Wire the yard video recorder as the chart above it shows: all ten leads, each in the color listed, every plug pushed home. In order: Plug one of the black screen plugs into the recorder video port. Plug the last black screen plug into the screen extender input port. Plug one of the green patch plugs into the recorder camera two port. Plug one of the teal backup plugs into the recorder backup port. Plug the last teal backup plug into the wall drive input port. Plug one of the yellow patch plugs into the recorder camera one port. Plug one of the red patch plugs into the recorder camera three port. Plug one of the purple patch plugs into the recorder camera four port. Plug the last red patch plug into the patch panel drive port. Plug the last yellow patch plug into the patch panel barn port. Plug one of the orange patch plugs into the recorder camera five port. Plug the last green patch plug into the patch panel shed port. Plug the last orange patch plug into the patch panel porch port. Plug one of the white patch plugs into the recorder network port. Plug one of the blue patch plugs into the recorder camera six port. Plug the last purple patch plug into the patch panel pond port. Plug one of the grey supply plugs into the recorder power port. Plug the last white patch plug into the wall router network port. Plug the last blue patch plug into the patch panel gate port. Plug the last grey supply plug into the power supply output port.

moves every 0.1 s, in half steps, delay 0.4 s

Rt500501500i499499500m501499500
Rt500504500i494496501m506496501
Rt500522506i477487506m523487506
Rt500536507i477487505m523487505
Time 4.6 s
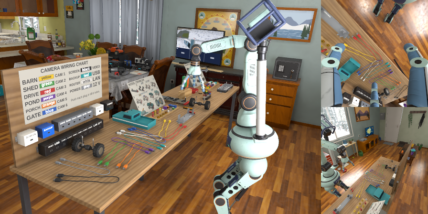C519 R557620699500600500482500402142t500418647i571541647m429541647e641541688

Rt500536505i480489503m520489503
Rt500540497i487493500m513493500
Rt500542488i491495498m509495498
Rt500541481i493496497m507496497
Rt500536475i493496497m507496497
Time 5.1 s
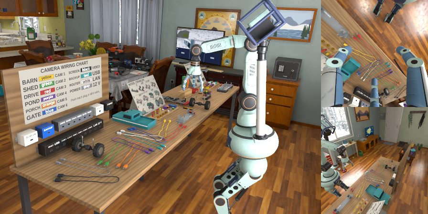C519 R557620699500600500482500402096t500447653i550529652m450529652e641541688

Rt500529471i493496497m507496497
Rt500523474
Rt500514482i497498498m503498498
Rt500505487
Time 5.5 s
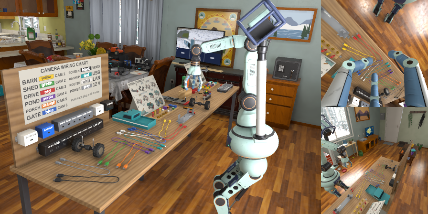C519 R557620699500600500482500402041t500500638i537522650m463522650e641541688

hold
Rt500500494i489493500m511493500
hold
Rt500500498i491495500m509495500
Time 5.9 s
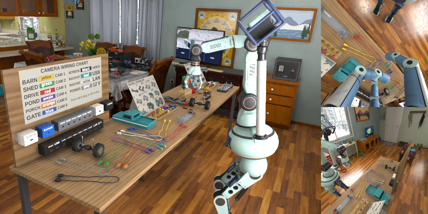C519 R557619699500600500482500402050t500527610i532518647m468518647e641541688

hold
hold
hold
Rt500500501
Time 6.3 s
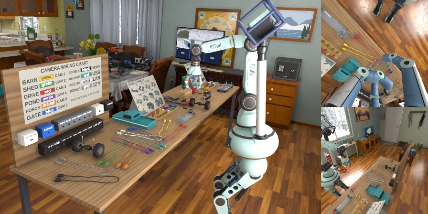C519 R557620699500600500482500402039t500528601i524513647m476513647e641541688

hold
Rt500500501
Rt500500501
Rt500500501
Rt500500501
hold
E510500
E534502
E562503
E579504
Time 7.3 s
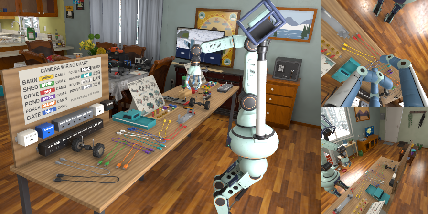C519 R557620699500600500482500402033t500528602i520511647m480511647e641541688

E574503
E550502
hold
hold
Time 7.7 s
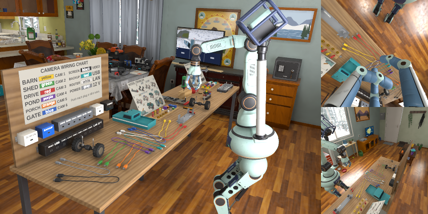C519 R557620699500600500482500402033t500528602i520511647m480511647e641541688

hold
hold
hold
hold
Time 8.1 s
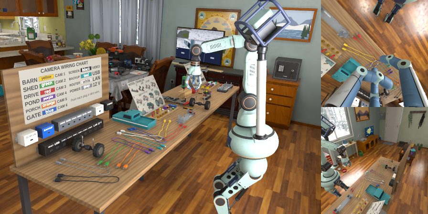C519 R557620699500600500482500402033t500528602i520511647m480511647e641541688

E499501
E487510
E472521
E465527
E474520
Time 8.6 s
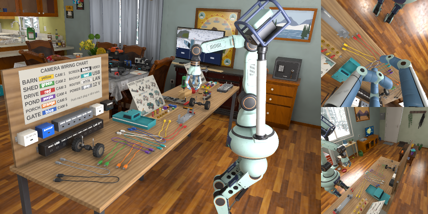C519 R557620699500600500482500402033t500528602i520511647m480511647e641541688

hold
hold
hold
hold
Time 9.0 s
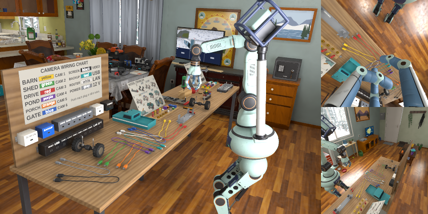C519 R557620699500600500482500402033t500528602i520511647m480511647e641541688

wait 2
R488500478498490504500
R476502454498478508500
R468516434496468512500
R462534422496464514500
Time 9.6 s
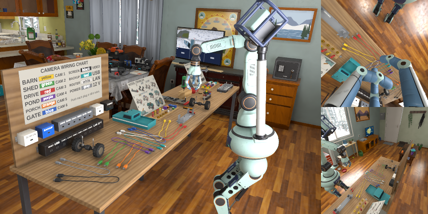C519 R557620699500600500482500402033t500528602i520511647m480511647e641541688

R460544418496462516500
R458548418496460518500
R458548418498460518500
R460552418500460518500
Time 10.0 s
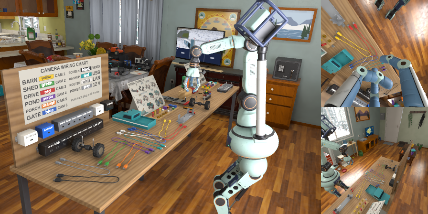C519 R551622688494600498501498400033t500528602i520511647m480511647e640541689

R460552418500460518500
R458552418502462518500
R458550418502462520500
R460550418504460520500
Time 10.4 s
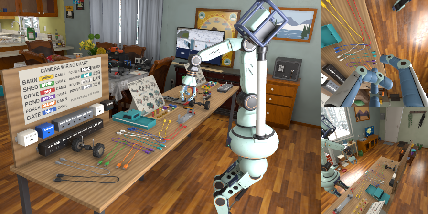C519 R542632670483598494530499405033t500528602i520511647m480511647e633542688

R460552420504462520500
R458552418506462520500
R458552418508462520500
R460552418508462522500
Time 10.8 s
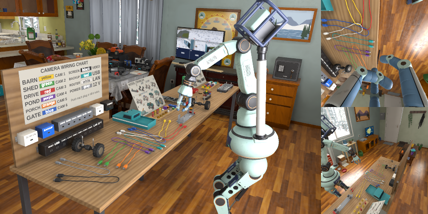C519 R532643652473596490557507418033t500528602i520511647m480511647e623544685

R460550418508462522500
R460550418510462522500
R458550416510464522500
R458550416512464522500
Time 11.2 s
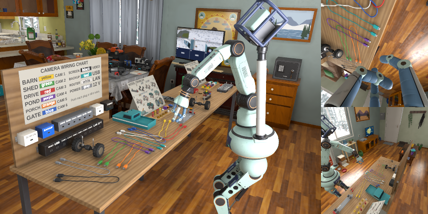C519 R521656632462591485578523441033t500528602i520511647m480511647e608551675

R460546420514464522500
R462544424514466522500
R468536436510474520500
R474526452508480514500
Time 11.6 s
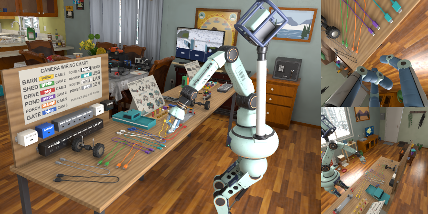C519 R513665616454587482585538464033t500528602i520511647m480511647e600557667

R486514476504488508500
R494504494
hold
hold
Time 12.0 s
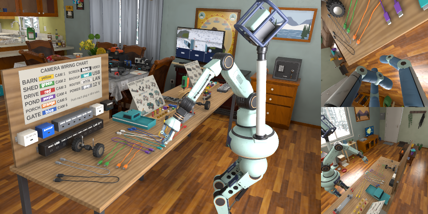C519 R505674600446581479584552488033t500528602i520511647m480511647e591567656

hold
hold
B500501500
B502503498
B504507496
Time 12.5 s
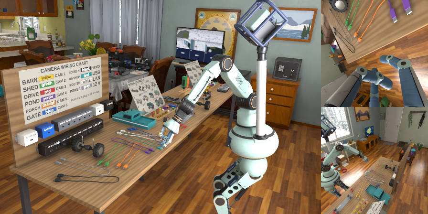C519 R504675598445580478583554491033t500528602i520511647m480511647e589569654

B506511494
B507514492
B509518490
B510521489
B512523487
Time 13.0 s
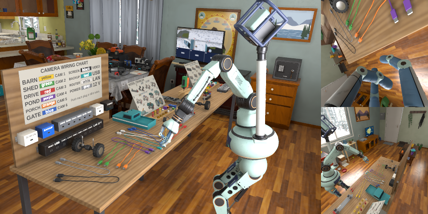C519 R502674598445580478583555491033t500528602i520511647m480511647e588569653

B514526485
B516529484
B516531483
B517533482
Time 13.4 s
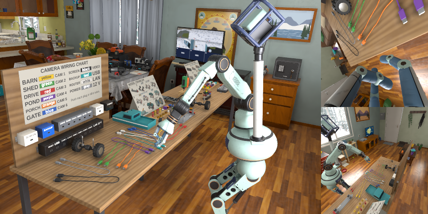C519 R494674595444580479583555488033t500528602i520511647m480511647e582569648

B518535481
B519536480
B520537479
B520537479
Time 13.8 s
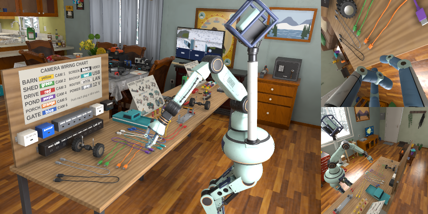C519 R481675592443580482582554484033t500528602i520511647m480511647e571569640

B520538479
B520538479
B520537480
B519536480
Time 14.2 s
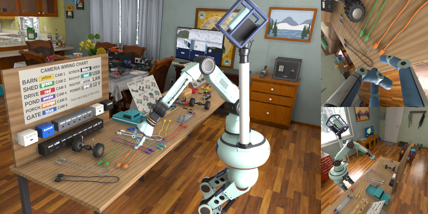C519 R462675587442580486581555479033t500528602i520511647m480511647e553569628

B519535480
B518534481
B517532483
B515530484
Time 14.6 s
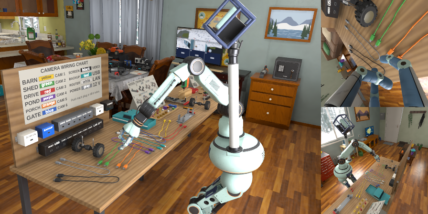C519 R446675585442580489580554474033t500528602i520511647m480511647e542569622

B514528485
B513526485
B512523487
B510519489
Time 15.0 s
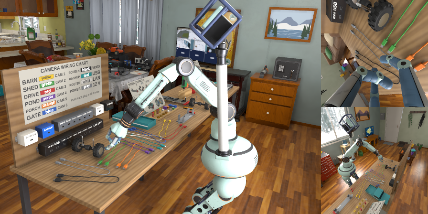C519 R429675583441580493578554469033t500528602i520511647m480511647e527569614

B509516491
B507513493
B505510495
B503506497
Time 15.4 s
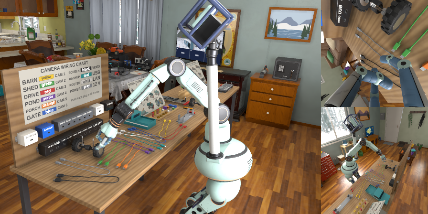C519 R417675582441580496577554466033t500528602i520511647m480511647e516569609

hold
hold
hold
hold
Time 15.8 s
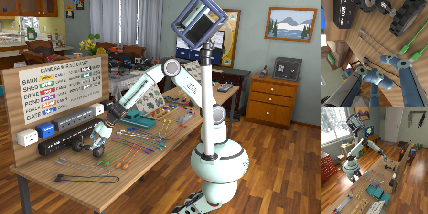C519 R410675582441581497576554464033t500528602i520511647m480511647e510569607

hold
hold
hold
R483512483508488504500
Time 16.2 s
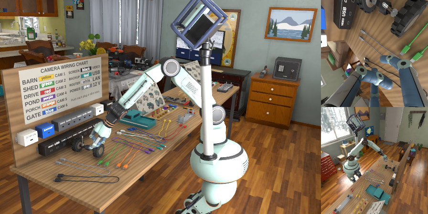C519 R410674583441580497576555464033t500528602i520511647m480511647e509569607

R465526461514478510500
R452536443520472514500
R446540432522468515500
R444542431522470515500
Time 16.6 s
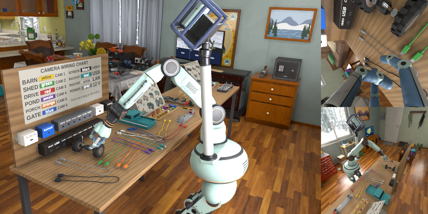C519 R409675582440580497576555465033t500528602i520511647m480511647e509569607

R445542435518474515500
R455538450512482511500
R467530472508490506500
R480516486
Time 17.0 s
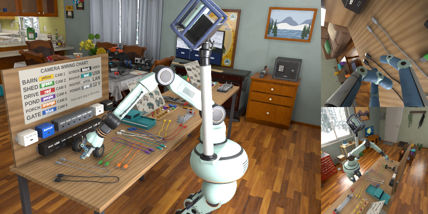C519 R398683570434575495575566492033t500528602i520511647m480511647e502579600

R491506493
hold
hold
hold
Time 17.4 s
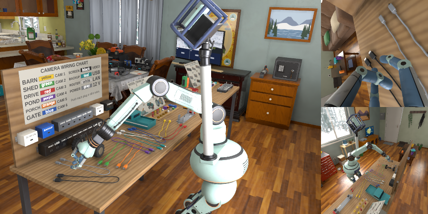C519 R389690560430571494571570507033t500528602i520511647m480511647e495592593

R498502501i497498500m503498500
hold
R500500500
hold
hold
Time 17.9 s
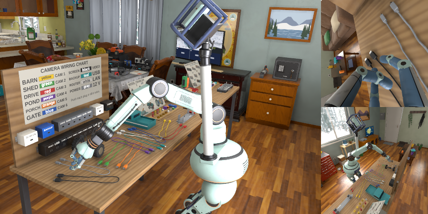C519 R388690560430571494571570506033t500528602i520511647m480511647e495594593

hold
hold
hold
hold
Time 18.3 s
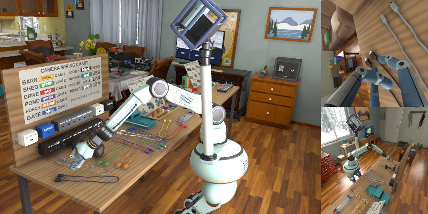C519 R388691560430571494571570506029t500528602i517510647m483510647e495594593

R487516488501504502500
R475534477501506502500
R469540473500508500500
R472536476498508501500
R481528483
R488520489501502502500
R490518495
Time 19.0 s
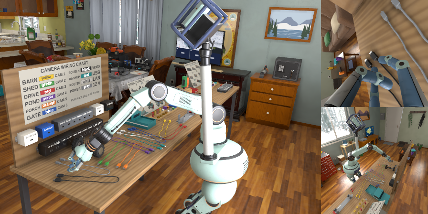C519 R386694557430571496571571505029t500528602i517510647m483510647e493599590

R493516498
R494516500
R494518500i500502501m500502501
R494516502i500505502m500504502
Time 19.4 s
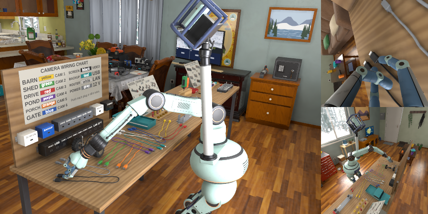C519 R381701554429571498571571502029t500528602i517510647m483510647e491610587

Ri501510503m499508503
Ri503514504m497512504
Ri504517505m496515504
Ri506519505m495517504
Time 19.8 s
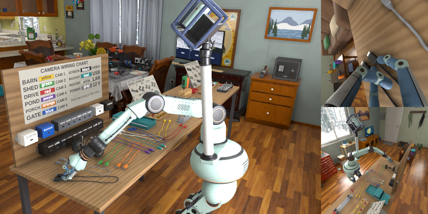C519 R380703553429570498570571502025t500528602i516506645m484506645e490613586

hold
R500518500
R500512500
R503508501
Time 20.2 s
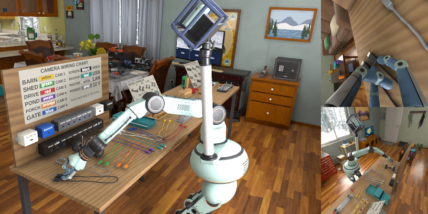C519 R379702553428570498570572502026t500528602i515509647m485509647e490613586

R503510501
hold
hold
hold
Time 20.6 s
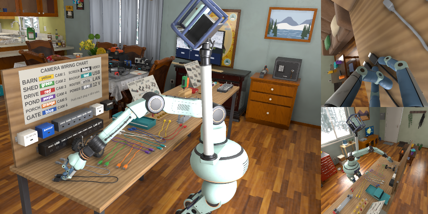C519 R379701553428570498570572502028t500528602i515511647m485512647e490612586

Ri489489496m512488496
Ri483485490m516486492
Rm514489493
Ri490494494
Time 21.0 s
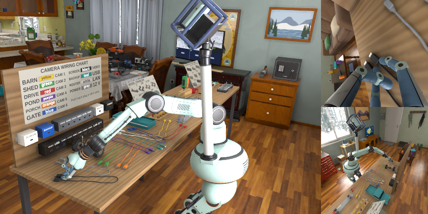C519 R379701553428570498570572502030t500528602i515513648m484514648e490612586

Rm509498497
Ri490497495m510497496
Ri490495494m510495495
Rt500500499i489494493m510495495
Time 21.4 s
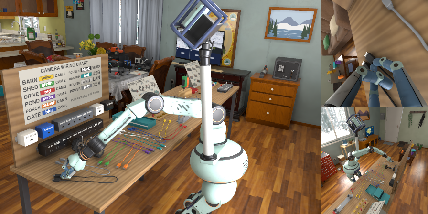C519 R379703553429570498570571502013t500528602i507501643m492502644e490613586

Ri488495493m510495495
hold
hold
hold
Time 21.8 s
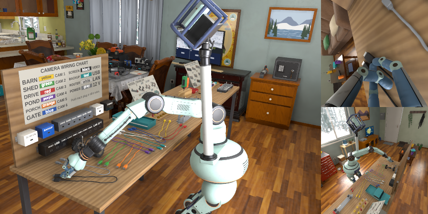C519 R379703554429570498570571502012t500528602i507499643m493499644e490613586

R500486500
R501470502500502500500
R501456508500504500500
R501450521499506498500
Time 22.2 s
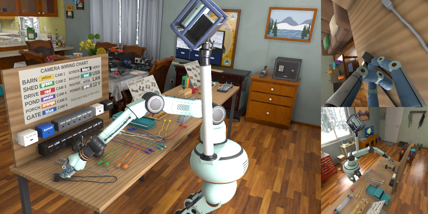C519 R379703554429570498570571502013t500528601i506497643m493496644e490613586

R504454552501516496500
R507460578501526496500
R509470592502532495500
R508480595505534496500
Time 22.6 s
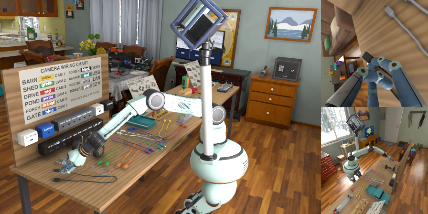C519 R379695555429570500570571500013t500528602i506497643m493496644e491608587

R505490579504532499500
R502496561504526499500
R501498532504514499500
R501500508
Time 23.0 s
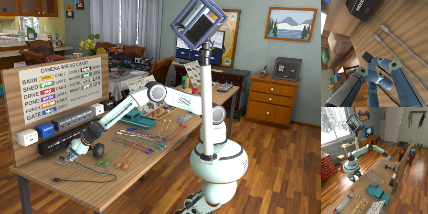C519 R381687573433573514571569487013t500528601i506497643m493496644e492599592

hold
hold
hold
B502504500
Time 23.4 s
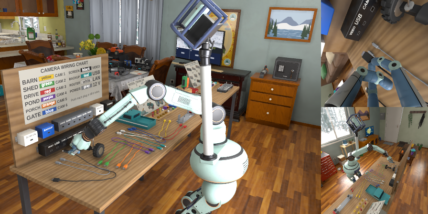C519 R382686584436573526569569478013t500528601i506497643m493496644e492598595

B505511500
B508518500
B511524500
B514529500
B515532500
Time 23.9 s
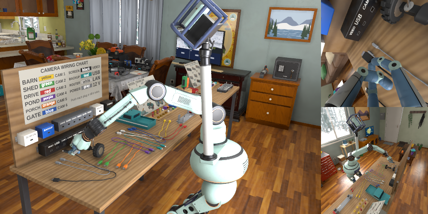C519 R382686584436572526569569478013t500528601i506497643m493496644e492598594

B515532500
B514530500
B513526500
B510521500
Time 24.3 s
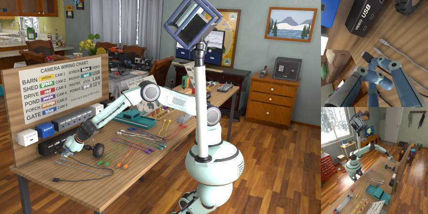C519 R373686577436572526569569478013t500528601i506497643m493496644e483598588

B507515500
B503508500
hold
R503496503
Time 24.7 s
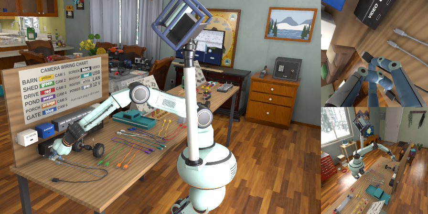C519 R360687568436573526569569478013t500528602i506497643m493496644e470598580

hold
hold
hold
hold
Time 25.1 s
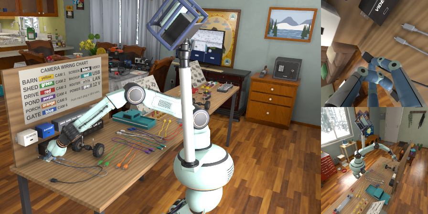C519 R356687566436573526569569478013t500528601i506497643m493496644e467598577

hold
hold
hold
hold
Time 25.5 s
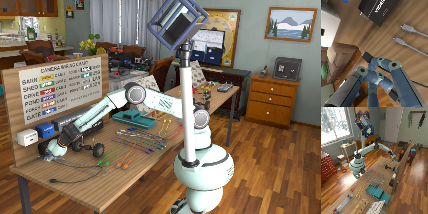C519 R357686566436573526569569478013t500528601i506497643m493496644e467598577

hold
hold
R496494525503504497500
R493488553505510496500
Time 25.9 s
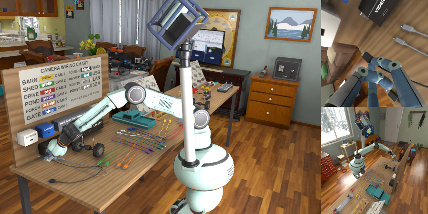C519 R357686566436573526569569478013t500528601i506497643m493496644e467598577

R505496573507518495500
R519508583509526497500
R529524581510528499500
R529534575509528501500
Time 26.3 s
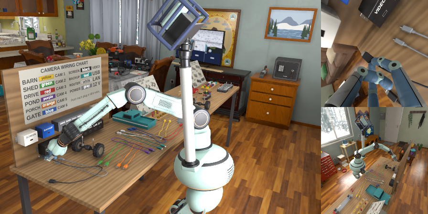C519 R357686568437573528570568478013t500528601i506497643m493496644e467598578

R509532556505520502500
R490524538503512501500
R486514522
R493504509
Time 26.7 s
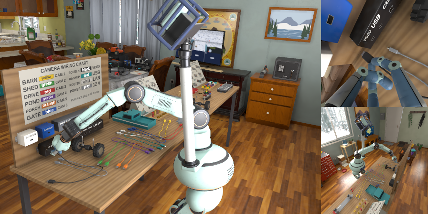C519 R361688588446572544566569469013t500528602i506497643m493496644e465599583

hold
hold
hold
hold
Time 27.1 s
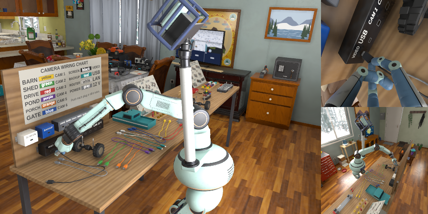C519 R360693595449571549562570465013t500528601i506497643m493496644e463603584

R502504493503504497500
R503506484507508491500
R502506480509508488500
R505508483507508489500
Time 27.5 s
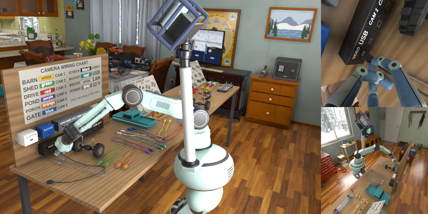C519 R360693595449570549562570465013t500528602i506497643m493496644e463603584

R505506490
R502502495501502497500
hold
hold
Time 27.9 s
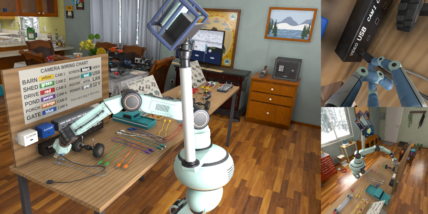C519 R361694592456571555565567465013t500528601i506497643m493496644e462609581

hold
hold
R496498506501494497500
R492498513501488496500
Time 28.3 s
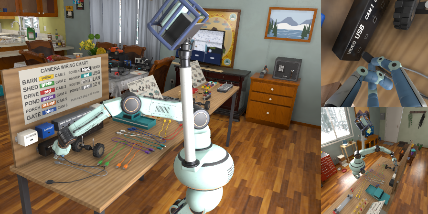C519 R361694591459572556566566464013t500528601i506497643m493496644e462612579

R490498514499490496500
R489498512499494498500
R488498508
R489500506500498500500
R491500505
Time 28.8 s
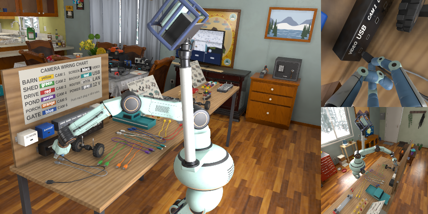C519 R360694593457572554569565468013t500528601i506497643m493496644e461611581

R489496506t500500501
R486496507i488496493
R484496508i488494492m509495495
Ri487492491m508492494
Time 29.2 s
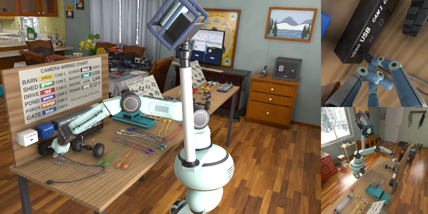C519 R358694595457573553570564470012t500528601i506497643m493497644e461612582

R490498508t500500499i487492491
Ri488491491m507491494
R490498508
hold
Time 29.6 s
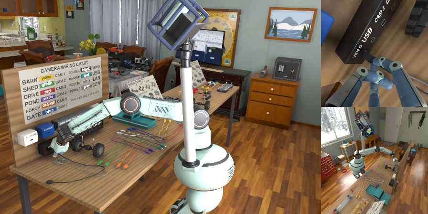C519 R357694595457573553571564470011t500528602i507501645m495502645e461613582

hold
R486496509
R481494513
R479494514
R477494514t500500501
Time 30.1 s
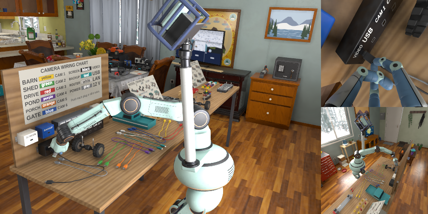C519 R357693595457573553571564469011t500528601i507502645m494502645e461614582

hold
hold
Rt500500499
hold
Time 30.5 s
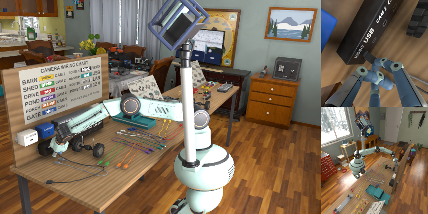C519 R356693595457573553571563469014t500528601i507505646m494506646e460615582

hold
R491496510
R498498507
R502500506
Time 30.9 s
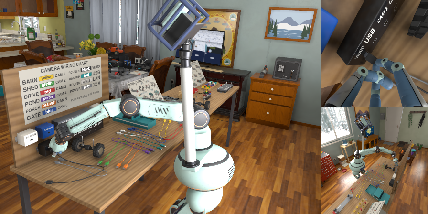C519 R356693595458574553571563469016t500528602i507508646m494508646e460616582

R505502502t500500501
R513506495i489497494m509499496
R516504492
R518504491i489498494m509503497
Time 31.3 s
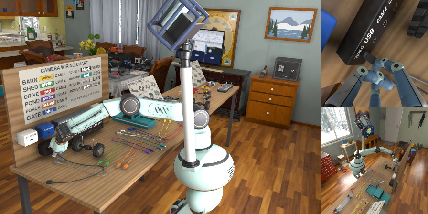C519 R356693595457573553571564469011t500528601i506502645m493501645e460613583

R516502492t500500499
R509498495
R504500499
R502502499
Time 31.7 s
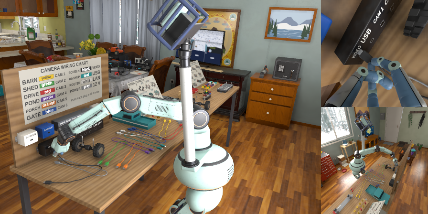C519 R358694595456573553570564470012t500528602i505497643m493495644e461611582

hold
hold
hold
hold
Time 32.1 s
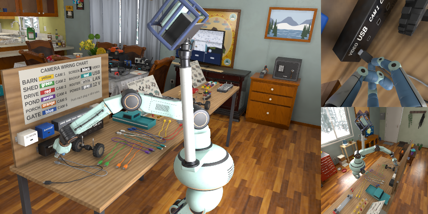C519 R361694594456573553570565470012t500528601i505497643m493496644e462609582

hold
hold
hold
R501500504 B500501500
R505500507 B500503500
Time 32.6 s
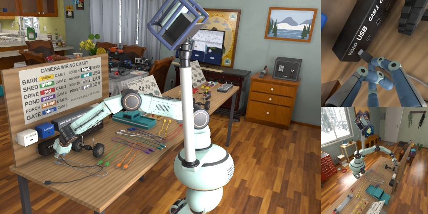C519 R361694594456573553570564470012t500528601i505497643m493496644e462609582

R505500509 B499505500
R504498511 B499507500
R505498515 B499509500
R507500519 B499511500
R510500522 B499512500
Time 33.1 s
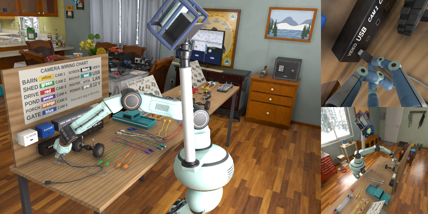C519 R361694594456573553570564470012t500528601i505497643m493496644e462608581

R510500522 B499513500
R511500526 B498514500
R512500528 B498514500
R511500526 B498515500
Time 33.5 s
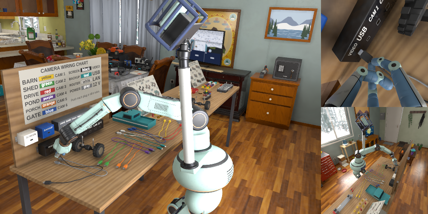C519 R361694594456573553570564470012t500528601i505497643m493496644e460605580

R513498529 B498516500
R513500529 B498516500
R512500528 B499515500
R512500528 B499515500
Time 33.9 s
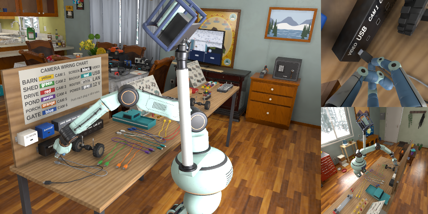C519 R361694594456573553570565470012t500528601i505497643m493496644e459601577

R512500528 B498515500
R511500526 B498514500
R510498522 B499513500
R510500522 B499512500
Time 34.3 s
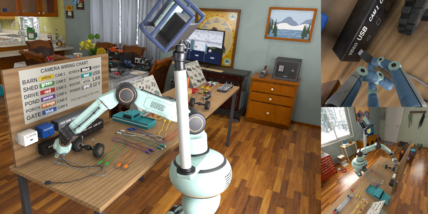C519 R361694594456573553570565470012t500528601i505497643m493496644e457598575

R507502521 B499510500
R508500516 B499509500
R507498513 B499508500
R503498509 B499506500
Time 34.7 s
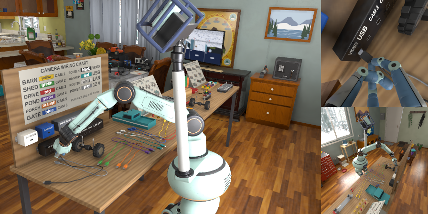C519 R361694593456573553570565470012t500528601i505497643m493496644e455596572

R503500508 B500504500
hold
hold
hold
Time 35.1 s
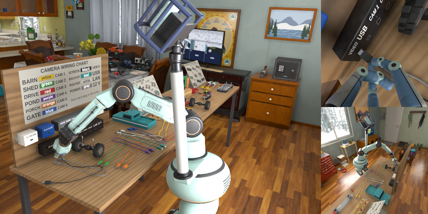C519 R361694593456573553570564470012t500528601i505497643m493496644e454594570

hold
hold
hold
hold
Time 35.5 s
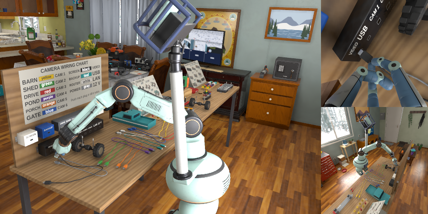C519 R361694593456573553570564470012t500528601i505497643m493496644e454594570

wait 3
R500500500499500498500
R498502501499500492500
R497504503498498484500
R495504504499496479500
R494502502498498477500
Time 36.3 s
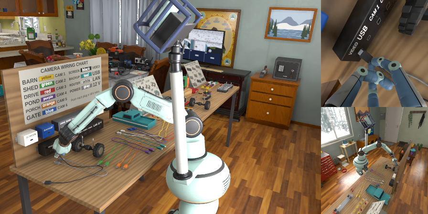C519 R361694593456573553570564470012t500528601i505497643m493496644e454594570

R496504501496498478500
R496504501496496478500
R496504501496496478500
R496504501497498480500
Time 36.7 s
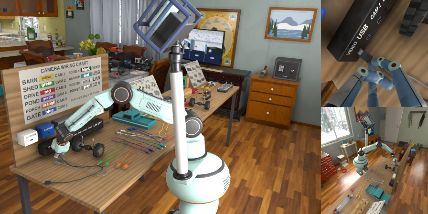C519 R360695594465578552578554470012t500528601i505497643m493496644e453596570

R498504501498498488500
hold
hold
hold
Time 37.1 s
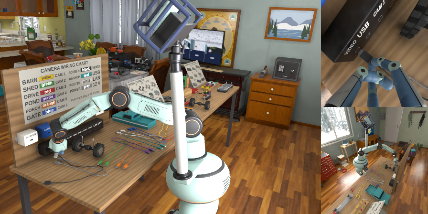C519 R360696594478585549587539471012t500528601i505497643m493496644e450602571

R498500501
hold
R500500500
hold
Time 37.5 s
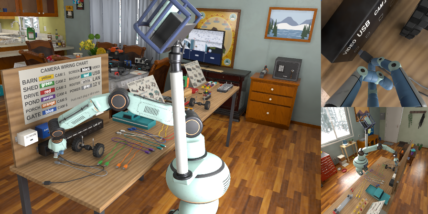C519 R360696594481586548589536471012t500528601i505497643m493496644e449605571

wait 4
R497500503501498502500
R494500508
R493498509500498500500
R491498505
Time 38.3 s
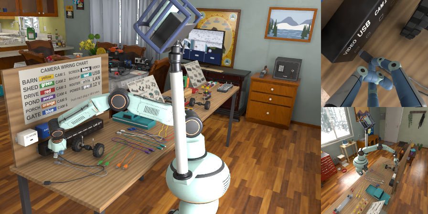C519 R360696594480586548589536471012t500528601i505497643m493496644e449605571

R492496503
R492492503
R491490505
R491492505
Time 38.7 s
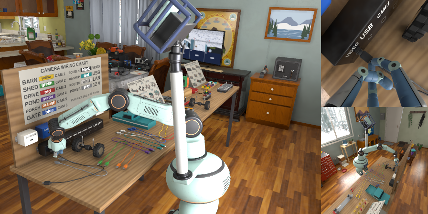C519 R358696595479585548589537472012t500528601i505497643m493496644e449606572

hold
hold
hold
hold
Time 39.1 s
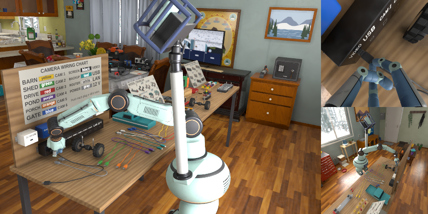C519 R357695596480586548589537472011t500528601i505500644m492499645e449607572

hold
hold
hold
hold
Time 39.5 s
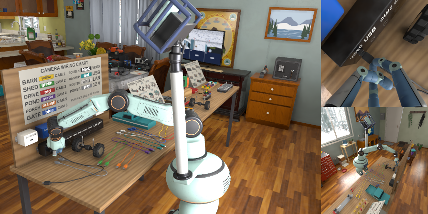C519 R357695596480586548589537472011t500528601i505500645m493500645e449607572

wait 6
R492496503
R489494504
R487494507
R486496507
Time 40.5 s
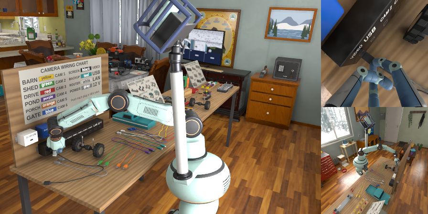C519 R357695596480586548589537472011t500528601i505500645m493500645e449607572

R484494508m509494494
R484496508t500500501i490488491
R486496507m509491494
Ri491486491
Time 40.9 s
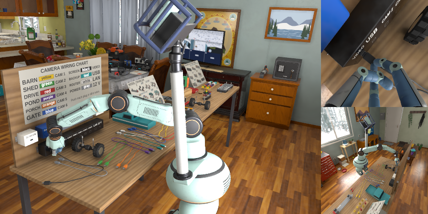C519 R356694596480586548589536472012t500528601i505504645m493503646e448608572

Ri490488491m510492494
hold
hold
R486498509
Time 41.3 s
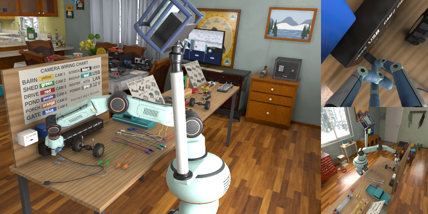C519 R355693596480586547589536472014t500528602i505506646m493505647e448609572

R481498513
R478498514
R477500514
R481500511
hold
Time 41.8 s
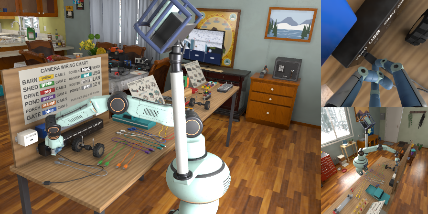C519 R355693596480586547589536472015t500528602i505507646m493507647e448610572

hold
hold
R493508509
R498510507
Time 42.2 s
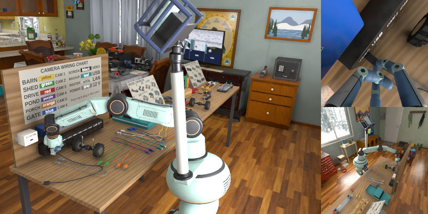C519 R353692597481586547589536472018t500528602i506510646m493510647e447613572

R503512503
R505514502
R507514502
R511514500
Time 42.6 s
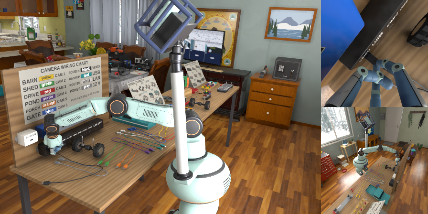C519 R353692597481586547589536472017t500528602i506509646m493509647e447612572

R512514498
R512514498
R510512499
hold
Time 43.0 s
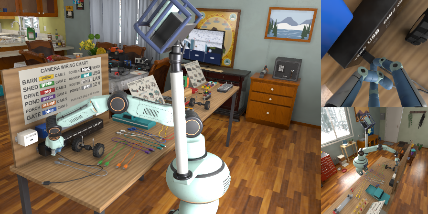C519 R356694596480586548589537472011t500528602i506500644m494499645e448609572

hold
hold
Ri510505504m490505504
Rt500500499i513507503m487507503
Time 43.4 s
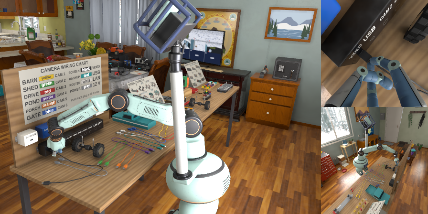C519 R357695596479585548589538473016t500528602i507492642m494492642e449606572

Ri512507502
Ri512510502m488510502
Rt500500501i504510502m496510502
Ri499508502m501508501
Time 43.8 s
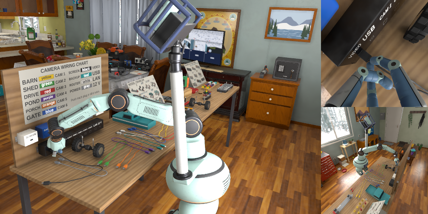C519 R358696595479585548589537473018t500528602i510494643m491493643e449606572

Ri496505501m503505501
Rm503503500
Ri498501500
hold
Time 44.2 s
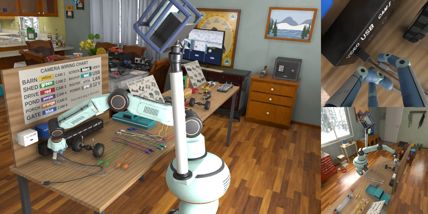C519 R358696596479585548589537472031t500528602i521506646m480505646e449606572

hold
R505478490
R510460475498498501500
R519462451492490501500
R525478427487480500500
R529490415482474502500
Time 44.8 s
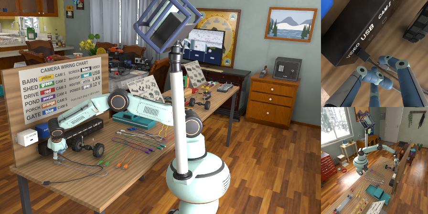C519 R358696596479585548589537472029t500528602i517509646m483509647e449606572

R532498412478470504500
R532500412478468504500
R532500412479466505500
R532496412480466509500
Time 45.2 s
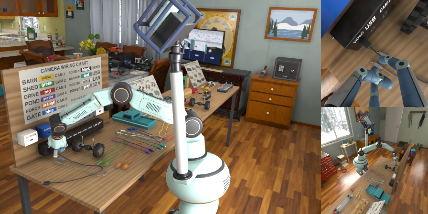C519 R362689585475587541591536478028t500528602i517509646m483509647e453595569

R535492413481466511500
R534490416481468511500
R530494424482472510500
R519504440488480508500
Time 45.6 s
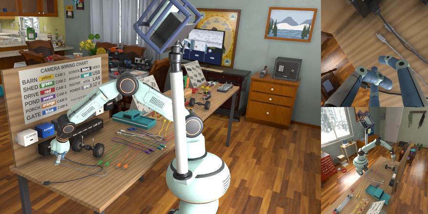C519 R368689565464591520593538494028t500528602i517509646m483509647e460583567

R507512461493488505500
R501512478496494501500
R501506491498496501500
R501502497
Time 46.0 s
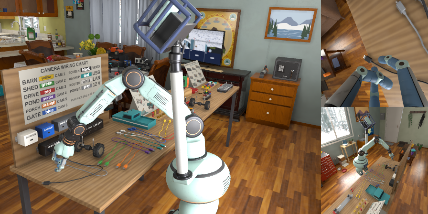C519 R376688544453588497588547512028t500528602i517509646m483509647e466575564

hold
hold
R484522497500498500500
R470544494500496500500
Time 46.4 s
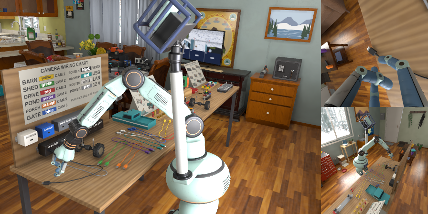C519 R376689540452588493586548515028t500528602i517509646m483509647e466576563

R470546494498496501500
R480534497
R489524500500498500500
R493520498
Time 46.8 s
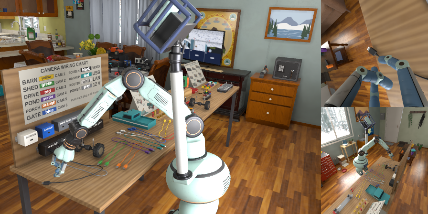C519 R374693539452588492586548516028t500528602i517509646m483509647e463580563

R495520498
R496518499
R498510501
R500506500i500501501
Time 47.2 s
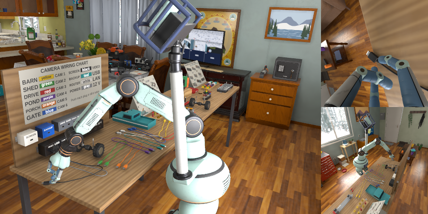C519 R370699538453588490586548517028t500528602i517509646m483509647e459585562

Ri500503501m500503501
Ri500504502m500504501
Ri490498501m510498501
Ri483493494m517492493
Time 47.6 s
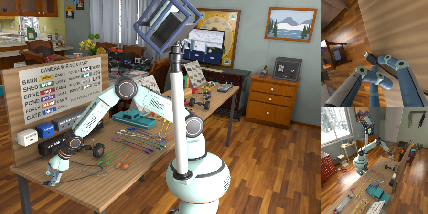C519 R369702538452587490586549517027t500528602i516508646m483508646e458588562

R500506500i486494494m515493494
Ri494498497m507497496
Ri495501499m506500498
hold
Rm505500498
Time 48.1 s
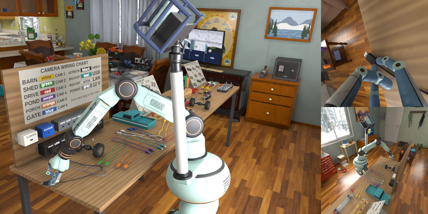C519 R369703538453587490586548517017t500528602i509506646m491506646e458588562

hold
hold
hold
R500486500
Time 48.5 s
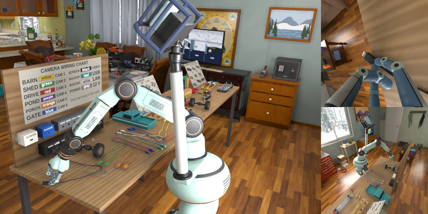C519 R369703538453587490586548517015t500528602i508504646m492504645e458588562

R501468502
R498456507500504500500i494499498m506498497
R496448518500512500500i492498497m509496496
R492444543503526501500i491497496
R487440566504538501500
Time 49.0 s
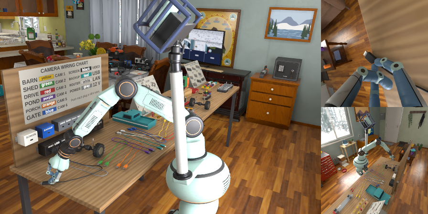C519 R369700538453588490586548517014t500528602i507504645m493504645e459586562

R483442578504544501500t500500499i492499496
R484448580504546501500i492500497m509498495
R485456567504538499500
R489464546503528497500
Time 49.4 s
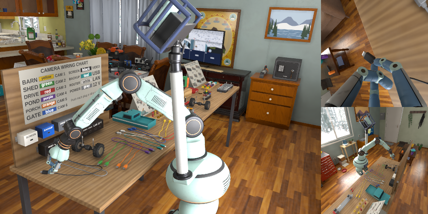C519 R368689545451587498587549505012t500528602i506503645m493503645e462581564

R493480524503514497500
R498494507
hold
hold
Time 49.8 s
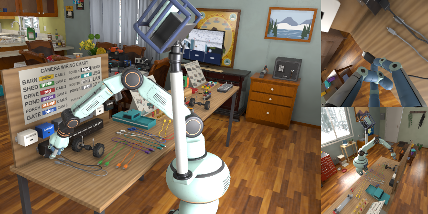C519 R365678562454587516585548478012t500528601i506502646m493503645e465577568

hold
B500505500
B500513500
B500521500
B500526500
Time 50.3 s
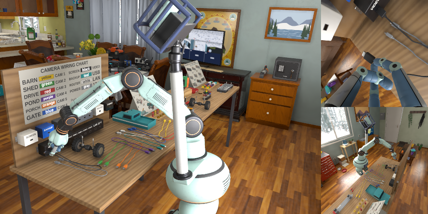C519 R364677563455588517585548478012t500528601i506502646m493503645e465577568

B500528500
B500526500
B500522500
B500514499
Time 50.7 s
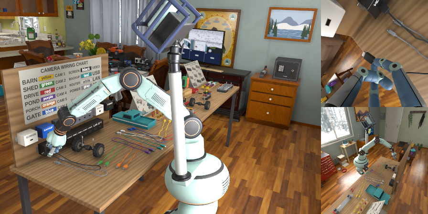C519 R361677558455588517585548478012t500528601i506502646m493503645e461577561

B500505499
hold
hold
hold
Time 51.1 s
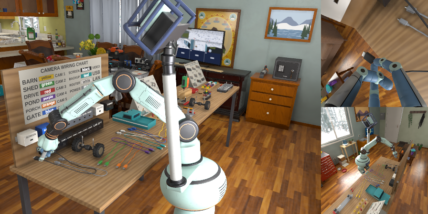C519 R356677549455588518585548478012t500528601i506502646m493503645e456577553

hold
hold
hold
R495488517500506500500
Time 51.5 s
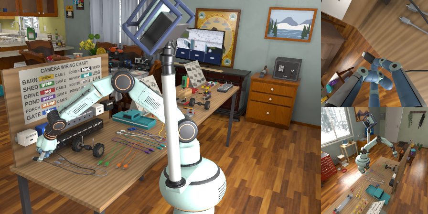C519 R356677549455588517585548477012t500528601i506502646m493503645e456577552

R491476535499514503500
R492462550496520501500
R493452558496524499500
R487454558496522499500
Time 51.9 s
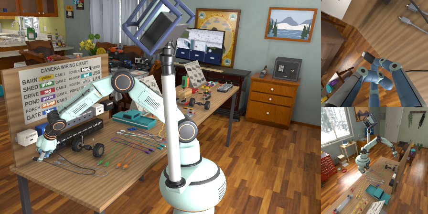C519 R356677548455588517585548478012t500528601i506502646m493503645e456577552

R479466554495518498500
R474482541495512498500
R473496526
R481500513500502500500
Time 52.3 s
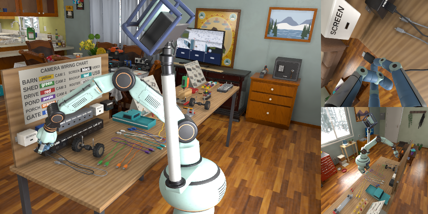C519 R354669558457588522580548465012t500528601i506502646m493503645e457575556

R491500505
hold
hold
R500500500
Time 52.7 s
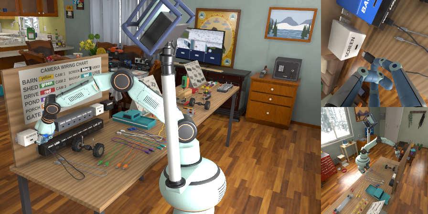C519 R349664568460589522577546456012t500528601i506502646m493503645e454578559

hold
hold
R496496506495504504500
R493494509492508507500
R494496506493506505500
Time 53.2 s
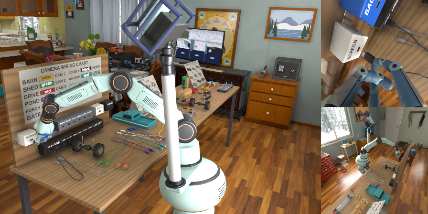C519 R348664568460589523577546456012t500528601i506502646m493503645e454579560

R497498503
hold
R500500500
hold
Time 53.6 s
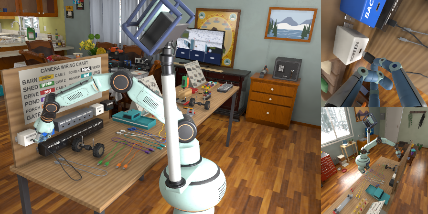C519 R347663570458588521574546451012t500528601i506502646m493503645e454579560

hold
R494502502499500498500
R489502506
R487500507
R489498506
R489498506
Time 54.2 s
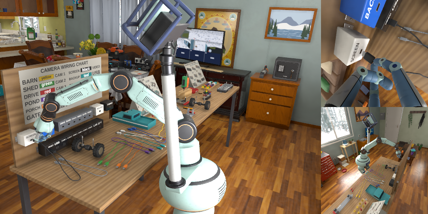C519 R347663570458589520574546451012t500528601i506502646m493503645e454579561

R489498506
R491498505
hold
hold
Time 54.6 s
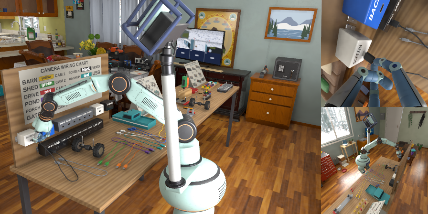C519 R344663571459589520574545450012t500528601i506503646m493503645e452582561

hold
R489498506
R486496507
R482496509t500500501
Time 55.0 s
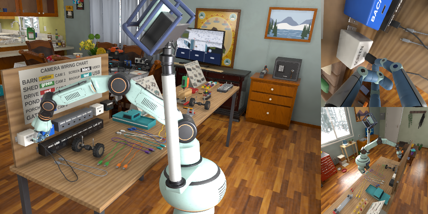C519 R344663572460589520574545450014t500528601i506506647m494506646e451583561

R481498511t500499500i492493495m508491494
R479498512t500500499i492491495m507489494
R477496512i493488494
R476494515i492489494m508487493
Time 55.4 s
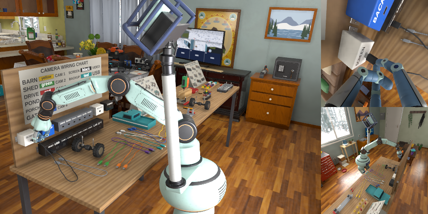C519 R343663572460589520574545450018t500528602i507509647m494510646e451584562

R474496516t500500501i491488494
hold
hold
hold
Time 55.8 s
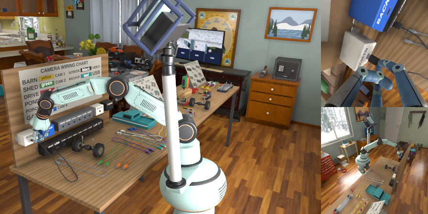C519 R341662573461590520575544450026t500528601i507516648m494517647e449586562

hold
R488500508
R495502504
R501504502
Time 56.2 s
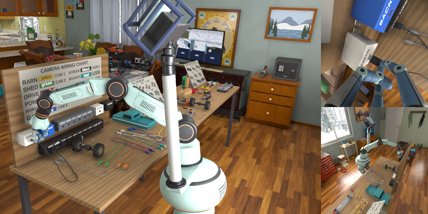C519 R340662573461590519575543450031t500528602i507520649m494521647e448588562

R504504499
R508502497
R509502497i491491494m509488493
R511502494i491495495m510492493
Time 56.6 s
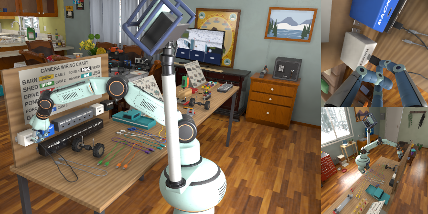C519 R341663573461590520575544450027t500528602i507517648m494517646e449586562

R514502493i492499496m510496494
R516502492i492502497m509498495
R516500492
R511500494t500500499m509497496
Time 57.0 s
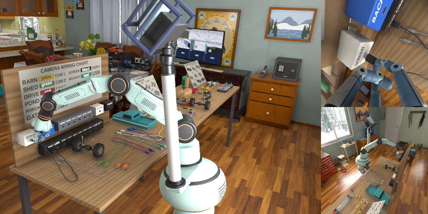C519 R343663572459589520574545450015t500528602i506506646m493507645e451583562

R505500496
hold
hold
hold
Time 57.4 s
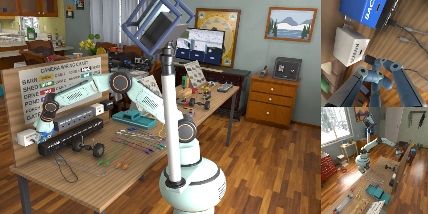C519 R347664570459589520574545450015t500528602i506506646m493507645e453580561

hold
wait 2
R497500503496504495500
R493498505493508492500
R492500503492510490500
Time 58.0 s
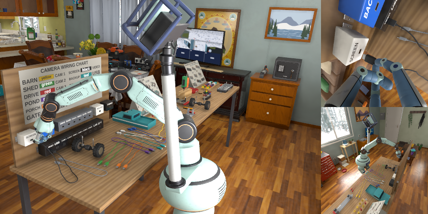C519 R347664570459589520574545450015t500528601i506506647m494507645e454579561

R492500503492512490500
R492498503492512490500
R495500504492510490500
hold
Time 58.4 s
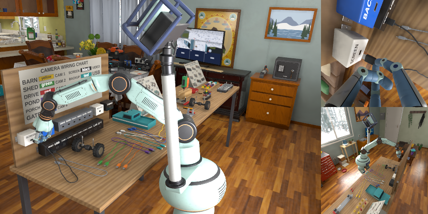C519 R346663570463591519574541446015t500528601i506506647m494507645e452581561

R498500501
hold
hold
hold
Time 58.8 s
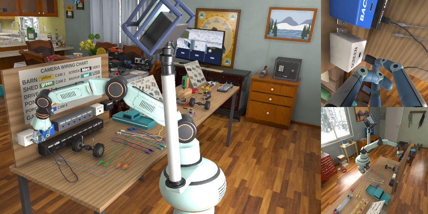C519 R345664571472595516572532438015t500528601i506506647m494507645e448588562

hold
R492498503496500499500
R487498507494498500500
R488500508
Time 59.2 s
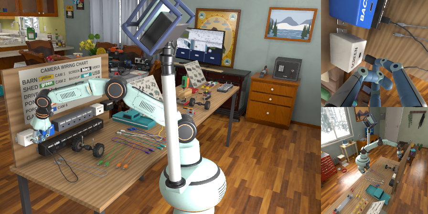C519 R345664571472595516572532438015t500528601i506506647m494507645e448589562

R490498508
R491500505
R489498506
hold
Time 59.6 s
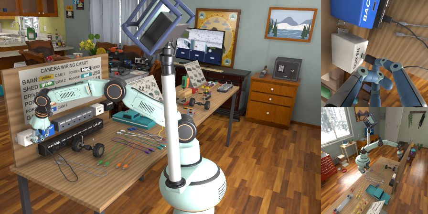C519 R343663572471595513572530438015t500528601i506506647m494507645e447590563

R495500504
hold
hold
hold
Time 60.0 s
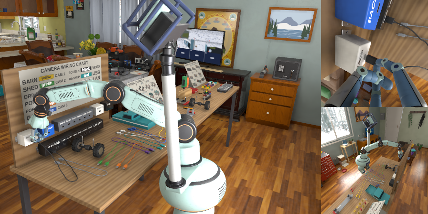C519 R342663572472595513572530438018t500528601i507509647m494511646e445593563

hold
R491500505
R486498509
R485498512t500500502
R483498510t500500501
R483500510i490494495m507489495
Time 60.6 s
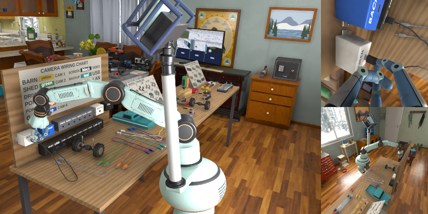C519 R342663573472595513572530438018t500528601i507509647m494511646e445594563

R481500513i490492494m506487495
R479500514i490490494m505486495
R479500514m505486495
Rt500500499i490491495m507486494
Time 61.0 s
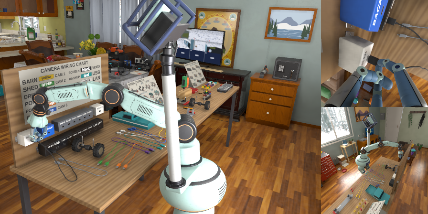C519 R340662574472595513573529438025t500528602i508514648m496517646e443599564

hold
hold
hold
R493502505
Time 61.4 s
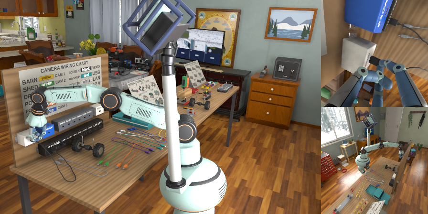C519 R338662575473595512573529438029t500528602i508517648m495520646e441604564

R499504503
R504504499
R507504495
R509504495t500500501
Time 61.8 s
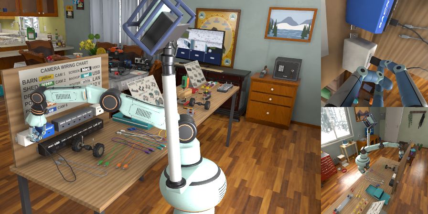C519 R338662575473595512573529438030t500528601i508519649m495521646e441604564

R511504494i491496495m508491494
R513504493500500500500i491500496m509494495
R514502493i492503497m509498495
R511500494i492500497m509496496
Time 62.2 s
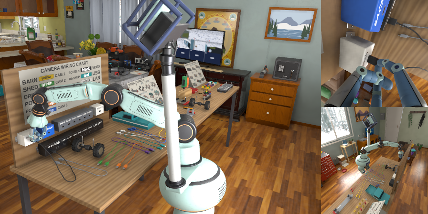C519 R340663574472595513572530438021t500528601i507511648m494513646e443598564

Rm508496496
hold
hold
Ri511502500m489502502
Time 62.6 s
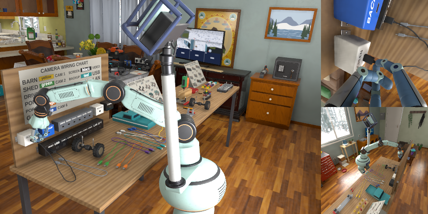C519 R342663572472595513572530438016t500528602i506509647m494509645e446593563

hold
hold
hold
Rt500500499m499500500
hold
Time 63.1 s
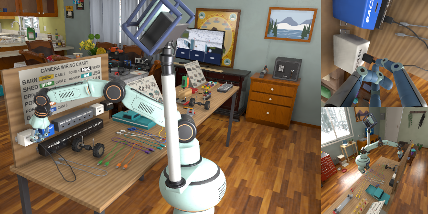C519 R343663572472595513572530438019t500528602i509508647m490508646e446592563

hold
hold
Rt500500501
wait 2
R506476494500504500500
R517454481498508501500
R534462452491526499500
R545486424485544499500
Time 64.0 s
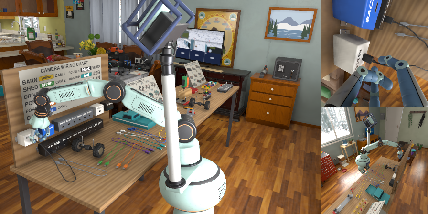C519 R343663572472595513572530438028t500528602i516510647m484509647e446592563

R549506410484554497500
R550518408483558495500
R552526407485560495500
R551530410487558492500
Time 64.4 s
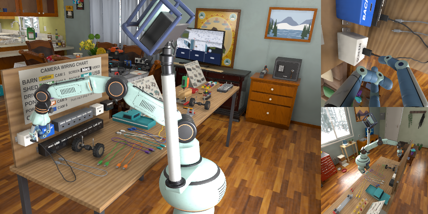C519 R347657567473595513566528430028t500528602i516510647m484509647e449586561

R552536414488558491500
R551540416490558491500
R551540418492558488500
R550540425493554487500
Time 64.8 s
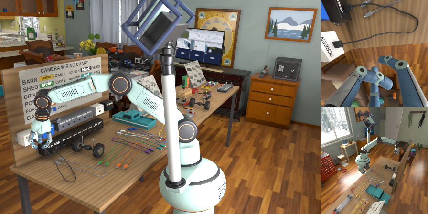C519 R358660547480597512530518406028t500528602i516510647m484509647e454580553

R542536438496544489500
R531528457497532491500
R515514478498518494500
R506504494
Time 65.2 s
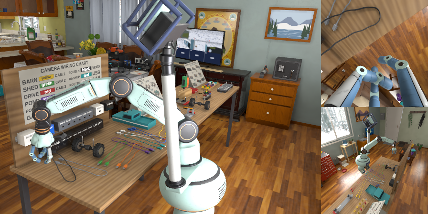C519 R369669528491599511488510401028t500528602i516510647m484509647e454581544

hold
hold
hold
B500498500
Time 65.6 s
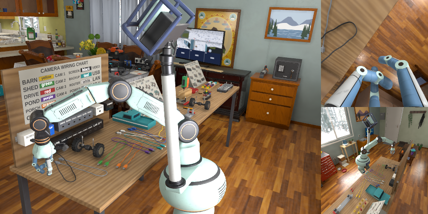C519 R376675518501599510463510408028t500528602i516510647m484509647e453584539

B500495500
B500491500
B500487500
B500483500
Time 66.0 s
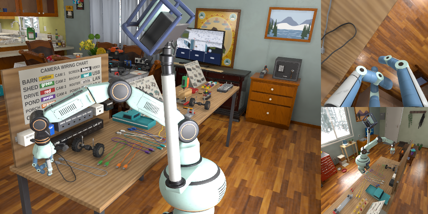C519 R377675518501599510464510407028t500528602i516510647m484509647e453584539

B501480500
B501477499
B501475499
B500472500
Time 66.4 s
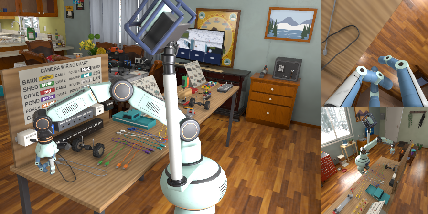C519 R379675522501599510464510407028t500528602i516510647m484509647e455584542

B500469500
B501467500
B501466499
B501465499
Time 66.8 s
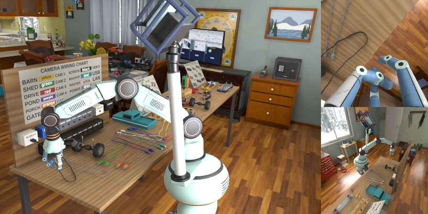C519 R384675532501599510463510407028t500528602i516510647m484509647e461584554

R499500498 B501463500
B500462500
B500462499
B501462499
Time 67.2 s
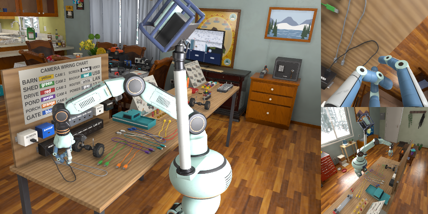C519 R391674544501599510463510407028t500528602i516510647m484509647e466584564

B501462500
B501463500
B501465499
B501466499
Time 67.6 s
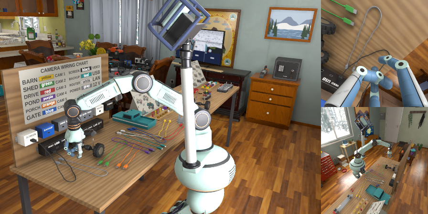C519 R399674559501599510463510408028t500528602i516510647m484509647e474584578

B500468500
B500470500
B501472500
B501475500
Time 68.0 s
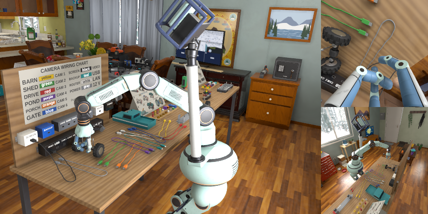C519 R407674573501599510463510408028t500528602i516510647m484509647e482584593

B500478500
B500481499
B500484499
B500488500
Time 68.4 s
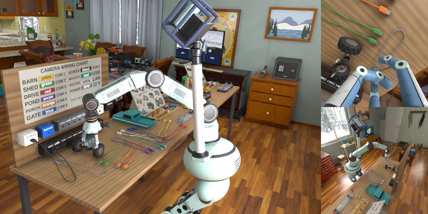C519 R413674585501599510463510408028t500528602i516510647m484509647e489584604

B500492500
B501495500
hold
hold
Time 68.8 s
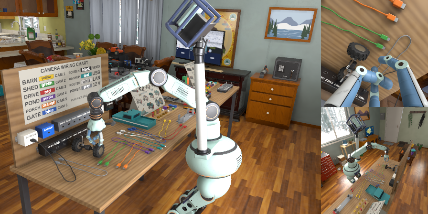C519 R417674592501599510463510408028t500528602i516510647m484509647e493584612

hold
hold
hold
hold
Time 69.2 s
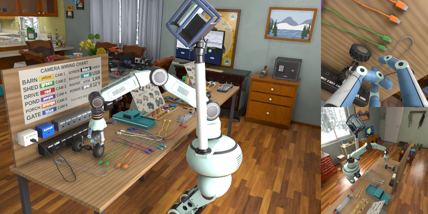C519 R418674594501599510463510408028t500528602i516510647m484509647e494584614

R511512490499502498500
R520526480499502496500
R517540481499500496500
R507546489497500497500
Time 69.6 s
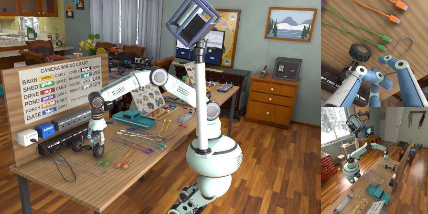C519 R418674593501599510463510408028t500528602i516510647m484509647e494584614

R499542498
R498534505
R498520505
R499510503500498500500
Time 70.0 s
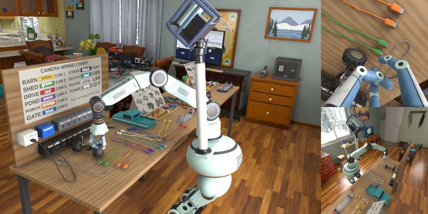C519 R421681590503600509463510408028t500528602i516510647m484509647e494585613

hold
hold
hold
Ri503502500m497502500
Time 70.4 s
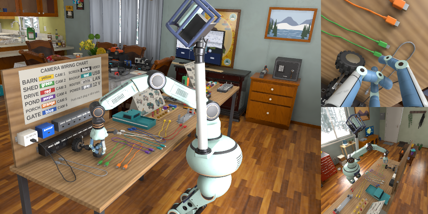C519 R421687590504600508463509408028t500528602i516510647m484509647e492589613

hold
hold
hold
hold
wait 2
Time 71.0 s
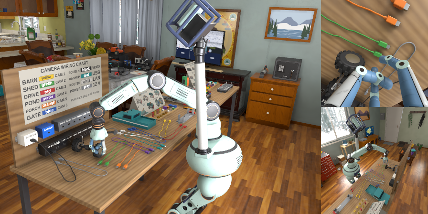C519 R421687590504600508463509407031t500528602i518511647m482511647e492589613

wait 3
R501522502501494502500
R501544504501486502500
R500550506500486500500
R499542504498488501500
R501532502498492501500
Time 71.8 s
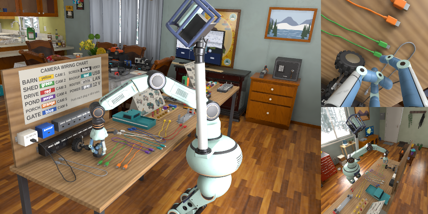C519 R421687590504600508463509407032t500528602i519512647m481511647e492589613

R501522502500496500500
R501518502
R500518500
R500518500
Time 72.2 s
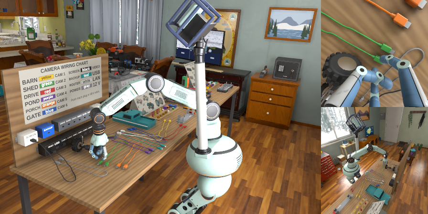C519 R421697591502600508472508404032t500528602i519512647m481511647e490593612

R501514502
R501508502i501500500
Rm499500500
Ri502500500
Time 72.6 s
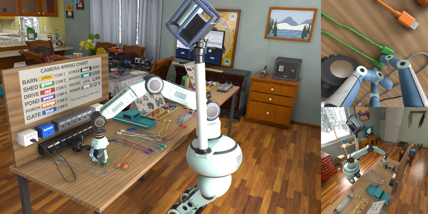C519 R421702592502600508474509404032t500528602i519512647m481511647e489595612

Ri503500500m499501500
Rm498501500
R500504500i503500501m498501501
Ri503500502
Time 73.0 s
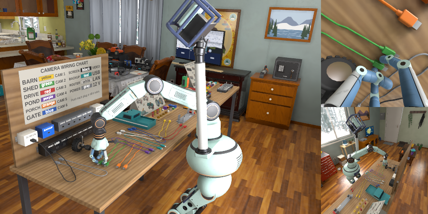C519 R421703592502600508474508404032t500528602i519511646m481511647e488595612

R501502502
hold
Ri500500501m500500501
hold
R500504500i492495501m509495501
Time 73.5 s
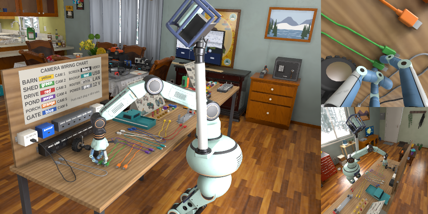C519 R421703592502600508474508404033t500528602i520511646m481511646e488596612

Ri481488489m520488489
Rm518489489
Ri486495491m512496492
Ri487500494
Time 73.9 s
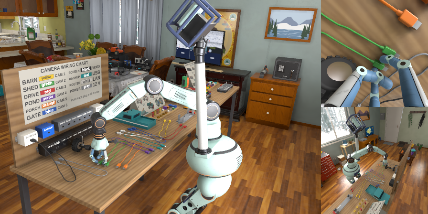C519 R421703592502600508474508404031t500528602i518511647m482511647e488595612

hold
Rm513500494
hold
hold
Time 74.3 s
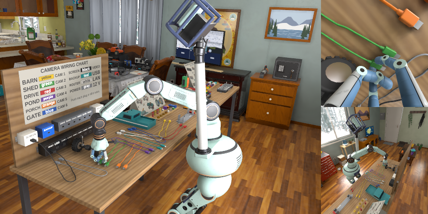C519 R421703592502600508474508404020t500528602i512502643m487503643e488596612

hold
R500486500
R503474501
R508472505500504500500
R517478513500510500500
R534486528500522500500
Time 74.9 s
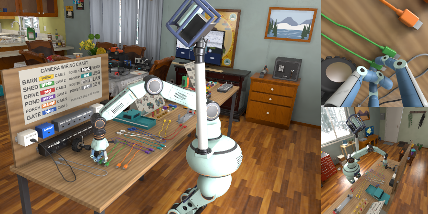C519 R421703592502600508474508404020t500528602i512503643m487503643e488596612

R551494541500532500500
R559498551500540500500
R560500555499548498500
R553500557499552498500
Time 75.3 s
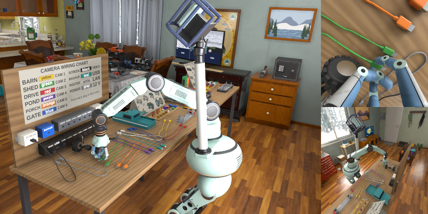C519 R423698593502600508471508405020t500528602i512503643m487503643e491591614

R542498557499552498500
R531500555501552497500
R521500552502552499500
R512500549500552500500
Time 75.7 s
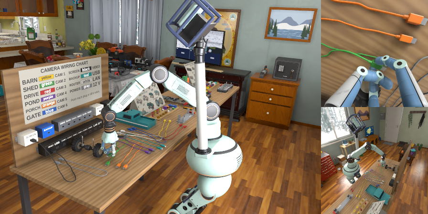C519 R435697603504600507444508418020t500528602i512503643m487503643e496580620

R501500551500552500500
R493500550500552500500
R486500548499552498500
R475500549501552497500
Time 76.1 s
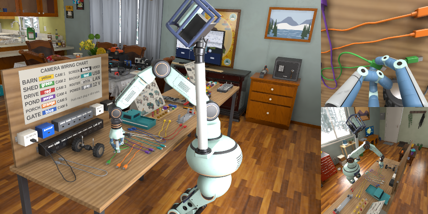C519 R443697615506600505416508446020t500528602i512503643m487503643e499575627

R465500551502552499500
R454502549500550500500
R446502545500546500500
R455506535500536500500
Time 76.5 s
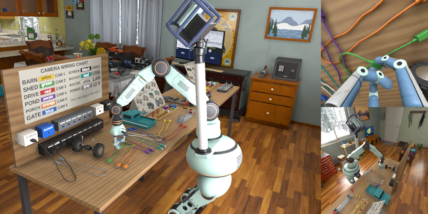C519 R441697627508600501401509489020t500528602i512503643m487503643e498576635

R470510524501524502500
R483512512501512502500
R491516505500506500500
R496518501
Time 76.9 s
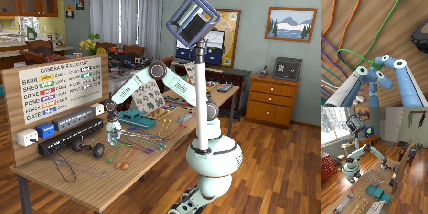C519 R432697637509600498403509522020t500528602i512503643m487503643e494581639

R500518500501500502500
R500512500
R500504500
hold
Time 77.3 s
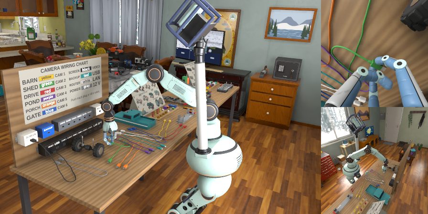C519 R428700640509600497406509534020t500528602i512503643m487503643e491586641

hold
Ri505504499m494504499
Ri510506498m490506498
Rt500500499i510505498
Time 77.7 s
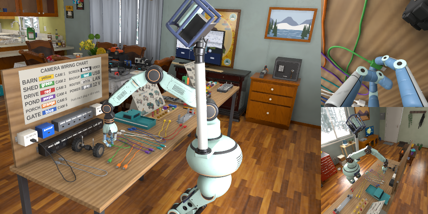C519 R428703640508600498406508534020t500528602i512503643m487503643e491587641

Ri511506500m490506500
Ri503504503m498503503
Ri498502504m502502504
Rt500500501i496500504m504500504
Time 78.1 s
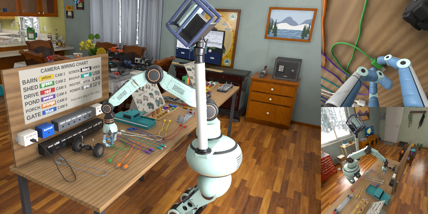C519 R428703640508600498406508534029t500528602i518507641m481507642e491587641

Rm504500502
hold
hold
Ri499500500
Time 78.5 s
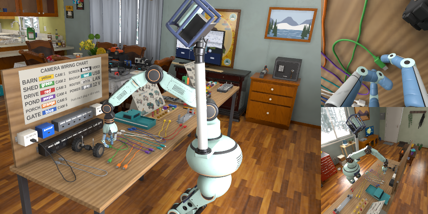C519 R428703640508600498406508534037t500528601i523512644m477512645e491587641

R500496500
R500486500
R500478500
R500476500
R498472501
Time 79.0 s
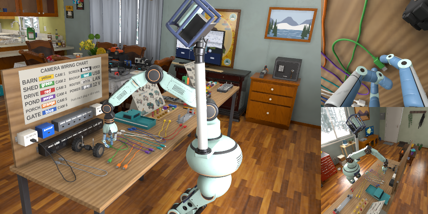C519 R428703640508600498406508534034t500528602i521511646m480511646e491587641

R496464501
R496458501
R494458502
R494466502
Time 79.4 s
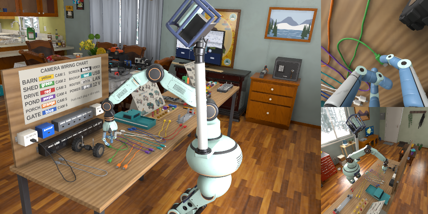C519 R428699640508600498406508534033t500528602i520511646m480511646e492585641

R498480501
R500492500
hold
hold
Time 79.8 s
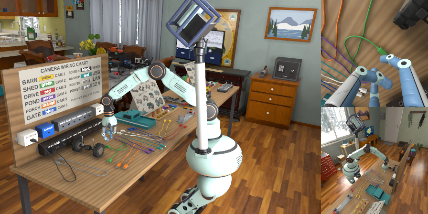C519 R427690641508600498406508534033t500528602i520511646m480511646e495581641

hold
hold
hold
hold
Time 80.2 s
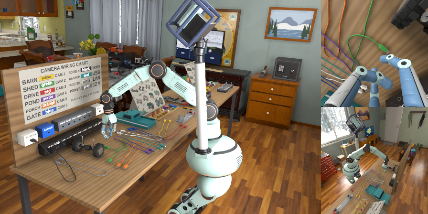C519 R426687641508600498406508534033t500528602i520511646m480511646e495580641

hold
hold
hold
hold
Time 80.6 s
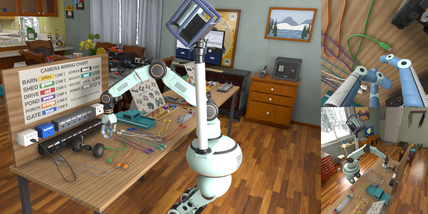C519 R426687641508600498406508534033t500528602i520511646m480511646e495580641

hold
hold
hold
hold
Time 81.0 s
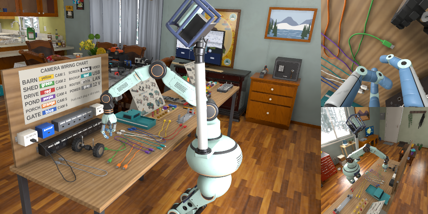C519 R426687641508600498406508534033t500528602i520511646m480511646e495580641

hold
hold
hold
hold
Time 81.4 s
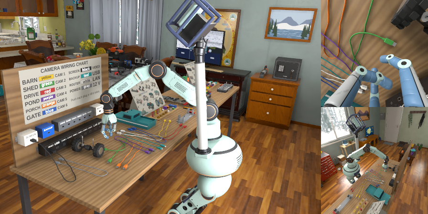C519 R426687641508600498406508534033t500528602i520511646m480511646e495580641

hold
hold
hold
hold
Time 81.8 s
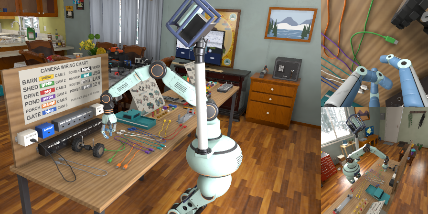C519 R426687641508600498406508534033t500528602i520511646m480511646e495580641

hold
hold
hold
hold
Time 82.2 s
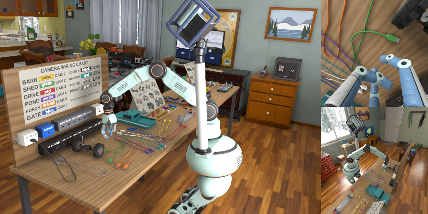C519 R426687641508600498406508534033t500528602i520511646m480511646e495580641

hold
hold
hold
hold
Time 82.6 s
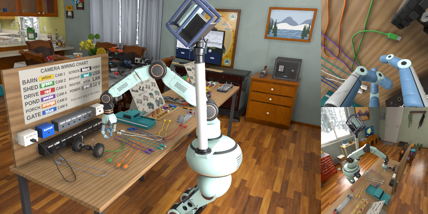C519 R426687641508600498406508534033t500528602i520511646m480511646e495580641

hold
hold
hold
hold
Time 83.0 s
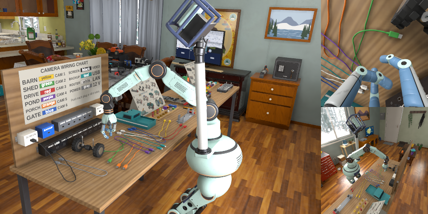C519 R426687641508600498406508534033t500528602i520511646m480511646e495580641

hold
hold
hold
hold
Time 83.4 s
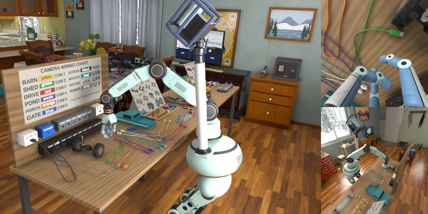C519 R426687641508600498406508534033t500528602i520511646m480511646e495580641

R492476495498486501500
R483452487498468501500
R475448477497452503500
R469454469498440505500
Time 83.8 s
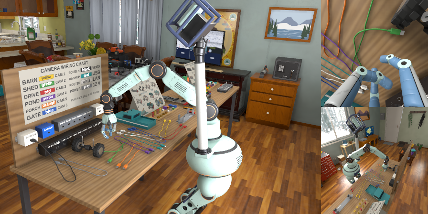C519 R426687641508600498406508534033t500528602i520511646m480511646e495580641

R464458460498434505500
R460462455498434505500
R456466450498434505500
R454470449498432505500
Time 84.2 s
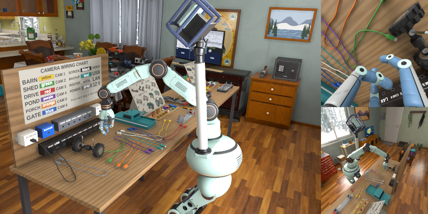C519 R422678637507600498400507507033t500528602i520511646m480511646e496579639

R451478448499432504500
R449486448500434506500
R451498452499436504500
R454508457501438504500
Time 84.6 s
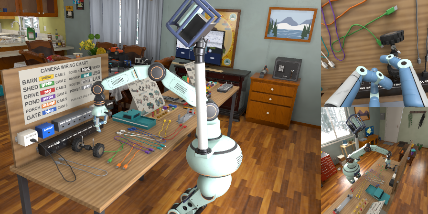C519 R411669626503600499413502451033t500528602i520511646m480511646e492584633

R464522471501450504500
R476528481501464502500
R486520492500482500500
R492508496
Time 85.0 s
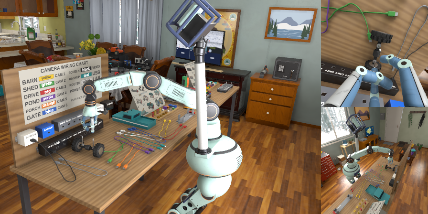C519 R402667616501600500442501418033t500528602i520511646m480511646e487593627

hold
hold
hold
Rt500489524i503502501m497502500
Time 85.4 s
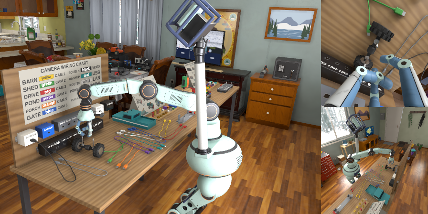C519 R397672613501600501462501408033t500528602i520511646m480511646e482607624

Rt500476534
Rt500478525
Rt500479514i501501500
Rt500475512
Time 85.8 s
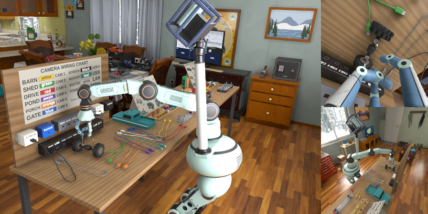C519 R397672613500600500462501408033t500528604i520511646m480511646e482607624

Rt500476509
Rt500483503
Rt500485500
Rt500479502
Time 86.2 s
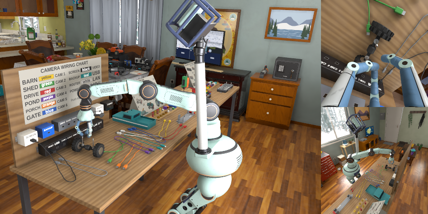C519 R397672613500600500462501408019t500500637i523513647m477513646e482607624

Rt500468504
Rt500473502
Rt500484500
hold
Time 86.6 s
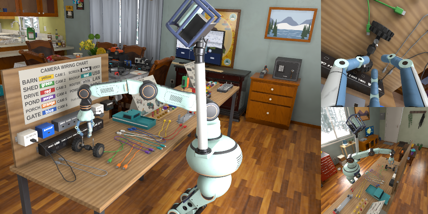C519 R397672613500600500462501408036t500475643i523513647m477513646e482607624

hold
hold
hold
hold
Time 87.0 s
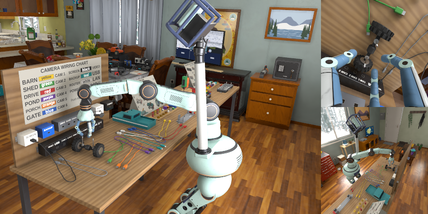C519 R397672613500600500462501408056t500445646i523513647m477513646e482607624

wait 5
R495526498500498500500
R491552493498496501500
R491560493
R494556496501498502500
R497554499
R500550500
R500538500
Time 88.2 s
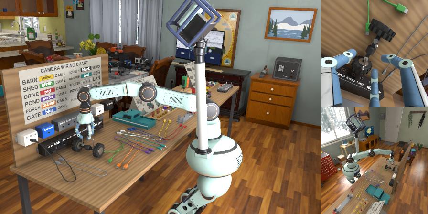C519 R396678612500600500463500407056t500444646i523513647m477513646e481610623

R500530500
R500524500
R500520500
hold
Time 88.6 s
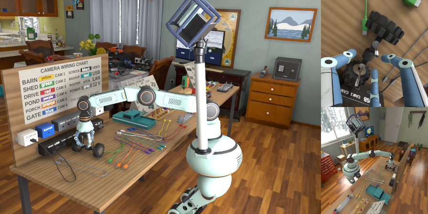C519 R395689611500600500464500407056t500444646i523513647m477513646e480615623

R500504500
R500500500
hold
hold
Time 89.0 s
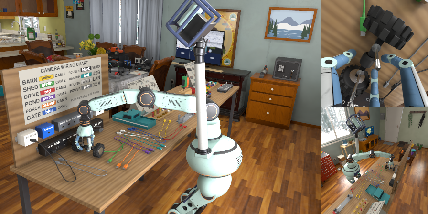C519 R395695611500600500464500407056t500444646i523513647m477513646e480617623

hold
Rt500513500i496498501m504498501
hold
Rt500512500i496498501m504498501
Rt500511500i495497500m505497500
Rt500509500i494497499m505497499
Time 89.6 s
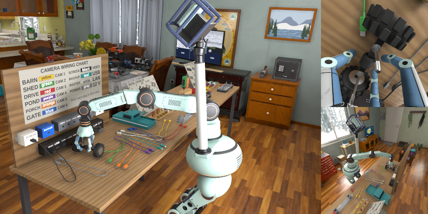C519 R395696611499600500464500407056t500444646i523513647m477513646e480617623

Rt500510500i493496499m506496499
Rt500508500i493496498m506496499
Rt500505500i493496498m506496499
Rt500504499i493495497m507496497
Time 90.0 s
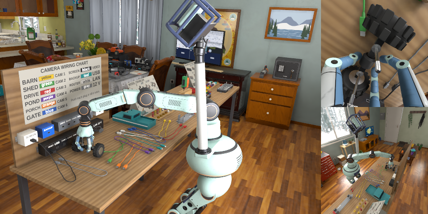C519 R395696611499600500464500407036t500461647i518510648m483510648e480617623

Rt500504498m507496497
Rt500505497i494496497
Rt500505497m505496498
Rt500506497i496496498m503496498
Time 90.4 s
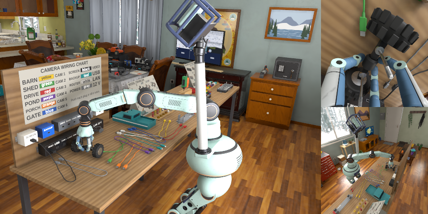C519 R395695611499600500464500407029t500466648i514509648m486508648e480617623

R503494497498504501500
R509490495496508501500
R516490492494512502500
R521494488495516504500
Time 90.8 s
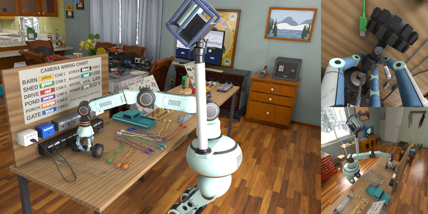C519 R395696611499600500464500407026t500465646i513508647m488508647e480617623

R523494487493518505500
R521496488492520503500
R519498489492518503500
R517500489494514502500
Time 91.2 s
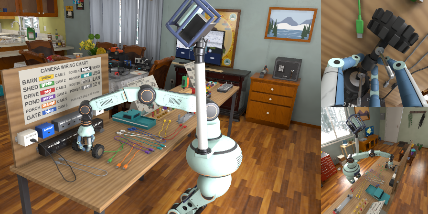C519 R397695610498600497459497409026t500465646i512508647m488508647e481611624

R512500493496510501500
R507504495498506501500
R506504498498504501500
hold
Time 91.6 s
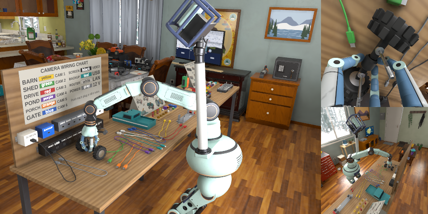C519 R401694607494600493447491416026t500465646i512508647m488508647e484601625

hold
hold
Rt500486501i504502500m496502500
Rt500484502
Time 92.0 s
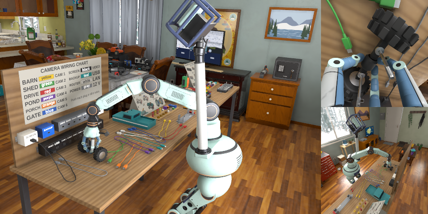C519 R403695606493599491442488419026t500465646i512508647m488508647e485598625

Rt500484501m496503499
R500502500t500490499i504503499m496502499
Rt500497499i504502499m495503500
Rt500501500i505502500m494503501
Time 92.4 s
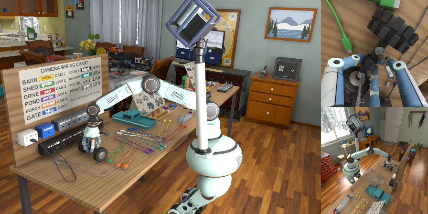C519 R403695606493599491442488419029t500462646i513508647m488508647e485598625

Ri505502500m495503500
Rm496502500
hold
hold
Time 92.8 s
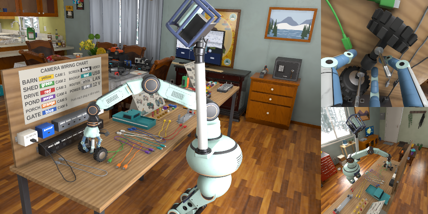C519 R403695606493599491442488419047t500446646i518511646m482511646e485598625

hold
R501482502
R501466504
R501458502502500499500
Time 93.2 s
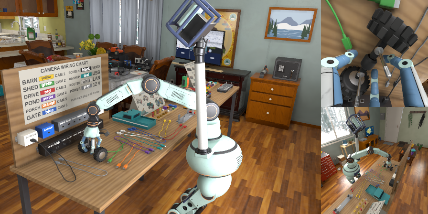C519 R403695606493599491442488419054t500448647i522513646m477514646e485598625

R500456500503500497500
R495444493507500495500
R492434490510502492500
R492442490510502492500
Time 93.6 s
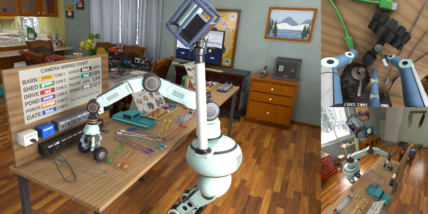C519 R403690606493599491442488419054t500448647i522513646m477514646e486596625

R493456492510502492500
R496474495
R499488496
hold
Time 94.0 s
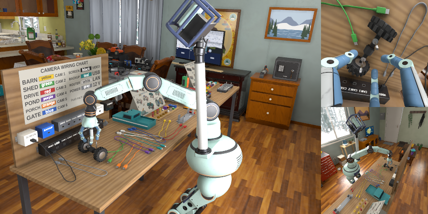C519 R402676605498600497441497420054t500448647i522513646m477514646e487595622

R500500500
hold
hold
Rt500521500i509505500m492504500
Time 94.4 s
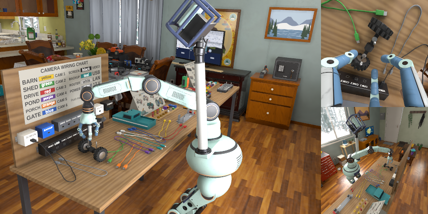C519 R402672604500600500440500420054t500448647i522513646m477514646e486598621

Rt500518504
Rt500528497i507504500
Rt500536485
Rt500538478
Rt500530479
Rt500522481
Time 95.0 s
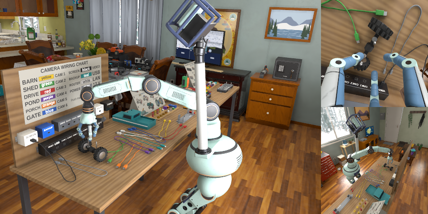C519 R402673604500600500440500420052t500465649i529517646m471517646e486598621

Rt500519483
Rt500516484
Rt500509485
hold
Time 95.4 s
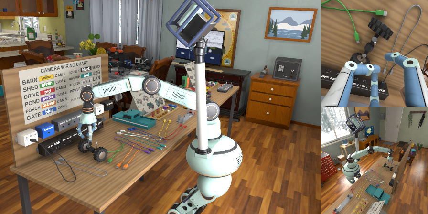C519 R402673604500600500440500420040t500512623i531518646m469518646e486598621

Rt500501493
Rt500500496i492495500m509495500
Ri489494500m511494500
hold
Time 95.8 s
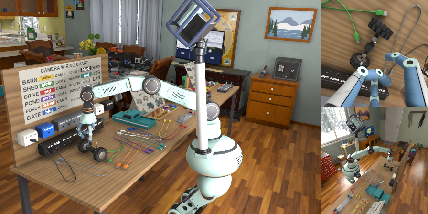C519 R402673604500600500440500420050t500528605i531518646m469518646e486598621

hold
Rt500500501
Ri499499500
Rt500500501
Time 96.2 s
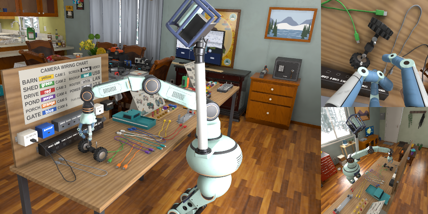C519 R402673604500600500440500420036t500528600i522513647m478513647e486598621

Rt500500501
Rt500500501
Rt500500501
Rt500500501
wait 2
R500482500501486504500
R502468499500472506500
R504470499499458509500
R504484499502446512500
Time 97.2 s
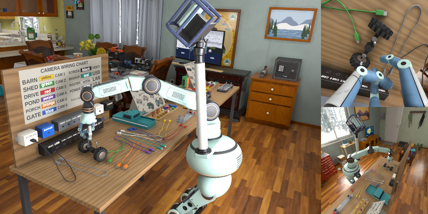C519 R402673604500600500440500420034t500528602i520511646m480512646e486598621

R504492499505440513500
R506498498505440515500
R506500500505440515500
R506500500507440514500
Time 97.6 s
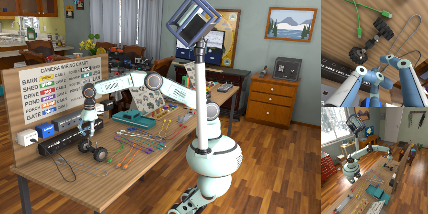C519 R402667604494600499462497408034t500528602i520511646m480512646e488592621

R506502500510442516500
R506502500510446516500
R504500501509456512500
R504500501508468510500
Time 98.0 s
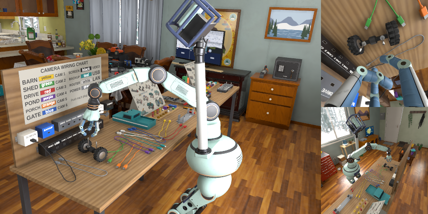C519 R403667604484599499508500400033t500528602i520511646m480512646e494583623

R503500501504482505500
hold
R500500500500500500500
hold
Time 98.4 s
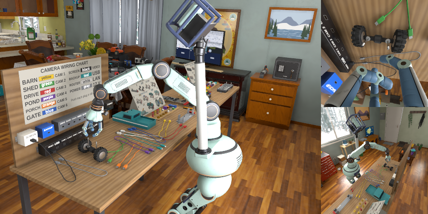C519 R404667604475597498544509410033t500528602i520511646m480512646e498577624

hold
B500496501
B501489503
B501482504
B501476506
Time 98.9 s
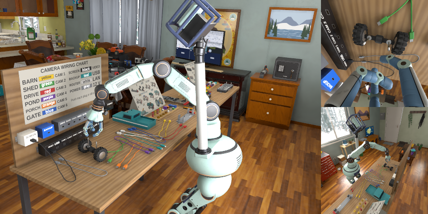C519 R404667604473596497548511413034t500528602i520511646m480512646e499575624

B501471507
B502468508
R501500502 B502468508
B502471507
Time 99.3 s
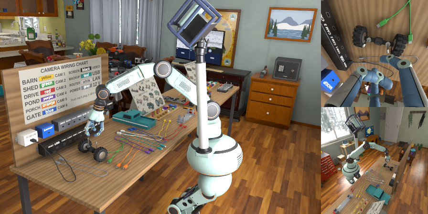C519 R406667606473596497549511413033t500528602i520511646m480512646e501575627

B501474506
B501479505
B501485504
hold
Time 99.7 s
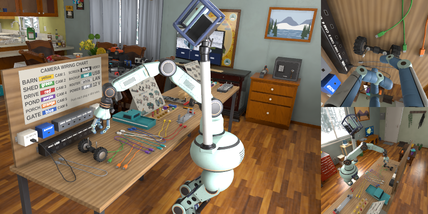C519 R413667615473596497551511414034t500528602i520511646m480512646e507575638

hold
hold
hold
hold
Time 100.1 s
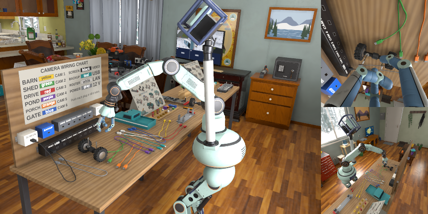C519 R418667621473596496552511415033t500528602i520511646m480512646e512575646

hold
hold
R502510499504486505500
R505520503509470510500
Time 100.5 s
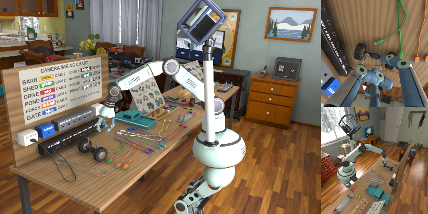C519 R418667620473596496552511415033t500528602i520511646m480512646e512575645

R509526503512458513500
R511528501515450514500
R511530503519446515500
R511532503521446514500
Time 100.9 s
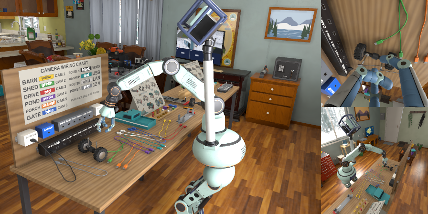C519 R418668621472596496555513418033t500528602i520511646m480512646e512575646

R511532501521446514500
R511534501522446516500
R509536501524450516500
R507538502523454514500
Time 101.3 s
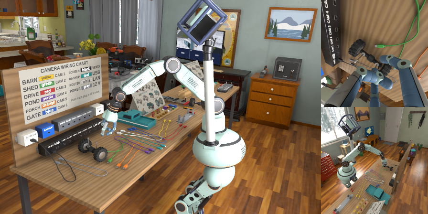C519 R420674621464593496579528445033t500528602i520511646m480512646e514573646

R502538499518464509500
R496536499513476507500
R494524500508488504500
R496510501
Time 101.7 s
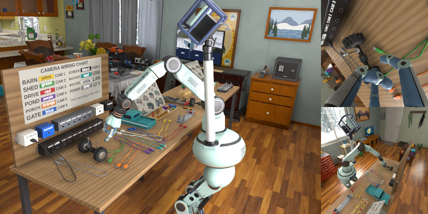C519 R422682622456589495589544487033t500528602i520511646m480512646e514573646

hold
hold
R500500500
hold
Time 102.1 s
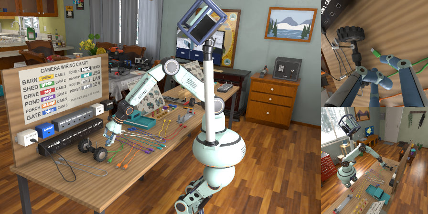C519 R421689621452588495587548510033t500528602i520511646m480512646e512576645

R497504499
R487522498500498500500
R474542498
R472544498
R479534498
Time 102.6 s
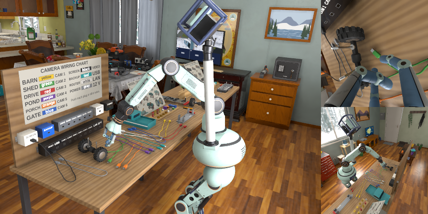C519 R421689622452587495587548509033t500528602i520511646m480512646e511576645

R489524499498498501500
R494520500
R494520500
R496518499
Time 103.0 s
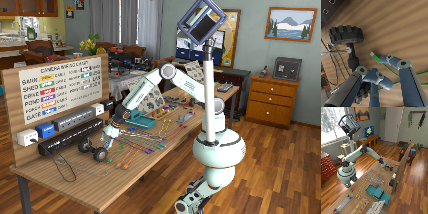C519 R417697621452588495587548510033t500528602i520511646m480512646e507583644

R497510499
R500506500i500501501m500500501
Ri500503501m500501501
Ri501504502m500502502
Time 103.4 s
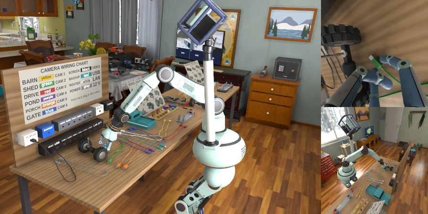C519 R415702621452588494587548510033t500528602i520511646m480512646e504587644

Ri491498501m509496501
Ri488496500m512495500
Rm512495499
Ri493498499m515495497
Rm516495495
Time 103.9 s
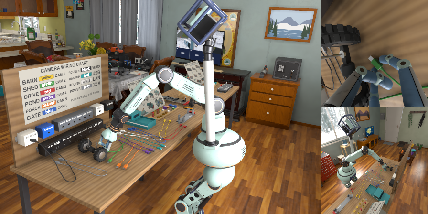C519 R415702621452587494587549511032t500528602i519510646m481510646e504587644

Ri493500498m515497494
Ri491501498m513499495
hold
hold
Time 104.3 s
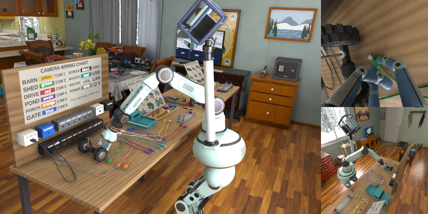C519 R415702621452587494587549511022t500528602i514506648m487505649e504587644

hold
hold
R500490500
R501476502500502500500
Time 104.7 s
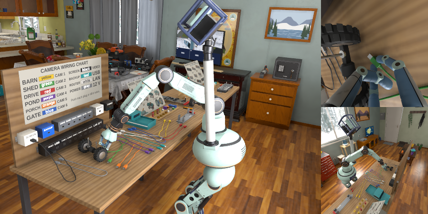C519 R415702621452587494587549511021t500528602i515505648m489504649e504588644

R503464510500504500500
R508458520500506500500i489499496
R516460545499512498500
R523466573499520496500
R524474589499528496500
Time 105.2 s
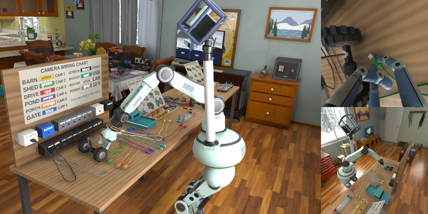C519 R415700621452587494587549510022t500528602i516506649m490504649e505586644

R519480595499532496500
R512484599497534497500
R506486601494536495500
R498486599494540494500
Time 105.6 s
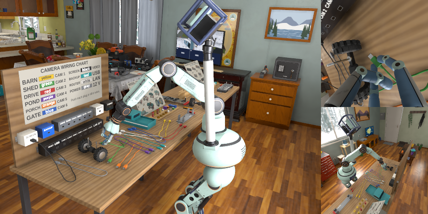C519 R418691631452588498588548501022t500528602i516506649m490504649e509578649

R487486598492542494500
R475486596492542494500
R469488587492542494500
R467490569492536494500
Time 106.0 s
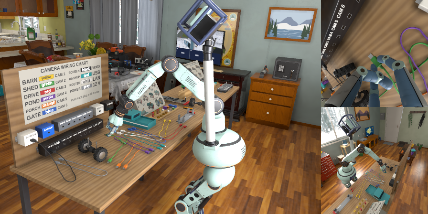C519 R422688653455589507586545477022t500528602i516507649m490504649e512573657

R471492547492526496500
R482496524496514499500
R496498508500504500500
hold
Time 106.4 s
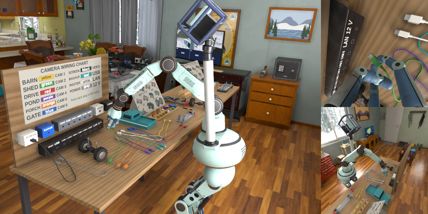C519 R417684676464592515574538445022t500528602i516507649m490504649e509578666

hold
hold
hold
B500504500
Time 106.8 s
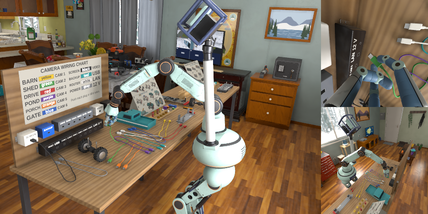C519 R414684680467593515570535437022t500528602i516507649m490504649e508580667

B500510500
B501517500
B501524500
R497502499 B501529500
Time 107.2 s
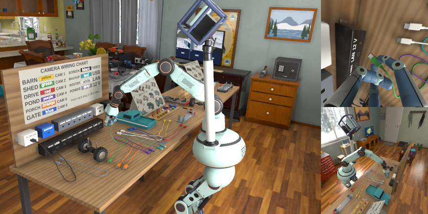C519 R414684680467593515570535438022t500528602i516507649m490504649e508580667

B502531500
B502532501
B501533501
B501531500
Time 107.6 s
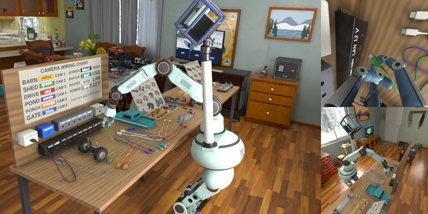C519 R409684673467593515570535438022t500528602i516507649m490504649e504580661

B501527500
B501522500
B501517500
B501510500
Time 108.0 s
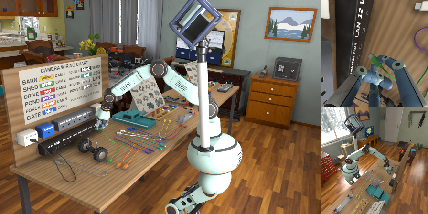C519 R401684659467593515570535438022t500528602i516506649m490504649e495580646

hold
hold
B500500500
hold
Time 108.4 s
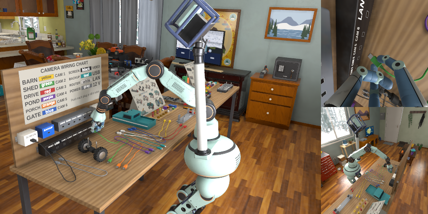C519 R397684652467593516570535438022t500528602i516506649m490504649e491580639

hold
R484494497501494502500
R461484495501486502500
R445484471506480506500
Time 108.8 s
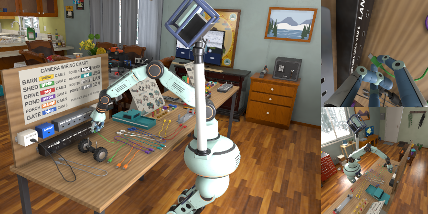C519 R397684652467593515570535438022t500528602i516506649m490504649e491580639

R442488436514478512500
R445492412519478515500
R452500406519482515500
R458506419514488512500
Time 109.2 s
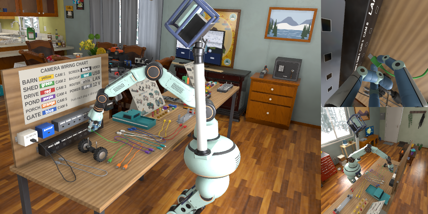C519 R391681651464592514573537443022t500528602i516506649m490504649e490582639

R467510441509492508500
R480508464506496505500
R491504484
R496502495
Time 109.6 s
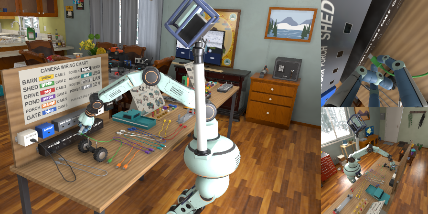C519 R379680633453586520577551460022t500528602i516506649m490504649e486587629

hold
R500500500
hold
hold
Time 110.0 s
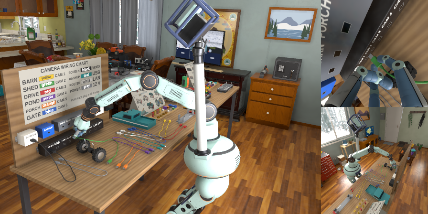C519 R375682626450584522576554464022t500528602i516506649m490505649e483592624

hold
R509504522504498499500
R518510545508498498500
R522516552510498497500
R519524548510498497500
R508534531
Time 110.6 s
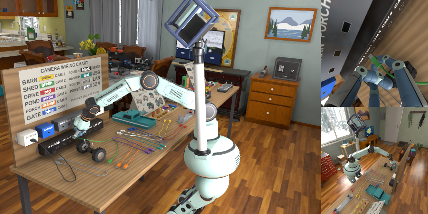C519 R375682626450584522576554464021t500528602i516506649m490505649e484592625

R497538509502500499500
R489532491
R484518476
R482510468
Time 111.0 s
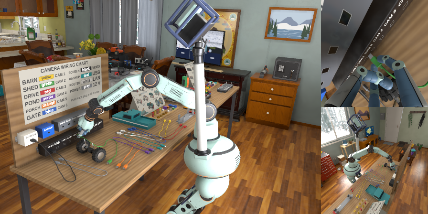C519 R379686637451583526578555469022t500528602i516506649m490505649e484591628

R481504466
R484504467
R485502471
R490500480
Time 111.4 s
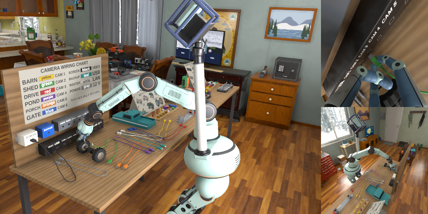C519 R377692635452584527578555469021t500528602i516506649m490505649e482596627

R495500491
hold
R500500500
hold
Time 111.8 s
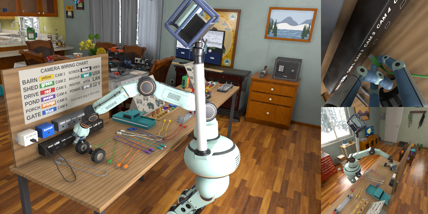C519 R373693628452584527578555469022t500528602i516506649m490505649e480601623

hold
hold
hold
R494500502501504497500
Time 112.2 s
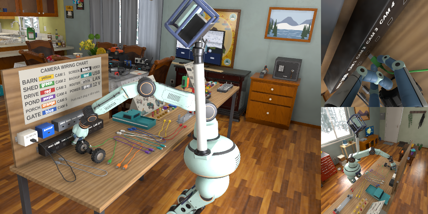C519 R373693627452583527578555469021t500528602i516506649m490505649e479602622

R490500503503506497500
R490502503
R491502505
R490498507502500499500
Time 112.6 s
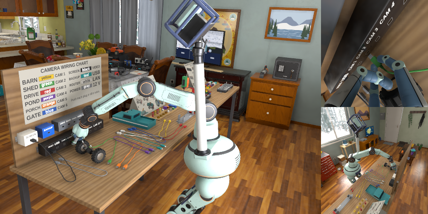C519 R373693627452583527578555469022t500528602i516506649m490505649e479602622

R489498505
R493500504
hold
hold
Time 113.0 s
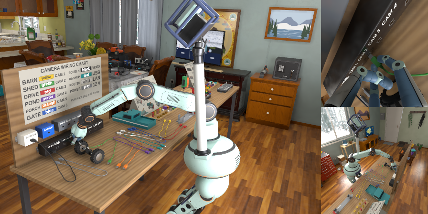C519 R371693628454584529578554468021t500528602i516506649m490505649e478606622

hold
R496500501
hold
hold
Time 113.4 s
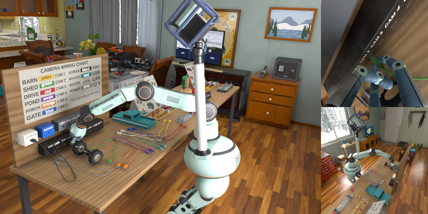C519 R370693629454584530578554468022t500528602i516508650m490506649e478608622

hold
hold
hold
hold
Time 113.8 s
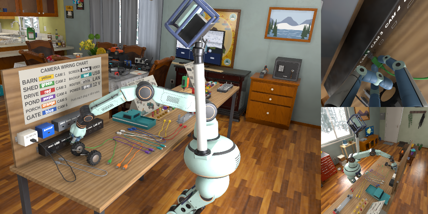C519 R370693629454584530578554468023t500528602i516508650m490506649e478608622

hold
hold
hold
R493500504
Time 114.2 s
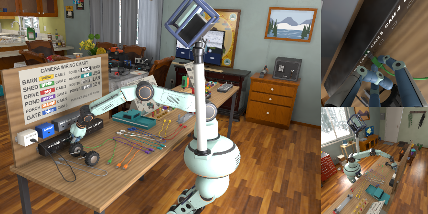C519 R370693629454584530578554468023t500528602i516508650m490507649e478608622

R489500505
R492502507
hold
hold
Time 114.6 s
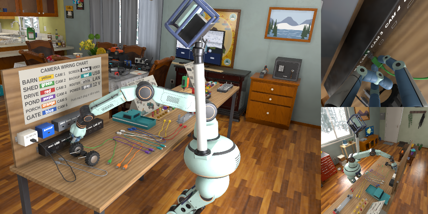C519 R370693629454584530578554468023t500528602i516508650m490507649e478608622

hold
Ri493496497m506495495
Ri483490490m511492492
hold
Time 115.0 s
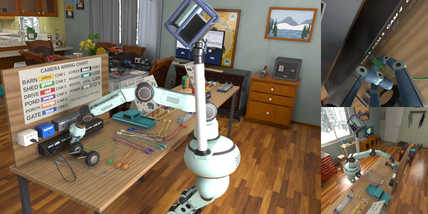C519 R369693629454584530578554468023t500528602i516509650m490507649e477609622

Ri485492492m512495493
Ri487494494m513497494
Ri487495494
hold
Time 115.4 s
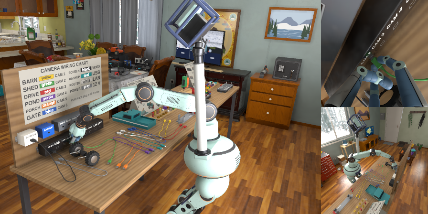C519 R369693629454584530578554468022t500528602i514507648m489505648e477609622

hold
hold
R493500504
R489500505
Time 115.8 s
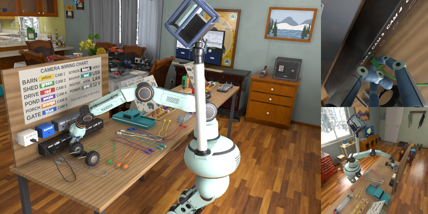C519 R369693629454584530578554468021t500528602i514507648m488504648e477609622

hold
hold
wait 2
Ri506503500m492505500
Ri509505500m489506499
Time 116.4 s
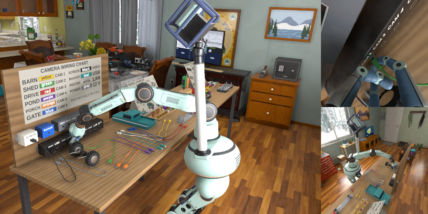C519 R368693629454584530578554468022t500528602i514509648m488505648e477610622

Ri511505500m490506499
Ri504502500m495503500
Ri498499499m501500500
Ri496498499m503499500
Ri496498499m503499500
hold
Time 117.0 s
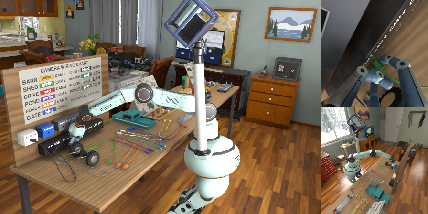C519 R367693630454584530578554468036t500528602i522513648m479511647e477611622

hold
R511500495
R524502488
R529504487
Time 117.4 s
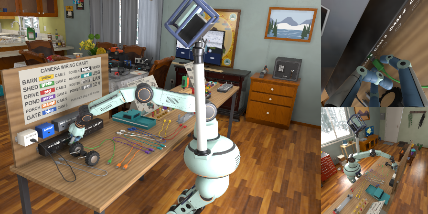C519 R367693630454584530578554468031t500528602i519511647m481510647e477610622

R526502490
R517502495
Rm500501499
Rm501502499
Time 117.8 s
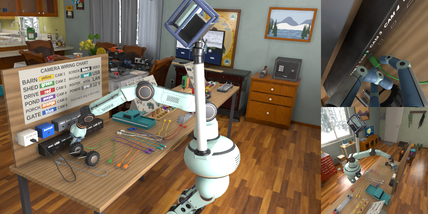C519 R371693628454584530578554468031t500528602i518511647m482510647e478607622

hold
Ri492495500m500501500
Ri480488489m510494501
Ri480488488m519487488
Ri481489486m519487488
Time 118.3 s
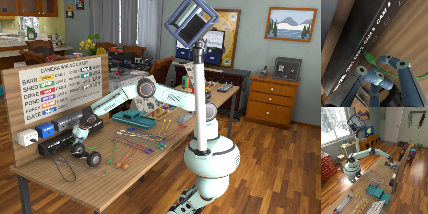C519 R374693627454584530578554468031t500528602i518511647m482511646e479603621

Ri482490484m519488486
Ri482493484m520491486
hold
hold
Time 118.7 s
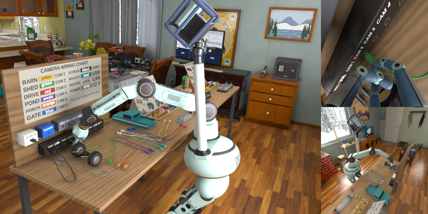C519 R374694627454584530578554468014t500528602i505501640m489505645e479603621

Rt500500499i482495486m520494487
hold
hold
R490496503
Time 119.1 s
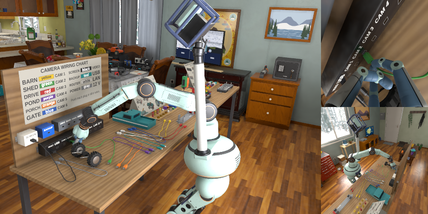C519 R374694627454584530578554468013t500528602i504498639m490503643e479603621

R485496507
R481496508
R480498510
R478498511t500500501
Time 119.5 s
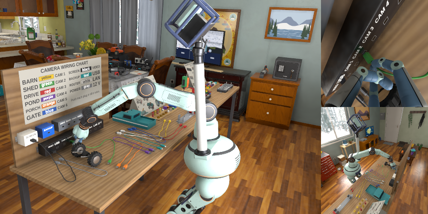C519 R374694627454584530578554468013t500528601i504498639m490503643e479603621

R476500512
hold
R481502512t500500499
hold
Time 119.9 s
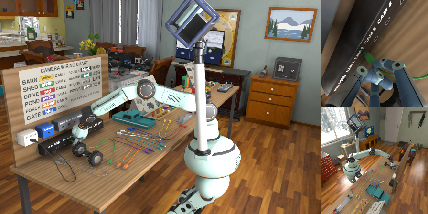C519 R373693627455584530578553468014t500528601i505503639m490507644e479605621

hold
R483502514
R486504517
R489504518
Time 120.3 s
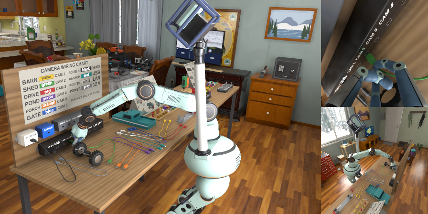C519 R373693628455584530578553468017t500528601i504506640m490510644e478606621

R491504518
Rt500500501
hold
Ri483491486
Rt500500499
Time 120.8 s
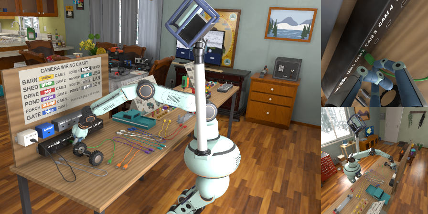C519 R372694629455584530578553468015t500528601i504504639m489508644e478605622

hold
R495498504
R502498499
R505498496
R506498494
R505496494
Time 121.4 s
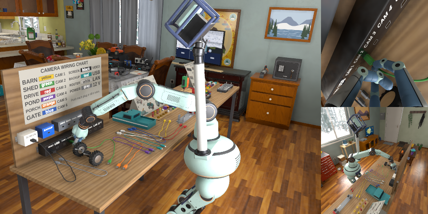C519 R373694629454584530578554468015t500528601i504503639m489507643e478605622

Rt500500502
Rm519495488
Rt500500499i482497487
Rt500500499i504503504m502501497
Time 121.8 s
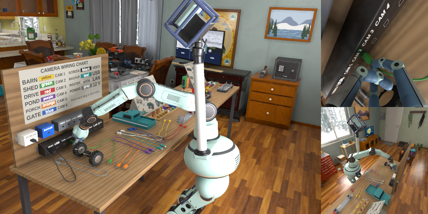C519 R374695628454584530578554468013t500528601i505498638m490502643e479603622

Ri514508504m490506498
Rm490506498
Rt500500501i514508503m489506501
Ri508506503m494505504
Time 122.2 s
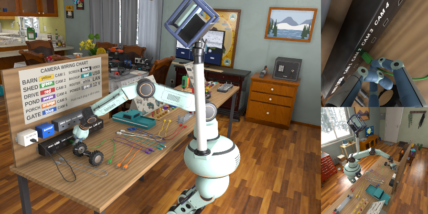C519 R374695628454584530578554468013t500528601i505498639m490502643e479603622

Ri502503502m497504505
Ri499500501m500501504
Ri498499500m503498500
Ri497500501m504498500
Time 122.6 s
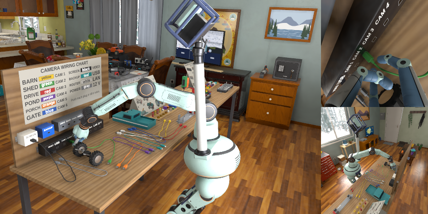C519 R374694628454584530578554468032t500528602i521507644m479509642e479603622

Rm504499500
Ri498501502m503500501
Ri498501501
hold
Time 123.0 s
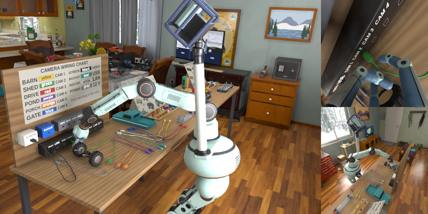C519 R374694628454584530578554468031t500528602i519508645m480509645e479603622

hold
hold
hold
hold
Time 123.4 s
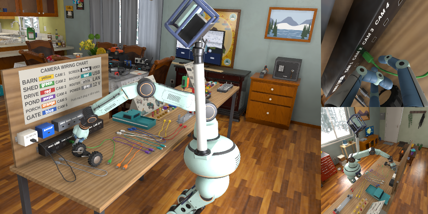C519 R374694628454584530578554468029t500528602i517509646m483509646e479603622

hold
hold
hold
hold
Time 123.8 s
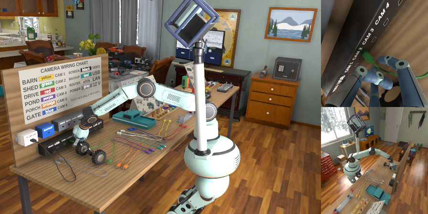C519 R374694628454584530578554468028t500528602i517509646m483509646e479603622

hold
hold
hold
R510476499498502501500
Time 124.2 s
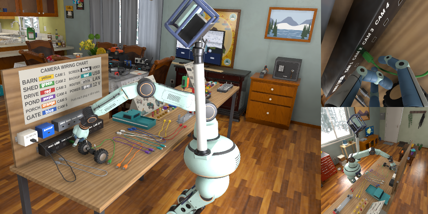C519 R374694628454584530578554468028t500528602i517509646m483509646e479603622

R519454500494506500500
R529448525482522497500
R533456553471538494500
R534466561467548494500
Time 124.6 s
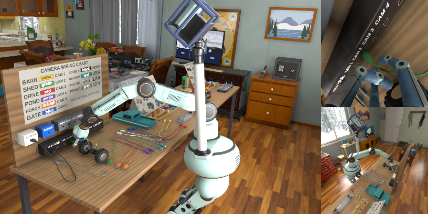C519 R374694628454584530578554468028t500528602i517509646m483509646e479603622

R536476556466552492500
R541482546468552491500
R545486538470552491500
R549492531471554488500
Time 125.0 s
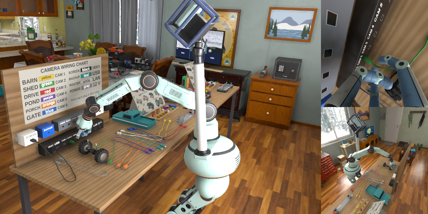C519 R381683635461589525569546445028t500528602i517509646m483509646e483593626

R551494524473556487500
R556498512477558486500
R560500504478558484500
R563502495480556483500
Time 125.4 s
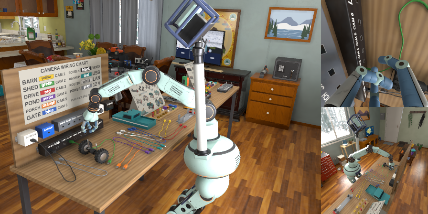C519 R391680644475596515542525413028t500528602i517509646m483509646e486587634

R566502490484556482500
R570504482485556479500
R568504475488554481500
R559506475493544483500
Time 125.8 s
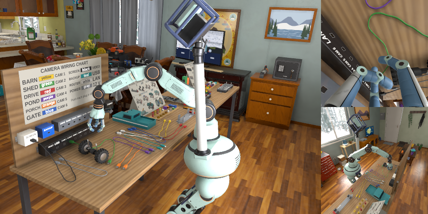C519 R404680646489599506502506400028t500528602i517509646m483509646e489583638

R546504479496532487500
R526504488498518492500
hold
R500500500499500498500
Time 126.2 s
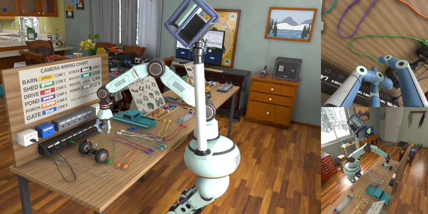C519 R420680641503600497461499408028t500528602i517509646m483509646e493577639

hold
hold
hold
B500496500
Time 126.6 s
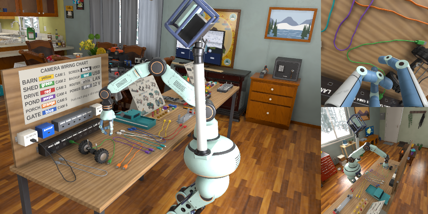C519 R424681639507600495451499413028t500528602i517509646m483509646e495575638

B499490500
B499483500
B499477500
B498472501
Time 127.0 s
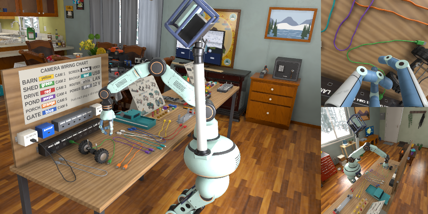C519 R424681639508600495451500413028t500528602i517509646m483509646e495576639

B498469501
B498467501
B498467500
B498469500
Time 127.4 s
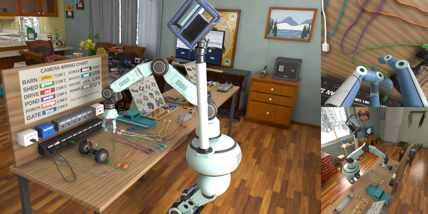C519 R429681646508600495451500413028t500528602i517509646m483509646e498576644

B498472500
B498477501
B499483501
B499489500
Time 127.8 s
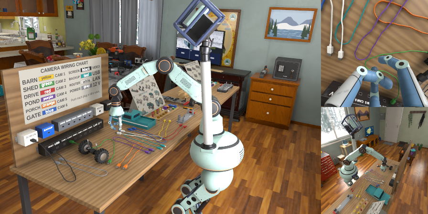C519 R436681658507600495451499413028t500528602i517509646m483509646e506576656

hold
hold
hold
hold
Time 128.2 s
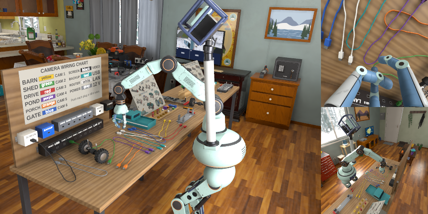C519 R441681666507600495451499413028t500528602i517509646m483509646e511576665

hold
R519504494498516492500
R538508486495532485500
R553512482495544478500
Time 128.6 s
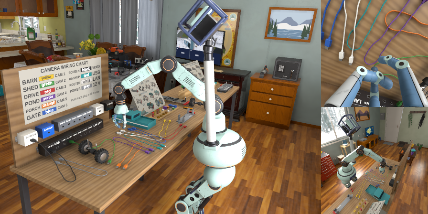C519 R441681666508600495451500413028t500528602i517509646m483509646e512576666

R559512480496552472500
R561512479497556470500
R559512480500556466500
R559512482504556465500
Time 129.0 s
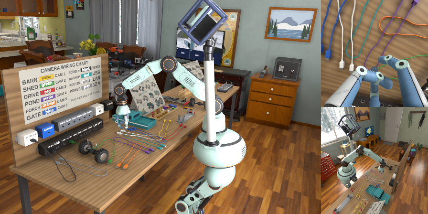C519 R447682664514599491438502422028t500528602i517509646m483509646e512575666

R557510482506554465500
R557510482508554464500
R556510485512552463500
R556512485515550460500
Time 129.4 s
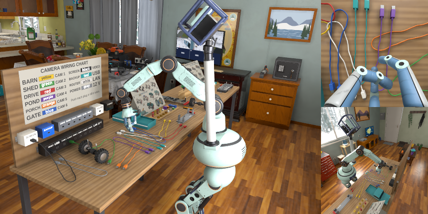C519 R463685659533592480412523459028t500528602i517509646m483509646e512576667

R556514485517550459500
R556514485517546461500
R554516484518542463500
R545520484516532470500
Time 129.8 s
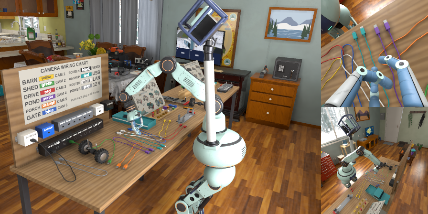C519 R474686655546585473411546493028t500528602i517509646m483509646e511577668

R536520487513522479500
R522512491507510489500
R511506496
hold
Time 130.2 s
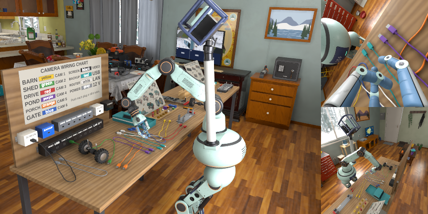C519 R487690651558574465432567529028t500528602i517509646m483509646e509580669

hold
hold
R519514488498504501500
R538530474498506501500
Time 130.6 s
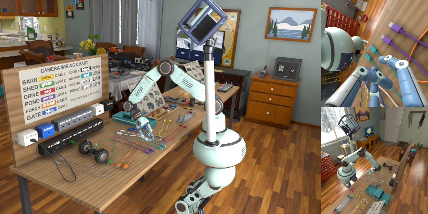C519 R491692649561571465439570536028t500528602i517509646m483509646e508581669

R538530474500504500500
R528524481500504500500
R517522488
R510520493
R507518496
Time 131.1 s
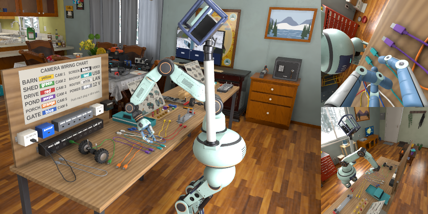C519 R495695647560571463440571537028t500528602i517509646m483509646e508581668

R505516496
R503510497
R502504499i500501501m500501501
Ri501503502m500503502
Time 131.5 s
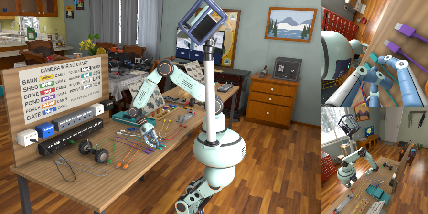C519 R499700643559571462440571538028t500528602i517509646m483509646e507582667

Ri501505502m499505502
Ri491498501m510498500
Ri482493492m518493492
hold
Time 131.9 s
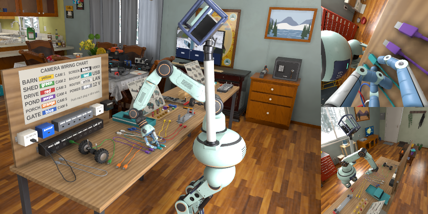C519 R500702643559571462440571538026t500528602i516508646m484508646e506584667

Ri488495493m512495493
Ri490499495m510498495
hold
Ri490500496
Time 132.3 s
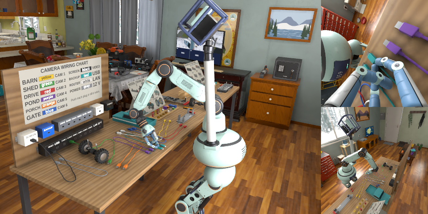C519 R500703643559571462440571538014t500528602i507504644m493504644e506584667

Rt500500499
hold
Ri491499496
hold
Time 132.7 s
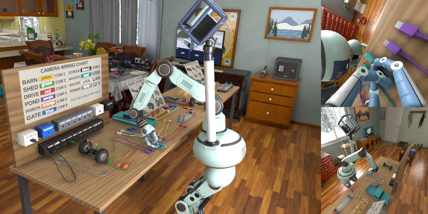C519 R500703643559571462440571538012t500528602i507503644m493503644e506584667

hold
R500486500
R500470500
R498456499500502500500
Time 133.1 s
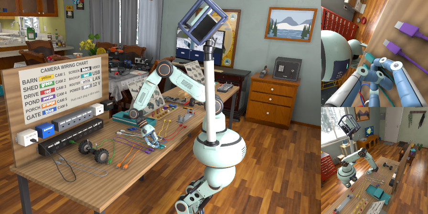C519 R500703643559571462440571538012t500528601i507503644m493503644e506584667

R495446497500504500500
R491428497501508504500
R484410495500514506500
R479400492500522506500
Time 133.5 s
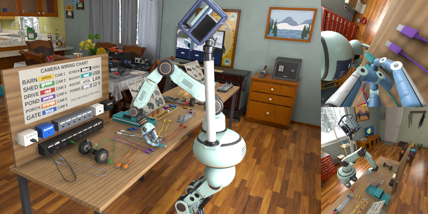C519 R500698643559571461440571538012t500528602i507503644m493503644e508581667

R476398491498524507500
R474396491497528509500
R474396489497530509500
R474398489496530507500
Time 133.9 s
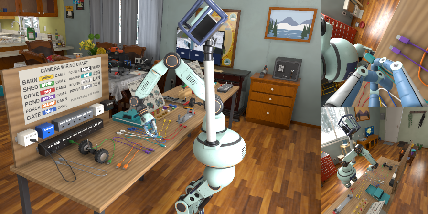C519 R497678641551574456442568545012t500528601i506503644m493503644e520567667

R472398490494532506500
R472400490492532507500
R474398489489532505500
R476400489489532504500
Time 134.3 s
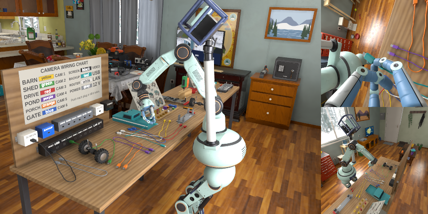C519 R490655639535576445448564556012t500528601i506503644m493503644e536555668

R474400489487534504500
R474400489485534505500
R474400489484532503500
R474400489482532501500
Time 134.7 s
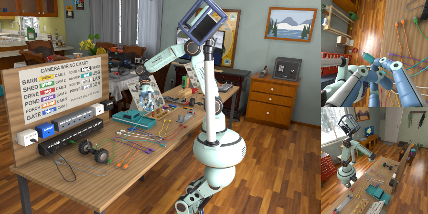C519 R485636636519574435458566563012t500528602i506503644m493503644e546549667

R474400489479532500500
R476400489477530501500
R476400489475528499500
R474400489474528497500
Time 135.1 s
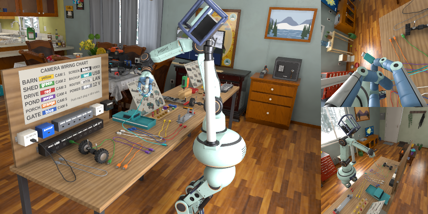C519 R478613634499566425473572564012t500528601i506503644m493503644e558545666

R474402489472528498500
R475402487470526499500
R476400489470524499500
R474400489470522497500
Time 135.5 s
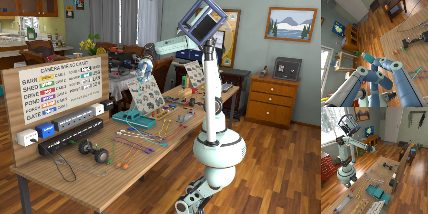C519 R472590631481553417487582555012t500528602i506503644m493503644e566543665

R473402487467520495500
R475404487468518497500
R476408489468516497500
R481424491474512497500
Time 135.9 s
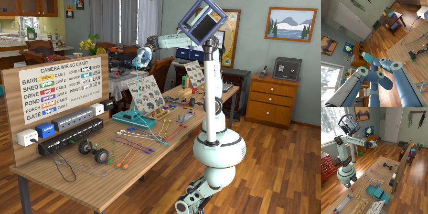C519 R466568628465535413498592538012t500528601i506503644m493503644e571542664

R486446494483508499500
R493470498489504499500
hold
R500500500
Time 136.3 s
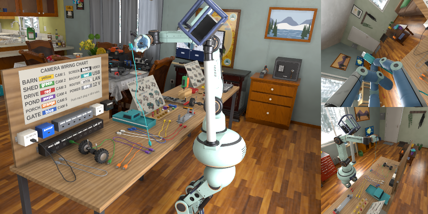C519 R460545625454514412505599514012t500528601i506503644m493503644e573541664

hold
hold
hold
hold
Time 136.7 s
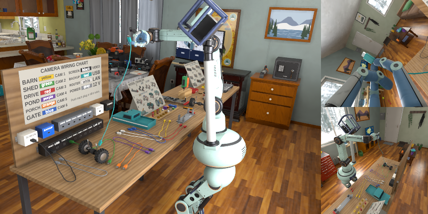C519 R459541625453511413505599509012t500528602i506503644m493503644e573541664

hold
hold
hold
hold
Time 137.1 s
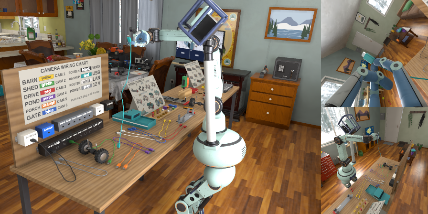C519 R459541625453510413505599509012t500528601i506503644m493503644e573541664

hold
hold
hold
hold
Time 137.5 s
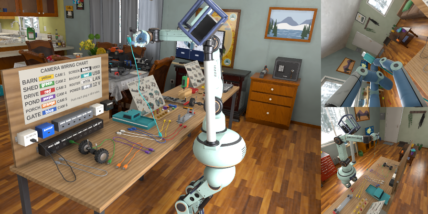C519 R459541625453510413505599509012t500528602i506503644m493503644e573541664

hold
hold
B499502500
B498506500
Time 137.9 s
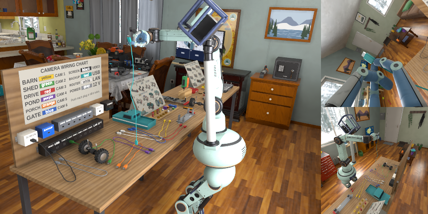C519 R459541625453510413505599509012t500528601i506503644m493503644e573541664

B497510500
B496513500
B495517500
B494520500
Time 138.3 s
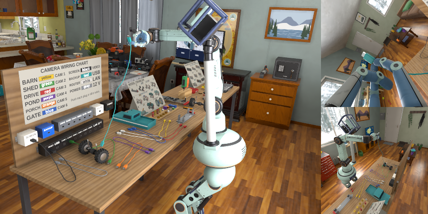C519 R459541624453510413505599509012t500528601i506503644m493503644e573541663

B492523500
B491526500
B491529500
B490532500
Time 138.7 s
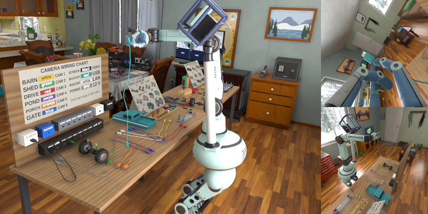C519 R458541618453510413505599509012t500528602i506503644m493503644e572541658

B489533500
R499500498 B489535500
B488536500
B488537500
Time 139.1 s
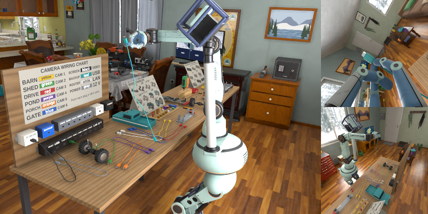C519 R456541606453510413505599509012t500528601i506503644m493503644e570541646

B488538500
B488538500
B488537500
B488537500
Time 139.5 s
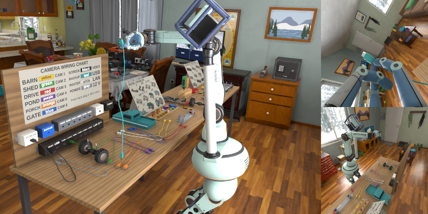C519 R453541589453510413505599509012t500528602i506503644m493503644e567541630

B488536500
B488534500
B489533500
B490531500
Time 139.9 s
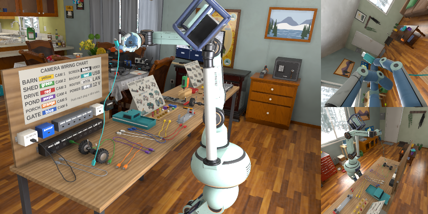C519 R450541572453510413505599509012t500528601i506503644m493503644e564541613

B491528500
B492525500
B493522500
B494519500
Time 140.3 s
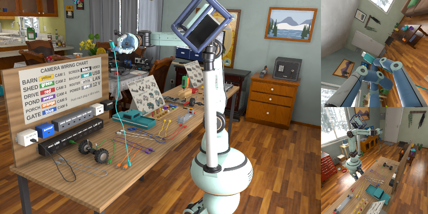C519 R447541556453510413505599509012t500528601i506503644m493503644e561541597

B495516500
B496513500
B497508500
B499504500
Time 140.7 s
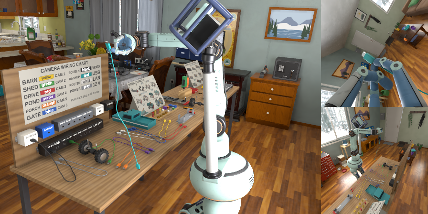C519 R445541545453511413505599509012t500528602i506503644m493503644e559541585

hold
hold
hold
hold
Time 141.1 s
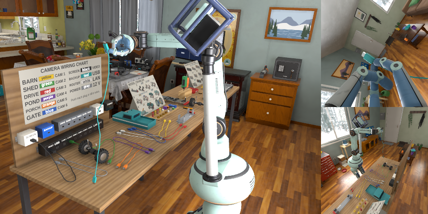C519 R444541539453511413505599509012t500528601i506503644m493503644e558541578

hold
hold
hold
hold
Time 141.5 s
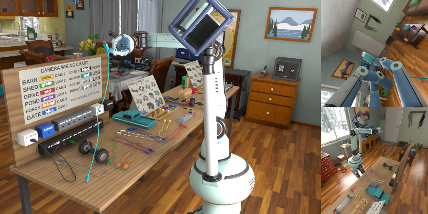C519 R444541540453510413505599509012t500528602i506503644m493503644e558541579

hold
hold
hold
hold
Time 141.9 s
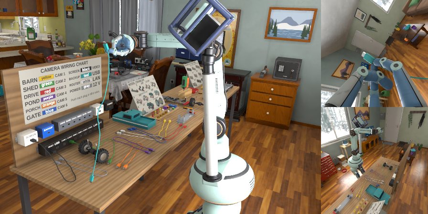C519 R444541540453510413505599509012t500528601i506503644m493503644e558541579

hold
hold
hold
hold
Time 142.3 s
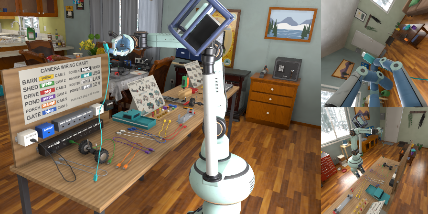C519 R444541540453510413505599509012t500528601i506503644m493503644e558541578

hold
hold
hold
hold
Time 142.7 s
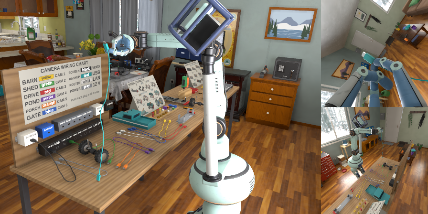C519 R444541540453510413505599509012t500528602i506503644m493503644e558541578

hold
hold
hold
hold
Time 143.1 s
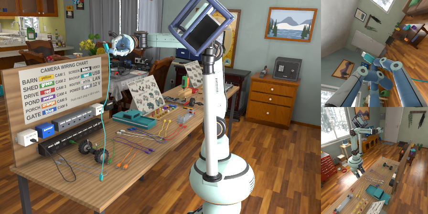C519 R444541540453510413505599509012t500528601i506503644m493503644e558541578

hold
hold
hold
hold
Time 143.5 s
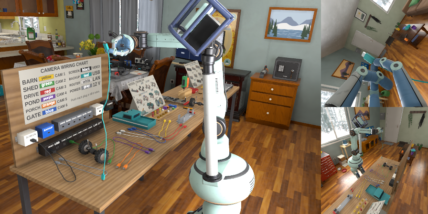C519 R444541540453510413505599509012t500528602i506503644m493503644e558541578

hold
hold
hold
hold
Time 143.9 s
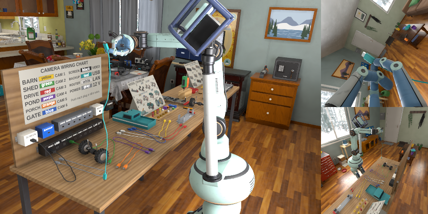C519 R444541540453510413505599509012t500528601i506503644m493503644e558541578

hold
hold
hold
hold
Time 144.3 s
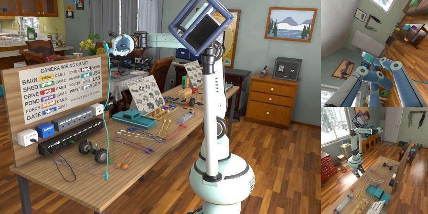C519 R444541540453510413505599509012t500528601i506503644m493503644e558541578

hold
hold
hold
hold
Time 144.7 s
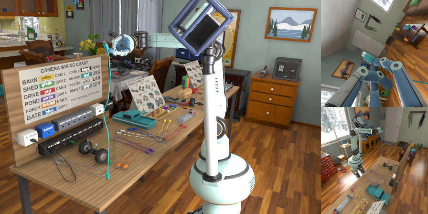C519 R444541540453510413505599509012t500528602i506503644m493503644e558541578

hold
hold
hold
hold
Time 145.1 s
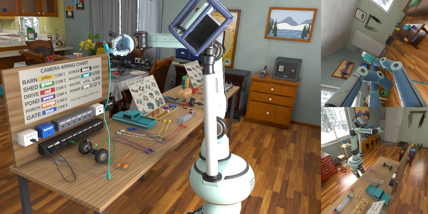C519 R444541540453510413505599509012t500528601i506503644m493503644e558541578

hold
hold
hold
hold
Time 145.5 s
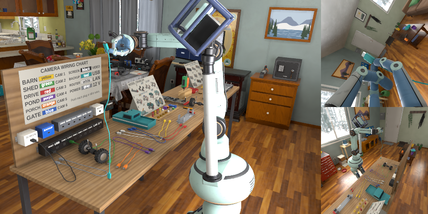C519 R444541540453510413505599509012t500528602i506503644m493503644e558541578

hold
hold
hold
hold
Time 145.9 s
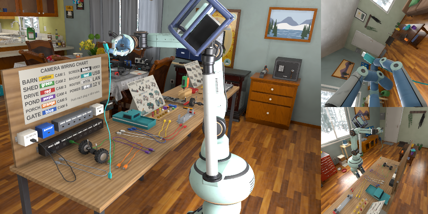C519 R444541540453510413505599509012t500528601i506503644m493503644e558541578

hold
hold
hold
hold
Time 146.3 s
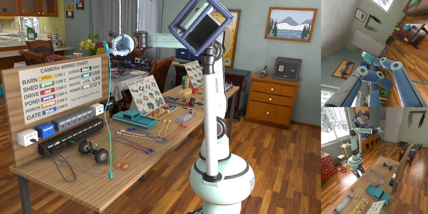C519 R444541540453510413505599509012t500528601i506503644m493503644e558541578

hold
hold
hold
hold
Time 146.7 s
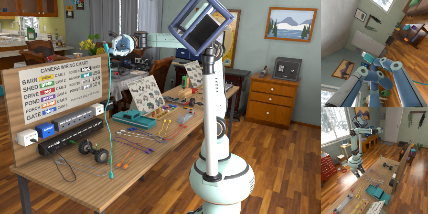C519 R444541540453510413505599509012t500528602i506503644m493503644e558541578

hold
hold
hold
hold
hold
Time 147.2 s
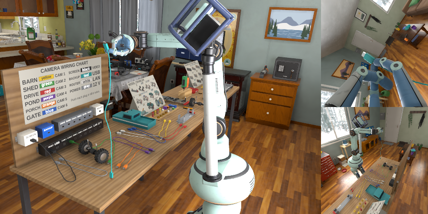C519 R444541540453510413505599509012t500528601i506503644m493503644e558541578

R502500501 B501501500
R507500504 B502503500
R510500505 B503504500
R512500505 B504506500
R515500508 B505507500
R517500507 B506508500
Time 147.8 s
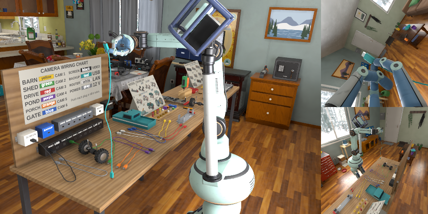C519 R444541540453510413505599509012t500528601i506503644m493503644e558541578

R519500509 B507509500
R522500512 B508510500
R525500513 B508511500
R525500513 B508512500
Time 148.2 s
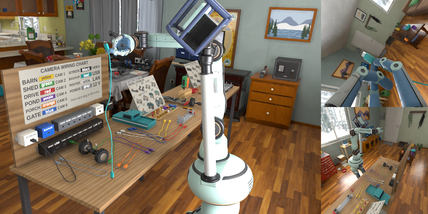C519 R445541540452510413505599509012t500528601i506503644m493503644e558541576

R527500513 B509513500
R529498512 B509513500
R527500513 B509513500
R529500514 B509513500
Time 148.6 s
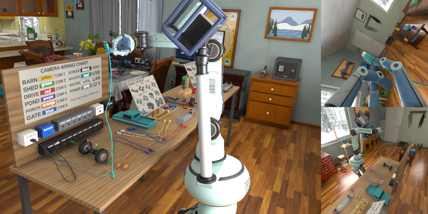C519 R445541540452510413505599509012t500528602i506503644m493503644e557541573

R529500514 B509512500
R527500513 B509512500
R526500515 B509512500
R522500512 B508511500
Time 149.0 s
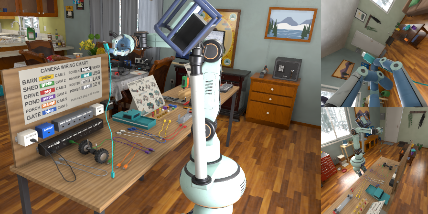C519 R445541540452510413505599509012t500528601i506503644m493503644e556541568

R522500510 B507510500
R524500509 B507509500
R520498511 B506509500
R515498508 B505507500
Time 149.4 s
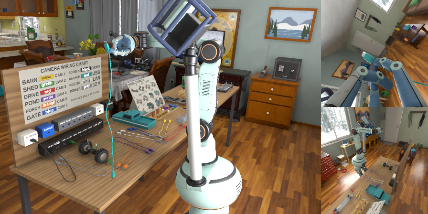C519 R445541540452510413505599509012t500528601i506503644m493503644e554541562

R512500505 B504506500
R512500505 B503504500
R507500504 B502503500
hold
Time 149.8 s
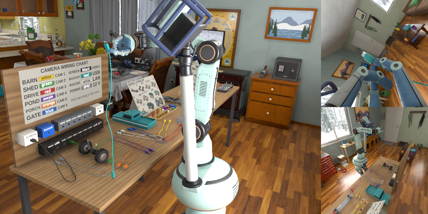C519 R445541540452510413505599509012t500528601i506503644m493503644e552541557

hold
hold
hold
hold
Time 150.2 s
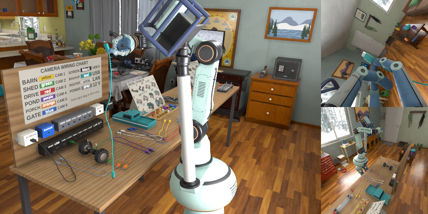C519 R445541539453510413505599509012t500528601i506503644m493503644e551541555

hold
hold
hold
hold
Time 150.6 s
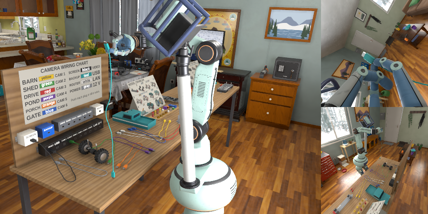C519 R445541539453510413505599509012t500528602i506503644m493503644e551541555

hold
hold
hold
R484520488507500496500
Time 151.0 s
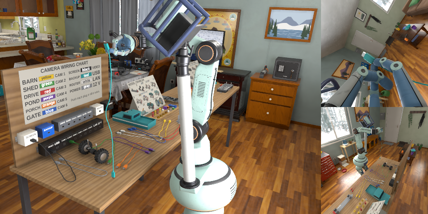C519 R445541539453510413505599509012t500528601i506503644m493503644e551541555

R468542476517500493500
R457554476520500492500
R454558481522498489500
R455562489524496489500
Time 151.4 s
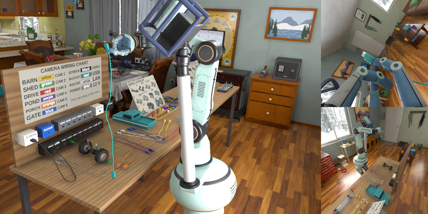C519 R445541539453510413505599509012t500528601i506503644m493503644e551541555

R455564495524496490500
R454564501524496490500
R453562504524496489500
R453564504524494489500
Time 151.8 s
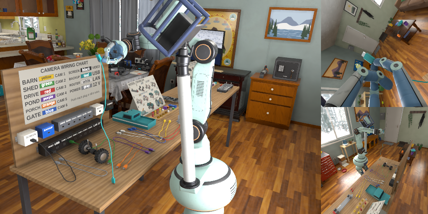C519 R436552535455526415512597523012t500528601i506503644m493503644e546541560

R454564506524492490500
R456564507526492490500
R458566507529490491500
R463566509529484493500
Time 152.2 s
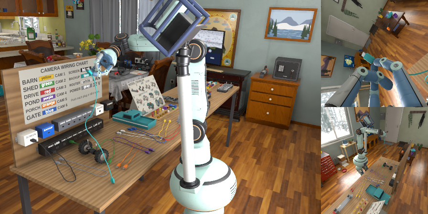C519 R426567535461545420518590541012t500528601i506503644m493503644e534541564

R469568514532478494500
R479564515532476496500
R488558516531472499500
R495552516531470499500
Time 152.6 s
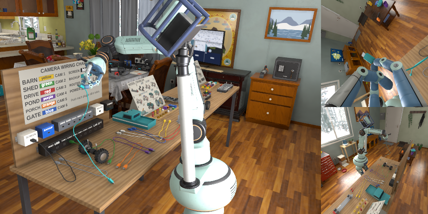C519 R417582537471563428521578559012t500528602i506503644m493503644e520544567

R496550516529468498500
R496550516527466498500
R497548518525464499500
R501542516523464499500
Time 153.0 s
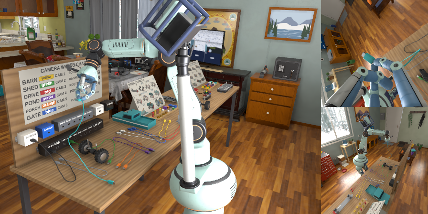C519 R412596541485579441510561579012t500528601i506503644m493503644e507548568

R503538516519462500500
R507532515518460503500
R509528514514460506500
R509522514511460507500
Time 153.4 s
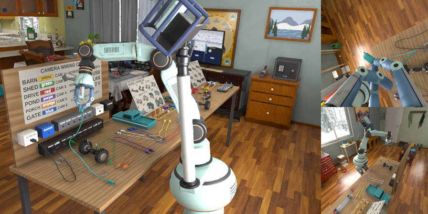C519 R412608545500590456489544589012t500528601i506503644m493503644e498552567

R509520514511460507500
R509520514511460507500
R510518514510458505500
R510518514509458503500
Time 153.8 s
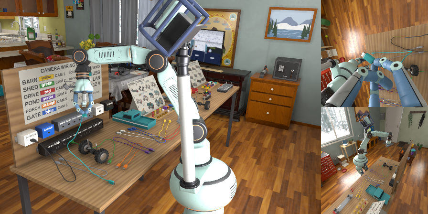C519 R413615549509595470461531587012t500528601i506503644m493503644e494555565

R509518514509460503500
R507518517509458503500
R505516517507458502500
R501514518506458500500
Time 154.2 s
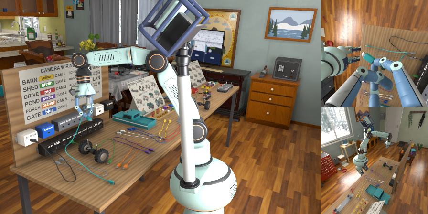C519 R415620552512597480434523572012t500528601i506503644m493503644e494555564

R498514520508458498500
R494512521508458498500
R494510523506458498500
R495510525505458496500
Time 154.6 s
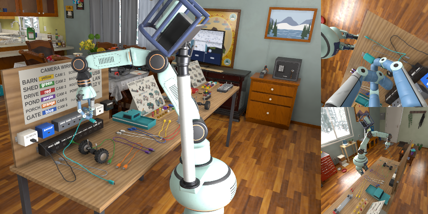C519 R417624557515599492413517545012t500528602i506503644m493503644e493555563

R492510523506458494500
R491510524506458494500
R492510523505458494500
R494512523504458493500
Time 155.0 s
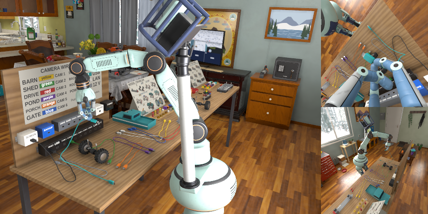C519 R416626561518598501403517519012t500528601i506503644m493503644e491556563

R492510523503458491500
R491510524505460490500
R492510523505460490500
R492512523503458489500
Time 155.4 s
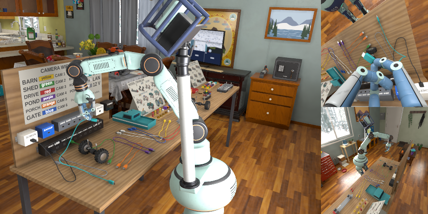C519 R415628567520597511403522488012t500528601i506503644m493503644e488559563

R492510523502460487500
R491512524502460487500
R490514522503458489500
R487514521501458491500
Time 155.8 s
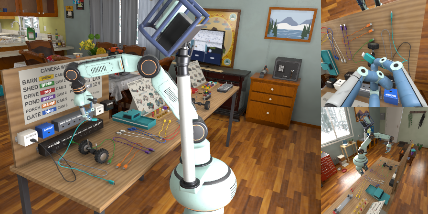C519 R413631573523595521416531456012t500528601i506503644m493503644e483562562

R485516519500458494500
R481520520499458498500
R479522519500458500500
R478522517500458500500
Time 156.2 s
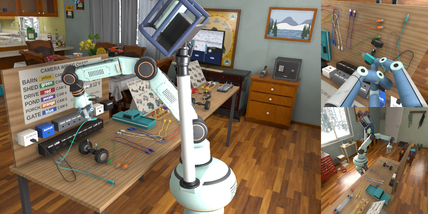C519 R411633578524592529434538435012t500528601i506503644m493503644e481564562

R476522516501458502500
R476524516501456504500
R476524516501456504500
R476522516503458503500
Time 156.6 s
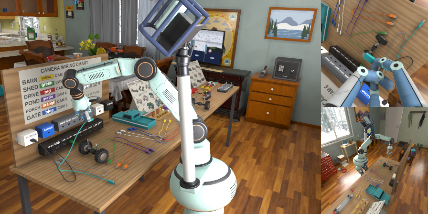C519 R407637582517592536459539418012t500528602i506503644m493503644e481564563

R476522516505458503500
R476524516507458502500
R476526516509458501500
R476530516508458500500
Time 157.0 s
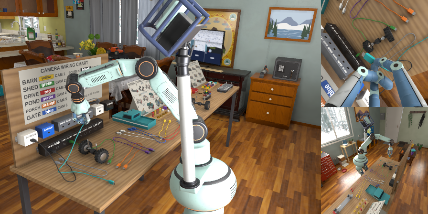C519 R401643586503592539488539409012t500528601i506503644m493503644e482563563

R474536516508458500500
R472548517508458498500
R472560517505458496500
R472568517503462495500
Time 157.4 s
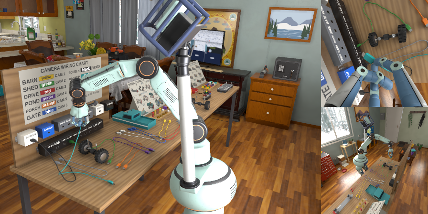C519 R395648590489590543517544412012t500528601i506503644m493503644e483562564

R473572515501466496500
R474574512499466496500
R474576512499468496500
R473574513499470496500
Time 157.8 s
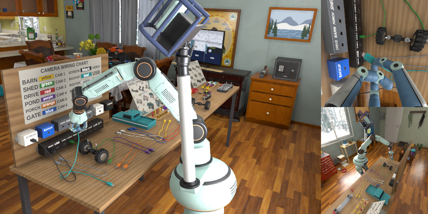C519 R389659594478588542545547424012t500528601i506503644m493503644e480565566

R469570516499470496500
R460568521499472498500
R453560525499478498500
R453542525500486500500
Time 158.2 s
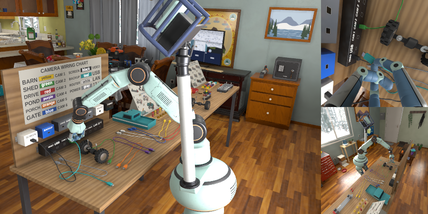C519 R382675596472589535565545439012t500528601i506503644m493503644e473573569

R459522523
R473508515500498500500
R487502506
R496500501501500502500
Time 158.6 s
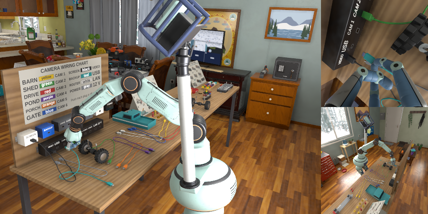C519 R372691601468591528578542454012t500528602i506503644m493503644e463588575

hold
hold
hold
R490500503498498501500
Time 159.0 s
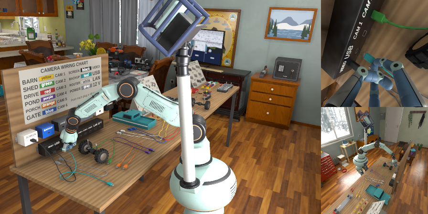C519 R367693604468591527579542455012t500528601i506503644m493503644e461592576

R482500503498496501500
R486502502498496501500
hold
hold
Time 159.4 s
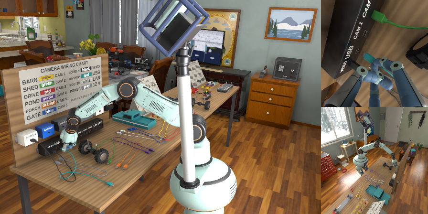C519 R367693604467590527579543455012t500528601i506503644m493503644e461592576

hold
hold
R493498504
R490498507502500499500
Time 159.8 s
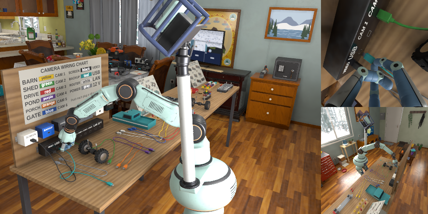C519 R365693604466591525579542456012t500528601i506503644m493503644e460594576

R489498505
R491500505
R489498505
R489496505
R491498505501500502500
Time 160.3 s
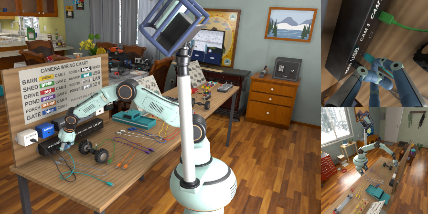C519 R364693605466590526580542457012t500528601i506503644m493503644e459595577

R495500504
hold
hold
hold
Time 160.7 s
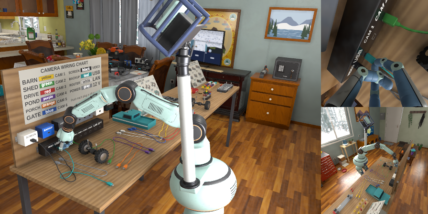C519 R362692606466590526580542457013t500528602i507505645m494505644e459597577

hold
R491498505
R486496509
R482496510
R482498510t500500501
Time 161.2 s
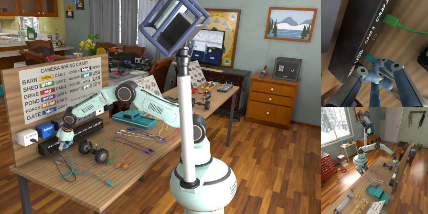C519 R361692606466590526579543457014t500528601i507505645m494506645e459597577

R480496510t500500499m509493494
R478494511t500500499i491491494
Ri491491494
Rt500500501
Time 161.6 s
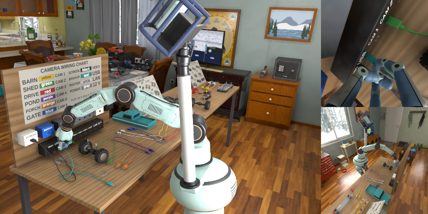C519 R360692607466590526580542457017t500528602i507508646m494509645e458599577

Ri491488494
hold
R488500508
R495502504
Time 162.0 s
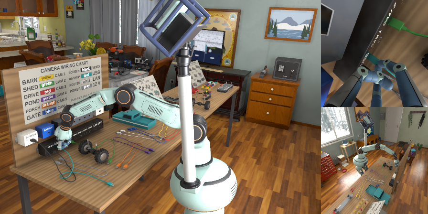C519 R358691608467591526580542456023t500528601i507514646m494514646e457601577

R502504499
R507506496
R511506495
R513506494t500500499i491496495m510494494
R515504493i492500496m510498495
R513502494m510501495
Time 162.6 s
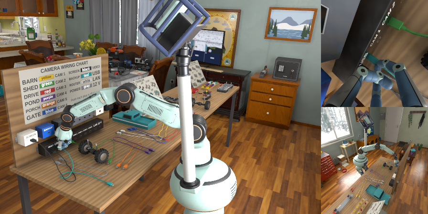C519 R359692608466591526580542456019t500528602i506511646m493511645e458599577

Rt500500501i492501497
Ri492497496m508497495
hold
Ri510504502m491504503
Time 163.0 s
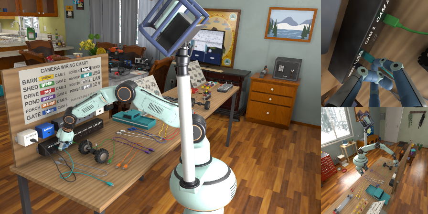C519 R362693606466590526579543457012t500528601i505504644m494504644e459596577

Ri511506502m489507503
Ri510506502
hold
Rt500500499
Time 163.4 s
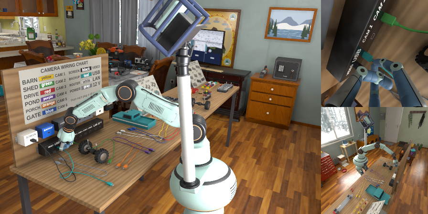C519 R363693606466590526579543457011t500528602i506503644m494503644e459596577

hold
hold
Rt500500501
hold
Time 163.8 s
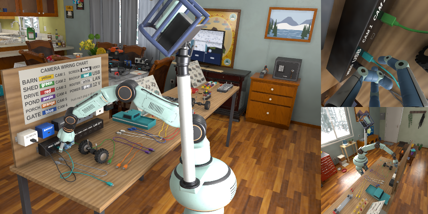C519 R363693606466590526579543457028t500528601i517509647m484510647e459596577

hold
R508478493498504499500
R518456484494510500500
R530458474485528498500
R538474467475546495500
R539488465470554492500
R539494465472558490500
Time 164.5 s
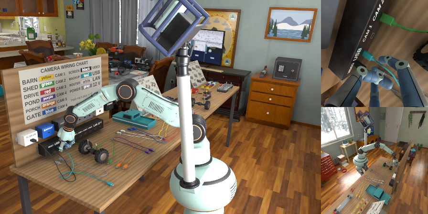C519 R364690605466591526578542454028t500528602i517510647m483510647e460594576

R539498465474560489500
R539500465476560489500
R540502467479560486500
R540502467481560485500
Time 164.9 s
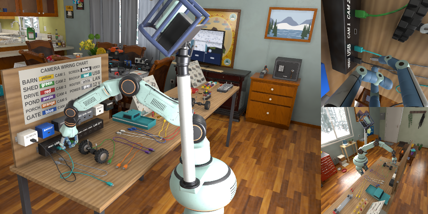C519 R372685598477596519558529424028t500528602i517510647m483510647e463587575

R539502465485560484500
R539502465486560481500
R539502465488562481500
R539504465489562478500
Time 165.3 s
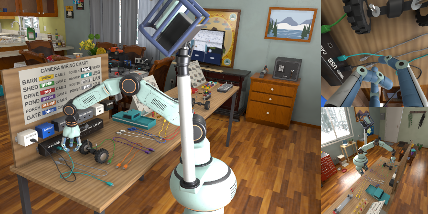C519 R382685590492599509518510402028t500528602i517510647m483510647e464586573

R539504465491560478500
R540504467495558476500
R540504467498560473500
R539504465500560473500
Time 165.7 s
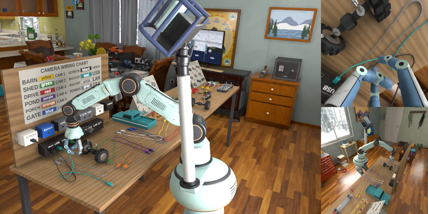C519 R391685581508600499472501404028t500528602i517510647m483510647e464586573

R539506465502558472500
R541506464503558470500
R539504465505556469500
R540504467509556468500
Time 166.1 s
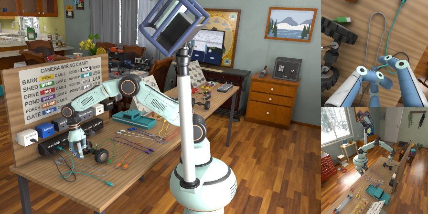C519 R400686573523597489433508426028t500528602i517510647m483510647e463587572

R542506466511554467500
R541508464512554465500
R541508464516552464500
R541510464517550461500
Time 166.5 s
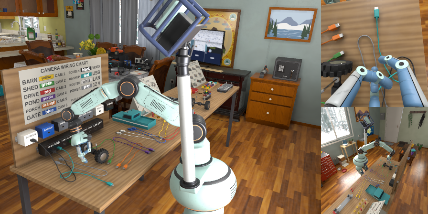C519 R409687565537591480412528462028t500528602i517510647m483510647e462589571

R543510464517548461500
R542512466518544463500
R535516472516534472500
R531518478513524479500
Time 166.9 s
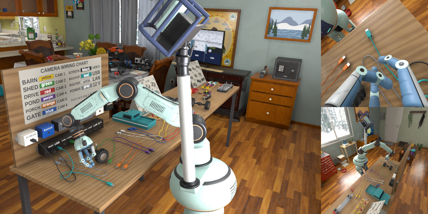C519 R419688557550582472415553502028t500528602i517510647m483510647e460591570

R519512486507512488500
R506504494
hold
R502500499
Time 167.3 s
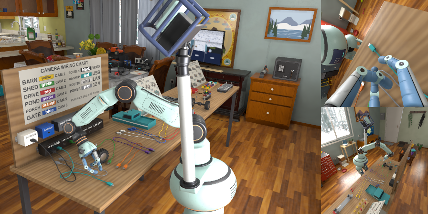C519 R428691549560572465437570535028t500528602i517510647m483510647e459594568

hold
hold
R518516490
R533530479499502502500
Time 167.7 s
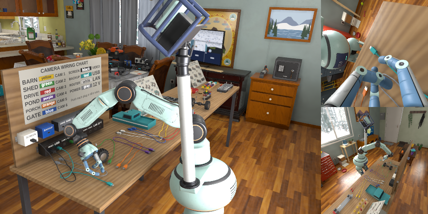C519 R430692548561571464439571536028t500528602i517510647m483510647e458594568

R533532479
R524526484
R516522491
R511518495
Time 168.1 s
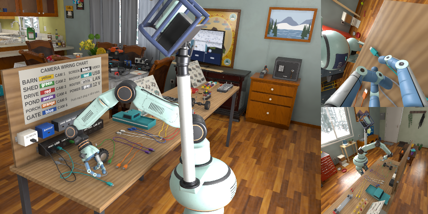C519 R432695547561571464439571536028t500528602i517510647m483510647e459594568

R507516496
R505516496
R503510497
R502506499
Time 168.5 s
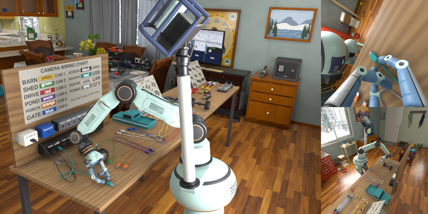C519 R437701543560571463439570536028t500528602i517510647m483510647e459593566

R502504499i501503501m499503501
Ri501505502m499505502
Ri490498501m510497501
Ri483493494m517493494
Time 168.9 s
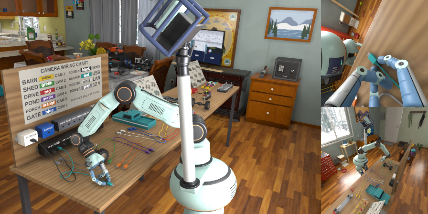C519 R438702543560571463439570536026t500528602i516508646m484508646e458594566

Ri485494494m514494494
Ri490496494m510496494
Ri492499497m508499497
hold
hold
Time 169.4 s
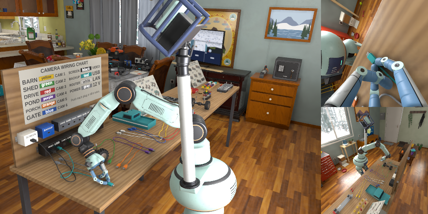C519 R438703543560571463439570536014t500528602i507504645m493504645e458594566

Rt500500499m508499496
hold
hold
hold
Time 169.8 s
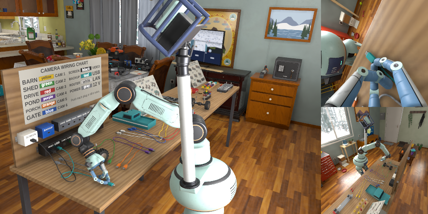C519 R438703543560571463439570536013t500528602i507503645m493503645e458594566

R500484500
R498468501
R494460506498494507500
R487458512492484515500
R475458522487472527500
R466462531484460536500
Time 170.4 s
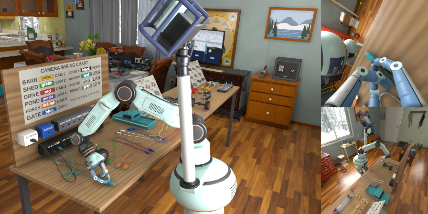C519 R438700543560571463439570536013t500528601i507503645m493503645e459593566

R460468533483454541500
R456472534486450542500
R456474534490448541500
R454476533491446538500
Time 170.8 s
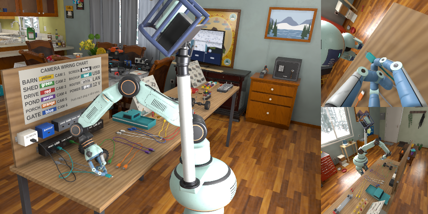C519 R434692547554578467424562521012t500528601i507503645m493503645e463586567

R454478533493446538500
R454478533495444537500
R455478531498442534500
R453478531502442533500
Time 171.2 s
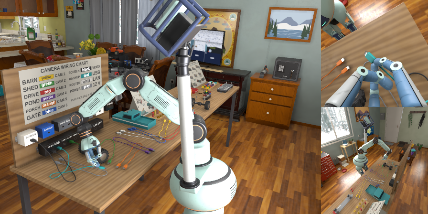C519 R423685556537590478408532477012t500528601i507503645m493503645e469577567

R451480530504442532500
R452480529507440531500
R452480529511440530500
R452478527513440527500
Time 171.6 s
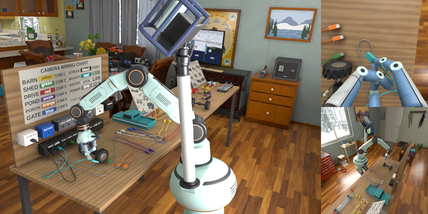C519 R413681562521597486419510443012t500528601i507503645m493503645e472574568

R452480527516440524500
R454482529518440524500
R454482527522440523500
R454480527525440521500
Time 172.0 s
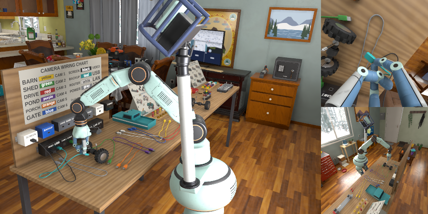C519 R402677569502600498452499412012t500528601i506503645m493503645e474571568

R453480525527442519500
R453482525528442516500
R454484527532444515500
R454484527536444514500
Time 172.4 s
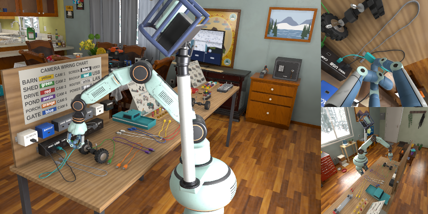C519 R391673576484598509496508400012t500528601i506503645m493503645e476569567

R453484525538446514500
R453484525539448511500
R449486526542450508500
R450488528540454507500
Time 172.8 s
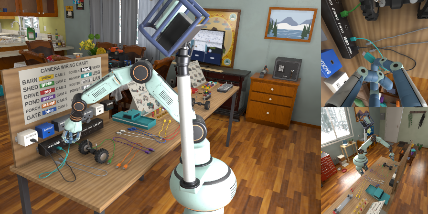C519 R380668582466592520536532412012t500528601i506503645m493503645e477568567

R453494525533464505500
R461498522522478504500
R473500515511488503500
R488500508
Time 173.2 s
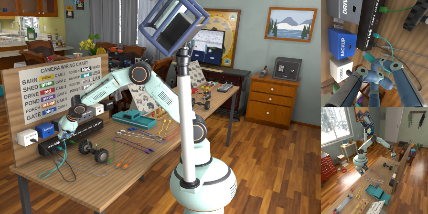C519 R369665588451582529562557446012t500528601i506503645m493503645e475570567

R496498501501500502500
R500500500
hold
hold
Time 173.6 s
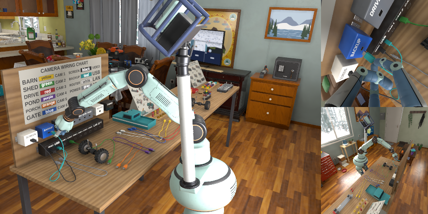C519 R361664592445577532568564465012t500528601i506503645m493503645e472574568

hold
R497500503498502494500
R495498504494500487500
R493500504491500484500
R493498504491500484500
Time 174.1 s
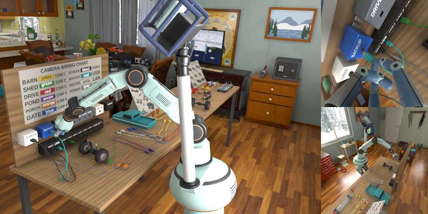C519 R361664593444576532568564465012t500528601i506503645m493503645e471574568

R495498504493498485500
R495500504493498485500
R495500504491500484500
R494500502491500486500
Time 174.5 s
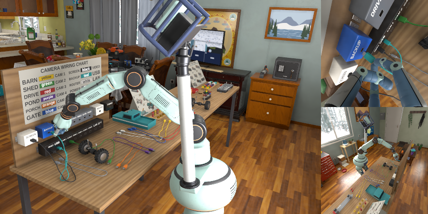C519 R360664593452583529573556462012t500528601i506503645m493503645e469577569

R496498501495500491500
hold
R500500500
hold
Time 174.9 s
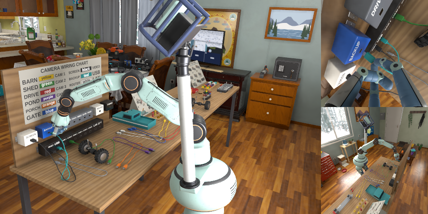C519 R359664594462589523580545459012t500528601i506503645m493503645e466582571

hold
R497498503498498499500
R493498504496496499500
R492500507496496499500
R492498507496498499500
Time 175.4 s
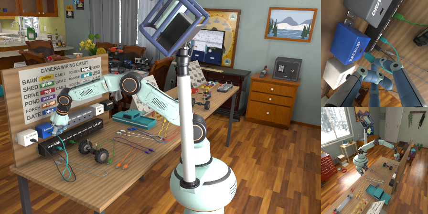C519 R359664594464591522581542459012t500528601i506503645m493503645e464584571

R493498504
R493498504
R491500505
R489498505
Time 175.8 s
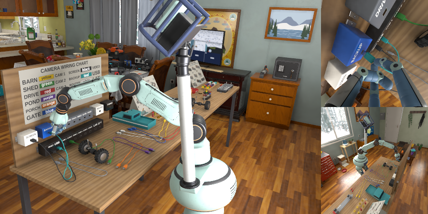C519 R357664595464592518582540459012t500528601i506503645m493503645e463586573

hold
Rt500500501i493495496
R494500502m508495495
hold
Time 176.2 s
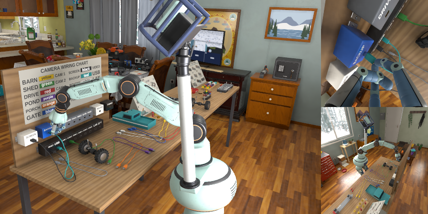C519 R356664595465592518582539459014t500528601i506506645m493506645e462588573

Rm508494495
Rt500500499
R491498505
R487498506
R485498507
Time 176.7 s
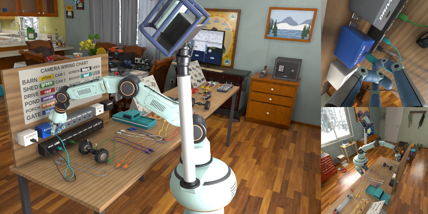C519 R356663596465592517582539459016t500528602i506508646m493507646e462589573

R483496507
R484496509
R482496510t500500501
Ri493488495m507488494
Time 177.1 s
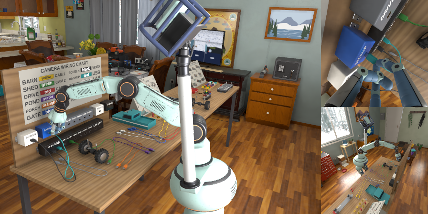C519 R355663596465592517582539459018t500528601i506510646m493509646e461590573

Ri493488495m508487494
hold
Rt500500499
R489502505
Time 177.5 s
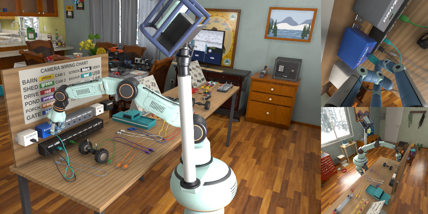C519 R354662596466592517583538459023t500528602i506515647m494514647e460592573

R496504501
R506506498
R511506495
R515504493t500500501
R518504490i493497496m508496495
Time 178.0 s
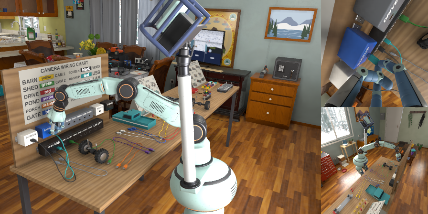C519 R354662596466592517583538459024t500528601i506515647m493514647e460592573

R518502490i493501498m508500497
R511500495i494502498
R503500497m508500496
Ri494500497
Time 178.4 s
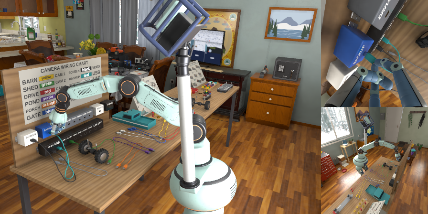C519 R357663595465592518582540459013t500528602i506504645m493504645e463587573

R500500500
hold
hold
hold
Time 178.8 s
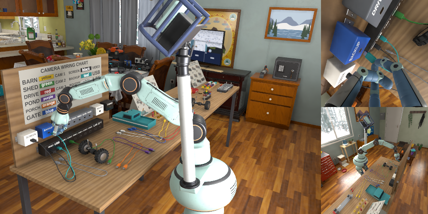C519 R359664594464592518582540459014t500528602i506506646m493505646e465584572

R495500504499498498500
R489500505498496499500
R487500506498496499500
R489498505
R491500505498498501500
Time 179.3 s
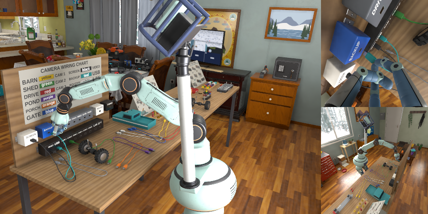C519 R359664594464592518582540459014t500528602i506506646m493505646e465584572

R491500505
R492498507
R489496505
hold
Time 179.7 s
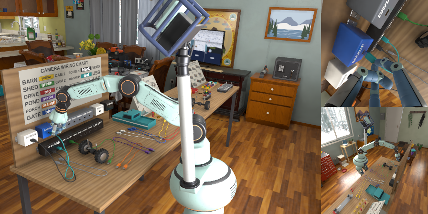C519 R357664595465592515584538461014t500528602i506506646m493505646e463587573

hold
hold
hold
R492500507
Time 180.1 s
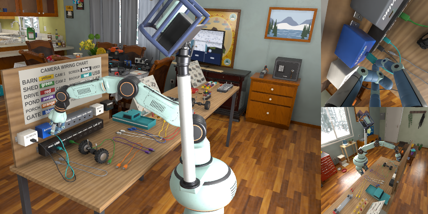C519 R355663596465592515584538461016t500528602i506509646m493507646e461590574

R486498509
R482496510
R481498512t500500499i495493496m508493495
R481498512m508491495
R479498513m507489495
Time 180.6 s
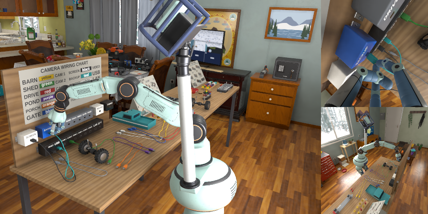C519 R355663596465593514584538461019t500528602i506511646m493510646e461591574

R485500511i496490497
Rt500500501i493490496m508489495
hold
hold
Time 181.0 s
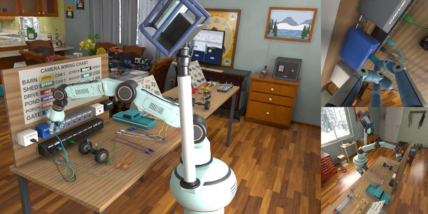C519 R352662597466593514584537461023t500528601i506515647m493513647e459595574

R497504503
R504506501
R510506497
R513506494
R515504493i493496496m508495495
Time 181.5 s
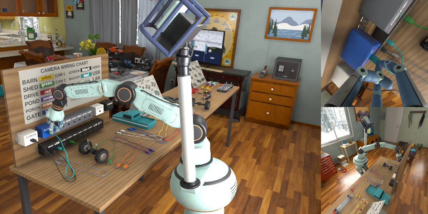C519 R352662597466593514584537461026t500528602i506517647m493516647e458597575

R517504493i493500497m508499496
R513500494i494502498m508502497
Ri495498498m506498497
R500500500i494497497
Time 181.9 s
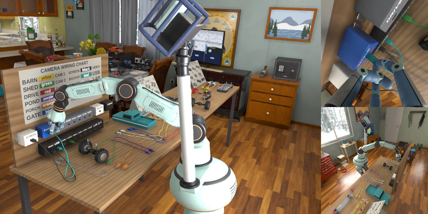C519 R354663596465592515584538461016t500528602i506508646m493507646e460592574

Rm507497496
Ri511502501m490504501
Rm490505501
hold
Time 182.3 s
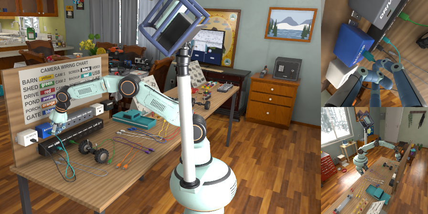C519 R356664595465592515584538461014t500528602i505508646m494506645e462588574

Rm495502501
Rt500500499i502501500
hold
hold
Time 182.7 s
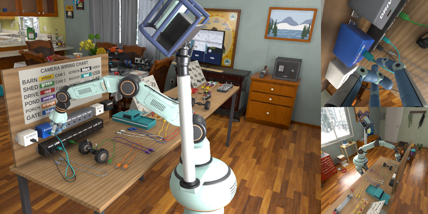C519 R356664595465592515584538461024t500528602i514508646m487508646e462588574

hold
Rt500500501
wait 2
R509478503500502500500
R525458513499506498500
R544470541499514496500
R557492570499524496500
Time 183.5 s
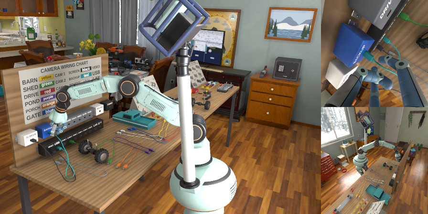C519 R356664595465592515584538461028t500528602i517510647m484509647e462588574

R559508584497528497500
R561514588497528497500
R562518588499530496500
R562520587499530496500
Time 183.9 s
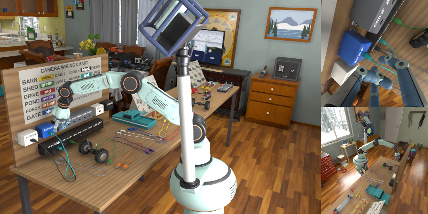C519 R362658599466593516582537456028t500528602i517510647m484509647e466582575

R562522588501530496500
R562520588501530496500
R562520586501530496500
R560522586501530498500
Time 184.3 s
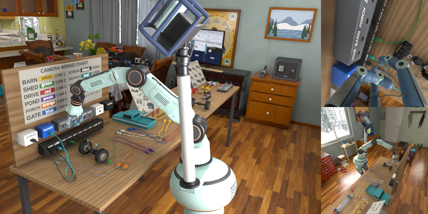C519 R378661621473594522569534436028t500528602i517510647m484509647e473576584

R562522586503530497500
R562522586503530497500
R562522586504530499500
R564520585504530499500
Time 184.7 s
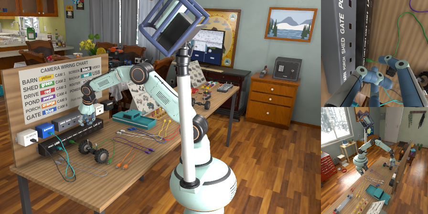C519 R390665638480594526556533424028t500528602i517510647m484509647e476575589

R564520585504530499500
R564520585506530498500
R563520583506530498500
R565518583508530500500
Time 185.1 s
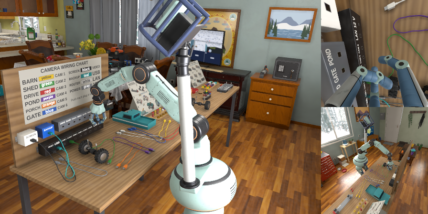C519 R404670657488594532537534414028t500528602i517510647m484509647e479576596

R565518583508530500500
R566518584508530500500
R565516581509530501500
R563516577511528501500
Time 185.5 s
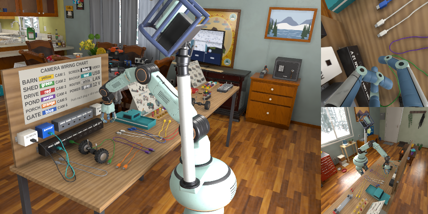C519 R419675676497593537517537408028t500528602i517510647m484509647e482579604

R551512564508522500500
R539510546506518500500
R520504525504510501500
R506502506
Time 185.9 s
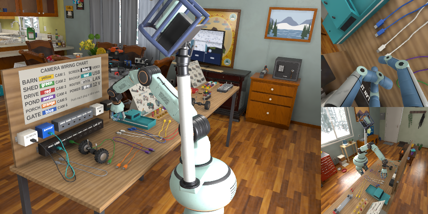C519 R434679694506591542495542409028t500528602i517510647m484509647e485584613

hold
R500500500
hold
B496496500
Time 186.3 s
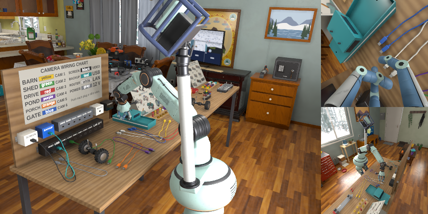C519 R443680705511589545483546413028t500528602i517510647m484509647e487587618

B490490500
B482484500
B476477500
B471472500
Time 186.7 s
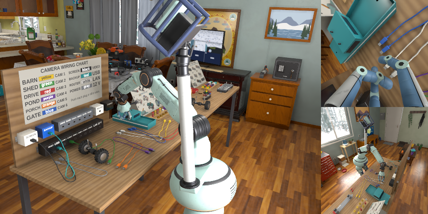C519 R443681705511589545484546413028t500528602i517510647m484509647e487587618

B467469499
B465468499
B465467500
B466468500
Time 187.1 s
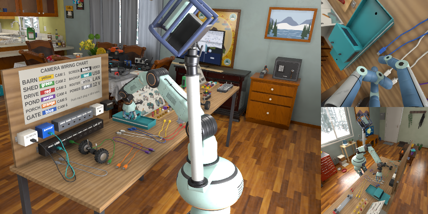C519 R454680708511589545483546413028t500528602i517510647m484509647e496587620

B469471500
B473475499
B479480499
B485486500
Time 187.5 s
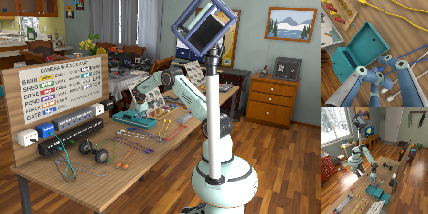C519 R478680714511589545483546413028t500528602i517510647m484509647e521587627

B493492500
hold
hold
hold
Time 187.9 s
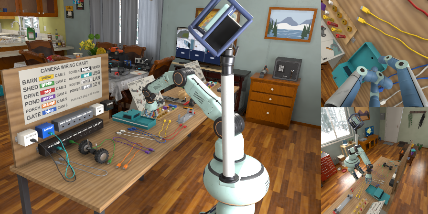C519 R490680718511589545483546413028t500528602i517510647m484509647e532587630

hold
hold
hold
hold
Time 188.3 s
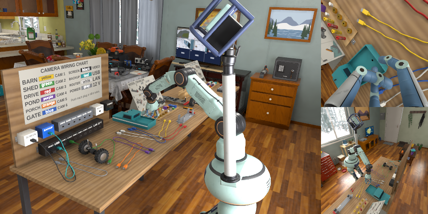C519 R491681719511589545483546413028t500528602i517510647m484509647e535587631

R518502524501504502500
R538504549501510502500
R552506567503514501500
R559510576505518503500
R560516578511520501500
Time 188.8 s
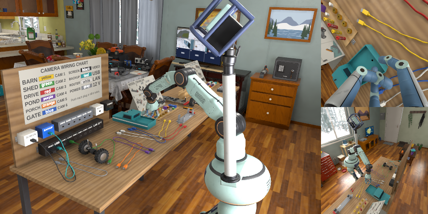C519 R492681719511589545483546413028t500528602i517510647m484509647e535588632

R554526573513520496500
R533536551515514493500
R512542524513506494500
R502530508510502497500
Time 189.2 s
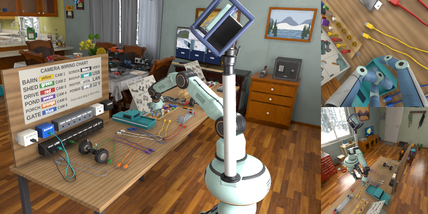C519 R504682734515588546472548417028t500528602i517510647m484509647e539595641

R501512504
R501502502
hold
hold
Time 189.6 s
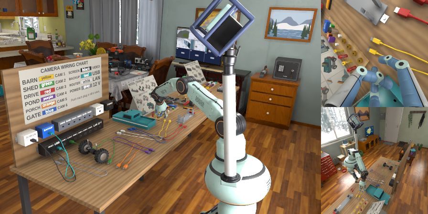C519 R510689743522583551467556424028t500528602i517510647m484509647e539603644

R505510509496484499500
R510522518490468501500
R513528523490462501500
R513528523492460502500
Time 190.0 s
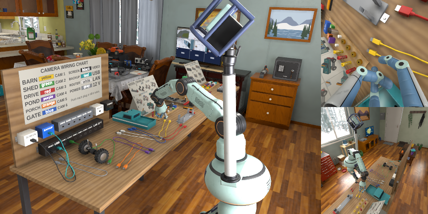C519 R511691744523582553467558425028t500528602i517510647m484509647e539604644

R512526517494468502500
R508522512496478501500
R502520508
R502516508499496503500
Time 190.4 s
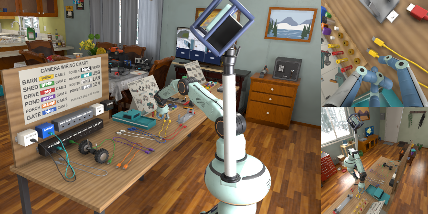C519 R512695747513585552482553417028t500528602i517510647m484509647e542604647

R502516506
R501518504500500500500
hold
Rm499502501
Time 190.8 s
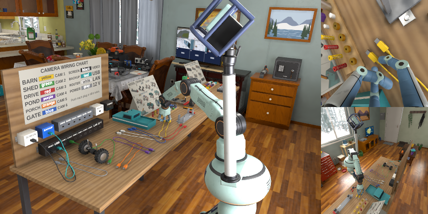C519 R513700750503587550497550414028t500528602i517510647m484509647e546606650

Ri501504502m498504501
Ri501506502m498505502
Ri490499501m510498501
Ri482493493m517492493
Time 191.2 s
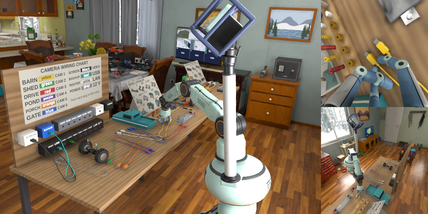C519 R514702751502587550497550413026t500528602i516508646m484508646e546609651

Ri484493493m515493493
Ri493498496m507498496
Ri493501498m507501498
hold
Ri494501498m506501498
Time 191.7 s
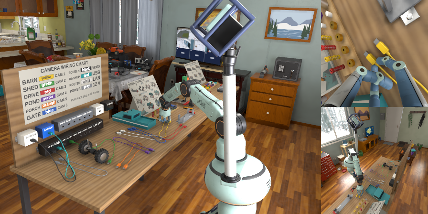C519 R514703751502587550497550413017t500528602i509506646m491505646e546609651

hold
hold
hold
R500486500
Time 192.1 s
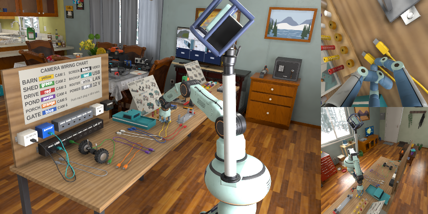C519 R514703751502587550497550413015t500528602i508504645m491504645e546609651

R499470498
R499458490
R498452480
R494434466502500499500
R494420454
R492412442
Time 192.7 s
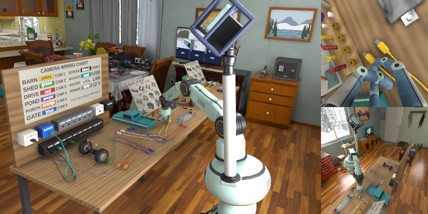C519 R513700751502587550497550413016t500528602i508505645m491504646e546607650

R492412435500498500500
R491418430498496501500
R491424425496492499500
R489428418496488499500
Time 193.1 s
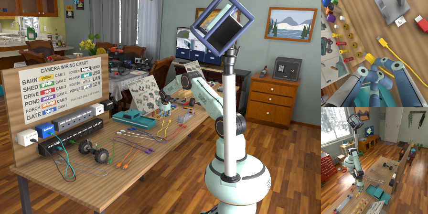C519 R513686744502586551497551414016t500528602i508505645m491505646e546592644

R488434414496486499500
R489436411496486499500
R489436411496486499500
R487440412497486499500
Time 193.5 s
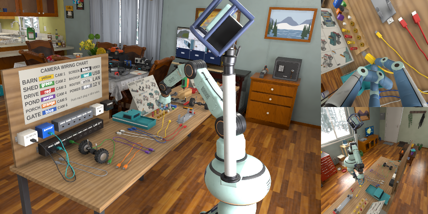C519 R511668728500586551500551414016t500528602i508505645m491505646e549574630

R485444417502486499500
R484450423504488501500
R484456429507490502500
R483460432509492503500
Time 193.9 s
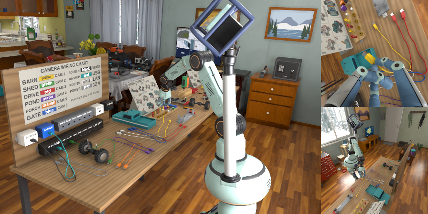C519 R508653709495587549509549413016t500528602i508505645m491505646e554559615

R482460430512492505500
R482458430514492504500
R482458434513492502500
R481456439509492501500
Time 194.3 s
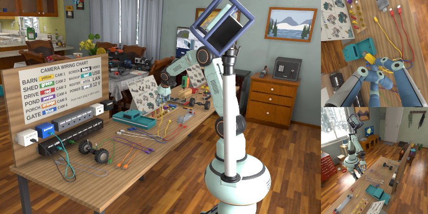C519 R505642692490585552517553417016t500528602i508505645m491505646e560550600

R482456443507490502500
R482454449505488503500
R483454453504488501500
R484454455502488499500
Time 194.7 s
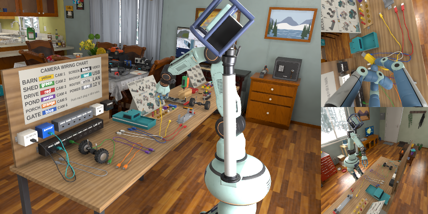C519 R501633677484579560520562424016t500528602i508505645m491505646e568545588

R483452457500486500500t500500499
R481450460500484500500i495499498
R484448461500484500500
R484448463500486500500t500500501
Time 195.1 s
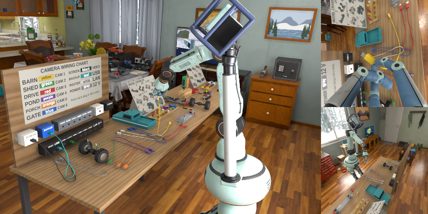C519 R497622665478575562525566429016t500528602i508505645m491505646e575542581

R485448465500486500500
R485446467501486502500
R486444469501486502500
R487442471501488502500
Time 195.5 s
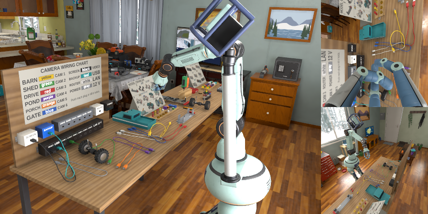C519 R492611656472575559533566433013t500528601i506505645m493505645e582541577

R487440473501488502500
R488440476503488501500t500500499
R489438478503490501500
R489436478503490501500
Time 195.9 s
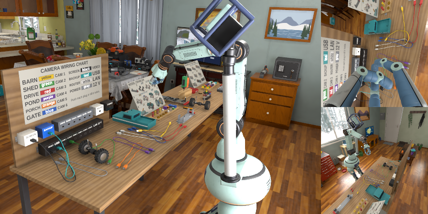C519 R489599648465575557540567437013t500528603i506505645m493505645e587541574

R492438480503492503500
R492438481503492503500t500500501
R492436481503492503500
R491430484503494503500
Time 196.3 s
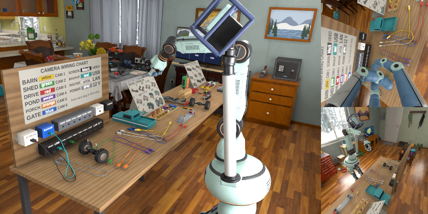C519 R486586643460573555544568441013t500528602i506505645m493505645e590541573

R491424484503494503500
R493422483503496503500
R493424485503498503500
R492424488506498505500t500500499
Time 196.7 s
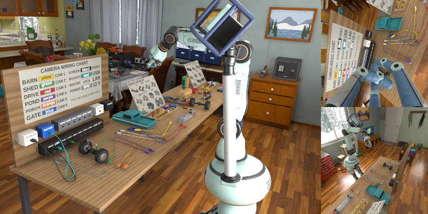C519 R484572638455571553546570446013t500528602i506505645m493505645e592541574

R494424487506498505500
R495434489503498503500
R495448491503498503500
R496468495
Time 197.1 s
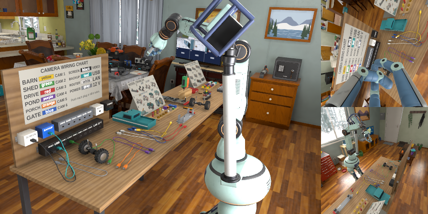C519 R483554635452569554546572449013t500528603i506505645m493505645e590541575

R499486498t500500501
hold
hold
hold
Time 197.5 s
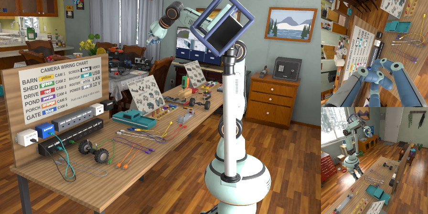C519 R481539632449566555545575452013t500528602i506505645m493505645e585541577

hold
Rt500500499
hold
Ri514506502m487507502
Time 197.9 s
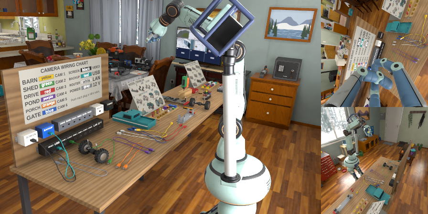C519 R481538632449566555545575452013t500528603i506505645m493505645e585541577

hold
hold
Rt500500501
hold
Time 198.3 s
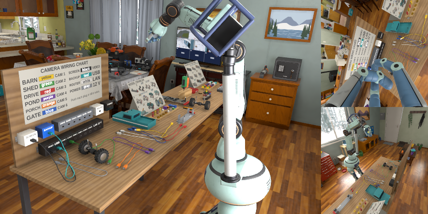C519 R481538632449566555545575452013t500528602i506505645m493505645e585541577

Ri501501500
hold
hold
hold
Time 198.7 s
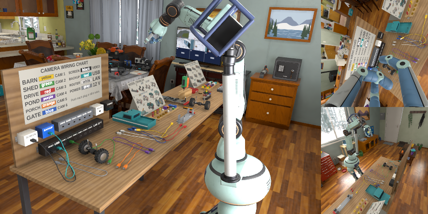C519 R481538632449566555545575452032t500528602i519511647m481512647e585541577

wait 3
R502520512489508505500
R502544527478516511500
R499568536473522513500
R492586542469526514500
R488598543464528513500
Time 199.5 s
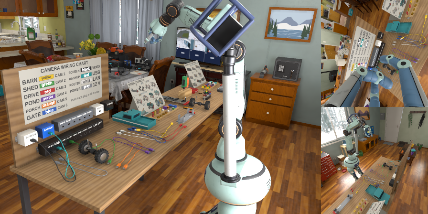C519 R481540633449567554542575449033t500528603i520511647m480512647e585541577

R488600542464528513500
R485598540466528513500
R485600538468530512500
R487600538468532510500
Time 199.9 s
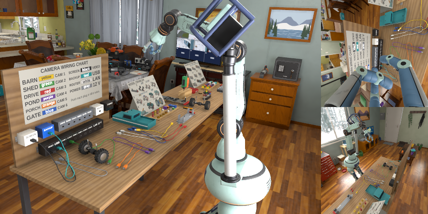C519 R480555641451572548526565429033t500528603i520511647m480512647e585541576

R487602538467532508500
R487600538467532508500
R487602538467534508500
R487600538469534508500
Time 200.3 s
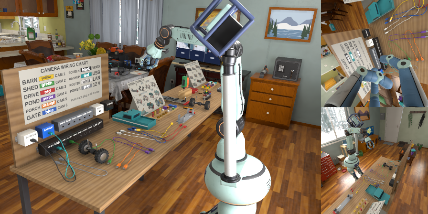C519 R477580650454580539499543410033t500528603i520512647m480512647e578542579

R487600538471534507500
R487598540470534505500
R490600541470534503500
R491600545470536503500
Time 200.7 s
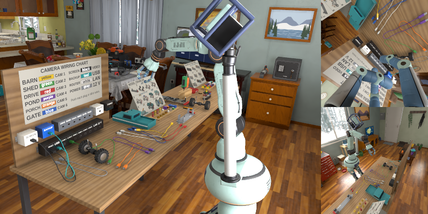C519 R474603658457585529473518406033t500528603i520512647m480512647e569544587

R491598547471536503500
R494598548473536502500
R496596547473536500500
R497596551473536500500
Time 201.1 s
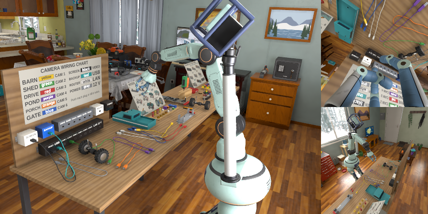C519 R472623666460589521451499413033t500528603i520512647m480512647e561548595

R498596555475536499500
R499592557476534497500
R502590560478534496500
R503590562480532496500
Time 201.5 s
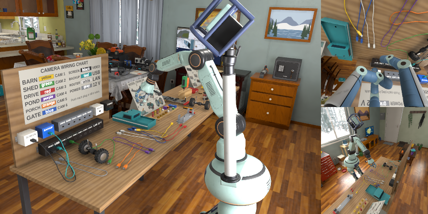C519 R471644676464593512429481432033t500528603i520512647m480512647e551557608

R505586563480532496500
R505584563482530495500
R507580563484526495500
R503564549489520497500
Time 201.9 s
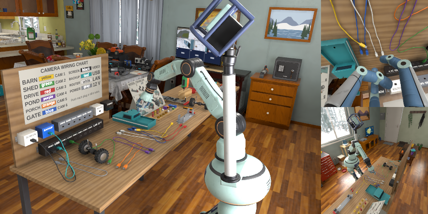C519 R471665689468595503414473458033t500528603i520512647m480512647e542572623

R501548531495514497500
R500526515
R500510506500502500500
R499504503
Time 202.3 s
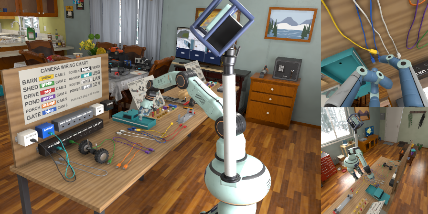C519 R472684704472596496406472483033t500528603i520512647m480512647e537596640

hold
hold
hold
hold
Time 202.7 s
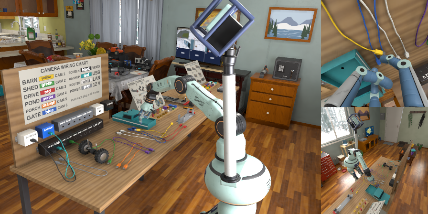C519 R472688706473596496405473486033t500528603i520512647m480512647e537601641

hold
hold
hold
hold
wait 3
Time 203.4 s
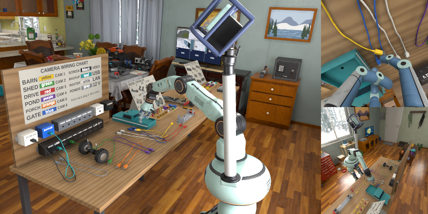C519 R472688706473596496405473486033t500528603i520512647m480512647e537601641

hold
R496510499502484499500
R489520497501468497500
R482528497501456496500
R480532498503450497500
R484532497502452499500
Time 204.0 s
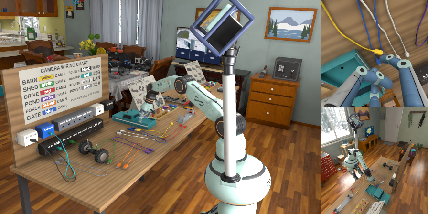C519 R472688706473596496405473484033t500528603i520512647m480512647e536602642

R487524498500462500500
R491522499500474500500
R496520499500484500500
R497516499e497560503
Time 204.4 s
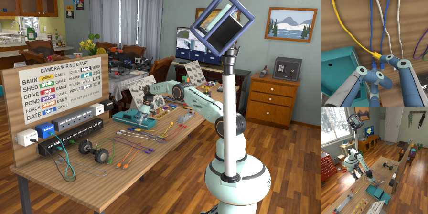C519 R469693705478597489413475457033t500528603i520512647m480512647e534614644

R497518499500498500500e500542500
R499516498e499530503
R499514498e499524503
R499516498e499508503
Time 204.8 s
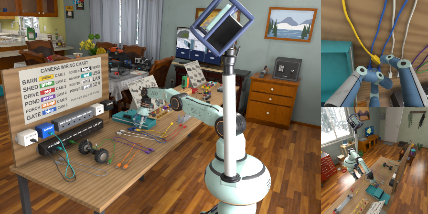C519 R467698705481597485425476439033t500528603i520512647m480512647e532632646

R500512500e498488501
R500508500e497486503
hold
R500502500
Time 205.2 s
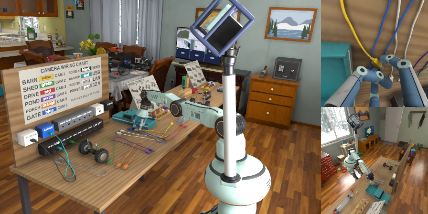C519 R467702704481597485425476438033t500528603i520512647m480512647e533639646

hold
hold
Rm500499500
Ri491495501m508495500
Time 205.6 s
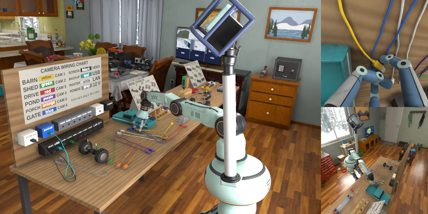C519 R467704704481597485425475438033t500528603i520512646m480512647e532637646

Ri487492498m514491497
hold
Ri492495497m508496497
Ri494496498m507500498
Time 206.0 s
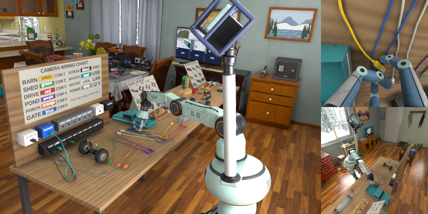C519 R467704704481597485425475438033t500528603i520511646m480512647e532637646

hold
Ri494496498m507501498
hold
hold
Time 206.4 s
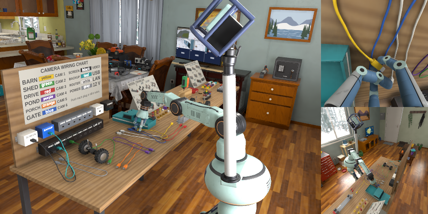C519 R467703704481597484425475438023t500528603i515508647m487505647e532637646

Ri495495498
hold
hold
Ri496495498m507500498
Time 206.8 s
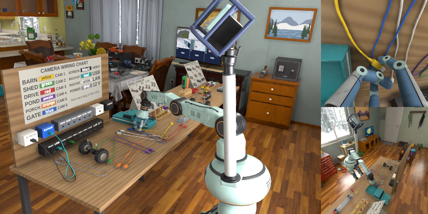C519 R467703704481597484425475439024t500528603i515508648m487506647e532637646

R501502502
R499490503e500506500
R499478503500502500500i496497499e500484500
R507472502500508500500i494500499e499424498
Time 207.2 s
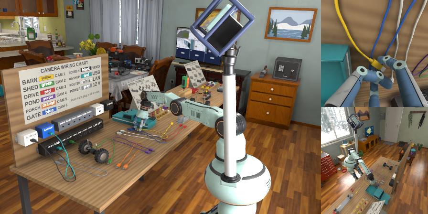C519 R467703704481597484425475439024t500528603i515508648m487507647e532637646

R517470501501518497500i494501499
R534468500501534497500i494501498
R548468500502548499500m506498497
R561468500500558500500
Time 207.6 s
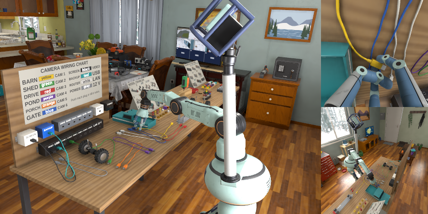C519 R467700705481597485424475440023t500528603i516505648m488507647e532635646

R565470501499564498500
R561474506497568497500
R554484511494566495500
R548496519494566494500
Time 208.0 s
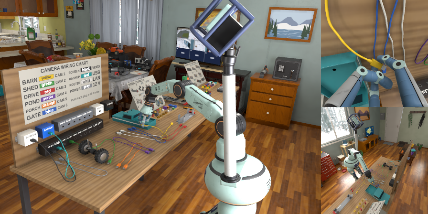C519 R475693705478597492410476464023t500528603i516505648m488507647e535608643

R543504524495566491500
R540506527495566491500
R540508527496566493500
R540508527496566493500
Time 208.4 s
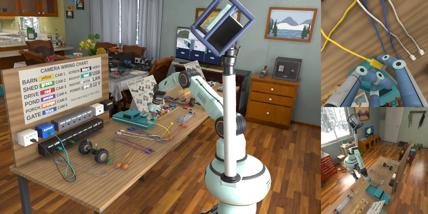C519 R488689707478597501403478513023t500528603i516505648m488507647e542591640

R538508528498566494500
R539510530501568496500
R538512534501566496500
R537520545497568497500
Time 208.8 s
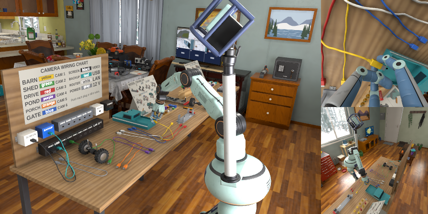C519 R497690713486599507421484559023t500528603i516505648m488507647e544590641

R536528554495564497500
R530530556495556497500
R524528551496546499500
R517526534498532501500
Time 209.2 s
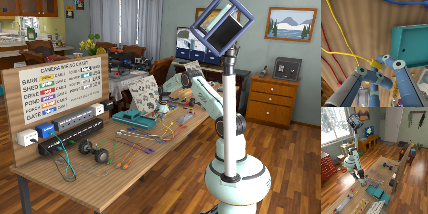C519 R507693722495599512466488593023t500528603i516505648m488507647e546595645

R510522520500518500500
R503520510500508500500
R501518502
R500510500
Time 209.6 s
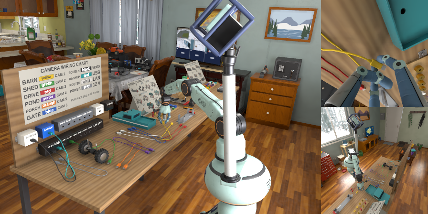C519 R512699732500600509499491600023t500528603i516505648m488507647e547607651

R500502500502500499500
hold
hold
Ri505503500m492505500
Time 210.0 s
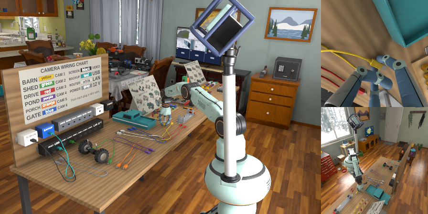C519 R513703733500600509504491600023t500528603i516505648m488507647e548614653

Ri508504500m489506499
Ri510506500m490506498
Ri503502500m495503500
Ri498500500m500500501
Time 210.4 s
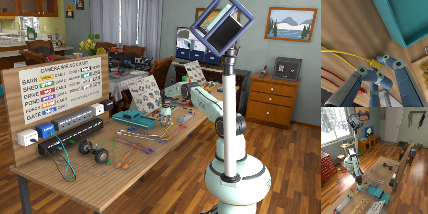C519 R513703733500600509504491599023t500528603i516505648m488507647e548613653

Ri496500500m502499502
Ri497501499m503499500
Rm502499500
hold
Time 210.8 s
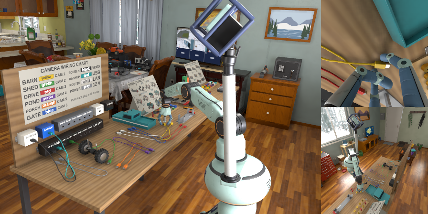C519 R513703733500600509504491599037t500528603i523510648m478513646e548613653

Ri500501500
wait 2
R500488500
R499478498
R499472498
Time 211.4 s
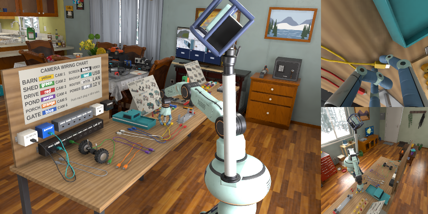C519 R513703733500600509504491599033t500528603i519511647m480511647e548613653

R499470498
R501458497
R501450496
R499448496
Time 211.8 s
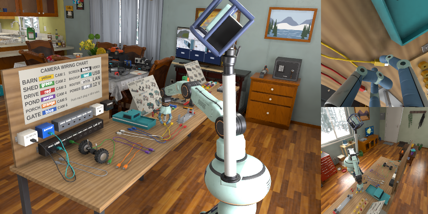C519 R513700733500600509504491599033t500528603i519511647m481511647e548612653

R499458496
R499472498
R499488498
R500496500
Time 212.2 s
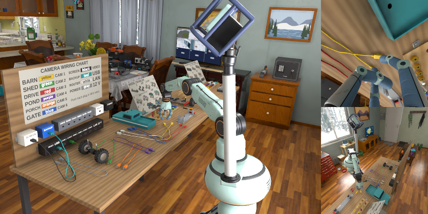C519 R513690732500600510504490599033t500528603i519511647m480511647e548606651

hold
hold
hold
R499488498501484497500
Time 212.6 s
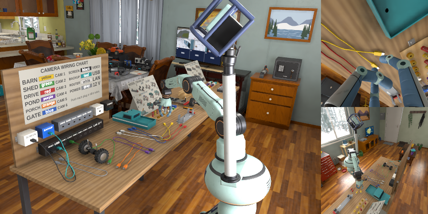C519 R513685732500600509504491599033t500528603i519511647m481511647e549602650

R501476496503468497500
R501478496505454496500
R503486495507444496500
R503494497508438493500
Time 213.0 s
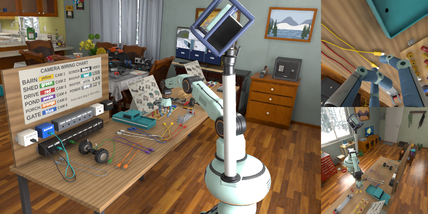C519 R513685732501600509503491600033t500528603i519511647m480511647e549603650

R501496497510438493500
R501500496510438491500
R501500496510438491500
R501502497510438491500
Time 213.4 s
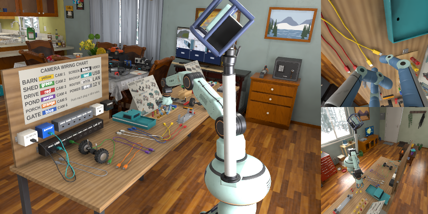C519 R513681731499599514465487593033t500528603i519511647m480511647e549596647

R503502497511440488500
R503502497512440486500
R503504497512438486500
R501504497510438486500
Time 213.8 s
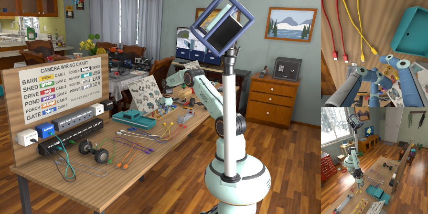C519 R513681731497598521426484565033t500528603i519511647m480511647e550591644

R503504497512440484500
R503504495512440484500
R501504496511440482500
R501504497513440481500
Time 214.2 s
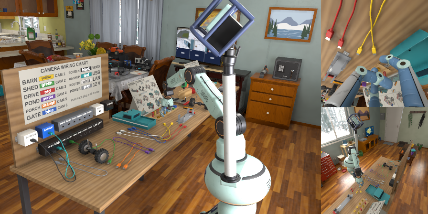C519 R514681730496596528403490523033t500528603i519511647m481511647e550586642

R501504497513440481500
R503504495512442479500
R503506495514442477500
R501506497514442477500
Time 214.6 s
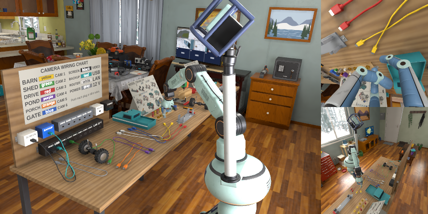C519 R515682729494594533403503476033t500528603i519511647m481511647e551583640

R501506497514442477500
R503506497514444477500
R503506497516444476500
R502506499515444474500
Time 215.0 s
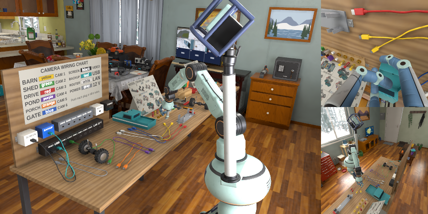C519 R515683729492591540429524434033t500528603i519511647m481511647e551580638

R500508500514444472500
R500512500514446472500
R501514502515450474500
R500518506512460479500
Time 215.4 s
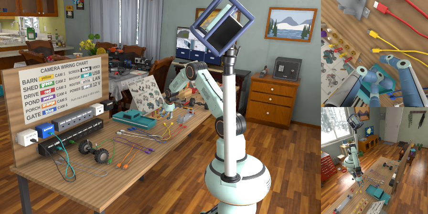C519 R515685729490588546463540416033t500528603i519511647m481511647e551579637

R499520509508472485500
R500514506503486491500
R501506504
R501502502
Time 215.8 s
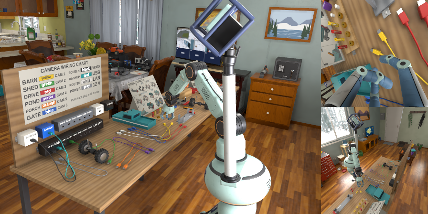C519 R515687729489585551507552415033t500528603i519511647m481511647e551579636

hold
hold
R497522516
R493540531500502500500
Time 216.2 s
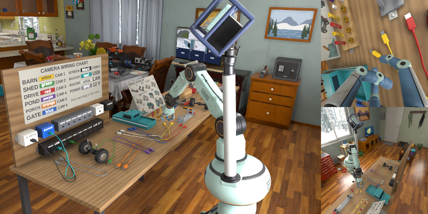C519 R515690730489585552518553417033t500528603i519511647m481511647e550581638

R493542531
R496532522
R498524513
R498520507
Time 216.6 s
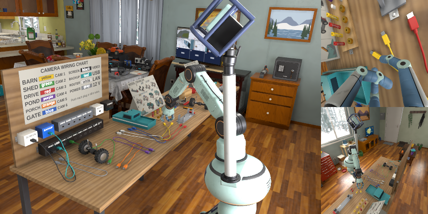C519 R515694734489585552518553417033t500528603i519511647m481511647e549586641

R499520504
R499516504
R499510503501502502500
Rm499501500
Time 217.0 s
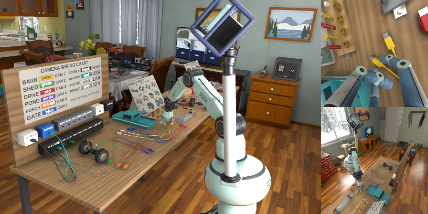C519 R514700737489585552517553417033t500528603i519511647m481511647e548591644

R501506502500500500500i501503501
Ri502505501m498503501
Ri492498501m508497501
Ri487495500m512494500
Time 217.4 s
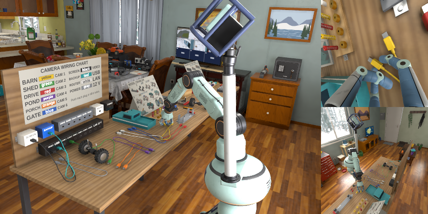C519 R514702738489585552516553417032t500528603i519510646m481510646e548594645

Ri489496499
R498504501i495500500m504500500
Ri496503501m504503500
hold
Ri497503500m503503500
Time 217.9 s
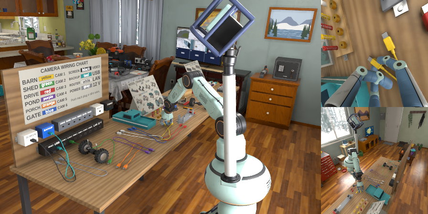C519 R514702738489585552516553417022t500528603i513506647m486506648e548594645

Ri498503500
Ri499504500
hold
Rm502502500
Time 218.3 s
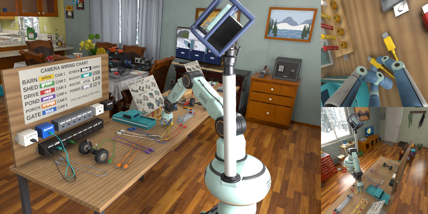C519 R514702738489585552516553417023t500528603i513506649m486507649e548594645

Ri499504501
Ri500503501m501502500
R500502500
R500490500i501504501m500502500
R501474497m501502500
R502462487502504499500i498501501m504500500
R504454474502508499500i489494497m510495497
R505442456502514499500i488494497
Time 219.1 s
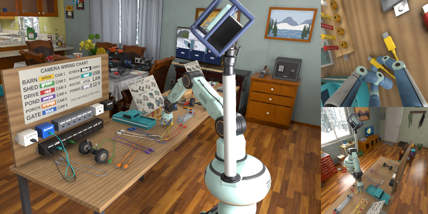C519 R514702738489585552516553417024t500528603i514507649m486508649e548593645

R509430443504518501500i488496497m509496498
R508422431506516500500i490499498m510499498
R506422425506512500500
R504426419509508501500
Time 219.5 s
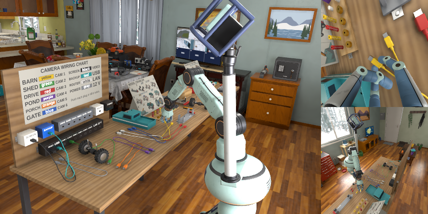C519 R514695735491584553514554417024t500528603i514509650m487508649e548587641

R503432415511504501500i490499496
R499434410511500501500
R497438411511496501500
R494440412513494500500
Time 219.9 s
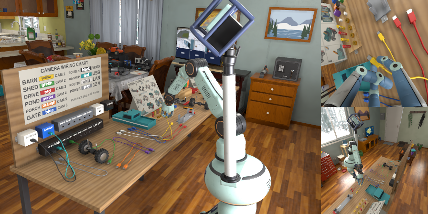C519 R516676719497581559504559419022t500528603i513507651m487506650e551567623

R492444414513496500500
R489450424513496500500
R486456433513496500500
R481460439513496500500
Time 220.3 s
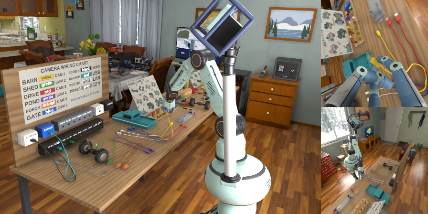C519 R516661700495575566504567425022t500528603i513507651m487506650e556554606

R479462439513496500500
R477462440513498500500
R476460443515498502500
R475458445515498502500
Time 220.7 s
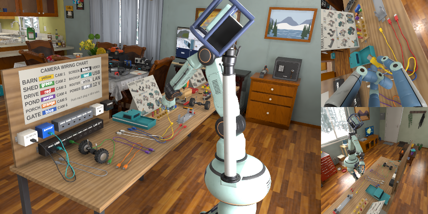C519 R513650684492567574506574433022t500528603i513507651m487506650e562547593

R475456447513498502500
R477456453511498501500
R479458458511498501500
R478456463511500501500
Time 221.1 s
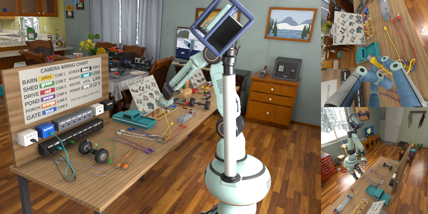C519 R508642672490559580507580441022t500528603i513507651m487506650e566545587

R479454465511500501500
R479454467511500501500
R480452469511502501500
R480450471509502501500
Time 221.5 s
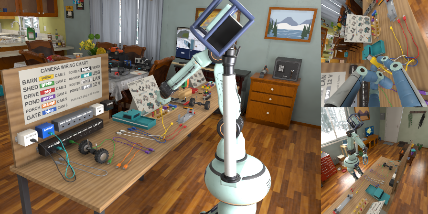C519 R503632662488551585507586449022t500528603i513507651m487506650e570544583

R478450471509500501500
R481450472509500501500
R481450472507502502500
R482448474
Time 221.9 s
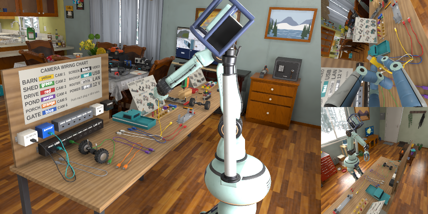C519 R498622655489544589506590456022t500528603i513507651m487506650e572543580

R482444476
R483444480500502500500
R484444482
R485442484496504499500
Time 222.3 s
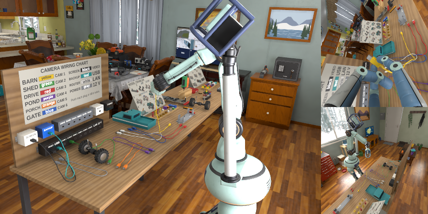C519 R494609648489539592504592462022t500528603i513507651m487506650e575542579

R486442483494504500500
R487442485494502500500
R487440485494502500500
R488440487496504499500
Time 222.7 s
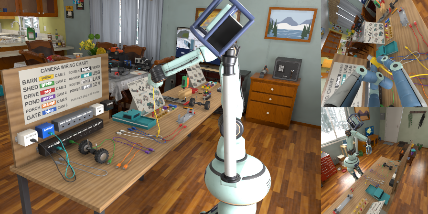C519 R490598644490539592504592461022t500528603i513507651m487506650e576542579

R488442487496504499500
R488440487496502499500
R490436487497502499500
R491430486498504501500
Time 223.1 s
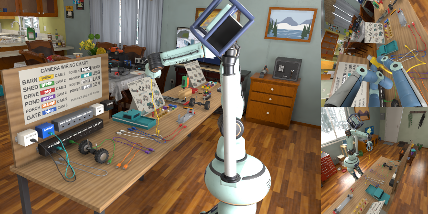C519 R488585640493544590503590456022t500528603i513507651m487506650e577542579

R490424487
R490422488502502499500
R492422488502502499500
R492424488502502499500
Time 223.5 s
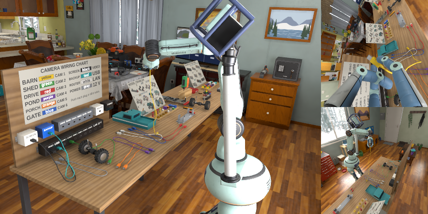C519 R485571637495547588503588453022t500528603i513507651m487506650e574542579

R491424490
R493436492503502501500
R496450493
R496468495
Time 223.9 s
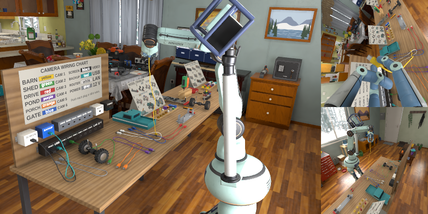C519 R483554634497547588502588453022t500528603i513507651m487506650e569543578

R497486499
R498496501
R500498500502500499500
hold
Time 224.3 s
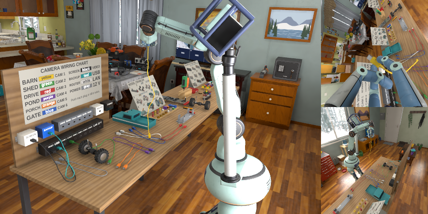C519 R482540632498547588501588453022t500528603i513507651m487506650e562545578

hold
hold
hold
hold
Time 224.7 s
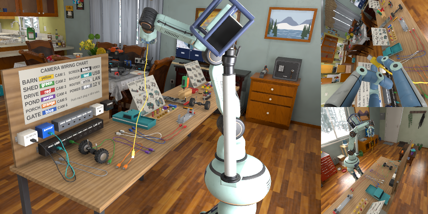C519 R481538632498546589501589454022t500528603i513507651m487506650e561546577

hold
hold
hold
hold
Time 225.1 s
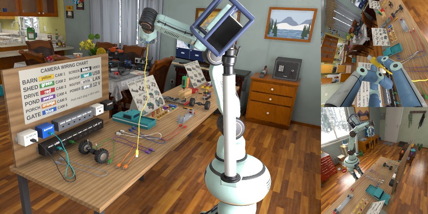C519 R481538632498546589501589454022t500528603i513507651m487506650e561546577

hold
hold
hold
hold
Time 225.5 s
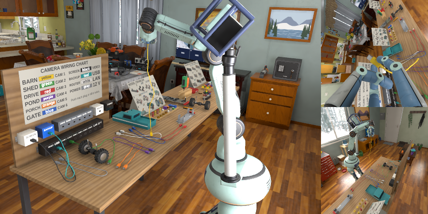C519 R481538632498546589501589454022t500528603i513507651m487506650e561546577

hold
hold
hold
hold
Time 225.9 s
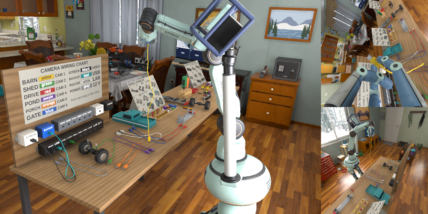C519 R481538632498546589501589454022t500528603i513507651m487506650e561546577

hold
hold
hold
hold
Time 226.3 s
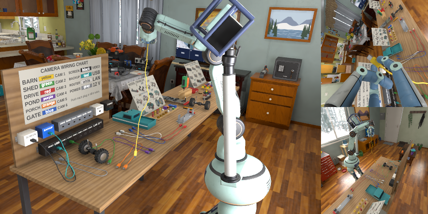C519 R481538632498546589501589454022t500528603i513507651m487506650e561546577

hold
hold
hold
hold
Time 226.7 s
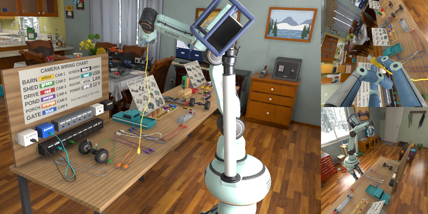C519 R481538632498546589501589454022t500528603i513507651m487506650e561546577

hold
hold
hold
hold
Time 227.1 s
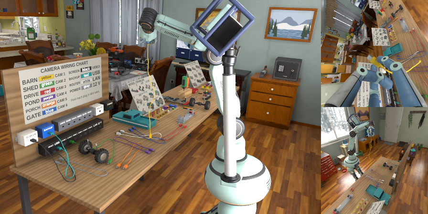C519 R481538632498546589501589454022t500528603i513507651m487506650e561546577

hold
hold
hold
hold
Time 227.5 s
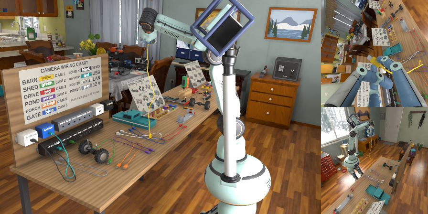C519 R481538632498546589501589454022t500528603i513507651m487506650e561546577

hold
hold
hold
hold
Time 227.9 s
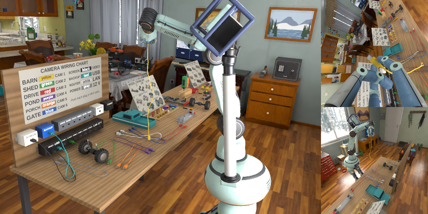C519 R481538632498546589501589454022t500528603i513507651m487506650e561546577

hold
hold
hold
hold
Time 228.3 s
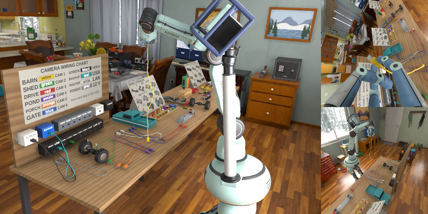C519 R481538632498546589501589454022t500528603i513507651m487506650e561546577

hold
hold
hold
hold
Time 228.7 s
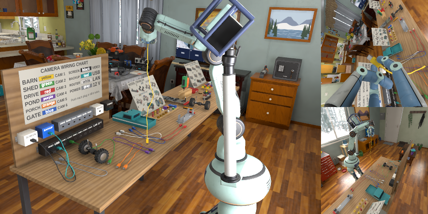C519 R481538632498546589501589454022t500528603i513507651m487506650e561546577

hold
hold
hold
hold
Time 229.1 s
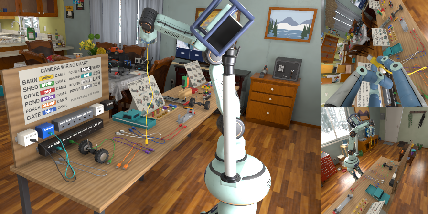C519 R481538632498546589501589454022t500528603i513507651m487506650e561546577

hold
hold
hold
hold
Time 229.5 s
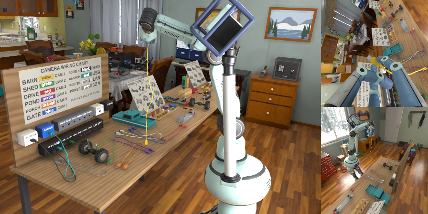C519 R481538632498546589501589454022t500528603i513507651m487506650e561546577

hold
hold
hold
hold
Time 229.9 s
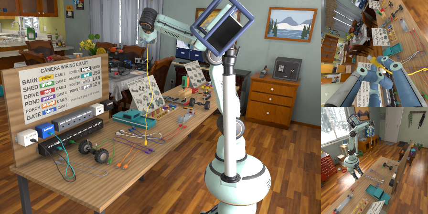C519 R481538632498546589501589454022t500528603i513507651m487506650e561546577

hold
hold
hold
hold
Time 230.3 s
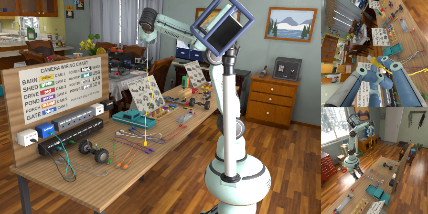C519 R481538632498546589501589454022t500528603i513507651m487506650e561546577

hold
hold
hold
hold
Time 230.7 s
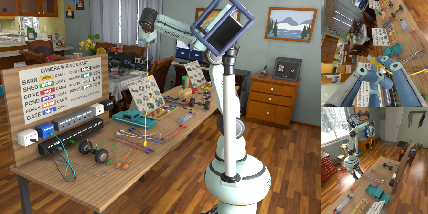C519 R481538632498546589501589454022t500528603i513507651m487506650e561546577

hold
hold
hold
hold
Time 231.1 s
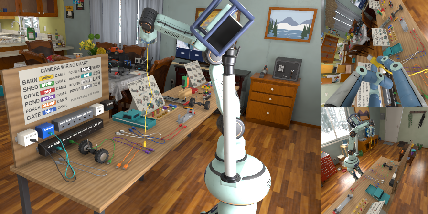C519 R481538632498546589501589454022t500528603i513507651m487506650e561546577

hold
hold
hold
hold
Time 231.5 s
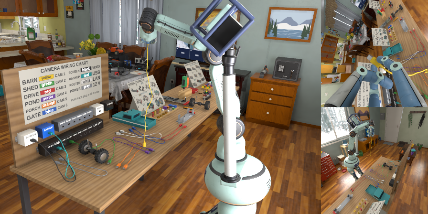C519 R481538632498546589501589454022t500528603i513507651m487506650e561546577

hold
hold
hold
hold
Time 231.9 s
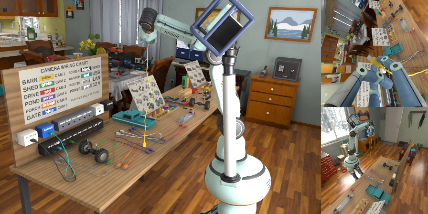C519 R481538632498546589501589454022t500528603i513507651m487506650e561546577

hold
hold
hold
hold
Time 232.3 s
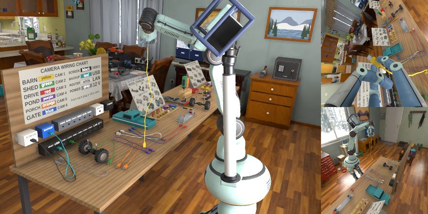C519 R481538632498546589501589454022t500528603i513507651m487506650e561546577

hold
hold
R494500487
R487500471503498501500
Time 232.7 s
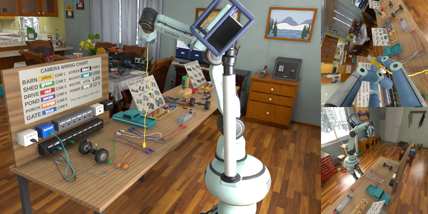C519 R481538632498546589501589454022t500528603i513507651m487506650e561546577

R481500458506494500500
R479500452506494500500
R476500451507494502500
R474500451507494502500
R476500451506492500500
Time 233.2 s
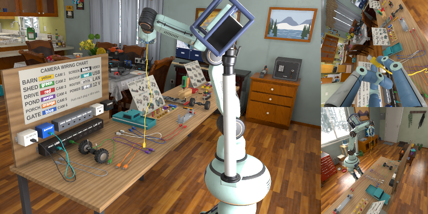C519 R480538629497545589501589455022t500528603i513507651m487506650e560546577

R476502449504492501500
R470502436507488502500
R464502423509486503500
R458502412509484503500
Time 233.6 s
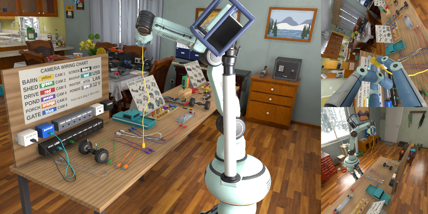C519 R475538618492540591502591460022t500528603i513507651m487506650e558547574

R454504405511484503500
R453504402513484502500
R453504404514482504500
R456512413511484503500
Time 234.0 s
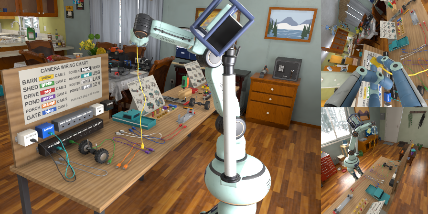C519 R466538602483534592504594466022t500528603i513507651m487506650e553549568

R460520426509486501500
R465526442507488502500
R468532451504490501500
R469536460502488499500
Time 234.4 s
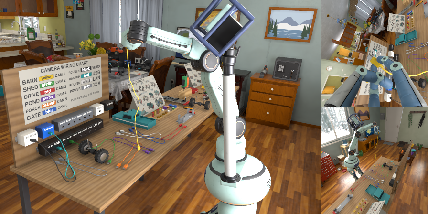C519 R455538581470525592506597476022t500528603i513507651m487506650e546553558

R464534465500484500500
R461532468500482500500
R458534471499480498500
R458540480499482496500
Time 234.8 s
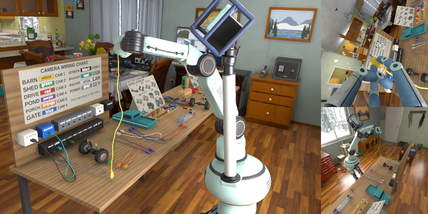C519 R448543569463521591507598480022t500528603i513507651m487506650e543556554

R462546491496484495500
R466554500492486494500
R468558506492488494500
R466560506492488494500
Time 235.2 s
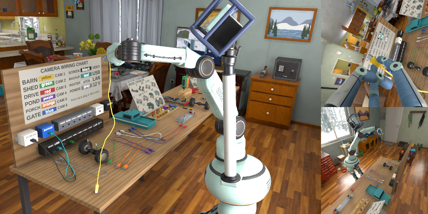C519 R439551562452521585510598482022t500528603i513507651m487506650e541557552

R463560503492488494500
R459558504492486494500
R456556505492482494500
R452556509492480494500
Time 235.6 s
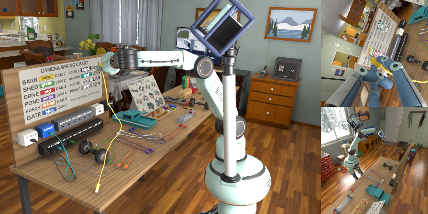C519 R431563561444526579516596479022t500528603i513507651m487506650e540557554

R452556507492480494500
R451556503492482494500
R447556498494482494500
R445556492496480495500
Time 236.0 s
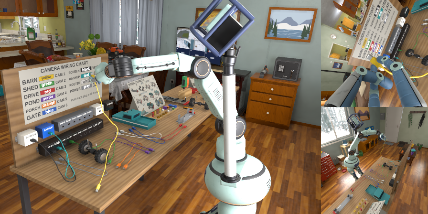C519 R420578562436534569524594476022t500528603i513507651m487506650e537559557

R446556489496482495500
R450558493496484495500
R451558498497486497500
R456556507497486497500
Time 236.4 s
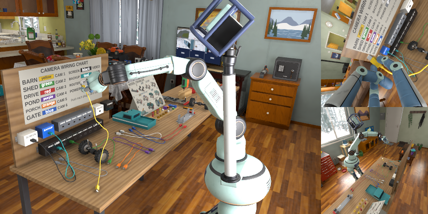C519 R408590562429540558532591475022t500528603i513507651m487506650e532563558

R460554514497488497500
R464554520497488497500
R465554521496488495500
R468554525496490493500
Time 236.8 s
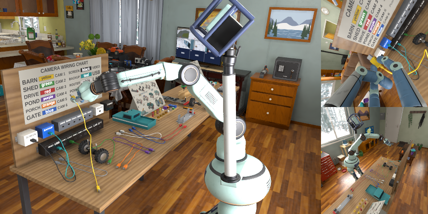C519 R397604561425544549538590477022t500528603i513507651m487506650e525569558

R471552528496490493500
R476552537494492494500
R482552543494496494500
R486552550495498491500
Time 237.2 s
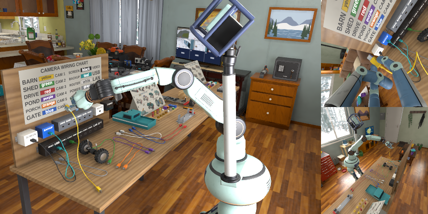C519 R389616565423548541543588478022t500528603i513507651m487506650e519574561

R491552557497498490500
R494548556496500493500
R496544554496500493500
R497536543498500492500
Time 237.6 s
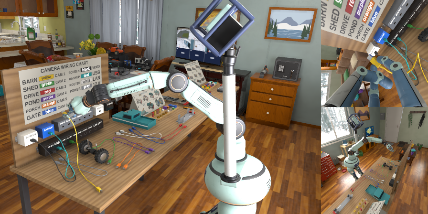C519 R384626572423553536548585477022t500528603i513507651m487506650e516578565

R499528536498502494500
R501524531496502495500
R504522532496502495500
R504522532498504494500
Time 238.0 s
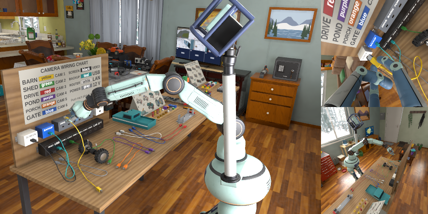C519 R383637584427559533554581475022t500528603i513507651m487506650e513582571

R504522532498504494500
R503520529498504494500
R503516524
R502510514499502498500
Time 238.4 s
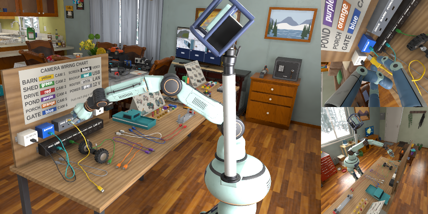C519 R383643592430563533557578472022t500528603i513507651m487506650e511584574

hold
hold
hold
R502500499
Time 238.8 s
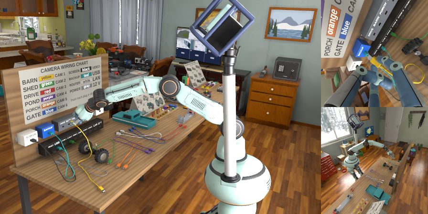C519 R384647598433566534559575470022t500528603i513507651m487506650e510587577

B501501500
R506500500 B502501500
R508500500 B504502500
R510500499 B505502500
R512500498 B506503500
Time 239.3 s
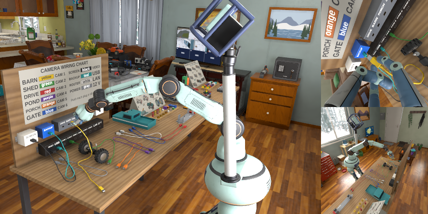C519 R384648598434566534559575469022t500528603i513507651m487506650e510587577

R516500499 B508504500
R521500500 B509504500
R521500500499500498500 B510504500
R523500499 B511505500
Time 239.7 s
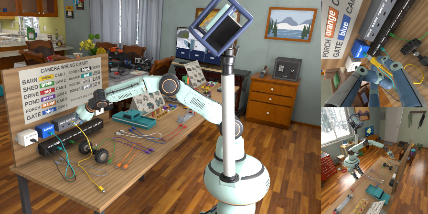C519 R384648598434566534559575469022t500528603i513507651m487506650e510585577

R527500498 B512506500
R529502497 B512506500
R529500497 B513506500
R531500499 B514506500
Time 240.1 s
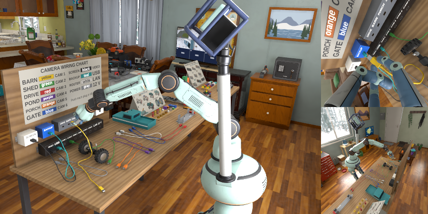C519 R384648598434567534559575469022t500528603i513507651m487506650e508579577

R531500499 B514506500
R531502499 B514507500
R533500498 B515507500
R533498498 B515507500
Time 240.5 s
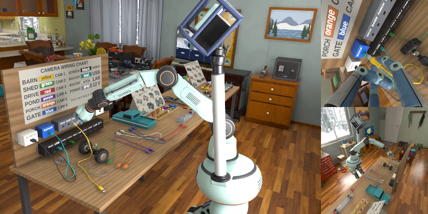C519 R385648598434567534559575469022t500528603i513507651m487506650e506575578

R533500498 B515507500
R533500498 B515507500
R532502496 B514506500
R530502497 B513506500
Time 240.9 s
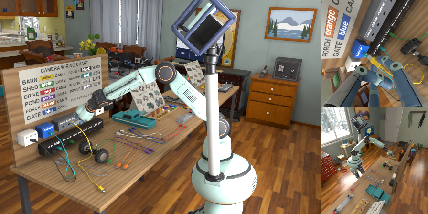C519 R385648598434567534559575469022t500528603i513507651m487506650e504569578

R529500499 B513506500
R527500500 B513506500
R525500499 B512506500
R525500499 B511505500
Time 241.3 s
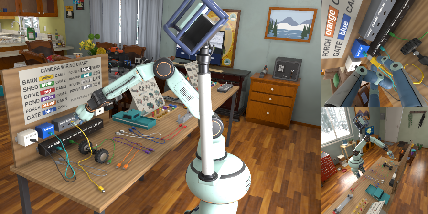C519 R385648598434567534559575469022t500528603i513507651m487506650e502565579

R523500499 B510504500
R521498500 B508504500
R516500499 B507504500
R514500498 B506503500
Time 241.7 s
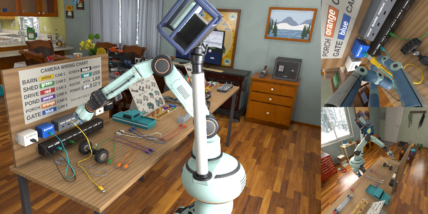C519 R384648598434567534559575469022t500528603i513507651m487506650e499561579

R510500499 B505502500
R508500500 B504501500
R506500500
hold
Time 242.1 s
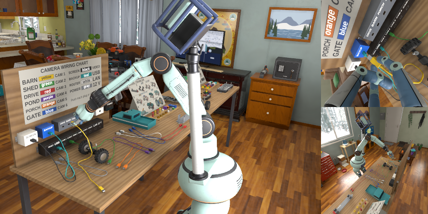C519 R385648598434567534559575469022t500528603i513507651m487506650e498559579

hold
hold
hold
hold
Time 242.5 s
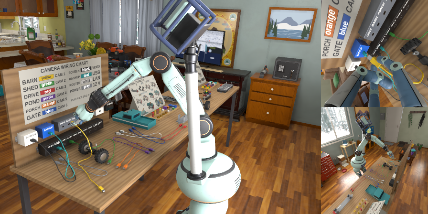C519 R385648598434567534559575469022t500528603i513507651m487506650e498558580

hold
R489522512496500493500
R478548524491502484500
R466568533489502478500
R461580537488502476500
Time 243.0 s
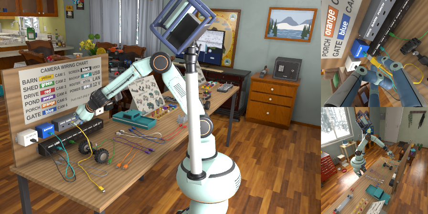C519 R385648598434567534559575469022t500528603i513507651m487506650e498558580

R464586540490504474500
R473588542492504475500
R484580536497504482500
R493568531500504487500
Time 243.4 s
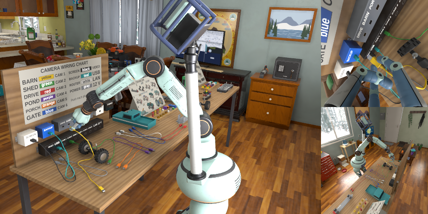C519 R380660603444577530568564464022t500528603i513507651m487506650e490564582

R493552523502502493500
R489538518503502497500
R486532515
R485530511500500500500
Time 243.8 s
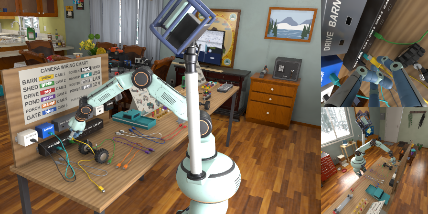C519 R375680612459587528576549458022t500528603i513507651m487506650e475583587

R482530510
R483526507
R489516505
R494506502
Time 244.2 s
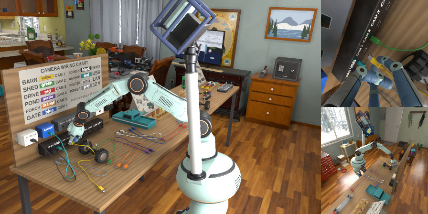C519 R372688616461587529577549458022t500528603i513507651m487506650e471590589

hold
hold
hold
R493502504499496498500
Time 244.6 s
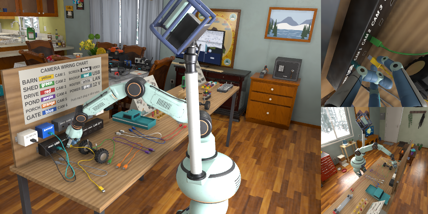C519 R369691617461587529577549458022t500528603i513507651m487506650e469595589

R487504506499494496500
R485504507497494497500
R485500507497494497500
R487500506
R491500505499498498500
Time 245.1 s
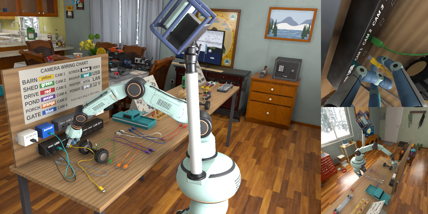C519 R369692617461587529578548459022t500528603i513507651m487506650e468595590

R491500505
R489500505
R491502505
hold
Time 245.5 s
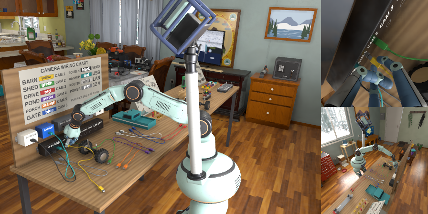C519 R366692619462589526580545461022t500528603i513507651m487506650e467600591

hold
R493500504
R489500505
R489502505
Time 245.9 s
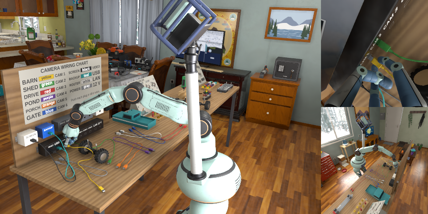C519 R364692619463589525581545461024t500528603i513510651m487508651e466602591

hold
hold
Ri507501499m497501500
Ri513500499m496502500
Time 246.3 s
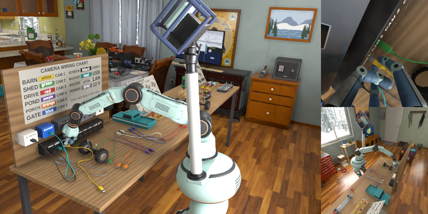C519 R363692620463589525581545461024t500528603i513510651m487508651e465603592

Ri514498499m495503500
Ri510502498m497502499
Ri498502496m499500498
Ri493504496
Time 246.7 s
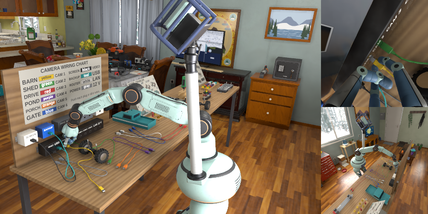C519 R363692620462589525581545461027t500528603i516511651m486509651e465604592

Ri490501496
Ri495499499m500500499
Ri499498501m499500499
Rm499500498
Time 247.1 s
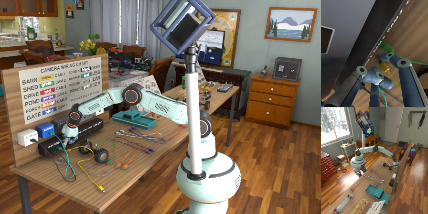C519 R363692620462589525581545462033t500528603i523511647m483510649e465604592

Ri501499501
hold
Ri499499500m501500500
hold
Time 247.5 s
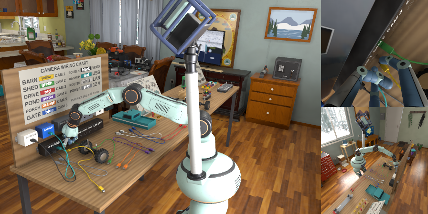C519 R363692620462589525581545462030t500528603i518511646m483510648e465604592

hold
Ri499499500
hold
hold
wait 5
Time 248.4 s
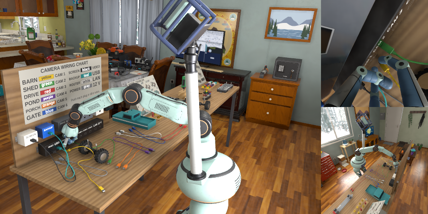C519 R363692620462589525581545462028t500528603i516509647m483510647e465604592

R507480496
R514464491497502497500
R526470483486508488500
R533488477478512477500
R531496478478512476500
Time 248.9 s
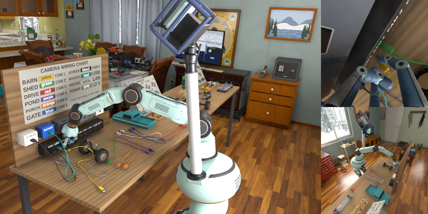C519 R363692620462589525581545462028t500528603i516509646m483510647e465604592

R524500482481510481500
R513500490490506488500
R505500496
R502502499
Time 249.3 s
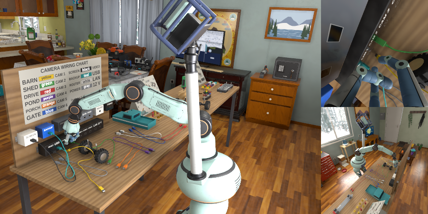C519 R368687617471594519582534454028t500528603i516509646m483510647e467600592

hold
hold
hold
R499516503499492498500
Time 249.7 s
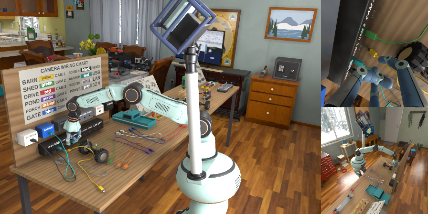C519 R372687614481597512582523447028t500528603i516509646m483510647e466603592

R497532503499486498500
R497532503499488498500
R496522501
R498518501500498500500
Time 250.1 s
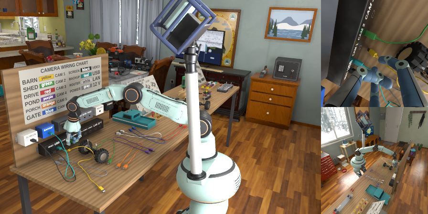C519 R372687614481597512582522448028t500528603i516509646m483510647e466603592

R498518501
R501518502
R501516502
R498510501
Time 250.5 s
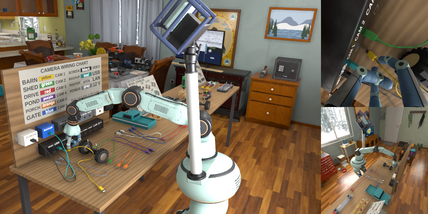C519 R371693614482598510586521454028t500528603i516509646m483510647e464608593

hold
hold
R500500500
hold
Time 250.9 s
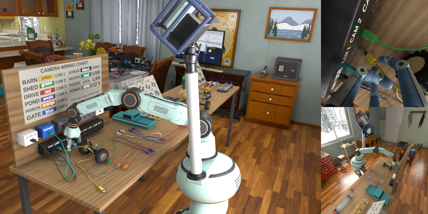C519 R371697615482598510586521454028t500528603i516509646m483510647e464610593

hold
Ri492495500m508495500
Ri483490493m517490493
Ri483490492m517490492
Ri488493492m513493492
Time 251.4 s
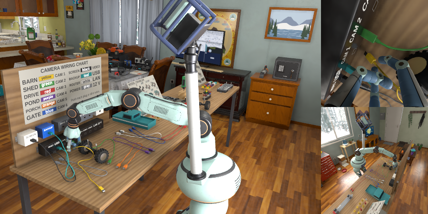C519 R371697615481598510586521454028t500528603i516509646m483510647e464610593

Ri481493486m519492486
Ri480494486m520494486
Ri480496487
Rt500500499i481498489m519498489
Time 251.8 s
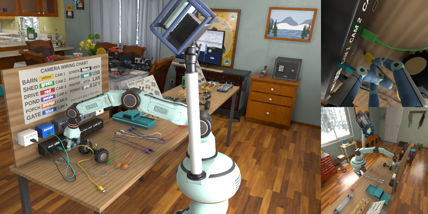C519 R371697615481598510586521454013t500528603i508501644m492501644e464610593

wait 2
R499506498
R500514494
R500516492
R500516492
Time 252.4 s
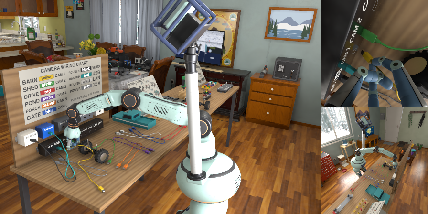C519 R371697615481598510586521454013t500528602i507498642m493498642e464610593

R498516494
R498514494
R499510496
R499504498
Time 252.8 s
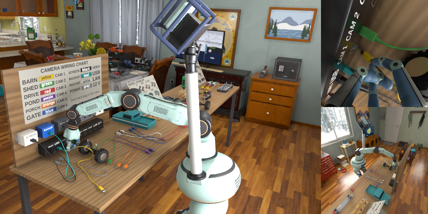C519 R371700614481598510586521454013t500528602i507498642m493498642e463611593

hold
hold
R500490500
R500480500501500502500
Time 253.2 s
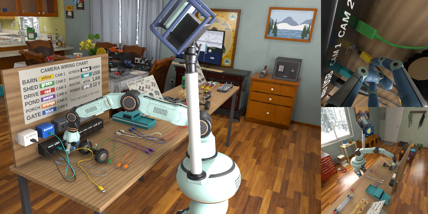C519 R370702613481598510586521454012t500528602i507498642m493498642e463613592

R503472501504500507500
R505472503507500515500
R506470505510502520500
R506474505510502520500
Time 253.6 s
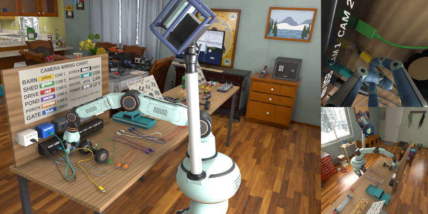C519 R370702613481598510586521454013t500528602i507498642m493498642e463613592

R503484501
R503494501501500504500
R501498502
hold
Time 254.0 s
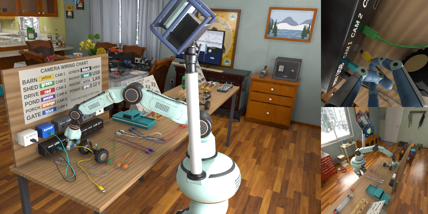C519 R371696613472595515583532455012t500528602i507498642m493498642e466601591

hold
hold
R496514499498500492500
R491526499496498487500
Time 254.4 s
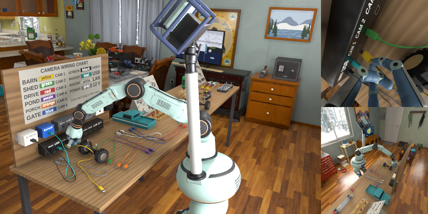C519 R371693614467593518581538456012t500528602i507498642m493498642e468596591

R491528499494498487500
R494524500495500491500
R496522501496500495500
R497520499499500496500
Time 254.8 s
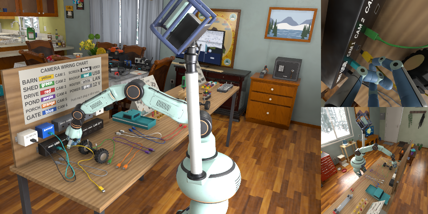C519 R371695614470594516583534455012t500528602i507498642m493498642e467598591

R496516501499500498500
R494514502499500498500
R495508504
R493504504
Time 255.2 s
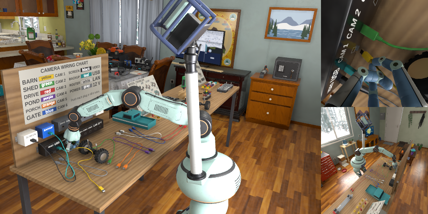C519 R370701614476596513585527455012t500528602i507498642m493498642e464609592

R493504504
R492502502
R493500504
R493502504
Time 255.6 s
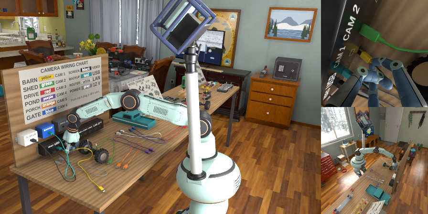C519 R369703614477597513585526455012t500528602i507498642m493498642e463612592

hold
R498500501
hold
hold
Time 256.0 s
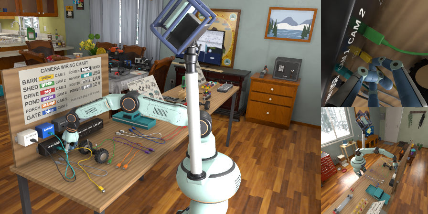C519 R367703615477597513585526455012t500528602i507498642m493498642e462615592

hold
R505500496
R512500492
R518500490
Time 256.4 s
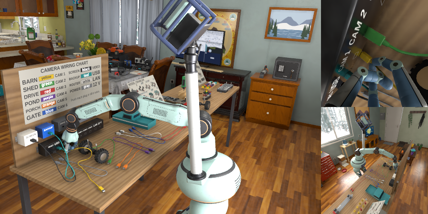C519 R367703615477596513585526455012t500528602i507498642m493498642e462616592

R517500493
R513492494500500500500
R510484497501500504500
R508476500504500507500
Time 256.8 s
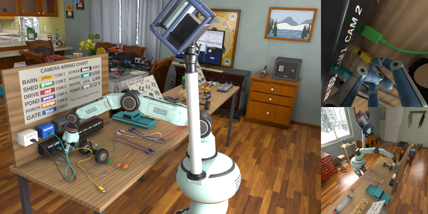C519 R368703614477596513585526455012t500528602i507498642m493498642e463613592

R508470504505500511500
R506468506507500515500
R507468508509500516500
R506478505
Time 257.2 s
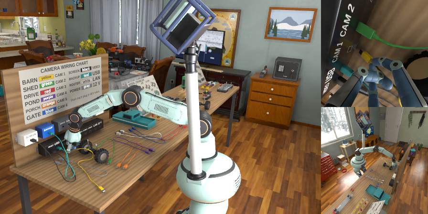C519 R371701613475596514585529455012t500528602i507498642m493498642e464607592

R503490501501500504500
hold
hold
hold
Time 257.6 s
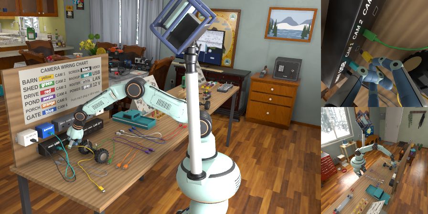C519 R372694614465592519581540457012t500528602i507498642m493498642e469596591

hold
R501500502503498503500
R499502504506498506500
R497502505506498506500
R497502505506496506500
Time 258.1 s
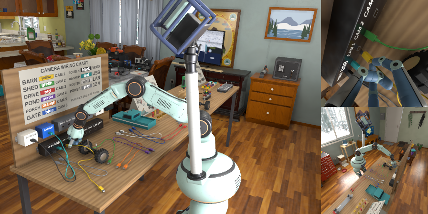C519 R372693615464591519581540457012t500528602i507498642m493498642e469594591

R495500504
R493502504
R491504505
R489504505
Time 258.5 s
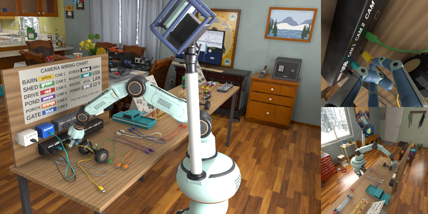C519 R372694615461590522580545460012t500528602i507498642m493498642e470593591

R487504506
R486506509
Rt500500499
Rm519495488
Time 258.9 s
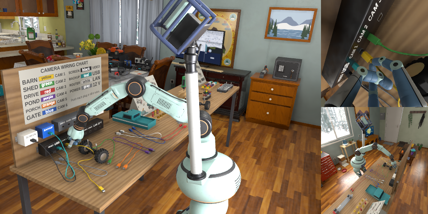C519 R371694616459589523580546461012t500528602i507499642m493499643e469594591

Ri482494488
Rt500500501
R492500502
R489498505
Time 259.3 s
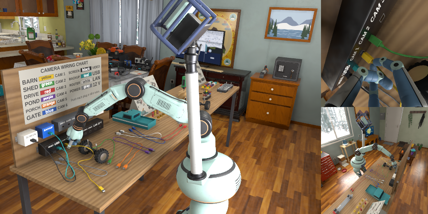C519 R369695617460589523580546461012t500528601i507501643m493501643e468596591

R484498509
R480498510
R478498511
R478500511501500502500
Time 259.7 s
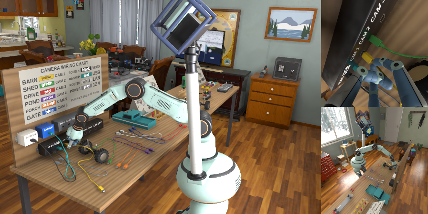C519 R369695617459589523580546461012t500528602i507501643m493501643e468596591

R477500513
R475498514
R476498512
R478500511
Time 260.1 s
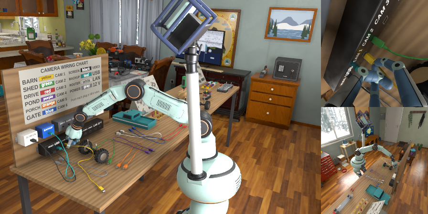C519 R368694618460589523580546461015t500528602i507505644m492506644e468598592

hold
hold
hold
R491506505
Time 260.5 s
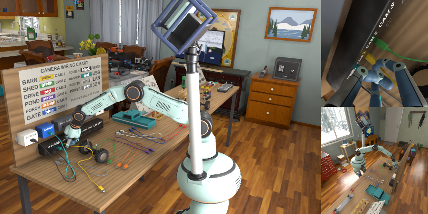C519 R366693619460589523580546461017t500528602i507509644m493508645e467600592

R499508503
R504510499
R508508498
R511508495
R513508494
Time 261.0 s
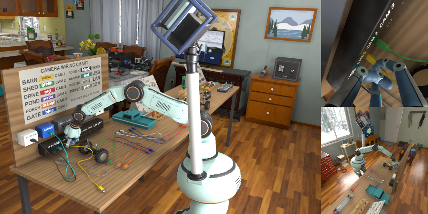C519 R366693619460589522580546461017t500528602i507508644m492507644e467600592

Ri482497489m519499489
R506502498i483500490m519502490
hold
hold
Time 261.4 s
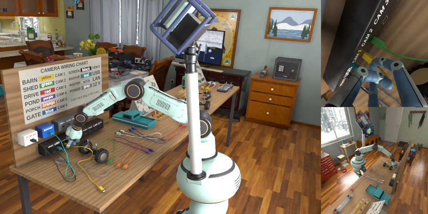C519 R368695618459588523580547462012t500528602i507499642m493498643e468597592

Ri503503501m497503501
Ri511506501m489506501
Ri510506499m490506499
Rt500500499i512508501m489508500
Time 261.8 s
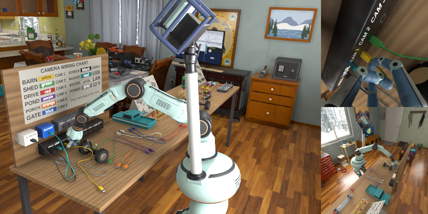C519 R369695617459588523579547462013t500528602i507497642m493496642e468596592

Ri506507503m494508503
Ri501506504m499507504
Rt500500501i498503504m502504504
Rm503502502
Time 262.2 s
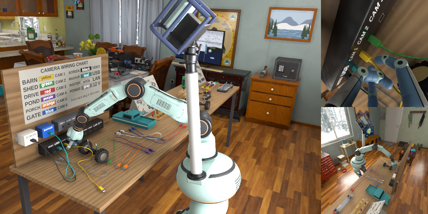C519 R370695617459588523580547462024t500528602i515502641m484501642e468596591

Ri498501501
hold
hold
R500482500
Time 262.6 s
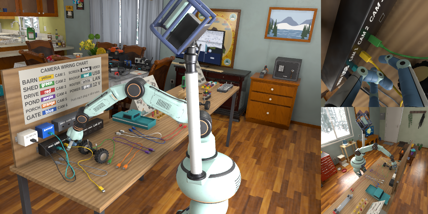C519 R370695617459588523580547462030t500528602i519509646m481509646e468596591

R501460497
R505446496
R511440503500502500500
R537446524496512499500
R564456545493522498500
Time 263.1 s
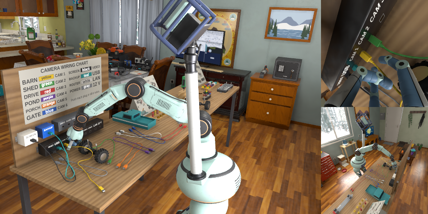C519 R369694617459588523580547462029t500528602i517510647m483509646e469595591

R578472555491528497500
R584484555491530497500
R587492557492530496500
R589496556492530496500
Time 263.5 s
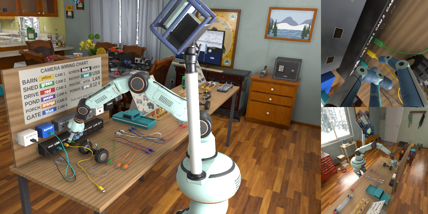C519 R373682619460588523578547458029t500528602i517510647m483509646e474586592

R590500554494530495500
R591502551496530495500
R591504549496528495500
R593506549499528496500
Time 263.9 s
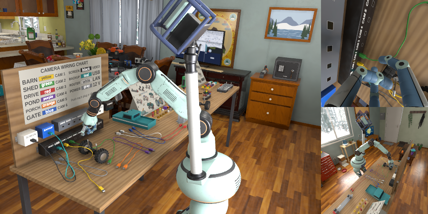C519 R392677631466591526567542439029t500528602i517510647m483509646e484574596

R593508544499528496500
R593510542500526494500
R592512540502526493500
R587512536503524495500
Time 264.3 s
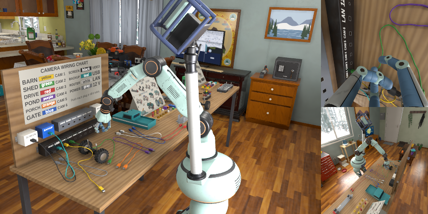C519 R413678642474592529553538424029t500528602i517510647m483509646e492567600

R573512527503518497500
R554508519503514497500
R528506510
R509502503
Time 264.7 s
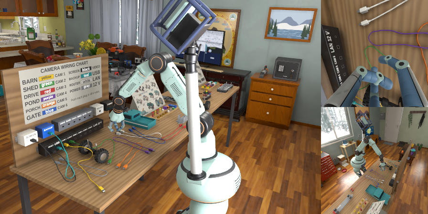C519 R434680652483593533537537415029t500528602i517510647m483509646e499562602

hold
hold
hold
B500496500
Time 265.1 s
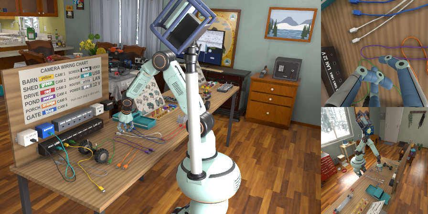C519 R446682656488593536529538412029t500528602i517510647m483509646e503560603

B499490500
B499483500
B499477500
B499473500
B498469499
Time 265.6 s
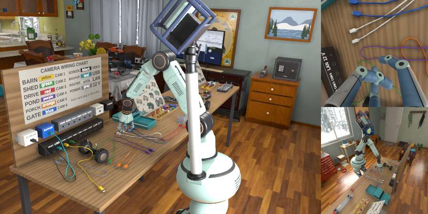C519 R446682656489592536529538412029t500528602i517510647m483509646e503560604

B498467499
B498467500
B498469500
B498472500
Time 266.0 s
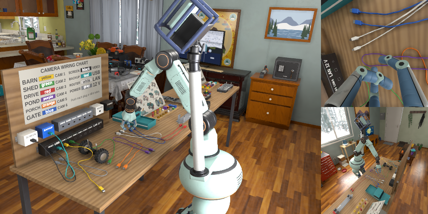C519 R451682665489593536529538412029t500528602i517510647m483509646e508560612

B499475500
B499481500
B499487499
B500494499
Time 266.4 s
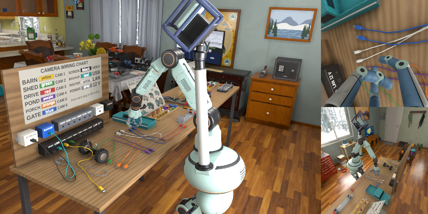C519 R460682679489593536529538412029t500528602i517510647m483509646e517560627

hold
hold
hold
hold
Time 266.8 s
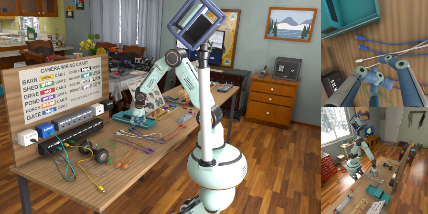C519 R464682685489593536529538412029t500528602i517510647m483509646e520560632

R525504513500508500500
R551508524499516498500
R573508532499520498500
R585508538501524497500
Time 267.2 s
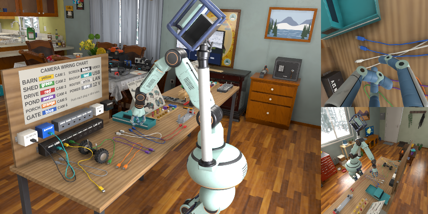C519 R464682685489593536529538412029t500528602i517510647m483509646e520560632

R593508542501528497500
R594508544503528497500
R594506544503528497500
R593504542503528497500
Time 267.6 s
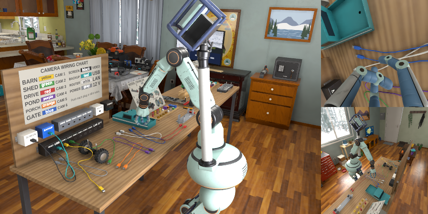C519 R477683691494593537518538409029t500528602i517510647m483509646e524559635

R595502541505526496500
R593502542506526498500
R594502544506528498500
R594502544508526498500
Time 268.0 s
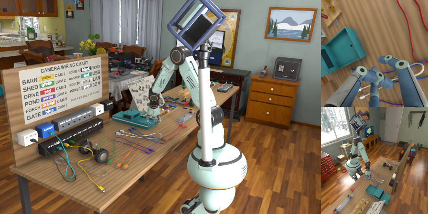C519 R495685699502592539501539408029t500528602i517510647m483509646e529558638

R594502544508526500500
R592504545508526500500
R589506543508524500500
R582508541508522500500
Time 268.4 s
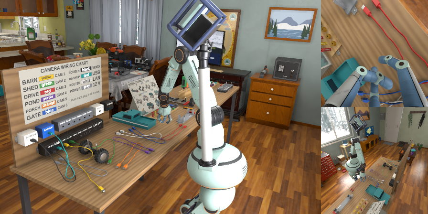C519 R516685708511591541483542411029t500528602i517510647m483509646e534557642

R563514535506518500500
R542516527506512498500
R522510516
R508504506
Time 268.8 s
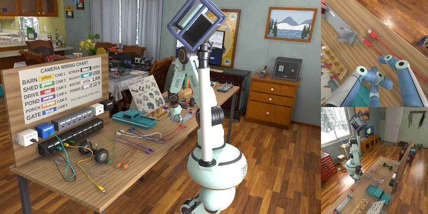C519 R537686718519588543466547418029t500528602i517510647m483509646e540558648

R503500501
hold
hold
hold
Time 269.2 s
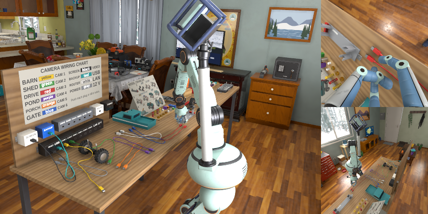C519 R547689724524587544459550424029t500528602i517510647m483509646e542560654

Ri503502500m497502500
hold
hold
hold
hold
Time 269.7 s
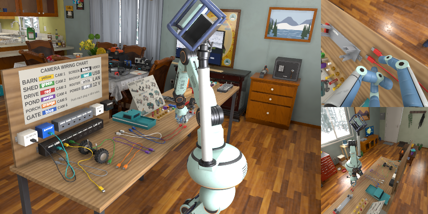C519 R548689724524586544459550424029t500528602i517510647m483509646e542560654

hold
hold
hold
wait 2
R514520510500502500500
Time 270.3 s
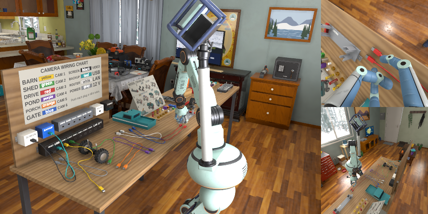C519 R548689724524586544459550424033t500528602i520512647m480511647e542560654

R526538521502502499500
R524538522502502499500
R516530516
R511522509
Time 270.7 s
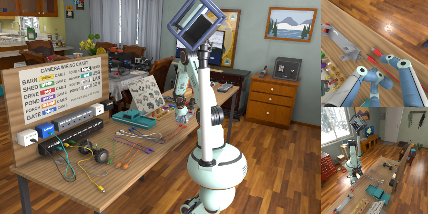C519 R548690724524586544459550424033t500528602i520512647m480511647e542560654

R506520505
R503518503
R501516502
R500514500
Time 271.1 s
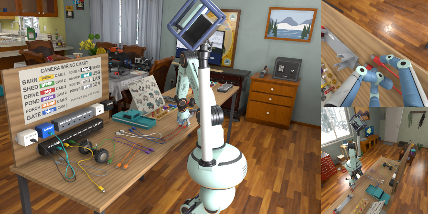C519 R553697728525586545458551425033t500528602i520512647m480511647e542566661

R500514500
hold
Rm500502501
R501504502i501504501m500504501
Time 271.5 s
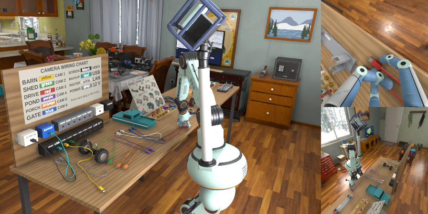C519 R553702729525586545458551425033t500528602i520512647m480511647e542569665

Ri501506502m500505502
Ri491499502m510499501
Ri488496500m513496500
Ri490497500m510497500
Ri498502501m503501501
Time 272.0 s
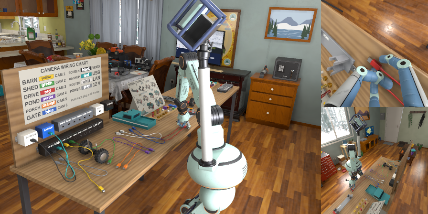C519 R553702729525586545458551425032t500528602i519510646m480510646e542570665

Ri498505501m501504501
Ri499505501
Rm500505501
hold
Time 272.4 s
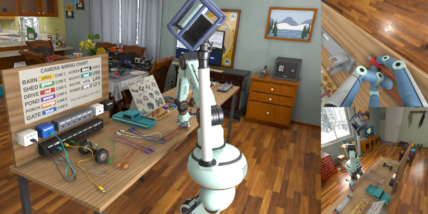C519 R553702729525586545458551425022t500528602i514506648m487506648e542570665

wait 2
R500490500
R497474499
R491462490502502499500i496499499m504499499
R483456478504502499500i494496499m507496498
R470446463505502496500
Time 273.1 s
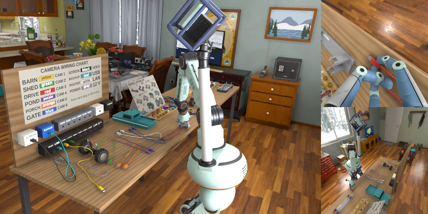C519 R553702729525586545458551425023t500528602i514507648m487507648e542570665

R459434450505502496500
R454428441505502496500i492499498m507498498
R451426438507502496500i491499498m509498498
R449430437508502493500i490498498m510498498
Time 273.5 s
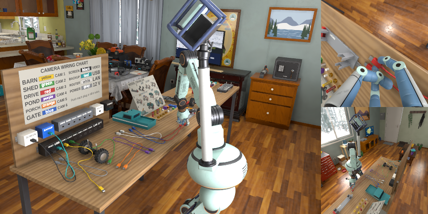C519 R551695726525585546458552426025t500528602i514509649m486510649e542564659

R445432433510502493500
R445436431510502493500
R445438431510502493500
R443440432513500494500
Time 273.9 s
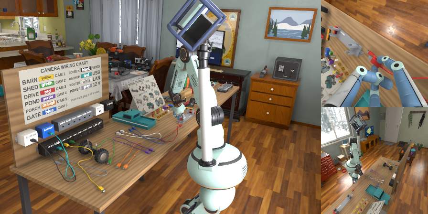C519 R540677713529581551459558430023t500528602i514507651m487508650e541552637

R444442434515498493500
R446450442512496492500
R448458449511494494500
R450464455511492494500
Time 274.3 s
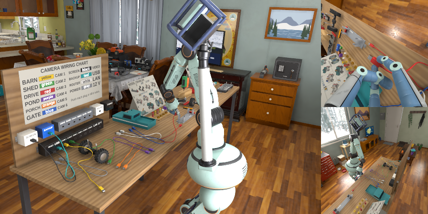C519 R530664700533576556461565435023t500528602i514507651m487508651e542548626

R451466457513490494500
R448466455515490493500
R448466455513488494500
R449466459513488494500
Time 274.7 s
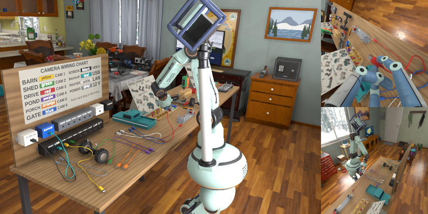C519 R518653687535568565467573441023t500528602i514507651m487508651e545545617

R450464461511490494500
R455464464509490495500
R458464467508490498500
R462464472508492498500
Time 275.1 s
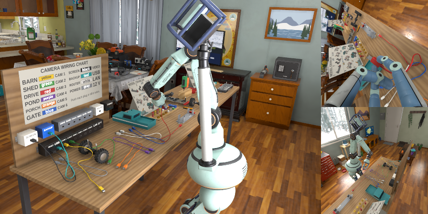C519 R507645677532559574475580446023t500528602i514507651m487508651e543545614

R463462476505492496500
R466462479504492499500
R469460481502492499500
R466458479502492499500
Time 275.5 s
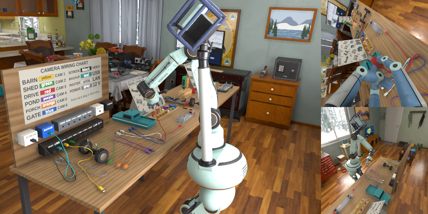C519 R496636669528553580482585451023t500528602i514507651m487508651e542545612

R467458481502494499500
R469456482502494499500
R469456482502494499500
R471454482502494499500
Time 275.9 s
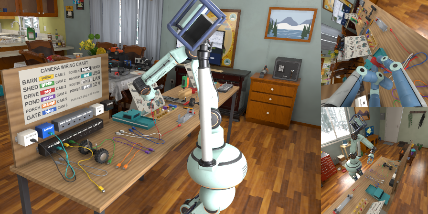C519 R488628665524550583486587452023t500528602i514507651m487508651e543545610

R472454486
R476454489500496500500
R480456490
R482456491
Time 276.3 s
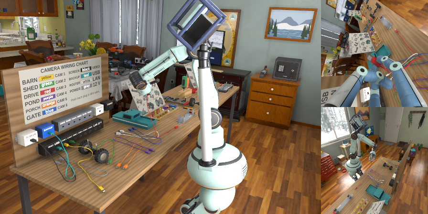C519 R481618660520549585489587453023t500528602i514507651m487508651e543545609

R481456491
R483456493498500501500
R486456494
R488454495498502501500
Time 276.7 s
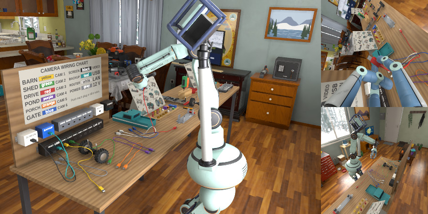C519 R476608658518549585490587452023t500528602i514507651m487508651e544544609

R486452496
R489452497
R491454497
R491452499
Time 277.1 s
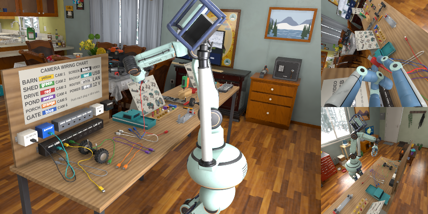C519 R472598656518550585490587451023t500528602i514507651m487508651e544544609

R494452500
R496452501501498502500
R499452503
R501452504500496500500
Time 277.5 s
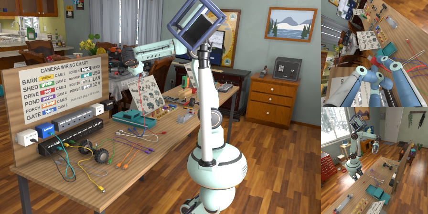C519 R469587655518551584489586451023t500528602i514507651m487508651e543545608

R501452504
R502452506502496499500
R502452506504494499500
R506452505
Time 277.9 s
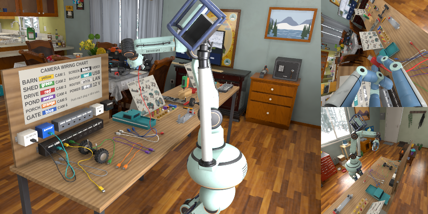C519 R468576655517551584489586450023t500528602i514507651m487508651e543545608

R506452506502496499500
R505452509503494501500
R506452506
R506452506502496499500
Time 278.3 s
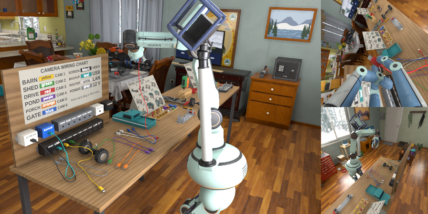C519 R469564656514550585492587451023t500528602i514507651m487508651e545544608

R504454507504494499500
R504454507
R506452505502496499500
R504456505502496499500
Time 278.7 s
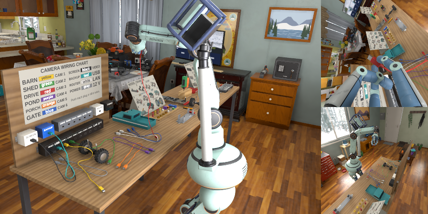C519 R470554658512549586493587451023t500528602i514507651m487508651e547544609

R504460505504496499500
R504476505
R503488501
R500496500
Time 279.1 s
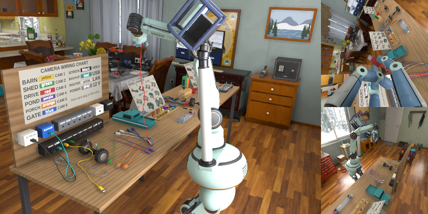C519 R471543659509548587495588452023t500528602i514507651m487508651e546544608

hold
hold
hold
hold
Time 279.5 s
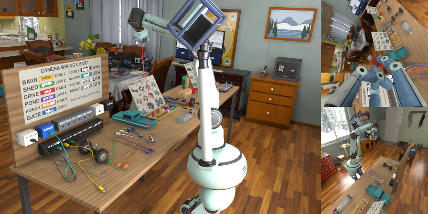C519 R472539660508547588496588453023t500528602i514507651m487508651e546544608

hold
hold
hold
hold
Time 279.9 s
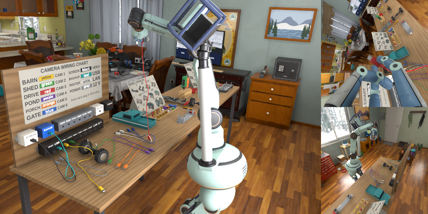C519 R472539660508547588496588453023t500528602i514507651m487508651e546544608

hold
hold
hold
hold
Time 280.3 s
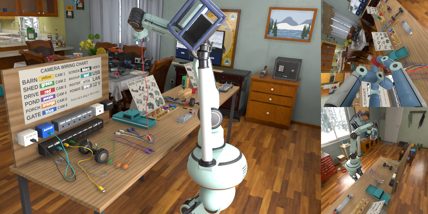C519 R472539660508547588496588453023t500528602i514507651m487508651e546544608

hold
R513488521496498501500
R527478540492496500500
R536474547490496501500
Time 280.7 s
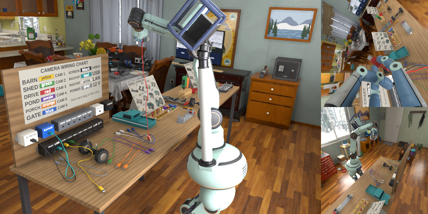C519 R472539660508547588496588453023t500528602i514507651m487508651e546544608

R535474550490494501500
R535476550492494500500
R535478550496494499500
R537482551498492501500
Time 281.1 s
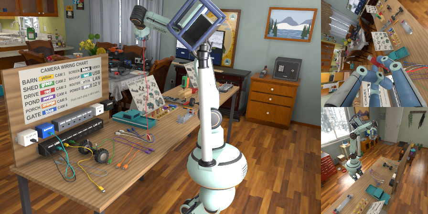C519 R476536665506550586496586450023t500528602i514507651m487508651e549543610

R537486551499490503500
R539490551501488502500
R540494553504488501500
R540496553506488500500
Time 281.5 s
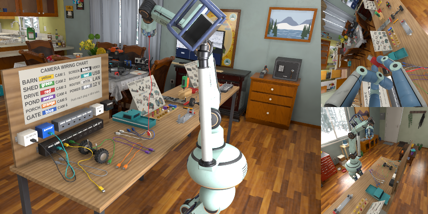C519 R483531677502555584499584445023t500528602i514507651m487508651e555542610

R539496551506488500500
R535496546504488501500
R528498537504490501500
R516500524
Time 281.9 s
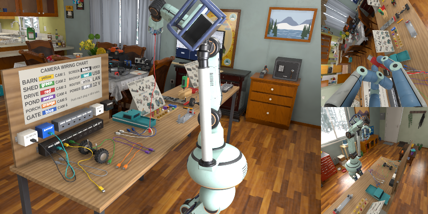C519 R491529687495554584502584446023t500528602i514507651m487508651e562541608

R507500510
R501500504
hold
hold
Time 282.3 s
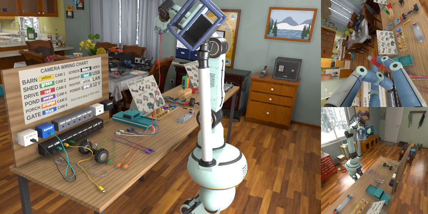C519 R498529697488551585507586449023t500528602i514507651m487508651e568541603

hold
hold
hold
hold
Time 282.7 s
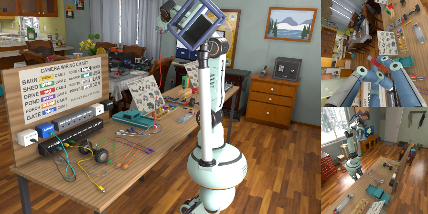C519 R499529698487551585507586449023t500528602i514507651m487508651e568541602

hold
hold
hold
hold
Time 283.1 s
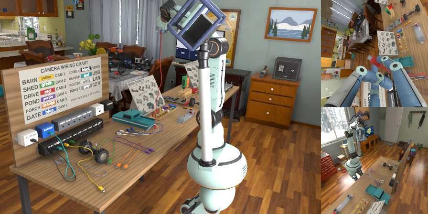C519 R499529698487551585507586450023t500528602i514507651m487508651e568541602

hold
hold
hold
hold
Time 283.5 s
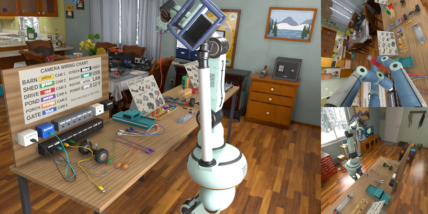C519 R499529698487551585507586450023t500528602i514507651m487508651e568541602

hold
hold
hold
hold
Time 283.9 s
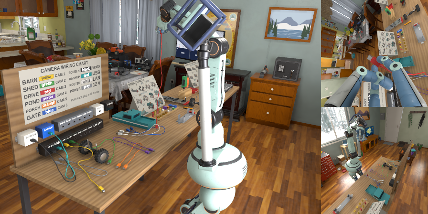C519 R499529698487551585507586450023t500528602i514507651m487508651e568541602

hold
hold
hold
hold
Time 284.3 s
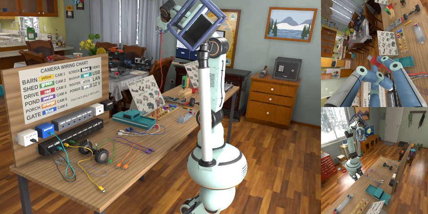C519 R499529698487551585507586450023t500528602i514507651m487508651e568541602

hold
R503502501
R512518513496502499500
R522536524491506499500
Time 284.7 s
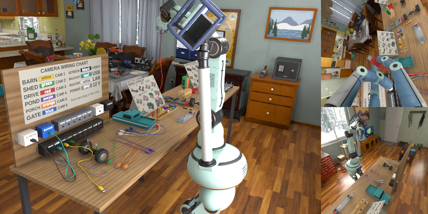C519 R499529698487551585507586450023t500528602i514507651m487508651e568541602

R527544531491510499500
R527546531491512499500
R526550530491512499500
R528550529494512500500
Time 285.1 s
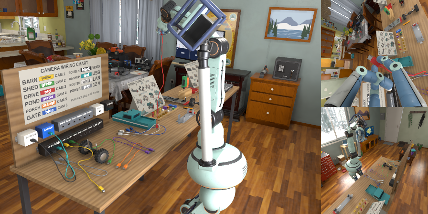C519 R501531700489553584506585448023t500528602i514507651m487508651e568541602

R525548526497512499500
R524546522499514498500
R523546520502514499500
R523546520502514499500
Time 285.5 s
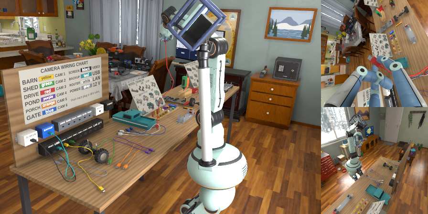C519 R507542707496558581502581442023t500528602i514507651m487508651e566541601

R522546518504516499500
R520548517506516500500
R517544515506514500500
R516538512506514500500
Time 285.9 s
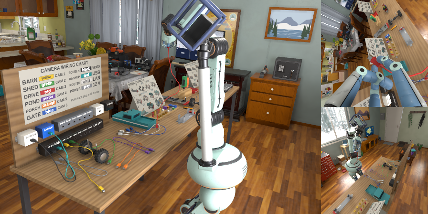C519 R513553711505558581497581442023t500528602i514507651m487508651e566541600

R511524507
R506510505
R503502501
hold
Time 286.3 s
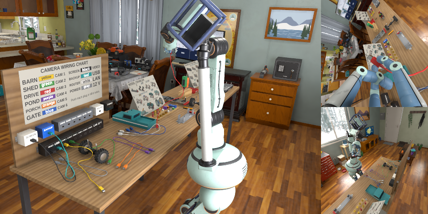C519 R517562715514554583490584446023t500528602i514507651m487508651e566541600

hold
R509524510498510501500
R521550521496522501500
R525562528494526502500
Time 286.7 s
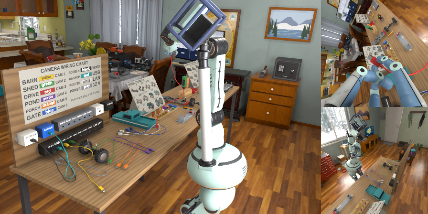C519 R519565716516553583489585448023t500528602i514507651m487508651e566541600

R526562530496526501500
R528564529497528499500
R528564529499528498500
R529564531500526500500
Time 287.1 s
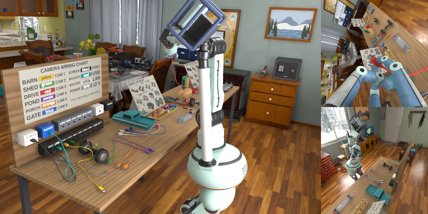C519 R523573720526556579482583447023t500528602i514507651m487508651e562541604

R530560530500522500500
R530552530500518500500
R530544530500514500500
R531540532500510500500
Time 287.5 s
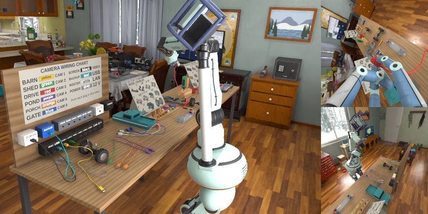C519 R528586725540556573473583451023t500528602i514507651m487508651e557542611

R531538532500506500500
R533534532498504501500
R534532533498504501500
R532530536
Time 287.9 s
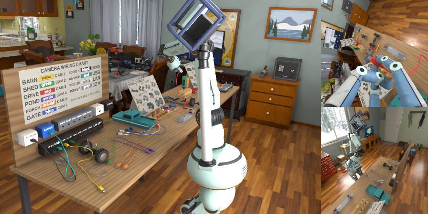C519 R536597732549556567467583455023t500528602i514507651m487508651e552544619

R534532535499502503500
R536528535499500503500
R534522535500496500500
R532514534500492500500
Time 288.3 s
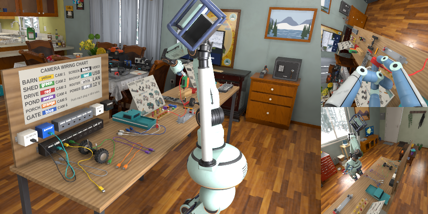C519 R543605739551557564465582455023t500528602i514507651m487508651e550545624

R529510531500490500500
R528504529500488500500
R526500530500486500500
R525498528500484500500
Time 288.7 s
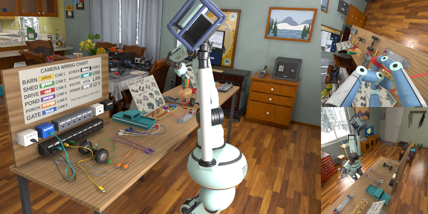C519 R551610747549558565465581454023t500528602i514507651m487508651e549547630

R522498524502482499500
R514498517
R506498506
hold
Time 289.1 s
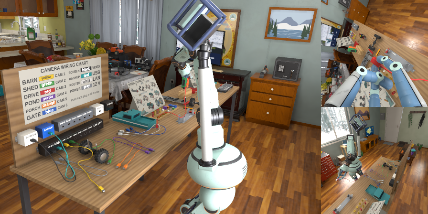C519 R556611754543559569469581450023t500528602i514507651m487508651e551547632

hold
hold
R512494519500498500500
R525486538
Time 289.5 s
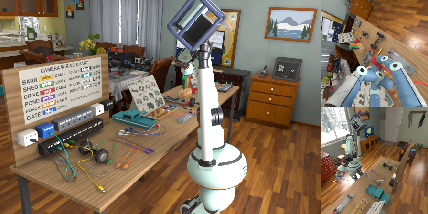C519 R559611757538558572472581449023t500528602i514507651m487508651e552547632

R530484547500498500500
R528484548502498499500
R526480544502496499500
R526478544
R525480540502498499500
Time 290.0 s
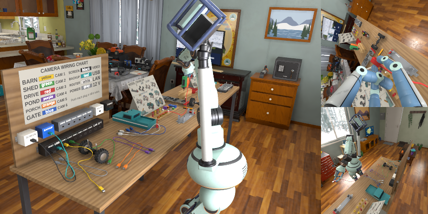C519 R562609761538558572473581449023t500528602i514507651m487508651e553548635

R522480537502498499500
R519478534500498500500
R518476532500498500500
R517476533502498499500
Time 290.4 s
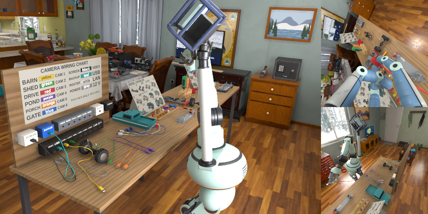C519 R568605771536558573474582448023t500528602i514507651m487508651e554550642

R516476531502498499500
R515478529500496500500
R514478525
R509486516
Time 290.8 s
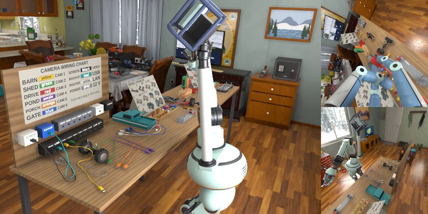C519 R572601779535558573475581448023t500528602i514507651m487508651e556553647

R502494508
R501498502502500499500
hold
hold
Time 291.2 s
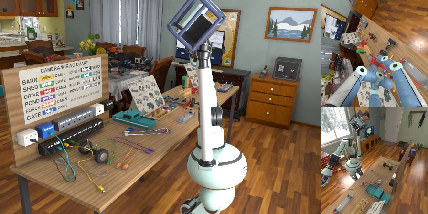C519 R576596785534558574476581447023t500528602i514507651m487508651e558555652

hold
hold
hold
hold
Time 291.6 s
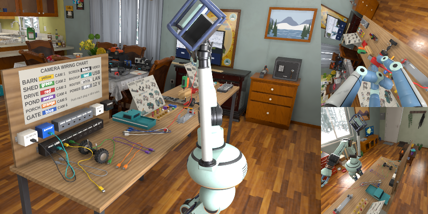C519 R576595786534557575476582448023t500528602i514507651m487508651e558556653

hold
hold
R485492478498506501500
R468484451498512501500
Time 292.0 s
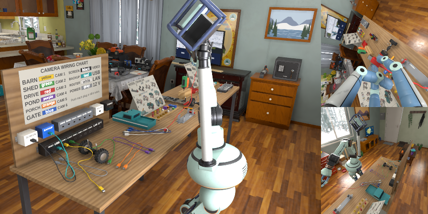C519 R576595786534557575476582448023t500528602i514507651m487508651e558556653

R453476431500518500500
R447474418500522500500
R444474415499522498500
R444474415499522498500
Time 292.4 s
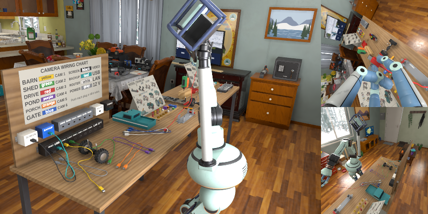C519 R575594784535558574475582448023t500528602i514507651m487508651e557555652

R442472416501522497500
R441470418501518497500
R443470426502512499500
R447470433
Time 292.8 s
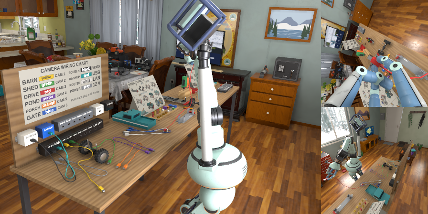C519 R564589767546557568468582453023t500528602i514507651m487508651e552550640

R450472440499500498500
R450470447499496498500
R446468450500492500500
R447468452500488500500
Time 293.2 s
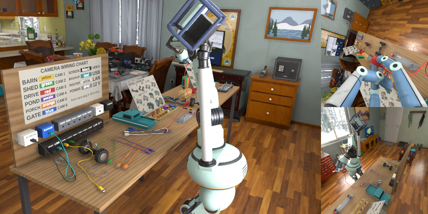C519 R551582749555555563464584459023t500528602i514507651m487508651e550547630

R450468453500488500500
R449468451502488499500
R447466452502488499500
R448466454501486497500
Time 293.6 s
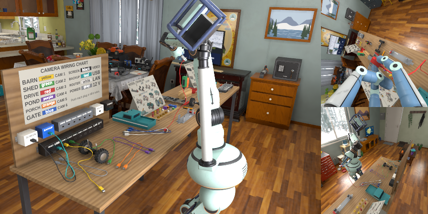C519 R540575737553554565466584459023t500528602i514507651m487508651e551545622

R453466458501484497500
R459462463502482499500
R468460472503480501500
R478462482502478499500
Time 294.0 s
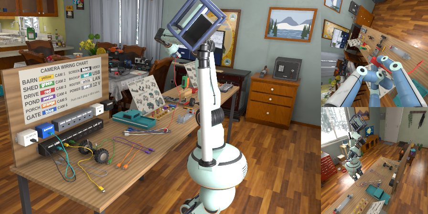C519 R527567726546552571471585456023t500528602i514507651m487508651e553543615

R484460488502474499500
R487456493504472501500
R492454494506472498500
R492454494508472498500
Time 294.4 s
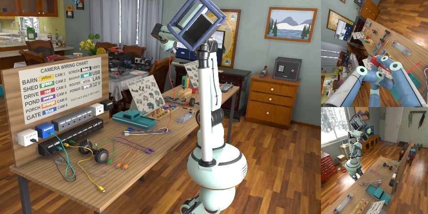C519 R519560719538551577477586455023t500528602i514507651m487508651e556542611

R492456496506476498500
R496454499504482499500
R499452503502488499500
R501452504500494500500
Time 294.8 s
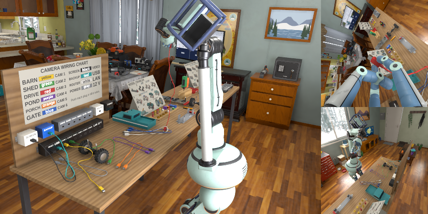C519 R515550717522548585487588453023t500528602i514507651m487508651e562541606

R505454509498498501500
R507458517498502501500
R514468525498506501500
R519476534500510500500
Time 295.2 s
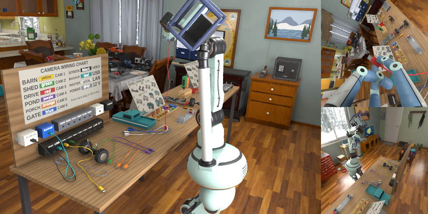C519 R514540717510546588495589455023t500528602i514507651m487508651e564541603

R523484539502516499500
R523492539504518499500
R520496538504516499500
R518498532504514499500
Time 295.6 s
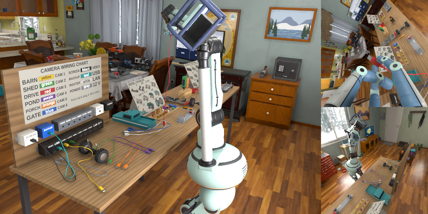C519 R516531720510547587494588453023t500528602i514507651m487508651e559541608

R513500521504510499500
R506500511
hold
hold
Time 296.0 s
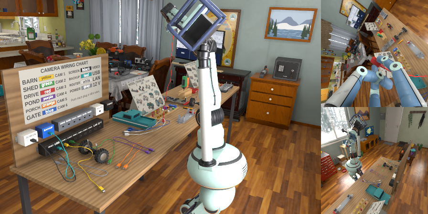C519 R521529728521546586489589455023t500528602i514507651m487508651e554543615

hold
hold
hold
hold
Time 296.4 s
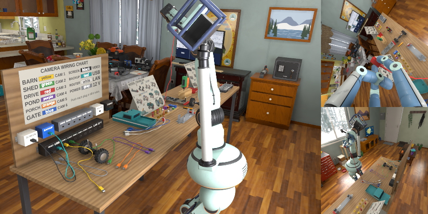C519 R523528732525545586488590457023t500528602i514507651m487508651e552543618

hold
hold
hold
hold
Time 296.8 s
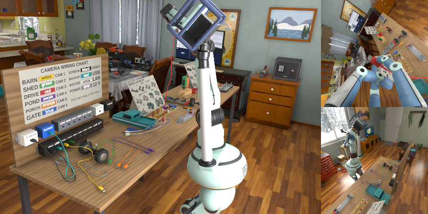C519 R523528732525544586488590457023t500528602i514507651m487508651e552543618

hold
hold
hold
hold
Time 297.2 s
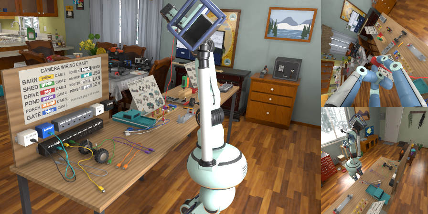C519 R523528732525544586488590457023t500528602i514507651m487508651e552543618

hold
hold
hold
R510482497502502499500
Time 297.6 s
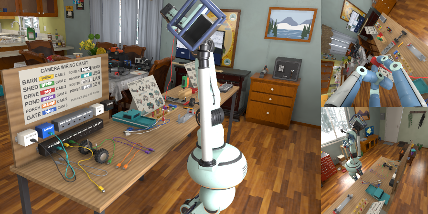C519 R523528732525544586488590457023t500528602i514507651m487508651e552543618

R521460493504506499500
R532446490506508498500
R540442487508510498500
R551454482502512499500
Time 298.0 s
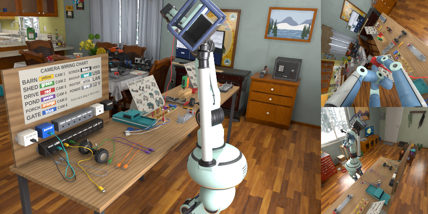C519 R523528732525544586488590457023t500528602i514507651m487508651e552543618

R559472479494512502500
R553484481493510504500
R539492485494508502500
R522498491496506501500
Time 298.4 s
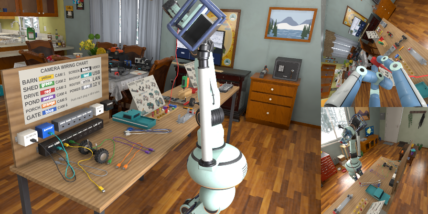C519 R529518729530541586487591462023t500528602i514507651m487508651e552544619

R510500497498502501500
hold
hold
hold
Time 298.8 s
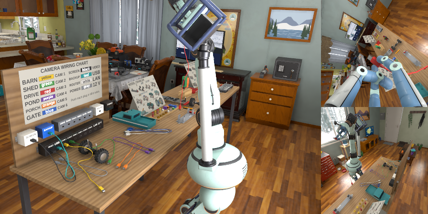C519 R541514725535545582482589459023t500528602i514507651m487508651e553544620

hold
hold
hold
hold
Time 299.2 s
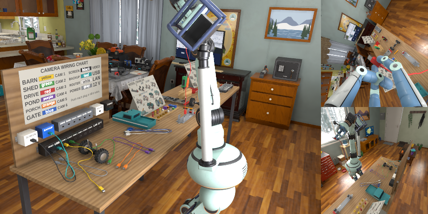C519 R542514725536546581481589458023t500528602i514507651m487508651e553544619

hold
hold
hold
hold
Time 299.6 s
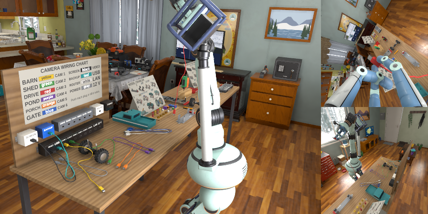C519 R542514725536546581481589458023t500528602i514507651m487508651e553544620

hold
hold
hold
hold
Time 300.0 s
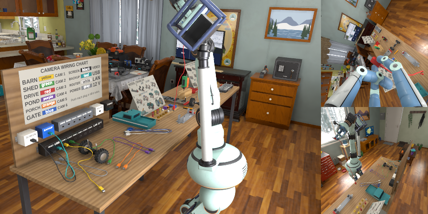C519 R542514725536546581481589458023t500528602i514507651m487508651e553544620

hold
hold
hold
hold
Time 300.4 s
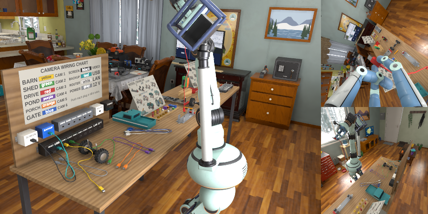C519 R542514725536546581481589458023t500528602i514507651m487508651e553544620

hold
hold
hold
hold
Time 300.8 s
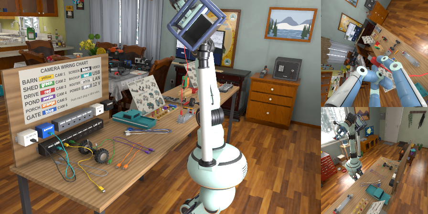C519 R542514725536546581481589458023t500528602i514507651m487508651e553544620

hold
hold
hold
hold
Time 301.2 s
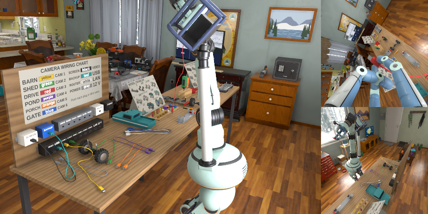C519 R542514725536546581481589458023t500528602i514507651m487508651e553544620

hold
hold
hold
hold
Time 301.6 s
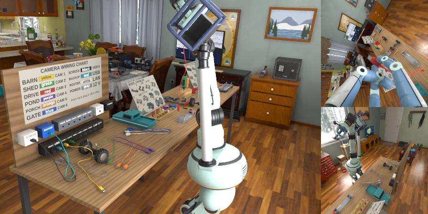C519 R542514725536546581481589458023t500528602i514507651m487508651e553544620

hold
hold
hold
hold
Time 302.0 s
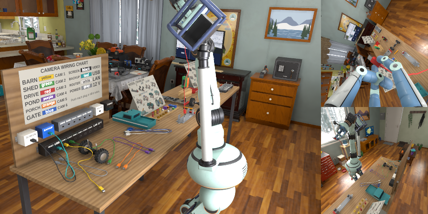C519 R542514725536546581481589458023t500528602i514507651m487508651e553544620

hold
hold
hold
hold
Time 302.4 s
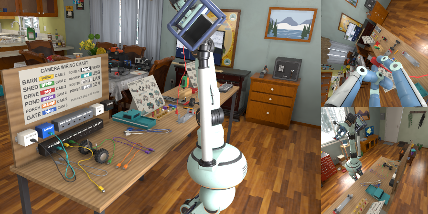C519 R542514725536546581481589458023t500528602i514507651m487508651e553544620

hold
hold
hold
hold
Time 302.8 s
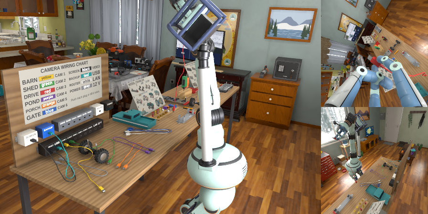C519 R542514725536546581481589458023t500528602i514507651m487508651e553544620

hold
hold
hold
hold
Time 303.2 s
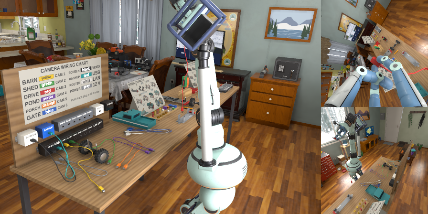C519 R542514725536546581481589458023t500528602i514507651m487508651e553544620

hold
hold
hold
hold
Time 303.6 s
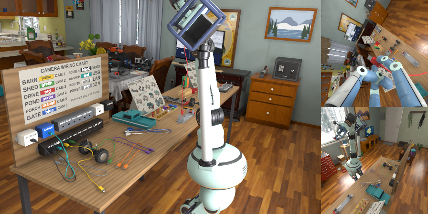C519 R542514725536546581481589458023t500528602i514507651m487508651e553544620

hold
hold
hold
hold
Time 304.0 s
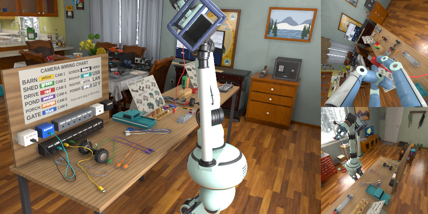C519 R542514725536546581481589458023t500528602i514507651m487508651e553544620

hold
hold
hold
hold
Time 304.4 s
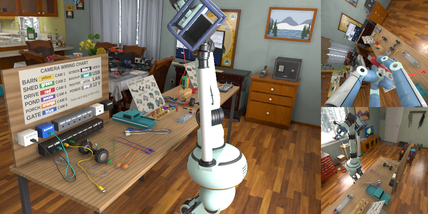C519 R542514725536546581481589458023t500528602i514507651m487508651e553544620

hold
hold
hold
hold
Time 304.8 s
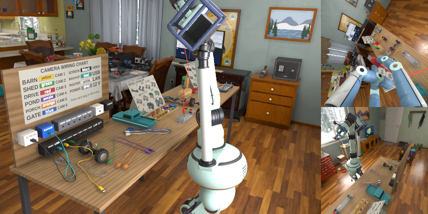C519 R542514725536546581481589458023t500528602i514507651m487508651e553544620

hold
hold
hold
hold
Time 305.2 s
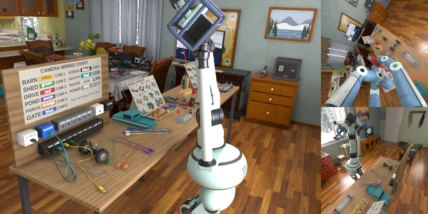C519 R542514725536546581481589458023t500528602i514507651m487508651e553544620

hold
hold
hold
hold
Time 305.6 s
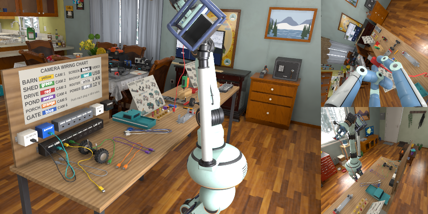C519 R542514725536546581481589458023t500528602i514507651m487508651e553544620

hold
hold
hold
hold
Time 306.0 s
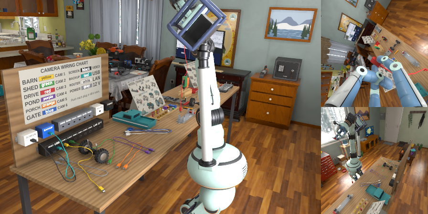C519 R542514725536546581481589458023t500528602i514507651m487508651e553544620

hold
hold
hold
hold
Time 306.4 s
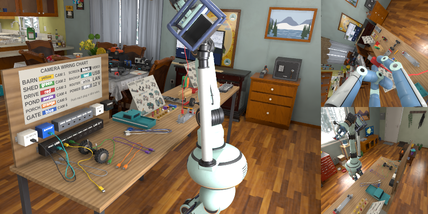C519 R542514725536546581481589458023t500528602i514507651m487508651e553544620

hold
hold
hold
hold
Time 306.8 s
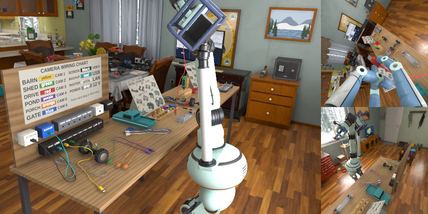C519 R542514725536546581481589458023t500528602i514507651m487508651e553544620

hold
hold
hold
hold
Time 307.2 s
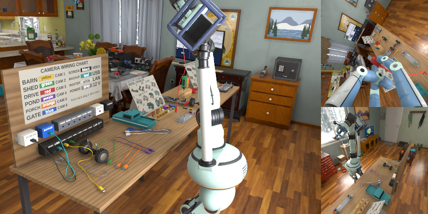C519 R542514725536546581481589458023t500528602i514507651m487508651e553544620

hold
hold
hold
hold
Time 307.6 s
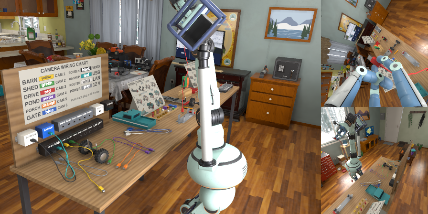C519 R542514725536546581481589458023t500528602i514507651m487508651e553544620

hold
hold
hold
hold
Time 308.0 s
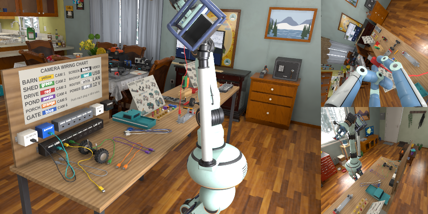C519 R542514725536546581481589458023t500528602i514507651m487508651e553544620

hold
hold
hold
hold
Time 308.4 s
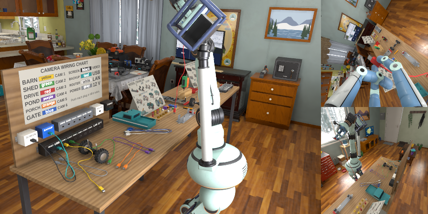C519 R542514725536546581481589458023t500528602i514507651m487508651e553544620

hold
hold
hold
hold
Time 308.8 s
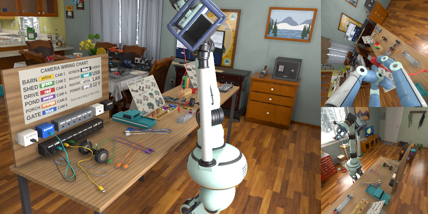C519 R542514725536546581481589458023t500528602i514507651m487508651e553544620

hold
R491504490498498501500
R479508481494494502500
R473512473492492502500
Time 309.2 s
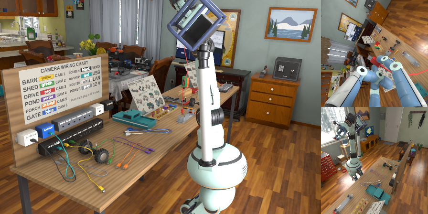C519 R542514725536546581481589458023t500528602i514507651m487508651e553544620

R470516470492492502500
R468518466490490503500
R466518467490486501500
R468516466492484500500
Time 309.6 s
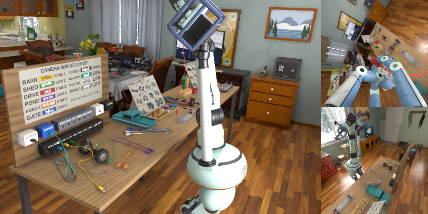C519 R539515723534547581482588456023t500528602i514507651m487508651e553543618

R467518462492484500500
R462522453490480501500
R453528445488474502500
R447530437489470504500
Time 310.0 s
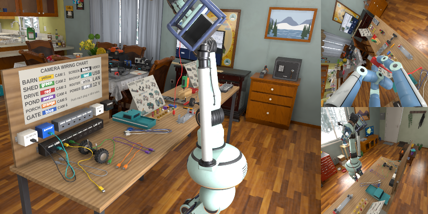C519 R531519715526553581485585449023t500528602i514507651m487508651e556542612

R444532436490470503500
R445532440492472502500
R449528445492474502500
R458522454495476504500
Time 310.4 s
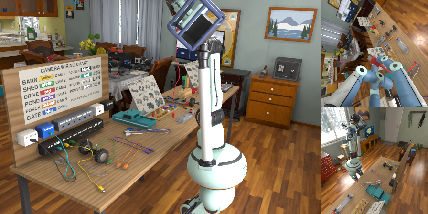C519 R523524706514558580493581442023t500528602i514507651m487508651e560541607

R467520462497480503500
R472520463498480501500
R472518463501478502500
R472518465501480502500
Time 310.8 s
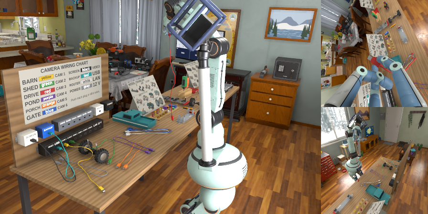C519 R509531691495563577505578437023t500528602i514507651m487508651e571541600

R477516465503480501500
R479514473503482501500
R485510480500488500500
R492506488500494500500
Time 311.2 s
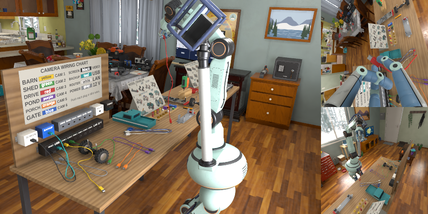C519 R503535684483563576513578438023t500528602i514507651m487508651e576541598

R496502495
hold
hold
hold
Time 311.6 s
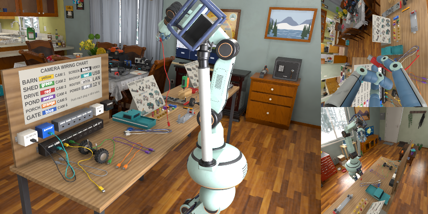C519 R498538678474562574520579442023t500528602i514507651m487508651e582542597

hold
hold
hold
hold
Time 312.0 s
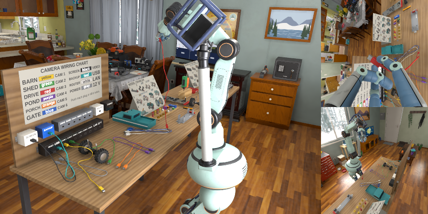C519 R498538677473562574521579442023t500528602i514507651m487508651e582542598

hold
hold
hold
hold
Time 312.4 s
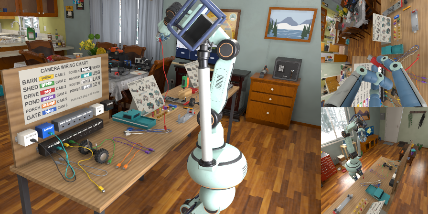C519 R498538677473562574521579442023t500528602i514507651m487508651e582542598

hold
hold
hold
hold
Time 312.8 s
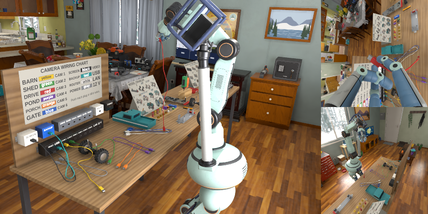C519 R498538677473562574521579442023t500528602i514507651m487508651e582542598

hold
hold
hold
hold
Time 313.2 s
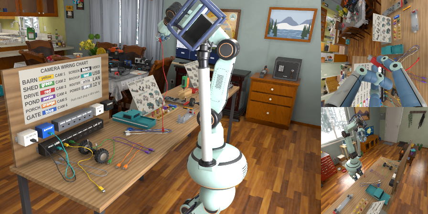C519 R498538677473562574521579442023t500528602i514507651m487508651e582542598

hold
hold
hold
hold
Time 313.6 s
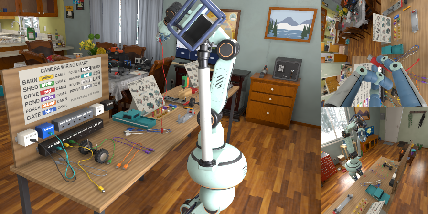C519 R498538677473562574521579442023t500528602i514507651m487508651e582542598

hold
hold
hold
hold
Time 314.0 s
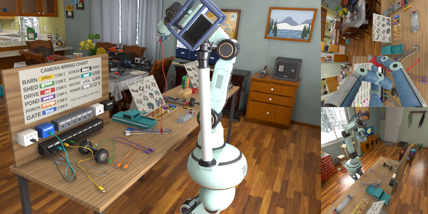C519 R498538677473562574521579442023t500528602i514507651m487508651e582542598

hold
hold
hold
hold
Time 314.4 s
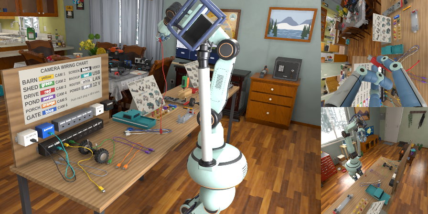C519 R498538677473562574521579442023t500528602i514507651m487508651e582542598

hold
hold
hold
hold
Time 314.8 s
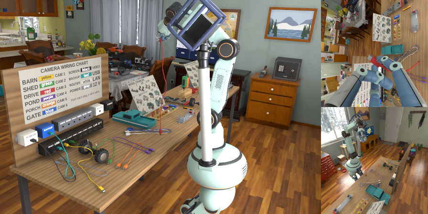C519 R498538677473562574521579442023t500528602i514507651m487508651e582542598

hold
hold
hold
hold
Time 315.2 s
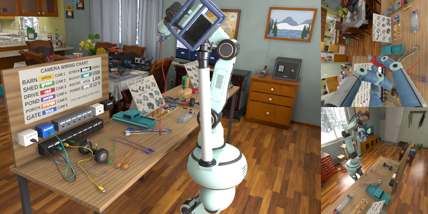C519 R498538677473562574521579442023t500528602i514507651m487508651e582542598

hold
hold
hold
hold
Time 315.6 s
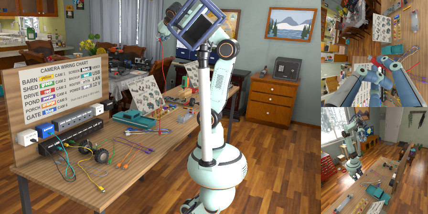C519 R498538677473562574521579442023t500528602i514507651m487508651e582542598

hold
hold
hold
hold
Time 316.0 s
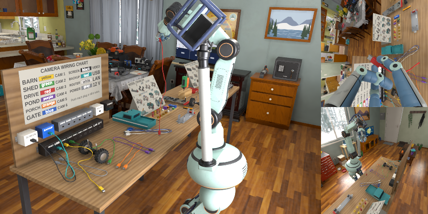C519 R498538677473562574521579442023t500528602i514507651m487508651e582542598

hold
hold
hold
hold
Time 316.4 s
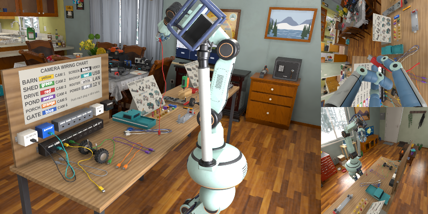C519 R498538677473562574521579442023t500528602i514507651m487508651e582542598

hold
hold
hold
hold
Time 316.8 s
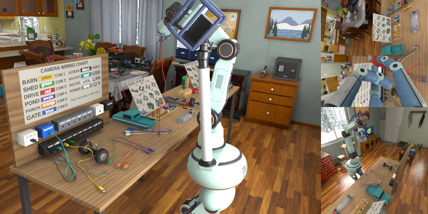C519 R498538677473562574521579442023t500528602i514507651m487508651e582542598

hold
R494526508498500501500
R488550514496500499500
R485560517495500497500
R481560521495500497500
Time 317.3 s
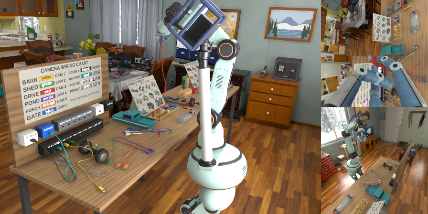C519 R498538677473562574521579442023t500528602i514507651m487508651e582542598

R474560525493498498500
R467560529492496496500
R462560533492496496500
R458562534491496497500
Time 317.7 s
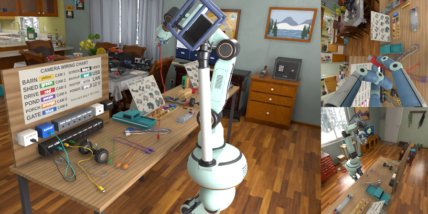C519 R495549681474564572521577440023t500528602i514507651m487508651e581541597

R458560532491496499500
R457560528493494498500
R456562520495494497500
R453566511495492497500
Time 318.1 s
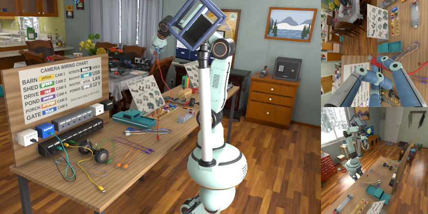C519 R489561686474568568524573436023t500528602i514507651m487508651e575541598

R449566497495490497500
R446566488496488499500
R446568481498488501500
R447566479500488500500
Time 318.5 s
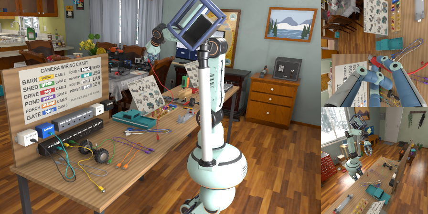C519 R479575692473573563528569433023t500528602i514507651m487508651e566541604

R447568477500486500500
R447568477498486501500
R447566477498488501500
R448566474498488501500
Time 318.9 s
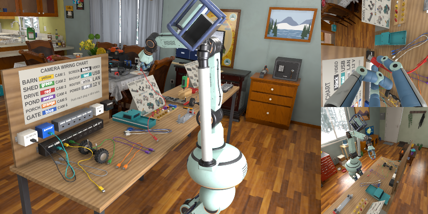C519 R466592690469575559535567434023t500528602i514507651m487508651e558541609

R451564471497488499500
R452566467497488499500
R453566464497488499500
R454564462497490497500
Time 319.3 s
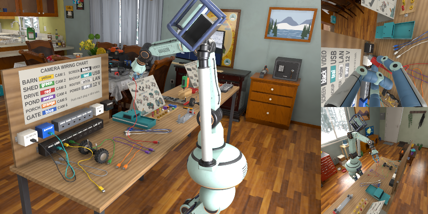C519 R455605686464575555541566437023t500528602i514507651m487508651e553543612

R454566460497490497500
R454566460497488497500
R456564459497488497500
R456564459496490499500
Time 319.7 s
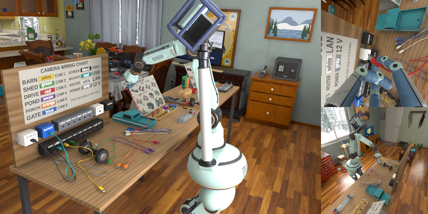C519 R443621678460577550548564440023t500528602i514507651m487508651e542546616

R456564459496490499500
R456564459497488497500
R456564459497488497500
R454562460497490499500
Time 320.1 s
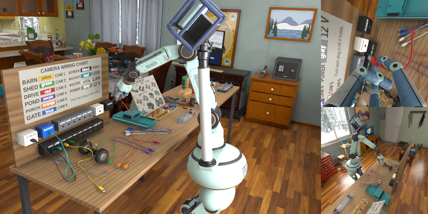C519 R434634670458579546554562443023t500528602i514507651m487508651e534549617

R459556465497492499500
R461548468497492499500
R463546470497492499500
R463546470497490499500
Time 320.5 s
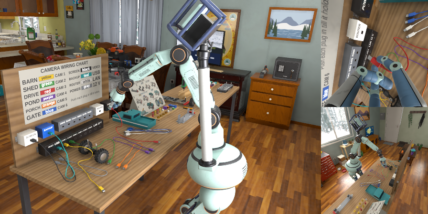C519 R423648661456580540560559446023t500528602i514507651m487508651e523554618

R463544470497492497500
R461544470497492497500
R461544470497492499500
R461544470497492499500
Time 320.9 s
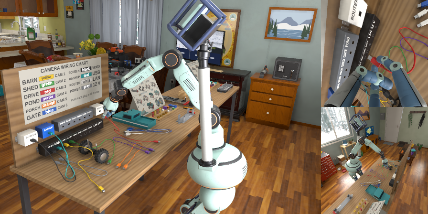C519 R414659653455582536564558449023t500528602i514507651m487508651e513561618

R461544470497492499500
R462542474497492499500
R464536480497492497500
R468530485495494497500
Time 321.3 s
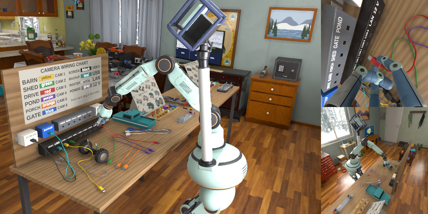C519 R406669647455584532568555452023t500528602i514507651m487508651e504568617

R471526488492496496500
R470524491492498496500
R468524491492498496500
R470524493492498496500
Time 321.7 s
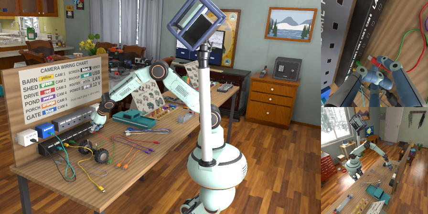C519 R397679641455585528572552455023t500528602i514507651m487508651e496577616

R470522493492496496500
R471522494492496496500
R472520496493498498500
R475518500496500499500
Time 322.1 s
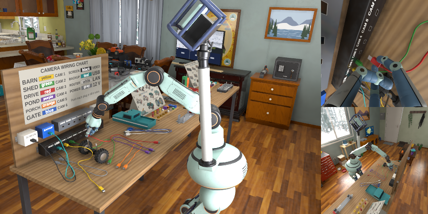C519 R390684638458588522575547453023t500528602i514507651m487508651e491585617

R479516500
R482514502
R488508502
R494502502
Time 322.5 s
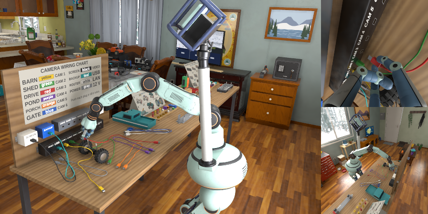C519 R384689637460590516577542452023t500528602i514507651m487508651e486594618

hold
hold
hold
R497500499504502501500
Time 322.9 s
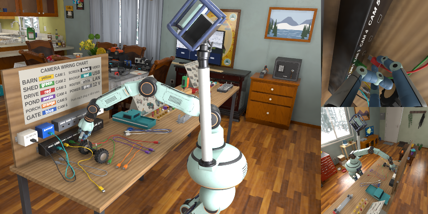C519 R380692637460590515577542452023t500528602i514507651m487508651e483600618

R496500499507504502500
R496502499509504503500
R496502499510504505500
R496500499510504505500
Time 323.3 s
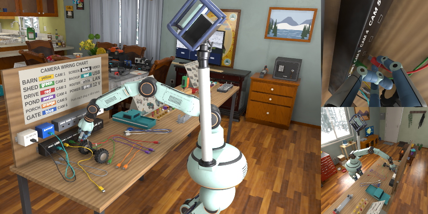C519 R380692638460590516577542452023t500528602i514507651m487508651e483601617

R496500499509506503500
R496500499509506503500
R494500500510504505500
R492500502
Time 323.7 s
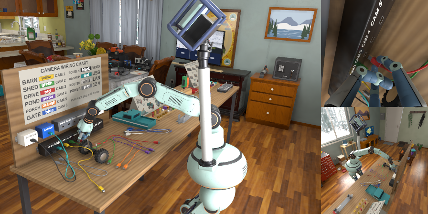C519 R379692638458588522574547453023t500528602i514507651m487508651e483601616

R490500503503502501500
R489500506
R489500506
hold
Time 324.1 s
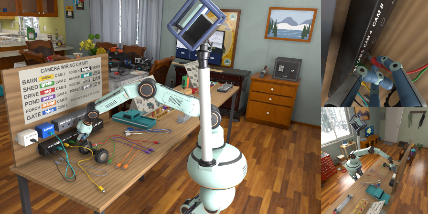C519 R378692638457585530571553454023t500528602i514507651m487508651e482601613

hold
hold
R491500505
R487500506
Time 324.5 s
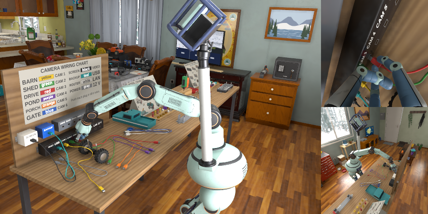C519 R376692639457584532571554454024t500528602i514508652m488509651e481604613

hold
hold
hold
R497502503
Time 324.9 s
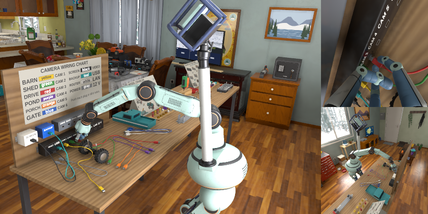C519 R375692639457584532570554454024t500528602i514509652m488510651e481605613

Ri498498497m503494496
Ri490493494m510490493
Rm510491493
Rm509495495
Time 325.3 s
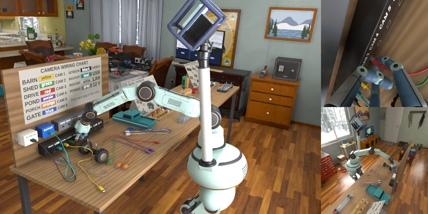C519 R374692639457584532571554454025t500528602i514509652m488511651e481606614

Ri490496495m508497496
hold
Rm508498496
hold
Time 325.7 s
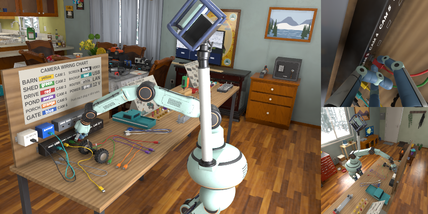C519 R374692639457584532571554454022t500528602i515507650m488506649e481606614

hold
hold
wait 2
R495500504
R491500505
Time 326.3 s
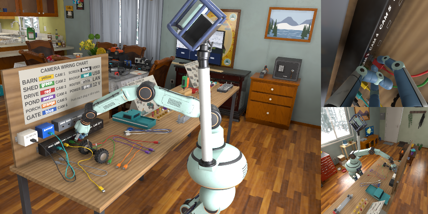C519 R374692639457584532571554454023t500528602i514507650m488507648e481606614

hold
hold
hold
hold
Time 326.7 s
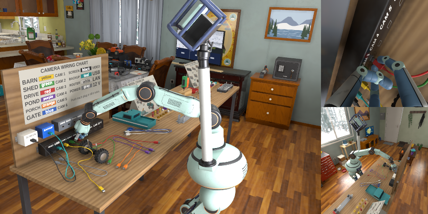C519 R374692640457584532571554454023t500528602i514508650m488508648e481606614

R493500504
R491500505
R493500504
hold
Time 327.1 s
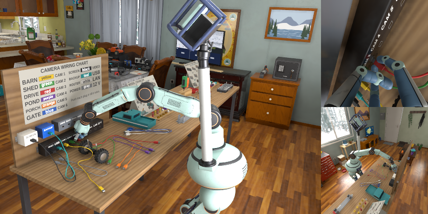C519 R373692640457584532571554454023t500528602i515506649m488507648e480607614

hold
R504502499
R511502494
R517502493
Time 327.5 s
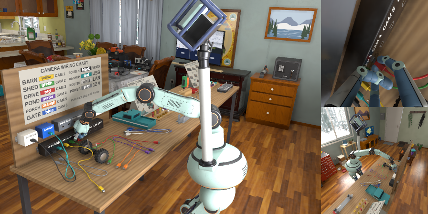C519 R373692640457584532571554454023t500528602i515507649m488508648e480608614

R522500489
R522500489
R520500490
R512500492
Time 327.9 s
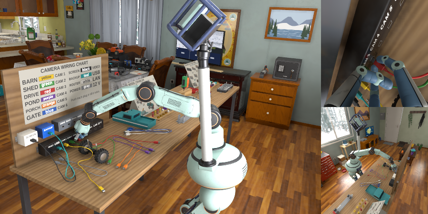C519 R374692639456584532570554454022t500528602i514505649m488507648e481606614

hold
hold
hold
hold
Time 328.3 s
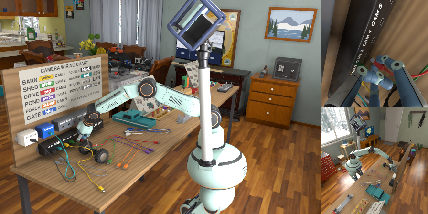C519 R379692637456584532570554454022t500528602i514505649m488506648e483600613

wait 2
R495502504497498499500
R490502507494496500500
R488502508494496500500
R488500508494496500500
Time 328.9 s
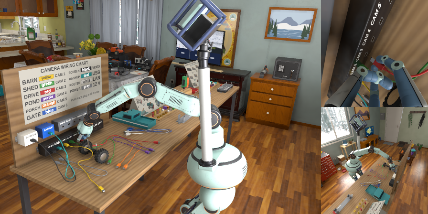C519 R379692637456584532570554454022t500528602i514505649m488506648e483600613

R486502509494498500500
R488502508496498499500
R490502507497498499500
R491500505
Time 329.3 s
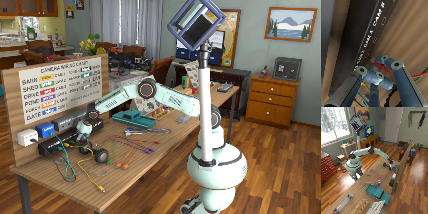C519 R377693638456585528572552454022t500528602i514505649m488506648e482602614

R491500505
R489500506
hold
hold
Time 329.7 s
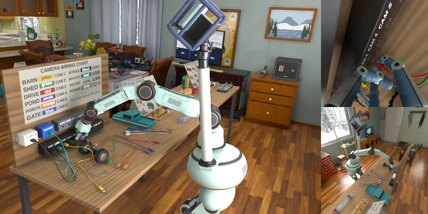C519 R375693640456587524573550453022t500528602i514505649m488506648e481605616

hold
R491502505
R488502508
hold
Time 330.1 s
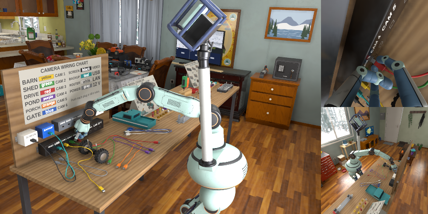C519 R373693640457587524573549453022t500528602i514506649m488507648e481608616

hold
hold
Ri485493491m514490490
Ri484492491m515490490
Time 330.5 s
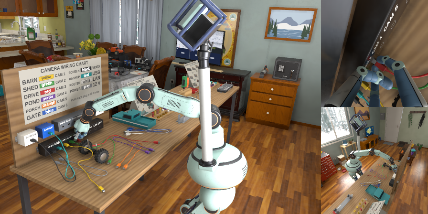C519 R372693641457587524573549453023t500528602i514507649m488508648e480609616

Ri485493491
Ri485495492m514493492
Rm514494492
R495498504
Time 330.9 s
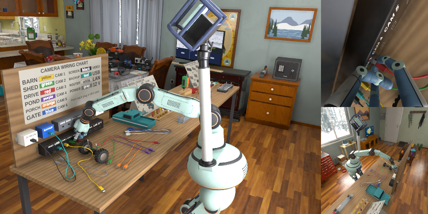C519 R372693641457587524573549453022t500528602i514506648m488507647e480610616

hold
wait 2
R491498505
R489498506
hold
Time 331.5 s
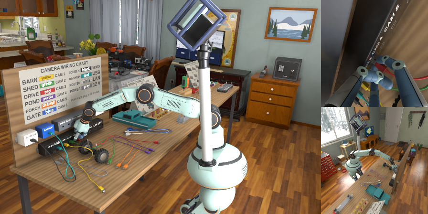C519 R372693641457587524573549453021t500528602i514505648m489506646e480610616

R493498504
hold
hold
R495500504i504502500m496502499
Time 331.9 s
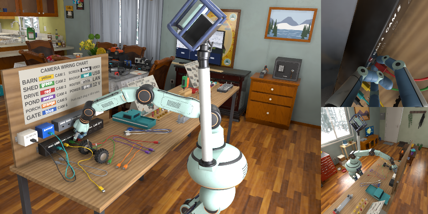C519 R372693641457587524573549453021t500528602i514505648m489506646e480611617

Ri507504500m490506499
Ri509505500m490505498
Ri508504500m489505499
Rt500500498i501500500m486506501
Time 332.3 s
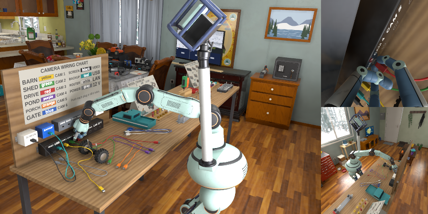C519 R371693641457587524573549453022t500528602i515506648m489507646e480611617

Rt500498495i496498500m486506505
Rt500497497i495497500m495502505
Rt500496498i496498500m506498503
Rt500496498m511497501
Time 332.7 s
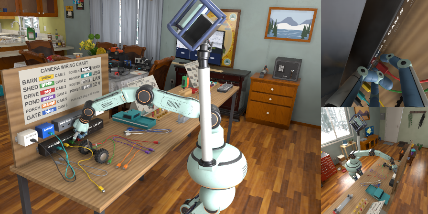C519 R371693642456587524573550453035t500529601i523511648m481511643e480611617

Rt500498499m512498501
Rt500501502m512499500
Rt500505506m504500499
Rt500507510m497500498
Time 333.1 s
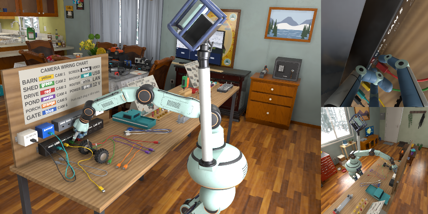C519 R371692641456586524573550453029t500525597i519508648m480510647e480611617

Rt500507511i499499500m488501499
R504500501t500502504i499497500m487499498
R515502495t500498497i499496500m486499497
R524504488t500497494i499498500m487501498
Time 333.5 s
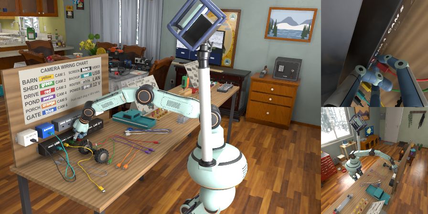C519 R371693641456586524573550453027t500529603i518509648m488510647e480611617

R526504488i500501500m492505502
R526504490t500499499m503508505
R524504488t500499500m514505503
R520502491i501502499m509500502
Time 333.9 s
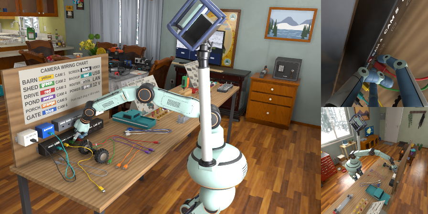C519 R373693641456587524573550453032t500530605i517506648m477507643e480609617

R511500496i501503499m504497500
R504500499m500497499
Rm500498499
hold
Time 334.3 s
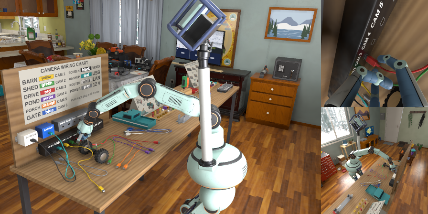C519 R378694638456587524573550453031t500529603i517507648m481514647e483602616

Ri486493497m512492498
Ri479489488m520488488
Ri480489487m520488487
Ri481489486m519489486
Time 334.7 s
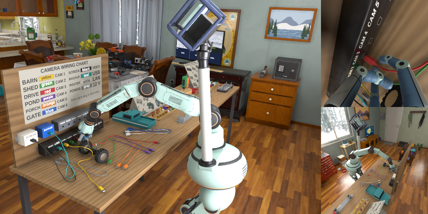C519 R379694638456587524573550453030t500528602i518510647m482511647e483600616

R498498501i480493485m520492485
Ri479495485
Ri480497486m521494486
hold
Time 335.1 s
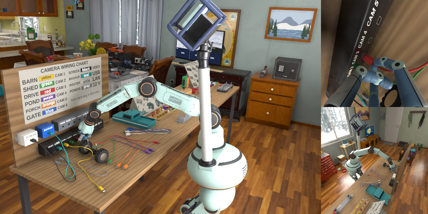C519 R380694638456587524573550453014t500528603i508501642m491503643e483600616

Rt500500499
hold
hold
R493498504
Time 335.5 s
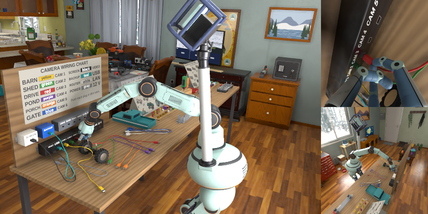C519 R380694638457587524573550453014t500528602i507500641m491502642e483600616

R488496508
R484496509
R482498510
R481498512
R479498513
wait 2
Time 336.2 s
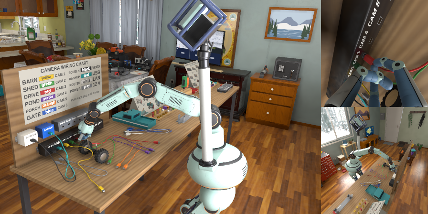C519 R379694638457587524573549453015t500528602i507502642m491505643e483601616

hold
hold
R485496507
R481494506
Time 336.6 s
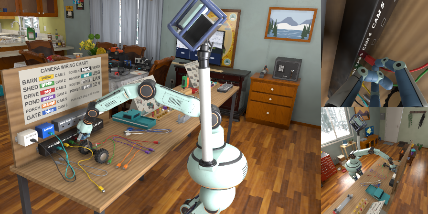C519 R377694639457587524573549453017t500528602i508505642m491507644e482603616

Rt500500501
hold
hold
R491498505
R496500501
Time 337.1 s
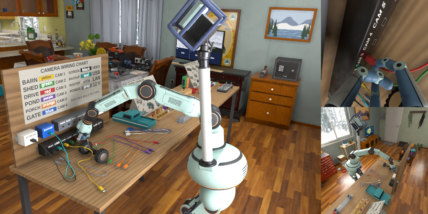C519 R377694639458587524574549453018t500528602i508507642m491509644e482604616

R502500499
R506500498
R508500498
R510500497t500500499
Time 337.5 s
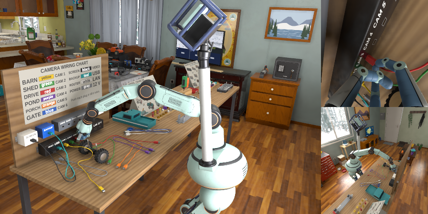C519 R377694639457587524573549453017t500528603i508506642m491507644e482603616

R508498498i482497488m521495486
Ri483499489
Rt500500501m521498487
hold
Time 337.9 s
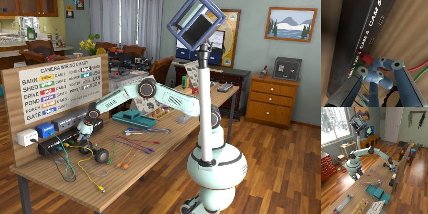C519 R378694638456587524573550453013t500528602i506500640m491501643e483601616

Ri504503502m502501498
Ri513507503m490506499
Rt500500499i511507501
Ri513508502m488506500
Ri506506503m495505503
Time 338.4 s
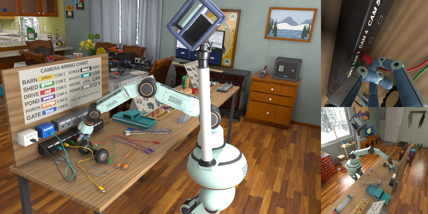C519 R379694638456587524573550453013t500528603i506499640m490500643e483601616

Ri501504504m500503505
Rt500500501i497501503m503502504
hold
Rm503500501
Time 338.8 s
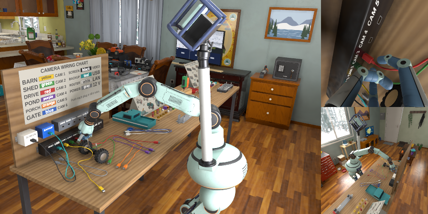C519 R379694638456587524573550453030t500528602i519507643m480506641e483600615

hold
hold
R500482500
R500464500
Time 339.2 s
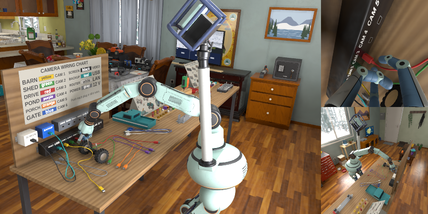C519 R379694638456587524573550453029t500529603i517509646m482509646e483600615

R501452497500502500500
R506446494497506499500
R521446487492522494500
R535446478486542488500
R545452471485554486500
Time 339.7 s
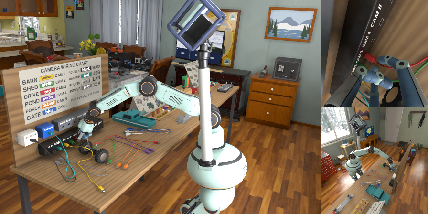C519 R379690638456587524573550453028t500529603i517509646m484509647e484598615

R547458469487558485500
R547460469488560487500
R544468465488560487500
R537480459485562492500
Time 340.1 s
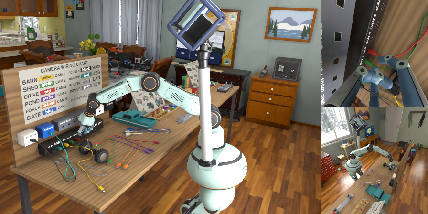C519 R384678635464590526565544438028t500528603i517509646m484509647e487591613

R529492453482562497500
R522502449482560502500
R515510447478558505500
R514514445478558503500
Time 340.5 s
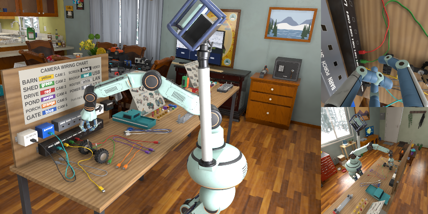C519 R395670628485595528535532412028t500529603i517509646m484509647e488589609

R514512443478558503500
R512512446479558500500
R512512450480554498500
R509510462485544498500
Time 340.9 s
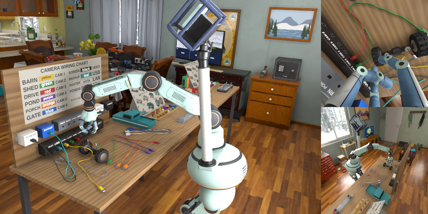C519 R401670615495598517485516402028t500529603i517509646m484509647e488589606

R508506472489534497500
R505504484493518498500
R502502493
hold
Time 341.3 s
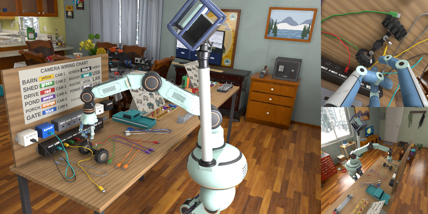C519 R403673604499600505450504414028t500529603i517509646m484509647e487589604

R500500500500500500500
hold
hold
Rt500496510i506504500m493504500
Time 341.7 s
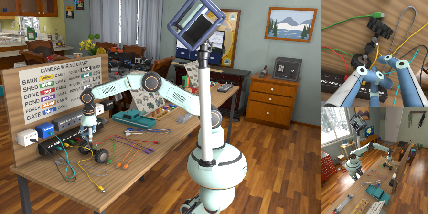C519 R404674600500600500437500423028t500529603i517509646m484509647e487589604

Rt500483528
Rt500474533
Rt500479519
Rt500476513
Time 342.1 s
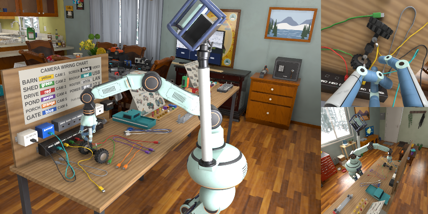C519 R404674600500600500436500423028t500528603i517509646m483509647e487589604

Rt500474511
Rt500476508
Rt500484501
Rt500482500
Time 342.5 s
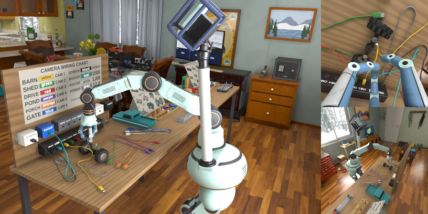C519 R404674600500600500437500423019t500500637i523513646m477513647e487589604

Rt500470502
Rt500471502
hold
R500502500
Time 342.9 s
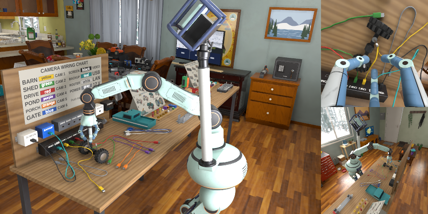C519 R404674600500600500437500423035t500476644i523513646m477513647e487589604

R502516506500498500500t500498500
R505532509
R503536510500498500500
R502534508
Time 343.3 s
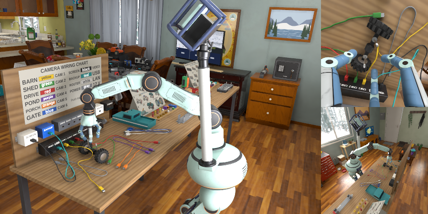C519 R404674600500600500437500423056t500445646i523513646m477513647e487589604

R501532504
R501532502
R500532500
R500532500
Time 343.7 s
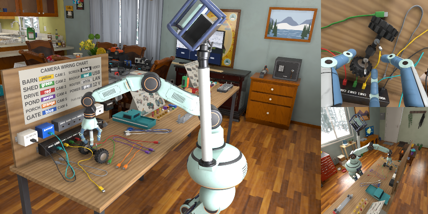C519 R405680601500600500438500422056t500444646i523513646m477513647e487590605

R500530500
R500532500
R500532500
R500530500
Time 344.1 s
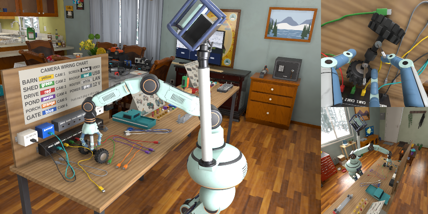C519 R405687602500600500438500422056t500444646i523513646m477513647e485593605

R500518500
hold
hold
Rt500513500i496498501m504498501
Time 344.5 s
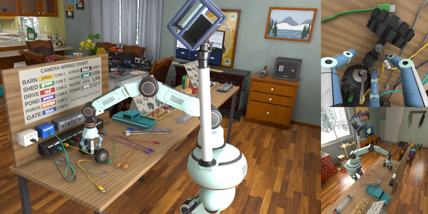C519 R405694602500600500438500422057t500444646i523513646m477513647e484596605

Rt500514500
Rt500513500i496498501m504498501
Rt500511500i495498500m505497500
Rt500509500i495497500m506497499
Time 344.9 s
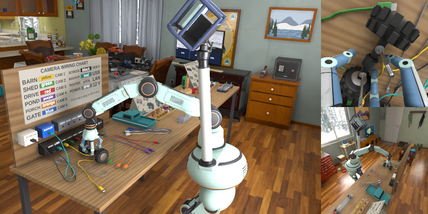C519 R405696602500600500438500422056t500444647i523513646m477513647e483597605

Ri494497499m507496499
Ri494497499m507496498
Rt500503500i493497498m507496498
Rt500505499i493497498m508496497
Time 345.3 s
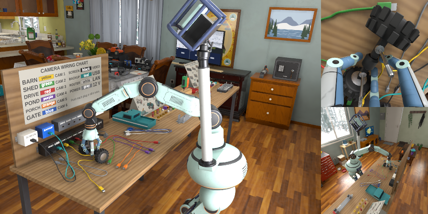C519 R405696602500600500438500422036t500462647i518510647m482510648e483597605

Rt500507498i495497498
Rt500508498i499497499m505496498
Rt500509498i500497500m503496498
Rt500509497i501497500m503495498
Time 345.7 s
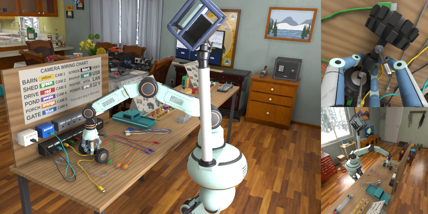C519 R405696602500600500438500422027t500464647i513508647m488507647e483597605

R501498502500498500500
R498494507497494503500
R493490513495490504500
R491492518497486503500
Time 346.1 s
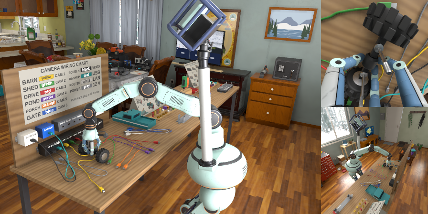C519 R405696602500600500438500422025t500466647i513508647m490507647e483597605

R491496518496484501500
R491496518496484501500
R493498517497484503500
R493498519495484504500
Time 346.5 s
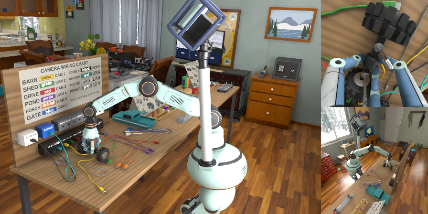C519 R404695604498600497444497417025t500467646i514508648m490508647e484597607

R495498516495486504500
R494500508496490501500
R496502501498492501500
R499504498500494500500
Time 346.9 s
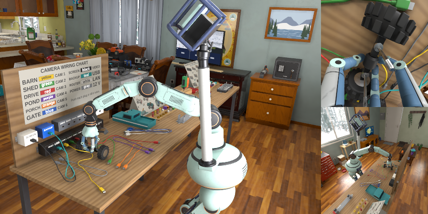C519 R402695607497600494453494412025t500467646i514508648m490508647e483598609

R502504499
hold
R500502500
hold
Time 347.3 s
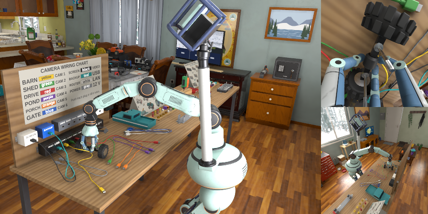C519 R401695609497600491460491409025t500467646i514508648m490508647e483599611

hold
Rt500494500i503502500m498501500
Rt500487501i504502499m496502499
Rt500484502
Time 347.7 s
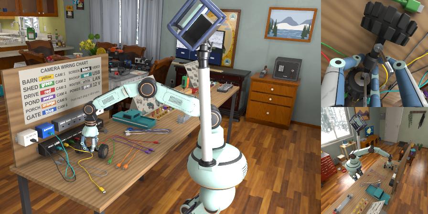C519 R401696609497600492461491408025t500467646i514508648m490508647e483600611

Rt500486501i505503500m496502500
Rt500491499i505503500m495502500
Rt500497499i504503500m494502500
Rm494502500
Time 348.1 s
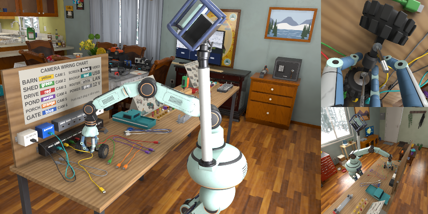C519 R401695609497600492461491408037t500455647i517510647m487509646e483600611

Rm494503501
Rm496502501
Rm495502501
Rm495502501
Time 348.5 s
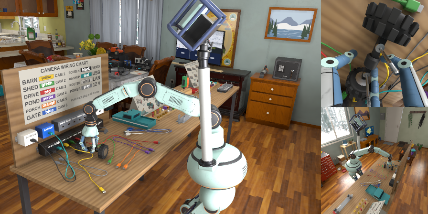C519 R401696609497600492461491408051t500447647i522513647m481511646e483600611

Rm494502501
Rm496501500
Rm498500500
R500488500m502499499
R500474500m505498499
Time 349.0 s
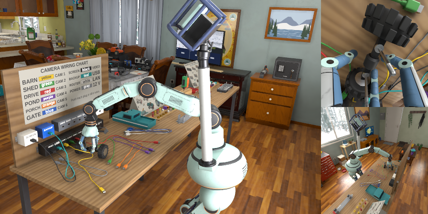C519 R401696609497600492461491408055t500447647i523513647m477514647e483600611

R500466500m504499500
R500466500m502500500
R499468498
R499464498
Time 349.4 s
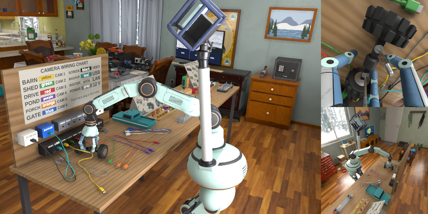C519 R401694609497600492461491408056t500447647i523513647m475514647e483598611

R498452501
R500442500
R500446500
R500456500
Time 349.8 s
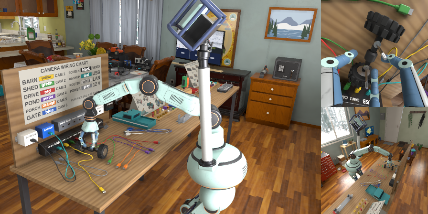C519 R401687609497600492461491408054t500447647i523513647m478513647e485596611

R500472500
R500486500
hold
hold
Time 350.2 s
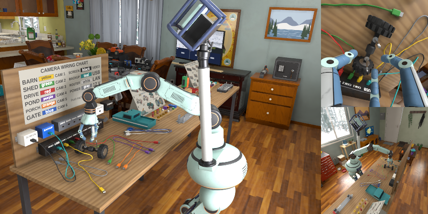C519 R401676609497600492461491408054t500447647i523513647m478513647e487591611

hold
Rt500522500i508505500m491504500
Rt500518504
Rt500528497
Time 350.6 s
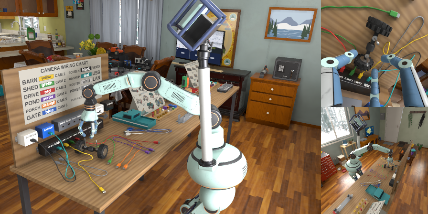C519 R401672609497600492461491408054t500447647i523513647m478513647e487590610

Rt500536486
Rt500538479m499501500
Rt500530479
Rt500523481
Rt500519482
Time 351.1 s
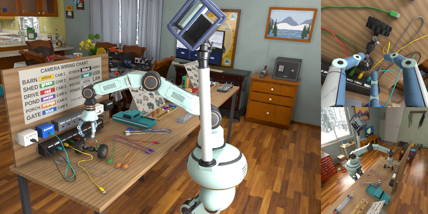C519 R401672609497600492461491408051t500469649i529517647m470517647e487590610

Rt500516483
Rt500509485
hold
Rt500501494
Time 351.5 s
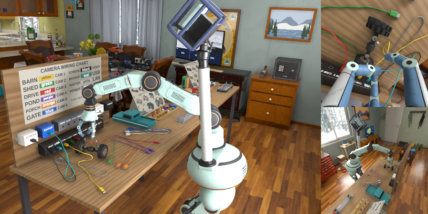C519 R401672609497600492461491408039t500512623i530518647m469518647e487590610

Rt500500496i491494500m508496500
Ri486492499m513493500
Rm513493500
hold
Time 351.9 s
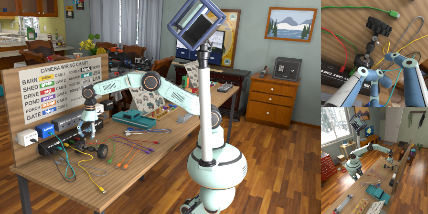C519 R401672609497600492461491408050t500528604i530518647m469518647e487590610

Ri497498500
Rt500500501
hold
Rt500500502
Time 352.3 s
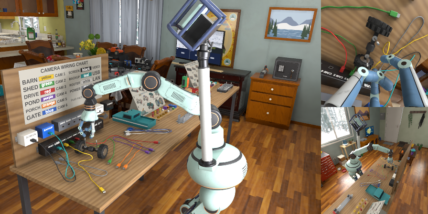C519 R401672609497600492461491408033t500528600i519511647m479512647e487590610

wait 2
R518488511498512494500
R538478522496524489500
R558484532494538481500
R576502541494548475500
R583514543495554470500
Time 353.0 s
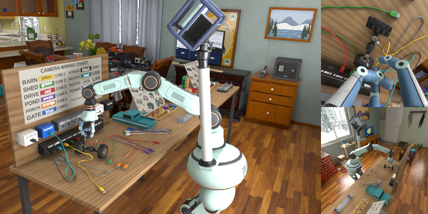C519 R402672609497600492460491409028t500528602i516510647m483510647e488589611

R587520542496554468500
R587526542500554466500
R588528539504554465500
R586528540506552465500
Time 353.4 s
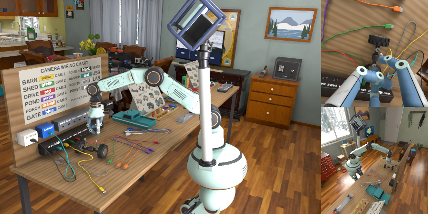C519 R414670615507599488437495423028t500528602i516510647m483510647e492583615

R586528540508552464500
R586528540510550465500
R586530540512550465500
R585530538514550464500
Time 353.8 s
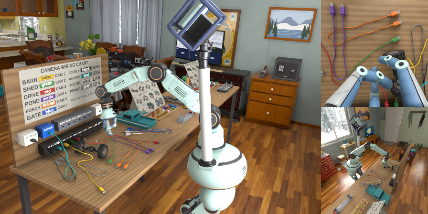C519 R434675624524595480411513455028t500528602i516510647m483510647e496579621

R583530539516548464500
R583530539518544463500
R578532534518540465500
R561530521515530474500
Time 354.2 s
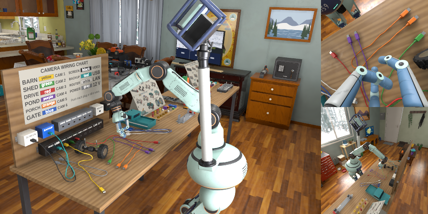C519 R454681632539588474408539494028t500528602i516510647m483510647e498579628

R543524510510518484500
R524516503506508492500
R509508501501502497500
hold
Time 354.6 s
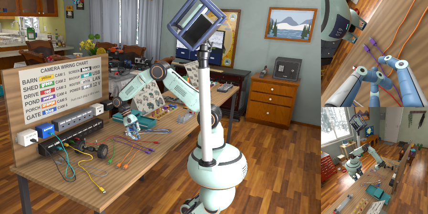C519 R472687640552579469426560530028t500528602i516510647m483510647e499581634

R500500500
hold
hold
R517518486496502495500
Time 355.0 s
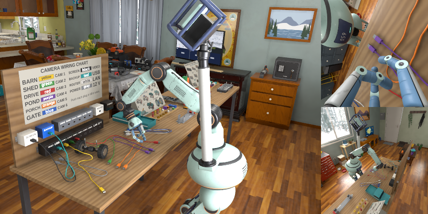C519 R479691641555577467434564539028t500528602i516510647m483510647e499582636

R532534475494504489500
R532536475494504489500
R524530482496502493500
R517524488
R510518493499502498500
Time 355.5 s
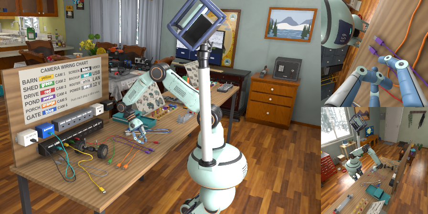C519 R482695638558574465437568538028t500528602i516510647m483510647e498584637

R507518496
R505518496500500500500
R504510499
hold
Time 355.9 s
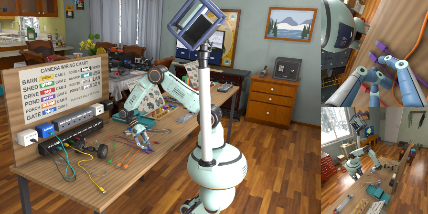C519 R486700635560571463440570538028t500528602i516510647m483510647e496587637

Ri502504501m499503501
Ri502506502m498505502
Ri490498501m510498501
Ri483493493m517493493
R501504497i485494493m515493493
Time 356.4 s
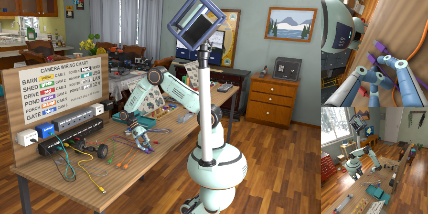C519 R487702635560571463440571538026t500528602i516507646m484508646e496588638

Ri489495494m511495494
Ri490499496m511499496
hold
hold
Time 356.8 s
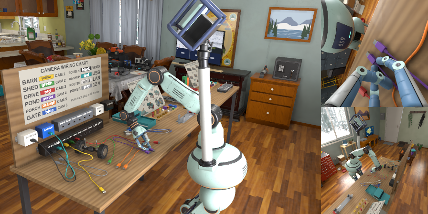C519 R487702635560571463440571538017t500528602i509506646m491506646e496588638

hold
hold
hold
R500486500
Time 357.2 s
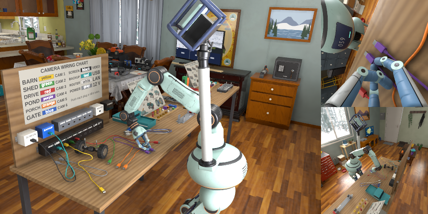C519 R487703635560571463440571538015t500528602i509503645m492503645e495588638

R499470503
R493460511506506500500
R484456524515514502500
R473456546526526504500
R462458565537540505500
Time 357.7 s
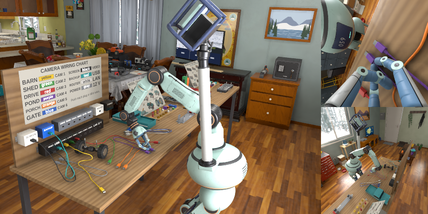C519 R487701635560571463440571538015t500528602i509503645m492503646e496587637

R456464575542548508500
R454470580543550510500
R456472581539552511500
R456474581537552511500
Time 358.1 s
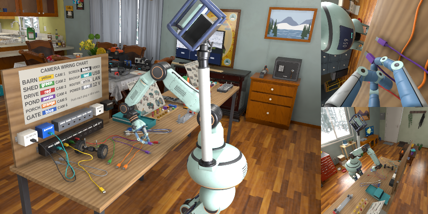C519 R483692640555576465444564552015t500528602i509503645m492503646e501581637

R457476583533554513500
R457478583532556515500
R457478585531556518500
R458478587527558519500
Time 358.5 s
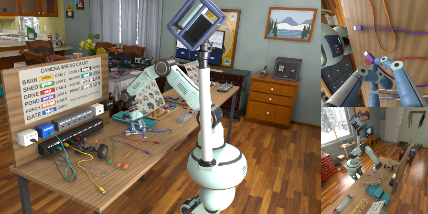C519 R472685660535590474472536589015t500528602i509503645m492503646e508575641

R460480586523558520500
R459480588522558523500
R459480588520558523500
R459482590517558526500
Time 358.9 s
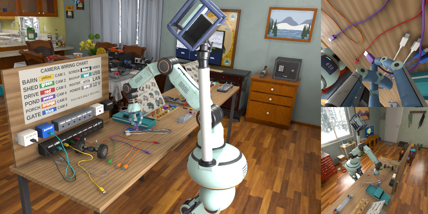C519 R462680679516598486511513599015t500528602i509503645m492503646e511574645

R462482592513558529500
R462482594512558530500
R464482593510556531500
R467484588508552531500
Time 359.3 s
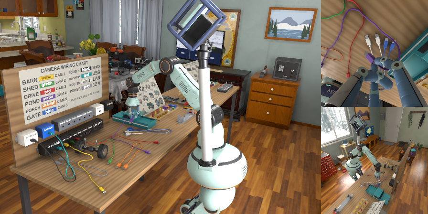C519 R454676697498600497547504588015t500528602i509503645m492503646e513575648

R473488574504540526500
R480490557504530520500
R488496529504516511500
hold
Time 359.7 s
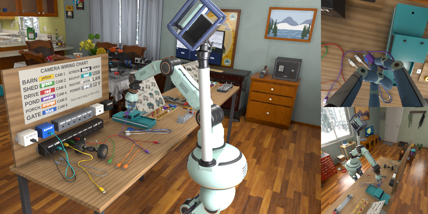C519 R445672718478597511579511560015t500528602i509503645m492503646e515578654

hold
hold
hold
hold
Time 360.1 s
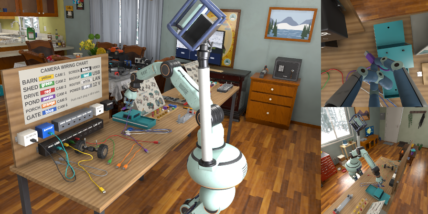C519 R440669730468593520589522541015t500528602i509503645m492503646e515581658

B500501500
B500503500
B499507500
B498510500
B497513500
B497516500
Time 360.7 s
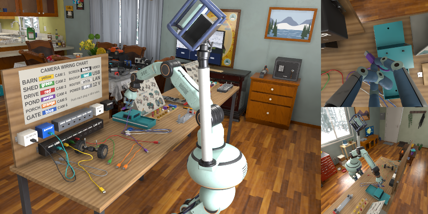C519 R440670730467592520588522541015t500528602i509503645m492503646e515581658

B497519500
B497522499
B496525499
B495528500
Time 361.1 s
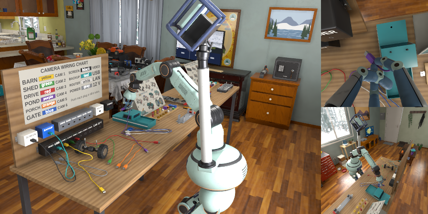C519 R439670726467592520588522541015t500528602i509503645m492503646e514581654

B495530500
B495531500
B494533499
B494535499
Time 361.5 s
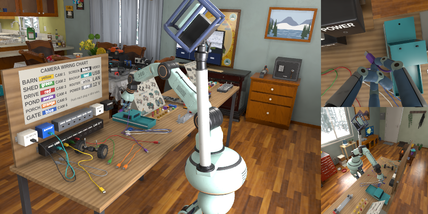C519 R436670718467592520589522541015t500528602i509503645m492503646e511581645

B494536500
B494537500
B493538500
B493539499
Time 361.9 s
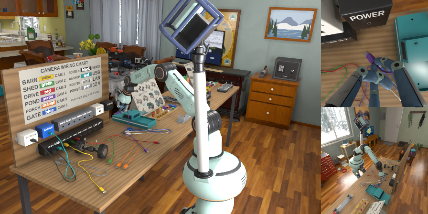C519 R431670702467592520589522541015t500528602i509503645m492503646e505581628

B493539499
B494538500
B494537500
B494537499
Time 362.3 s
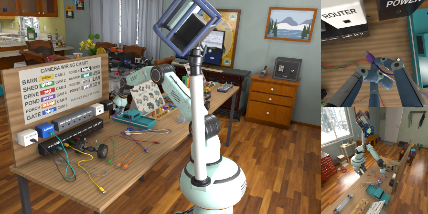C519 R426670689467592520589522541015t500528602i509503645m492503646e501581616

B494537499
B494535500
B494533500
B494531500
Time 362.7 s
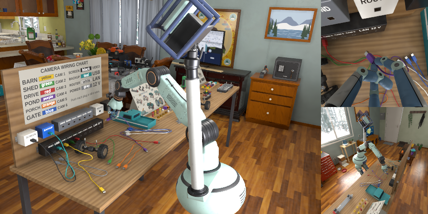C519 R421670672468592520589522541015t500528602i509503645m492503646e495581599

B495529500
B496527499
B496525499
B496521500
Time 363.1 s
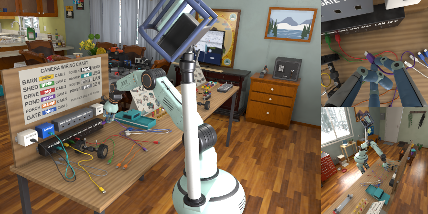C519 R416670657468592520589522540015t500528602i509503645m492503646e490581584

B497518500
B497516500
B498513500
B499509500
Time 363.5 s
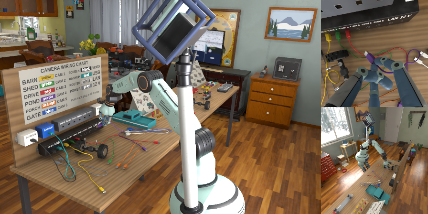C519 R412670646468592521589522540015t500528602i509503645m492503646e486581573

B499506500
hold
hold
hold
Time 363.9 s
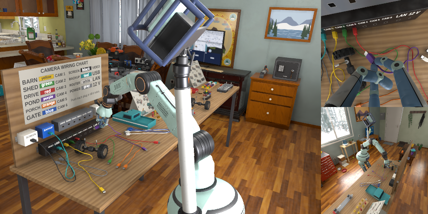C519 R410669638468592521589522540015t500528602i509503645m492503646e484581565

hold
hold
R490492516499510511500
R479488532497522522500
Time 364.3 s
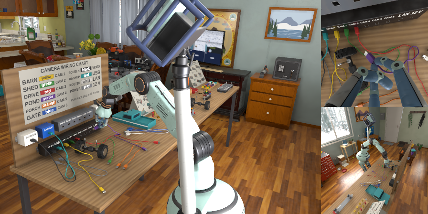C519 R409669637468592521589522540015t500528602i509503645m492503646e484581564

R474496538495532529500
R473508532492538534500
R475524521488542535500
R480542509486542534500
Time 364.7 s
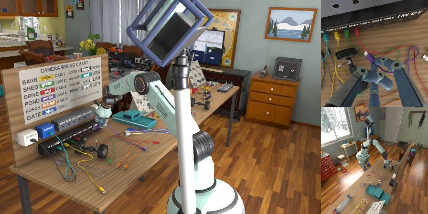C519 R408668640464591522589528535015t500528602i509503645m492503646e484582566

R480562498484544535500
R480572490481544531500
R479578486481540527500
R475576487484532522500
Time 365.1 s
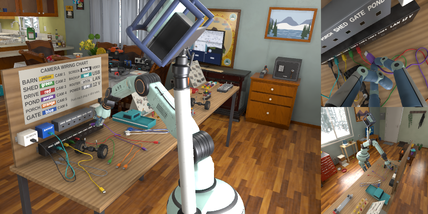C519 R402670646451583527587548510015t500528602i509503645m492503646e484584568

R471556495488522514500
R469532502492512509500
R480516502
R490506501
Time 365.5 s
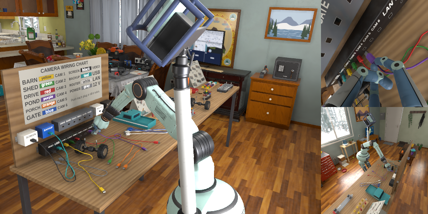C519 R397685644442574534571566476015t500528602i509503645m492503646e480590569

hold
hold
hold
R490498501
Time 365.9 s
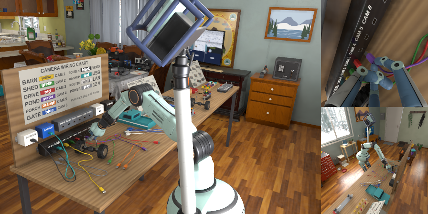C519 R392694644441572536563569465015t500528602i509503645m492504646e476598570

R480498502500498500500
R478500503500496500500
R480502504
R485500505501498502500
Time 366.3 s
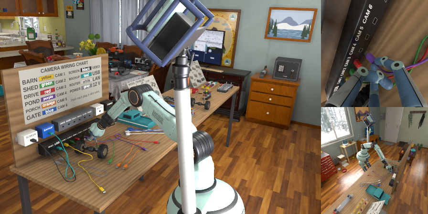C519 R390694644441572536563569465015t500528602i509503645m492504646e476599570

R487498504
R489498504
R489498506
R489496506
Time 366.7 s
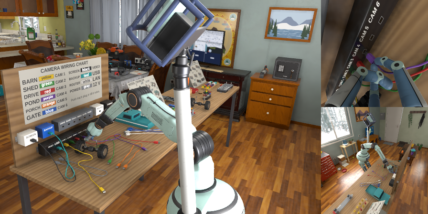C519 R387694645440572535564569466015t500528602i509503645m492504646e475602571

R489494506
R491496505
Rt500500499
hold
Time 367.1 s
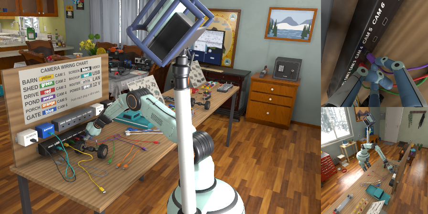C519 R385694646440572535564570466016t500528602i510505646m492505646e474604571

Rt500500501
hold
R494498502
R489498506
R483496507
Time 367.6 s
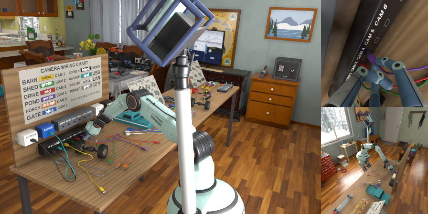C519 R384693646440572535564569466017t500528602i510506646m492506646e474605571

R482494508
R478494511
R478496511
R478494511t500500499
hold
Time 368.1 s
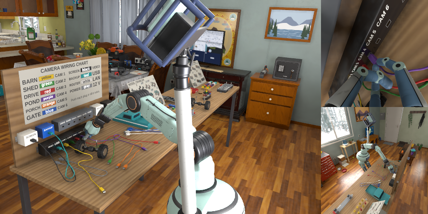C519 R383692647440572534564569466019t500528603i510509647m492509647e473606571

R485500507
R490502503
R498506501t500500501
R503508497
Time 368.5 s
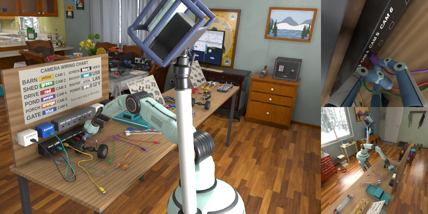C519 R381692648440573534564569466025t500528602i511514647m492514647e473608572

R507506496
R511506494
R513506494
R509504495t500500499i489499495m508500496
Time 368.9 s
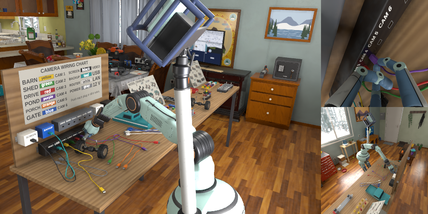C519 R382693647440572534564569466019t500528603i511509647m493508646e473607571

Ri490502496m507503497
Rm507503498
Ri491502497
Ri510506500m489506501
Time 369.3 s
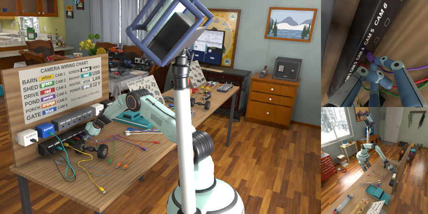C519 R384694646439571535563570467014t500528603i510503646m494502645e473605571

Ri510505499m490505499
Rt500500501i511504499m490505499
Ri506503501m492504501
Ri500502501m497503502
Rt500500499i498501502m499501502
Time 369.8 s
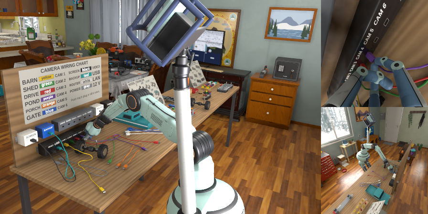C519 R384694646439572535563570467019t500528602i512506645m490505645e474605571

Ri497500501m501500501
Rm501500501
hold
hold
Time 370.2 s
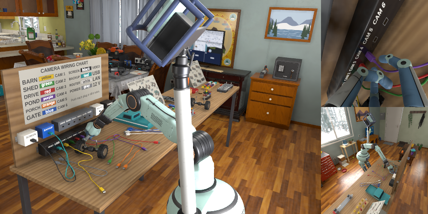C519 R384694646439572535563570467031t500528603i520509645m482509645e474605571

R502480499t500500501
R501460497
R503446497
R508444498501498497500
R526450502510486484500
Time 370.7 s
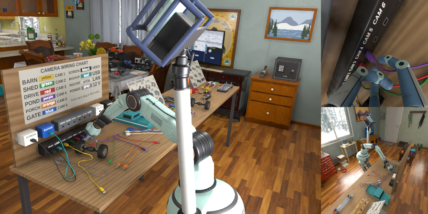C519 R384694646439572535563570467028t500528602i517509646m483509647e474605571

R546460506517470469500
R559474508521460460500
R564488509522456457500
R563496507520456458500
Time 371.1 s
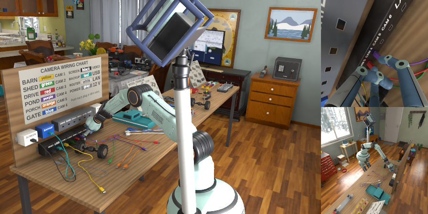C519 R385683646440572535564570467028t500529603i517509646m483510647e476597569

R563498507518454458500
R564500509516452459500
R566500508514450460500
R566500508510450461500
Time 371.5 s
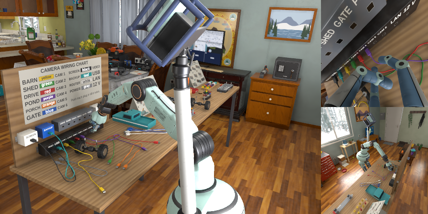C519 R398678647452582531586552498028t500528603i517509646m483510647e480590569

R566502508508448460500
R566502508506448460500
R566502508502448461500
R568502509501446464500
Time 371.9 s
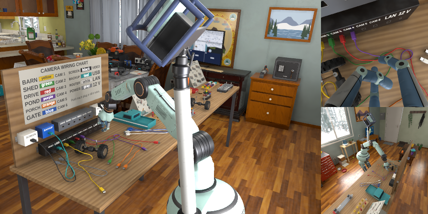C519 R413678648468591527591521536028t500529603i517509646m483510647e483587569

R568504509499446465500
R568502508497446463500
R570504507492444463500
R570504509491444465500
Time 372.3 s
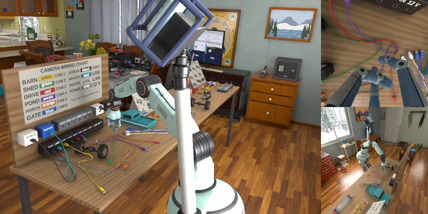C519 R430678650488597521567492574028t500528603i517509646m483510647e486587572

R570504509489446466500
R572502508485446467500
R572502508483446468500
R572502508481448468500
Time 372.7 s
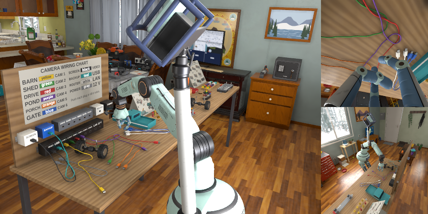C519 R444679651504598517532483593028t500529603i517509646m483510647e488588574

R568502508480450471500
R557502507480458477500
R544502505484470482500
R524502503492484488500
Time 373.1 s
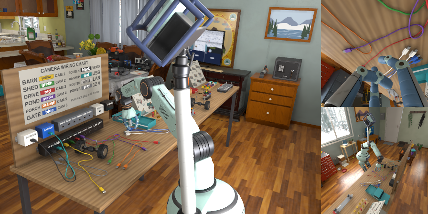C519 R460679653522597512488491599028t500528603i517509646m483510647e490590577

hold
hold
hold
B501500500
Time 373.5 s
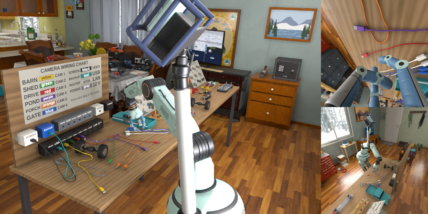C519 R474679654536593507458509590028t500529603i517509646m483510647e492592579

B508505500
B519512500
B527517500
B525516500
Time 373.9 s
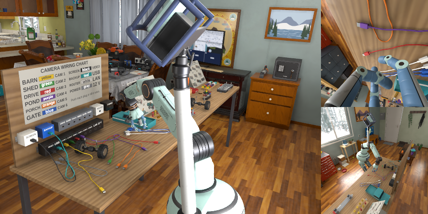C519 R474679654538592507456511589028t500528603i517509646m483510647e491593579

B515509500
hold
hold
hold
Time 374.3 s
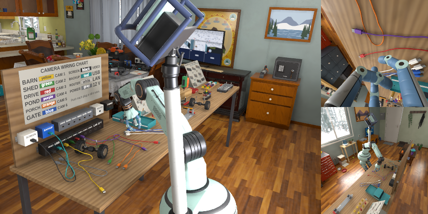C519 R464679654538592507456511589028t500528603i517509646m483510647e483593579

hold
hold
hold
hold
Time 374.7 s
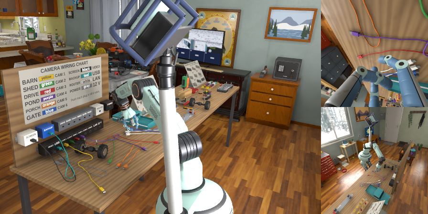C519 R462679654538592507456511589028t500529603i517509646m483510647e479593579

hold
R509504503494488494500
R519508506485474486500
R528512508477464482500
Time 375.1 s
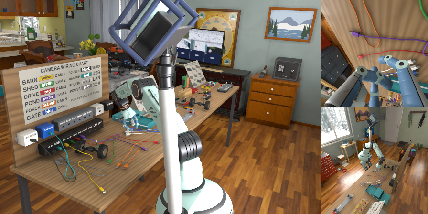C519 R462679654538592507456511589028t500528603i517509646m483510647e479593579

R533512510472458480500
R537514511469454476500
R540514512467454477500
R540516512465456478500
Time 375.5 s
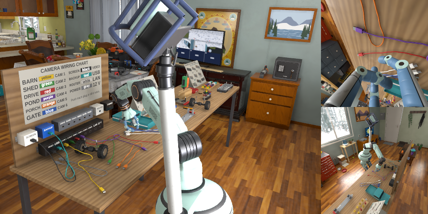C519 R466681655545589505443524579028t500529603i517509646m483510647e478597581

R542518512464458478500
R542522512462460479500
R540524512462464481500
R530528509470472485500
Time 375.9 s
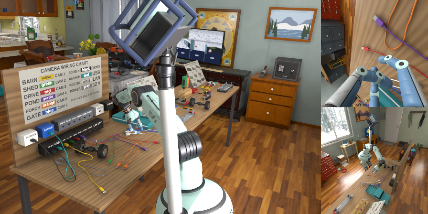C519 R473683657556583501429548551028t500528603i517509646m483510647e478603584

R521528506480480490500
R511518503490490495500
R504508501
hold
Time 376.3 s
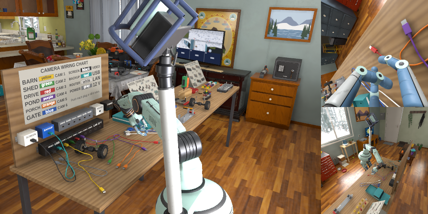C519 R483688660569573496428569511028t500528603i517509646m483510647e479618589

hold
hold
R518520498500502500500
R535538497500504500500
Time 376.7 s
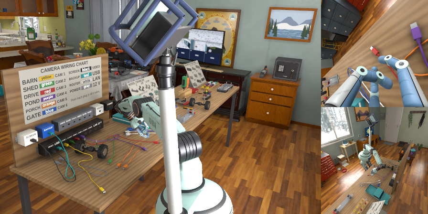C519 R485691660570571496429571504028t500528603i517509646m483510647e479621589

R533538498500504500500
R524530496500504500500
R516524497
R510520499
R508518499
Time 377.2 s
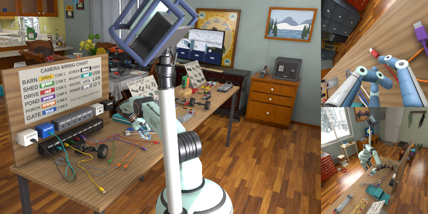C519 R489696659570571495429571505028t500528603i517509646m483510647e481621590

R506516500
R504510501
R502506499i500503501m500503501
Ri500506502m499506502
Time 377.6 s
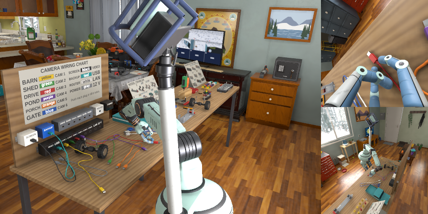C519 R492701659570571494430571506028t500529603i517509646m483510647e482622591

Ri501509503m498508503
Ri490500501m510500501
Ri481494493m519494492
hold
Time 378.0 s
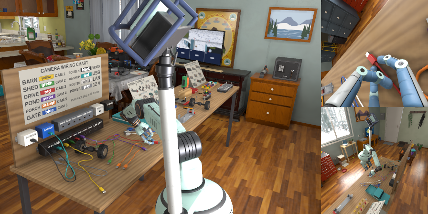C519 R493702659570571494430571506026t500528603i516507646m484507646e482622591

Ri490499496m510499495
Ri491502497
hold
hold
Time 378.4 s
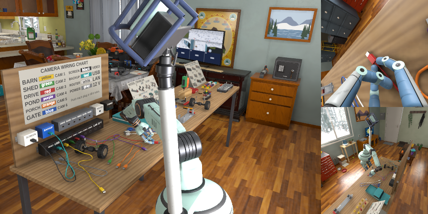C519 R493702659570571494430571506017t500529603i509505646m491505646e482622591

hold
hold
hold
R500486500
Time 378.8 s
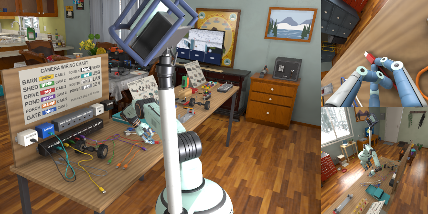C519 R493703659570571494430571506016t500528603i509504646m491504645e482623591

R497472499501504502500
R492468496504512507500
R484472490507522515500
R476474485507536523500
R471474482509548529500
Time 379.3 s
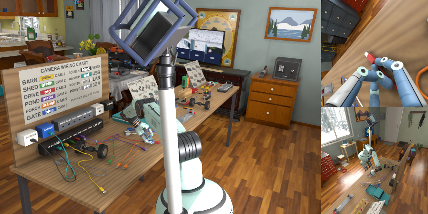C519 R493702659570571494429571506016t500529603i509505646m491505645e482622591

R466472479509556527500
R464472478507560523500
R460474481508564518500
R460476481506566513500
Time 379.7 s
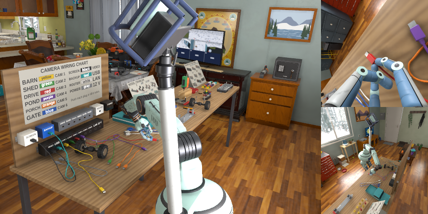C519 R490695657561578486425562522017t500529603i509506646m491506645e484616591

R460478481502566508500
R461476483501566504500
R460478481499566503500
R458476482494566502500
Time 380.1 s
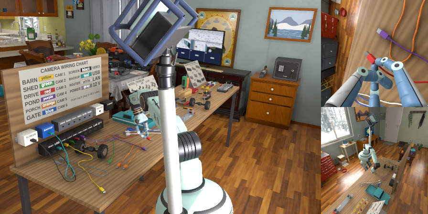C519 R481690652537588471433547558016t500528603i509506646m491506645e488612592

R457472484491564505500
R456468487490564507500
R453464486487564506500
R451464486483564507500
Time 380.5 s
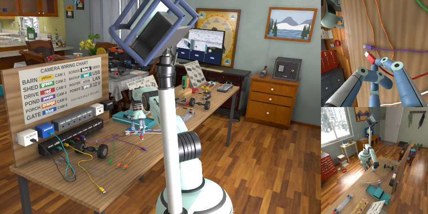C519 R471685647516590459469543585017t500529603i509506646m491506645e491612593

R450464487480562509500
R447462486477562507500
R438454478481562506500
R428448473485562505500
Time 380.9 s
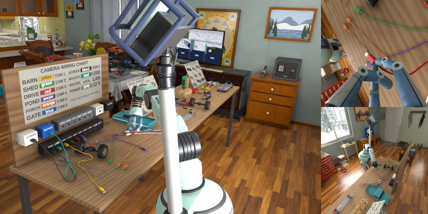C519 R460678644490587451510549586016t500528603i509506646m491506645e493609593

R424446466489560504500
R421446463495556504500
R420444461497554505500
R419446459496554508500
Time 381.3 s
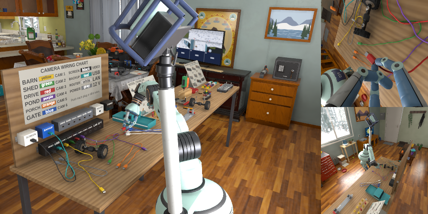C519 R447669640462578450544562565017t500529603i509506646m491506645e495600590

R417456458496552508500
R414466454497548505500
R410480449498546501500
R407490448499546498500
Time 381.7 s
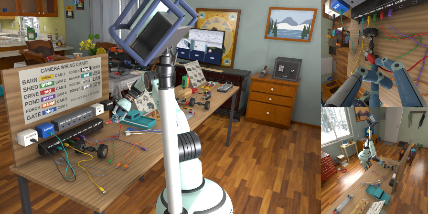C519 R429657633441574468565567537017t500529603i509506646m491506645e493579577

R408498450501544497500
R415500452502540499500
R433500461500532500500
R451500472501524502500
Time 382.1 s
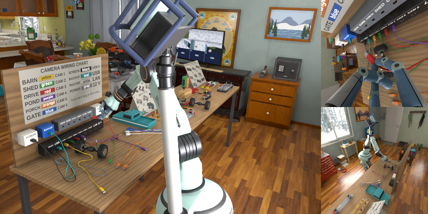C519 R407649622431572493571570506017t500528603i509506646m491506645e487564558

R472500486501514502500
R487500494
hold
hold
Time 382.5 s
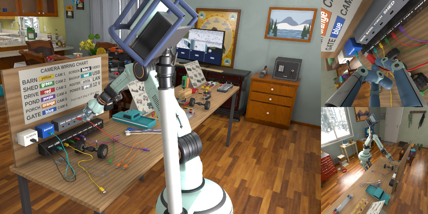C519 R391649614432572511571569487017t500529603i509506646m491506645e483562550

hold
R480516502500514494500
R461532502501528489500
R453540503501532491500
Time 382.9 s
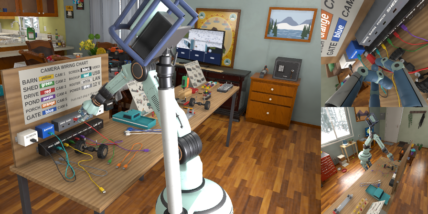C519 R387649612432572516570570483016t500528603i509506646m491506645e481561548

R453538505502530493500
R461534504501522496500
R473530502501514497500
R482530504
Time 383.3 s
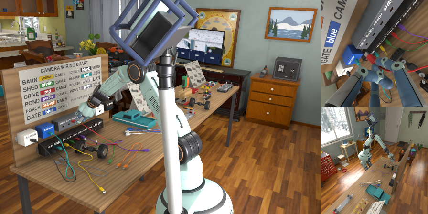C519 R382654612439575524570566474017t500529603i509506646m491506645e478564548

R486526502
R492518501
R496508501
hold
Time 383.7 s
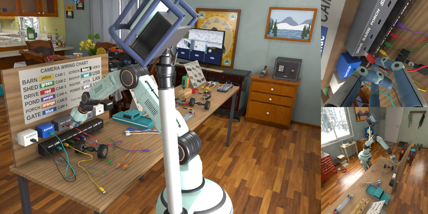C519 R374661614445577534568564465017t500529603i509506646m491506645e469570548

R500500500
hold
hold
R495500504
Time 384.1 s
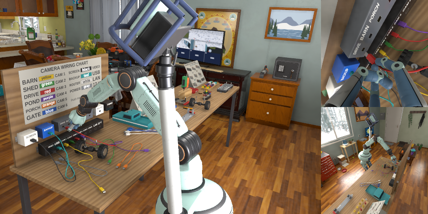C519 R373665614445577534568564465017t500528603i509506646m491506645e467573549

R490502507499500498500
R488502508499500496500
R488500508501500496500
R491500505
R490500503
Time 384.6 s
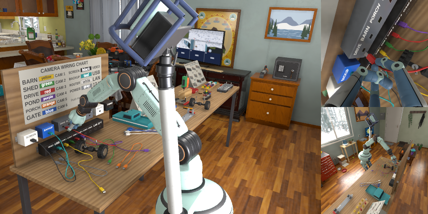C519 R372665615445577534568564464017t500529603i509506646m491506645e467573549

R491498505
R491496505
R491496505
R491496505
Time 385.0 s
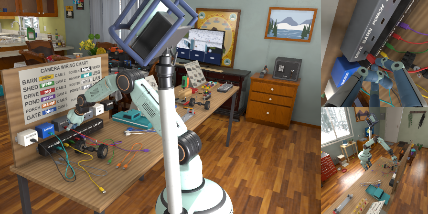C519 R370665616447578534570562464017t500528603i509506646m491506645e465576550

R493498504
hold
hold
hold
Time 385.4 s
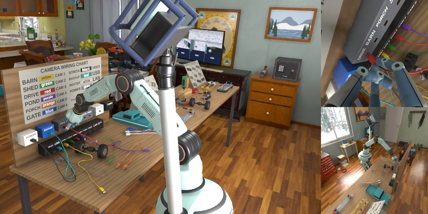C519 R368664617448578534570562465018t500529603i509507646m491507646e464577551

R491500505
R485498507
R483496507
R482496510
R480496511
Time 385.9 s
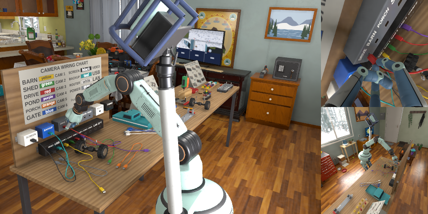C519 R368664617448578534570562465018t500528603i509508646m491508646e464578551

R480496511
R482498508i490491495m509490495
Ri490490495m509489495
R485500507
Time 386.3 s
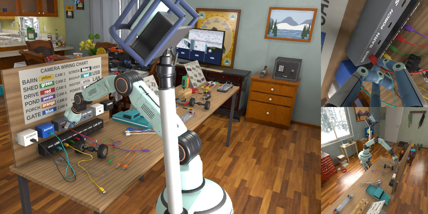C519 R366663618448579533570562464022t500529603i509512647m491512646e462580552

hold
hold
R493504504
R500506500
R505508496
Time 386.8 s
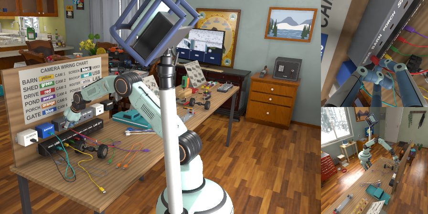C519 R365663619449579533571561464027t500529603i509516648m492516647e462581552

R509508495
R513508494i490495495m509494495
R515506493i490499496m508498496
R511504494m508501497
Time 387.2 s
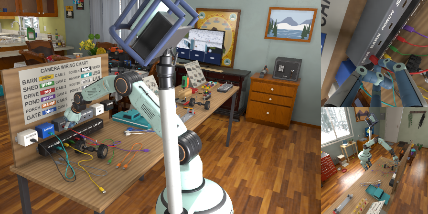C519 R366663618448579533570562464022t500529603i509512647m492512646e462580552

Ri490502497m509502497
Rt500500499i490501497m510500496
Ri488501496m512499495
Ri502502499m497502499
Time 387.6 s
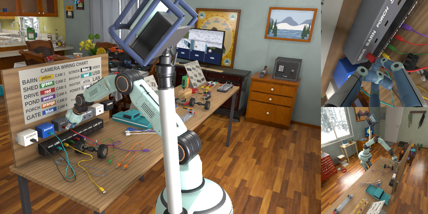C519 R368664617447578534570563465014t500528603i507506646m494505645e464578551

Ri510506499m490506499
hold
Rt500500501i512506500m490505501
Ri505502501m495501502
Ri502499501m498499502
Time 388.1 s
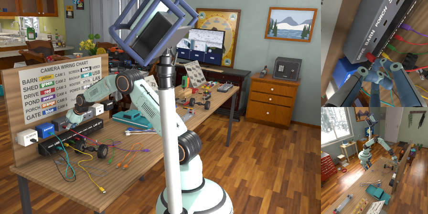C519 R368665617447578534570562465014t500528602i507506646m494506644e464577551

Ri499498501
hold
hold
hold
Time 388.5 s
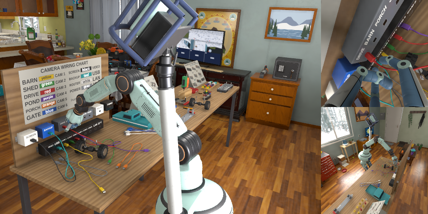C519 R368665617447578534570562465030t500529603i517511646m483511646e464577551

R502482499
R501462497
R505446496499498498500
R510446491500492494500
R521466474505476482500
R532494456507460468500
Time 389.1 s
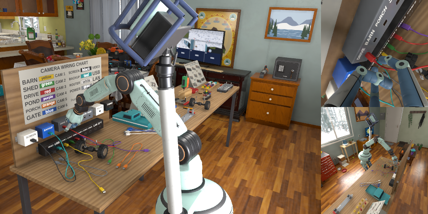C519 R368663617447578534570562465029t500528603i516510646m483510646e464577550

R536510448507452462500
R537520446505448463500
R537524446502446466500
R539526445500444466500
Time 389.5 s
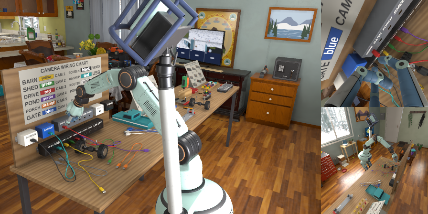C519 R371653614450581530577558472029t500529603i516510646m483510646e468571548

R541528445498444469500
R541530445495442470500
R539530445491442473500
R539530445490442476500
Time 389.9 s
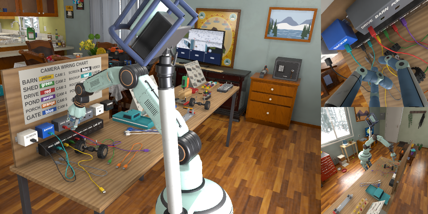C519 R380657602464592517593535507028t500528603i516510646m483510646e469569546

R539530445487442479500
R541530445483440480500
R540530447482442483500
R539530445480442483500
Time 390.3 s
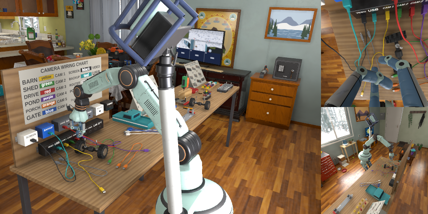C519 R389664589481598502587516547029t500529603i516510646m483510646e468569545

R537528446477442487500
R538528448474442490500
R538528450472444492500
R536530448471444495500
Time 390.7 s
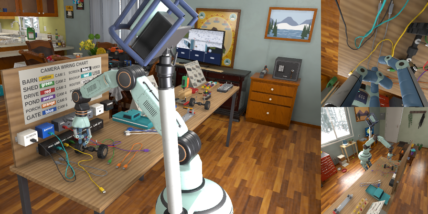C519 R400671575501599484555513582028t500528603i516510646m483510646e465572544

R536530448468446498500
R536530450464446499500
R537528452463448502500
R535530451461450502500
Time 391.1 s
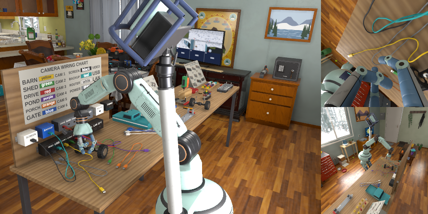C519 R408677562518593469517528595029t500529603i516510646m483510646e461576545

R535532451461452504500
R534534455462456506500
R530532463468468506500
R522528472478478505500
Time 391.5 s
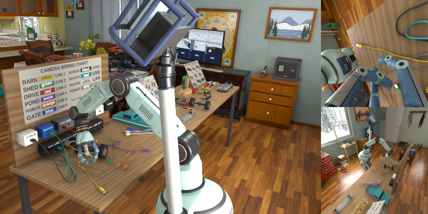C519 R416683552531585457484549586028t500528603i516510646m483510646e458580545

R512518484490488501500
R504510492
hold
hold
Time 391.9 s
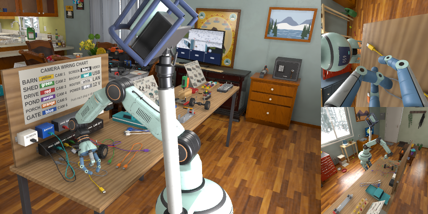C519 R423689542544573447458568560028t500528603i516510646m483510646e454587546

hold
R515514481
R528530464498500501500
R526532464
R519526475501500502500
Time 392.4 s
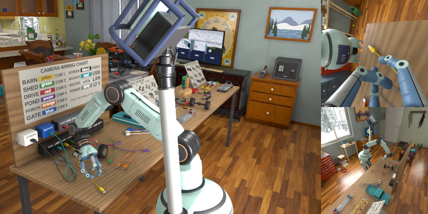C519 R425692540546571446455571554029t500529603i516510646m483510646e452589546

R512520484
R509518489
R506518492
R504518494
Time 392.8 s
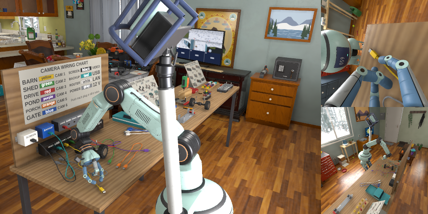C519 R429697534546570446454571554028t500528603i516510646m483510646e452588544

hold
R502504499
Ri501502502m499502502
Ri501504503m499503503
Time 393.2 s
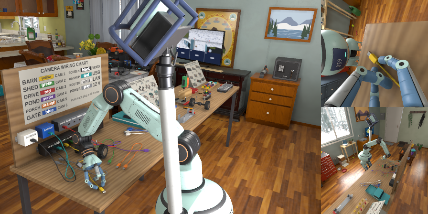C519 R432702531545571446454571554028t500529603i516510646m483510646e451589543

Ri491497501m511496501
Ri482492492m518492493
Rm515494493
Ri487495492m512495493
Ri488499495m511499495
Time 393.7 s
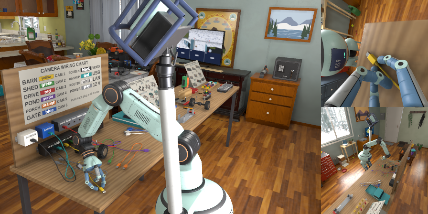C519 R432702531545571446454570554026t500529603i516508646m484508646e451589543

hold
hold
hold
Rt500500499i489499494
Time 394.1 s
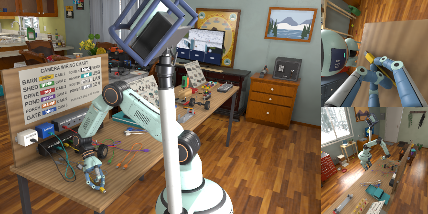C519 R432703531545571446454570554014t500528603i509502645m492502645e451589543

hold
hold
R498486501
R496470501500502500500
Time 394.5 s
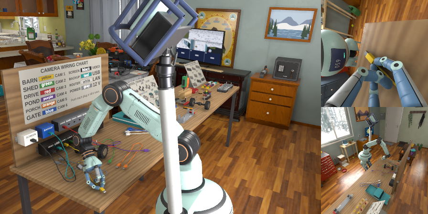C519 R432703531545571446454570554015t500528602i509503645m492503646e451589543

R490468501504514501500
R482474502509526503500
R472476503512540505500
R463474503513554506500
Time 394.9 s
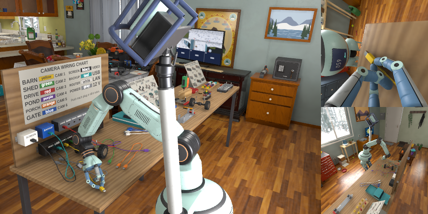C519 R432700531545571446454570554015t500528602i509503645m492503646e451589543

R460472507510562505500
R459470509508564504500
R455466517508566504500
R453460524508566504500
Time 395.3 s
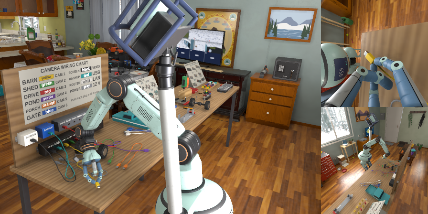C519 R426695531530576442467565569014t500528602i509503645m492503646e456582543

R453454530503564503500
R452452532501566502500
R452452534497564503500
R453450536493564504500
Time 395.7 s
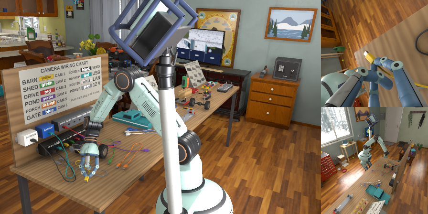C519 R416688534498581441503559581015t500528602i509503645m492503646e464573543

R450448546493564504500
R448448555493562504500
R450448567497558505500
R452448572499554504500
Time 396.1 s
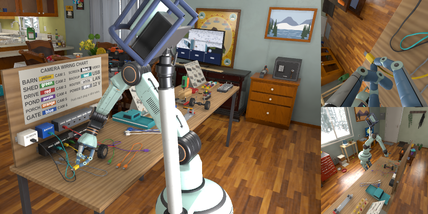C519 R404677541469580449540560569015t500528602i509503645m492503646e472565542

R453448576499552504500
R456452579499550504500
R462458584497546505500
R468466590498542507500
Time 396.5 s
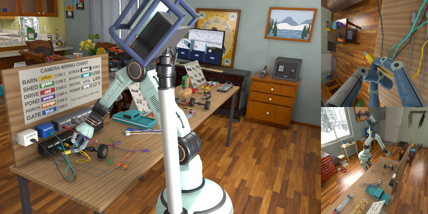C519 R392665555446577466565564542014t500528602i509503645m492503646e478560540

R476474596499538504500
R483482598501536502500
R488488600501534502500
R493494603503536501500
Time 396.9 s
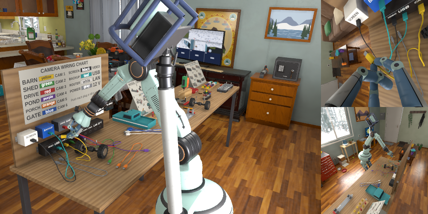C519 R383655574435575486573567515015t500528602i509503645m492503646e480558540

R501508601503542501500
R505520595503548501500
R509530579504546501500
R509536560504540501500
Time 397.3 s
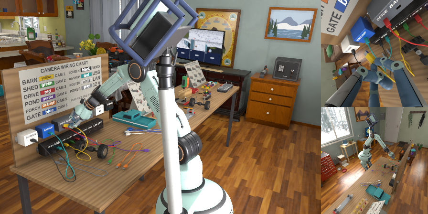C519 R380652600433574507573568492014t500528602i509503645m492503646e478563546

R503536541503526501500
R496534527502514499500
R492530520
R492528513
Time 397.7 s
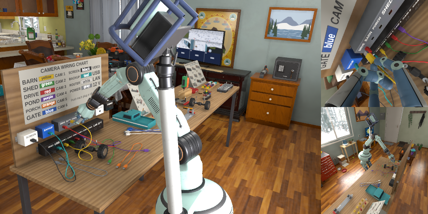C519 R381656617437573528567569472015t500528602i509503645m492503646e476566549

R494520508
R497508503
hold
hold
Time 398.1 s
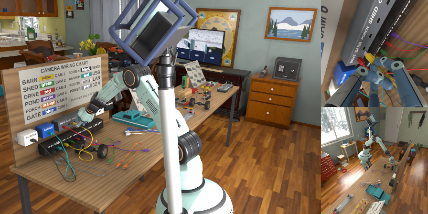C519 R380663623440573534564569466015t500528602i509503645m492503646e472571552

hold
hold
R492500502
R487500504497498497500
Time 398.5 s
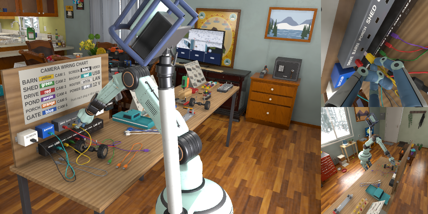C519 R380665624440573534564569466014t500528602i509503645m492503646e471573554

R483502506496498495500
R485500507498498494500
R489500504
R490500503
R491498505
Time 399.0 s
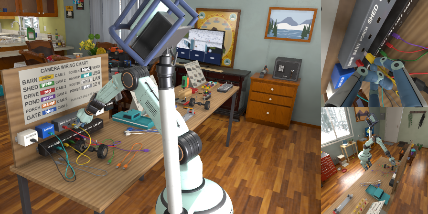C519 R378665624441573533565568466015t500528602i509503645m492503646e470574554

R489496506
R489496506
R489496506
hold
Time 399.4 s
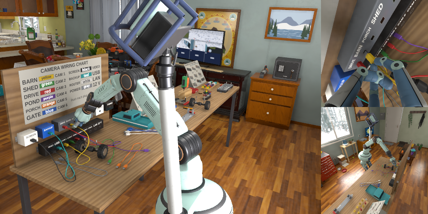C519 R375665626443575532567566466014t500528602i509503645m492503646e468577555

hold
hold
R491498505
R485496507
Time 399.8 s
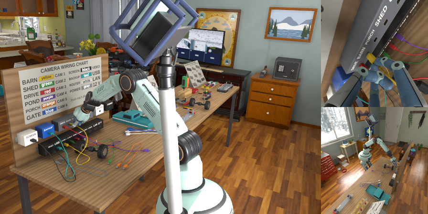C519 R374664627443575532567566466016t500528602i509505645m492504646e467578556

R482496510t500500501
R480496511i488494494m511494494
R478496511t500500499i489492493
R480496511m511491493
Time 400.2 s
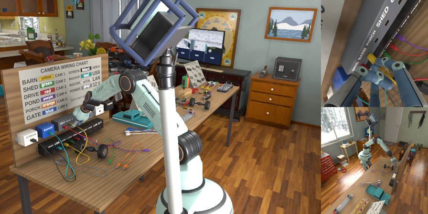C519 R373664627443576532567565466017t500528602i509506646m492506646e467578556

R482496510i488491492m511491493
hold
hold
hold
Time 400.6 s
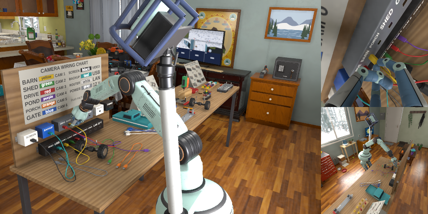C519 R371663628443576532568565465021t500528602i509511647m492511647e466580557

R493502504
R498506501
R506506498
R509506495
R513506494t500500501i488494493m511494494
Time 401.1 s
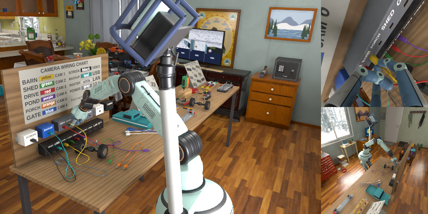C519 R371663628444576532568565465023t500528601i509513647m492513647e465581557

R515506493i489498495m510498495
R511504494i491501496m509501496
Ri491501496m508503497
Ri490499495m509502496
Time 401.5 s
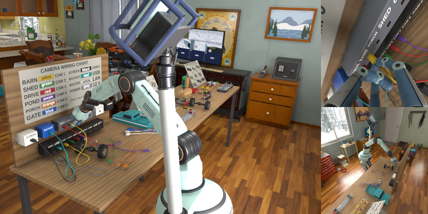C519 R372664627443576532567565466016t500528601i509505645m492505646e466579556

Ri488496493m512496494
Ri504503500m495503500
Ri510506499m490506499
Ri509507499m491507499
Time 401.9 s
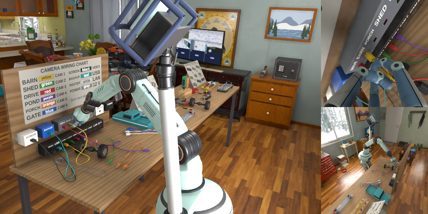C519 R374665626442575532567566466011t500528602i506503644m494502644e467578556

Ri511507502m490507502
Ri505503504m495504503
Rm498502503
Rt500500499i499499502
hold
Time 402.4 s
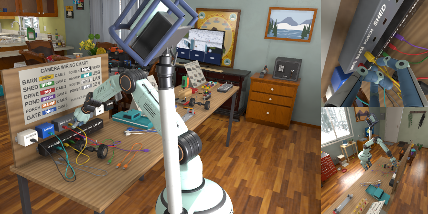C519 R374665626443575532567566466023t500528602i514508642m486507643e467578556

hold
Rt500500501
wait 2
R502480499
R504460499
R511444496499496498500
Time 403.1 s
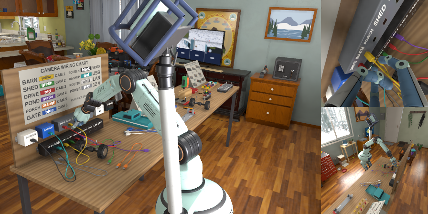C519 R374665626443575532567566466029t500528602i517510646m483510647e467578556

R525442492499488492500
R556470486498468482500
R586506479496450476500
R597524475496442476500
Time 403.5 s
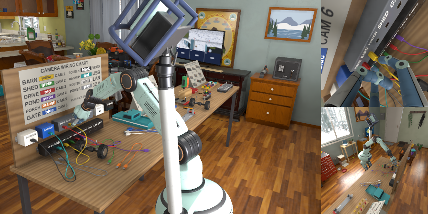C519 R375658626443576532568565466029t500528602i517510646m483510647e470574554

R598534472495440478500
R596542473493440483500
R596544473490440489500
R596546473489440493500
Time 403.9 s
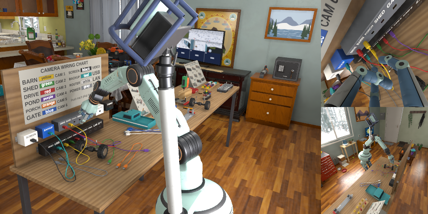C519 R389656622447583516582555486029t500528602i517510646m483510647e476569554

R596548473488438495500
R596550473487438500500
R594552474484438503500
R594554472483436507500
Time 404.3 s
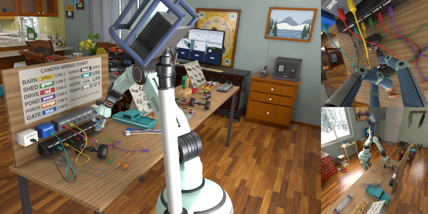C519 R413666614456589486584546527029t500528602i517510646m483510647e483568560

R590556473482436514500
R586560472481438519500
R576560473481444521500
R553554475484458516500
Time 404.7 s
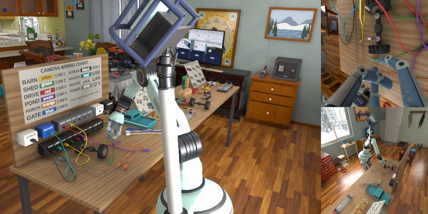C519 R432675608465585461567551554028t500528602i517510646m483510647e486572567

R529544478489474512500
R512528484494488506500
R504512492498496501500
R501504497
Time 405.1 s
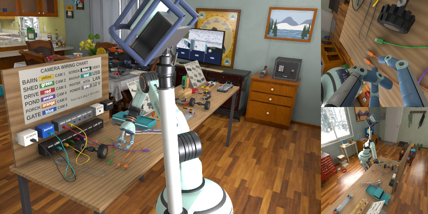C519 R450687601476574437531567568029t500528602i517510646m483510647e488583578

R500502500
hold
hold
R491516478500494500500
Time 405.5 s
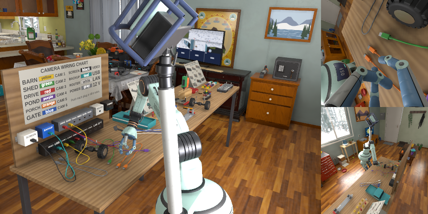C519 R452692598478571433522571567029t500528602i517510646m483510647e487588581

R482530457500490500500
R482530457500492500500
R488526468501494502500
R493522479501496502500
R496518489
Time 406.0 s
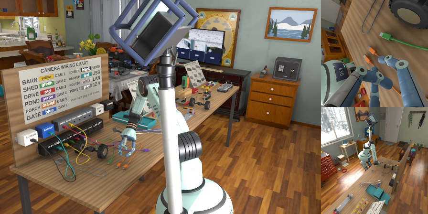C519 R451694595480571432520571568029t500528602i517510646m483510647e486589581

R496518493
R498518492
hold
R499504498
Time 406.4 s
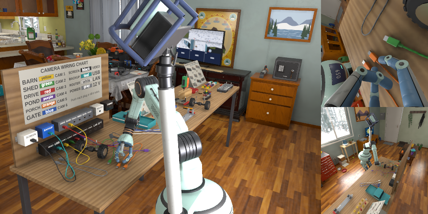C519 R448700588483571431517571569029t500528602i517510646m483510647e482590580

Ri501504502m499503502
Ri501505502m499505502
Ri490498501m510498501
Ri482493493m518493493
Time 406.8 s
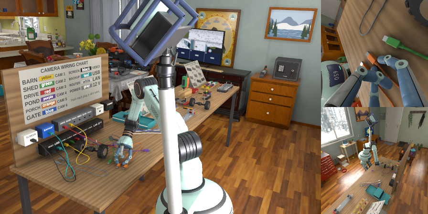C519 R448702587483571432517571569026t500528602i516508646m484508646e481592580

hold
Ri490497494m511497494
Ri491500496m510500496
hold
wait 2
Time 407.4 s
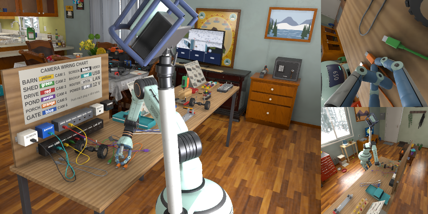C519 R448703587483571432517571569015t500528602i509504645m491504645e481592580

hold
hold
R500486500
R501470504502502499500
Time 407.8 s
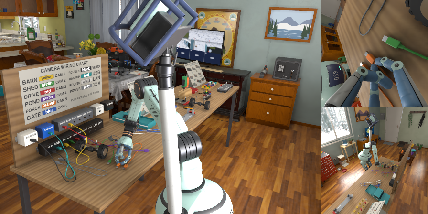C519 R448703587483571432517571569016t500528602i509504645m491504645e481592580

R504464511503514497500
R505464523505528496500
R508462537506544498500
R509458548506556498500
R504452558505562496500
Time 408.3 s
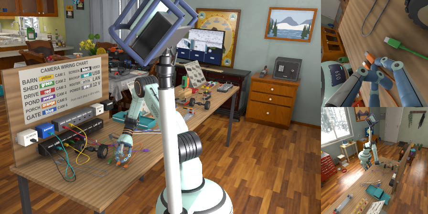C519 R448699588482572433519570569016t500528602i509504645m491504646e482589579

R494450567503566497500
R484450574503568497500
R473448580503568497500
R465450581502566499500
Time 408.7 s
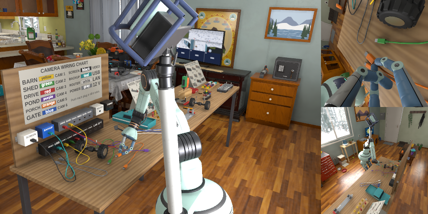C519 R449690597461575446544566561016t500528602i509504645m491504645e490580576

R459456581501564502500
R446468580501560504500
R434478576502556506500
R422492571502550506500
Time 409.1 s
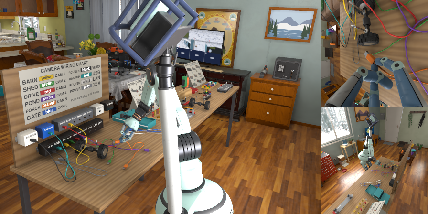C519 R443677617440577477572564527016t500528602i509504645m491504645e496570571

R416502565501544504500
R411514562501542504500
R410526554501538504500
R413544543503536503500
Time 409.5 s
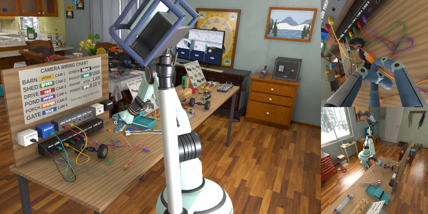C519 R432672633434575501575566499016t500528602i509504645m491504645e495569569

R420556532505532503500
R434554523505524503500
R449548517503518503500
R461542510503510501500
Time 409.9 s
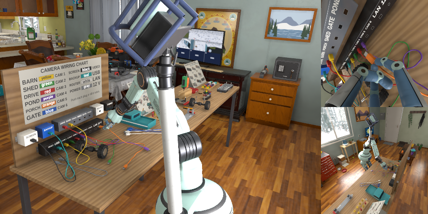C519 R413676647436574521570568476016t500528602i509504645m491504645e486577571

R470536505502504499500
R477532505
R481528506
R489518504
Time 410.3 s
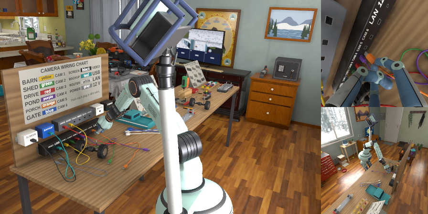C519 R400687652439572533563569466016t500528602i509504645m491504646e476588574

R494510502
hold
hold
hold
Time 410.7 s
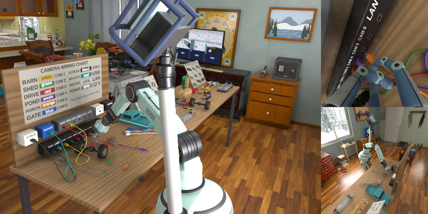C519 R395693654440572534563569466016t500528602i509504645m491504646e472596576

R494500502499500498500
R487498504499500496500
R483498506498498494500
R485500505500498494500
R489500504501500496500
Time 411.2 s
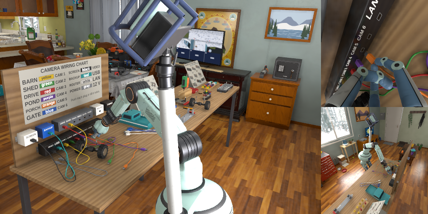C519 R395694654440572534563569466016t500528602i509504645m491504646e472597576

R490498503
R489498506
R489498506
R489496506
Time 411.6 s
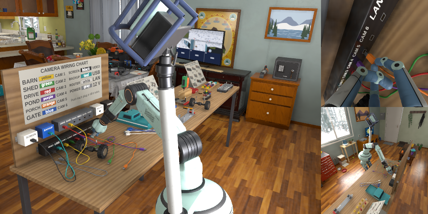C519 R392694655442575533566567466016t500528602i509504645m491504646e470599576

R489494506
R490496503
hold
hold
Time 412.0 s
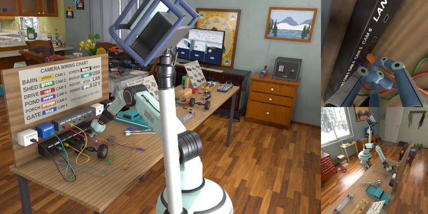C519 R390694656443575533567566465016t500528602i509506646m492506646e469601576

hold
R491498505
R486496509
R482494510
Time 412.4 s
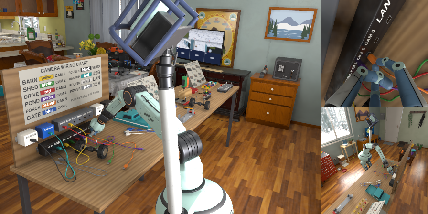C519 R389693656443575533567566465018t500528602i509507646m492507646e469601576

R480496511t500500499i490493494m510493494
R476496512i490491494m509491494
R476496512i490492494m510491494
R482498510
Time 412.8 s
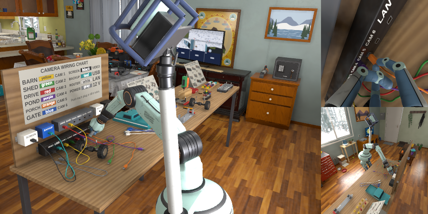C519 R389692657443575533567566465020t500528602i509509646m492510646e469602576

Rt500500501
hold
hold
R493502504
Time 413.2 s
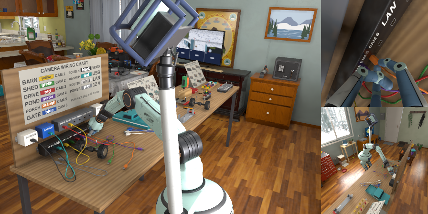C519 R387692658444576533568565465024t500528601i510513647m491513647e468604577

R500506500
R506506498
R509506495
R513506494i490496495m510495495
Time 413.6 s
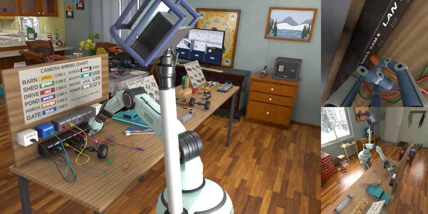C519 R387692658444576533567565465025t500528602i510514647m492514647e468604577

R515506493i490499496m508498496
R511504494i492502497m506502498
Rm507503498
Ri493501498m508501497
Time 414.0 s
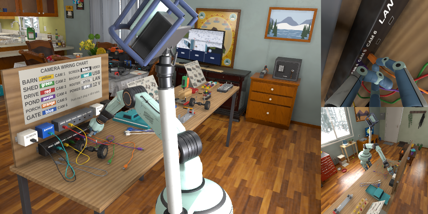C519 R388693657443575533567566466017t500528603i510506646m493506645e468603576

R502502499i489496494m511496494
Ri504503499m495503500
Ri510506499m490506499
Ri509507499m491507499
Ri509505502m489506502
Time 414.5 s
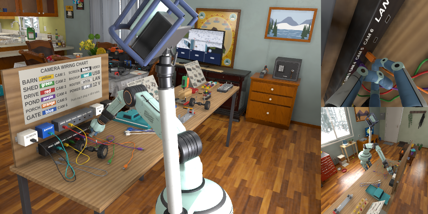C519 R390693656443575534567566466013t500528602i506505644m495505645e469601576

Ri504501503m495502503
Rt500500499m498500503
hold
Ri499499501
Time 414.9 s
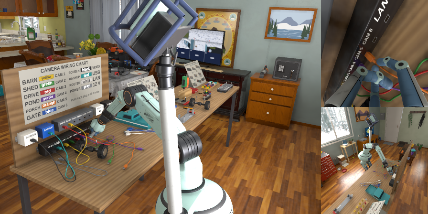C519 R390694656443575533567566466023t500528602i513509643m488509643e469601576

hold
Rt500500501m500499500
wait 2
R500482500
R500464500
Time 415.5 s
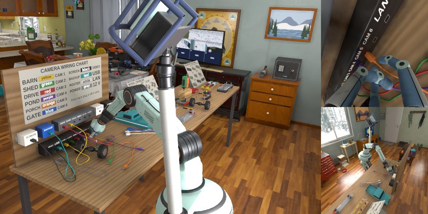C519 R390694656443575533567566466029t500528602i516510647m483510647e469601576

R503452497
R507446496499498498500
R520438489498488494500
R538438479498474488500
R560452466497460484500
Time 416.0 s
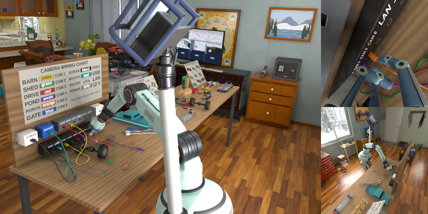C519 R390689656443575533567566466028t500528602i516510647m483510647e470599575

R577474452494450483500
R581488444493446485500
R580496441492446488500
R581504438491444492500
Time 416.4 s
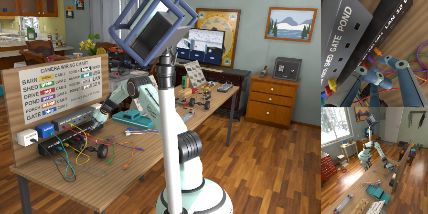C519 R396675652444579525575562475028t500528603i516510647m483510647e474589573

R578510437489444497500
R575516434488444502500
R570522431487444504500
R565532428488440508500
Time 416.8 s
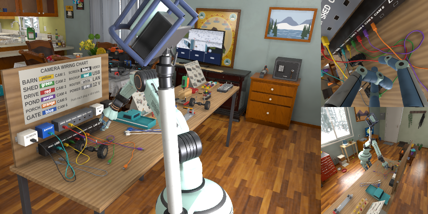C519 R414673639447585500585553504028t500528602i516510647m483510647e482580572

R559540430488438514500
R547550432487440519500
R535556438490446520500
R516552453492462515500
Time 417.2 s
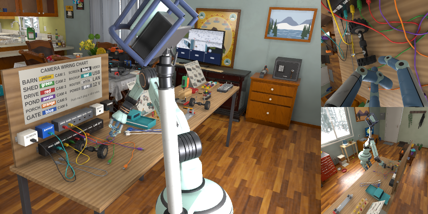C519 R430677623451582471575557534028t500528603i516510647m483510647e488578574

R503542470495478510500
R499526484497488505500
R499512492
hold
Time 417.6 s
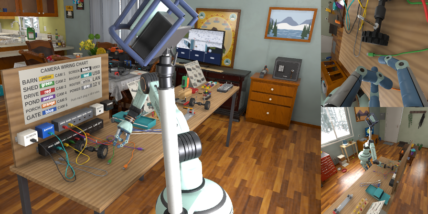C519 R439688607458572445546569556028t500528602i516510647m483510647e488587580

hold
hold
Ri502501500m499501500
hold
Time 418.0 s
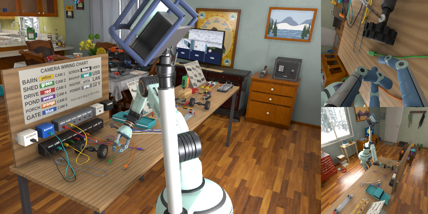C519 R439692605459571442541571558028t500528603i516510647m483510647e487589582

hold
hold
R500502500
hold
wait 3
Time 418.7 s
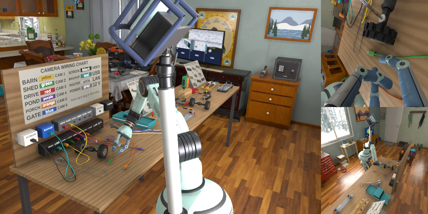C519 R439692605459571442541571558030t500528603i518511647m482510647e487589582

hold
R488514481500498500500
R476530466500496500500
R476532466500496500500
R485526473
R490522482
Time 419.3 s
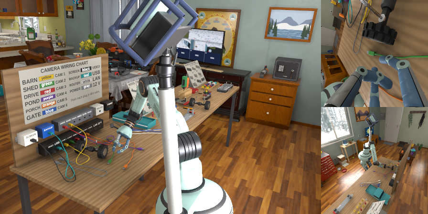C519 R439692604459571442541571558030t500528603i518511647m482510647e487590582

R495520491
R496518493
R496516495
R499510496
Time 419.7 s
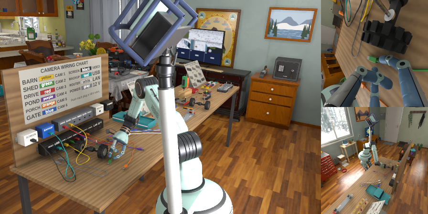C519 R434699597461571441539571559031t500528602i518511647m482510647e483591580

Rm499502501
Ri501504502m498504502
Ri501506502m497506502
Ri491499502m509498502
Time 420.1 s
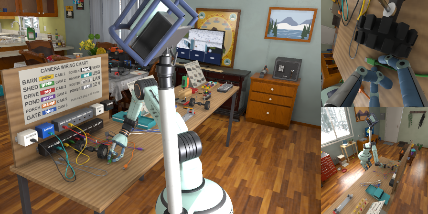C519 R434702596461571441539571559029t500528603i518509646m483509646e482593581

Ri483494494m517493494
hold
Ri488496494m511495494
Ri489498496m509498496
Ri490499496
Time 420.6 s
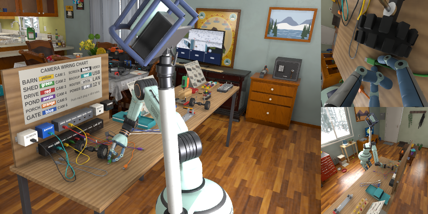C519 R434702596461571441539571559019t500528603i511506646m490506646e481594581

Rt500500499m510499496
hold
hold
hold
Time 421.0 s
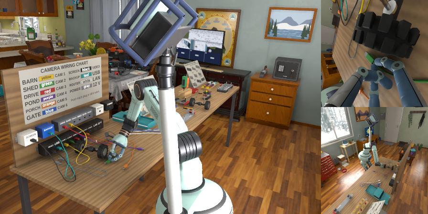C519 R433703596461571441540571559015t500528603i508504645m491504645e481594581

R500486500
R501470504502502499500
R510464511502508499500
R520464523503518497500
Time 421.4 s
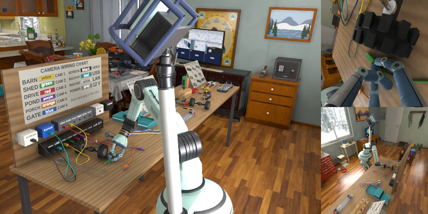C519 R434703596461571441540571559015t500528602i508504645m491504645e481594581

R532456540503532497500
R537446555503544497500
R523436564504552494500
R504426566504556494500
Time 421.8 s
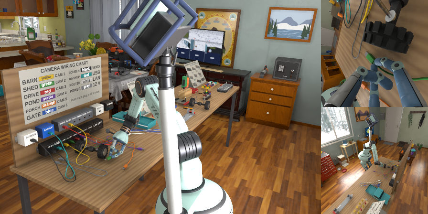C519 R436696599458572445544569557015t500528602i508504645m491504645e485587579

R484424562503556497500
R472424562502556499500
R460428559500554500500
R450432554499552503500
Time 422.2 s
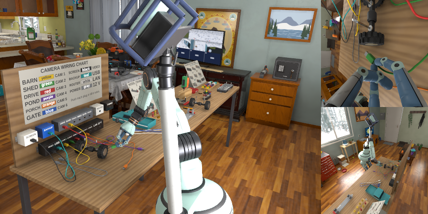C519 R440682612443575467565566538015t500528602i508504645m491504645e493575574

R436438548501548504500
R426446543501546504500
R417454537501544504500
R412464533501542504500
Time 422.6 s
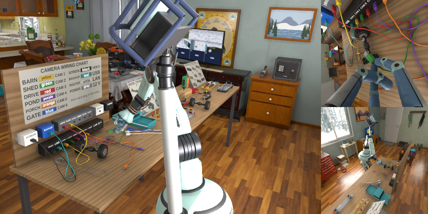C519 R433668625435576489575565512015t500528602i508504645m491504645e495568568

R404480529504542505500
R404500527504542507500
R416520521504536507500
R433532515504528505500
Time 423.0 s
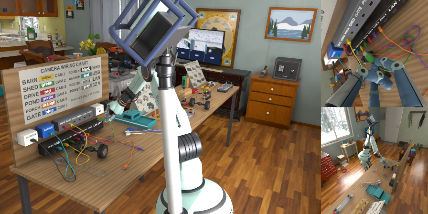C519 R417656635434574512573567487015t500528602i508504645m491504645e491565562

R452534509504518505500
R466532507503508503500
R477530505503504501500
R482528504
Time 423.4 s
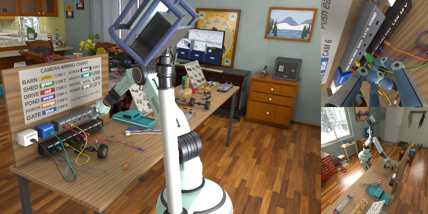C519 R396658642438570534562571467015t500528602i508504645m491504645e480571560

R490518503
R496508501
R498502501
hold
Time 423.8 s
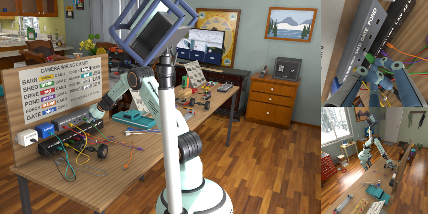C519 R391664643438569538559573465015t500528602i508504645m491504645e476575562

hold
hold
R496498501501498496500
R492498502501498491500
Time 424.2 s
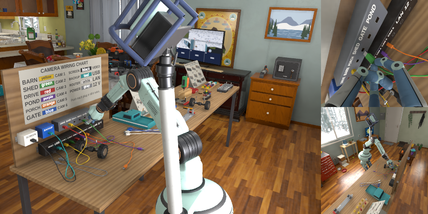C519 R390666643438569538559573466015t500528602i508504645m491504645e475577563

R490498503499498490500
R490498503499498490500
R491498505501498489500
R491498505501498489500
R491498505
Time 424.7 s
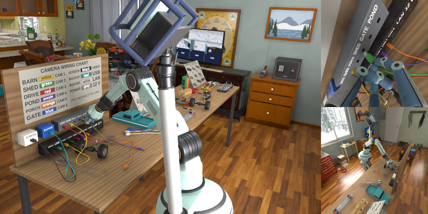C519 R389665644440571538562571466015t500528602i508504645m491504645e474578563

R491498505501498496500
R491498505
R489498506
R489496506
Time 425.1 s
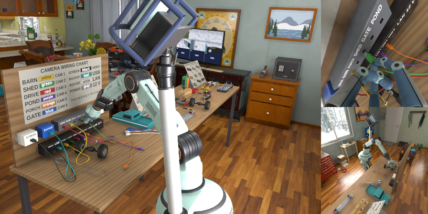C519 R387665645445575537568565467015t500528602i508504645m491504645e472580563

R487496506
hold
R494500502
hold
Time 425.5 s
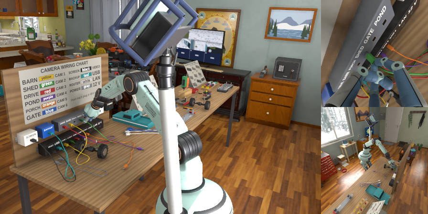C519 R385665646447576536570564468015t500528602i508505645m492504645e471582564

hold
R491498505
R485498507
R482496508
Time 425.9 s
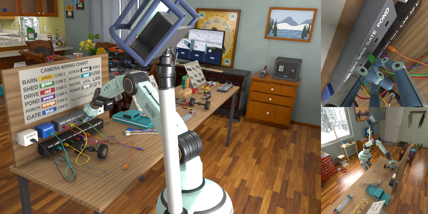C519 R384664646447577536570564468016t500528602i508507645m492506646e470583564

R478496511i490494494m510494494
R476496512t500500501i490492494m510491494
R476498512i490490494
R482498508i490492494m510491494
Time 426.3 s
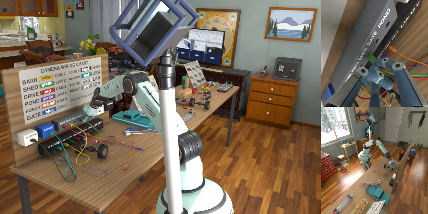C519 R383664647447577536570563468019t500528602i508509646m491509646e470584565

hold
R483500507
hold
hold
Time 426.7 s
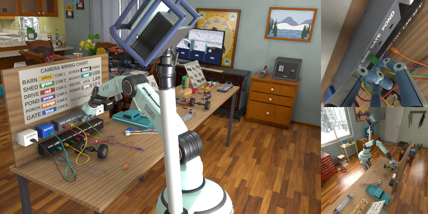C519 R382663648448577536571563467023t500528602i509512646m491512647e469586566

R490504503
R498506501
R505508496
R509508495
R513508494
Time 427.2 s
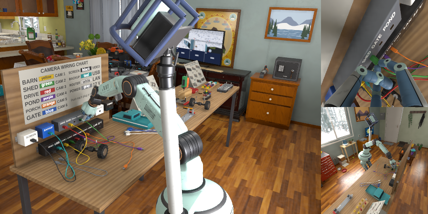C519 R381663648448577536571563467025t500528603i509514647m491514647e469586566

R514506491i490499495m509498496
Ri492502497m507501498
R504502499t500500499i492502497m506502498
Ri490500496m507500497
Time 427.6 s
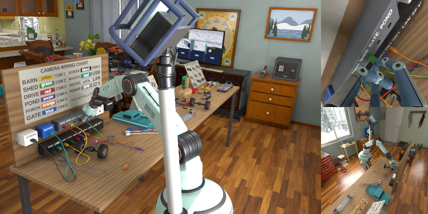C519 R383664647447576536570564468016t500528603i508505645m492505645e470583565

Ri489499495m510499495
Ri503503499m495503500
Ri510506499m490506499
Rt500500501i511507500
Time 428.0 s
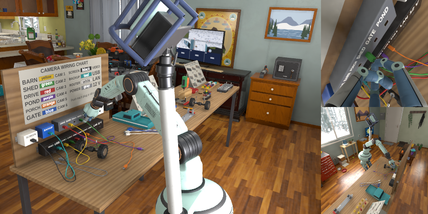C519 R385665646446576536570564468012t500528602i506505644m495504644e471582564

Ri508504502m490506502
Ri504501503m495502503
Rm498501503
hold
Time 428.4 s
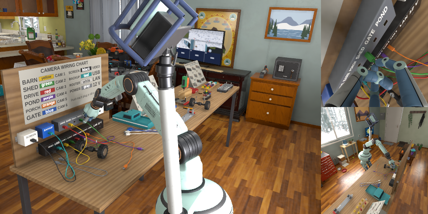C519 R385665646447576536570564468020t500528602i511508643m489507643e471582564

hold
Rm501499500
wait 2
R501482497
R503462497
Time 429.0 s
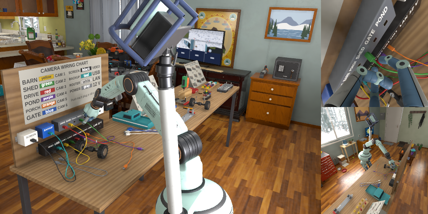C519 R385665646447576536570564468029t500528603i517510646m483510647e471582564

R507446496499498498500
R516444491498492494500
R544472475498474486500
R571506458495456477500
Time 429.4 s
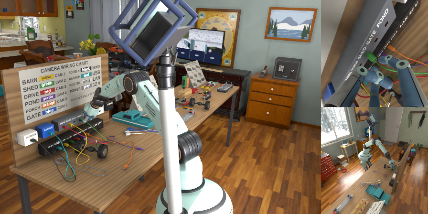C519 R385662646446576536570564468028t500528603i517510646m484509647e471581564

R581526451492448475500
R583536452493446477500
R583542452492444482500
R583542450489442487500
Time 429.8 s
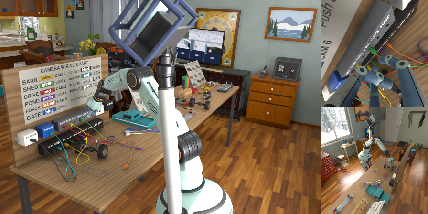C519 R394655640449582525581556481028t500528603i517510646m484509647e477574561

R583542452488442489500
R583542452487442492500
R583542452486442496500
R583542452485442501500
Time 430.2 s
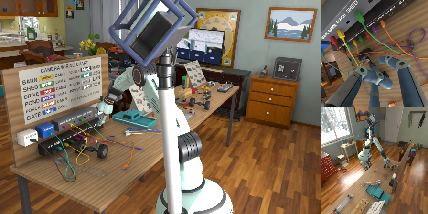C519 R410663630455589503589545509028t500528603i517510646m484509647e482571562

R583542452482442504500
R583544452481442506500
R584546454481442512500
R581548453480444515500
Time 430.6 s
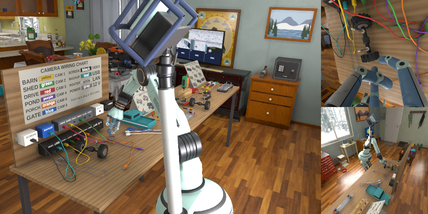C519 R429671618462590477579544543028t500528603i517510646m484509647e486571566

R579548451480448517500
R569548454481454519500
R548544459484466516500
R524536471490478509500
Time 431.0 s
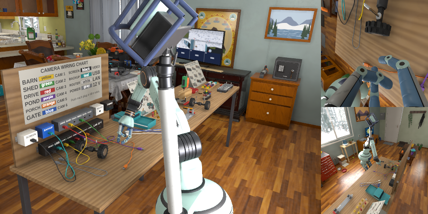C519 R447681607472582451551556565028t500528603i517510646m484509647e489576572

R511524482495490504500
R506510492
hold
R500502500
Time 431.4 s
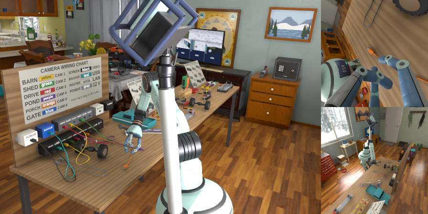C519 R460690597479572434523569568028t500528603i517510646m484509647e491583580

hold
hold
R493514479500496500500
R485528459500492500500
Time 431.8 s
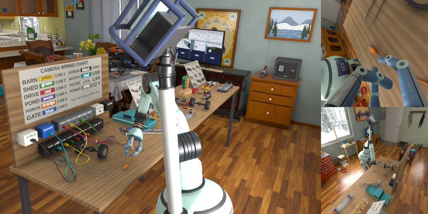C519 R461692595480571432520571568028t500528603i517510646m484509647e491585581

R485530459500492500500
R490526470
R493522479500498500500
R496518487
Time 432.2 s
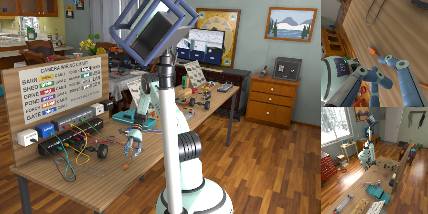C519 R459695591482571432518571568028t500528603i517510646m484509647e488586580

R498518492
R498518494
hold
R501504497i500501502m499502501
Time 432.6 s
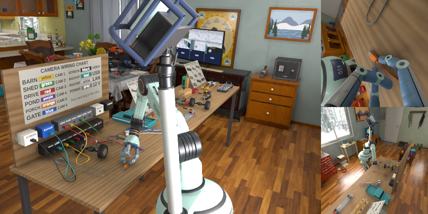C519 R458700586484571431517571569028t500528603i517510646m484509647e486587580

Ri500503503m499505501
Ri500505504m498507502
Ri490499501m509499501
Ri480493491m518493493
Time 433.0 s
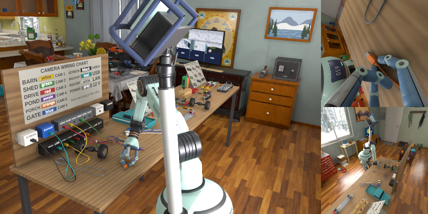C519 R457702585484571431517571569027t500528603i517508645m484507646e485589580

Rm516493493
Ri488496493m510497495
Ri489500495m510500496
Ri490501496m510501496
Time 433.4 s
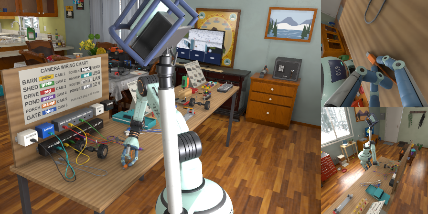C519 R458702585483571431517571569020t500528603i511506647m488507647e485588580

Rt500500499
hold
hold
hold
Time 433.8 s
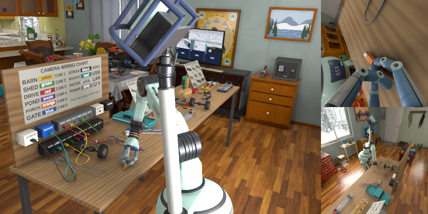C519 R458703585484571431517571569015t500528603i508503645m490504646e485589580

R500486500
R499470504502502499500
R502466512504512499500
R505466523506526498500
R510464539505540496500
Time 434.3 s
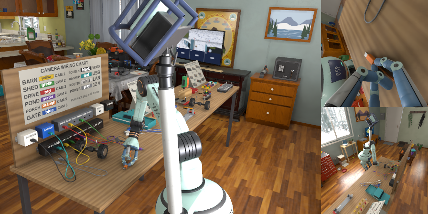C519 R458702585484571431517571569016t500528602i508504645m490505646e485589580

R510458551505554496500
R503450560504562499500
R492444566504562499500
R475438565503558497500
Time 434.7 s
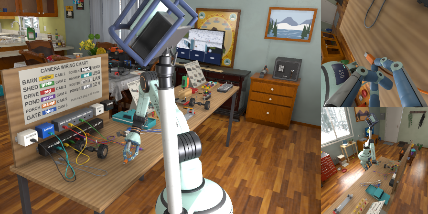C519 R458695588475573436527568568015t500528602i508504645m490505646e489582578

R460434565503554497500
R454432565502552499500
R453434563501550502500
R443438558501550504500
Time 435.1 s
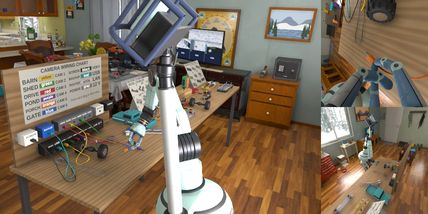C519 R457684602452576456556565551016t500528602i508504645m490505646e498573574

R434442551501548504500
R422446540499544504500
R413454530499540503500
R406460522501538502500
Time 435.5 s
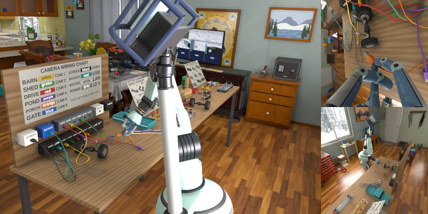C519 R446669617439576478572565526016t500528602i508504645m490505646e499566568

R402464515501534504500
R399468514501534504500
R399478512499536504500
R398498510497542505500
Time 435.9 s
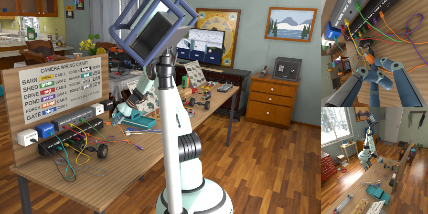C519 R429658627434575499575566501015t500528602i508504645m491505646e496563562

R400518509496544506500
R414530507496538506500
R432536505496530506500
R453534505497518503500
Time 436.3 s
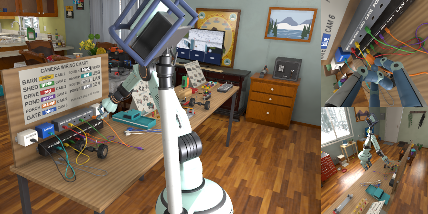C519 R407652631434573516571568480016t500528602i508504645m491505646e489563557

R468534504498510501500
R478530505
R484528503
R490518501
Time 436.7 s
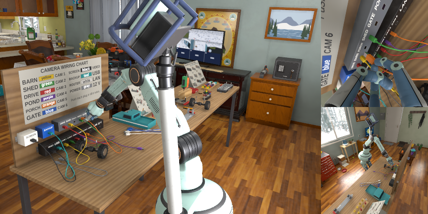C519 R389659633438572531560569459015t500528602i508504645m491505646e477571557

R494508500503500501500
hold
R500502500500500500500
hold
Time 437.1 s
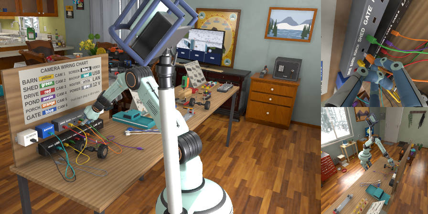C519 R385664634438572532559569458016t500528602i508504645m491505646e474574559

hold
hold
R494498502499498496500
R489498506496498493500
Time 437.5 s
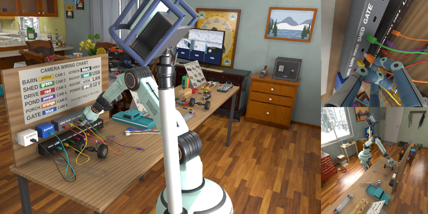C519 R385665634438572532559569458016t500528602i508504645m491505646e473575559

R486498509495498491500
R486498509495500491500
R490500507498500492500
R492498507
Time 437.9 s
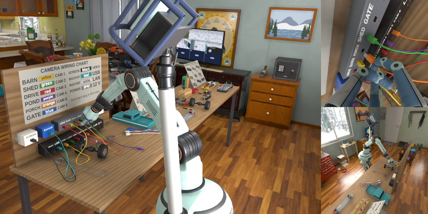C519 R384665634439573531560568458015t500528602i508504645m491505646e473576560

R489498506
R489498506
R489496506
R489494506
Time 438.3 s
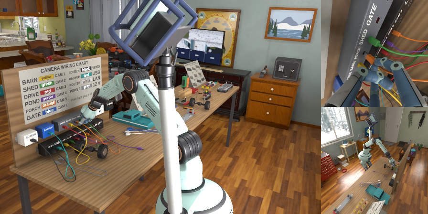C519 R382665636444578529564563456016t500528602i508504645m491505646e471579561

hold
hold
R497500503500500500500
hold
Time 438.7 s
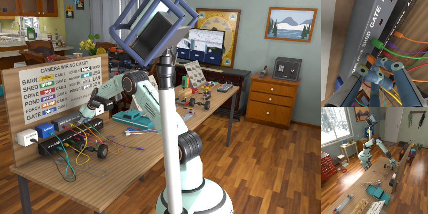C519 R379664637444578529565563456017t500528602i507506646m490507646e469581562

hold
R491498505
R485496507
R483496507
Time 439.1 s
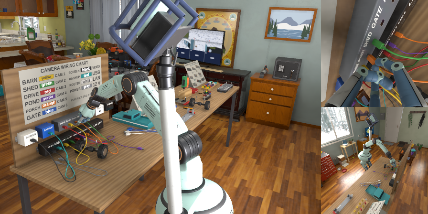C519 R379664637444578528565562456017t500528602i508506646m490508646e469582562

R482496510
R480496511t500500501
R480496509
R483496507t500500499i490491494m510490494
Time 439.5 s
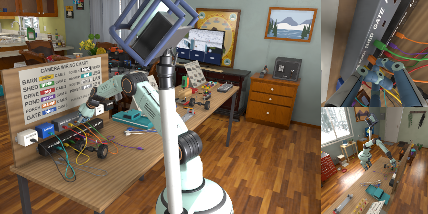C519 R378663638444578528565562456020t500528602i508509646m491510646e469583563

Ri491489494m510488494
Ri490490494m510490494
hold
R487500506
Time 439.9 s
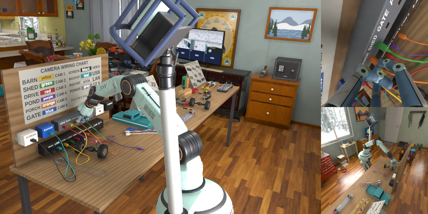C519 R376663639445579528565562456025t500528603i507513647m490515647e467585563

R492502502
R499506498
R507506496
R511506494
R512506492t500500501i491496495m510496495
R516506491i492499496
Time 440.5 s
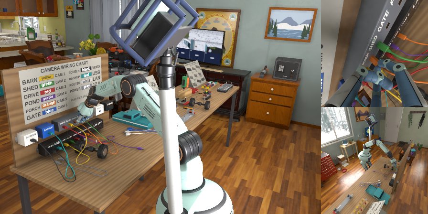C519 R376663639445579528565562456024t500528601i507513647m490515647e468585563

Ri491501496m507501497
Ri491500496m506502498
Ri491498495m508499496
hold
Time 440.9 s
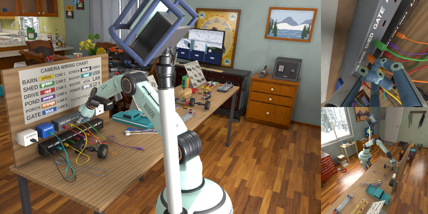C519 R379664637444578529564563456014t500528602i506505645m493506645e469581562

Ri510504502m490504502
R502500499i513506502
Rm492504502
Ri506503502
hold
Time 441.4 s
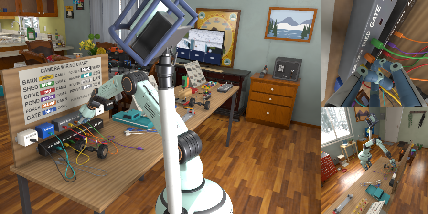C519 R380665637444578529564563456012t500528602i504504644m493505644e469581562

hold
Rt500500499
hold
hold
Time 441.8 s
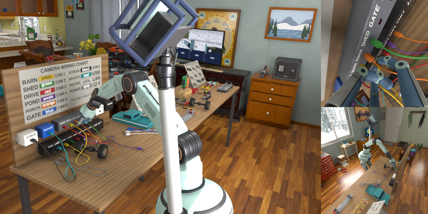C519 R380665637444578528565563456028t500528601i516510647m484509646e470581562

Rt500500501
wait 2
R500482500
R501462497
R506446494501498497500
R510444491504492494500
R516462478512474484500
R524488463518458471500
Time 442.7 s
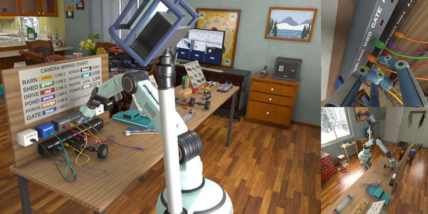C519 R380661637444578529564563456028t500528602i516510647m484509646e470579561

R526504456521450468500
R526510456521448468500
R526516456519446469500
R526516456517446469500
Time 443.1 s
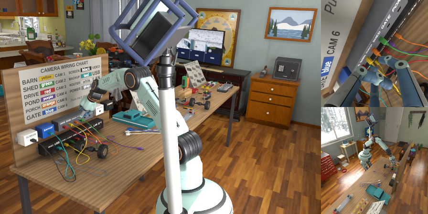C519 R383653633447581526575559470028t500528602i516510647m484509646e473575558

R528518455515446470500
R527520453514444470500
R527518453510444472500
R527520453508442472500
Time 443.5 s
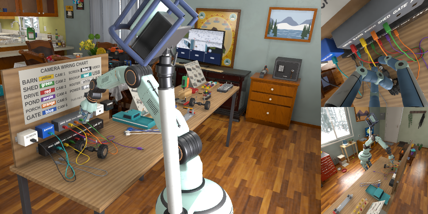C519 R389655623459589521591540512028t500528602i516510647m484509646e474571554

R527520453507440475500
R527522453505440475500
R526520456503440476500
R525520454501440477500
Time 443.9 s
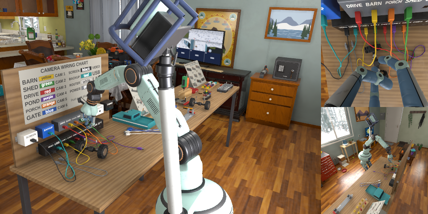C519 R396660612471595514583517554028t500528602i516510647m484509646e474568551

R527522453499440477500
R527522453498438480500
R527522453494438481500
R528522455492438482500
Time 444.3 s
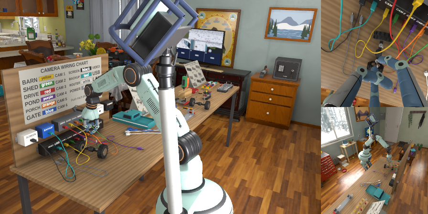C519 R402664602485599507551502586028t500528602i516510647m484509646e473567548

R527524453490438482500
R525522454488440483500
R526524456487440485500
R525526454485438486500
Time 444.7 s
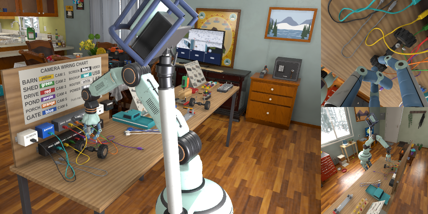C519 R409670590500600499500501600028t500528602i516510647m484509646e471567546

R525526454483438487500
R525528454481440487500
R526532456478442490500
R525534460478446490500
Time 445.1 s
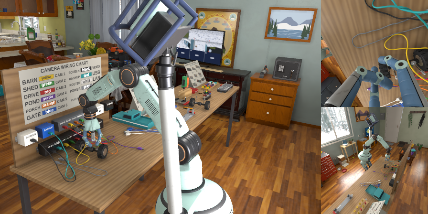C519 R415675580513599493455513589028t500528602i516510647m484509646e469569544

R517534469483458493500
R512534477486470496500
R507522489493484498500
R503510497497496499500
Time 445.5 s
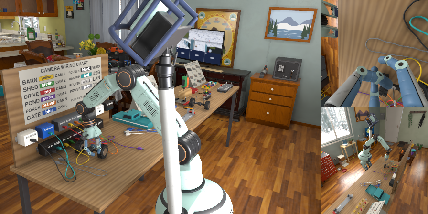C519 R421681571524596487426527562028t500528602i516510647m484509646e466571543

hold
hold
R500500500
hold
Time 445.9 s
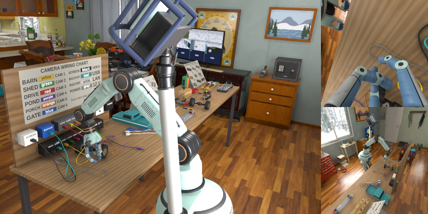C519 R423687567530594484417534544028t500528602i516510647m484509646e463574544

R500504500
R506522494
R511542490
R513548489
R513546489
R510534493
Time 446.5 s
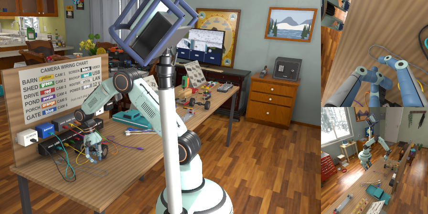C519 R423687567530594484417534545028t500528602i516510647m484509646e463574544

R505524496
R503518497
R501516497
R502516499
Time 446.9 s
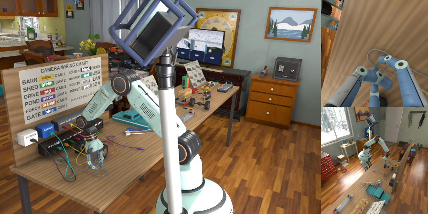C519 R426698564530594484417534545028t500528602i516510647m484509646e460578545

R502516499
R502512499i501501500
R506510498i502503501m499502501
R517508493499494498500i503505501m499504502
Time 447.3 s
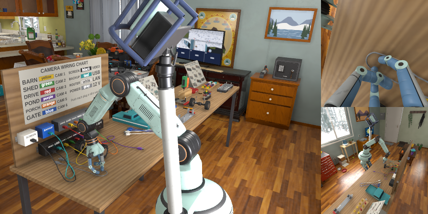C519 R427702564530594484417534545028t500528602i516510647m484509646e459579545

R527508487499490498500i504507502m497506503
R533508485500490500500i505507503m495506504
R537510484499488498500i507505505m492505505
R536510482499488498500i507500505m489502505
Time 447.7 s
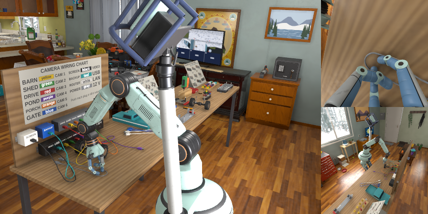C519 R427703564530594484417534544026t500528602i516508645m485508645e459579545

R538512481499488496500
R539514483499488496500
R539512485499486496500
R540512487499482496500
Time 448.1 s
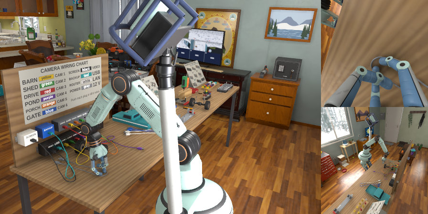C519 R432702561530594487413533538028t500528602i515513646m487512646e461576544

R539512490499480498500
R534512493497478499500
R530512496497476499500
R527512500499476498500
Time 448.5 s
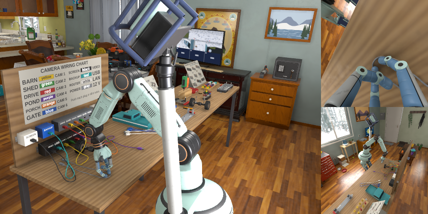C519 R439702558531595490410533530028t500528602i515511647m484511647e463572542

R524512503499476498500
R522512503499476498500
R525512505499478498500
R525512505501478497500
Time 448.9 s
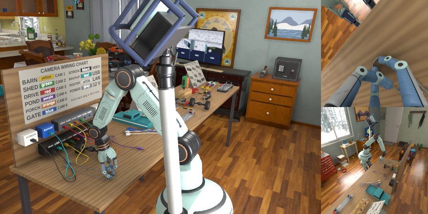C519 R444702557531595495406531515028t500528602i515511647m484511647e465569540

R523512505501476496500
R522512503501476496500
R523512505499476496500
R523512505499476496500
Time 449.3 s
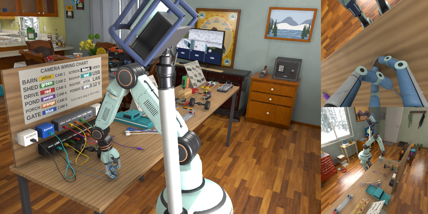C519 R448702558530595501405530498028t500528602i515511647m484511647e467567539

R523514505501476496500
R523514505501476496500
R526512508501478496500
R526512510501478496500
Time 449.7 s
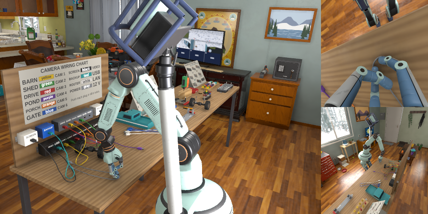C519 R452702559530595507407531479028t500528602i515511647m484511647e468566538

R525514513501476496500
R525514519501474496500
R527512525501472496500
R528512527501472497500
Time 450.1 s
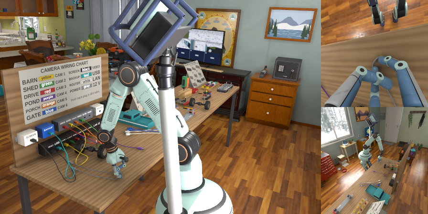C519 R455702560529595512412531465028t500528602i515511647m483511648e469565537

R529512531499474498500
R527512531499472498500
R526512534501472497500
R528512533503472497500
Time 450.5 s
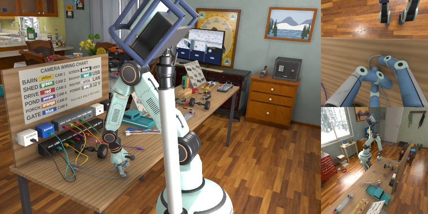C519 R459702564527595518420532449028t500528602i516510647m483511647e471563537

R528512535503474497500
R529512539503476495500
R529512543503478495500
R529512545501484497500
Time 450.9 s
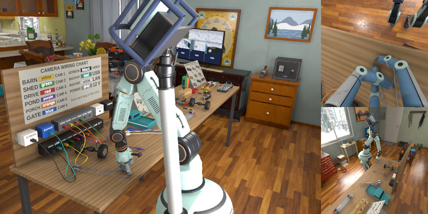C519 R464702570522595523433531433029t500528602i516510647m483511648e475562539

R530512547501488497500
R531512549503490497500
R526512546
R516512531501498497500
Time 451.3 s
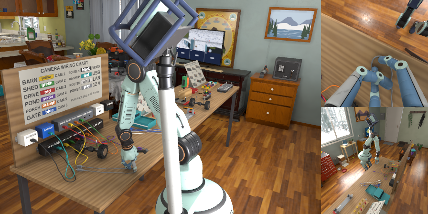C519 R469702577518594528446533422029t500528602i516510647m483511648e478561542

hold
R505512509i502499499m501498499
Ri502499498m503498497
Ri503500498m504499497
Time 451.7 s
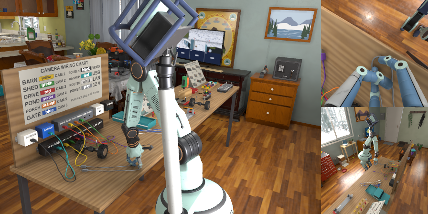C519 R474702586516594529452533419029t500528602i515510647m483511648e481561547

Ri505501500m503502499
Ri506503503m500504501
Ri506504505m498506504
R510504518
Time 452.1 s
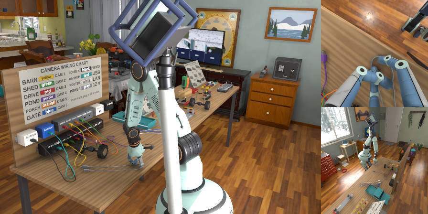C519 R475703587516594529452533419026t500528602i515508645m484508646e481562548

R521506539500498500500i501502503m497503503
R530508555i502501504m493501503
R533508563501498497500m488500504
R533508563i506501505m485501505
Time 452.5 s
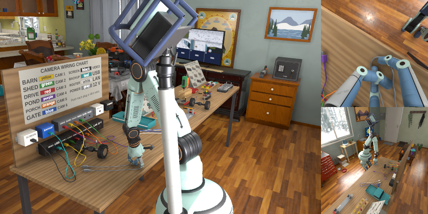C519 R475703587516594529452534419026t500528602i516509645m486509645e481562549

R533508563502498499500i511503505m484502505
R534508565i516504505m485505505
R534508567501498497500
R534510567501498497500
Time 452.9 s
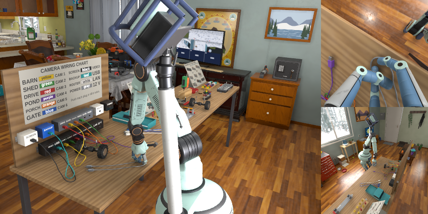C519 R480703596516594529453533418024t500528602i512508646m485508646e485563553

R533510563
R527506552
R519500538
R509490520501498497500i500501499m506501498
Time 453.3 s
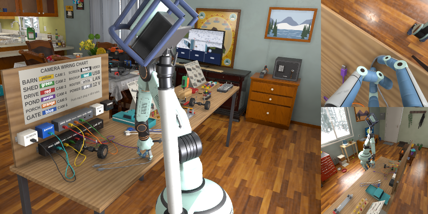C519 R487702608515594530455533417030t500528602i515508647m479508647e489564559

R502480506m511500496
R499462498m510499496
R497450497m502499499
R498448494m497500501
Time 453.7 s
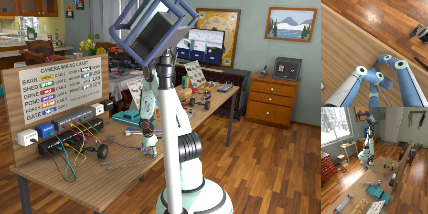C519 R492702618515594530455533417032t500528602i518510648m478510648e493565563

R498452494
R499464496m498500501
R497482499
R498494501
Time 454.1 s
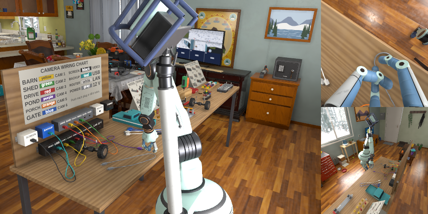C519 R492695618516594530456534417027t500528602i517510646m487510645e495561558

hold
hold
hold
E487500
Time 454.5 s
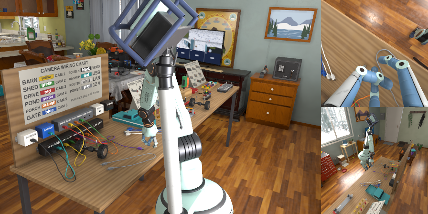C519 R492687617516594530456534417028t500528602i517510646m484510646e497556553

E462500
E433500
E416500
E421500
E445500
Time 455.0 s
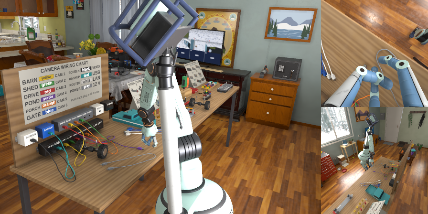C519 R492687617516594530456534417028t500528602i517510646m483510647e497556552

hold
hold
hold
hold
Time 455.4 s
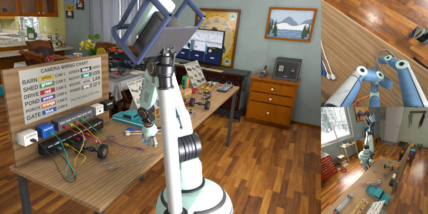C519 R492687617516594530456534417028t500528602i517510646m483510647e497556552

hold
hold
R498478504501508504500
R495460510501520510500
R491466514499536520500
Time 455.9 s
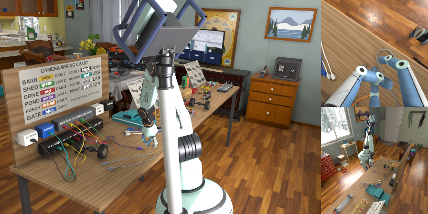C519 R492687617516594530456534417028t500528602i517510646m483510647e497556552

R485482522499550528500
R485492525497556530500
R483496523497556530500
R485500522496558528500
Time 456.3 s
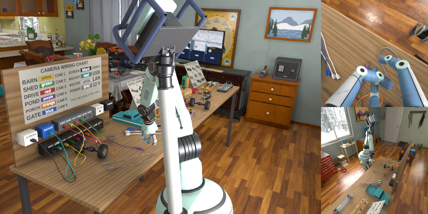C519 R491682618515594530449533421028t500528602i517510646m483510647e499555550

R485502522493558528500
R485502522491558529500
R486502521490558528500
R489502521489560526500
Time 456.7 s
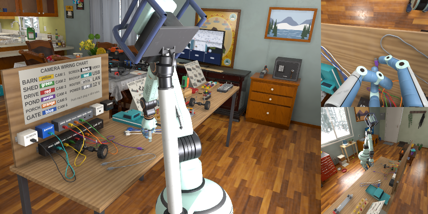C519 R488680623505597524416517448028t500528602i517510646m483510647e500555552

R489504518486558526500
R488504519485558525500
R488504519483560523500
R488504516482558522500
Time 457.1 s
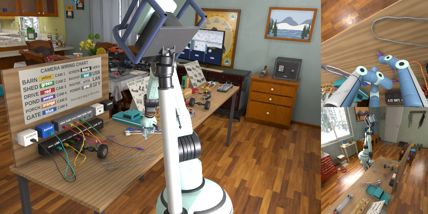C519 R484680628493598519401495491028t500528602i517510646m483510647e501557557

R491504517479558522500
R492504515478558523500
R491504514476558521500
R492502512476554519500
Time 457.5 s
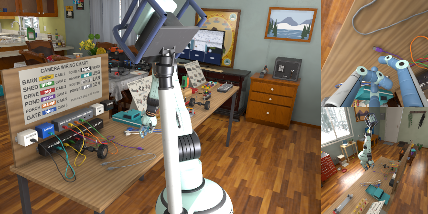C519 R481681632482598513410479537028t500528602i517510646m483510647e503560562

R492502512475552517500
R495502510478544514500
R498500507485532511500
R500500503491516505500
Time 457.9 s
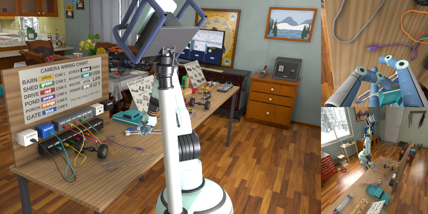C519 R478682635471595507439476576028t500528602i517510646m483510647e504564567

hold
R500500500500500500500
hold
hold
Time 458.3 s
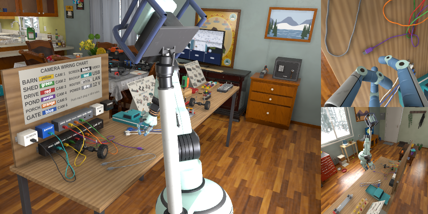C519 R477682637462593503472485595028t500528602i517510646m483510647e506567571

B502496500
B506490500
B510483500
R500504506 B513477501
B516472501
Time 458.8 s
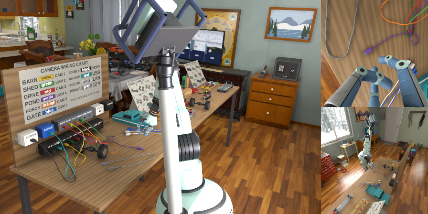C519 R477682637462593503472486595028t500528602i517510646m483510647e506567571

B518469501
B519467501
B519467501
B518469500
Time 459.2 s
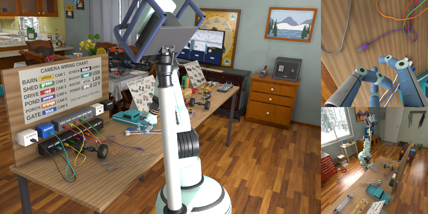C519 R477682644462593503472486595028t500528602i517510646m483510647e506567578

B516472500
B513476501
B510483501
R500498497 B507489500
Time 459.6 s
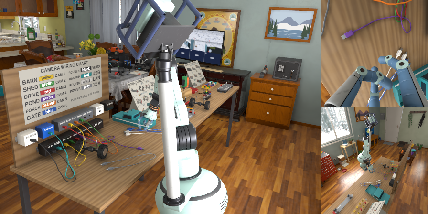C519 R476682663462593502472486595028t500528602i517510646m483510647e505567599

hold
hold
hold
hold
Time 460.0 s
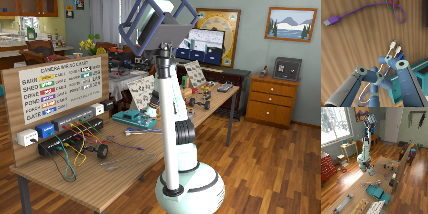C519 R475682674462593502471486595028t500528602i517510646m483510647e505567607

hold
R498502504491514505500
R497502508481532509500
R495504512472542511500
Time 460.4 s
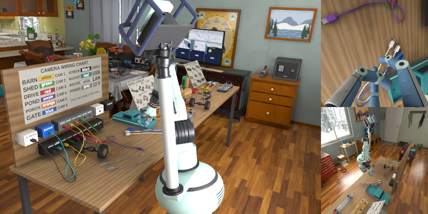C519 R475682674462593503471486595028t500528602i517510646m483510647e505567608

R495506515468550512500
R492506518465554512500
R490506519464552514500
R492506521462552512500
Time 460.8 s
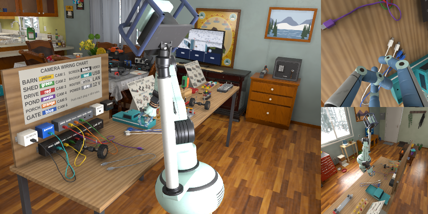C519 R475682675459591501483492598028t500528602i517510646m483510647e505568610

R490506522461552511500
R487508522460550509500
R487510522458550510500
R487512525457550509500
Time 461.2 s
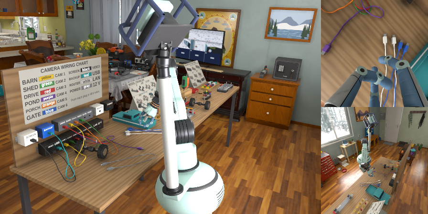C519 R473683679450586495522518596028t500528602i517510646m483510647e507574616

R486512526456548507500
R482516524456546507500
R479522521457542506500
R478528517466532504500
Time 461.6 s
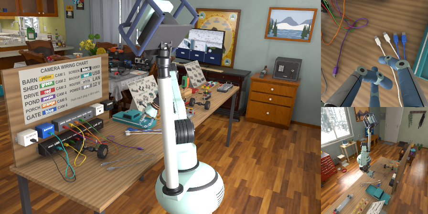C519 R470685684440579490556551566028t500528602i517510646m483510647e509583624

R480528510477522502500
R486520505489512502500
R493508501
hold
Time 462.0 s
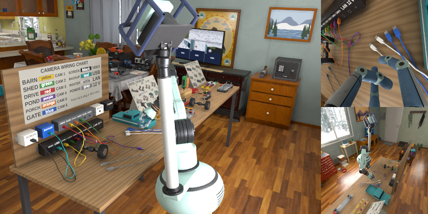C519 R466688689433573486568568529028t500528602i517510646m483510647e510591628

R500500500501500499500
hold
hold
R478518493500490500500
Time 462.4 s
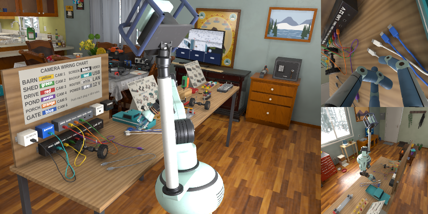C519 R463692691430570485569571514028t500528602i517510646m483510647e509596631

R458532486500480500500
R457534488500480500500
R468528491500486500500
R481522493500492500500
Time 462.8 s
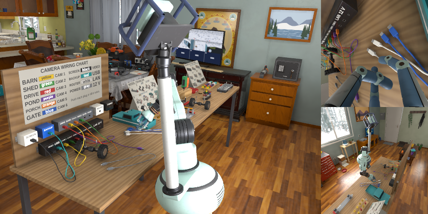C519 R463692691431571486569571515028t500528602i517510646m483510647e509596631

R489518497
R492518497
R495516497
R496510498
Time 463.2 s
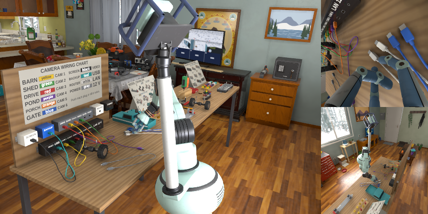C519 R454699688434571476567570523028t500528602i517510646m483510647e504604633

Ri501501501
Ri501503502m499504501
Ri502505503m498506502
Ri489497501m510499501
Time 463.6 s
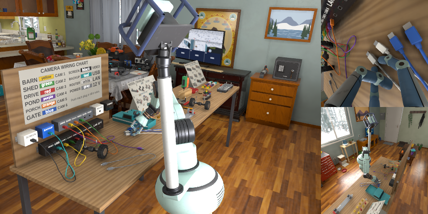C519 R452702687434571475566571525027t500528602i516509646m484508646e503607634

Ri483494494m517494494
hold
R500502500i490498495m508499496
Ri491500496m508501497
hold
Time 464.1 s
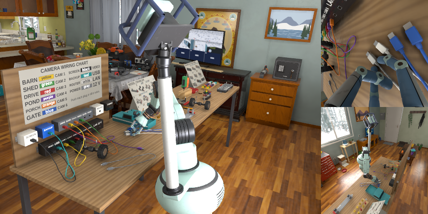C519 R452702687434571476566571525024t500528602i514507647m485507646e503607634

hold
Rm508501497
hold
Rt500500499
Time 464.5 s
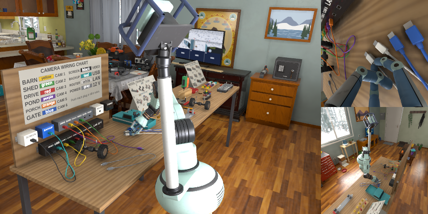C519 R452703687434571475566571524016t500528602i508504645m491504645e503607634

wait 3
R500486500
R494472500500502500500
R483466496500506500500
R469468493500512500500
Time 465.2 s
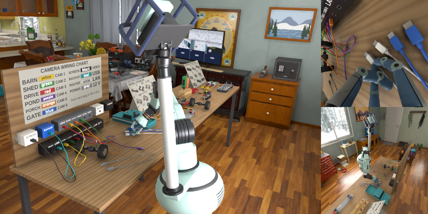C519 R452703687434571476567571524016t500528601i508504645m491505646e503607634

R445464490500522500500
R424464484500530497500
R415468477499542496500
R411476470499552496500
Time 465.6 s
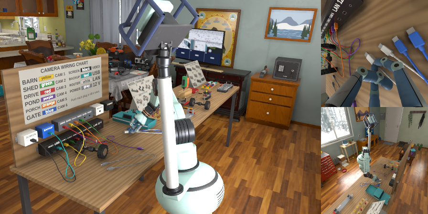C519 R450697687433571478567571522016t500528601i508504645m491505646e502603632

R414486467499560496500
R420492464499562499500
R430496466500558503500
R438500472500550503500
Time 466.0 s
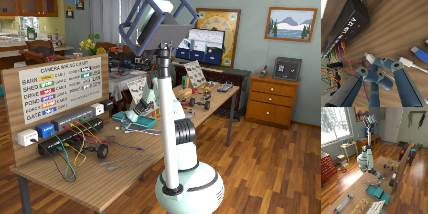C519 R430690682431572500572569499016t500528601i508504646m491505646e491587621

R451510482500534503500
R461518489500518503500
R470524497501508501500
R476522500
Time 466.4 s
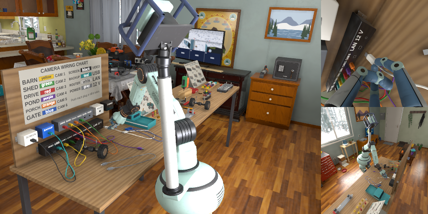C519 R416689677436572526566569471016t500528601i508504645m491506646e483580611

R486514502
R493506501
hold
hold
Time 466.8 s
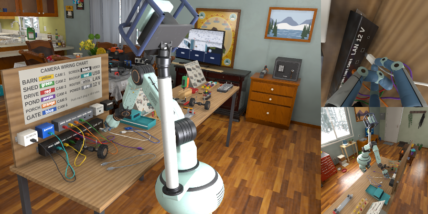C519 R408693675439571534561570463016t500528601i508504645m491506646e476581607

hold
hold
R494498503500502500500
R488494505499504499500
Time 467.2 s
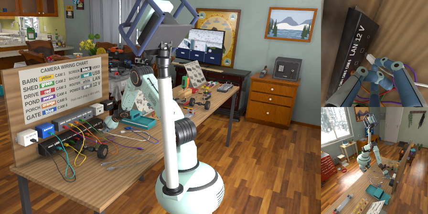C519 R407694675438571534561570463016t500528601i508504645m491506646e475583608

R486494505500504497500
R487496504
R490498504500502500500
R491500505
R491498505
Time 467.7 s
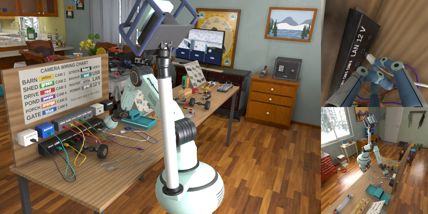C519 R405694676439572534560570462016t500528601i508504645m491506646e474583607

R491496505
R490496504
R488496505
hold
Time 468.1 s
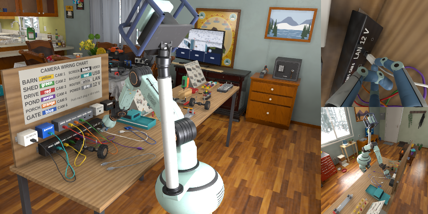C519 R403693677440572536560570461016t500528601i508504645m491506646e473584607

hold
hold
hold
R491498505
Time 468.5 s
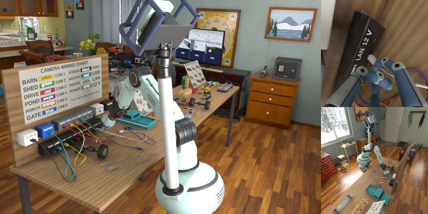C519 R401692678440572536561569461018t500528601i508507646m490508646e473585607

R485496508
R484494509
R481494509t500500501
R478494512i491493495m508494496
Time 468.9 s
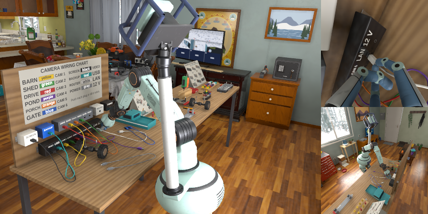C519 R401692678440572536561569461018t500528601i508507646m490508646e473585607

R478494512m508492496
R481496509
Ri491491494m508491495
R485498508
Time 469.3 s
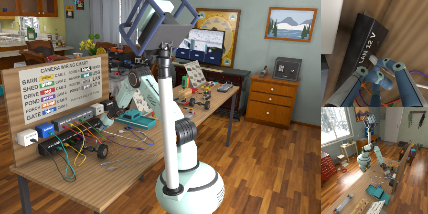C519 R399691679441573535561569461023t500528602i509511647m491513647e472586607

hold
R487498506
R493500504
R500504500
R506504497
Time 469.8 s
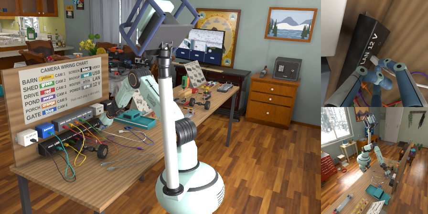C519 R398691679441573535561569460026t500528602i509514647m491515647e472586607

R509504495
R512506492i491496495m507496496
R515506492i493499497m506499497
Ri494502498m505501499
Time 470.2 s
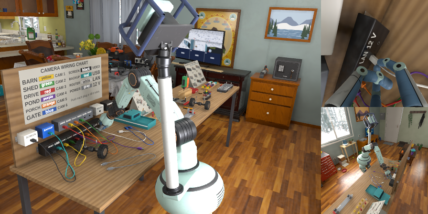C519 R399692679441572535561569461021t500528602i509510646m491511646e472586607

R503502497i493498496m507498497
hold
hold
Ri509505503m490504502
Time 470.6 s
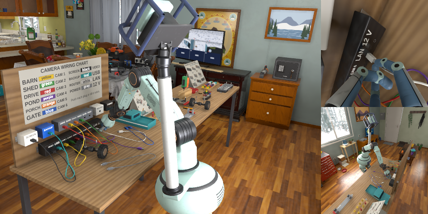C519 R402693678440572536560570461013t500528602i506505644m494506644e472585607

Ri511506503m489505502
hold
Rm495502501
hold
hold
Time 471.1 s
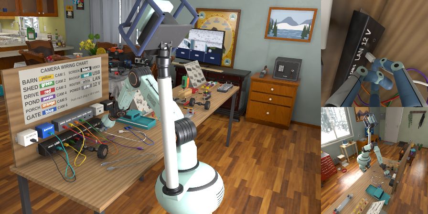C519 R402693677440572536560570461017t500528602i509505645m491506645e473585607

Rt500500499
hold
hold
Rt500500501
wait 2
R501482499
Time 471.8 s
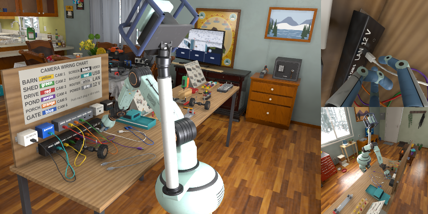C519 R402693677440572536560570461028t500528601i517510647m484509646e473585607

R503464500
R506450497
R513446499
R540464512499502499500
R571488525500504497500
R587504535500504497500
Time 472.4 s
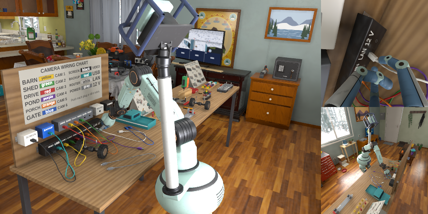C519 R402689677440572536560570461028t500528602i517510647m484509646e474582606

R588514539500506497500
R587516540499506496500
R588516542497508497500
R588512542499510499500
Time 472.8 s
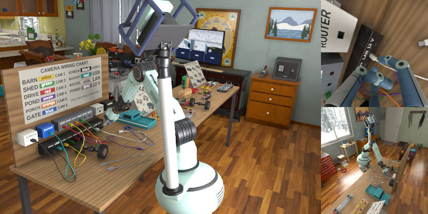C519 R411682680441572537560569460028t500528602i517510647m484509646e479576604

R587510540500510497500
R586510539500510497500
R579514534500510497500
R552522526500508500500
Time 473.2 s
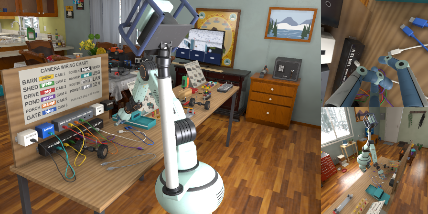C519 R431685688445574539560567457028t500528602i517510647m484509646e487576609

R527528519500506500500
R509520510
R503508506
hold
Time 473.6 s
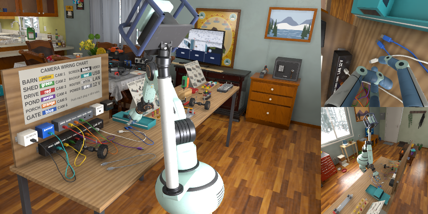C519 R449687697449575542557567452028t500528602i517510647m484509646e495576614

hold
hold
R487514512
R473528524500502500500
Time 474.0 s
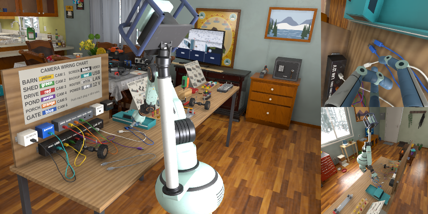C519 R453691700450575544556567451028t500528602i517510647m484509646e496579617

R470532527
R473528521503502500500
R482520516
R488514511
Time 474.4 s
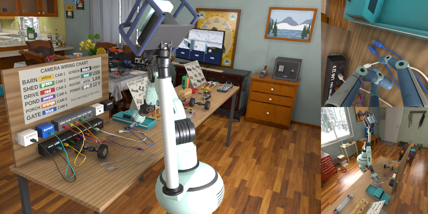C519 R452692701450575544556567451028t500528602i517510647m484509646e495581618

R493516507
R496516504
R496514504
R496514504
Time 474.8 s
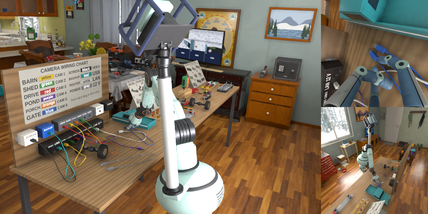C519 R447699706451574545555567451028t500528602i517510647m484509646e492588621

hold
Ri501502501m499502501
Ri501504502m499504502
Ri502506503m498506503
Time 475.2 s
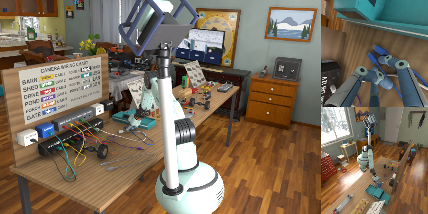C519 R445702707450574545555567451028t500528602i516509646m484509646e491591623

Ri490498501m510498501
Ri482492493m518493493
Ri484493492
Ri490498495m510498495
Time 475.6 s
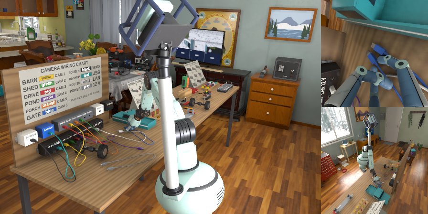C519 R445702707450574545555567451026t500528602i516508646m484508646e491592623

Rm510501496
hold
Ri491500496
Rt500500499
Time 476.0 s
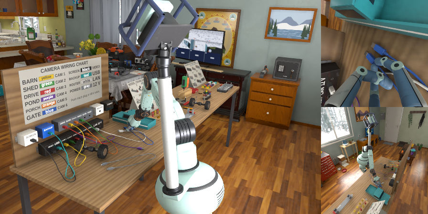C519 R445703707451574545555567451015t500528602i509503645m491503645e491592623

hold
hold
hold
R500486500
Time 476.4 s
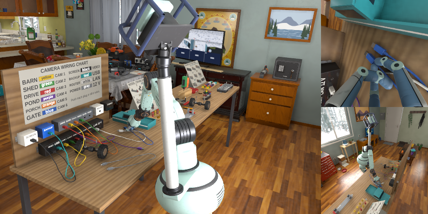C519 R445703707450574545555567451016t500528602i509504646m491504645e491592623

R499472499
R493462493500498500500
R488460484500494500500
R477448472500488500500
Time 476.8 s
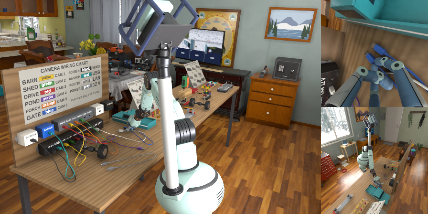C519 R445703707450574545555567451016t500528601i509504646m491504645e491592623

R467440460499484501500
R454446445499484501500
R441460434500484500500
R435474430501484501500
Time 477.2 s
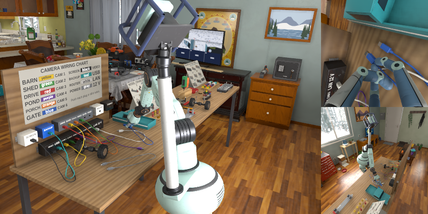C519 R443695705450574544556567452016t500528602i509504646m492505645e491587620

R432484427501484501500
R432490427500486500500
R431496425500488500500
R433510425501492499500
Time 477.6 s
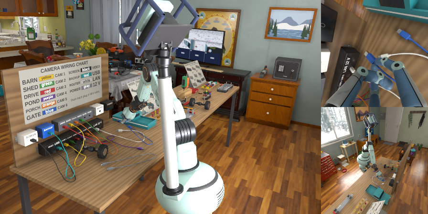C519 R434684694444574538561567459016t500528601i509504646m492505645e489577612

R436520428503496497500
R445526442503498497500
R456530454502500496500
R466530471
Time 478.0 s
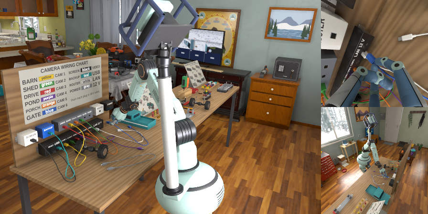C519 R418682677440573533565568466016t500528601i509504646m492505645e483573604

R472528487
R478528496
R482524500
R489516502
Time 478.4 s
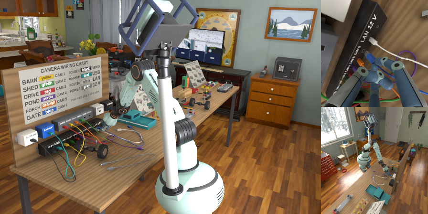C519 R405688664442574534567567469016t500528601i509504646m492505645e474575599

R494506503
hold
hold
hold
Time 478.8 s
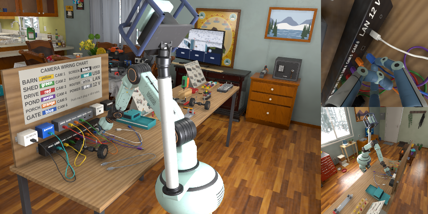C519 R401693663442574534567567468016t500528601i509505646m492505645e471579600

hold
hold
hold
R494500503
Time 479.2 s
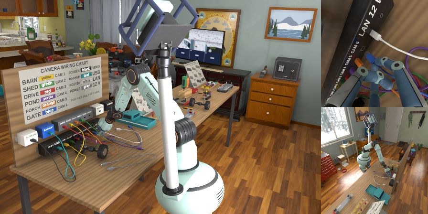C519 R400694663442574534567567468016t500528602i509504646m492505645e470580601

R490500507500502497500
R488500508
R488498508
R488498505
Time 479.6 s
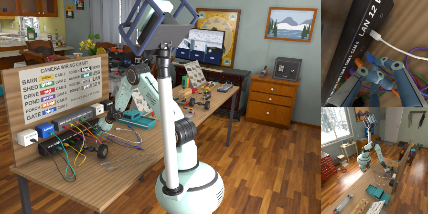C519 R400694663442574534567567468016t500528601i509505646m492505645e470580601

R488498505
R491498505
R491498505
R490496507
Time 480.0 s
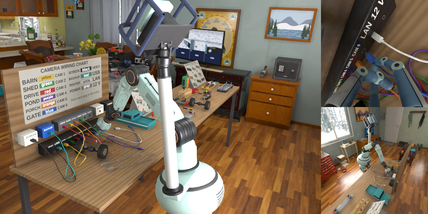C519 R398694665443575534568566468016t500528601i509505646m492505645e469581601

R488496505
hold
hold
R494500503
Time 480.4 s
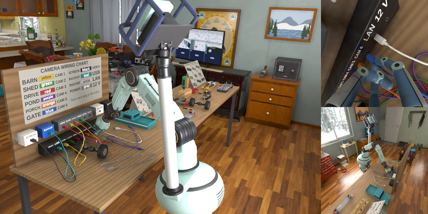C519 R396693666443575534568566468016t500528602i509505646m492506646e469582601

hold
hold
R488498505
R483496508
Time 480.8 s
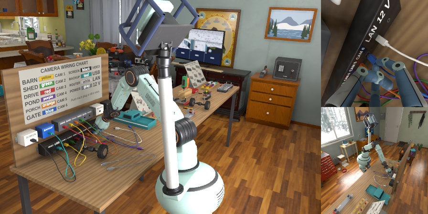C519 R395693666444575534568566468018t500528601i509508646m492508646e469582601

R481496509
R480496510
R478496512i490492495m510492495
R477494513i490490494
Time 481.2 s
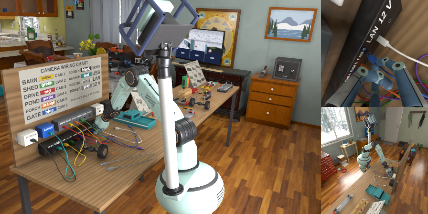C519 R394692666444575534568566468019t500528602i509508646m492509646e468582601

R478496512t500500501i490491495m510492495
Rm510491494
hold
hold
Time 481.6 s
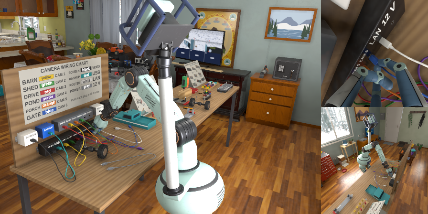C519 R392692668444576534569565467024t500528601i509513647m491513647e468584601

R493502504
R500504500
R506506497
R509506498
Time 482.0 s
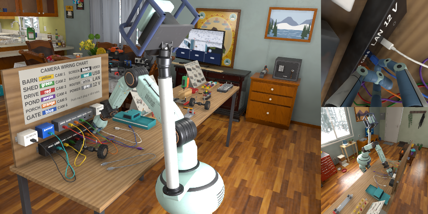C519 R392691668444576534569565467026t500528602i509514647m491515647e467584601

R512506495i490496495m509497495
R515506492i491499496m509500496
R513504494i492502497m507502497
Rm507502498
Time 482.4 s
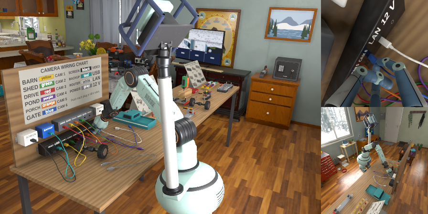C519 R393693667444575534568566468019t500528602i509508647m492508646e468583601

Ri492501497m508501497
Ri488495494m511496494
Rt500500499i503502499m496503499
Ri510506499m490506499
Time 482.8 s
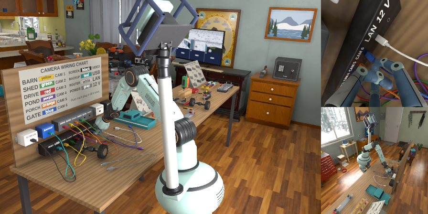C519 R395693666443575534568566468013t500528602i506505645m494505644e469582601

Ri509508499m491507499
Ri510507501m491506502
Rt500500501i505502502m495502503
Ri502499502m498500503
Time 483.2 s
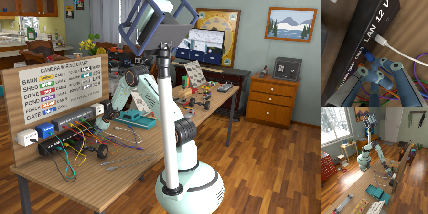C519 R395694666443575534568566468017t500528602i509506644m491506643e469582601

Rm500498502
Ri499499501
hold
hold
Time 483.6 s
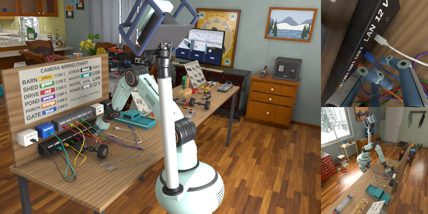C519 R395694666443575534568566468030t500528602i518511646m483511646e469582601

R500482500
R501462499
R507444496501498499500
R514440495505492493500
R530454495514476482500
R544472495523460472500
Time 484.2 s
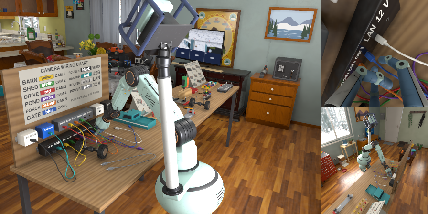C519 R395692666443575534568566468028t500529602i517510647m484509647e469581601

R548484494526452466500
R549492489523450463500
R547496487520450463500
R546498488518448463500
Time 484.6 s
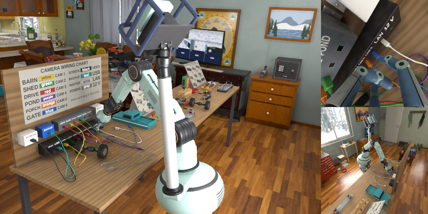C519 R399681665445577533574563477028t500528603i517510647m484509647e474573596

R542500487515448463500
R540498488513446464500
R539500487511446464500
R538500485508446464500
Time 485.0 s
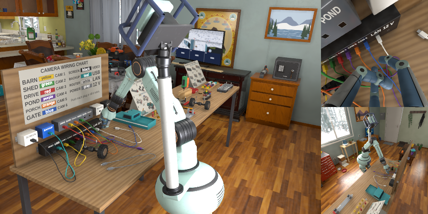C519 R410678662455585529589541518028t500529602i517510647m484509647e478568594

R535500485505444463500
R535500485502444466500
R534502483499446466500
R532502485496444466500
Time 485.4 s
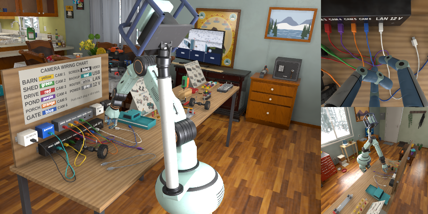C519 R420678659469592523581513556028t500528602i517510647m484509647e480566593

R531504483492444467500
R531504483490444468500
R529504485487444471500
R528506483485444471500
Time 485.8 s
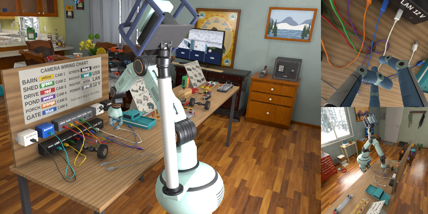C519 R428679655487598515551494586028t500528602i517510647m484509647e480566592

R527508482482444471500
R525508483477446472500
R528508483475446474500
R529510485473446476500
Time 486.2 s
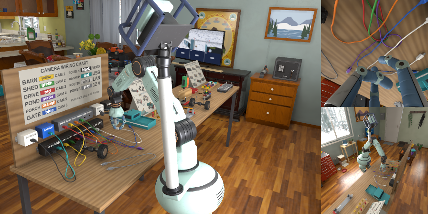C519 R436679652506600506508493599028t500528602i517510647m484509647e478568594

R526512484470448476500
R526514484467450476500
R528516483464450478500
R528520483461450481500
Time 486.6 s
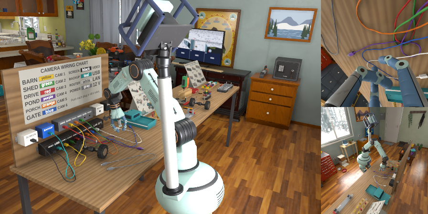C519 R442681648526597496467512593028t500528603i517510647m484509647e474573596

R529524485460454482500
R532526485461458484500
R529528487468468488500
R525530491478478493500
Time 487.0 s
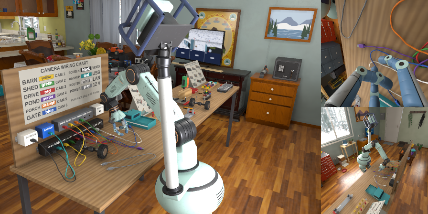C519 R449683644545588487439541567028t500529602i517510647m484509647e469580599

R516522494489488497500
hold
R501502499
hold
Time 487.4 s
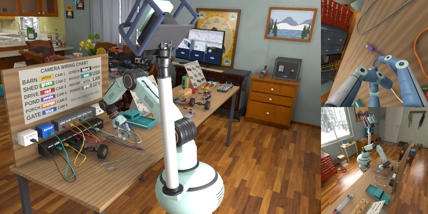C519 R456688640560578480429563531028t500528603i517510647m484509647e465588603

hold
R517514495500496500500
R535526488500490500500
R538528485500488500500
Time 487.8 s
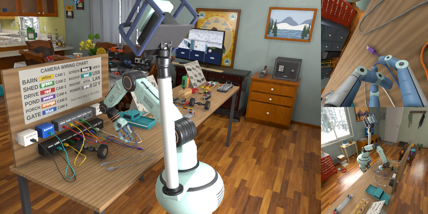C519 R458691640562576479428565524028t500528602i517510647m484509647e465590604

R531526486500490500500
R522522491
R514518495500498500500
R509516498500498500500
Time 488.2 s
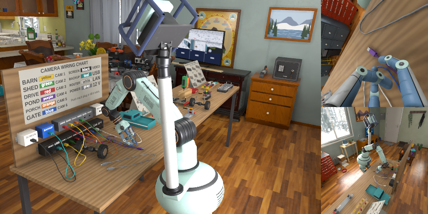C519 R464696638563576483427565520028t500528602i517510647m484509647e466588603

R507514499
R504514499
R504514499
R503510500
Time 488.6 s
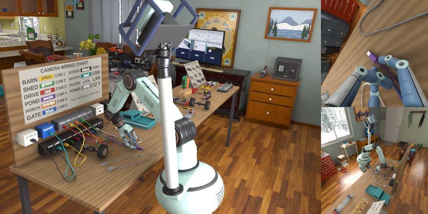C519 R467700636564576485427566518028t500528603i517510647m484509647e466588603

Rm499503501
Ri501505502m498506501
Ri501508503m497508502
Ri489499501m509500501
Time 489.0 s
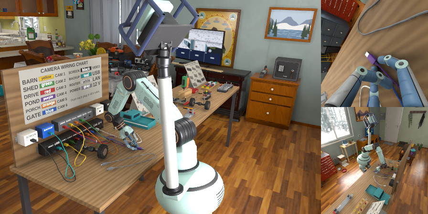C519 R468702636564576485427566517026t500529602i516508646m484507646e465589604

Ri482495494m518494494
Ri485496494m516494494
Ri492499496m509499496
R501500499i492501497m508501497
hold
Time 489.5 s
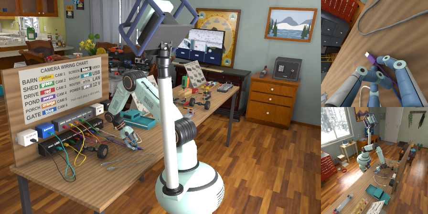C519 R468702636564576485426565517020t500528603i511506646m488506646e465589604

Ri491501497
hold
hold
hold
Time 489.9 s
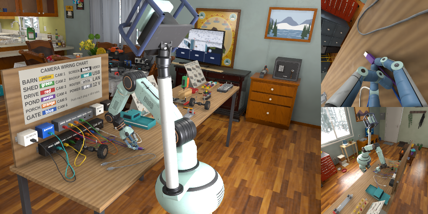C519 R469703636564576485427566517016t500528603i508504645m491505645e465590604

R500486500
R500472500500504500500
R497468503503514503500
R496470504504526504500
R493472504503542506500
R491470505502556509500
R490468507504562507500
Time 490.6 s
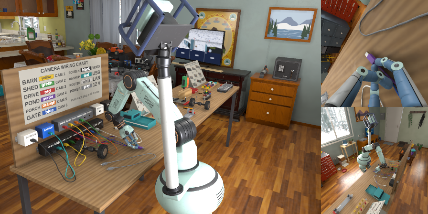C519 R468699636563576483427565520017t500528602i508506646m491506646e467586603

R488466508504564504500
R484466509505564506500
R482466510508564506500
R482466510507564505500
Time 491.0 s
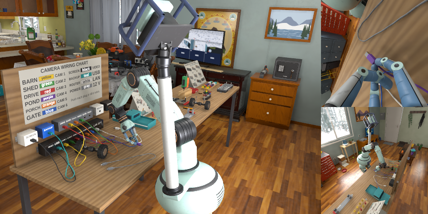C519 R467693636553579469433561542017t500528603i508506646m491506646e471585606

R482468510501566504500
R480468510497566503500
R480468510494564500500
R478468512497564500500
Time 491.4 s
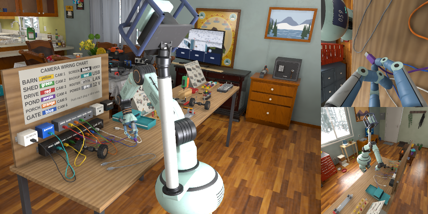C519 R463686638529583452459556572017t500528602i508506646m491506646e479581609

R474468513501566499500
R472470514504566499500
R469472517506566500500
R469472517503564503500
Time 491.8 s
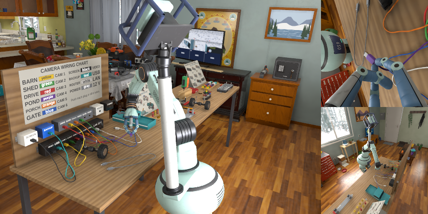C519 R457678640499583444503556583017t500528603i508506646m491506646e487576610

R469472517498564504500
R468472515495564507500
R464474516494564508500
R451474520495564507500
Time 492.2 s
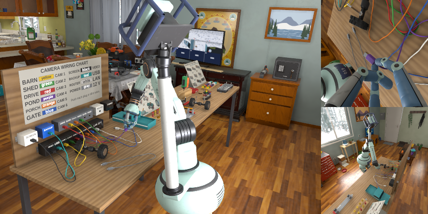C519 R450672643476584452539554575017t500528602i508506646m491506646e491571607

R438474523497564503500
R429476526499564501500
R424478525501566504500
R421480525503566506500
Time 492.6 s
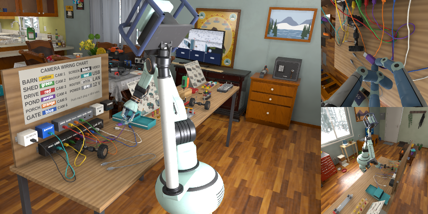C519 R442666647452582468567558546017t500528602i508506646m491506646e495564601

R421484525503564506500
R422496524504564507500
R428506521508560506500
R440512516507546505500
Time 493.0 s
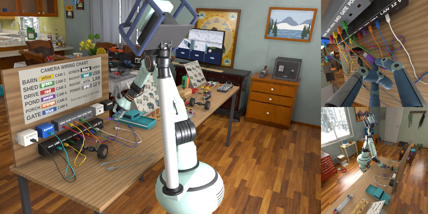C519 R427661653440580494580560508017t500528603i508506646m491506646e493560594

R451516511505532503500
R462520512504520502500
R471520510
R483512505503502500500
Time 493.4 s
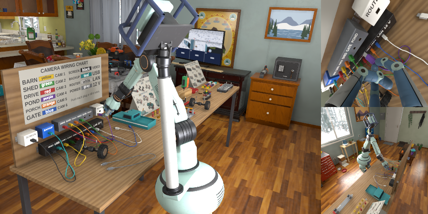C519 R410660660441577525572564472017t500528602i508506646m491506646e487559588

R491504502
hold
R500500500
hold
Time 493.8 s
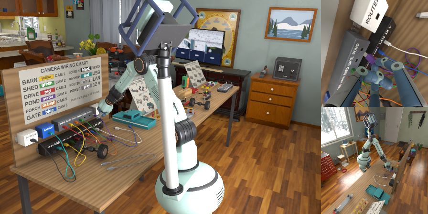C519 R402664663445576536566565462017t500528603i508506646m491506646e480563589

hold
R493502501500498497500
R487502504502498493500
R483502505502500490500
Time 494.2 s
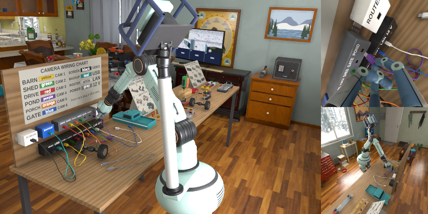C519 R401664663445575537565566463017t500528602i508506646m491506646e480564589

R483500505502500490500
R487498506
R490500507500500497500
R490500504
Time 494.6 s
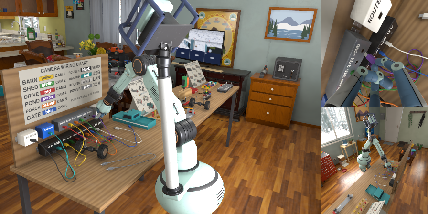C519 R399665664447576537567564464017t500529602i508506646m491506646e479565590

R490498504
R488496505
R488496505
R491496505
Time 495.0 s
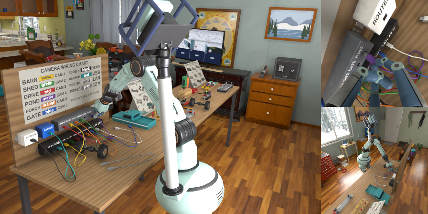C519 R396665665451579537571561464017t500528603i508506646m491506646e476567590

hold
hold
hold
R491498505
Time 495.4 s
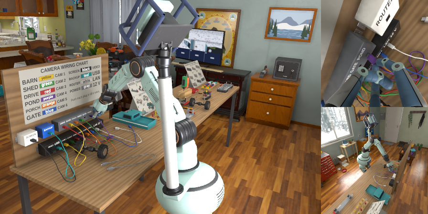C519 R395664666451579537571561464019t500528602i508508647m491509646e475568591

R485498508
R481496509
R480496510t500500499
R478498512i492492495m509492495
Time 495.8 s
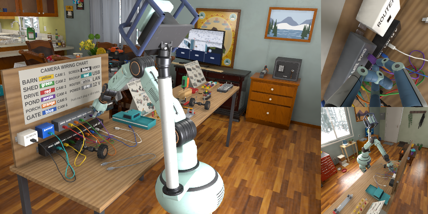C519 R394664666451579537571561464019t500528603i508509647m491509646e475568591

R477498513i492490495
R480498510t500500501m508490495
Ri491490495m508490495
hold
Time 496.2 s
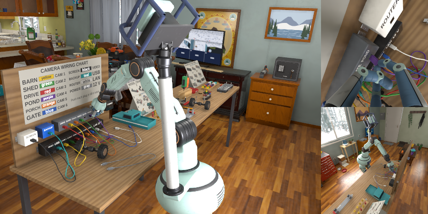C519 R393663667452579537571560464024t500528602i508514647m490513647e474569591

hold
R493502504
R500504500
R506506497
R509506495
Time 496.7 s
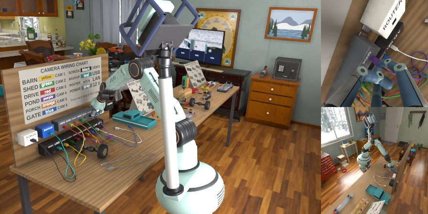C519 R392663668452580537571560463027t500529603i509516647m491516647e474570592

R513506494i491495496m508495496
R515506492i490498496m507499497
R510504493i490501496m505502498
Ri490502497m505502499
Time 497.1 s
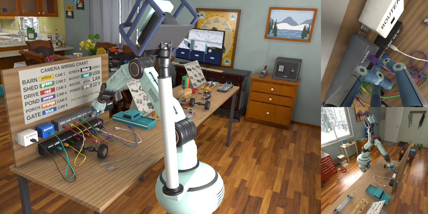C519 R393664667452579537571560464021t500529603i509511647m491511646e474569591

Ri488497494m508497496
Ri487496494
Ri502502499m490503502
Ri509507500
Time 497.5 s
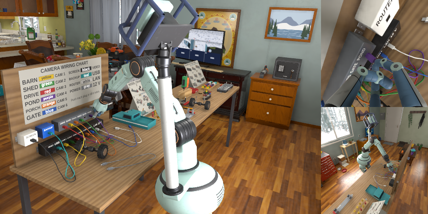C519 R395664666451579537571561464014t500528603i505506645m494507644e476567591

Rt500500499i510506500
Ri511505502
Ri506501501
Ri503500501
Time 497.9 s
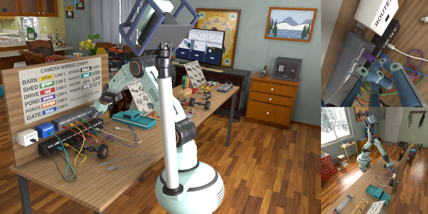C519 R395665666451579537571561464016t500528603i505505645m490507646e476567591

hold
Rt500500501
hold
hold
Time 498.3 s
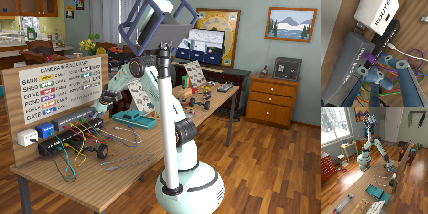C519 R395665666451579537571561464028t500528602i516510646m484509647e476568591

R501482499
R503464497
R504450496
R510448491499496499500
R529472466495486497500
R547508439492476494500
R556528428491470492500
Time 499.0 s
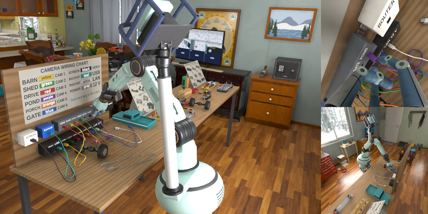C519 R396660665451579537571561464028t500529603i517510646m484509647e478565588

R558534430489468494500
R558538430489466497500
R559538431492464500500
R559538428493464501500
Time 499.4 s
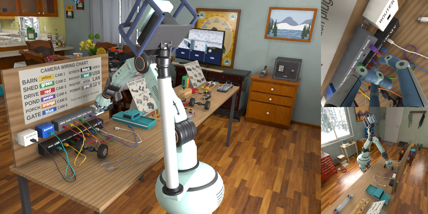C519 R402655658450581530575558470028t500528603i517510646m484509647e483560585

R559536428493462501500
R558536427493460504500
R558538427493460507500
R555540427494462508500
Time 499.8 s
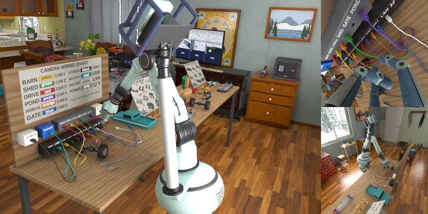C519 R416664639446583509583555489028t500529603i517510646m484509647e490555582

R552542426495460510500
R549544426497460511500
R545546425498464513500
R537552427498466513500
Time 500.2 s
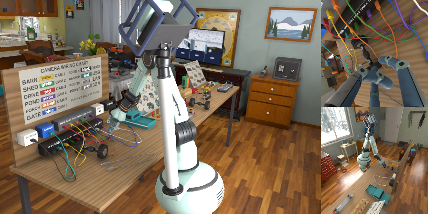C519 R427671624443581491581558507028t500528603i517510646m484509647e492554583

R527556431498470513500
R511548450498480510500
R499538469500488506500
R497524484500494503500
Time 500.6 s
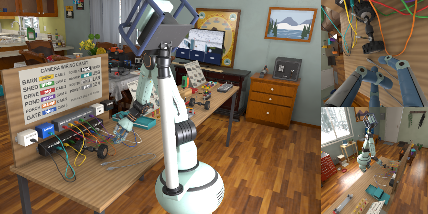C519 R437680607441576473571565528028t500529603i517510646m484509647e492557587

R499510493
hold
R500500500
hold
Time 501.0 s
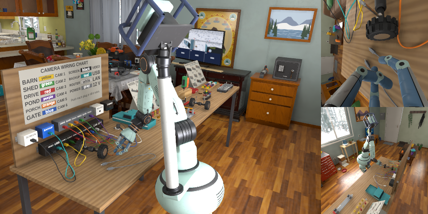C519 R440691595440571462560571538028t500528603i517510646m484509647e486564595

hold
R480516486500498500500
R460532477
R460534477500498500500
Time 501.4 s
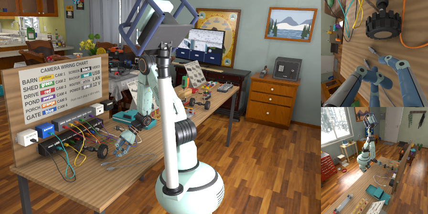C519 R440692594440571462559571538028t500529603i517510646m484509647e486565596

R470526481500498500500
R482520486
R491518492
R493518495
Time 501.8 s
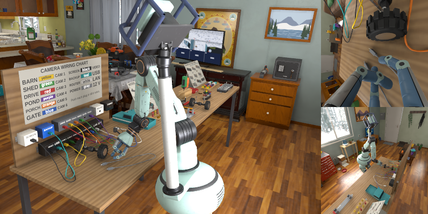C519 R436695592441571461559571539028t500529603i517510646m484509647e481568596

R495518497
R497512497
Rm499502500
Ri501504502m498505501
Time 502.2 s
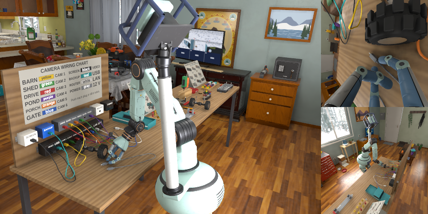C519 R431701588441571461559571539028t500528603i517510646m484509647e475573598

Ri501506504m497507502
Ri489498501m509499501
Ri482494493m518494493
Ri484495493m516494493
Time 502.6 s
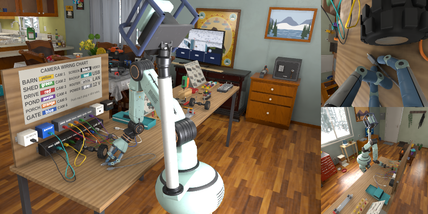C519 R430702588441571461559571539026t500529603i516507645m484507646e475574598

Ri490498495m510498495
Ri490500497m508500497
Ri491501497m508501498
Rt500500499
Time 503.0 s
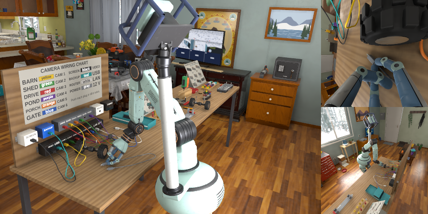C519 R430703588441571461559571539016t500528603i508504646m491505645e475574598

hold
hold
hold
R500486500
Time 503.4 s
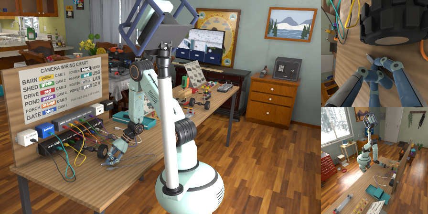C519 R430703588441571461559571539016t500528602i508504646m491505646e474574598

R503470503
R509462510
R517458519
R531450534
R540440550500504497500
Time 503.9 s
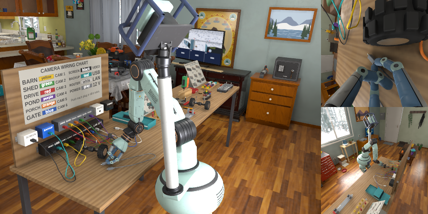C519 R430700588441571461559571539016t500528602i508505646m491506646e476571596

R537440566500514497500
R534444577501522499500
R532448584501526499500
R528450588501528499500
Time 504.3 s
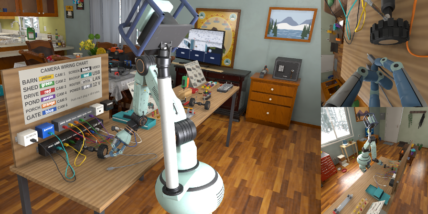C519 R436690594441571461559571539016t500528602i508505646m491506646e483565594

R520462595500532497500
R513474598500534497500
R501486601500534500500
R494494602501534501500
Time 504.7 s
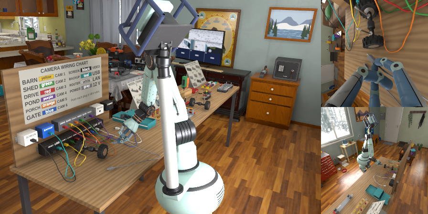C519 R443678611436572472566569529016t500528602i508505646m491506646e494557591

R490500603501534501500
R484502603501534501500
R472508598501534501500
R460516590501534501500
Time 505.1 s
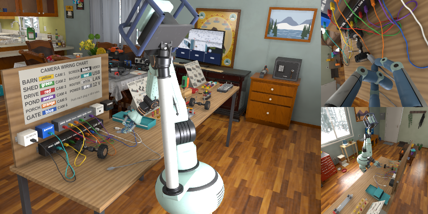C519 R445673634432573489572569511016t500528602i508505646m491506646e499556592

R444522582501532501500
R435526577501530501500
R429532571503532500500
R428538567503534500500
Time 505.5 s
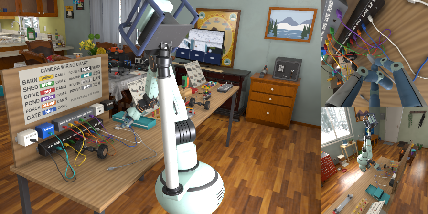C519 R441674656431572506572569493016t500528602i508505646m491506646e498561599

R432544553501534501500
R438548542500532500500
R450544528501524499500
R464536516503516500500
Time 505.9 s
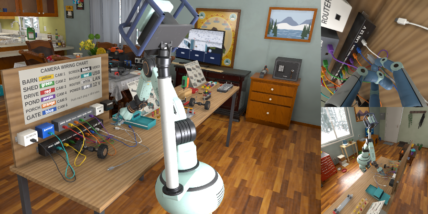C519 R427680674434572522568570477016t500528602i508505646m491506646e490570605

R471530510
R477524510500504500500
R484514506
R493506501
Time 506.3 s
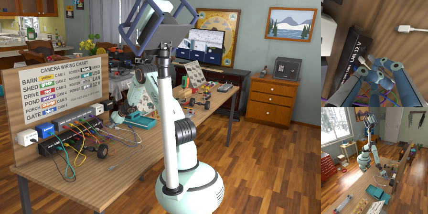C519 R415689683440572535562570463016t500528602i508505646m491506646e481580609

hold
R500500500
hold
hold
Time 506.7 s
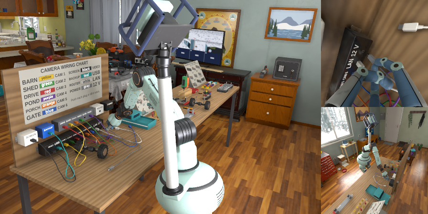C519 R411694685441572537560570462016t500528602i508505646m491506646e477585611

hold
R494500503501496501500
R488500508503494503500
R487500509503494503500
R487500506503494503500
R488500505
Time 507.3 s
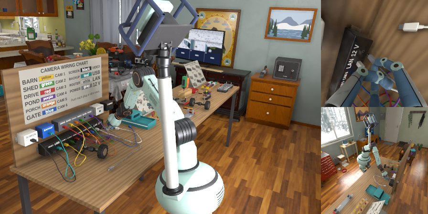C519 R411694685441571537560570462016t500528602i508505646m491506646e477586611

R490500507
R491498505
R491496505
R488496505
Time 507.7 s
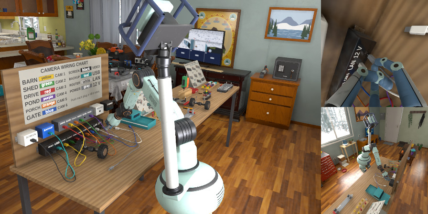C519 R408694687438569536560572466016t500528602i508505646m491506646e477588612

R487496506
hold
R491498502
R491500502500498503500t500500499
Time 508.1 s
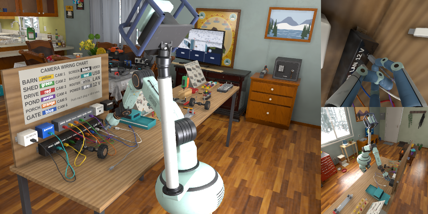C519 R406693688437569536561572466017t500528602i507507646m491508647e476589613

hold
Rm508495496
Rt500500501
hold
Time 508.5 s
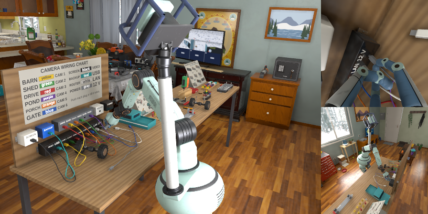C519 R406692688438570536561572466019t500528602i508509646m491510647e476589613

R490500504
R487498506
R484496506
R483498508
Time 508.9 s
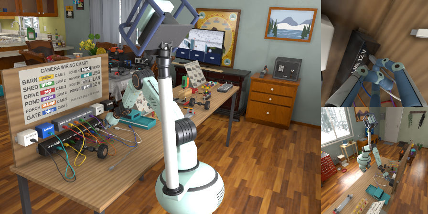C519 R406692688437569535560572466019t500528601i508509647m491510647e476589613

R483496508
R480496510
R478496509501500501500
R480498507
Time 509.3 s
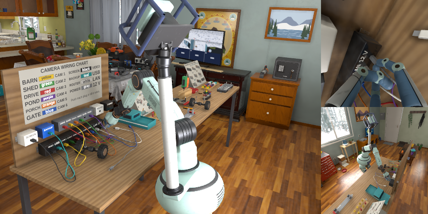C519 R405692689437569535560572466020t500528602i508510647m491510647e476589613

hold
hold
R488504505
R496506501
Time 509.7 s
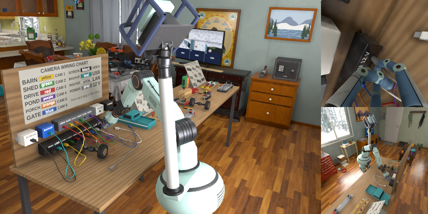C519 R404691689438570535561572466025t500528602i508514647m491515647e475590613

R500508497
R504510496
R509510495
R512508492i491497496m508497496
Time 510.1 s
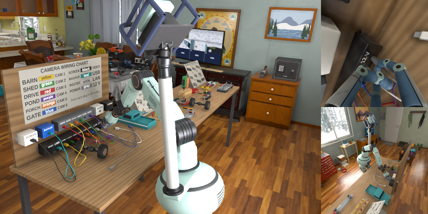C519 R404691689437570535561572466023t500528602i508513647m491513647e475590613

R509506495i491500496m507500497
Ri490500496m506502498
Ri489500496
Ri488500496
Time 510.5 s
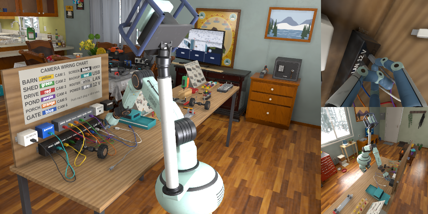C519 R406693688437569535560573467016t500528602i508505646m491505646e476589613

Ri503502499m493505500
Ri510505499m490506499
Rm490506499
Ri510506499m491505499
Ri506503501m497501501
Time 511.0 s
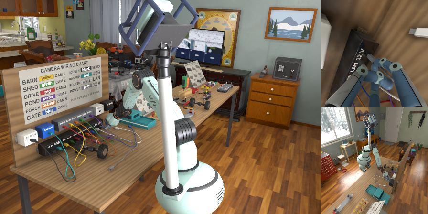C519 R406693688437569536560573467013t500528602i505504646m492505646e476589613

Ri502501502m500499502
Rt500500499m502498502
hold
hold
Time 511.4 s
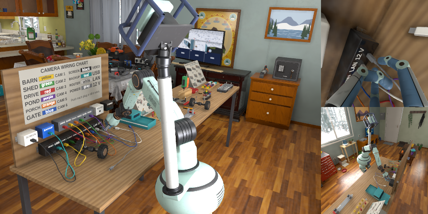C519 R407694688437569535560573467029t500528602i516510644m482512644e476589613

Rt500500501
hold
hold
hold
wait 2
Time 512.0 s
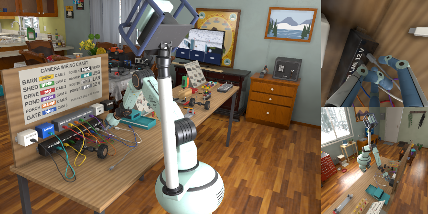C519 R407694688437569535560573467029t500529602i517510646m483510646e476589613

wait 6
R500498500
hold
hold
hold
hold
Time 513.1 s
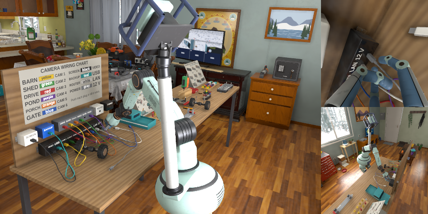C519 R407694688437569535560573467029t500528602i517510646m483510646e476589613

Ri492495500m508495500
Ri480488488m520488488
Ri480488487m520488487
Ri482490486m518490486
Ri480492485m520493485
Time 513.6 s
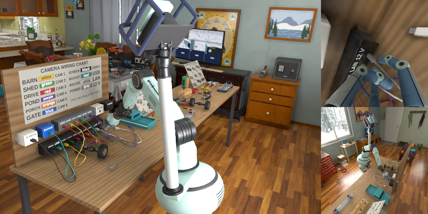C519 R407693688437569535560573467029t500528602i517510646m483510646e476589613

Ri480494485
hold
Rt500500499
hold
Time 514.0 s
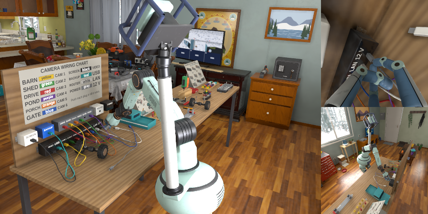C519 R407693688437569535560572466013t500528602i507501642m492501642e476589613

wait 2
R491498505
R485500508
R481502509
R480502510t500500501
R480500510m520492485
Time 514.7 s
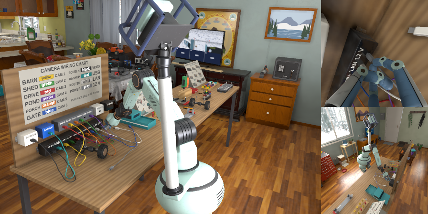C519 R407694688437569535560572466012t500528601i507500641m493501641e476589613

hold
Rt500500499
hold
hold
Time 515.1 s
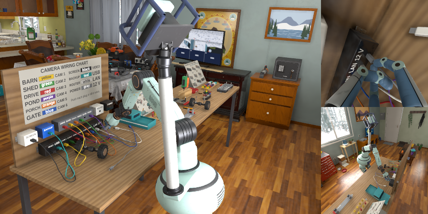C519 R406694688437569535561572466013t500528602i507503641m492503641e476590613

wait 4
R490500504
R497500500
R503498497
R507496496
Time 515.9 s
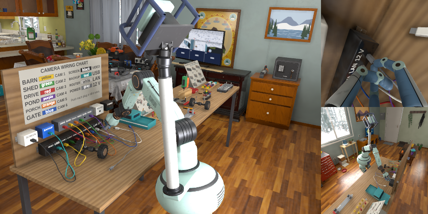C519 R406694688437570535561572466013t500528601i507503641m492503641e476590613

R506498497
Rt500500501
hold
hold
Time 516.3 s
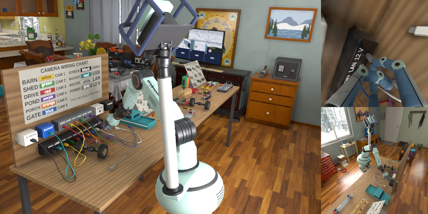C519 R407694687437569535560572466012t500528601i507500641m493500641e476589613

Ri512507501m488507501
Ri510506499m490506499
Ri510505499m490506499
Ri509507504m491507504
Ri503505506m497505506
Rt500500499i499503504m501503504
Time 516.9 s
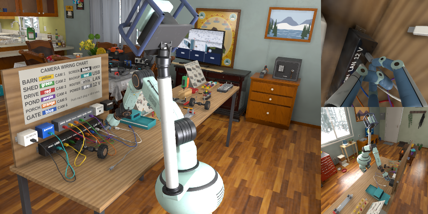C519 R407694687437569535560573467013t500529602i507499640m492499640e476589613

Ri498502503m503502503
Ri498501502m502501502
Rt500500501
hold
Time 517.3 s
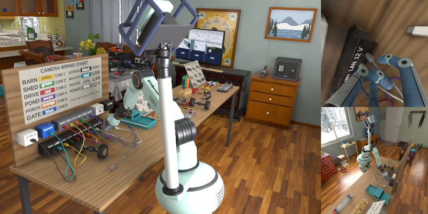C519 R407694687437569536560573467031t500528602i519508644m481508644e476589613

hold
R501480499
R501460499
R507446499
R518446502499498499500
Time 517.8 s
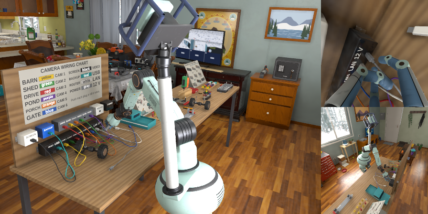C519 R407694687437569535560573467029t500529602i517509646m483509646e476589613

R547468517499494496500
R577500533499488496500
R589518546499482496500
R586524554497478494500
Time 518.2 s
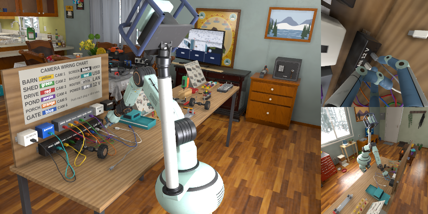C519 R408687687437569536560573467028t500529602i517509646m483509646e478584611

R582518558497476494500
R575512557497476494500
R553518541499482496500
R527526524499490499500
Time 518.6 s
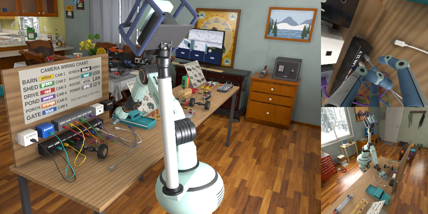C519 R423684693436571530565570471028t500528602i517509646m483509646e486582615

R508520512
R503510506
hold
hold
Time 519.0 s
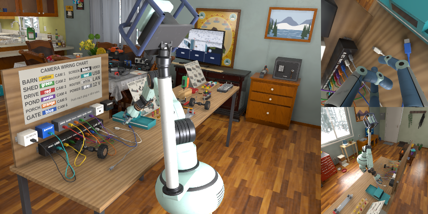C519 R439689704435574517572567482028t500529602i517509646m483509646e496594626

hold
R480518505500498500500
R461534511500496500500
R461536511
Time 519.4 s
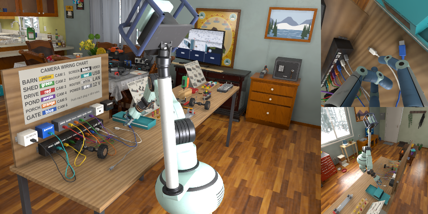C519 R440691706435574516572567482028t500528602i517509646m483509646e496595627

R473528508500498500500
R481522503
R490520501
R494518503
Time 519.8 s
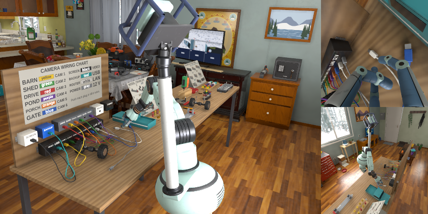C519 R434697707435574515573567484028t500528602i517509646m483509646e493602629

R494518503
R496510501
Ri500502501
Ri501504502m500503502
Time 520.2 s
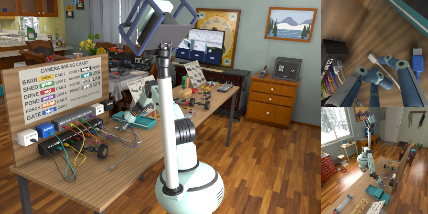C519 R431702708435574514573567484028t500529602i517509646m483509646e492607630

Ri501505502m500505502
Ri491498501m510498501
Ri482492493m518492492
Ri484493492m516493492
Ri490497494m510497494
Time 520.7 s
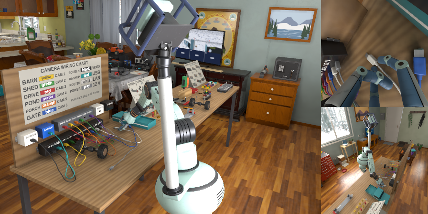C519 R430702708435574514573567484027t500528602i516508646m484508646e491608630

Ri491501496m509501496
Ri491501497
Rm509500497
hold
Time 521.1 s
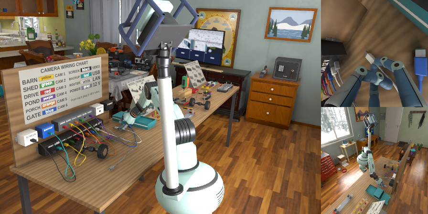C519 R430703708435574514573567484015t500529602i509503645m491503645e491608630

hold
hold
R500486500
R501468499
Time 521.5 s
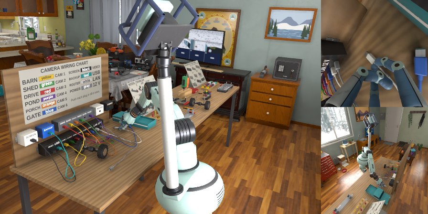C519 R430703708435574514573567484016t500528602i509505645m491505645e491608630

R505456490500502500500
R508450482500504500500
R507432469500508500500
R505418458499512499500
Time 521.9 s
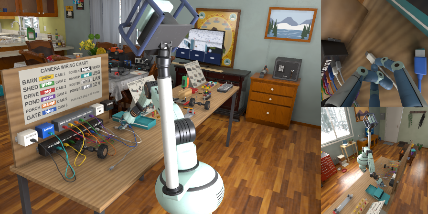C519 R430699708435574514573567484016t500529602i509505646m492505646e491606630

R490412447499512499500
R473412443499514499500
R456420442501518499500
R445432445503520497500
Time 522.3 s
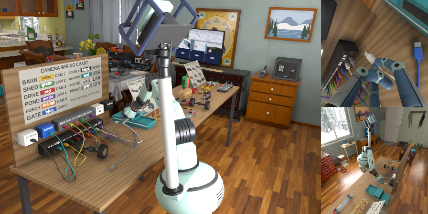C519 R432685702436574518572567480016t500528602i509505646m492505646e492589622

R443456457503520497500
R446478470503516497500
R453494483501510499500
R463502495
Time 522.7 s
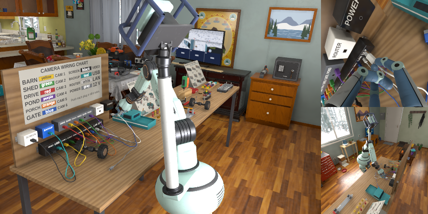C519 R425669691439575526569567472016t500529602i509505646m492505646e490575611

R479502500
R490500501
hold
hold
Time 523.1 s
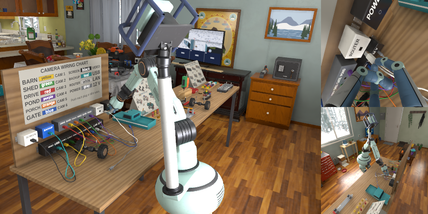C519 R414665685443575534567566466016t500529602i509505646m492505646e485570602

hold
hold
R494500503500500494500
R488500505502498490500
R486500505502498490500
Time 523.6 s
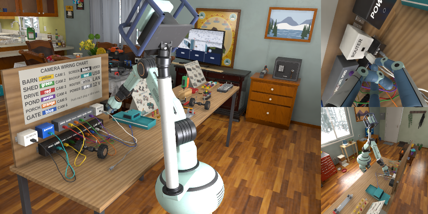C519 R412665686443575534567566466016t500529602i509505646m492505646e484571602

R487500504499498490500
R488500505500498492500
R490500507
R491498505
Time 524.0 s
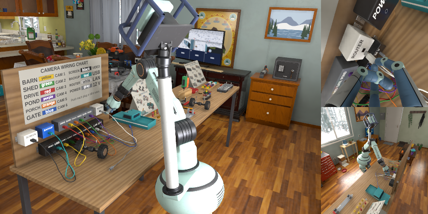C519 R411665686446577534570563468016t500529602i509505646m492505646e483571602

R488496505500500500500
R484496506
R484496506
R486498505
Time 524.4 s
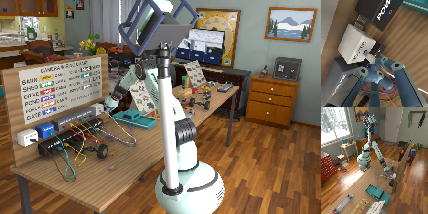C519 R409665687450580533574560468016t500528602i509506646m492506646e481573603

Ri490493494m508491495
Ri490492494
hold
hold
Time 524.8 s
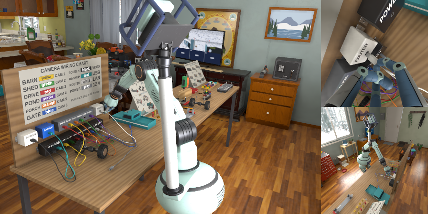C519 R408664688450580533574559468021t500529602i510511647m492511647e480574603

hold
R497504500
R504506496
R512506492
R516502491
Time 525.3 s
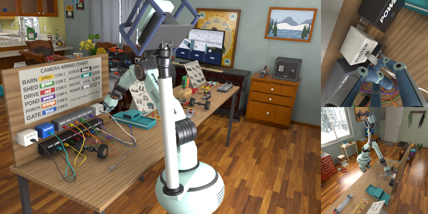C519 R407664688450580533574559468022t500528602i510511647m492512647e480574603

R513500494i492499496m508499496
Ri492500497
hold
hold
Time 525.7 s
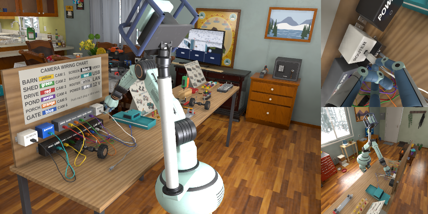C519 R409665687450580533574559468016t500529602i509505645m492505646e481573603

hold
hold
hold
hold
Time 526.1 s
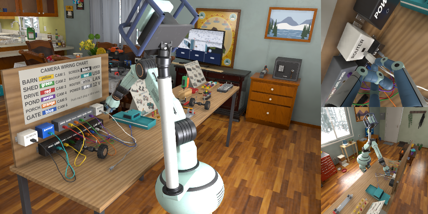C519 R410665686450580533574560468016t500529602i509505646m492505646e482572602

R499498501497502497500
R496494504496502493500
R494494505496502493500
R493496507497502494500
R491498505
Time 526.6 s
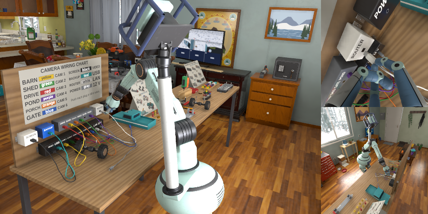C519 R411665686450580533574560468016t500528602i509505646m492505646e482572602

R488498505
R488496505
R488496505
hold
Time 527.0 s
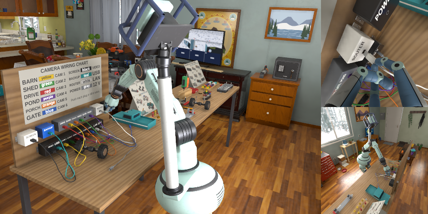C519 R409664688454583532576555465016t500529602i509505646m492505646e480574603

hold
hold
hold
hold
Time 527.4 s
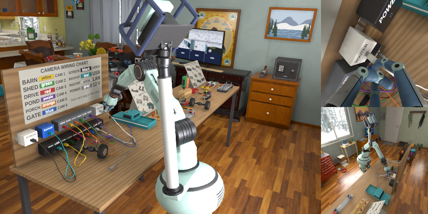C519 R407663688455583532576555465016t500528602i507507646m493507646e479575603

R491498505
R485496508
R483496508
R481496509
R480498510i492493495m507493495
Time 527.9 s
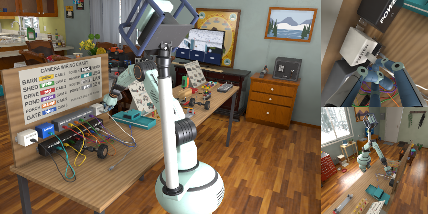C519 R407663689455583532576555465017t500529602i507507646m493507646e479575603

R478498512i492491495m507492495
Rt500500499
R485500508i492491495m508491495
hold
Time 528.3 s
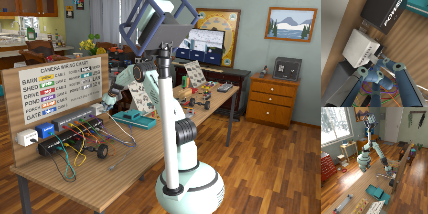C519 R405662690455584532576554465022t500528602i508512647m492511646e478577604

hold
R494504503
R501506499
R507508496
R512506495t500500501
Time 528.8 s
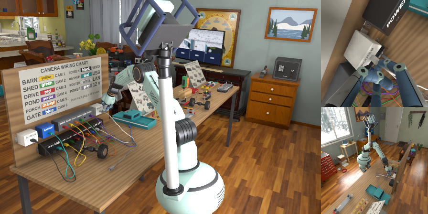C519 R404662690455584531577554465025t500528601i508515647m492514646e477578605

R515506492i492496496m507496496
R516506494i492499497m506499497
R512504495m506501498
Rt500500499i494499497m506498497
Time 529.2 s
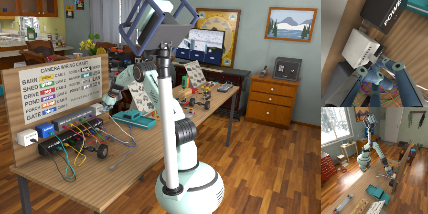C519 R406663689455583532576555465017t500528601i508508646m493508645e478577604

hold
hold
Rt500500501
Ri511504502m489505503
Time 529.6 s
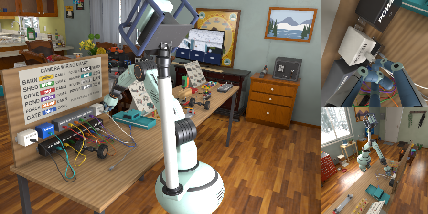C519 R408664688454583532576555465014t500528602i506506645m494506645e479575603

hold
hold
hold
hold
Rt500500499
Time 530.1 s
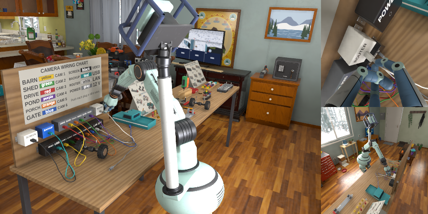C519 R408664688454583532576555465022t500529602i512508646m488508646e479575603

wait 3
Rt500500501
hold
hold
R501482499
R503462500
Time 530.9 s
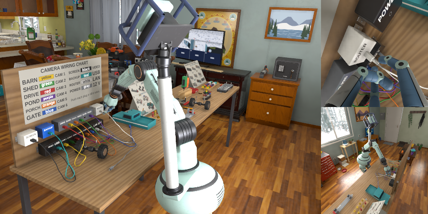C519 R408664688454583532576555465028t500529602i516510647m484510647e479575603

R507446499499502501500
R515446502
R542482516497510500500
R568524531497518500500
R579552537496522501500
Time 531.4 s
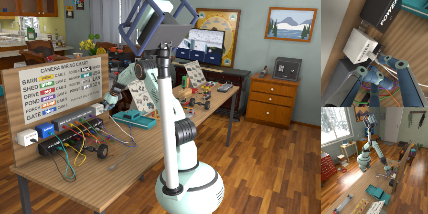C519 R409659688454583532576555465028t500529602i516510647m484510647e480573602

R577560535496522501500
R575564535496524501500
R573564534499526501500
R576566534499526501500
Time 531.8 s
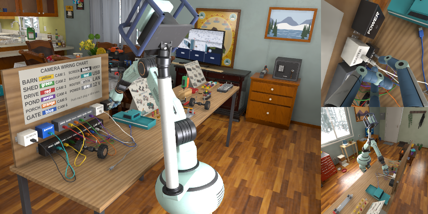C519 R419658692457583535572555457028t500528602i516510647m484510647e484570602

R576562534497526503500
R572562532497526503500
R566560532499524501500
R544554525499516501500
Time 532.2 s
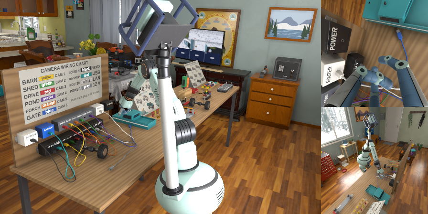C519 R436672700463584540562555443028t500529602i516510647m484510647e488573607

R522542518499510501500
R509526510
R504510504
hold
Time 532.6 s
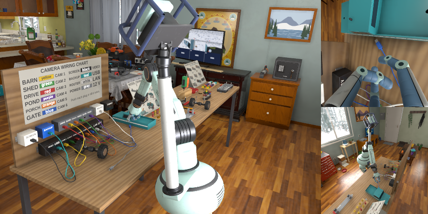C519 R451685707468584544549554432028t500528602i516510647m484510647e491578614

R500500500
hold
hold
hold
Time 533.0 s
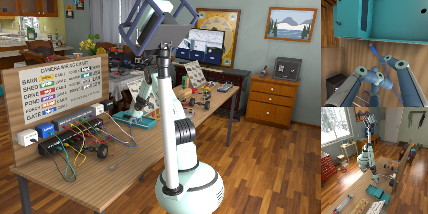C519 R453690709469584545547554430028t500529602i516510647m484510647e492582618

hold
hold
hold
hold
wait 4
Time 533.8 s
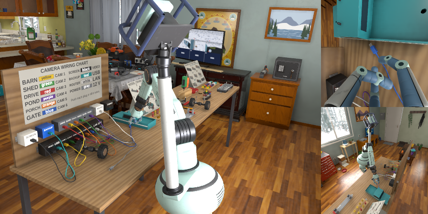C519 R453690709469584545547554430028t500529602i516510647m484510647e492583618

R491522514500502500500
R483542526501504499500
R483544526501504499500
R486532518
R492522509501502501500
R497520505
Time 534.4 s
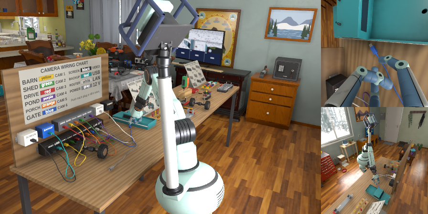C519 R452693711470584545546554430028t500529602i516510647m484510647e490587620

R497518505
R497518505
R497510503
Rm499501500
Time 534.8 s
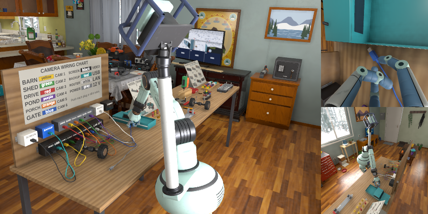C519 R450700715471584546545555429028t500528602i516510647m484510647e489593623

R500506500i501502501m498503500
Ri502504501m497504501
Ri503505502m497505502
Ri491498501m508498502
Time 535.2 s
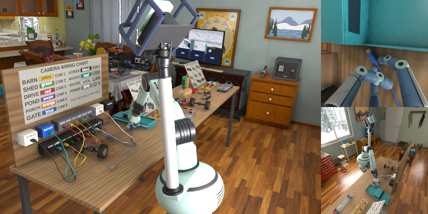C519 R449702716471584546545555429027t500529602i516508646m484508646e488595624

Ri483492493m517492494
Ri484493493m515493493
Ri489495494m511495494
Ri491499496m509498496
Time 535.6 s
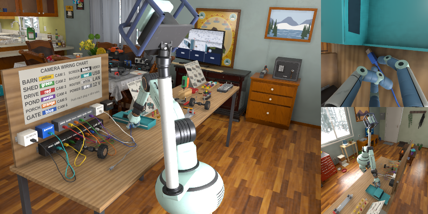C519 R449702716471584547545555429027t500529602i516508646m484509646e488595624

Rm509500496
hold
Rt500500499m509499496
hold
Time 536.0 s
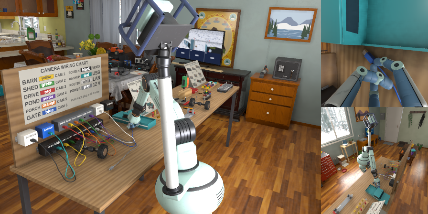C519 R449703716471584546545555429014t500529603i508503644m491503645e488595624

hold
R500486500
R499470499500498500500
R500460492500494500500
R505454482500488500500
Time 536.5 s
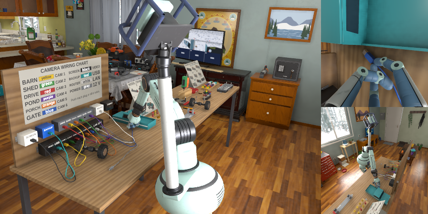C519 R449703716471584546545555429015t500529602i508503645m491503645e488595624

R506442468501480501500
R507432451501472501500
R505428437501470501500
R501430429501470501500
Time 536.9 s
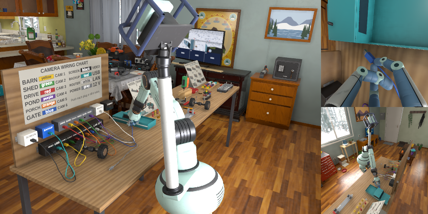C519 R449696714469584545547555431015t500529601i508503645m491503645e489591622

R496432423501470501500
R493434420500472503500
R483442418500474503500
R474450416500476503500
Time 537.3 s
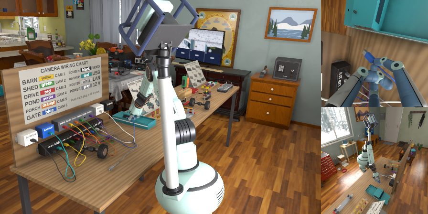C519 R450681702460582540559557443015t500528602i508503645m491503645e493578614

R461458414499478501500
R454464415500480500500
R447468416500484500500
R441472422499486501500
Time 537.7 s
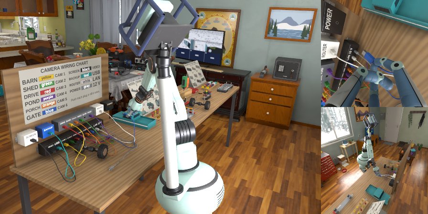C519 R447668684451581532568559457015t500529601i508503645m491503645e497564602

R429478429499488501500
R417484440499492499500
R409490450
R406498461497498500500
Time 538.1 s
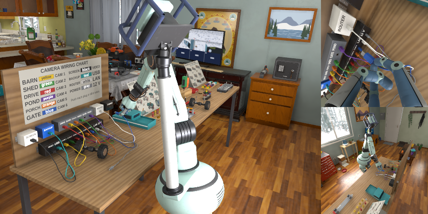C519 R436660666446581525573559467014t500528602i508503645m491503645e496556589

R408510475494500500500
R415520492494502500500
R435526502494502503500
R456526507496502501500
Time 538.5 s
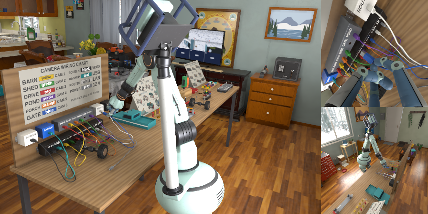C519 R418657653446581522575558470015t500529601i508503645m491503645e492554583

R468522510
R473518508499500501500
R483512505
R494506503
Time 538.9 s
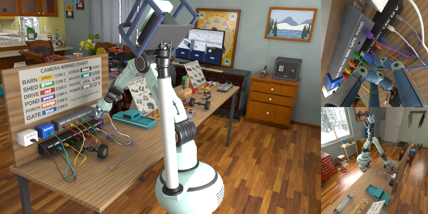C519 R401662652446582519575557466015t500528601i508503645m491503645e483560586

hold
R500500500
hold
hold
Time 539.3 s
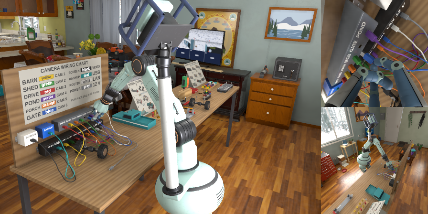C519 R396665653446582519575556466014t500528602i508503645m491503645e478565589

hold
R496498501499504499500
R493498504496506496500
R491500502495506494500
R490500504495506494500
R491500502496506493500
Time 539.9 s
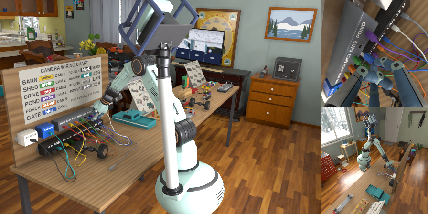C519 R396665653446582519575557466015t500529601i508503645m491503645e478565589

R493500504496508493500
R491500502495508494500
R490500504495506494500
R491500505496504496500
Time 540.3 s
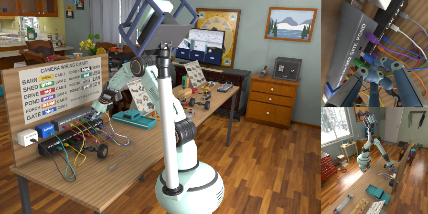C519 R394665654451585518575552460014t500528602i508503645m491503645e476567590

R491500505
R490498507
R488498505
R488498505
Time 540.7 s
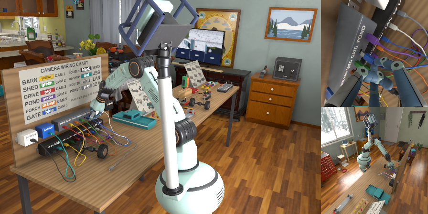C519 R393665655456588518576547455015t500529601i508503645m491503645e474568591

R487496506
hold
hold
hold
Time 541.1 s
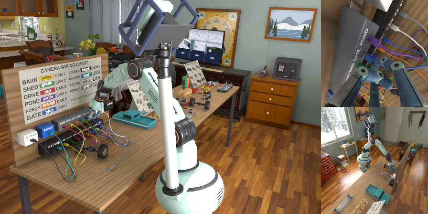C519 R391665656457589517576546453014t500528602i507504644m493504645e473571592

R493500504
R487498506
R484498509t500500501
R484498509i492494495m508494495
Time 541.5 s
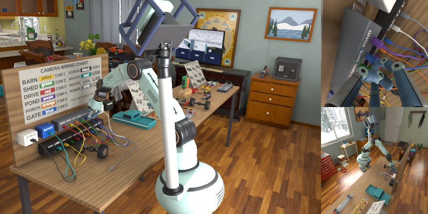C519 R390664657457589517576546454015t500529601i507506645m493506645e472571592

R481498509
R480498510i492492495
R481500509t500500499m508492495
R478500509m507490495
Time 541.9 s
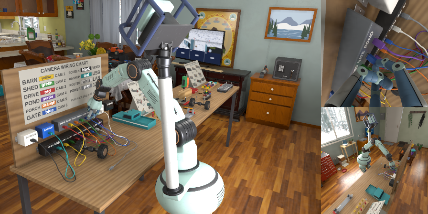C519 R389664657457589517576545453018t500529602i507508645m492509646e471572593

hold
R484504506
R491506502
R499508499
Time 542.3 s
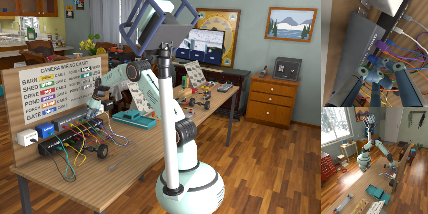C519 R387663658458589517576545453021t500528602i508511646m492511646e470574593

R504510496
R507510493
R512508492
R513506491t500500501i491498496m507497496
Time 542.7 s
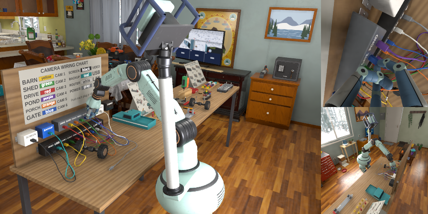C519 R387663658458589517576545453020t500529601i508510646m492511646e471573593

R507504493t500499500i493501497m506500497
R504502496t500500499
Rm504501499
Ri492498496m506498497
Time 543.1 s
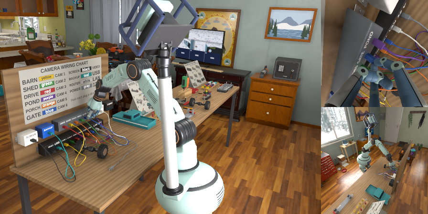C519 R389665657457589517576546454013t500528602i507502644m493502644e472571592

Rt500500501i509506503m491506503
Ri511508503m489508503
Rm490507503
hold
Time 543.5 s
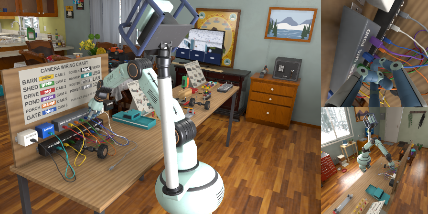C519 R390665656457588517576546454010t500528601i506502644m495502643e473571592

hold
hold
Rt500500499
hold
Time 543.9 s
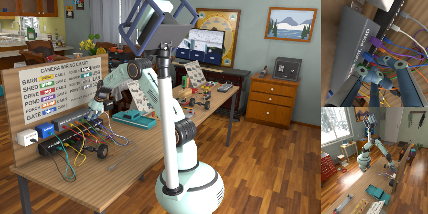C519 R390665656457589517576546454026t500528602i515509646m485509646e473571592

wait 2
R500484500t500500501
R501464499
R506448497
R512444489500496497500
R533470468497476494500
R555504445496456493500
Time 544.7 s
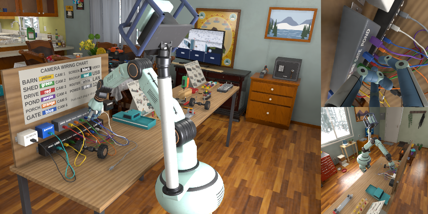C519 R390664656457589517576546454028t500528601i516510647m484509647e473570591

R564526437495448494500
R565534434493444495500
R565538434493444498500
R563538433493444501500
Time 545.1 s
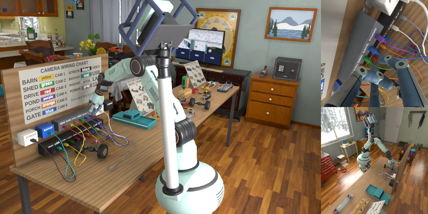C519 R396655651457590511582544463028t500528602i516510647m484509647e479563587

R563540433493444504500
R565540434493444507500
R563540436492446509500
R562540434491446511500
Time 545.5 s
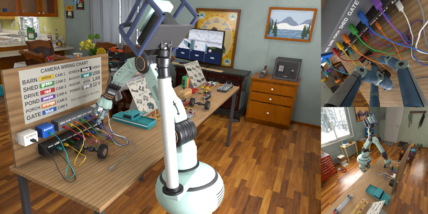C519 R408661637459591493591541494028t500528602i517510647m484509647e483560586

R563542433491444514500
R562542434491446516500
R560544433490448519500
R556546434490450522500
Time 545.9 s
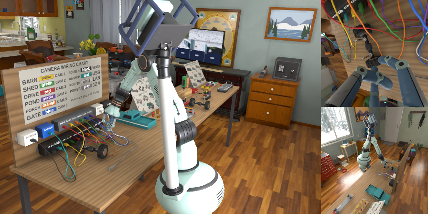C519 R422670622461588472584546528028t500528602i517510647m484509647e486559587

R549550435490454522500
R545552439492460521500
R530544452493472517500
R513534467495484510500
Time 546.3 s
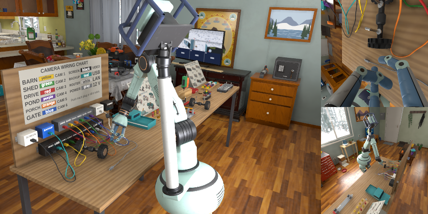C519 R436679606466580451560559555028t500528602i517510647m484509647e486561591

R504522480
R500510492500498500500
hold
hold
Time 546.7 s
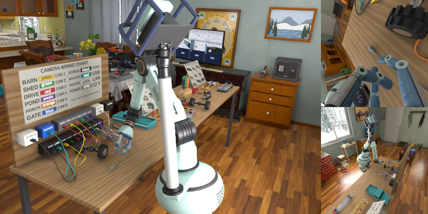C519 R445690592470571436530570564028t500528602i517510647m484509647e482569598

hold
R488516481500498500500
R478530461500494500500
R477532459
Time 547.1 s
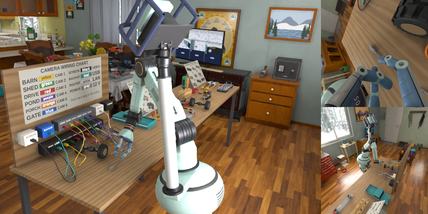C519 R446692590471571435529571565028t500528602i517510647m484509647e481569598

R480528469500496500500
R488522481500498500500
R495518488
R498518491
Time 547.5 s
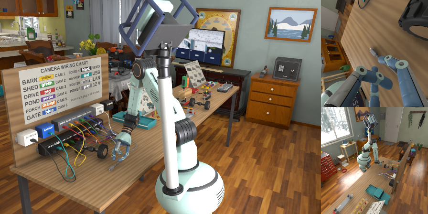C519 R442696584473571435527571565028t500528602i517510647m484509647e478571598

R497518494
hold
hold
Ri502504502m499505501
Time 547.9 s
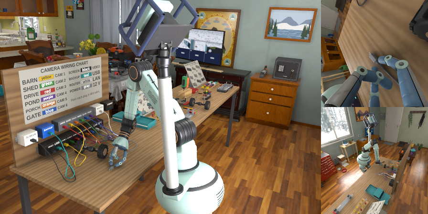C519 R440701580474571434526571566028t500528602i517510647m484509647e473575598

Ri502506502m498507501
Ri490498501m508500501
Ri483493494m518493493
R500504500m517493493
Ri489495494
R500500500i490499496m509498496
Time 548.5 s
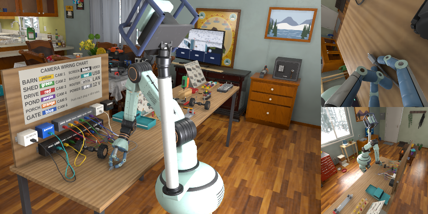C519 R440702580474571434526571566026t500528602i516508646m484508646e472576599

Rm509500496
Ri491500496
Rt500500499
hold
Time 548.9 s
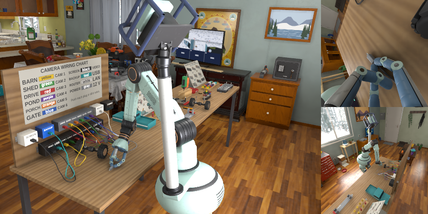C519 R440703580474571434526571566014t500528602i508503645m492503644e472577599

Ri491500496m508499496
hold
hold
R501484501
R503468503500502500500
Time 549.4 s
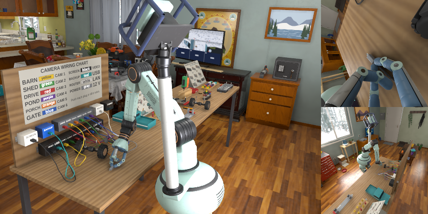C519 R440703580474571434526571566015t500528601i508503645m492504645e472577599

R511462509501506499500
R521458521501512499500
R535448539500522500500
R545440556500528500500
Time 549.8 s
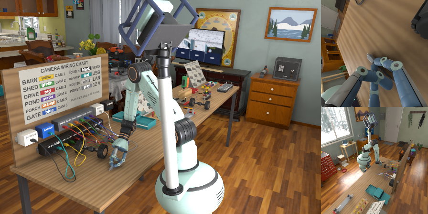C519 R440700580473571435526571566015t500528601i508503645m491504645e474574597

R546440572501530499500
R541444579503530497500
R536446586501528499500
R535446587500528500500
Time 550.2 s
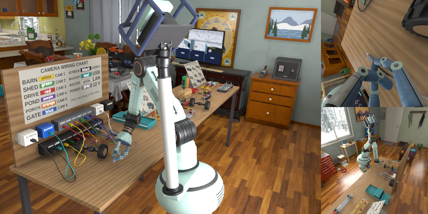C519 R444692585467571438533570563015t500528601i508503645m491504645e481567595

R532450590500530497500
R526456592500530497500
R520464597501532499500
R513470601501534499500
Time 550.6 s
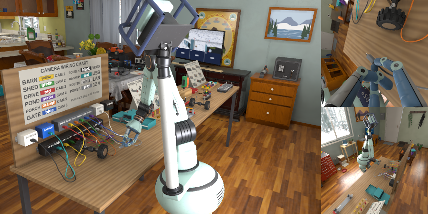C519 R453679602455573448547569555015t500528601i508503645m491504645e495559593

R508474602501536499500
R506478602501538499500
R503480602503538500500
R500480605501538501500
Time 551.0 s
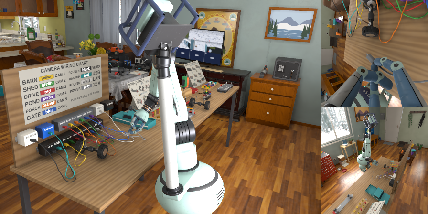C519 R460668626444574462561568541015t500528601i508503645m491504645e503557595

R490482603500538503500
R482484602501538501500
R468488599501536501500
R456488595501534501500
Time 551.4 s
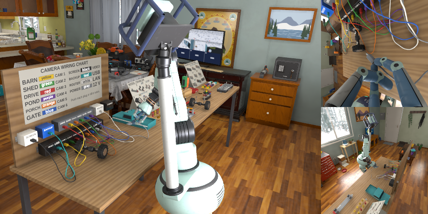C519 R461663649436574480571567522015t500528601i508503645m491504645e506559599

R452490594501534501500
R450492591501534501500
R444496590503538503500
R438502587504540504500
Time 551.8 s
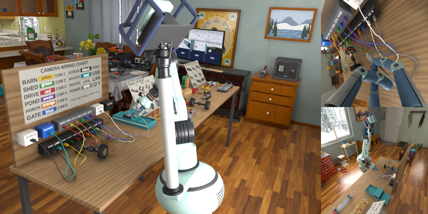C519 R456660672432573498573568502015t500528601i508503645m491504645e505564605

R432512574504544507500
R429520561505546509500
R438520545505538509500
R452520530504524507500
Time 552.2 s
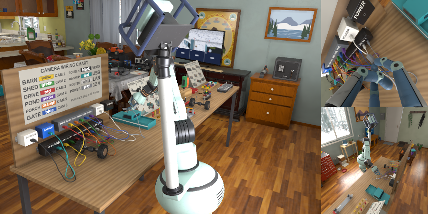C519 R446658691433573514571569485015t500528601i508503645m491504645e502569609

R463518522504514504500
R471516515
R481510509
R490506504
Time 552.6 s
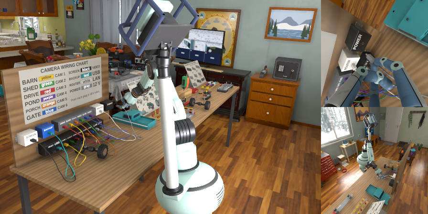C519 R433661706436568535560573466015t500528601i508503645m491504645e494575612

hold
hold
hold
R490502501
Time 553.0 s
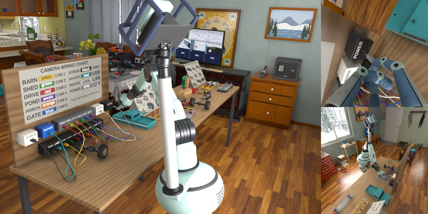C519 R426664710437567540556574464015t500528601i508503645m491504645e491579614

R481506503500502497500
R480506507499502496500
R483504508497500497500
R487502504
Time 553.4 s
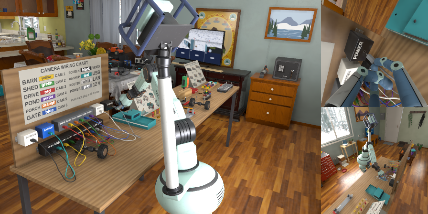C519 R426664710437567540556575464015t500528601i508503645m491504645e490579615

R490500504
R491498505
R490496507
R487496506
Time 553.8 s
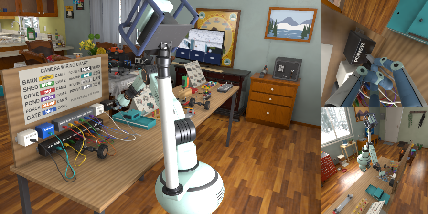C519 R422665712439568540557573463015t500528601i508503645m491504645e488582616

R487496506
R488498505
Rt500500501
Ri492494495m508494495
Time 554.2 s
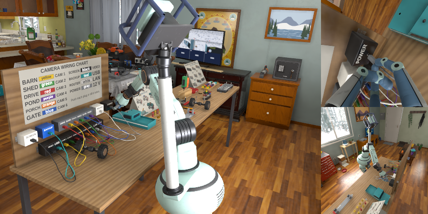C519 R420665712439569540558573463016t500528601i508506646m491507645e488583616

hold
R491500505
R488498508
R485496508
R484496509
R481496509
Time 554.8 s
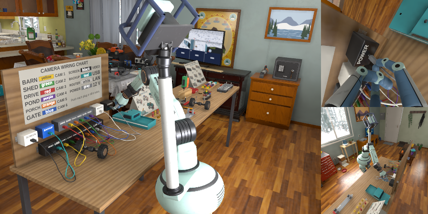C519 R420665713439569540558573463018t500528602i508508646m491509645e487584616

hold
R484500509
hold
hold
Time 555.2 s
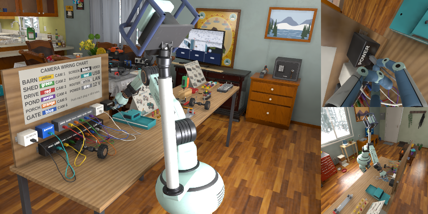C519 R419664713439569540558572462020t500528602i508510646m491511645e487584616

hold
R486500505
R483498508
R480498510
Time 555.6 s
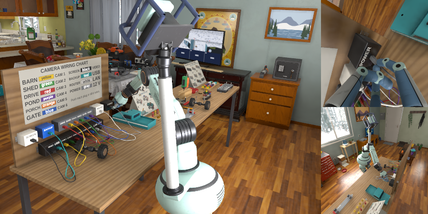C519 R418663714440569540558572462020t500528602i509510646m491510645e487585617

R478500509
R478500509t500500499
hold
hold
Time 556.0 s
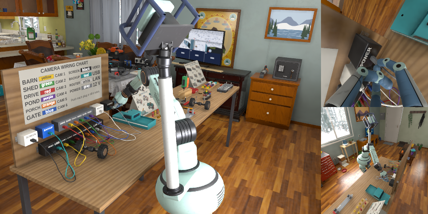C519 R418663714440569540558572462022t500528602i509512646m492513645e486585617

Rt500500501
R481504506
R487506504
R493508501
R499510499
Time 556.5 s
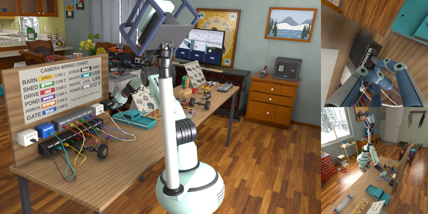C519 R418663714440569540558572462024t500528601i509513646m492514645e486585617

R503510495
R506510495i490495495m507495496
R510508493i490499496m506498497
Rt500500499i491502497m505501498
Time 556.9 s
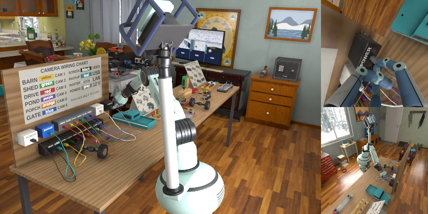C519 R418664713440569540558572463019t500528602i509508646m492509645e487584617

Ri493503498m504502499
Ri495504499
Rt500500501m504502499
Ri509505500m491505500
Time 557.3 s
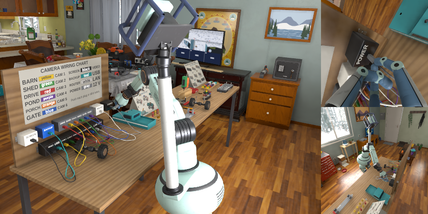C519 R420665713439568540557573463013t500528602i508503645m493504644e487584616

Ri510505499m490505499
Ri510505499m490505499
Ri508505500m493504501
Ri502502502m497501503
Rt500500499m500500503
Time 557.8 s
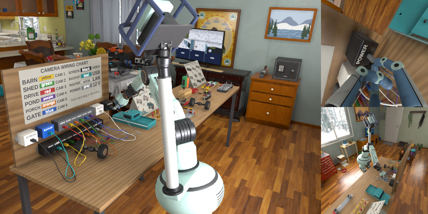C519 R420665712439568540557573463019t500528602i511505644m490507643e487583616

Ri498499502
hold
Rm501499501
hold
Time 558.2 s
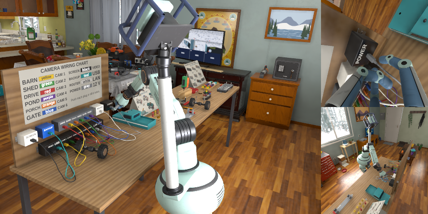C519 R420665712439568540557573463031t500528603i519510644m482511644e487583616

Ri499500500
Rt500500501
hold
hold
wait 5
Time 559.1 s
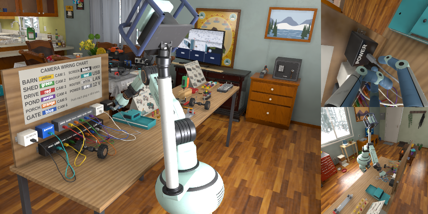C519 R420665712439568540557573463028t500528603i517509646m483510647e487583616

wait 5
R500500503
hold
hold
hold
Ri483491493m516491494
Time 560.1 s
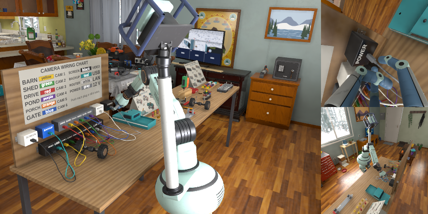C519 R420665712439568540557573463028t500528603i517509646m483510647e487583616

Ri480489488m520488488
Ri481489487m520489487
Ri481490485m519490485
Ri481492485m520493485
Ri481494486
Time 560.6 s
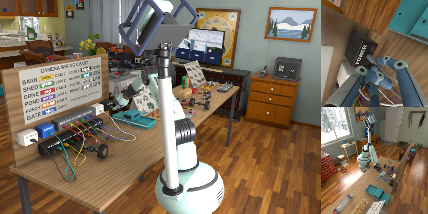C519 R420665713439568540557573463016t500528603i508505643m491505644e487584616

Rm520496486
R497498503
hold
hold
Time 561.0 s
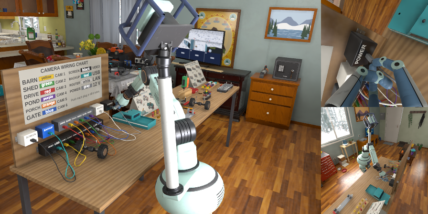C519 R421665713439569540558573463012t500528603i507500641m493499642e488584616

R491500505
R485502508
R480504510
R475504511
Rt500500499
hold
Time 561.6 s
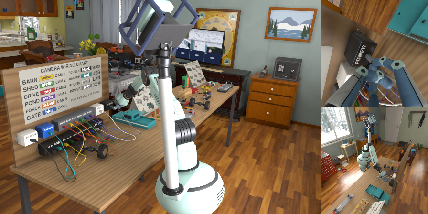C519 R420666713439569540558573463012t500528603i507501641m493501642e487584617

hold
Rt500500501
hold
R478502512
R475500511
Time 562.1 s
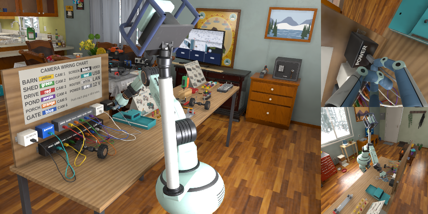C519 R420666713439569540558572463013t500528602i507503641m493503641e487585617

R475502511
hold
hold
hold
R485504508
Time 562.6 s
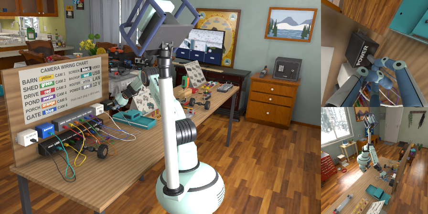C519 R419665713439569539558572462015t500528603i509504642m494506641e487585617

R491504505
R496504504
R500504500
R504502499
R506500497
R506498497
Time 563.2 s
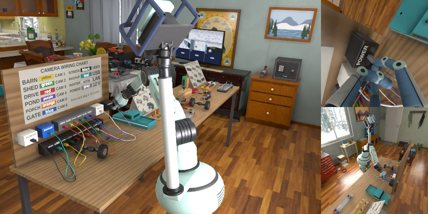C519 R419665713439569540558572463014t500528603i509503642m494505641e487585617

Rt500500498
Rt500500499
hold
Rt500500501i500502500m498503502
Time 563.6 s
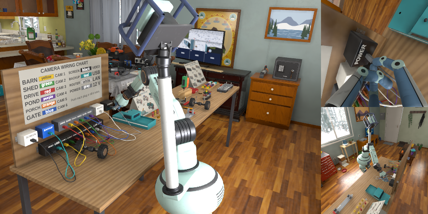C519 R420666712439569540558573463012t500528603i508498641m494500640e487584616

Ri511506500m487507502
Ri510506499m489507501
Ri512507501m487508501
Ri506507505m494506504
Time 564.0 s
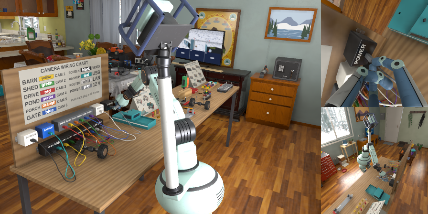C519 R420666712439568540557573463013t500528602i508498641m494499640e487584616

Ri500505505m499504504
Rt500500499i497503504m503501503
Ri497501502
Ri498501501
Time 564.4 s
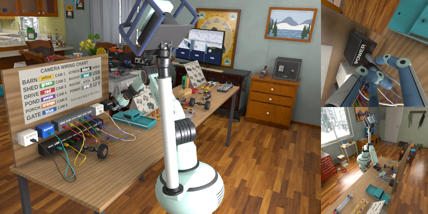C519 R421666712439568540557573463027t500528602i518503640m483506642e488583616

Rm501500501
Rt500500501
hold
Rm501500500
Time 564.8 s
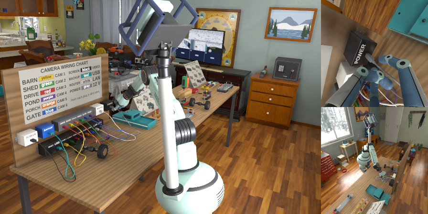C519 R421666712439568540557573463029t500528601i517509646m483509646e488583616

R500498500
R501484499
R504464499
R512450495
R522444491500498500500
R549456483499492496500
R576472475496488493500
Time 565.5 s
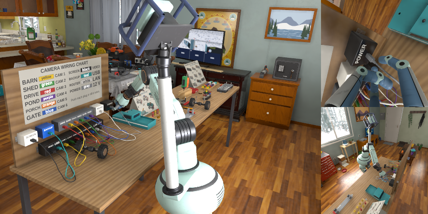C519 R421664712439568540557573463029t500529602i517510646m483509647e488583616

R589480471496484493500
R592484468496482493500
R591484467495482491500
R591480467496482490500
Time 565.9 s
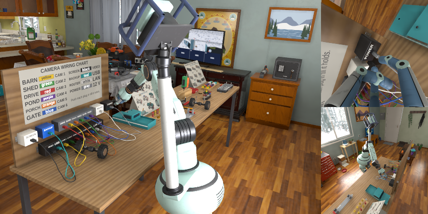C519 R429653709439570537560572465029t500528602i517510646m483509647e494573611

R591480467495480491500
R591480470496480493500
R587480471496480493500
R582482472495482494500
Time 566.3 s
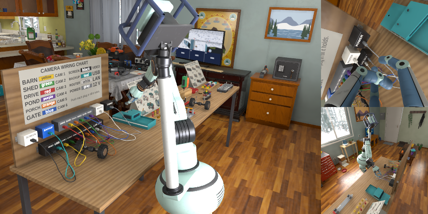C519 R447650702439573529567568470029t500529602i517510646m483509647e501567608

R568486477497488497500
R548492484499494499500
R527496492499496499500
R511498498
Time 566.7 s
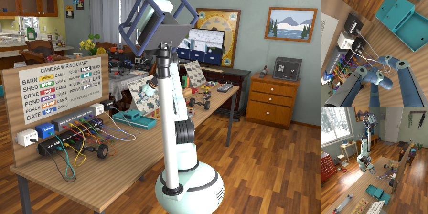C519 R466645695439577519574563479028t500528602i517510646m483509647e509562604

hold
R500500500
hold
hold
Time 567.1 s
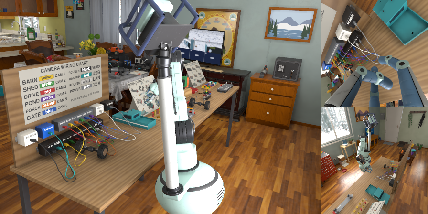C519 R478643691440578514577562483029t500529602i517510646m483509647e513560603

hold
hold
hold
hold
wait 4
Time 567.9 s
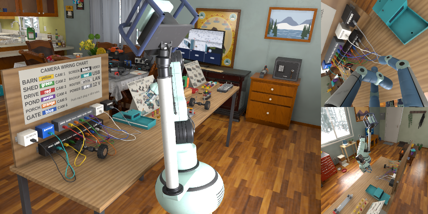C519 R478643691440579514577562483029t500529602i517510646m483509647e513560603

hold
hold
hold
hold
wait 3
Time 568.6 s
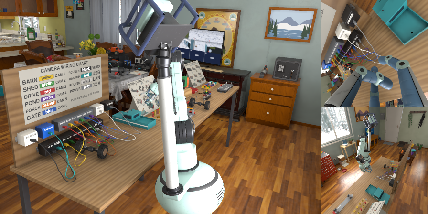C519 R478643691440579514577562483029t500529602i517510646m483509647e513560603

done
